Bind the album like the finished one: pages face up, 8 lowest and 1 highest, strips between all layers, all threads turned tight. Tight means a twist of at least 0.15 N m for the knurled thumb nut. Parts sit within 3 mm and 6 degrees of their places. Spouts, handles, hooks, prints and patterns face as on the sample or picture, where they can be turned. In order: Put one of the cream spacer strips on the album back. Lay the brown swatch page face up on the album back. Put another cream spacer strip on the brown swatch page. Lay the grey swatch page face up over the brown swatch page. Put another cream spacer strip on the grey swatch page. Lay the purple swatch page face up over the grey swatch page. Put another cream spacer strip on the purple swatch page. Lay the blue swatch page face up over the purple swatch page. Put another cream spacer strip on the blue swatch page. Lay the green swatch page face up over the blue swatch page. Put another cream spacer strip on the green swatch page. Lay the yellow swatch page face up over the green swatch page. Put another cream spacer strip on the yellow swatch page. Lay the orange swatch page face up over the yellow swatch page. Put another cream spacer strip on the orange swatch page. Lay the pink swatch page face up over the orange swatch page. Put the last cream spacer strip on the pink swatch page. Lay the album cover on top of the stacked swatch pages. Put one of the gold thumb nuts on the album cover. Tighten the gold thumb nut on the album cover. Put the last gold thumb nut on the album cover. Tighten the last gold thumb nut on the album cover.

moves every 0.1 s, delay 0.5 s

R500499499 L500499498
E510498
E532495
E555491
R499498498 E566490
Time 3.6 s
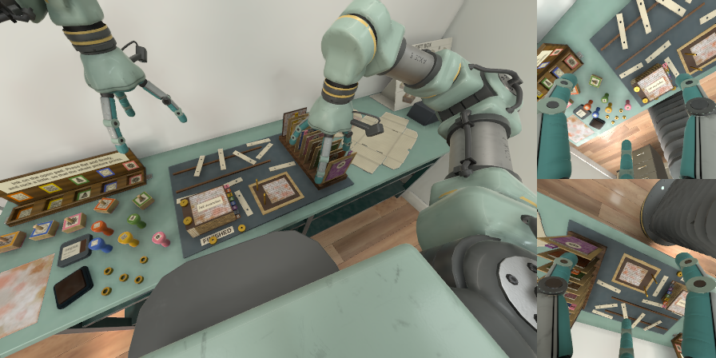C552 R533582333500600500406500466142t500418647i571541647m429541647e599546329 L428564340500600500594500534142t500582647i571459647m429459647e393517280 E480551

L499499499 E553492
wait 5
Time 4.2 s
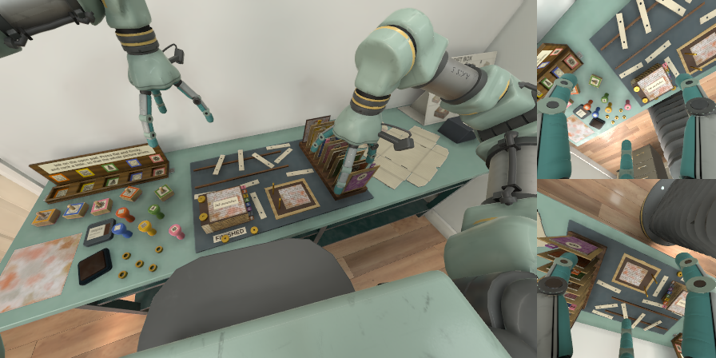C551 R549582326500600500402500482142t500418647i571541647m429541647e613546311 L447564350500600500598500518142t500582647i571459647m429459647e402518296 E490550

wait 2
R499496499e499497501 L499495498e502498501
R499489499e499491501 L499489498e502491501
R499480499e499482501 L499480498e502483501
R499471498e499474501 L499471498e503475501
R499467498e498470501 L499467499e503471501
R499467498e499470501 L499466499e503470501
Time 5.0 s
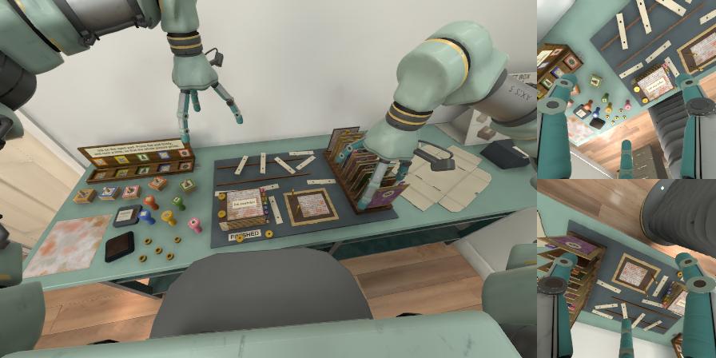C550 R559582320500600500400500493142t500418647i571541647m429541647e622546298 L461565355500600500600500507142t500582647i571459647m429459647e410518306 E496549

R499468499e499470502 L499468499e503471501
R499470499e499472501 L499471499e502473502
R499470499e499472501 L499471499e502473502
R499470499e499472501 L499471498e502472502
R499471499e499473501 L500472498e501473502
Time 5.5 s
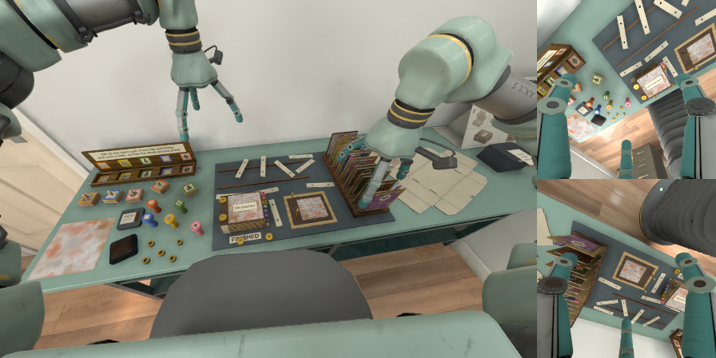C550 R559581320500600500400500493142t500418647i571541647m429541647e622545298 L461563355500600500600500507142t500582647i571459647m429459647e410517306 E496549

R499476499e500476501 L499476498e500476503
Le500485503
hold
hold
hold
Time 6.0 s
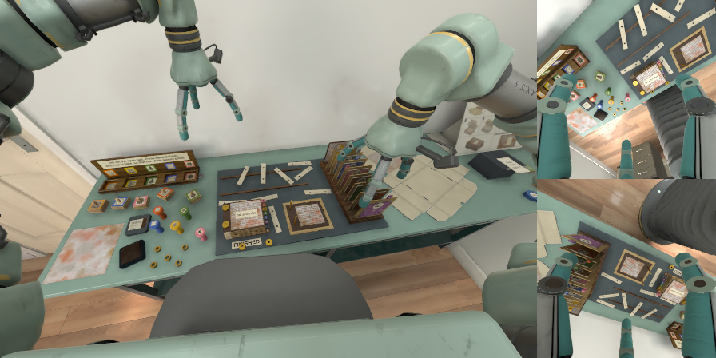C550 R559581320500600500400500493142t500418647i571541647m429541647e621544298 L460563355500600500600500507142t500582647i571459647m429459647e411516306 E496549

hold
R499497498 L500497498
hold
B500499502
B499493512
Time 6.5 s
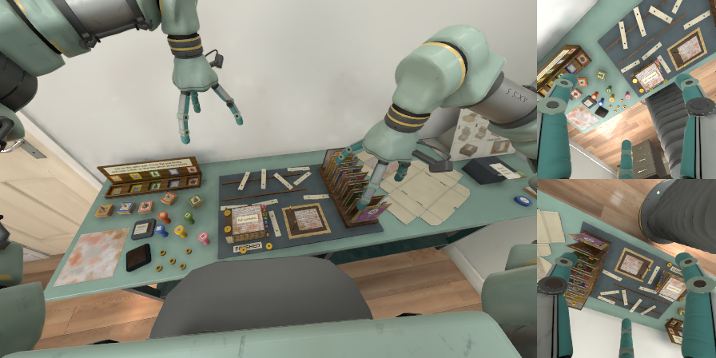C550 R559583320500600500400500493142t500418647i571541647m429541647e622547298 L460566355500600500600500507142t500582647i571459647m429459647e410519307 E496549

B498485527
B498475544
B498467558
B497460568
B497457574
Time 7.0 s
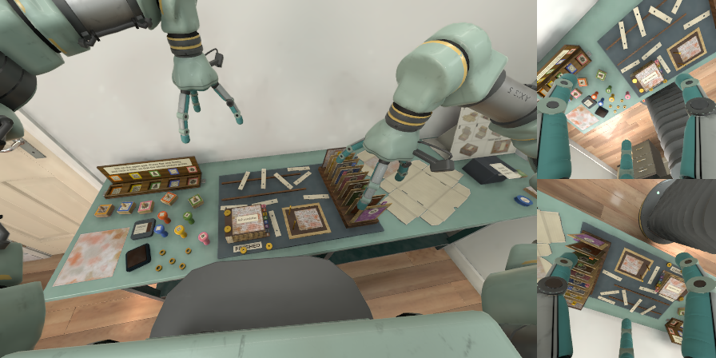C550 R559583320500600500400500493142t500418647i571541647m429541647e622547298 L461565355500600500600500507142t500582647i571459647m429459647e410518306 E496549

R502499499 B497456576
B498458575
B498461569
B498467559
B498475545
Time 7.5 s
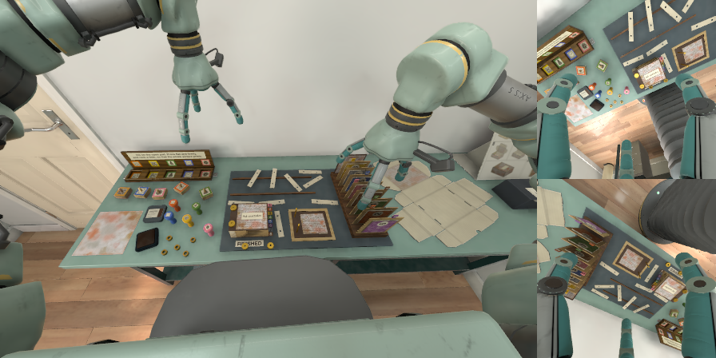C550 R560582320500600500400500493142t500418647i571541647m429541647e623547298 L461565355500600500600500507142t500582647i571459647m429459647e411518307 E496549

B499484528
B499493512
hold
hold
hold
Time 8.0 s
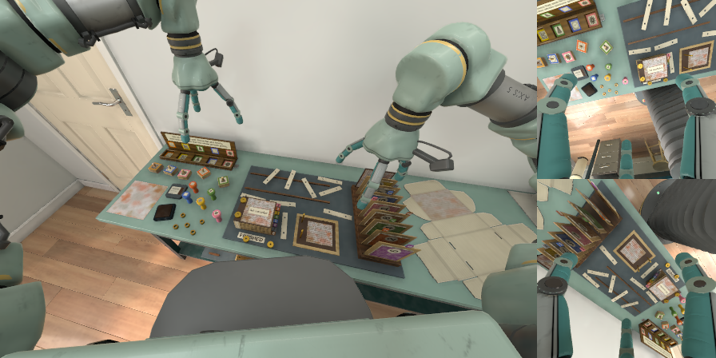C550 R559583320500600499400500493142t500418647i571541647m429541647e621547298 L460565355500600500600500507142t500582647i571459647m429459647e409518307 E496549

hold
hold
R503499499499502501500t500505500i496498500m504498500 L504503499500502500500t500495500i495503500m505503500
R505498498499504502500t500512500i490494500m510494500 L506507498500505500500t500488500i489506500m511506500
R509497497497508504500i490494500m510494500 L510514498500510500500t500488500i490506500m510506500
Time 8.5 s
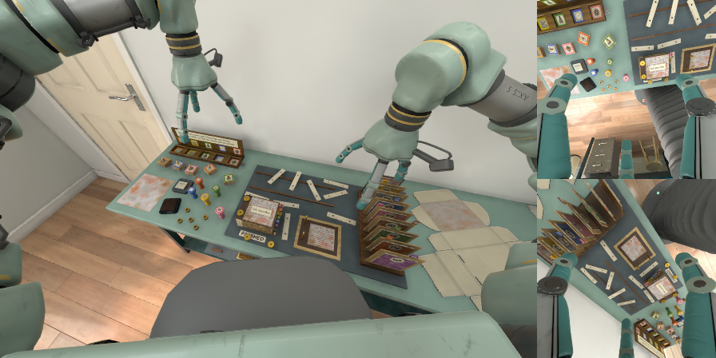C550 R559582320500600500400500493142t500418647i571541647m429541647e621547298 L460565355500600500600500507142t500582647i571459647m429459647e410518306 E496549

R513496497496511505500t500509499i491495499m509495499 L514520498500514500500t500490500i491505500m509505500
R516496497495513506500t500506500i491495500m509495500 L518525499500517500500t500494500i490505500m510506500
R519497497495515507500t500505500i490494500m510494500 L521528499500519500500t500495500i490506500m510506500
R520498497495516508500t500506500i490494500m510494500 L523529499500519500500t500495500i491506500m509505500
R521499497494516508500t500507500i490494500m510494500 L523529499500520500500t500494500i491506500m510506500
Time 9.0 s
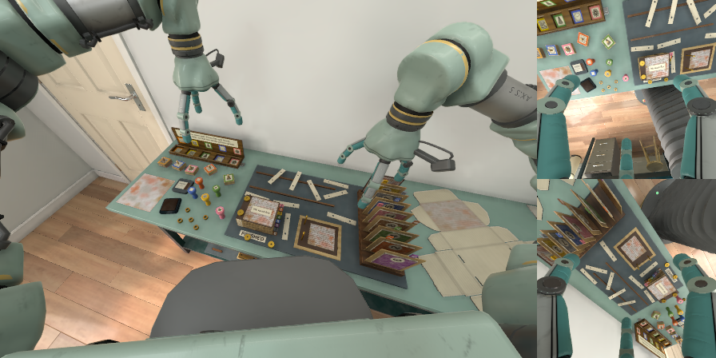C550 R560583320499600499400499494142t500421647i568539647m432539647e622547297 L461565355500600500600500506141t500579647i568461647m432461647e410519307 E496549

R521499497494516508500t500508500i490494500m510494500 L523530498500520500500t500493500i490506500m510506500
R520499496494516508500t500508500i490494500m510494500 L522530499500520499500t500492500i490505500m510506500
R520500496494516508500t500508500i490494500m510494500 L522530498500520499500t500491500i490506500m510506500
R520502496494516508500t500508500i490494500m510494500 L522530499501520499500t500491500i490506500m510506500
R521503496494516508500t500509500i489494500m511494500 L522530498501520500500t500491500i489506500m511506500
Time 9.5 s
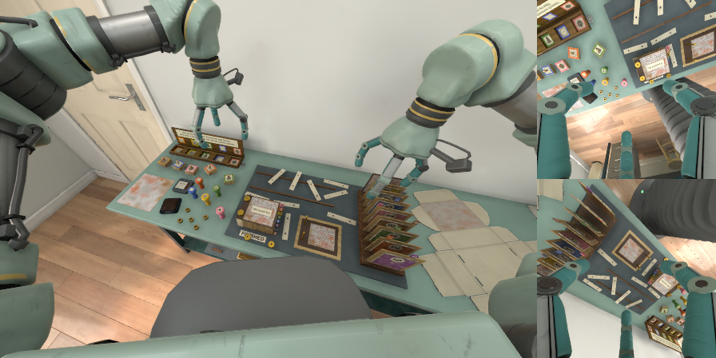C550 R566582319490599494401491513105t500436647i551529647m449529647e628550290 L469576355500600500599500483104t500564647i551471647m449471647e414524310 E496549

R521504496494516508500t500511500i489494500m511494500 L522530499501520500500t500490500i489506500m511506500
R521505496494516508500t500512500i489494500m511494500 L523529499500520500500t500488500i489506500m511506500
R520505496494516508500t500512500i489494500m511494500 L523529499500520500500t500488500i495503500m505503500
R520507496494517508500t500512500i490494500m510494500 L523529499500520500500t500487500i495503500m504503500
R520507497494517508500t500512500i495497500m505497500 L522530499500520500500t500493499i498501499m502501499
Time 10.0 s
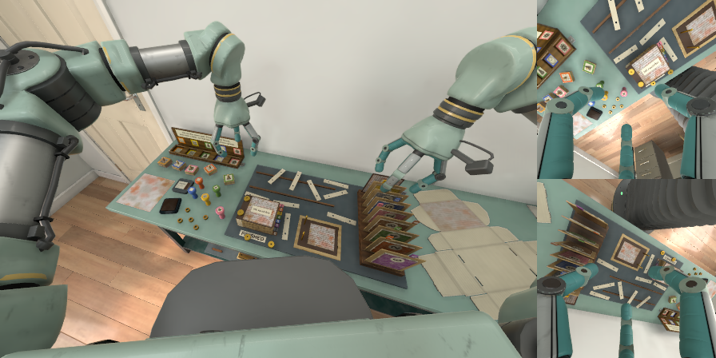C550 R574582318476597489408482535074t500448647i536521647m464521647e635553279 L478588355500600500590500456074t500551647i537479647m464479647e420531315 E496549

R520509496494517508500t500512500i496497500m504497500 L522530499500520499500t500492497i487508495m513507495
R520510496494516508500t500507500i498499499m502499499 L522530499500520499500t500496500i499500500m501500500
R520511496495516508500t500508497i487493494m513493494 L522530499500520499500t500494499i493504498m507504498
R521512496495516508500t500503500i499500500m501500500 L522529499500520500500t500486496i486508493m513508493
R521513496494516508500t500506498i494496497m506496497 L522529499501520500500t500499500i501500500m499500500
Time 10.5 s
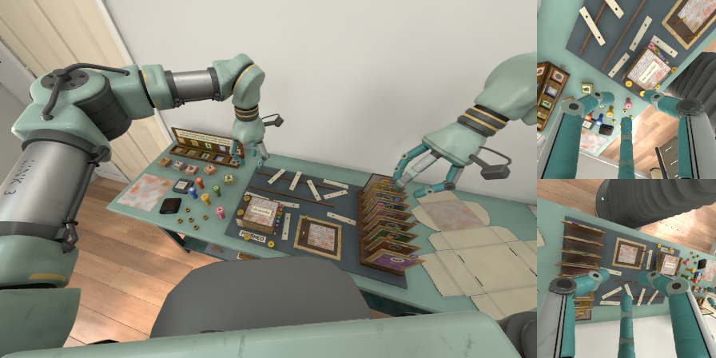C550 R582584317464593487419476554042t500464647i522513647m478513647e639555268 L486599355500600500576500435046t500536647i525486647m476486647e427538318 E496549

R521515496494516507500t500513495i487492493m513492493 L523529499501520500500t500503502i508495503m492495503e526522503
R520516496494516508500t500501500i501500500m499500500 L523530499501520500500i512493505m488493505e527525503
R520517496494517508500t500497503i508504504m493504504 L522530499500520500500
R520517496494517508500m490507505 L523530499500520500500
R521518495494517508500 L522530499500520500500
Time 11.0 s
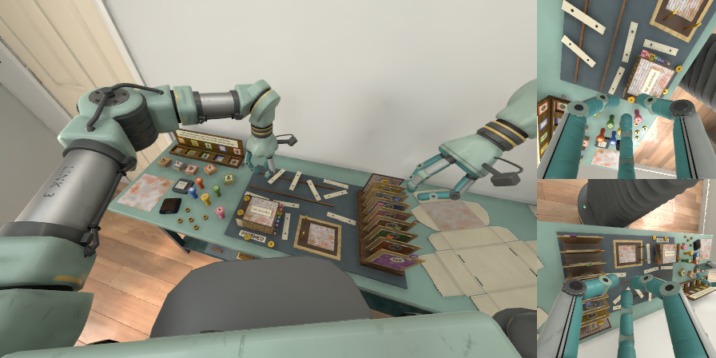C550 R591589316450586490439473575015t500479645i511507644m489507644e643554256 L497613355500600499553500415021t500523645i514492644m486492644e436545320 E496549

R521520495494516507500t500499500 L523530498500520500500
R521521495494516508500 L523529498500520499500
R520522496494516508500i500501500 L523529498500520499500
R520522496494516508500 L522529499501520499500
R520523496494516507500 L520527499501519500500
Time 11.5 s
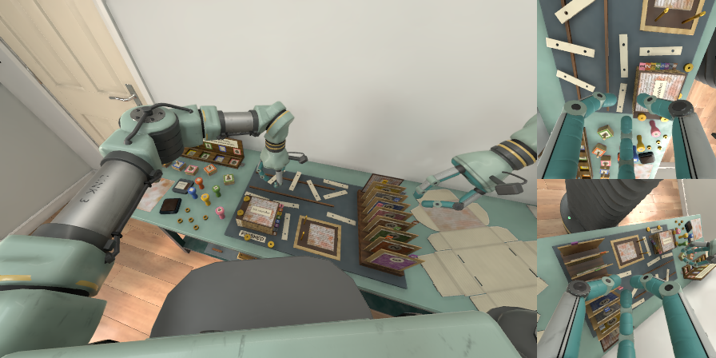C550 R599596315439579496461475589018t500482647i515508646m486508646e644551247 L506626356500600500527500404035t500525647i522487646m478487646e445554321 E496549

R520524495494517507500 L518524499501517500500
R520526495494517507500 L515519499500514500500
R520526495494517508500 L511513499500510500500
R520527496495516508500 L506507499500506500500
R519527496495516508500
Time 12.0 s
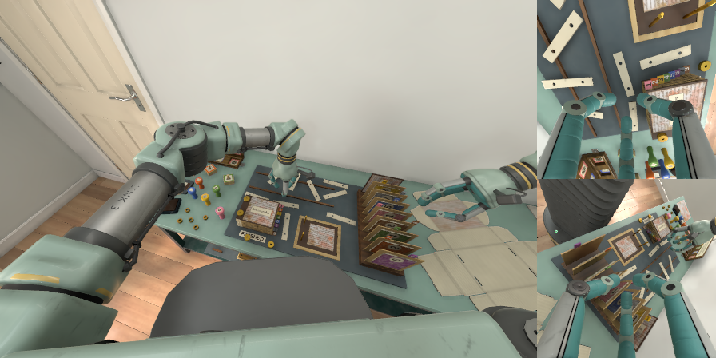C550 R607605314430572504484480597022t500481647i516509647m484510647e644549242 L515638355500600499500499400035t500526647i522487647m478487646e456562320 E496549

R517526496495515507500
R516524496495513506500 L499499498
R512518496496510505500
R509513497497508503500
R505507498
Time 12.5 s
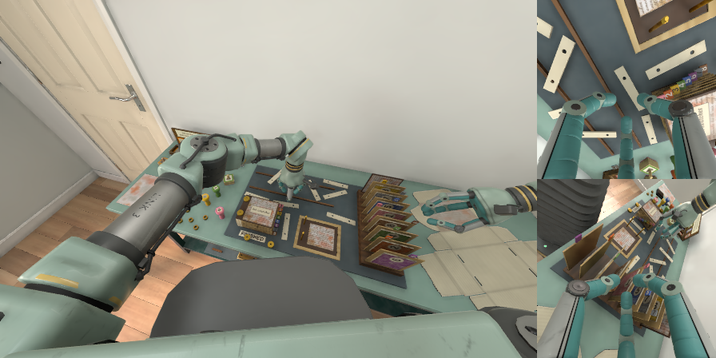C550 R615615313425565515509488599022t500481647i516510647m483510647e644549241 L521647356499600500481500402035t500526647i522487647m478487646e465567318 E496549

hold
hold
R498498498500500500500
hold
hold
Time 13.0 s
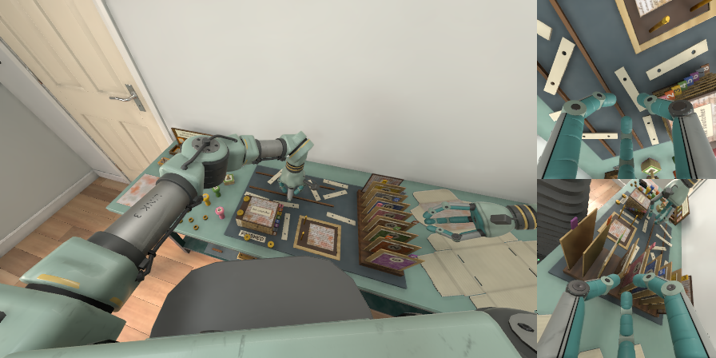C550 R622625312423559524526496596022t500481647i516510647m483510647e644551243 L522647356500600500480500402035t500526647i522487647m478487646e465568318 E496549

R499498499
hold
L498497497
L497497497
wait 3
L499506499
L499515499
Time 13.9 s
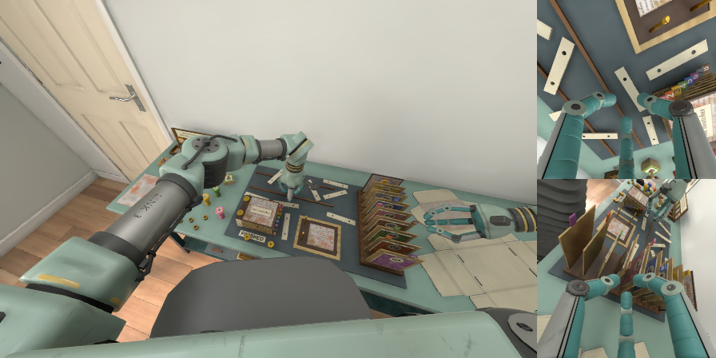C550 R623626312423559525529497596022t500481647i516510647m483510647e644551243 L522647356500600500480500402035t500526647i522487647m478487646e465568318 E496549

L499525498
L499530498
L499529498
L499526498501500499500
L499520499
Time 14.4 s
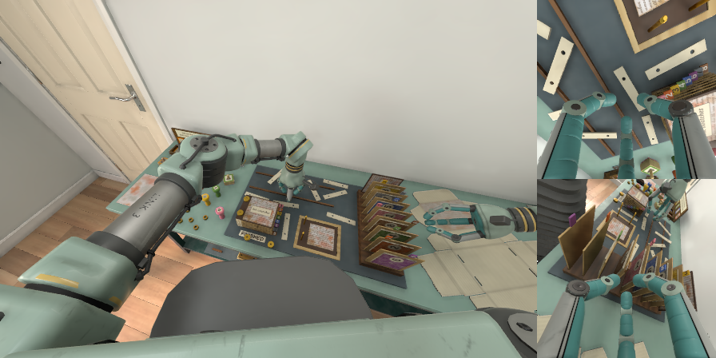C550 R623626312423559525528497596022t500481647i516510647m483510647e644551243 L521647355500600500480500402035t500526647i522487647m478487646e464567318 E496549

L499514498
L499508499
L499503498500500500500
hold
R499499499
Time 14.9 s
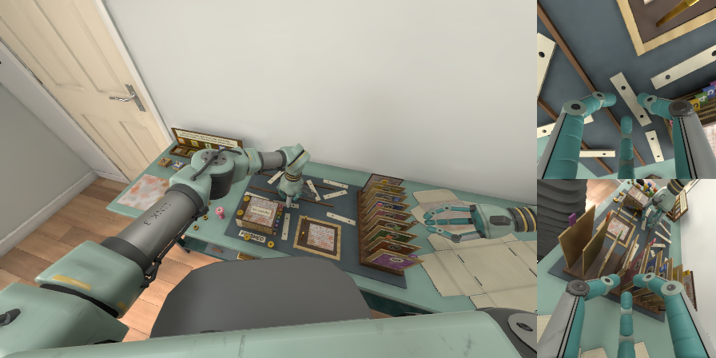C550 R623626312423559525528497596022t500481647i516510647m483510647e644551243 L521659355500600500481500402035t500526647i522487647m478487646e467575316 E496549

hold
hold
L499499498
L499498498t500496500i497502500m503502500
Lt500488500i490506500m510506500
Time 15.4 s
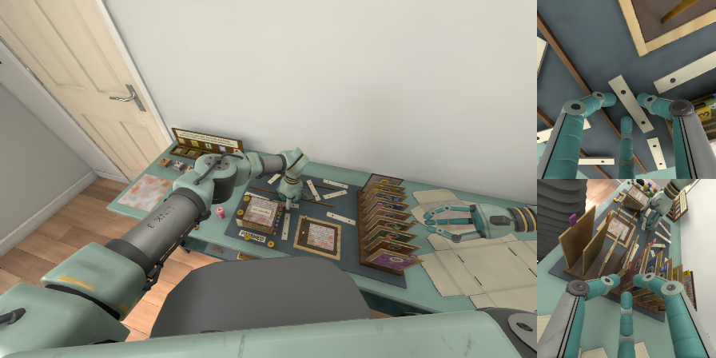C550 R623626312423559525529496596022t500481647i516510647m483510647e644551243 L522662356500600500481500402035t500526647i522487646m478487646e469578315 E496549

Lt500488500
hold
Lt500498497i497502497m502502497
Lt500497496i495504495m505504495
Lt500497497i495504496m505504496
Li495504497m505504497
Lt500494497i496504497m504504497
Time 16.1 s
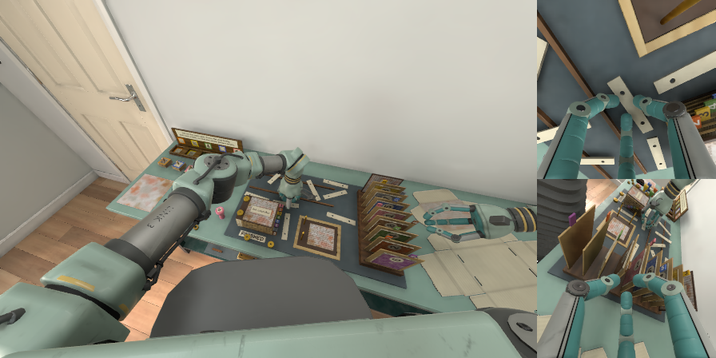C550 R623626312423559525528497596022t500481647i516510647m483510647e644552243 L522661355500600500481500402021t500518647i516490647m484490647e469577315 E496549

Li496505497m504504497
hold
Li498504498
hold
L499494499
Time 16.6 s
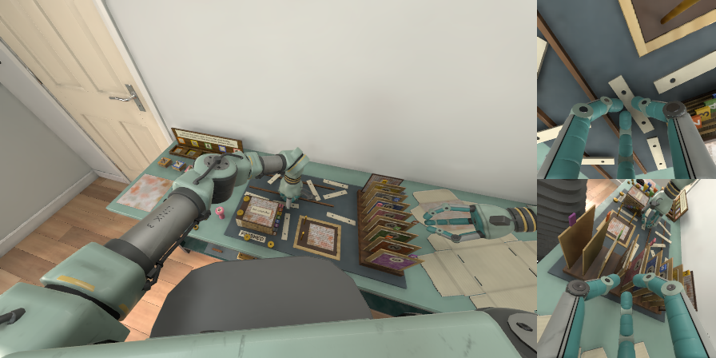C550 R623626312423559525528497596022t500481647i516510647m483510647e644551243 L522662355500600500481500402012t500517645i510492644m490492644e468577315 E496549

L499485499
L499474499500497500500
L499463498500492500500
L501456497500486500500
L502450495500481500500
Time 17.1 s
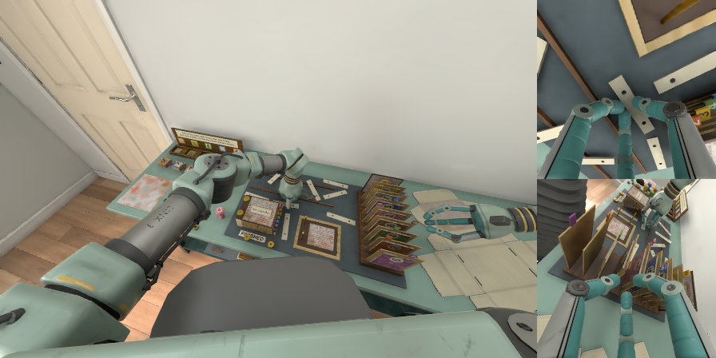C550 R623626312423559525528497596022t500481647i516510647m483510647e644551243 L522662355500600500481500402010t500517645i508492642m492492642e468577315 E496549

L505448493500478500500e494472505
L506450491499477499500
L506455489499476499500
L506461487499476499500
L506468484499476499500
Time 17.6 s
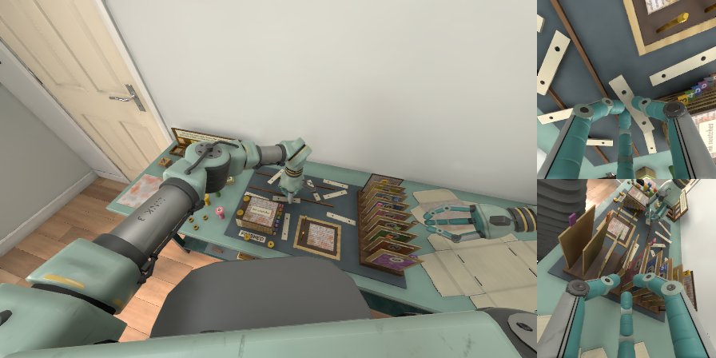C550 R623626312423559525528497596022t500481647i516510647m483510647e644551243 L522650355500600500490500401010t500517645i508492642m492492642e466571317 E496549

L505476483498476499500
L505482481498476498500
L504488480498476498500
L504494479498476498500
L504499478498476498500
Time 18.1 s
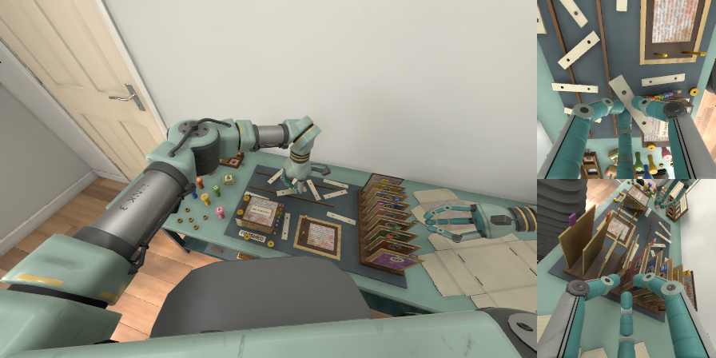C550 R623625312423559525528497596022t500481647i516510647m483510647e644551243 L525632352501600500522499402010t500517645i508492642m492492642e462559319 E496549

L504504478498476498500
L504508477498476498500
L503511478498476498500
L503515477498476499500
L503517478498476498500
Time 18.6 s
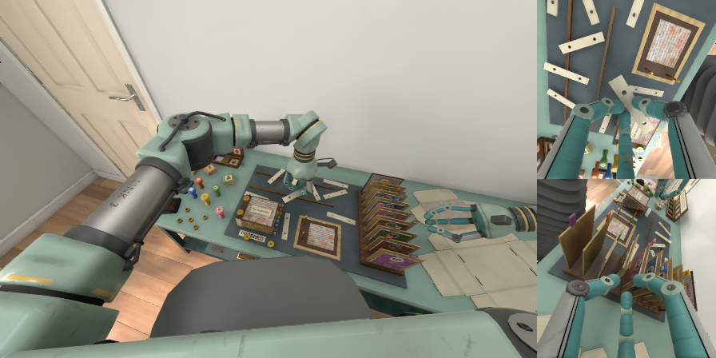C550 R623625312423559525528497596022t500481647i516510647m483510647e644551243 L527626345504600498553496415010t500517645i508492642m492492642e460556320 E496549

L503520478498476498500e498527497
L503521479498476498500e498529496
L503522479498477499500
L503520482499480499500
L502516485499484499500
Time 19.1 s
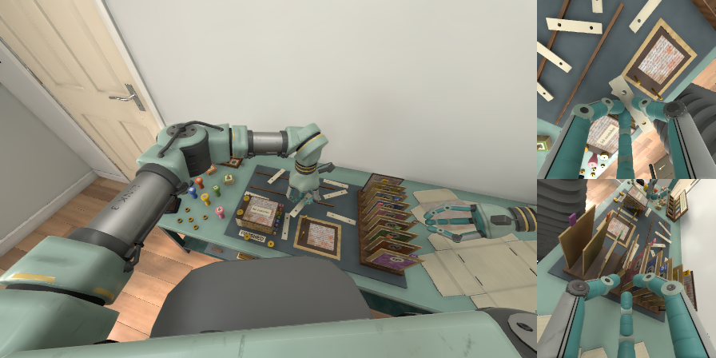C550 R623625312423559525528497596022t500481647i516510647m483510647e644551243 L529630336507600497577493437010t500517645i508492642m492492642e457561320 E496549

L501510489500489499500
hold
hold
hold
hold
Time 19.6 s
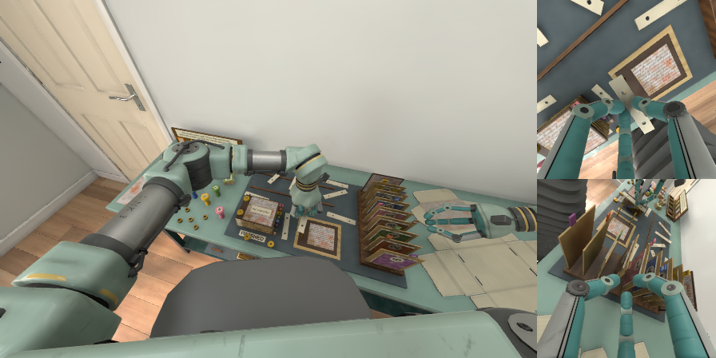C550 R623625312423559525528497596022t500481647i516510647m483510647e644551243 L531639328510599497593490464010t500517645i508492642m492492642e456572319 E496549

L499499499
L499501500498500497500
L498504500497500495500
L498506500497499494500
L498506500497500495500
L498506499
L499506499499500498500
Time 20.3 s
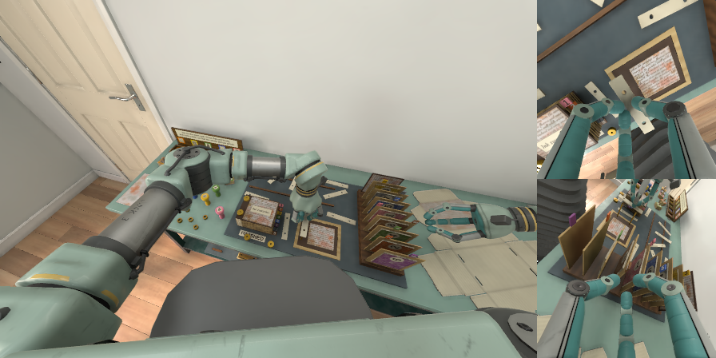C550 R623625312423559525528497596022t500481647i516510647m483510647e644551243 L531641327511599498595489471010t500517645i508492642m492492642e455575318 E496549

L499507498
L499507499
L499507499
L499505499
hold
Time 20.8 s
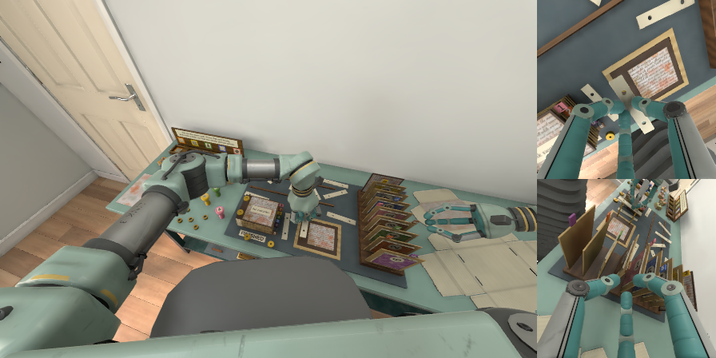C550 R623625312423559525528497596022t500481647i516510647m483510647e644551243 L531644327517598494594482472010t500517645i508492642m492492642e452578318 E496549

hold
hold
R494504499501500500500 L499508498
R489509500 L499516498501500501500
R484513501 L499525498501500502500
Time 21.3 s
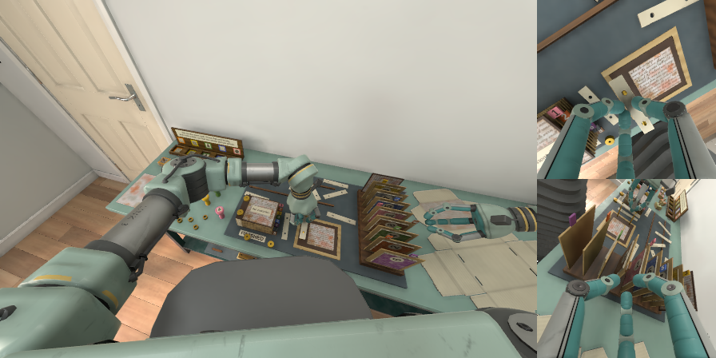C550 R623625312423559525528497596022t500481647i516510647m483510647e644551243 L531647327517598494594482472010t500517645i508492642m492492642e452581317 E496549

R483513503 L500527499
R483512503 L500524499
R484511503t500504500i496498500m504498500 L499518499i499504499m501504499
R485509503t500505500i495497500m504497500 L499510499t500497499i503502501m497502501
R486508503501500500500t500505500m505497500 L499505499t500504500i509498503m491498503
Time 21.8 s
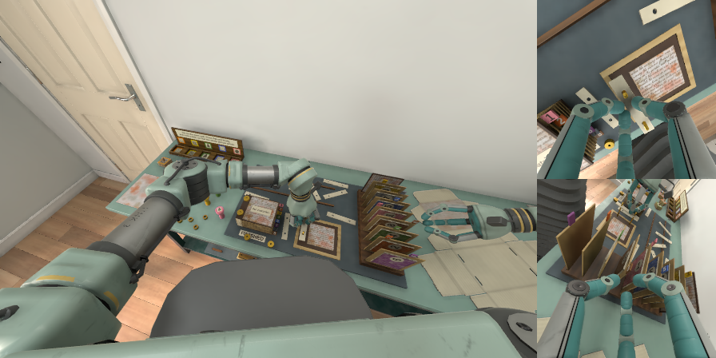C550 R622626312423559525528496596022t500481647i516510647m483510647e644552243 L531649327517598494594482472010t500517645i508492642m492492642e452582316 E496549

R489505502t500505500i495497500m505497500 L499503499t500508501i514495504m486495504
Rt500505500i495497500m505497500 Lt500509501i513494503m488494503
Rt500505500i495497500m505497500 Lt500506501i508496502
Rt500499499i494496499m505497499 Lm497498501
Rt500501499i496497499m502499499
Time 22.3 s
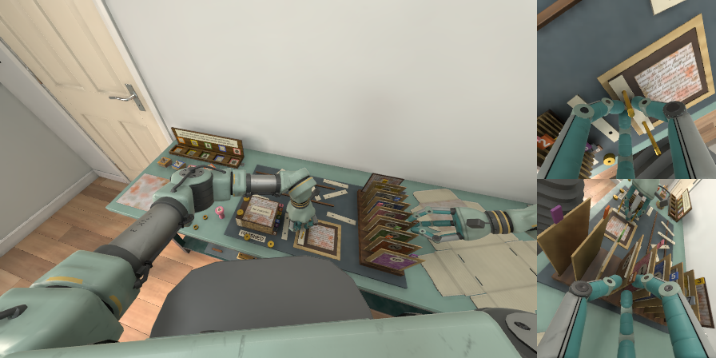C550 R615632314423559525528496596015t500485647i513508647m486508647e644554245 L531659327516599494595484472011t500517645i509493643m491492643e454587314 E496549

Rt500514493i484490489m515491490
Rt500526485i472483475m528484476
Rt500532477i465478462m536479463
Rt500529479i468480466m533481467
Rt500523485i474483475m527484476
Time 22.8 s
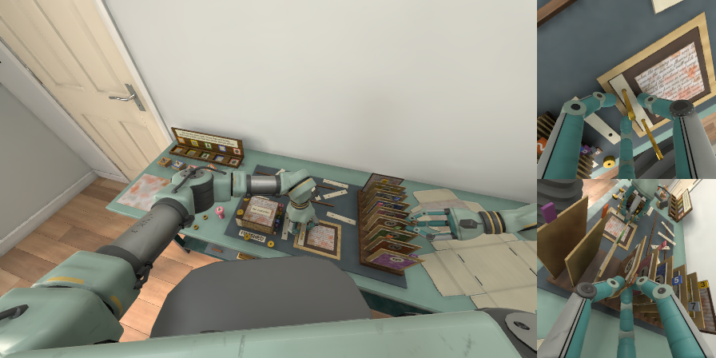C550 R613633315423558526528495596005t500488647i508506648m492505647e644555246 L531660327516599495595484472035t500526646i522487646m478487646e454588314 E496549

Rt500521487i475483478m526485478 Li501499501
hold
R498497498i475483477
R498496498 Li502499501
hold
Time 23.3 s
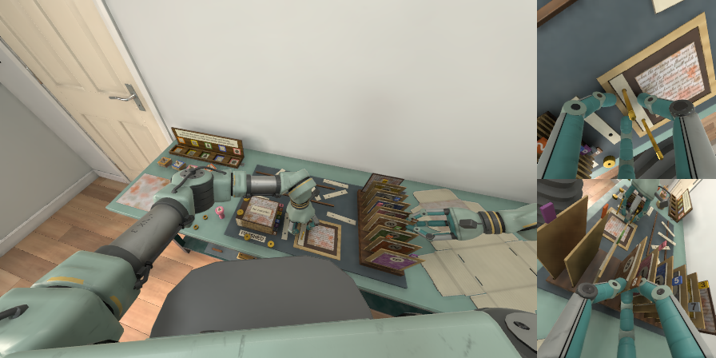C550 R613634315423558526528495596000t500492645i504505646m495504645e644555246 L531659327516599495595484472035t500526646i522487646m478487647e454588314 E496549

hold
hold
R499488498 L499489499
R499476498 L499478499
R499460497 L499461499i501500500e497481507
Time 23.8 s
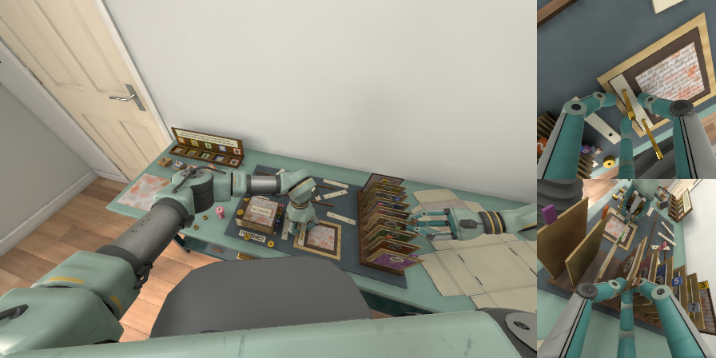C550 R613633315423558526528495596000t500491645i504505646m495504646e644554246 L531659327516599495595484472036t500526646i522487647m478487647e454588314 E496549

R498448496 L497451499i499500499
R498441496e500481478 L486445501
R498438496 L472446503
R498439497500501501500 L457451506
R498444497499502503500 L446457508
R497459498498505508500 L440461509
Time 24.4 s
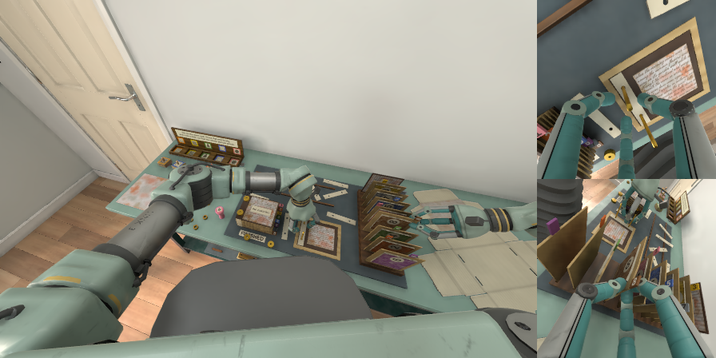C550 R613628314423558526528495596000t500491646i504505646m495504646e644551243 L531654327516599495595484472037t500526646i523487647m478487647e453585315 E496549

R496475499496509514500 L437463509
R494488501495513518500 L438463510
R493495502494515520500 L439463510
R491498503494515520500 L441463509
R488499503494515520500 L444464508e456475488
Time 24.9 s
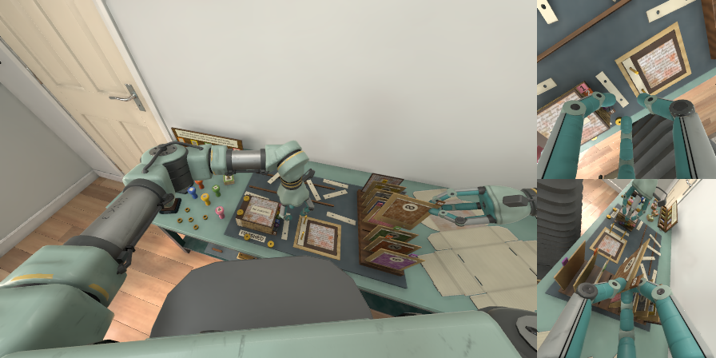C550 R613607314423558526529495596000t500491646i504505646m495504646e644543234 L522636329516599495595483472036t500526646i522487646m478487647e441572319 E496549

R485500504494515520500 L454469507e466480489
R483502504494516519500 L465476505e476486491
R481503503493516519500 L480485502
R479505502493516519500
R477507501493515519500e501509498
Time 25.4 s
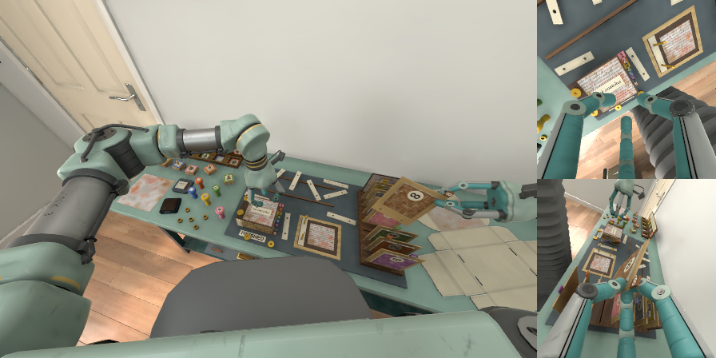C550 R610598315417542536544510589000t500491646i504505646m495504646e644542231 L496620333516599495595483472036t500526646i522487646m478487647e419561317 E496549

R475508500493515519500 L499499499
R473509498492515519500
R471510495492516519500
R469512492491516519500
R468513490491515518500
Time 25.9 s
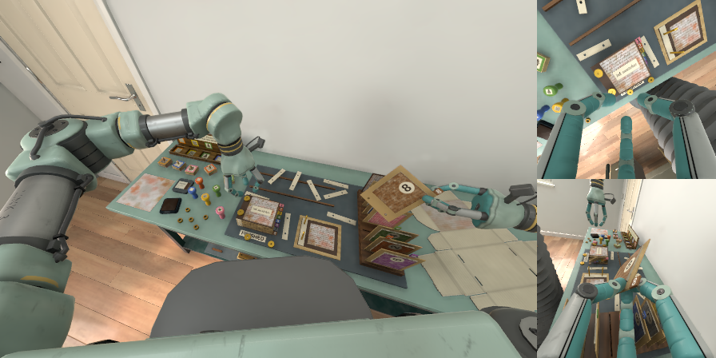C550 R604599317417523551556531577000t500491645i504505646m495504646e644543230 L483611336516599495595483472036t500526646i522487646m478487647e408555314 E496549

R466514487490515518500
R465515485490515518500
R464516482490515518500
R463517480490514518500
R462518479489514518500
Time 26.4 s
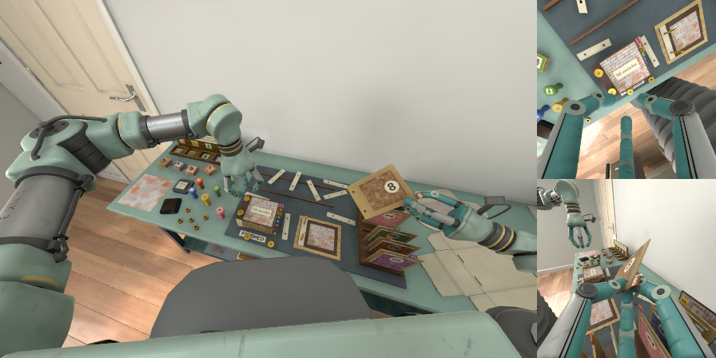C550 R594603317426508566559554560000t500491645i504505646m495504646e644547229 L483612336516599495595483472036t500526646i522487646m478487647e408556314 E496549

R461520478488514518500
R461522477488514517500e494540549
R462525477488513517500e490553546
R464530480487513517500
R466534483486513518500
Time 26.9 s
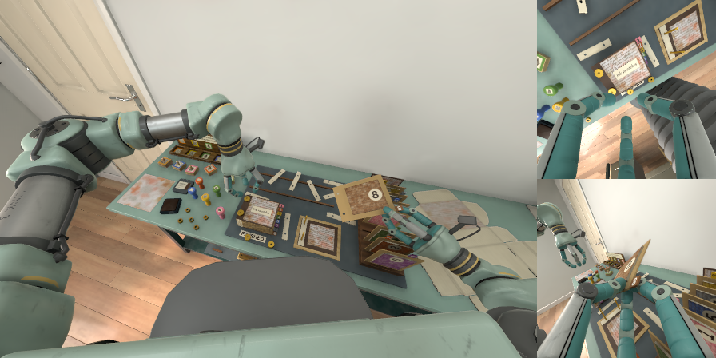C550 R581609312440501580553575539000t500491645i504505646m495504646e645552233 L483612336516599495595484472036t500526646i522487646m478487647e408556314 E496549

R470540490486512517500
R475544496487510516500
R483541503489508513500
R490533506492505510500
R495520505495503506500
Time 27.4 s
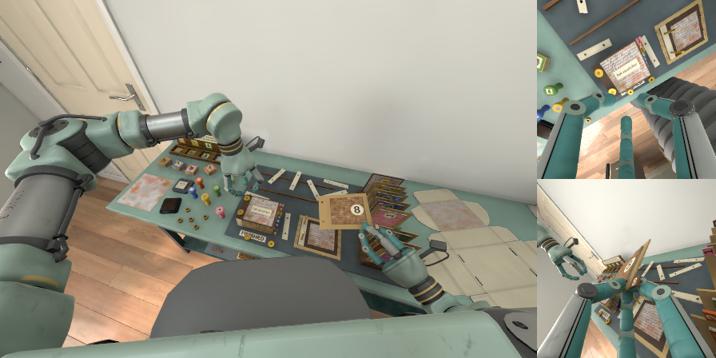C550 R566618304456502590537591516000t500491645i504505646m495504646e643568251 L483611336516599495595484472036t500526646i522487646m478487647e408555313 E496549

hold
R499502500
hold
hold
R499499499
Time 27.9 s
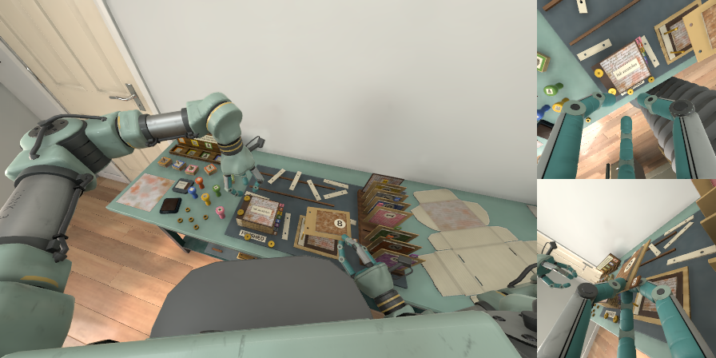C550 R558633302467509594519598498000t500491645i504505646m495504646e634591260 L483611336516599495595483472036t500526646i522487646m478487647e408555314 E496549

R498500499500500498500
R497502499502500496500
R496504498503501493500
R496505498504501492500
R496506498504501493500
R497507498
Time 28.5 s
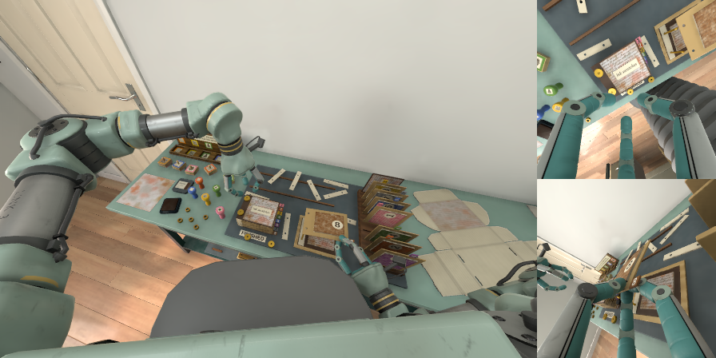C550 R557637303468510594515599494000t500491645i504505646m495504646e633592261 L483611336516599495595484472036t500526646i522487646m478487647e408555314 E496549

R498507499
R499508499500500499500
R499508499
R499509499
R499508499
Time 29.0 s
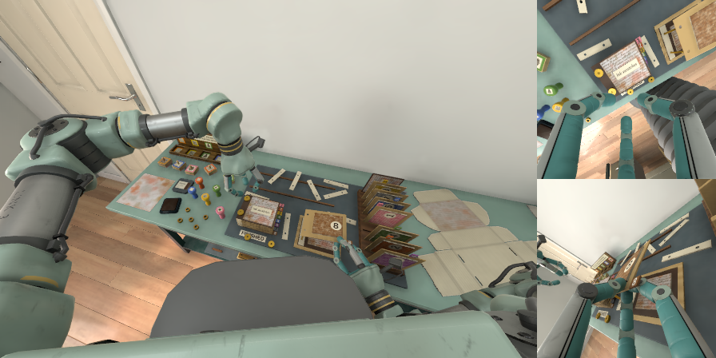C550 R556640303470510595523597498000t500491645i504505646m495504646e631595261 L483611336516599495595483472036t500526646i522487646m478487647e408555314 E496549

R499508499
R499506499
hold
hold
hold
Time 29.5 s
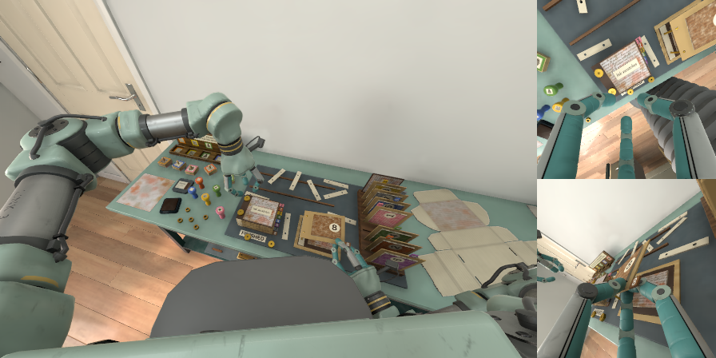C550 R556643303470510595524597498000t500491645i504505646m495504646e630598261 L483611336516599495595484472036t500526646i522487646m478487647e408555314 E496549

hold
R499506499500500499500
R499513499500500498500
R499520498e491511506
R499521499500500498500
R499519499500500498500
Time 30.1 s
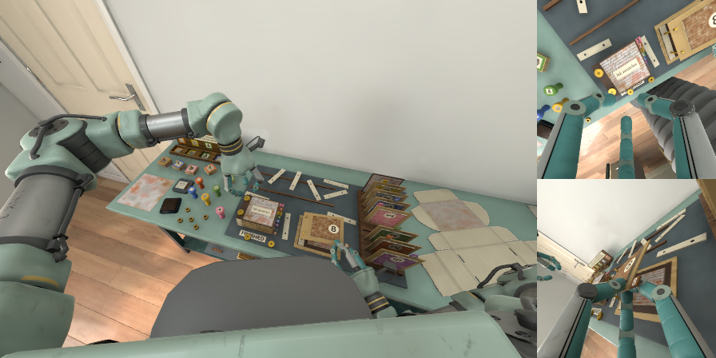C550 R556646303470510595524597498000t500491645i504505646m495504646e629599262 L483611336516599495595484472036t500526646i522487646m478487647e408555314 E496549

R499514500t500517490i480487484m520488484
R499509499t500506497i493495495m507496495
R499504499t500499500i501500500m499500500
R499502499t500498500i502501500m499501500
Rt500497500i503501500m498501500
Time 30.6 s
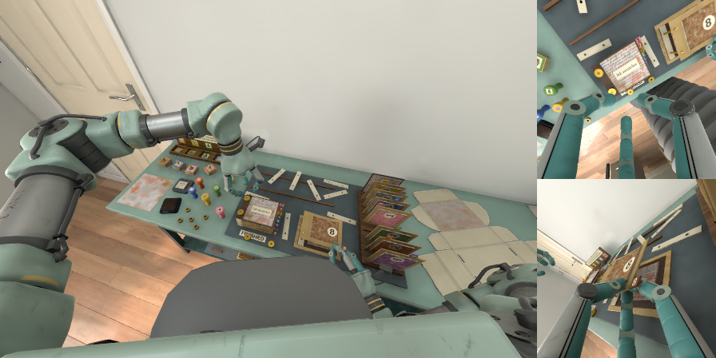C550 R556652303470510595526596498000t500491645i504505646m495504646e627602263 L483611336516599495595484472036t500526646i522487646m478487647e408555314 E496549

R499500499t500496499i503501499m497502499
hold
Ri502501500m498501500
Rt500500501i503501501m497501501
Rt500500501i504501501
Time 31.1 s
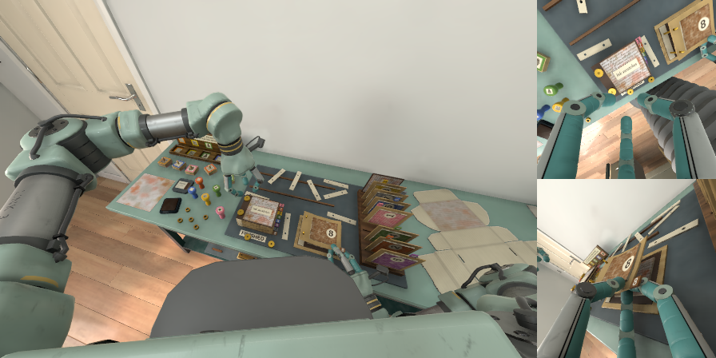C550 R556655303470510595527596498004t500489646i507507646m492505646e625604263 L483611336516599495595484472036t500526646i522487646m478487647e408555314 E496549

hold
Ri502500500m498501500
Rt500499500
R500499496i501499500m499501500 L500498500t500507500i507497500m494497500
R503499489 L504497502501498500500t500515500i514493500m486492500
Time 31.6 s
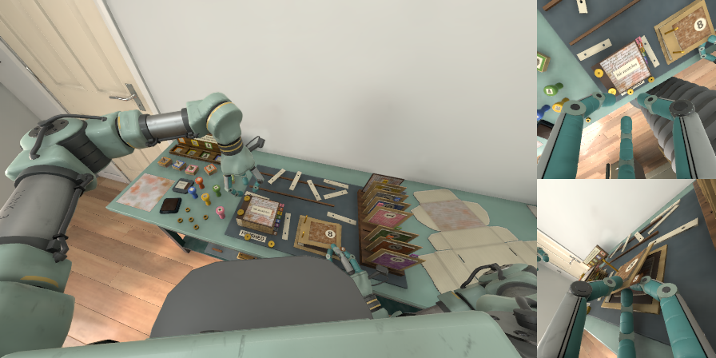C550 R556656303470511595527596498011t500485646i510508646m489507646e625604263 L483611336516599495595483472036t500526646i522487646m478487647e408555314 E496549

R505497482500500499500t500496500i504501500m497502500 L511495505501496501500t500522500i520489500m480489500
R508493475501499497500 L518493508502493501500t500525500i523487500m477487500
R511485471502496494500i503502500 L526493512502491502500t500520500i518489500m482490500
R516474467503493489500m498501501 L532495516503488502500
R521462468503490484500 L537500519503487503500
R525451474504488481500 L538507520504486503500
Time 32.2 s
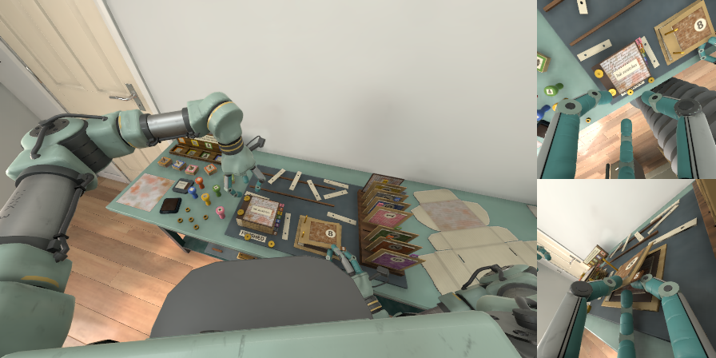C550 R557656302470511595527596498014t500484646i513508646m487508646e625604263 L484611336516599495595484473055t500536647i531483647m470482647e409555314 E496549

R528444485505486480500 L538514519504486502500m499499500
R531440497506485480500 L536521517504487502500
R533440509507484481500 L533525516503488502500
R534441518507483481500 L531529515503489502500
R535444525507483482500 L529531514503490501500
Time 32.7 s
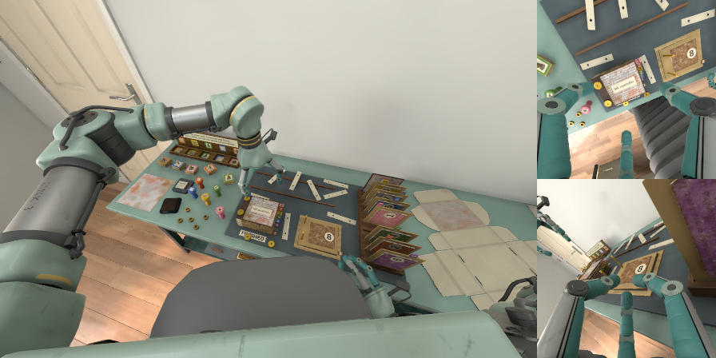C550 R562647290465513593539592502022t500481646i516510646m483510647e632597256 L495610342513599500598487486102t500560647i551470647m449471647e420553318 E496549

R536448530507482482500e499415456 L527534513503490501500
R538454534507482482500 L524536512503491501500
R539461538507481483500 L523538512503491501500
R539468540506482483500 L521539511503492501500
R539475541506482484500 L519540511503493501500e532530492
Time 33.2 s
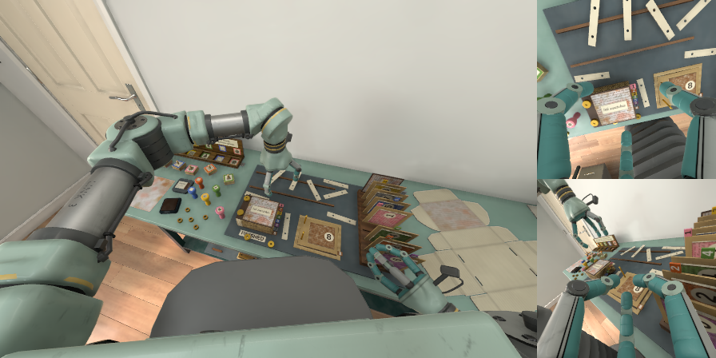C550 R574624292449517585560577521022t500481646i516510646m483510647e644561244 L509619350509599506600491503103t500560647i551470647m449470647e437558321 E496549

R538481539507482484500 L516538510503494501500
R538488537507481485500 L513535508503495501500
R536495535508480485500 L510529506502495501500
R536502533508480485500 L507522504
R535508530508480485500 L504514503501497500500
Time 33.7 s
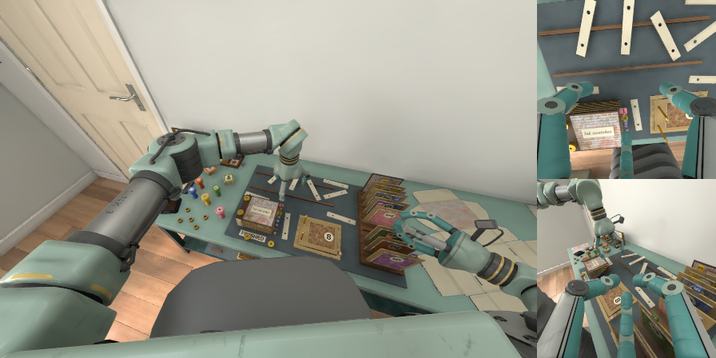C550 R589608306434524571568559544022t500481646i516510646m483510647e643534231 L519635356506599510599492515103t500560647i551470647m449470647e451567320 E496549

R535513528508481485500 L502507501501499500500
R534517525508481484500
R534520524508482484500
R534523522508482483500
R533525521508482483500
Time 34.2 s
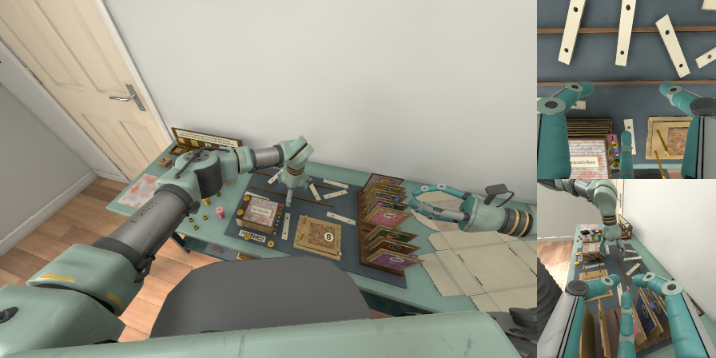C550 R603605319423531556564541565022t500481646i516510646m483510647e643534238 L524647359504599512597493522103t500560647i551470647m449470647e460576317 E496549

R532526520509483483500
R530526519509484484500
R527524518508485485500
R520519514507488487500
R513513510505491490500
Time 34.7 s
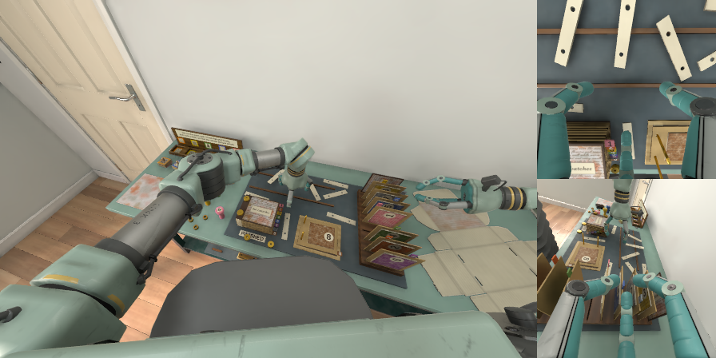C550 R618614330418544537549518586022t500481646i516510646m483510647e644552248 L525649359504599513597493522103t500560647i551470647m449470647e462578316 E496549

hold
R502502500
hold
hold
hold
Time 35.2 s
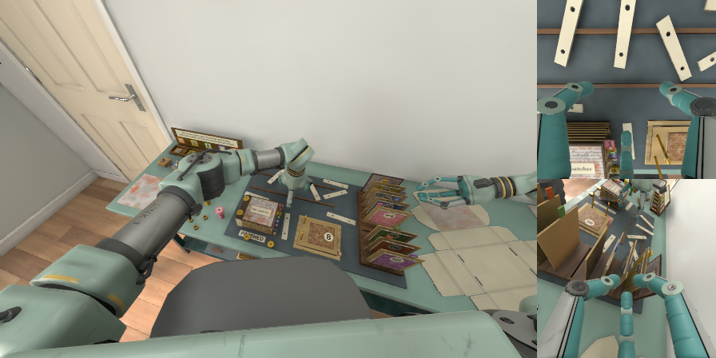C550 R630624338422556526531499595022t500481646i516510646m483510647e638572263 L524649359504599513597493522103t500560647i551470647m449470647e462577316 E496549

hold
hold
R497498498
R496498497
hold
hold
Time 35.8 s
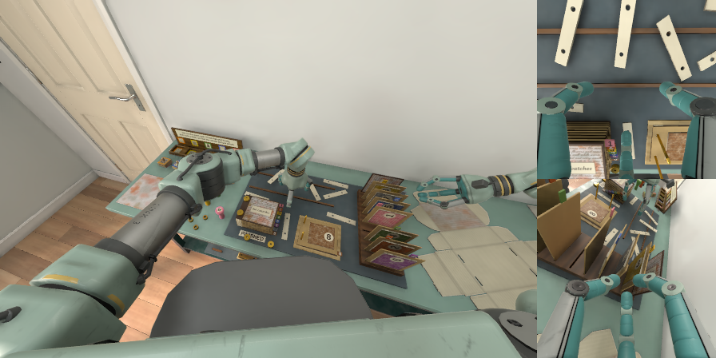C550 R632626339423559525528497596022t500481646i516510646m483510647e637574267 L524649359504599513597493522103t500560647i551470647m449470647e462577316 E496549

hold
L499508499
L499518499
L499526499500499500500
L499526499
L499520499
L499514498
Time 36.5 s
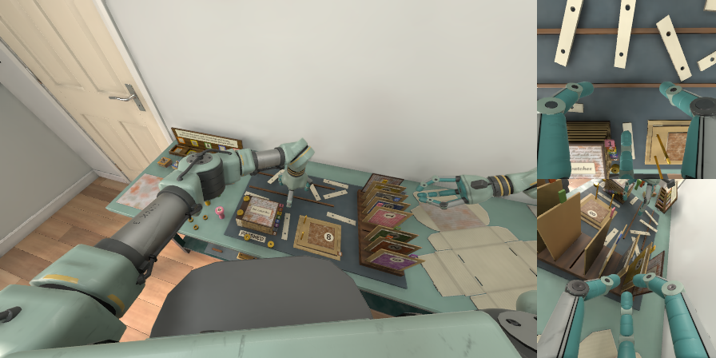C550 R631626338423559525528497596022t500481646i516510646m483510647e637573267 L525649359504599513597493522103t500560647i551470647m449470647e462577316 E496549

hold
hold
L498501498m499500500
hold
hold
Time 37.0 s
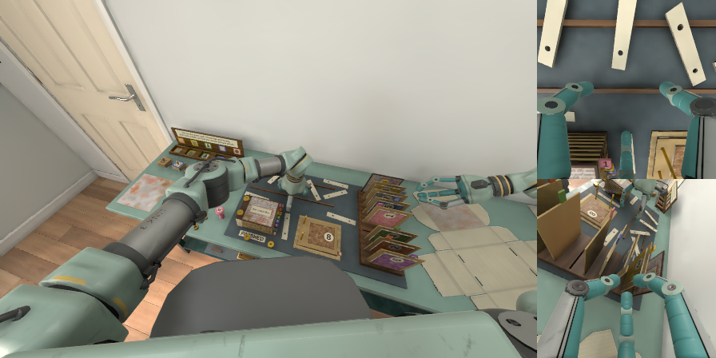C550 R631626338423559525528497596022t500481646i516510646m483510647e637573267 L525658359503599513597494523103t500560647i551470647m449470647e464583314 E496549

L498500497
L498500494m498499500
L498500490
L497499485
L497499481m496498500
L496500479m495498500
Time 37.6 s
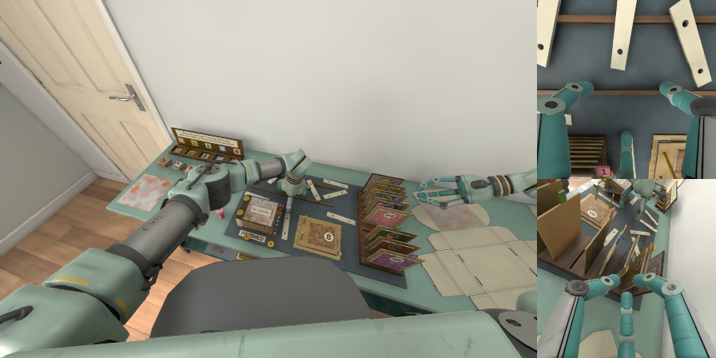C550 R631626338423559525528497596022t500481646i516510646m483510647e637573267 L525659359503599513597494523103t500560647i551470647m449471646e465584314 E496549

L496500478m495498500
L496500477m495497500
L497500477m494497500
L496500477
L497500477m494497500
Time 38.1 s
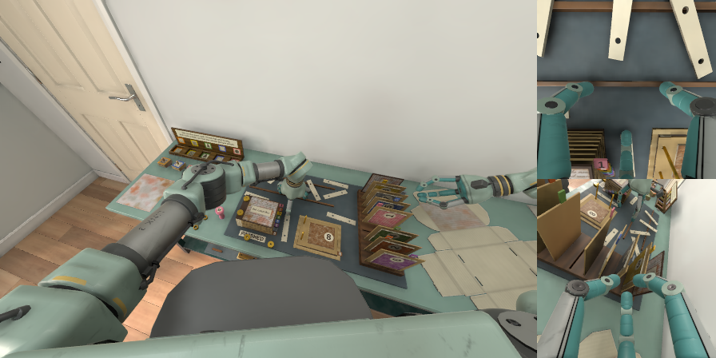C550 R631626338423559525528497596022t500481646i516510646m483510647e637573267 L524659355503599513597494523102t500560647i551470647m450471647e462584314 E496549

L496500477
L496500478
L496500479
L497500483m495497499
hold
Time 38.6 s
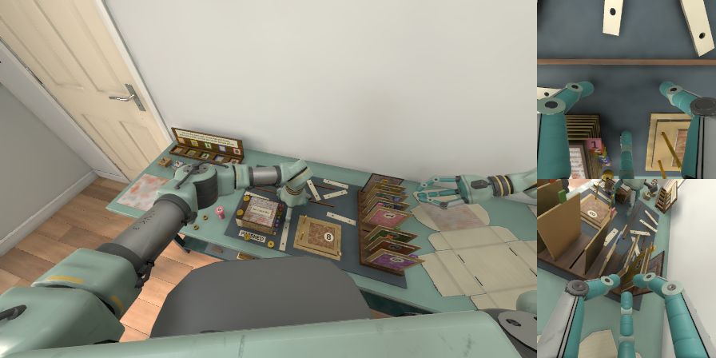C550 R631626338423559525528497596022t500481646i516510646m483510647e637573267 L523659347504599513597493523103t500560647i551470647m449470647e457584315 E496549

L498500494
hold
Lm497499500
hold
L499499498m498499500
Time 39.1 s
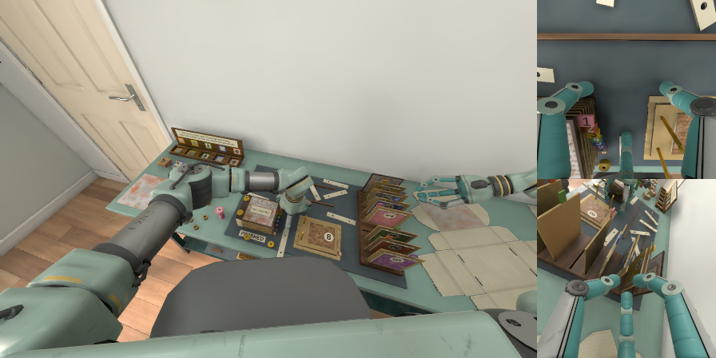C550 R631626338423559525528497596022t500481646i516510646m483510647e637573267 L522659340504599513597493523104t500560647i551470647m447469647e453585315 E496549

L499496498m498500500
L499491498
L499485499m499500501
L498479499t500496500i497502500m504502500
L499478499500502500500t500488500i490506500m511506500
L499478499500505500500t500489500i490506500
L500479497500508500500i490506500m511506500
L499479495499511501500t500497500i490506500m511506500
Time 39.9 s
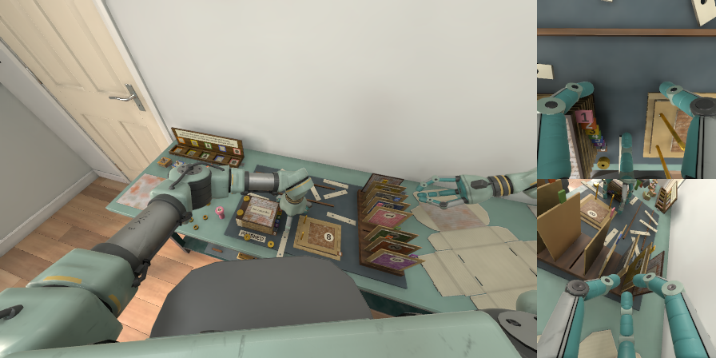C550 R631626338423559525528497596022t500481646i516510646m483510647e637573267 L522659339503599513597494523106t500560647i551470647m445469646e453585315 E496549

L499477492499512501500t500497500i490506500m511506500
L497476488498513502500t500493500i490506500m511506500
L494477481498513502500t500488500i489506500m510506500
L491480475497513502500t500488500i489506500m510506500
L488485469497513502500t500488500i490505500m510506500
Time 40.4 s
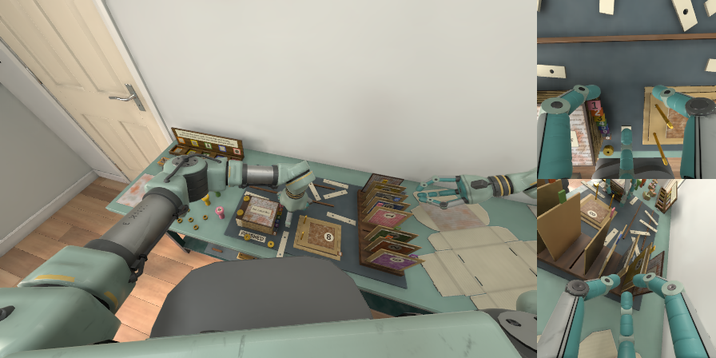C550 R631626338423559525528497596022t500481646i516510646m483510647e637573267 L522651339504599513598494519083t500549647i542476647m455475646e452579317 E496549

L486490466496512502500t500487500i495503500m506503500
L485495464496511502500t500492500i497502500m504502500
L484500464496511502500t500494500m503502500e489505499
L484505464497510502500t500498499i496503499m504502499e490506499
L485509465497510502500t500494498i492505497m509505497e491510498
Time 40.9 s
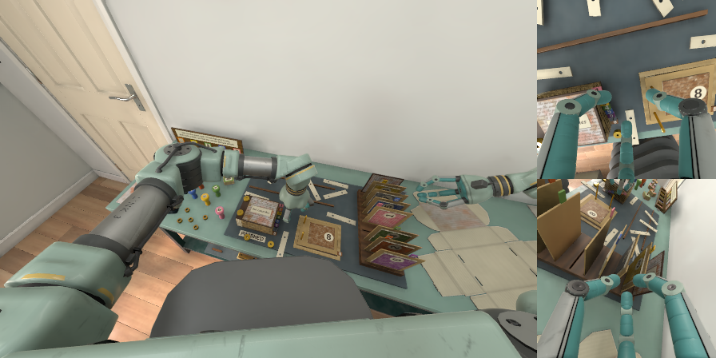C550 R631626338423559525528497596022t500481646i516510646m483510647e637573267 L521643334504599510600496502052t500537647i527484647m471483647e450572319 E496549

L486511467497510502500t500499500i500500499m501500500
L487512469497510501500i502498501
L489511473497509501500
L490510477498508501500i502499501
L493507482498506501500
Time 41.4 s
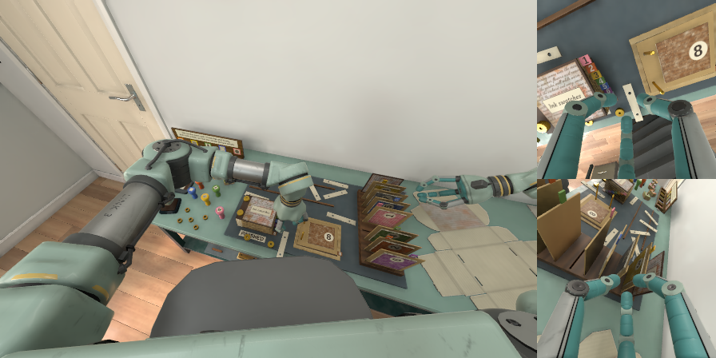C550 R631626338423559525528497596022t500481646i516510646m483510647e637573267 L516641320502600505599498486033t500525647i521488647m479488646e445571319 E496549

L494505487499505501500
L496503492
hold
hold
hold
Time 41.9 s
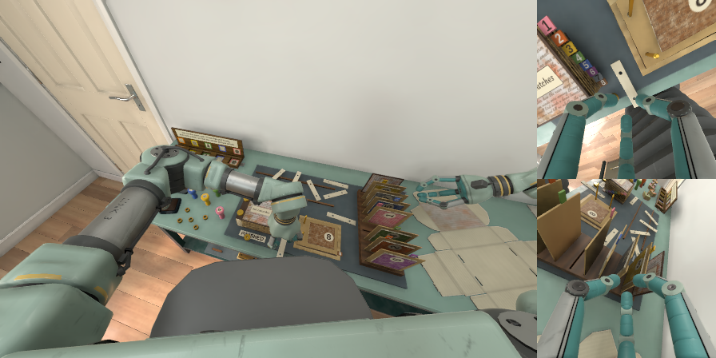C550 R631626338423559525528497596022t500481646i516510646m483510647e637573267 L511646309501600501596499473031t500524647i520488647m480488646e442574319 E496549

hold
L500506499t500503500i502499500m498499500
L500513498
L500522498t500502500i502499500m498499500
L499526498
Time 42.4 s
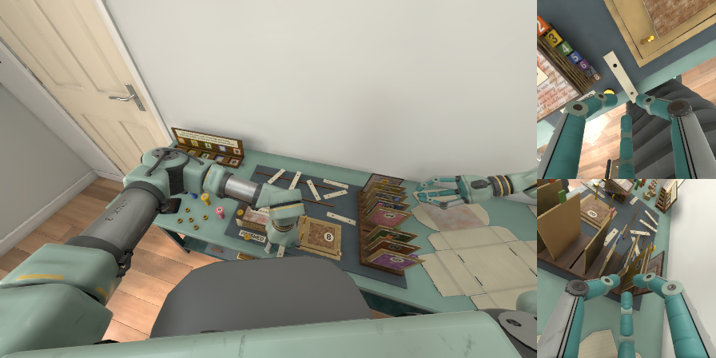C550 R631626338423559525529497596022t500481646i516510646m483510647e637573267 L510648305500600500595500469031t500524647i520488647m480488646e442575319 E496549

L499526499
L499524499500500500500
L499518499
L499512499
L499506499
hold
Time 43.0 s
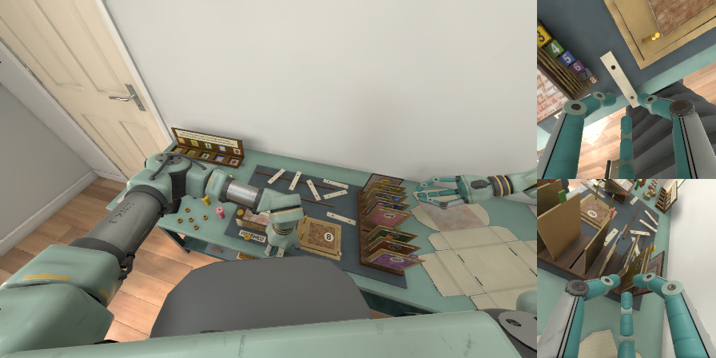C550 R631626338423559525528497596022t500481646i516510646m483510647e637573267 L510653305500600500595500469036t500526647i522487647m478487646e442579318 E496549

hold
Lt500496500i496502500m503502500
Lt500488500i490506500m510506500
Lt500488500i490506500
hold
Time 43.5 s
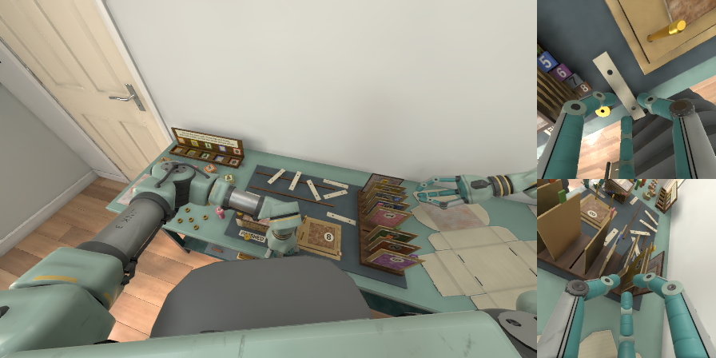C550 R631626338423559525528497596022t500481646i516510646m483510647e637573267 L510661305500600500595500469036t500526647i522487647m478487646e443584316 E496549

Lt500498498i497502497m503503497
Lt500496496i494505495m505505495
Li494505495m506505495
Lt500496497i495505496
Lt500494497i495505497m505504497
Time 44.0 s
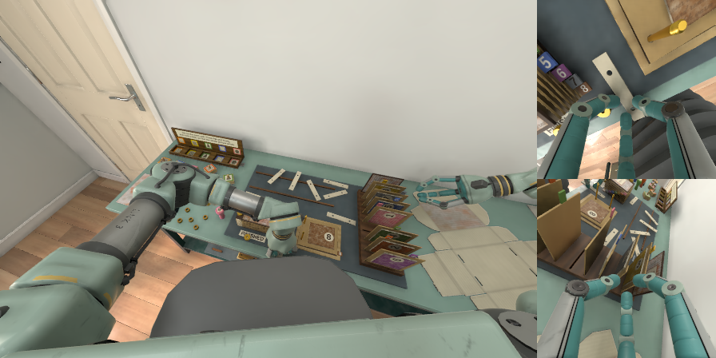C550 R631626338423559525529497596022t500481646i516510646m483510647e637573267 L510661305500600500595500469020t500517647i515490647m485490647e443584316 E496549

Li496505497m504505497
hold
hold
L499490499
L500480499
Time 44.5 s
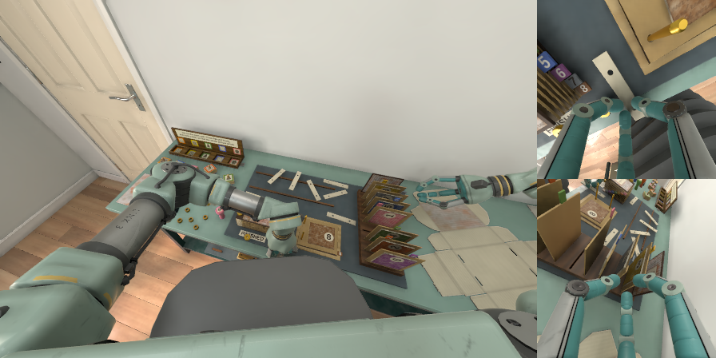C550 R631626338423559525529497596022t500481646i516510646m483510647e637573267 L510661305500600500595500469012t500517645i509492643m490492643e443584316 E496549

L504467502499499499500
L509459506499499498500
L519453513498499496500
L527452519497499495500e514477506
L536462526497499494500
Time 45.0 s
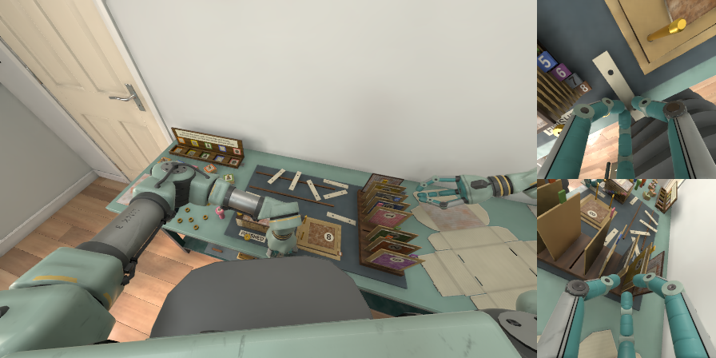C550 R631626338423559525528497596022t500481646i516510646m483510647e637573267 L510660305500600500595500469010t500517645i508493642m492493642e443584316 E496549

L540476529497499494500
L536492526497499494500
L528501520
L516504512
L507503505500500498500
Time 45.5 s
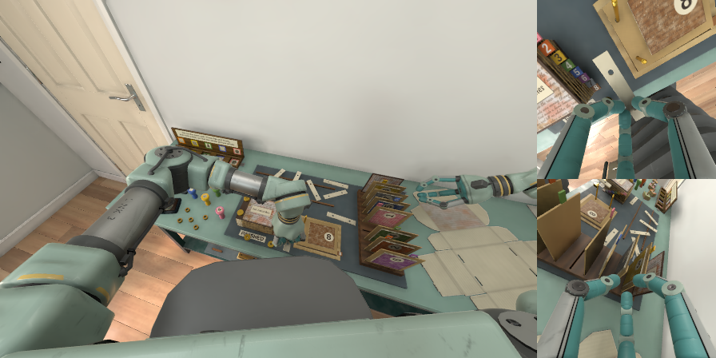C550 R631626338423559525528497596022t500481646i516510646m483510647e637573267 L516644310504600497595496471010t500517645i508493642m492493642e444575319 E496549

hold
hold
hold
hold
L499500499499500498500
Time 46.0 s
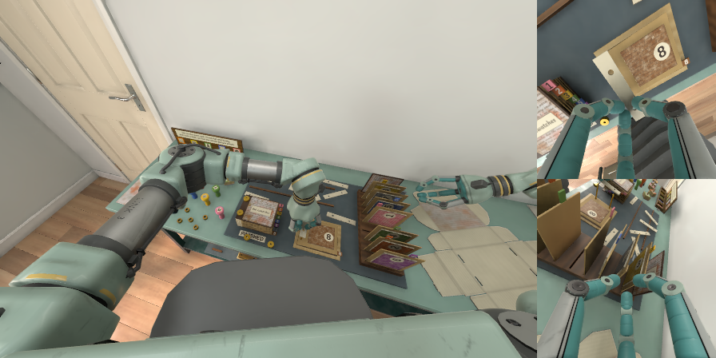C550 R631626338423559525528497596022t500481646i516510646m483510647e637573267 L528641319510599494595489472010t500517645i508493642m492493642e452574319 E496549

L498501499499500495500
L497502499498500493500
L497503499498500492500
L497504499
L498505499
L499506499
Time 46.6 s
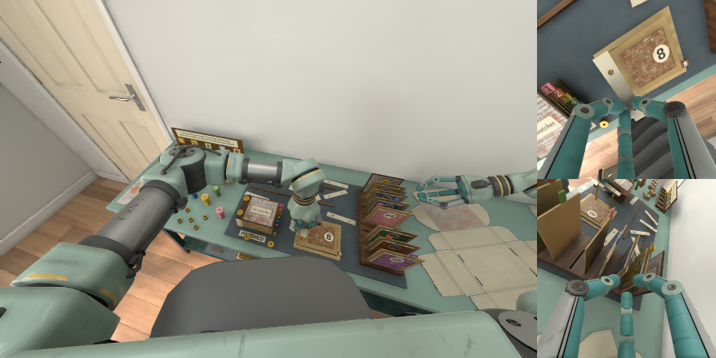C550 R631626338423559525529497596022t500481646i516510646m483510647e637573267 L529642319511599494595488472010t500517645i508493642m492493642e452574318 E496549

L500507499500500499500
L500507499
L499507499
L498505499
hold
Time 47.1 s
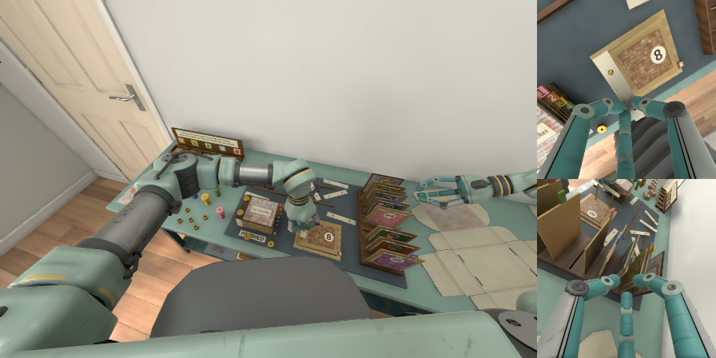C550 R631626338423559525528497596022t500481646i516510646m483510647e637573267 L529643319519598492594480472010t500517645i508493642m492493642e447578318 E496549

hold
hold
R493503499 L499508499
R487507500 L499516499500500499500
R482511501 L499525499500500498500
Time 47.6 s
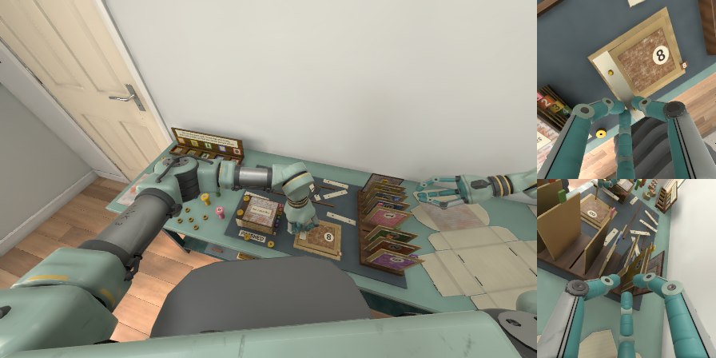C550 R631626338423559525528497596022t500481646i516510646m483510647e637573267 L529647319520598491594479472009t500517645i507493642m492493642e447581317 E496549

R482511502 L499527499500500497500
R482510503501501500500 L498523499
R483510503t500503500i497498500m504497499 L498518498m501503499
R484509503t500504500i496498500 L499510498500500499500t500497498i502502500m498501500
R486508502i496498500m504497500 L499506499t500503500i509498503m491498503
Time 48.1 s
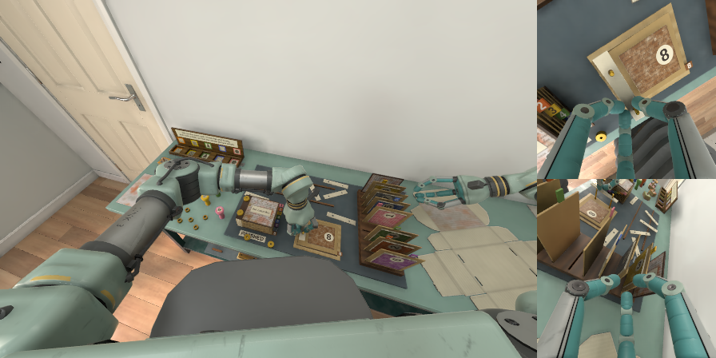C550 R629627339423559525528497596022t500481646i516510646m483510647e637574267 L528650319520598491594478472009t500517645i507493642m492493642e447582317 E496549

R490505501t500504500i496498500m504498500 Lt500508501i514495504m486495504
Rt500504500i496497500m504498500 L499501500t500508502i514494504m487495504
Rt500504500i496497500m504498500 Li508496502m492496502
Rt500504500i496497500m504498500 Lm497498501
Rt500499500i495497500m504497500
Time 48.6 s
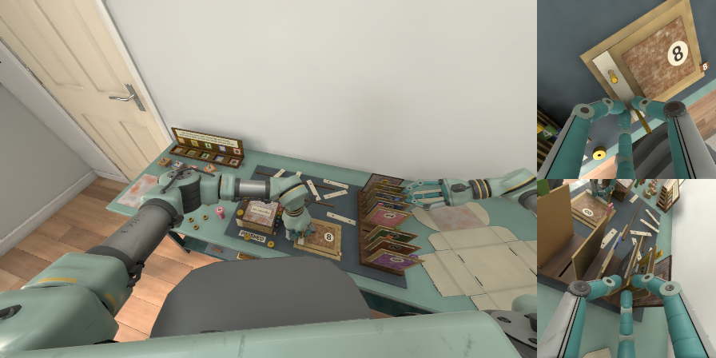C550 R623632341423559526529496596016t500484646i514508647m486508646e637576265 L528658319522597491593476472010t500517645i508493642m492493642e446589314 E496549

Ri495497500m504497500
Rt500501500i496497499m501499500
Rt500514494i485491489m515492490
Rt500526485i472484474m528484475
Rt500532476i465479461m535480462
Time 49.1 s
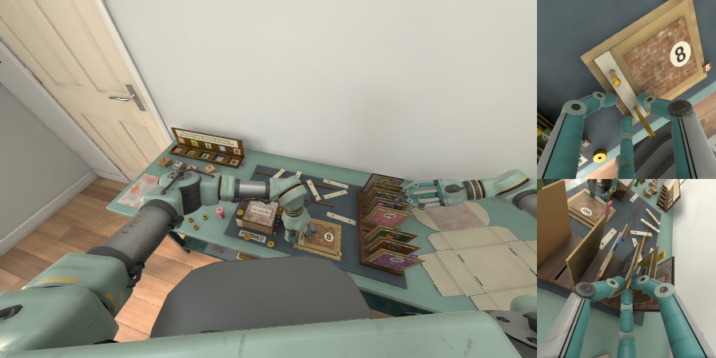C550 R621634341423559526529496596007t500488647i510506647m491506647e637577265 L528659319523597491593476472034t500525647i522487646m478488646e446589314 E496549

R498493498t500528480i468481467m532481467 L499496498
R498483498t500523486i473483476m527484476 L499492498
R498469497t500521487i475484478m526485478 L499486499
R498455496 L499479499
R498445496 L499473499e500488505
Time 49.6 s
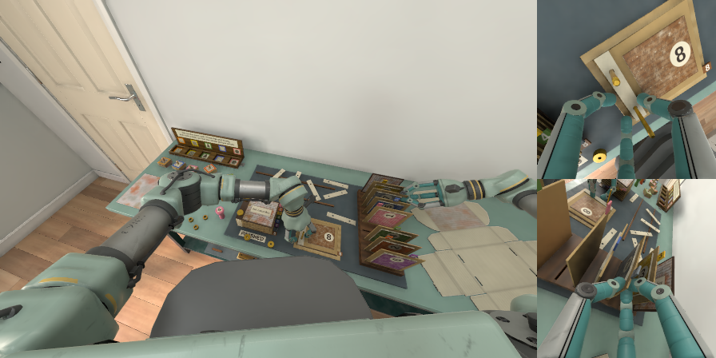C550 R621634341423559526529496596000t500490646i504504646m494503646e637577265 L528659319523597491593476472035t500526647i522487647m478487646e446589314 E496549

R498440496 L499468499
R497438496 L498466500500501500500t500508499i507496500m493496500
R497439495 L497465503501503500500t500516499i514492500m486492500
R496444495498502504500 L493468507502506501500t500523500i520488500m480488500
R495455493496507509500 L488470515503508501500t500526500i523486500m477487500
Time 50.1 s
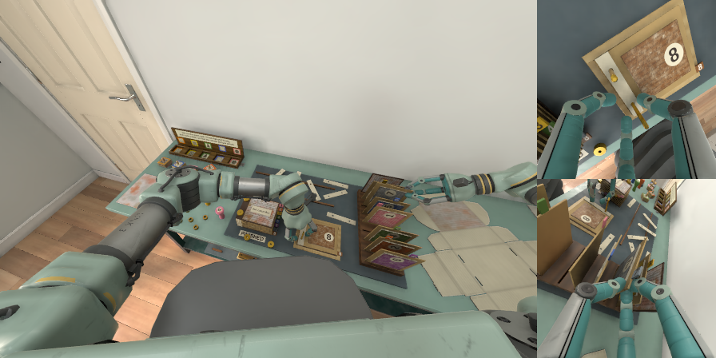C550 R621624341423559526529496596000t500491645i504504646m495503645e639573263 L528655319523597491593476472035t500526647i522487647m478487646e446587315 E496549

R491465491494511515500 L483474522504509502500t500527500i524486500m476486500
R487471488493514518500 L479478527504509501500t500525500i525486500m475486500
R482473486492514519500 L478481529504508501500
R477475483492515519500 L476484531503508501500t500511499
R473476481492515519500 L476487532503507501500i503498499m497498499
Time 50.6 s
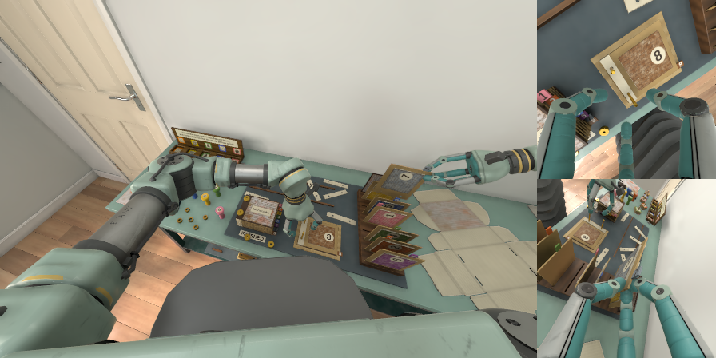C550 R621601340423558526530497595000t500491645i504504646m495503645e642562258 L528642320522597492592477469071t500545647i537479647m463479647e445580317 E496549

R470479479492515519500 L475489532503507501500
R469482479491515519500t500524484i471482473m529483473e499469474 L475492532503507501500t500499500
R468486478491515519500t500521487i475484478m526485478 L475494533503508501500t500499500
R466490478491515519500 L476497533504508501500
R465495478491515519500 L476500533504508501500
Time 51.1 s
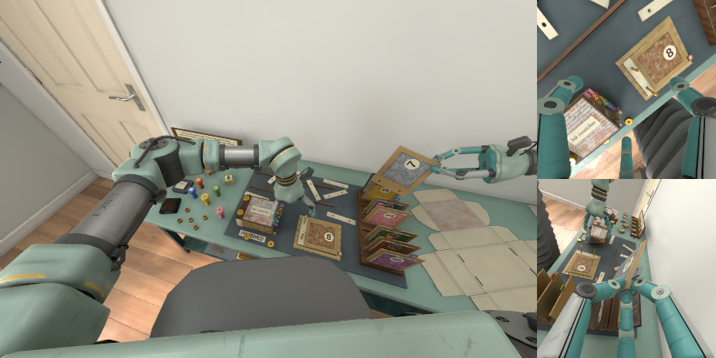C550 R615589336417542536546516588000t500491645i504504646m495503645e644552249 L519634332519598494588480457133t500575647i565463647m435463647e440570320 E496549

R464500478490515518500 L475504532504507501500
R463504478490515518500 L475507531503508501500
R463508478490514518500 L476510531504508501500
R463513479490514518500 L477513531504508501500
R463518479490514518500 L478516530504507502500
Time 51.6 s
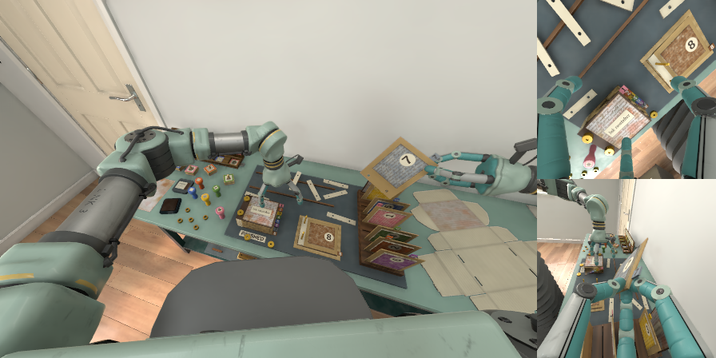C550 R604584329417527548555536575000t500491645i504504646m494503645e643537237 L511632344518598496584483448135t500575646i565462647m435462647e436565320 E496549

R463523479490515518500 L478518529504507502500
R463528480490515518500 L479519527503507501500
R463532480490515517500 L480520526503507501500
R464536481490515517500 L482519523503506501500
R465540481490515517500 L484518520503505501500
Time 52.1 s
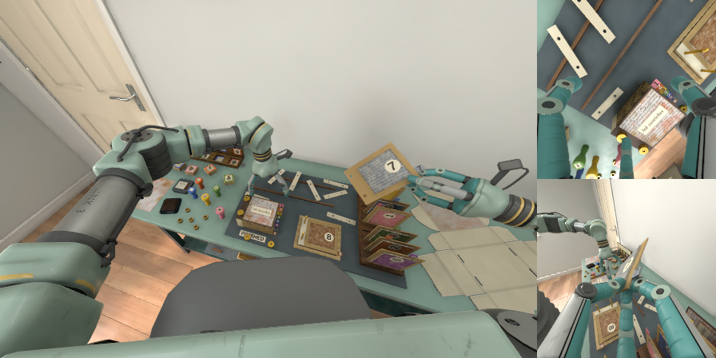C550 R588586321424513563556562555000t500491645i504504646m494503645e642534229 L501636359516599499577487437135t500575646i565462647m435462647e434565320 E496549

R466545481490515516500 L487514515502504501500
R467549481489516516500 L490510511502503500500
R469553482489516515500 L494506507
R471557482489516515500 L496503503501501500500
R473559482490516515500e476582552
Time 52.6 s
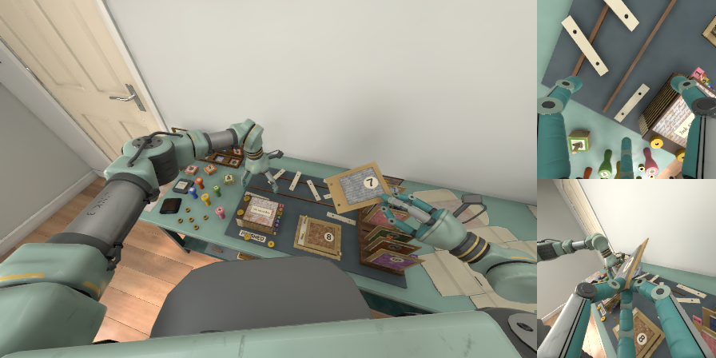C550 R576597314435505576549579537000t500491645i504504646m494503645e644543231 L494644369514599501571491431135t500575646i565462647m435462647e437569320 E496549

R475559483490515515500
R479553485491514513500
R484543488493511510500
R490529492495508507500
R494515495
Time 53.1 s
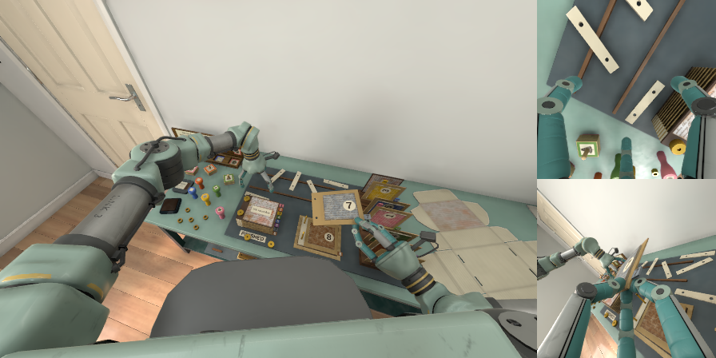C550 R562619307453504588532594513000t500491645i504504646m494503645e643566250 L490649374514599503568493427135t500575646i565462647m435462647e439571319 E496549

hold
hold
hold
hold
hold
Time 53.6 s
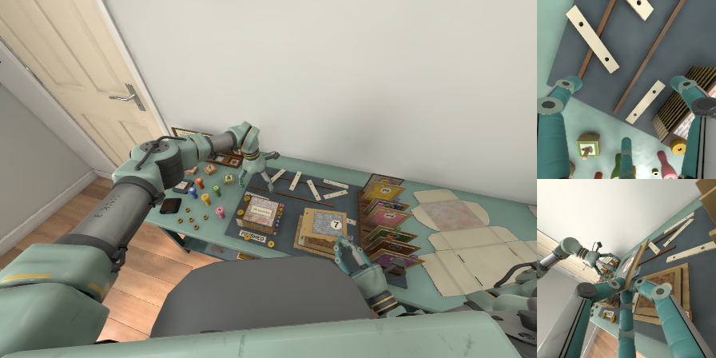C550 R556638302468507594518598498000t500491645i504504646m494503645e632594261 L490649374513599503568493427135t500575646i565462647m435462647e439571319 E496549

hold
R501499500
R501499501
hold
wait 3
R499502498501500499500
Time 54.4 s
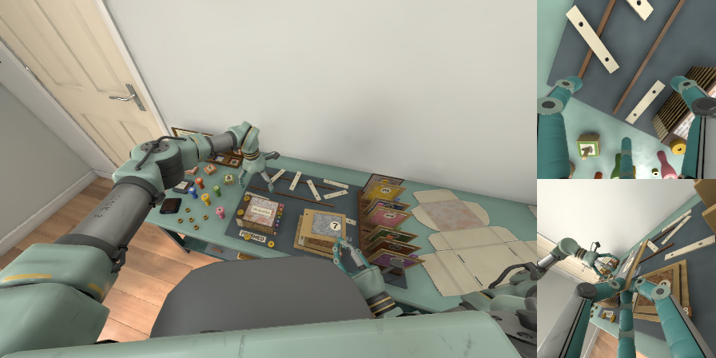C550 R556639302468508595517599498000t500491645i504504646m494503645e631596261 L490649374513599503568493427135t500575646i565462647m435462647e439571319 E496549

R499506498501501498500
R499509499502501498500
R500510499
R499509499
R499509499
R499509499
R500509499
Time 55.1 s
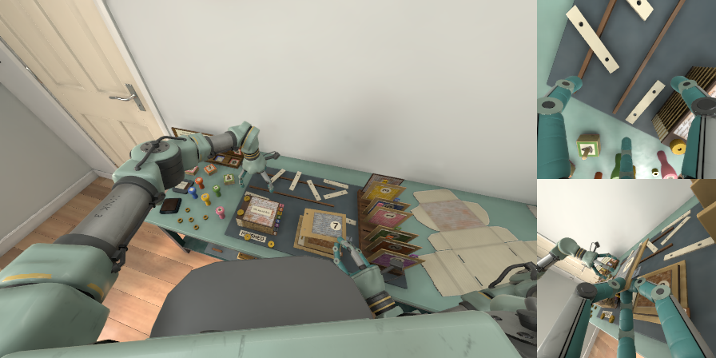C550 R556639303468507595517598498000t500491645i504504646m494503645e631596261 L490649374513599503568493427135t500575646i565462647m435462647e439571319 E496549

R500508499
R499507499
hold
hold
hold
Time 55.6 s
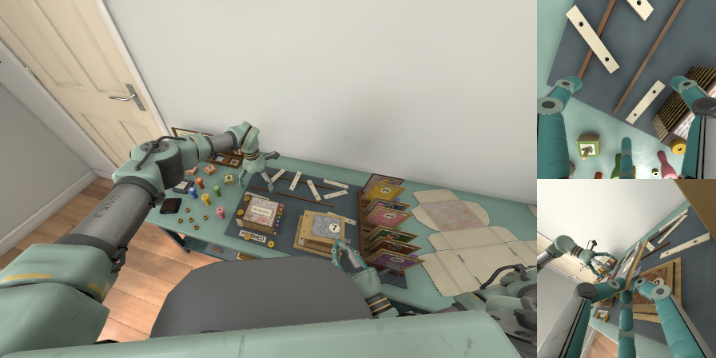C550 R556644303469506595519598499000t500491645i504504646m494503645e629599261 L490649374513599503568493427135t500575646i565462647m435462647e439571319 E496549

hold
R499505498
R499512499499500499500
R499518499
R500519499498500499500
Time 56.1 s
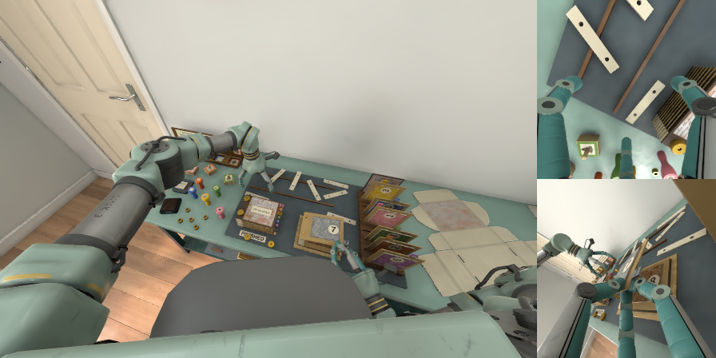C550 R556647303469507595518598499000t500491645i504504646m494503645e628600261 L490649374513599503568493427135t500575646i565462647m435462647e439571319 E496549

R499517499
R499513499t500517490i480487484m521488484
R499508499t500506497i493495495m508496495
Rt500499500i501500500m499500500
R499501499t500498500i502501500m498501500
R499500499t500497500i502501500m497501500
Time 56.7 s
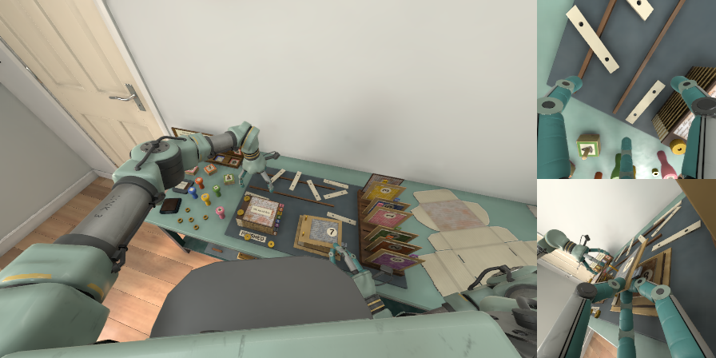C550 R556652303469508595519598498000t500491645i504504646m494503645e626603262 L490649374513599503568493427135t500575646i565462647m435462647e439571319 E496549

R499500499t500497499i503502499m497501499
hold
Ri504502500m497502500
Rt500500501i504502501m497502501
Rt500500501i504501501m497502501
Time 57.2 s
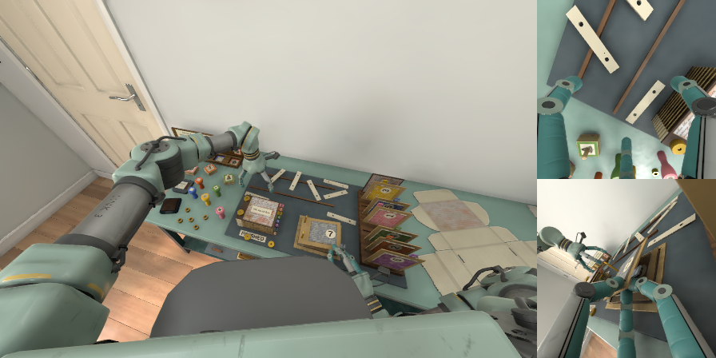C550 R556655303469509595519598497004t500488646i507505646m492505646e625604262 L490649374513599503568493427135t500575646i565462647m435462647e439571319 E496549

Rt500499501
hold
hold
R501499494 L499506498501500499500
R503499487t500498500i502501500m498502500 L498515498503500499500
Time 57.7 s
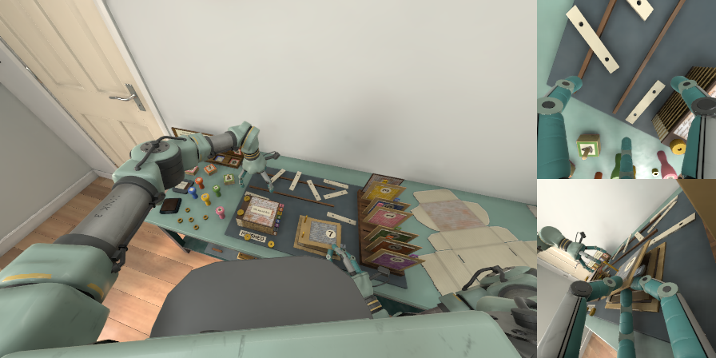C550 R556656303469509595519598497011t500485646i511508646m488506646e625605262 L490649374513599503568493427135t500575646i565462647m435462647e439571319 E496549

R506498481501499499500t500497500i504502500m497502500 L498523497
R507495478502497497500t500497500e506495493 L498525498
R509490478503494493500 L499521498
R511484478505491489500 L501514498501500500500
R514477480507488486500 L504507497
R517471480508486484500 L507502495
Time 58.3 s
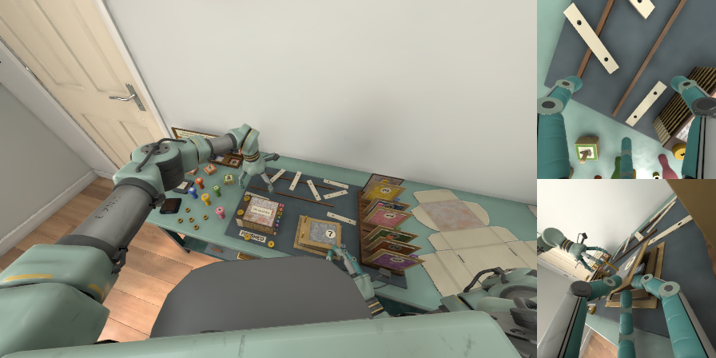C550 R557656301469509595519598497016t500483646i514508646m486508646e625605261 L490651374514599504568493427135t500575646i565462647m435462647e439573319 E496549

R520466481508484484500 L512500493
R523463482508484483500 L516499491
R525461485509484483500 L520499489
R526460487509484483500 L521499489
R527461489509484483500 L522499489
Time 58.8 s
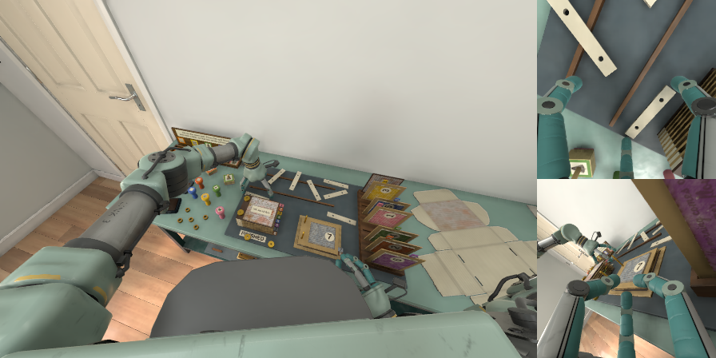C550 R561651292461508592531595505022t500481646i517510646m484509646e630599257 L491659374514599506568494427135t500575646i565462647m435462647e440578318 E496549

R527462490509484483500 L522499489e514506498
R528464491509485483500 L522498488
R528466492509485483500e504437465 L521498488m501501501
R528469493509484483500e500443470 L522498489
R528472495509484483500 L522499489
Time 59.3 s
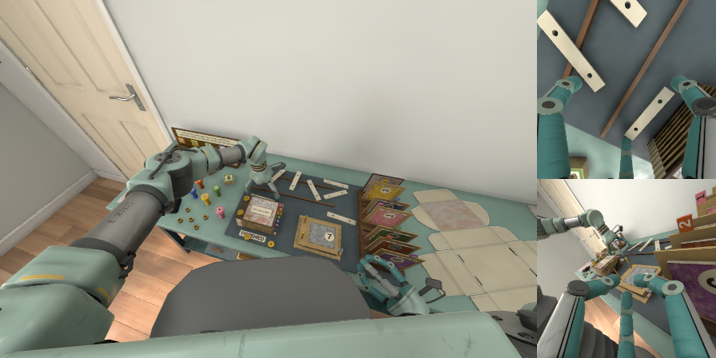C550 R570636286443509582549584525022t500481646i517510646m484509646e641576251 L497659371514599506568495427135t500575646i565462647m434462646e443578318 E496549

R528477496509484483500 L521499489
R528481497508484483500 L521499489
R528485498508484483500 L522499489m500501500
R527488499509484483500 L522499489
R527492500509485483500 L521499489
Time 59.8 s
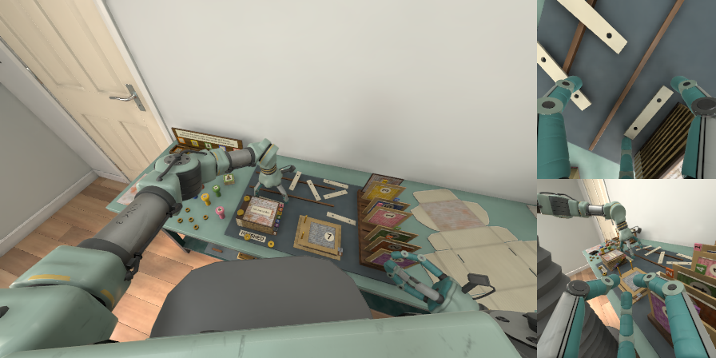C550 R581623283430515569559566546022t500481646i517510646m484509646e645550237 L507659367514599506568495427135t500575646i565462647m435462647e448579318 E496549

R527495501509485483500 L519499490m501501500
R526499501509485483500 L514498492m502502500
R525502502509484483500 L508498495
R525505503509484483500
R524507503508484483500
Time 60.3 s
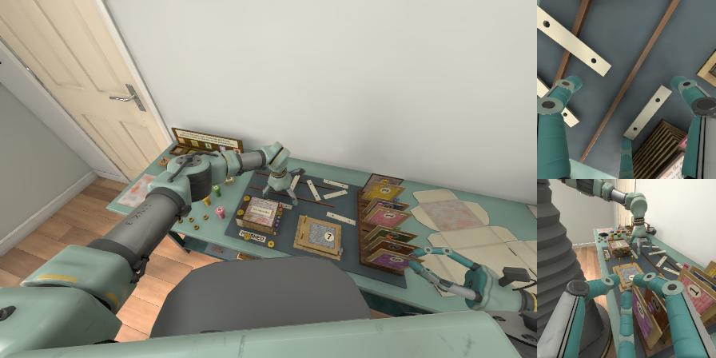C550 R592617282420526555560545566022t500481646i517510646m484509646e642535230 L516659363514599506568495427136t500575646i565462647m434461646e454580317 E496549

R524509503508484483500 Lm499499500
R523511504508484483500e502507505
R522512504508484484500
R520512505508485484500
R516511504507487486500
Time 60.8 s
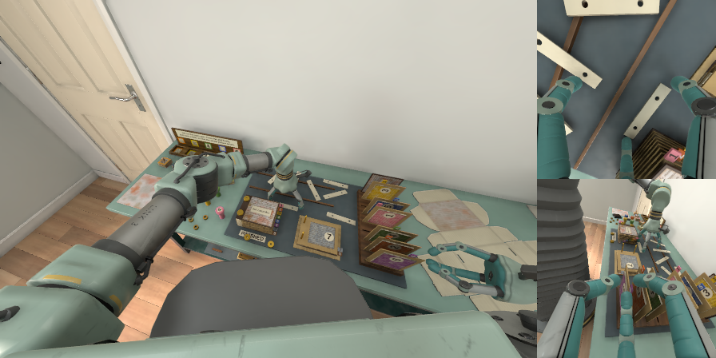C550 R603618283418539541552523582022t500481646i517510646m484509646e641531230 L520659361514599506568495427134t500575646i565462647m435463646e458580317 E496549

R512509503506490489500
R507505502504494493500
hold
hold
hold
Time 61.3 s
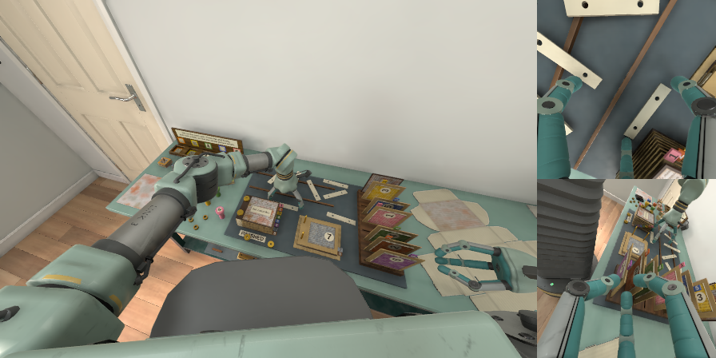C550 R612623284421554528535503594022t500481646i517510646m484509646e642532232 L520659361514599506568494427135t500575646i565462647m434462646e458580317 E496549

L499494499
L499489499
L499481499
L499477498t500495500i496502500m504502500
L499479498500504500500t500488500i489506500m511506500
L499484498500507501500t500488500i490506500m511506500
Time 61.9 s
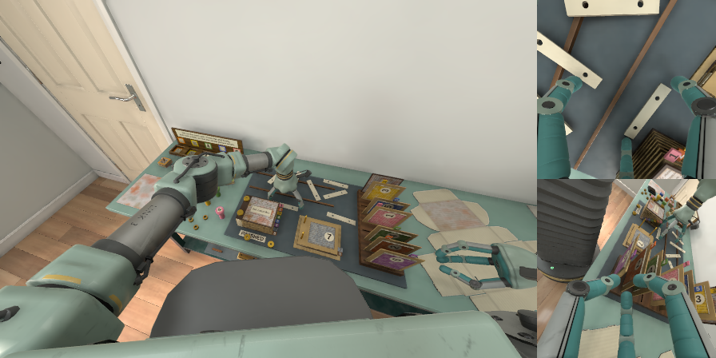C550 R615626285423559525528496596022t500481646i517510646m484509646e642533233 L520659361514599506568494427135t500575646i565462647m434462646e458580317 E496549

L499491497500511502500t500492500i490506500m511506500
L499494497500513502500t500495500i490506500m511506500
L499496496501514502500t500496500i490506500m511507500
L500497495501515502500t500495500i490506500m511506500
L500497494501515502500t500493500i490506500m511506500
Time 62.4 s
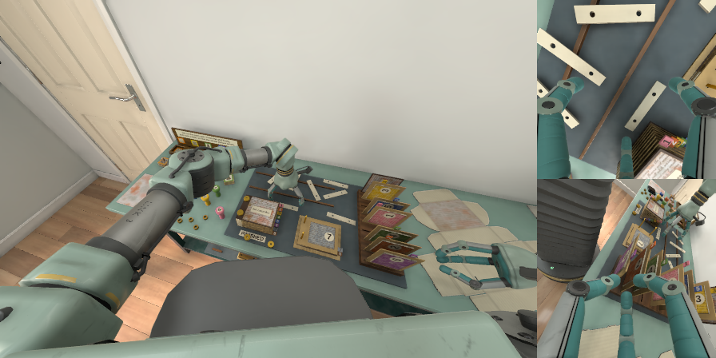C550 R615626285423559525528496596022t500481646i517510646m484509646e642533233 L520653361514599506568495427125t500570646i561465647m439464646e456576318 E496549

L500497494500515502500t500491500i490506500m511506500
L500496494500515502500t500491500i490506500m510506500
L501497494500515502500t500491500i490506500m510506500
L501497494500515502500t500489500i490506500m510506500
L500497494500515503500t500488500i489506500m510506500
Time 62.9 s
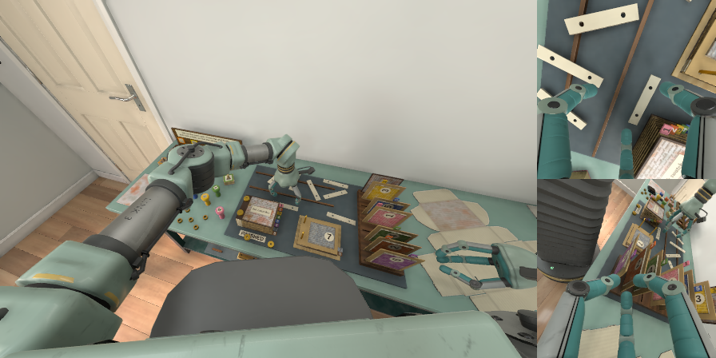C550 R615626285423559525528496596022t500481646i517510646m484509646e642533233 L520651360512599504555497416093t500559646i546474647m455474646e457573318 E496549

L500497494501515503500t500488500i495503500m504503500
L500497494501515502500t500488500i495503500m504503500
L500497493501515502500i499500500m501500500
L500497493500515502500t500498499i493504498m506503498
L500497493500515502500t500498500i498501500m501501500
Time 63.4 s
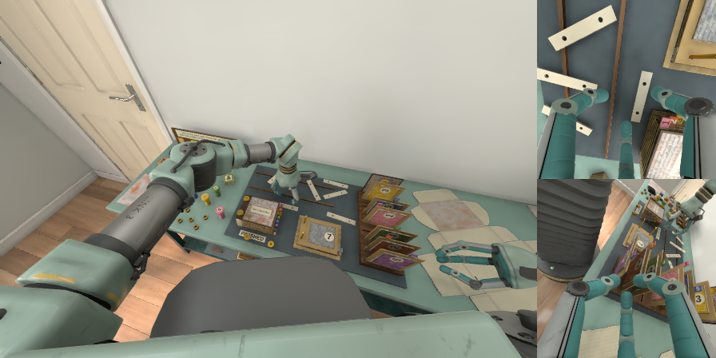C550 R615626285423559525528496596022t500481646i517510646m484509646e642533233 L521650358511599502538498407064t500547646i532481647m469482646e458572319 E496549

L501497494500515502500i498501499m502501499
L500496495501515502500t500494499i495503498m505503498
L500496494501515503500t500499500i501500500m499499500
L500497494500515503500t500497499i497502499m503502499
L500497494500515502500t500500501i503498502m497498502
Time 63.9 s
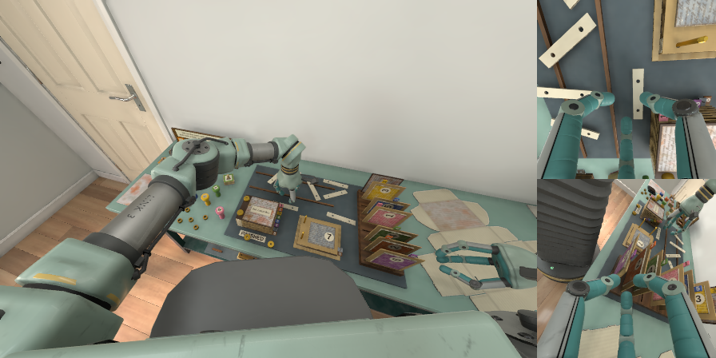C550 R615626285423559525528496596022t500481646i517510646m484509646e642533233 L521649356507600501516500401040t500530646i523486646m477487646e460570319 E496549

L500497495500514502500t500498500i498501500m502501500
L500497495501514502500t500494499i494504498m506504498
L500497495500512502500t500500501i502499501m498499501
L500497495500511502500
L500497496500508501500t500503501
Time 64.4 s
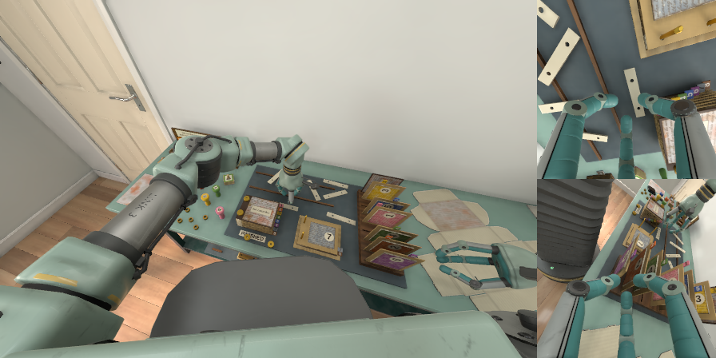C550 R615626285423559525528496596022t500481646i517510646m484509646e642533233 L522649354504600500495501400033t500527646i520489645m480488645e462568319 E496549

L499498497501506501500
Li501499500
hold
hold
hold
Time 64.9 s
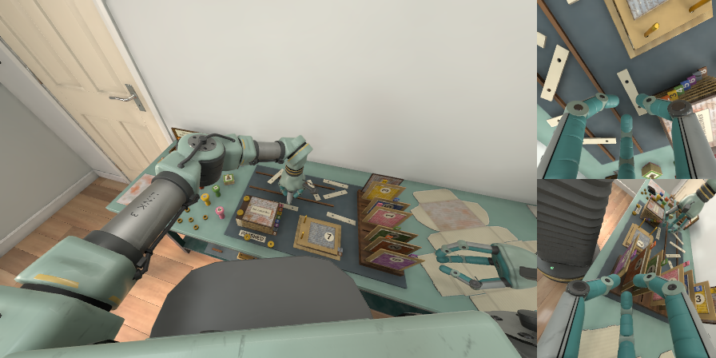C550 R615626285423559525528496596022t500481646i517510646m484509646e642533233 L522648353501600500476500403031t500525647i520489646m480489646e463566319 E496549

L499505498499500500500
L499513498
L499522498499501500500
L499526498
L499525498
L500522498
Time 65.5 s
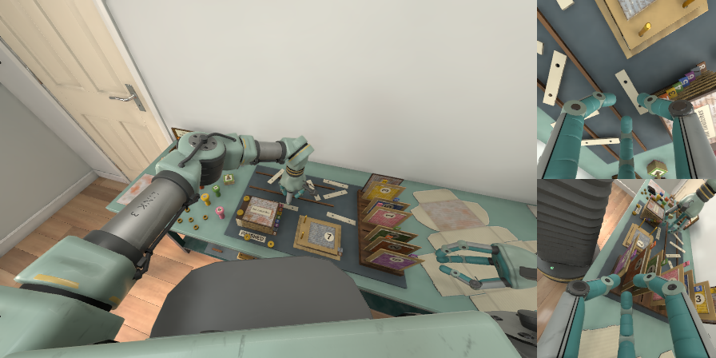C550 R615626285423559525528496596022t500481646i517510646m484509646e642533233 L522648353500600501471501404035t500526647i522487647m478487647e464566319 E496549

L500517498
L499511499
L498506498
hold
hold
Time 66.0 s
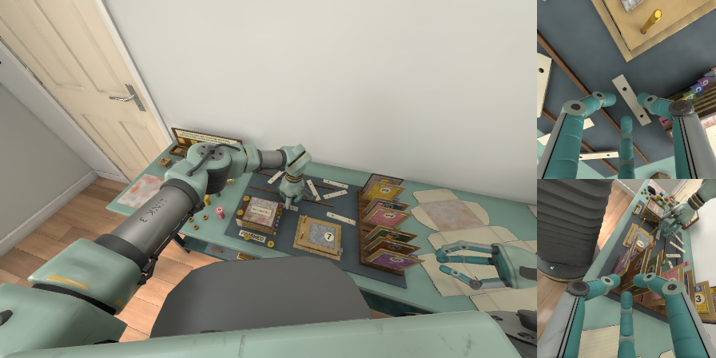C550 R615626285423559525528496596022t500481646i517510646m484509646e642533233 L522657352500600499470499405035t500526647i522487647m478487647e466572317 E496549

Lt500496500i496502500m504502500
Lt500488500i489506500m511506500
Lt500488500i489506500
L499499499t500496499i496502499m503502499
R499499499 Lt500498498i496503497m504503497
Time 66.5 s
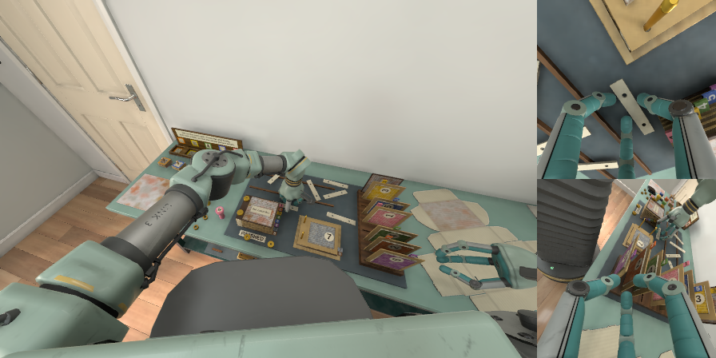C550 R615626285423559525528496596022t500481646i517510646m484509646e642533233 L522661352500600499470499405035t500526647i522487647m478487647e467575316 E496549

Lt500493497i491507495m510507495
Lt500491497i490507495m511507495
Lt500490497i490507495m510507495
Li493508495m507508495
Lt500489495m506508495
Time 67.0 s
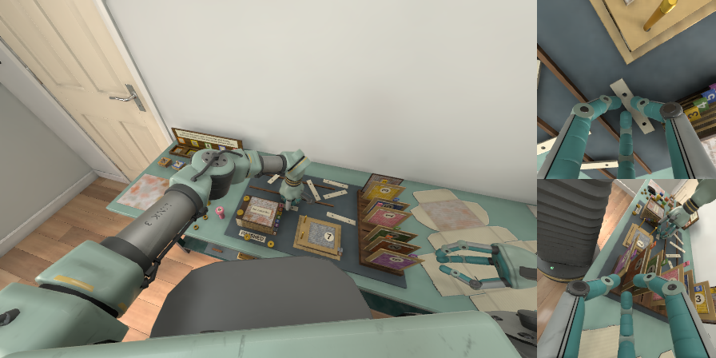C550 R615626285423559525528496596022t500481646i517510646m484509646e642533233 L522661352500600500470500405016t500515647i514491647m486491647e467575316 E496549

Li494508496
hold
hold
L499490498
L499480498500499499500e495491504
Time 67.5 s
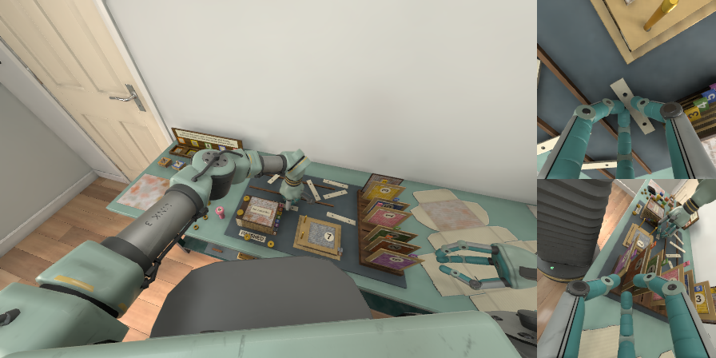C550 R615626285423559525528496596022t500481646i517510646m484509646e642533233 L522661353500600499470499404009t500516647i507492644m494492644e467575316 E496549

L500466500501494499500e491483506
L501457502502488498500
L504453505502482498500
L506455505502478497500
L507461503501476498500
L508466500500475498500
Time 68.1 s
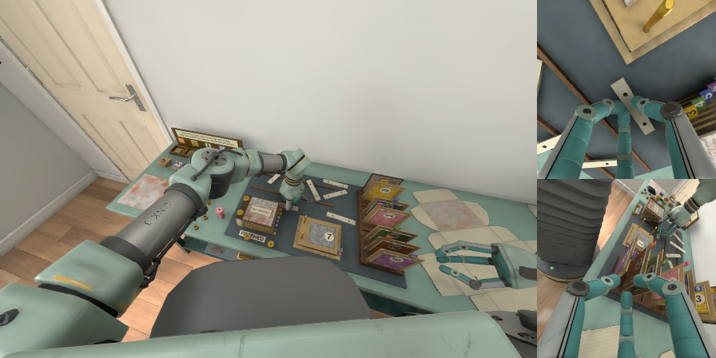C550 R615626285423559525528496596022t500481646i517510646m484509646e642533233 L522659352500600499470499404008t500516647i506492644m494492644e467574316 E496549

L507473495500474499500
L506478491499474499500
L505484487499474499500
L504487484498474499500
L504492481498475499500
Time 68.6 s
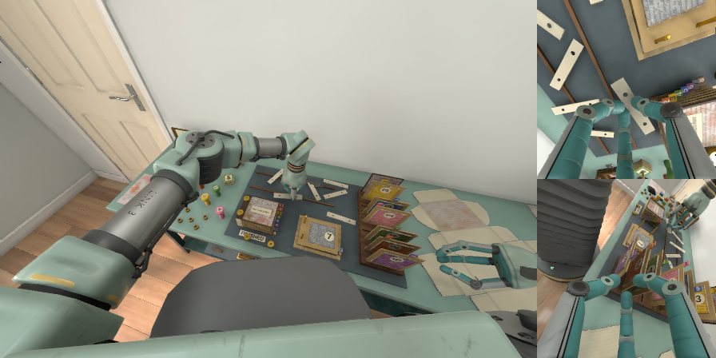C550 R615626285423559525528496596022t500481646i517510646m484509646e642533233 L524642354503600502493502400008t500516647i506492644m494492644e463564319 E496549

L503495479498475499500
L502498477498475500500
L502500476498474500500
L502502476497474500500
L503504476497474499500
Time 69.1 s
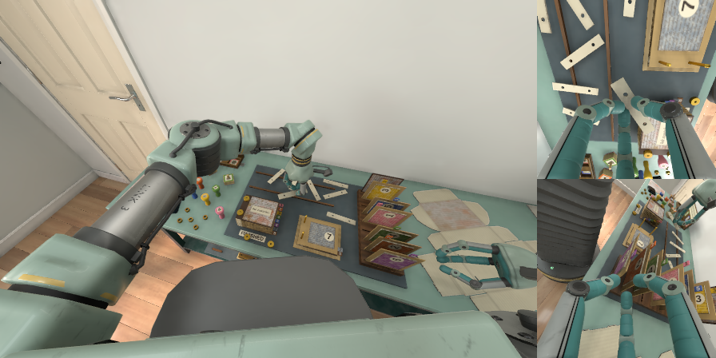C550 R615626285423559525528496596022t500481646i517510646m484509646e642533233 L527634351503600502529501404008t500516647i506492644m494492644e463560320 E496549

L503506477497474499500e500515499
L503507477498474500500e500516498
L503509478498475500500
L504509478498475500500
L504510479498475500500
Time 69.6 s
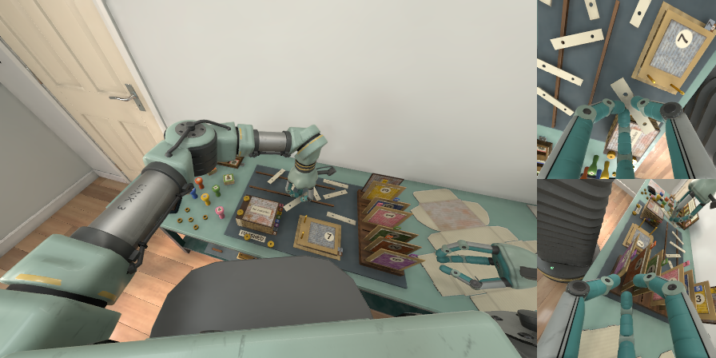C550 R615626285423559525528496596022t500481646i517510646m484509646e642533233 L528634343503600500560498420008t500516647i506492644m494492644e461560320 E496549

L504510480498476500500
L503508483499480499500
L502506486499485499500
hold
L500501495500496500500
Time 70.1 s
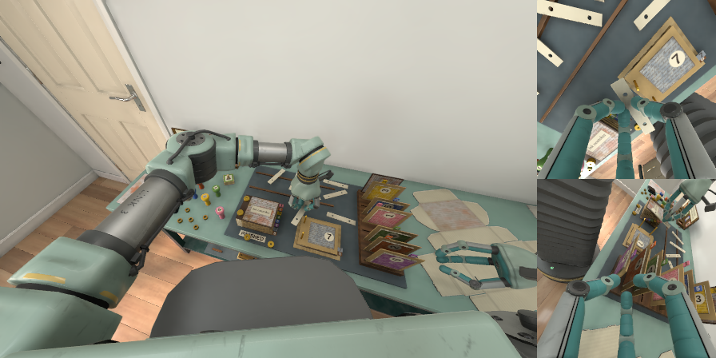C550 R615626285423559525528496596022t500481646i517510646m484509646e642533233 L530637334504600498584495446008t500516647i506492644m494492644e460566319 E496549

hold
hold
hold
L499499499500500499500
L498500500500500497500
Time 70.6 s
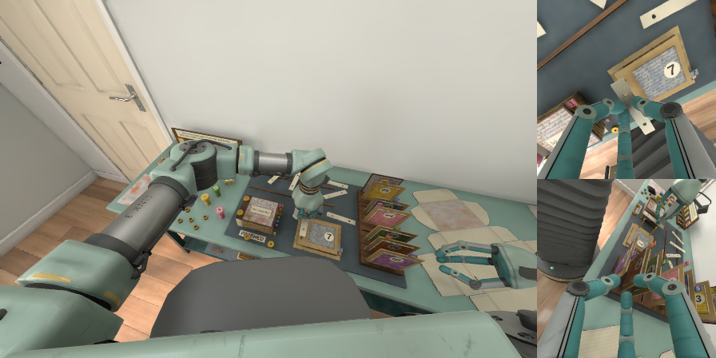C550 R615626285423559525528496596022t500481646i517510646m484509646e642533233 L532641328505600497595494470008t500516647i506492644m494492644e459571319 E496549

L497502500500500494500
L497504500500500493500
L497506500500499493500
L498506499
L499506499
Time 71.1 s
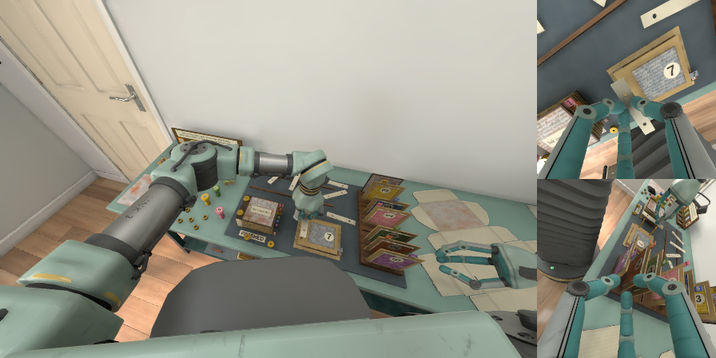C550 R615626285423559525528496596022t500481646i517510646m484509646e642533233 L532641328506600497596494471008t500516647i506492644m494492644e459571319 E496549

L500506499
L500507498
L499507499
L499505499
hold
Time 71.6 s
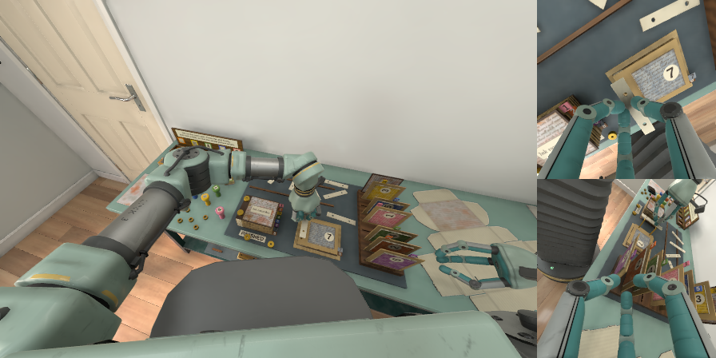C550 R615626285423559525528496596022t500481646i517510646m484509646e642533233 L531644328513599497595486472008t500516647i506492644m494492644e455575318 E496549

hold
hold
R494504500499500501500 L499505498500501500500
R488509501 L499513498
R483513503499500502500 L499520498499501500500
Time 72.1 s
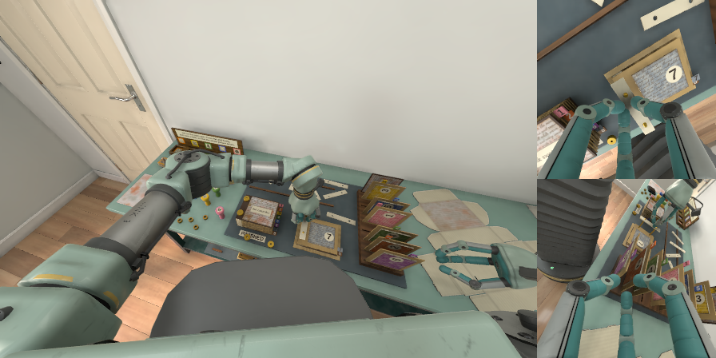C550 R615626285423559525528496596022t500481646i517510646m484509646e642533233 L531647328514599497595486472008t500516647i506492644m494492644e454577318 E496549

R482513504 L500522499
R483512504 L500519499
R484510504t500504500i497498500m503498500 L499514499m506507496
R484509503t500505500i496498500 L499508499t500493496i498505498m502505498
R485508502i496498500m503498500 L499504498t500500498i506500501m494500501
R489505501t500505500i496498500m504498500 L499501499t500504499i511497502m489497502
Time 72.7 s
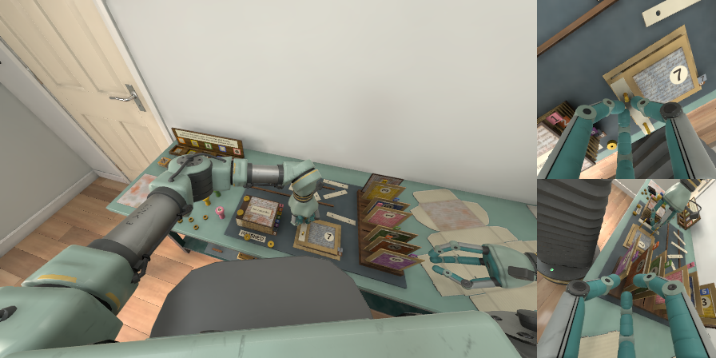C550 R612629286422558524528498596022t500481646i517510646m484509646e643535234 L532651328514599497595486471008t500516647i506492644m494492644e455579317 E496549

Rt500505500i496497500m504498500 Lt500505500i512497503m488497503
Rt500505500i496497500m504498500 L499500499m491497502
Rt500499500i496497500m504497500 Li504499501m496499501
R499499499i495497500m502499500 Li501500500m499500500
Ri495497500m499500500
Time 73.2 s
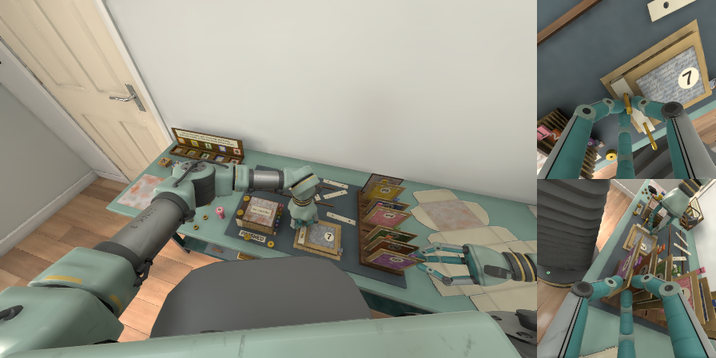C550 R606633288422558524528498596014t500486646i513508646m487508646e643539236 L532656328514599496595486471011t500517646i509492644m492492644e456583316 E496549

Ri495497500
Rt500507497i493495495m507495496
hold
Ri495496495m508496496
R499493499t500506497i494496495m507496496 L499493499
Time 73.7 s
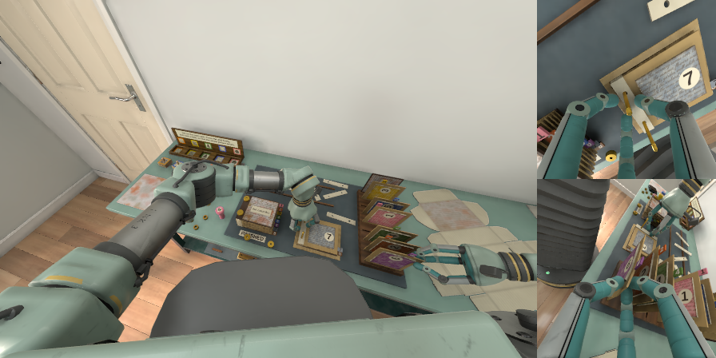C550 R605634288422558524529498596006t500487647i508505647m491505647e643539237 L532657328514599496595486471027t500521646i519490647m481489647e456583316 E496549

R499483499t500507497i492495495m508495496 L499484499
R499469498i491494494m509495495 L499470499
R499456497t500508496i490494494m510494494 L498457499e498476508
R499446497t500509495i489493493m511494493 L489450500e489470510
R499441497t500510495i488492492m512493493 L474449502500500501500e475471509
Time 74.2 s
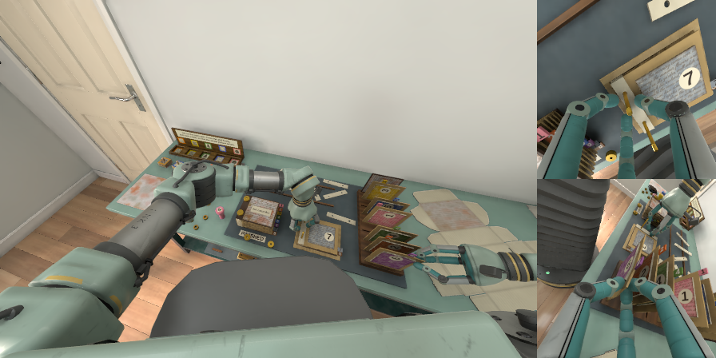C550 R605634288422558524529498596002t500489646i506504646m493504645e643540237 L532657328514599496595486471027t500521647i518490647m481490647e456583316 E496549

R499439497i487492491m513493492e487463480 L457454505e461470509
R499438497t500511494i486491490m513492491e485464481 L446458507e451473506
R498448498499502503500t500512494i485491490m514491491e488474484 L441463508
R496465499496507509500t500513493i484490489m515491490 L440464508
R494482500493511514500t500514493i483490488m516490489 L440465508
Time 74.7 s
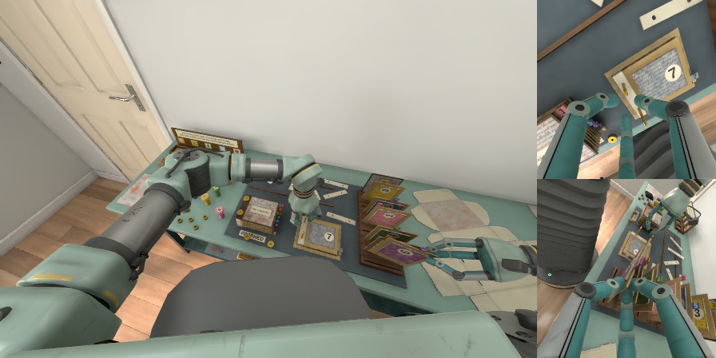C550 R605620288422558524529498596001t500489646i505504646m494504645e641530233 L530643328514599497595486471027t500521647i518490647m481490647e454576318 E496549

R491494501492514517500t500514492i483489487m517490488 L441464508
R488499502491515518500t500515492i482489486m518489487 L443464508
R483501503492515518500t500516491i481488485m519489486 L445464507
R480503503491516518500i480487484m520488485 L451467506
R478505504491516517500t500517490i479487483m521488484 L461474504
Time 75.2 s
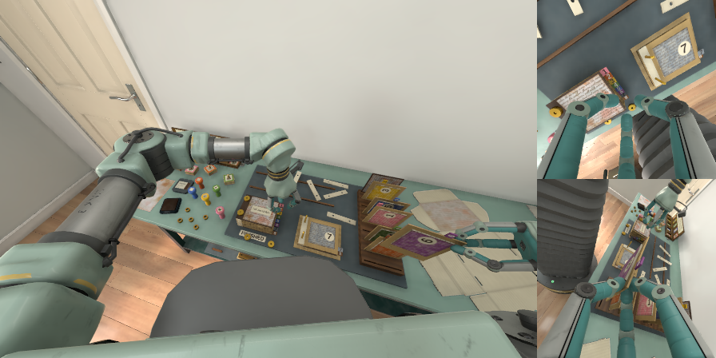C550 R605600287421555526532501595000t500490646i505504646m494504645e636516225 L510628332513599497595487471027t500521647i518490647m481490647e435565320 E496549

R477507504491516517500t500518489i478486482m521487483 L474482502
R476509505491515517500i477486481m522487482 L486490501
R475511505491515517500t500519488i476485480m523486481 L494495500
R474513506491515517500t500520487i476485479m524486480
R473514505491515517500i475485478m525485479
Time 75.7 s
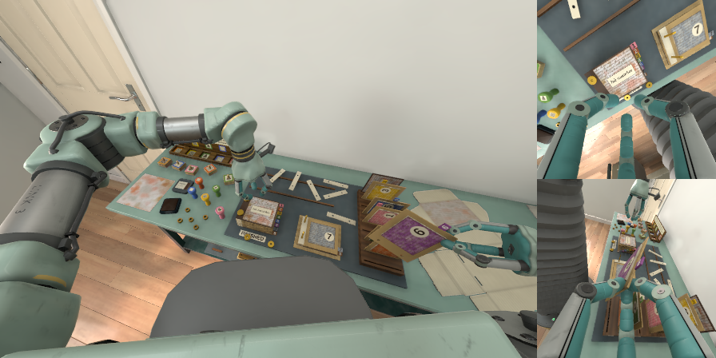C550 R600600289416539537548522585000t500490646i505504646m494504645e638520225 L488614335513599496595487471027t500521647i518490647m481490647e414554316 E496549

R473515505491515517500t500521487i474484478
R473516505492516518500e508534510
R473518505492516518500e508537511
R473520505491516518500
R474520505491515517500
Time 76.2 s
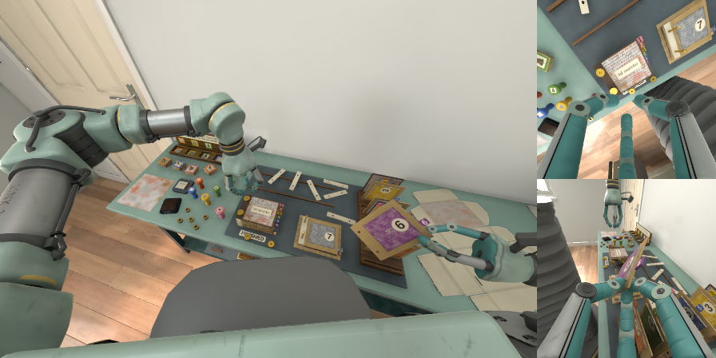C550 R590604292418524551557545569000t500491645i505504645m495504645e640527227 L483611336513599496595487471027t500521647i518490647m481490647e409551314 E496549

R474521505491515517500
R474523505491515517500
R474524505491515517500
R475526505491515517500
R475527505491515517500
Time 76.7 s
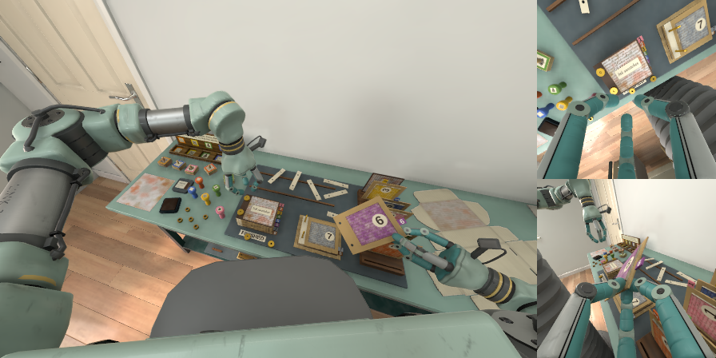C550 R580610295426511567555566550000t500491645i505504646m495504645e644539231 L483610336513599496595487471027t500521647i518490647m481490647e409551314 E496549

R475528505491516517500
R475529505491516517500
R475529505491516517500
R475529505491515517500
R475529505491514516500
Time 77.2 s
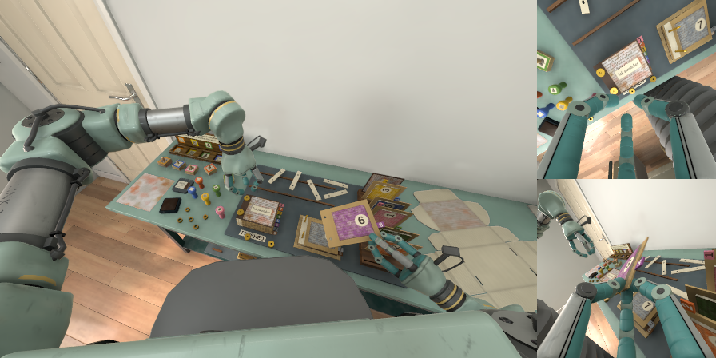C550 R571620298440504580545584530000t500491645i505504646m495504645e645557242 L483610336513599496595487471027t500521647i518490647m481490647e409551314 E496549

R478526504492513514500e475549518
R482520503494510511500
R488513502496507507500
hold
R497502499499502502500
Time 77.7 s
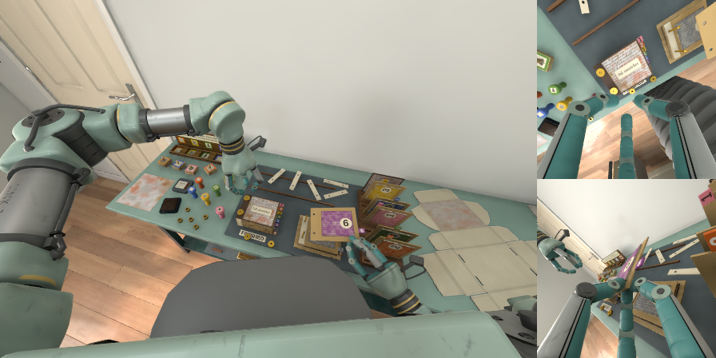C550 R561632301458502591528595511000t500491645i505504646m495504645e639581255 L483610336513599496595487471027t500521647i518490647m481490647e409551314 E496549

hold
hold
hold
R499502501499500501500
R498505502499500502500
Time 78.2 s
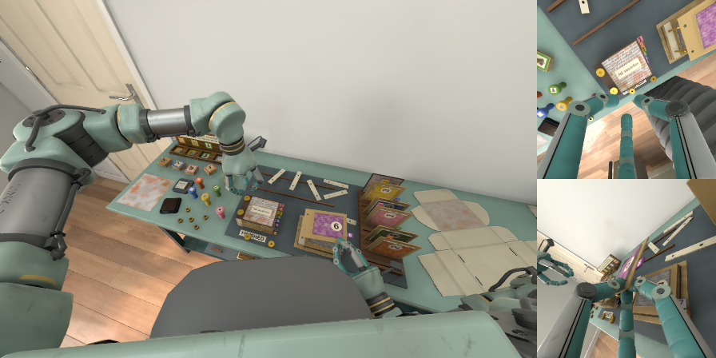C550 R556639302468504595516599501000t500491645i505504646m495504645e631597259 L483611336513599496595487471027t500521647i518490647m481490647e410551314 E496549

R498508502
R499508501
R499508500500501501500
R500508499
R499508499
R499508499
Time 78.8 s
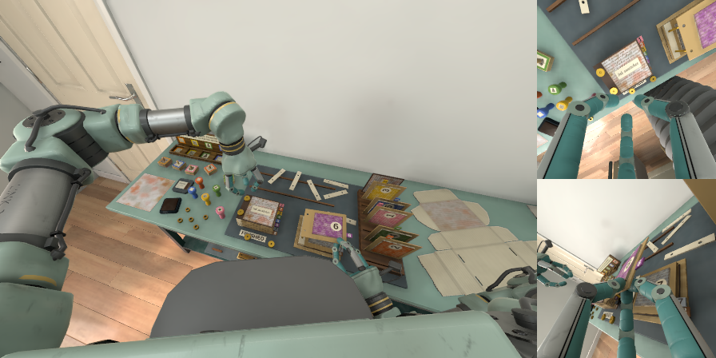C550 R556641303468504595514599500000t500491645i505504646m495504645e631597260 L483610336513599496595487471027t500521647i518490647m481490647e410551314 E496549

R499508499
R499507499
hold
hold
hold
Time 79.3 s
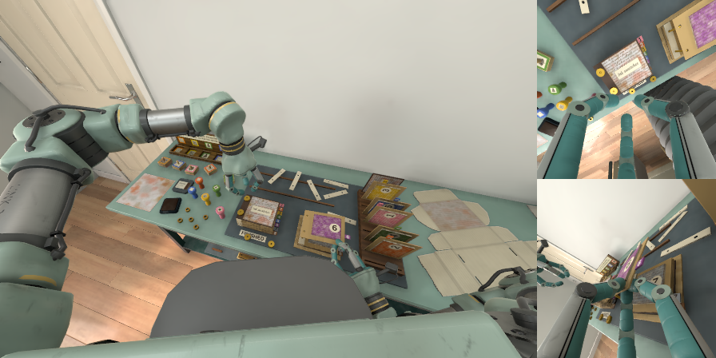C550 R556644303469504595513599500000t500491645i505504646m495504645e629600260 L483610336513599496595487471027t500521647i518490647m481490647e410551314 E496549

hold
R499505498
R499511498499500499500
R499516498
R499516499
R499514499
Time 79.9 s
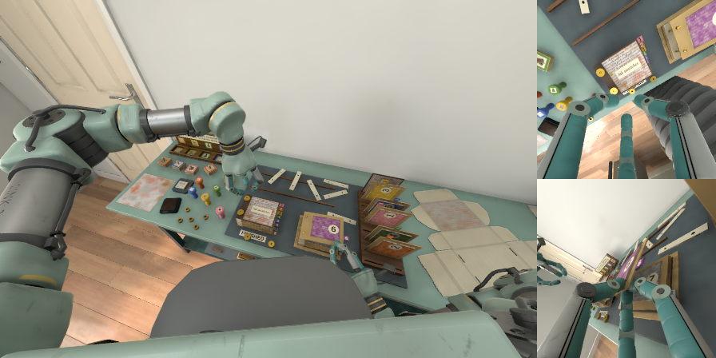C550 R556647303469504595513599500000t500491645i505504646m495504645e628601260 L483610336513599496595487471027t500521647i518490647m481490647e410551314 E496549

R499510499500500499500t500516491i480487484m520488485
R499506499t500506498i493495496m507496496
R499503499t500499500i501500500m499500500
R499502499t500498500i502501500m498501500
Rt500497499i502502499m497501499
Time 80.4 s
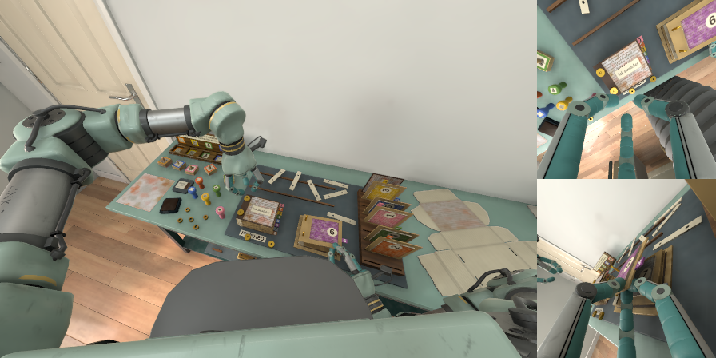C550 R556651303469505595513599499000t500491645i505504646m495504645e626604260 L483610336513599496595487471027t500521647i518490647m481490647e410551314 E496549

Rt500497499i503502499m497502499
hold
Ri505502501m497502501
Rt500500501m497502502
Rt500499501i504501501m497502502
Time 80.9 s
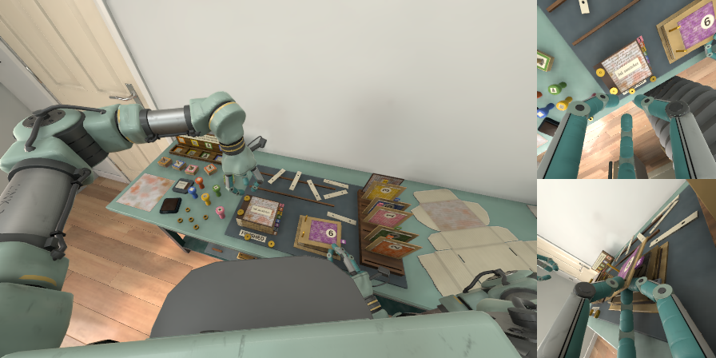C550 R556655303469505595514599499004t500488646i507505646m493505646e625605260 L483610336513599496595487471027t500521647i518490647m481490647e410551314 E496549

Rm497501501
hold
hold
R501499494
R504499487
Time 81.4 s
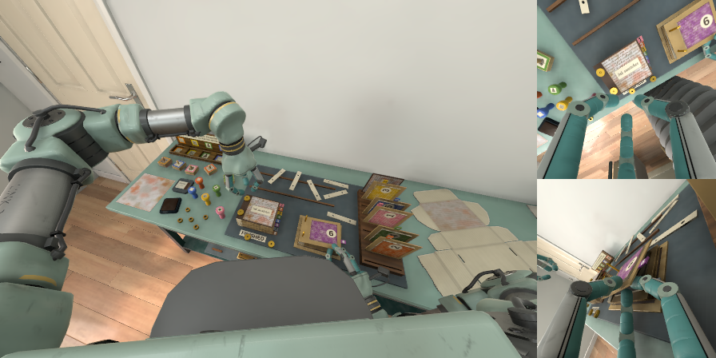C550 R556655303469506595514599499012t500485646i512507646m489507646e625605260 L483610336513599496595487471027t500521647i518490647m481490647e410551314 E496549

R506498481501499499500
R507496480502497497500
R508490481504494493500
R510485484505491489500
R513477487507488485500
R516470490508486483500
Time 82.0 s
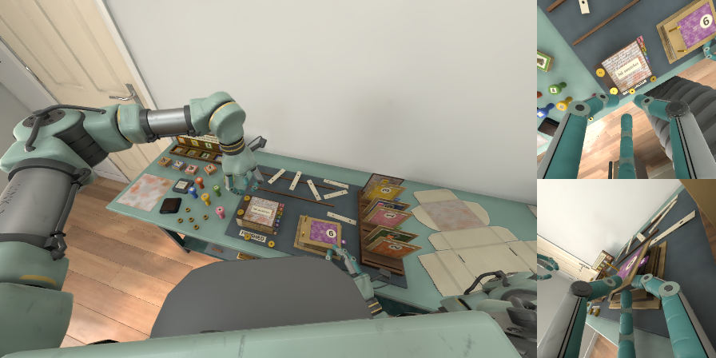C550 R557655301469506595514599499015t500484646i513508646m486508647e625605260 L483610336513599496595487471027t500521647i518490647m481490647e410551314 E496549

R519465492509485482500
R522461495509485482500
R524459497509484483500
R525457500509484483500
R526457501509484483500
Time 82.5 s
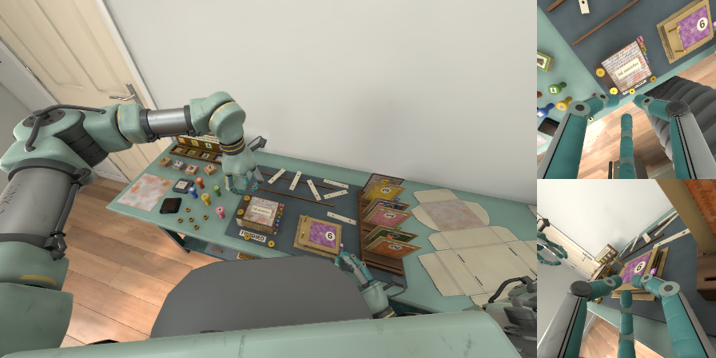C550 R561650295460504592526596507015t500484646i514508646m486508647e630600256 L483610336513599496595487471027t500521647i518490647m481490647e410551314 E496549

R526458502510485482500
R527459503510485482500
R527461503509485482500
R528464504509485482500
R528467504509485482500e498454466
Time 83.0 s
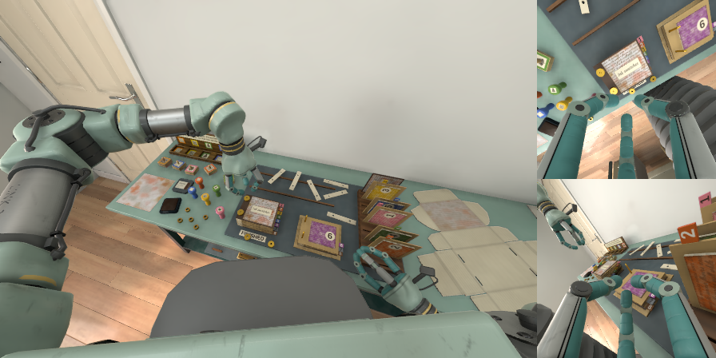C550 R569635293442506582545586526015t500484646i514508646m486508647e641576251 L483610336513599496595487471027t500521647i518490647m481490647e409551314 E496549

R528470505509484483500
R528472506509484483500
R528476505509484483500
R527478505509485482500
R527481505509485482500
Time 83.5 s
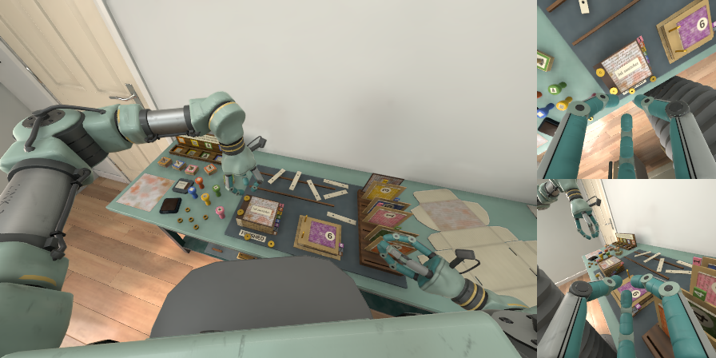C550 R580620295429513569557568546015t500484646i514508646m486508647e645550238 L483610336513599496595487471027t500521647i518490647m481490647e409551314 E496549

R526483505509485482500
R526486505509485483500
R526487505509485483500
R526489505509485483500
R526491505509484482500
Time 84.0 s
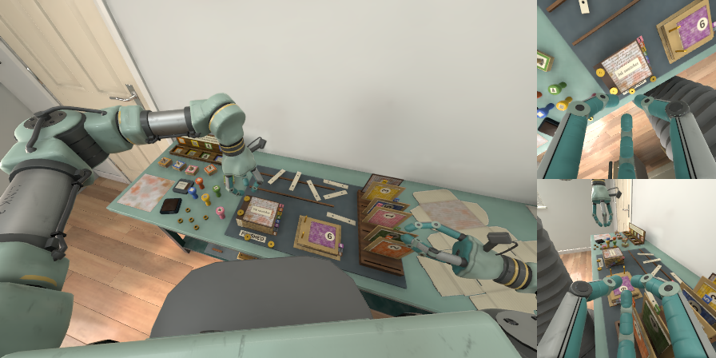C550 R591611297419524554558547566015t500484646i514508646m486508647e643537229 L483611336513599496595487471027t500521647i518490647m481490647e409551314 E496549

R526492505509484482500
R526493505509484482500
R525494505508485483500
R524494504508486483500
R520495504507488486500
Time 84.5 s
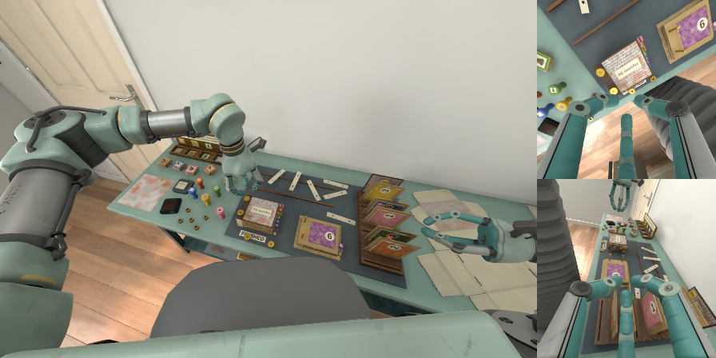C550 R602606299417538540551524583015t500484646i514508646m486508647e642531228 L483611336513599496595487471027t500521647i518490647m481490647e409551314 E496549

R516495502506490489500
R509496501504493493500
hold
hold
hold
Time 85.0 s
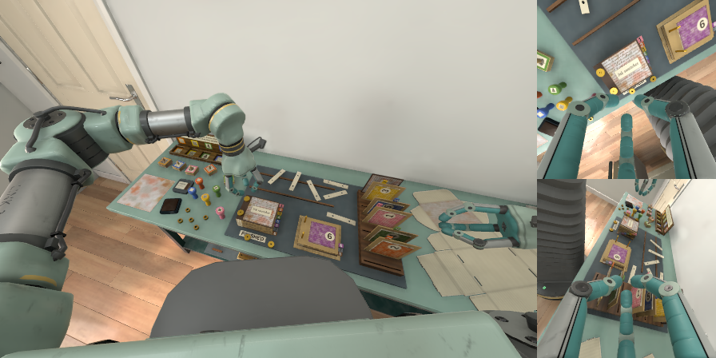C550 R612605300420552529537505593015t500484646i514508646m486508647e641529231 L483611336513599496595487471027t500521647i518490647m481490647e409551314 E496549

R499499499
B500500495
B500498482
B499496465
B499493448
B498492436
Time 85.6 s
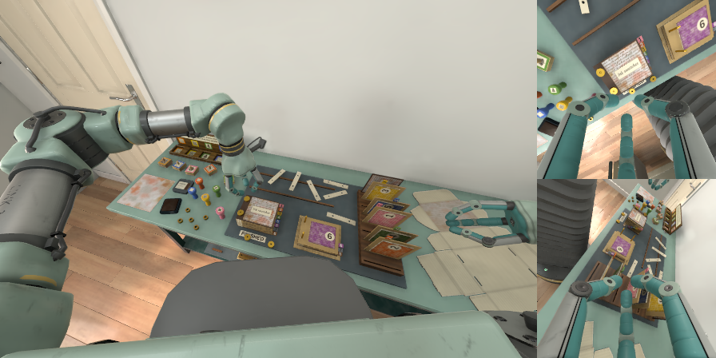C550 R616604301423559525528496596015t500484646i514508646m486508647e641529232 L483611336513599496595487471027t500521647i518490647m481490647e409551314 E496549

B498491428
B498491424
B498490424
B498491429
B499492440
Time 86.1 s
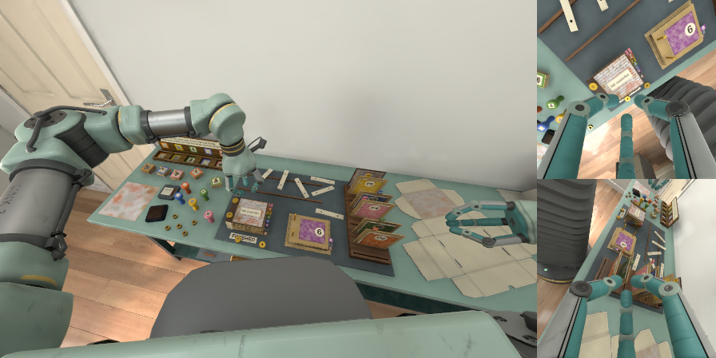C550 R617604301423559525528496596015t500484646i514508646m486508647e642529235 L484611335513599496595487471027t500521647i518490647m481490647e408551312 E496549

B499495453
B499496469
B499498485
hold
hold
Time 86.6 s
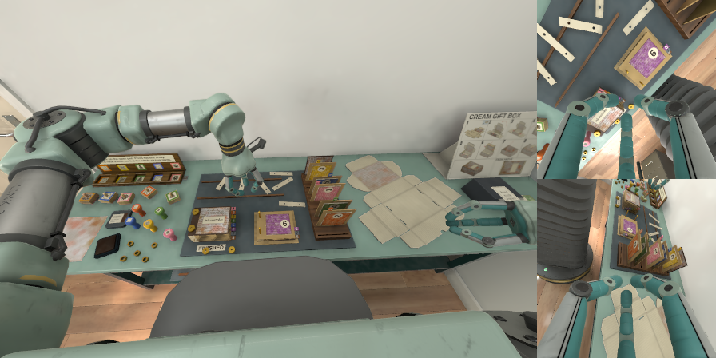C550 R616604301423559525528496596015t500484646i514508646m486508647e640529235 L483611336512599496595487471027t500521647i518490647m481490647e406551312 E496549

hold
hold
hold
R493501507500499499500t500497500i503502500m497502500 L499503503500497500500t500504500i504497500m496498500
R485503517500497499500 L497507508501493501500t500505500m496497500
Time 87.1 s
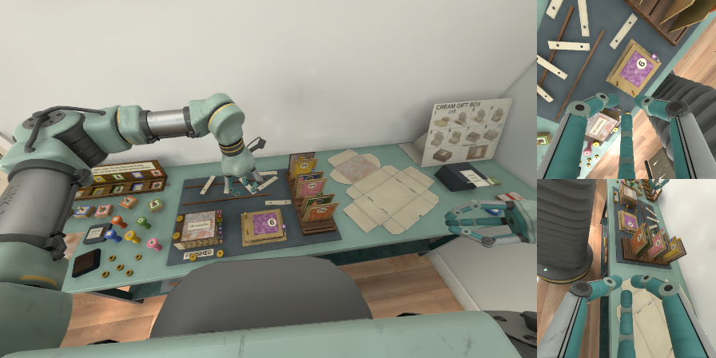C550 R616604301423559525528496596015t500484646i514508646m486508647e641529232 L483611336513599496595487471027t500521647i518490647m481490647e409551314 E496549

R474507532500494498500 L495515517501487501500
R466510543500492497500 L494521524501482502500
R460512552500491496500 L494526529501479502500
R457513556500491496500 L494528531502477502500
R456513557500491496500 L493528531502477502500
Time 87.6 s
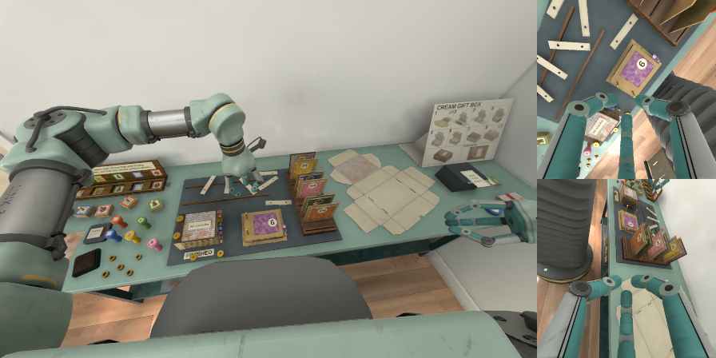C550 R615605302423559524528496596018t500483646i515509646m485509646e641529232 L483612336513599496595487472030t500523647i520489647m480489646e409551314 E496549

R456513557500491496500 L493528531502476502500
R456513557501491496500e482582561 L493527531502476502500
R456514558501491495500 L493528532502476502500
R455514559501491495500 L493528533502476503500
R454513559500490495500 L493528532502477503500
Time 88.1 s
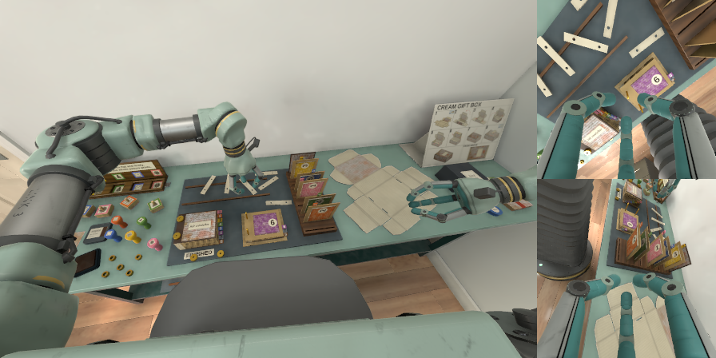C550 R603609318423562516517496598022t500481646i516510647m483510647e644543244 L482620345511599500599489494036t500526647i522487647m478487647e412557315 E496549

R454513558500490495500 L493528532502477503500
R455513557500490495500 L493528531502477502500
R456513555501491495500 L493527530502477502500
R458512552501492495500 L494525528502478502500
R465509543501493496500 L495520523502482502500
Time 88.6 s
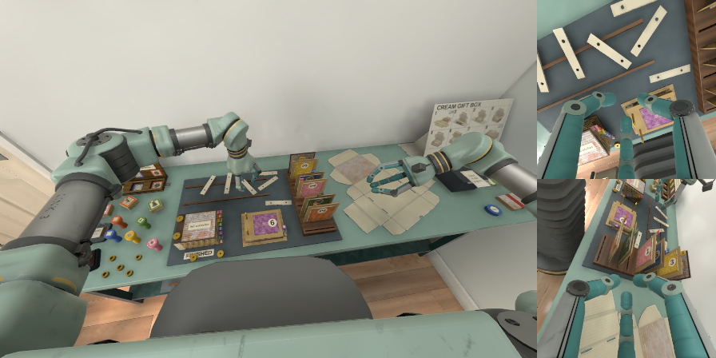C550 R585616343425566505503496600022t500481646i516510647m483510647e637573267 L479633360506600505595493530036t500526647i522487647m477487647e417564316 E496549

R474506532500495497500 L496514517502487502500
R485503518500497498500 L497507509501492501500
R492500507 L499503503
hold
hold
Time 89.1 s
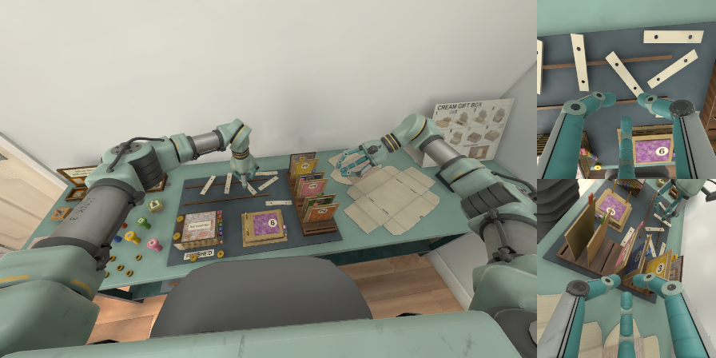C550 R569622364429570496490496599022t500481646i516510647m483510647e618580295 L477643371501600508583495556036t500526647i522487647m477487647e427571317 E496549

hold
hold
hold
R499499498
hold
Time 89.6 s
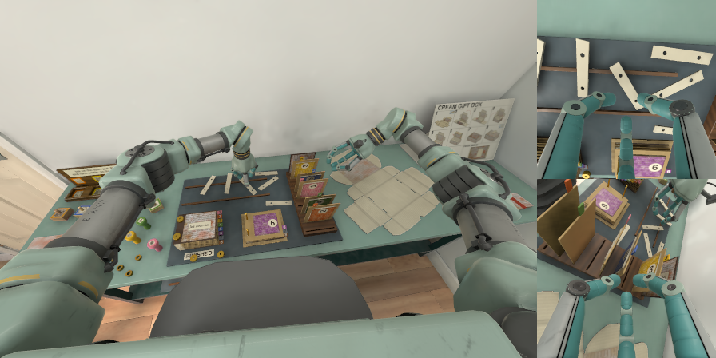C550 R563624372431572492485497599022t500481646i516510647m483510647e608579306 L476648376498600509575496565036t500526647i522487647m477487647e432574317 E496549

R499499497
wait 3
L498505499
L498513499
L498522500
L498526500
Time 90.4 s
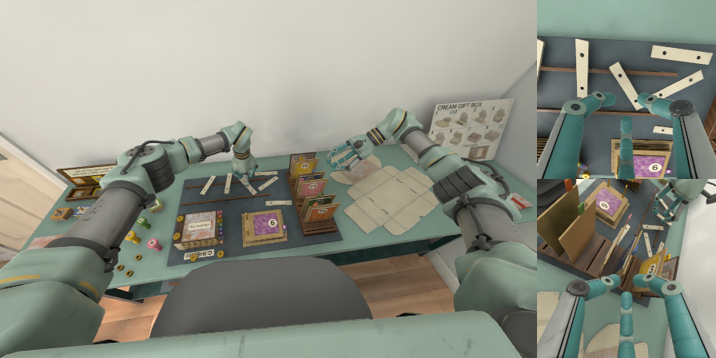C550 R563624372431572492486497599022t500481646i516510647m483510647e608579306 L476648376499600509576495565036t500526647i522487647m477487647e432574317 E496549

L498526500
L498523500
L499517500
L499511499
L499505499
L499502498
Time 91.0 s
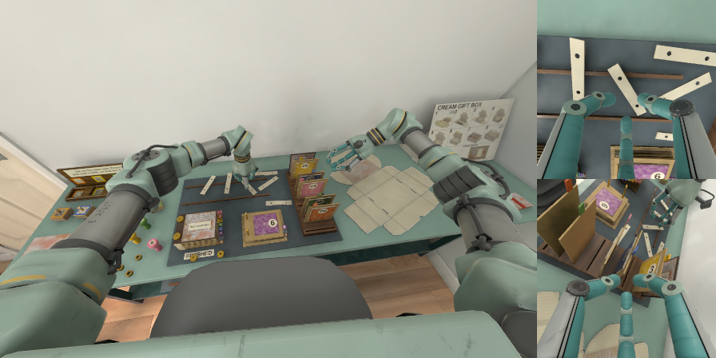C550 R563624372431572492486497599022t500481646i516510647m483510647e608579306 L475653377499600508576496565036t500526647i522487647m477487647e434577317 E496549

hold
Lt500496500i496502500m503502500
Lt500488500i489506500m510506500
Lt500488500i489506500m510506500
Li493505500
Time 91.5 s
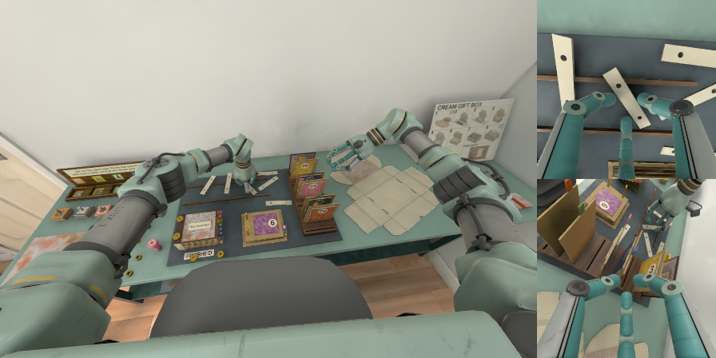C550 R563624372431572492486497599022t500481646i516510647m483510647e608579306 L475661377499600509576496565036t500526647i522487647m477487647e437581316 E496549

Lt500498497i497503496m502502497
L498500498500500499500t500497496i497504495m503503496
Li497504496m503503496
Lt500495498i495505497m505504497
Lt500495499i494505498m505504498
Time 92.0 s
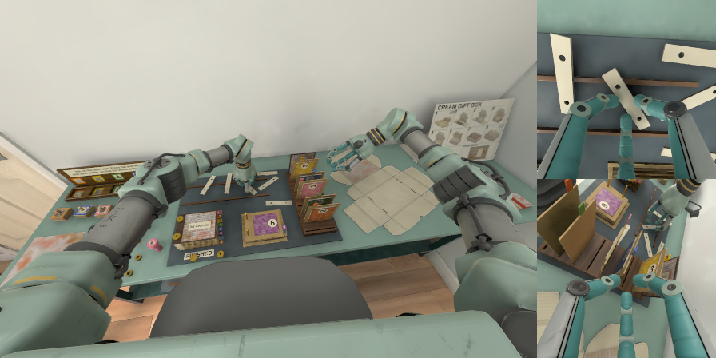C550 R563624372431572492486497599022t500481646i516510647m483510647e608579306 L475661377499600509576495565023t500520648i516489648m483489647e437582316 E496549

Lt500494499m506505498
Lt500493498i494506497m505505498
Lt500492497m505505497
Li496506497
L499495498
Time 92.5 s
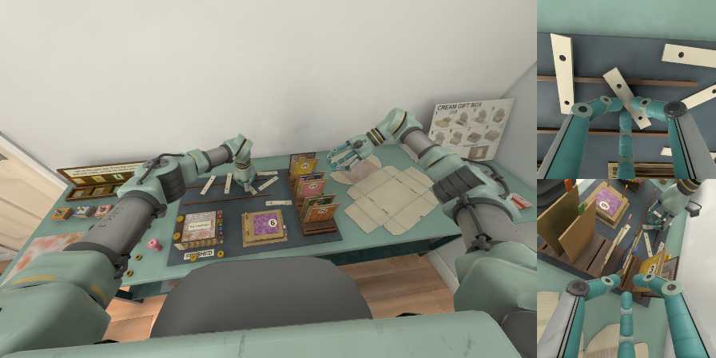C550 R563624372431572492486497599022t500481646i516510647m483510647e608579306 L475661377499600509576495565014t500517644i511492644m488492644e437582316 E496549

L499486498
L499474494500503500500
L500464486499508499500
L501459472498513499500e469480500
L501457457498516498500
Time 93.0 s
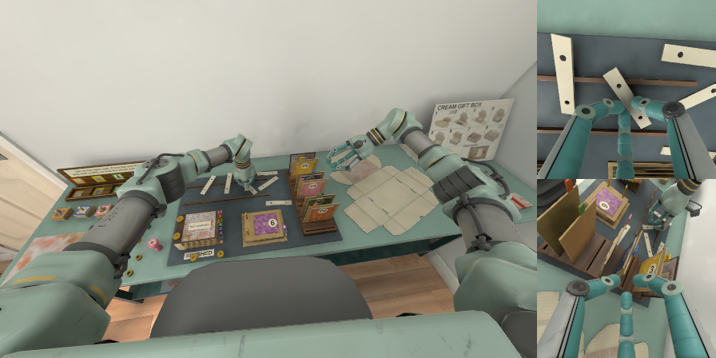C550 R563624372431572492486497599022t500481646i516510647m483510647e608579306 L475661378500600509576495565009t500516646i507492643m493492643e437582316 E496549

L501459445498518498500
L502464437497519498500
L502472432497520498500
L503482429496520498500
L503493428496520498500
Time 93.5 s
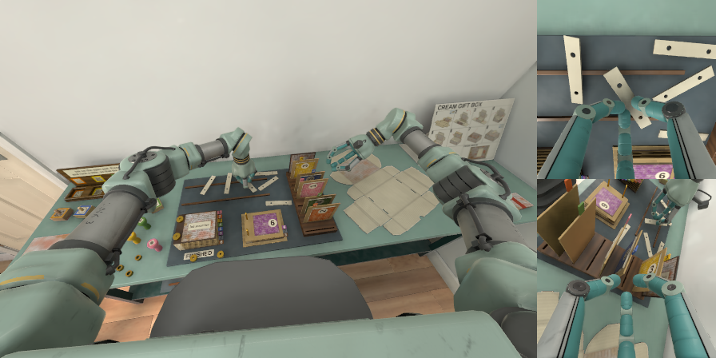C550 R563624372431572492486497599022t500481646i516510647m483510647e608579305 L476652374501600508580495560009t500517646i506492643m493492643e430576316 E496549

L503504430496520498500
L502510438497518498500
L501511451497514498500
L501508467498510499500
L500504482
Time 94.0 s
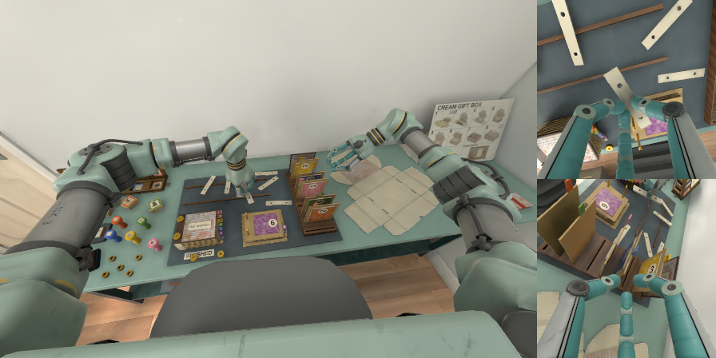C550 R563624372431572492486497599022t500481646i516510647m483510647e608579306 L477639351505600505592494538009t500517646i506492643m493492643e413569313 E496549

hold
hold
hold
L499499499500500499500
L499501499501499497500
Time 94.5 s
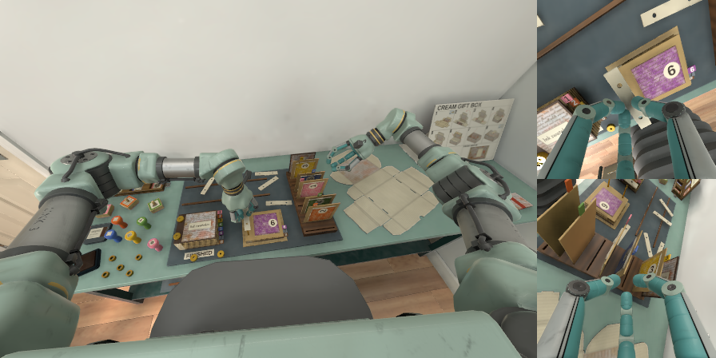C550 R563624372431572492486497599022t500481646i516510647m483510647e608579306 L478641328508600500598493516009t500517646i506492643m493492643e406571310 E496549

L498503499501499494500
L498505499501499493500
L498506499501499494500
L498507499
L499507499
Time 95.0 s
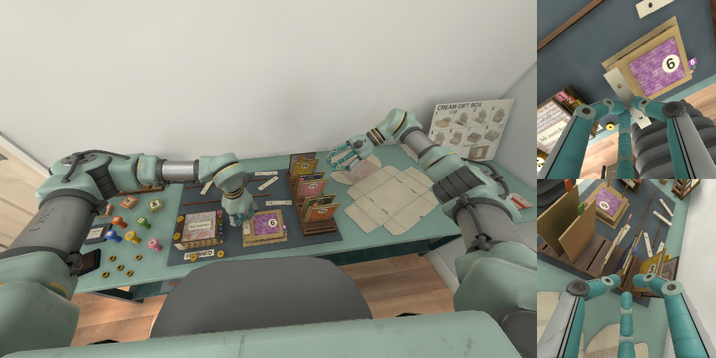C550 R563624372431572492486497599022t500481646i516510647m483510647e608579306 L478642326508600499599492514009t500517646i506492643m493492643e406572310 E496549

L500507499
L500507499
L500507498
L499505498
hold
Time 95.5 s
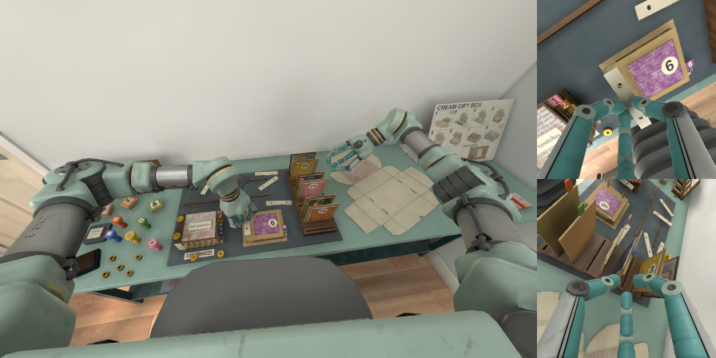C550 R563624372431572492486497599022t500481646i516510647m483510647e608579306 L478645326515599500598485515009t500517646i506492643m493492643e402575307 E496549

hold
hold
L499505499501501499500
L499511499
L499516499
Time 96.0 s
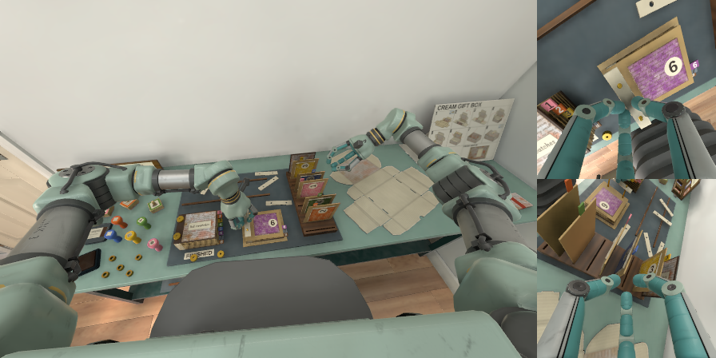C550 R563624372431572492486497599022t500481646i516510647m483510647e608579306 L478648326515599500598485515009t500517646i506492643m493492643e403577306 E496549

L499517499501500499500
L499515499
L499511499t500492496i497505497m502505498
L499507499t500496497i501503499m499503499
Lt500502499i508499502m492499502
L500502499t500506501i513496504m488496504
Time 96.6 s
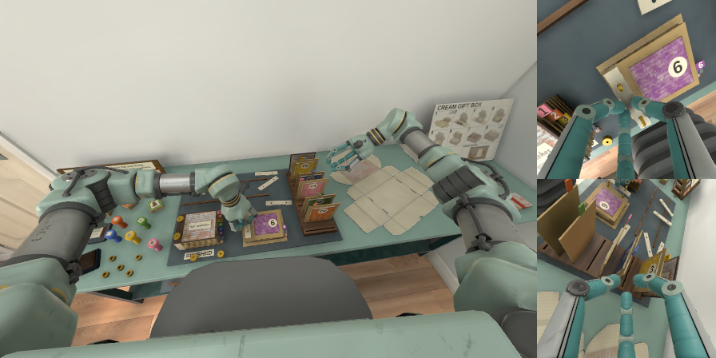C550 R563624372431572492486497599022t500481646i516510647m483510647e608579306 L478651326516599501598484514009t500517646i506492643m493492643e402580306 E496549

Lt500506502i513495504m488495504
Lt500505501
Li504498500
L499499499i501500500m499500500
hold
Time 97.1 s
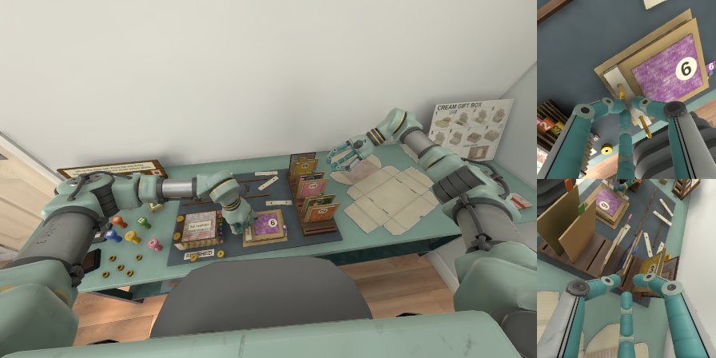C550 R563624372431572492486497599022t500481646i516510647m483510647e608579306 L478656326516599501598484514013t500518645i510493644m489493644e403583305 E496549

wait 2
Re499492504
Re501485505
Re502480505
Re501480506 Le500504499
Re500481505
Re499480506
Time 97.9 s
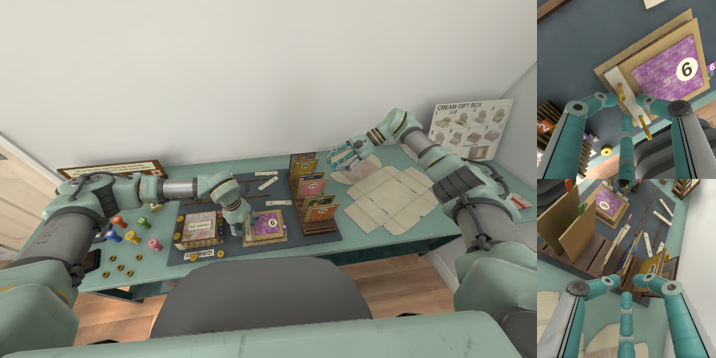C550 R563624372431572492486497599022t500481646i516510647m483510647e608579306 L478656326516599501598484514031t500524646i520488647m480488647e403583305 E496549

Re497481508
Re496481508
Re495482508
R499499498e495482506
Re493483509
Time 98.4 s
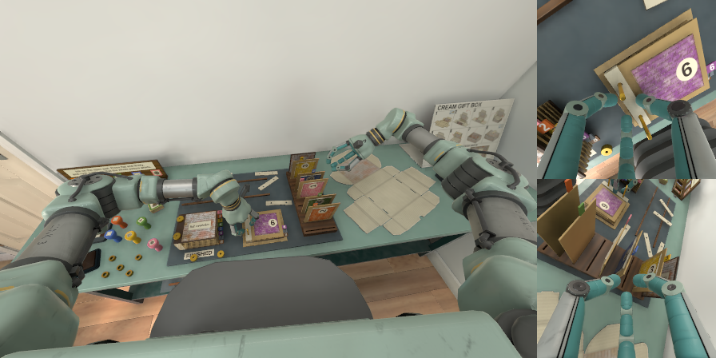C550 R563624372431572492485497599022t500481646i516510647m483510647e610572307 L478656326516599501598484514031t500524646i520488647m480488647e403583304 E496549

Re492484509
Re491484509
Re490482509
Re489482509
Re488483510
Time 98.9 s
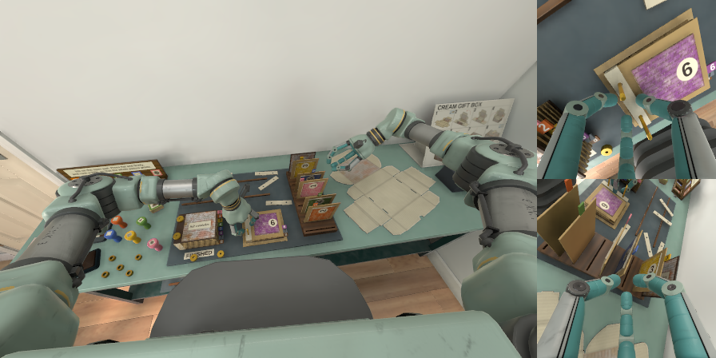C550 R563624372431572492485497599022t500481646i516510647m483510647e610564308 L478656326516599501598484514031t500524646i520488647m480488647e403584304 E496549

Re487485510 Le501501500
R500498499e487489508
Re490495507
hold
hold
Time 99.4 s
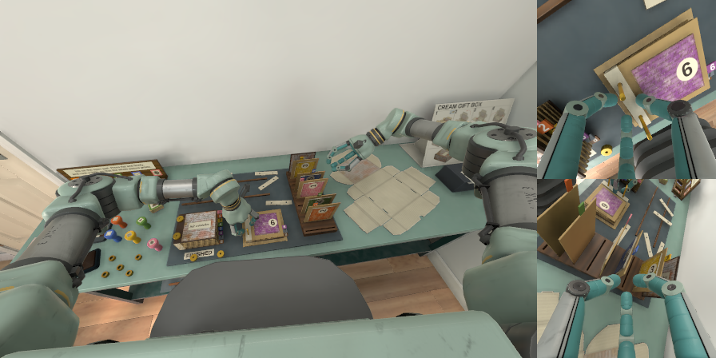C550 R563624372431572492485496599022t500481646i516510647m483510647e608556310 L478656326516599501598484514031t500524646i520488647m480488647e403584304 E496549

hold
hold
R493504495
R487509494e499511501 Le500500500
R483513493e500517500
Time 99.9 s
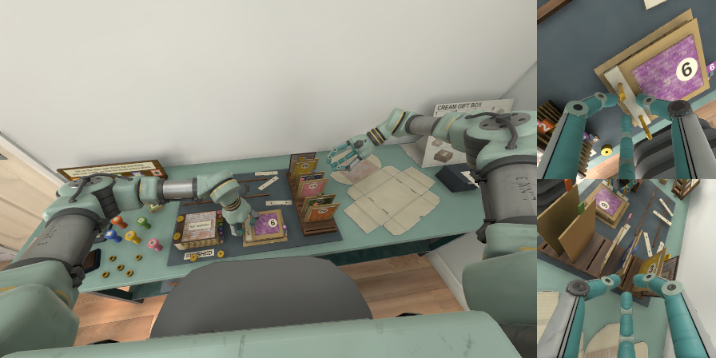C550 R563624373431572492485496599022t500481646i516510647m483510647e606551312 L478656326516599501598484514031t500524646i520488647m480488647e403584304 E496549

R483514495
R484513496
R485512497501500501500t500504500i497498500m504498500
R485511497i496497500
R487510497t500504500m504497500
R491507497500500500500t500504500i496497500m504497500
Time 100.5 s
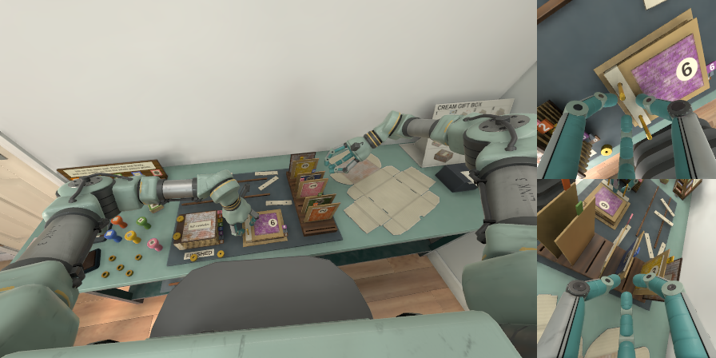C550 R561626372431572492485497599022t500481646i516510647m483510647e606553312 L478656326516599501598484514031t500524646i520488647m480488647e403584304 E496549

Rt500504500i496498500m504497500
Rt500500501i495498500m505497500
Rt500499500i495497500m500500499
Ri495496499m499500499
Ri495496499
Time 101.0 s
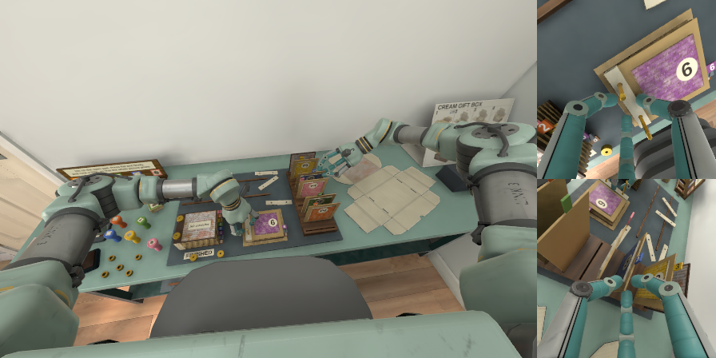C550 R554632371430571493485496599014t500485646i513508647m487508647e605557312 L478655326516599501598484514031t500524646i520488647m480488647e403584304 E496549

Rt500508497i492495495m508495496
Rt500521489i479487483m523487485
R499492498t500531480i469481469m534481471 L499494499
R499482498t500532477i467479465m534480467 L499485499
R499467497i467479464 L498472499
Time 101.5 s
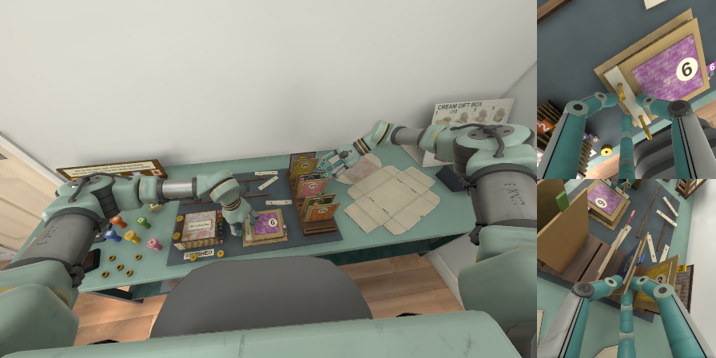C550 R553633371430571492485496599009t500485647i509506647m490506647e605558313 L478655326516599501598484514031t500524646i520488647m480488647e403584304 E496549

R499453496t500530478 L497459498
R499443496 L488452496
R499438496 L473451493
R500438496 L457455490
R499439495499501501500 L447460488
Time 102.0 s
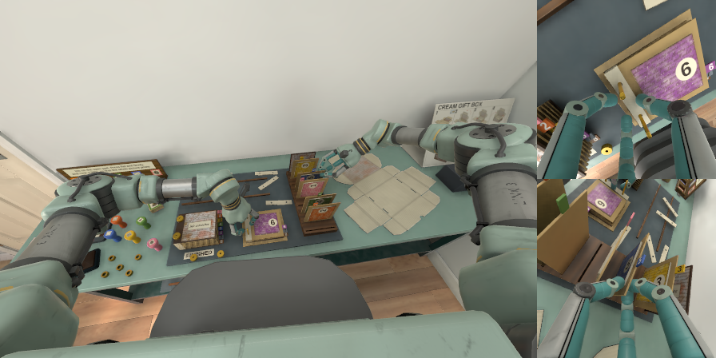C550 R553631371430571492485496599001t500489646i504505645m494505644e605557312 L478654326516599501598484514031t500524646i520488647m480488647e402583304 E496549

R498448494496502504500 L443464487
R497461493491505509500 L441466487
R495475490486507514500 L442466487
R493485486484509517500 L443465488
R490491482483510518500 L445464488
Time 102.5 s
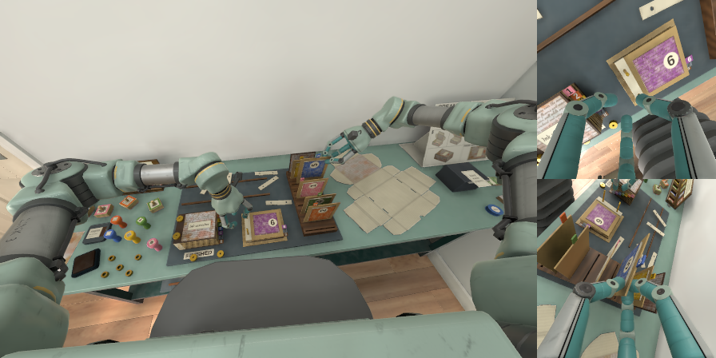C550 R553611370430571493485496599001t500489646i504505645m494505644e609544309 L472637325516599502598484514031t500524646i520488647m480488647e395572303 E496549

R487495477484510518500 L447465488
R483499472484510518500 L454469489
R481503467484510518500 L464475491
R480507464484510518500 L476483493
R479511462484510518500
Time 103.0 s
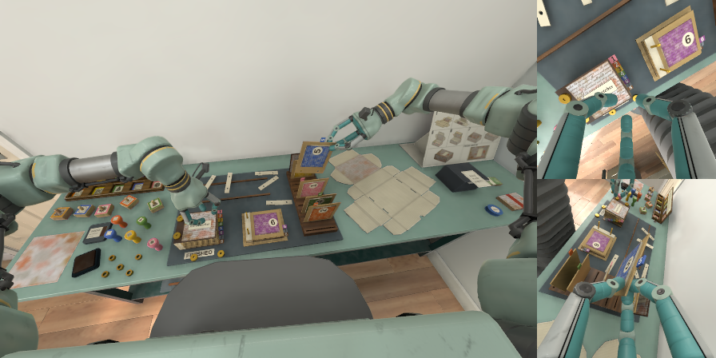C550 R552596367422562490492507599001t500489646i504505645m494505644e613540306 L449624320517599502598483514031t500524646i520488647m480488647e376561288 E496549

R479513460484511518500 L495495498
R478516458484512518500
R478517457484512517500
R478519458484513516500
R478520459484513515500 L500499499
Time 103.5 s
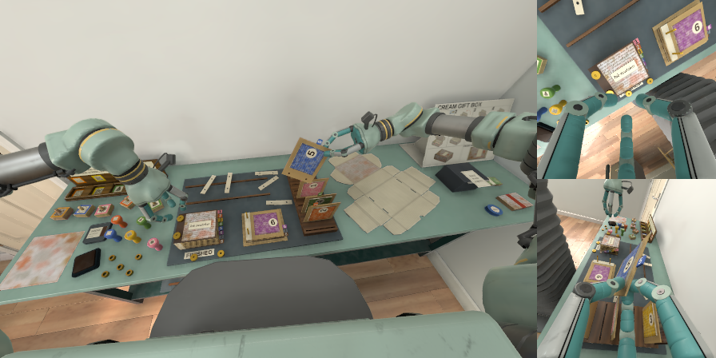C550 R546595357408538490502528596001t500489646i504505645m495505644e621547299 L432612317517599502598483514031t500524646i520488647m480488647e365554274 E496549

R478522462483514514500
R478522464483514512500
R477523467482514511500
R477523470481514510500
R476524473481514510500
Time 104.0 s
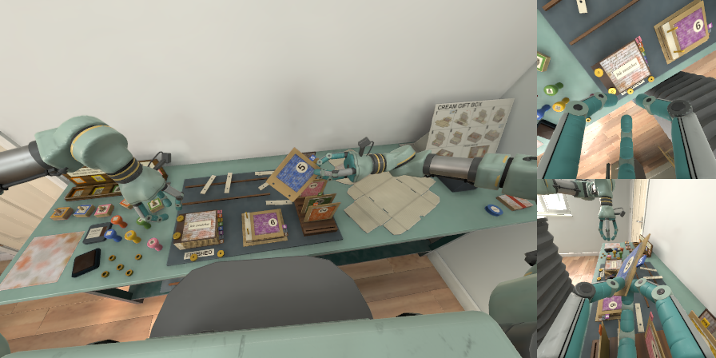C550 R536601341401513500507550587001t500489646i504505645m495505644e629558289 L430611317516599502598484514031t500524646i520488647m480488647e365553272 E496549

R476525477480515508500
R476527480480515508500
R477528483479515507500
R478530485479514507500e487541490
R479531487479514506500e485540491
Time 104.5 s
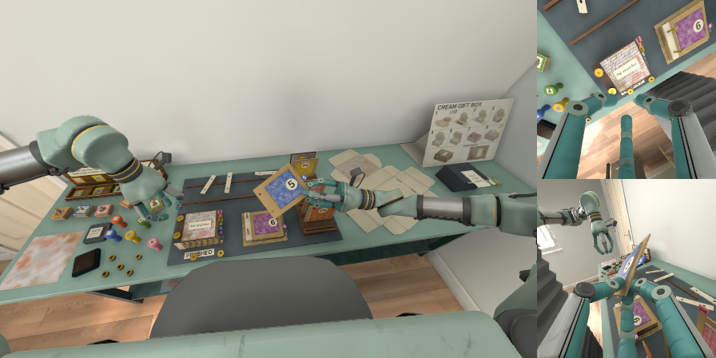C550 R528610328402498518512570570001t500489646i504505645m495505644e632571282 L430611317516599502598484514031t500524646i520488647m480488647e365553273 E496549

R481532490479514506500
R483534493479514505500
R485535495480513505500
R488532496482511504500
R492526498486509504500
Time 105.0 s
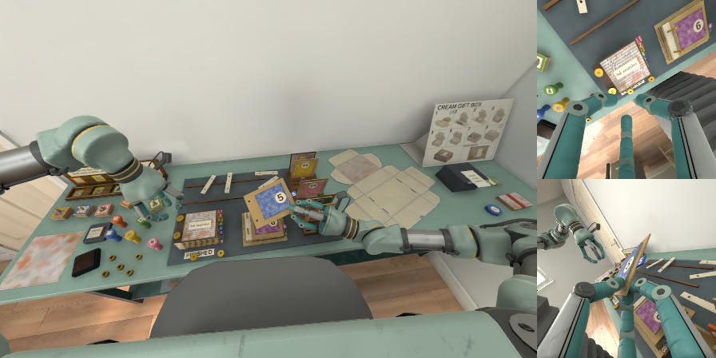C550 R518621321408496539515588545001t500489646i504505645m495505644e629587277 L430611317516599502598484514031t500524646i520488647m480488647e365553273 E496549

R495517498490506503500
R498509499
R499503499497502500500
hold
hold
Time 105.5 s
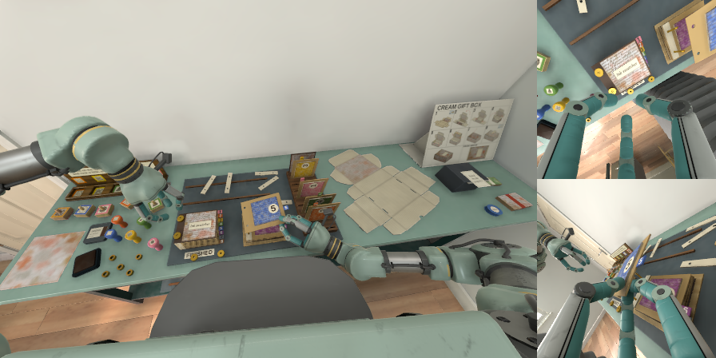C550 R512635319417502555513598516001t500489646i504505645m495505644e622602273 L430611317516599501598484514031t500524646i520488647m480488647e365553273 E496549

hold
hold
hold
hold
R501498499 L502499499
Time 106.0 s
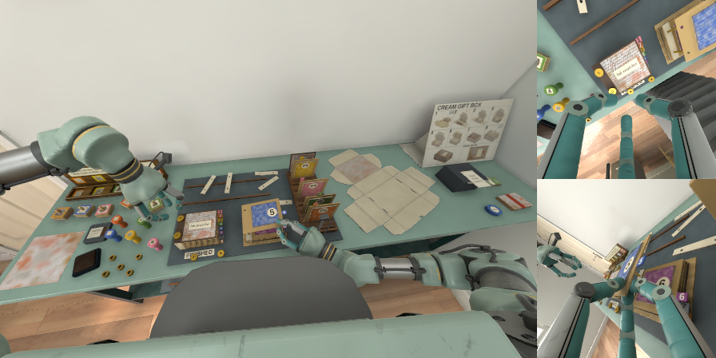C550 R511640319420506560511599506001t500489646i504505645m495505644e620606273 L430611317516599502598484514031t500524646i520488647m480488647e365553273 E496549

R502498500
hold
hold
L501499499
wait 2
R501502500499500501500
R502506500498499502500
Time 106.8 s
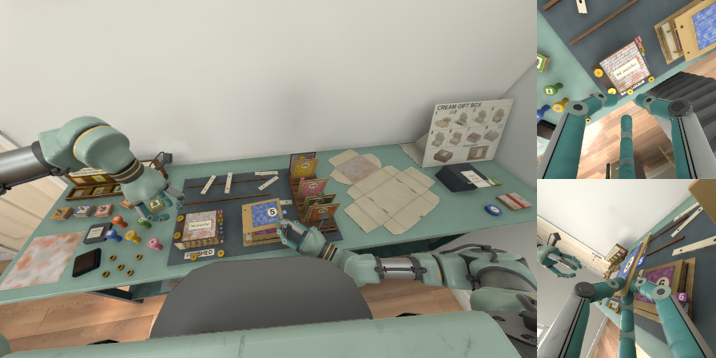C550 R511640319420506560512599505001t500489646i504505645m495505644e620606273 L431612317516599502598484514031t500524646i520488647m480488647e365553273 E496549

R502509501497499502500
R502510501497499501500
R501509500
R501509499
R501509499
R500509499
R500508500
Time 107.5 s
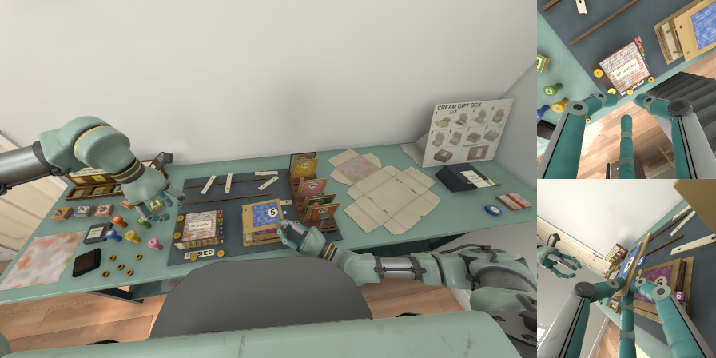C550 R511641320420506559510599504001t500489646i504505645m495505644e620606273 L431612317516599502598484514031t500524646i520488647m480488647e365553273 E496549

R500507499
R500504499
hold
hold
hold
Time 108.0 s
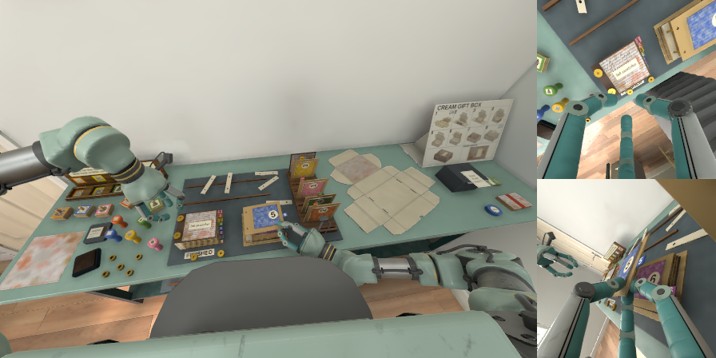C550 R512645320419507559510599502001t500489646i504505645m495505644e619607273 L431612317516599502598484514031t500524646i520488647m480488647e365553273 E496549

R501506499498500498500
R501512499496500496500
R501516499
R500514499498501497500t500523485i473482475m526484477
R500510499t500508496i490493493m510494494
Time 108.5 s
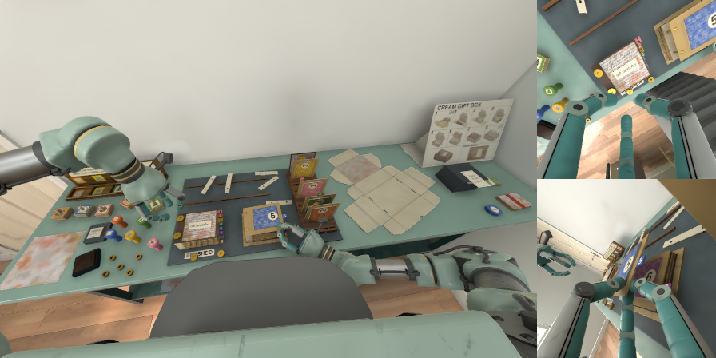C550 R512648320419507559510599502001t500489646i504505645m495505644e618608273 L431612317516599502598484514031t500524646i520488647m480488647e365553273 E496549

R500506499t500499500i501500500m499500500
Rt500498500i502501500m498501500
R500501499t500498500i502501500m498501500
Rt500497499i503502499m497502499
hold
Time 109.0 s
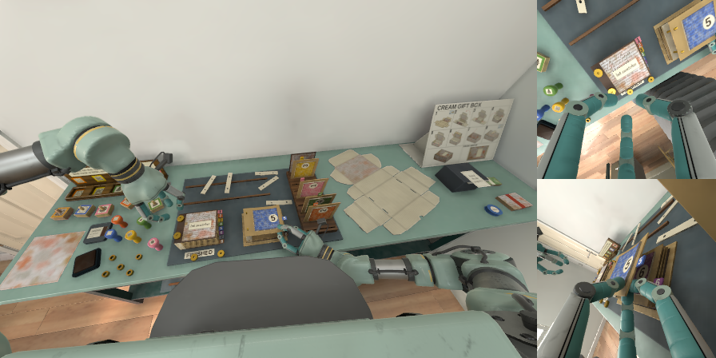C550 R512651320420511559513599499001t500489645i504505645m494505644e618609273 L431612317516599502598484514031t500524646i520488647m480488647e365553273 E496549

Rm498501500
Rt500500501i505502501m497501502
Ri505501501m496501502
Rt500500501i505501501
Rm497501501
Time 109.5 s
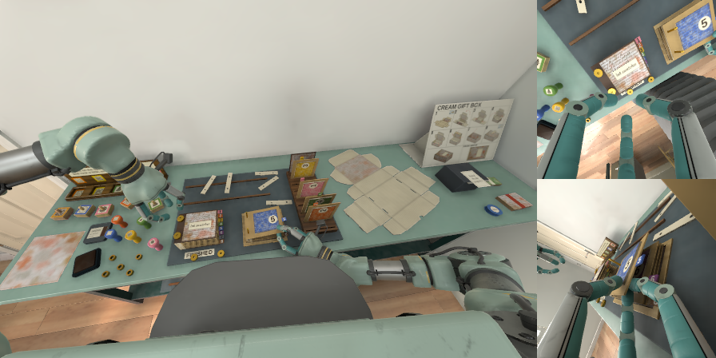C550 R512654320420512559514599499008t500485646i507507646m492507645e617610273 L431612317516599502598484514031t500524646i520488647m480488647e365553273 E496549

hold
R504499497i501500500 L504500501500499500500t500502500i502498500m498499500
R509499493t500499500 L510503504500495500500
R515498489500499499500t500498500i502500500m498501500 L520508508499490501500i502499500
R517496487502498499500 L531512513499484501500m499499500
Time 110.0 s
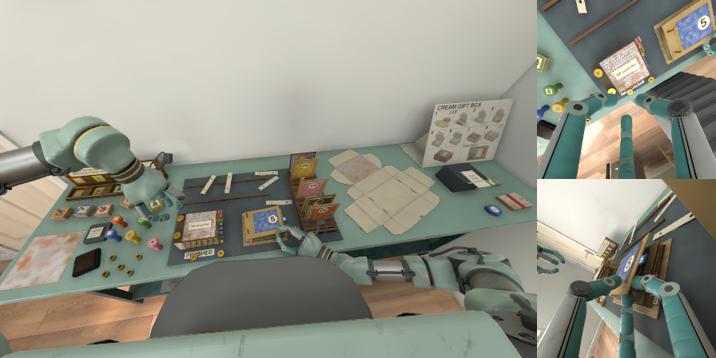C550 R512654320420512559514599498015t500483646i512509646m488508646e617610273 L431612317516599502598484514031t500524646i520488647m480488647e365553273 E496549

R519492488505495497500 L541516517498480502500
R518487490510492495500m499500500 L546518520498477502500
R519480493514489492500 L548520520498476502500
R519474495517487491500 L548520520498476502500
R520468497518486491500 L548520520498476502500
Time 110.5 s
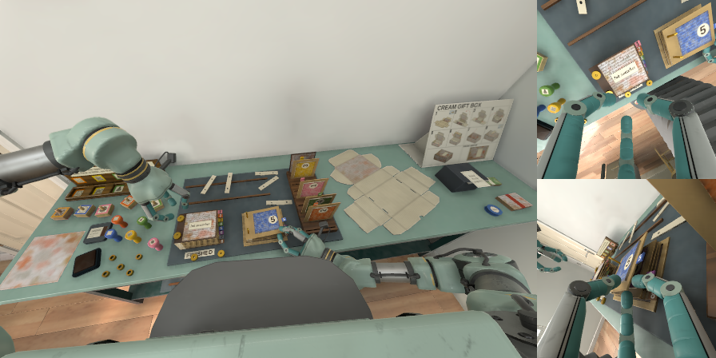C550 R514654318420513559515599499020t500482647i515509646m485509646e619609272 L434613319516599502597484520035t500526646i522487647m478487647e367554276 E496549

R521464500518486491500 L548519520498476502500
R521460502518486492500 L548520520499475502500
R521459504518486492500 L548520521499475502500
R520458506519486492500 L548520521499475502500
R520458508519486492500 L547520521498475502500
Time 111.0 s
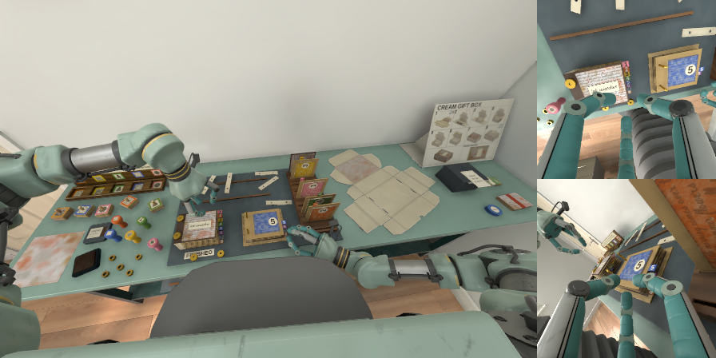C550 R521649315415511552521597513021t500481647i516509646m484510646e625600270 L450620326513599503587487547036t500526646i522487647m478487647e380560293 E496549

R520458510519486492500 L547520520498476502500
R520460511519486492500 L547520520498476502500
R519462512519485492500 L547519521499476502500
R519465513519485492500 L547519521499475502500
R519469514519485492500 L547519521499475502500
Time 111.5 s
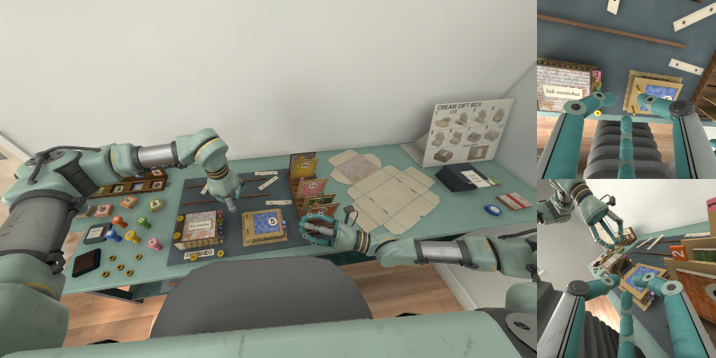C550 R530632316407511536527585544021t500481647i516509646m484510646e633583271 L471630336508600504564492576036t500526646i522487647m478487647e399568307 E496549

R519474515519486492500 L547520520498475502500
R519479515519486492500 L546519520499476502500
R519484515518486492500 L545518520499477502500
R520489516518485491500 L539516517499480502500
R520494517518485491500 L531512513499484501500
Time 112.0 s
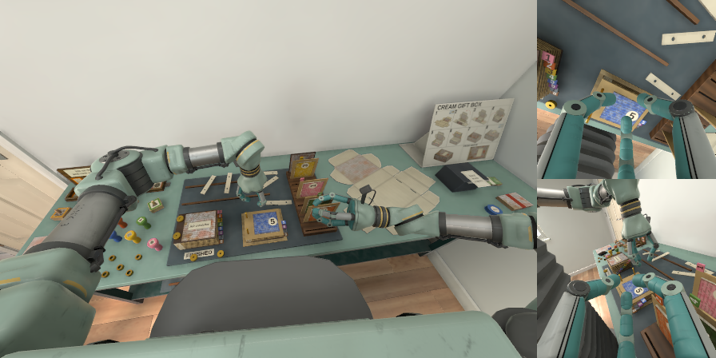C550 R537619320403513522525570567021t500481647i516509646m484510646e637568271 L488637344504600503538496592036t500526646i522487647m478487647e420575315 E496549

R520498518518485490500 L520508508500489500500
R520503519518486490500
R521507519518486489500
R523512520517487489500e488494523
R525516521517487488500
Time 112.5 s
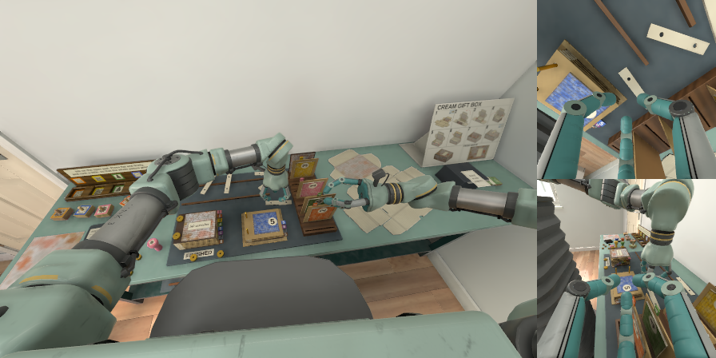C550 R546611326403522505515545588021t500481647i516509646m484510646e637561273 L508646353500600500504500600036t500526646i522487647m478487647e445580317 E496549

R527519522517488487500
R527521523516488486500
R527522523515489485500
R524520520513491486500
R519517516510494488500 L499498499
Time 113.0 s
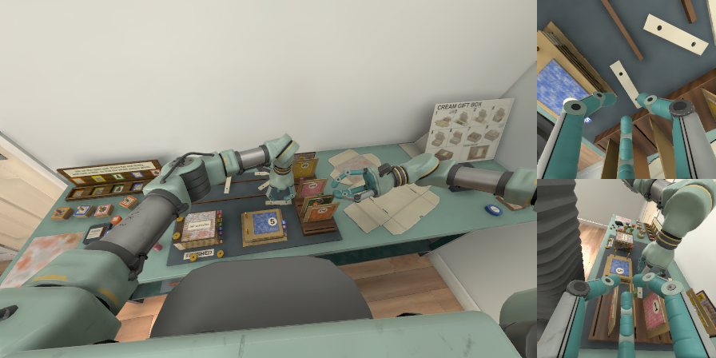C550 R555614334407536494501521598021t500481647i516509646m484510646e634558279 L512648354500600500497500600036t500526646i522487647m478487647e452581317 E496549

R512511510507496492500
R506506504504498495500
hold
R500499499
hold
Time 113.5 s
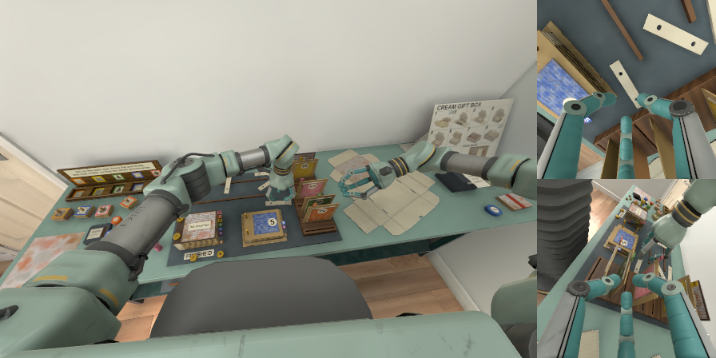C550 R566624343417554489488501599021t500481647i516509646m484510646e629558288 L512649354500600500497500600036t500526646i522487647m478487647e452581316 E496549

hold
hold
hold
R498498498
R497498498 L498498498
hold
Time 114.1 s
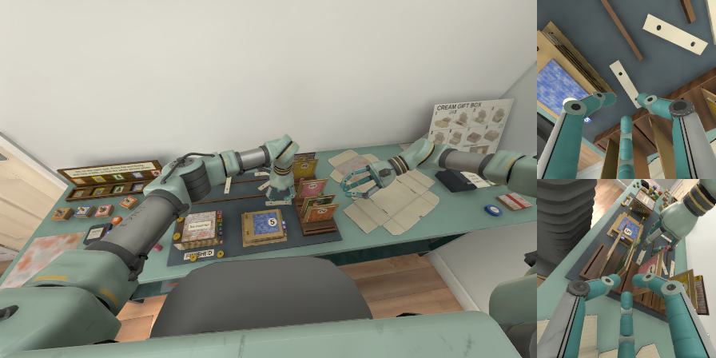C550 R569627345420559490485497599021t500481647i516509646m484510646e628557290 L512648354500600500497500600036t500526646i522487647m478487647e452581316 E496549

hold
L498499499
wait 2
L499506499
L498514499500499500500
L498523499
L498527500
L499527499
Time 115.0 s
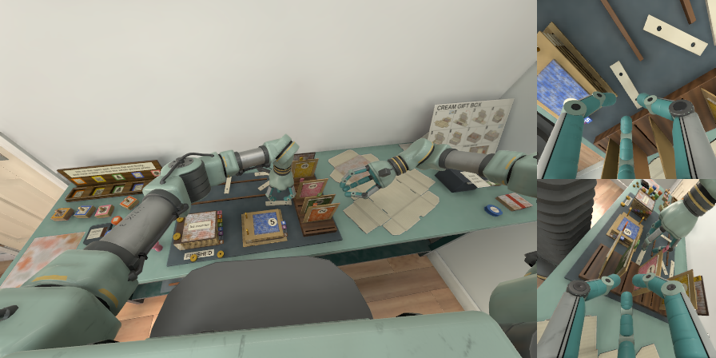C550 R568627345420559490485497599021t500481647i516509646m484510646e628557290 L511648354500600500497500600036t500526646i522487647m478487647e452581316 E496549

L499524499500500500500
L499518498
L499512498
hold
hold
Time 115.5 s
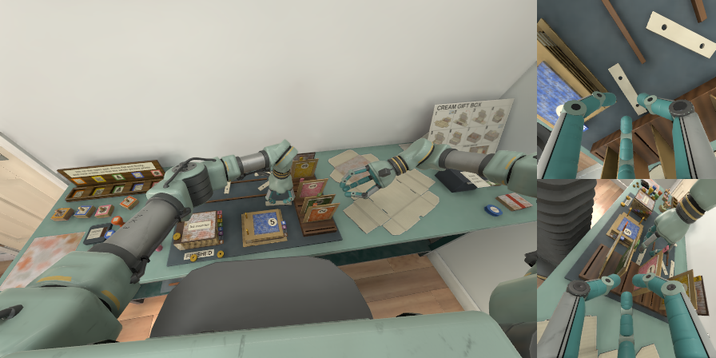C550 R568627345420559490485497599021t500481647i516509646m484510646e628557290 L511655354500600500496500600036t500526646i522487647m478487647e453585315 E496549

hold
Lt500492500i492504500m507504500
Lt500489500i489506500m510506500
Lt500488500i489506500m511506500
Lt500499499i497502498m502502498
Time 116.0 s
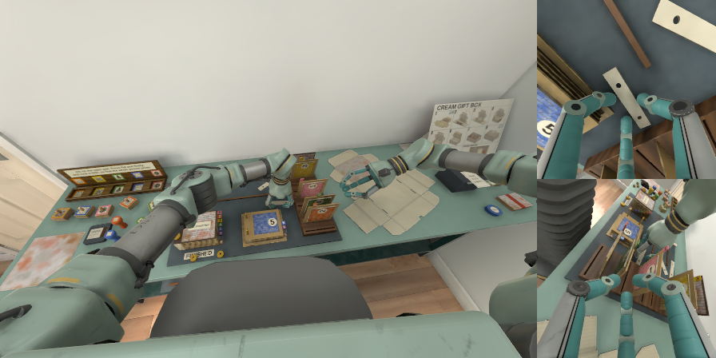C550 R568627345420559490485497599021t500481647i516509646m484510646e628557290 L511662354500600500496500600035t500526646i522487647m478487647e455589313 E496549

Lt500495498i493505496m506505496
R499499499 Lt500492497i490507495m510507495
Lt500491497i489508495m511507495
Lt500490496i490508495m510508495
hold
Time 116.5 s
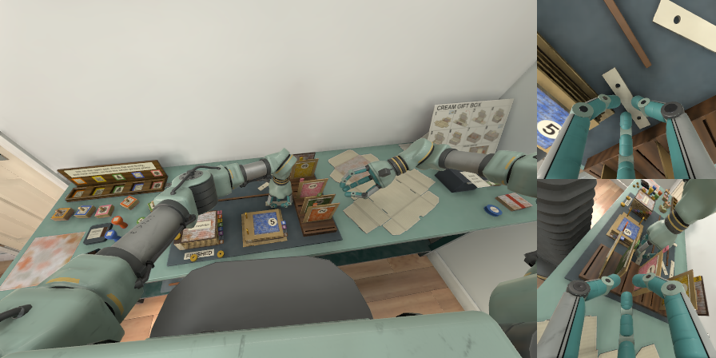C550 R568627345420559490485497599021t500481647i516509646m484510646e628557290 L511662355500600500496500600017t500515647i514491648m486490647e455589313 E496549

Li494509495
hold
hold
L498491499
L498482499500501500500
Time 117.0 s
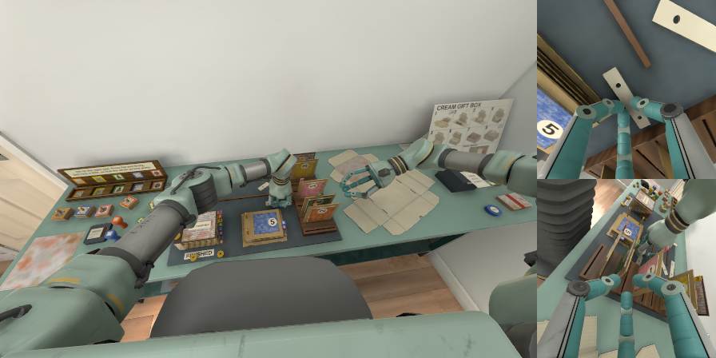C550 R568627345420559490485497599021t500481647i516509646m484510646e628557290 L511662355500600500496500600009t500515646i507491645m493491644e455589313 E496549

L497476498500506500500e494490505
L496476496500512500500
L491478492500519499500
L488479489500523499500
L484479485500525499500
L481480483501526500500
L478480481500526500500
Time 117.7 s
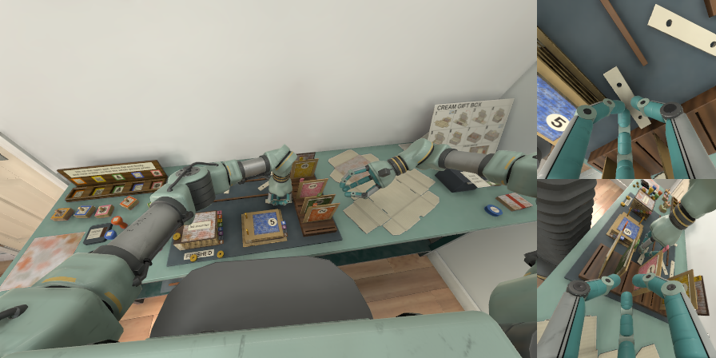C550 R568627345420559490485497599021t500481647i516509646m484510646e628557290 L511657354500600500499500600008t500516647i506492644m494492644e454587314 E496549

L477481480501526500500
L476482479500526499500
L477483478500526499500
L477485479500526499500
L477487479500526500500
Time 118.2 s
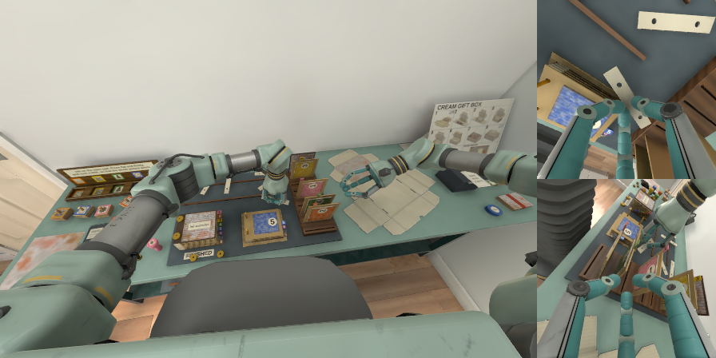C550 R568626345420559490485497599021t500481647i516509646m484510646e628557290 L507650351501600501527499596008t500516647i506492644m494492644e445582316 E496549

L476489479500526500500
L477490479500526500500
L477492479500525499500
L477494479500525499500
L477497480500525499500e474496493
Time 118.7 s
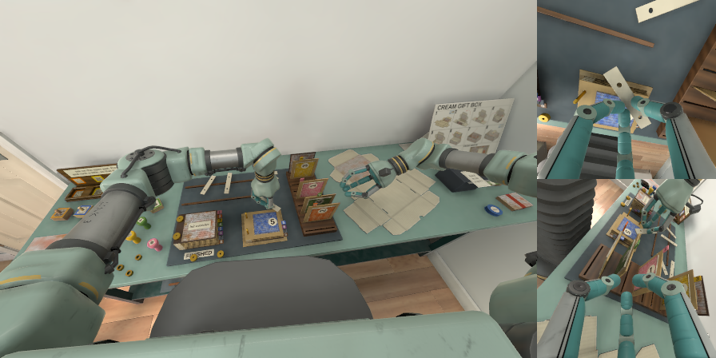C550 R569626345420559490485497599021t500481647i516509646m484510646e628557290 L497643342502600501562498578008t500516647i506492644m494492644e431576317 E496549

L477499480500526500500e476497493
L478502480500526500500
L479504480500524500500
L482504483500520499500
L486504487500515499500
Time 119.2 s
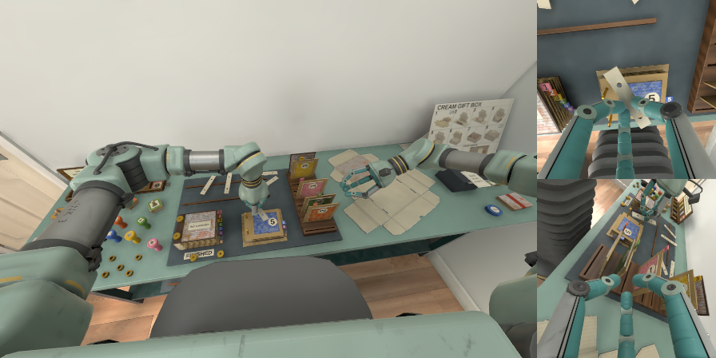C550 R569626345420559490485497599021t500481647i516509646m484510646e628557290 L488640334503600501586497551008t500516647i506492644m494492644e420571316 E496549

L491503492
L496501496500504500500
L498500498
hold
hold
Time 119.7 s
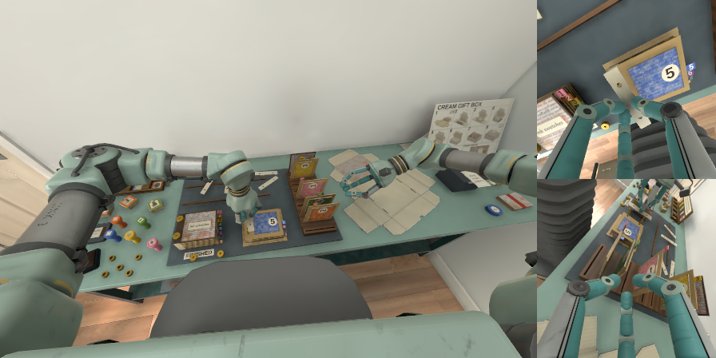C550 R569626345420559490485497599021t500481647i516509646m484510646e628557290 L480641327504600500598496521008t500516647i506492644m494492644e411570313 E496549

hold
L498500499501500497500
L497501499502500493500
L496502499502500490500
L495503499502500488500
L496504499502500490500
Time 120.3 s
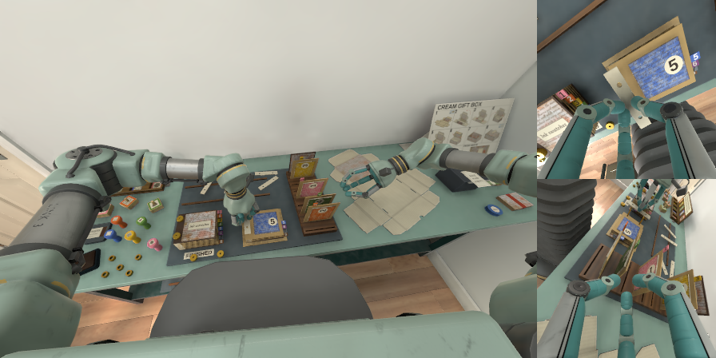C550 R569626345420559490485497599021t500481647i516509646m484510646e628557290 L479642326504600500599496515008t500516647i506492644m494492644e409570312 E496549

L497506498501500493500
L499506499501500496500
L499507499
L499507499
L499507499
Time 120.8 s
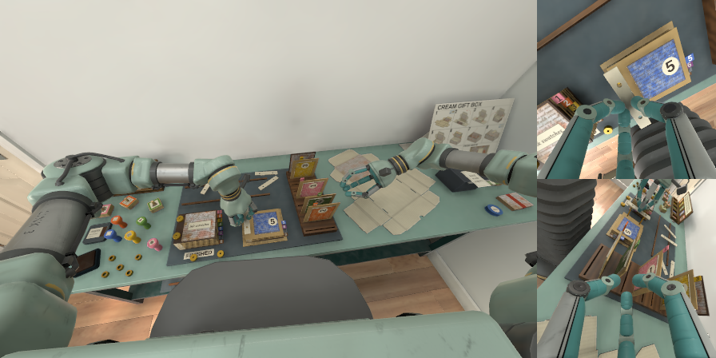C550 R569626345420559490485497599021t500481647i516509646m484510646e628557290 L478643326514599502598486515008t500516647i506492644m494492644e403572309 E496549

L499506499
hold
hold
hold
R498499498 L500500499
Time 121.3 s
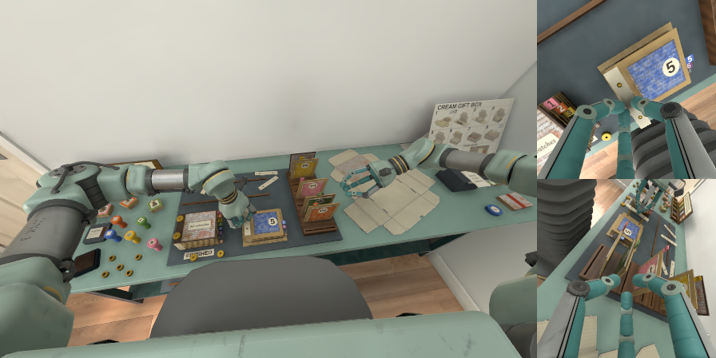C550 R569626345420559490485497599021t500481647i516509646m484510646e628557290 L478646326519598503597481515008t500516647i506492644m494492644e400576306 E496549

R493503497 L499507499
R487507496501500500500 L499514498500500499500
R483510495 L499517498
R482511495 L499515499i494507496
R483511496501501500500 L499510499501500499500t500492496i498505498m502505498
R483510496t500504500i497498500m503498500 Lt500499498i506500501m494500501
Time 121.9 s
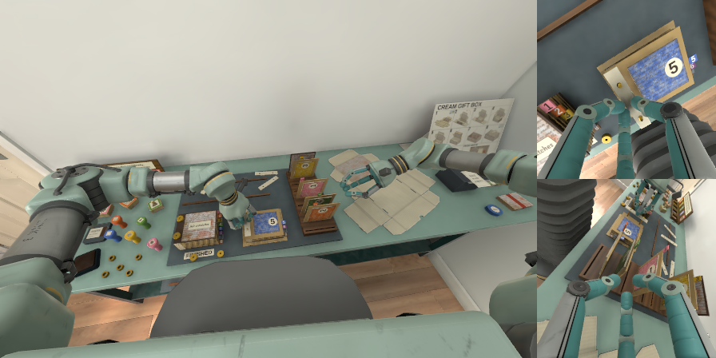C550 R569626345420559490485497599021t500481647i516509646m484510646e628557290 L478647326519598503597481515008t500516647i506492644m494492644e400577305 E496549

R484509497t500505500i496498500m504498500 L499502498t500504499i511497502m489497502
R485508497t500505500m504498500 L499501499t500505500i512497503m488497503
R489505498t500505500i496498500m504497500 Li509497502
R494502499t500505500i496498500m504497500 Li504499501m497499501
Rt500505500i496498500m504497500 Li501500500
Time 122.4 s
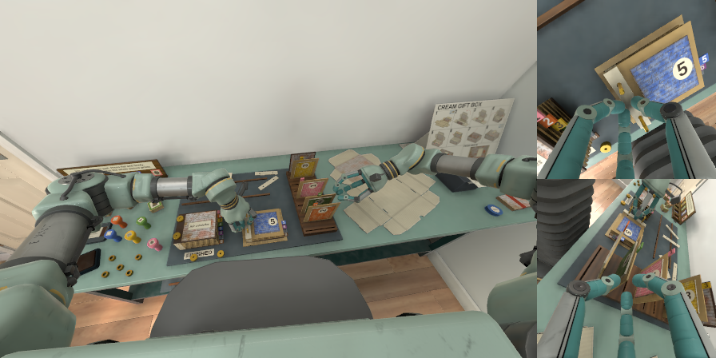C550 R563631344420559491485496599021t500481647i516509646m484510646e627559291 L478653326520598503597480515008t500516647i506492644m493492644e400581304 E496549

Rt500499500i496497500m504497500
Ri495497500m501500500 Li499500500
Ri495496499
Rt500502499m501499499 Lt500499500
Rt500508497i493495495m508495496
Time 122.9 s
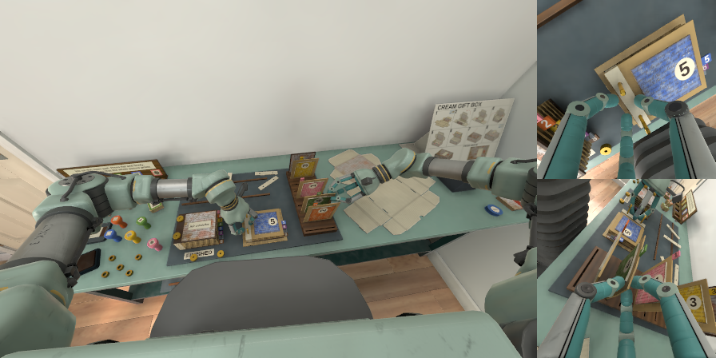C550 R558634344420559491486496599008t500489647i511507647m489506647e626561292 L478654326520598504597480515026t500521647i519489647m482490647e400582304 E496549

R499493498 L499494499
R499483498 L499485498
R499468497t500507497i493495495m508495496 L498474502500501501500t500506500i505497500m496497500
R499454497t500508496i492494495m509495495 L495464507501502503500
R499444496t500509496i491494494m510494494e507472491 L489463520502504505500e503479508
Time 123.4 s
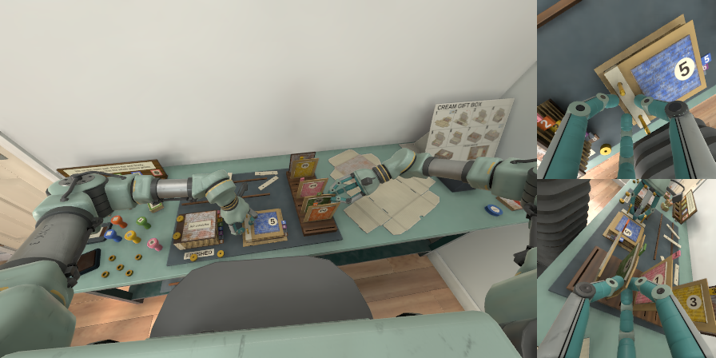C550 R558634344420559491486496599004t500487647i506504647m491505647e626561292 L478654326520598504597480515026t500521647i518490647m482490647e400582304 E496549

R500439496t500510495i489493493m511494493 L482469535503505506500m498499500e504470510
R499438496500500501500m511493493 L476480548503505507500
R499440496499500502500t500511494i487492491m512492492 L472488557503505507500
R498448496496502505500t500512494i486491491m513492491 L471495559503505507500
R498460495492505509500t500513493i485490490m514491490 L471500560504505507500
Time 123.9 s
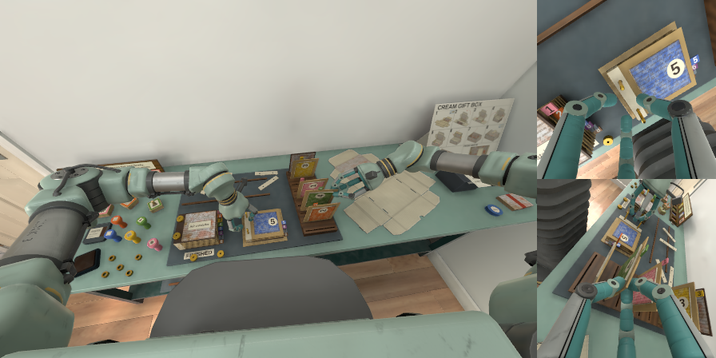C550 R558626343420559491486496599001t500489647i506504646m494504646e628557290 L478648327519598504597481514032t500525647i521488647m479488647e400577305 E496549

R495473494489508514500i485490489m515491489 L471505559504505507500
R493482493487510517500t500514492i484489488m516490489 L471509558504505507500
R490488491486511518500t500515492i483489487m517490488 L471511556504505507500
R486491489485512518500t500516491i482488486m518489487 L473513553504505507500
R483495488485513517500i481488485m519488486 L476512546503504506500
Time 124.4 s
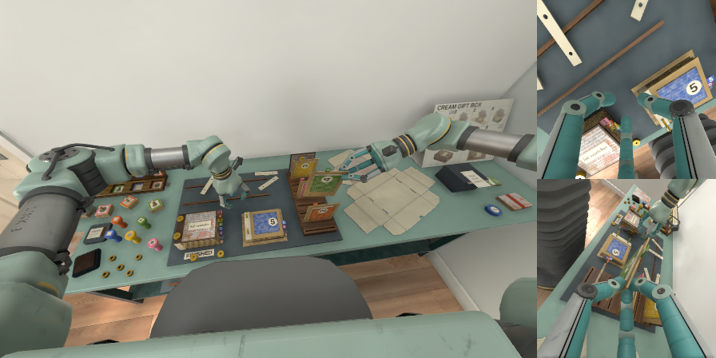C550 R559604342419558491487496599000t500490646i506504646m494504646e632547285 L469640345510599506599489507036t500526647i523487647m478487647e402567309 E496549

R481498487484513516500t500517490i480487484m520488485 L481510536503503505500
R479501486484513515500t500518489i479487483m521487484 L487506523
R477504486484513515500i478486483m521487483
R476507486484514515500t500519488i478486481m522486482 L496500503
R475509486484514514500t500520488i477485481m523486481
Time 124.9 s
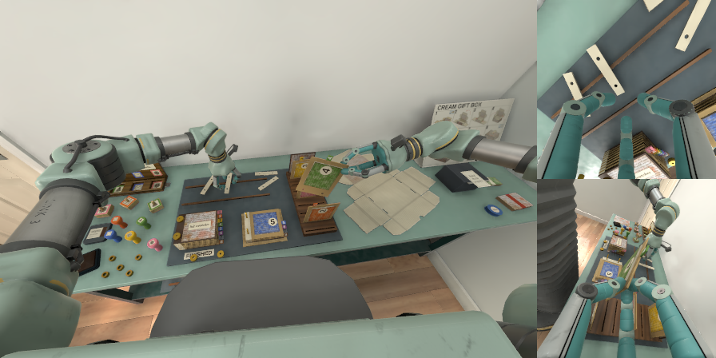C550 R555595339407536495500514599000t500490646i505504646m494504645e634550280 L456644371501599511600499499036t500526647i523487647m478487647e410566313 E496549

R474511486483514513500t500520487i476485479m524486480 L499499499
R473512486483514512500t500521487i475484479m525485480
R473514487482514512500t500522486i474484478m526485478
R473516487482515511500i474484477m526484478
R473518487482515511500
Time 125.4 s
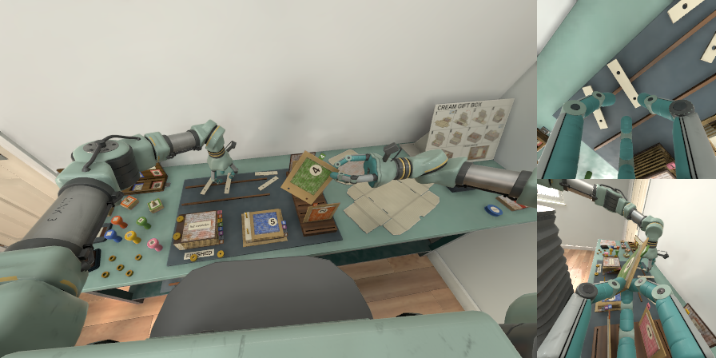C550 R546596335401515508513537592000t500491646i505504646m495504645e637556275 L452647379497599513600503497036t500526647i523487647m478487647e416568315 E496549

R473520487482515510500
R473523487482515510500
R473525487481514510500
R473527486481514510500e488540502
R473529485480514510500
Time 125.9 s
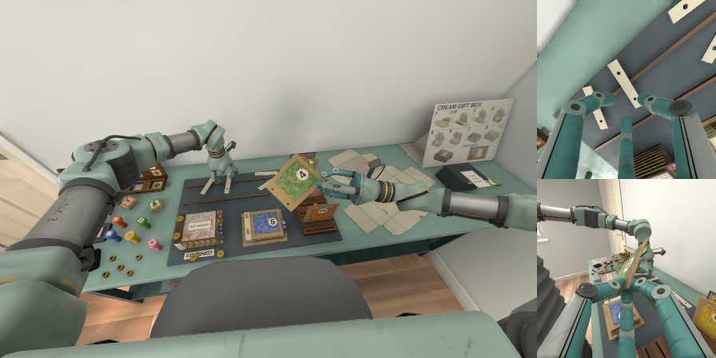C550 R536601331403502525521561577000t500491646i505504646m495504645e637563273 L452647379497599513600503497036t500526647i523487647m478487647e416568315 E496549

R474532485481515509500
R474535485480515509500
R475537485481515508500
R476540484481514508500
R477541485481514508500
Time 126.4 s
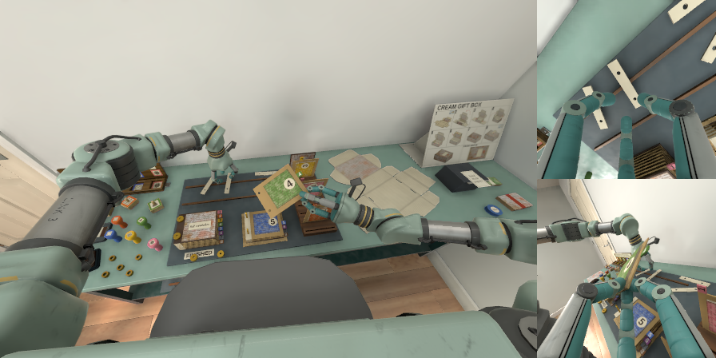C550 R526611327410498544524581554000t500491646i505504646m495504645e634577273 L452647379497599513600503497036t500526647i523487647m478487647e416568315 E496549

R478542485482514509500
R481537488484512508500
R486530490487510506500
R491520493491507504500
hold
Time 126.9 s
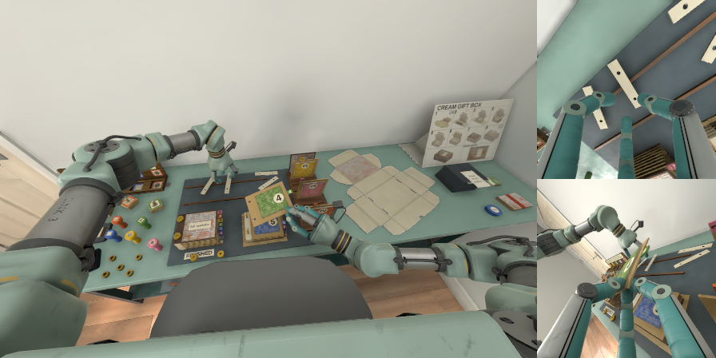C550 R516626322421501561521595525000t500491646i505504646m495504645e627595272 L452647379497599513600503497036t500526647i523487647m478487647e416568315 E496549

hold
hold
R499499499
hold
R499499499
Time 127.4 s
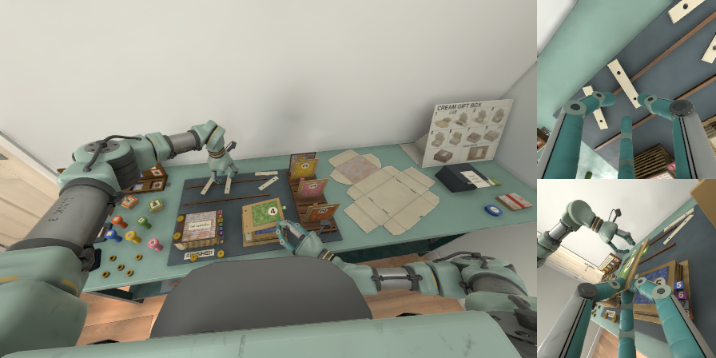C550 R511639318430507571513599503000t500491646i505504646m495504645e617610270 L452647379497599513600503497036t500526647i523487647m478487647e417568315 E496549

R500502500502500501500e498501504
R500506500504500501500
R500509500504500501500
R500510499503500501500
R500509499
R500509499
R500509499501500500500
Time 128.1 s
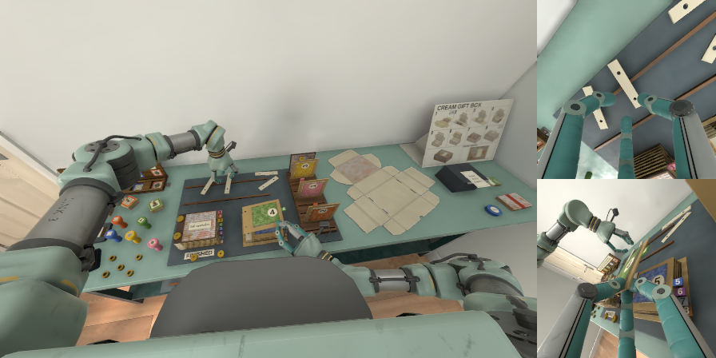C550 R510640318431507572513599503000t500491646i505504646m495504645e616612269 L452647380497599513600503497036t500526647i523487647m478487647e417568315 E496549

R500509499
R499508499
R500507499
R499504499
R500502499
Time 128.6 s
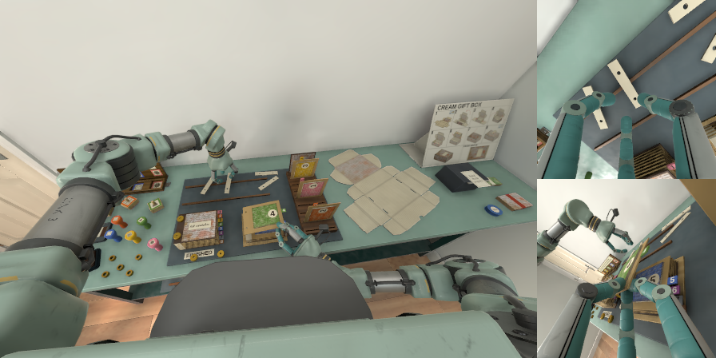C550 R510644318431503572511599507000t500491646i505504646m495504645e615613269 L452647379497599513600503497036t500526647i523487647m478487647e416568315 E496549

hold
hold
hold
hold
hold
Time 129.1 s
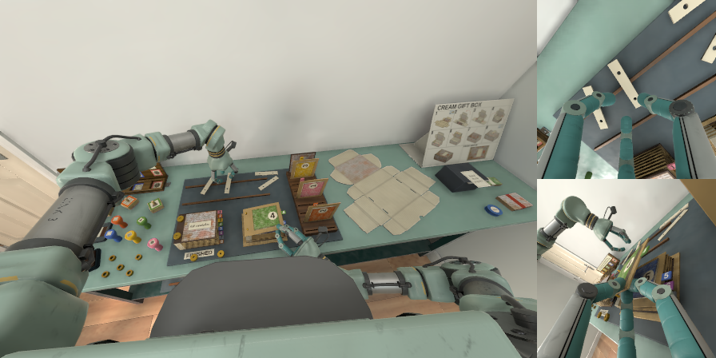C550 R510647318431503572512599507000t500491646i505504646m495504645e614615268 L452647380497599513600503497036t500526647i523487647m478487647e416568315 E496549

R500499499
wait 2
R500503499 L499506500
R500507499499500499500 L498514500
R500510499 L498523501
R499510499t500517490i480487484m520488484 L498526502500500499500
R499507499t500506497i493495496m507496496 L499526502
R499504499t500499500i501500500m499500500 L499523502
Rt500498500i502501500m498501500 L499517501
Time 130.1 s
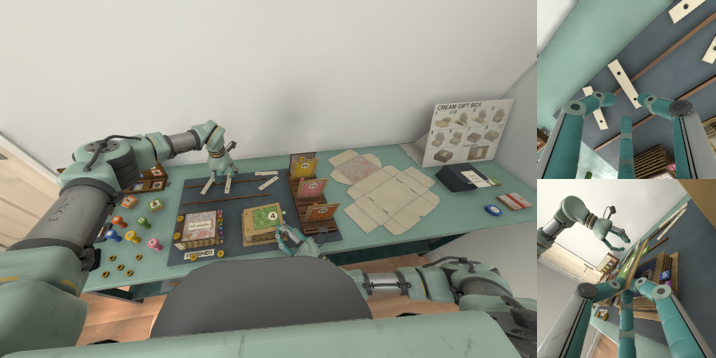C550 R511648318431503572512599507000t500491646i505504646m495504645e614615268 L452648380497599513600503497036t500526647i523487647m478487647e417568315 E496549

R500501499t500497500i503501500m498501500 L499511500
Rt500497499i503502499m497502499 L500506499
hold
Ri503502500m497502500
Rt500499501i503501501m497501501 Lt500495500i496503500m504503500
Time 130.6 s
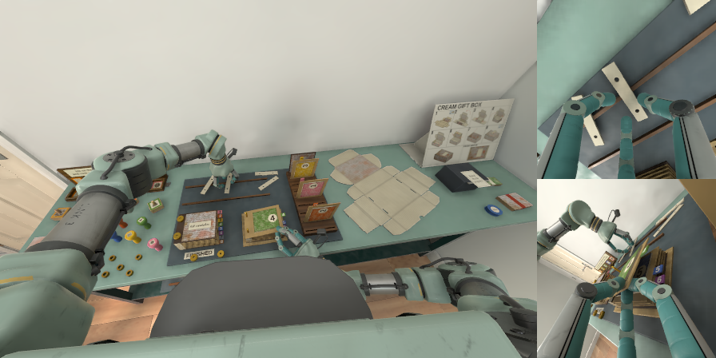C550 R511652318431504572512599506002t500489647i506505646m493505646e613616268 L452658381498599512600502497036t500526647i523487647m478487647e420575315 E496549

Ri503501501m497501501 Lt500488500i489506500m511506500
Lt500488500i489506500m511506500
Ri502500500m498501501 Lt500497499i498501499m502501499
Lt500497497i496504496m503504496
Ri501500500 Lt500496496m503504495
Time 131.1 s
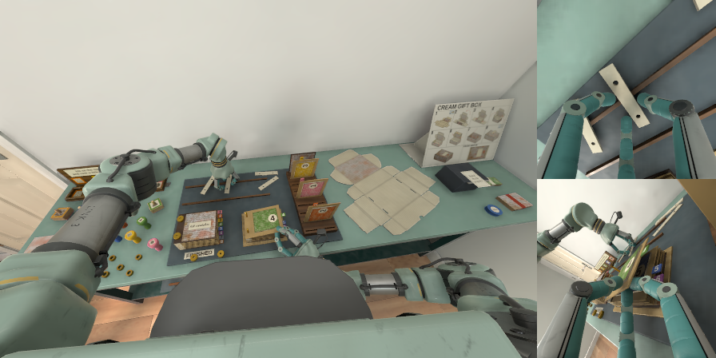C550 R511652318431504572512599506010t500485646i510507646m490507645e613616268 L452661381498599513600502497036t500526647i523487647m478487647e422577315 E496549

L499499499t500491497i493506497m507506497
hold
Lt500492498m504505499
Li497505498
Lt500494498i497505498m503505498
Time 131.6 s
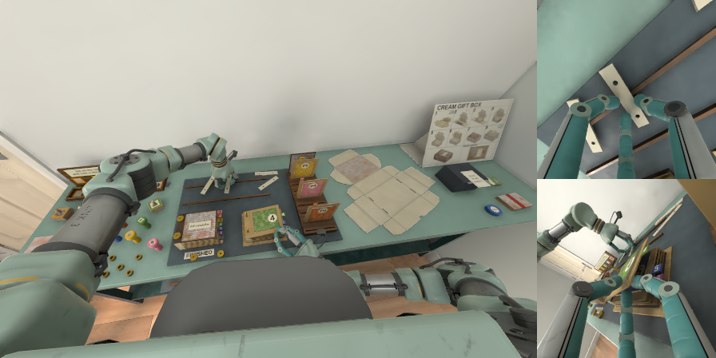C550 R511652318431504572512599506014t500485647i513508646m487508646e612616268 L452660381498599513600502497023t500521647i515489647m485490646e422577315 E496549

Lt500495498i496505497m504505497
hold
R502499496 L500496498t500493497i495506496m506506496
R507499491 L500487498i495506496
R512498486501500499500 L502476494499499500500t500492496m505506496
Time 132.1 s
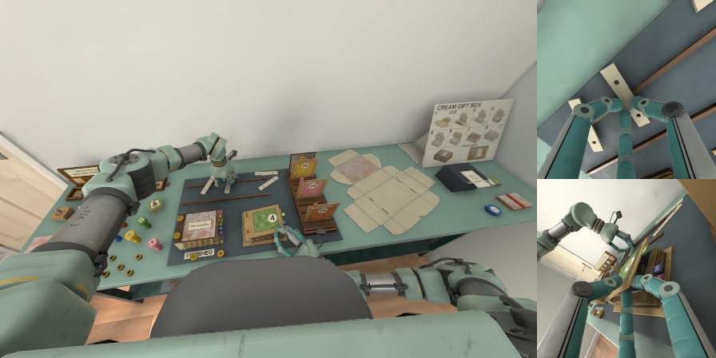C550 R511652318431504572512599506014t500485647i513508646m487508647e612616269 L452660382498599513600502497013t500516646i510492645m489492645e422577315 E496549

R514496485502498498500 L506465486499497499500
R515492486505495496500 L512460473497496499500
R516488489509491493500 L518459459497495498500
R518482493512489491500 L523462449496495498500
R520477497515487489500 L526467443496495498500
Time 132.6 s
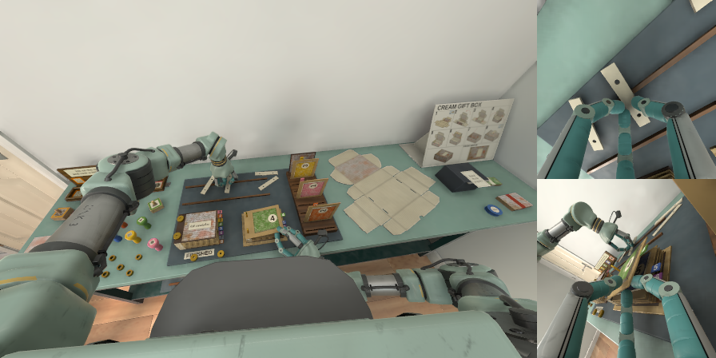C550 R512652317431504572512599506014t500485647i513508646m487508647e613616268 L452659381498599513600502497009t500517646i507492643m493492643e422576315 E496549

R521472501515486488500 L528474440496495498500
R523468505516485488500 L529480437496495498500e487494495
R523466508516485488500 L530487436496495498500e490502495
R524464511516484488500 L530495435496495497500e496508497
R524464512516485488500 L529503437496495497500e502513499
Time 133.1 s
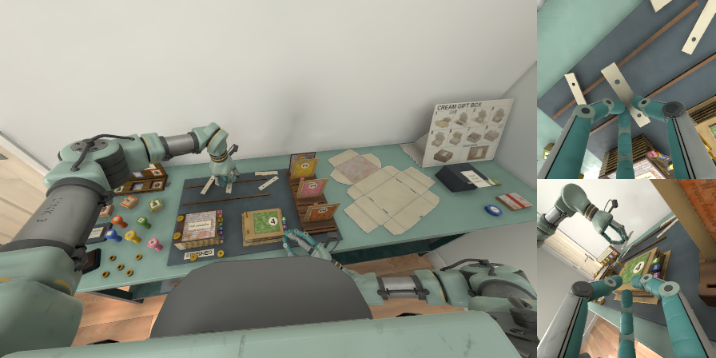C550 R518649313425503566519597517014t500485647i513508646m487508647e620610266 L458644369500600509600500503009t500517646i507493643m493493643e412566314 E496549

R524464514516485488500 L528508439496495497500
R523465515516485489500 L524511447496496498500
R523466516516485489500 L519510457497497498500
R523467516516485489500 L512507472498498499500
R522468516516485488500 L506503484
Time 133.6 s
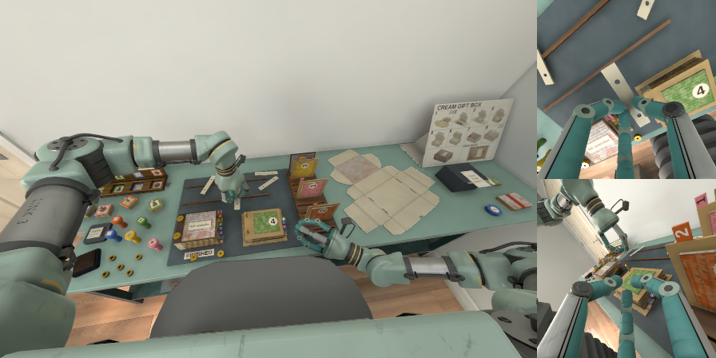C550 R527636315413504550528586542014t500485647i513508646m487508647e630593268 L470638344502600505600498509009t500517646i507493643m493493643e406564312 E496549

R522470516516484488500 L502500493
R521473516516484488500
R521475516516484488500
R520477516516485488500
R520479515516485488500 L499499499
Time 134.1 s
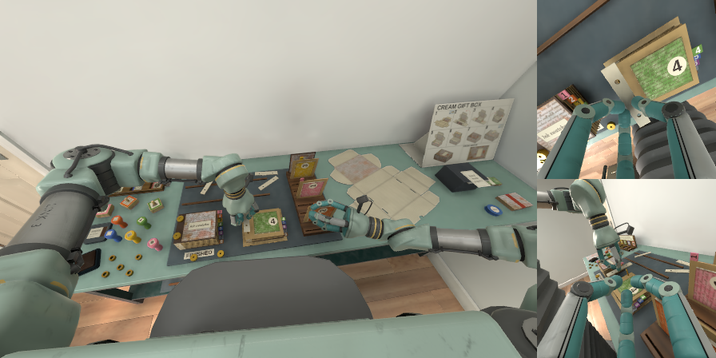C550 R536623321406509532529569566014t500485647i513508646m487508647e636574270 L479642326504600501599496515009t500517646i507493643m493493643e408569312 E496549

R520482515516485488500
R520484515516485488500
R520486515516485487500
R520487515516485487500
R520488514515485487500
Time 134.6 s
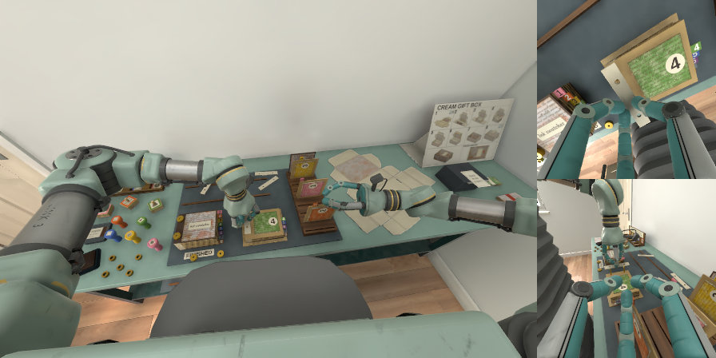C550 R545613327403520515523548585014t500485647i513508646m487508647e638562271 L479642325504600500599496515009t500517646i507493643m493493643e408570312 E496549

R520489515515485487500
R519490515515485486500
R519490515515486486500
R518491514515487487500
R516492512513488488500
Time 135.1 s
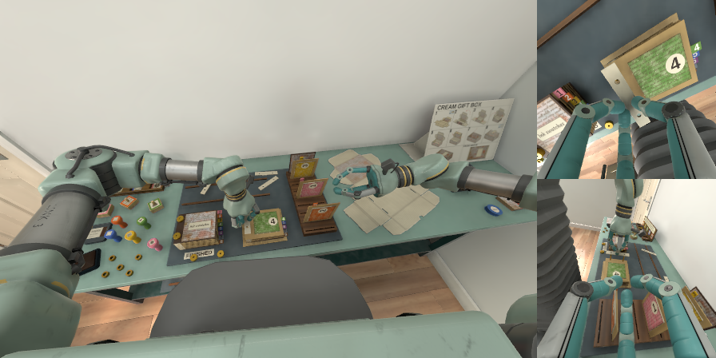C550 R554608333406535501510525596014t500485647i513508646m487508647e637556275 L479642325504600500599496515009t500517646i507493643m493493643e408570312 E496549

R513494509510491490500e493487511
R508495506507494493500
hold
hold
hold
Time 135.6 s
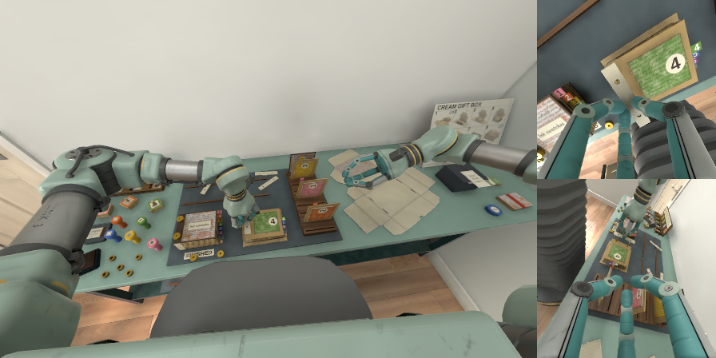C550 R562605339415552492493504600014t500485647i513508646m487508647e634551280 L479642325504600500599496515009t500517646i507493643m493493643e408570312 E496549

hold
hold
hold
R497498498
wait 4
L499500499500500498500
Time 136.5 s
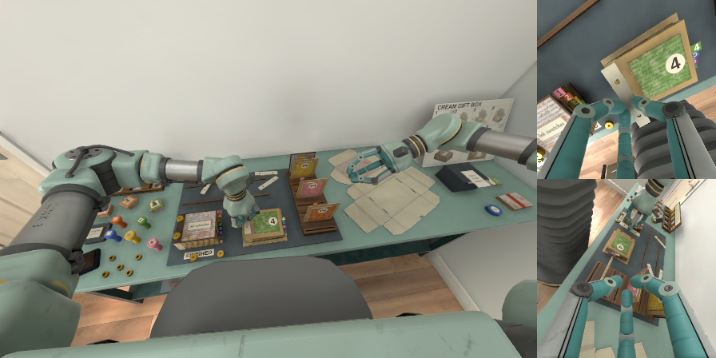C550 R566604341420559491486497599014t500485647i513508646m487508647e633548282 L479642325504600500599496515009t500517646i507493643m493493643e408569312 E496549

R499499498 L498501499501500496500
L497502498502500493500
L496503498503500491500
L496503498503500491500
L497505499502500493500
L498506499
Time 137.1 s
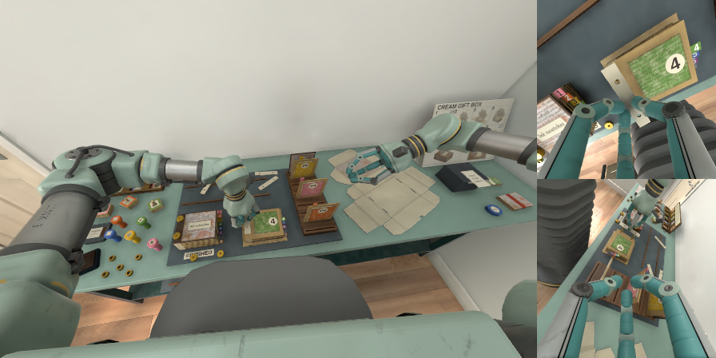C550 R565604341420559491486497599014t500485647i513508646m487508647e633548282 L479642325505600500599495515009t500517646i507493643m493493643e408570312 E496549

L499506499
L499507499
L499507499
R499498499 L499507499
hold
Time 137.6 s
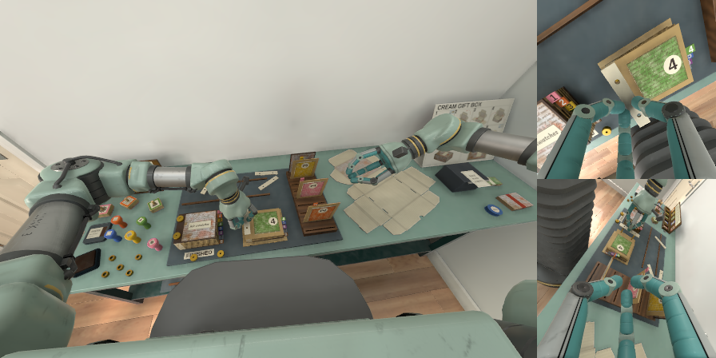C550 R565604341420559491486497599014t500485647i513508646m487508647e633548282 L478644325515599503598484515009t500517646i507493643m493493643e402573308 E496549

L499502499
hold
hold
hold
L499504498500500499500
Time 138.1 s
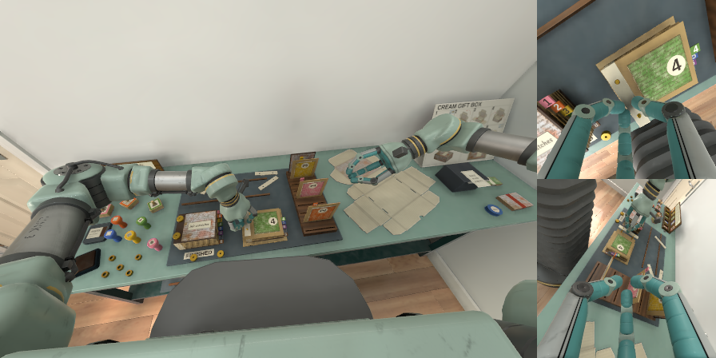C550 R565604341420559491487497599014t500485647i513508646m487508647e633548282 L478647325516599503598484514009t500517646i507493643m493493643e401576307 E496549

L499509498501500498500
L498513498
L499512499i497505498m503505498
L499508499500500499500t500495497i501503499m499503499
Lt500501499i508499502m492499502
L499501499t500506501i513496504m487496504
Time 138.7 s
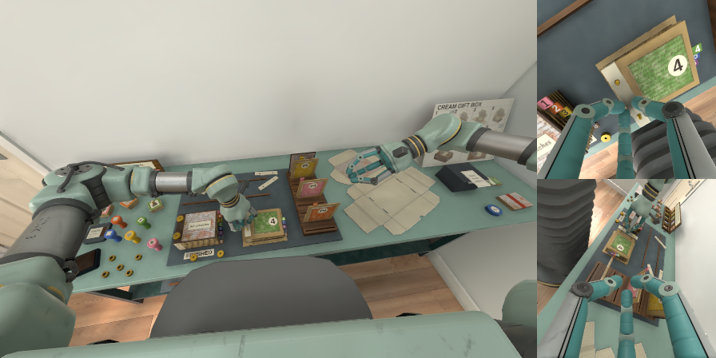C550 R565604341420559491487497599014t500485647i513508646m487508647e633548282 L478648325516599503598483514008t500517646i507493643m493493643e401576306 E496549

L499500499t500507501i513495504m487495504
hold
L499500499t500502500i503498501m497498501
Lm499500500
hold
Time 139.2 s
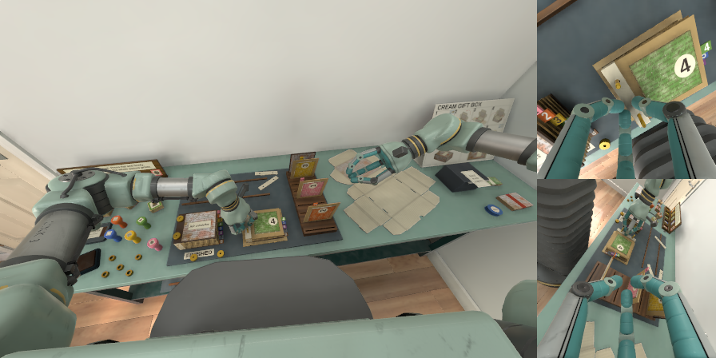C550 R565604341420559491486497599014t500485647i513508646m487508647e633548282 L478652325518598504597482514013t500518645i511492644m490492644e401580305 E496549

hold
L499489499
L499477499
L500460499
L500447498
L500437498
L499432499
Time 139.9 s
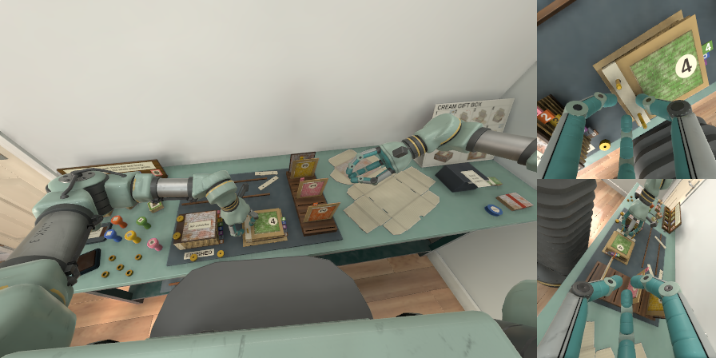C550 R565604341420559491487497599014t500485647i513508646m487508647e633548282 L478653325518598504597481514031t500524646i520488647m480488647e401580305 E496549

L499432499
L499435499
L500446498
L500459498
L499476498
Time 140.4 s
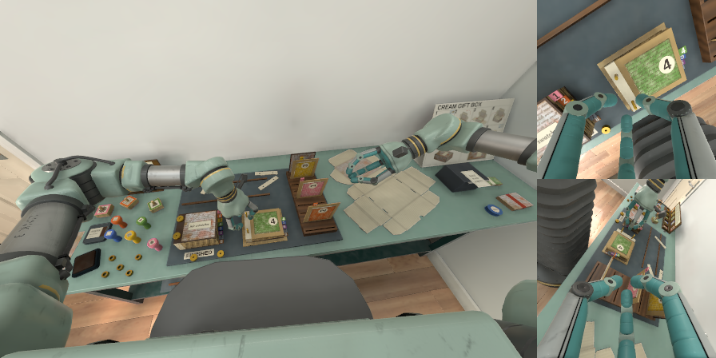C550 R565604341420559491486497599014t500485647i513508646m487508647e633548282 L478638325518598504597481514031t500524646i520488647m480488647e399571307 E496549

L499488499
hold
hold
hold
B500500501
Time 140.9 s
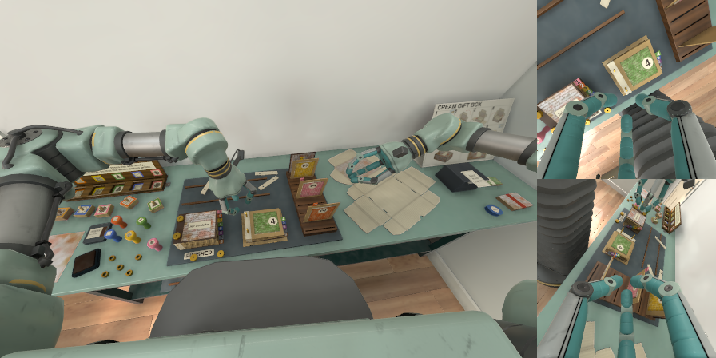C550 R565604341420559491487497599014t500485647i513508646m487508647e633548282 L478614325518598504597481514031t500524646i520488647m480488647e399556308 E496549

B500497510
B500493527
B500488547
B500486560
B500484565
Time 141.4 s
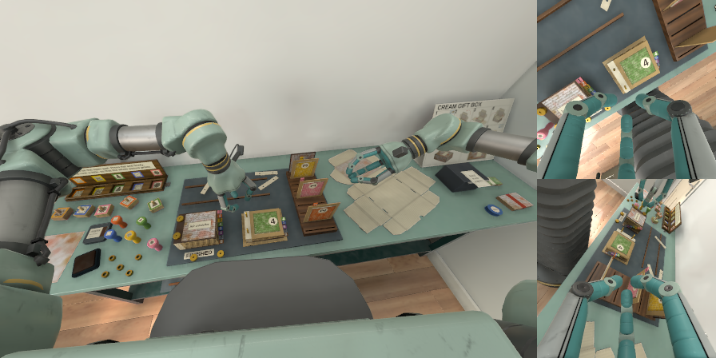C550 R565604341420559491487497599014t500485647i513508646m487508647e633548282 L478611325518598504597481514031t500524646i520488647m480488647e399554308 E496549

B500485561
B500488550
B500493532
hold
hold
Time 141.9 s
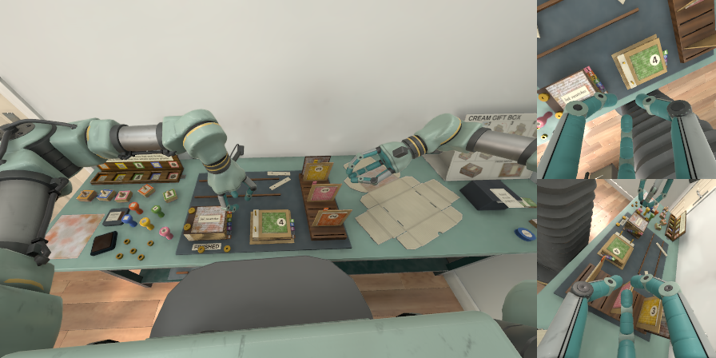C550 R565604341420559491487497599014t500485647i513508646m487508647e634548279 L478611325518598504597482514031t500524646i520488647m480488647e400554311 E496549

hold
hold
hold
R506503506500502499500t500497500i502501500m498501500
R512508514500504497500t500496500i503502500m497502500
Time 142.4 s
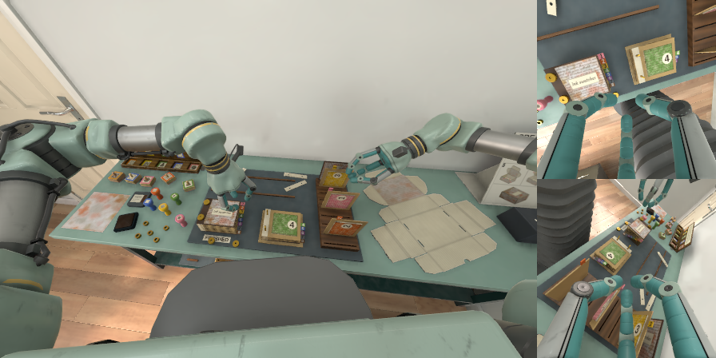C550 R565604341420559491486497599014t500485647i513508646m487508647e633548282 L478611325518598504597481514031t500524646i520488647m480488647e398554308 E496549

R523516527500507495500
R531523536500509493500m498501500
R538528544501510492500
R540530547501511492500
R541530547501512492500
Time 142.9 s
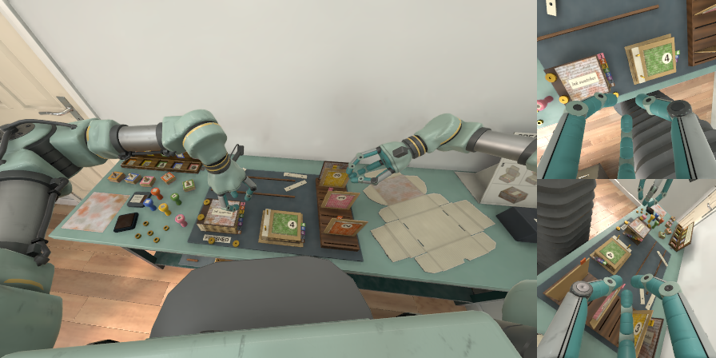C550 R566605342420559492487497599016t500483647i514508646m486508647e633548282 L478611325518598504597481514031t500524646i520488647m480488647e399554308 E496549

R539528545501512492500
R532522537501510493500
R523516528501507494500
R513508515
hold
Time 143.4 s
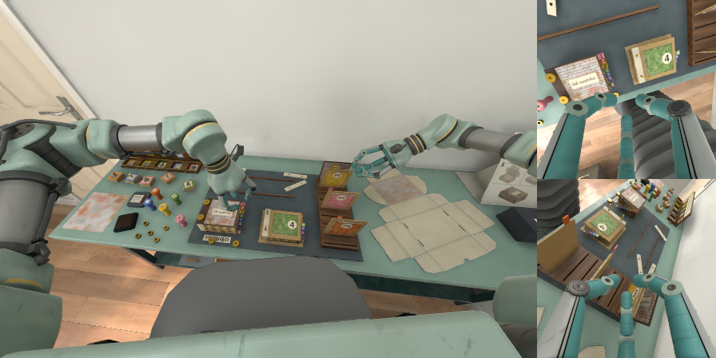C550 R580615358425566501499498600022t500481647i516510646m484510647e628550289 L478611325518598504597481514031t500524646i520488647m480488647e399554308 E496549

R501499501
hold
hold
hold
R493504498500501500500
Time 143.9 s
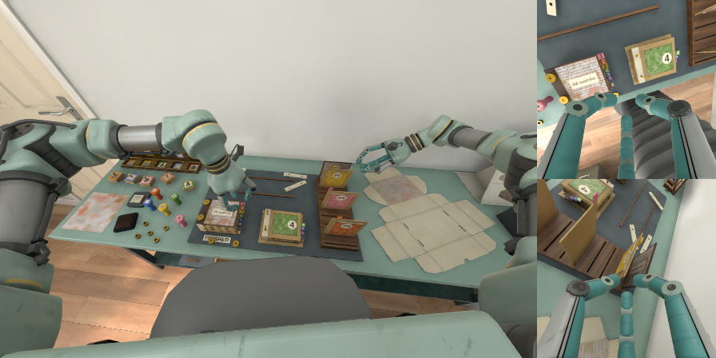C550 R591624371431572509510497599022t500481647i516510646m484510647e620556299 L478611325518598504597481514031t500524646i520488647m480488647e399554308 E496549

R488509498
R484513498
R484514498
R485513499
R485513500t500505500i497498500m503498500
R486512500m504497500
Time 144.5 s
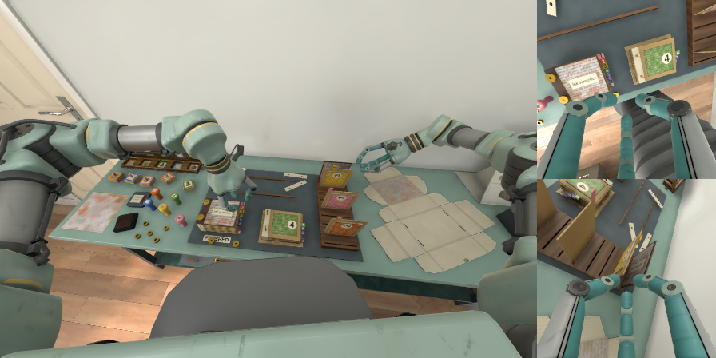C550 R591624372431572510511496599022t500481647i516510646m484510647e620556300 L478611325518598504597481514031t500524646i520488647m480488647e399554308 E496549

R487510500t500505500i496498500m504497500
R491506499t500505500i496498500m504497500
Rt500505500i496498500m505497500
Rt500501500i496497500
Ri496497500m500500499
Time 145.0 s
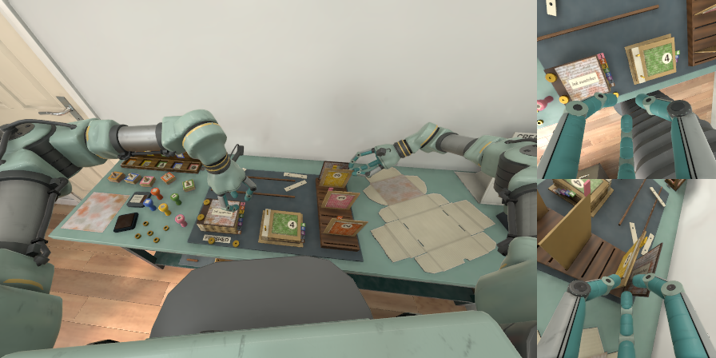C550 R585631372431572510511497599018t500483647i515509646m485509647e619559301 L478611325518598504597481514031t500524646i520488647m480488647e399554308 E496549

Ri496496500m499500499
R498499499i495496499
Ri495496499
Rt500508496i491494494m508495496
R498493498t500521488i478486482m523487484
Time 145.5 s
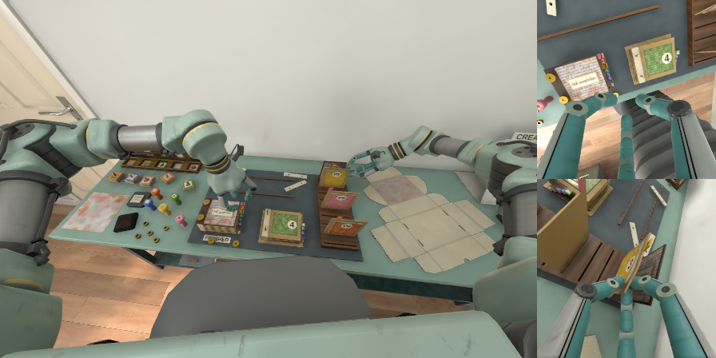C550 R582633372431572510511497599009t500488647i511508647m490506647e618561302 L478611325518598504597481514031t500524646i520488647m480488647e399554308 E496549

R498483498t500531479i468479467m533481470
R498469497t500530478i467478464m533481467
R499456497m532482468
R499446496
R498441496t500528480
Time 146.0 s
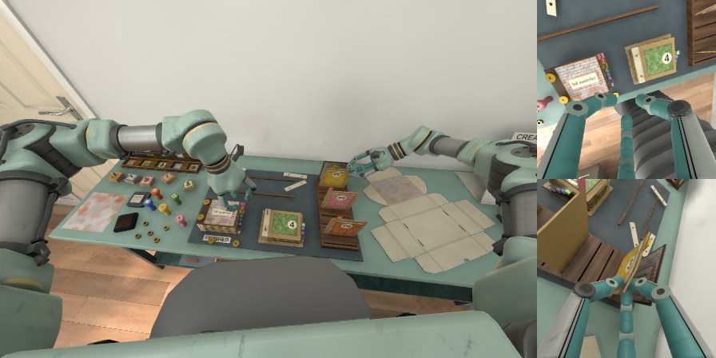C550 R582633372431572510511497599005t500487647i506505647m490506646e618561302 L478611325518598504597481514031t500524646i520488647m480488647e399554308 E496549

R498439496
R498438496t500526482i470479468m530483471e502467494
R498448496500502503500t500520487i475482477m525486480e503476494
R497465495500505509500t500519488i476483478m524487481
R494484493499508516500
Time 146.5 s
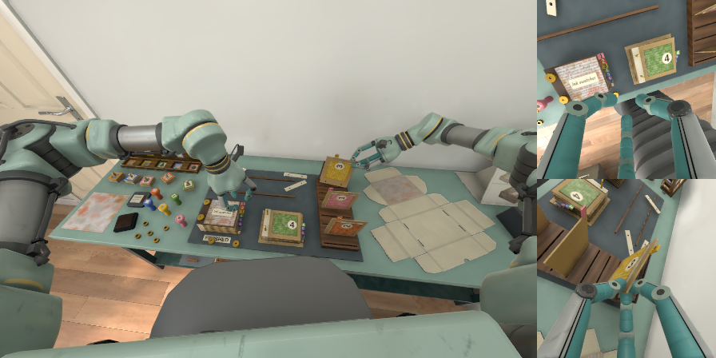C550 R582622372431572510511496599000t500492645i503505645m494503644e621554299 L478611325518598504597481514031t500524646i520488647m480488647e399554308 E496549

R491496491499510520500
R488502489498512521500i476483478
R484505486497513521500
R481506482495513521500
R478507479494512521500
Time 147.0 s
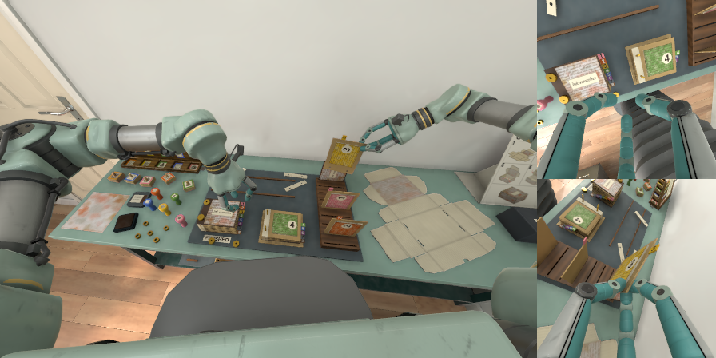C550 R582600371430570512513497599000t500492645i503505645m494503644e624543295 L478611325518598504597481514031t500524646i520488647m480488647e399554308 E496549

R476508477493512521500
R475509474492512520500
R475510472490512519500
R475510470488512518500
R474509468487511518500
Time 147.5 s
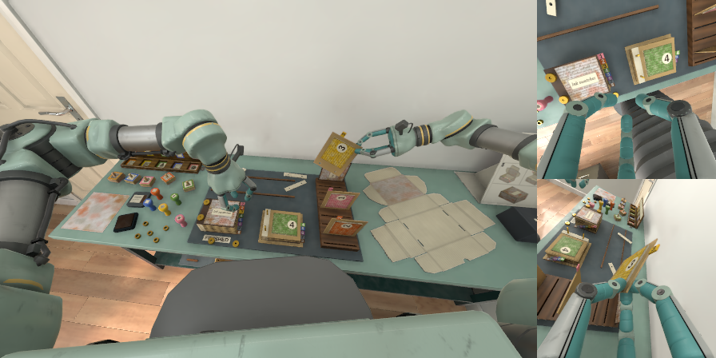C550 R576601367415547523530507595000t500491645i503505645m494503644e630550286 L478611325518598504597481514031t500524646i520488647m480488647e398554308 E496549

R474507467486511517500
R474506466485511517500
R474505465485511516500
R473505465484510516500
R473504465484510515500
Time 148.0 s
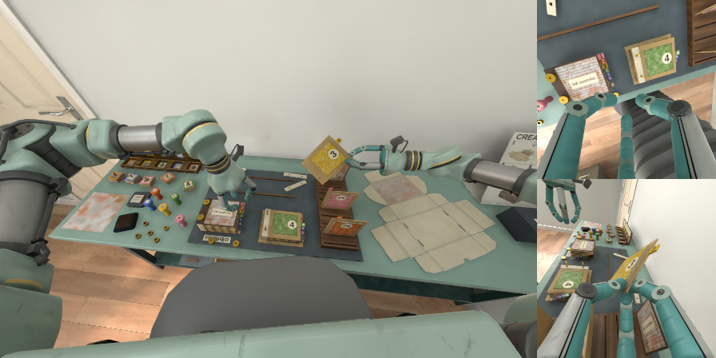C550 R566604357409526533540529587000t500491645i503505645m494503644e636558276 L478611325518598504597481514031t500524646i520488647m480488647e399554308 E496549

R473504465483509515500
R472505465483510514500
R470507466483510515500
R469509467483510515500
R468512468483510515500
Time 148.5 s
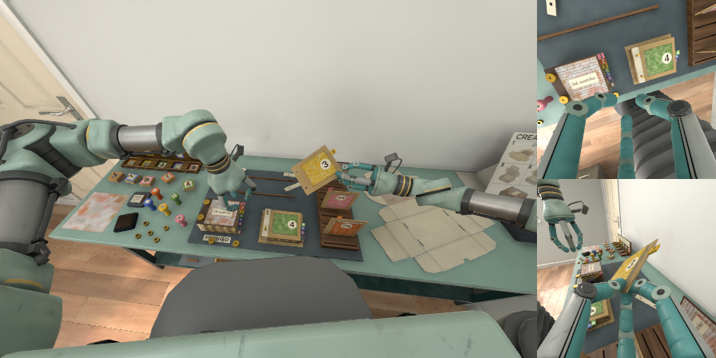C550 R556607344411513543543555571000t500491645i503505645m494503644e639562267 L478611325518598504597481514031t500524646i520488647m480488647e399554308 E496549

R467515469483511514500
R466520470483511514500
R467526472483512514500e485538515
R468532474484513513500
R471539476485514513500
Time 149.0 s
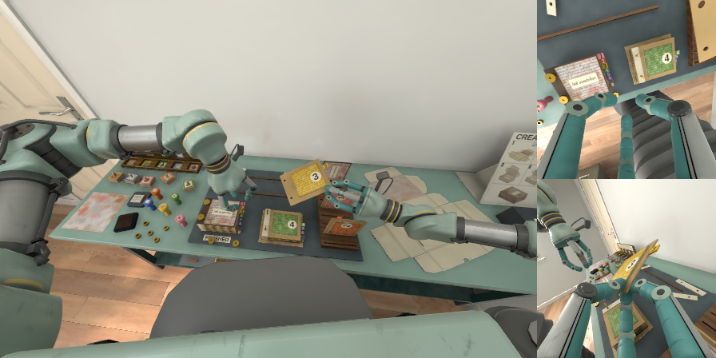C550 R545610332415506553537578550000t500491645i503505645m494503644e640566263 L478611325518598504597481514031t500524646i520488647m480488647e399554309 E496549

R474545478486515512500
R479550481487514512500
R484548484488513511500
R489540488491510509500
R493528492494507506500
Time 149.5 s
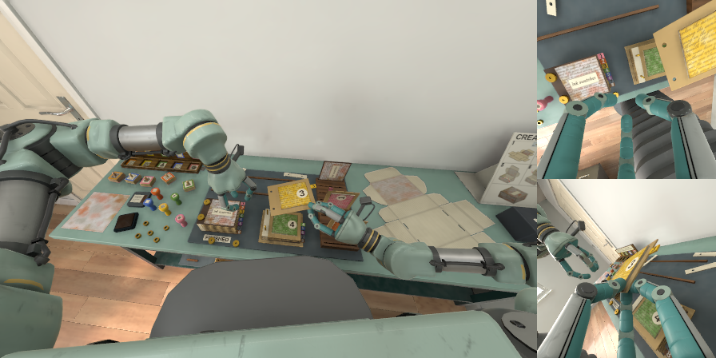C550 R532619321424504565526593525000t500491645i503505645m494503644e636579266 L478611325518598504597481514031t500524646i520488647m480488647e399554309 E496549

R497515496497504503500
hold
R500500499
hold
hold
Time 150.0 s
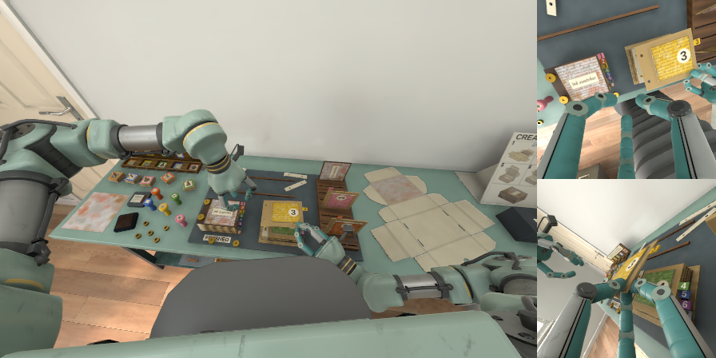C550 R526638315436505577513599505000t500491645i503505645m494503644e626601267 L479611325518598504597481514031t500524646i520488647m480488647e399554309 E496549

hold
hold
R500499500
hold
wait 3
R500499499502500498500
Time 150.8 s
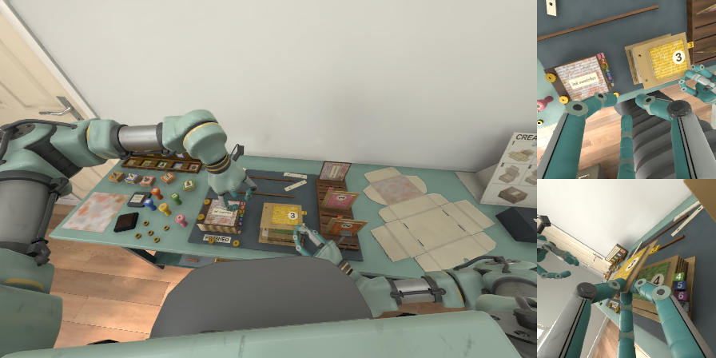C550 R525640314438505578512599503000t500491645i503505645m494503644e624604266 L479611325518598504597481514031t500524646i520488647m480488647e399554309 E496549

R500500499504500496500
R501500498506500493500
R501501498508500491500
R501501498508500492500
R501501498506500493500
R500500499504500496500
hold
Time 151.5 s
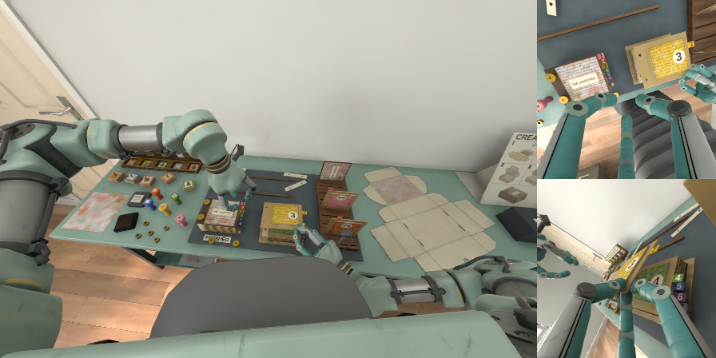C550 R526641315438505578513599504000t500491645i503505645m494503644e624604266 L479611325518598504597481514031t500524646i520488647m480488647e399554309 E496549

hold
hold
R499502498500499500500
R499505498
R499508498
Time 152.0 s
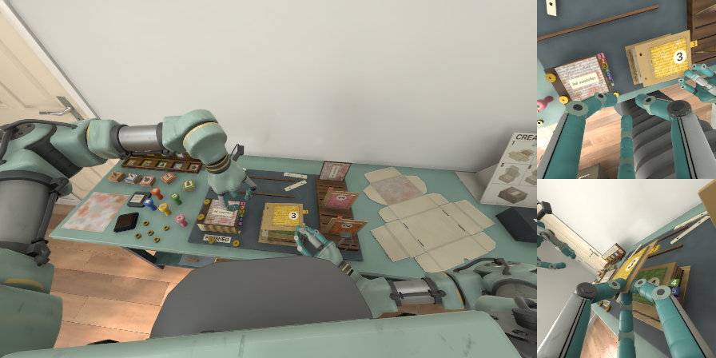C550 R526641314438504579523596513000t500491645i503505645m494503644e624605265 L478611325518598504597481514031t500524646i520488647m480488647e399554309 E496549

R499509498
R499509498
R499509499
R500508499
R500507499
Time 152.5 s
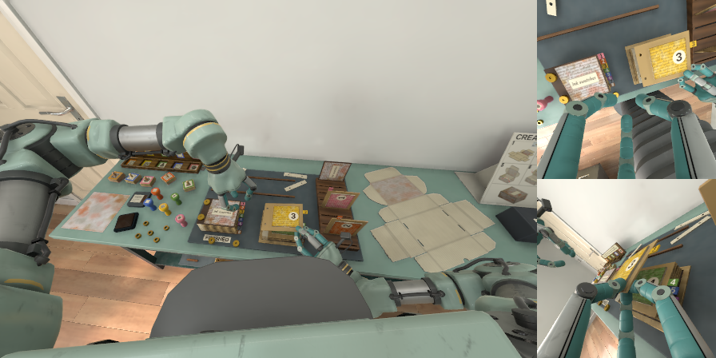C550 R526642314438504578524596514000t500491645i503505645m494503644e624605265 L479611325518598504597481514031t500524646i520488647m480488647e399554309 E496549

R500505499
hold
hold
hold
R501499499
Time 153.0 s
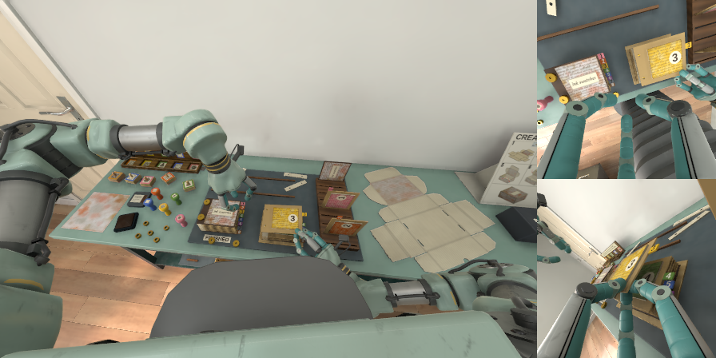C550 R526646314438504578523596514000t500491645i503505645m494503644e622607265 L479611325518598504597481514031t500524646i520488647m480488647e399554309 E496549

R502499499
hold
hold
hold
R499500499499500498500
R498501499498501497500
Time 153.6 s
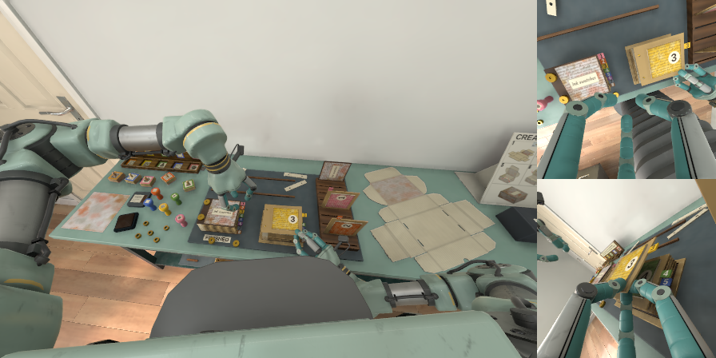C550 R526648314438504578523596514000t500491645i503505645m494503644e622608265 L479611325518598504597481514031t500524646i520488647m480488647e399554309 E496549

R498503499498501497500
R498504499498500497500t500515491i481486484m519490486
R499504499499500498500t500505497i493495495m507496496
R499503499t500499500i501500500m499500500
R500502499t500498500i502501500m498501500
Rt500498500i502501500m497502500
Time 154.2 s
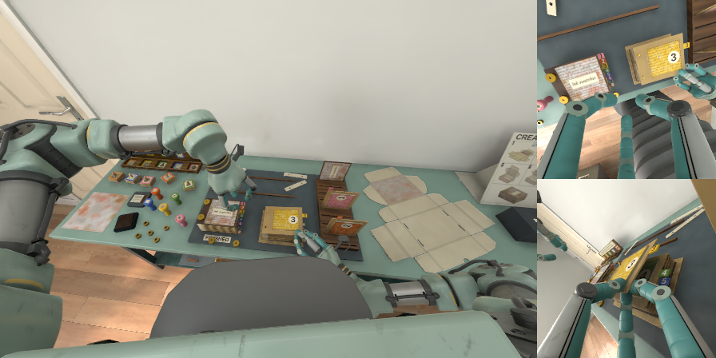C550 R526648314438506578525596512000t500491645i503505645m494503644e622607265 L479611325518598504597481514031t500524646i520488647m480488647e399554309 E496549

Rt500497500i503502500
hold
Ri503501500
Rt500499500i505501500m498502501
Rt500498501i506501501m497502502
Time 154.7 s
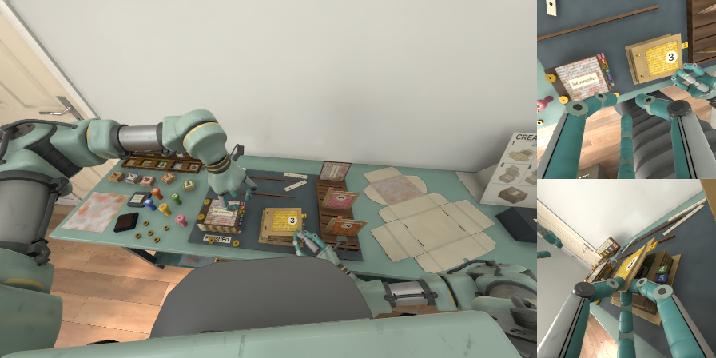C550 R526650314438509578527595511004t500488646i506507646m491505645e622608265 L479611325518598504597481514031t500524646i520488647m480488647e399554309 E496549

Rm497502502
R502499496t500498501i503500501m497501501
R506499490m498501500
R511498484500499499500
R514496482501497497500i501500500
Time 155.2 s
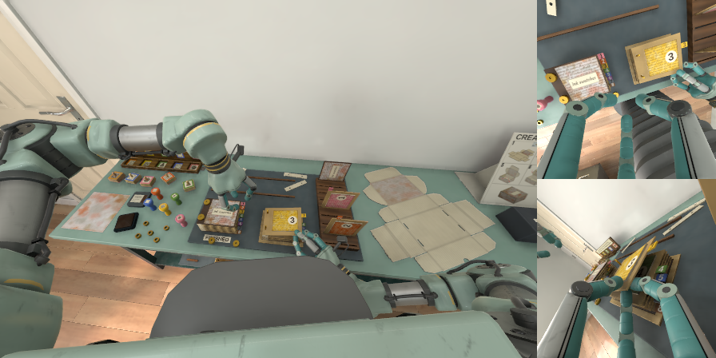C550 R526650314438508578527596511010t500486646i510508646m489506645e622608265 L479611325518598504597481514031t500524646i520488647m480488647e399554309 E496549

R517490482502494494500
R520484484504489490500
R523477487506486487500
R526471491508484484500
R527467495510483484500
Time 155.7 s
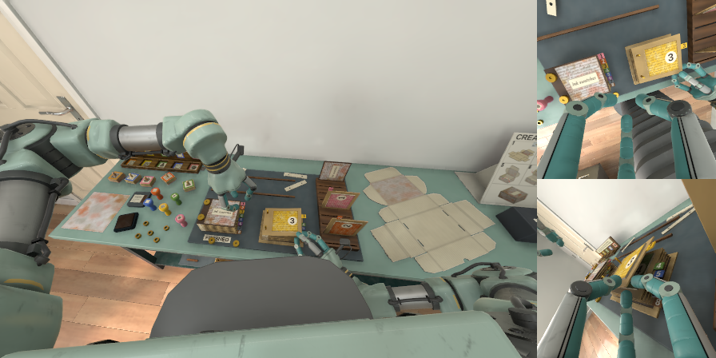C550 R529650311438509578528595511016t500484647i514508647m486508646e623607263 L479611325518598504597481514031t500524646i520488647m480488647e399554309 E496549

R528464498511483484500
R528463501512483485500
R528462504513483485500
R527463507514483486500
R527464509515484486500
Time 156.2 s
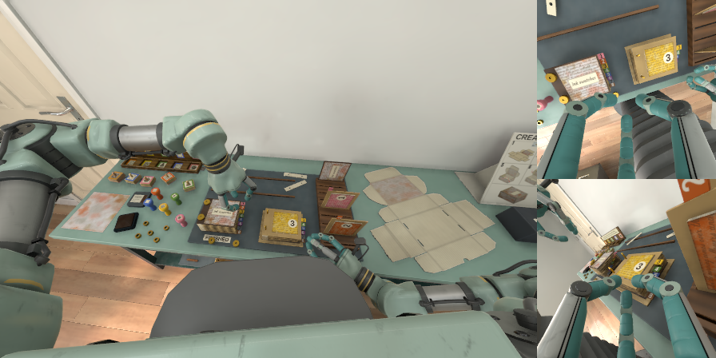C550 R537643306428514568540589523017t500484647i514509647m486508646e633593261 L478611325518598504597481514031t500524646i520488647m480488647e399554309 E496549

R527466510516484487500
R527468511516484487500
R526470511516484488500
R524473511516484488500
R524475511516484488500
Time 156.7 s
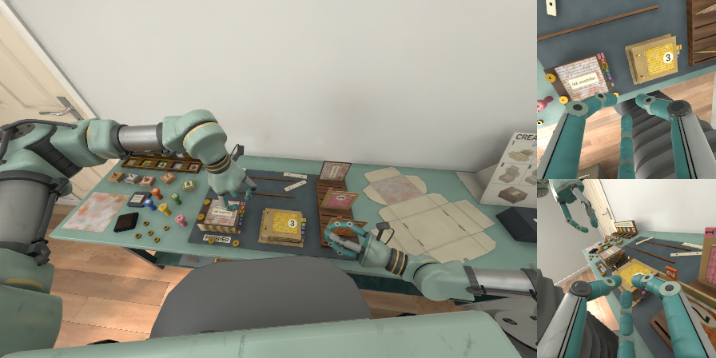C550 R548629307417520553548573548017t500483647i515509647m486508646e642570255 L478611325518598504597481514031t500524646i520488647m480488647e399554309 E496549

R524477511516484487500
R525479511516484487500
R525482511516484486500
R525484511515483486500
R526485512515484486500
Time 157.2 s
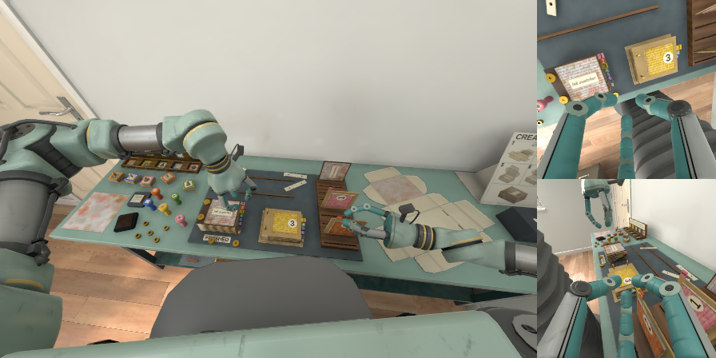C550 R558617311411525539546551572017t500483647i515509647m486508646e644557247 L478611325518598504597481514031t500524646i520488647m480488647e399554309 E496549

R527486512514484485500
R527487512514484484500
R526488512513485483500
R525488512511486483500
R522489511509488484500
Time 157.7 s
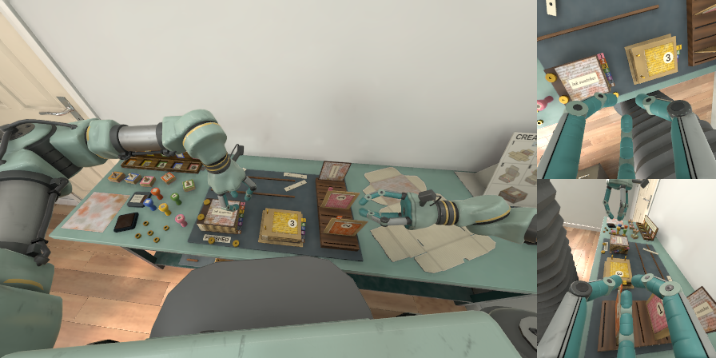C550 R569610316409534525535526590017t500483647i515509647m486508646e645553244 L478611325518598504597481514031t500524646i520488647m480488647e399554309 E496549

R517491508507491487500
R511493505504494490500
R505496502
hold
hold
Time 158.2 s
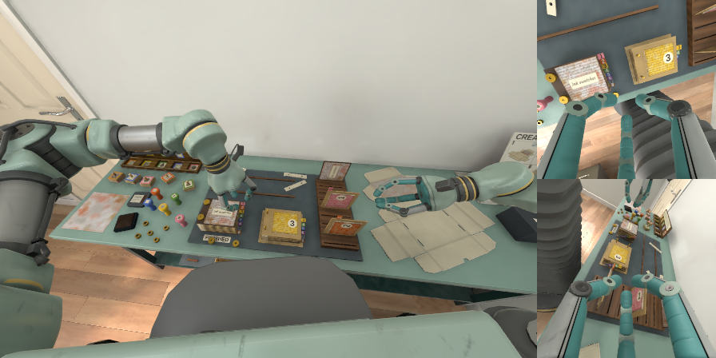C550 R579606320414549515519505598017t500483647i515509647m486508646e644553246 L478611325518598504597481514031t500524646i520488647m480488647e399554309 E496549

hold
hold
hold
hold
R498498498
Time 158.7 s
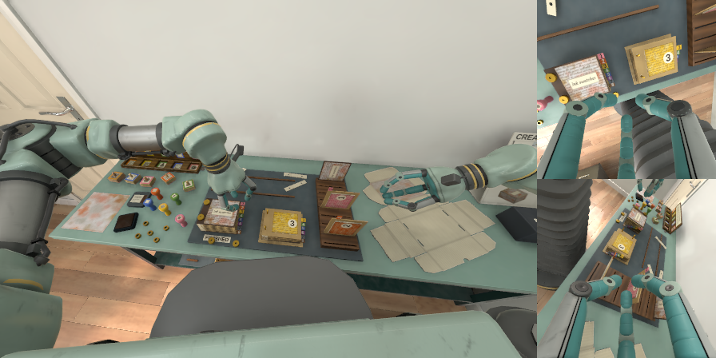C550 R584604323420559510511497599017t500483647i515509647m486508646e644553248 L478611325518598504597481514031t500524646i520488647m480488647e399554309 E496549

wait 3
B500500499
B500499490
B500496474
B500493455
B499491441
B499490432
B499489430
B499490435
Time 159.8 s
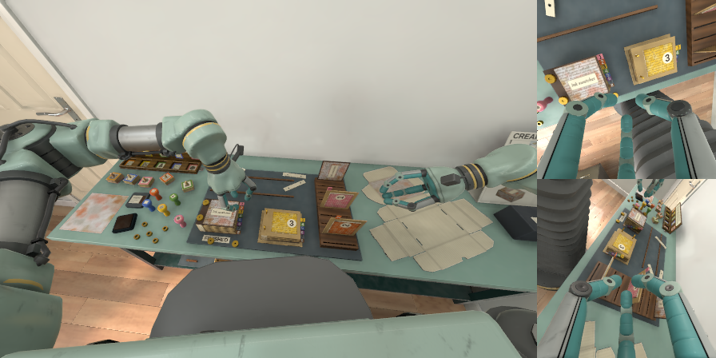C550 R584604322420559510511497599017t500483647i515509647m486508646e644553250 L478612325518598504597481514031t500524646i520488647m480488647e398554308 E496549

B499492447
B500495464
B500497483
B500498487
B501496475
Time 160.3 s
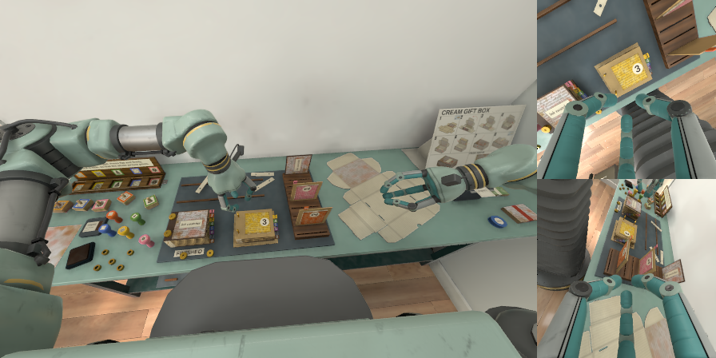C550 R584604322420559510511497599017t500483647i515509647m486508646e643553251 L478611325518598504597482514031t500524646i520488647m480488647e396554306 E496549

B502494455
B502491440
B502489432
B503489431
B502490437
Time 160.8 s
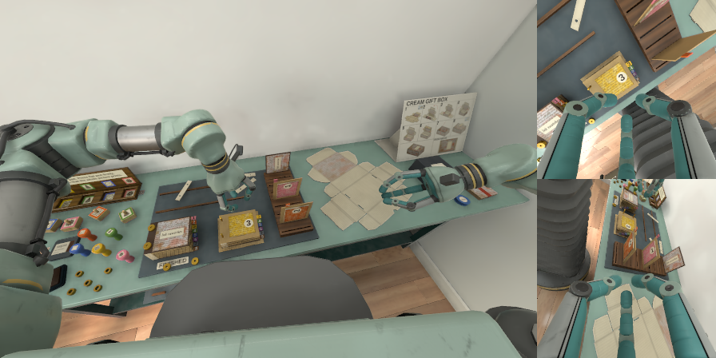C550 R583604323420559510511497599017t500483647i515509647m486508646e644553250 L478612325518598504597481514031t500524646i520488647m480488647e398554307 E496549

B502493449
B501495465
hold
hold
hold
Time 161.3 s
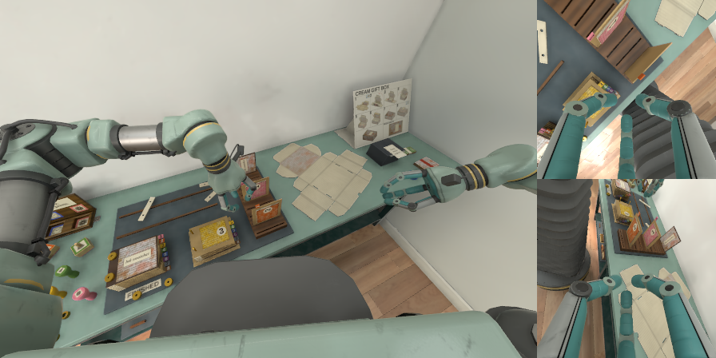C550 R584604322420559510511497599017t500483647i515509647m486508646e642553251 L478611325518598504597482514031t500524646i520488647m480488647e395554306 E496549

hold
hold
hold
hold
hold
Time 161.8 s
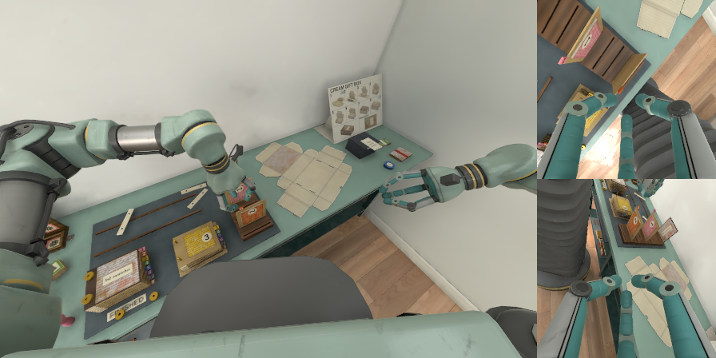C550 R583604322420559510511497599017t500483647i515509647m486508646e644553248 L478611325518598504597481514031t500524646i520488647m480488647e398554309 E496549

R498498499
hold
hold
hold
L499499499t500501500i501500500m499499500
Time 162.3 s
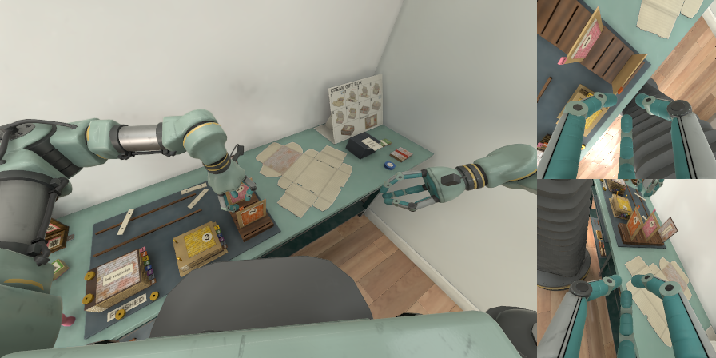C550 R584604322420559510511497599017t500483647i515509647m486508646e644553248 L478611325518598504597482514031t500524646i520488647m480488647e398554309 E496549

L495499502500497500500t500503500i502499500m498498500
L490499505499493500500
L483499511499487501500
L478500515498482501500m499500500
L474500519498478501500
L472501520498476501500
L471502521498476501500
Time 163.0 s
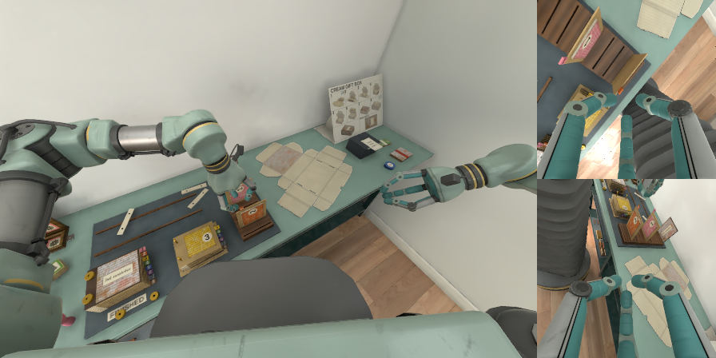C550 R584604323420559510511497599017t500483647i515509647m486508646e644553248 L478611325518598504597481515033t500525646i521488647m479488647e398554308 E496549

L471503521498476501500
L470504522498476501500
L470505521497475501500
L470507521497475501500
L471508521497475502500
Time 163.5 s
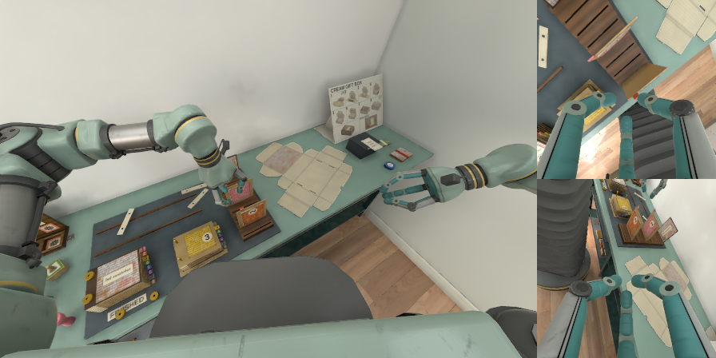C550 R584604323420559510511497599017t500483647i515509647m486508646e644553248 L470612331516599505591483538036t500526647i522487647m477487647e394554306 E496549

L471510521498476502500
L471511522498476502500
L471513522498476501500
L471514521498476501500
L471516521498476501500
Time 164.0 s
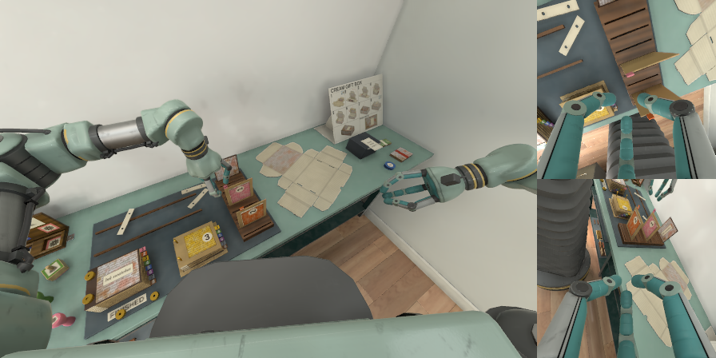C550 R584604323420559510511497599017t500483647i515509647m486508646e644553248 L459614341513599506573486567036t500526647i522487647m477487647e389556302 E496549

L471517521498476502500
L471520522498475502500
L471521522498475501500
L471523522498476501500
L470524521498476501500
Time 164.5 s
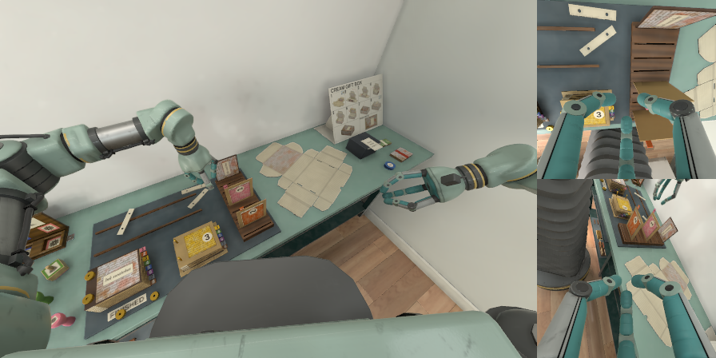C550 R584604323420559510511497599017t500483647i515509647m486508646e644553248 L448618349509599506550490586036t500526647i522487647m477487647e388558301 E496549

L470526521498476502500
L470527521498475502500
L471528521498476501500
L471529522498476501500
L472529521498477501500
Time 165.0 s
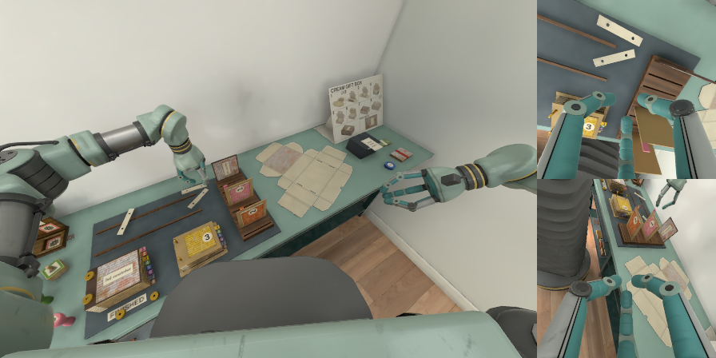C550 R584604323420559510511497599017t500483647i515509647m486508646e644553248 L436627359505600505515494599036t500526647i522487647m477487647e388563301 E496549

L474527519498478501500
L478522515499482501500
L483516511499486501500
L490510506
L495504502500496501500
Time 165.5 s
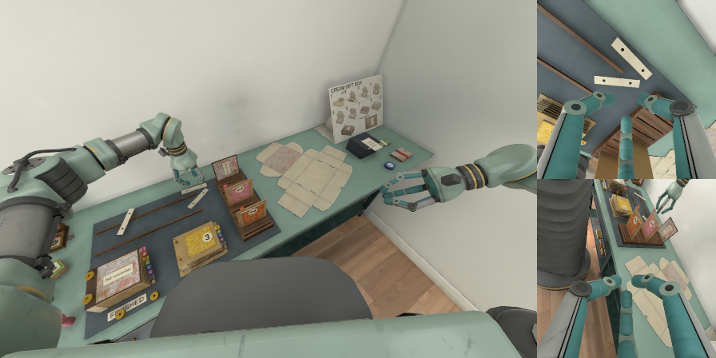C550 R584604323420559510511497599017t500483647i515509647m486508646e644553248 L424639368502600502482498598036t500526647i522487647m477487647e393569303 E496549

hold
hold
hold
L499506499
L499514499
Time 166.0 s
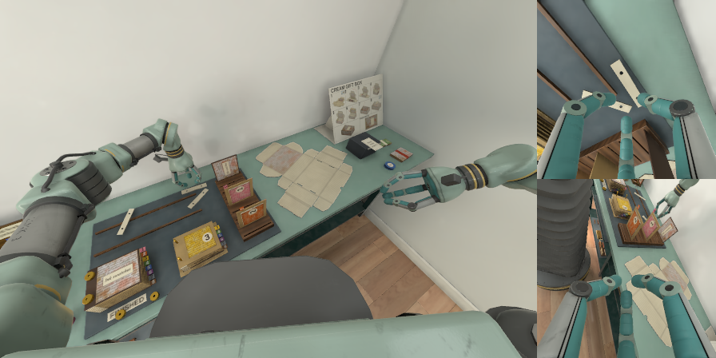C550 R584604322420559510511497599017t500483647i515509647m486508646e644553248 L416648374501600500458501591036t500526647i522487647m477487647e400574306 E496549

L499523498
L499527498
L499526498
L499523499
L499517498
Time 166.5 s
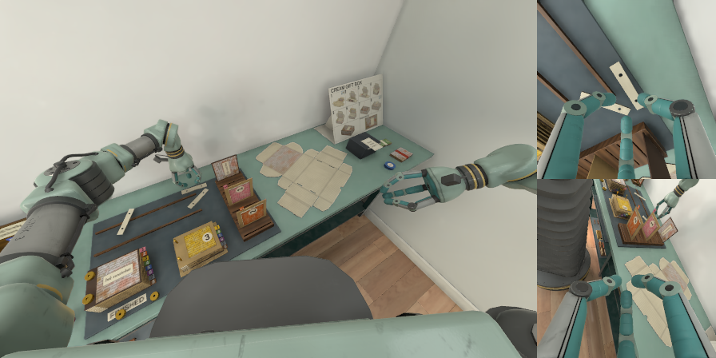C550 R584604322420559510511497599017t500483647i515509647m486508646e644553248 L415649375500600500457500590036t500526647i522487647m477487647e401574307 E496549

L499511498
L500506498
hold
hold
Lt500496500i496503500m504502500
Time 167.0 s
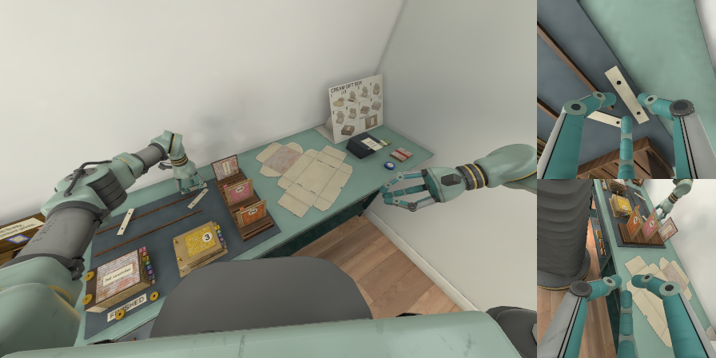C550 R584604322420559510511497599017t500483647i515509647m486508646e644553248 L415659375500600500457500590036t500526647i522487647m477487647e405580307 E496549

Lt500488500i489506500m511506500
Lt500488500i489506500
Lt500493500i494504499m505503499
Lt500497498i494504497m505504497
Lt500496497i492506495m508506495
Lt500495497i492506495m508506495
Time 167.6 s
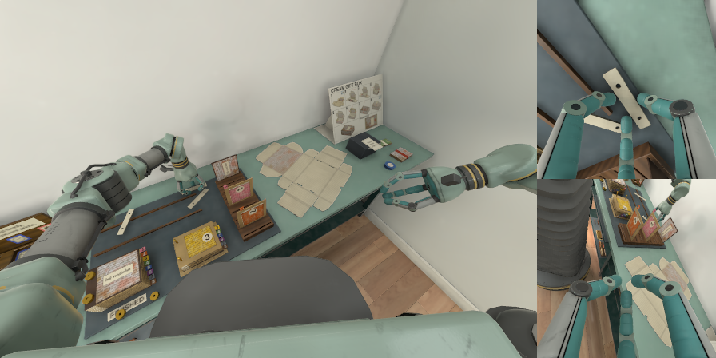C550 R584604322420559510511497599017t500483647i515509647m486508646e644553248 L415662375500600500457500590035t500526647i522487647m478487647e406582308 E496549

Lt500494497i493506495m507506495
Lt500493497i494506496m506507496
hold
Li496506497
hold
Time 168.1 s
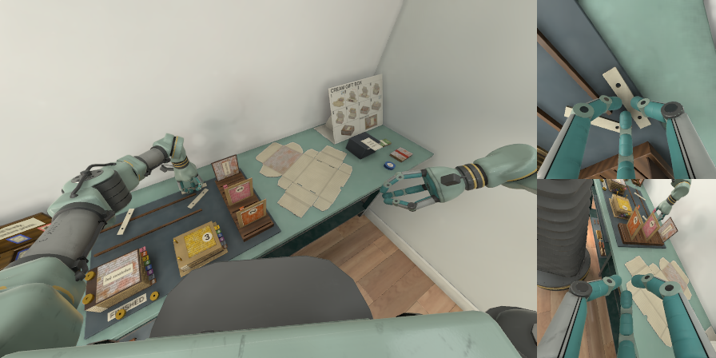C550 R584604323420559510511497599017t500483647i515509647m486508646e644553248 L415661375500600500457500590014t500516646i512491646m488491646e406582308 E496549

hold
L499491498
L499482498500501500500
L499477496500505500500
L500477493501510499500
L500479485501516499500
L501480478501521499500
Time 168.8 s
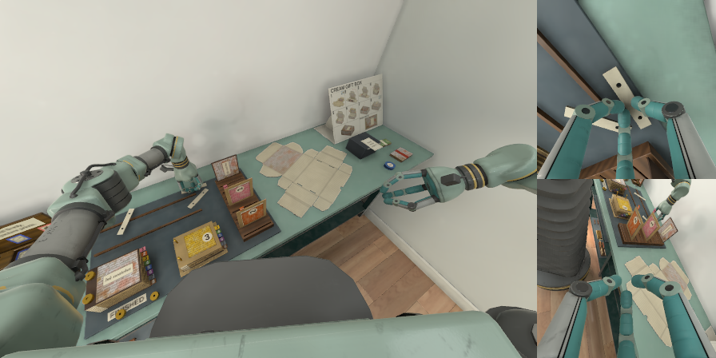C550 R584604323420559510511497599017t500483647i515509647m486508646e644553248 L415661375500600500457500590009t500516646i507492644m493492644e406582308 E496549

L502481469501524500500
L503481463501525500500
L504481458501524500500
L504482454501524499500
L504483452500524499500
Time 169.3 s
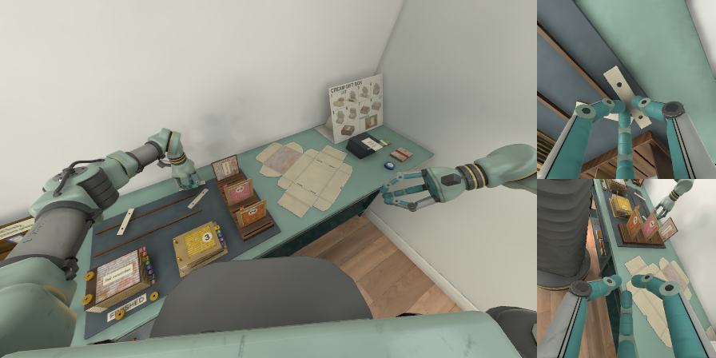C550 R584604322420559510511497599017t500483647i515509647m486508646e644553248 L416655373500600501465499594008t500517646i507493643m493493643e400578305 E496549

L504484451500525499500
L505485451500525500500
L505486451501524500500
L505488452501524500500
L504489452501524499500
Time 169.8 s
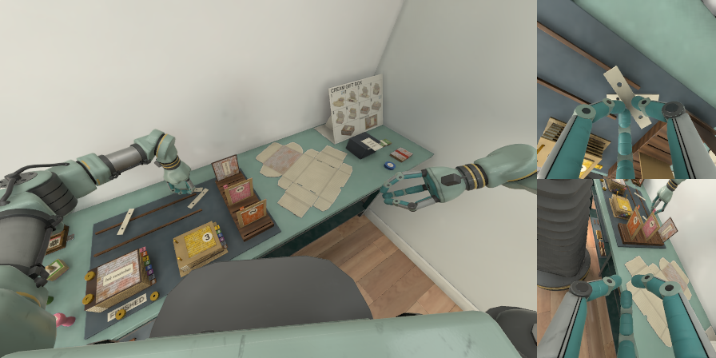C550 R584604322420559510511497599017t500483647i515509647m486508646e645553248 L417647359500600503498498600008t500517646i507493643m493493643e386572296 E496549

L504491452500524499500
L504492453500524499500
L505495453500524500500
L505497453501525500500
L505499453501525499500
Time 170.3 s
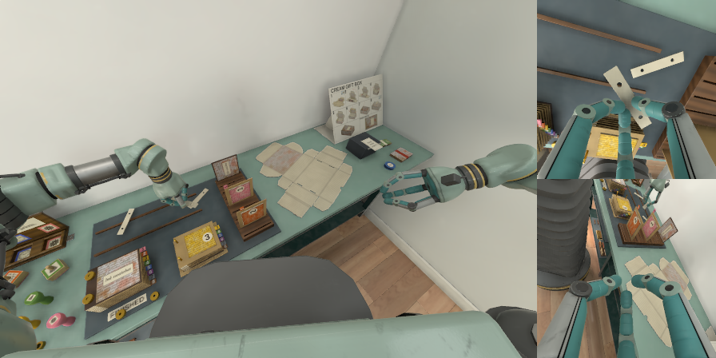C550 R584604323420559510511497599017t500483647i515509647m486508646e645553248 L419642342501600503528496596008t500517646i507493643m493493643e374568285 E496549

L505500453501524499500
L504503454500523499500
L504505457500522500500
L503506464500518500500
L503505473500514500500
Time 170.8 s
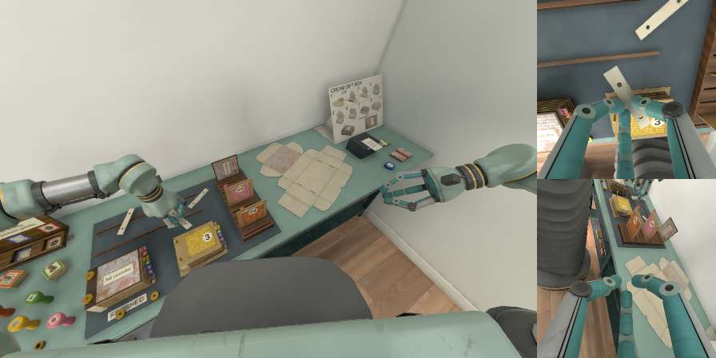C550 R584604323420559510511497599017t500483647i515509647m486508646e645553249 L421639322503600504561495579008t500517646i507493643m493493643e367565275 E496549

L501502484500508499500
L501501492
L500499497
hold
hold
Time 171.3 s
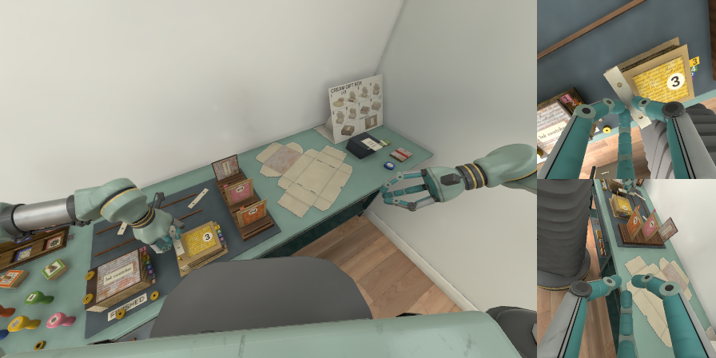C550 R584604323420559510511497599017t500483647i515509647m486508646e645554249 L423641305505600504583494556008t500517646i507493643m493493643e362565267 E496549

hold
L499500499501500499500
L497502499503500496500
L497505498504500494500
L496506498504500493500
L497507498503500495500
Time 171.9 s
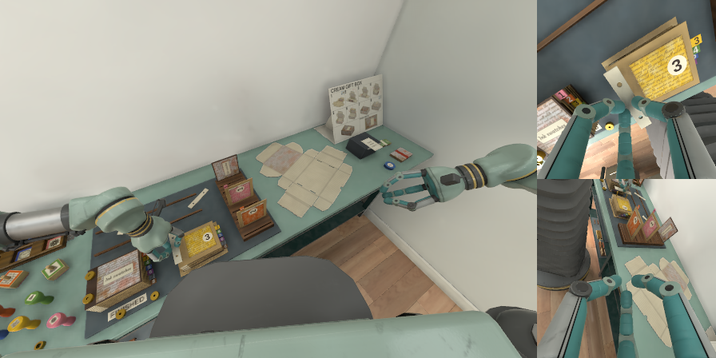C550 R584604323420559510511497599017t500483647i515509647m486508646e645554249 L424642301506600503587494549008t500517646i507493643m493493643e362565265 E496549

L498507499502500497500
L499507499
L500507499
L500507499
L500507499
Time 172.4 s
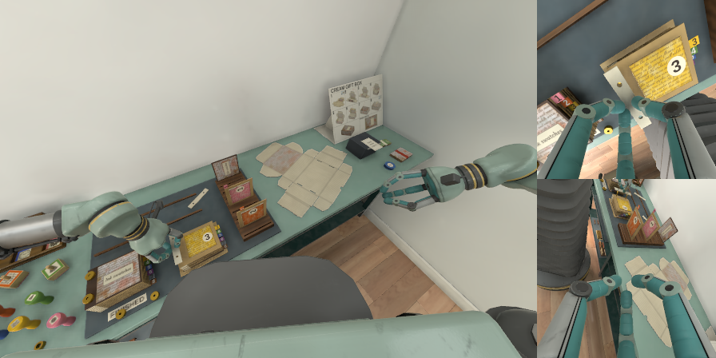C550 R584604323420559510511497599017t500483647i515509647m486508646e645554249 L423643301511599507586487549008t500517646i507493643m493493643e360565260 E496549

hold
hold
hold
hold
hold
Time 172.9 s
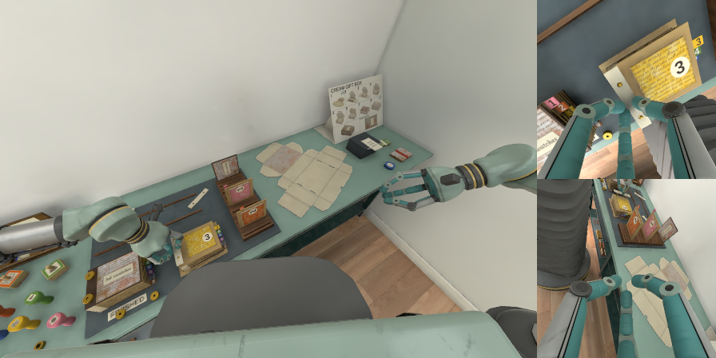C550 R584604323420559510511497599017t500483647i515509647m486508646e645554249 L423646301513599508586485549008t500517646i507493643m493493643e360567258 E496549

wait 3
L500500500499500498500
L500502500498500496500
L499504501497500495500
L498505500496500495500
L499506500497501496500
L499506499m503505497
L500505499t500495497i501503499m499503499
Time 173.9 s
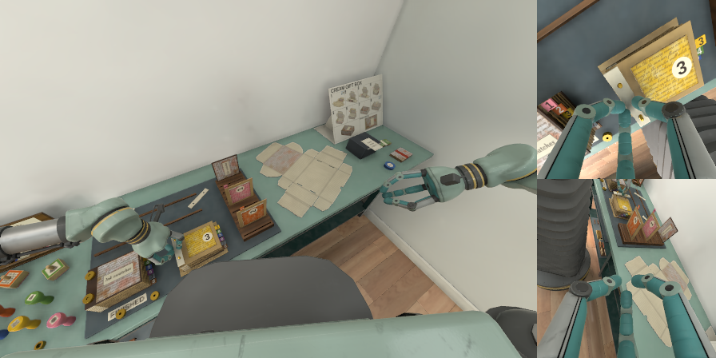C550 R584604323420559510511497599017t500483647i515509647m486508646e645554249 L423647301514599507586484549008t500517646i507493643m493493643e360567259 E496549

L499504499t500501499i508499502m492499502
Lt500505500i512496503m487496503
L500501499t500506501i512495504m487495504
L500500499i508496502m492496502
Lt500502500m497498501
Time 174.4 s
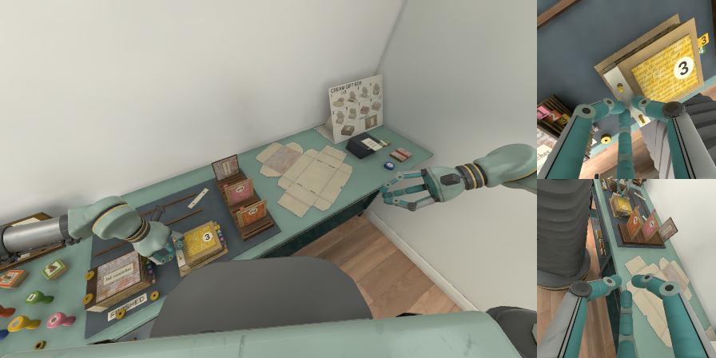C550 R584604323420559510511497599017t500483647i515509647m486508646e645554249 L423650301519598503585482549008t500517646i507493643m493493643e360568258 E496549

Li501500500
hold
hold
R495502497502502501500t500497500i502501500m498501501 L500488499
R489506494505503503500 L497478500500501500500t500503500i503498500m497498500
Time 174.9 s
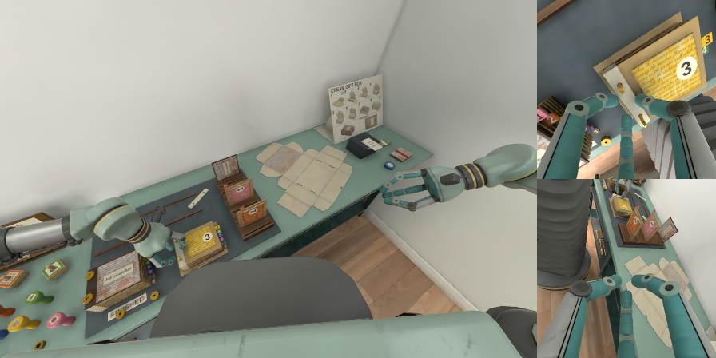C550 R584604323420559510511497599017t500483647i515509647m486508646e645554249 L423651301519598503585482549029t500523647i519489647m480489647e360568258 E496549

R478514490510505507500t500498500m498501500 L484472507500505502500
R469520487514506509500 L468475514500509504500
R459528487516507510500 L451485522500512506500
R451532489516506510500 L441494527500512506500
R445535493514503509500 L435501530500512506500
R442535497512500507500 L434504532500511505500
R440532503509496504500 L433505532501511505500
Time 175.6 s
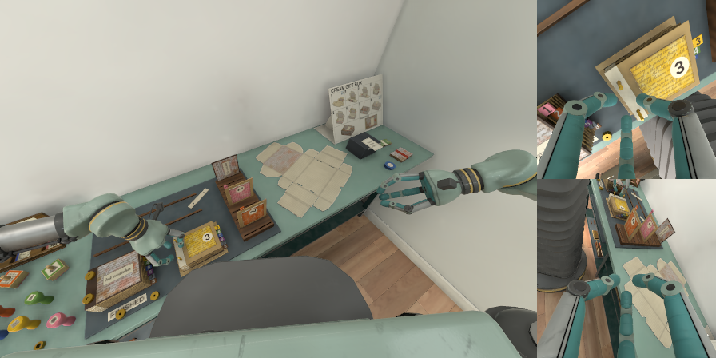C550 R581606322419556515513493599021t500481647i516509647m484509647e645553247 L422646302519598503586482548034t500525646i522488646m478487647e359566257 E496549

R439528508507493501500 L434505532501511505500
R438522513505490499500 L433504531501512506500
R438517518502487496500 L434503531501512506500
R439512523500484494500e469513574 L435502530501512506500
R441507527498482491500e461500582 L439501528501512506500
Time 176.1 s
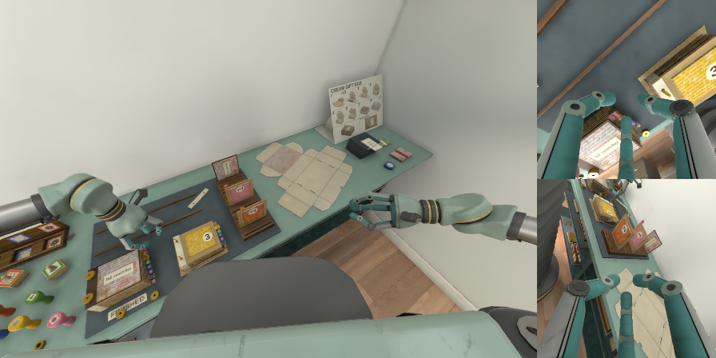C550 R564617319414541529521477595022t500481647i516510647m484509646e644558250 L403643311512599501593488535036t500526646i523487647m477487647e358562255 E496549

R446502527496481489500 L449500523500510505500
R453498527495481487500 L462500517500508504500
R459495525494481485500 L478499510
R464492524494482484500 L490498504501502502500
R466490521494483484500 L497498500
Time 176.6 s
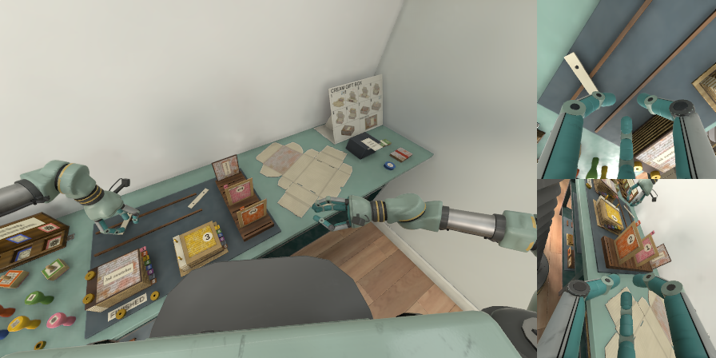C550 R537628324410539520508470595022t500481647i516510647m483509646e637571272 L373646325505600500598495518036t500526646i523487647m477487647e360562260 E496549

R469489520494484484500
R470488517494485484500
R472488515495486485500
R477489511496488487500
R483491507497492490500
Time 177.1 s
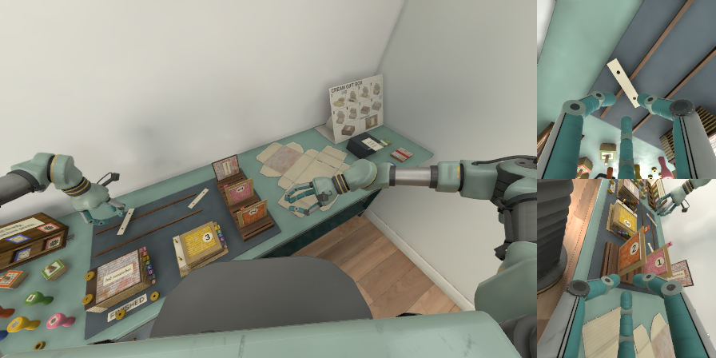C550 R518628334416554493478478595022t500481647i516510647m483509646e619564301 L358646332501600499600499508036t500526646i523487647m477487647e362563265 E496549

R490494503498495494500
hold
hold
hold
hold
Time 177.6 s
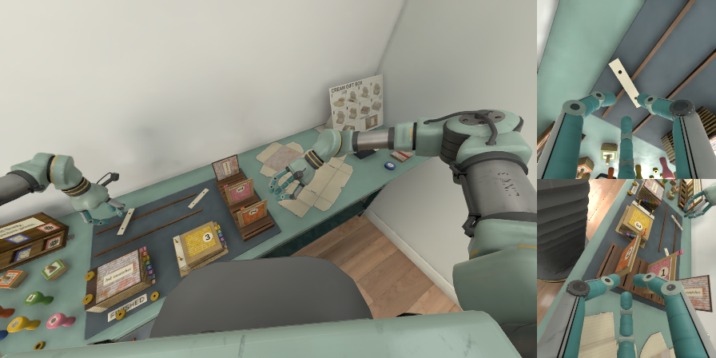C550 R507625340433569472455492589022t500481647i516510647m483509646e597552318 L358646332500600500600500508036t500526646i523487647m477487647e362563265 E496549

hold
hold
hold
R503499499 L502498499
R504500499
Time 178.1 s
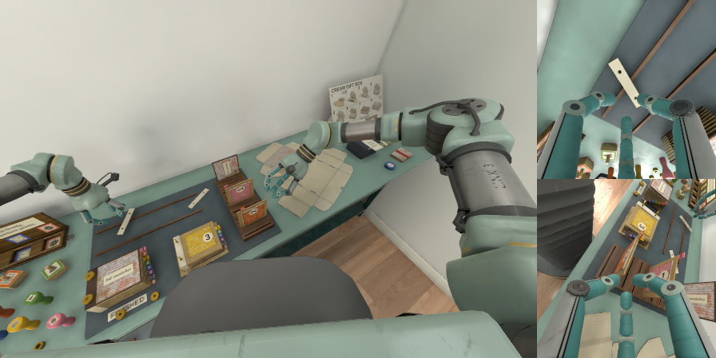C550 R504624341438572468451497587022t500481647i516510647m483509646e591550321 L358646332500600500600500508036t500526646i523487647m477487647e362563265 E496549

hold
L502498499
hold
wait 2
R495503496
R490508494499499500500
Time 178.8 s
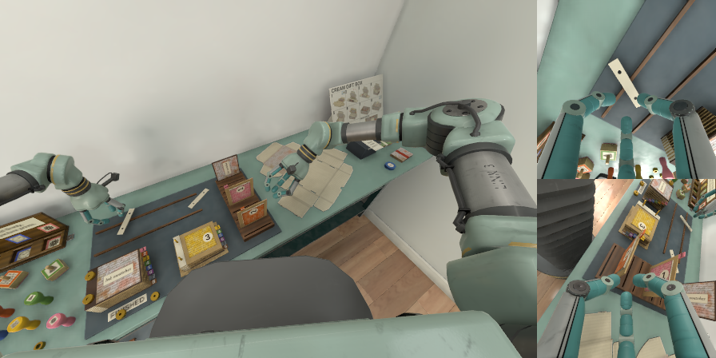C550 R505624342438572468451497587022t500481647i516510647m483509646e591550321 L358646332500600500600500508036t500526646i523487647m477487647e362563265 E496549

R486513492498499500500
R486514492
R486514492 L501498499
R488513492t500505500i496498500m503498500
R489512492i495497500m504498500
R491511492t500505500
R494507494t500505500i495497500m504498500
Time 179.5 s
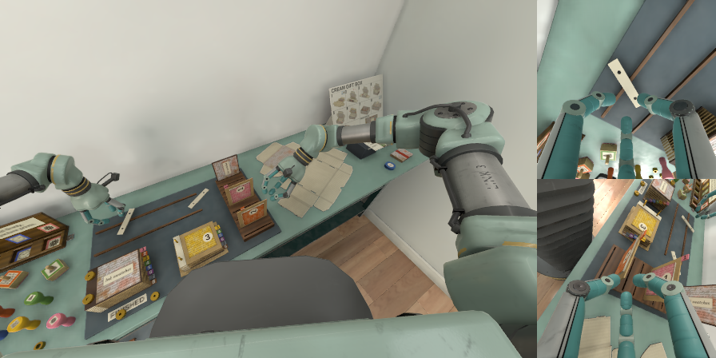C550 R501627340439572466450498587022t500481647i516510647m483509646e589551322 L358646332500600500600500508036t500526646i523487647m477487647e362563265 E496549

Rt500505500i495497500m504498500
Rt500500499i499499500m504498500
Rt500499499m504497500
Rt500514493i484490490m514491491
Rt500526485i471482477m526484479
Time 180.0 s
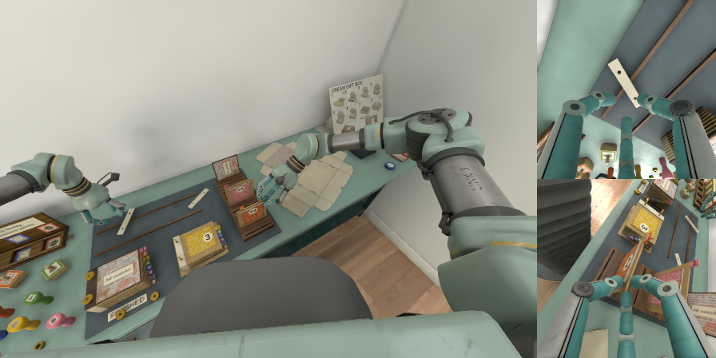C550 R496632337439571466450498587013t500486647i512507647m487508646e585555323 L359646332500600500600500508036t500526646i523487647m477487647e362563265 E496549

Rt500534476i464478464m532480467
Rt500532477m532480467
R501493499t500523485i473481474m526484476
R501484499t500520488i477483479m523486481
R501474499497499500500t500520487i476482478m523486479
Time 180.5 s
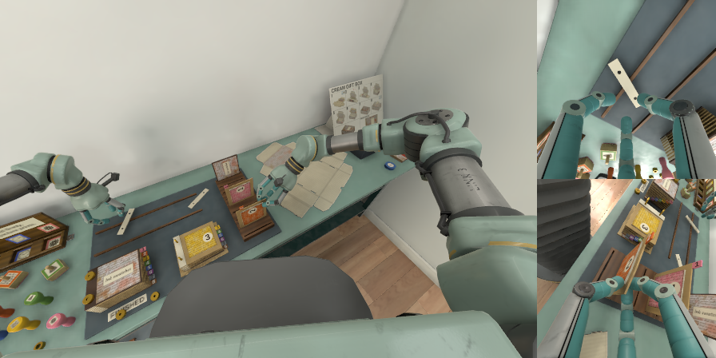C550 R496633337439571466450498587003t500488646i506506646m494505645e584556323 L358646332500600500600500508036t500526646i523487647m477487647e362563265 E496549

R501470500493497500500t500521486i475482477m524485478
R501471500487495501500t500522486i475482476m525485478
R501474502482493502500t500523485i474481475m525485477
R500477502478492502500m526484476
R500478503476492503500t500524484i473481473
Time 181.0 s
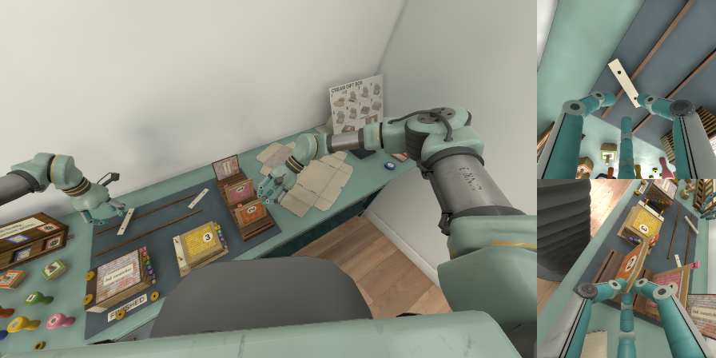C550 R496631337439571466450498587000t500492645i504506645m494504644e585555323 L359646332500600500600500508036t500526646i523487647m477487647e362563265 E496549

R499479503476493503500i472480473m527484475
R499479503476495504500t500525483i472480472m528483474
R498478503476496504500i471480471m528483473
R498479503475497504500t500526482i471479470m529483472
R498479503475498505500t500526481i470479469m529482471
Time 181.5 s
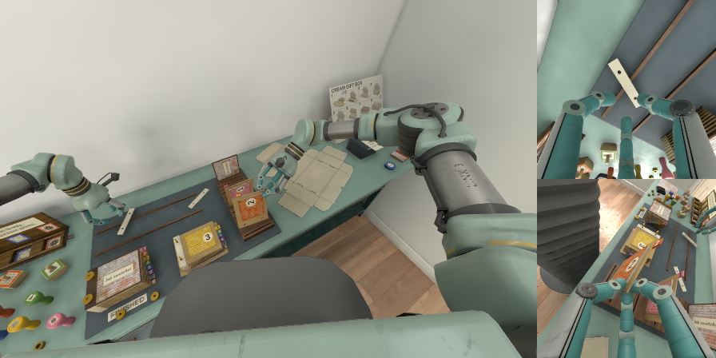C550 R496621338441563450444512582000t500492645i504506645m494504644e580553325 L358646332500600500600500508036t500526646i523487647m477487647e362563265 E496549

R497479502475499505500t500528479i469478466m531481468
R496480501475501505500
R495481500475502505500
R494483498475504504500t500528480
R493484496475506504500
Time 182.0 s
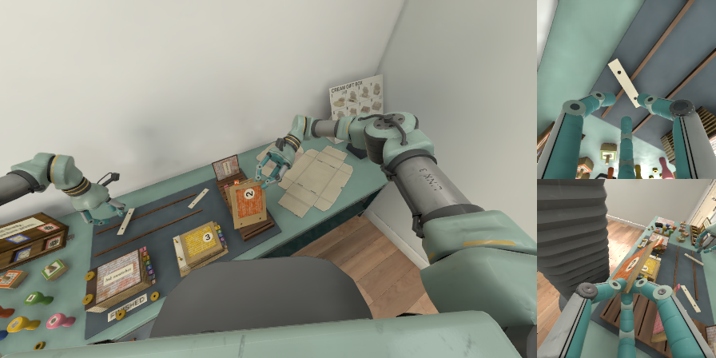C550 R495612339443537427437537568000t500492645i504506645m494504644e567560327 L359646332500600500600500508036t500526646i523487647m477487647e363563265 E496549

R493486494476507503500
R492489491477509503500
R491493489478511503500
R489495487478513502500
R488499486478515500500
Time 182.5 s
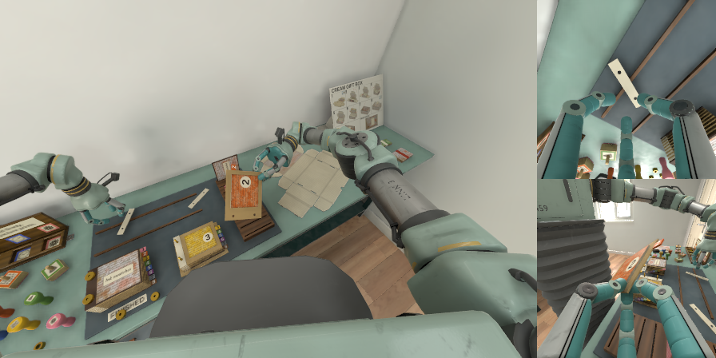C550 R493605340440510420435553555000t500492645i504506645m494504644e554571327 L359646332500600500600500508036t500526646i523487647m477487647e363563265 E496549

R487503485479516499500
R486507483481517498500
R484511481482518497500
R483515479483518495500
R482518477484519494500
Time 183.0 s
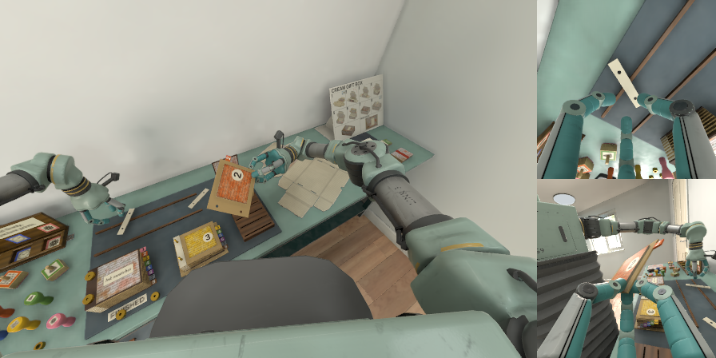C550 R489600338430480431439567543000t500492645i504506645m494504644e561577325 L359646332500600500600500508036t500526646i523487647m477487647e363563265 E496549

R482521475485519493500e522511490
R481525474486519492500
R480528473486519491500
R479531473487519489500
R478532471487519488500
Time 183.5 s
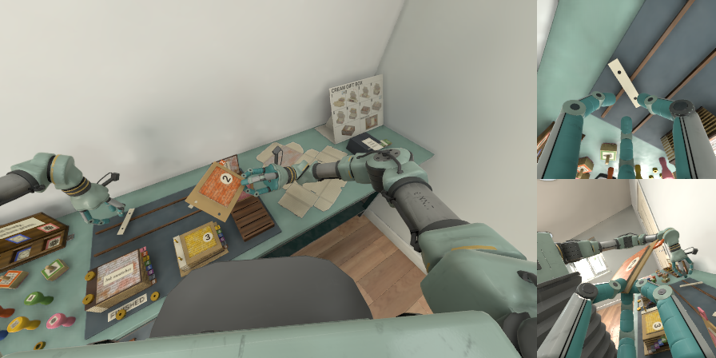C550 R481604332416468457451580536000t500492645i504506645m494504644e575580322 L359646332500600500600500508036t500526646i523487647m477487647e363563265 E496549

R478534471488519487500
R477536469488518487500
R477538469488517486500
R478536470489515487500
R480532473491513488500
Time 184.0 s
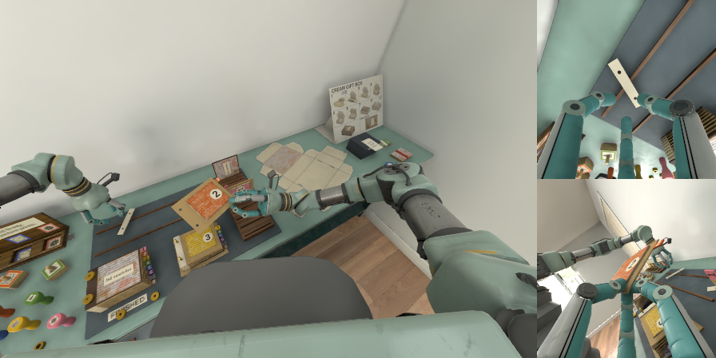C550 R473615323405473487470591530000t500492645i504506645m494504644e583587317 L359646332500600500600500508036t500526646i523487647m477487647e363563265 E496549

R483527476492511489500
R486523479493509491500
R488519482494507492500
R491515486496506494500
hold
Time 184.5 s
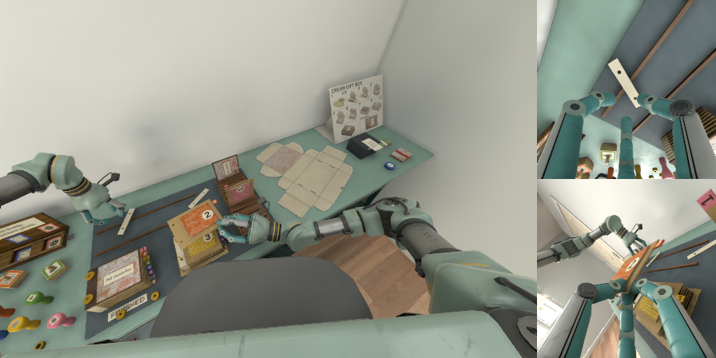C550 R463630313401491514493598519000t500492645i504506645m494504644e586606305 L359646332500600500600500508036t500526646i523487647m477487647e363563265 E496549

hold
hold
R501499499
hold
hold
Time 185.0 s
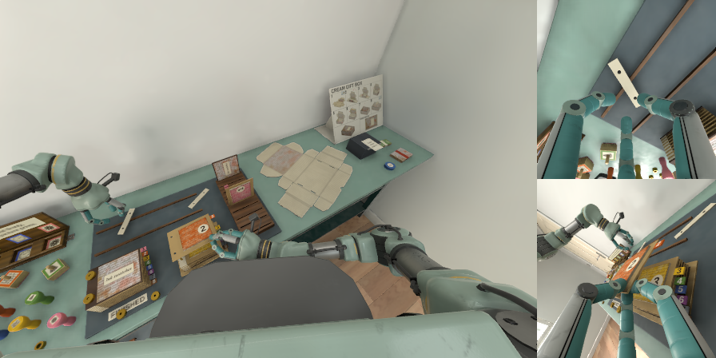C550 R457639306403504525506599510000t500492645i504506645m494504644e583620292 L359646332500600500600500508036t500526646i523487647m477487647e363563266 E496549

R501499499502500499500
R501499499504500498500
R501500499508500497500
R501500499510500497500
R501501499511500497500
R501500499509500498500
R501500499506500499500
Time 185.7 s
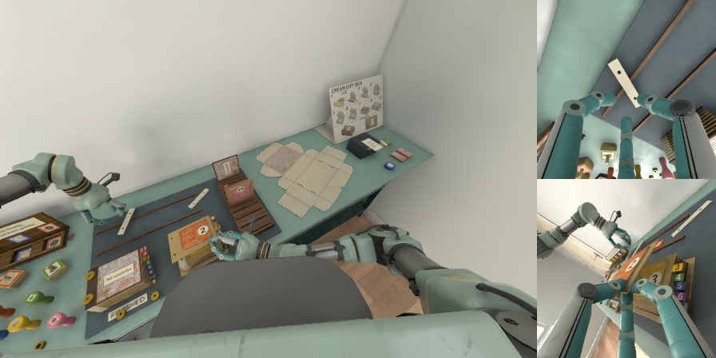C550 R457640306404505526508599510000t500492645i504506645m494504644e582621293 L359646332500600500600500508036t500526646i523487647m477487647e363563266 E496549

hold
hold
hold
R501502499501501500500
R501506498
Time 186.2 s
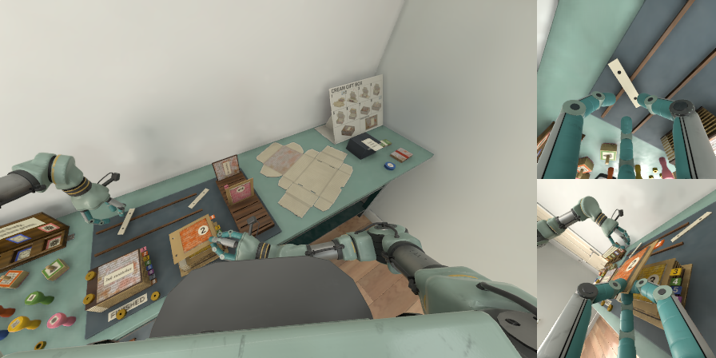C550 R457641306404506527512597522000t500492645i504506645m494504644e582620294 L359646332500600500600500508036t500526646i523487647m477487647e363563266 E496549

R501509498
R501509498
R501508499
R501508500
R501508500
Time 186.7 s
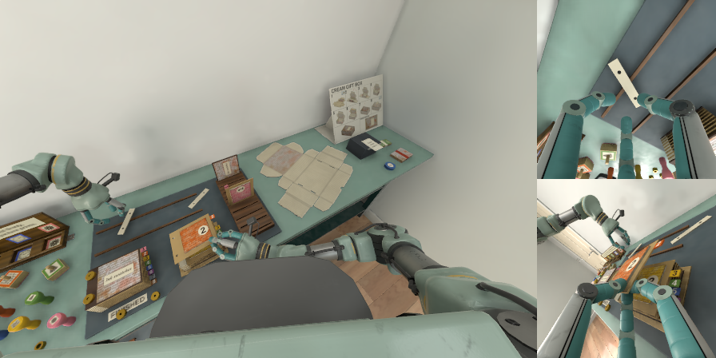C550 R457642306404505527512596524000t500492645i504506645m494504644e582620294 L359646332500600500600500508036t500526646i523487647m477487647e363563266 E496549

R501508499
hold
hold
hold
hold
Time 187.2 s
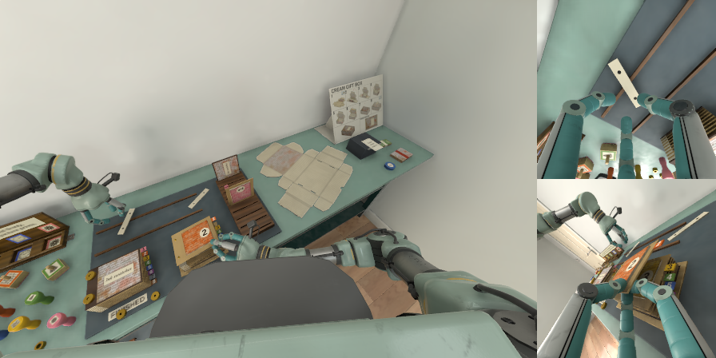C550 R457646306404505528512596525000t500492645i504506645m494504644e581623291 L359646332500600500600500508036t500526646i523487647m477487647e363563266 E496549

hold
hold
R501498500
hold
hold
R501498499
R501498499
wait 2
R501500499501500501500 L501506499
R501501498t500522486i475482477m525485478 L501514499
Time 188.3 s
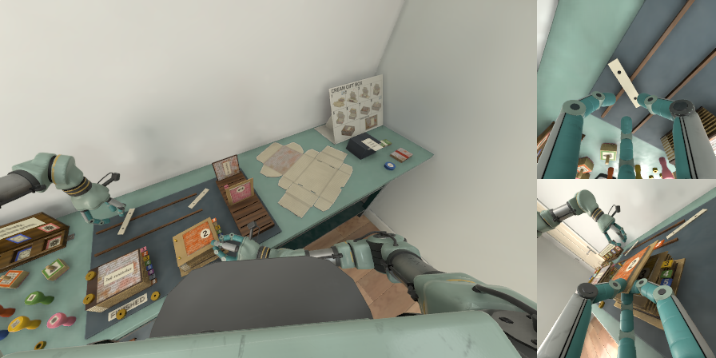C550 R457648306404505528512596525000t500492645i504506645m494504644e581624289 L359646332500600500600500508036t500526646i523487647m477487647e363563266 E496549

R501502498t500508496i490493494m510494494 L501523499
R501501499501500500500t500499500i501500500m499500500 L501527499
R501501499t500498500i502501500m498501500 L501526499
Rt500497499i502501499m498501499 L501523499
R500500499t500497499i503502499m498502499 L502517499500500500500
Rm498501500 L501511499
Ri503502500 L501506498
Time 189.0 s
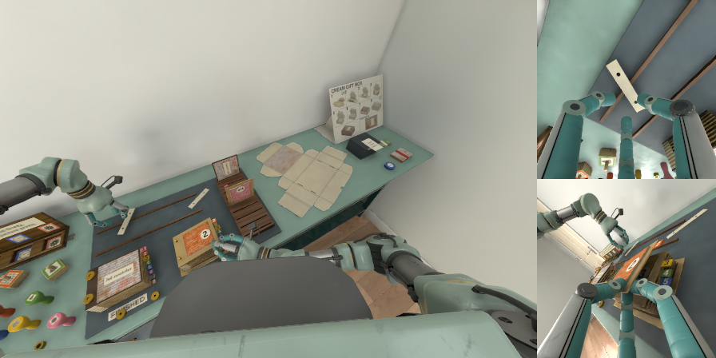C550 R457648305404504528512596525000t500491645i504507645m494505645e581624288 L359651332500600500600500508036t500526646i523487647m477487647e363565267 E496549

Rt500498501i505500501m497501501
Rt500497502i505500502m496501502
Rm496502502 L501498499t500497500i497502500m504502500
Rt500498501i503500501 Lt500489500i490506500m510506500
Lt500489500i490506500m510506500
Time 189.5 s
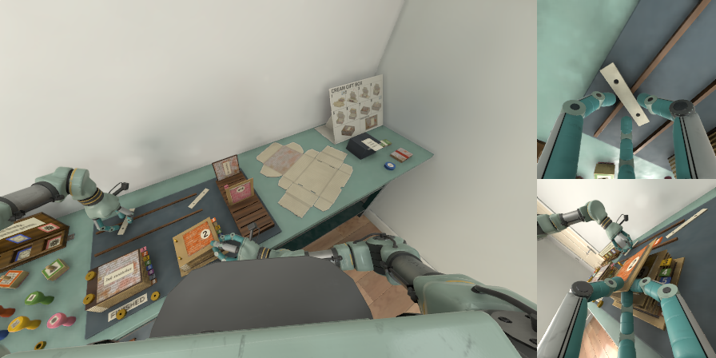C550 R457649306404504528512596526008t500487645i508509645m490507644e581625288 L359660332500600500600500508036t500526646i523487647m477487647e365569269 E496549

Lt500494501i490506500m510506500
Lt500498498i497502497m503502497
Lt500496497i496504496m503503496
Lt500496496m502503496
Lt500490497i493506497m507506497
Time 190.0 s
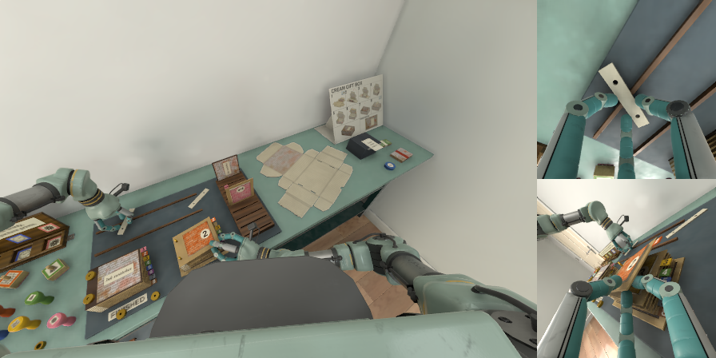C550 R457649306404504528512596526016t500484647i513509646m486508646e581625288 L359660332500600500600500508026t500521647i518489647m482489647e365570269 E496549

hold
hold
Lt500493498i494505497m505506497
Lt500492497i494506496m506506496
Lt500491497i493507496m507507496
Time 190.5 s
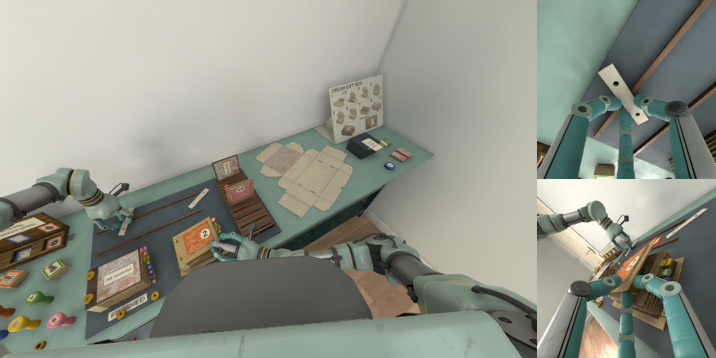C550 R457649306404504528512596526017t500484647i514509646m486508647e581625288 L359660332500600500600500508018t500520646i513491645m488491645e365570269 E496549

R505498498 L501495499t500491496i493507496m506508496
R512498496 L501487499
R518498494500499501500t500497500i502501500m497501500 L506477497499498500500
R522497494501497502500 L515469493499494499500
R523494498502493504500t500498500m498501500 L529466486498491498500e492481489
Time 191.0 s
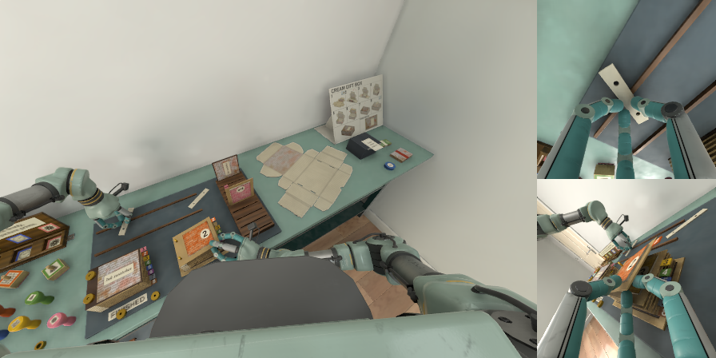C550 R457649306404504528512596526017t500484647i514509646m486508647e581625288 L358660332500600500600500508010t500516646i509492645m493492644e365570269 E496549

R524490505504489506500i501500500 L543468479497489497500
R525485513506484508500 L552471474497489496500
R527482522508480508500 L558475472497489496500
R528478529510478506500 L560478471497490496500
R528476535512477504500 L562481470497490496500
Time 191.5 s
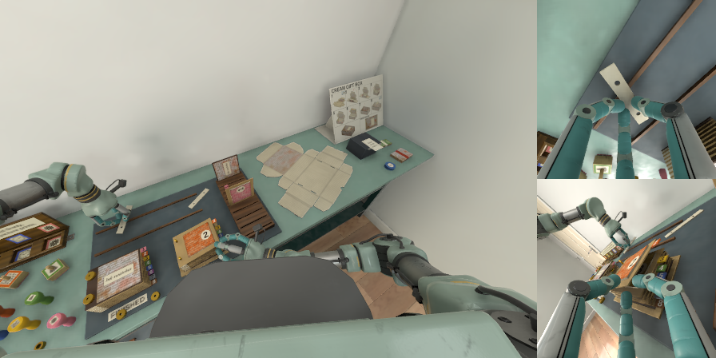C550 R462648304404503526511596526021t500481647i516510646m484509647e585624287 L361654331501600499599500512008t500516647i508493644m494493644e364567267 E496549

R527474538513478502500 L562484469497490496500
R525474540514479500500 L563486469497489496500
R523474540516480499500 L563490469497489497500
R520475540517481497500 L564494469497489497500
R518477538518482496500 L562499469498489497500
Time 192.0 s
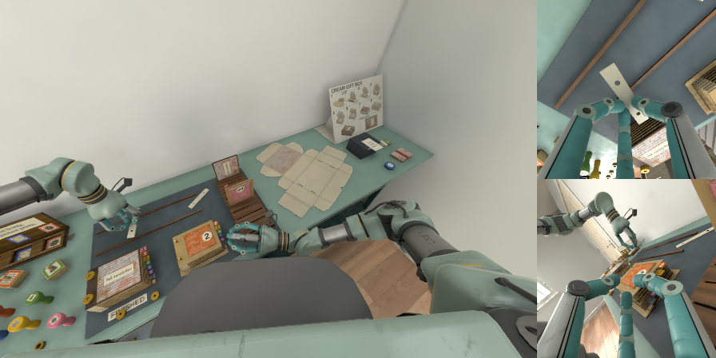C550 R472642311400492504494593537022t500481647i516510646m484509647e587607304 L382643321506600496596496526008t500516647i508493644m494493644e360561260 E496549

R515479536519483495500 L560504470498490497500
R513480533519485495500 L552506473499491497500
R511481531520486495500 L541506478499493498500e507510515
R510483529520486494500 L527504485e505504512
R508484526520487494500 L515502491e503502508
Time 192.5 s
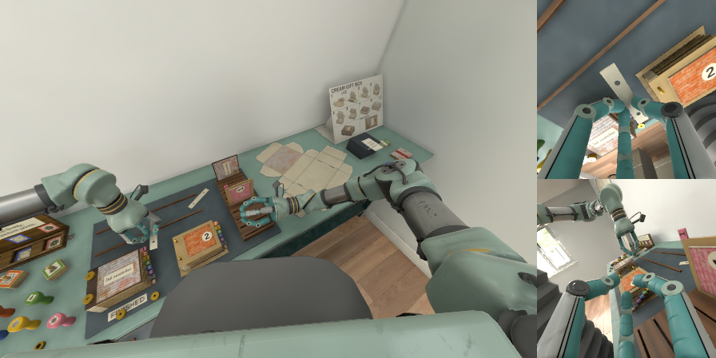C550 R481633326403495474482584552022t500481647i516510646m484509647e582585318 L407639309511599494591493540008t500516647i508493644m494493644e360561258 E496549

R507486524521487493500
R506487522521488493500
R504489521521489492500 L501499499
R503489520521489492500e482486504
R503491519522490492500e484486504
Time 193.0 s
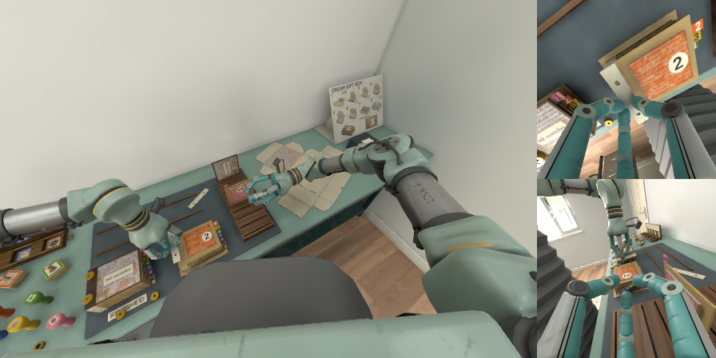C550 R486626339411512455475569568022t500481647i516510646m484509647e574572324 L424642300514599493586491550008t500516647i508493644m494493644e362565263 E496549

R503492518522490492500e485486503
R502493517522491492500
R501494516522491492500
R501495516522491492500e486483501
R501496515522491492500
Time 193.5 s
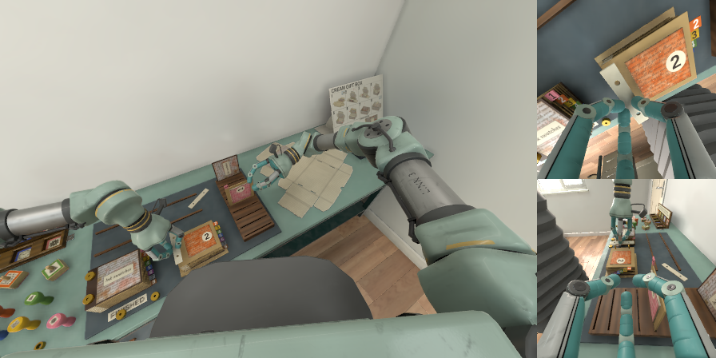C550 R488623348422535448469550581022t500481647i516510646m484509647e566563327 L425642300514599493586491550008t500516647i508493644m494493644e362565263 E496549

R501496515523492492500
R501496515523492492500
R500497514522492492500
R500497513521492493500
R500498511519494494500
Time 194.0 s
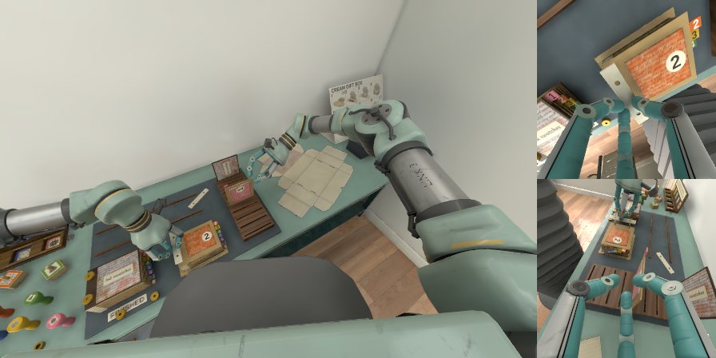C550 R489621355433558453462528588022t500481647i516510646m484509647e561555328 L425642300514599493586491550008t500516647i508493644m494493644e362565263 E496549

R500498508515495495500
R501498505511497496500
hold
hold
hold
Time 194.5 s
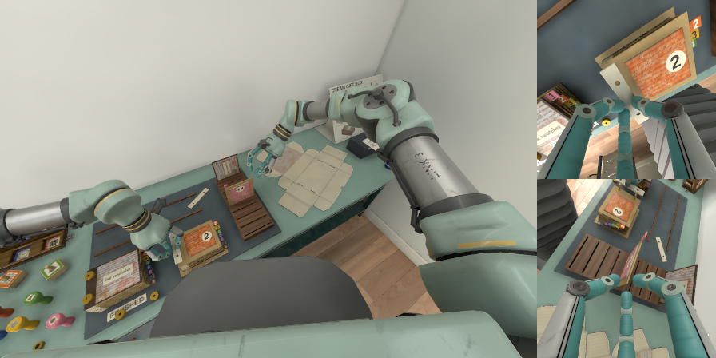C550 R489621362445577467454505589022t500481647i516510646m484509647e558546328 L425641300514599493586491550008t500516647i508493644m494493644e362565263 E496549

hold
hold
hold
R501499497
hold
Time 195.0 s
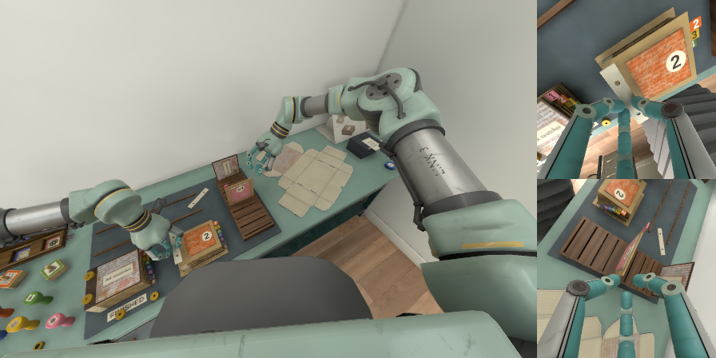C550 R489621365450583475451497587022t500481647i516510646m484509647e557541328 L425641300514599493586491550008t500516647i508493644m494493644e362565263 E496549

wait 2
L501499499500499499500
L500500498501499497500
L499502497503499495500
L498504497504499494500
L498505497504499494500
L499506498
L501506499
L501506499
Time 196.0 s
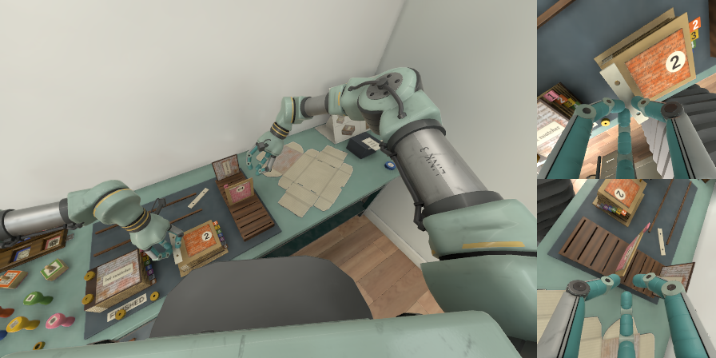C550 R489621364450583475451497587022t500481647i516510646m484509647e557541328 L425642300516599494586489550008t500516647i508493644m494493644e362565263 E496549

L501506500
L501507499
L501505499
hold
hold
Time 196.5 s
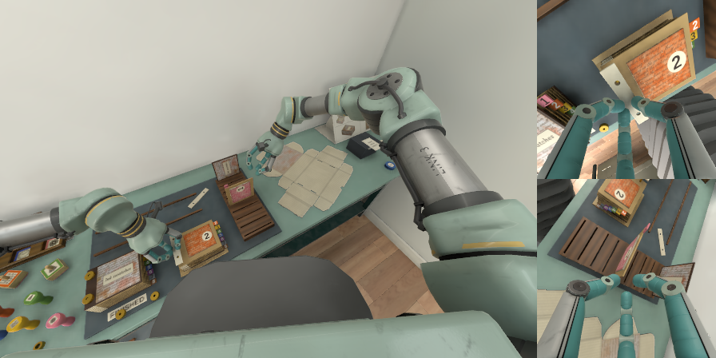C550 R489621364450583475451497587022t500481647i516510646m484509647e557541328 L424644299522598498584482551008t500516647i508493644m494493644e360566258 E496549

hold
R497505496 L501501499500500499500
R493511494500500501500 L501503499t500490495m504506496
R489516491 Lt500493497i498504498m500504499
R489517492 L501502499t500500499i505500501m493500502
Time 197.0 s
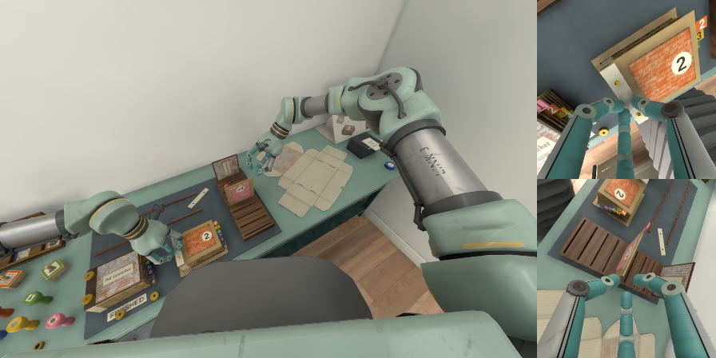C550 R489621364450583475451497587022t500481647i516510646m484509647e557541328 L424647299522598498584482551008t500517647i508493644m495493644e360567258 E496549

R490516493 L501501499t500504500i510497502m488497503
R491516493t500504500i497498500m504498500 Lt500505500i511496502m487496503
R491514494t500505500i496498500 L501500499i509496502
R492512494t500505500i496498500m504497500 Li504498501m496498501
R495508495t500505500i496497500m504497500 Li501499500m499500500
Rt500505500i496497500m504497500
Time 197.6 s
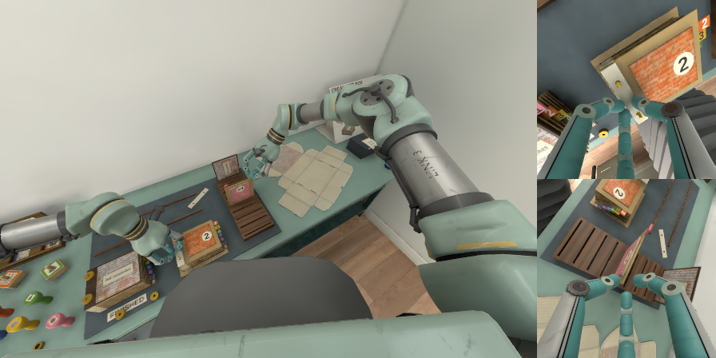C550 R486625363449582475451496587022t500481647i516510646m484509647e556543328 L424648299523597498584481551009t500517647i508493644m493493644e360567258 E496549

Rt500501500i496497500m501500500
Ri495497500
Rt500499499i495496499
Rt500509496i492495495m509494495
Rt500522488i479487483m524485483
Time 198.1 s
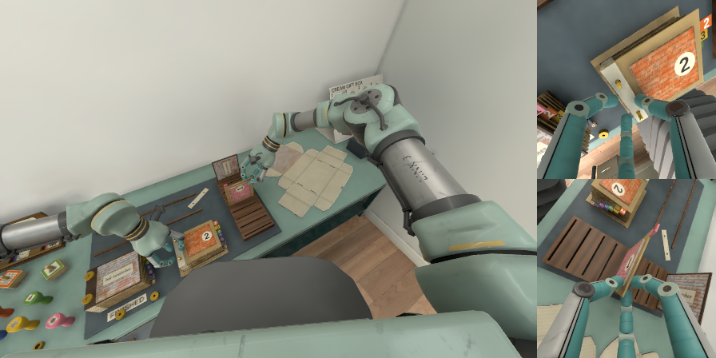C550 R482632361449582475451496587011t500487647i512507647m488507647e553548328 L424648299523597498584481551028t500522647i519489647m481489647e360567258 E496549

R501499499t500532479i469481469m534479469
R501493499t500533476i469479466m532479467 L501493499501501500500t500504500i504498500m496498500
R502483498t500531478i468479466m532479467 L501483499
R502475498497500500500 L501473503501505501500
R503473497492500500500 L501466511502512503500
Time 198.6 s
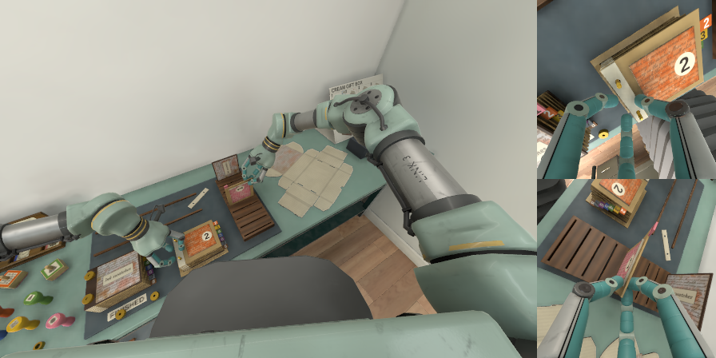C550 R482632361449582475451496587004t500487647i506505646m492506646e553548328 L424649299523597498584481551027t500522647i519489646m481489647e360567258 E496549

R503478496486500501500 L501464523503519504500t500501500
R504484495480500501500 L501464538503523505500e511483535
R506489493477500502500 L501466550503524505500
R507492490475501503500e481544500 L501469559503525505500
R509493487475502504500e487546498 L501476562503525505500
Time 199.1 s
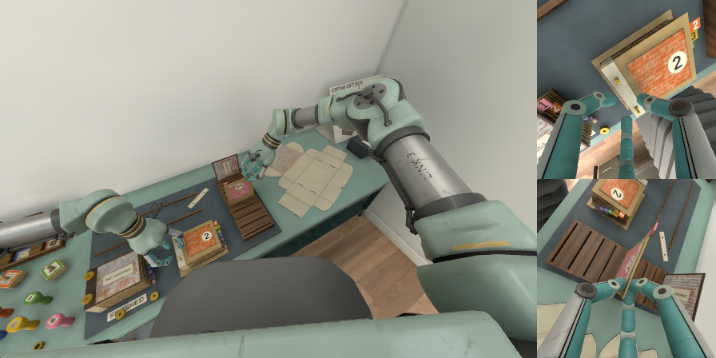C550 R482627360449582474451498587001t500491645i505506645m495507644e553545328 L424644300523597498586481548035t500525647i522487646m478487647e360566257 E496549

R510493484475503505500 L500483563504525505500
R512494482475504505500t500527481i470480469m529479470 L500492563504525506500
R512494480475505506500t500522486i475483477m524482478 L500501562504525506500
R512496478475506506500t500521487i477484479m523483480 L500512560504525506500
R512497477476507506500 L500522558504525505500
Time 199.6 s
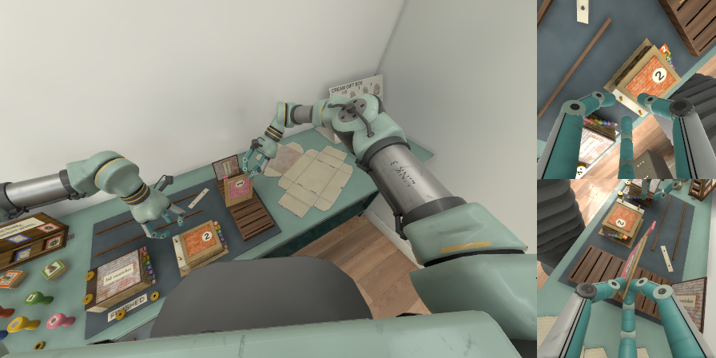C550 R483622358448571453451521585001t500491645i505506645m495507644e548552328 L424631317516599496597485519036t500526647i523487646m477487647e364560269 E496549

R512499477476508507500 L500531555504525505500
R511499477477509507500 L500538552504524505500
R510501476477510507500 L500538544504521505500
R508502477478511507500 L500533533503516504500
R505504476479512507500 L500523520503510503500
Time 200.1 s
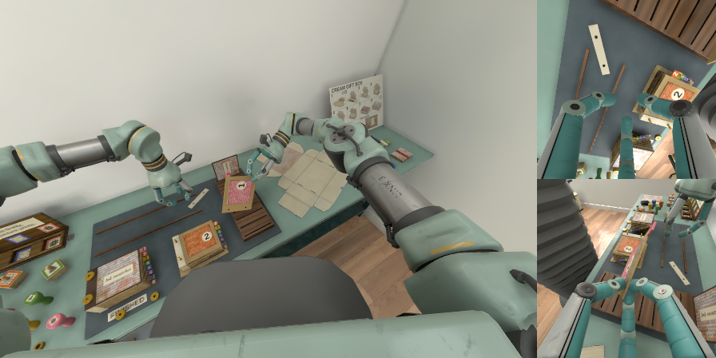C550 R487620352439547436454545576001t500490646i505506645m495507645e547566327 L423631342507600496598493484036t500526647i523487646m477487647e376556288 E496549

R503505477479513507500 L501512510502505501500
R500506477480514506500 L501504503
R497508477480515505500
R494509477480516505500
R490511476480516504500
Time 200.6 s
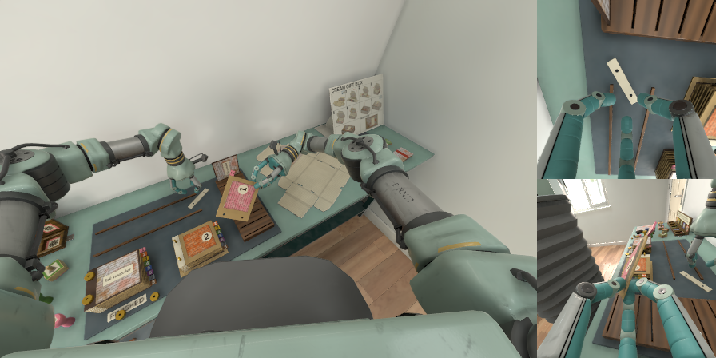C550 R490620343428519434458564564001t500490646i505506645m495507645e558573326 L423645361500600499590499456036t500526647i523487646m477487647e390563301 E496549

R487512476481517503500
R483513474482517501500e519518487
R479514472482518500500e516517488
R475514470482518498500e511515490
R472516468483519497500e508518489
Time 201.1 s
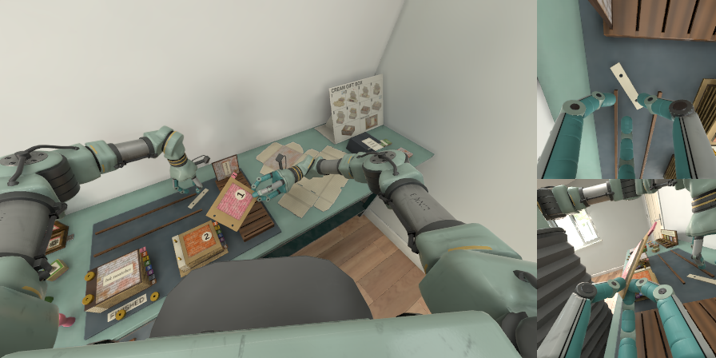C550 R489622336416498446464576554001t500490646i505506645m495507645e573581322 L423647363500600500588500453036t500526647i523487646m477487647e392565303 E496549

R468516466483518495500
R465516464483518493500
R463517463483517490500e502532481
R462517464484516488500t500525484i473482475m526481476e500537478
R463518465485514487500t500527481i470480470m529479471
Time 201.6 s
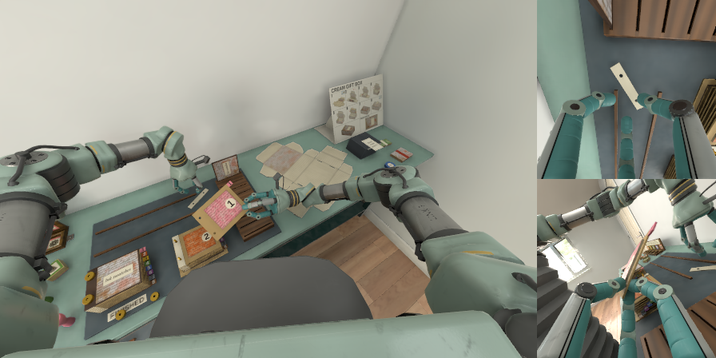C550 R480628326405485472474589538001t500490646i505506645m495507645e581589317 L423647363500600501588500453036t500526647i523487646m477487647e392565303 E496549

R467516470487511487500t500530478i468479465m531478467
R474513476489508489500
R484508484493505492500t500527481i470480469m529479470
Rt500520488i476484478m524483479
Rt500519488i476484479m523483480
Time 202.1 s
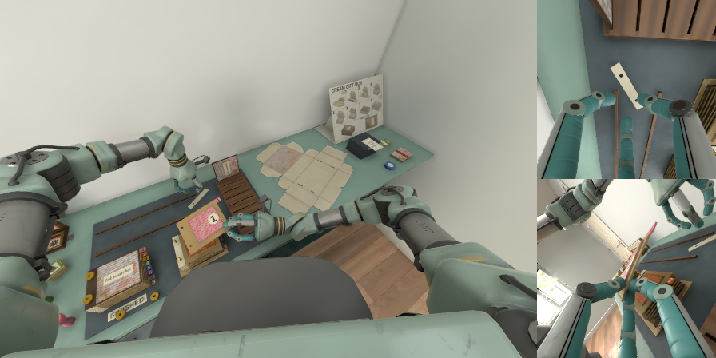C550 R467635315401491497490597523001t500490646i505506645m495507645e584600310 L423647363500600501588500453036t500526647i523487646m477487647e392565303 E496549

R500499498i476484478m524483479
Rt500521487i475484477m524482478
Rt500521486i474483476m525482477
R500497499499500500500t500522485i474483475m526482476
R500494499498500500500t500523485i473482474m526481475
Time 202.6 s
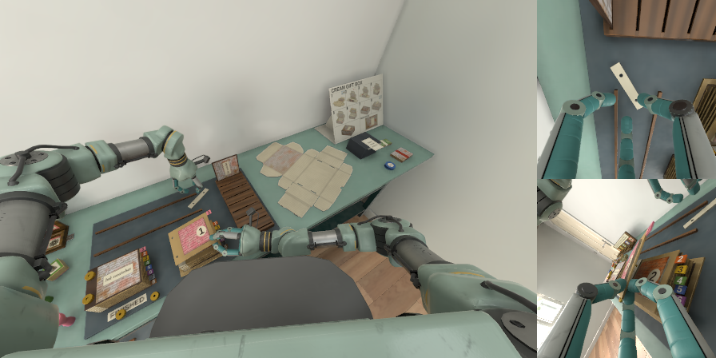C550 R457640307400505508506599509000t500493644i505505645m495506644e583616297 L423647363500600501588500453036t500526647i523487646m477487647e393565303 E496549

R501492499495500501500t500523484m527481474
R501494501491500501500t500524484i472482473
R502499502487500502500i471481472m528480473
R502502503486500501500t500525483i471481471m529480472
R501503501487500501500t500525482i470481470m529480471
R501501500i470480469m530479470
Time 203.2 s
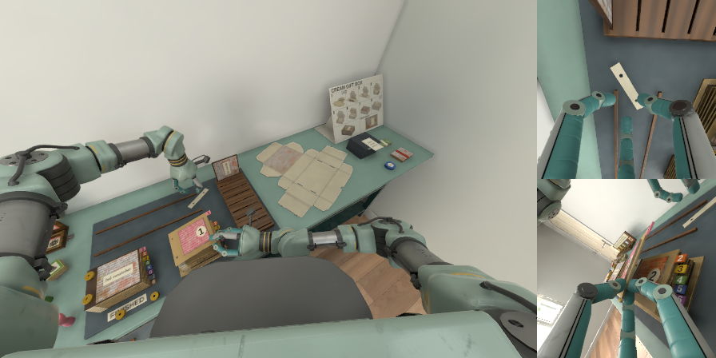C550 R457640306401505509506599508000t500492645i505505645m495506644e583617296 L423647363500600501588500453036t500526647i523487646m477487647e393565303 E496549

Rt500526481i469480468m530479469
Ri469480467m531479468
Rt500527480i468480466
hold
hold
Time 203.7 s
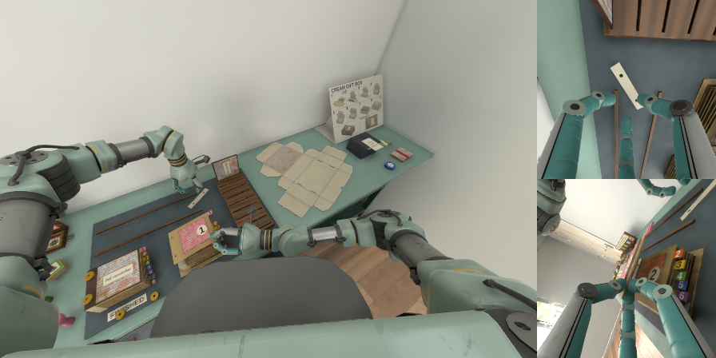C550 R457640307400505508504600495000t500493645i505505645m495506644e582613300 L423647363500600501588500453036t500526647i523487646m477487647e393565303 E496549

Rm531478467
hold
R500498499
R499498499
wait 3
R502501498499500500500
R502503498498500499500
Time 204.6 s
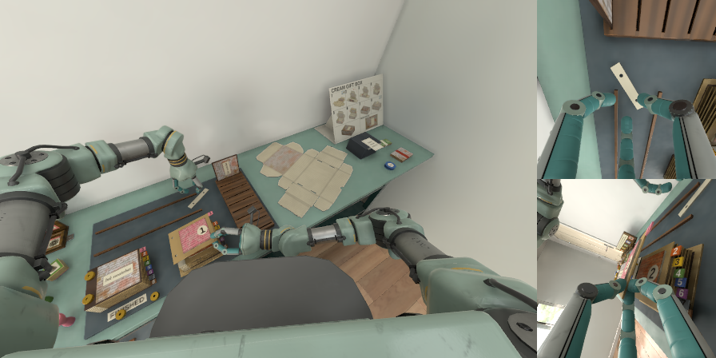C550 R457640308400505508504599489000t500493644i505505645m495506644e582612301 L423647363500600501588500453036t500526647i523487646m477487647e393565303 E496549

R502506498
R501507499
R501508499
R501508499
R501508499
R501507499
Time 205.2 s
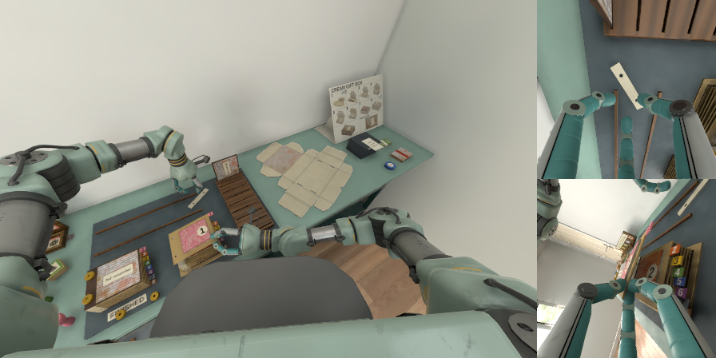C550 R457641308400506507505599488000t500493644i505505645m495506644e582612301 L423647363500600501588500453036t500526647i523487646m477487647e393565303 E496549

hold
hold
hold
hold
R501499499
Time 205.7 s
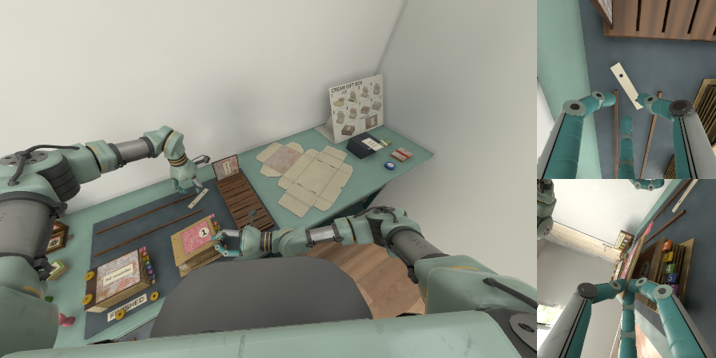C550 R457644308400506507505599488000t500493644i505505645m495506644e581612302 L423647363500600501588500453036t500526647i523487646m477487647e393565303 E496549

R501499500
hold
hold
hold
R500498498501500499500 L500506499
R500498498502500498500t500521486i474483476m525483477 L500514498
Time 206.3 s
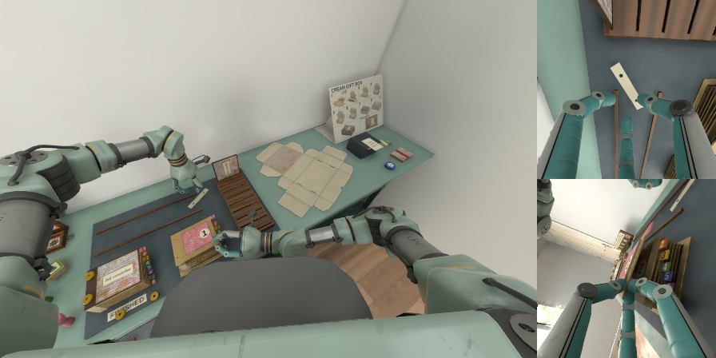C550 R458646308400506507505599488000t500493644i505505645m495506644e580612302 L423647363500600501588500453036t500526647i523487646m477487647e392565303 E496549

Rt500507496i490494494m510493494 L500524498
Rt500499500i501500500m499500500 L500528498500500501500
Rt500498500i502501500m498501500 L501528498
Rt500498500i502502500m497502500 L500524499
Rt500497499i502502499m497502499 L500518498
Rm498501500 L500512499500500500500
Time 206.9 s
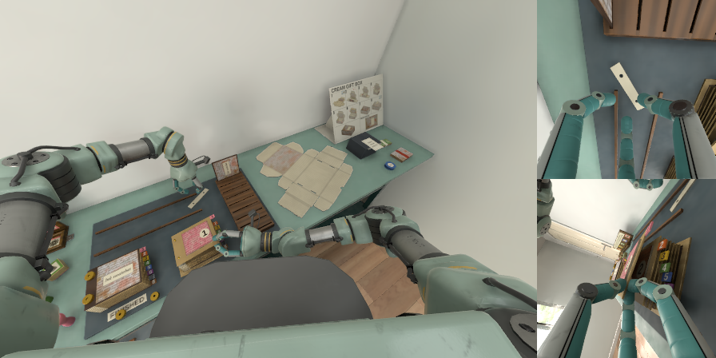C550 R457646308401507507506599488000t500493644i505505645m495506644e580612302 L422649363500600500588500453036t500526647i523487646m477487647e393566303 E496549

L501506499
Rt500498501i504501501m497500501
Rt500497502i505501502m496500502
Rt500497502m495500502 L501499498t500496500i497502500m504502500
Rt500497501i503500501 Lt500488500i490506500m511506500
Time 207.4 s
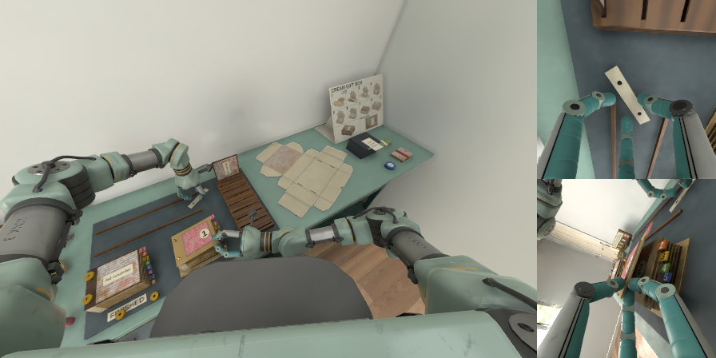C550 R457646308401508507507599489005t500489645i508507646m493508645e580612302 L422659363499600500589501453036t500526647i523487646m477487647e396572303 E496549

Lt500488500
Lt500489500i490506500m509505500
Rm499500500 Lt500498498i498502498m503502497
Lt500496496i495504495m505504495
Lt500498496i496504495m505504495
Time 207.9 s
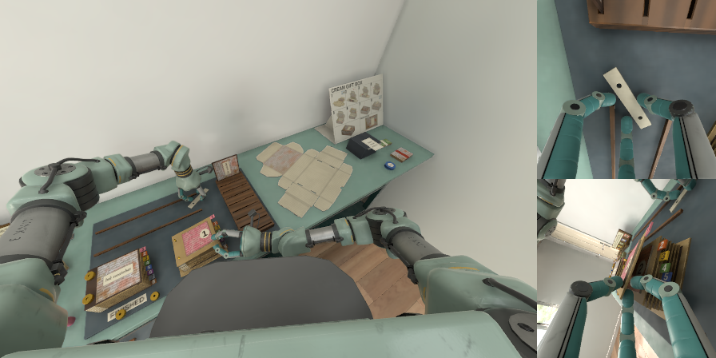C550 R457646308401508507507599489014t500485646i513508646m488509646e580612302 L422661363499600500588500453035t500526647i522487646m478488647e396574304 E496549

Lt500496497i495504496m505505496
Lt500495498i496504497m505505497
Lt500494497i496505497m504505497
hold
hold
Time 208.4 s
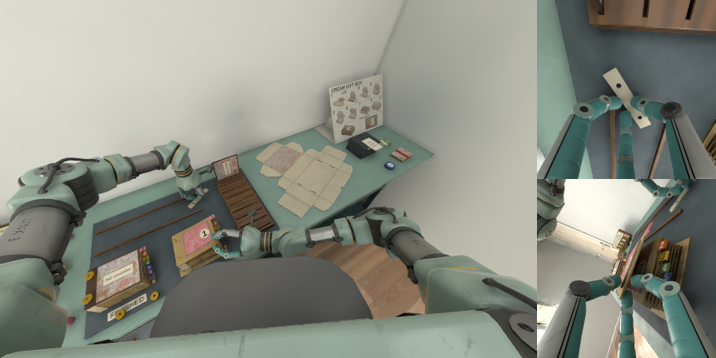C550 R457646308401508507507599489017t500483646i514508647m486509647e580612302 L422661363499600500589501453015t500516646i513491646m488491645e396573304 E496549

hold
R508498498 L501490499
R515498497 L501480498500499500500
R521497497502499500500 L501473495500494500500
R521496498505497500500 L501471488500488499500
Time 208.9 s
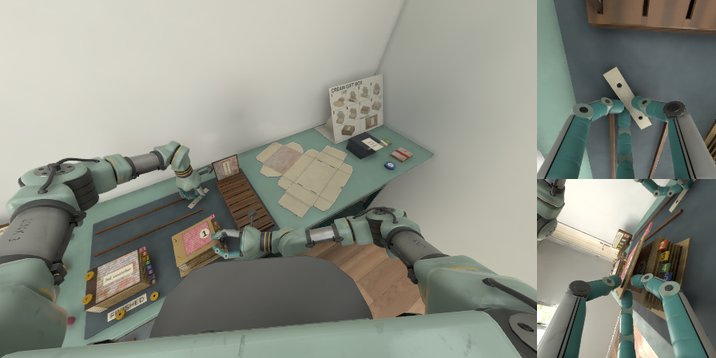C550 R457646308401508507507599489017t500483646i514508647m486509647e580612302 L422661363499600500588500453010t500517645i508492642m493492642e396574304 E496549

R519493500510495500500 L501472475500482498500
R517491502515492500500 L501472463500478498500
R515487505519490500500 L501473450500475497500
R515485508521489499500 L502473443500474497500
R516484511522488499500 L502475438500474497500
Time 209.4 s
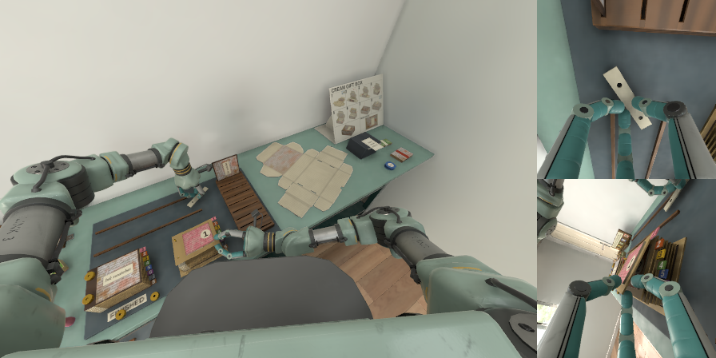C550 R461646307401508507507599489017t500483646i514508647m486509647e583611301 L422657363500600500589500455010t500517645i508492642m493492642e395571303 E496549

R516483513522488499500 L503478437499474497500
R516481515522488499500 L503482437499474497500
R516480516522488499500 L503486437499474497500
R515479518521488499500 L503489438499474497500
R515479518521487499500 L502493438499475498500
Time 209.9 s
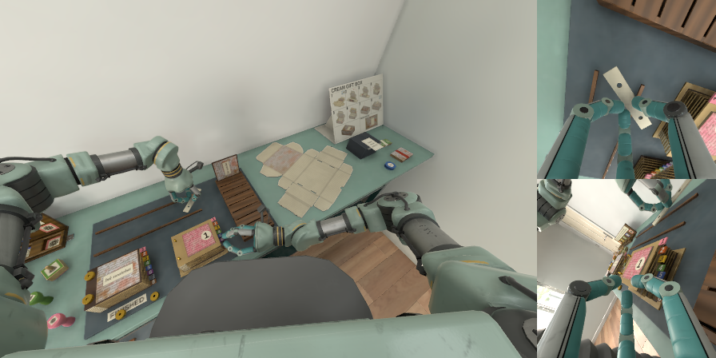C550 R468643309400507499507599510017t500483646i514508647m486509647e586601308 L423647349502600501598498482010t500517645i508492642m493492642e382565294 E496549

R515479519521487499500 L503498440500475498500
R515479519522487499500 L503503442500477498500
R516478520522488499500 L503505452500480498500
R516478520522487499500 L502505463500485498500
R516478519521487499500 L502503478500491499500
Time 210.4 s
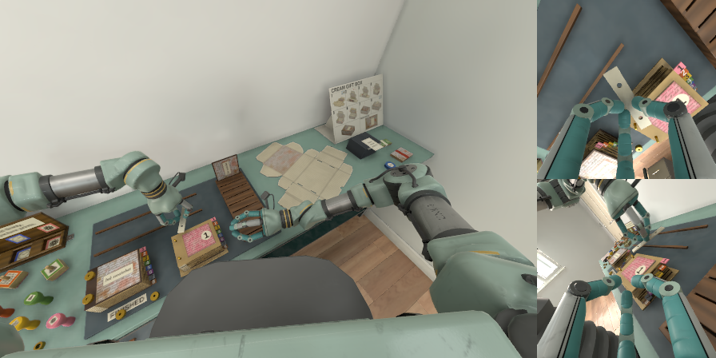C550 R474636314402511485505591540017t500483646i514508647m486509647e587585317 L423640324506600502598494518010t500517645i508492642m493492642e369563277 E496549

R515478520521487499500
R515478519521487499500 L501500496
R515478519522487499500
R516478518522487499500
R516478518521487499500
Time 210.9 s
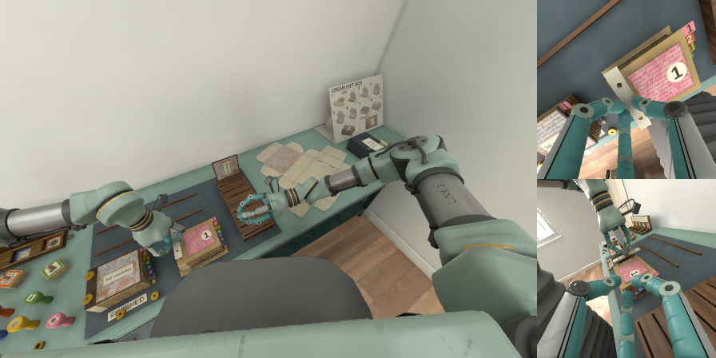C550 R480628322406519473497575566017t500483646i514508647m486509647e585568322 L424641303508600504588491546010t500517645i508492642m493492642e362566264 E496549

R516478518521487499500
R515478518521487499500
R515478518522488498500
R515479518522488498500
R516479518522487498500
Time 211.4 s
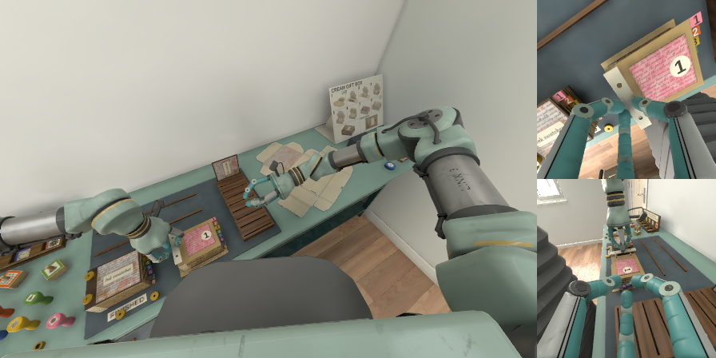C550 R486620330412530464484553583017t500483646i514508647m486509647e583554324 L424642300508600504586491550010t500517645i508492642m493492642e361566262 E496549

R516479517521487499500
R515479516520487499500e499485498
R514480515519488499500e503489497
R512483513516490499500
R510487509512493499500
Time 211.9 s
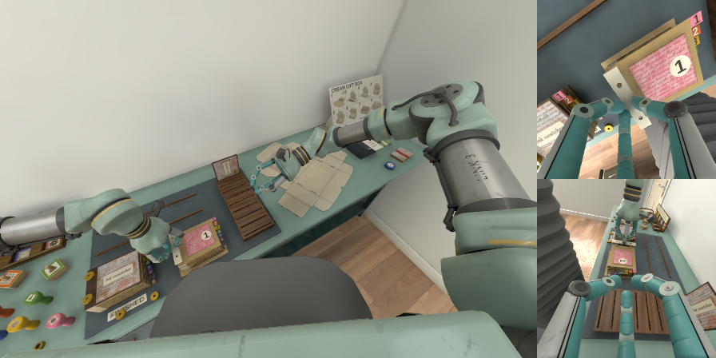C550 R492612338419544460469527591017t500483646i514508647m486509647e582543324 L424642300508600504586491550010t500517645i508492642m493492642e361566262 E496549

R506492505507496500500
hold
hold
hold
hold
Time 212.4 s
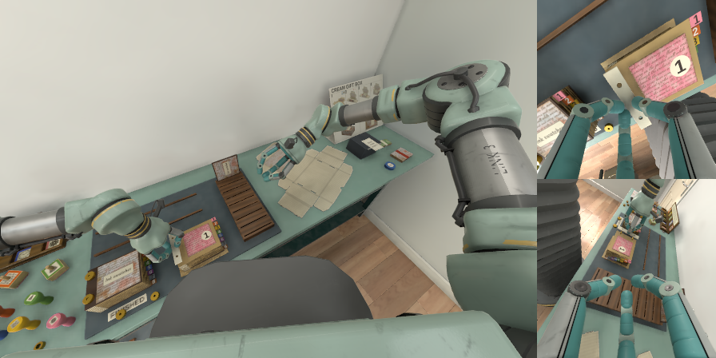C550 R498605345427556461454502589017t500483646i514508647m486509647e583536322 L424642300508600504586491550010t500517645i508492642m493492642e361566262 E496549

hold
hold
R502500498
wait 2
L501500499501500499500
L500502499502500498500
L500504499502500497500
L500506499
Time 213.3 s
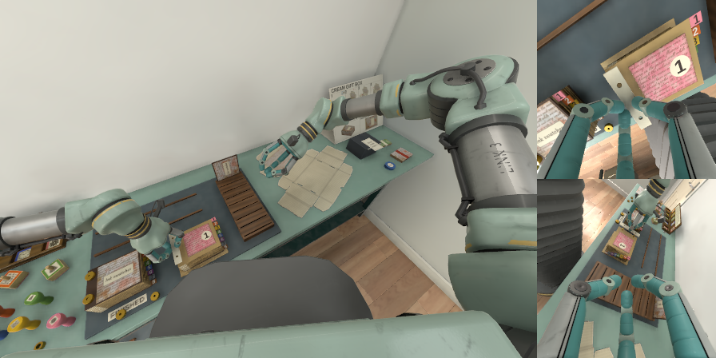C550 R499604346428558462451497587017t500483646i514508647m486509647e583535322 L424642300508600504586491550010t500517645i508492642m493492642e361566262 E496549

L500506499501500498500
L501507499
L500506499
L501506500
L501506500
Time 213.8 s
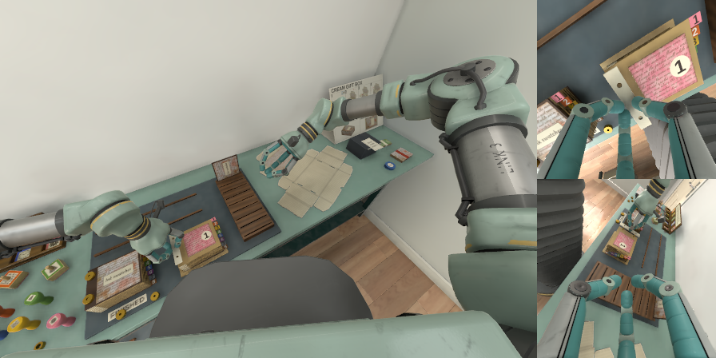C550 R499604346428558462451497587017t500483646i514508647m486509647e583535322 L424643300510599506586488549010t500517645i508492642m493492642e361566260 E496549

L501505499
hold
hold
L501500499
hold
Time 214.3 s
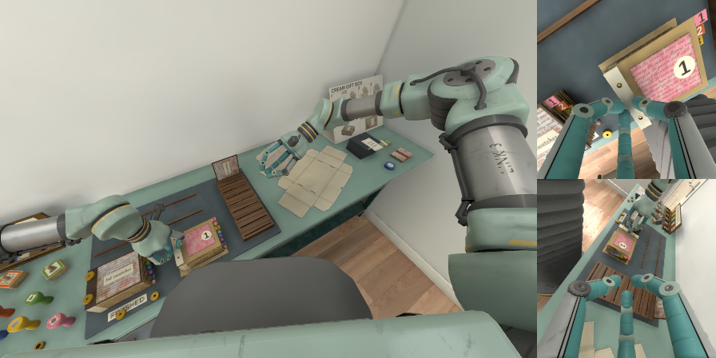C550 R499604346428558462451497587017t500483646i514508647m486509647e583535322 L424646300512599506586486549010t500517645i508492642m493492642e361568259 E496549

hold
L501499499502499499500
L500498498503499498500
L500499498504500497500
L500499498504500497500m501504499
Lt500497499i502501501m497502501
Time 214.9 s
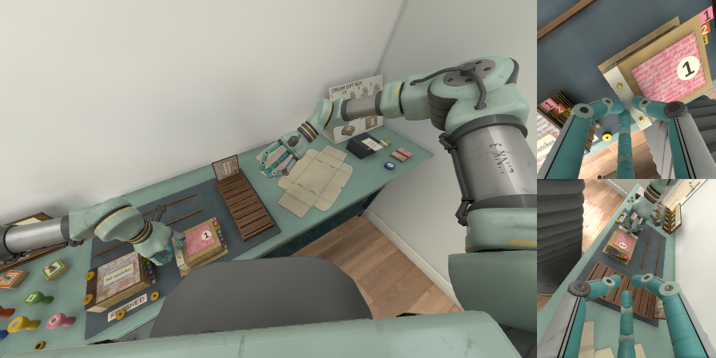C550 R499604346428558462451497587017t500483646i514508647m486509647e583535322 L424648300512599506586486549009t500517645i508493642m493493642e361568259 E496549

Lt500503500i509498503m490498503
Lt500508501i514495504m485495504
Lt500509502i513494504m486494504
Lt500506501i508496502m492496502
Li503498501
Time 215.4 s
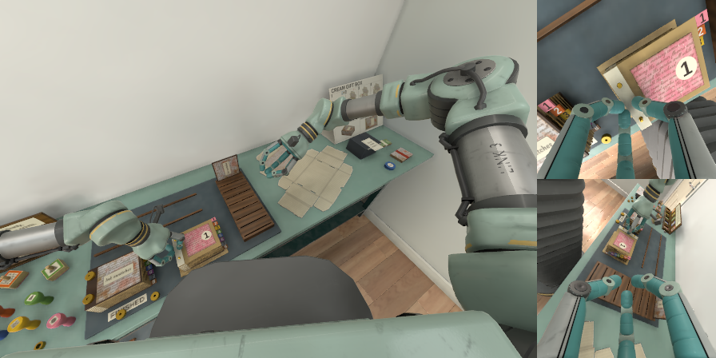C550 R499604346428558462451497587017t500483646i514508647m486509647e583535322 L424648300515598510585482549009t500517645i508493642m493493642e360568257 E496549

hold
hold
hold
hold
hold
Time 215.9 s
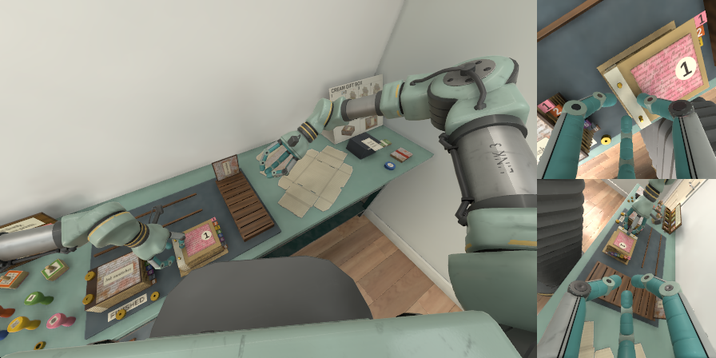C550 R499604346428558462451497587017t500483646i514508647m486509647e583535322 L424648300515598511585481549034t500526647i521488646m479488647e360568256 E496549

L501490499
L498480498499500500500
L486468493498501499500
L472463486497501498500
L459461479
L452462474
L450463469
L450463467
L452463466
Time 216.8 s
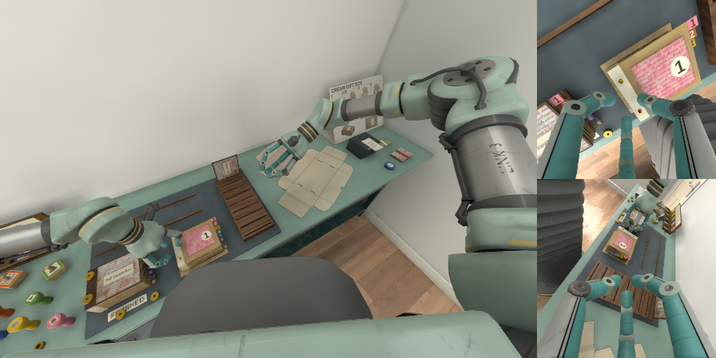C550 R499604346428558462451497587017t500483646i514508647m486509647e583535322 L422642299516598510585482549035t500526646i522487647m478487647e359566254 E496549

L453462466501500501500
L456463466e509487436
L459465467502500502500
L466471472
L475478479
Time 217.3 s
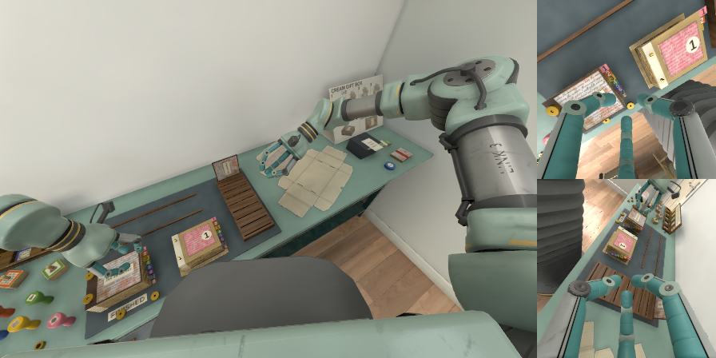C550 R499604346428558462451497587017t500483646i514508647m486509647e583535322 L405629290517598509585481549035t500526646i522487647m478487647e355555229 E496549

L485487488
hold
hold
L501498499
hold
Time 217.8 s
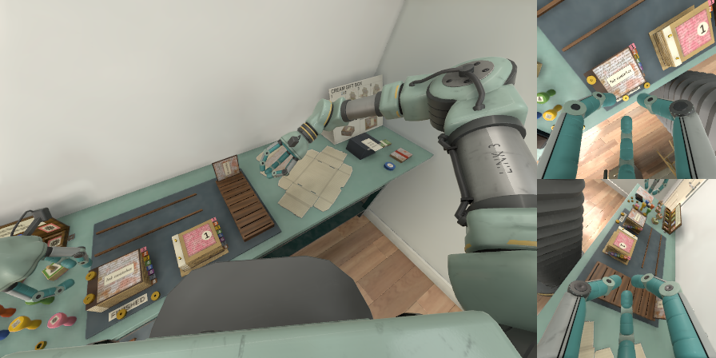C550 R499605346428558462451497587017t500483646i514508647m486509647e583535323 L385614277516598511585481549035t500526646i522487647m478487647e359549204 E496549

hold
hold
B500500501
B500500507
B500500518
B500500533
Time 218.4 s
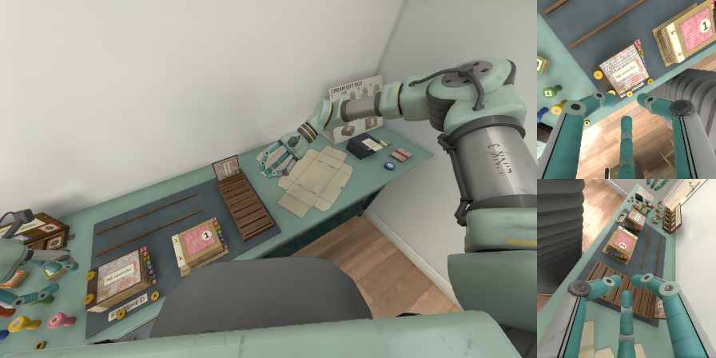C550 R499605346428558462451497587017t500483646i514508647m486509647e583535322 L383612275516598510585481549035t500526646i522487647m478487647e360548199 E496549

B500499547
B500499559
B500499568
B500500575
B500499580
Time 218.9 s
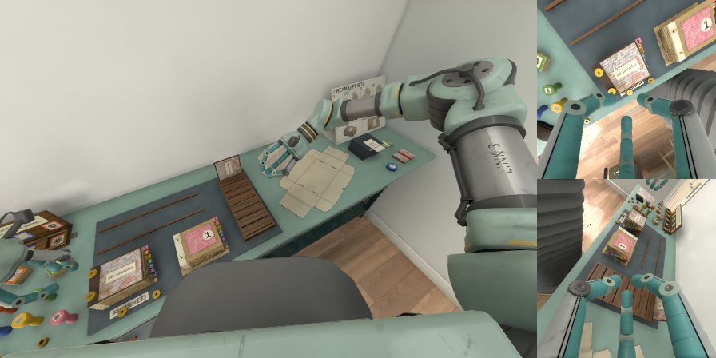C550 R499605346428558462451497587017t500483646i514508647m486509647e583535322 L382612275515598510585481549035t500526646i522487647m478487647e360548199 E496549

B500499583
B500499582
B501500579
B501500572
B500499564
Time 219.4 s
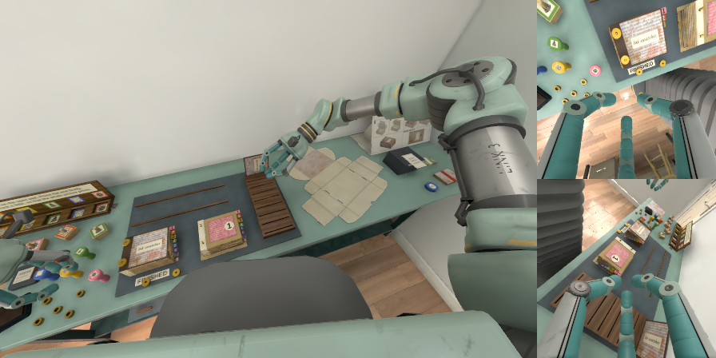C550 R499605346428558462451497587017t500483646i514508647m486509647e583535322 L382612275516598510585481549035t500526646i522487647m478487647e360548199 E496549

B500499553
B500499541
R502498499501500500500 B500500527
B500500513
hold
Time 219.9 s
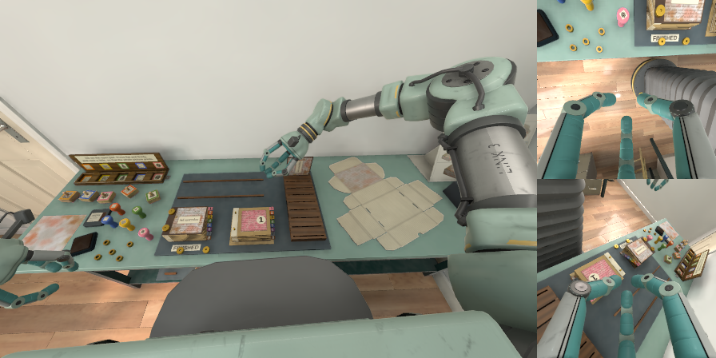C550 R500605347429558462451497587017t500483646i514508647m486509647e583535323 L383612275516598511585481549035t500526646i522487647m478487647e360548200 E496549

R501499499
hold
hold
hold
R509500504t500498500i502501500m498501500e503507500
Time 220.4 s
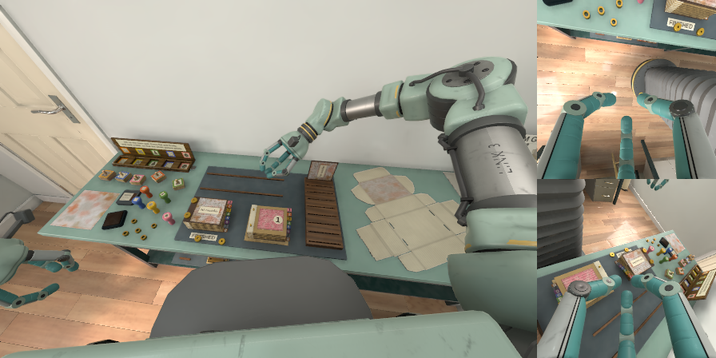C550 R500605347429559462451497587017t500483646i514508647m486509647e583535323 L383612275516598511585481549035t500526646i522487647m478487647e360548200 E496549

R519501511499501500500e508514500
R535504521499502499500e514518498
R548505527499504499500e519522497
R558507530499505499500e521523495
R564508530500506499500e523526494
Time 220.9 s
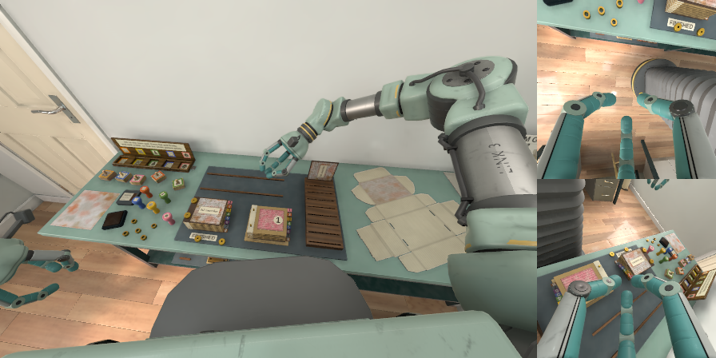C550 R499605346429559462451497587017t500483646i514508647m486509647e583535322 L383612275516598510585481549035t500526646i522487647m478487647e360548199 E496549

R566508529500507499500e521524493
R566509528501508499500
R565511528501509498500
R565512529502511497500e511522496
R563515530502512495500
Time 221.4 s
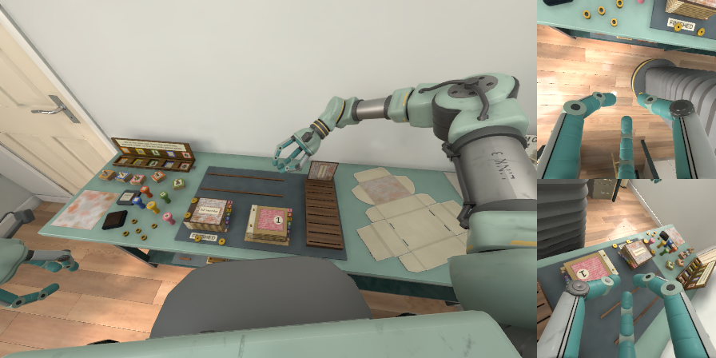C550 R512606355428559464454498589021t500481646i516509647m484510647e589541321 L383612275516598510585481549035t500526646i522487647m478487647e360548199 E496549

R562515532502514494500
R560517533502516492500
R558518533502518490500
R554516528502519488500
R550514522501520486500
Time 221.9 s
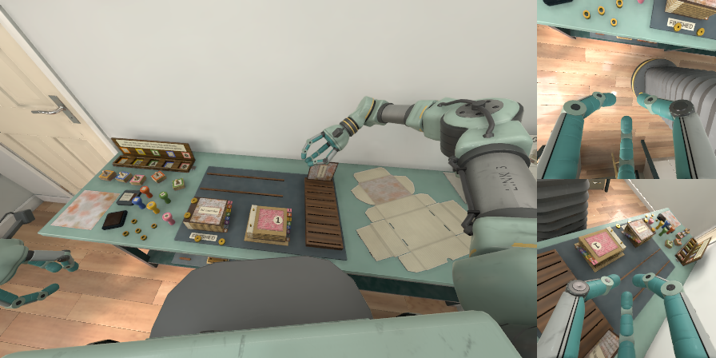C550 R538611367426561472464498593021t500481646i516509647m484510647e596550319 L382612275516598510585481549035t500526646i522487647m478487647e360548199 E496549

R543510512500519485500
R537506505499518485500e526485486
R529502498499515488500e529483484 Le499501504
R521501495500512491500
R512499495500507494500
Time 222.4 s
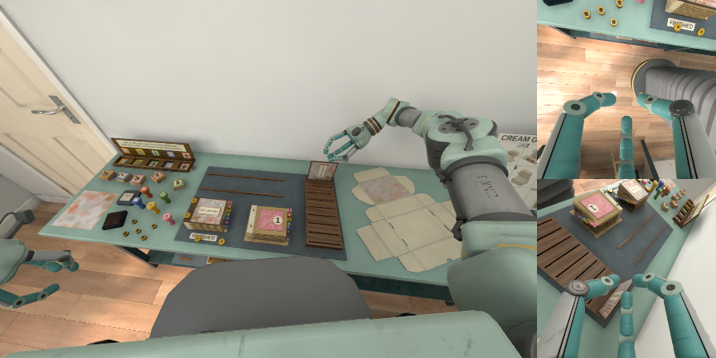C550 R562619381429569490485499599021t500481646i516509647m484510647e595558319 L382612275516598510585481549035t500526646i522487647m478487647e360548199 E496549

hold
hold
hold
hold
hold
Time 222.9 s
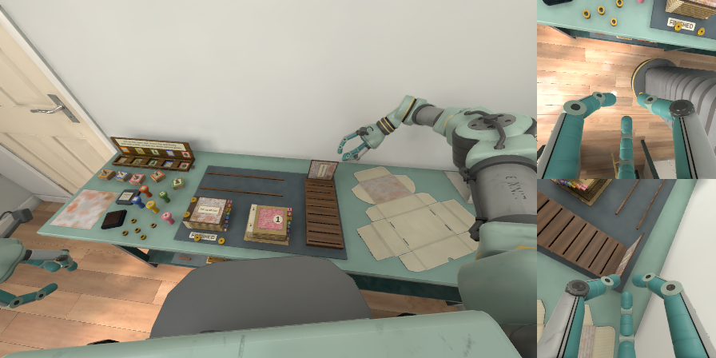C550 R577621385442581504508500600021t500481646i516509647m484510647e604553314 L382611275515598510585481549035t500526646i522487647m478487647e360548199 E496549

hold
hold
R500498498
hold
hold
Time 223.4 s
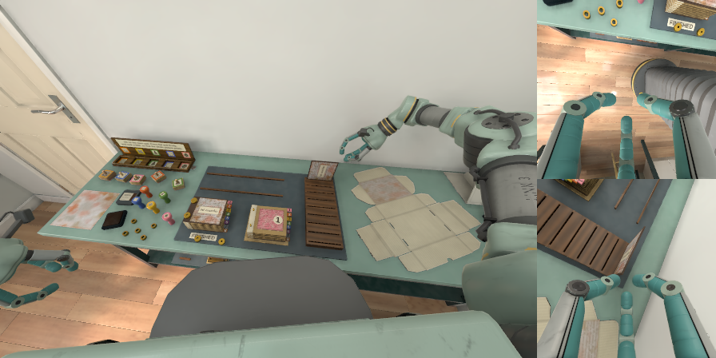C550 R578622384445583506511500599021t500481646i516509647m484510647e606552313 L382612275516598510585481549035t500526646i522487647m478487647e360548199 E496549

hold
R495504498
R489510497
R486516497500501501500
R486517498
R487517499
R488516499t500503500i496498500m504498500
R489514499t500504500m504497500
R491513499t500504500i496497500m504497500
R493508499t500504501i495497500m505497500
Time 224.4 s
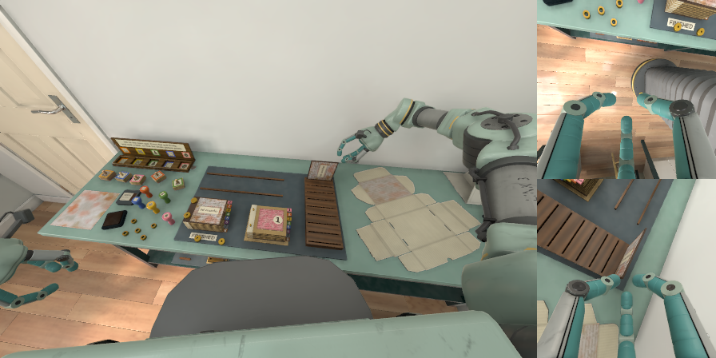C550 R576624384445583506511500599021t500481646i516509647m484510647e606552313 L382612275515598510585481549035t500526646i522487647m478487647e360548200 E496549

Rt500504501i495497500m505497500
R499500499t500505500i495497500m505497500
Rt500506500i495497500m505497500
Rt500501499i499499499m505497499
Rt500507496i491495494m509495494
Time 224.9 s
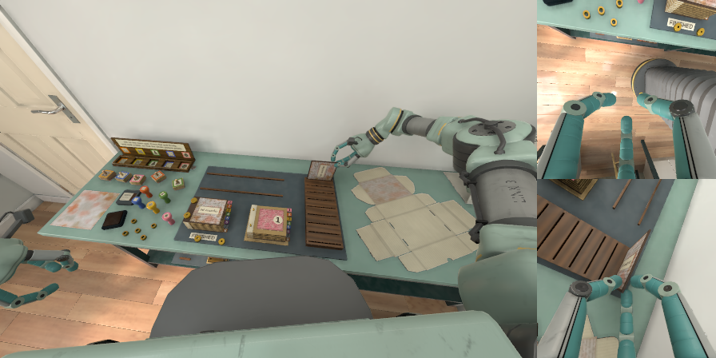C550 R571631384444583506512500599014t500485646i513507647m487508647e604556314 L382612275516598510585481549035t500526646i522487647m478487647e360548199 E496549

Rt500519488i477486482m522486482
Rt500530479i466480468m532480468
R501493499t500531477i465479463m534479463
R501483498i466480464m534480464
R501475498500501503500
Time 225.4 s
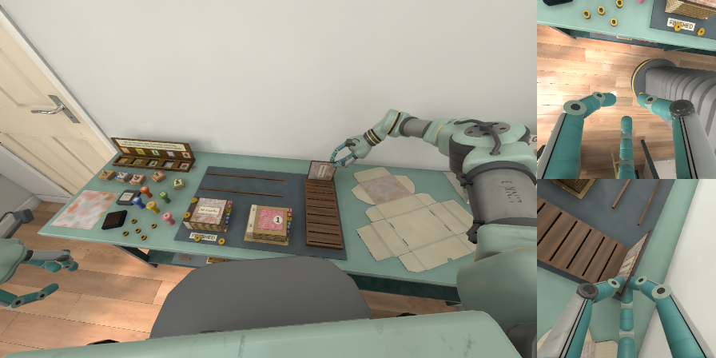C550 R570632384444583507512500599003t500488647i508505647m493505648e604557314 L382612275516598510585481549035t500526646i522487647m478487647e360548200 E496549

R500474496500503508500
R499479493500505513500
R497486490499508518500
R496492485498509521500
R493495481497510523500
R491496476496510523500
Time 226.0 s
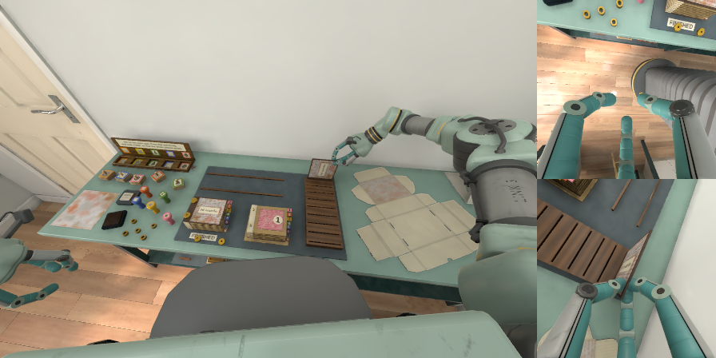C550 R570629384444582507512500599000t500491645i505504645m495504645e605555314 L382612275516598510585481549035t500526646i522487647m478487647e360548199 E496549

R488497472495511523500
R485498468494511523500
R483499465493512522500
R481501463492511522500
R481502461490511521500
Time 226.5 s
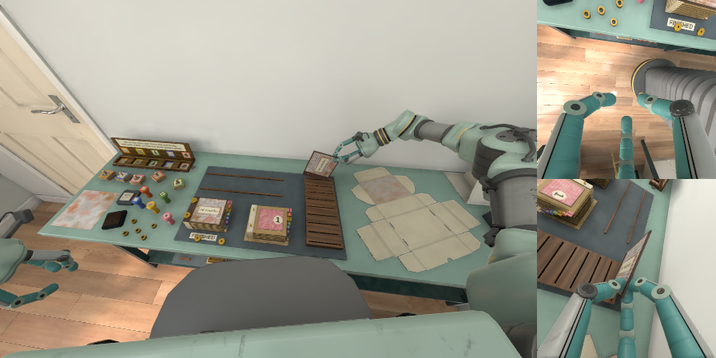C550 R568623381427568512521506598000t500491645i505504645m495504645e613557307 L382612275516598510585481549035t500526646i522487647m478487647e360548199 E496549

R480504461489511520500
R480506461487511519500
R479508462486511519500
R479509463485511518500
R478510465484511517500
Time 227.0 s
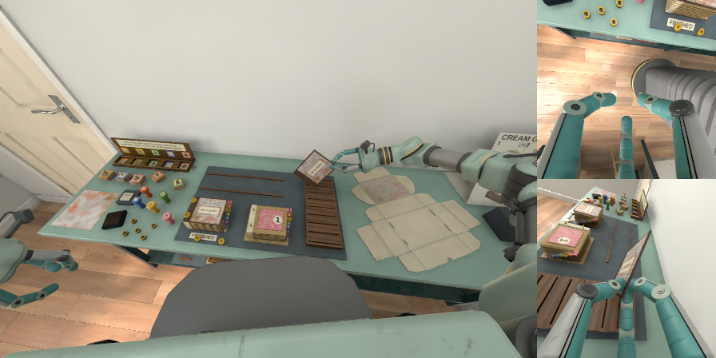C550 R562622370414546519531520593000t500491645i505504645m495504645e624564295 L382612275516598510585481549035t500526646i522487647m478487647e360548200 E496549

R478511467483510516500
R477512468482510515500
R477513469482509515500
R475512470482510514500
R474512471481510514500
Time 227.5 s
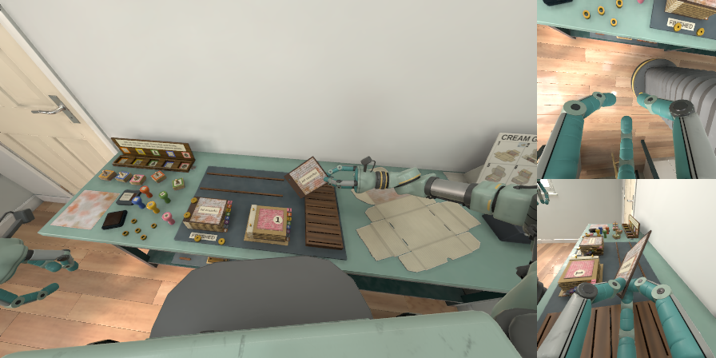C550 R553625354407524528537547580000t500491645i505504645m495504645e631571284 L382612275515598510585481549035t500526646i522487647m478487647e360548200 E496549

R472512471481510513500
R470511470481510513500
R468511469481510513500
R466511469481511513500
R466511468482512513500
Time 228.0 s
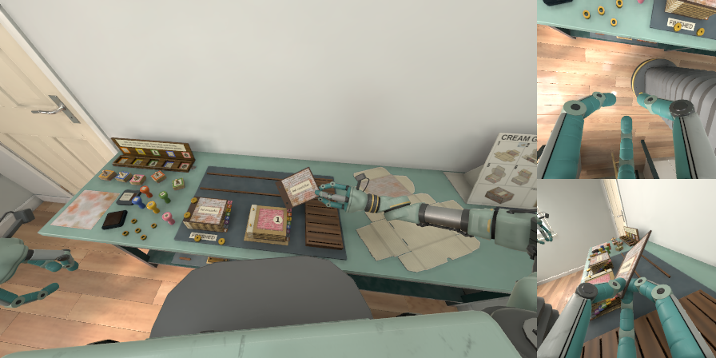C550 R544629342408512537534572561000t500491645i505504645m495504645e633578277 L382612275516598510585481549035t500526646i522487647m478487647e360548200 E496549

R464511468482513513500e485544474
R465511469483513513500e482546472
R465511471483513513500
R470511475486512511500
R477509480489510509500
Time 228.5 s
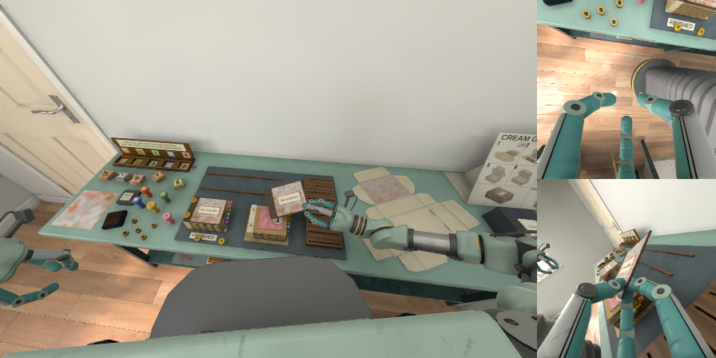C550 R533634332412507546527589537000t500491645i505504645m495504645e631589271 L382612275516598510585481549035t500526646i522487647m478487647e360548200 E496549

R485506487493507505500
R493503493496504503500
hold
hold
hold
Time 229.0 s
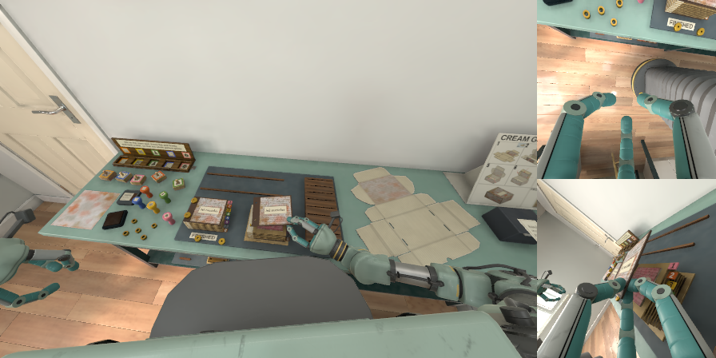C550 R518639320421505561513599508000t500491645i505504645m495504645e624608260 L382612275516598510585481549035t500526646i522487647m478487647e360548200 E496549

hold
hold
hold
hold
R501501501498500499500
R501504501495501498500
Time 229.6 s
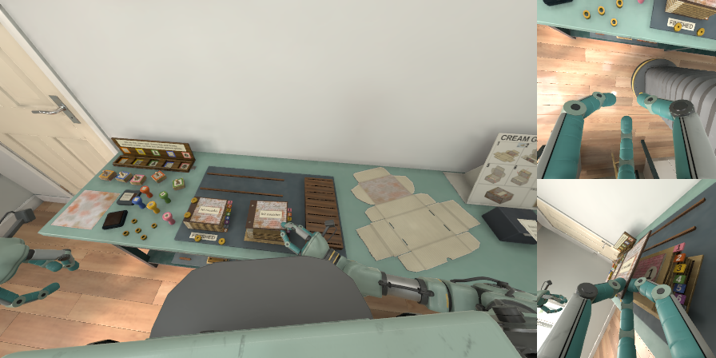C550 R514641317425506566508600501000t500491645i505504645m495504645e621613257 L382612275516598510585481549035t500526646i522487647m478487647e360548201 E496549

R501506501494501498500
R501507501495501498500
R501507500497501499500
R501508500
R501508499
R501508499
hold
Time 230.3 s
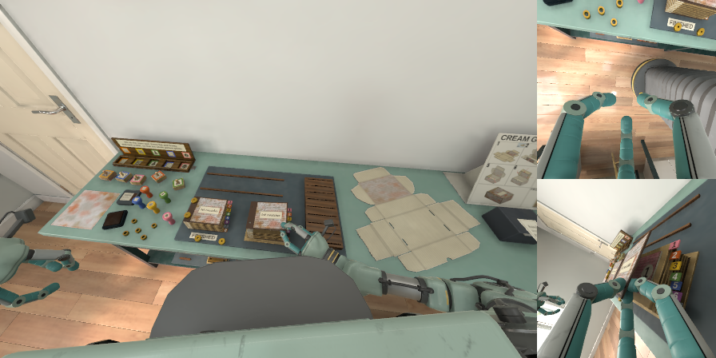C550 R514643318425510566510599496000t500491645i505504645m495504645e621613258 L382612275516598510585481549035t500526646i522487647m478487647e360548201 E496549

hold
hold
hold
hold
Rt500523485i472483475m527483475
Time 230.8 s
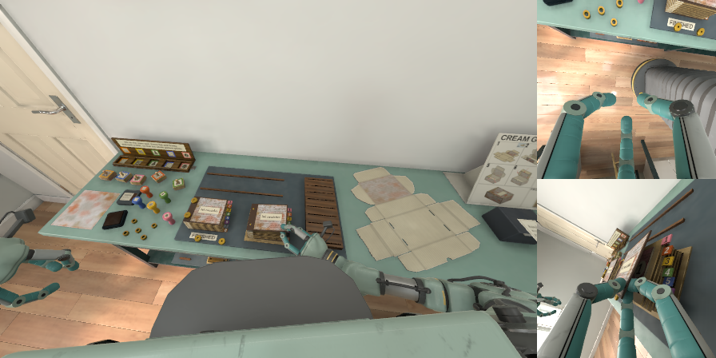C550 R514646318426512566511599494000t500491645i505504645m495504645e620614257 L382612275516598510585481549035t500526646i522487647m478487647e360548201 E496549

Rt500508495i489494493m510494493
Rt500499500i501500500m499500500
R500499500t500498500i502501500m499501500
Rt500498500i502501500m498501500
R500499499499500500500t500497499i503502499m497502499
R501499499
hold
Rt500501500
hold
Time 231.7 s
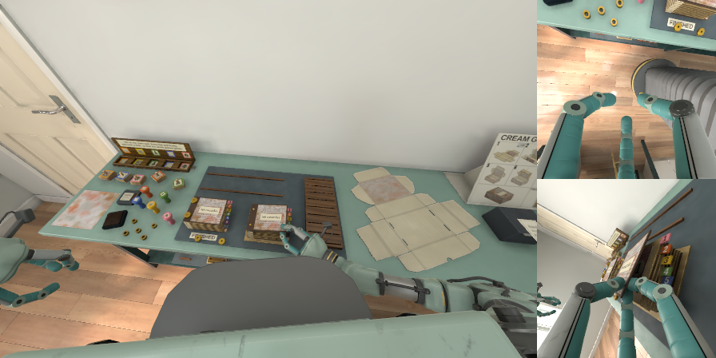C550 R514647318426512566511599494003t500488646i507505646m493505646e620614257 L382612275516598510585481549035t500526646i522487647m478487647e360548201 E496549

hold
hold
R506499494 L508502504499500500500
R511499490 L515507511498499500500
R517498485 L527514520497499501500
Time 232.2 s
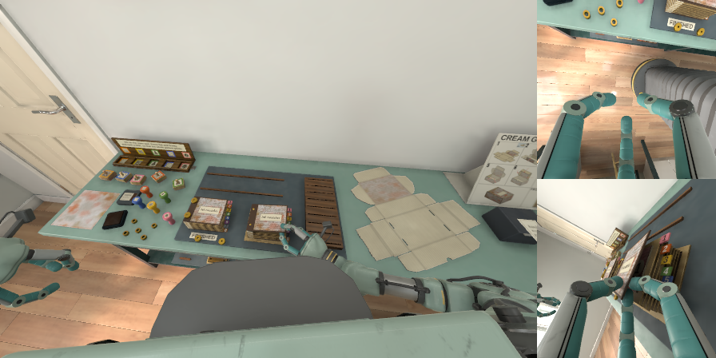C550 R514647318426513566511599493009t500486645i510507645m491507645e620614258 L382612275516598510585481549035t500526646i522487647m478487647e360548201 E496549

R518497484 L536519527496498501500
R517494485 L545522532496498501500
R515490487 L550524534496497501500
R510485491i501500500m498500500 L552525533497497502500
R506480494t500502501i500499501m500498501 L554525532497497503500
R502479497500500499500i499498501m501498501 L555525530498497503500
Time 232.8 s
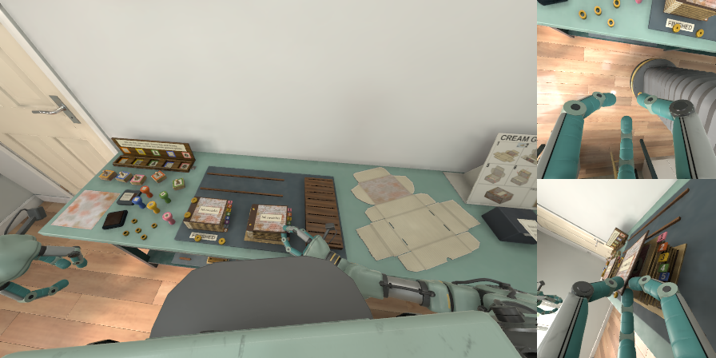C550 R517647316426513566511599493008t500487645i510507645m490507645e622612256 L386614278515598509585482550035t500526646i522487647m478487647e358549206 E496549

R500480500499500498500t500503501 L556525529498497503500e514522583
R496485506495500495500t500504501i497498501m503498501 L557525526498497503500e520525580
R492492512491501493500t500505500i497498500m503498500 L558524525499497504500e527525580
R487498518488502490500t500505500i496498500m504498500 L559524523499497504500e534528577
R484503521486502488500t500504500i496498500m505497500 L559524522499496504500e540527574
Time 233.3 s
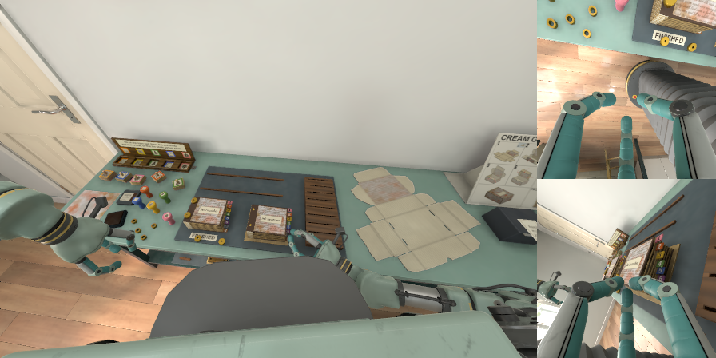C550 R522643311426513566511599493009t500487646i510507645m489507645e627607252 L404624291513599504584487553035t500526646i522487647m478487647e355555234 E496549

R483505523486503487500t500504498i496498498m504498498 L559525521499496504500
R482506522486504486500t500506497i494496497m506496497 L559524520500496504500
R483505519487505486500m506496496 L558523519500497504500
R484504515488505486500i494496497 L554521517500497504500
R489505509491503490500 L544517514
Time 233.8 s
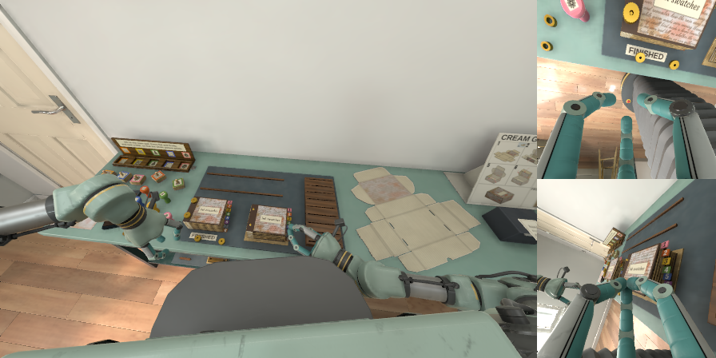C550 R520638314428523566517597486001t500493647i508504647m492504647e627604259 L427634302508600501582493557035t500526646i522487647m478487647e363565266 E496549

R493507505495502493500 L532512510500498502500
R498506501 L519507506
hold
R500500499500500500500
hold
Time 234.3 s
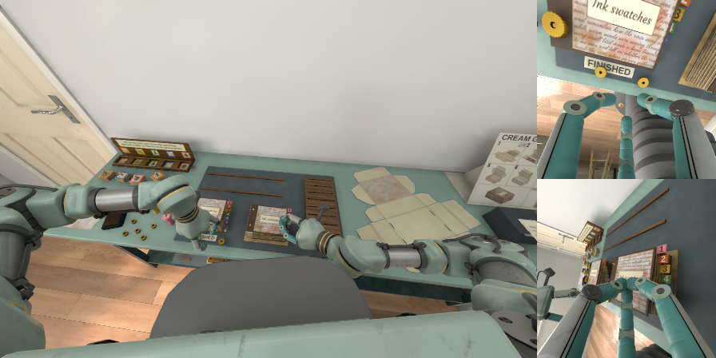C550 R513641323438547563533588467000t500493647i507504647m493504647e619603279 L450645310502600500579498561035t500526646i522487647m478487647e382576291 E496549

Ri495497497m506497497
hold
hold
Rm505497497
R499499499 L499499499
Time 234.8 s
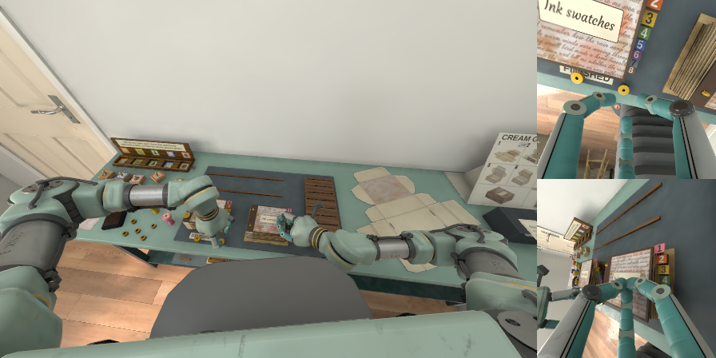C550 R512643324442553562537585462000t500493647i507504647m493504647e615603284 L458648313500600500578500562035t500526646i522487647m478487647e391579298 E496549

hold
Ri495497497
L499499499
Rt500505497
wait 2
Rt500504498 L499506499
L497514499500500501500
L496523499
L497526499
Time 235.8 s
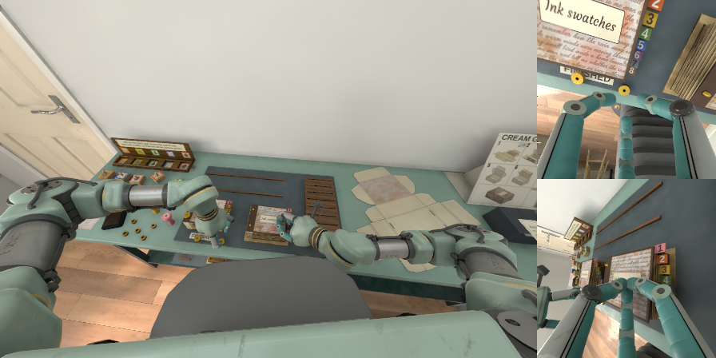C550 R511644324442553562537585462000t500494647i507504647m493504647e615603284 L458648313500600500578500562035t500526646i522487647m478487647e390579298 E496549

L498526499
Ri495498497 L499523499
L500518499
L500512499
L500506499
Rm505498497
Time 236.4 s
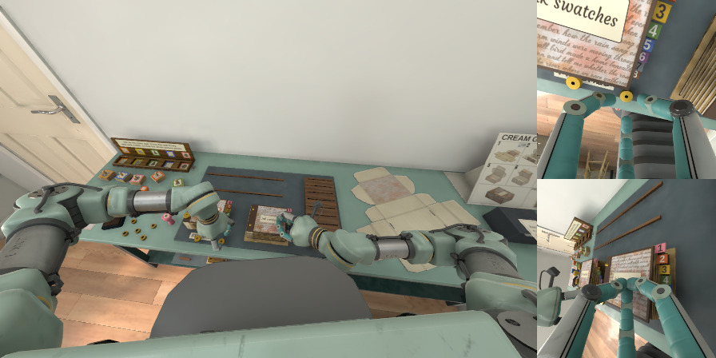C550 R511644324442553562537585462000t500493647i507504647m493504647e615603284 L457655313499600499578501562035t500526646i522487647m478487647e391583297 E496549

hold
Lt500497500i496502500m504502500
Lt500489500i490506500m510506500
Lt500489500i490506500m510506500
L500499499t500499500i498502499m502501499
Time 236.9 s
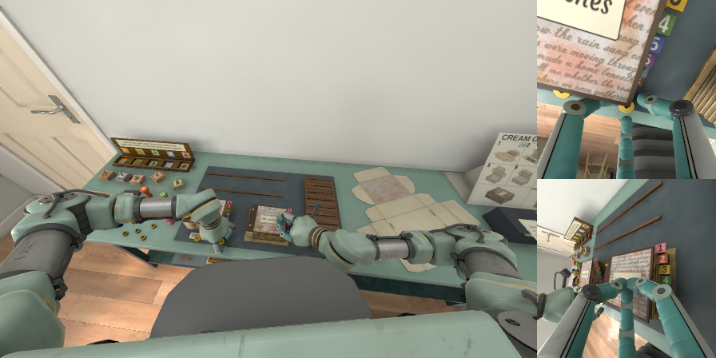C550 R511643324442553562537585462000t500493647i507505647m493504647e615603284 L457662313499600500578501562035t500526646i522487647m478487647e391587295 E496549

Lt500497498i494504497m506503497
Lt500493496i489506494m511506494
Lt500490496i488507494m512507494
hold
hold
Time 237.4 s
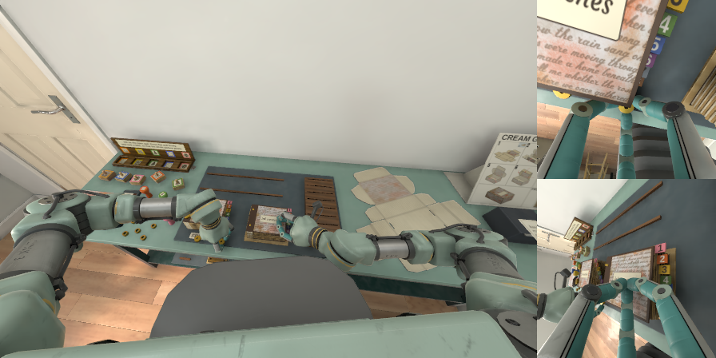C550 R511643324442553562537585462000t500494647i507505647m493505647e615603284 L457662313499600500578501562020t500518647i516491648m484491648e391587295 E496549

L500490499
L500481499500501500500
L502468501501503501500
L506460503500505501500
L514452509500509501500
L522448515500512501500
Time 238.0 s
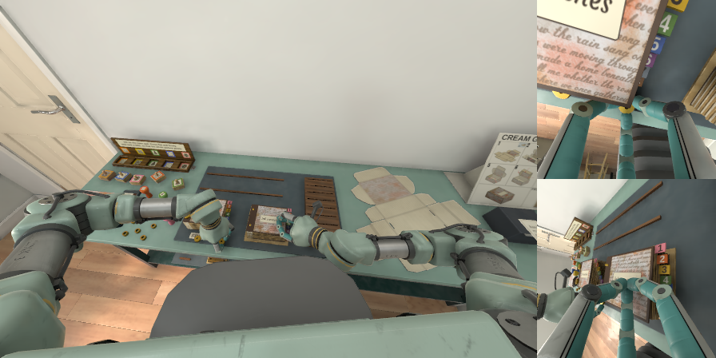C550 R511643324442553562537585462000t500494647i507505647m493505647e615603284 L457662313499600500578501562019t500518646i515492646m485492646e391587295 E496549

L532452523500516501500
L539460529500519501500
L544475534500521500500
L545487536500522500500
L543496538500521499500
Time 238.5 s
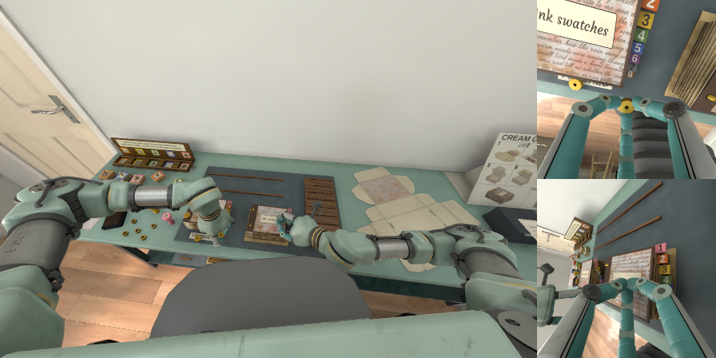C550 R511643324442553562537585462000t500494647i507505647m493505647e615603284 L459651315499600500581501559019t500518646i515492646m485492646e392580299 E496549

L541501537501520499500
L533501532501516499500
L525501523501511499500
L514500513501497500500
L507500505501482500500i488506494m510507494
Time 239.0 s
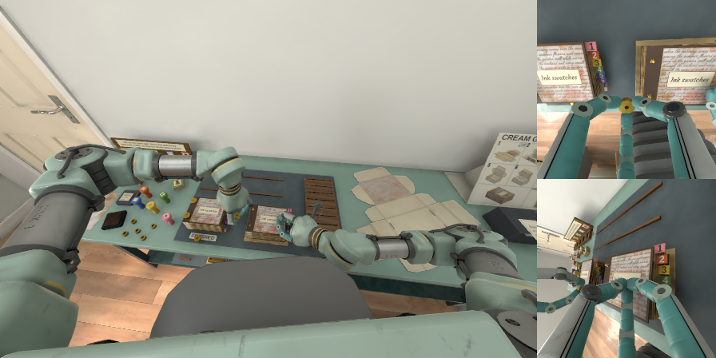C550 R511644324442553562537585462000t500494647i507505647m493505647e615603283 L475637328498600500594502534019t500518646i515492646m485492646e406569311 E496549

R499498499 L502499501501465499500
L500499499501452499500e499518496
L499498499501444499500
L499499499501442499500
L499499499501449499500
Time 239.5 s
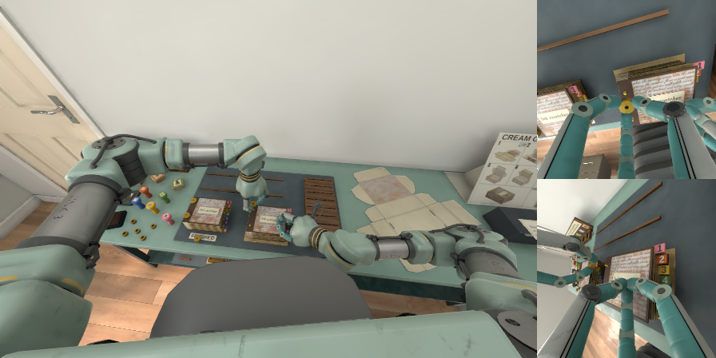C550 R511643324442553562537585462000t500494647i507505647m493505647e615603283 L486637338498600501598501520019t500518646i515492646m485492646e421567317 E496549

L499499499501458500500
L499499499501473500500
hold
hold
hold
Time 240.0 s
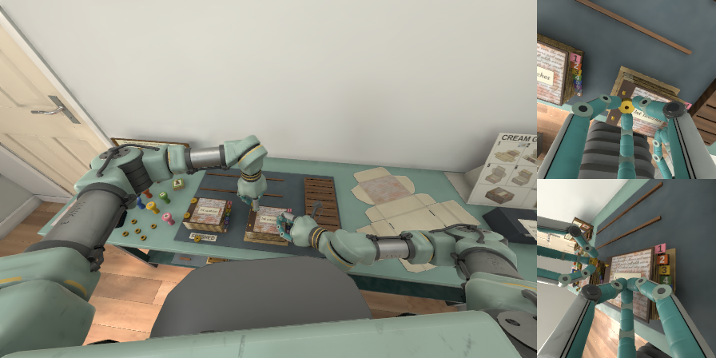C550 R511644324442553562537585462000t500494647i507505647m493505647e615603283 L487638339499600501565500576018t500518646i515491646m485492646e421573316 E496549

hold
R499504499 L498505498
R499509499 L496512498
R499511498 L495517498
R499509498 L495518498
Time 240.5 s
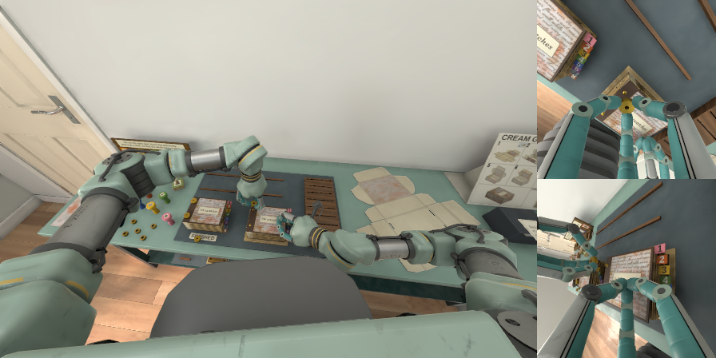C550 R511644324442553562537585462000t500494647i507505647m493505647e615603283 L487638339499600502538499592018t500518646i515491646m485492646e421576315 E496549

R499507499 L496514499
R499506499 L498510499
L498507499
L499506499
Rt500504497m504500498
Ri496500498 Li490507494m510506495
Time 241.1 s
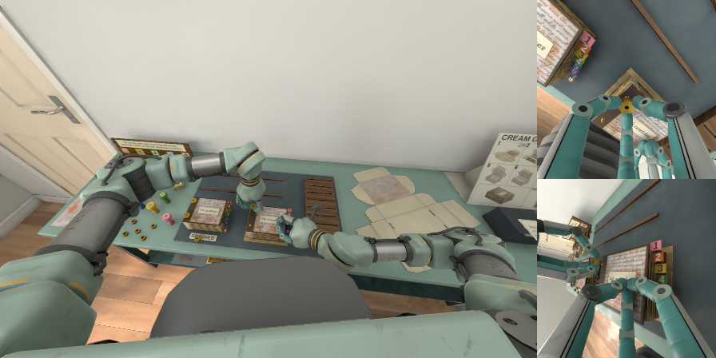C550 R511647324442553562537585462000t500494647i507504647m493504647e615604282 L486643339499600502539499592018t500518646i515491646m485492646e421579314 E496549

hold
hold
hold
Rm504501499 L500503500
L500504501
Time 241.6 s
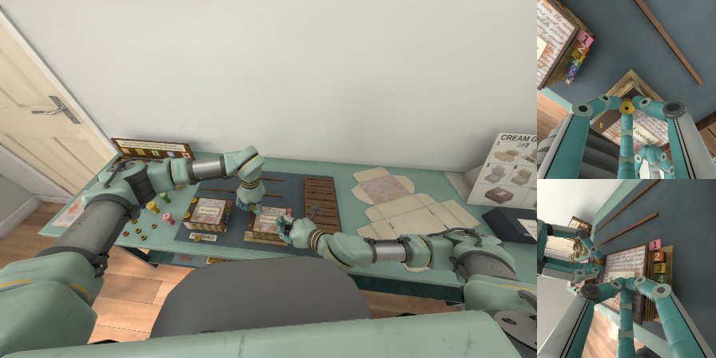C550 R511647325441552562537585463000t500492647i507502646m494502646e614605282 L486645339499600502539499592018t500518646i514491646m485492646e420581314 E496549

Rt500504498 L500504501499500500500
Rm504502499 L500501501
L499501501
L498501500
Rm503502499
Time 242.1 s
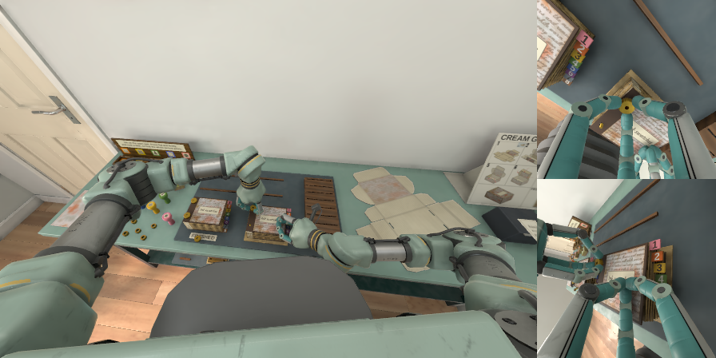C550 R511648325441552562537585462000t500492647i507502646m494502646e614605282 L486646339499600502539499592018t500518646i515492646m485492646e421581314 E496549

L497501499
Ri496501499 L497501498
Rt500504498 L498501497
L499501497
Rm503503499 L500501498
hold
L501501499t500491496i490506496
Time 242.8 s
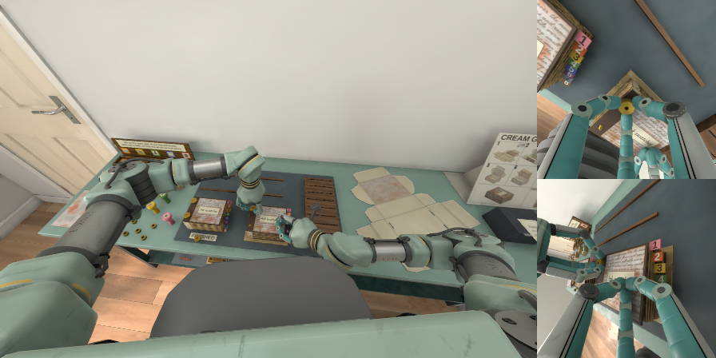C550 R511648325441552562537585463000t500491647i507502646m494502646e614605282 L486646340499600501539500592018t500517646i515492646m485492646e421582314 E496549

L500501499
Rt500503498m503503499 L499502499
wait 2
R500504499 L498502499500511500500e501502500
L498503499500525500500
R500505499 L499503499499545501500
L499502499499560501500
R500505499 L499503499499570501500
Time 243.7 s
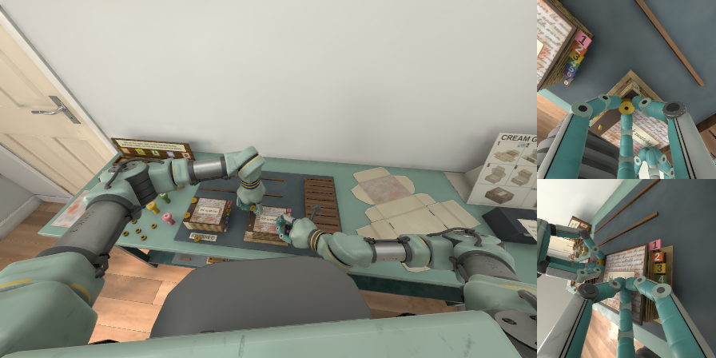C550 R511648325441552562537585462000t500491646i507502646m493502646e614605282 L486647339499600501539499592018t500517646i515492646m485492646e421582314 E496549

L499503499499575501500
L499503499499576501500e502481505
L499503499498576501500
L499503499498576501500
Rm503504499 L499503499498576501500
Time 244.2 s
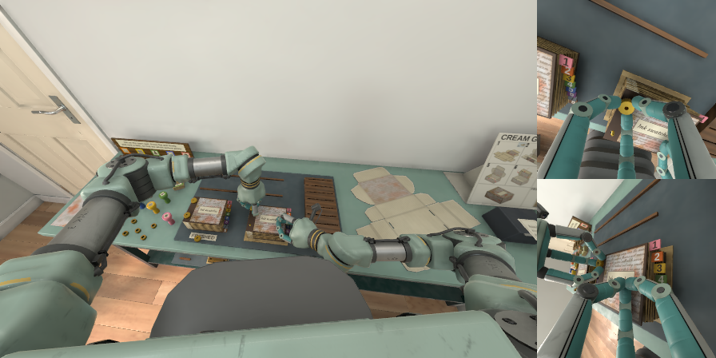C550 R511647325441552562537585463000t500491646i507502646m493502645e614605283 L486646340499600502576500565018t500517646i515491646m485492646e421579315 E496549

L499503499499577501500
Ri497502499 L499503499499577501500e506484504
L499503499499577501500
L499503499498576501500
L499503499498576501500
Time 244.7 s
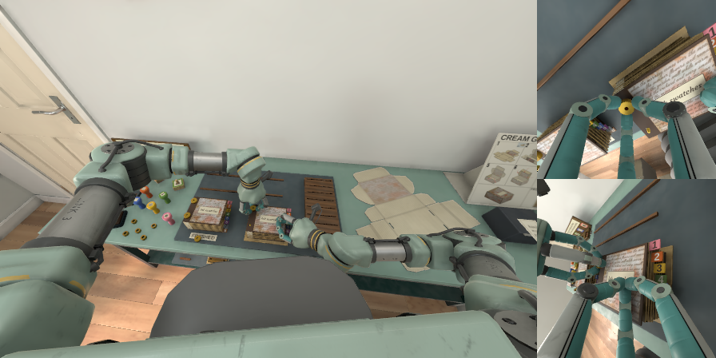C550 R511648325441552562537585463000t500491647i506502646m493501645e615605282 L486647340499600501597502478018t500517645i515491646m485492646e422570317 E496549

L498503499499572501500
Rt500503498 L498503499499553501500
L498503499500531501500
hold
hold
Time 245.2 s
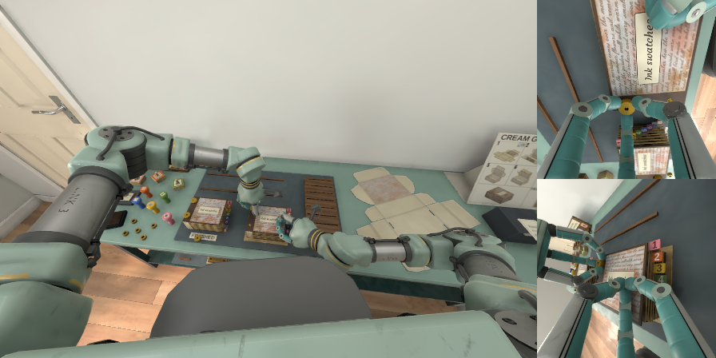C550 R511648325441552562536585463000t500491646i507502645m493501645e614605283 L486647340499600501519502402018t500517646i514491646m484492646e424562319 E496549

hold
hold
Ri497503499 L499499499500500500500
hold
Lt500491496i491508495m511505496
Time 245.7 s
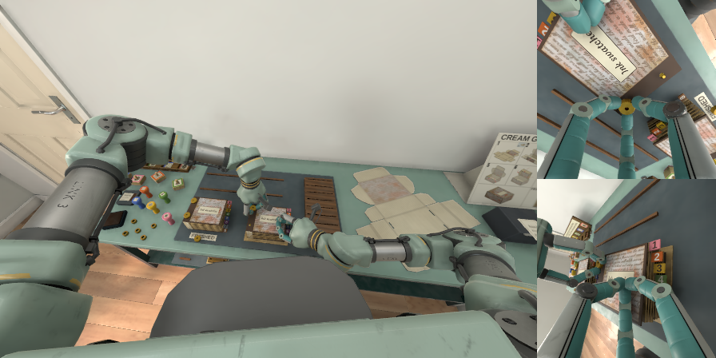C550 R511648325441552562536585463000t500490646i506502645m493501645e614605283 L486647340499600502463501407018t500517646i514491646m484492646e426557320 E496549

Rm502505500
L499499499
hold
hold
hold
R500505498
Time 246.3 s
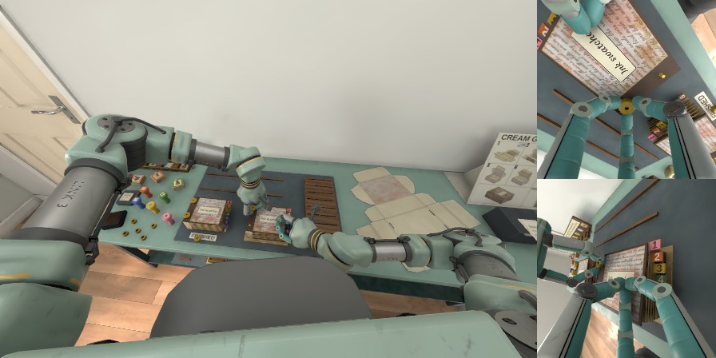C550 R511648325441552562536585462000t500490646i507502645m493501645e614605282 L486646340499600502463501407018t500517646i515492646m485492646e426557320 E496549

Ri497502500 L499499499
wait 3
L499502499500491500500t500494497i494504497m506504497
L499504499500480500500t500499500i499501500m501501500
L499504499500462499500t500501500i501499500m499499500
L499503499500446499500t500503500i502499500m498499500
Rt500503498 L499503499501434499500t500504500i503498500m497498500
L499502499501429499500t500506500i505496500m494497499
L498501499501427499500t500507501i506494501m494497500
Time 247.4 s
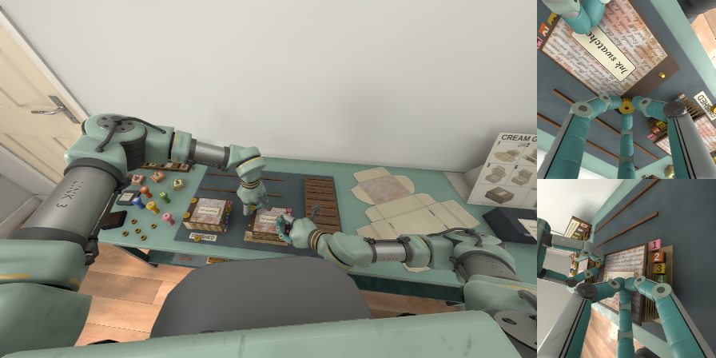C550 R511648325441552562536585462000t500490646i506501645m493501645e614605282 L486646339499600502463501407018t500517646i515492646m485491646e426556319 E496549

L498501499501427499500t500507501i506494501m496498500e494522496
L498501499501427500500t500507502i505495502
L499501499501427500500i504496501
L499501499501427500500t500501501i499500500m502501499
L499501500502427499500t500496499i492505497m507504497
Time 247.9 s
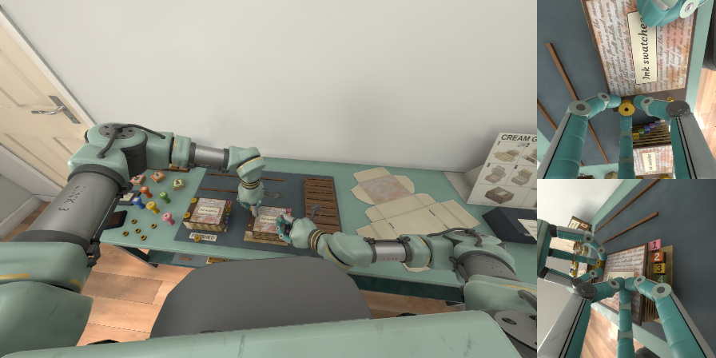C550 R511648325441552562536585462000t500490646i506501645m493501645e614605282 L486647340499600501532502405026t500521645i518491645m481489647e425561319 E496549

L499502500502427500500t500492497i487508495m511507495e498525494
L500501499502427499500
L502500499501426499500t500494498i492505497m508512496
L502500500502426499500t500496499i497502499m503514497
L501500499501426499500t500500501i501500501m498503501
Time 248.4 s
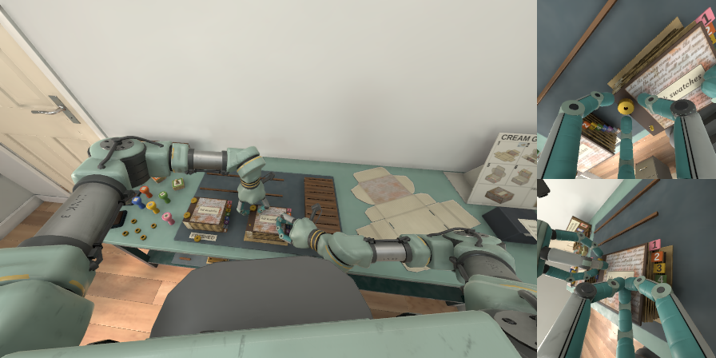C550 R511648325441552562536585462000t500490646i506501645m493501645e615605282 L486647339499600501597501475037t500527646i524485647m478487646e422568318 E496549

Rm502506500 L501499500501427499500t500505503i507498503m492499503
L500499500501427499500
L500500500501427500500i505498502m494500502e504515496
L499500499501427500500t500502501e502507498
L499500499501427500500t500501500i502498500m496499501e501501500
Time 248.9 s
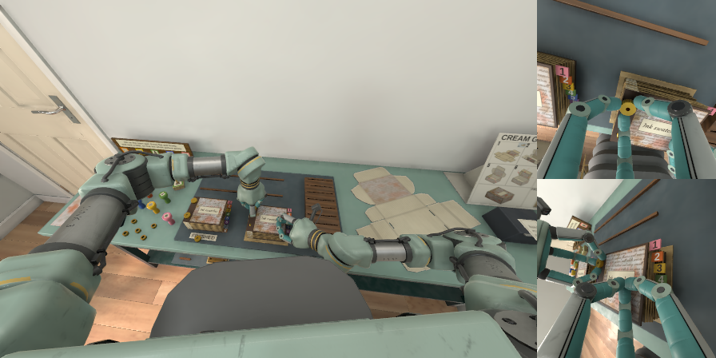C550 R511648325441552562537585462000t500490646i506501645m493501645e615605282 L486647339499600501573500569019t500520644i514491643m488489643e421578315 E496549

L499500499501427499500m495499502e500500500
L500500499501427499500m494499502e501499501
L501500499501428499500i498496500e502501500
L502500498501428499500t500496500i492494500m499502501e504501501
L502500498501427499500t500488500i484495501m507506501e503502500
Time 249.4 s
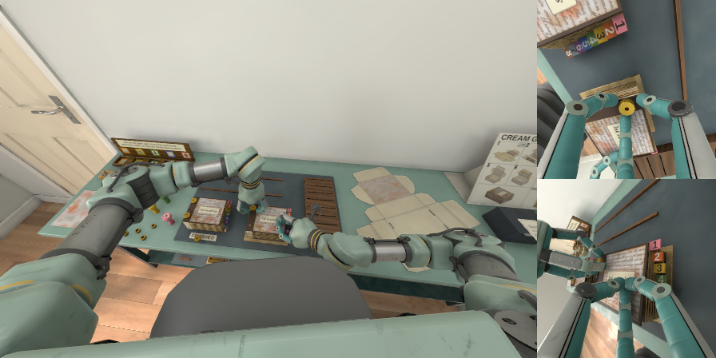C550 R511648325441552562536585462000t500490646i506501645m493501645e615605282 L486647339499600501491499600030t500525647i520489646m482488645e421584313 E496549

L501501499501432500500m509506501
L499501499501457500500t500498499i497500499m503502499
L499501499500490500500t500496496i495502496m505504496
L499502499499526500500t500492495i490504494m509507494
L499501499499550501500m509507495
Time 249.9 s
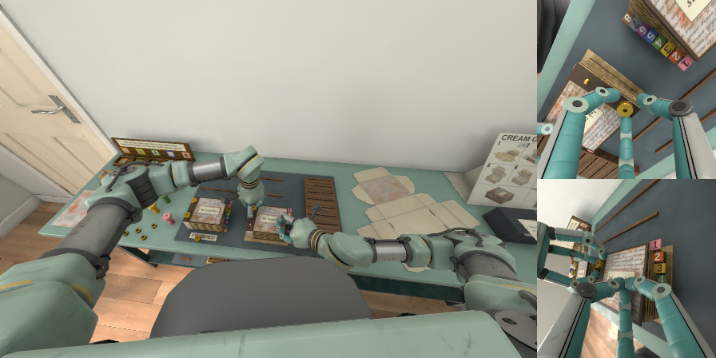C550 R512648325441553562537585462000t500490646i506501645m493501645e615605282 L486647340499600501408499538032t500524646i523492646m479488646e421584313 E496549

L499500499499564501500i491505496
L499500499499570501500m510504496
L499500499499571501500
L499500499499571501500
L499500499499571501500
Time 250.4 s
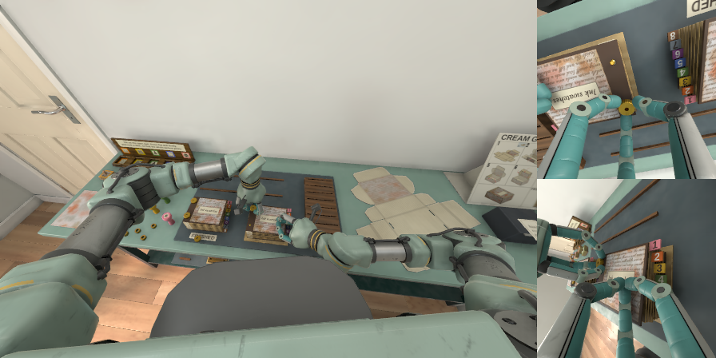C550 R511648325441552562536585462000t500490646i506501645m493501645e615605282 L486647339499600501400499491020t500518646i515492645m484491645e421584313 E496549

L499500499498571501500
L499500499498571501500
L499500499499571501500
L499500499499572501500
L499500499499572501500i491506495e506486504
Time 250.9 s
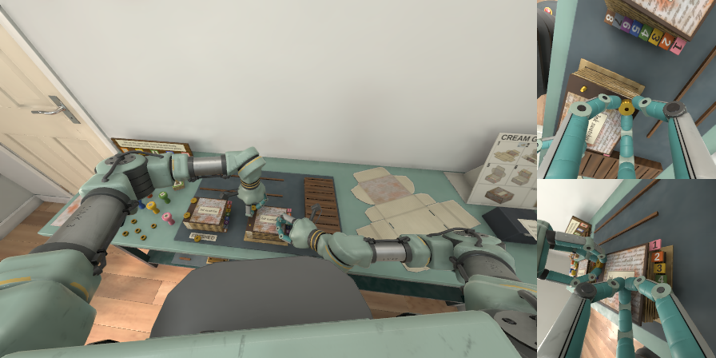C550 R511648325441552562536585462000t500490646i506501645m493501645e614605282 L486647339499600502433498574019t500518646i515492645m484491645e421576315 E496549

Rt500503498 L499500499499572501500
L499500499499571501500
L499500499499571501500
Rt500503499 L499500499499571501500
L499501499499571501500
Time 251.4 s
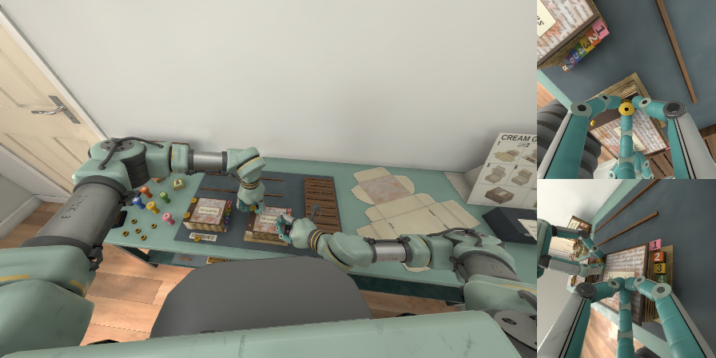C550 R511648325441552562536585462000t500490646i506501645m493501645e614605282 L486647340499600501524499597019t500517646i515492645m485491645e422567318 E496549

L499501499499571501500
L499500499499571501500
L499501499499571501500
Ri497503499 L499501499499572502500
L498501499499572502500
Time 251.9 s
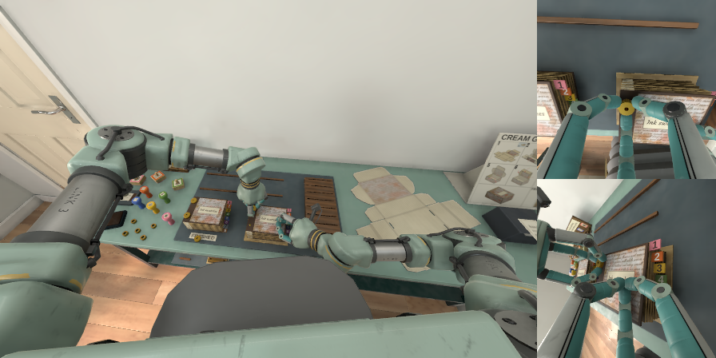C550 R511648325441552562536585462000t500490645i506501645m493501645e614605282 L486647340499600502594501534019t500517646i516492645m485491645e424561319 E496549

L498500499499572502500
L498500499499571501500t500494498m510507495
Rm502506500 L498500499499571501500
L498501499499571501500
L498501499499571501500
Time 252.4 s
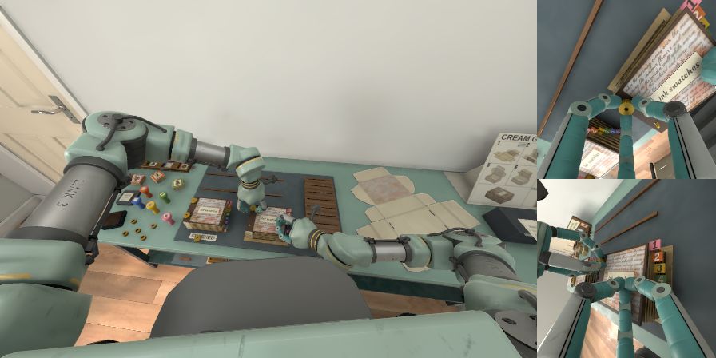C550 R511648325441552562536585462000t500490646i506501645m493501645e614605282 L486647340499600501586501449019t500517645i516492645m484491646e427555320 E496549

Ri496502500 L499501499499568501500
L499501499500550501500
L499501500i491507495m512502494
L499501500500511500500m514499494
Lm516497494
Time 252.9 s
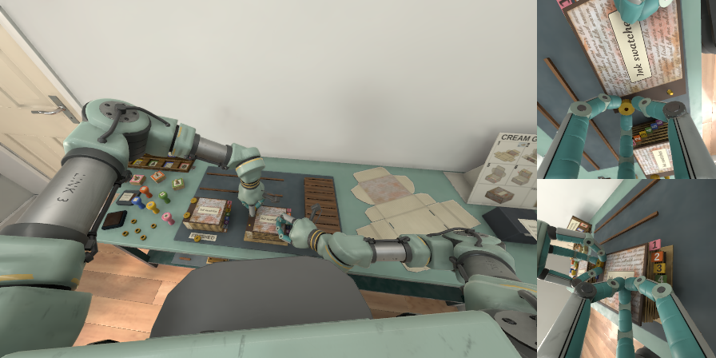C550 R511648325441552562536585462000t500490646i506501645m493501644e614605282 L486647339499600501495501400019t500517645i516492645m484491646e430549320 E496549

Lm513500495
hold
hold
L499499499500500500500
hold
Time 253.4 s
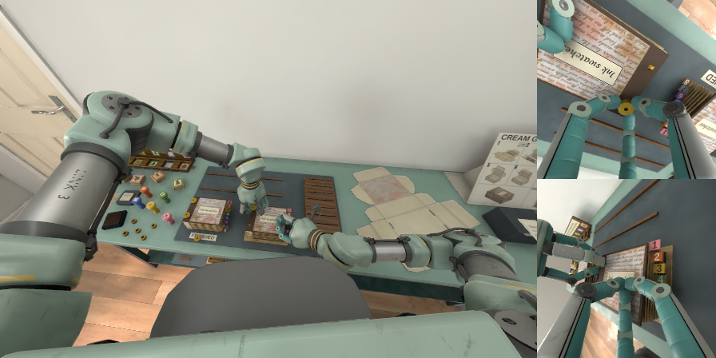C550 R511648325441552562536585462000t500490646i506501645m493501644e614605282 L486647339498600501438500422019t500517645i515491645m483495645e432547321 E496549

hold
hold
hold
L499499499
hold
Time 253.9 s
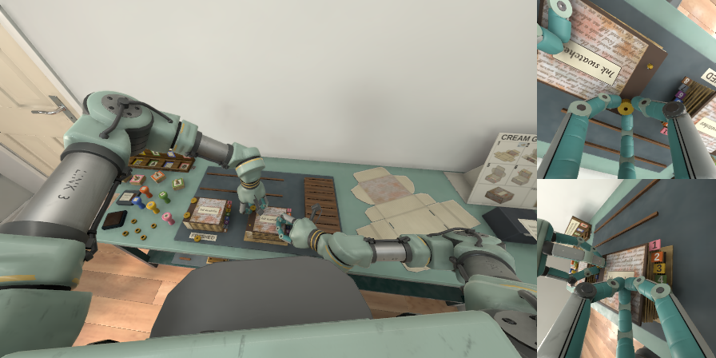C550 R511648325441552562536585462000t500490646i506501645m493501644e614605282 L485647339498600501437500423019t500517645i516492645m484492645e432547321 E496549

hold
Lt500495498i489506495m512501495
L499499499500497500500t500497499i493504497m508501497
L500500499501489500500t500499499i498501499m502500499
L500501499501477500500t500501500i501499500m499500500
L500501499501460499500t500502500i502498500m498499500
L500501500501445499500t500504500i503497500m497498500
L500501500501435499500t500504500m497498500
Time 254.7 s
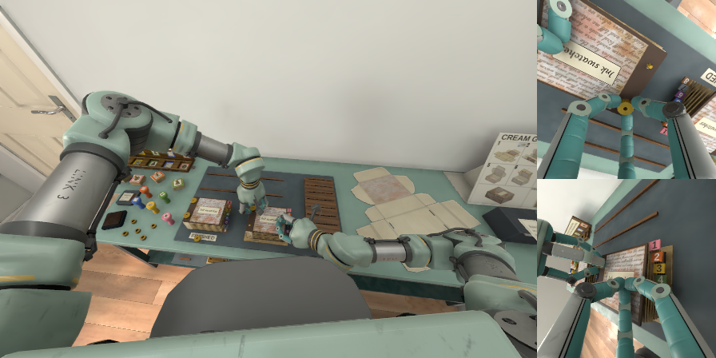C550 R511648325441552562536585462000t500490646i506501645m493501644e614605282 L485647339499600501437500423019t500516645i517492645m485492645e432547320 E496549

L500501500501430499500t500504500i503497500m498499500
L499500499501429499500
L499500499501429499500t500503501i502498501
Ri497503499 L499500499501429500500
Rm503506500 L499500499501429500500t500502501
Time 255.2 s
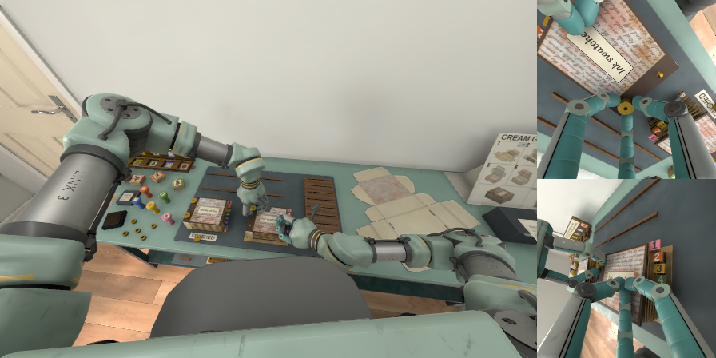C550 R511648325441552562536585462000t500490646i506501645m493501644e615605282 L486647339499600501460500408023t500518645i519492645m483491646e431548320 E496549

L499500499502429500500
L499501499502429499500
L499501499502430499500
L499501500501430499500i498501500
L499500499501429499500
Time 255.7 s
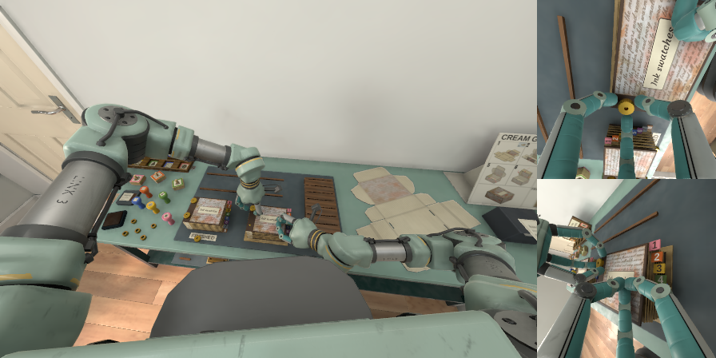C550 R511648325441552562536585462000t500490646i506501645m493501644e615605282 L486647339499600501559501419030t500522645i522489645m480489646e428553320 E496549

L499500499501429500500t500501501
L499500499501429500500
L499500499501429500500
L499501499501429499500
Ri496503499 L499501500501430499500
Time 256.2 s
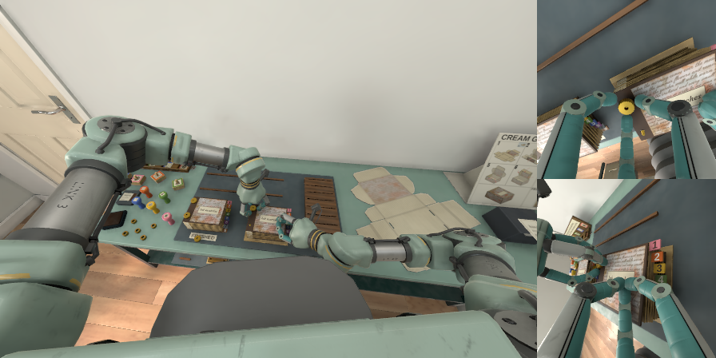C550 R511648325441552562536585462000t500490646i506501645m493501644e615605282 L486647339499600501600501503030t500522645i522489646m481489645e426558319 E496549

L499500499501430499500
L499500499501430500500
L499500499501429500500
L499500499501429500500
L499500500501429499500
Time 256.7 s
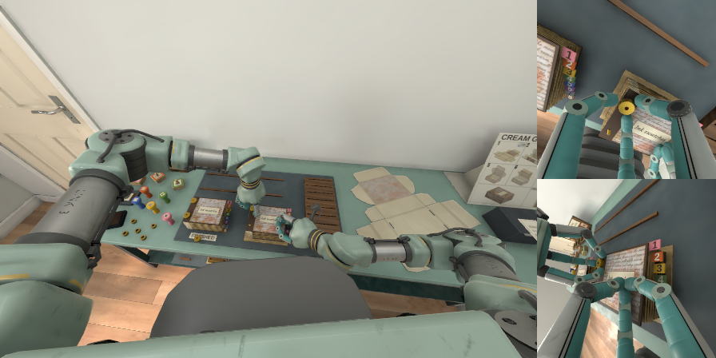C550 R511648325441552562536585462000t500490646i506501645m493501644e614605282 L486647339499600501553500584029t500522646i521490646m481490645e423564318 E496549

L500500499501430499500
L501500499501430499500t500499500i497497500m499500500
L502500498501430499500t500495500i492494501m502501501
L501500499501429499500t500494500i493497501m498499501
L500500499501438499500t500497499i496499499m503501499
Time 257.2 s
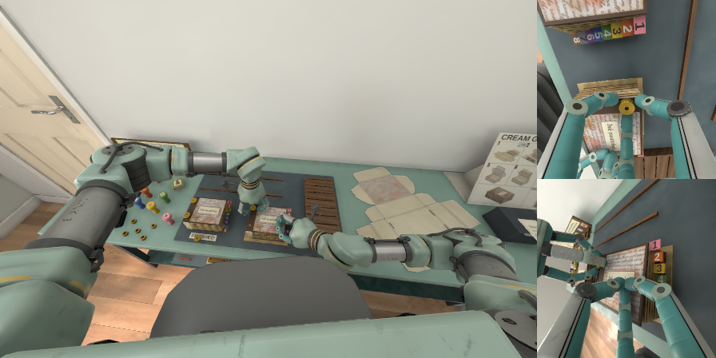C550 R511648325441552562537585462000t500490646i506501645m493501644e615605282 L486647339498600501461498592029t500522646i522492646m481490645e422572316 E496549

L499500499501466500500t500494497i492503497m508505497
L499500499500499500500t500492496i489504495m512507495
L500500499500533501500t500494498i492503497m509505497
L500500499499554501500t500495498m508504497
L499499499499566501500i493504497
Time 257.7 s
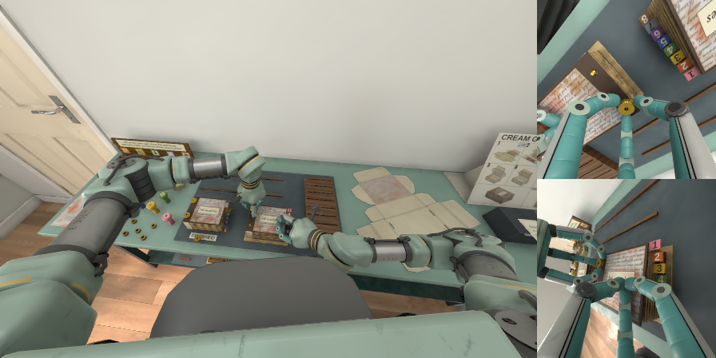C550 R511648325441552562537585462000t500490646i506501645m493501644e615605282 L486647339499600501404498529025t500520646i518492645m482490646e421580314 E496549

L499500499499570501500t500494497i492505496m510503496
L499500499499571500500i492506496
L500500499499571500500t500495498i493505497m509502497
Rt500504498 L499500499499571501500t500494497i492505496m510503496
L499500499499571501500t500493497i492505496
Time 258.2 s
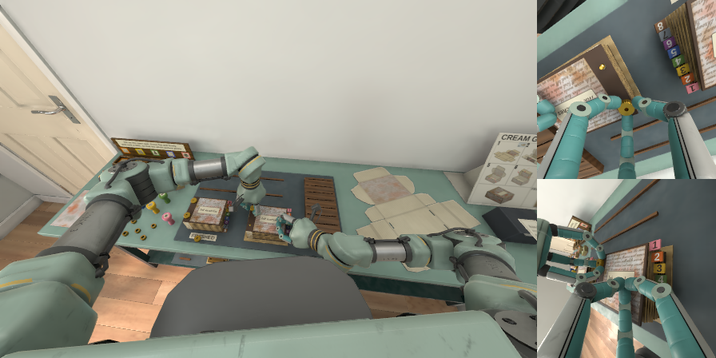C550 R511648325441552562537585462000t500490646i506501645m493501644e615605282 L486647339498600501401498516019t500517645i515492645m483492645e421581314 E496549

L499500499499571501500m510503496
L499500499498571501500
L499500499499571501500
L499500499499571501500
L499500499499571501500
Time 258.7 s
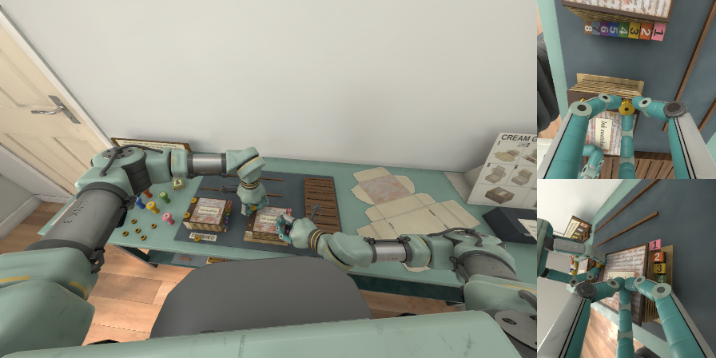C550 R511648325441552562537585462000t500490646i506501645m493501644e615605282 L486647339499600501457498591019t500518645i515493645m484492645e421572316 E496549

L499500499499571501500
L499500499499571501500
L499500498499571501500
L499500498499571501500
L499500499499572501500
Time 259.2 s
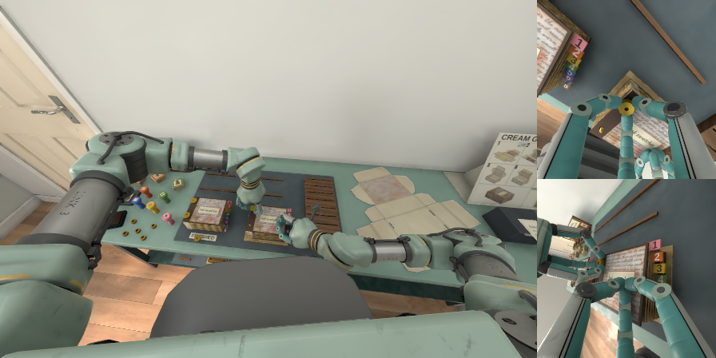C550 R511648325441552562536585462000t500490646i506501645m493501644e614605282 L486647340499600501551499586019t500517645i515493645m484492645e423564318 E496549

L499500499499572502500t500495498i492506495m511503495
L498500499499571502500
L498500499499571502500
L498500499499571501500
L498500499499571501500
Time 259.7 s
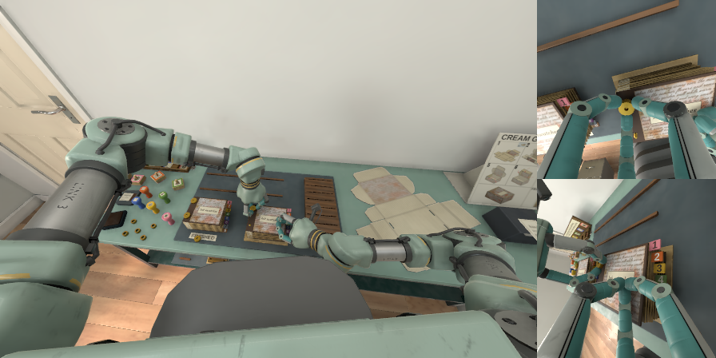C550 R511648325441552562536585462000t500490646i506501645m493501644e614605282 L486647340499600502599501515019t500517645i515492645m484491645e426557319 E496549

L499500500499571501500
L499500500499571501500
L499500500499572501500
L499500500499572501500
L499500500499565501500i491505496m510505495
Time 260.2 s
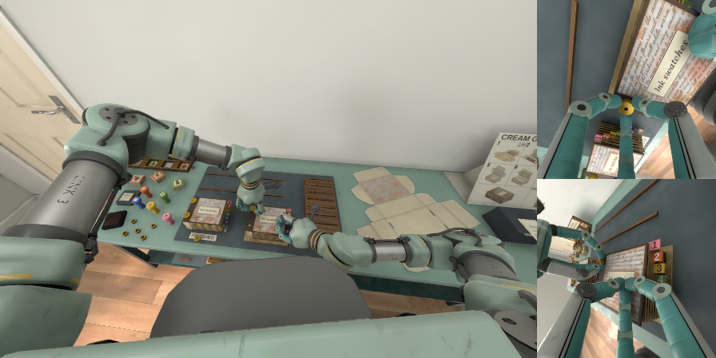C550 R511648325441552562536585462000t500490646i506501645m493501644e614605282 L486647339499600501567502426019t500517645i516493645m485490645e429551320 E496549

L499500500500545501500
L499500500500524500500
Ri495502500
hold
hold
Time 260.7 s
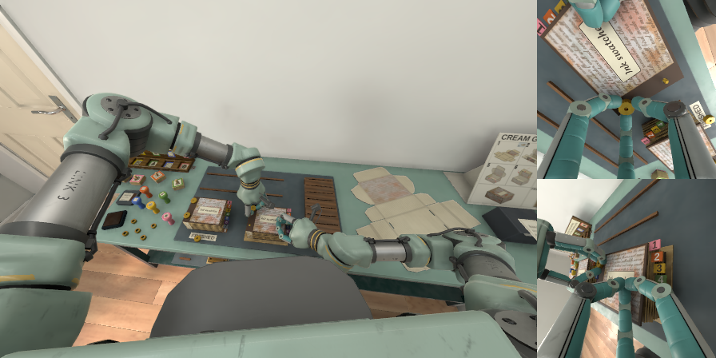C550 R511648325441552562536585462000t500490646i506501645m493501644e614605282 L486647339499600501466500406019t500517645i516493645m485490645e432547320 E496549

L499500500501491500500t500496498i493505496
Ri496503499 L499500500501480500500t500498499i497502498m504502498
L499500499501461500500t500501500i500499500m499500500
L499500499501446499500t500502500i501498500m498499500
Rt500503499 L500500499501434499500t500503500i501497500m497499500
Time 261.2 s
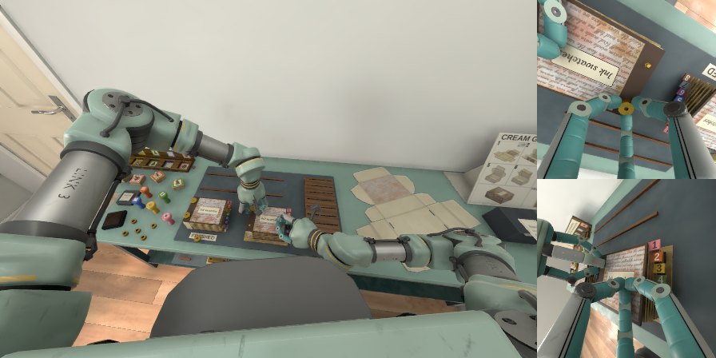C550 R511648325441552562536585462000t500490646i506501646m493501644e614605282 L486647339499600501432500427019t500517645i516493645m484491645e433546321 E496549

L500500500502429499500t500503500i502497500m497499500
L499499500502428499500e491514499
L499499500502427499500t500502501m499500500
L499499499501427499500t500502501
L500499499501428499500
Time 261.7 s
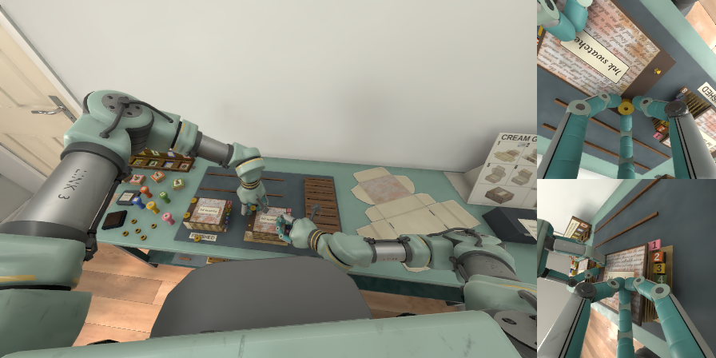C550 R511648325441552562536585462000t500490646i506501646m493501645e614605282 L485647339498600501451500413021t500518645i517493645m484490645e432547321 E496549

L500499499501428499500
L500499500502428499500
L500499500502428499500
L499499500502428500500
L499499499501429499500
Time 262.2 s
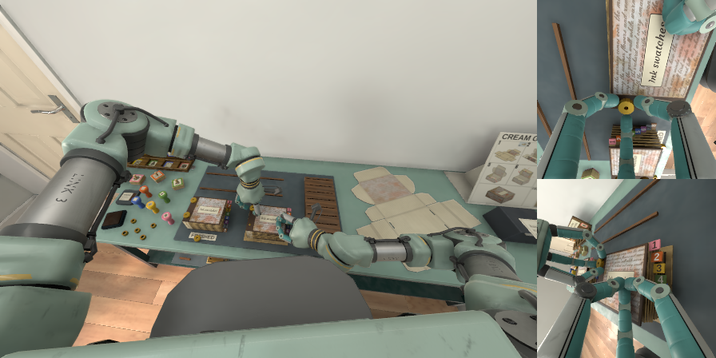C550 R511647325441552562536585463000t500490646i506501646m493501644e615605282 L485646339499600501543502410027t500521645i520490645m481489645e429551320 E496549

L499499499501429499500t500501500
L499499499501429499500
L499499499501429499500
L499498499501428499500
L500498499501429499500m499499500
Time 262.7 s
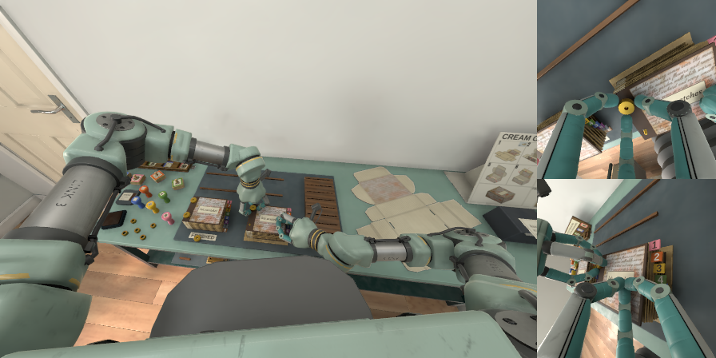C550 R511647325441552562536585462000t500490646i506501646m493501645e615605282 L486646339499600501599501486028t500522645i520490645m481489645e426556320 E496549

Rt500503498 L500498499501429500500t500502501i501498501m498499501
L500499499501429500500i502498501
L499499500501429500500t500502501m498499501
L499499499502428499500t500497501i498500501m502501501
L499498500502429499500t500489501i491504501m509505501
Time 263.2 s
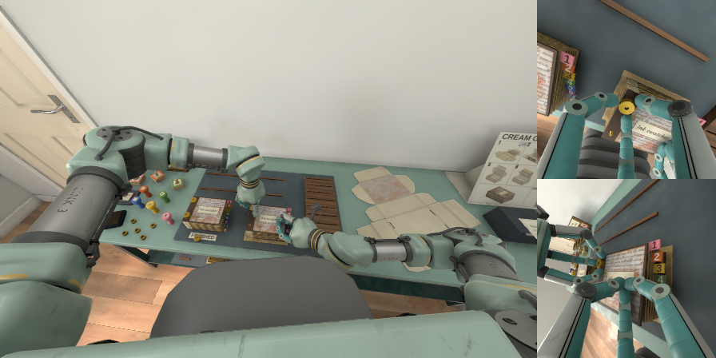C550 R511647325441552562536585462000t500490646i506501646m493501645e615605282 L485646339499600501559500581028t500522645i520490645m481489645e423562318 E496549

L499498499502432499500t500489500i491505501
L499499499501451499500t500497499i497502499m504502499
L499500499500472500500t500494496i493504495m508505495
Ri497503499 L500500499t500489493i486508491m514509490
Lt500486492i484509490m516511489
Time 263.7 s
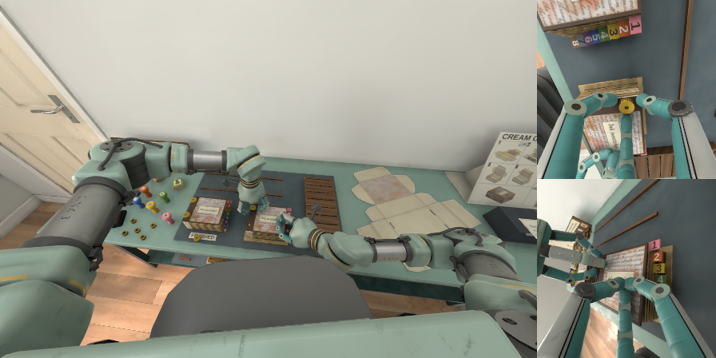C550 R511647325441552562536585462000t500489646i506501646m493501644e615605282 L486646339498600501465499594032t500524646i521488646m479488646e422570317 E496549

Lt500487493
Lm515510491
Li485508492
L499498499500506500500
L499498499500515500500
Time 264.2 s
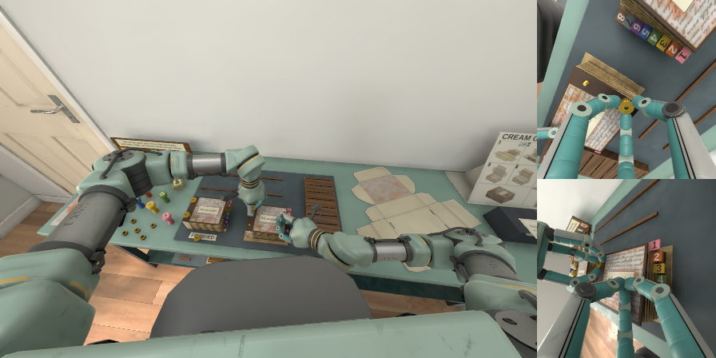C550 R511647325441552562536585462000t500489646i506501645m493501644e615605282 L486646339498600501416498555019t500517646i516491646m485490646e421575316 E496549

L499498499500532500500
L499498499499549500500
L499498499499562500500
L499498499499569501500
L499498499499571501500
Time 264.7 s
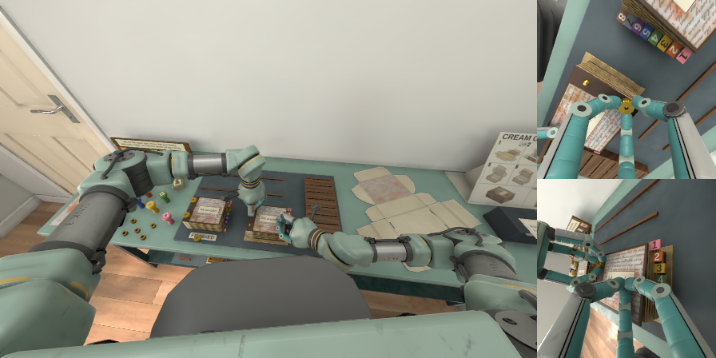C550 R511647324441552562536585462000t500489646i506501645m493501644e615605282 L486646339498600501416498555018t500517646i515491645m485491646e421575316 E496549

L500499499499571501500t500488494i487510492m516508491
L499499499499571501500
L499499499499571501500
L499499499499571501500
L499499499499571501500
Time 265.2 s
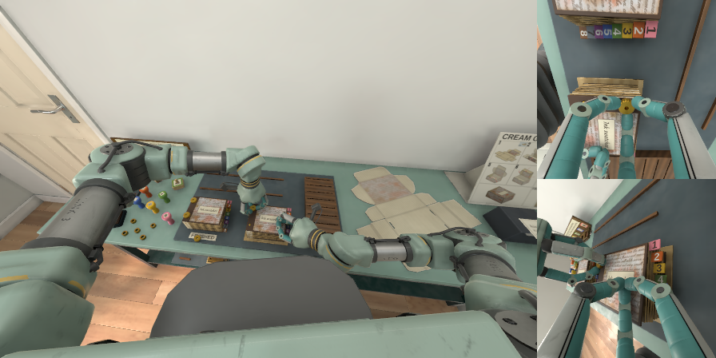C550 R511647324441552562536585462000t500489646i506501645m493501644e615605282 L486646339499600501466498594018t500517646i514491645m484492646e422569317 E496549

L499499499498571501500
L499499499498572501500
L499499499498572501500
L499499499499572501500
L499499499499571500500i487511492m516507491
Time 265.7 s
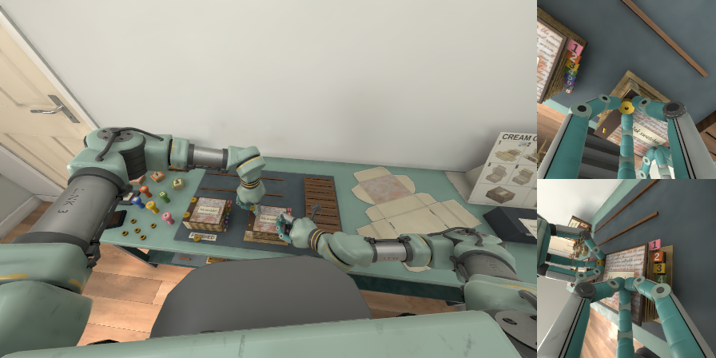C550 R511647324441552562536585462000t500489646i506501645m493501644e615605282 L486646339498600502559500580018t500517646i514491645m485492646e424562319 E496549

L499499499499571500500
L499499499499571501500
L499500499499571501500
L499499499499571501500
L499500499499572501500
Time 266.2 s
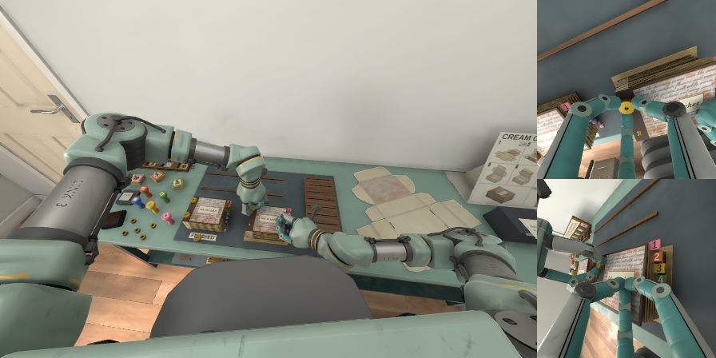C550 R511647324441552562536585462000t500489646i506501645m493501644e615605282 L486646339498600501600502495018t500517646i514491645m485492646e427555320 E496549

L499500499499572501500
L499500499499572501500
L499500499499571501500
Rm502506500 L499500499499571501500
L499500499499556501500
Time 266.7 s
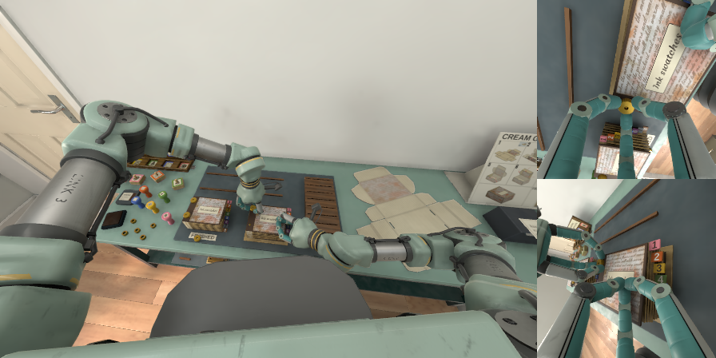C550 R511647325441552562536585462000t500489646i506501645m493501644e615605282 L486646339499600501551502414018t500517645i515492645m485491646e429550320 E496549

Rt500504499
L499500499500515500500
hold
hold
hold
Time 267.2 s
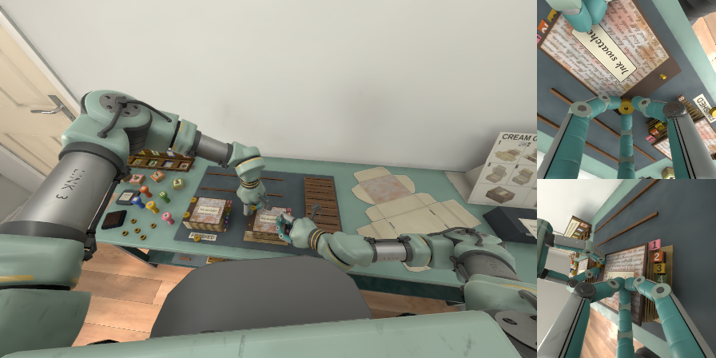C550 R511647325441552562536585462000t500489646i506501645m493501644e615605282 L486646339499600501457500410018t500517645i515492645m485491646e432546320 E496549

Rt500503498 L499500499500491500500t500492497i491507495m511506495
L499500499500480500500t500498499i498502499m503501499
L499499499501462500500t500501500i501499500m499500500
L499500499501447499500t500502500i501499500m498499500
L499500499501437499500t500503500i502498500m497499500
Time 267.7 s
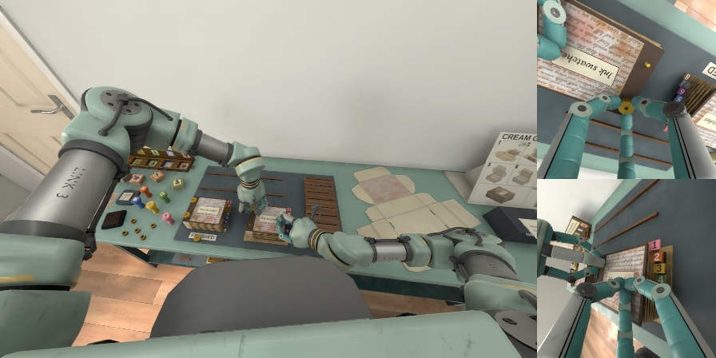C550 R511647325441552562536585462000t500490646i506501645m493501644e615605282 L486646339499600501431500427018t500517645i515491645m485491646e433545320 E496549

L499500499501433499500t500504500i503498500m496499500
L499499500501431499500t500504500i503497500
L500499500501431499500
L500499499501431499500t500503500
L499499499502432499500
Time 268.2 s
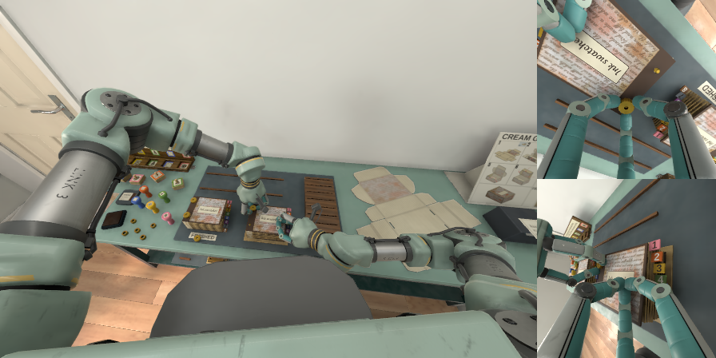C550 R511647325441552562536585462000t500490646i506501645m493501644e615605282 L486646339498600501457500410022t500519646i517491646m484490646e432546320 E496549

L499499499502432500500
L499499499502432500500i499501500
L500499499501432499500t500499500
L499498500501432499500
L499499500501432499500e493517498
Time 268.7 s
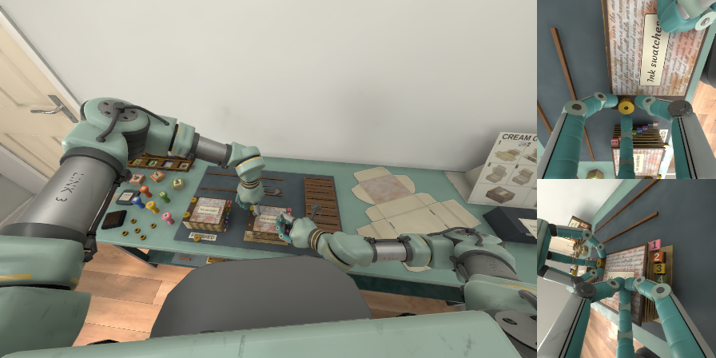C550 R511647325441552562536585462000t500490646i506501645m493501644e615605282 L486646339499600501547501412030t500523645i520488645m480489646e430550320 E496549

L500498499501432499500
L501498498501432499500i501500500m499504499
L502498498502432499500t500499501i498501501m499509500
L503498498502432499500t500500501i492504501m504513501
L500498499501435499500t500497499i495502498m505505498
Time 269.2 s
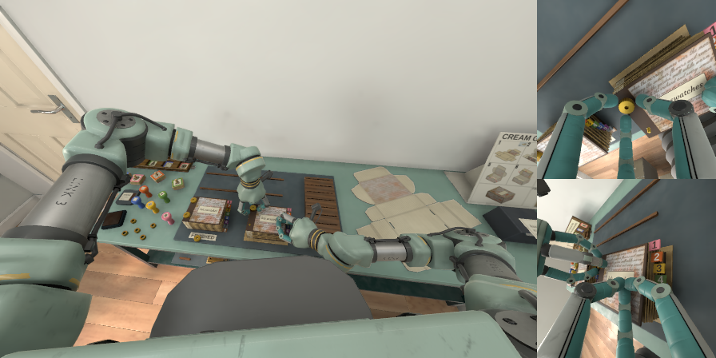C550 R511647325441552562536585462000t500490646i506501645m493501644e615605282 L485646339498600501599502486030t500523645i519489646m480486646e427554320 E496549

L499499499501452499500t500498500i499501500m501501500
Lt500491501i500499500m500501500
Lt500497499i493503498m507505497
Lt500494497i487507495m513508494
Lt500497496i490506495m512508494
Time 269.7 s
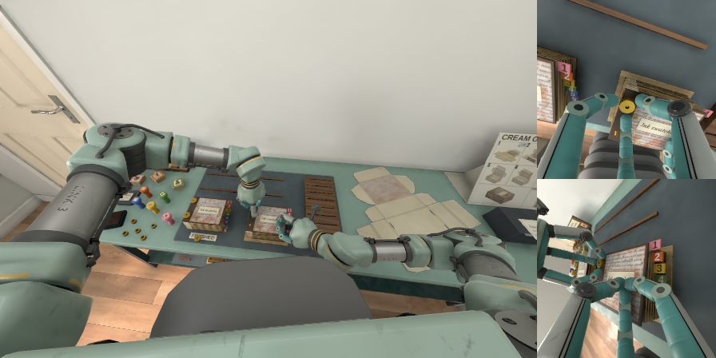C550 R511647324441552562537585462000t500490646i506501645m493501644e615605282 L486646339498600501576501564028t500523646i519489646m481488646e424561319 E496549

L500499500500500500500t500494497i490506495m512508494
L500499500t500493496i489506494m513509493
Lt500491496i487507493m514509492
L500499500500506500500t500490496i485508492m516511491
L500499500500514500500t500490495i485508491m516511490
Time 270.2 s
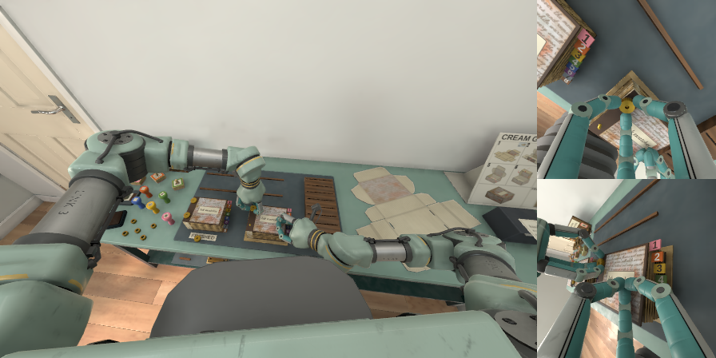C550 R511647325441552562537585462000t500490646i506501645m493501644e615605282 L486646339499600501535499594020t500519646i514492646m485491646e423564318 E496549

L500499500500530500500
L500499500499546500500
L500499500499559500500i486508492m516512490
L500499500499566501500
L500500499499568501500
L501500499499569501500
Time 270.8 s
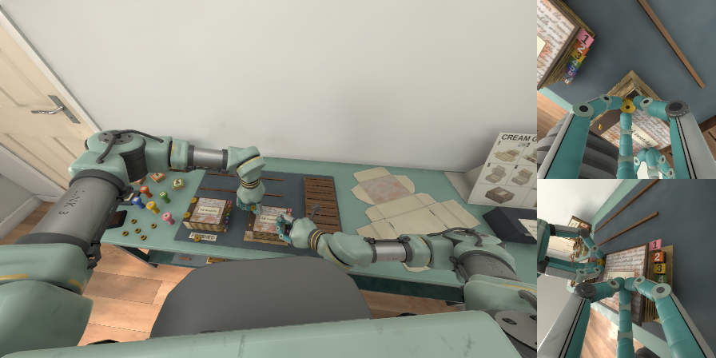C550 R511647325441552562537585462000t500490646i506501645m493501644e615605282 L486646339498600501537500593018t500519645i514492646m486491646e423564318 E496549

L501500499499569500500
L501500499498569500500
L500500498498569500500
L500500498499569501500
L500500497499568501500
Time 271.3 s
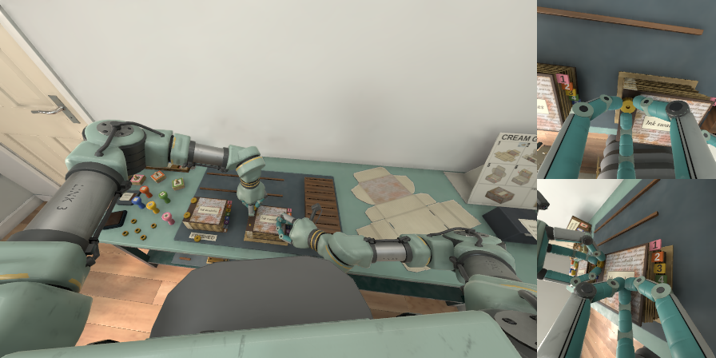C550 R511647325441552562537585462000t500490646i506501645m493501644e615605282 L485646339498600501591501542018t500519645i513493645m486492646e425558319 E496549

L500501497499568501500
L500501497498568501500
L500501497498569501500
L499501497498569501500t500490496i487510492m516512489
L499501497498568501500
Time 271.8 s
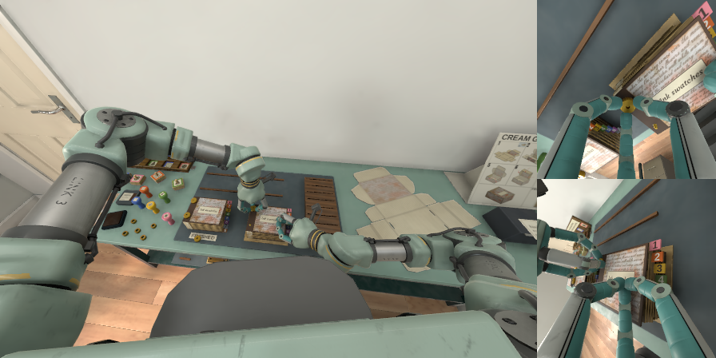C550 R511647324441552562537585462000t500490646i506501645m493501644e615605282 L486646340499600501587502451018t500519645i513492645m486492646e428553320 E496549

L498501497499568501500
L498501497499568501500
L498501497499556501500
L498501497499535501500
Lm515513490
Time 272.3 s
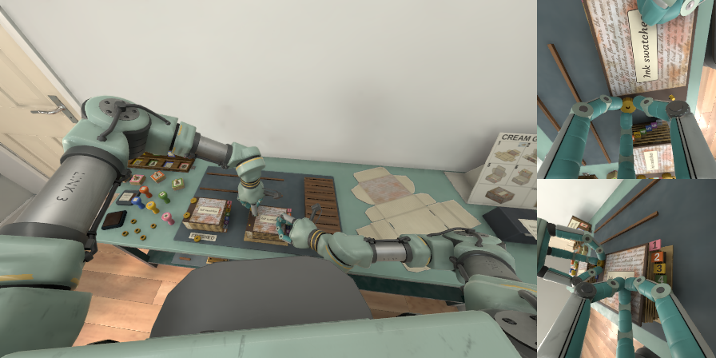C550 R511647324441552562536585462000t500490646i506501645m493501644e615605282 L486646340499600502511502401018t500519645i513492645m486492646e431548320 E496549

hold
hold
hold
hold
hold
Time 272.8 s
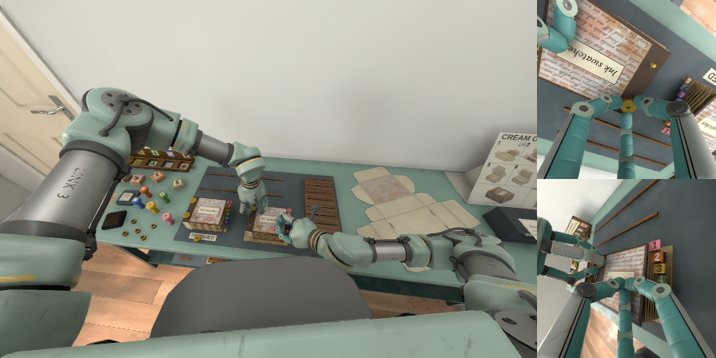C550 R511647324441552562536585462000t500490646i506501645m493501644e614605282 L486646340499600502434501425018t500520645i514493645m486492646e433545320 E496549

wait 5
L499499499500500500500
hold
hold
hold
L499499499i488508493m514513490
hold
hold
hold
L499499499500499500500i488507494m514512491
L498501498500491500500t500495498i494504497m507506496
L496502498500480500500t500501500i501500500m499500500
L496502497500462500500t500502500i501499500m499499500
L497501497501447499500t500503500i502499500m498499500
L498500498501436499500t500503500i502499500m497500500
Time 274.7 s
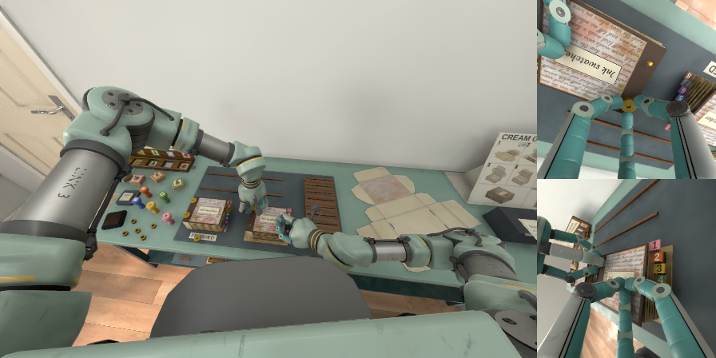C550 R511647324441552562536585462000t500490646i506501645m493501644e614605282 L486646340499600502431500427018t500520645i513494645m486493646e433545320 E496549

L498500499501431499500t500501500
L498500500501429499500t500499500i501498500
L499500500501429499500
L499500499501429499500i500497500
L499499499502429499500
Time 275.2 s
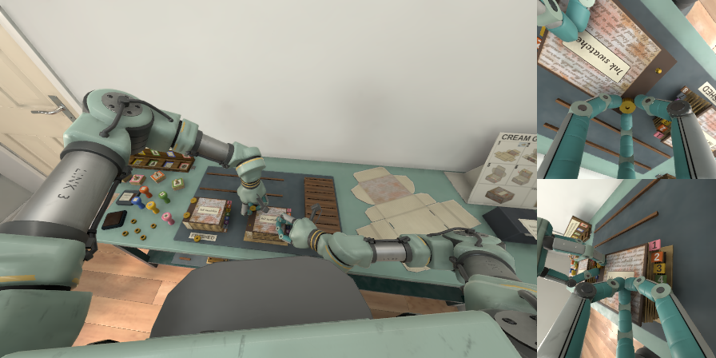C550 R511647324441552562536585462000t500490646i506501645m493501644e614605282 L486646339498600501458500409023t500522645i516493646m484490646e432546320 E496549

L499499499502429499500
L500499499502429499500
L500499500501429499500i500501499
L500499499501429499500i500501499
L500499499501429499500i500501500m500503499
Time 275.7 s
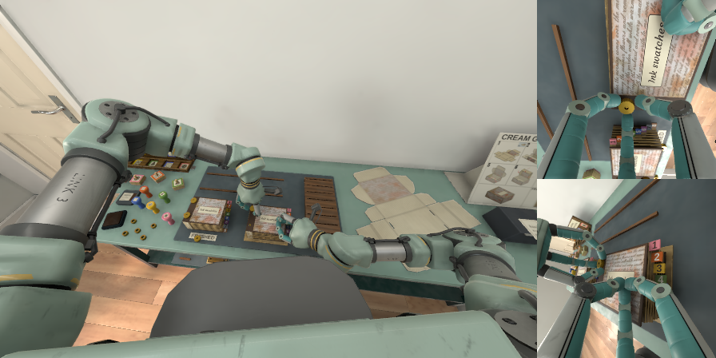C550 R511647325441552562536585462000t500490646i506501645m493501644e614605282 L486647339499600501550501414025t500522645i518492645m482491646e430550320 E496549

L501499499501429499500m500505498
L502499498501429499500m498508498
L503499498501429499500m496512499
L501499499501428499500i502498500m494505500
L499499500501428499500t500501501i503498501m496498501
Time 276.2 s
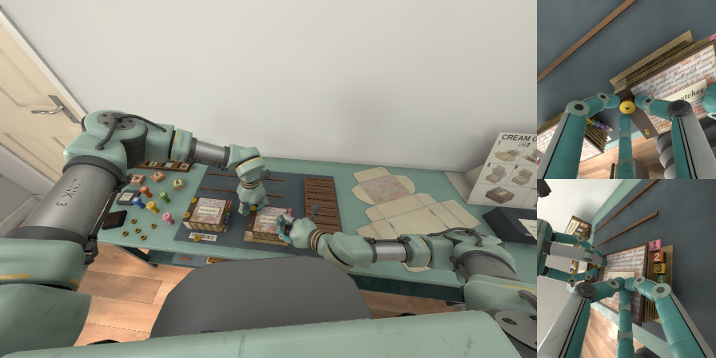C550 R511647325441552562537585462000t500490646i506501645m493501644e615605282 L485647339499600501600502494027t500522645i518491645m483486647e427555320 E496549

L499499499501428499500
L499499499501429499500t500502501i502498501m499497501
L500499499501429500500
L499499499501429500500m499499501
L499499499501429500500m499499501
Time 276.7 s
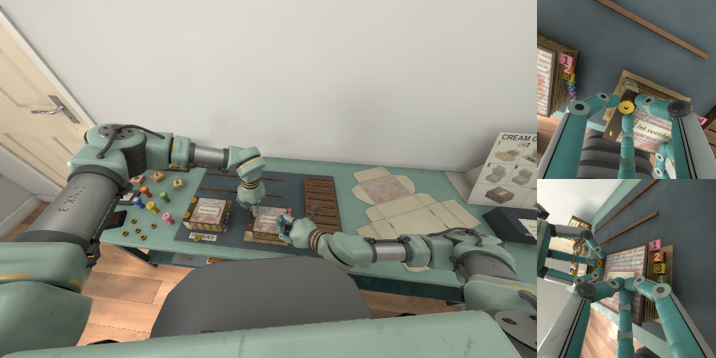C550 R511647324441552562536585462000t500490646i506501645m493501644e614605282 L486646339498600501561500579026t500522645i518491645m481492645e424562319 E496549

L499499499502429499500
L499499499502429499500
L500499500502429499500
L500499499501429499500m499500500
L500499500501433499500
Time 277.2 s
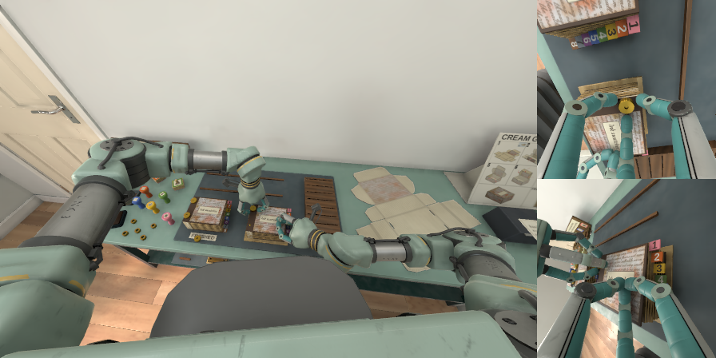C550 R511647325441552562537585462000t500490646i506501645m493501644e615605282 L486646339499600501477499597032t500524646i521489646m479489646e422569317 E496549

L499499499501451500500
Lt500501500i501499500
Rm503506501 L499499499500490500500
Lt500496500i497501500m504502500
Lt500488500i490505500m510506500
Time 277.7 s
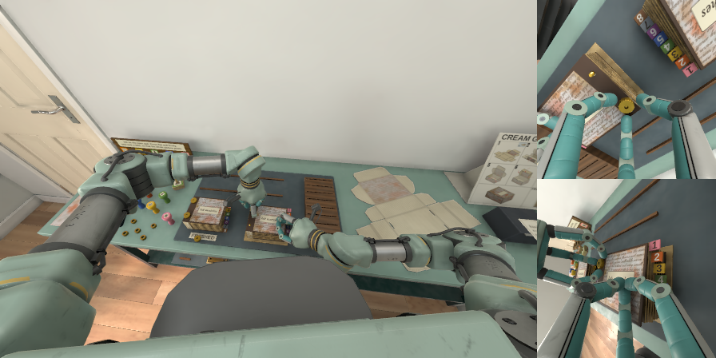C550 R511647325441552562536585462000t500490646i506501645m493501644e615605282 L486646339499600501403498525033t500524647i521488646m479488647e421577315 E496549

hold
Lt500497498i496503498m505503498
Lt500495496i493504495m507504495
Lt500491495i489507493m512507493
Lt500492496i490506494m511506494
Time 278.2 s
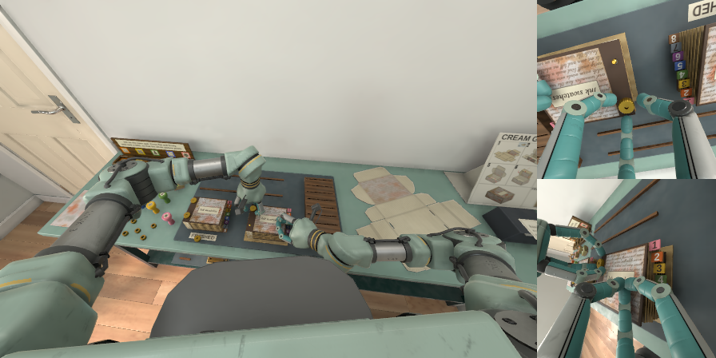C550 R511647325441552562536585462000t500490646i506501645m493501645e615605282 L486646339498600501402499482033t500524647i521488646m479488647e421581314 E496549

Li490505495
L500499499
L500500499
L500501499
L499502499
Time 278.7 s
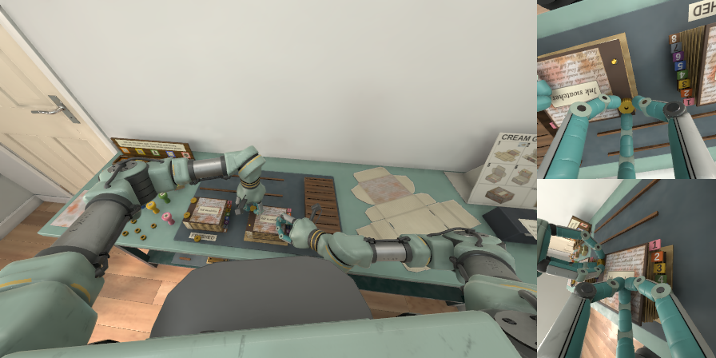C550 R511647324441552562537585462000t500490646i506501645m493501645e615605282 L486646339498600501402499483019t500517646i515491645m485491646e421581314 E496549

hold
L499502499
Rm503506500
Lm509506495
hold
hold
Lt500486493i484509491m516510490
Lt500480489i477513485m523514484
hold
Li477513485
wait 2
L499501499500502500500
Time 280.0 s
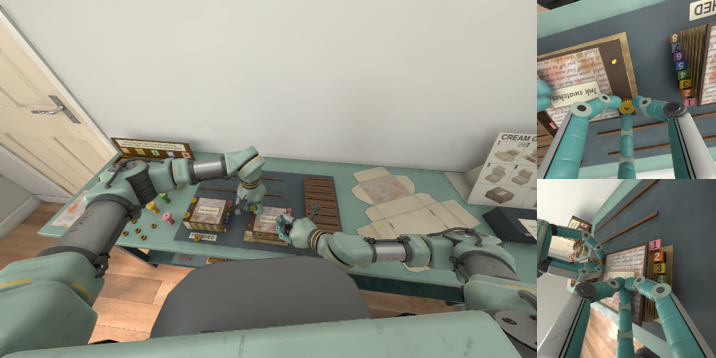C550 R511647325441552562537585463000t500490646i506501645m493501645e615605282 L486647339499600501402499483018t500518645i515492645m485492645e421581314 E496549

L499501499500505500500
L499501499500511500500
L499501500500516500500
L499501500500525501500
L499501500499537501500i479515485m524512484
L499501500499548501500
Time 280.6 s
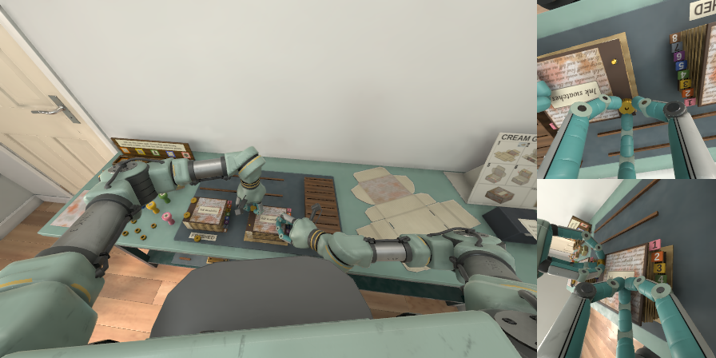C550 R511647325441552562537585463000t500490646i506501645m493501645e615605282 L486647339499600501401499484017t500517645i514492645m485493645e421581314 E496549

L499501500499555501500
L499501499499557500500
L499501499499558501500
L499501499499557501500
Rt500504499 L499501499499558501500
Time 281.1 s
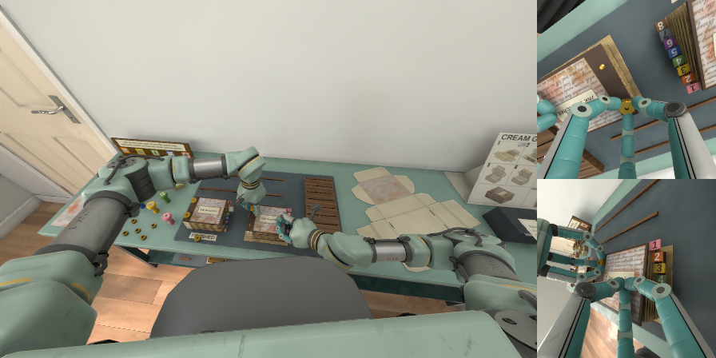C550 R511647325441552562537585463000t500490646i506501645m493501645e615605282 L486647340498600501401498514017t500517645i513491644m484494645e421579315 E496549

L499501499499557500500i479516485m524511485
L499501499499558500500
Rt500504498 L499501499499558500500
L499501499499558501500
L499501499499558501500
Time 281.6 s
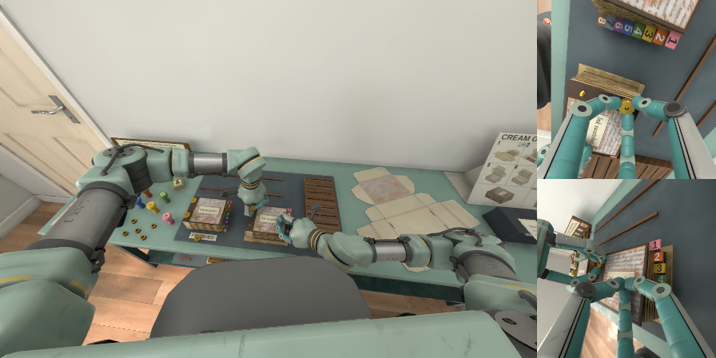C550 R511647325441552562536585462000t500490646i506501645m493501645e615605282 L486647339498600501439498579017t500517645i514491645m484494644e422572317 E496549

L499501499499557501500
L499501499499558501500
L499501499499558501500
L499501499499558501500
L499501499499558501500
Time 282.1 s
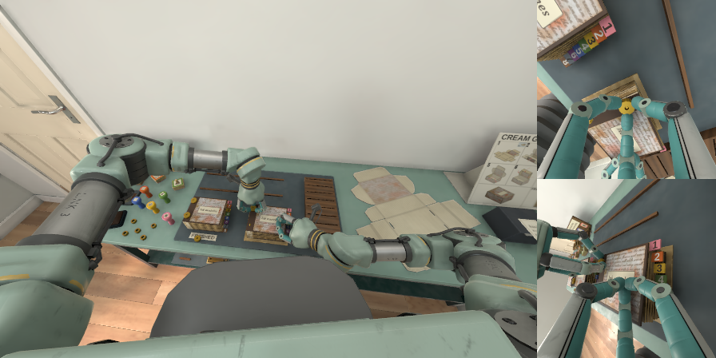C550 R511647325441552562536585462000t500490646i506501645m493501645e615605282 L486647340499600502513499599017t500517645i514492645m485493645e423566318 E496549

L499501499499557501500
L499501499498558501500
L499501499499558501500
L499501498499558501500
L499501498499558501500
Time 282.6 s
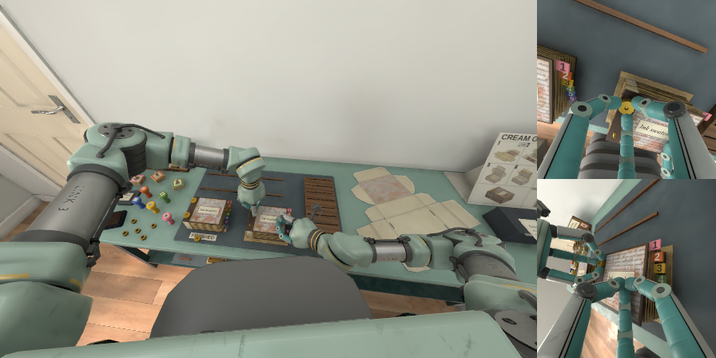C550 R511647325441552562536585462000t500490646i506501645m493501645e615605282 L486647340499600502579500561017t500517645i514492645m485493645e425560319 E496549

L499501498499558501500
R500505499 L499501499499552501500
L498501498499542501500
L498501498499532501500i479517484m525512485
L498501498500526501500
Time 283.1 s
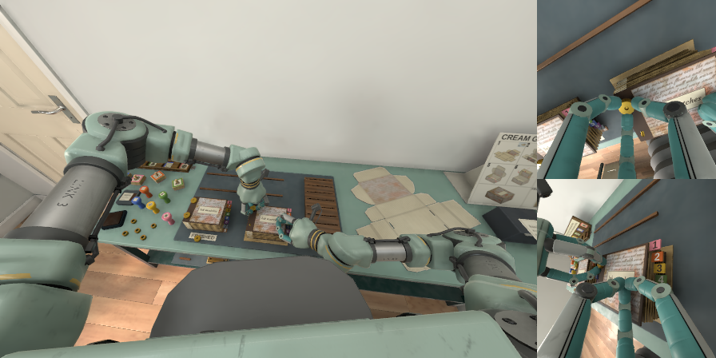C550 R511647325441552562536585462000t500490646i506501645m493501645e614605282 L486647340499600502600501495017t500516645i514492645m485493645e427555320 E496549

L498501499500523501500
L498501499500523501500
L498501499500522501500
L498501499500523501500
L498501499500523500500
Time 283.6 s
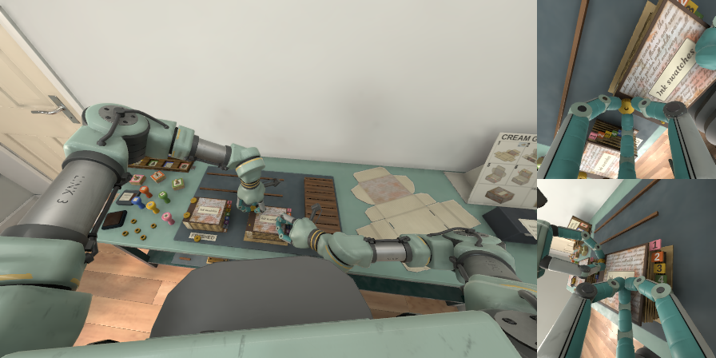C550 R511647325441552562536585462000t500490646i506501645m493501645e614605282 L486647340499600501573501432017t500516645i514491645m485493645e429552320 E496549

L498501499499523500500i479518484m526511484
L498501499499523500500
L498501499500522501500
L498501499500523501500
L498501499500523501500
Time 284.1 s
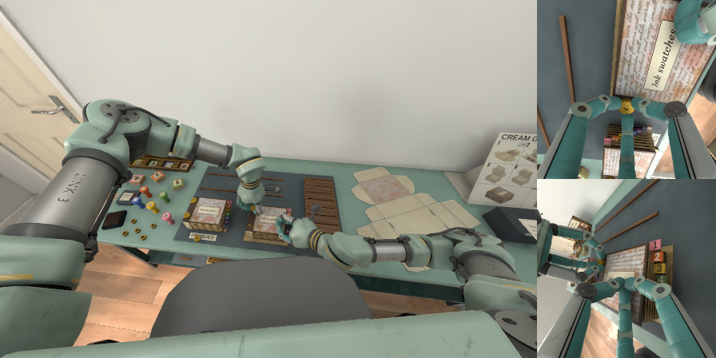C550 R511647325441552562536585462000t500490646i506501645m493501645e614605282 L486647340499600501552502415017t500516645i514491645m484493645e430550320 E496549

L498501499500523500500
L498501499500523500500
L498501499500523500500
L498501499500523501500
L498501499500523501500
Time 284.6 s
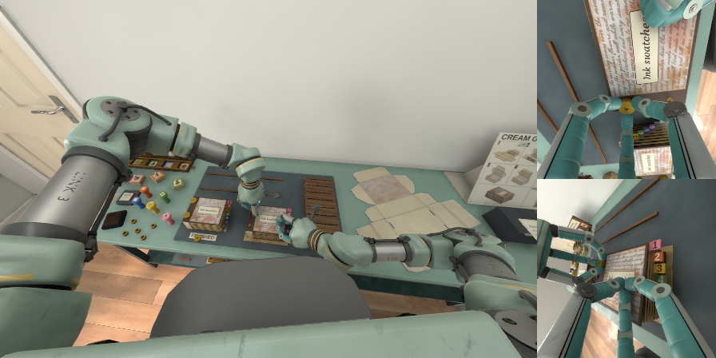C550 R511647325441552562536585462000t500490646i506501645m493501645e614605282 L486647340499600501521502402017t500516645i514491645m485492645e431549320 E496549

L498501499500522501500t499482491i480519484
L498501499499522501500
L498501499499523500500
L498501499499519500500
L498501499500513500500
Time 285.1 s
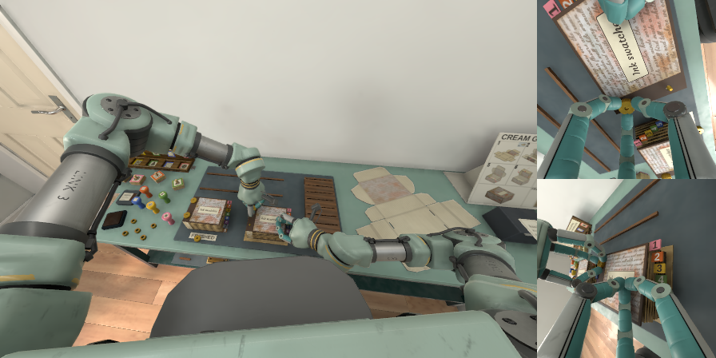C550 R511647325441552562536585462000t500490646i506501645m493501645e614605282 L486647340499600501491501400017t500516645i514491645m485492645e431548321 E496549

Rt500503498
hold
hold
hold
L499499499500500500500
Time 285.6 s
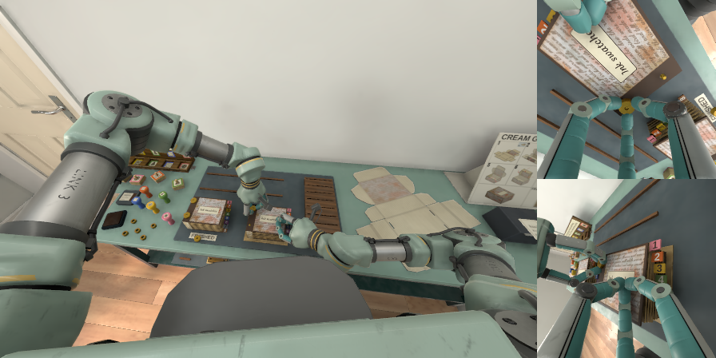C550 R511647325441552562536585462000t500490646i506501645m493501645e614605282 L486647340499600501463500407017t500517645i514492645m485492645e432547321 E496549

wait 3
L499500499501492500500t500489495i487511491m517507491
L498501499501481500500t500498499i498502499m503501499
L498501499501463500500t500501500i501499500m499500500
Ri496503499 L499501499501447499500t500502500i501499500m498499500
L499501499501435499500t500503500i502498500m497499500
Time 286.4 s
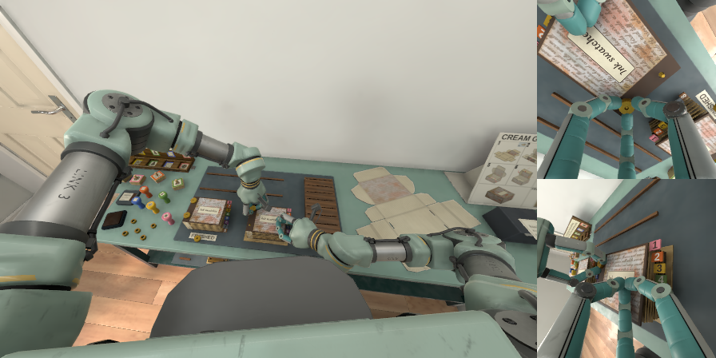C550 R511647325441552562536585462000t500490646i506501645m493501645e614605282 L486647339499600501460500408017t500517645i514492645m485492645e433546320 E496549

L499500499501430499500t500503500m497500500
L499500499501428499500t500504500i501497500
L499500499501428499500
L499500500502427499500t500503501i501498500
L499499499502428499500
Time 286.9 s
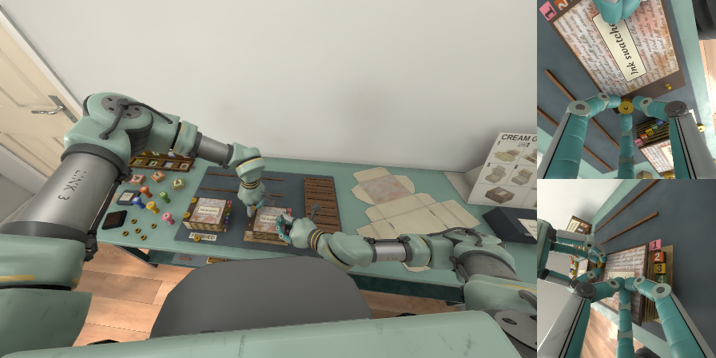C550 R511647325441552562537585463000t500490646i506501645m493501645e614605282 L486647340499600501499501400022t500518645i517492645m483490646e432547321 E496549

L499499499501428500500
L499499499501428499500i500501500
L500499499501428499500
L500499499502428499500m499504499
L502499499501428499500m499505499
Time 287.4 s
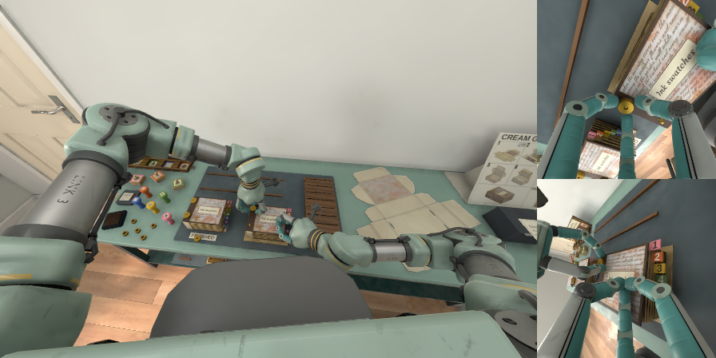C550 R511647325441552562537585462000t500490646i506501645m493501645e614605282 L486647339499600501583502444027t500522645i519489645m481490646e429552320 E496549

L503499498501428499500m497509499
L502499499501428499500t500499500m495509499
L499498499501428499500t500500501i501499501m497501501
Rt500504498 L498498500501428499500i502498501
L498498499501432499500t500502500m498497501
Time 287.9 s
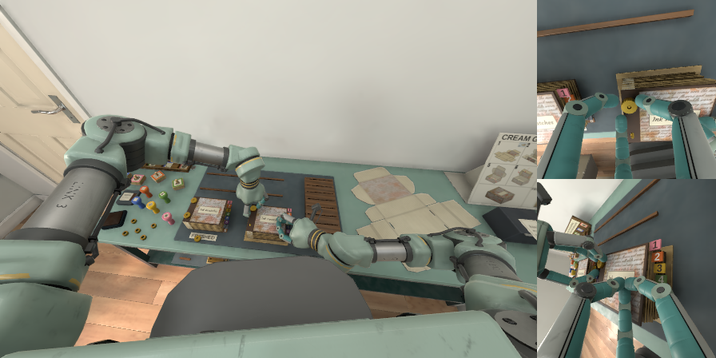C550 R511647325441553562537585462000t500490646i506501645m493501644e615605282 L485647340498600501592501539030t500523645i519490645m486480645e426557319 E496549

L499499499501450500500t500502500m499498501
Li501499500
Li501499501
Lt500497500i498501500m503501500
Lt500489500i491506500m510505500
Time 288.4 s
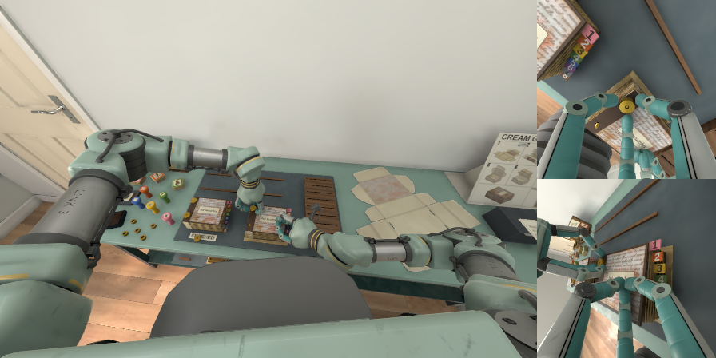C550 R511647325441552562537585462000t500490646i506501645m493501645e614605282 L486646339499600501518499598030t500523646i520489646m480490646e423564318 E496549

Lt500489500i490506500
Lt500498500i497502499m503502499
Lt500497497i495503497m506504496
L499500499t500493495i491505494m510507493
Lm511507494
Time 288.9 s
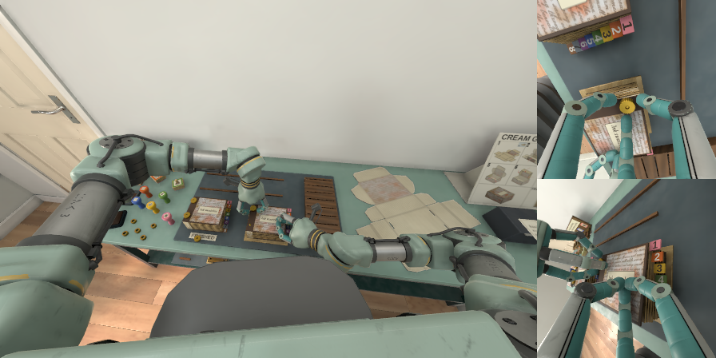C550 R511647325441552562537585462000t500490646i506501645m493501645e615605282 L486646339498600501484499599030t500523646i520488646m480489647e423567318 E496549

hold
hold
L499500499t500496499i496502498m506504497
L499502499
L499503499t500496498
L499504499i495503497m506505496
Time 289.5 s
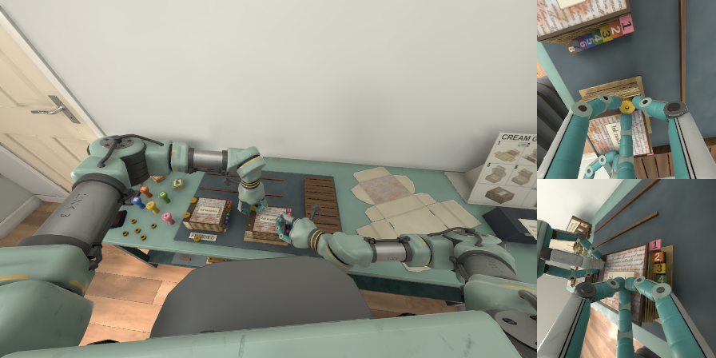C550 R511647325441552562537585462000t500490646i506501645m493501645e614605282 L486647339498600501484499599019t500519646i515492645m485491646e423567318 E496549

Lt500494497i493504497m507506496
Lt500493497i492504496m508506496
hold
hold
Lt500487494i485508492m515510492
Lt500481490i478512485m522514485
Li477513485m522515485
Lt500481490
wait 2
L499502499500502500500
L499502499500505500500
L499502499500511500500
L499502499499516500500
L499502499499520501500
Ri495503499 L499502500499521501500
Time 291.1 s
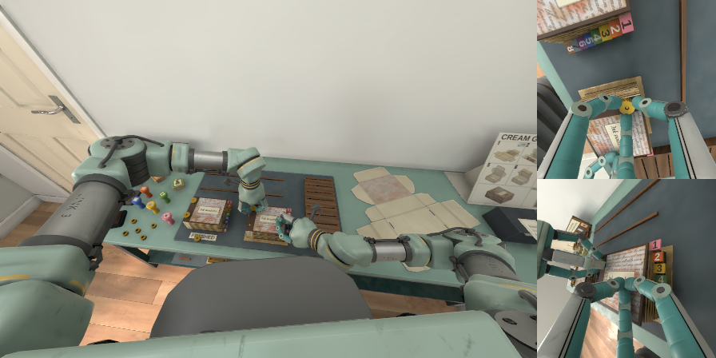C550 R511647325441552562537585462000t500490646i506501645m493501645e614605283 L486647340499600501484498599017t500518645i514492645m486492644e423567318 E496549

L499502499500522501500i480514486m524512485
L500502499500523500500
L500502499500523500500i482516486m526510485
L500502499499523500500
L500502499499523500500i482517486m526509485
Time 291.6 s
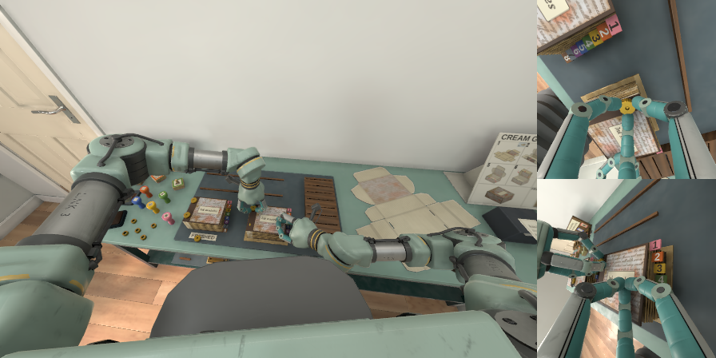C550 R511647325441552562537585462000t500490646i506501645m493501645e615605283 L486647340499600501502499600017t500518645i513491644m484494645e423566318 E496549

L500502499499523500500
L500502499500523500500
L500502499500523501500i482517486m526509485
L500502499500521501500
L500502499500516501500
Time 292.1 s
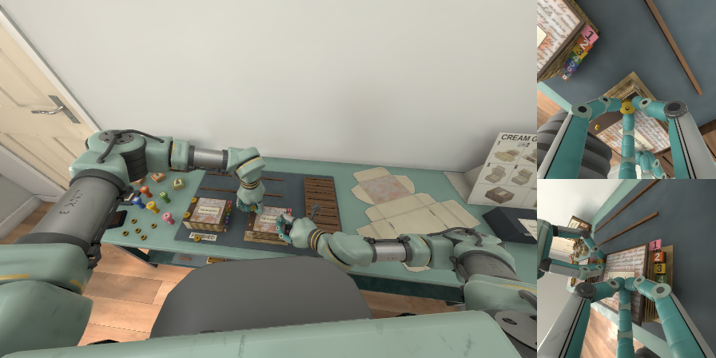C550 R511647325441552562537585462000t500490646i506501645m493501645e615605283 L486647340499600501531499595017t500517645i512491644m484494645e424564319 E496549

L500502499499512500500i483518486
L500502499499509500500
L500502499499509500500
L500502499500508500500
L500502499500508500500
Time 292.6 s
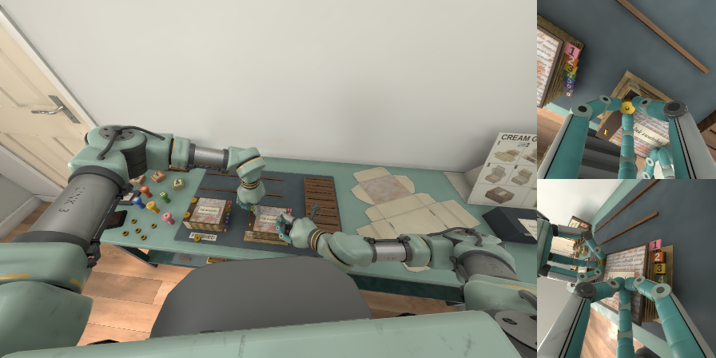C550 R511647325441552562537585462000t500490646i506501645m493501645e615605283 L486647340498600502557500582017t500517645i513491644m484493645e424562319 E496549

L500502499500508500500
L500502499500508500500
L500502499500509500500
L500502499500508500500
L500502499500509500500
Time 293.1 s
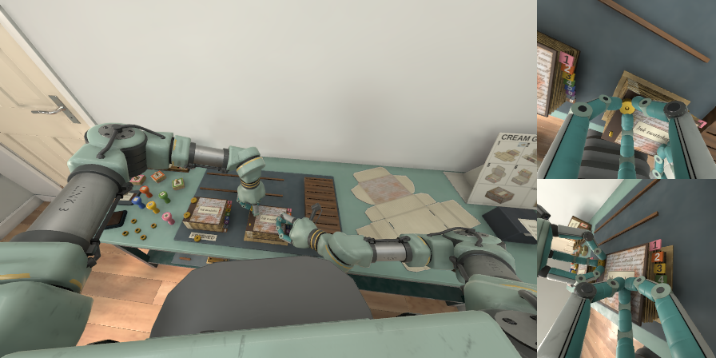C550 R511647325441552562537585462000t500490646i506501645m493501645e615605283 L486647340499600501567500574017t500517645i513492644m485493645e425561319 E496549

L500502499499511501500
L500502499499515501500
L500502499499519501500t499481490i482518486m526509485
L500502498500522500500
L499502498500523500500
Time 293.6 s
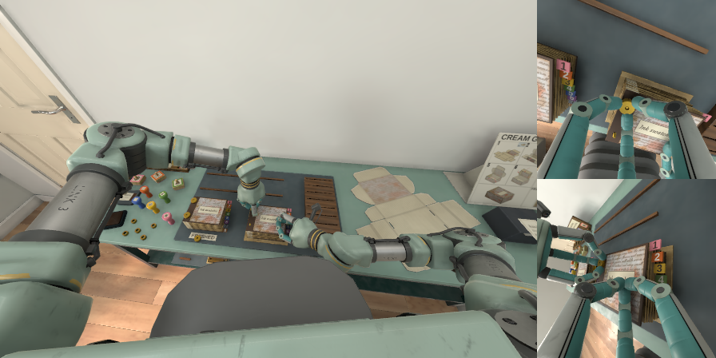C550 R511647325441552562537585462000t500490646i506501645m493501645e615605283 L486647340499600502574500567017t500517645i514492644m485493645e425560319 E496549

L499502498500523500500
L499502499499523501500
L499502498499523501500
L499502498499523501500
L499502498499523500500
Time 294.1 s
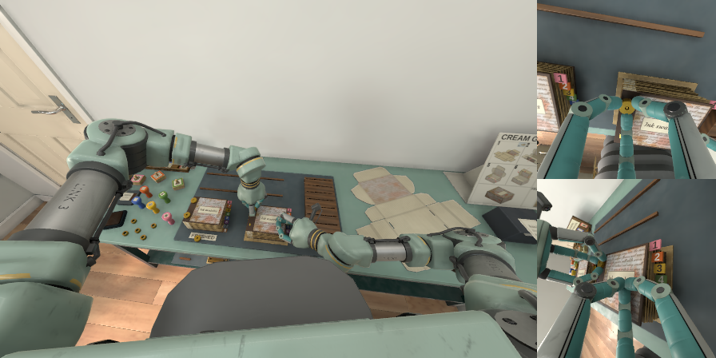C550 R511647325441552562537585462000t500490646i506501645m493501645e615605283 L486647340499600501585501552017t500517645i514492645m485492645e426559320 E496549

L499502498499523500500
L499502498499523500500
L499502498500521501500
L499502498500516501500
L499502498500512501500t499481490m525511485
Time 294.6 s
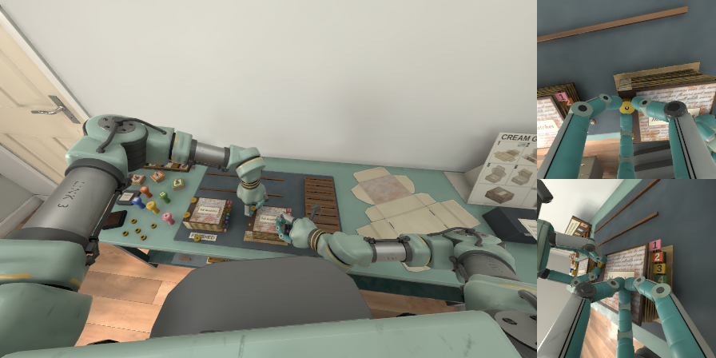C550 R511647325441552562537585462000t500490646i506501645m493501645e614605283 L486647340499600501598501522017t500517645i514493645m486491645e426557320 E496549

L499502498499510500500
L499502498499509500500
L499502498499508500500
L499502498500508501500
L499502498500508501500
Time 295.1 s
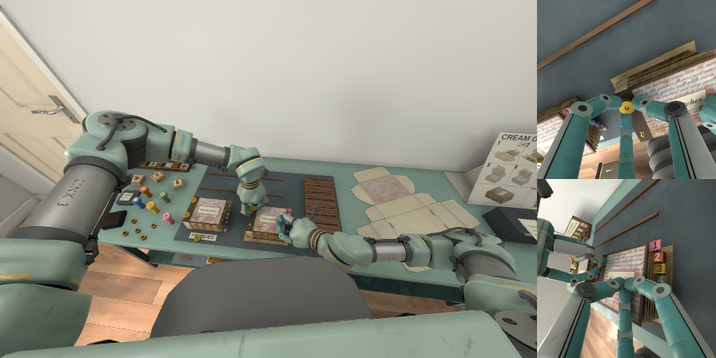C550 R511647325441552562537585462000t500490646i506501645m493501645e614605282 L486647340499600502600501495017t500517645i514493645m486491645e427555320 E496549

L499502498500508501500
L499503498500508500500
L499503498499508500500
L499502498499509500500
L499502498499511501500
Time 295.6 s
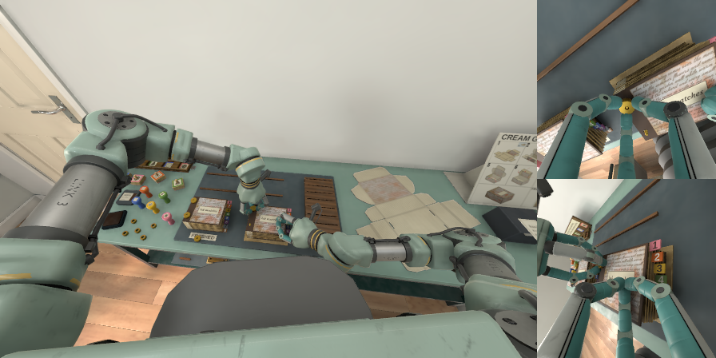C550 R511647325441552562537585462000t500490646i506501645m493501645e615605282 L486647340499600501599501484017t500517645i514492645m486492645e427555320 E496549

L499502498500515501500
L499502498500517501500
L499502498500515500500
L499503498500512500500
L499503498499509500500
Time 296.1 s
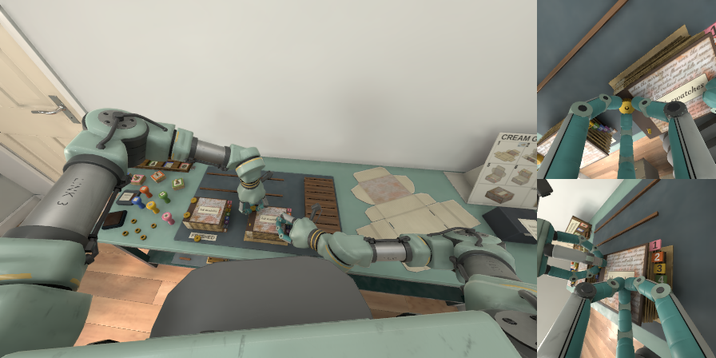C550 R511647325441552562537585462000t500490646i506501645m493501645e615605283 L486647340499600501597501475017t500517645i514492645m486492645e428554320 E496549

L499502498499509501500t499482490i481517485m525512484
L499502498499508501500
L499502498500509501500
L499502498500508500500
L499502498500509500500
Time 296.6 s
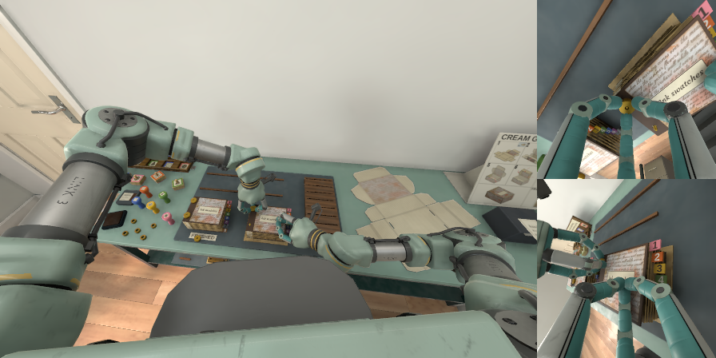C550 R511647325441552562537585462000t500490646i506501645m493501645e614605283 L486647340499600502590502457017t500517645i514492645m485492645e428553320 E496549

L499502498500508500500
L499502498500508501500
L499502498500508501500
L499502498500511501500
L499502498499515500500
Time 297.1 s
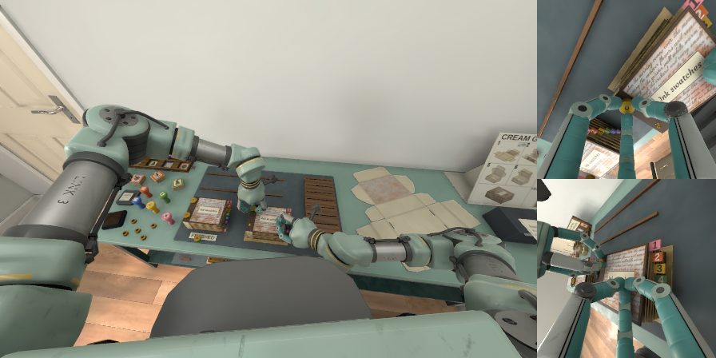C550 R511647325441552562537585462000t500490646i506501645m493500645e614605282 L486647340499600501585502448017t500517644i514492645m485492645e429552320 E496549

L499502498499519500500
L498502498499522500500
L499502498500523501500
L499502498500523501500
L499502498500523501500
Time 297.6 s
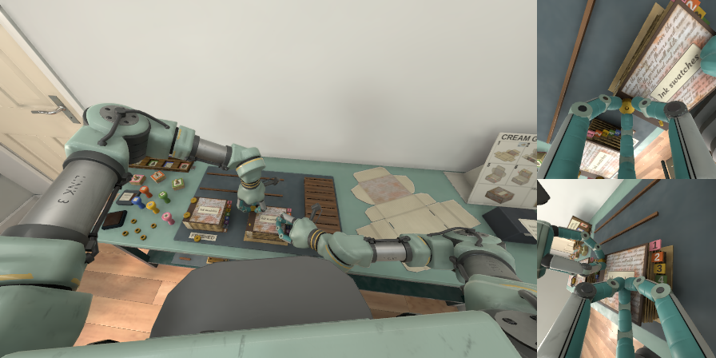C550 R511647325441552562537585462000t500490646i506501645m493500645e614605283 L486647340499600502579502439017t500517644i514492645m485492645e429552320 E496549

L498502498499523500500
L498502498499524500500
L498502498499523500500
L498502498500520501500t499482490m526510483
Lt499482490
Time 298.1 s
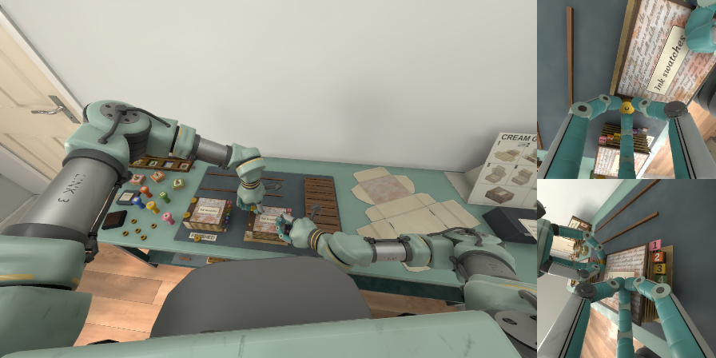C550 R511647325441552562537585462000t500490646i506501645m493500645e614605283 L486647340499600502559502419017t500517644i514492645m485492645e430551320 E496549

Lt499482490i482518485
Lt499482490
Lt499482490
Lt499483491
Lt499483491
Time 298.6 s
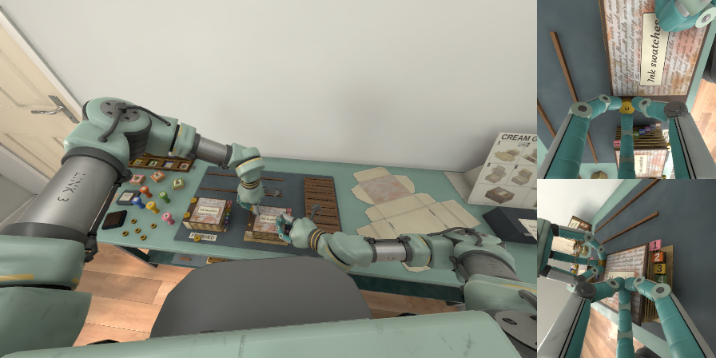C550 R511647325441552562537585462000t500490646i506501645m493500645e614605282 L486647340499600501533502406017t500517644i514492645m485492645e430549320 E496549

Lt499483491
L498502498500502500500t499483491
L498502498500505500500t499483491
L498502498500509500500t499483491
L498502498499514501500t499483491i481519485
L498502498499519501500t499483491
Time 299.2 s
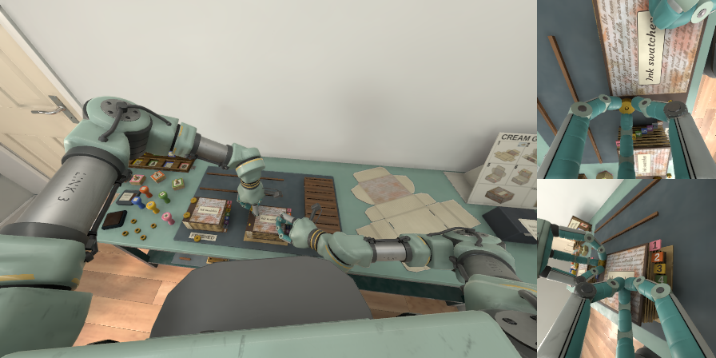C550 R511647325441552562537585462000t500490646i506501645m493500645e614605283 L486647340499600502530502405017t500517644i514492645m485492645e431549321 E496549

L499502498499522501500t499483491
L499502498500523501500t499483491i481518485
L498502498500523500500t499483491
L498502498500523500500t499483491
L498502498499523500500t499483491
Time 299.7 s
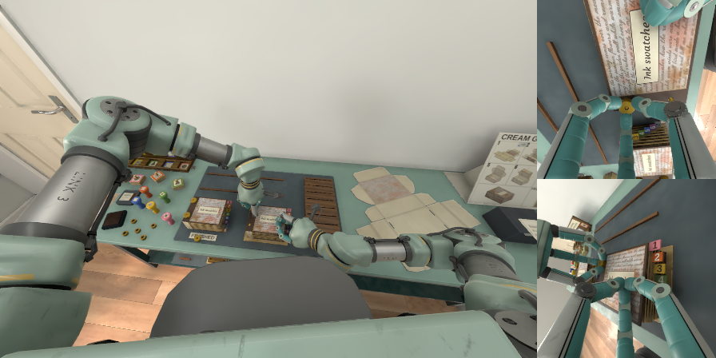C550 R511647325441552562537585462000t500490646i506501645m493500645e614605283 L486647340499600501521502402017t500517644i514492645m486491645e431549320 E496549

L498502498499523501500t499483491
L498502498499523501500t499483491
L498502498500523501500t499483491
L498502498500523501500t499483491
L498502498500523501500t499483491
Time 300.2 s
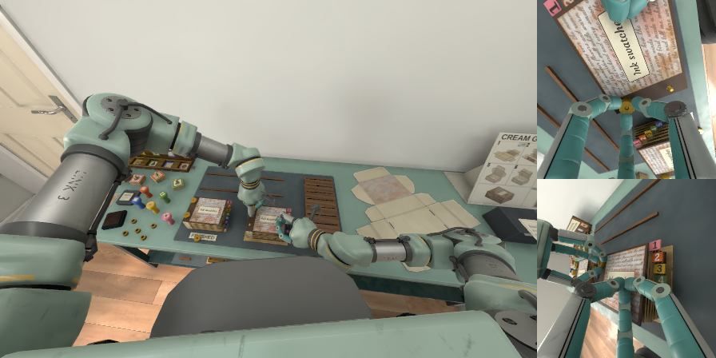C550 R511647325441552562537585463000t500490646i506501645m493500645e614605283 L486647340499600502492502400017t500517644i514492645m486492645e431548321 E496549

L498502498499523501500t498483491m526511483
L498502498499523501500t498483491
L498502498499524501500t498483491
L498502498500524500500t498482491i482519486m527510483
L498502499500524500500t498482491i483520486m528509483
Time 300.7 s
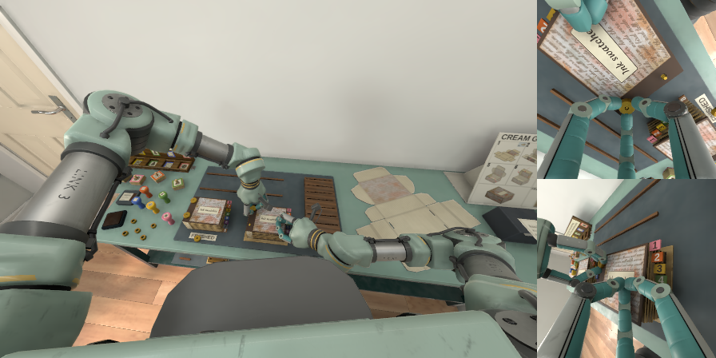C550 R511647325441552562537585463000t500490646i506501645m493500645e614605283 L486647340499600502462501407017t500517644i514492645m485492645e432547321 E496549

R499499499500500500500 L499499499500495500500t498482491i484522486m529507483
Lt498482491
Lt498482490i484524485m528505483
Rt500503499 L500500498t498481489m527506484
Rt500503499 Lt498481489
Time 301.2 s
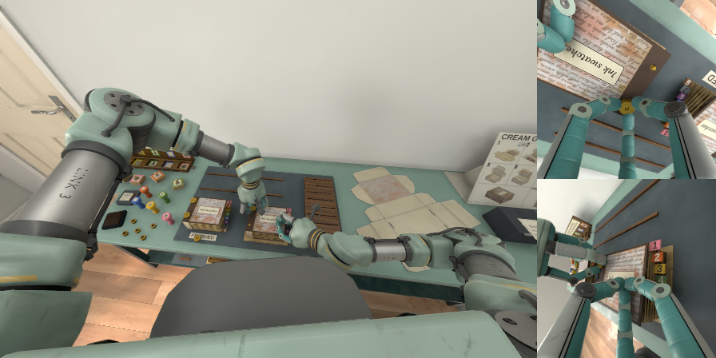C550 R511647325441552562537585463000t500490646i506501645m493500645e614605283 L486647340499600501436500423018t500517645i512490644m484494645e433546321 E496549

L500499497t499488494i488513491m515505492
R499503499t500503499 L500498496t500498499i498502499m503501499
L501497496500497500500t500501500i501499500m499499500
R499504499 L500497496500489500500t500503500i502499500m499499500
R500505499 L500498497500477499500t500504500i503500500m499499499
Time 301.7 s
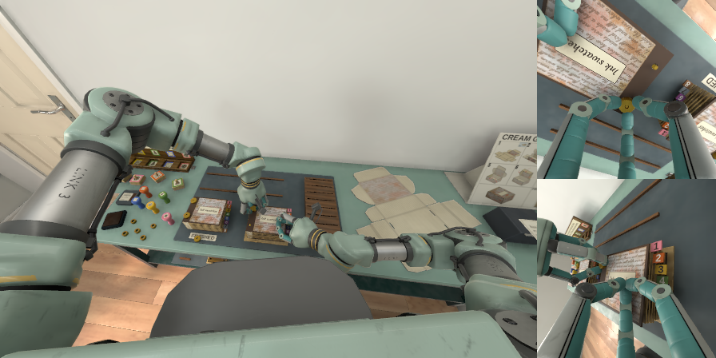C550 R511646324441552562536585463000t500491646i506503646m493503645e615604282 L486647340498600501442500418017t500518645i515492645m486494644e433545320 E496549

L500498498501462499500t500503500i503499500m500499499
Rt500503499 L499499498501451499500t500501500i502499500
Ri496502499 L499499499501443499500
L499499499501441499500m501501499
L499499499501440499500m501502499
Rt500504498 L499499499501440499500
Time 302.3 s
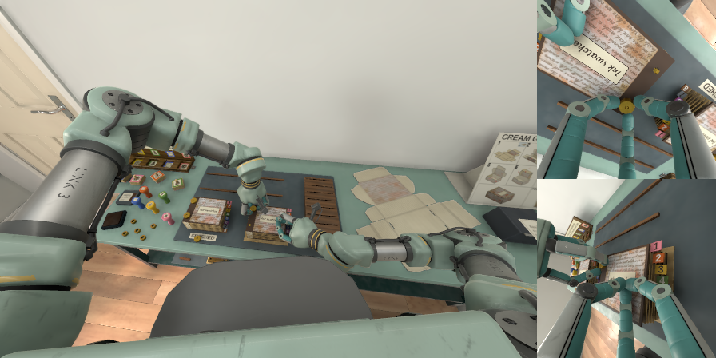C550 R511647325441552562536585463000t500491646i506503646m493503645e615605282 L486646339498600501450500413024t500521645i516490645m482492646e433545320 E496549

L499499499501439499500m500502499
R499504499 L499500499501439499500
L499499500501439499500m500500501
L499499500501446500500i501500500m499499501
L499499499500464500500t500501500i502499500m498497501
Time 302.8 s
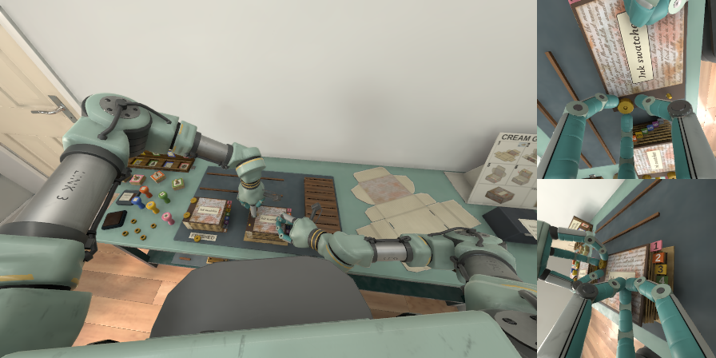C550 R511647325441552562536586463000t500491646i506503646m493502645e615605282 L486646339499600501522502402027t500522645i518489645m482491645e431548320 E496549

L499499499500482500500t500501501
Lt500502501i502499501m498497501
Lt500496501i496502501m504501501
Lt500489500i492505501m508504501
Lt500496500i497502500m502501500
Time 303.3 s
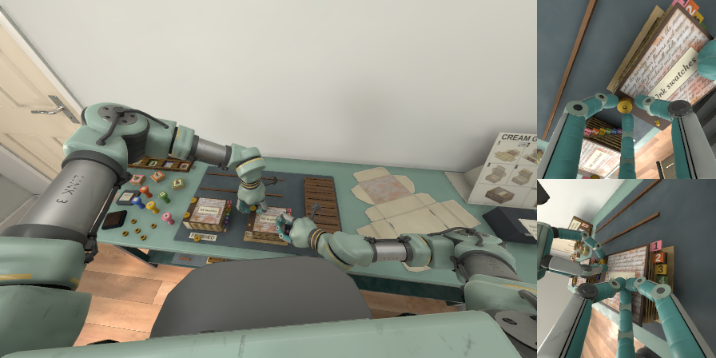C550 R511647325441552562536585463000t500491646i506503646m493502645e615605282 L486646339499600501587502450027t500522645i519489645m482492645e428552320 E496549

Lt500498499i496503498m504502498
Lt500497497i492505495m507504495
Lt500498498i494504496m505503497
Lt500497499i493504497m505503498
Lt500496499i493504497m506503498
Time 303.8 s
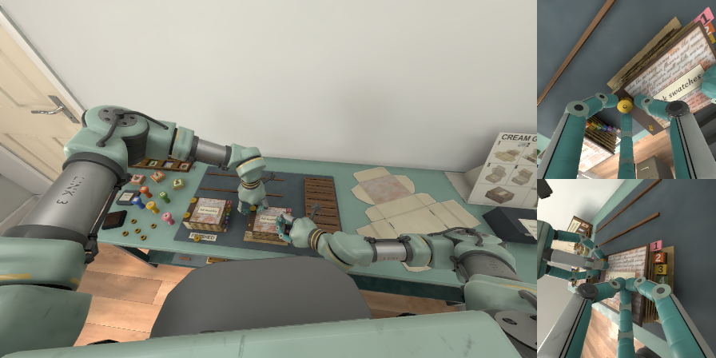C550 R511647325441552562536585463000t500491646i506503646m493502645e615605282 L486646339499600501594502465024t500519647i518489647m483490646e428553320 E496549

L500499499t500495498i491505496m507504497
L500501499
L500503499m507504497
L500504499m508504497
L499505499t500495498i489506495m509505496
Lt500494498i488507495m511506495
Li488507494
Lm512506494
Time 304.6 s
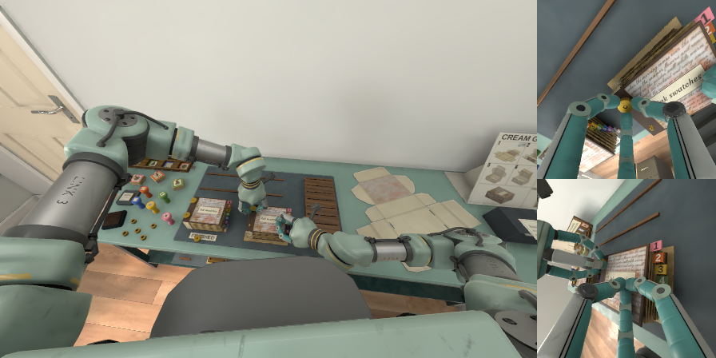C550 R511647325441552562536585463000t500491646i506503646m493502645e615605282 L486646339498600501593502465019t500516645i517490646m485492645e428553320 E496549

hold
hold
Lt500490495i482510490m517510490
Lt500482490i473515482m526515482
Lt500480489i471517480m528516480
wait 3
L499504499500501500500
L499504499500504500500
L499504499500509500500
L499503498500512500500
L499503498500515501500
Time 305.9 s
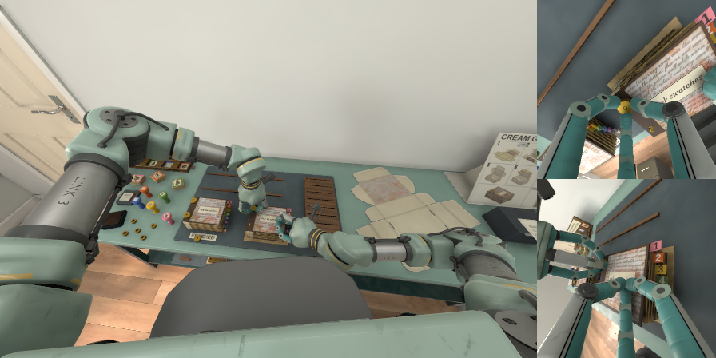C550 R511647325441552562536585463000t500491646i506503646m493502645e615605283 L486647339499600501593502464017t500515644i516491645m486491645e428553320 E496549

L499503498500516501500
L499504498500516501500
L499504498499516500500i474519481m530513480
L499503498499516500500
L498503498499516500500t500482490i476521481m531511480
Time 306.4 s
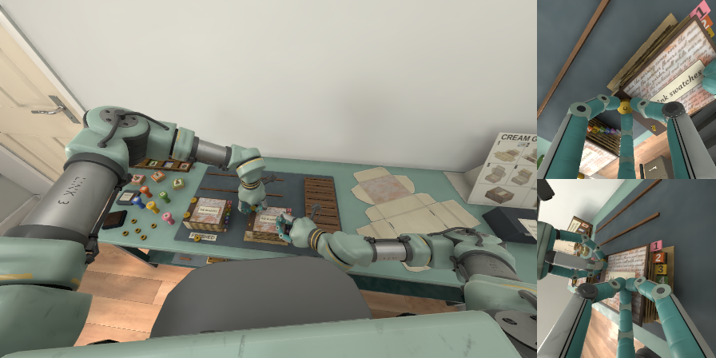C550 R511647325441552562536585463000t500491646i506503646m493502645e615605283 L486647340499600501591501458017t500515644i515490645m485492645e428553320 E496549

L498503498500516500500
L498503498500516500500i478524481m532509480
L499503499500517500500m533508479
L499503499500517501500
Rm503504500 L499503499500517501500i479527481m533506480
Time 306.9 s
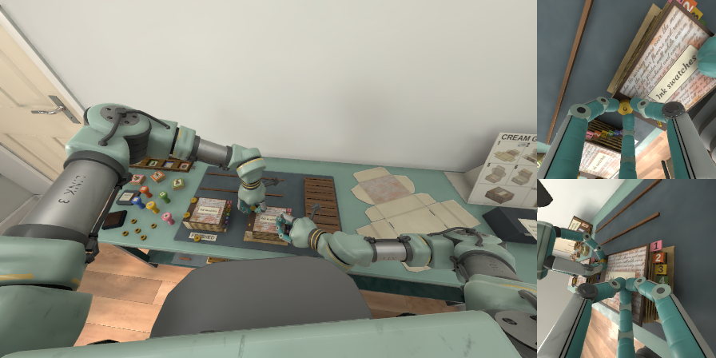C550 R511647325441552562536585463000t500491646i506503646m493502645e615605283 L486647339499600501579502438017t500514644i512487645m483495645e429552320 E496549

L499503499500517501500t499482490i480528481m533504480
L499503499500515500500
L500503499500513500500t499482490i481530481m534501480
L499503499500510500500t499482490i482531480
L499503499500508500500t499482490i482531480m535499480
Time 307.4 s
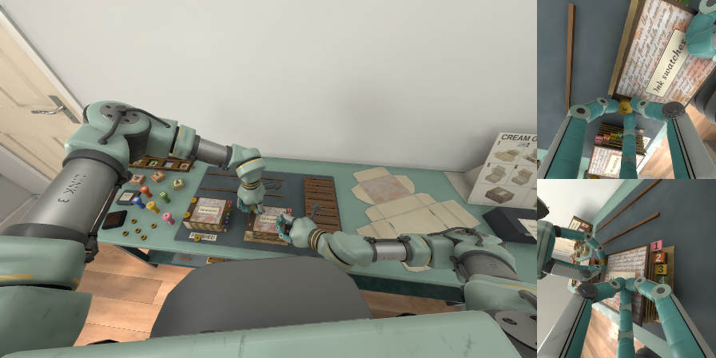C550 R511647325441552562536585463000t500491646i506503646m493502645e615605283 L486647339499600501563502423017t500514644i511485645m484497644e430551321 E496549

L499503499499507500500
L499503499499506500500t499482490i482532480m535497480
L499503499500506500500t499482490i482533480m536496480
R499499500500500500500 L499499500500500500500t499482490i483534479
Lt498482490i483535479m536495480
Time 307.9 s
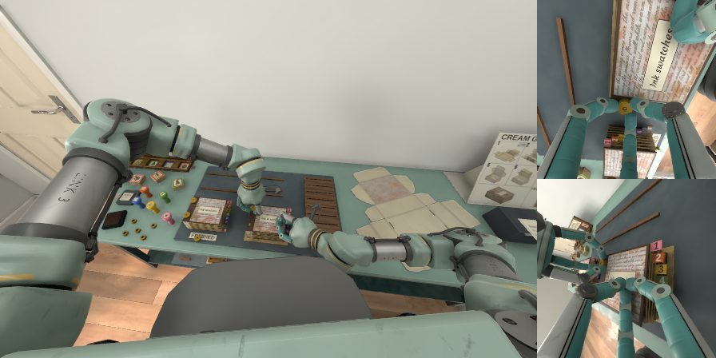C550 R511647325441552562536585463000t500491646i506503646m493502645e615605283 L486647339499600502550502413016t500514644i512486645m484498644e430550321 E496549

Lt498482490i483535479
Rm503503499 Lt498482490m535495481
Rt500504499 Lt498482490
Lt499484491i478527479m532498482
R500503499 L499499500501500500500t499492497i489512493m514503494
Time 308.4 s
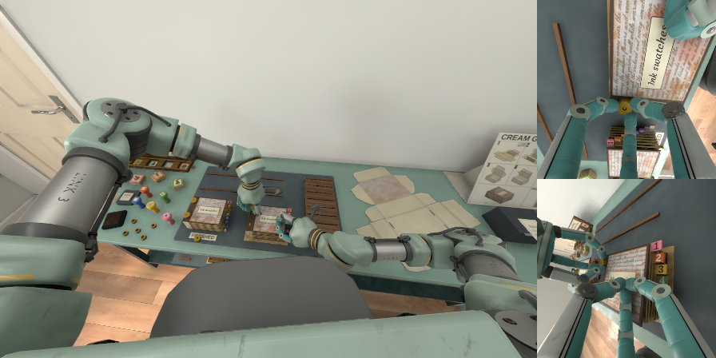C550 R511646325441552562536585463000t500491646i506503646m493503645e615605283 L486647339499600501546502411016t500514644i513487645m485498644e430550321 E496549

R500505498i497500498 L499497501501497500500t500501500i500500501m499500500
L499497501500496500500t500502500i502499500m499499500
Lt500502499i503499500m498497500
Ri497501499 Lt500503500i504499500m498497500
Lt500503500i504498500m498497500
R500504499
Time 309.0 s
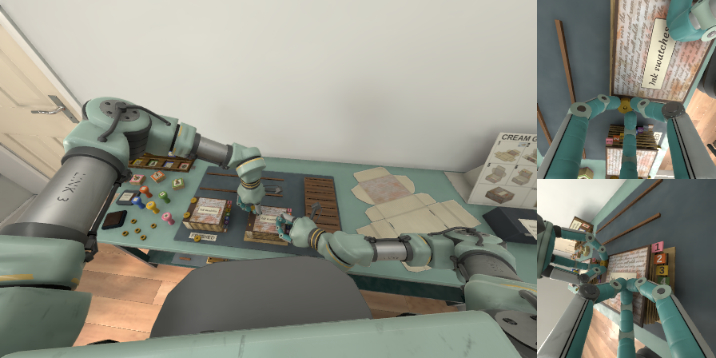C550 R511646325440552562536586463000t500493646i505504646m493504645e615604282 L486646339498600501548502412017t500515645i515490646m484499644e430549320 E496549

Lt500503500m498496501
R500503499 L499496499t500503501i501500500m498495502
R499499499 L498489499500501499500t500504501i501500500m498494502
R499495499 L495481498499503499500t500503501i501500500m499495501
R499492499 L487476495497508497500
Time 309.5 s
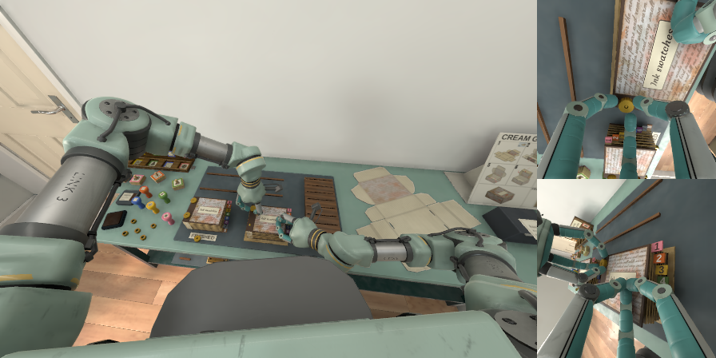C550 R511646325440551562536586463000t500492646i506504646m493503645e615605282 L486646339498600501551501414025t500520645i519488646m481496644e430549320 E496549

R499491498 L476475491495513496500
R499492498 L460476486495518495500
L448480481495520494500
Rt500499501i499500501m498503502 L440485477497520495500m499499500
L437493474498520496500
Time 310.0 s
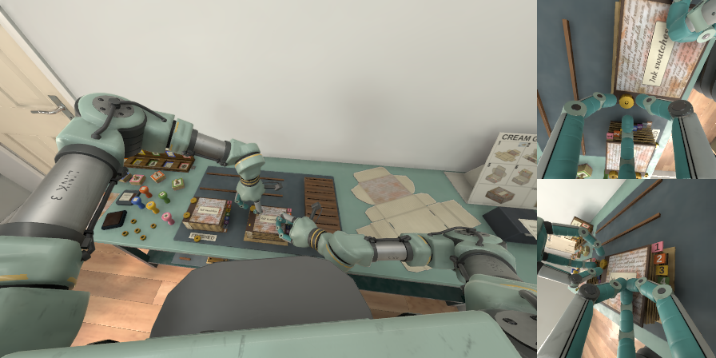C550 R511646325441552562536585463000t500493646i506505646m493505645e615604282 L485643339499600500549501413032t500524646i521487646m479489646e429547320 E496549

L438501472501519497500
Rt500501500m501501500 L440509471503519498500
Rt500502499i498499499m502499499 L443517469505518500500e447516467
Ri498498499m502498499 L447523468507517502500e447528464
Ri497497498m501498498 L451528467509516503500e451536463
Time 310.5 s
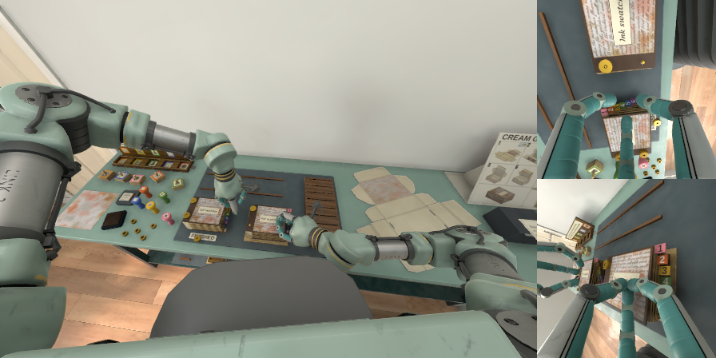C550 R511644324441552561536585463002t500493647i506507647m492507647e615604283 L468635333505600494527493404033t500524646i521487646m478488646e412541314 E496549

R500499499t500505497i492495495m506496496 L458528470510513504500e460534466
Rt500508495i489493492m509495493 L468524476509510503500e472526473
Rt500502499i496497498m502499499 L478517482506507503500e481518481
Rt500501499i497498498 L488510489504504502500e490512488
hold
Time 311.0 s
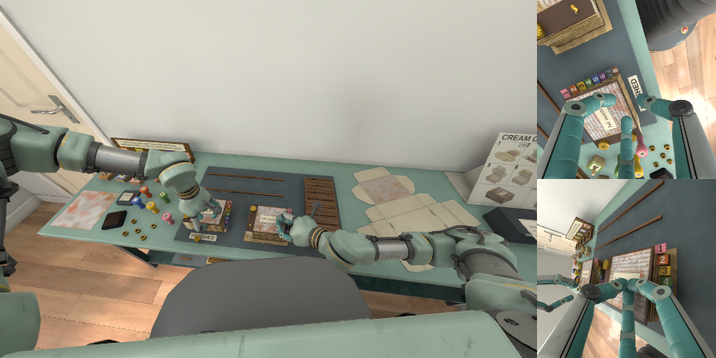C550 R511644324441552562536585463002t500493647i506506647m491508647e615603283 L445640322505600498501498400034t500524646i521487646m478487646e389543301 E496549

hold
hold
hold
L501506500499500501500
L501513501
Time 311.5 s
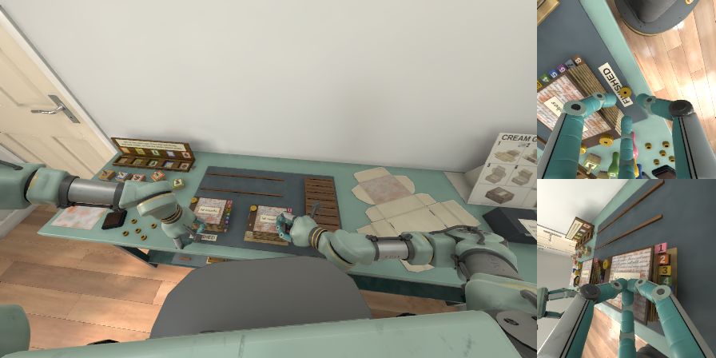C550 R511644325441552562536585463000t500493646i505505647m492507646e615603283 L434648314502600508489508401034t500524646i521487646m478487646e377553290 E496549

L501521501499500502500
Rm503500499 L501524501
L501524501
L501521501
Rm503499499 L500516500500500500500
L500511499
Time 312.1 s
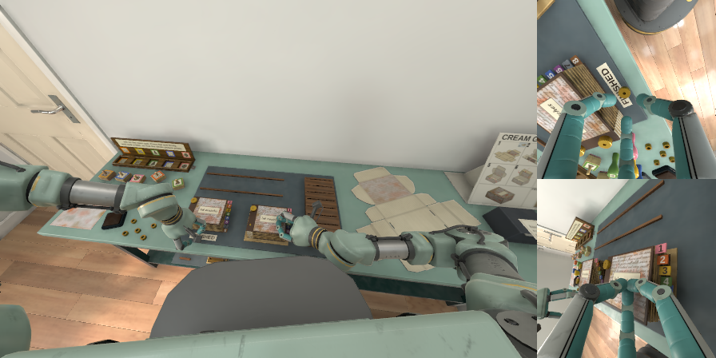C550 R511644325441552562536585463001t500493646i505505646m492507646e615603283 L434650314501600507489507401034t500524646i521487646m478487646e377554290 E496549

hold
L500502499
hold
Lt500497500i497502500m503501500
Lt500489500i491506500m509505500
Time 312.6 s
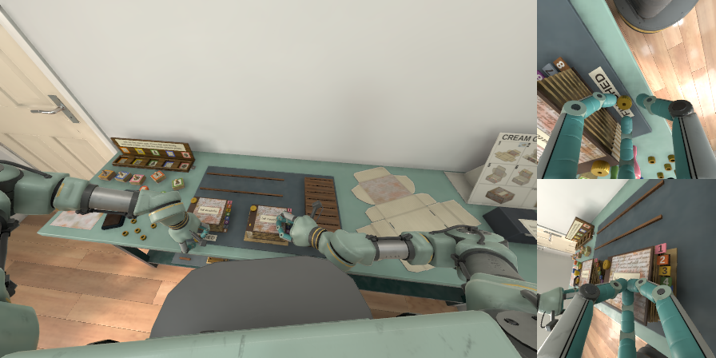C550 R511644325441552562536585463001t500493646i505506646m492507646e615603283 L434659315500600507489507401034t500524646i521487646m478487646e380561293 E496549

Li491506500m509505500
Lt500498500i499501500m502501500
Lt500501498i496502497m503502497
Lt500497497i492504495m508504495
Lt500494497i489506494m511506494
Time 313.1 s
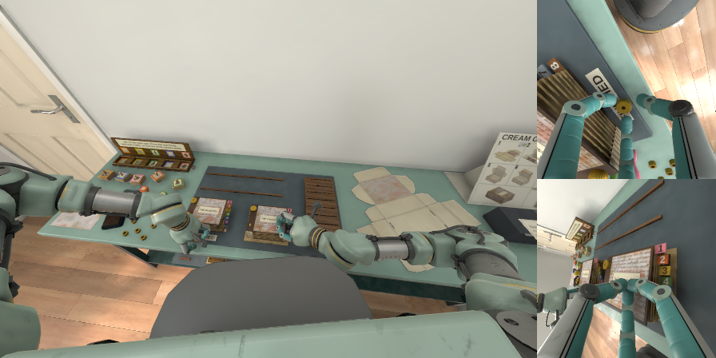C550 R511644325441552562536585463000t500493646i505506647m492507646e615603283 L434661315500600507489507401033t500524646i521487646m478488646e380562293 E496549

hold
Lt500497499i492503496m508503497
Lt500499500i495501498m504501499
hold
hold
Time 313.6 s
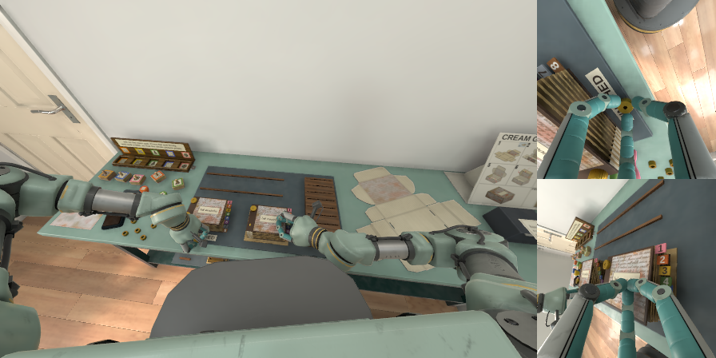C550 R511644325441552562536585463000t500493646i505506647m492507646e615603283 L434661315500600507489507401021t500517645i517491646m483491646e380562293 E496549

L500490499
L502480499500501500500
Rm503499499 L508466500500504500500
L518458501499509500500t500498500i496502499m504502499
L533456503499513501500t500497499i496502499m504502498
L538463504498513501500t500499502i501499503m500500503
L529476502499509501500i502499503m499499503
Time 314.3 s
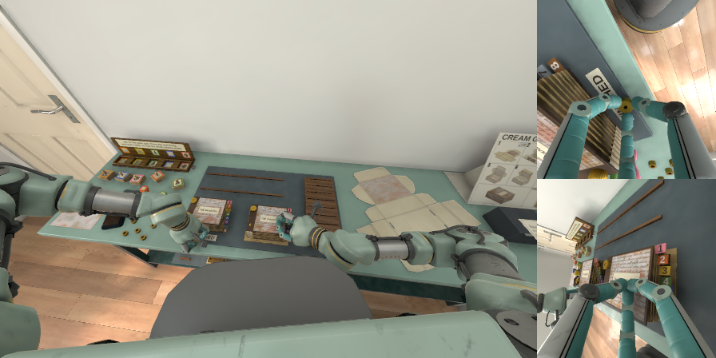C550 R511644325441552562536585463000t500493646i505506647m492507646e615603283 L434661315500600507489507401018t500516645i516492645m484492645e380561293 E496549

Lt500503501i504498502m496498502
L504496499t500496498i495503498m504502498
Lt500499500i500501500m501500500
Lt500496499i496503498m506503498
Rm504499498 Lt500494498i493504496m508505496
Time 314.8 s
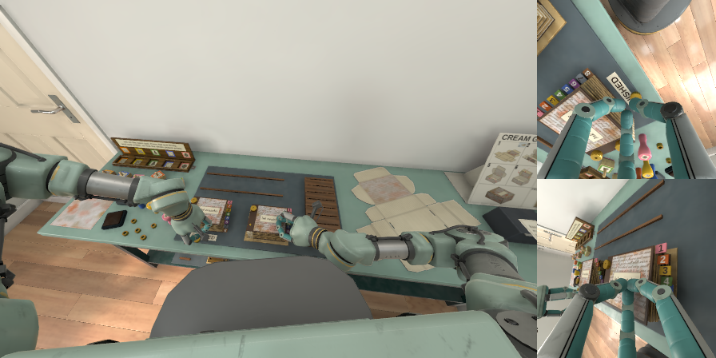C550 R511644325441552562536585463000t500493646i505506647m492507646e616603283 L442646316500600506477506403007t500513645i509494644m490494644e384552297 E496549

L500499499t500492496i491505494m510506494
L494500498500498500500t500497498i496502497m504503497
L486502496501495500500t500507501i505496501m494497501
L476506494501491499500t500515502i514492503m486492503
L470510493501489499500t500516503i515491504m485491504
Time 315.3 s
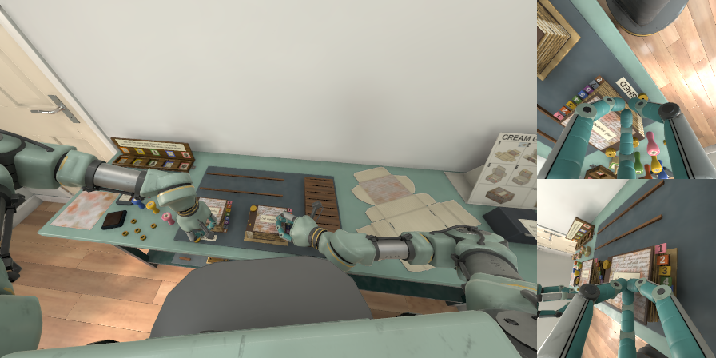C550 R511644325441552562536585463000t500493646i505506647m492507646e615603283 L446644316500600505474505404007t500512646i510495645m490494645e387550300 E496549

L471516494501489499500
L478521496501492499500m494496501
L487526498501495499500
L495529500
L498529501500499500500
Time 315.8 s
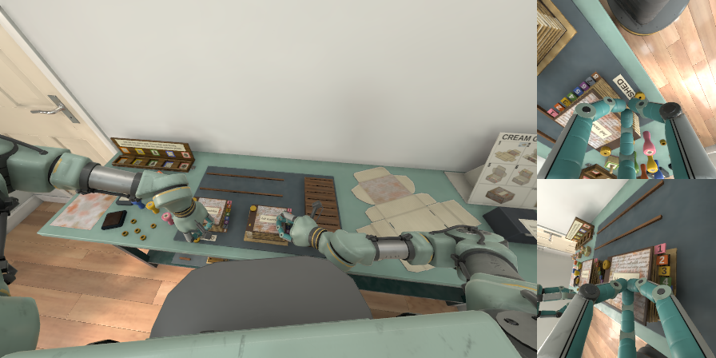C550 R511644325441552562536585463000t500493646i505505647m493507646e615603283 L442644316500600506478506403010t500515645i511494644m489494644e383550297 E496549

L500526501
L500520500
L501514500
L501508500
Rm503499499
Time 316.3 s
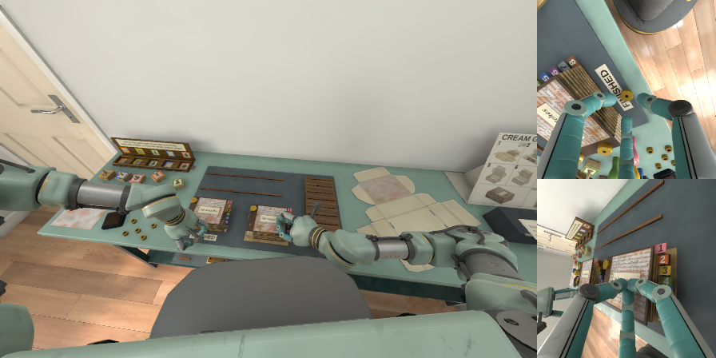C550 R511644325441552562536585463000t500493646i505505647m493507646e615603283 L434653315501600507489507401035t500526647i522488647m478487647e378557291 E496549

hold
hold
Lt500493499i495502500m505502500
Lt500487499i490505500m511505500
Li490505500m511505500
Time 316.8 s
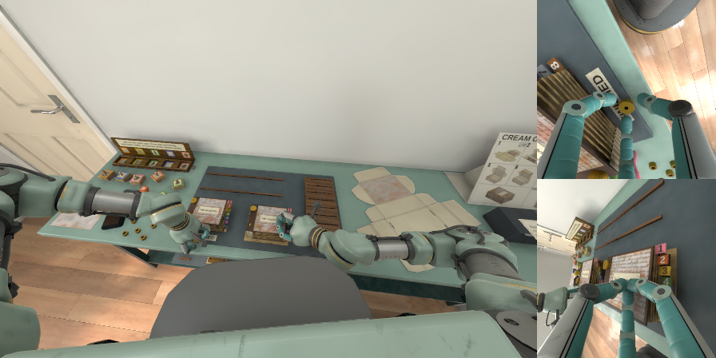C550 R511644325441552562536585463000t500493646i505505647m493507646e615603283 L434661315501600506489506401035t500526647i522487647m478487647e380562292 E496549

L499501498t500495500i495502500m505502500
Lt500499499i498501499m503501499
Lt500495497i494503496m508504496
Lt500491496i489506494m512507494
Lt500489495i487507493m514509493
Li488507494
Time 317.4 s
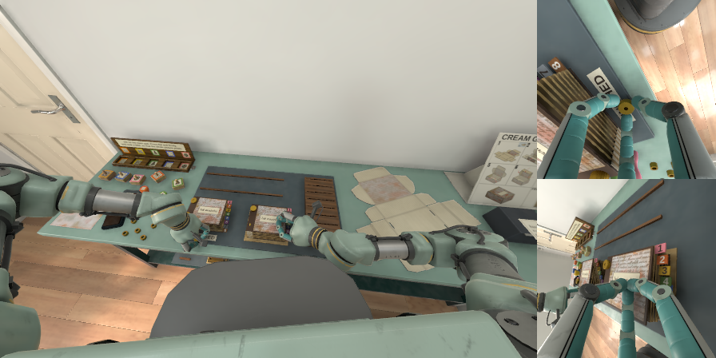C550 R511644325441552562536585463000t500493646i505505647m492507646e615603283 L434662316501600507489507401021t500516647i516491647m482490647e380562293 E496549

hold
hold
L500495497
L500490497
L500484498
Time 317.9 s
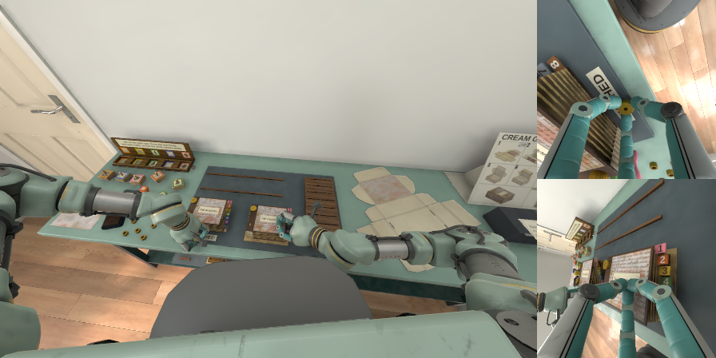C550 R511644325441552562536585463000t500493646i505505647m492507646e615603283 L434662316500600507489507401019t500515646i515492646m483490647e380562293 E496549

L502480499
L507474499500503500500
L515468500499507501500
L530463501498511501500
L545461503498514501500
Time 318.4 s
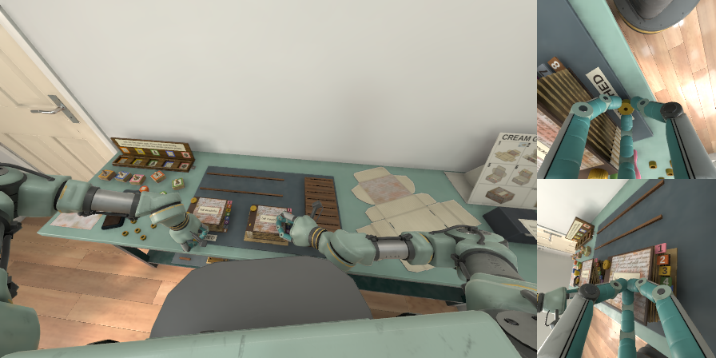C550 R511644325441552562536585463000t500493646i505505647m492507646e615603283 L434661315501600507489507401019t500515646i514492646m483490647e379562292 E496549

L558465505498516501500
L566470508498518501500
L570478509497520501500
L571484511497520501500
L570489510497520500500
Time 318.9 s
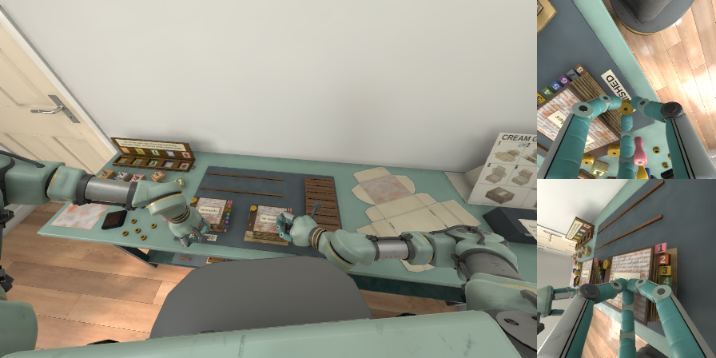C550 R511644325441552562536585463000t500493646i505505647m492507646e616603283 L440650316501600506481506402019t500515646i514492646m483490647e381555294 E496549

L567492510498519500500
L555494507498516500500
L542496505m513510493
L524498503499496500500
L511499501500480499500
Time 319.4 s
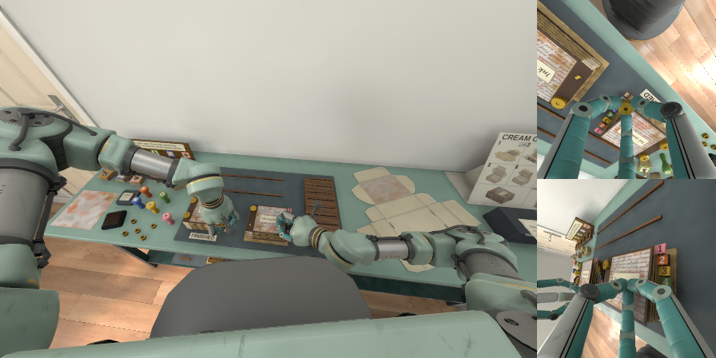C550 R511644325441552562536585463000t500493646i505505647m492507646e615603283 L466640319500600502457501410019t500515646i514492646m483490647e401548310 E496549

L502499500501461499500
L499499499501447500500i490507495m514507493
L499499499500439500500
L499498499500435500500
L499499499500434500500
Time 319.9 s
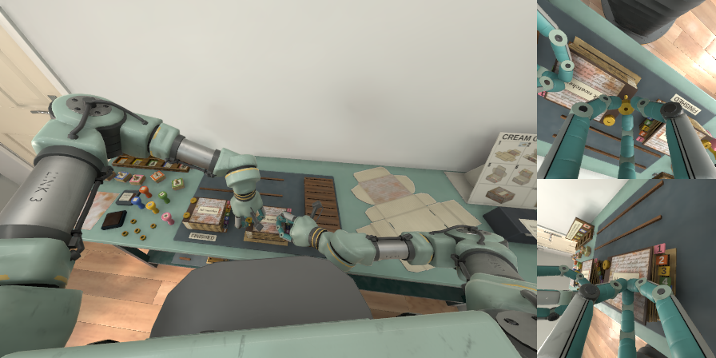C550 R511644324441552562536586463000t500493646i505505647m492507646e615604283 L484638322499600499445499416018t500515646i514491646m482491647e422547318 E496549

L499499499501434500500
L499499498501434500500
L499499498500434500500
L499499499500434500500i490508494m514508493
L499499499500435500500e495524496
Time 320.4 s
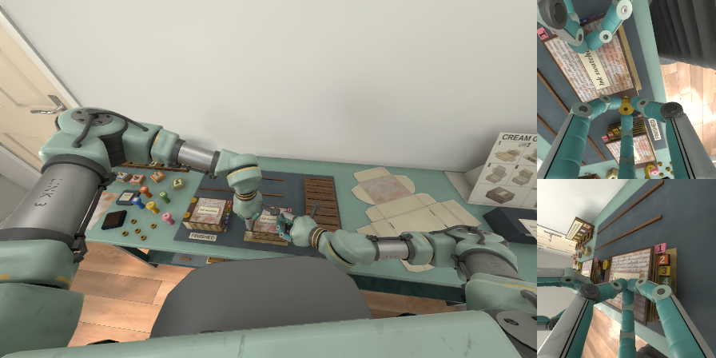C550 R511644324441552562536585463000t500493646i505505647m492507646e615603283 L485638322500600499507499400018t500515646i514491646m482491647e420552318 E496549

L500499499500435501500
L499499499500434501500
L499499499500434501500
L499499499501435500500
L500498499501443500500
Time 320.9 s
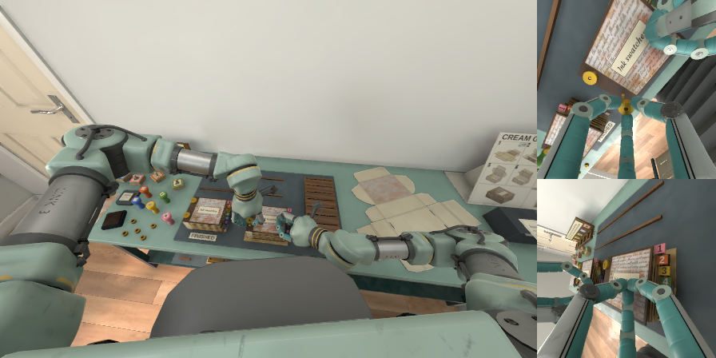C550 R511644324441552562536585463000t500493646i505505647m492507646e615603283 L485638322500600500588500452018t500515646i515492646m483491647e417560317 E496549

L500499498501454500500
L500499498500471500500
L499499499500485500500
hold
hold
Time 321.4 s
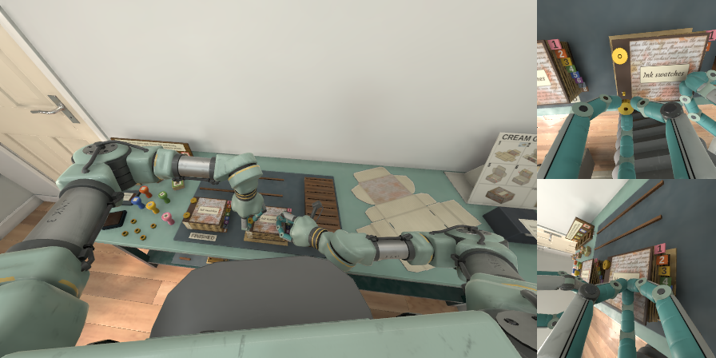C550 R511644324441552562536585463000t500493646i505505647m492507646e615603283 L485638322500600499592500540018t500515646i515492646m483491647e416569315 E496549

hold
R499504499 L498503501
R499508499 L497508503
R499511499 L496513504
R499509499 L497514503
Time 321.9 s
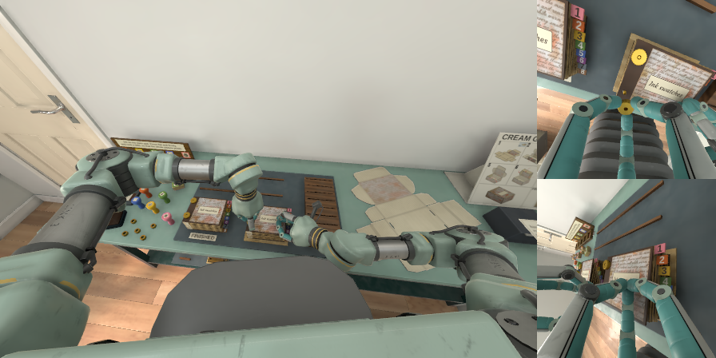C550 R511644324441552562536585463000t500493646i505505647m492507646e615603283 L485638322500600499573500568018t500515646i515492646m483491647e416573314 E496549

R500509499 L498512501
R500509499t500503499m503502499 L499509500
R500509499 L499507499
L499505499
Rt500504498 L499505500
L499504500
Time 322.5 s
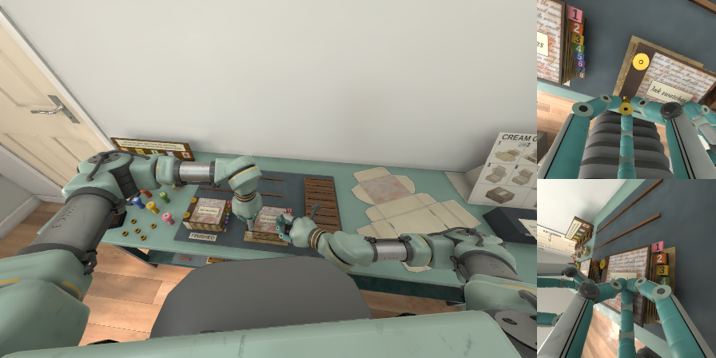C550 R511646325440551562536586463000t500493646i506504646m493504646e615605282 L484642324500600499574500568018t500515646i515492646m483491647e415575314 E496549

hold
L499501499
Rt500504498
hold
Ri496502498
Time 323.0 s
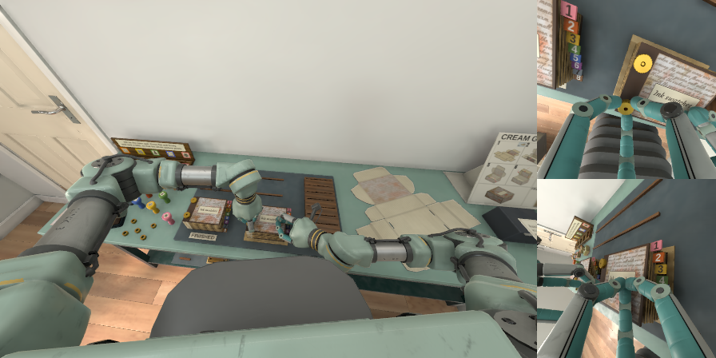C550 R511647325440551562536586463000t500491647i506502646m493501645e615605282 L484645324500600500573500568018t500515646i515492646m483491647e415577313 E496549

hold
Rt500504498i496503499
L500500497e500504499
L500500497500506500500e500503499
L500500497500517500500t499489495i490507495m512508494
L499500497500534500500
Rt500503498 L499500497500550500500
L499500497500562500500
L499500498499568500500
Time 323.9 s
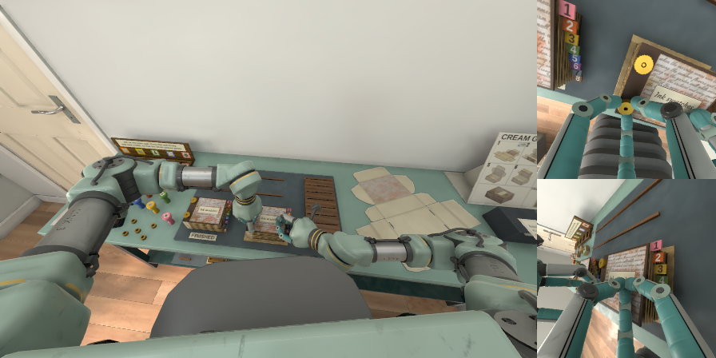C550 R511647325440551561536586463000t500491647i506502646m493501645e615605282 L484646324500600500574500568018t500516646i515492646m483491646e415577313 E496549

L499500498499571500500
L499500498499571500500
L499500498499571500500
L498500499499571500500
Ri497504499 L498500499499571500500e505481504
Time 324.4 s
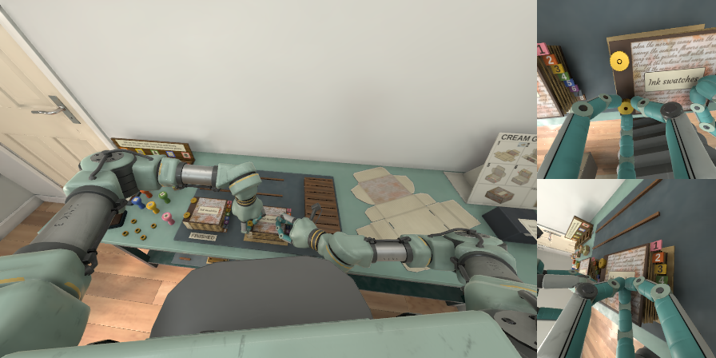C550 R511647325440551561536586463000t500490646i506501646m493501645e615605282 L484646324500600500598500519018t500516647i516493646m484491646e416574314 E496549

L498500499499571499500
L499500499500570499500
L499500500500570499500
L499500500500570500500
L499500500500571500500
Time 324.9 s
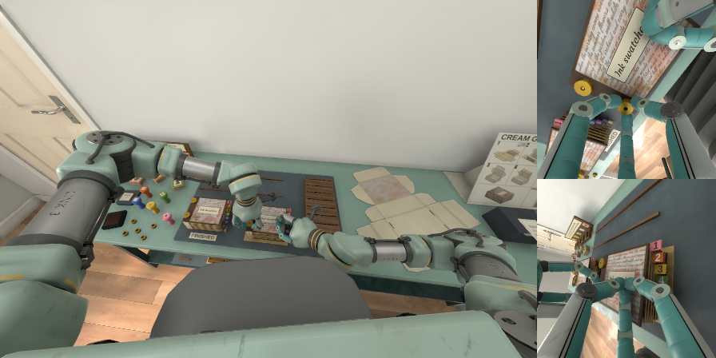C550 R511647325440551561536586463000t500490646i506501646m493501645e615605282 L484646323499600500571500429018t500516646i516492646m483491646e419563317 E496549

L499500500500559500500
L499500500500539500500
hold
hold
hold
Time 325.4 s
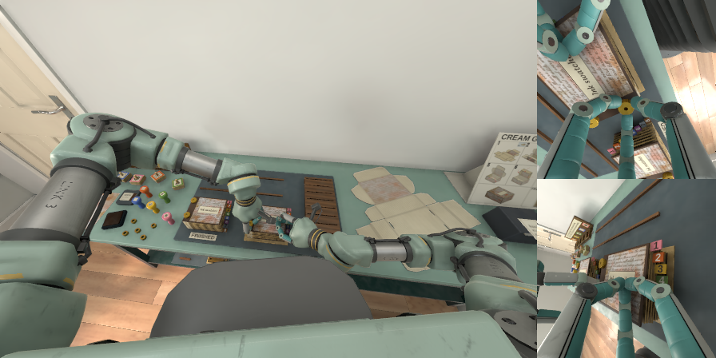C550 R511647325440551562536586463000t500490646i506501645m493501645e615605282 L484646323500600500482500402018t500516646i515492646m483491646e421555319 E496549

hold
L500500500500490500500t500491496i492505496m509506496
L500499500500479500500t500497499i497502499m503502499
L500500500500461500500t500501500i501500500m499500500
L500500500500445500500t500502500i502499500m498499500
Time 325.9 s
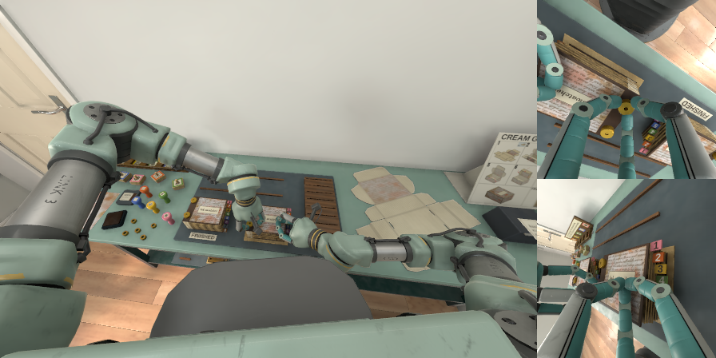C550 R511647325440551562536586463000t500490646i506501645m493501645e615605282 L484646323500600500441500419018t500516646i515492646m483491646e424550319 E496549

L499500500500434500500t500503500i503498500m498499500
Rt500503499 L499499500501429500500t500504500i503497500m497498500
L499499500501428500500t500507500i505496500m496497500
L499499500501428500500m498498500e489525495
Rt500503498 L499499500501428500500
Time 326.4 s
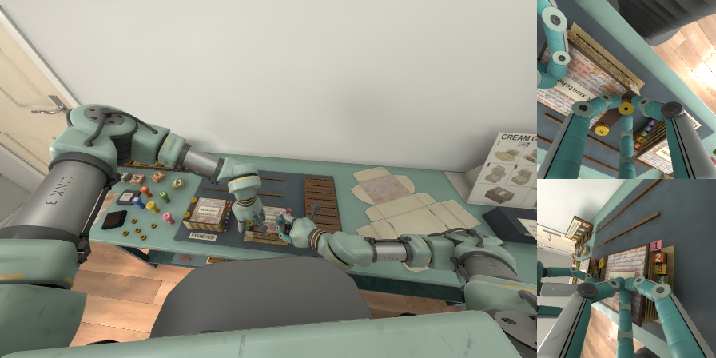C550 R511647325440551561536586463000t500490646i506501645m493501645e615605282 L484646323499600500456499410020t500517647i516492646m482490647e423552319 E496549

L499499500500428500500i501499500
L499499499500428500500i500499500
L499499499500428500500
L499499499501428500500
L499499500501428500500
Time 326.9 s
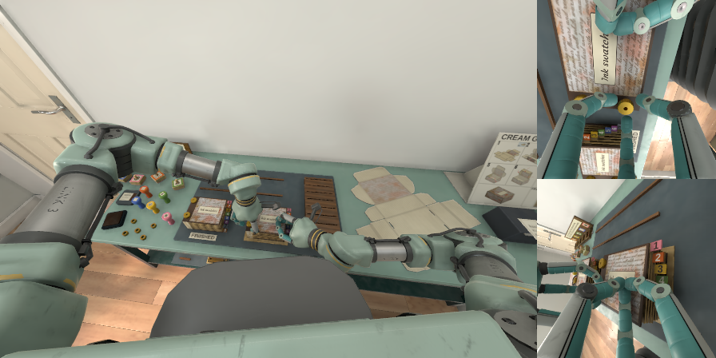C550 R511647325440551561536586463000t500490646i506501645m493501645e615605282 L484646323500600500555500417033t500525647i522488646m478488647e420560318 E496549

L499499499500428500500
Rm502506500 L500499500500428500500e497528492
L500499499500428501500
L500499499500428501500
L499499499500428501500
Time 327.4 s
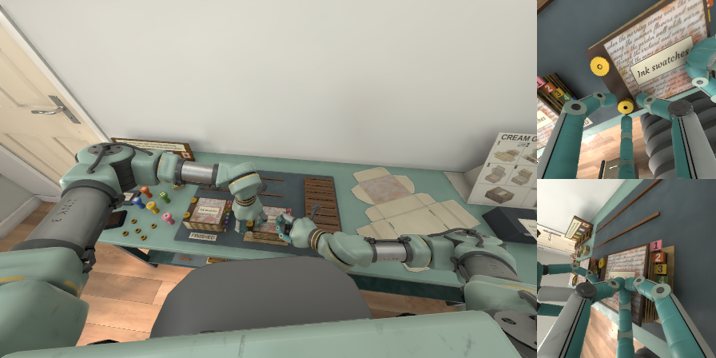C550 R511647325440551561536586463000t500490646i506501645m493501645e615605282 L484646323500600500600500501034t500525647i522487646m478488647e416570316 E496549

L499499500501428500500
L499499500501428500500e500516494
L499499500501428500500e501508497
L499499499500428500500e501502499
L499499499500428500500e501501500
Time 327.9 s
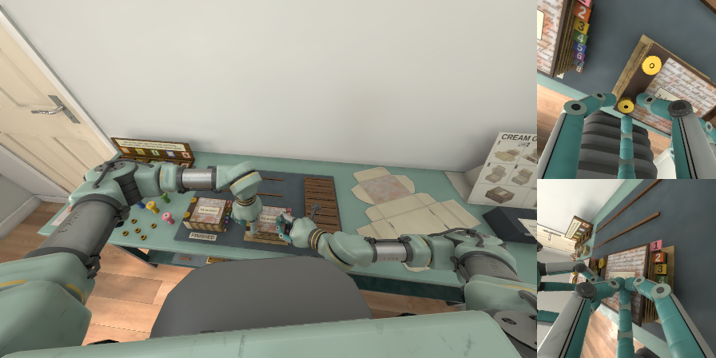C550 R511647325440551562536586463000t500490646i506501645m493501645e615605282 L484646323500600499554501584034t500525647i522487646m478488647e415580313 E496549

L499499499500428500500e501500500
L499499500500428500500t500495500i497502500m504502500e501501500
L499499500500428500500t500488500i490506500m511506500e502501500
L499499500500433500500i490506500
L500499500500459500500t500496498i495503498m505503497
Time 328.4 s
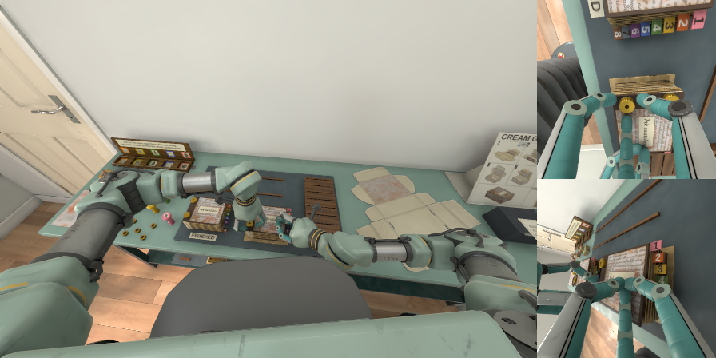C550 R511647325440551562536586463000t500490646i506501645m493501645e615605282 L484646323500600500458500591034t500525647i522487646m478488647e415586310 E496549

Ri498505499 L500499499500491500500t500494496i494503496m507504495
L500500499500527500500t500491494i490506493m511507492
L500499499500551500500m510507494
L500498499500564500500i492505495
L500498499500569500500m510505495
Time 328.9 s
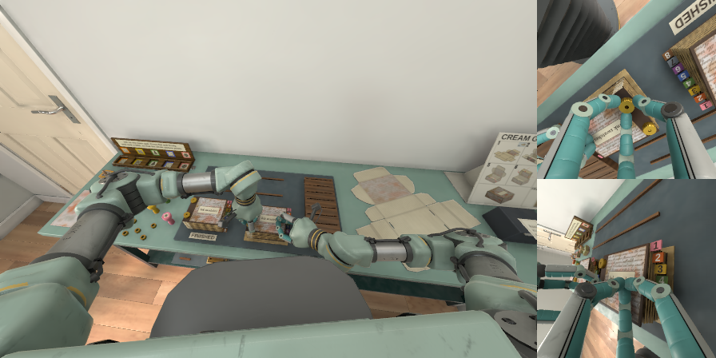C550 R511647325440551562536586463000t500490646i506501645m493501645e615605282 L484645324500600500401500517021t500518648i516491648m484490648e415586310 E496549

L500498499500571500500i493506496
L500498499499571499500
L500498499499571499500
L500498500499571499500
L500498499500571500500
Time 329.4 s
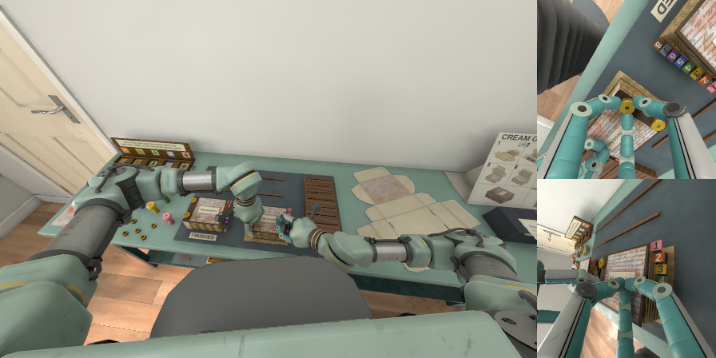C550 R511647325440551562536586463000t500490646i506502645m493501644e615605282 L484646323500600500418500557019t500518646i514491645m484492646e415583311 E496549

L500498499500571500500
Rt500502499 L500498499500571500500
L500498499500571499500
L500498499500571499500e505481504
L500498499500571499500
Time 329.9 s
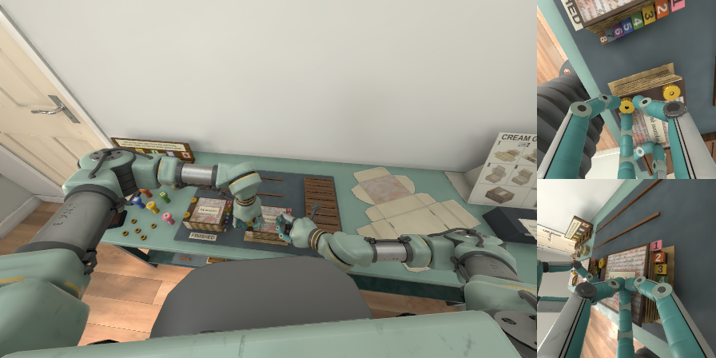C550 R511647325440551562536586463000t500490646i506502645m493501644e615605282 L484646323500600499502501600019t500518646i515491646m485492646e416573315 E496549

Rt500503499 L500498499500571500500
L500498500500571500500i491507495m508506496
L500498499499571500500
L500498499499571500500
L500498499499571500500
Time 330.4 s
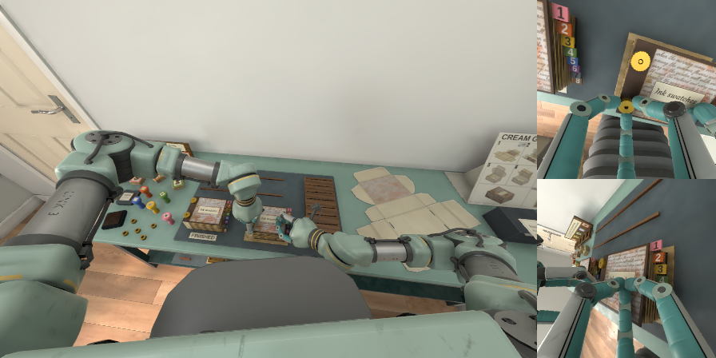C550 R511647325440551562536586463000t500490646i506502645m493501644e615605282 L484646323500600500584500554019t500518646i516491646m486491646e418563317 E496549

L500498499500571499500
L500498499500571499500
L500498499500572499500t500493497m509507494
L500498499500571500500
L500498499500571500500
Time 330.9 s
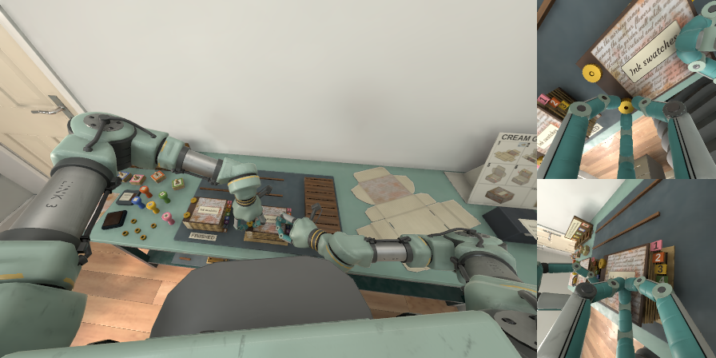C550 R511647325440551562536586463000t500490646i506502645m493501644e615605282 L484646323500600500592500460019t500517646i516491646m485491646e422555319 E496549

L499498499499571500500
L499498499499571500500
L499498499499571500500
L499498499500568500500
L499498499500550500500
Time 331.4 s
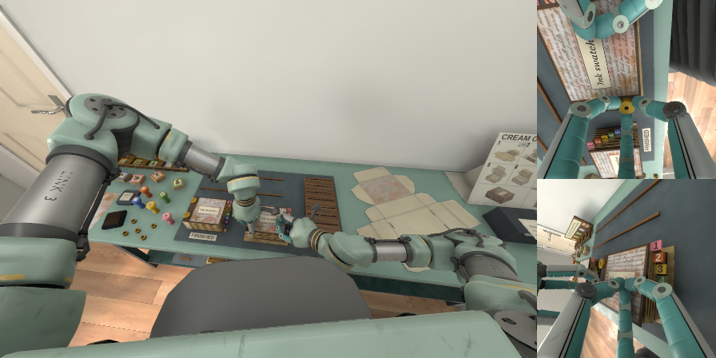C550 R511647325440551561536586463000t500490646i506502645m493501644e615605282 L484646323500600500518500402019t500517646i515491645m484492646e426547319 E496549

Li494508496m511505495
hold
hold
hold
hold
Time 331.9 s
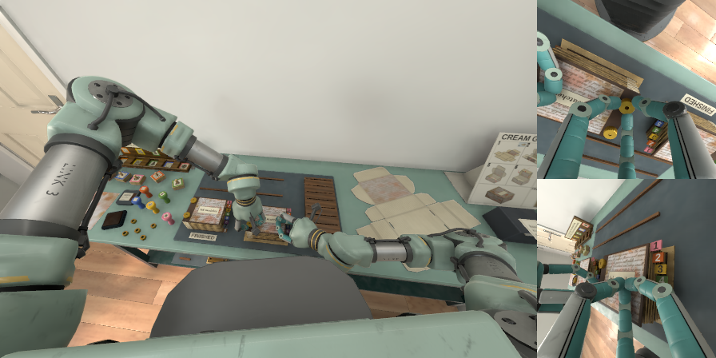C550 R511647325440551562536586463000t500490646i506502645m493501644e615605282 L484646323500600500429500430019t500518646i514491645m484492646e431541320 E496549

hold
hold
hold
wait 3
Ri497504500
hold
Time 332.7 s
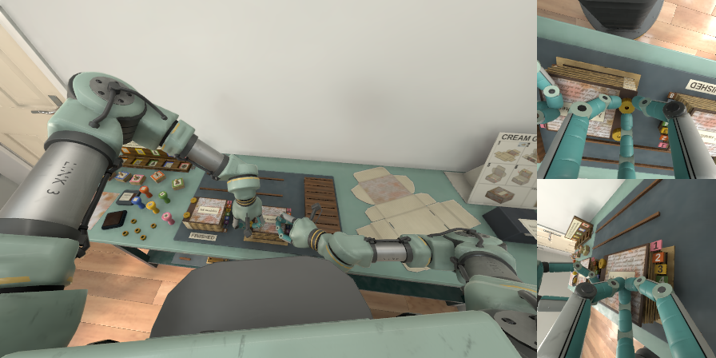C550 R511647325440551562536586463000t500490646i506501645m493501644e615605282 L484646323499600500419499441019t500518646i515492645m485491646e432539320 E496549

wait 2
L499497499500492500500t500495498i495504497m506504497
L499497499500481500500t500499499i499501499m501501499
L499498499500461500500t500501500i501500500m499499500
L499498499500444500500t500502500i502499500m498499500
L499499499501432500500t500503500i503498500m497499500
L499499499501427500500t500504500i503498500m497499500
L499499499501425500500i503498500
L499499499500425500500t500503500m498498500
Rm502506500 L499499500500425500500i502498501m498499500
L499500500500425500500
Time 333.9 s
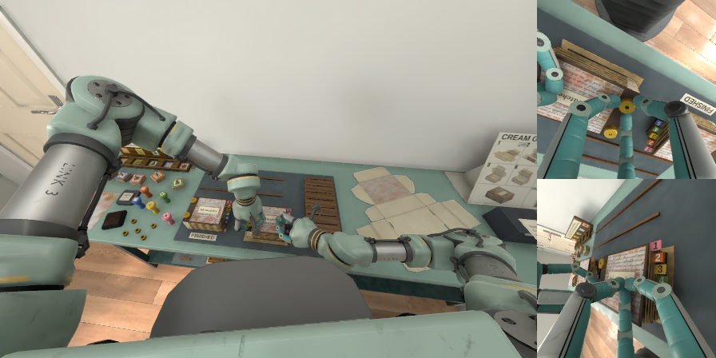C550 R511647325440551562536586463000t500490646i506501645m493501645e615605282 L484646323500600499442499418023t500520646i517491646m483490646e430541320 E496549

L499500500501425500500
L499500499501425500500i501499500
L499499499501425500500
L499499499500425500500
L499499499500425500500
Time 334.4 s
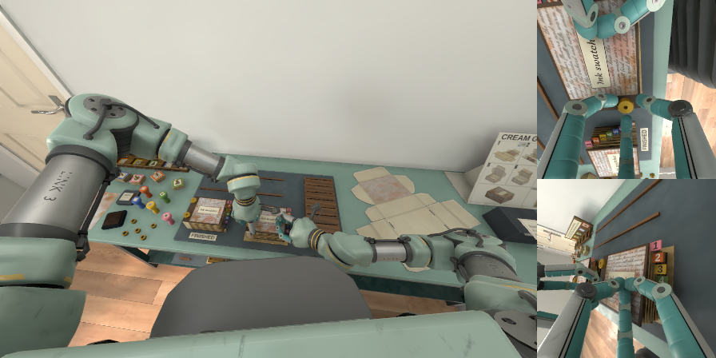C550 R511647325440551562536586463000t500490646i506501645m493501644e615605282 L484645323500600499539500408031t500524646i520489646m480488646e425548319 E496549

L499499499500425500500m499499500
L500499499500425501500
L500499500500425501500
L500500500500425501500
Ri497504500 L499500499501425500500
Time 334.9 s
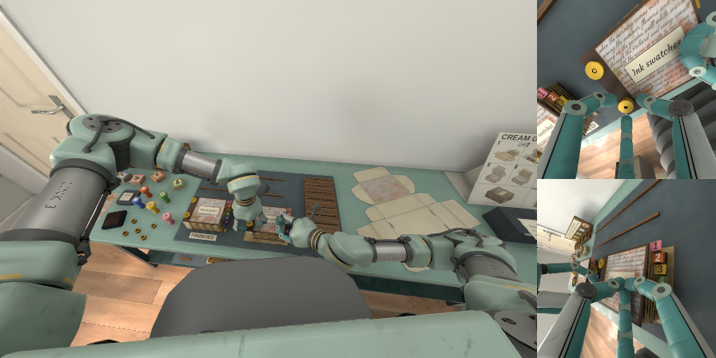C550 R511647325440551562536586463000t500490646i506501645m493501644e615605282 L484645323500600500599500487034t500525646i522487646m479488646e420557318 E496549

L499499499501425500500
L499499499501425500500
L499499500500425500500
L499499500500425500500
L499499500500425500500
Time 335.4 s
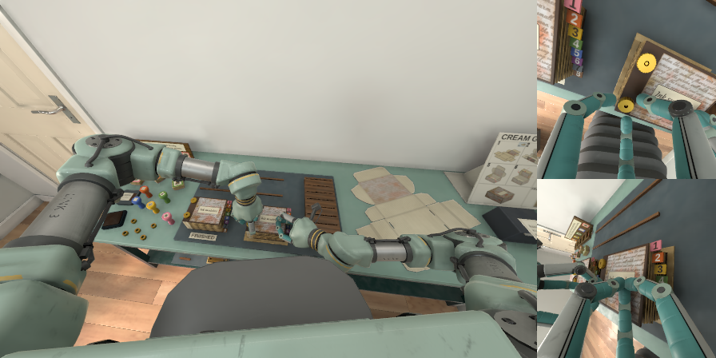C550 R511647325440551562536586463000t500490646i506501645m493501644e615605282 L484646323500600499562501579034t500525646i522487646m478487646e417566316 E496549

L499499499500425501500t500497500i497502500m503502500
L500500499500425501500t500489500i490506500m510506500
Rm503505500 L500500499500430501500t500489500e502521493
L500500499500456500500t500499500i498501500m502501500
L500499499500490500500t500498497i497502497m503502497
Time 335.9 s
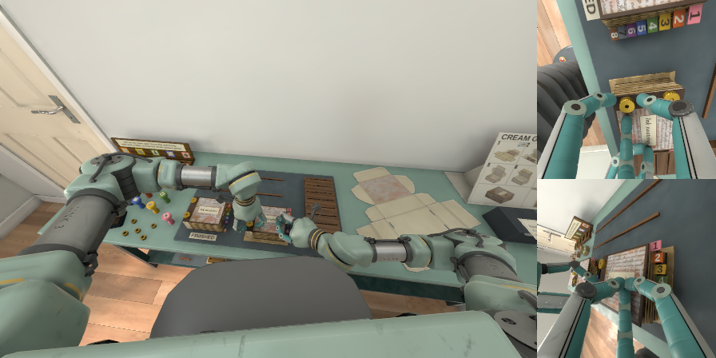C550 R511647325440551562536586463000t500490646i506501645m493501644e615605282 L484646323500600500464500593034t500525646i522487646m478487646e415577313 E496549

L500500499500526500500t500494495i492505494m507504494
L499499499500551500500
L499499499500564499500t500495498i496503498m505502498
L499498499500570499500
L499498500500571499500t500495498i496503498
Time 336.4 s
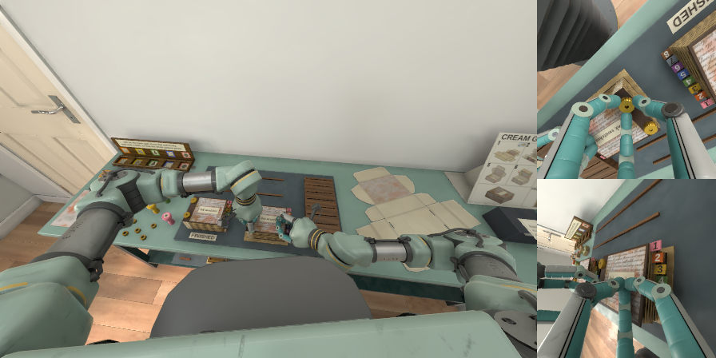C550 R511647325440551562536586463000t500490646i506501645m493501644e615605282 L484645323500600499403500523021t500519647i516491647m484491647e415586310 E496549

Rt500504498 L500499500500571500500t500494498i494504497m507503497
L500499500500571500500t500493497i493505496m508504496
L500499499500571500500t500492497i492506496
Rt500504499 L500498499500571499500
L500498499499571499500
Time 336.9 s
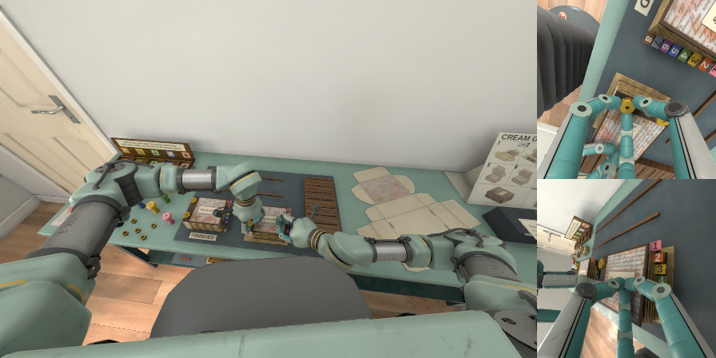C550 R511647325440551562536586463000t500490646i506501645m493500644e615605282 L484646323500600500431500573020t500519645i515491645m484492645e415579313 E496549

L500499499499571499500t500493497i491506495
L500499499499571500500m507505496
L500499499500571500500
L500499499500571500500
L500499499500571499500
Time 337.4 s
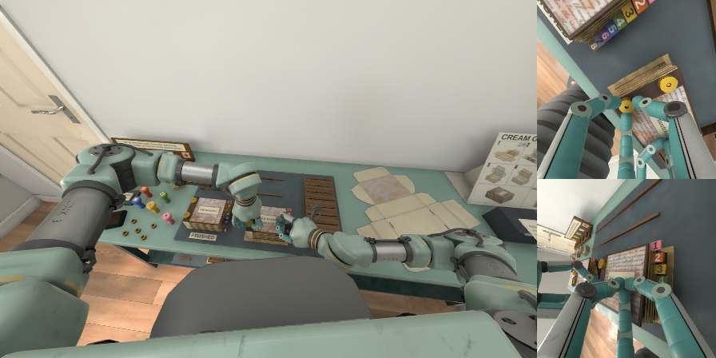C550 R511647325440551562536586463000t500490646i506501645m493500644e615605282 L484646323499600500513500599019t500518645i515491645m485492645e417569316 E496549

L500499499499571499500
L500499499499571499500
Rt500503498 L500499499500571500500
L500499499500571500500
L500499499500571500500
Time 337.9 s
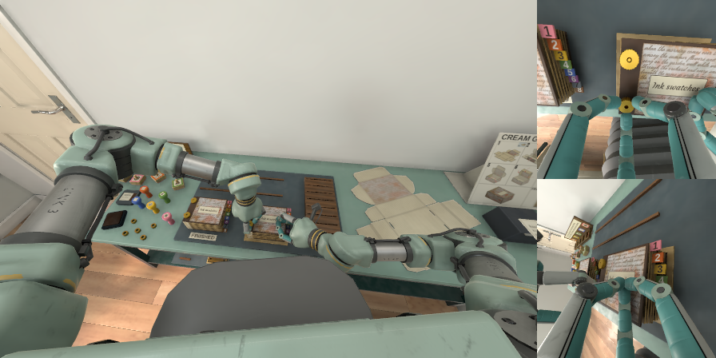C550 R511647325440551562536586463000t500490646i506501645m493501645e615605282 L484646323499600500593501536019t500518645i515491645m485491645e420560318 E496549

L499499499499571500500
L499499499499571500500
L499499499499571499500
L499499499500571499500
L499499499500571499500
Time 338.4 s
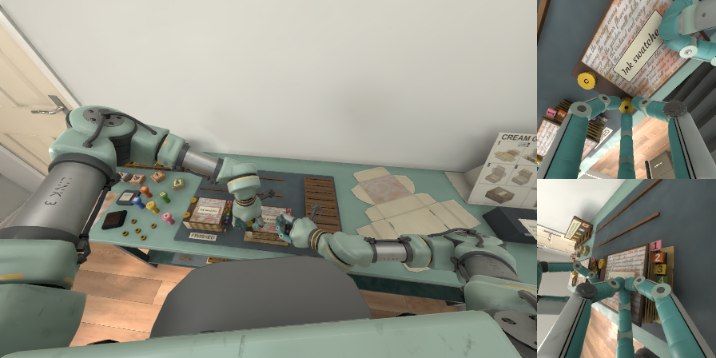C550 R511647325440551562536586463000t500490646i506501645m493501644e615605282 L484646323500600500582500442019t500517645i515491645m485491645e424551319 E496549

L499499499500571500500i493507495
L499499499500571500500
L499499499500568500500
L499499499500550500500
hold
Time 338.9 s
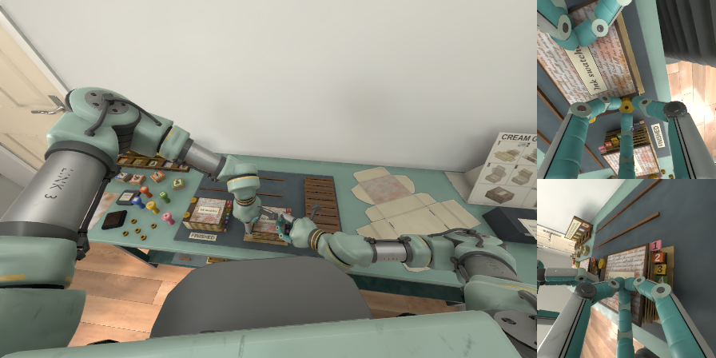C550 R511647325440551562536586463000t500490646i506501645m493500644e615605282 L484646323500600500497500400018t500517645i514491645m485492645e428544320 E496549

Lt500495498i495506497m507503497
Lt500496498i497505498m505502498
hold
hold
hold
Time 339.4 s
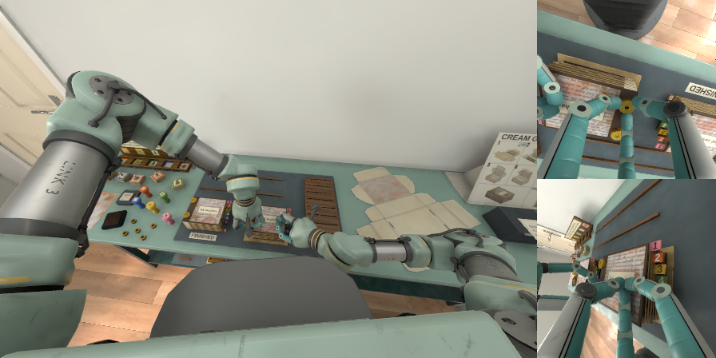C550 R511647325440551562536586463000t500490646i506501645m493500644e615605282 L484646323500600500418500443018t500517645i514492645m484492645e433539320 E496549

hold
L499500499
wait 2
L499500499500492500500t500498499i498502499m502502499
L499499499500481500500t500499500i499500500m500500501
L499499499500462500500t500501500i501499500m499499500
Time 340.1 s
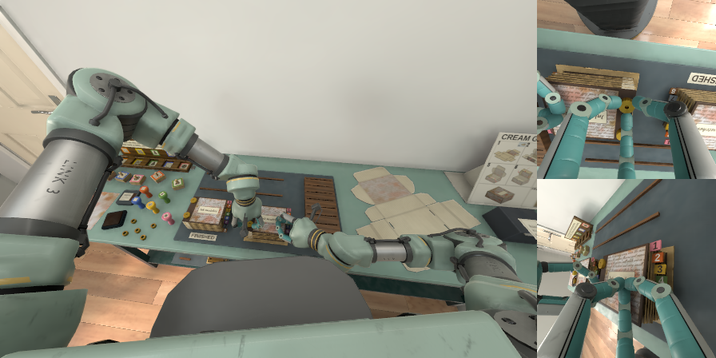C550 R511647325440551562536586463000t500490646i506501645m493500644e615605282 L484646323500600500413500450019t500518645i515492645m485491645e433538320 E496549

L499499499500447500500t500503500i502499500m498499500
Ri496504499 L499500499500436500500t500504500i503499500m497499500
L499500499500431500500t500503500m497499500
L499500499500429500500i502499500
L499499500500429500500t500501500i502498500m498499500
L499499500501429500500t500502501i503498501
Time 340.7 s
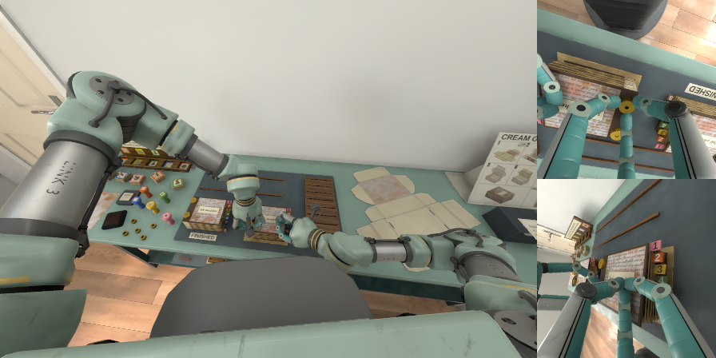C550 R511647325440551562536586463000t500490646i506501645m493500644e615605282 L484646323500600500427500431022t500519646i516491645m484490646e432539320 E496549

L499499500501429500500m498499501
L499499499501429500500t500502501
L499499499500429500500
L499499499500429500500i501499500
L499499499500429500500
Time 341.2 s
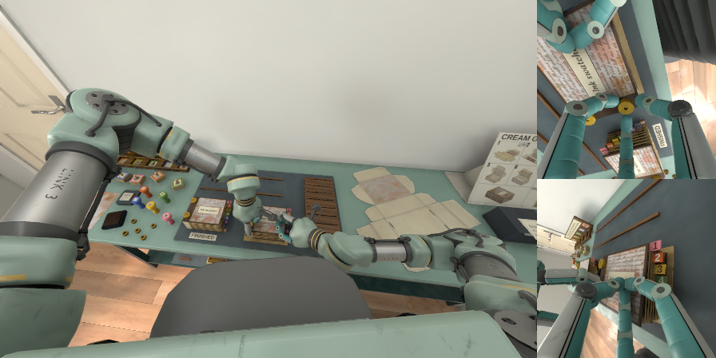C550 R511647325440551562536586463000t500490646i506501645m493500644e615605282 L484646323500600499513499401029t500523646i519489645m480489646e427545320 E496549

L499499499500429500500
L499499499500430500500
L499499500500429500500
L499499500500429501500
L499499500500429501500
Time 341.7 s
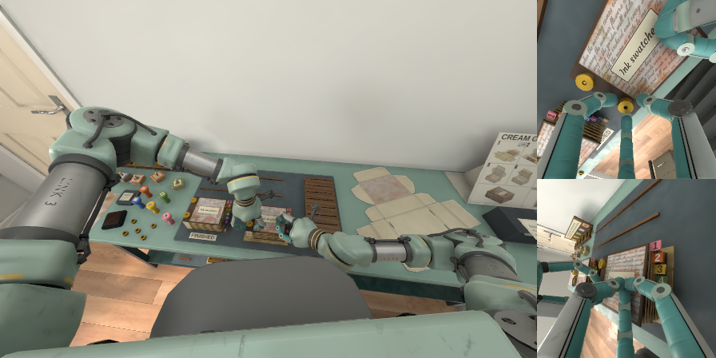C550 R511647325440551562536586463000t500490646i506501645m493500644e615605282 L484646323500600500590500456033t500525647i521488646m479488647e423553319 E496549

L499499499501429501500
L500499499501430500500
L500499499501430500500
L499500499500429500500
L499499500500429500500
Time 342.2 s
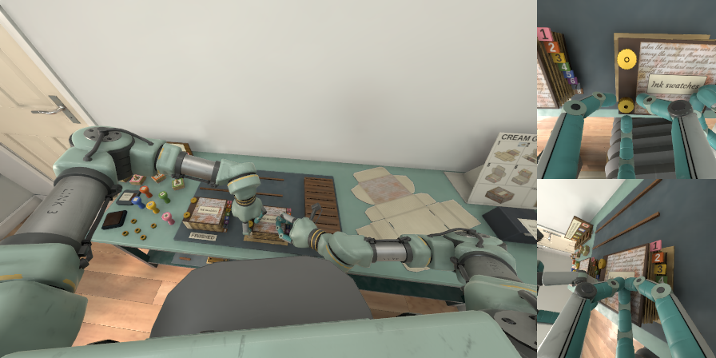C550 R511647325440551562536586463000t500490646i506501645m493500644e615605282 L484646323500600499587500550034t500525647i522487646m479488647e419561317 E496549

L499499500500429500500
L500499500500429500500
L499499499500429500500
L499500499500429501500t500495500i497502500m504502500
L499499499500430501500t500488500i490506500m510506500
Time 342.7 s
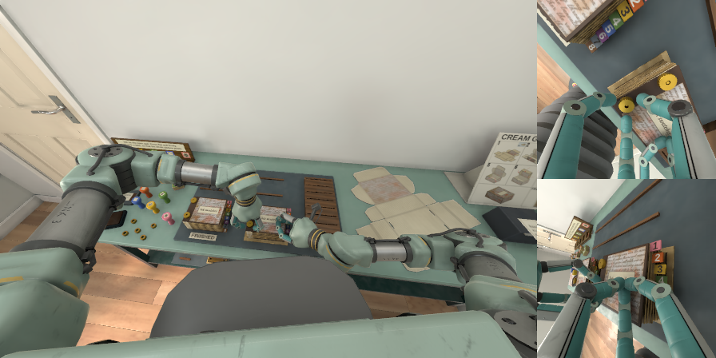C550 R511647325440551562536586463000t500490646i506501645m493500644e615605282 L484646323500600500507500600034t500525647i522487646m479488647e416571315 E496549

L499499499500433501500
L499499499500451500500t500497500i496502500m505503500
L500500499500472500500t500496498i498501499m503502498
Lt500492496i494504496m508505495
Lt500488495i489506494m512508493
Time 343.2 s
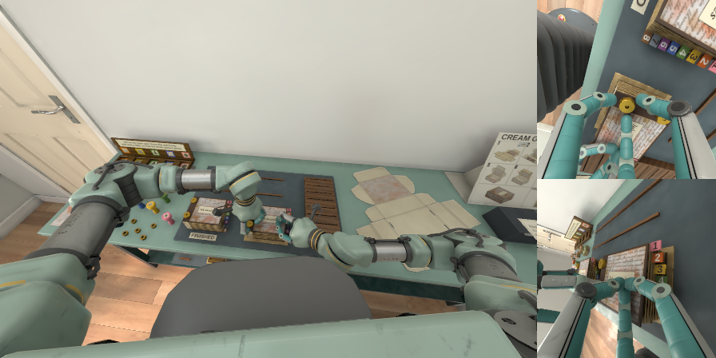C550 R511647325440551562536586463000t500490646i506501645m493500644e615605282 L484646323500600499421500561030t500522647i521488646m480489647e415581312 E496549

Lt500487494i487507493m513508492
Li488506494m513508493
L500499498500505500500
L500499498500513500500
L500499498500529500500
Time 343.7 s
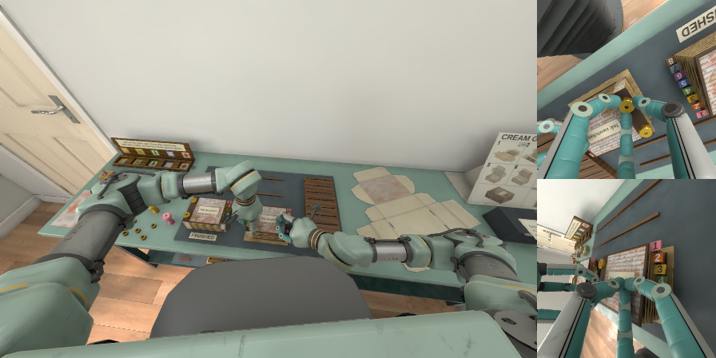C550 R511647325440551562536586463000t500490646i506501645m493500644e615605282 L484646323500600499401500513019t500518647i516491646m485491647e415587310 E496549

L500499499500546499500
L500499499500561499500
L499499499500568499500
L500499499500571499500i490508494
L500499499500572500500
L500499499500572500500
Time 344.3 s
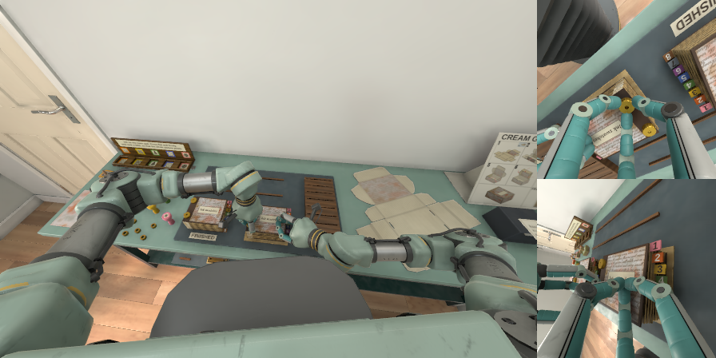C550 R511647325440551562536586463000t500490646i506501645m493500644e615605282 L484646323499600500404499529018t500517647i514491646m485492647e415586310 E496549

L499500499500571500500
L499500499499571500500
L499500499499571500500
L499500499499571500500
L499500499500571499500
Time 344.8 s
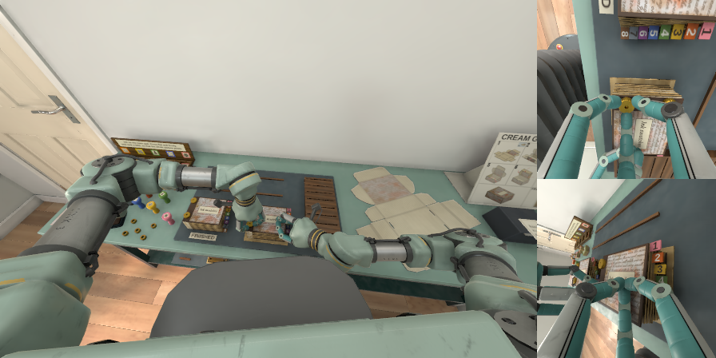C550 R511647325440551562536586463000t500490646i506501645m493500644e615605282 L484646323500600500466500594018t500517647i515492646m486492647e415577313 E496549

L499499499500571499500
L499500499500571499500i488507494m511509494
Rm503505500 L499500499500571500500
L499500499499571500500
L499500499499571500500
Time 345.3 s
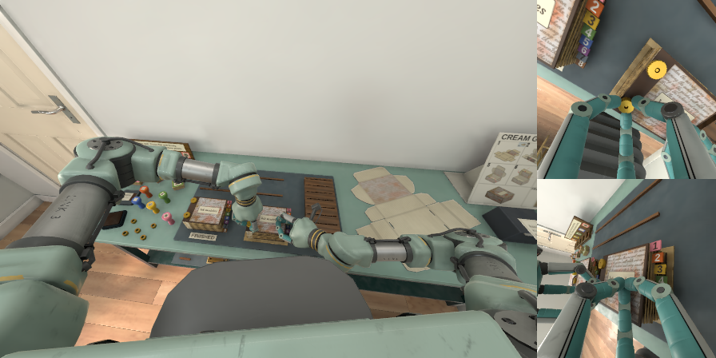C550 R511647325440551562536586463000t500490646i506501645m493500644e615605282 L484646323499600500559501580018t500517647i516492646m486491647e417567316 E496549

L499500499499571500500
L499500499500571499500
L499500499500571499500
L499500499500571499500
L499500499500571500500
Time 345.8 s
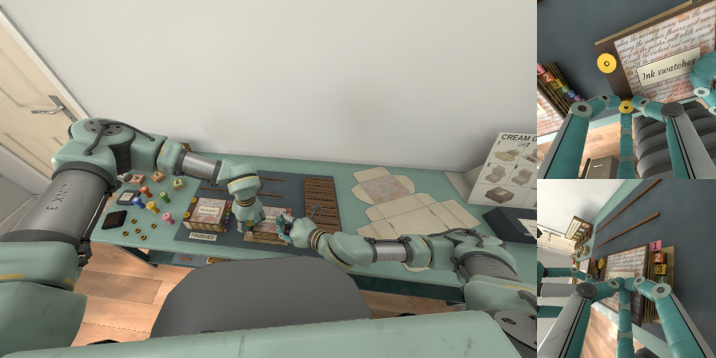C550 R511647325440551562536586463000t500490646i506501645m493500645e615605282 L484646323500600500600500495018t500517647i515491646m486491647e420557318 E496549

L499500500500571500500
L500500499500571500500
L500500500499571500500
L500500499499571500500
L500500500499572500500
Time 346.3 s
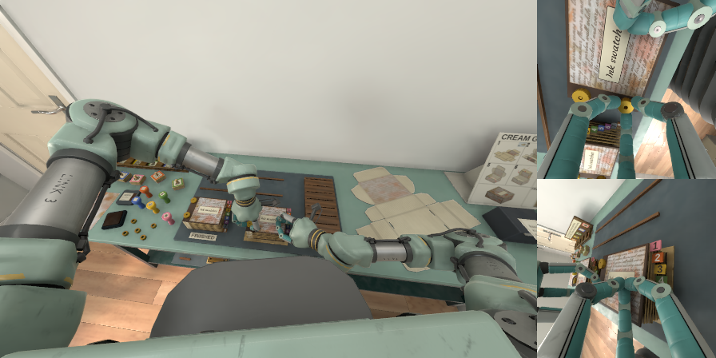C550 R511647325440551562536586463000t500490646i506501645m493500645e615605282 L484646323500600500552500414018t500516647i515491646m485491647e424550319 E496549

L499500499500572499500t500489495i489509494m513508493
L499500499500560499500
L499500499500538499500
L500500499500518500500
hold
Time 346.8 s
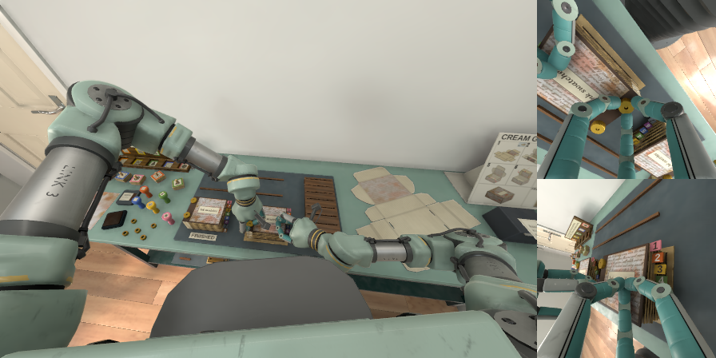C550 R511647325440551562536586463000t500490646i506501645m493500645e615605282 L484646323500600500458499409018t500516647i515491646m485492647e430543320 E496549

hold
hold
L500500499500491500500t500492497i492507496m510506495
L500500499500480500500t500497499i497502499m504502499
L500500499500461500500t500501500i501500500m499500500
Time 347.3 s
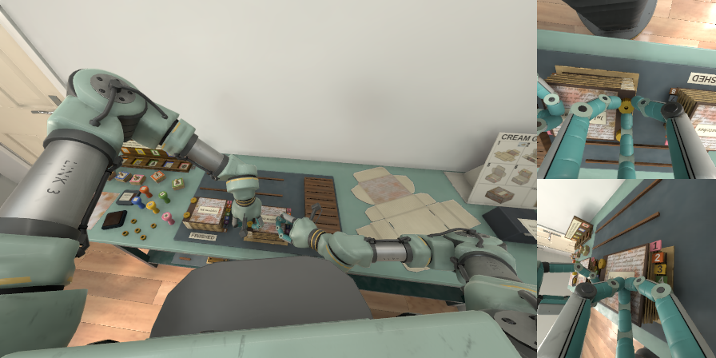C550 R511647325440551562536586463000t500490646i506501645m493500645e615605282 L484646323500600500412500452018t500517647i515491646m485491647e433538320 E496549

L499500499500445500500t500502500i502498500m498499500
L499500499500434500500t500503500i503498500m497499500
L499500499500429500500t500504500i504497500m496498500
L499500499501429500500t500507499i505497500m494497499
L499499500501429500500t500507499m494497499
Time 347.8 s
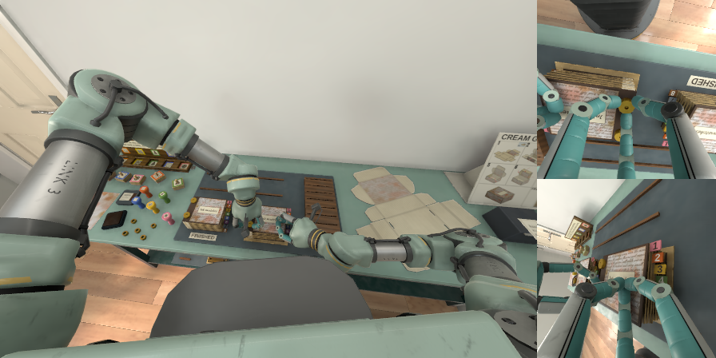C550 R511647325440551562536586463000t500490646i506501645m493500645e615605282 L484646323500600500418500443019t500518647i515491646m485491647e433539320 E496549

L499499500501429500500t500504499m497499499
L499499500500429500500t500501500m499500500
L499499499500428500500t500499500
L499499499500428500500m501500500
L499499499501429500500
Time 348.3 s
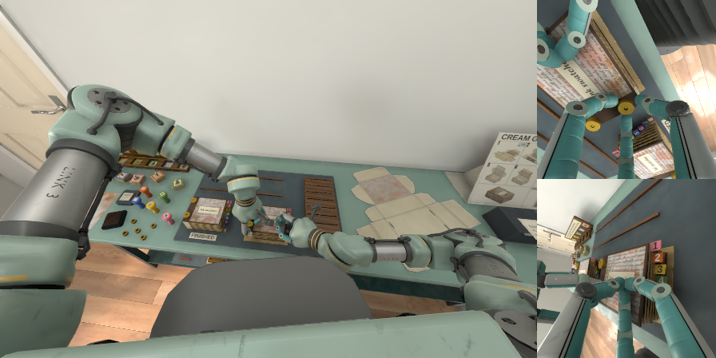C550 R511647325440551562536586463000t500490646i506501645m493500645e615605282 L484646323500600500492499400031t500524647i520488646m479488647e429544320 E496549

L499499499501429500500
L499499500501429500500
L499499500500429500500
L499499500500429500500
L499499500500429500500
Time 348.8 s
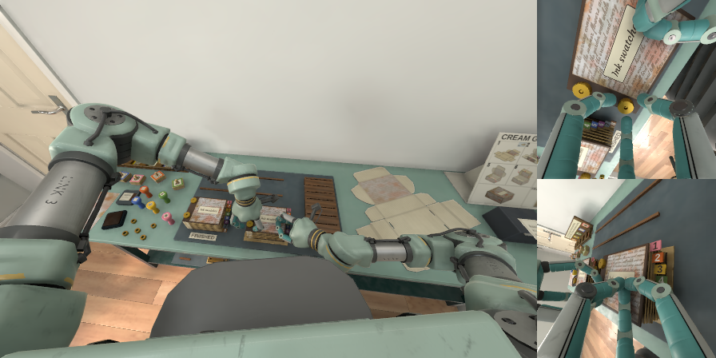C550 R511647325440551562536586463000t500490646i506501645m493500645e615605282 L484646323500600499579500439035t500526646i522487646m478487646e424551319 E496549

L499499499500429500500
L499499499500429500500
L500499499500429501500
L500499499500429501500
L500499500500429501500
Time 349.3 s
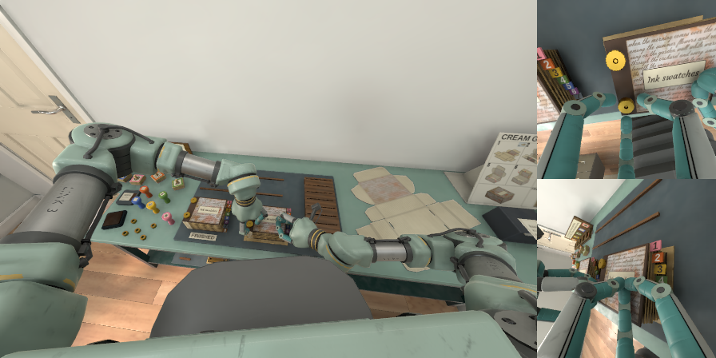C550 R511647325440551562536586463000t500490646i506501645m493500645e615605282 L484646323500600500595500531035t500526646i522487646m478487646e419560318 E496549

L499499499501429500500
L499499500501429500500
L499499499501429500500
L499499499500429500500
L499499499500428500500t500497500i497502500m503502500
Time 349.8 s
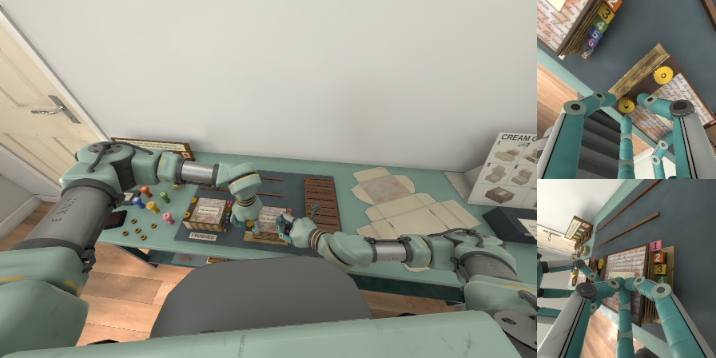C550 R511647325440551562536586463000t500490646i506501645m493500645e615605282 L484646323500600499527501596035t500526646i522487646m478487646e417569316 E496549

L499499499500429500500t500489500i490506500m510506500
L499499500500432500500t500489500
L499499500500451500500t500499499i498501499m502501499
L500499499500472500500t500496497i495503496m506504496
Lt500491494i488507492m512508492
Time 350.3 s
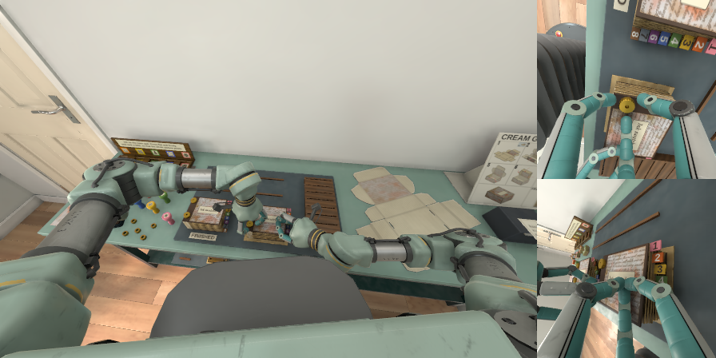C550 R511647325440551562536586463000t500490646i506501645m493500645e615605282 L484646323500600500442500582035t500526646i522487646m478487646e415579313 E496549

Lt500488494i485509491m515510491
L499499499i486507493
Lt500491496i490505495m511507494
L499500499500505500500t500496499i497501499m505504498
L498502499500513500500i497501499m503502499
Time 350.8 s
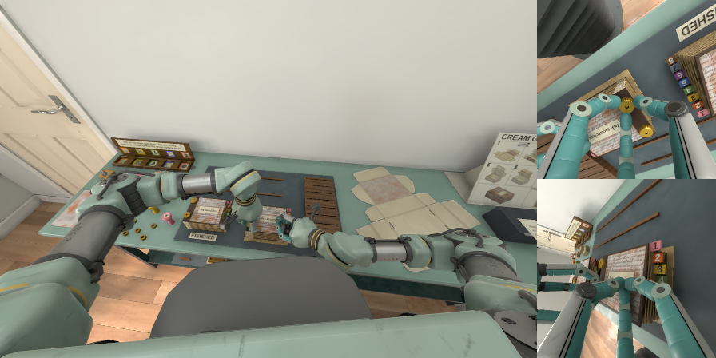C550 R511647325440551562536586463000t500490646i506501645m493500645e615605282 L484646323500600500401500513020t500519645i515491645m485490646e415587310 E496549

L498502499500528500500i496502498m504502498
L498502499500546500500t500499500i495502498m505503498
L499502500499560500500t500498500i494503497m507503497
L499502500499568500500t500497499i493504496m507504496
L499502500499571500500t500496498i492504495m508505495
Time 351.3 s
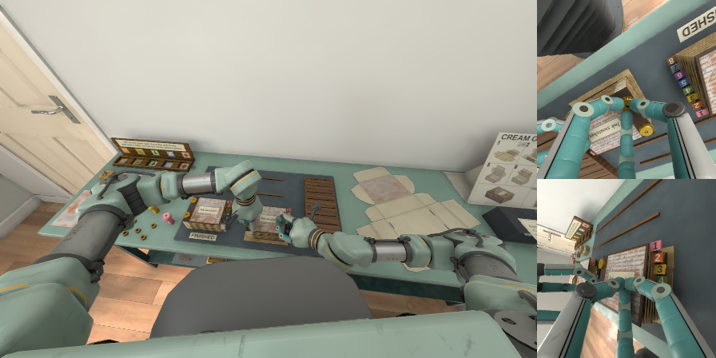C550 R511647325440551562536586463000t500490646i506501645m493500645e615605282 L484645323500600500401500514011t500513643i511494644m488493644e415587310 E496549

L499503500500572500500i491505495m509505495
L499502500500573500500t500495498i490505494m510506494
L499502500500573499500t500494497i489506493m511507493
L499503500500572499500
L500503500499572499500
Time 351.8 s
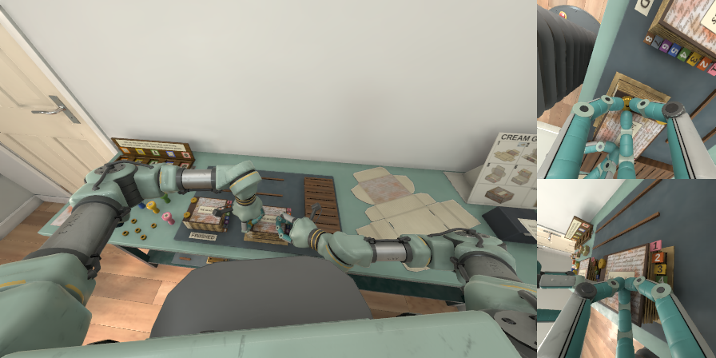C550 R511647325440551562536586463000t500490646i506501645m493500645e615605282 L484645323500600500431500573011t500513643i512494644m488493644e415581312 E496549

L500503500500572500500
L500503500500572500500
L500503500500572500500
L501503499499573500500
L501503499499573500500
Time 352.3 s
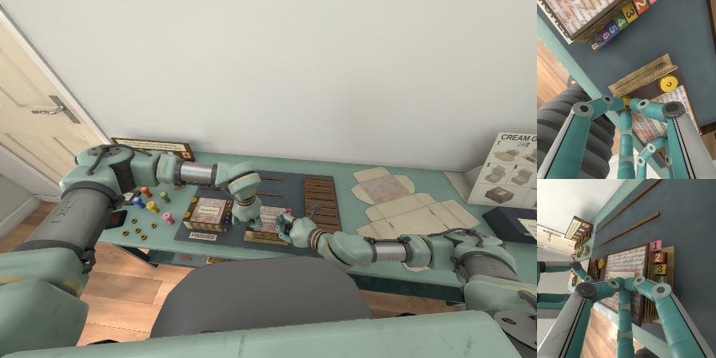C550 R511647325440551562536586463000t500490646i506501645m493500645e615605282 L484645323500600500522500597011t500513643i512494644m488493644e416571315 E496549

L501503499499573499500
L501503499499572499500
L501503498499572499500
L500503498500572499500
L500503498499572499500
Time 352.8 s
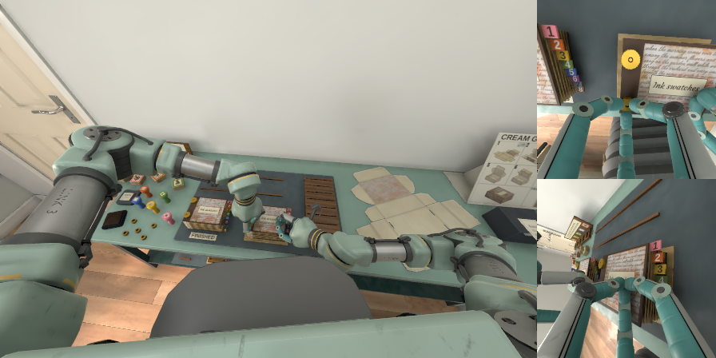C550 R511647325440551562536586463000t500490646i506501645m493500645e615605282 L484645324499600500593501536011t500513643i512494644m488493644e419561318 E496549

L500503498499573500500
L500503498499573500500
L500503498500573500500
L500503497499572499500
L499503497499572500500
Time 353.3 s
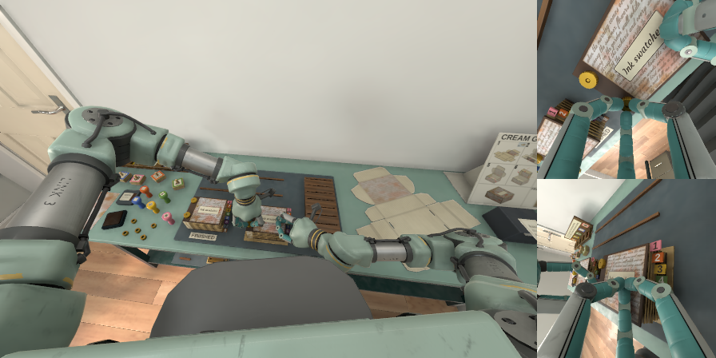C550 R511647325440551562536586463000t500490646i506501645m493500645e615605282 L484645324500600500587500451011t500513643i512493644m488493644e423552319 E496549

L499503498499572500500
L499503498499572500500
L499504498499572500500
L498504498499560500500
L498504498500540500500
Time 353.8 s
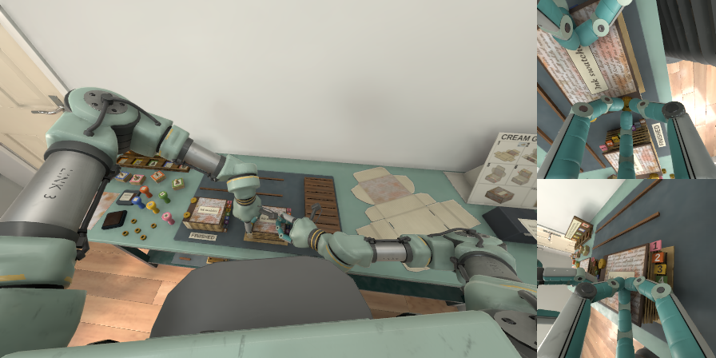C550 R511647325440551562536586463000t500490646i506501645m493500645e615605282 L484645324500600500497500400011t500513643i512493643m488493644e427545320 E496549

hold
hold
hold
hold
L498501498t500494498i489506494
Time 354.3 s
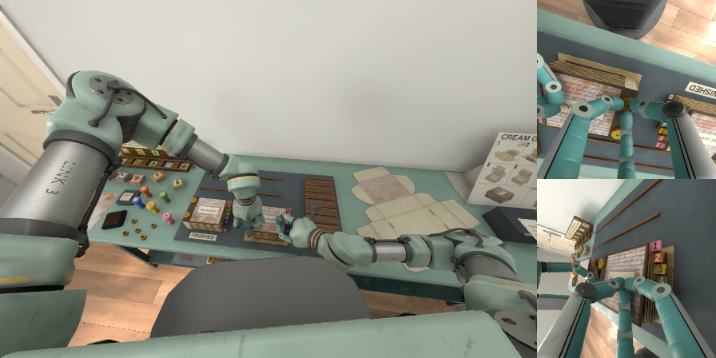C550 R511647325440551562536586463000t500490646i506501645m493500645e615605282 L484645324500600500418500443011t500513643i512494643m488493644e432539320 E496549

L498500498499499500500t500498500i494503497m507504497
L498500499499492500500t500506502i503498501m497499501
L498500499500481500500t500512504i510495503m491495503
L498500498500463500500t500514504i511493503m489494503
Ri496503500 L499500498500447500500t500513503i509495502m490495502
L499499499500436500500t500504501i504498501m496498501
L499499500500431500500t500500499e490513500
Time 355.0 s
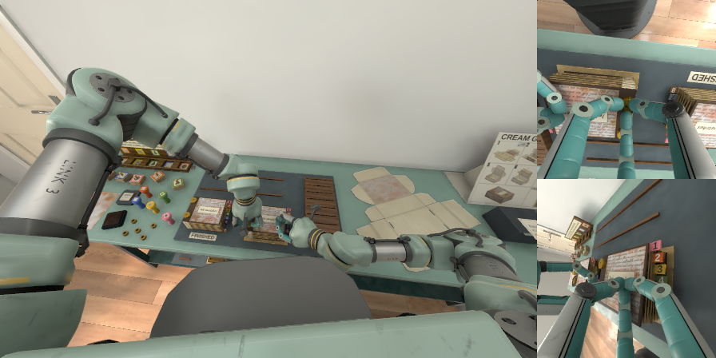C550 R511647325440551562536586463000t500490646i506501645m493500645e614605282 L484645324500600500413500451011t500513643i512493644m488493644e433538320 E496549

L499500500501429500500
L499499500501429500500t500499500
L499500499501429500500
L499499499500429500500
L499500499500429500500
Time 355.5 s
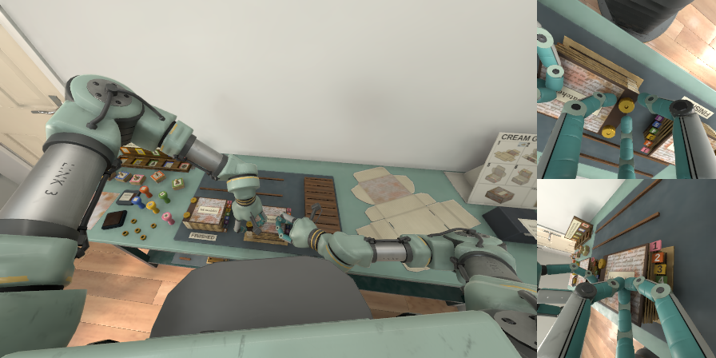C550 R511647325440551562536586463000t500490646i506501645m493500645e615605282 L484645323500600499447499415036t500527647i522487646m478487647e430541320 E496549

Ri496504499 L499499500500429500500
L499500499500429500500
L499499500501429500500
L499500499501429500500
L500499499501429500500
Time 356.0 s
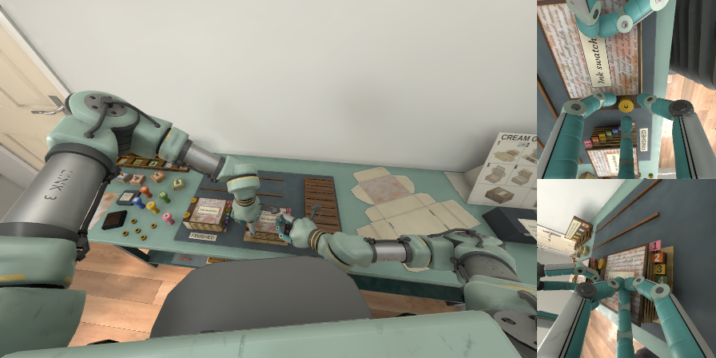C550 R511647325440551562536586463000t500489646i506501646m492500645e615605282 L484646323500600500541500409035t500526647i522487647m478487647e426547320 E496549

L499499499500429500500
L499500499500429500500
L499500500500429500500
L499500500500429501500
L499499499500429501500
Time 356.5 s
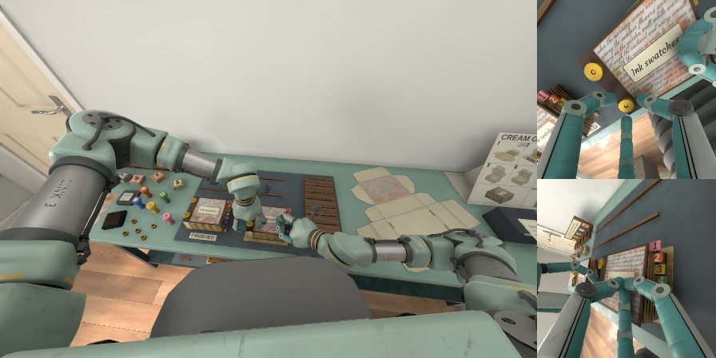C550 R511647325440551562536586463000t500489646i506501645m492500645e615605282 L484646323500600500599500483035t500526647i522487647m478487647e421555319 E496549

L499499499500429500500
Ri497504499 L499499499501429500500
L499500499501429500500
L499500499500429500500
L500500499500429500500
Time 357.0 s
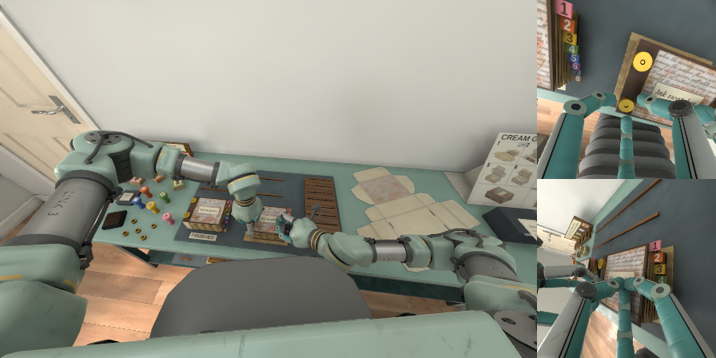C550 R511647325440551562536586463000t500489646i506501645m493500645e615605282 L484646323500600500569500572035t500526647i522487647m478487647e418564317 E496549

L500500500500429500500
L500499500500429501500
L499499500500429500500
L499499500500433500500
L499500499500451500500
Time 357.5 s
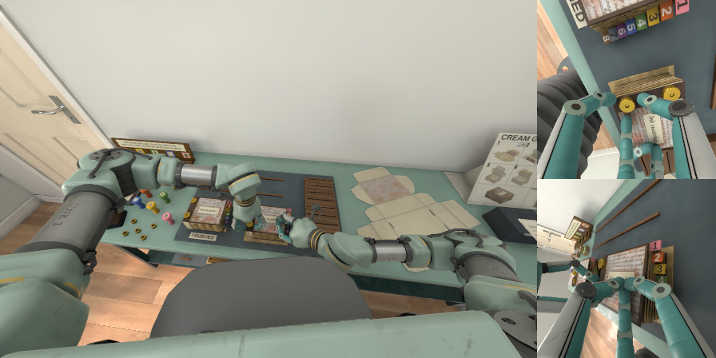C550 R511647325440551562536586463000t500489646i506501645m493500645e615605282 L484646323500600500478500598035t500526647i522487647m478487647e415574314 E496549

L499500499500472500500
hold
Lt500495500i496502500m505502500
Lt500487500i489506500m511506500
Lt500494499i496502499m504502499
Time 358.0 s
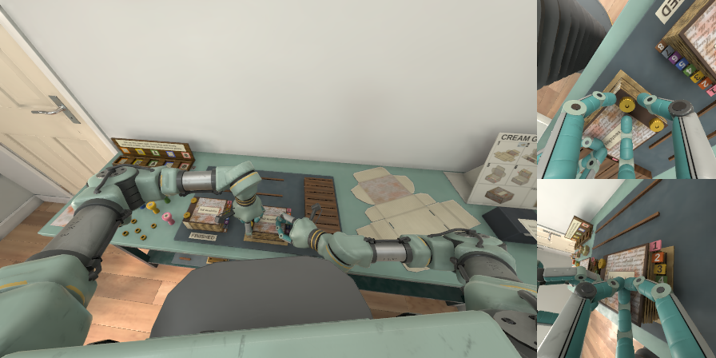C550 R511647325440551562536586463000t500489646i506501645m493500645e615605282 L484646323500600499407500536035t500526647i522487647m478487647e415584311 E496549

Lt500495498i493504497m507504497
Lt500493496i492505495m510506494
Lt500491495i489506494m512508493
Lt500491496i490505495
Lt500493497i493504497m509505496
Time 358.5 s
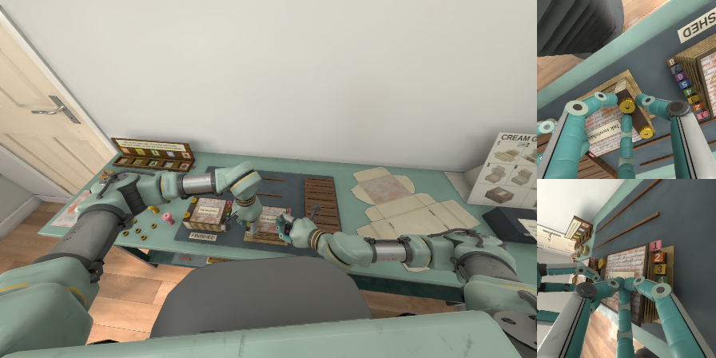C550 R511647325440551562536586463000t500489646i506501645m493500645e615605282 L484646323500600499401500512027t500521647i519489647m482489647e415587310 E496549

Lt500495498i495503498m507504497
L500500499
L499502499
hold
L499503499
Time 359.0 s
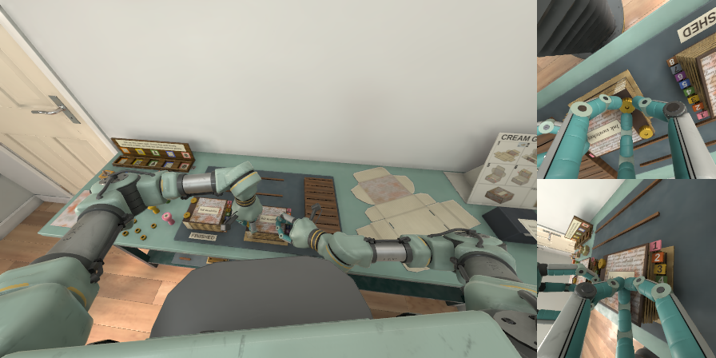C550 R511647325440551562536586463000t500489646i506501645m493500645e615605282 L484646323500600499401500513019t500518646i514492645m484491646e415587310 E496549

Lt500493497i493504497m509505496
Lt500492497i492505496m510506495
Lt500491496i491505495m511506494
hold
Lm511506495
Lm510506495
Lt500486493i485509491m517510490
Lt500480489i477513485m524514484
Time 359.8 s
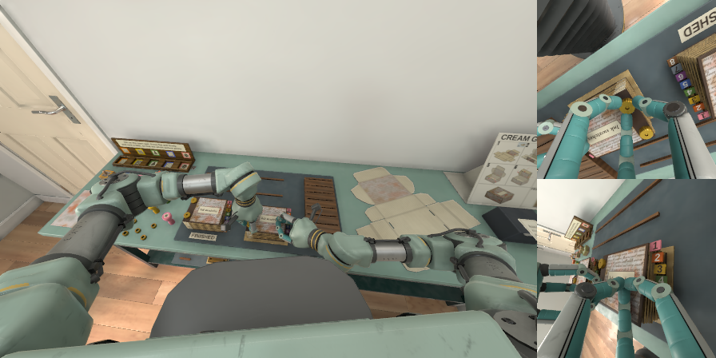C550 R511647325440551562536586463000t500489646i506501645m493500645e615605282 L484647323500600500401500513019t500518646i514492645m484491646e415587310 E496549

Lm525515484
Lt500480489
Li478513485
Rt500503498
L499502499500502500500
L499502499500506500500
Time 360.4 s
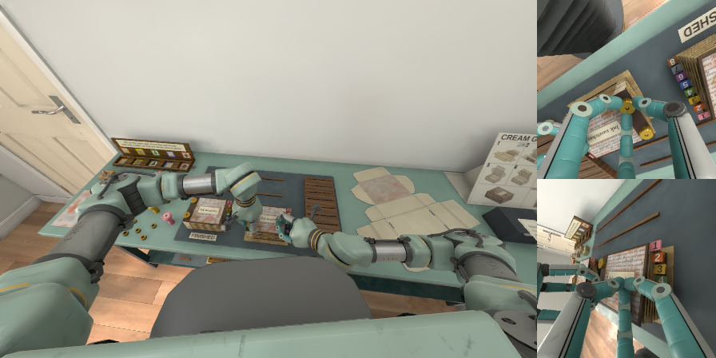C550 R511647325440551562536586463000t500489646i506501645m493500645e615605282 L484647323500600500401500513017t500517645i514493644m485491645e415587310 E496549

Rt500503499 L499502499500511500500
L499501499500516500500
L499501499500525500500
L499501499500538500500
L499502499500548500500
L499502499500555500500
L500501500500557500500
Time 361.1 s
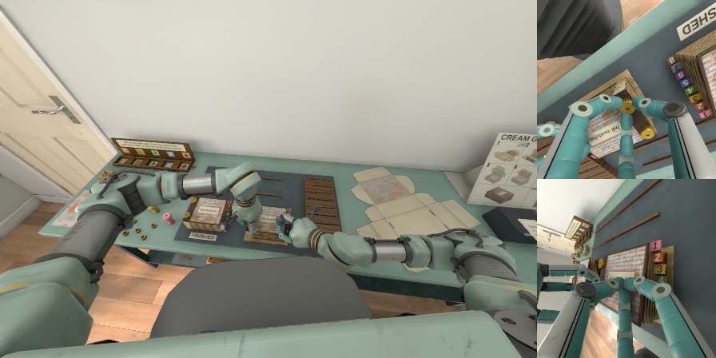C550 R511647325440551562536586463000t500489646i506501645m493500644e615605282 L484647323500600500402500517017t500517645i514493644m485492645e415587310 E496549

L500501500500558500500
L500501500500558500500
L500501499500558500500
Ri496504499 L500501499500557500500
L500501499500557500500
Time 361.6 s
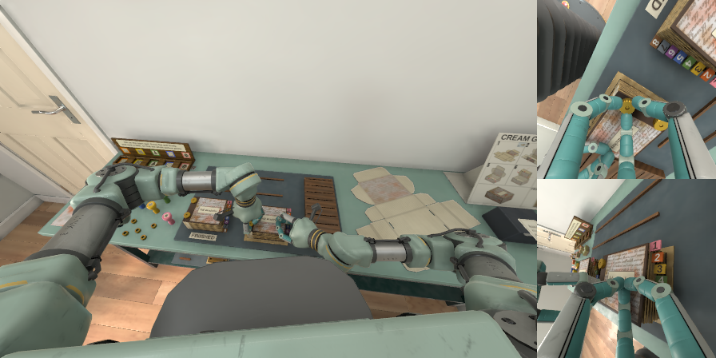C550 R511647325440551562536586463000t500489646i506501645m493500644e615605282 L484647323500600500422500562017t500517645i514493644m485492645e415581312 E496549

L500502499499558500500
Ri496504500 L500502499499558499500
L500501499499558499500
L500501499500558499500
L500501499500558500500
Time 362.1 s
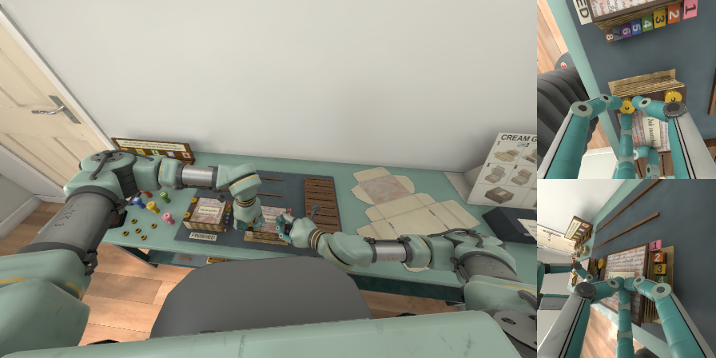C550 R511647325440551562536586463000t500489646i506501645m493500644e615605282 L484647323500600500489500599017t500517645i514493644m486492645e416573315 E496549

L500501499500558500500
L501501498499558500500
Rt500504498 L500501498499558499500
L500502498499552499500
L500501498500542499500
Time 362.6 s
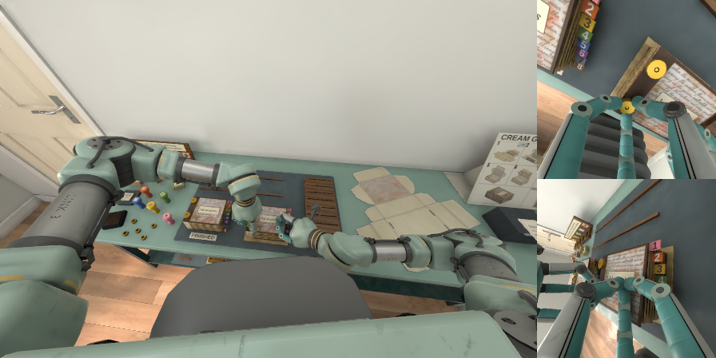C550 R511647325441552562536586463000t500489646i506501645m493500645e615605282 L484647323500600500562500579017t500517645i514493644m485492646e418565317 E496549

L500502498500532500500i478515485m524515483
L500501498500526500500
L500501498499524500500
L500501498499523500500
L500501498499523500500
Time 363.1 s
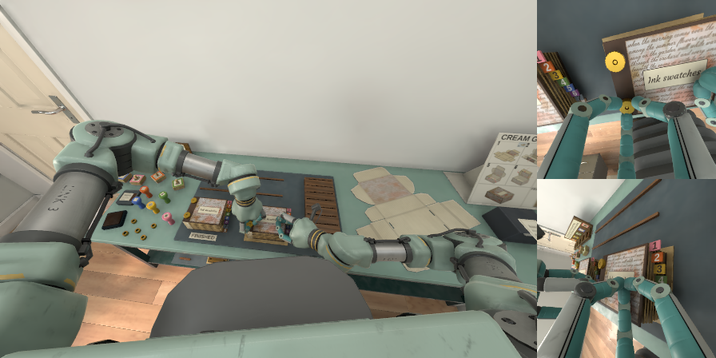C550 R511647325441552562536586463000t500489646i506501645m493500645e615605282 L484647324500600500599500512017t500517645i513492644m485492646e420558318 E496549

L500501498500523500500
L500501498500523500500
L500501497500523500500i479516485m525513483
L500502497499523500500
L499502498499523500500
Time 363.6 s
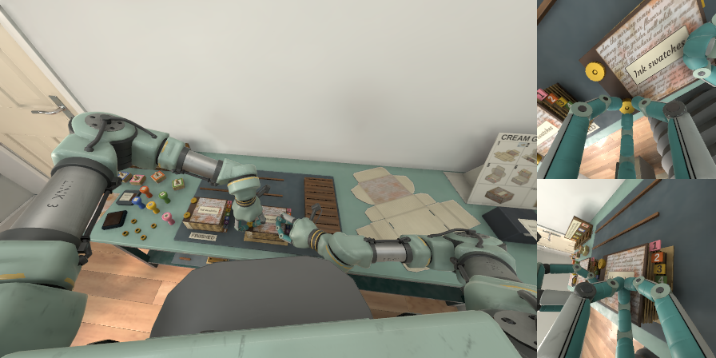C550 R511647325441552562536586463000t500489646i506501645m493500645e615605282 L484647324500600500597500474017t500517645i513492644m485492646e422555319 E496549

L499501498499523500500
L499501498499523500500
L499501497499522500500
L499502498499522500500
L499502498499523500500
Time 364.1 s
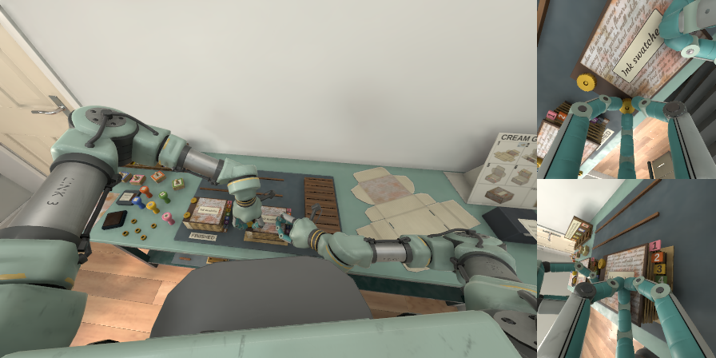C550 R511647325441551562536586463000t500489646i506501645m493500645e615605282 L484647324500600501584501446017t500517645i513492644m485492646e424552319 E496549

Rm504505500 L499502498500523500500
L499501498500523500500
Ri496505499 L499501497500523500500i480516486m526513483
L499501498499523500500
L499502498499523500500
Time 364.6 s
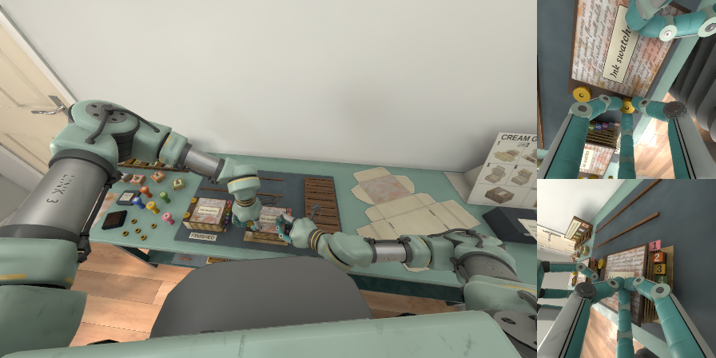C550 R511647325441551562536586463000t500489646i506501645m492500645e615605282 L484647324500600500565500424017t500517645i513492644m485492646e425550319 E496549

L499502498499523500500
Rt500503499 L499502498500523500500
L499501498500523500500
L499501498499523500500
L499501498499523500500
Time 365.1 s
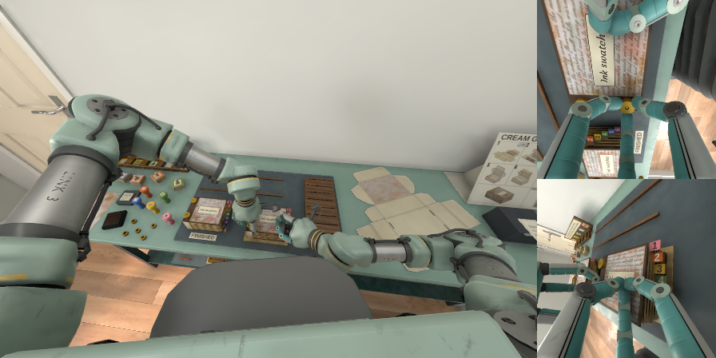C550 R511647325440551562536586463000t500489646i506501645m493500645e615605282 L484647324500600500538500408017t500517645i513492644m485492646e426547320 E496549

L499502498499523500500
L499502498500523500500i480517485
L499502498500523500500
L498501498500523500500
L498501498499523500500
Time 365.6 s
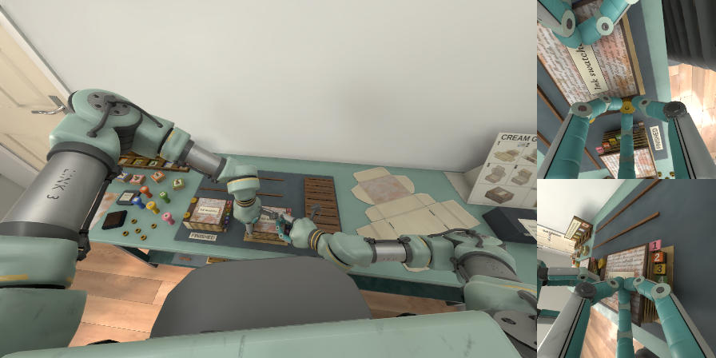C550 R511647325440551562536586463000t500489646i506501645m493500645e615605282 L484647324500600500509500400017t500517645i513492644m485492646e428545320 E496549

L498501498499523500500
L499502498500522501500e503502501
L499502498500523501500
L499503498500523500500
L498503498499521500500t499483491i486514490m524510485
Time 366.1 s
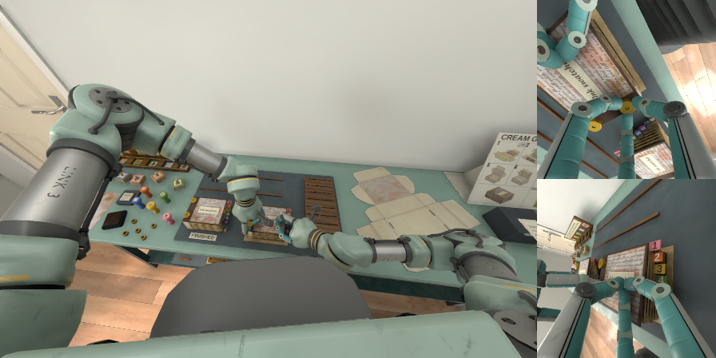C550 R511647325440551562536586463000t500489646i506501645m493500645e615605282 L484647324500600500481500402017t500517645i513493644m485492646e429543320 E496549

R499499500500500500500 L499500499500496500500t500489495i483508490m518509489
L499500499500489500500t500488494i482508489m519510488
Lt500487493i481509488m520510487
Ri496503499 Li479509487m520511487
Lt500486492i478509486m520512486
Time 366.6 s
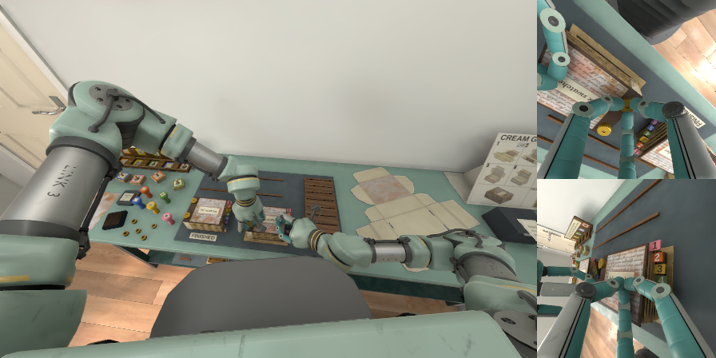C550 R511648325440551562536586463000t500489646i506501645m493500645e614605282 L484647324500600500450500413011t500513643i512495644m487494644e430542320 E496549

Rt500503499 Lt500485492i477509485m521513485
Lt500486492i478509486m520512486
R499503499 L500500498t500493496i486504492m512507492
L500500497500497500500t500505501i500496500m498499500
R499504499 L500500497500489500500t500512503i508492503m490494503
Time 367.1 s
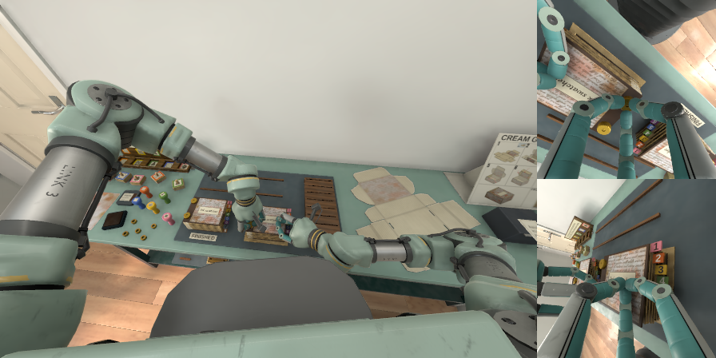C550 R511647325440551562536586463000t500490646i506503645m493502645e615605282 L484646323500600500453500412011t500513644i514496644m489493644e430542320 E496549

R499505499 L500500497500478500500t500514504i510490503m488494503
Rt500503499 L499500498500461500500t500514504i509493503m488493503
L499500499500448500500t500505501i504497501m493496501
L498499500500439500500t500500499m498499500
L499500500500435500500t500498499m501501499
Ri496503499 L499500500500434499500
L499500500501434500500t500499500
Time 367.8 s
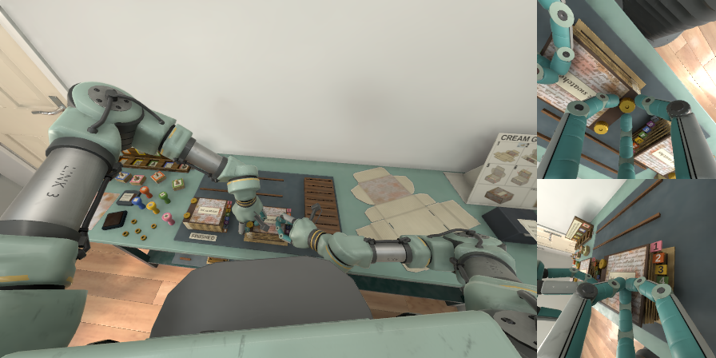C550 R511647325440551562536586464000t500490646i506502645m493502645e614605282 L484646323500600500466500406031t500524647i520489646m480488646e430543320 E496549

L499500499501434500500
L499499499500434500500
L499499499500434499500
L499500499500440499500
L499500499501459500500
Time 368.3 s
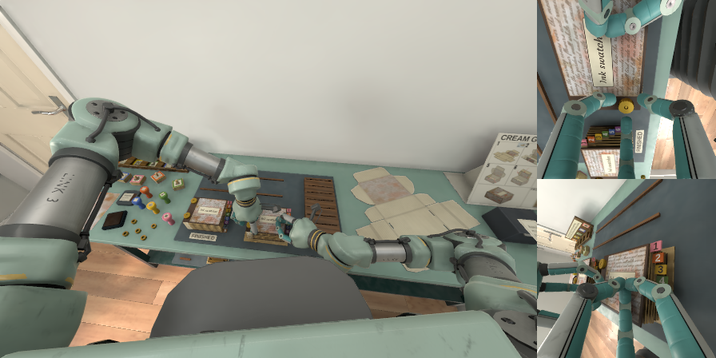C550 R511647325440551562536586464000t500490646i506502645m493502645e615605282 L484647323500600500547500412036t500526646i522487647m477487646e425549319 E496549

L499500499500478500500
Rt500504498
Lt500495500i494503499m504502500
Lt500488500i489506499m510505500
Li490506500m510506500
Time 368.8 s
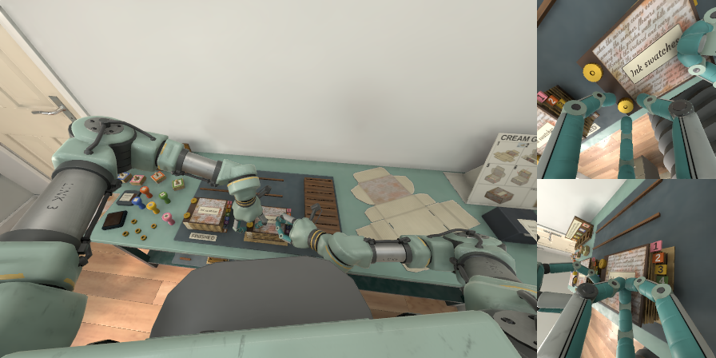C550 R511647325440551562536586464000t500490646i506502645m493502645e615605282 L484647323500600500596500473035t500525646i522487647m477487646e421557318 E496549

Lt500495500i496503500m506503500
Lm501501499
Lt500495497i493505495m506503496
Lt500491495i488507493m510506494
Lt500489494i486508492m512507493
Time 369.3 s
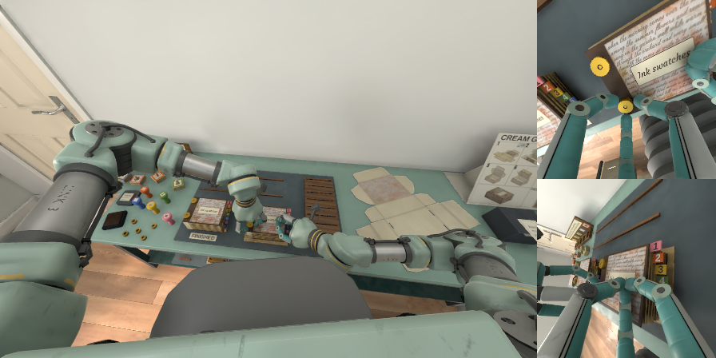C550 R511647325440551562536586464000t500491646i506502645m493502645e615605282 L484647323500600500600500493022t500518647i517490647m483490647e420559318 E496549

Lt500490495m512506494
hold
L499501499t500493497i490507495m509504496
L499502499i491507496m507504497
L499504499
L499504499i490507495m509505496
L499505499t500492497i488508494m510505496
Lt500491496i487509493m512506494
hold
Lt500491496
hold
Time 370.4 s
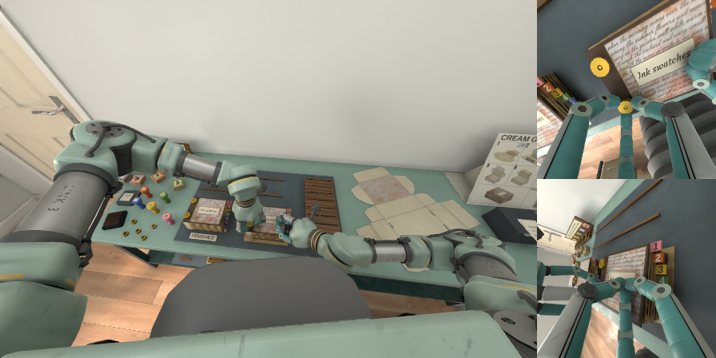C550 R511647325440551562536586464000t500491646i506502645m493502645e615605282 L484647323500600500600500492019t500516646i516490647m484491646e420559318 E496549

hold
Lt500487494i483512490m517509491
Lt500480489i474517482m526514483
Lt500477487i471519479m529516480
hold
Li472519479
Lm529515480
L499504498500501501500
L499504498500505501500
L499504498500509501500
L499504499500513500500
L499504498500515500500
L498504498500516500500i473521479m530514480
L498504498499517500500
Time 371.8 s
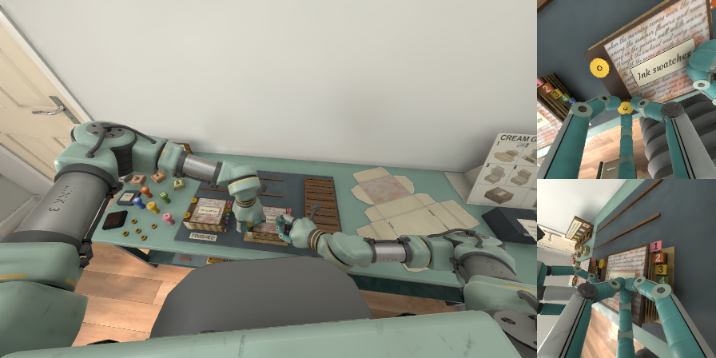C550 R511647325440551562536586464000t500491646i506502645m493502645e615605282 L484647324500600500600500492017t500515645i514490646m485491646e420559318 E496549

L498504498499517500500i474522479m531512480
L498504499499516500500
L498504499500516501500m532510479
L498504499500516501500
L498504499500517501500t500479488i475523479m533508480
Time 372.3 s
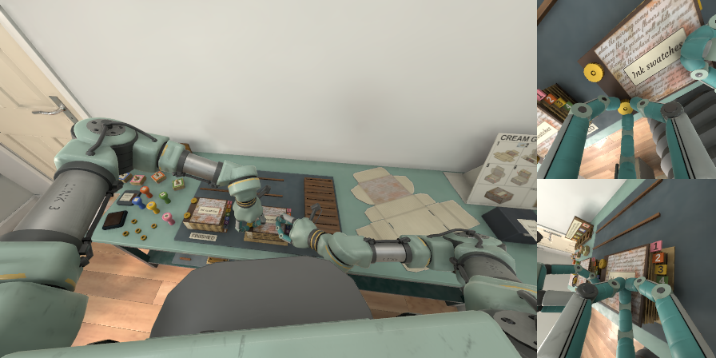C550 R511647325440551562536586464000t500491646i506502645m493502645e615605282 L484647324500600501597500475017t500514645i514490646m484493646e421558319 E496549

L498504499500516500500
L498504499500513500500m534507479
L498504499500509500500
L498504499500507500500i476524479m534506479
L498504499499506500500
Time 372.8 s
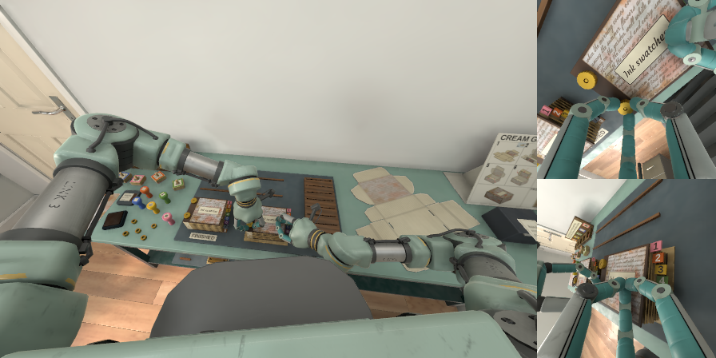C550 R511647325440551562536586464000t500491646i506502645m493502645e614605282 L484648324500600501589500455017t500514645i513489646m483495646e422556319 E496549

L498504499499506500500
L498504499500506500500t499479488i476526479m535505479
L498504499500506501500
L498504499500507501500
L498504500500506501500
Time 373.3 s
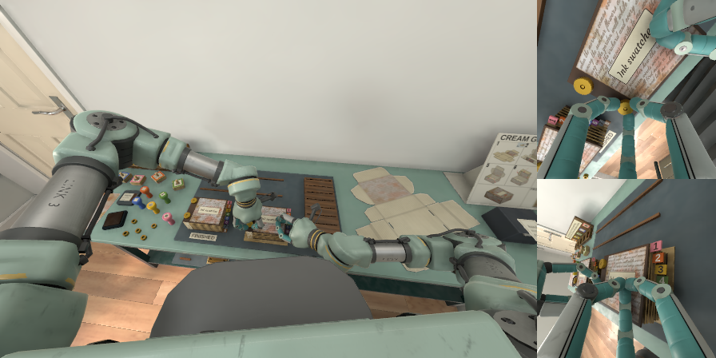C550 R511647325440551562536586464000t500491646i506502645m493502645e614605282 L484648323500600501582500443017t500514645i513489646m483494646e423554319 E496549

L499504500500506500500
L499504500500506500500
L498504500500507500500t499479488i475524479m535506478
L498504500500510500500
L499504500500513500500
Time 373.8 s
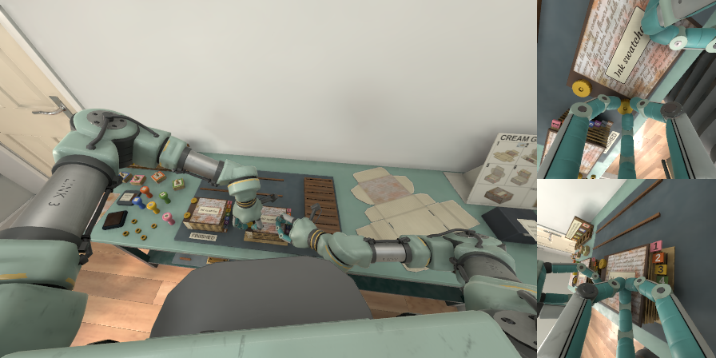C550 R511647325440551562536586464000t500491646i506502645m493502645e614605282 L484648323500600500577500437017t500514645i514490646m484493646e423554319 E496549

L499504500499516500500
L499504500499517500500
L499503502500517500500t499481489i470510481m530514479
R499499500500500500500 L500498503501496500500t500483490i479497490m522523482
hold
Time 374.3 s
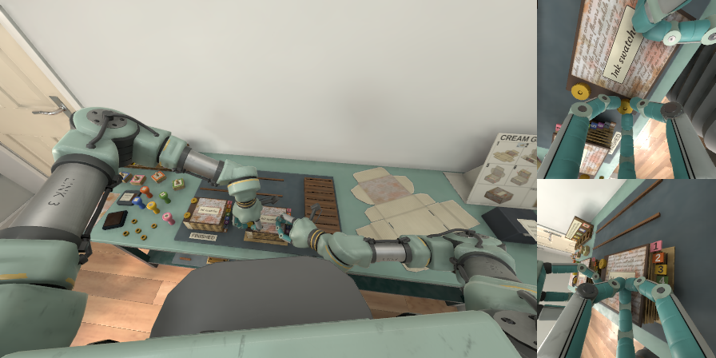C550 R511647325440551562536586464000t500491646i506502645m493502645e615605282 L484648323500600501571500430017t500514645i515491646m485492646e423553320 E496549

hold
L501499504
Rm503501499
hold
L500499499500500500500
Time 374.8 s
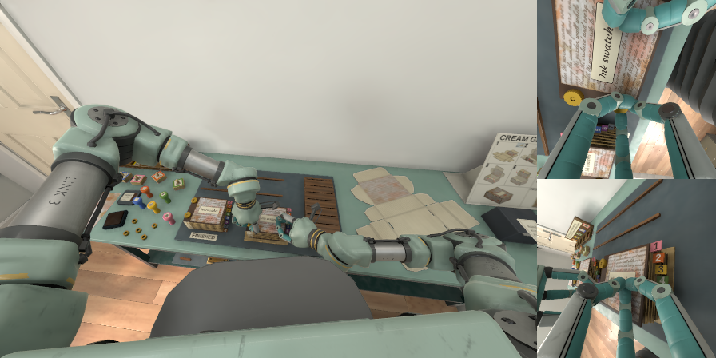C550 R511647326441551562536586464000t500491646i506503646m493502645e615605283 L484648322500600499562499421010t500509643i510510639m491486644e424552320 E496549

hold
hold
Rt500504499
hold
L500499499
hold
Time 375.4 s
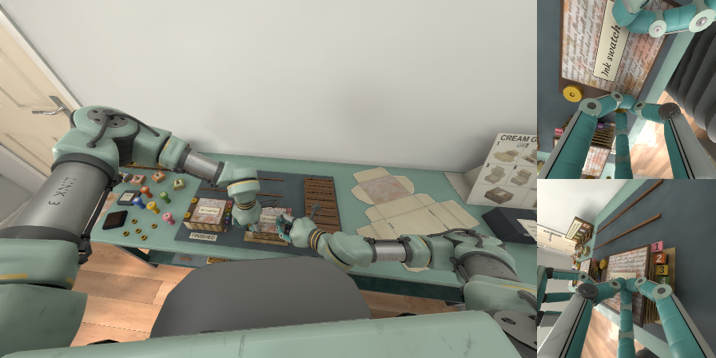C550 R511647325441551562536586464000t500491646i506504646m493503646e615605282 L484648321500600499566499425009t500509643i510510639m492486644e424552319 E496549

Lt500486491i479497489
Lt500487491
L500499499t500489493i481495491m516518486
Lt500490493i482495491
hold
Li482495491
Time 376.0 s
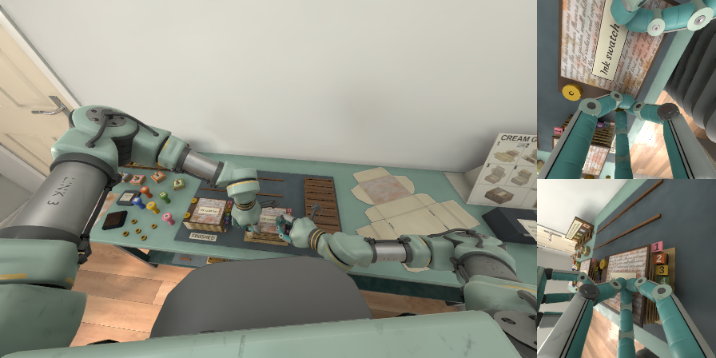C550 R511647325440551562536586464000t500492646i506504646m493504646e615605282 L483648320500600499566499425008t500507642i511509639m494487643e424552319 E496549

Lt500490493m517518486
R500502499 Lt500496497i494499496m509509494
R499503499 Lt500503500i504498500m501500500
R499504499 L500498502t500505501i505497501m498500500
R499505499 L502496506501500499500t500505501i506496501m497500500
L502495508t500505501i505496501m497500500
L502493507t500511502i508491503m491498500
L501493506t500513503i506487505m489498501
L500494505t500512503i505487506m488501502
L499495504t500507503i503489505m493502502
Li501493503
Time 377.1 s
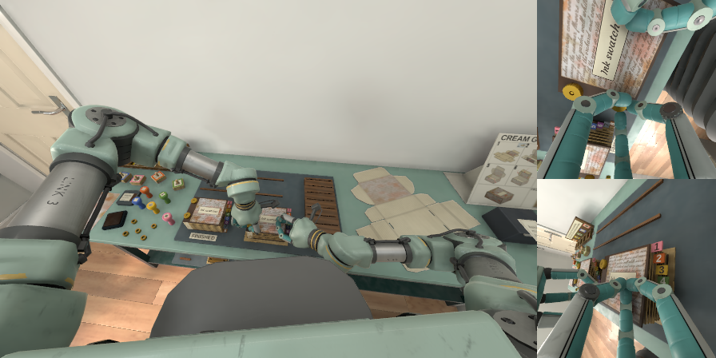C550 R511647325440551562536586464000t500492647i506503646m493503646e615605282 L484647321500600499566499425013t500510642i516507639m491485644e424552319 E496549

Lm500501501
hold
Li500499500m500501500
hold
L499500499500499500500i499500500m501501500
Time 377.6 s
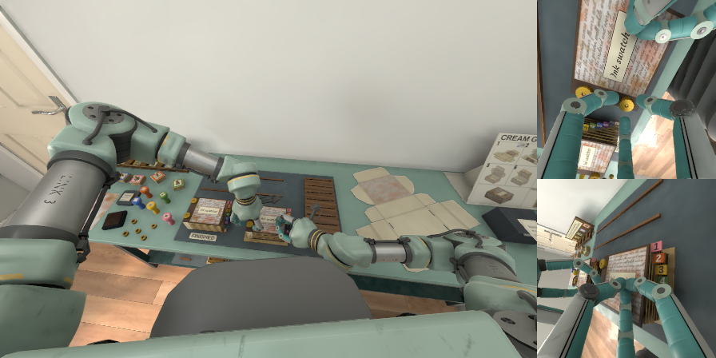C550 R511647325440551562536586464000t500492647i506503646m493502646e615605282 L484645324500600500566500425035t500525645i523491645m478485646e424551319 E496549

L499500499500493500500t500496498i495502498m505503498
R499504499 L499501498500486500500t500499500i499500500m500501500
L498502498500480500500t500497499i497501499m503502499
L498502498500477500500t500501501i501499501m498499501
L498502498500476500500
Rt500503498 L499502498501476500500
Ri497503499 L499502498500477500500
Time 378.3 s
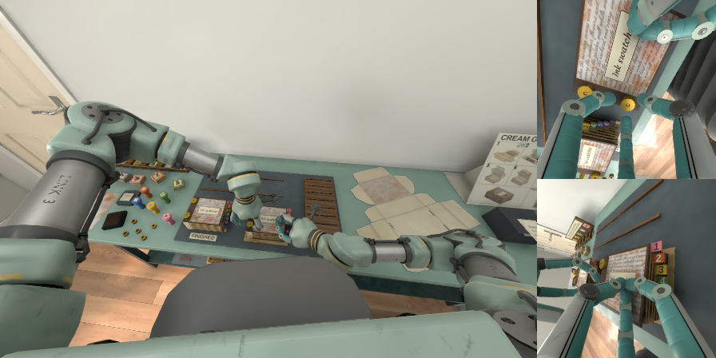C550 R511647325440551562536586464000t500492647i506503646m493502646e615605282 L484645324500600500567500426034t500525646i522488646m479487646e424550319 E496549

L499502498500478500500
L498501499500484500500
L499500499
hold
Lt500496500i497502500m503502500
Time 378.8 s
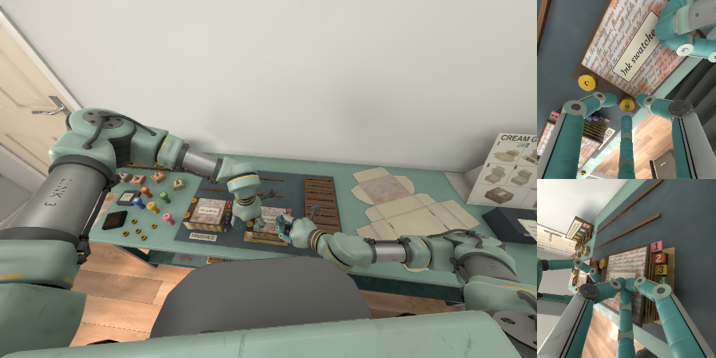C550 R511647325440551562536586464000t500491647i506503646m493502646e615605281 L484646324500600500586500449033t500525646i521487646m479488646e422554319 E496549

Lt500488500i490506500m510506500
hold
Lt500497499i495503498m505503498
Lt500495496i493504495m507504495
Lt500492495i488507493m512507493
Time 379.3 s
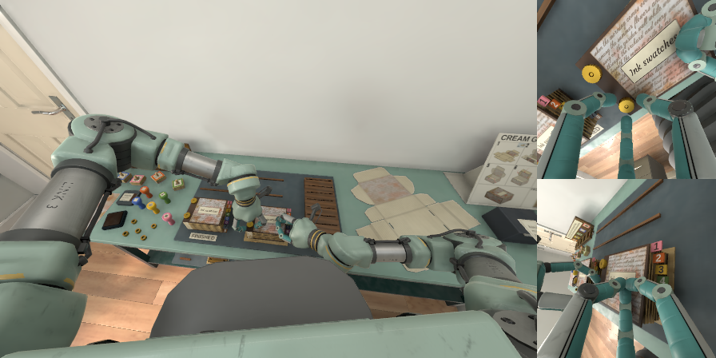C550 R511647325440551562536586464000t500491646i506503645m493502645e615605281 L484647323500600500595500468034t500525646i522487646m478487646e421556318 E496549

Li489506494m511506494
Lm510506495
Li490506495
L499501499
L499502499
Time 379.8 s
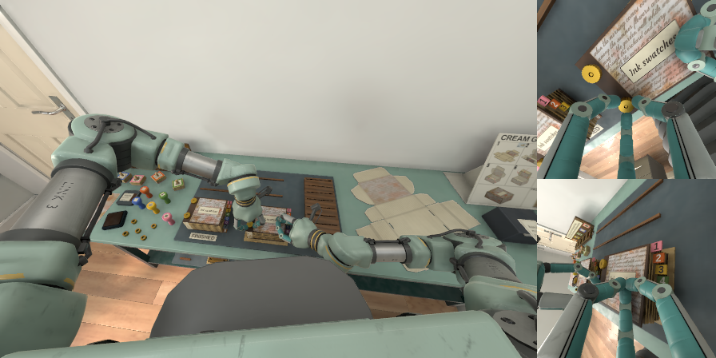C550 R511647325440551562536586464000t500491646i506503645m493502645e615605281 L484647323500600500595500468020t500518646i516491646m484491646e421556318 E496549

L499504499
L499504499
L499504499
Ri496503499
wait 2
Lt500487494i483511490m517510490
Lt500481490i476515484m524514484
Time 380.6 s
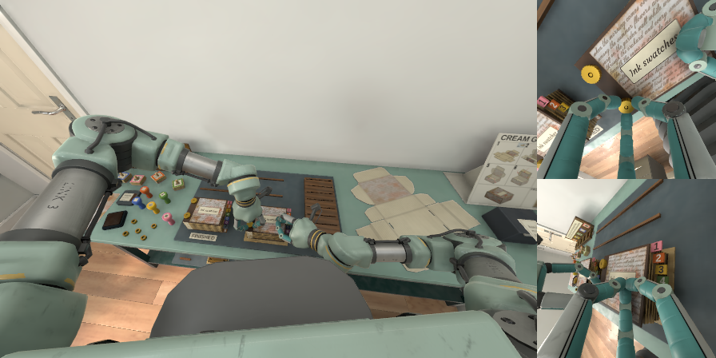C550 R511647325440551562536586464000t500491646i506503645m493502645e615605282 L484647323500600500595500468018t500517646i515491646m485492646e421556319 E496549

Lt500481489i476515483m524514483
hold
Lm524514484
hold
L499502499500502500500
L499502499500506500500
L499502499500510500500
L499502499500513500500
L499502499500515500500
L499502499500516500500
L499502499500516500500
L498502499500516500500i479518484m526511483
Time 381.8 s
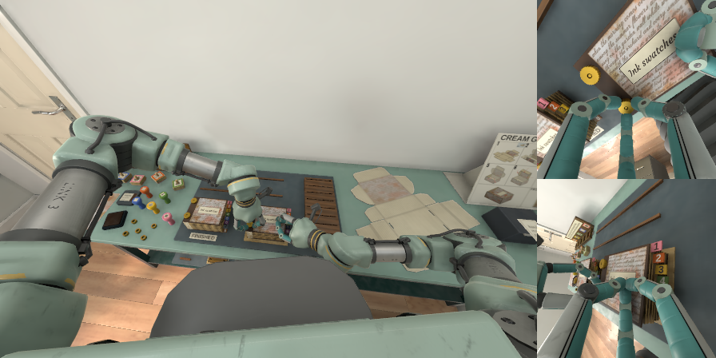C550 R511647325440551562536586464000t500491646i506503645m493502645e615605282 L484648324500600500594500465017t500516645i514491645m485492645e421556319 E496549

L498502499500516500500
Rt500504498 L498502498500516500500i481519485m528509483
L498502498500515500500
L498502498500512500500i483521486m530507483
L498502498500508500500
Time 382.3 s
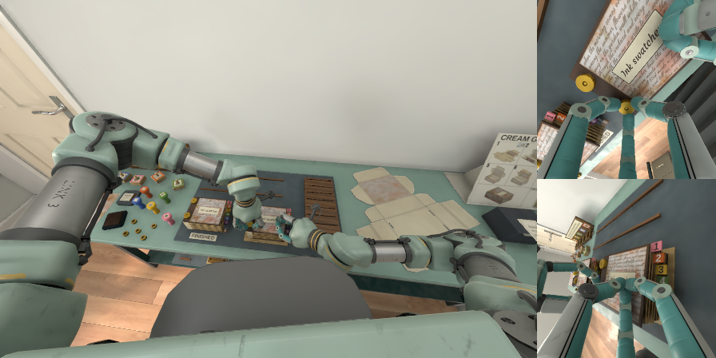C550 R511647325440551562536586464000t500491646i506503645m493502645e615605282 L484648324501600500585500447017t500516645i512489644m483494645e422555319 E496549

L498502498500506500500i484523485m530505483
L499502499500505500500
L499502499500505500500i483525484m529503484
L499502499500505500500
L499502499500505500500t499481490i484526483m529502484
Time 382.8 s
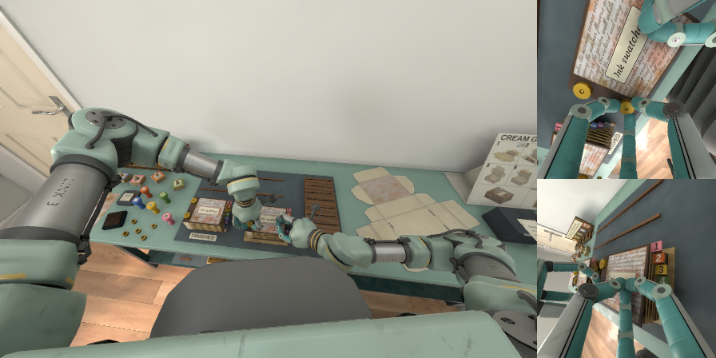C550 R511647325440551562536586464000t500491646i506503645m493502645e614605282 L484648324501600500574500432017t500516645i511488645m483496645e423553319 E496549

L499502499500505501500
L499502499500505501500t499481490i484528483m529501485
L499502500500506500500
L499502500500506500500t499481490m530500485
hold
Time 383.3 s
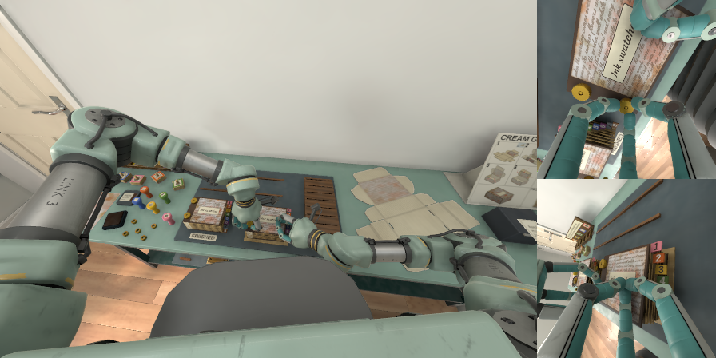C550 R511647325440551562536586464000t500491646i506503645m493502645e615605282 L484648324501600500570500428017t500516645i512488645m484497645e423553319 E496549

Lt499481490i480522483m531499484
R499499500500500500500 L499499500500499500500
hold
Lt499482490m532498484
Lt499482490i479523482
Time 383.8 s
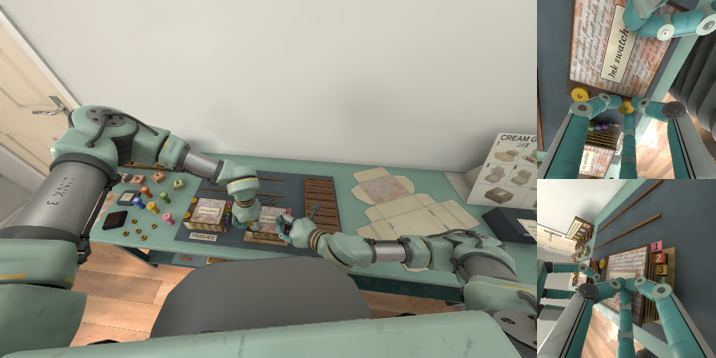C550 R511647325440551562536586464000t500491646i506503645m493502645e614605282 L484648323501600500566500425017t500516645i515493645m484496645e423552319 E496549

hold
R499501499 L499499500t499488494i484513489m522499490
R499503499 L499497500500498500500t500497499i496504498m505500499
R499504499 L499495501500496500500t500501500i501500500m499500500
L498495501t500502500i502500500m498499500
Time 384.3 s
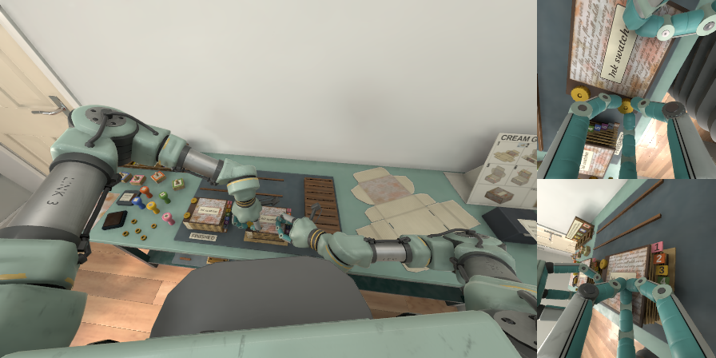C550 R511647325440551562536586464000t500492646i506504646m493504646e615605282 L484647323500600500566499425017t500515645i516493646m484496645e424552319 E496549

R499504499 Lt500503500i503499500m498498500
Lt500504500i503498500m497497500
hold
Lt500503500i502498500m498497500
L500499499t500503500i502498500m499496500
R499498499 L500493499t500503501m499496501
R499491499 L499484498i501498500m499496501
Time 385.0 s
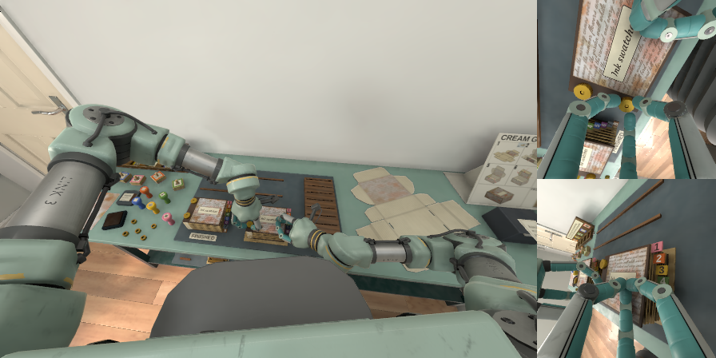C550 R511647325440550562536586465000t500492646i506504645m493503646e615605281 L484646324500600500569499428022t500519646i518492646m482495645e423552319 E496549

R500489498502502503500 L493471498
R502489497504505507500t500504499 L485460496
R505493493506508512500 L478452495
R510496491508509516500 L474450494
R516499491508508519500t500499499i500501499m501501499 L477455495
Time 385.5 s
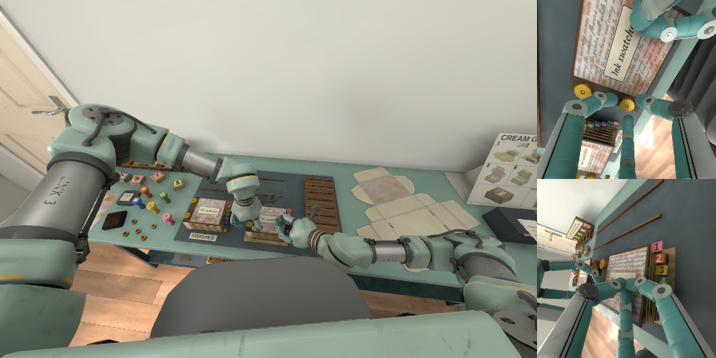C550 R511647325440551562536586465000t500492646i506503645m493503646e615605281 L484646324500600500569499428031t500524646i521489646m479490646e423551319 E496549

R524502493508505520500t500490501i508506501m494505501 L481465496
R525502505505497518500t500483501i516510501m487508501 L488478498500500500500
R523500521502489513500t500483501i516509501m486508501 L494488499
R514493533498485505500m490505500
R504485536496485498500i505501500
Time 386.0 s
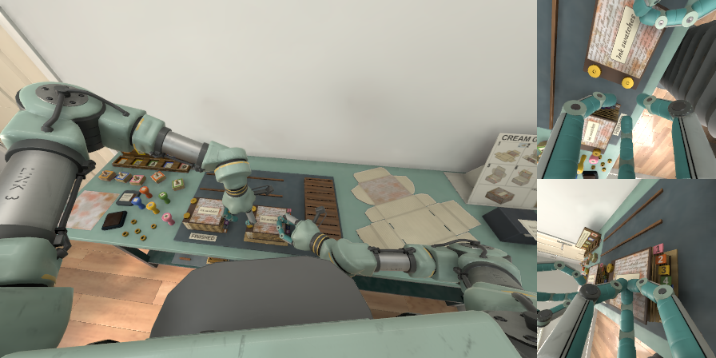C550 R512644324440541568525591467000t500494646i506506646m493505646e616609274 L478631322501600500569500428034t500525647i522487646m479488646e416540315 E496549

R495476531495488492500
R492470520495492488500m499500500
R493468510496497484500i500499500
R496468500496501482500i500499500
R498470494497505481500 L499499498
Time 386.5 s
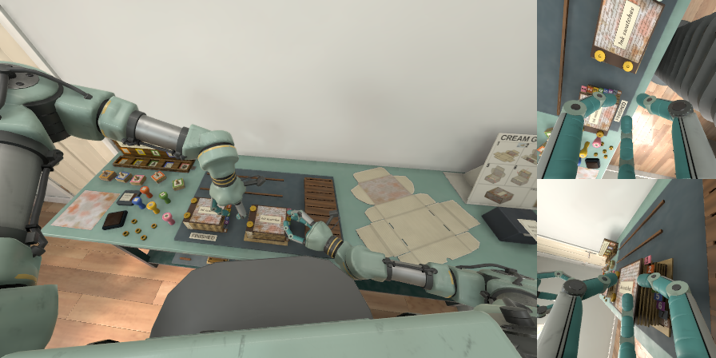C550 R521644328430523568506596473034t500475647i521516647m480513647e623607263 L473622322501600500569500428034t500525647i522487646m478488646e410533312 E496549

R500475492498506483500i500499500m499499500
R500481492499506486500
R500489494i500499500
hold
R500497498500501498500
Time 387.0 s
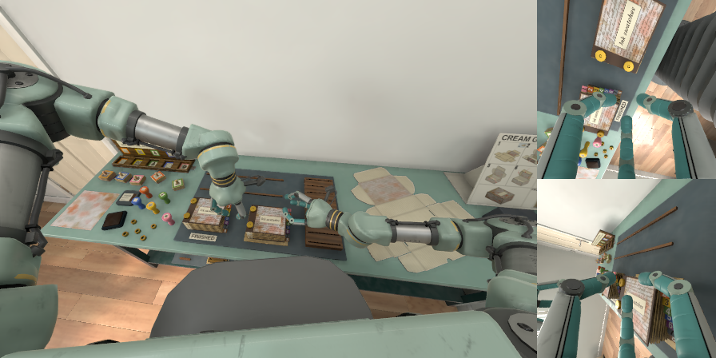C550 R519634336428538558523592468036t500474647i523515647m478514647e625588283 L473622322501600500569500428034t500525647i522487646m478488646e410533312 E496549

hold
hold
hold
hold
hold
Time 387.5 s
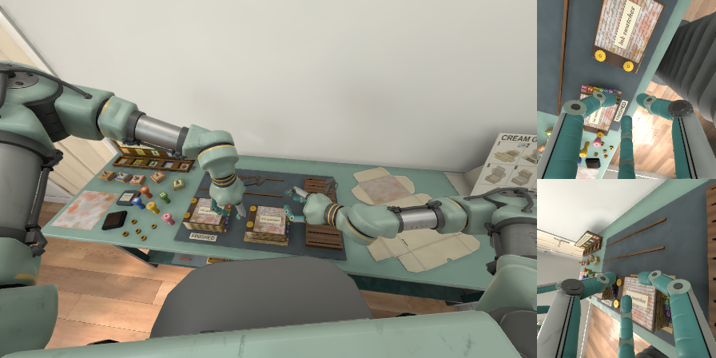C550 R519627334440550562536586464036t500474647i523514647m477513647e622579292 L473622322501600500569500428034t500525647i522487646m478488646e410533312 E496549

hold
hold
hold
hold
hold
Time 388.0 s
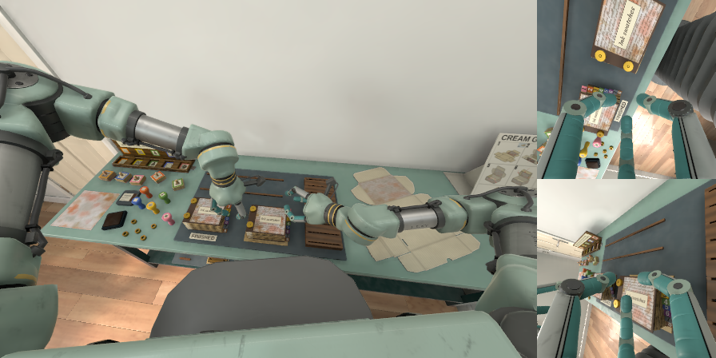C550 R519627334440551562536586464036t500474647i523514647m477513647e622579292 L473622322501600500569500428034t500525647i522487646m478488646e410533312 E496549

hold
hold
hold
hold
hold
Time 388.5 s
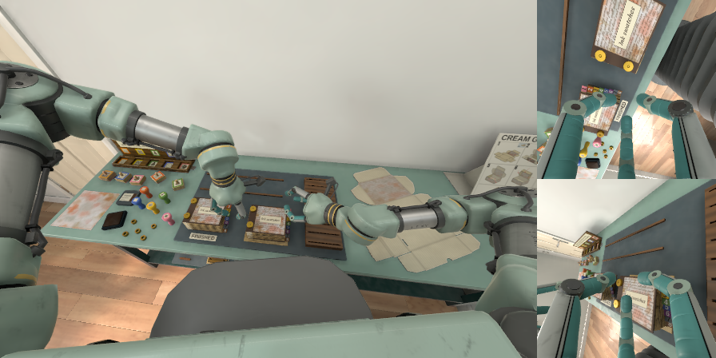C550 R519627334440551562536586464036t500474647i523514647m477513647e622579292 L473622322501600500569500428034t500525647i522487646m478488646e410533312 E496549

done
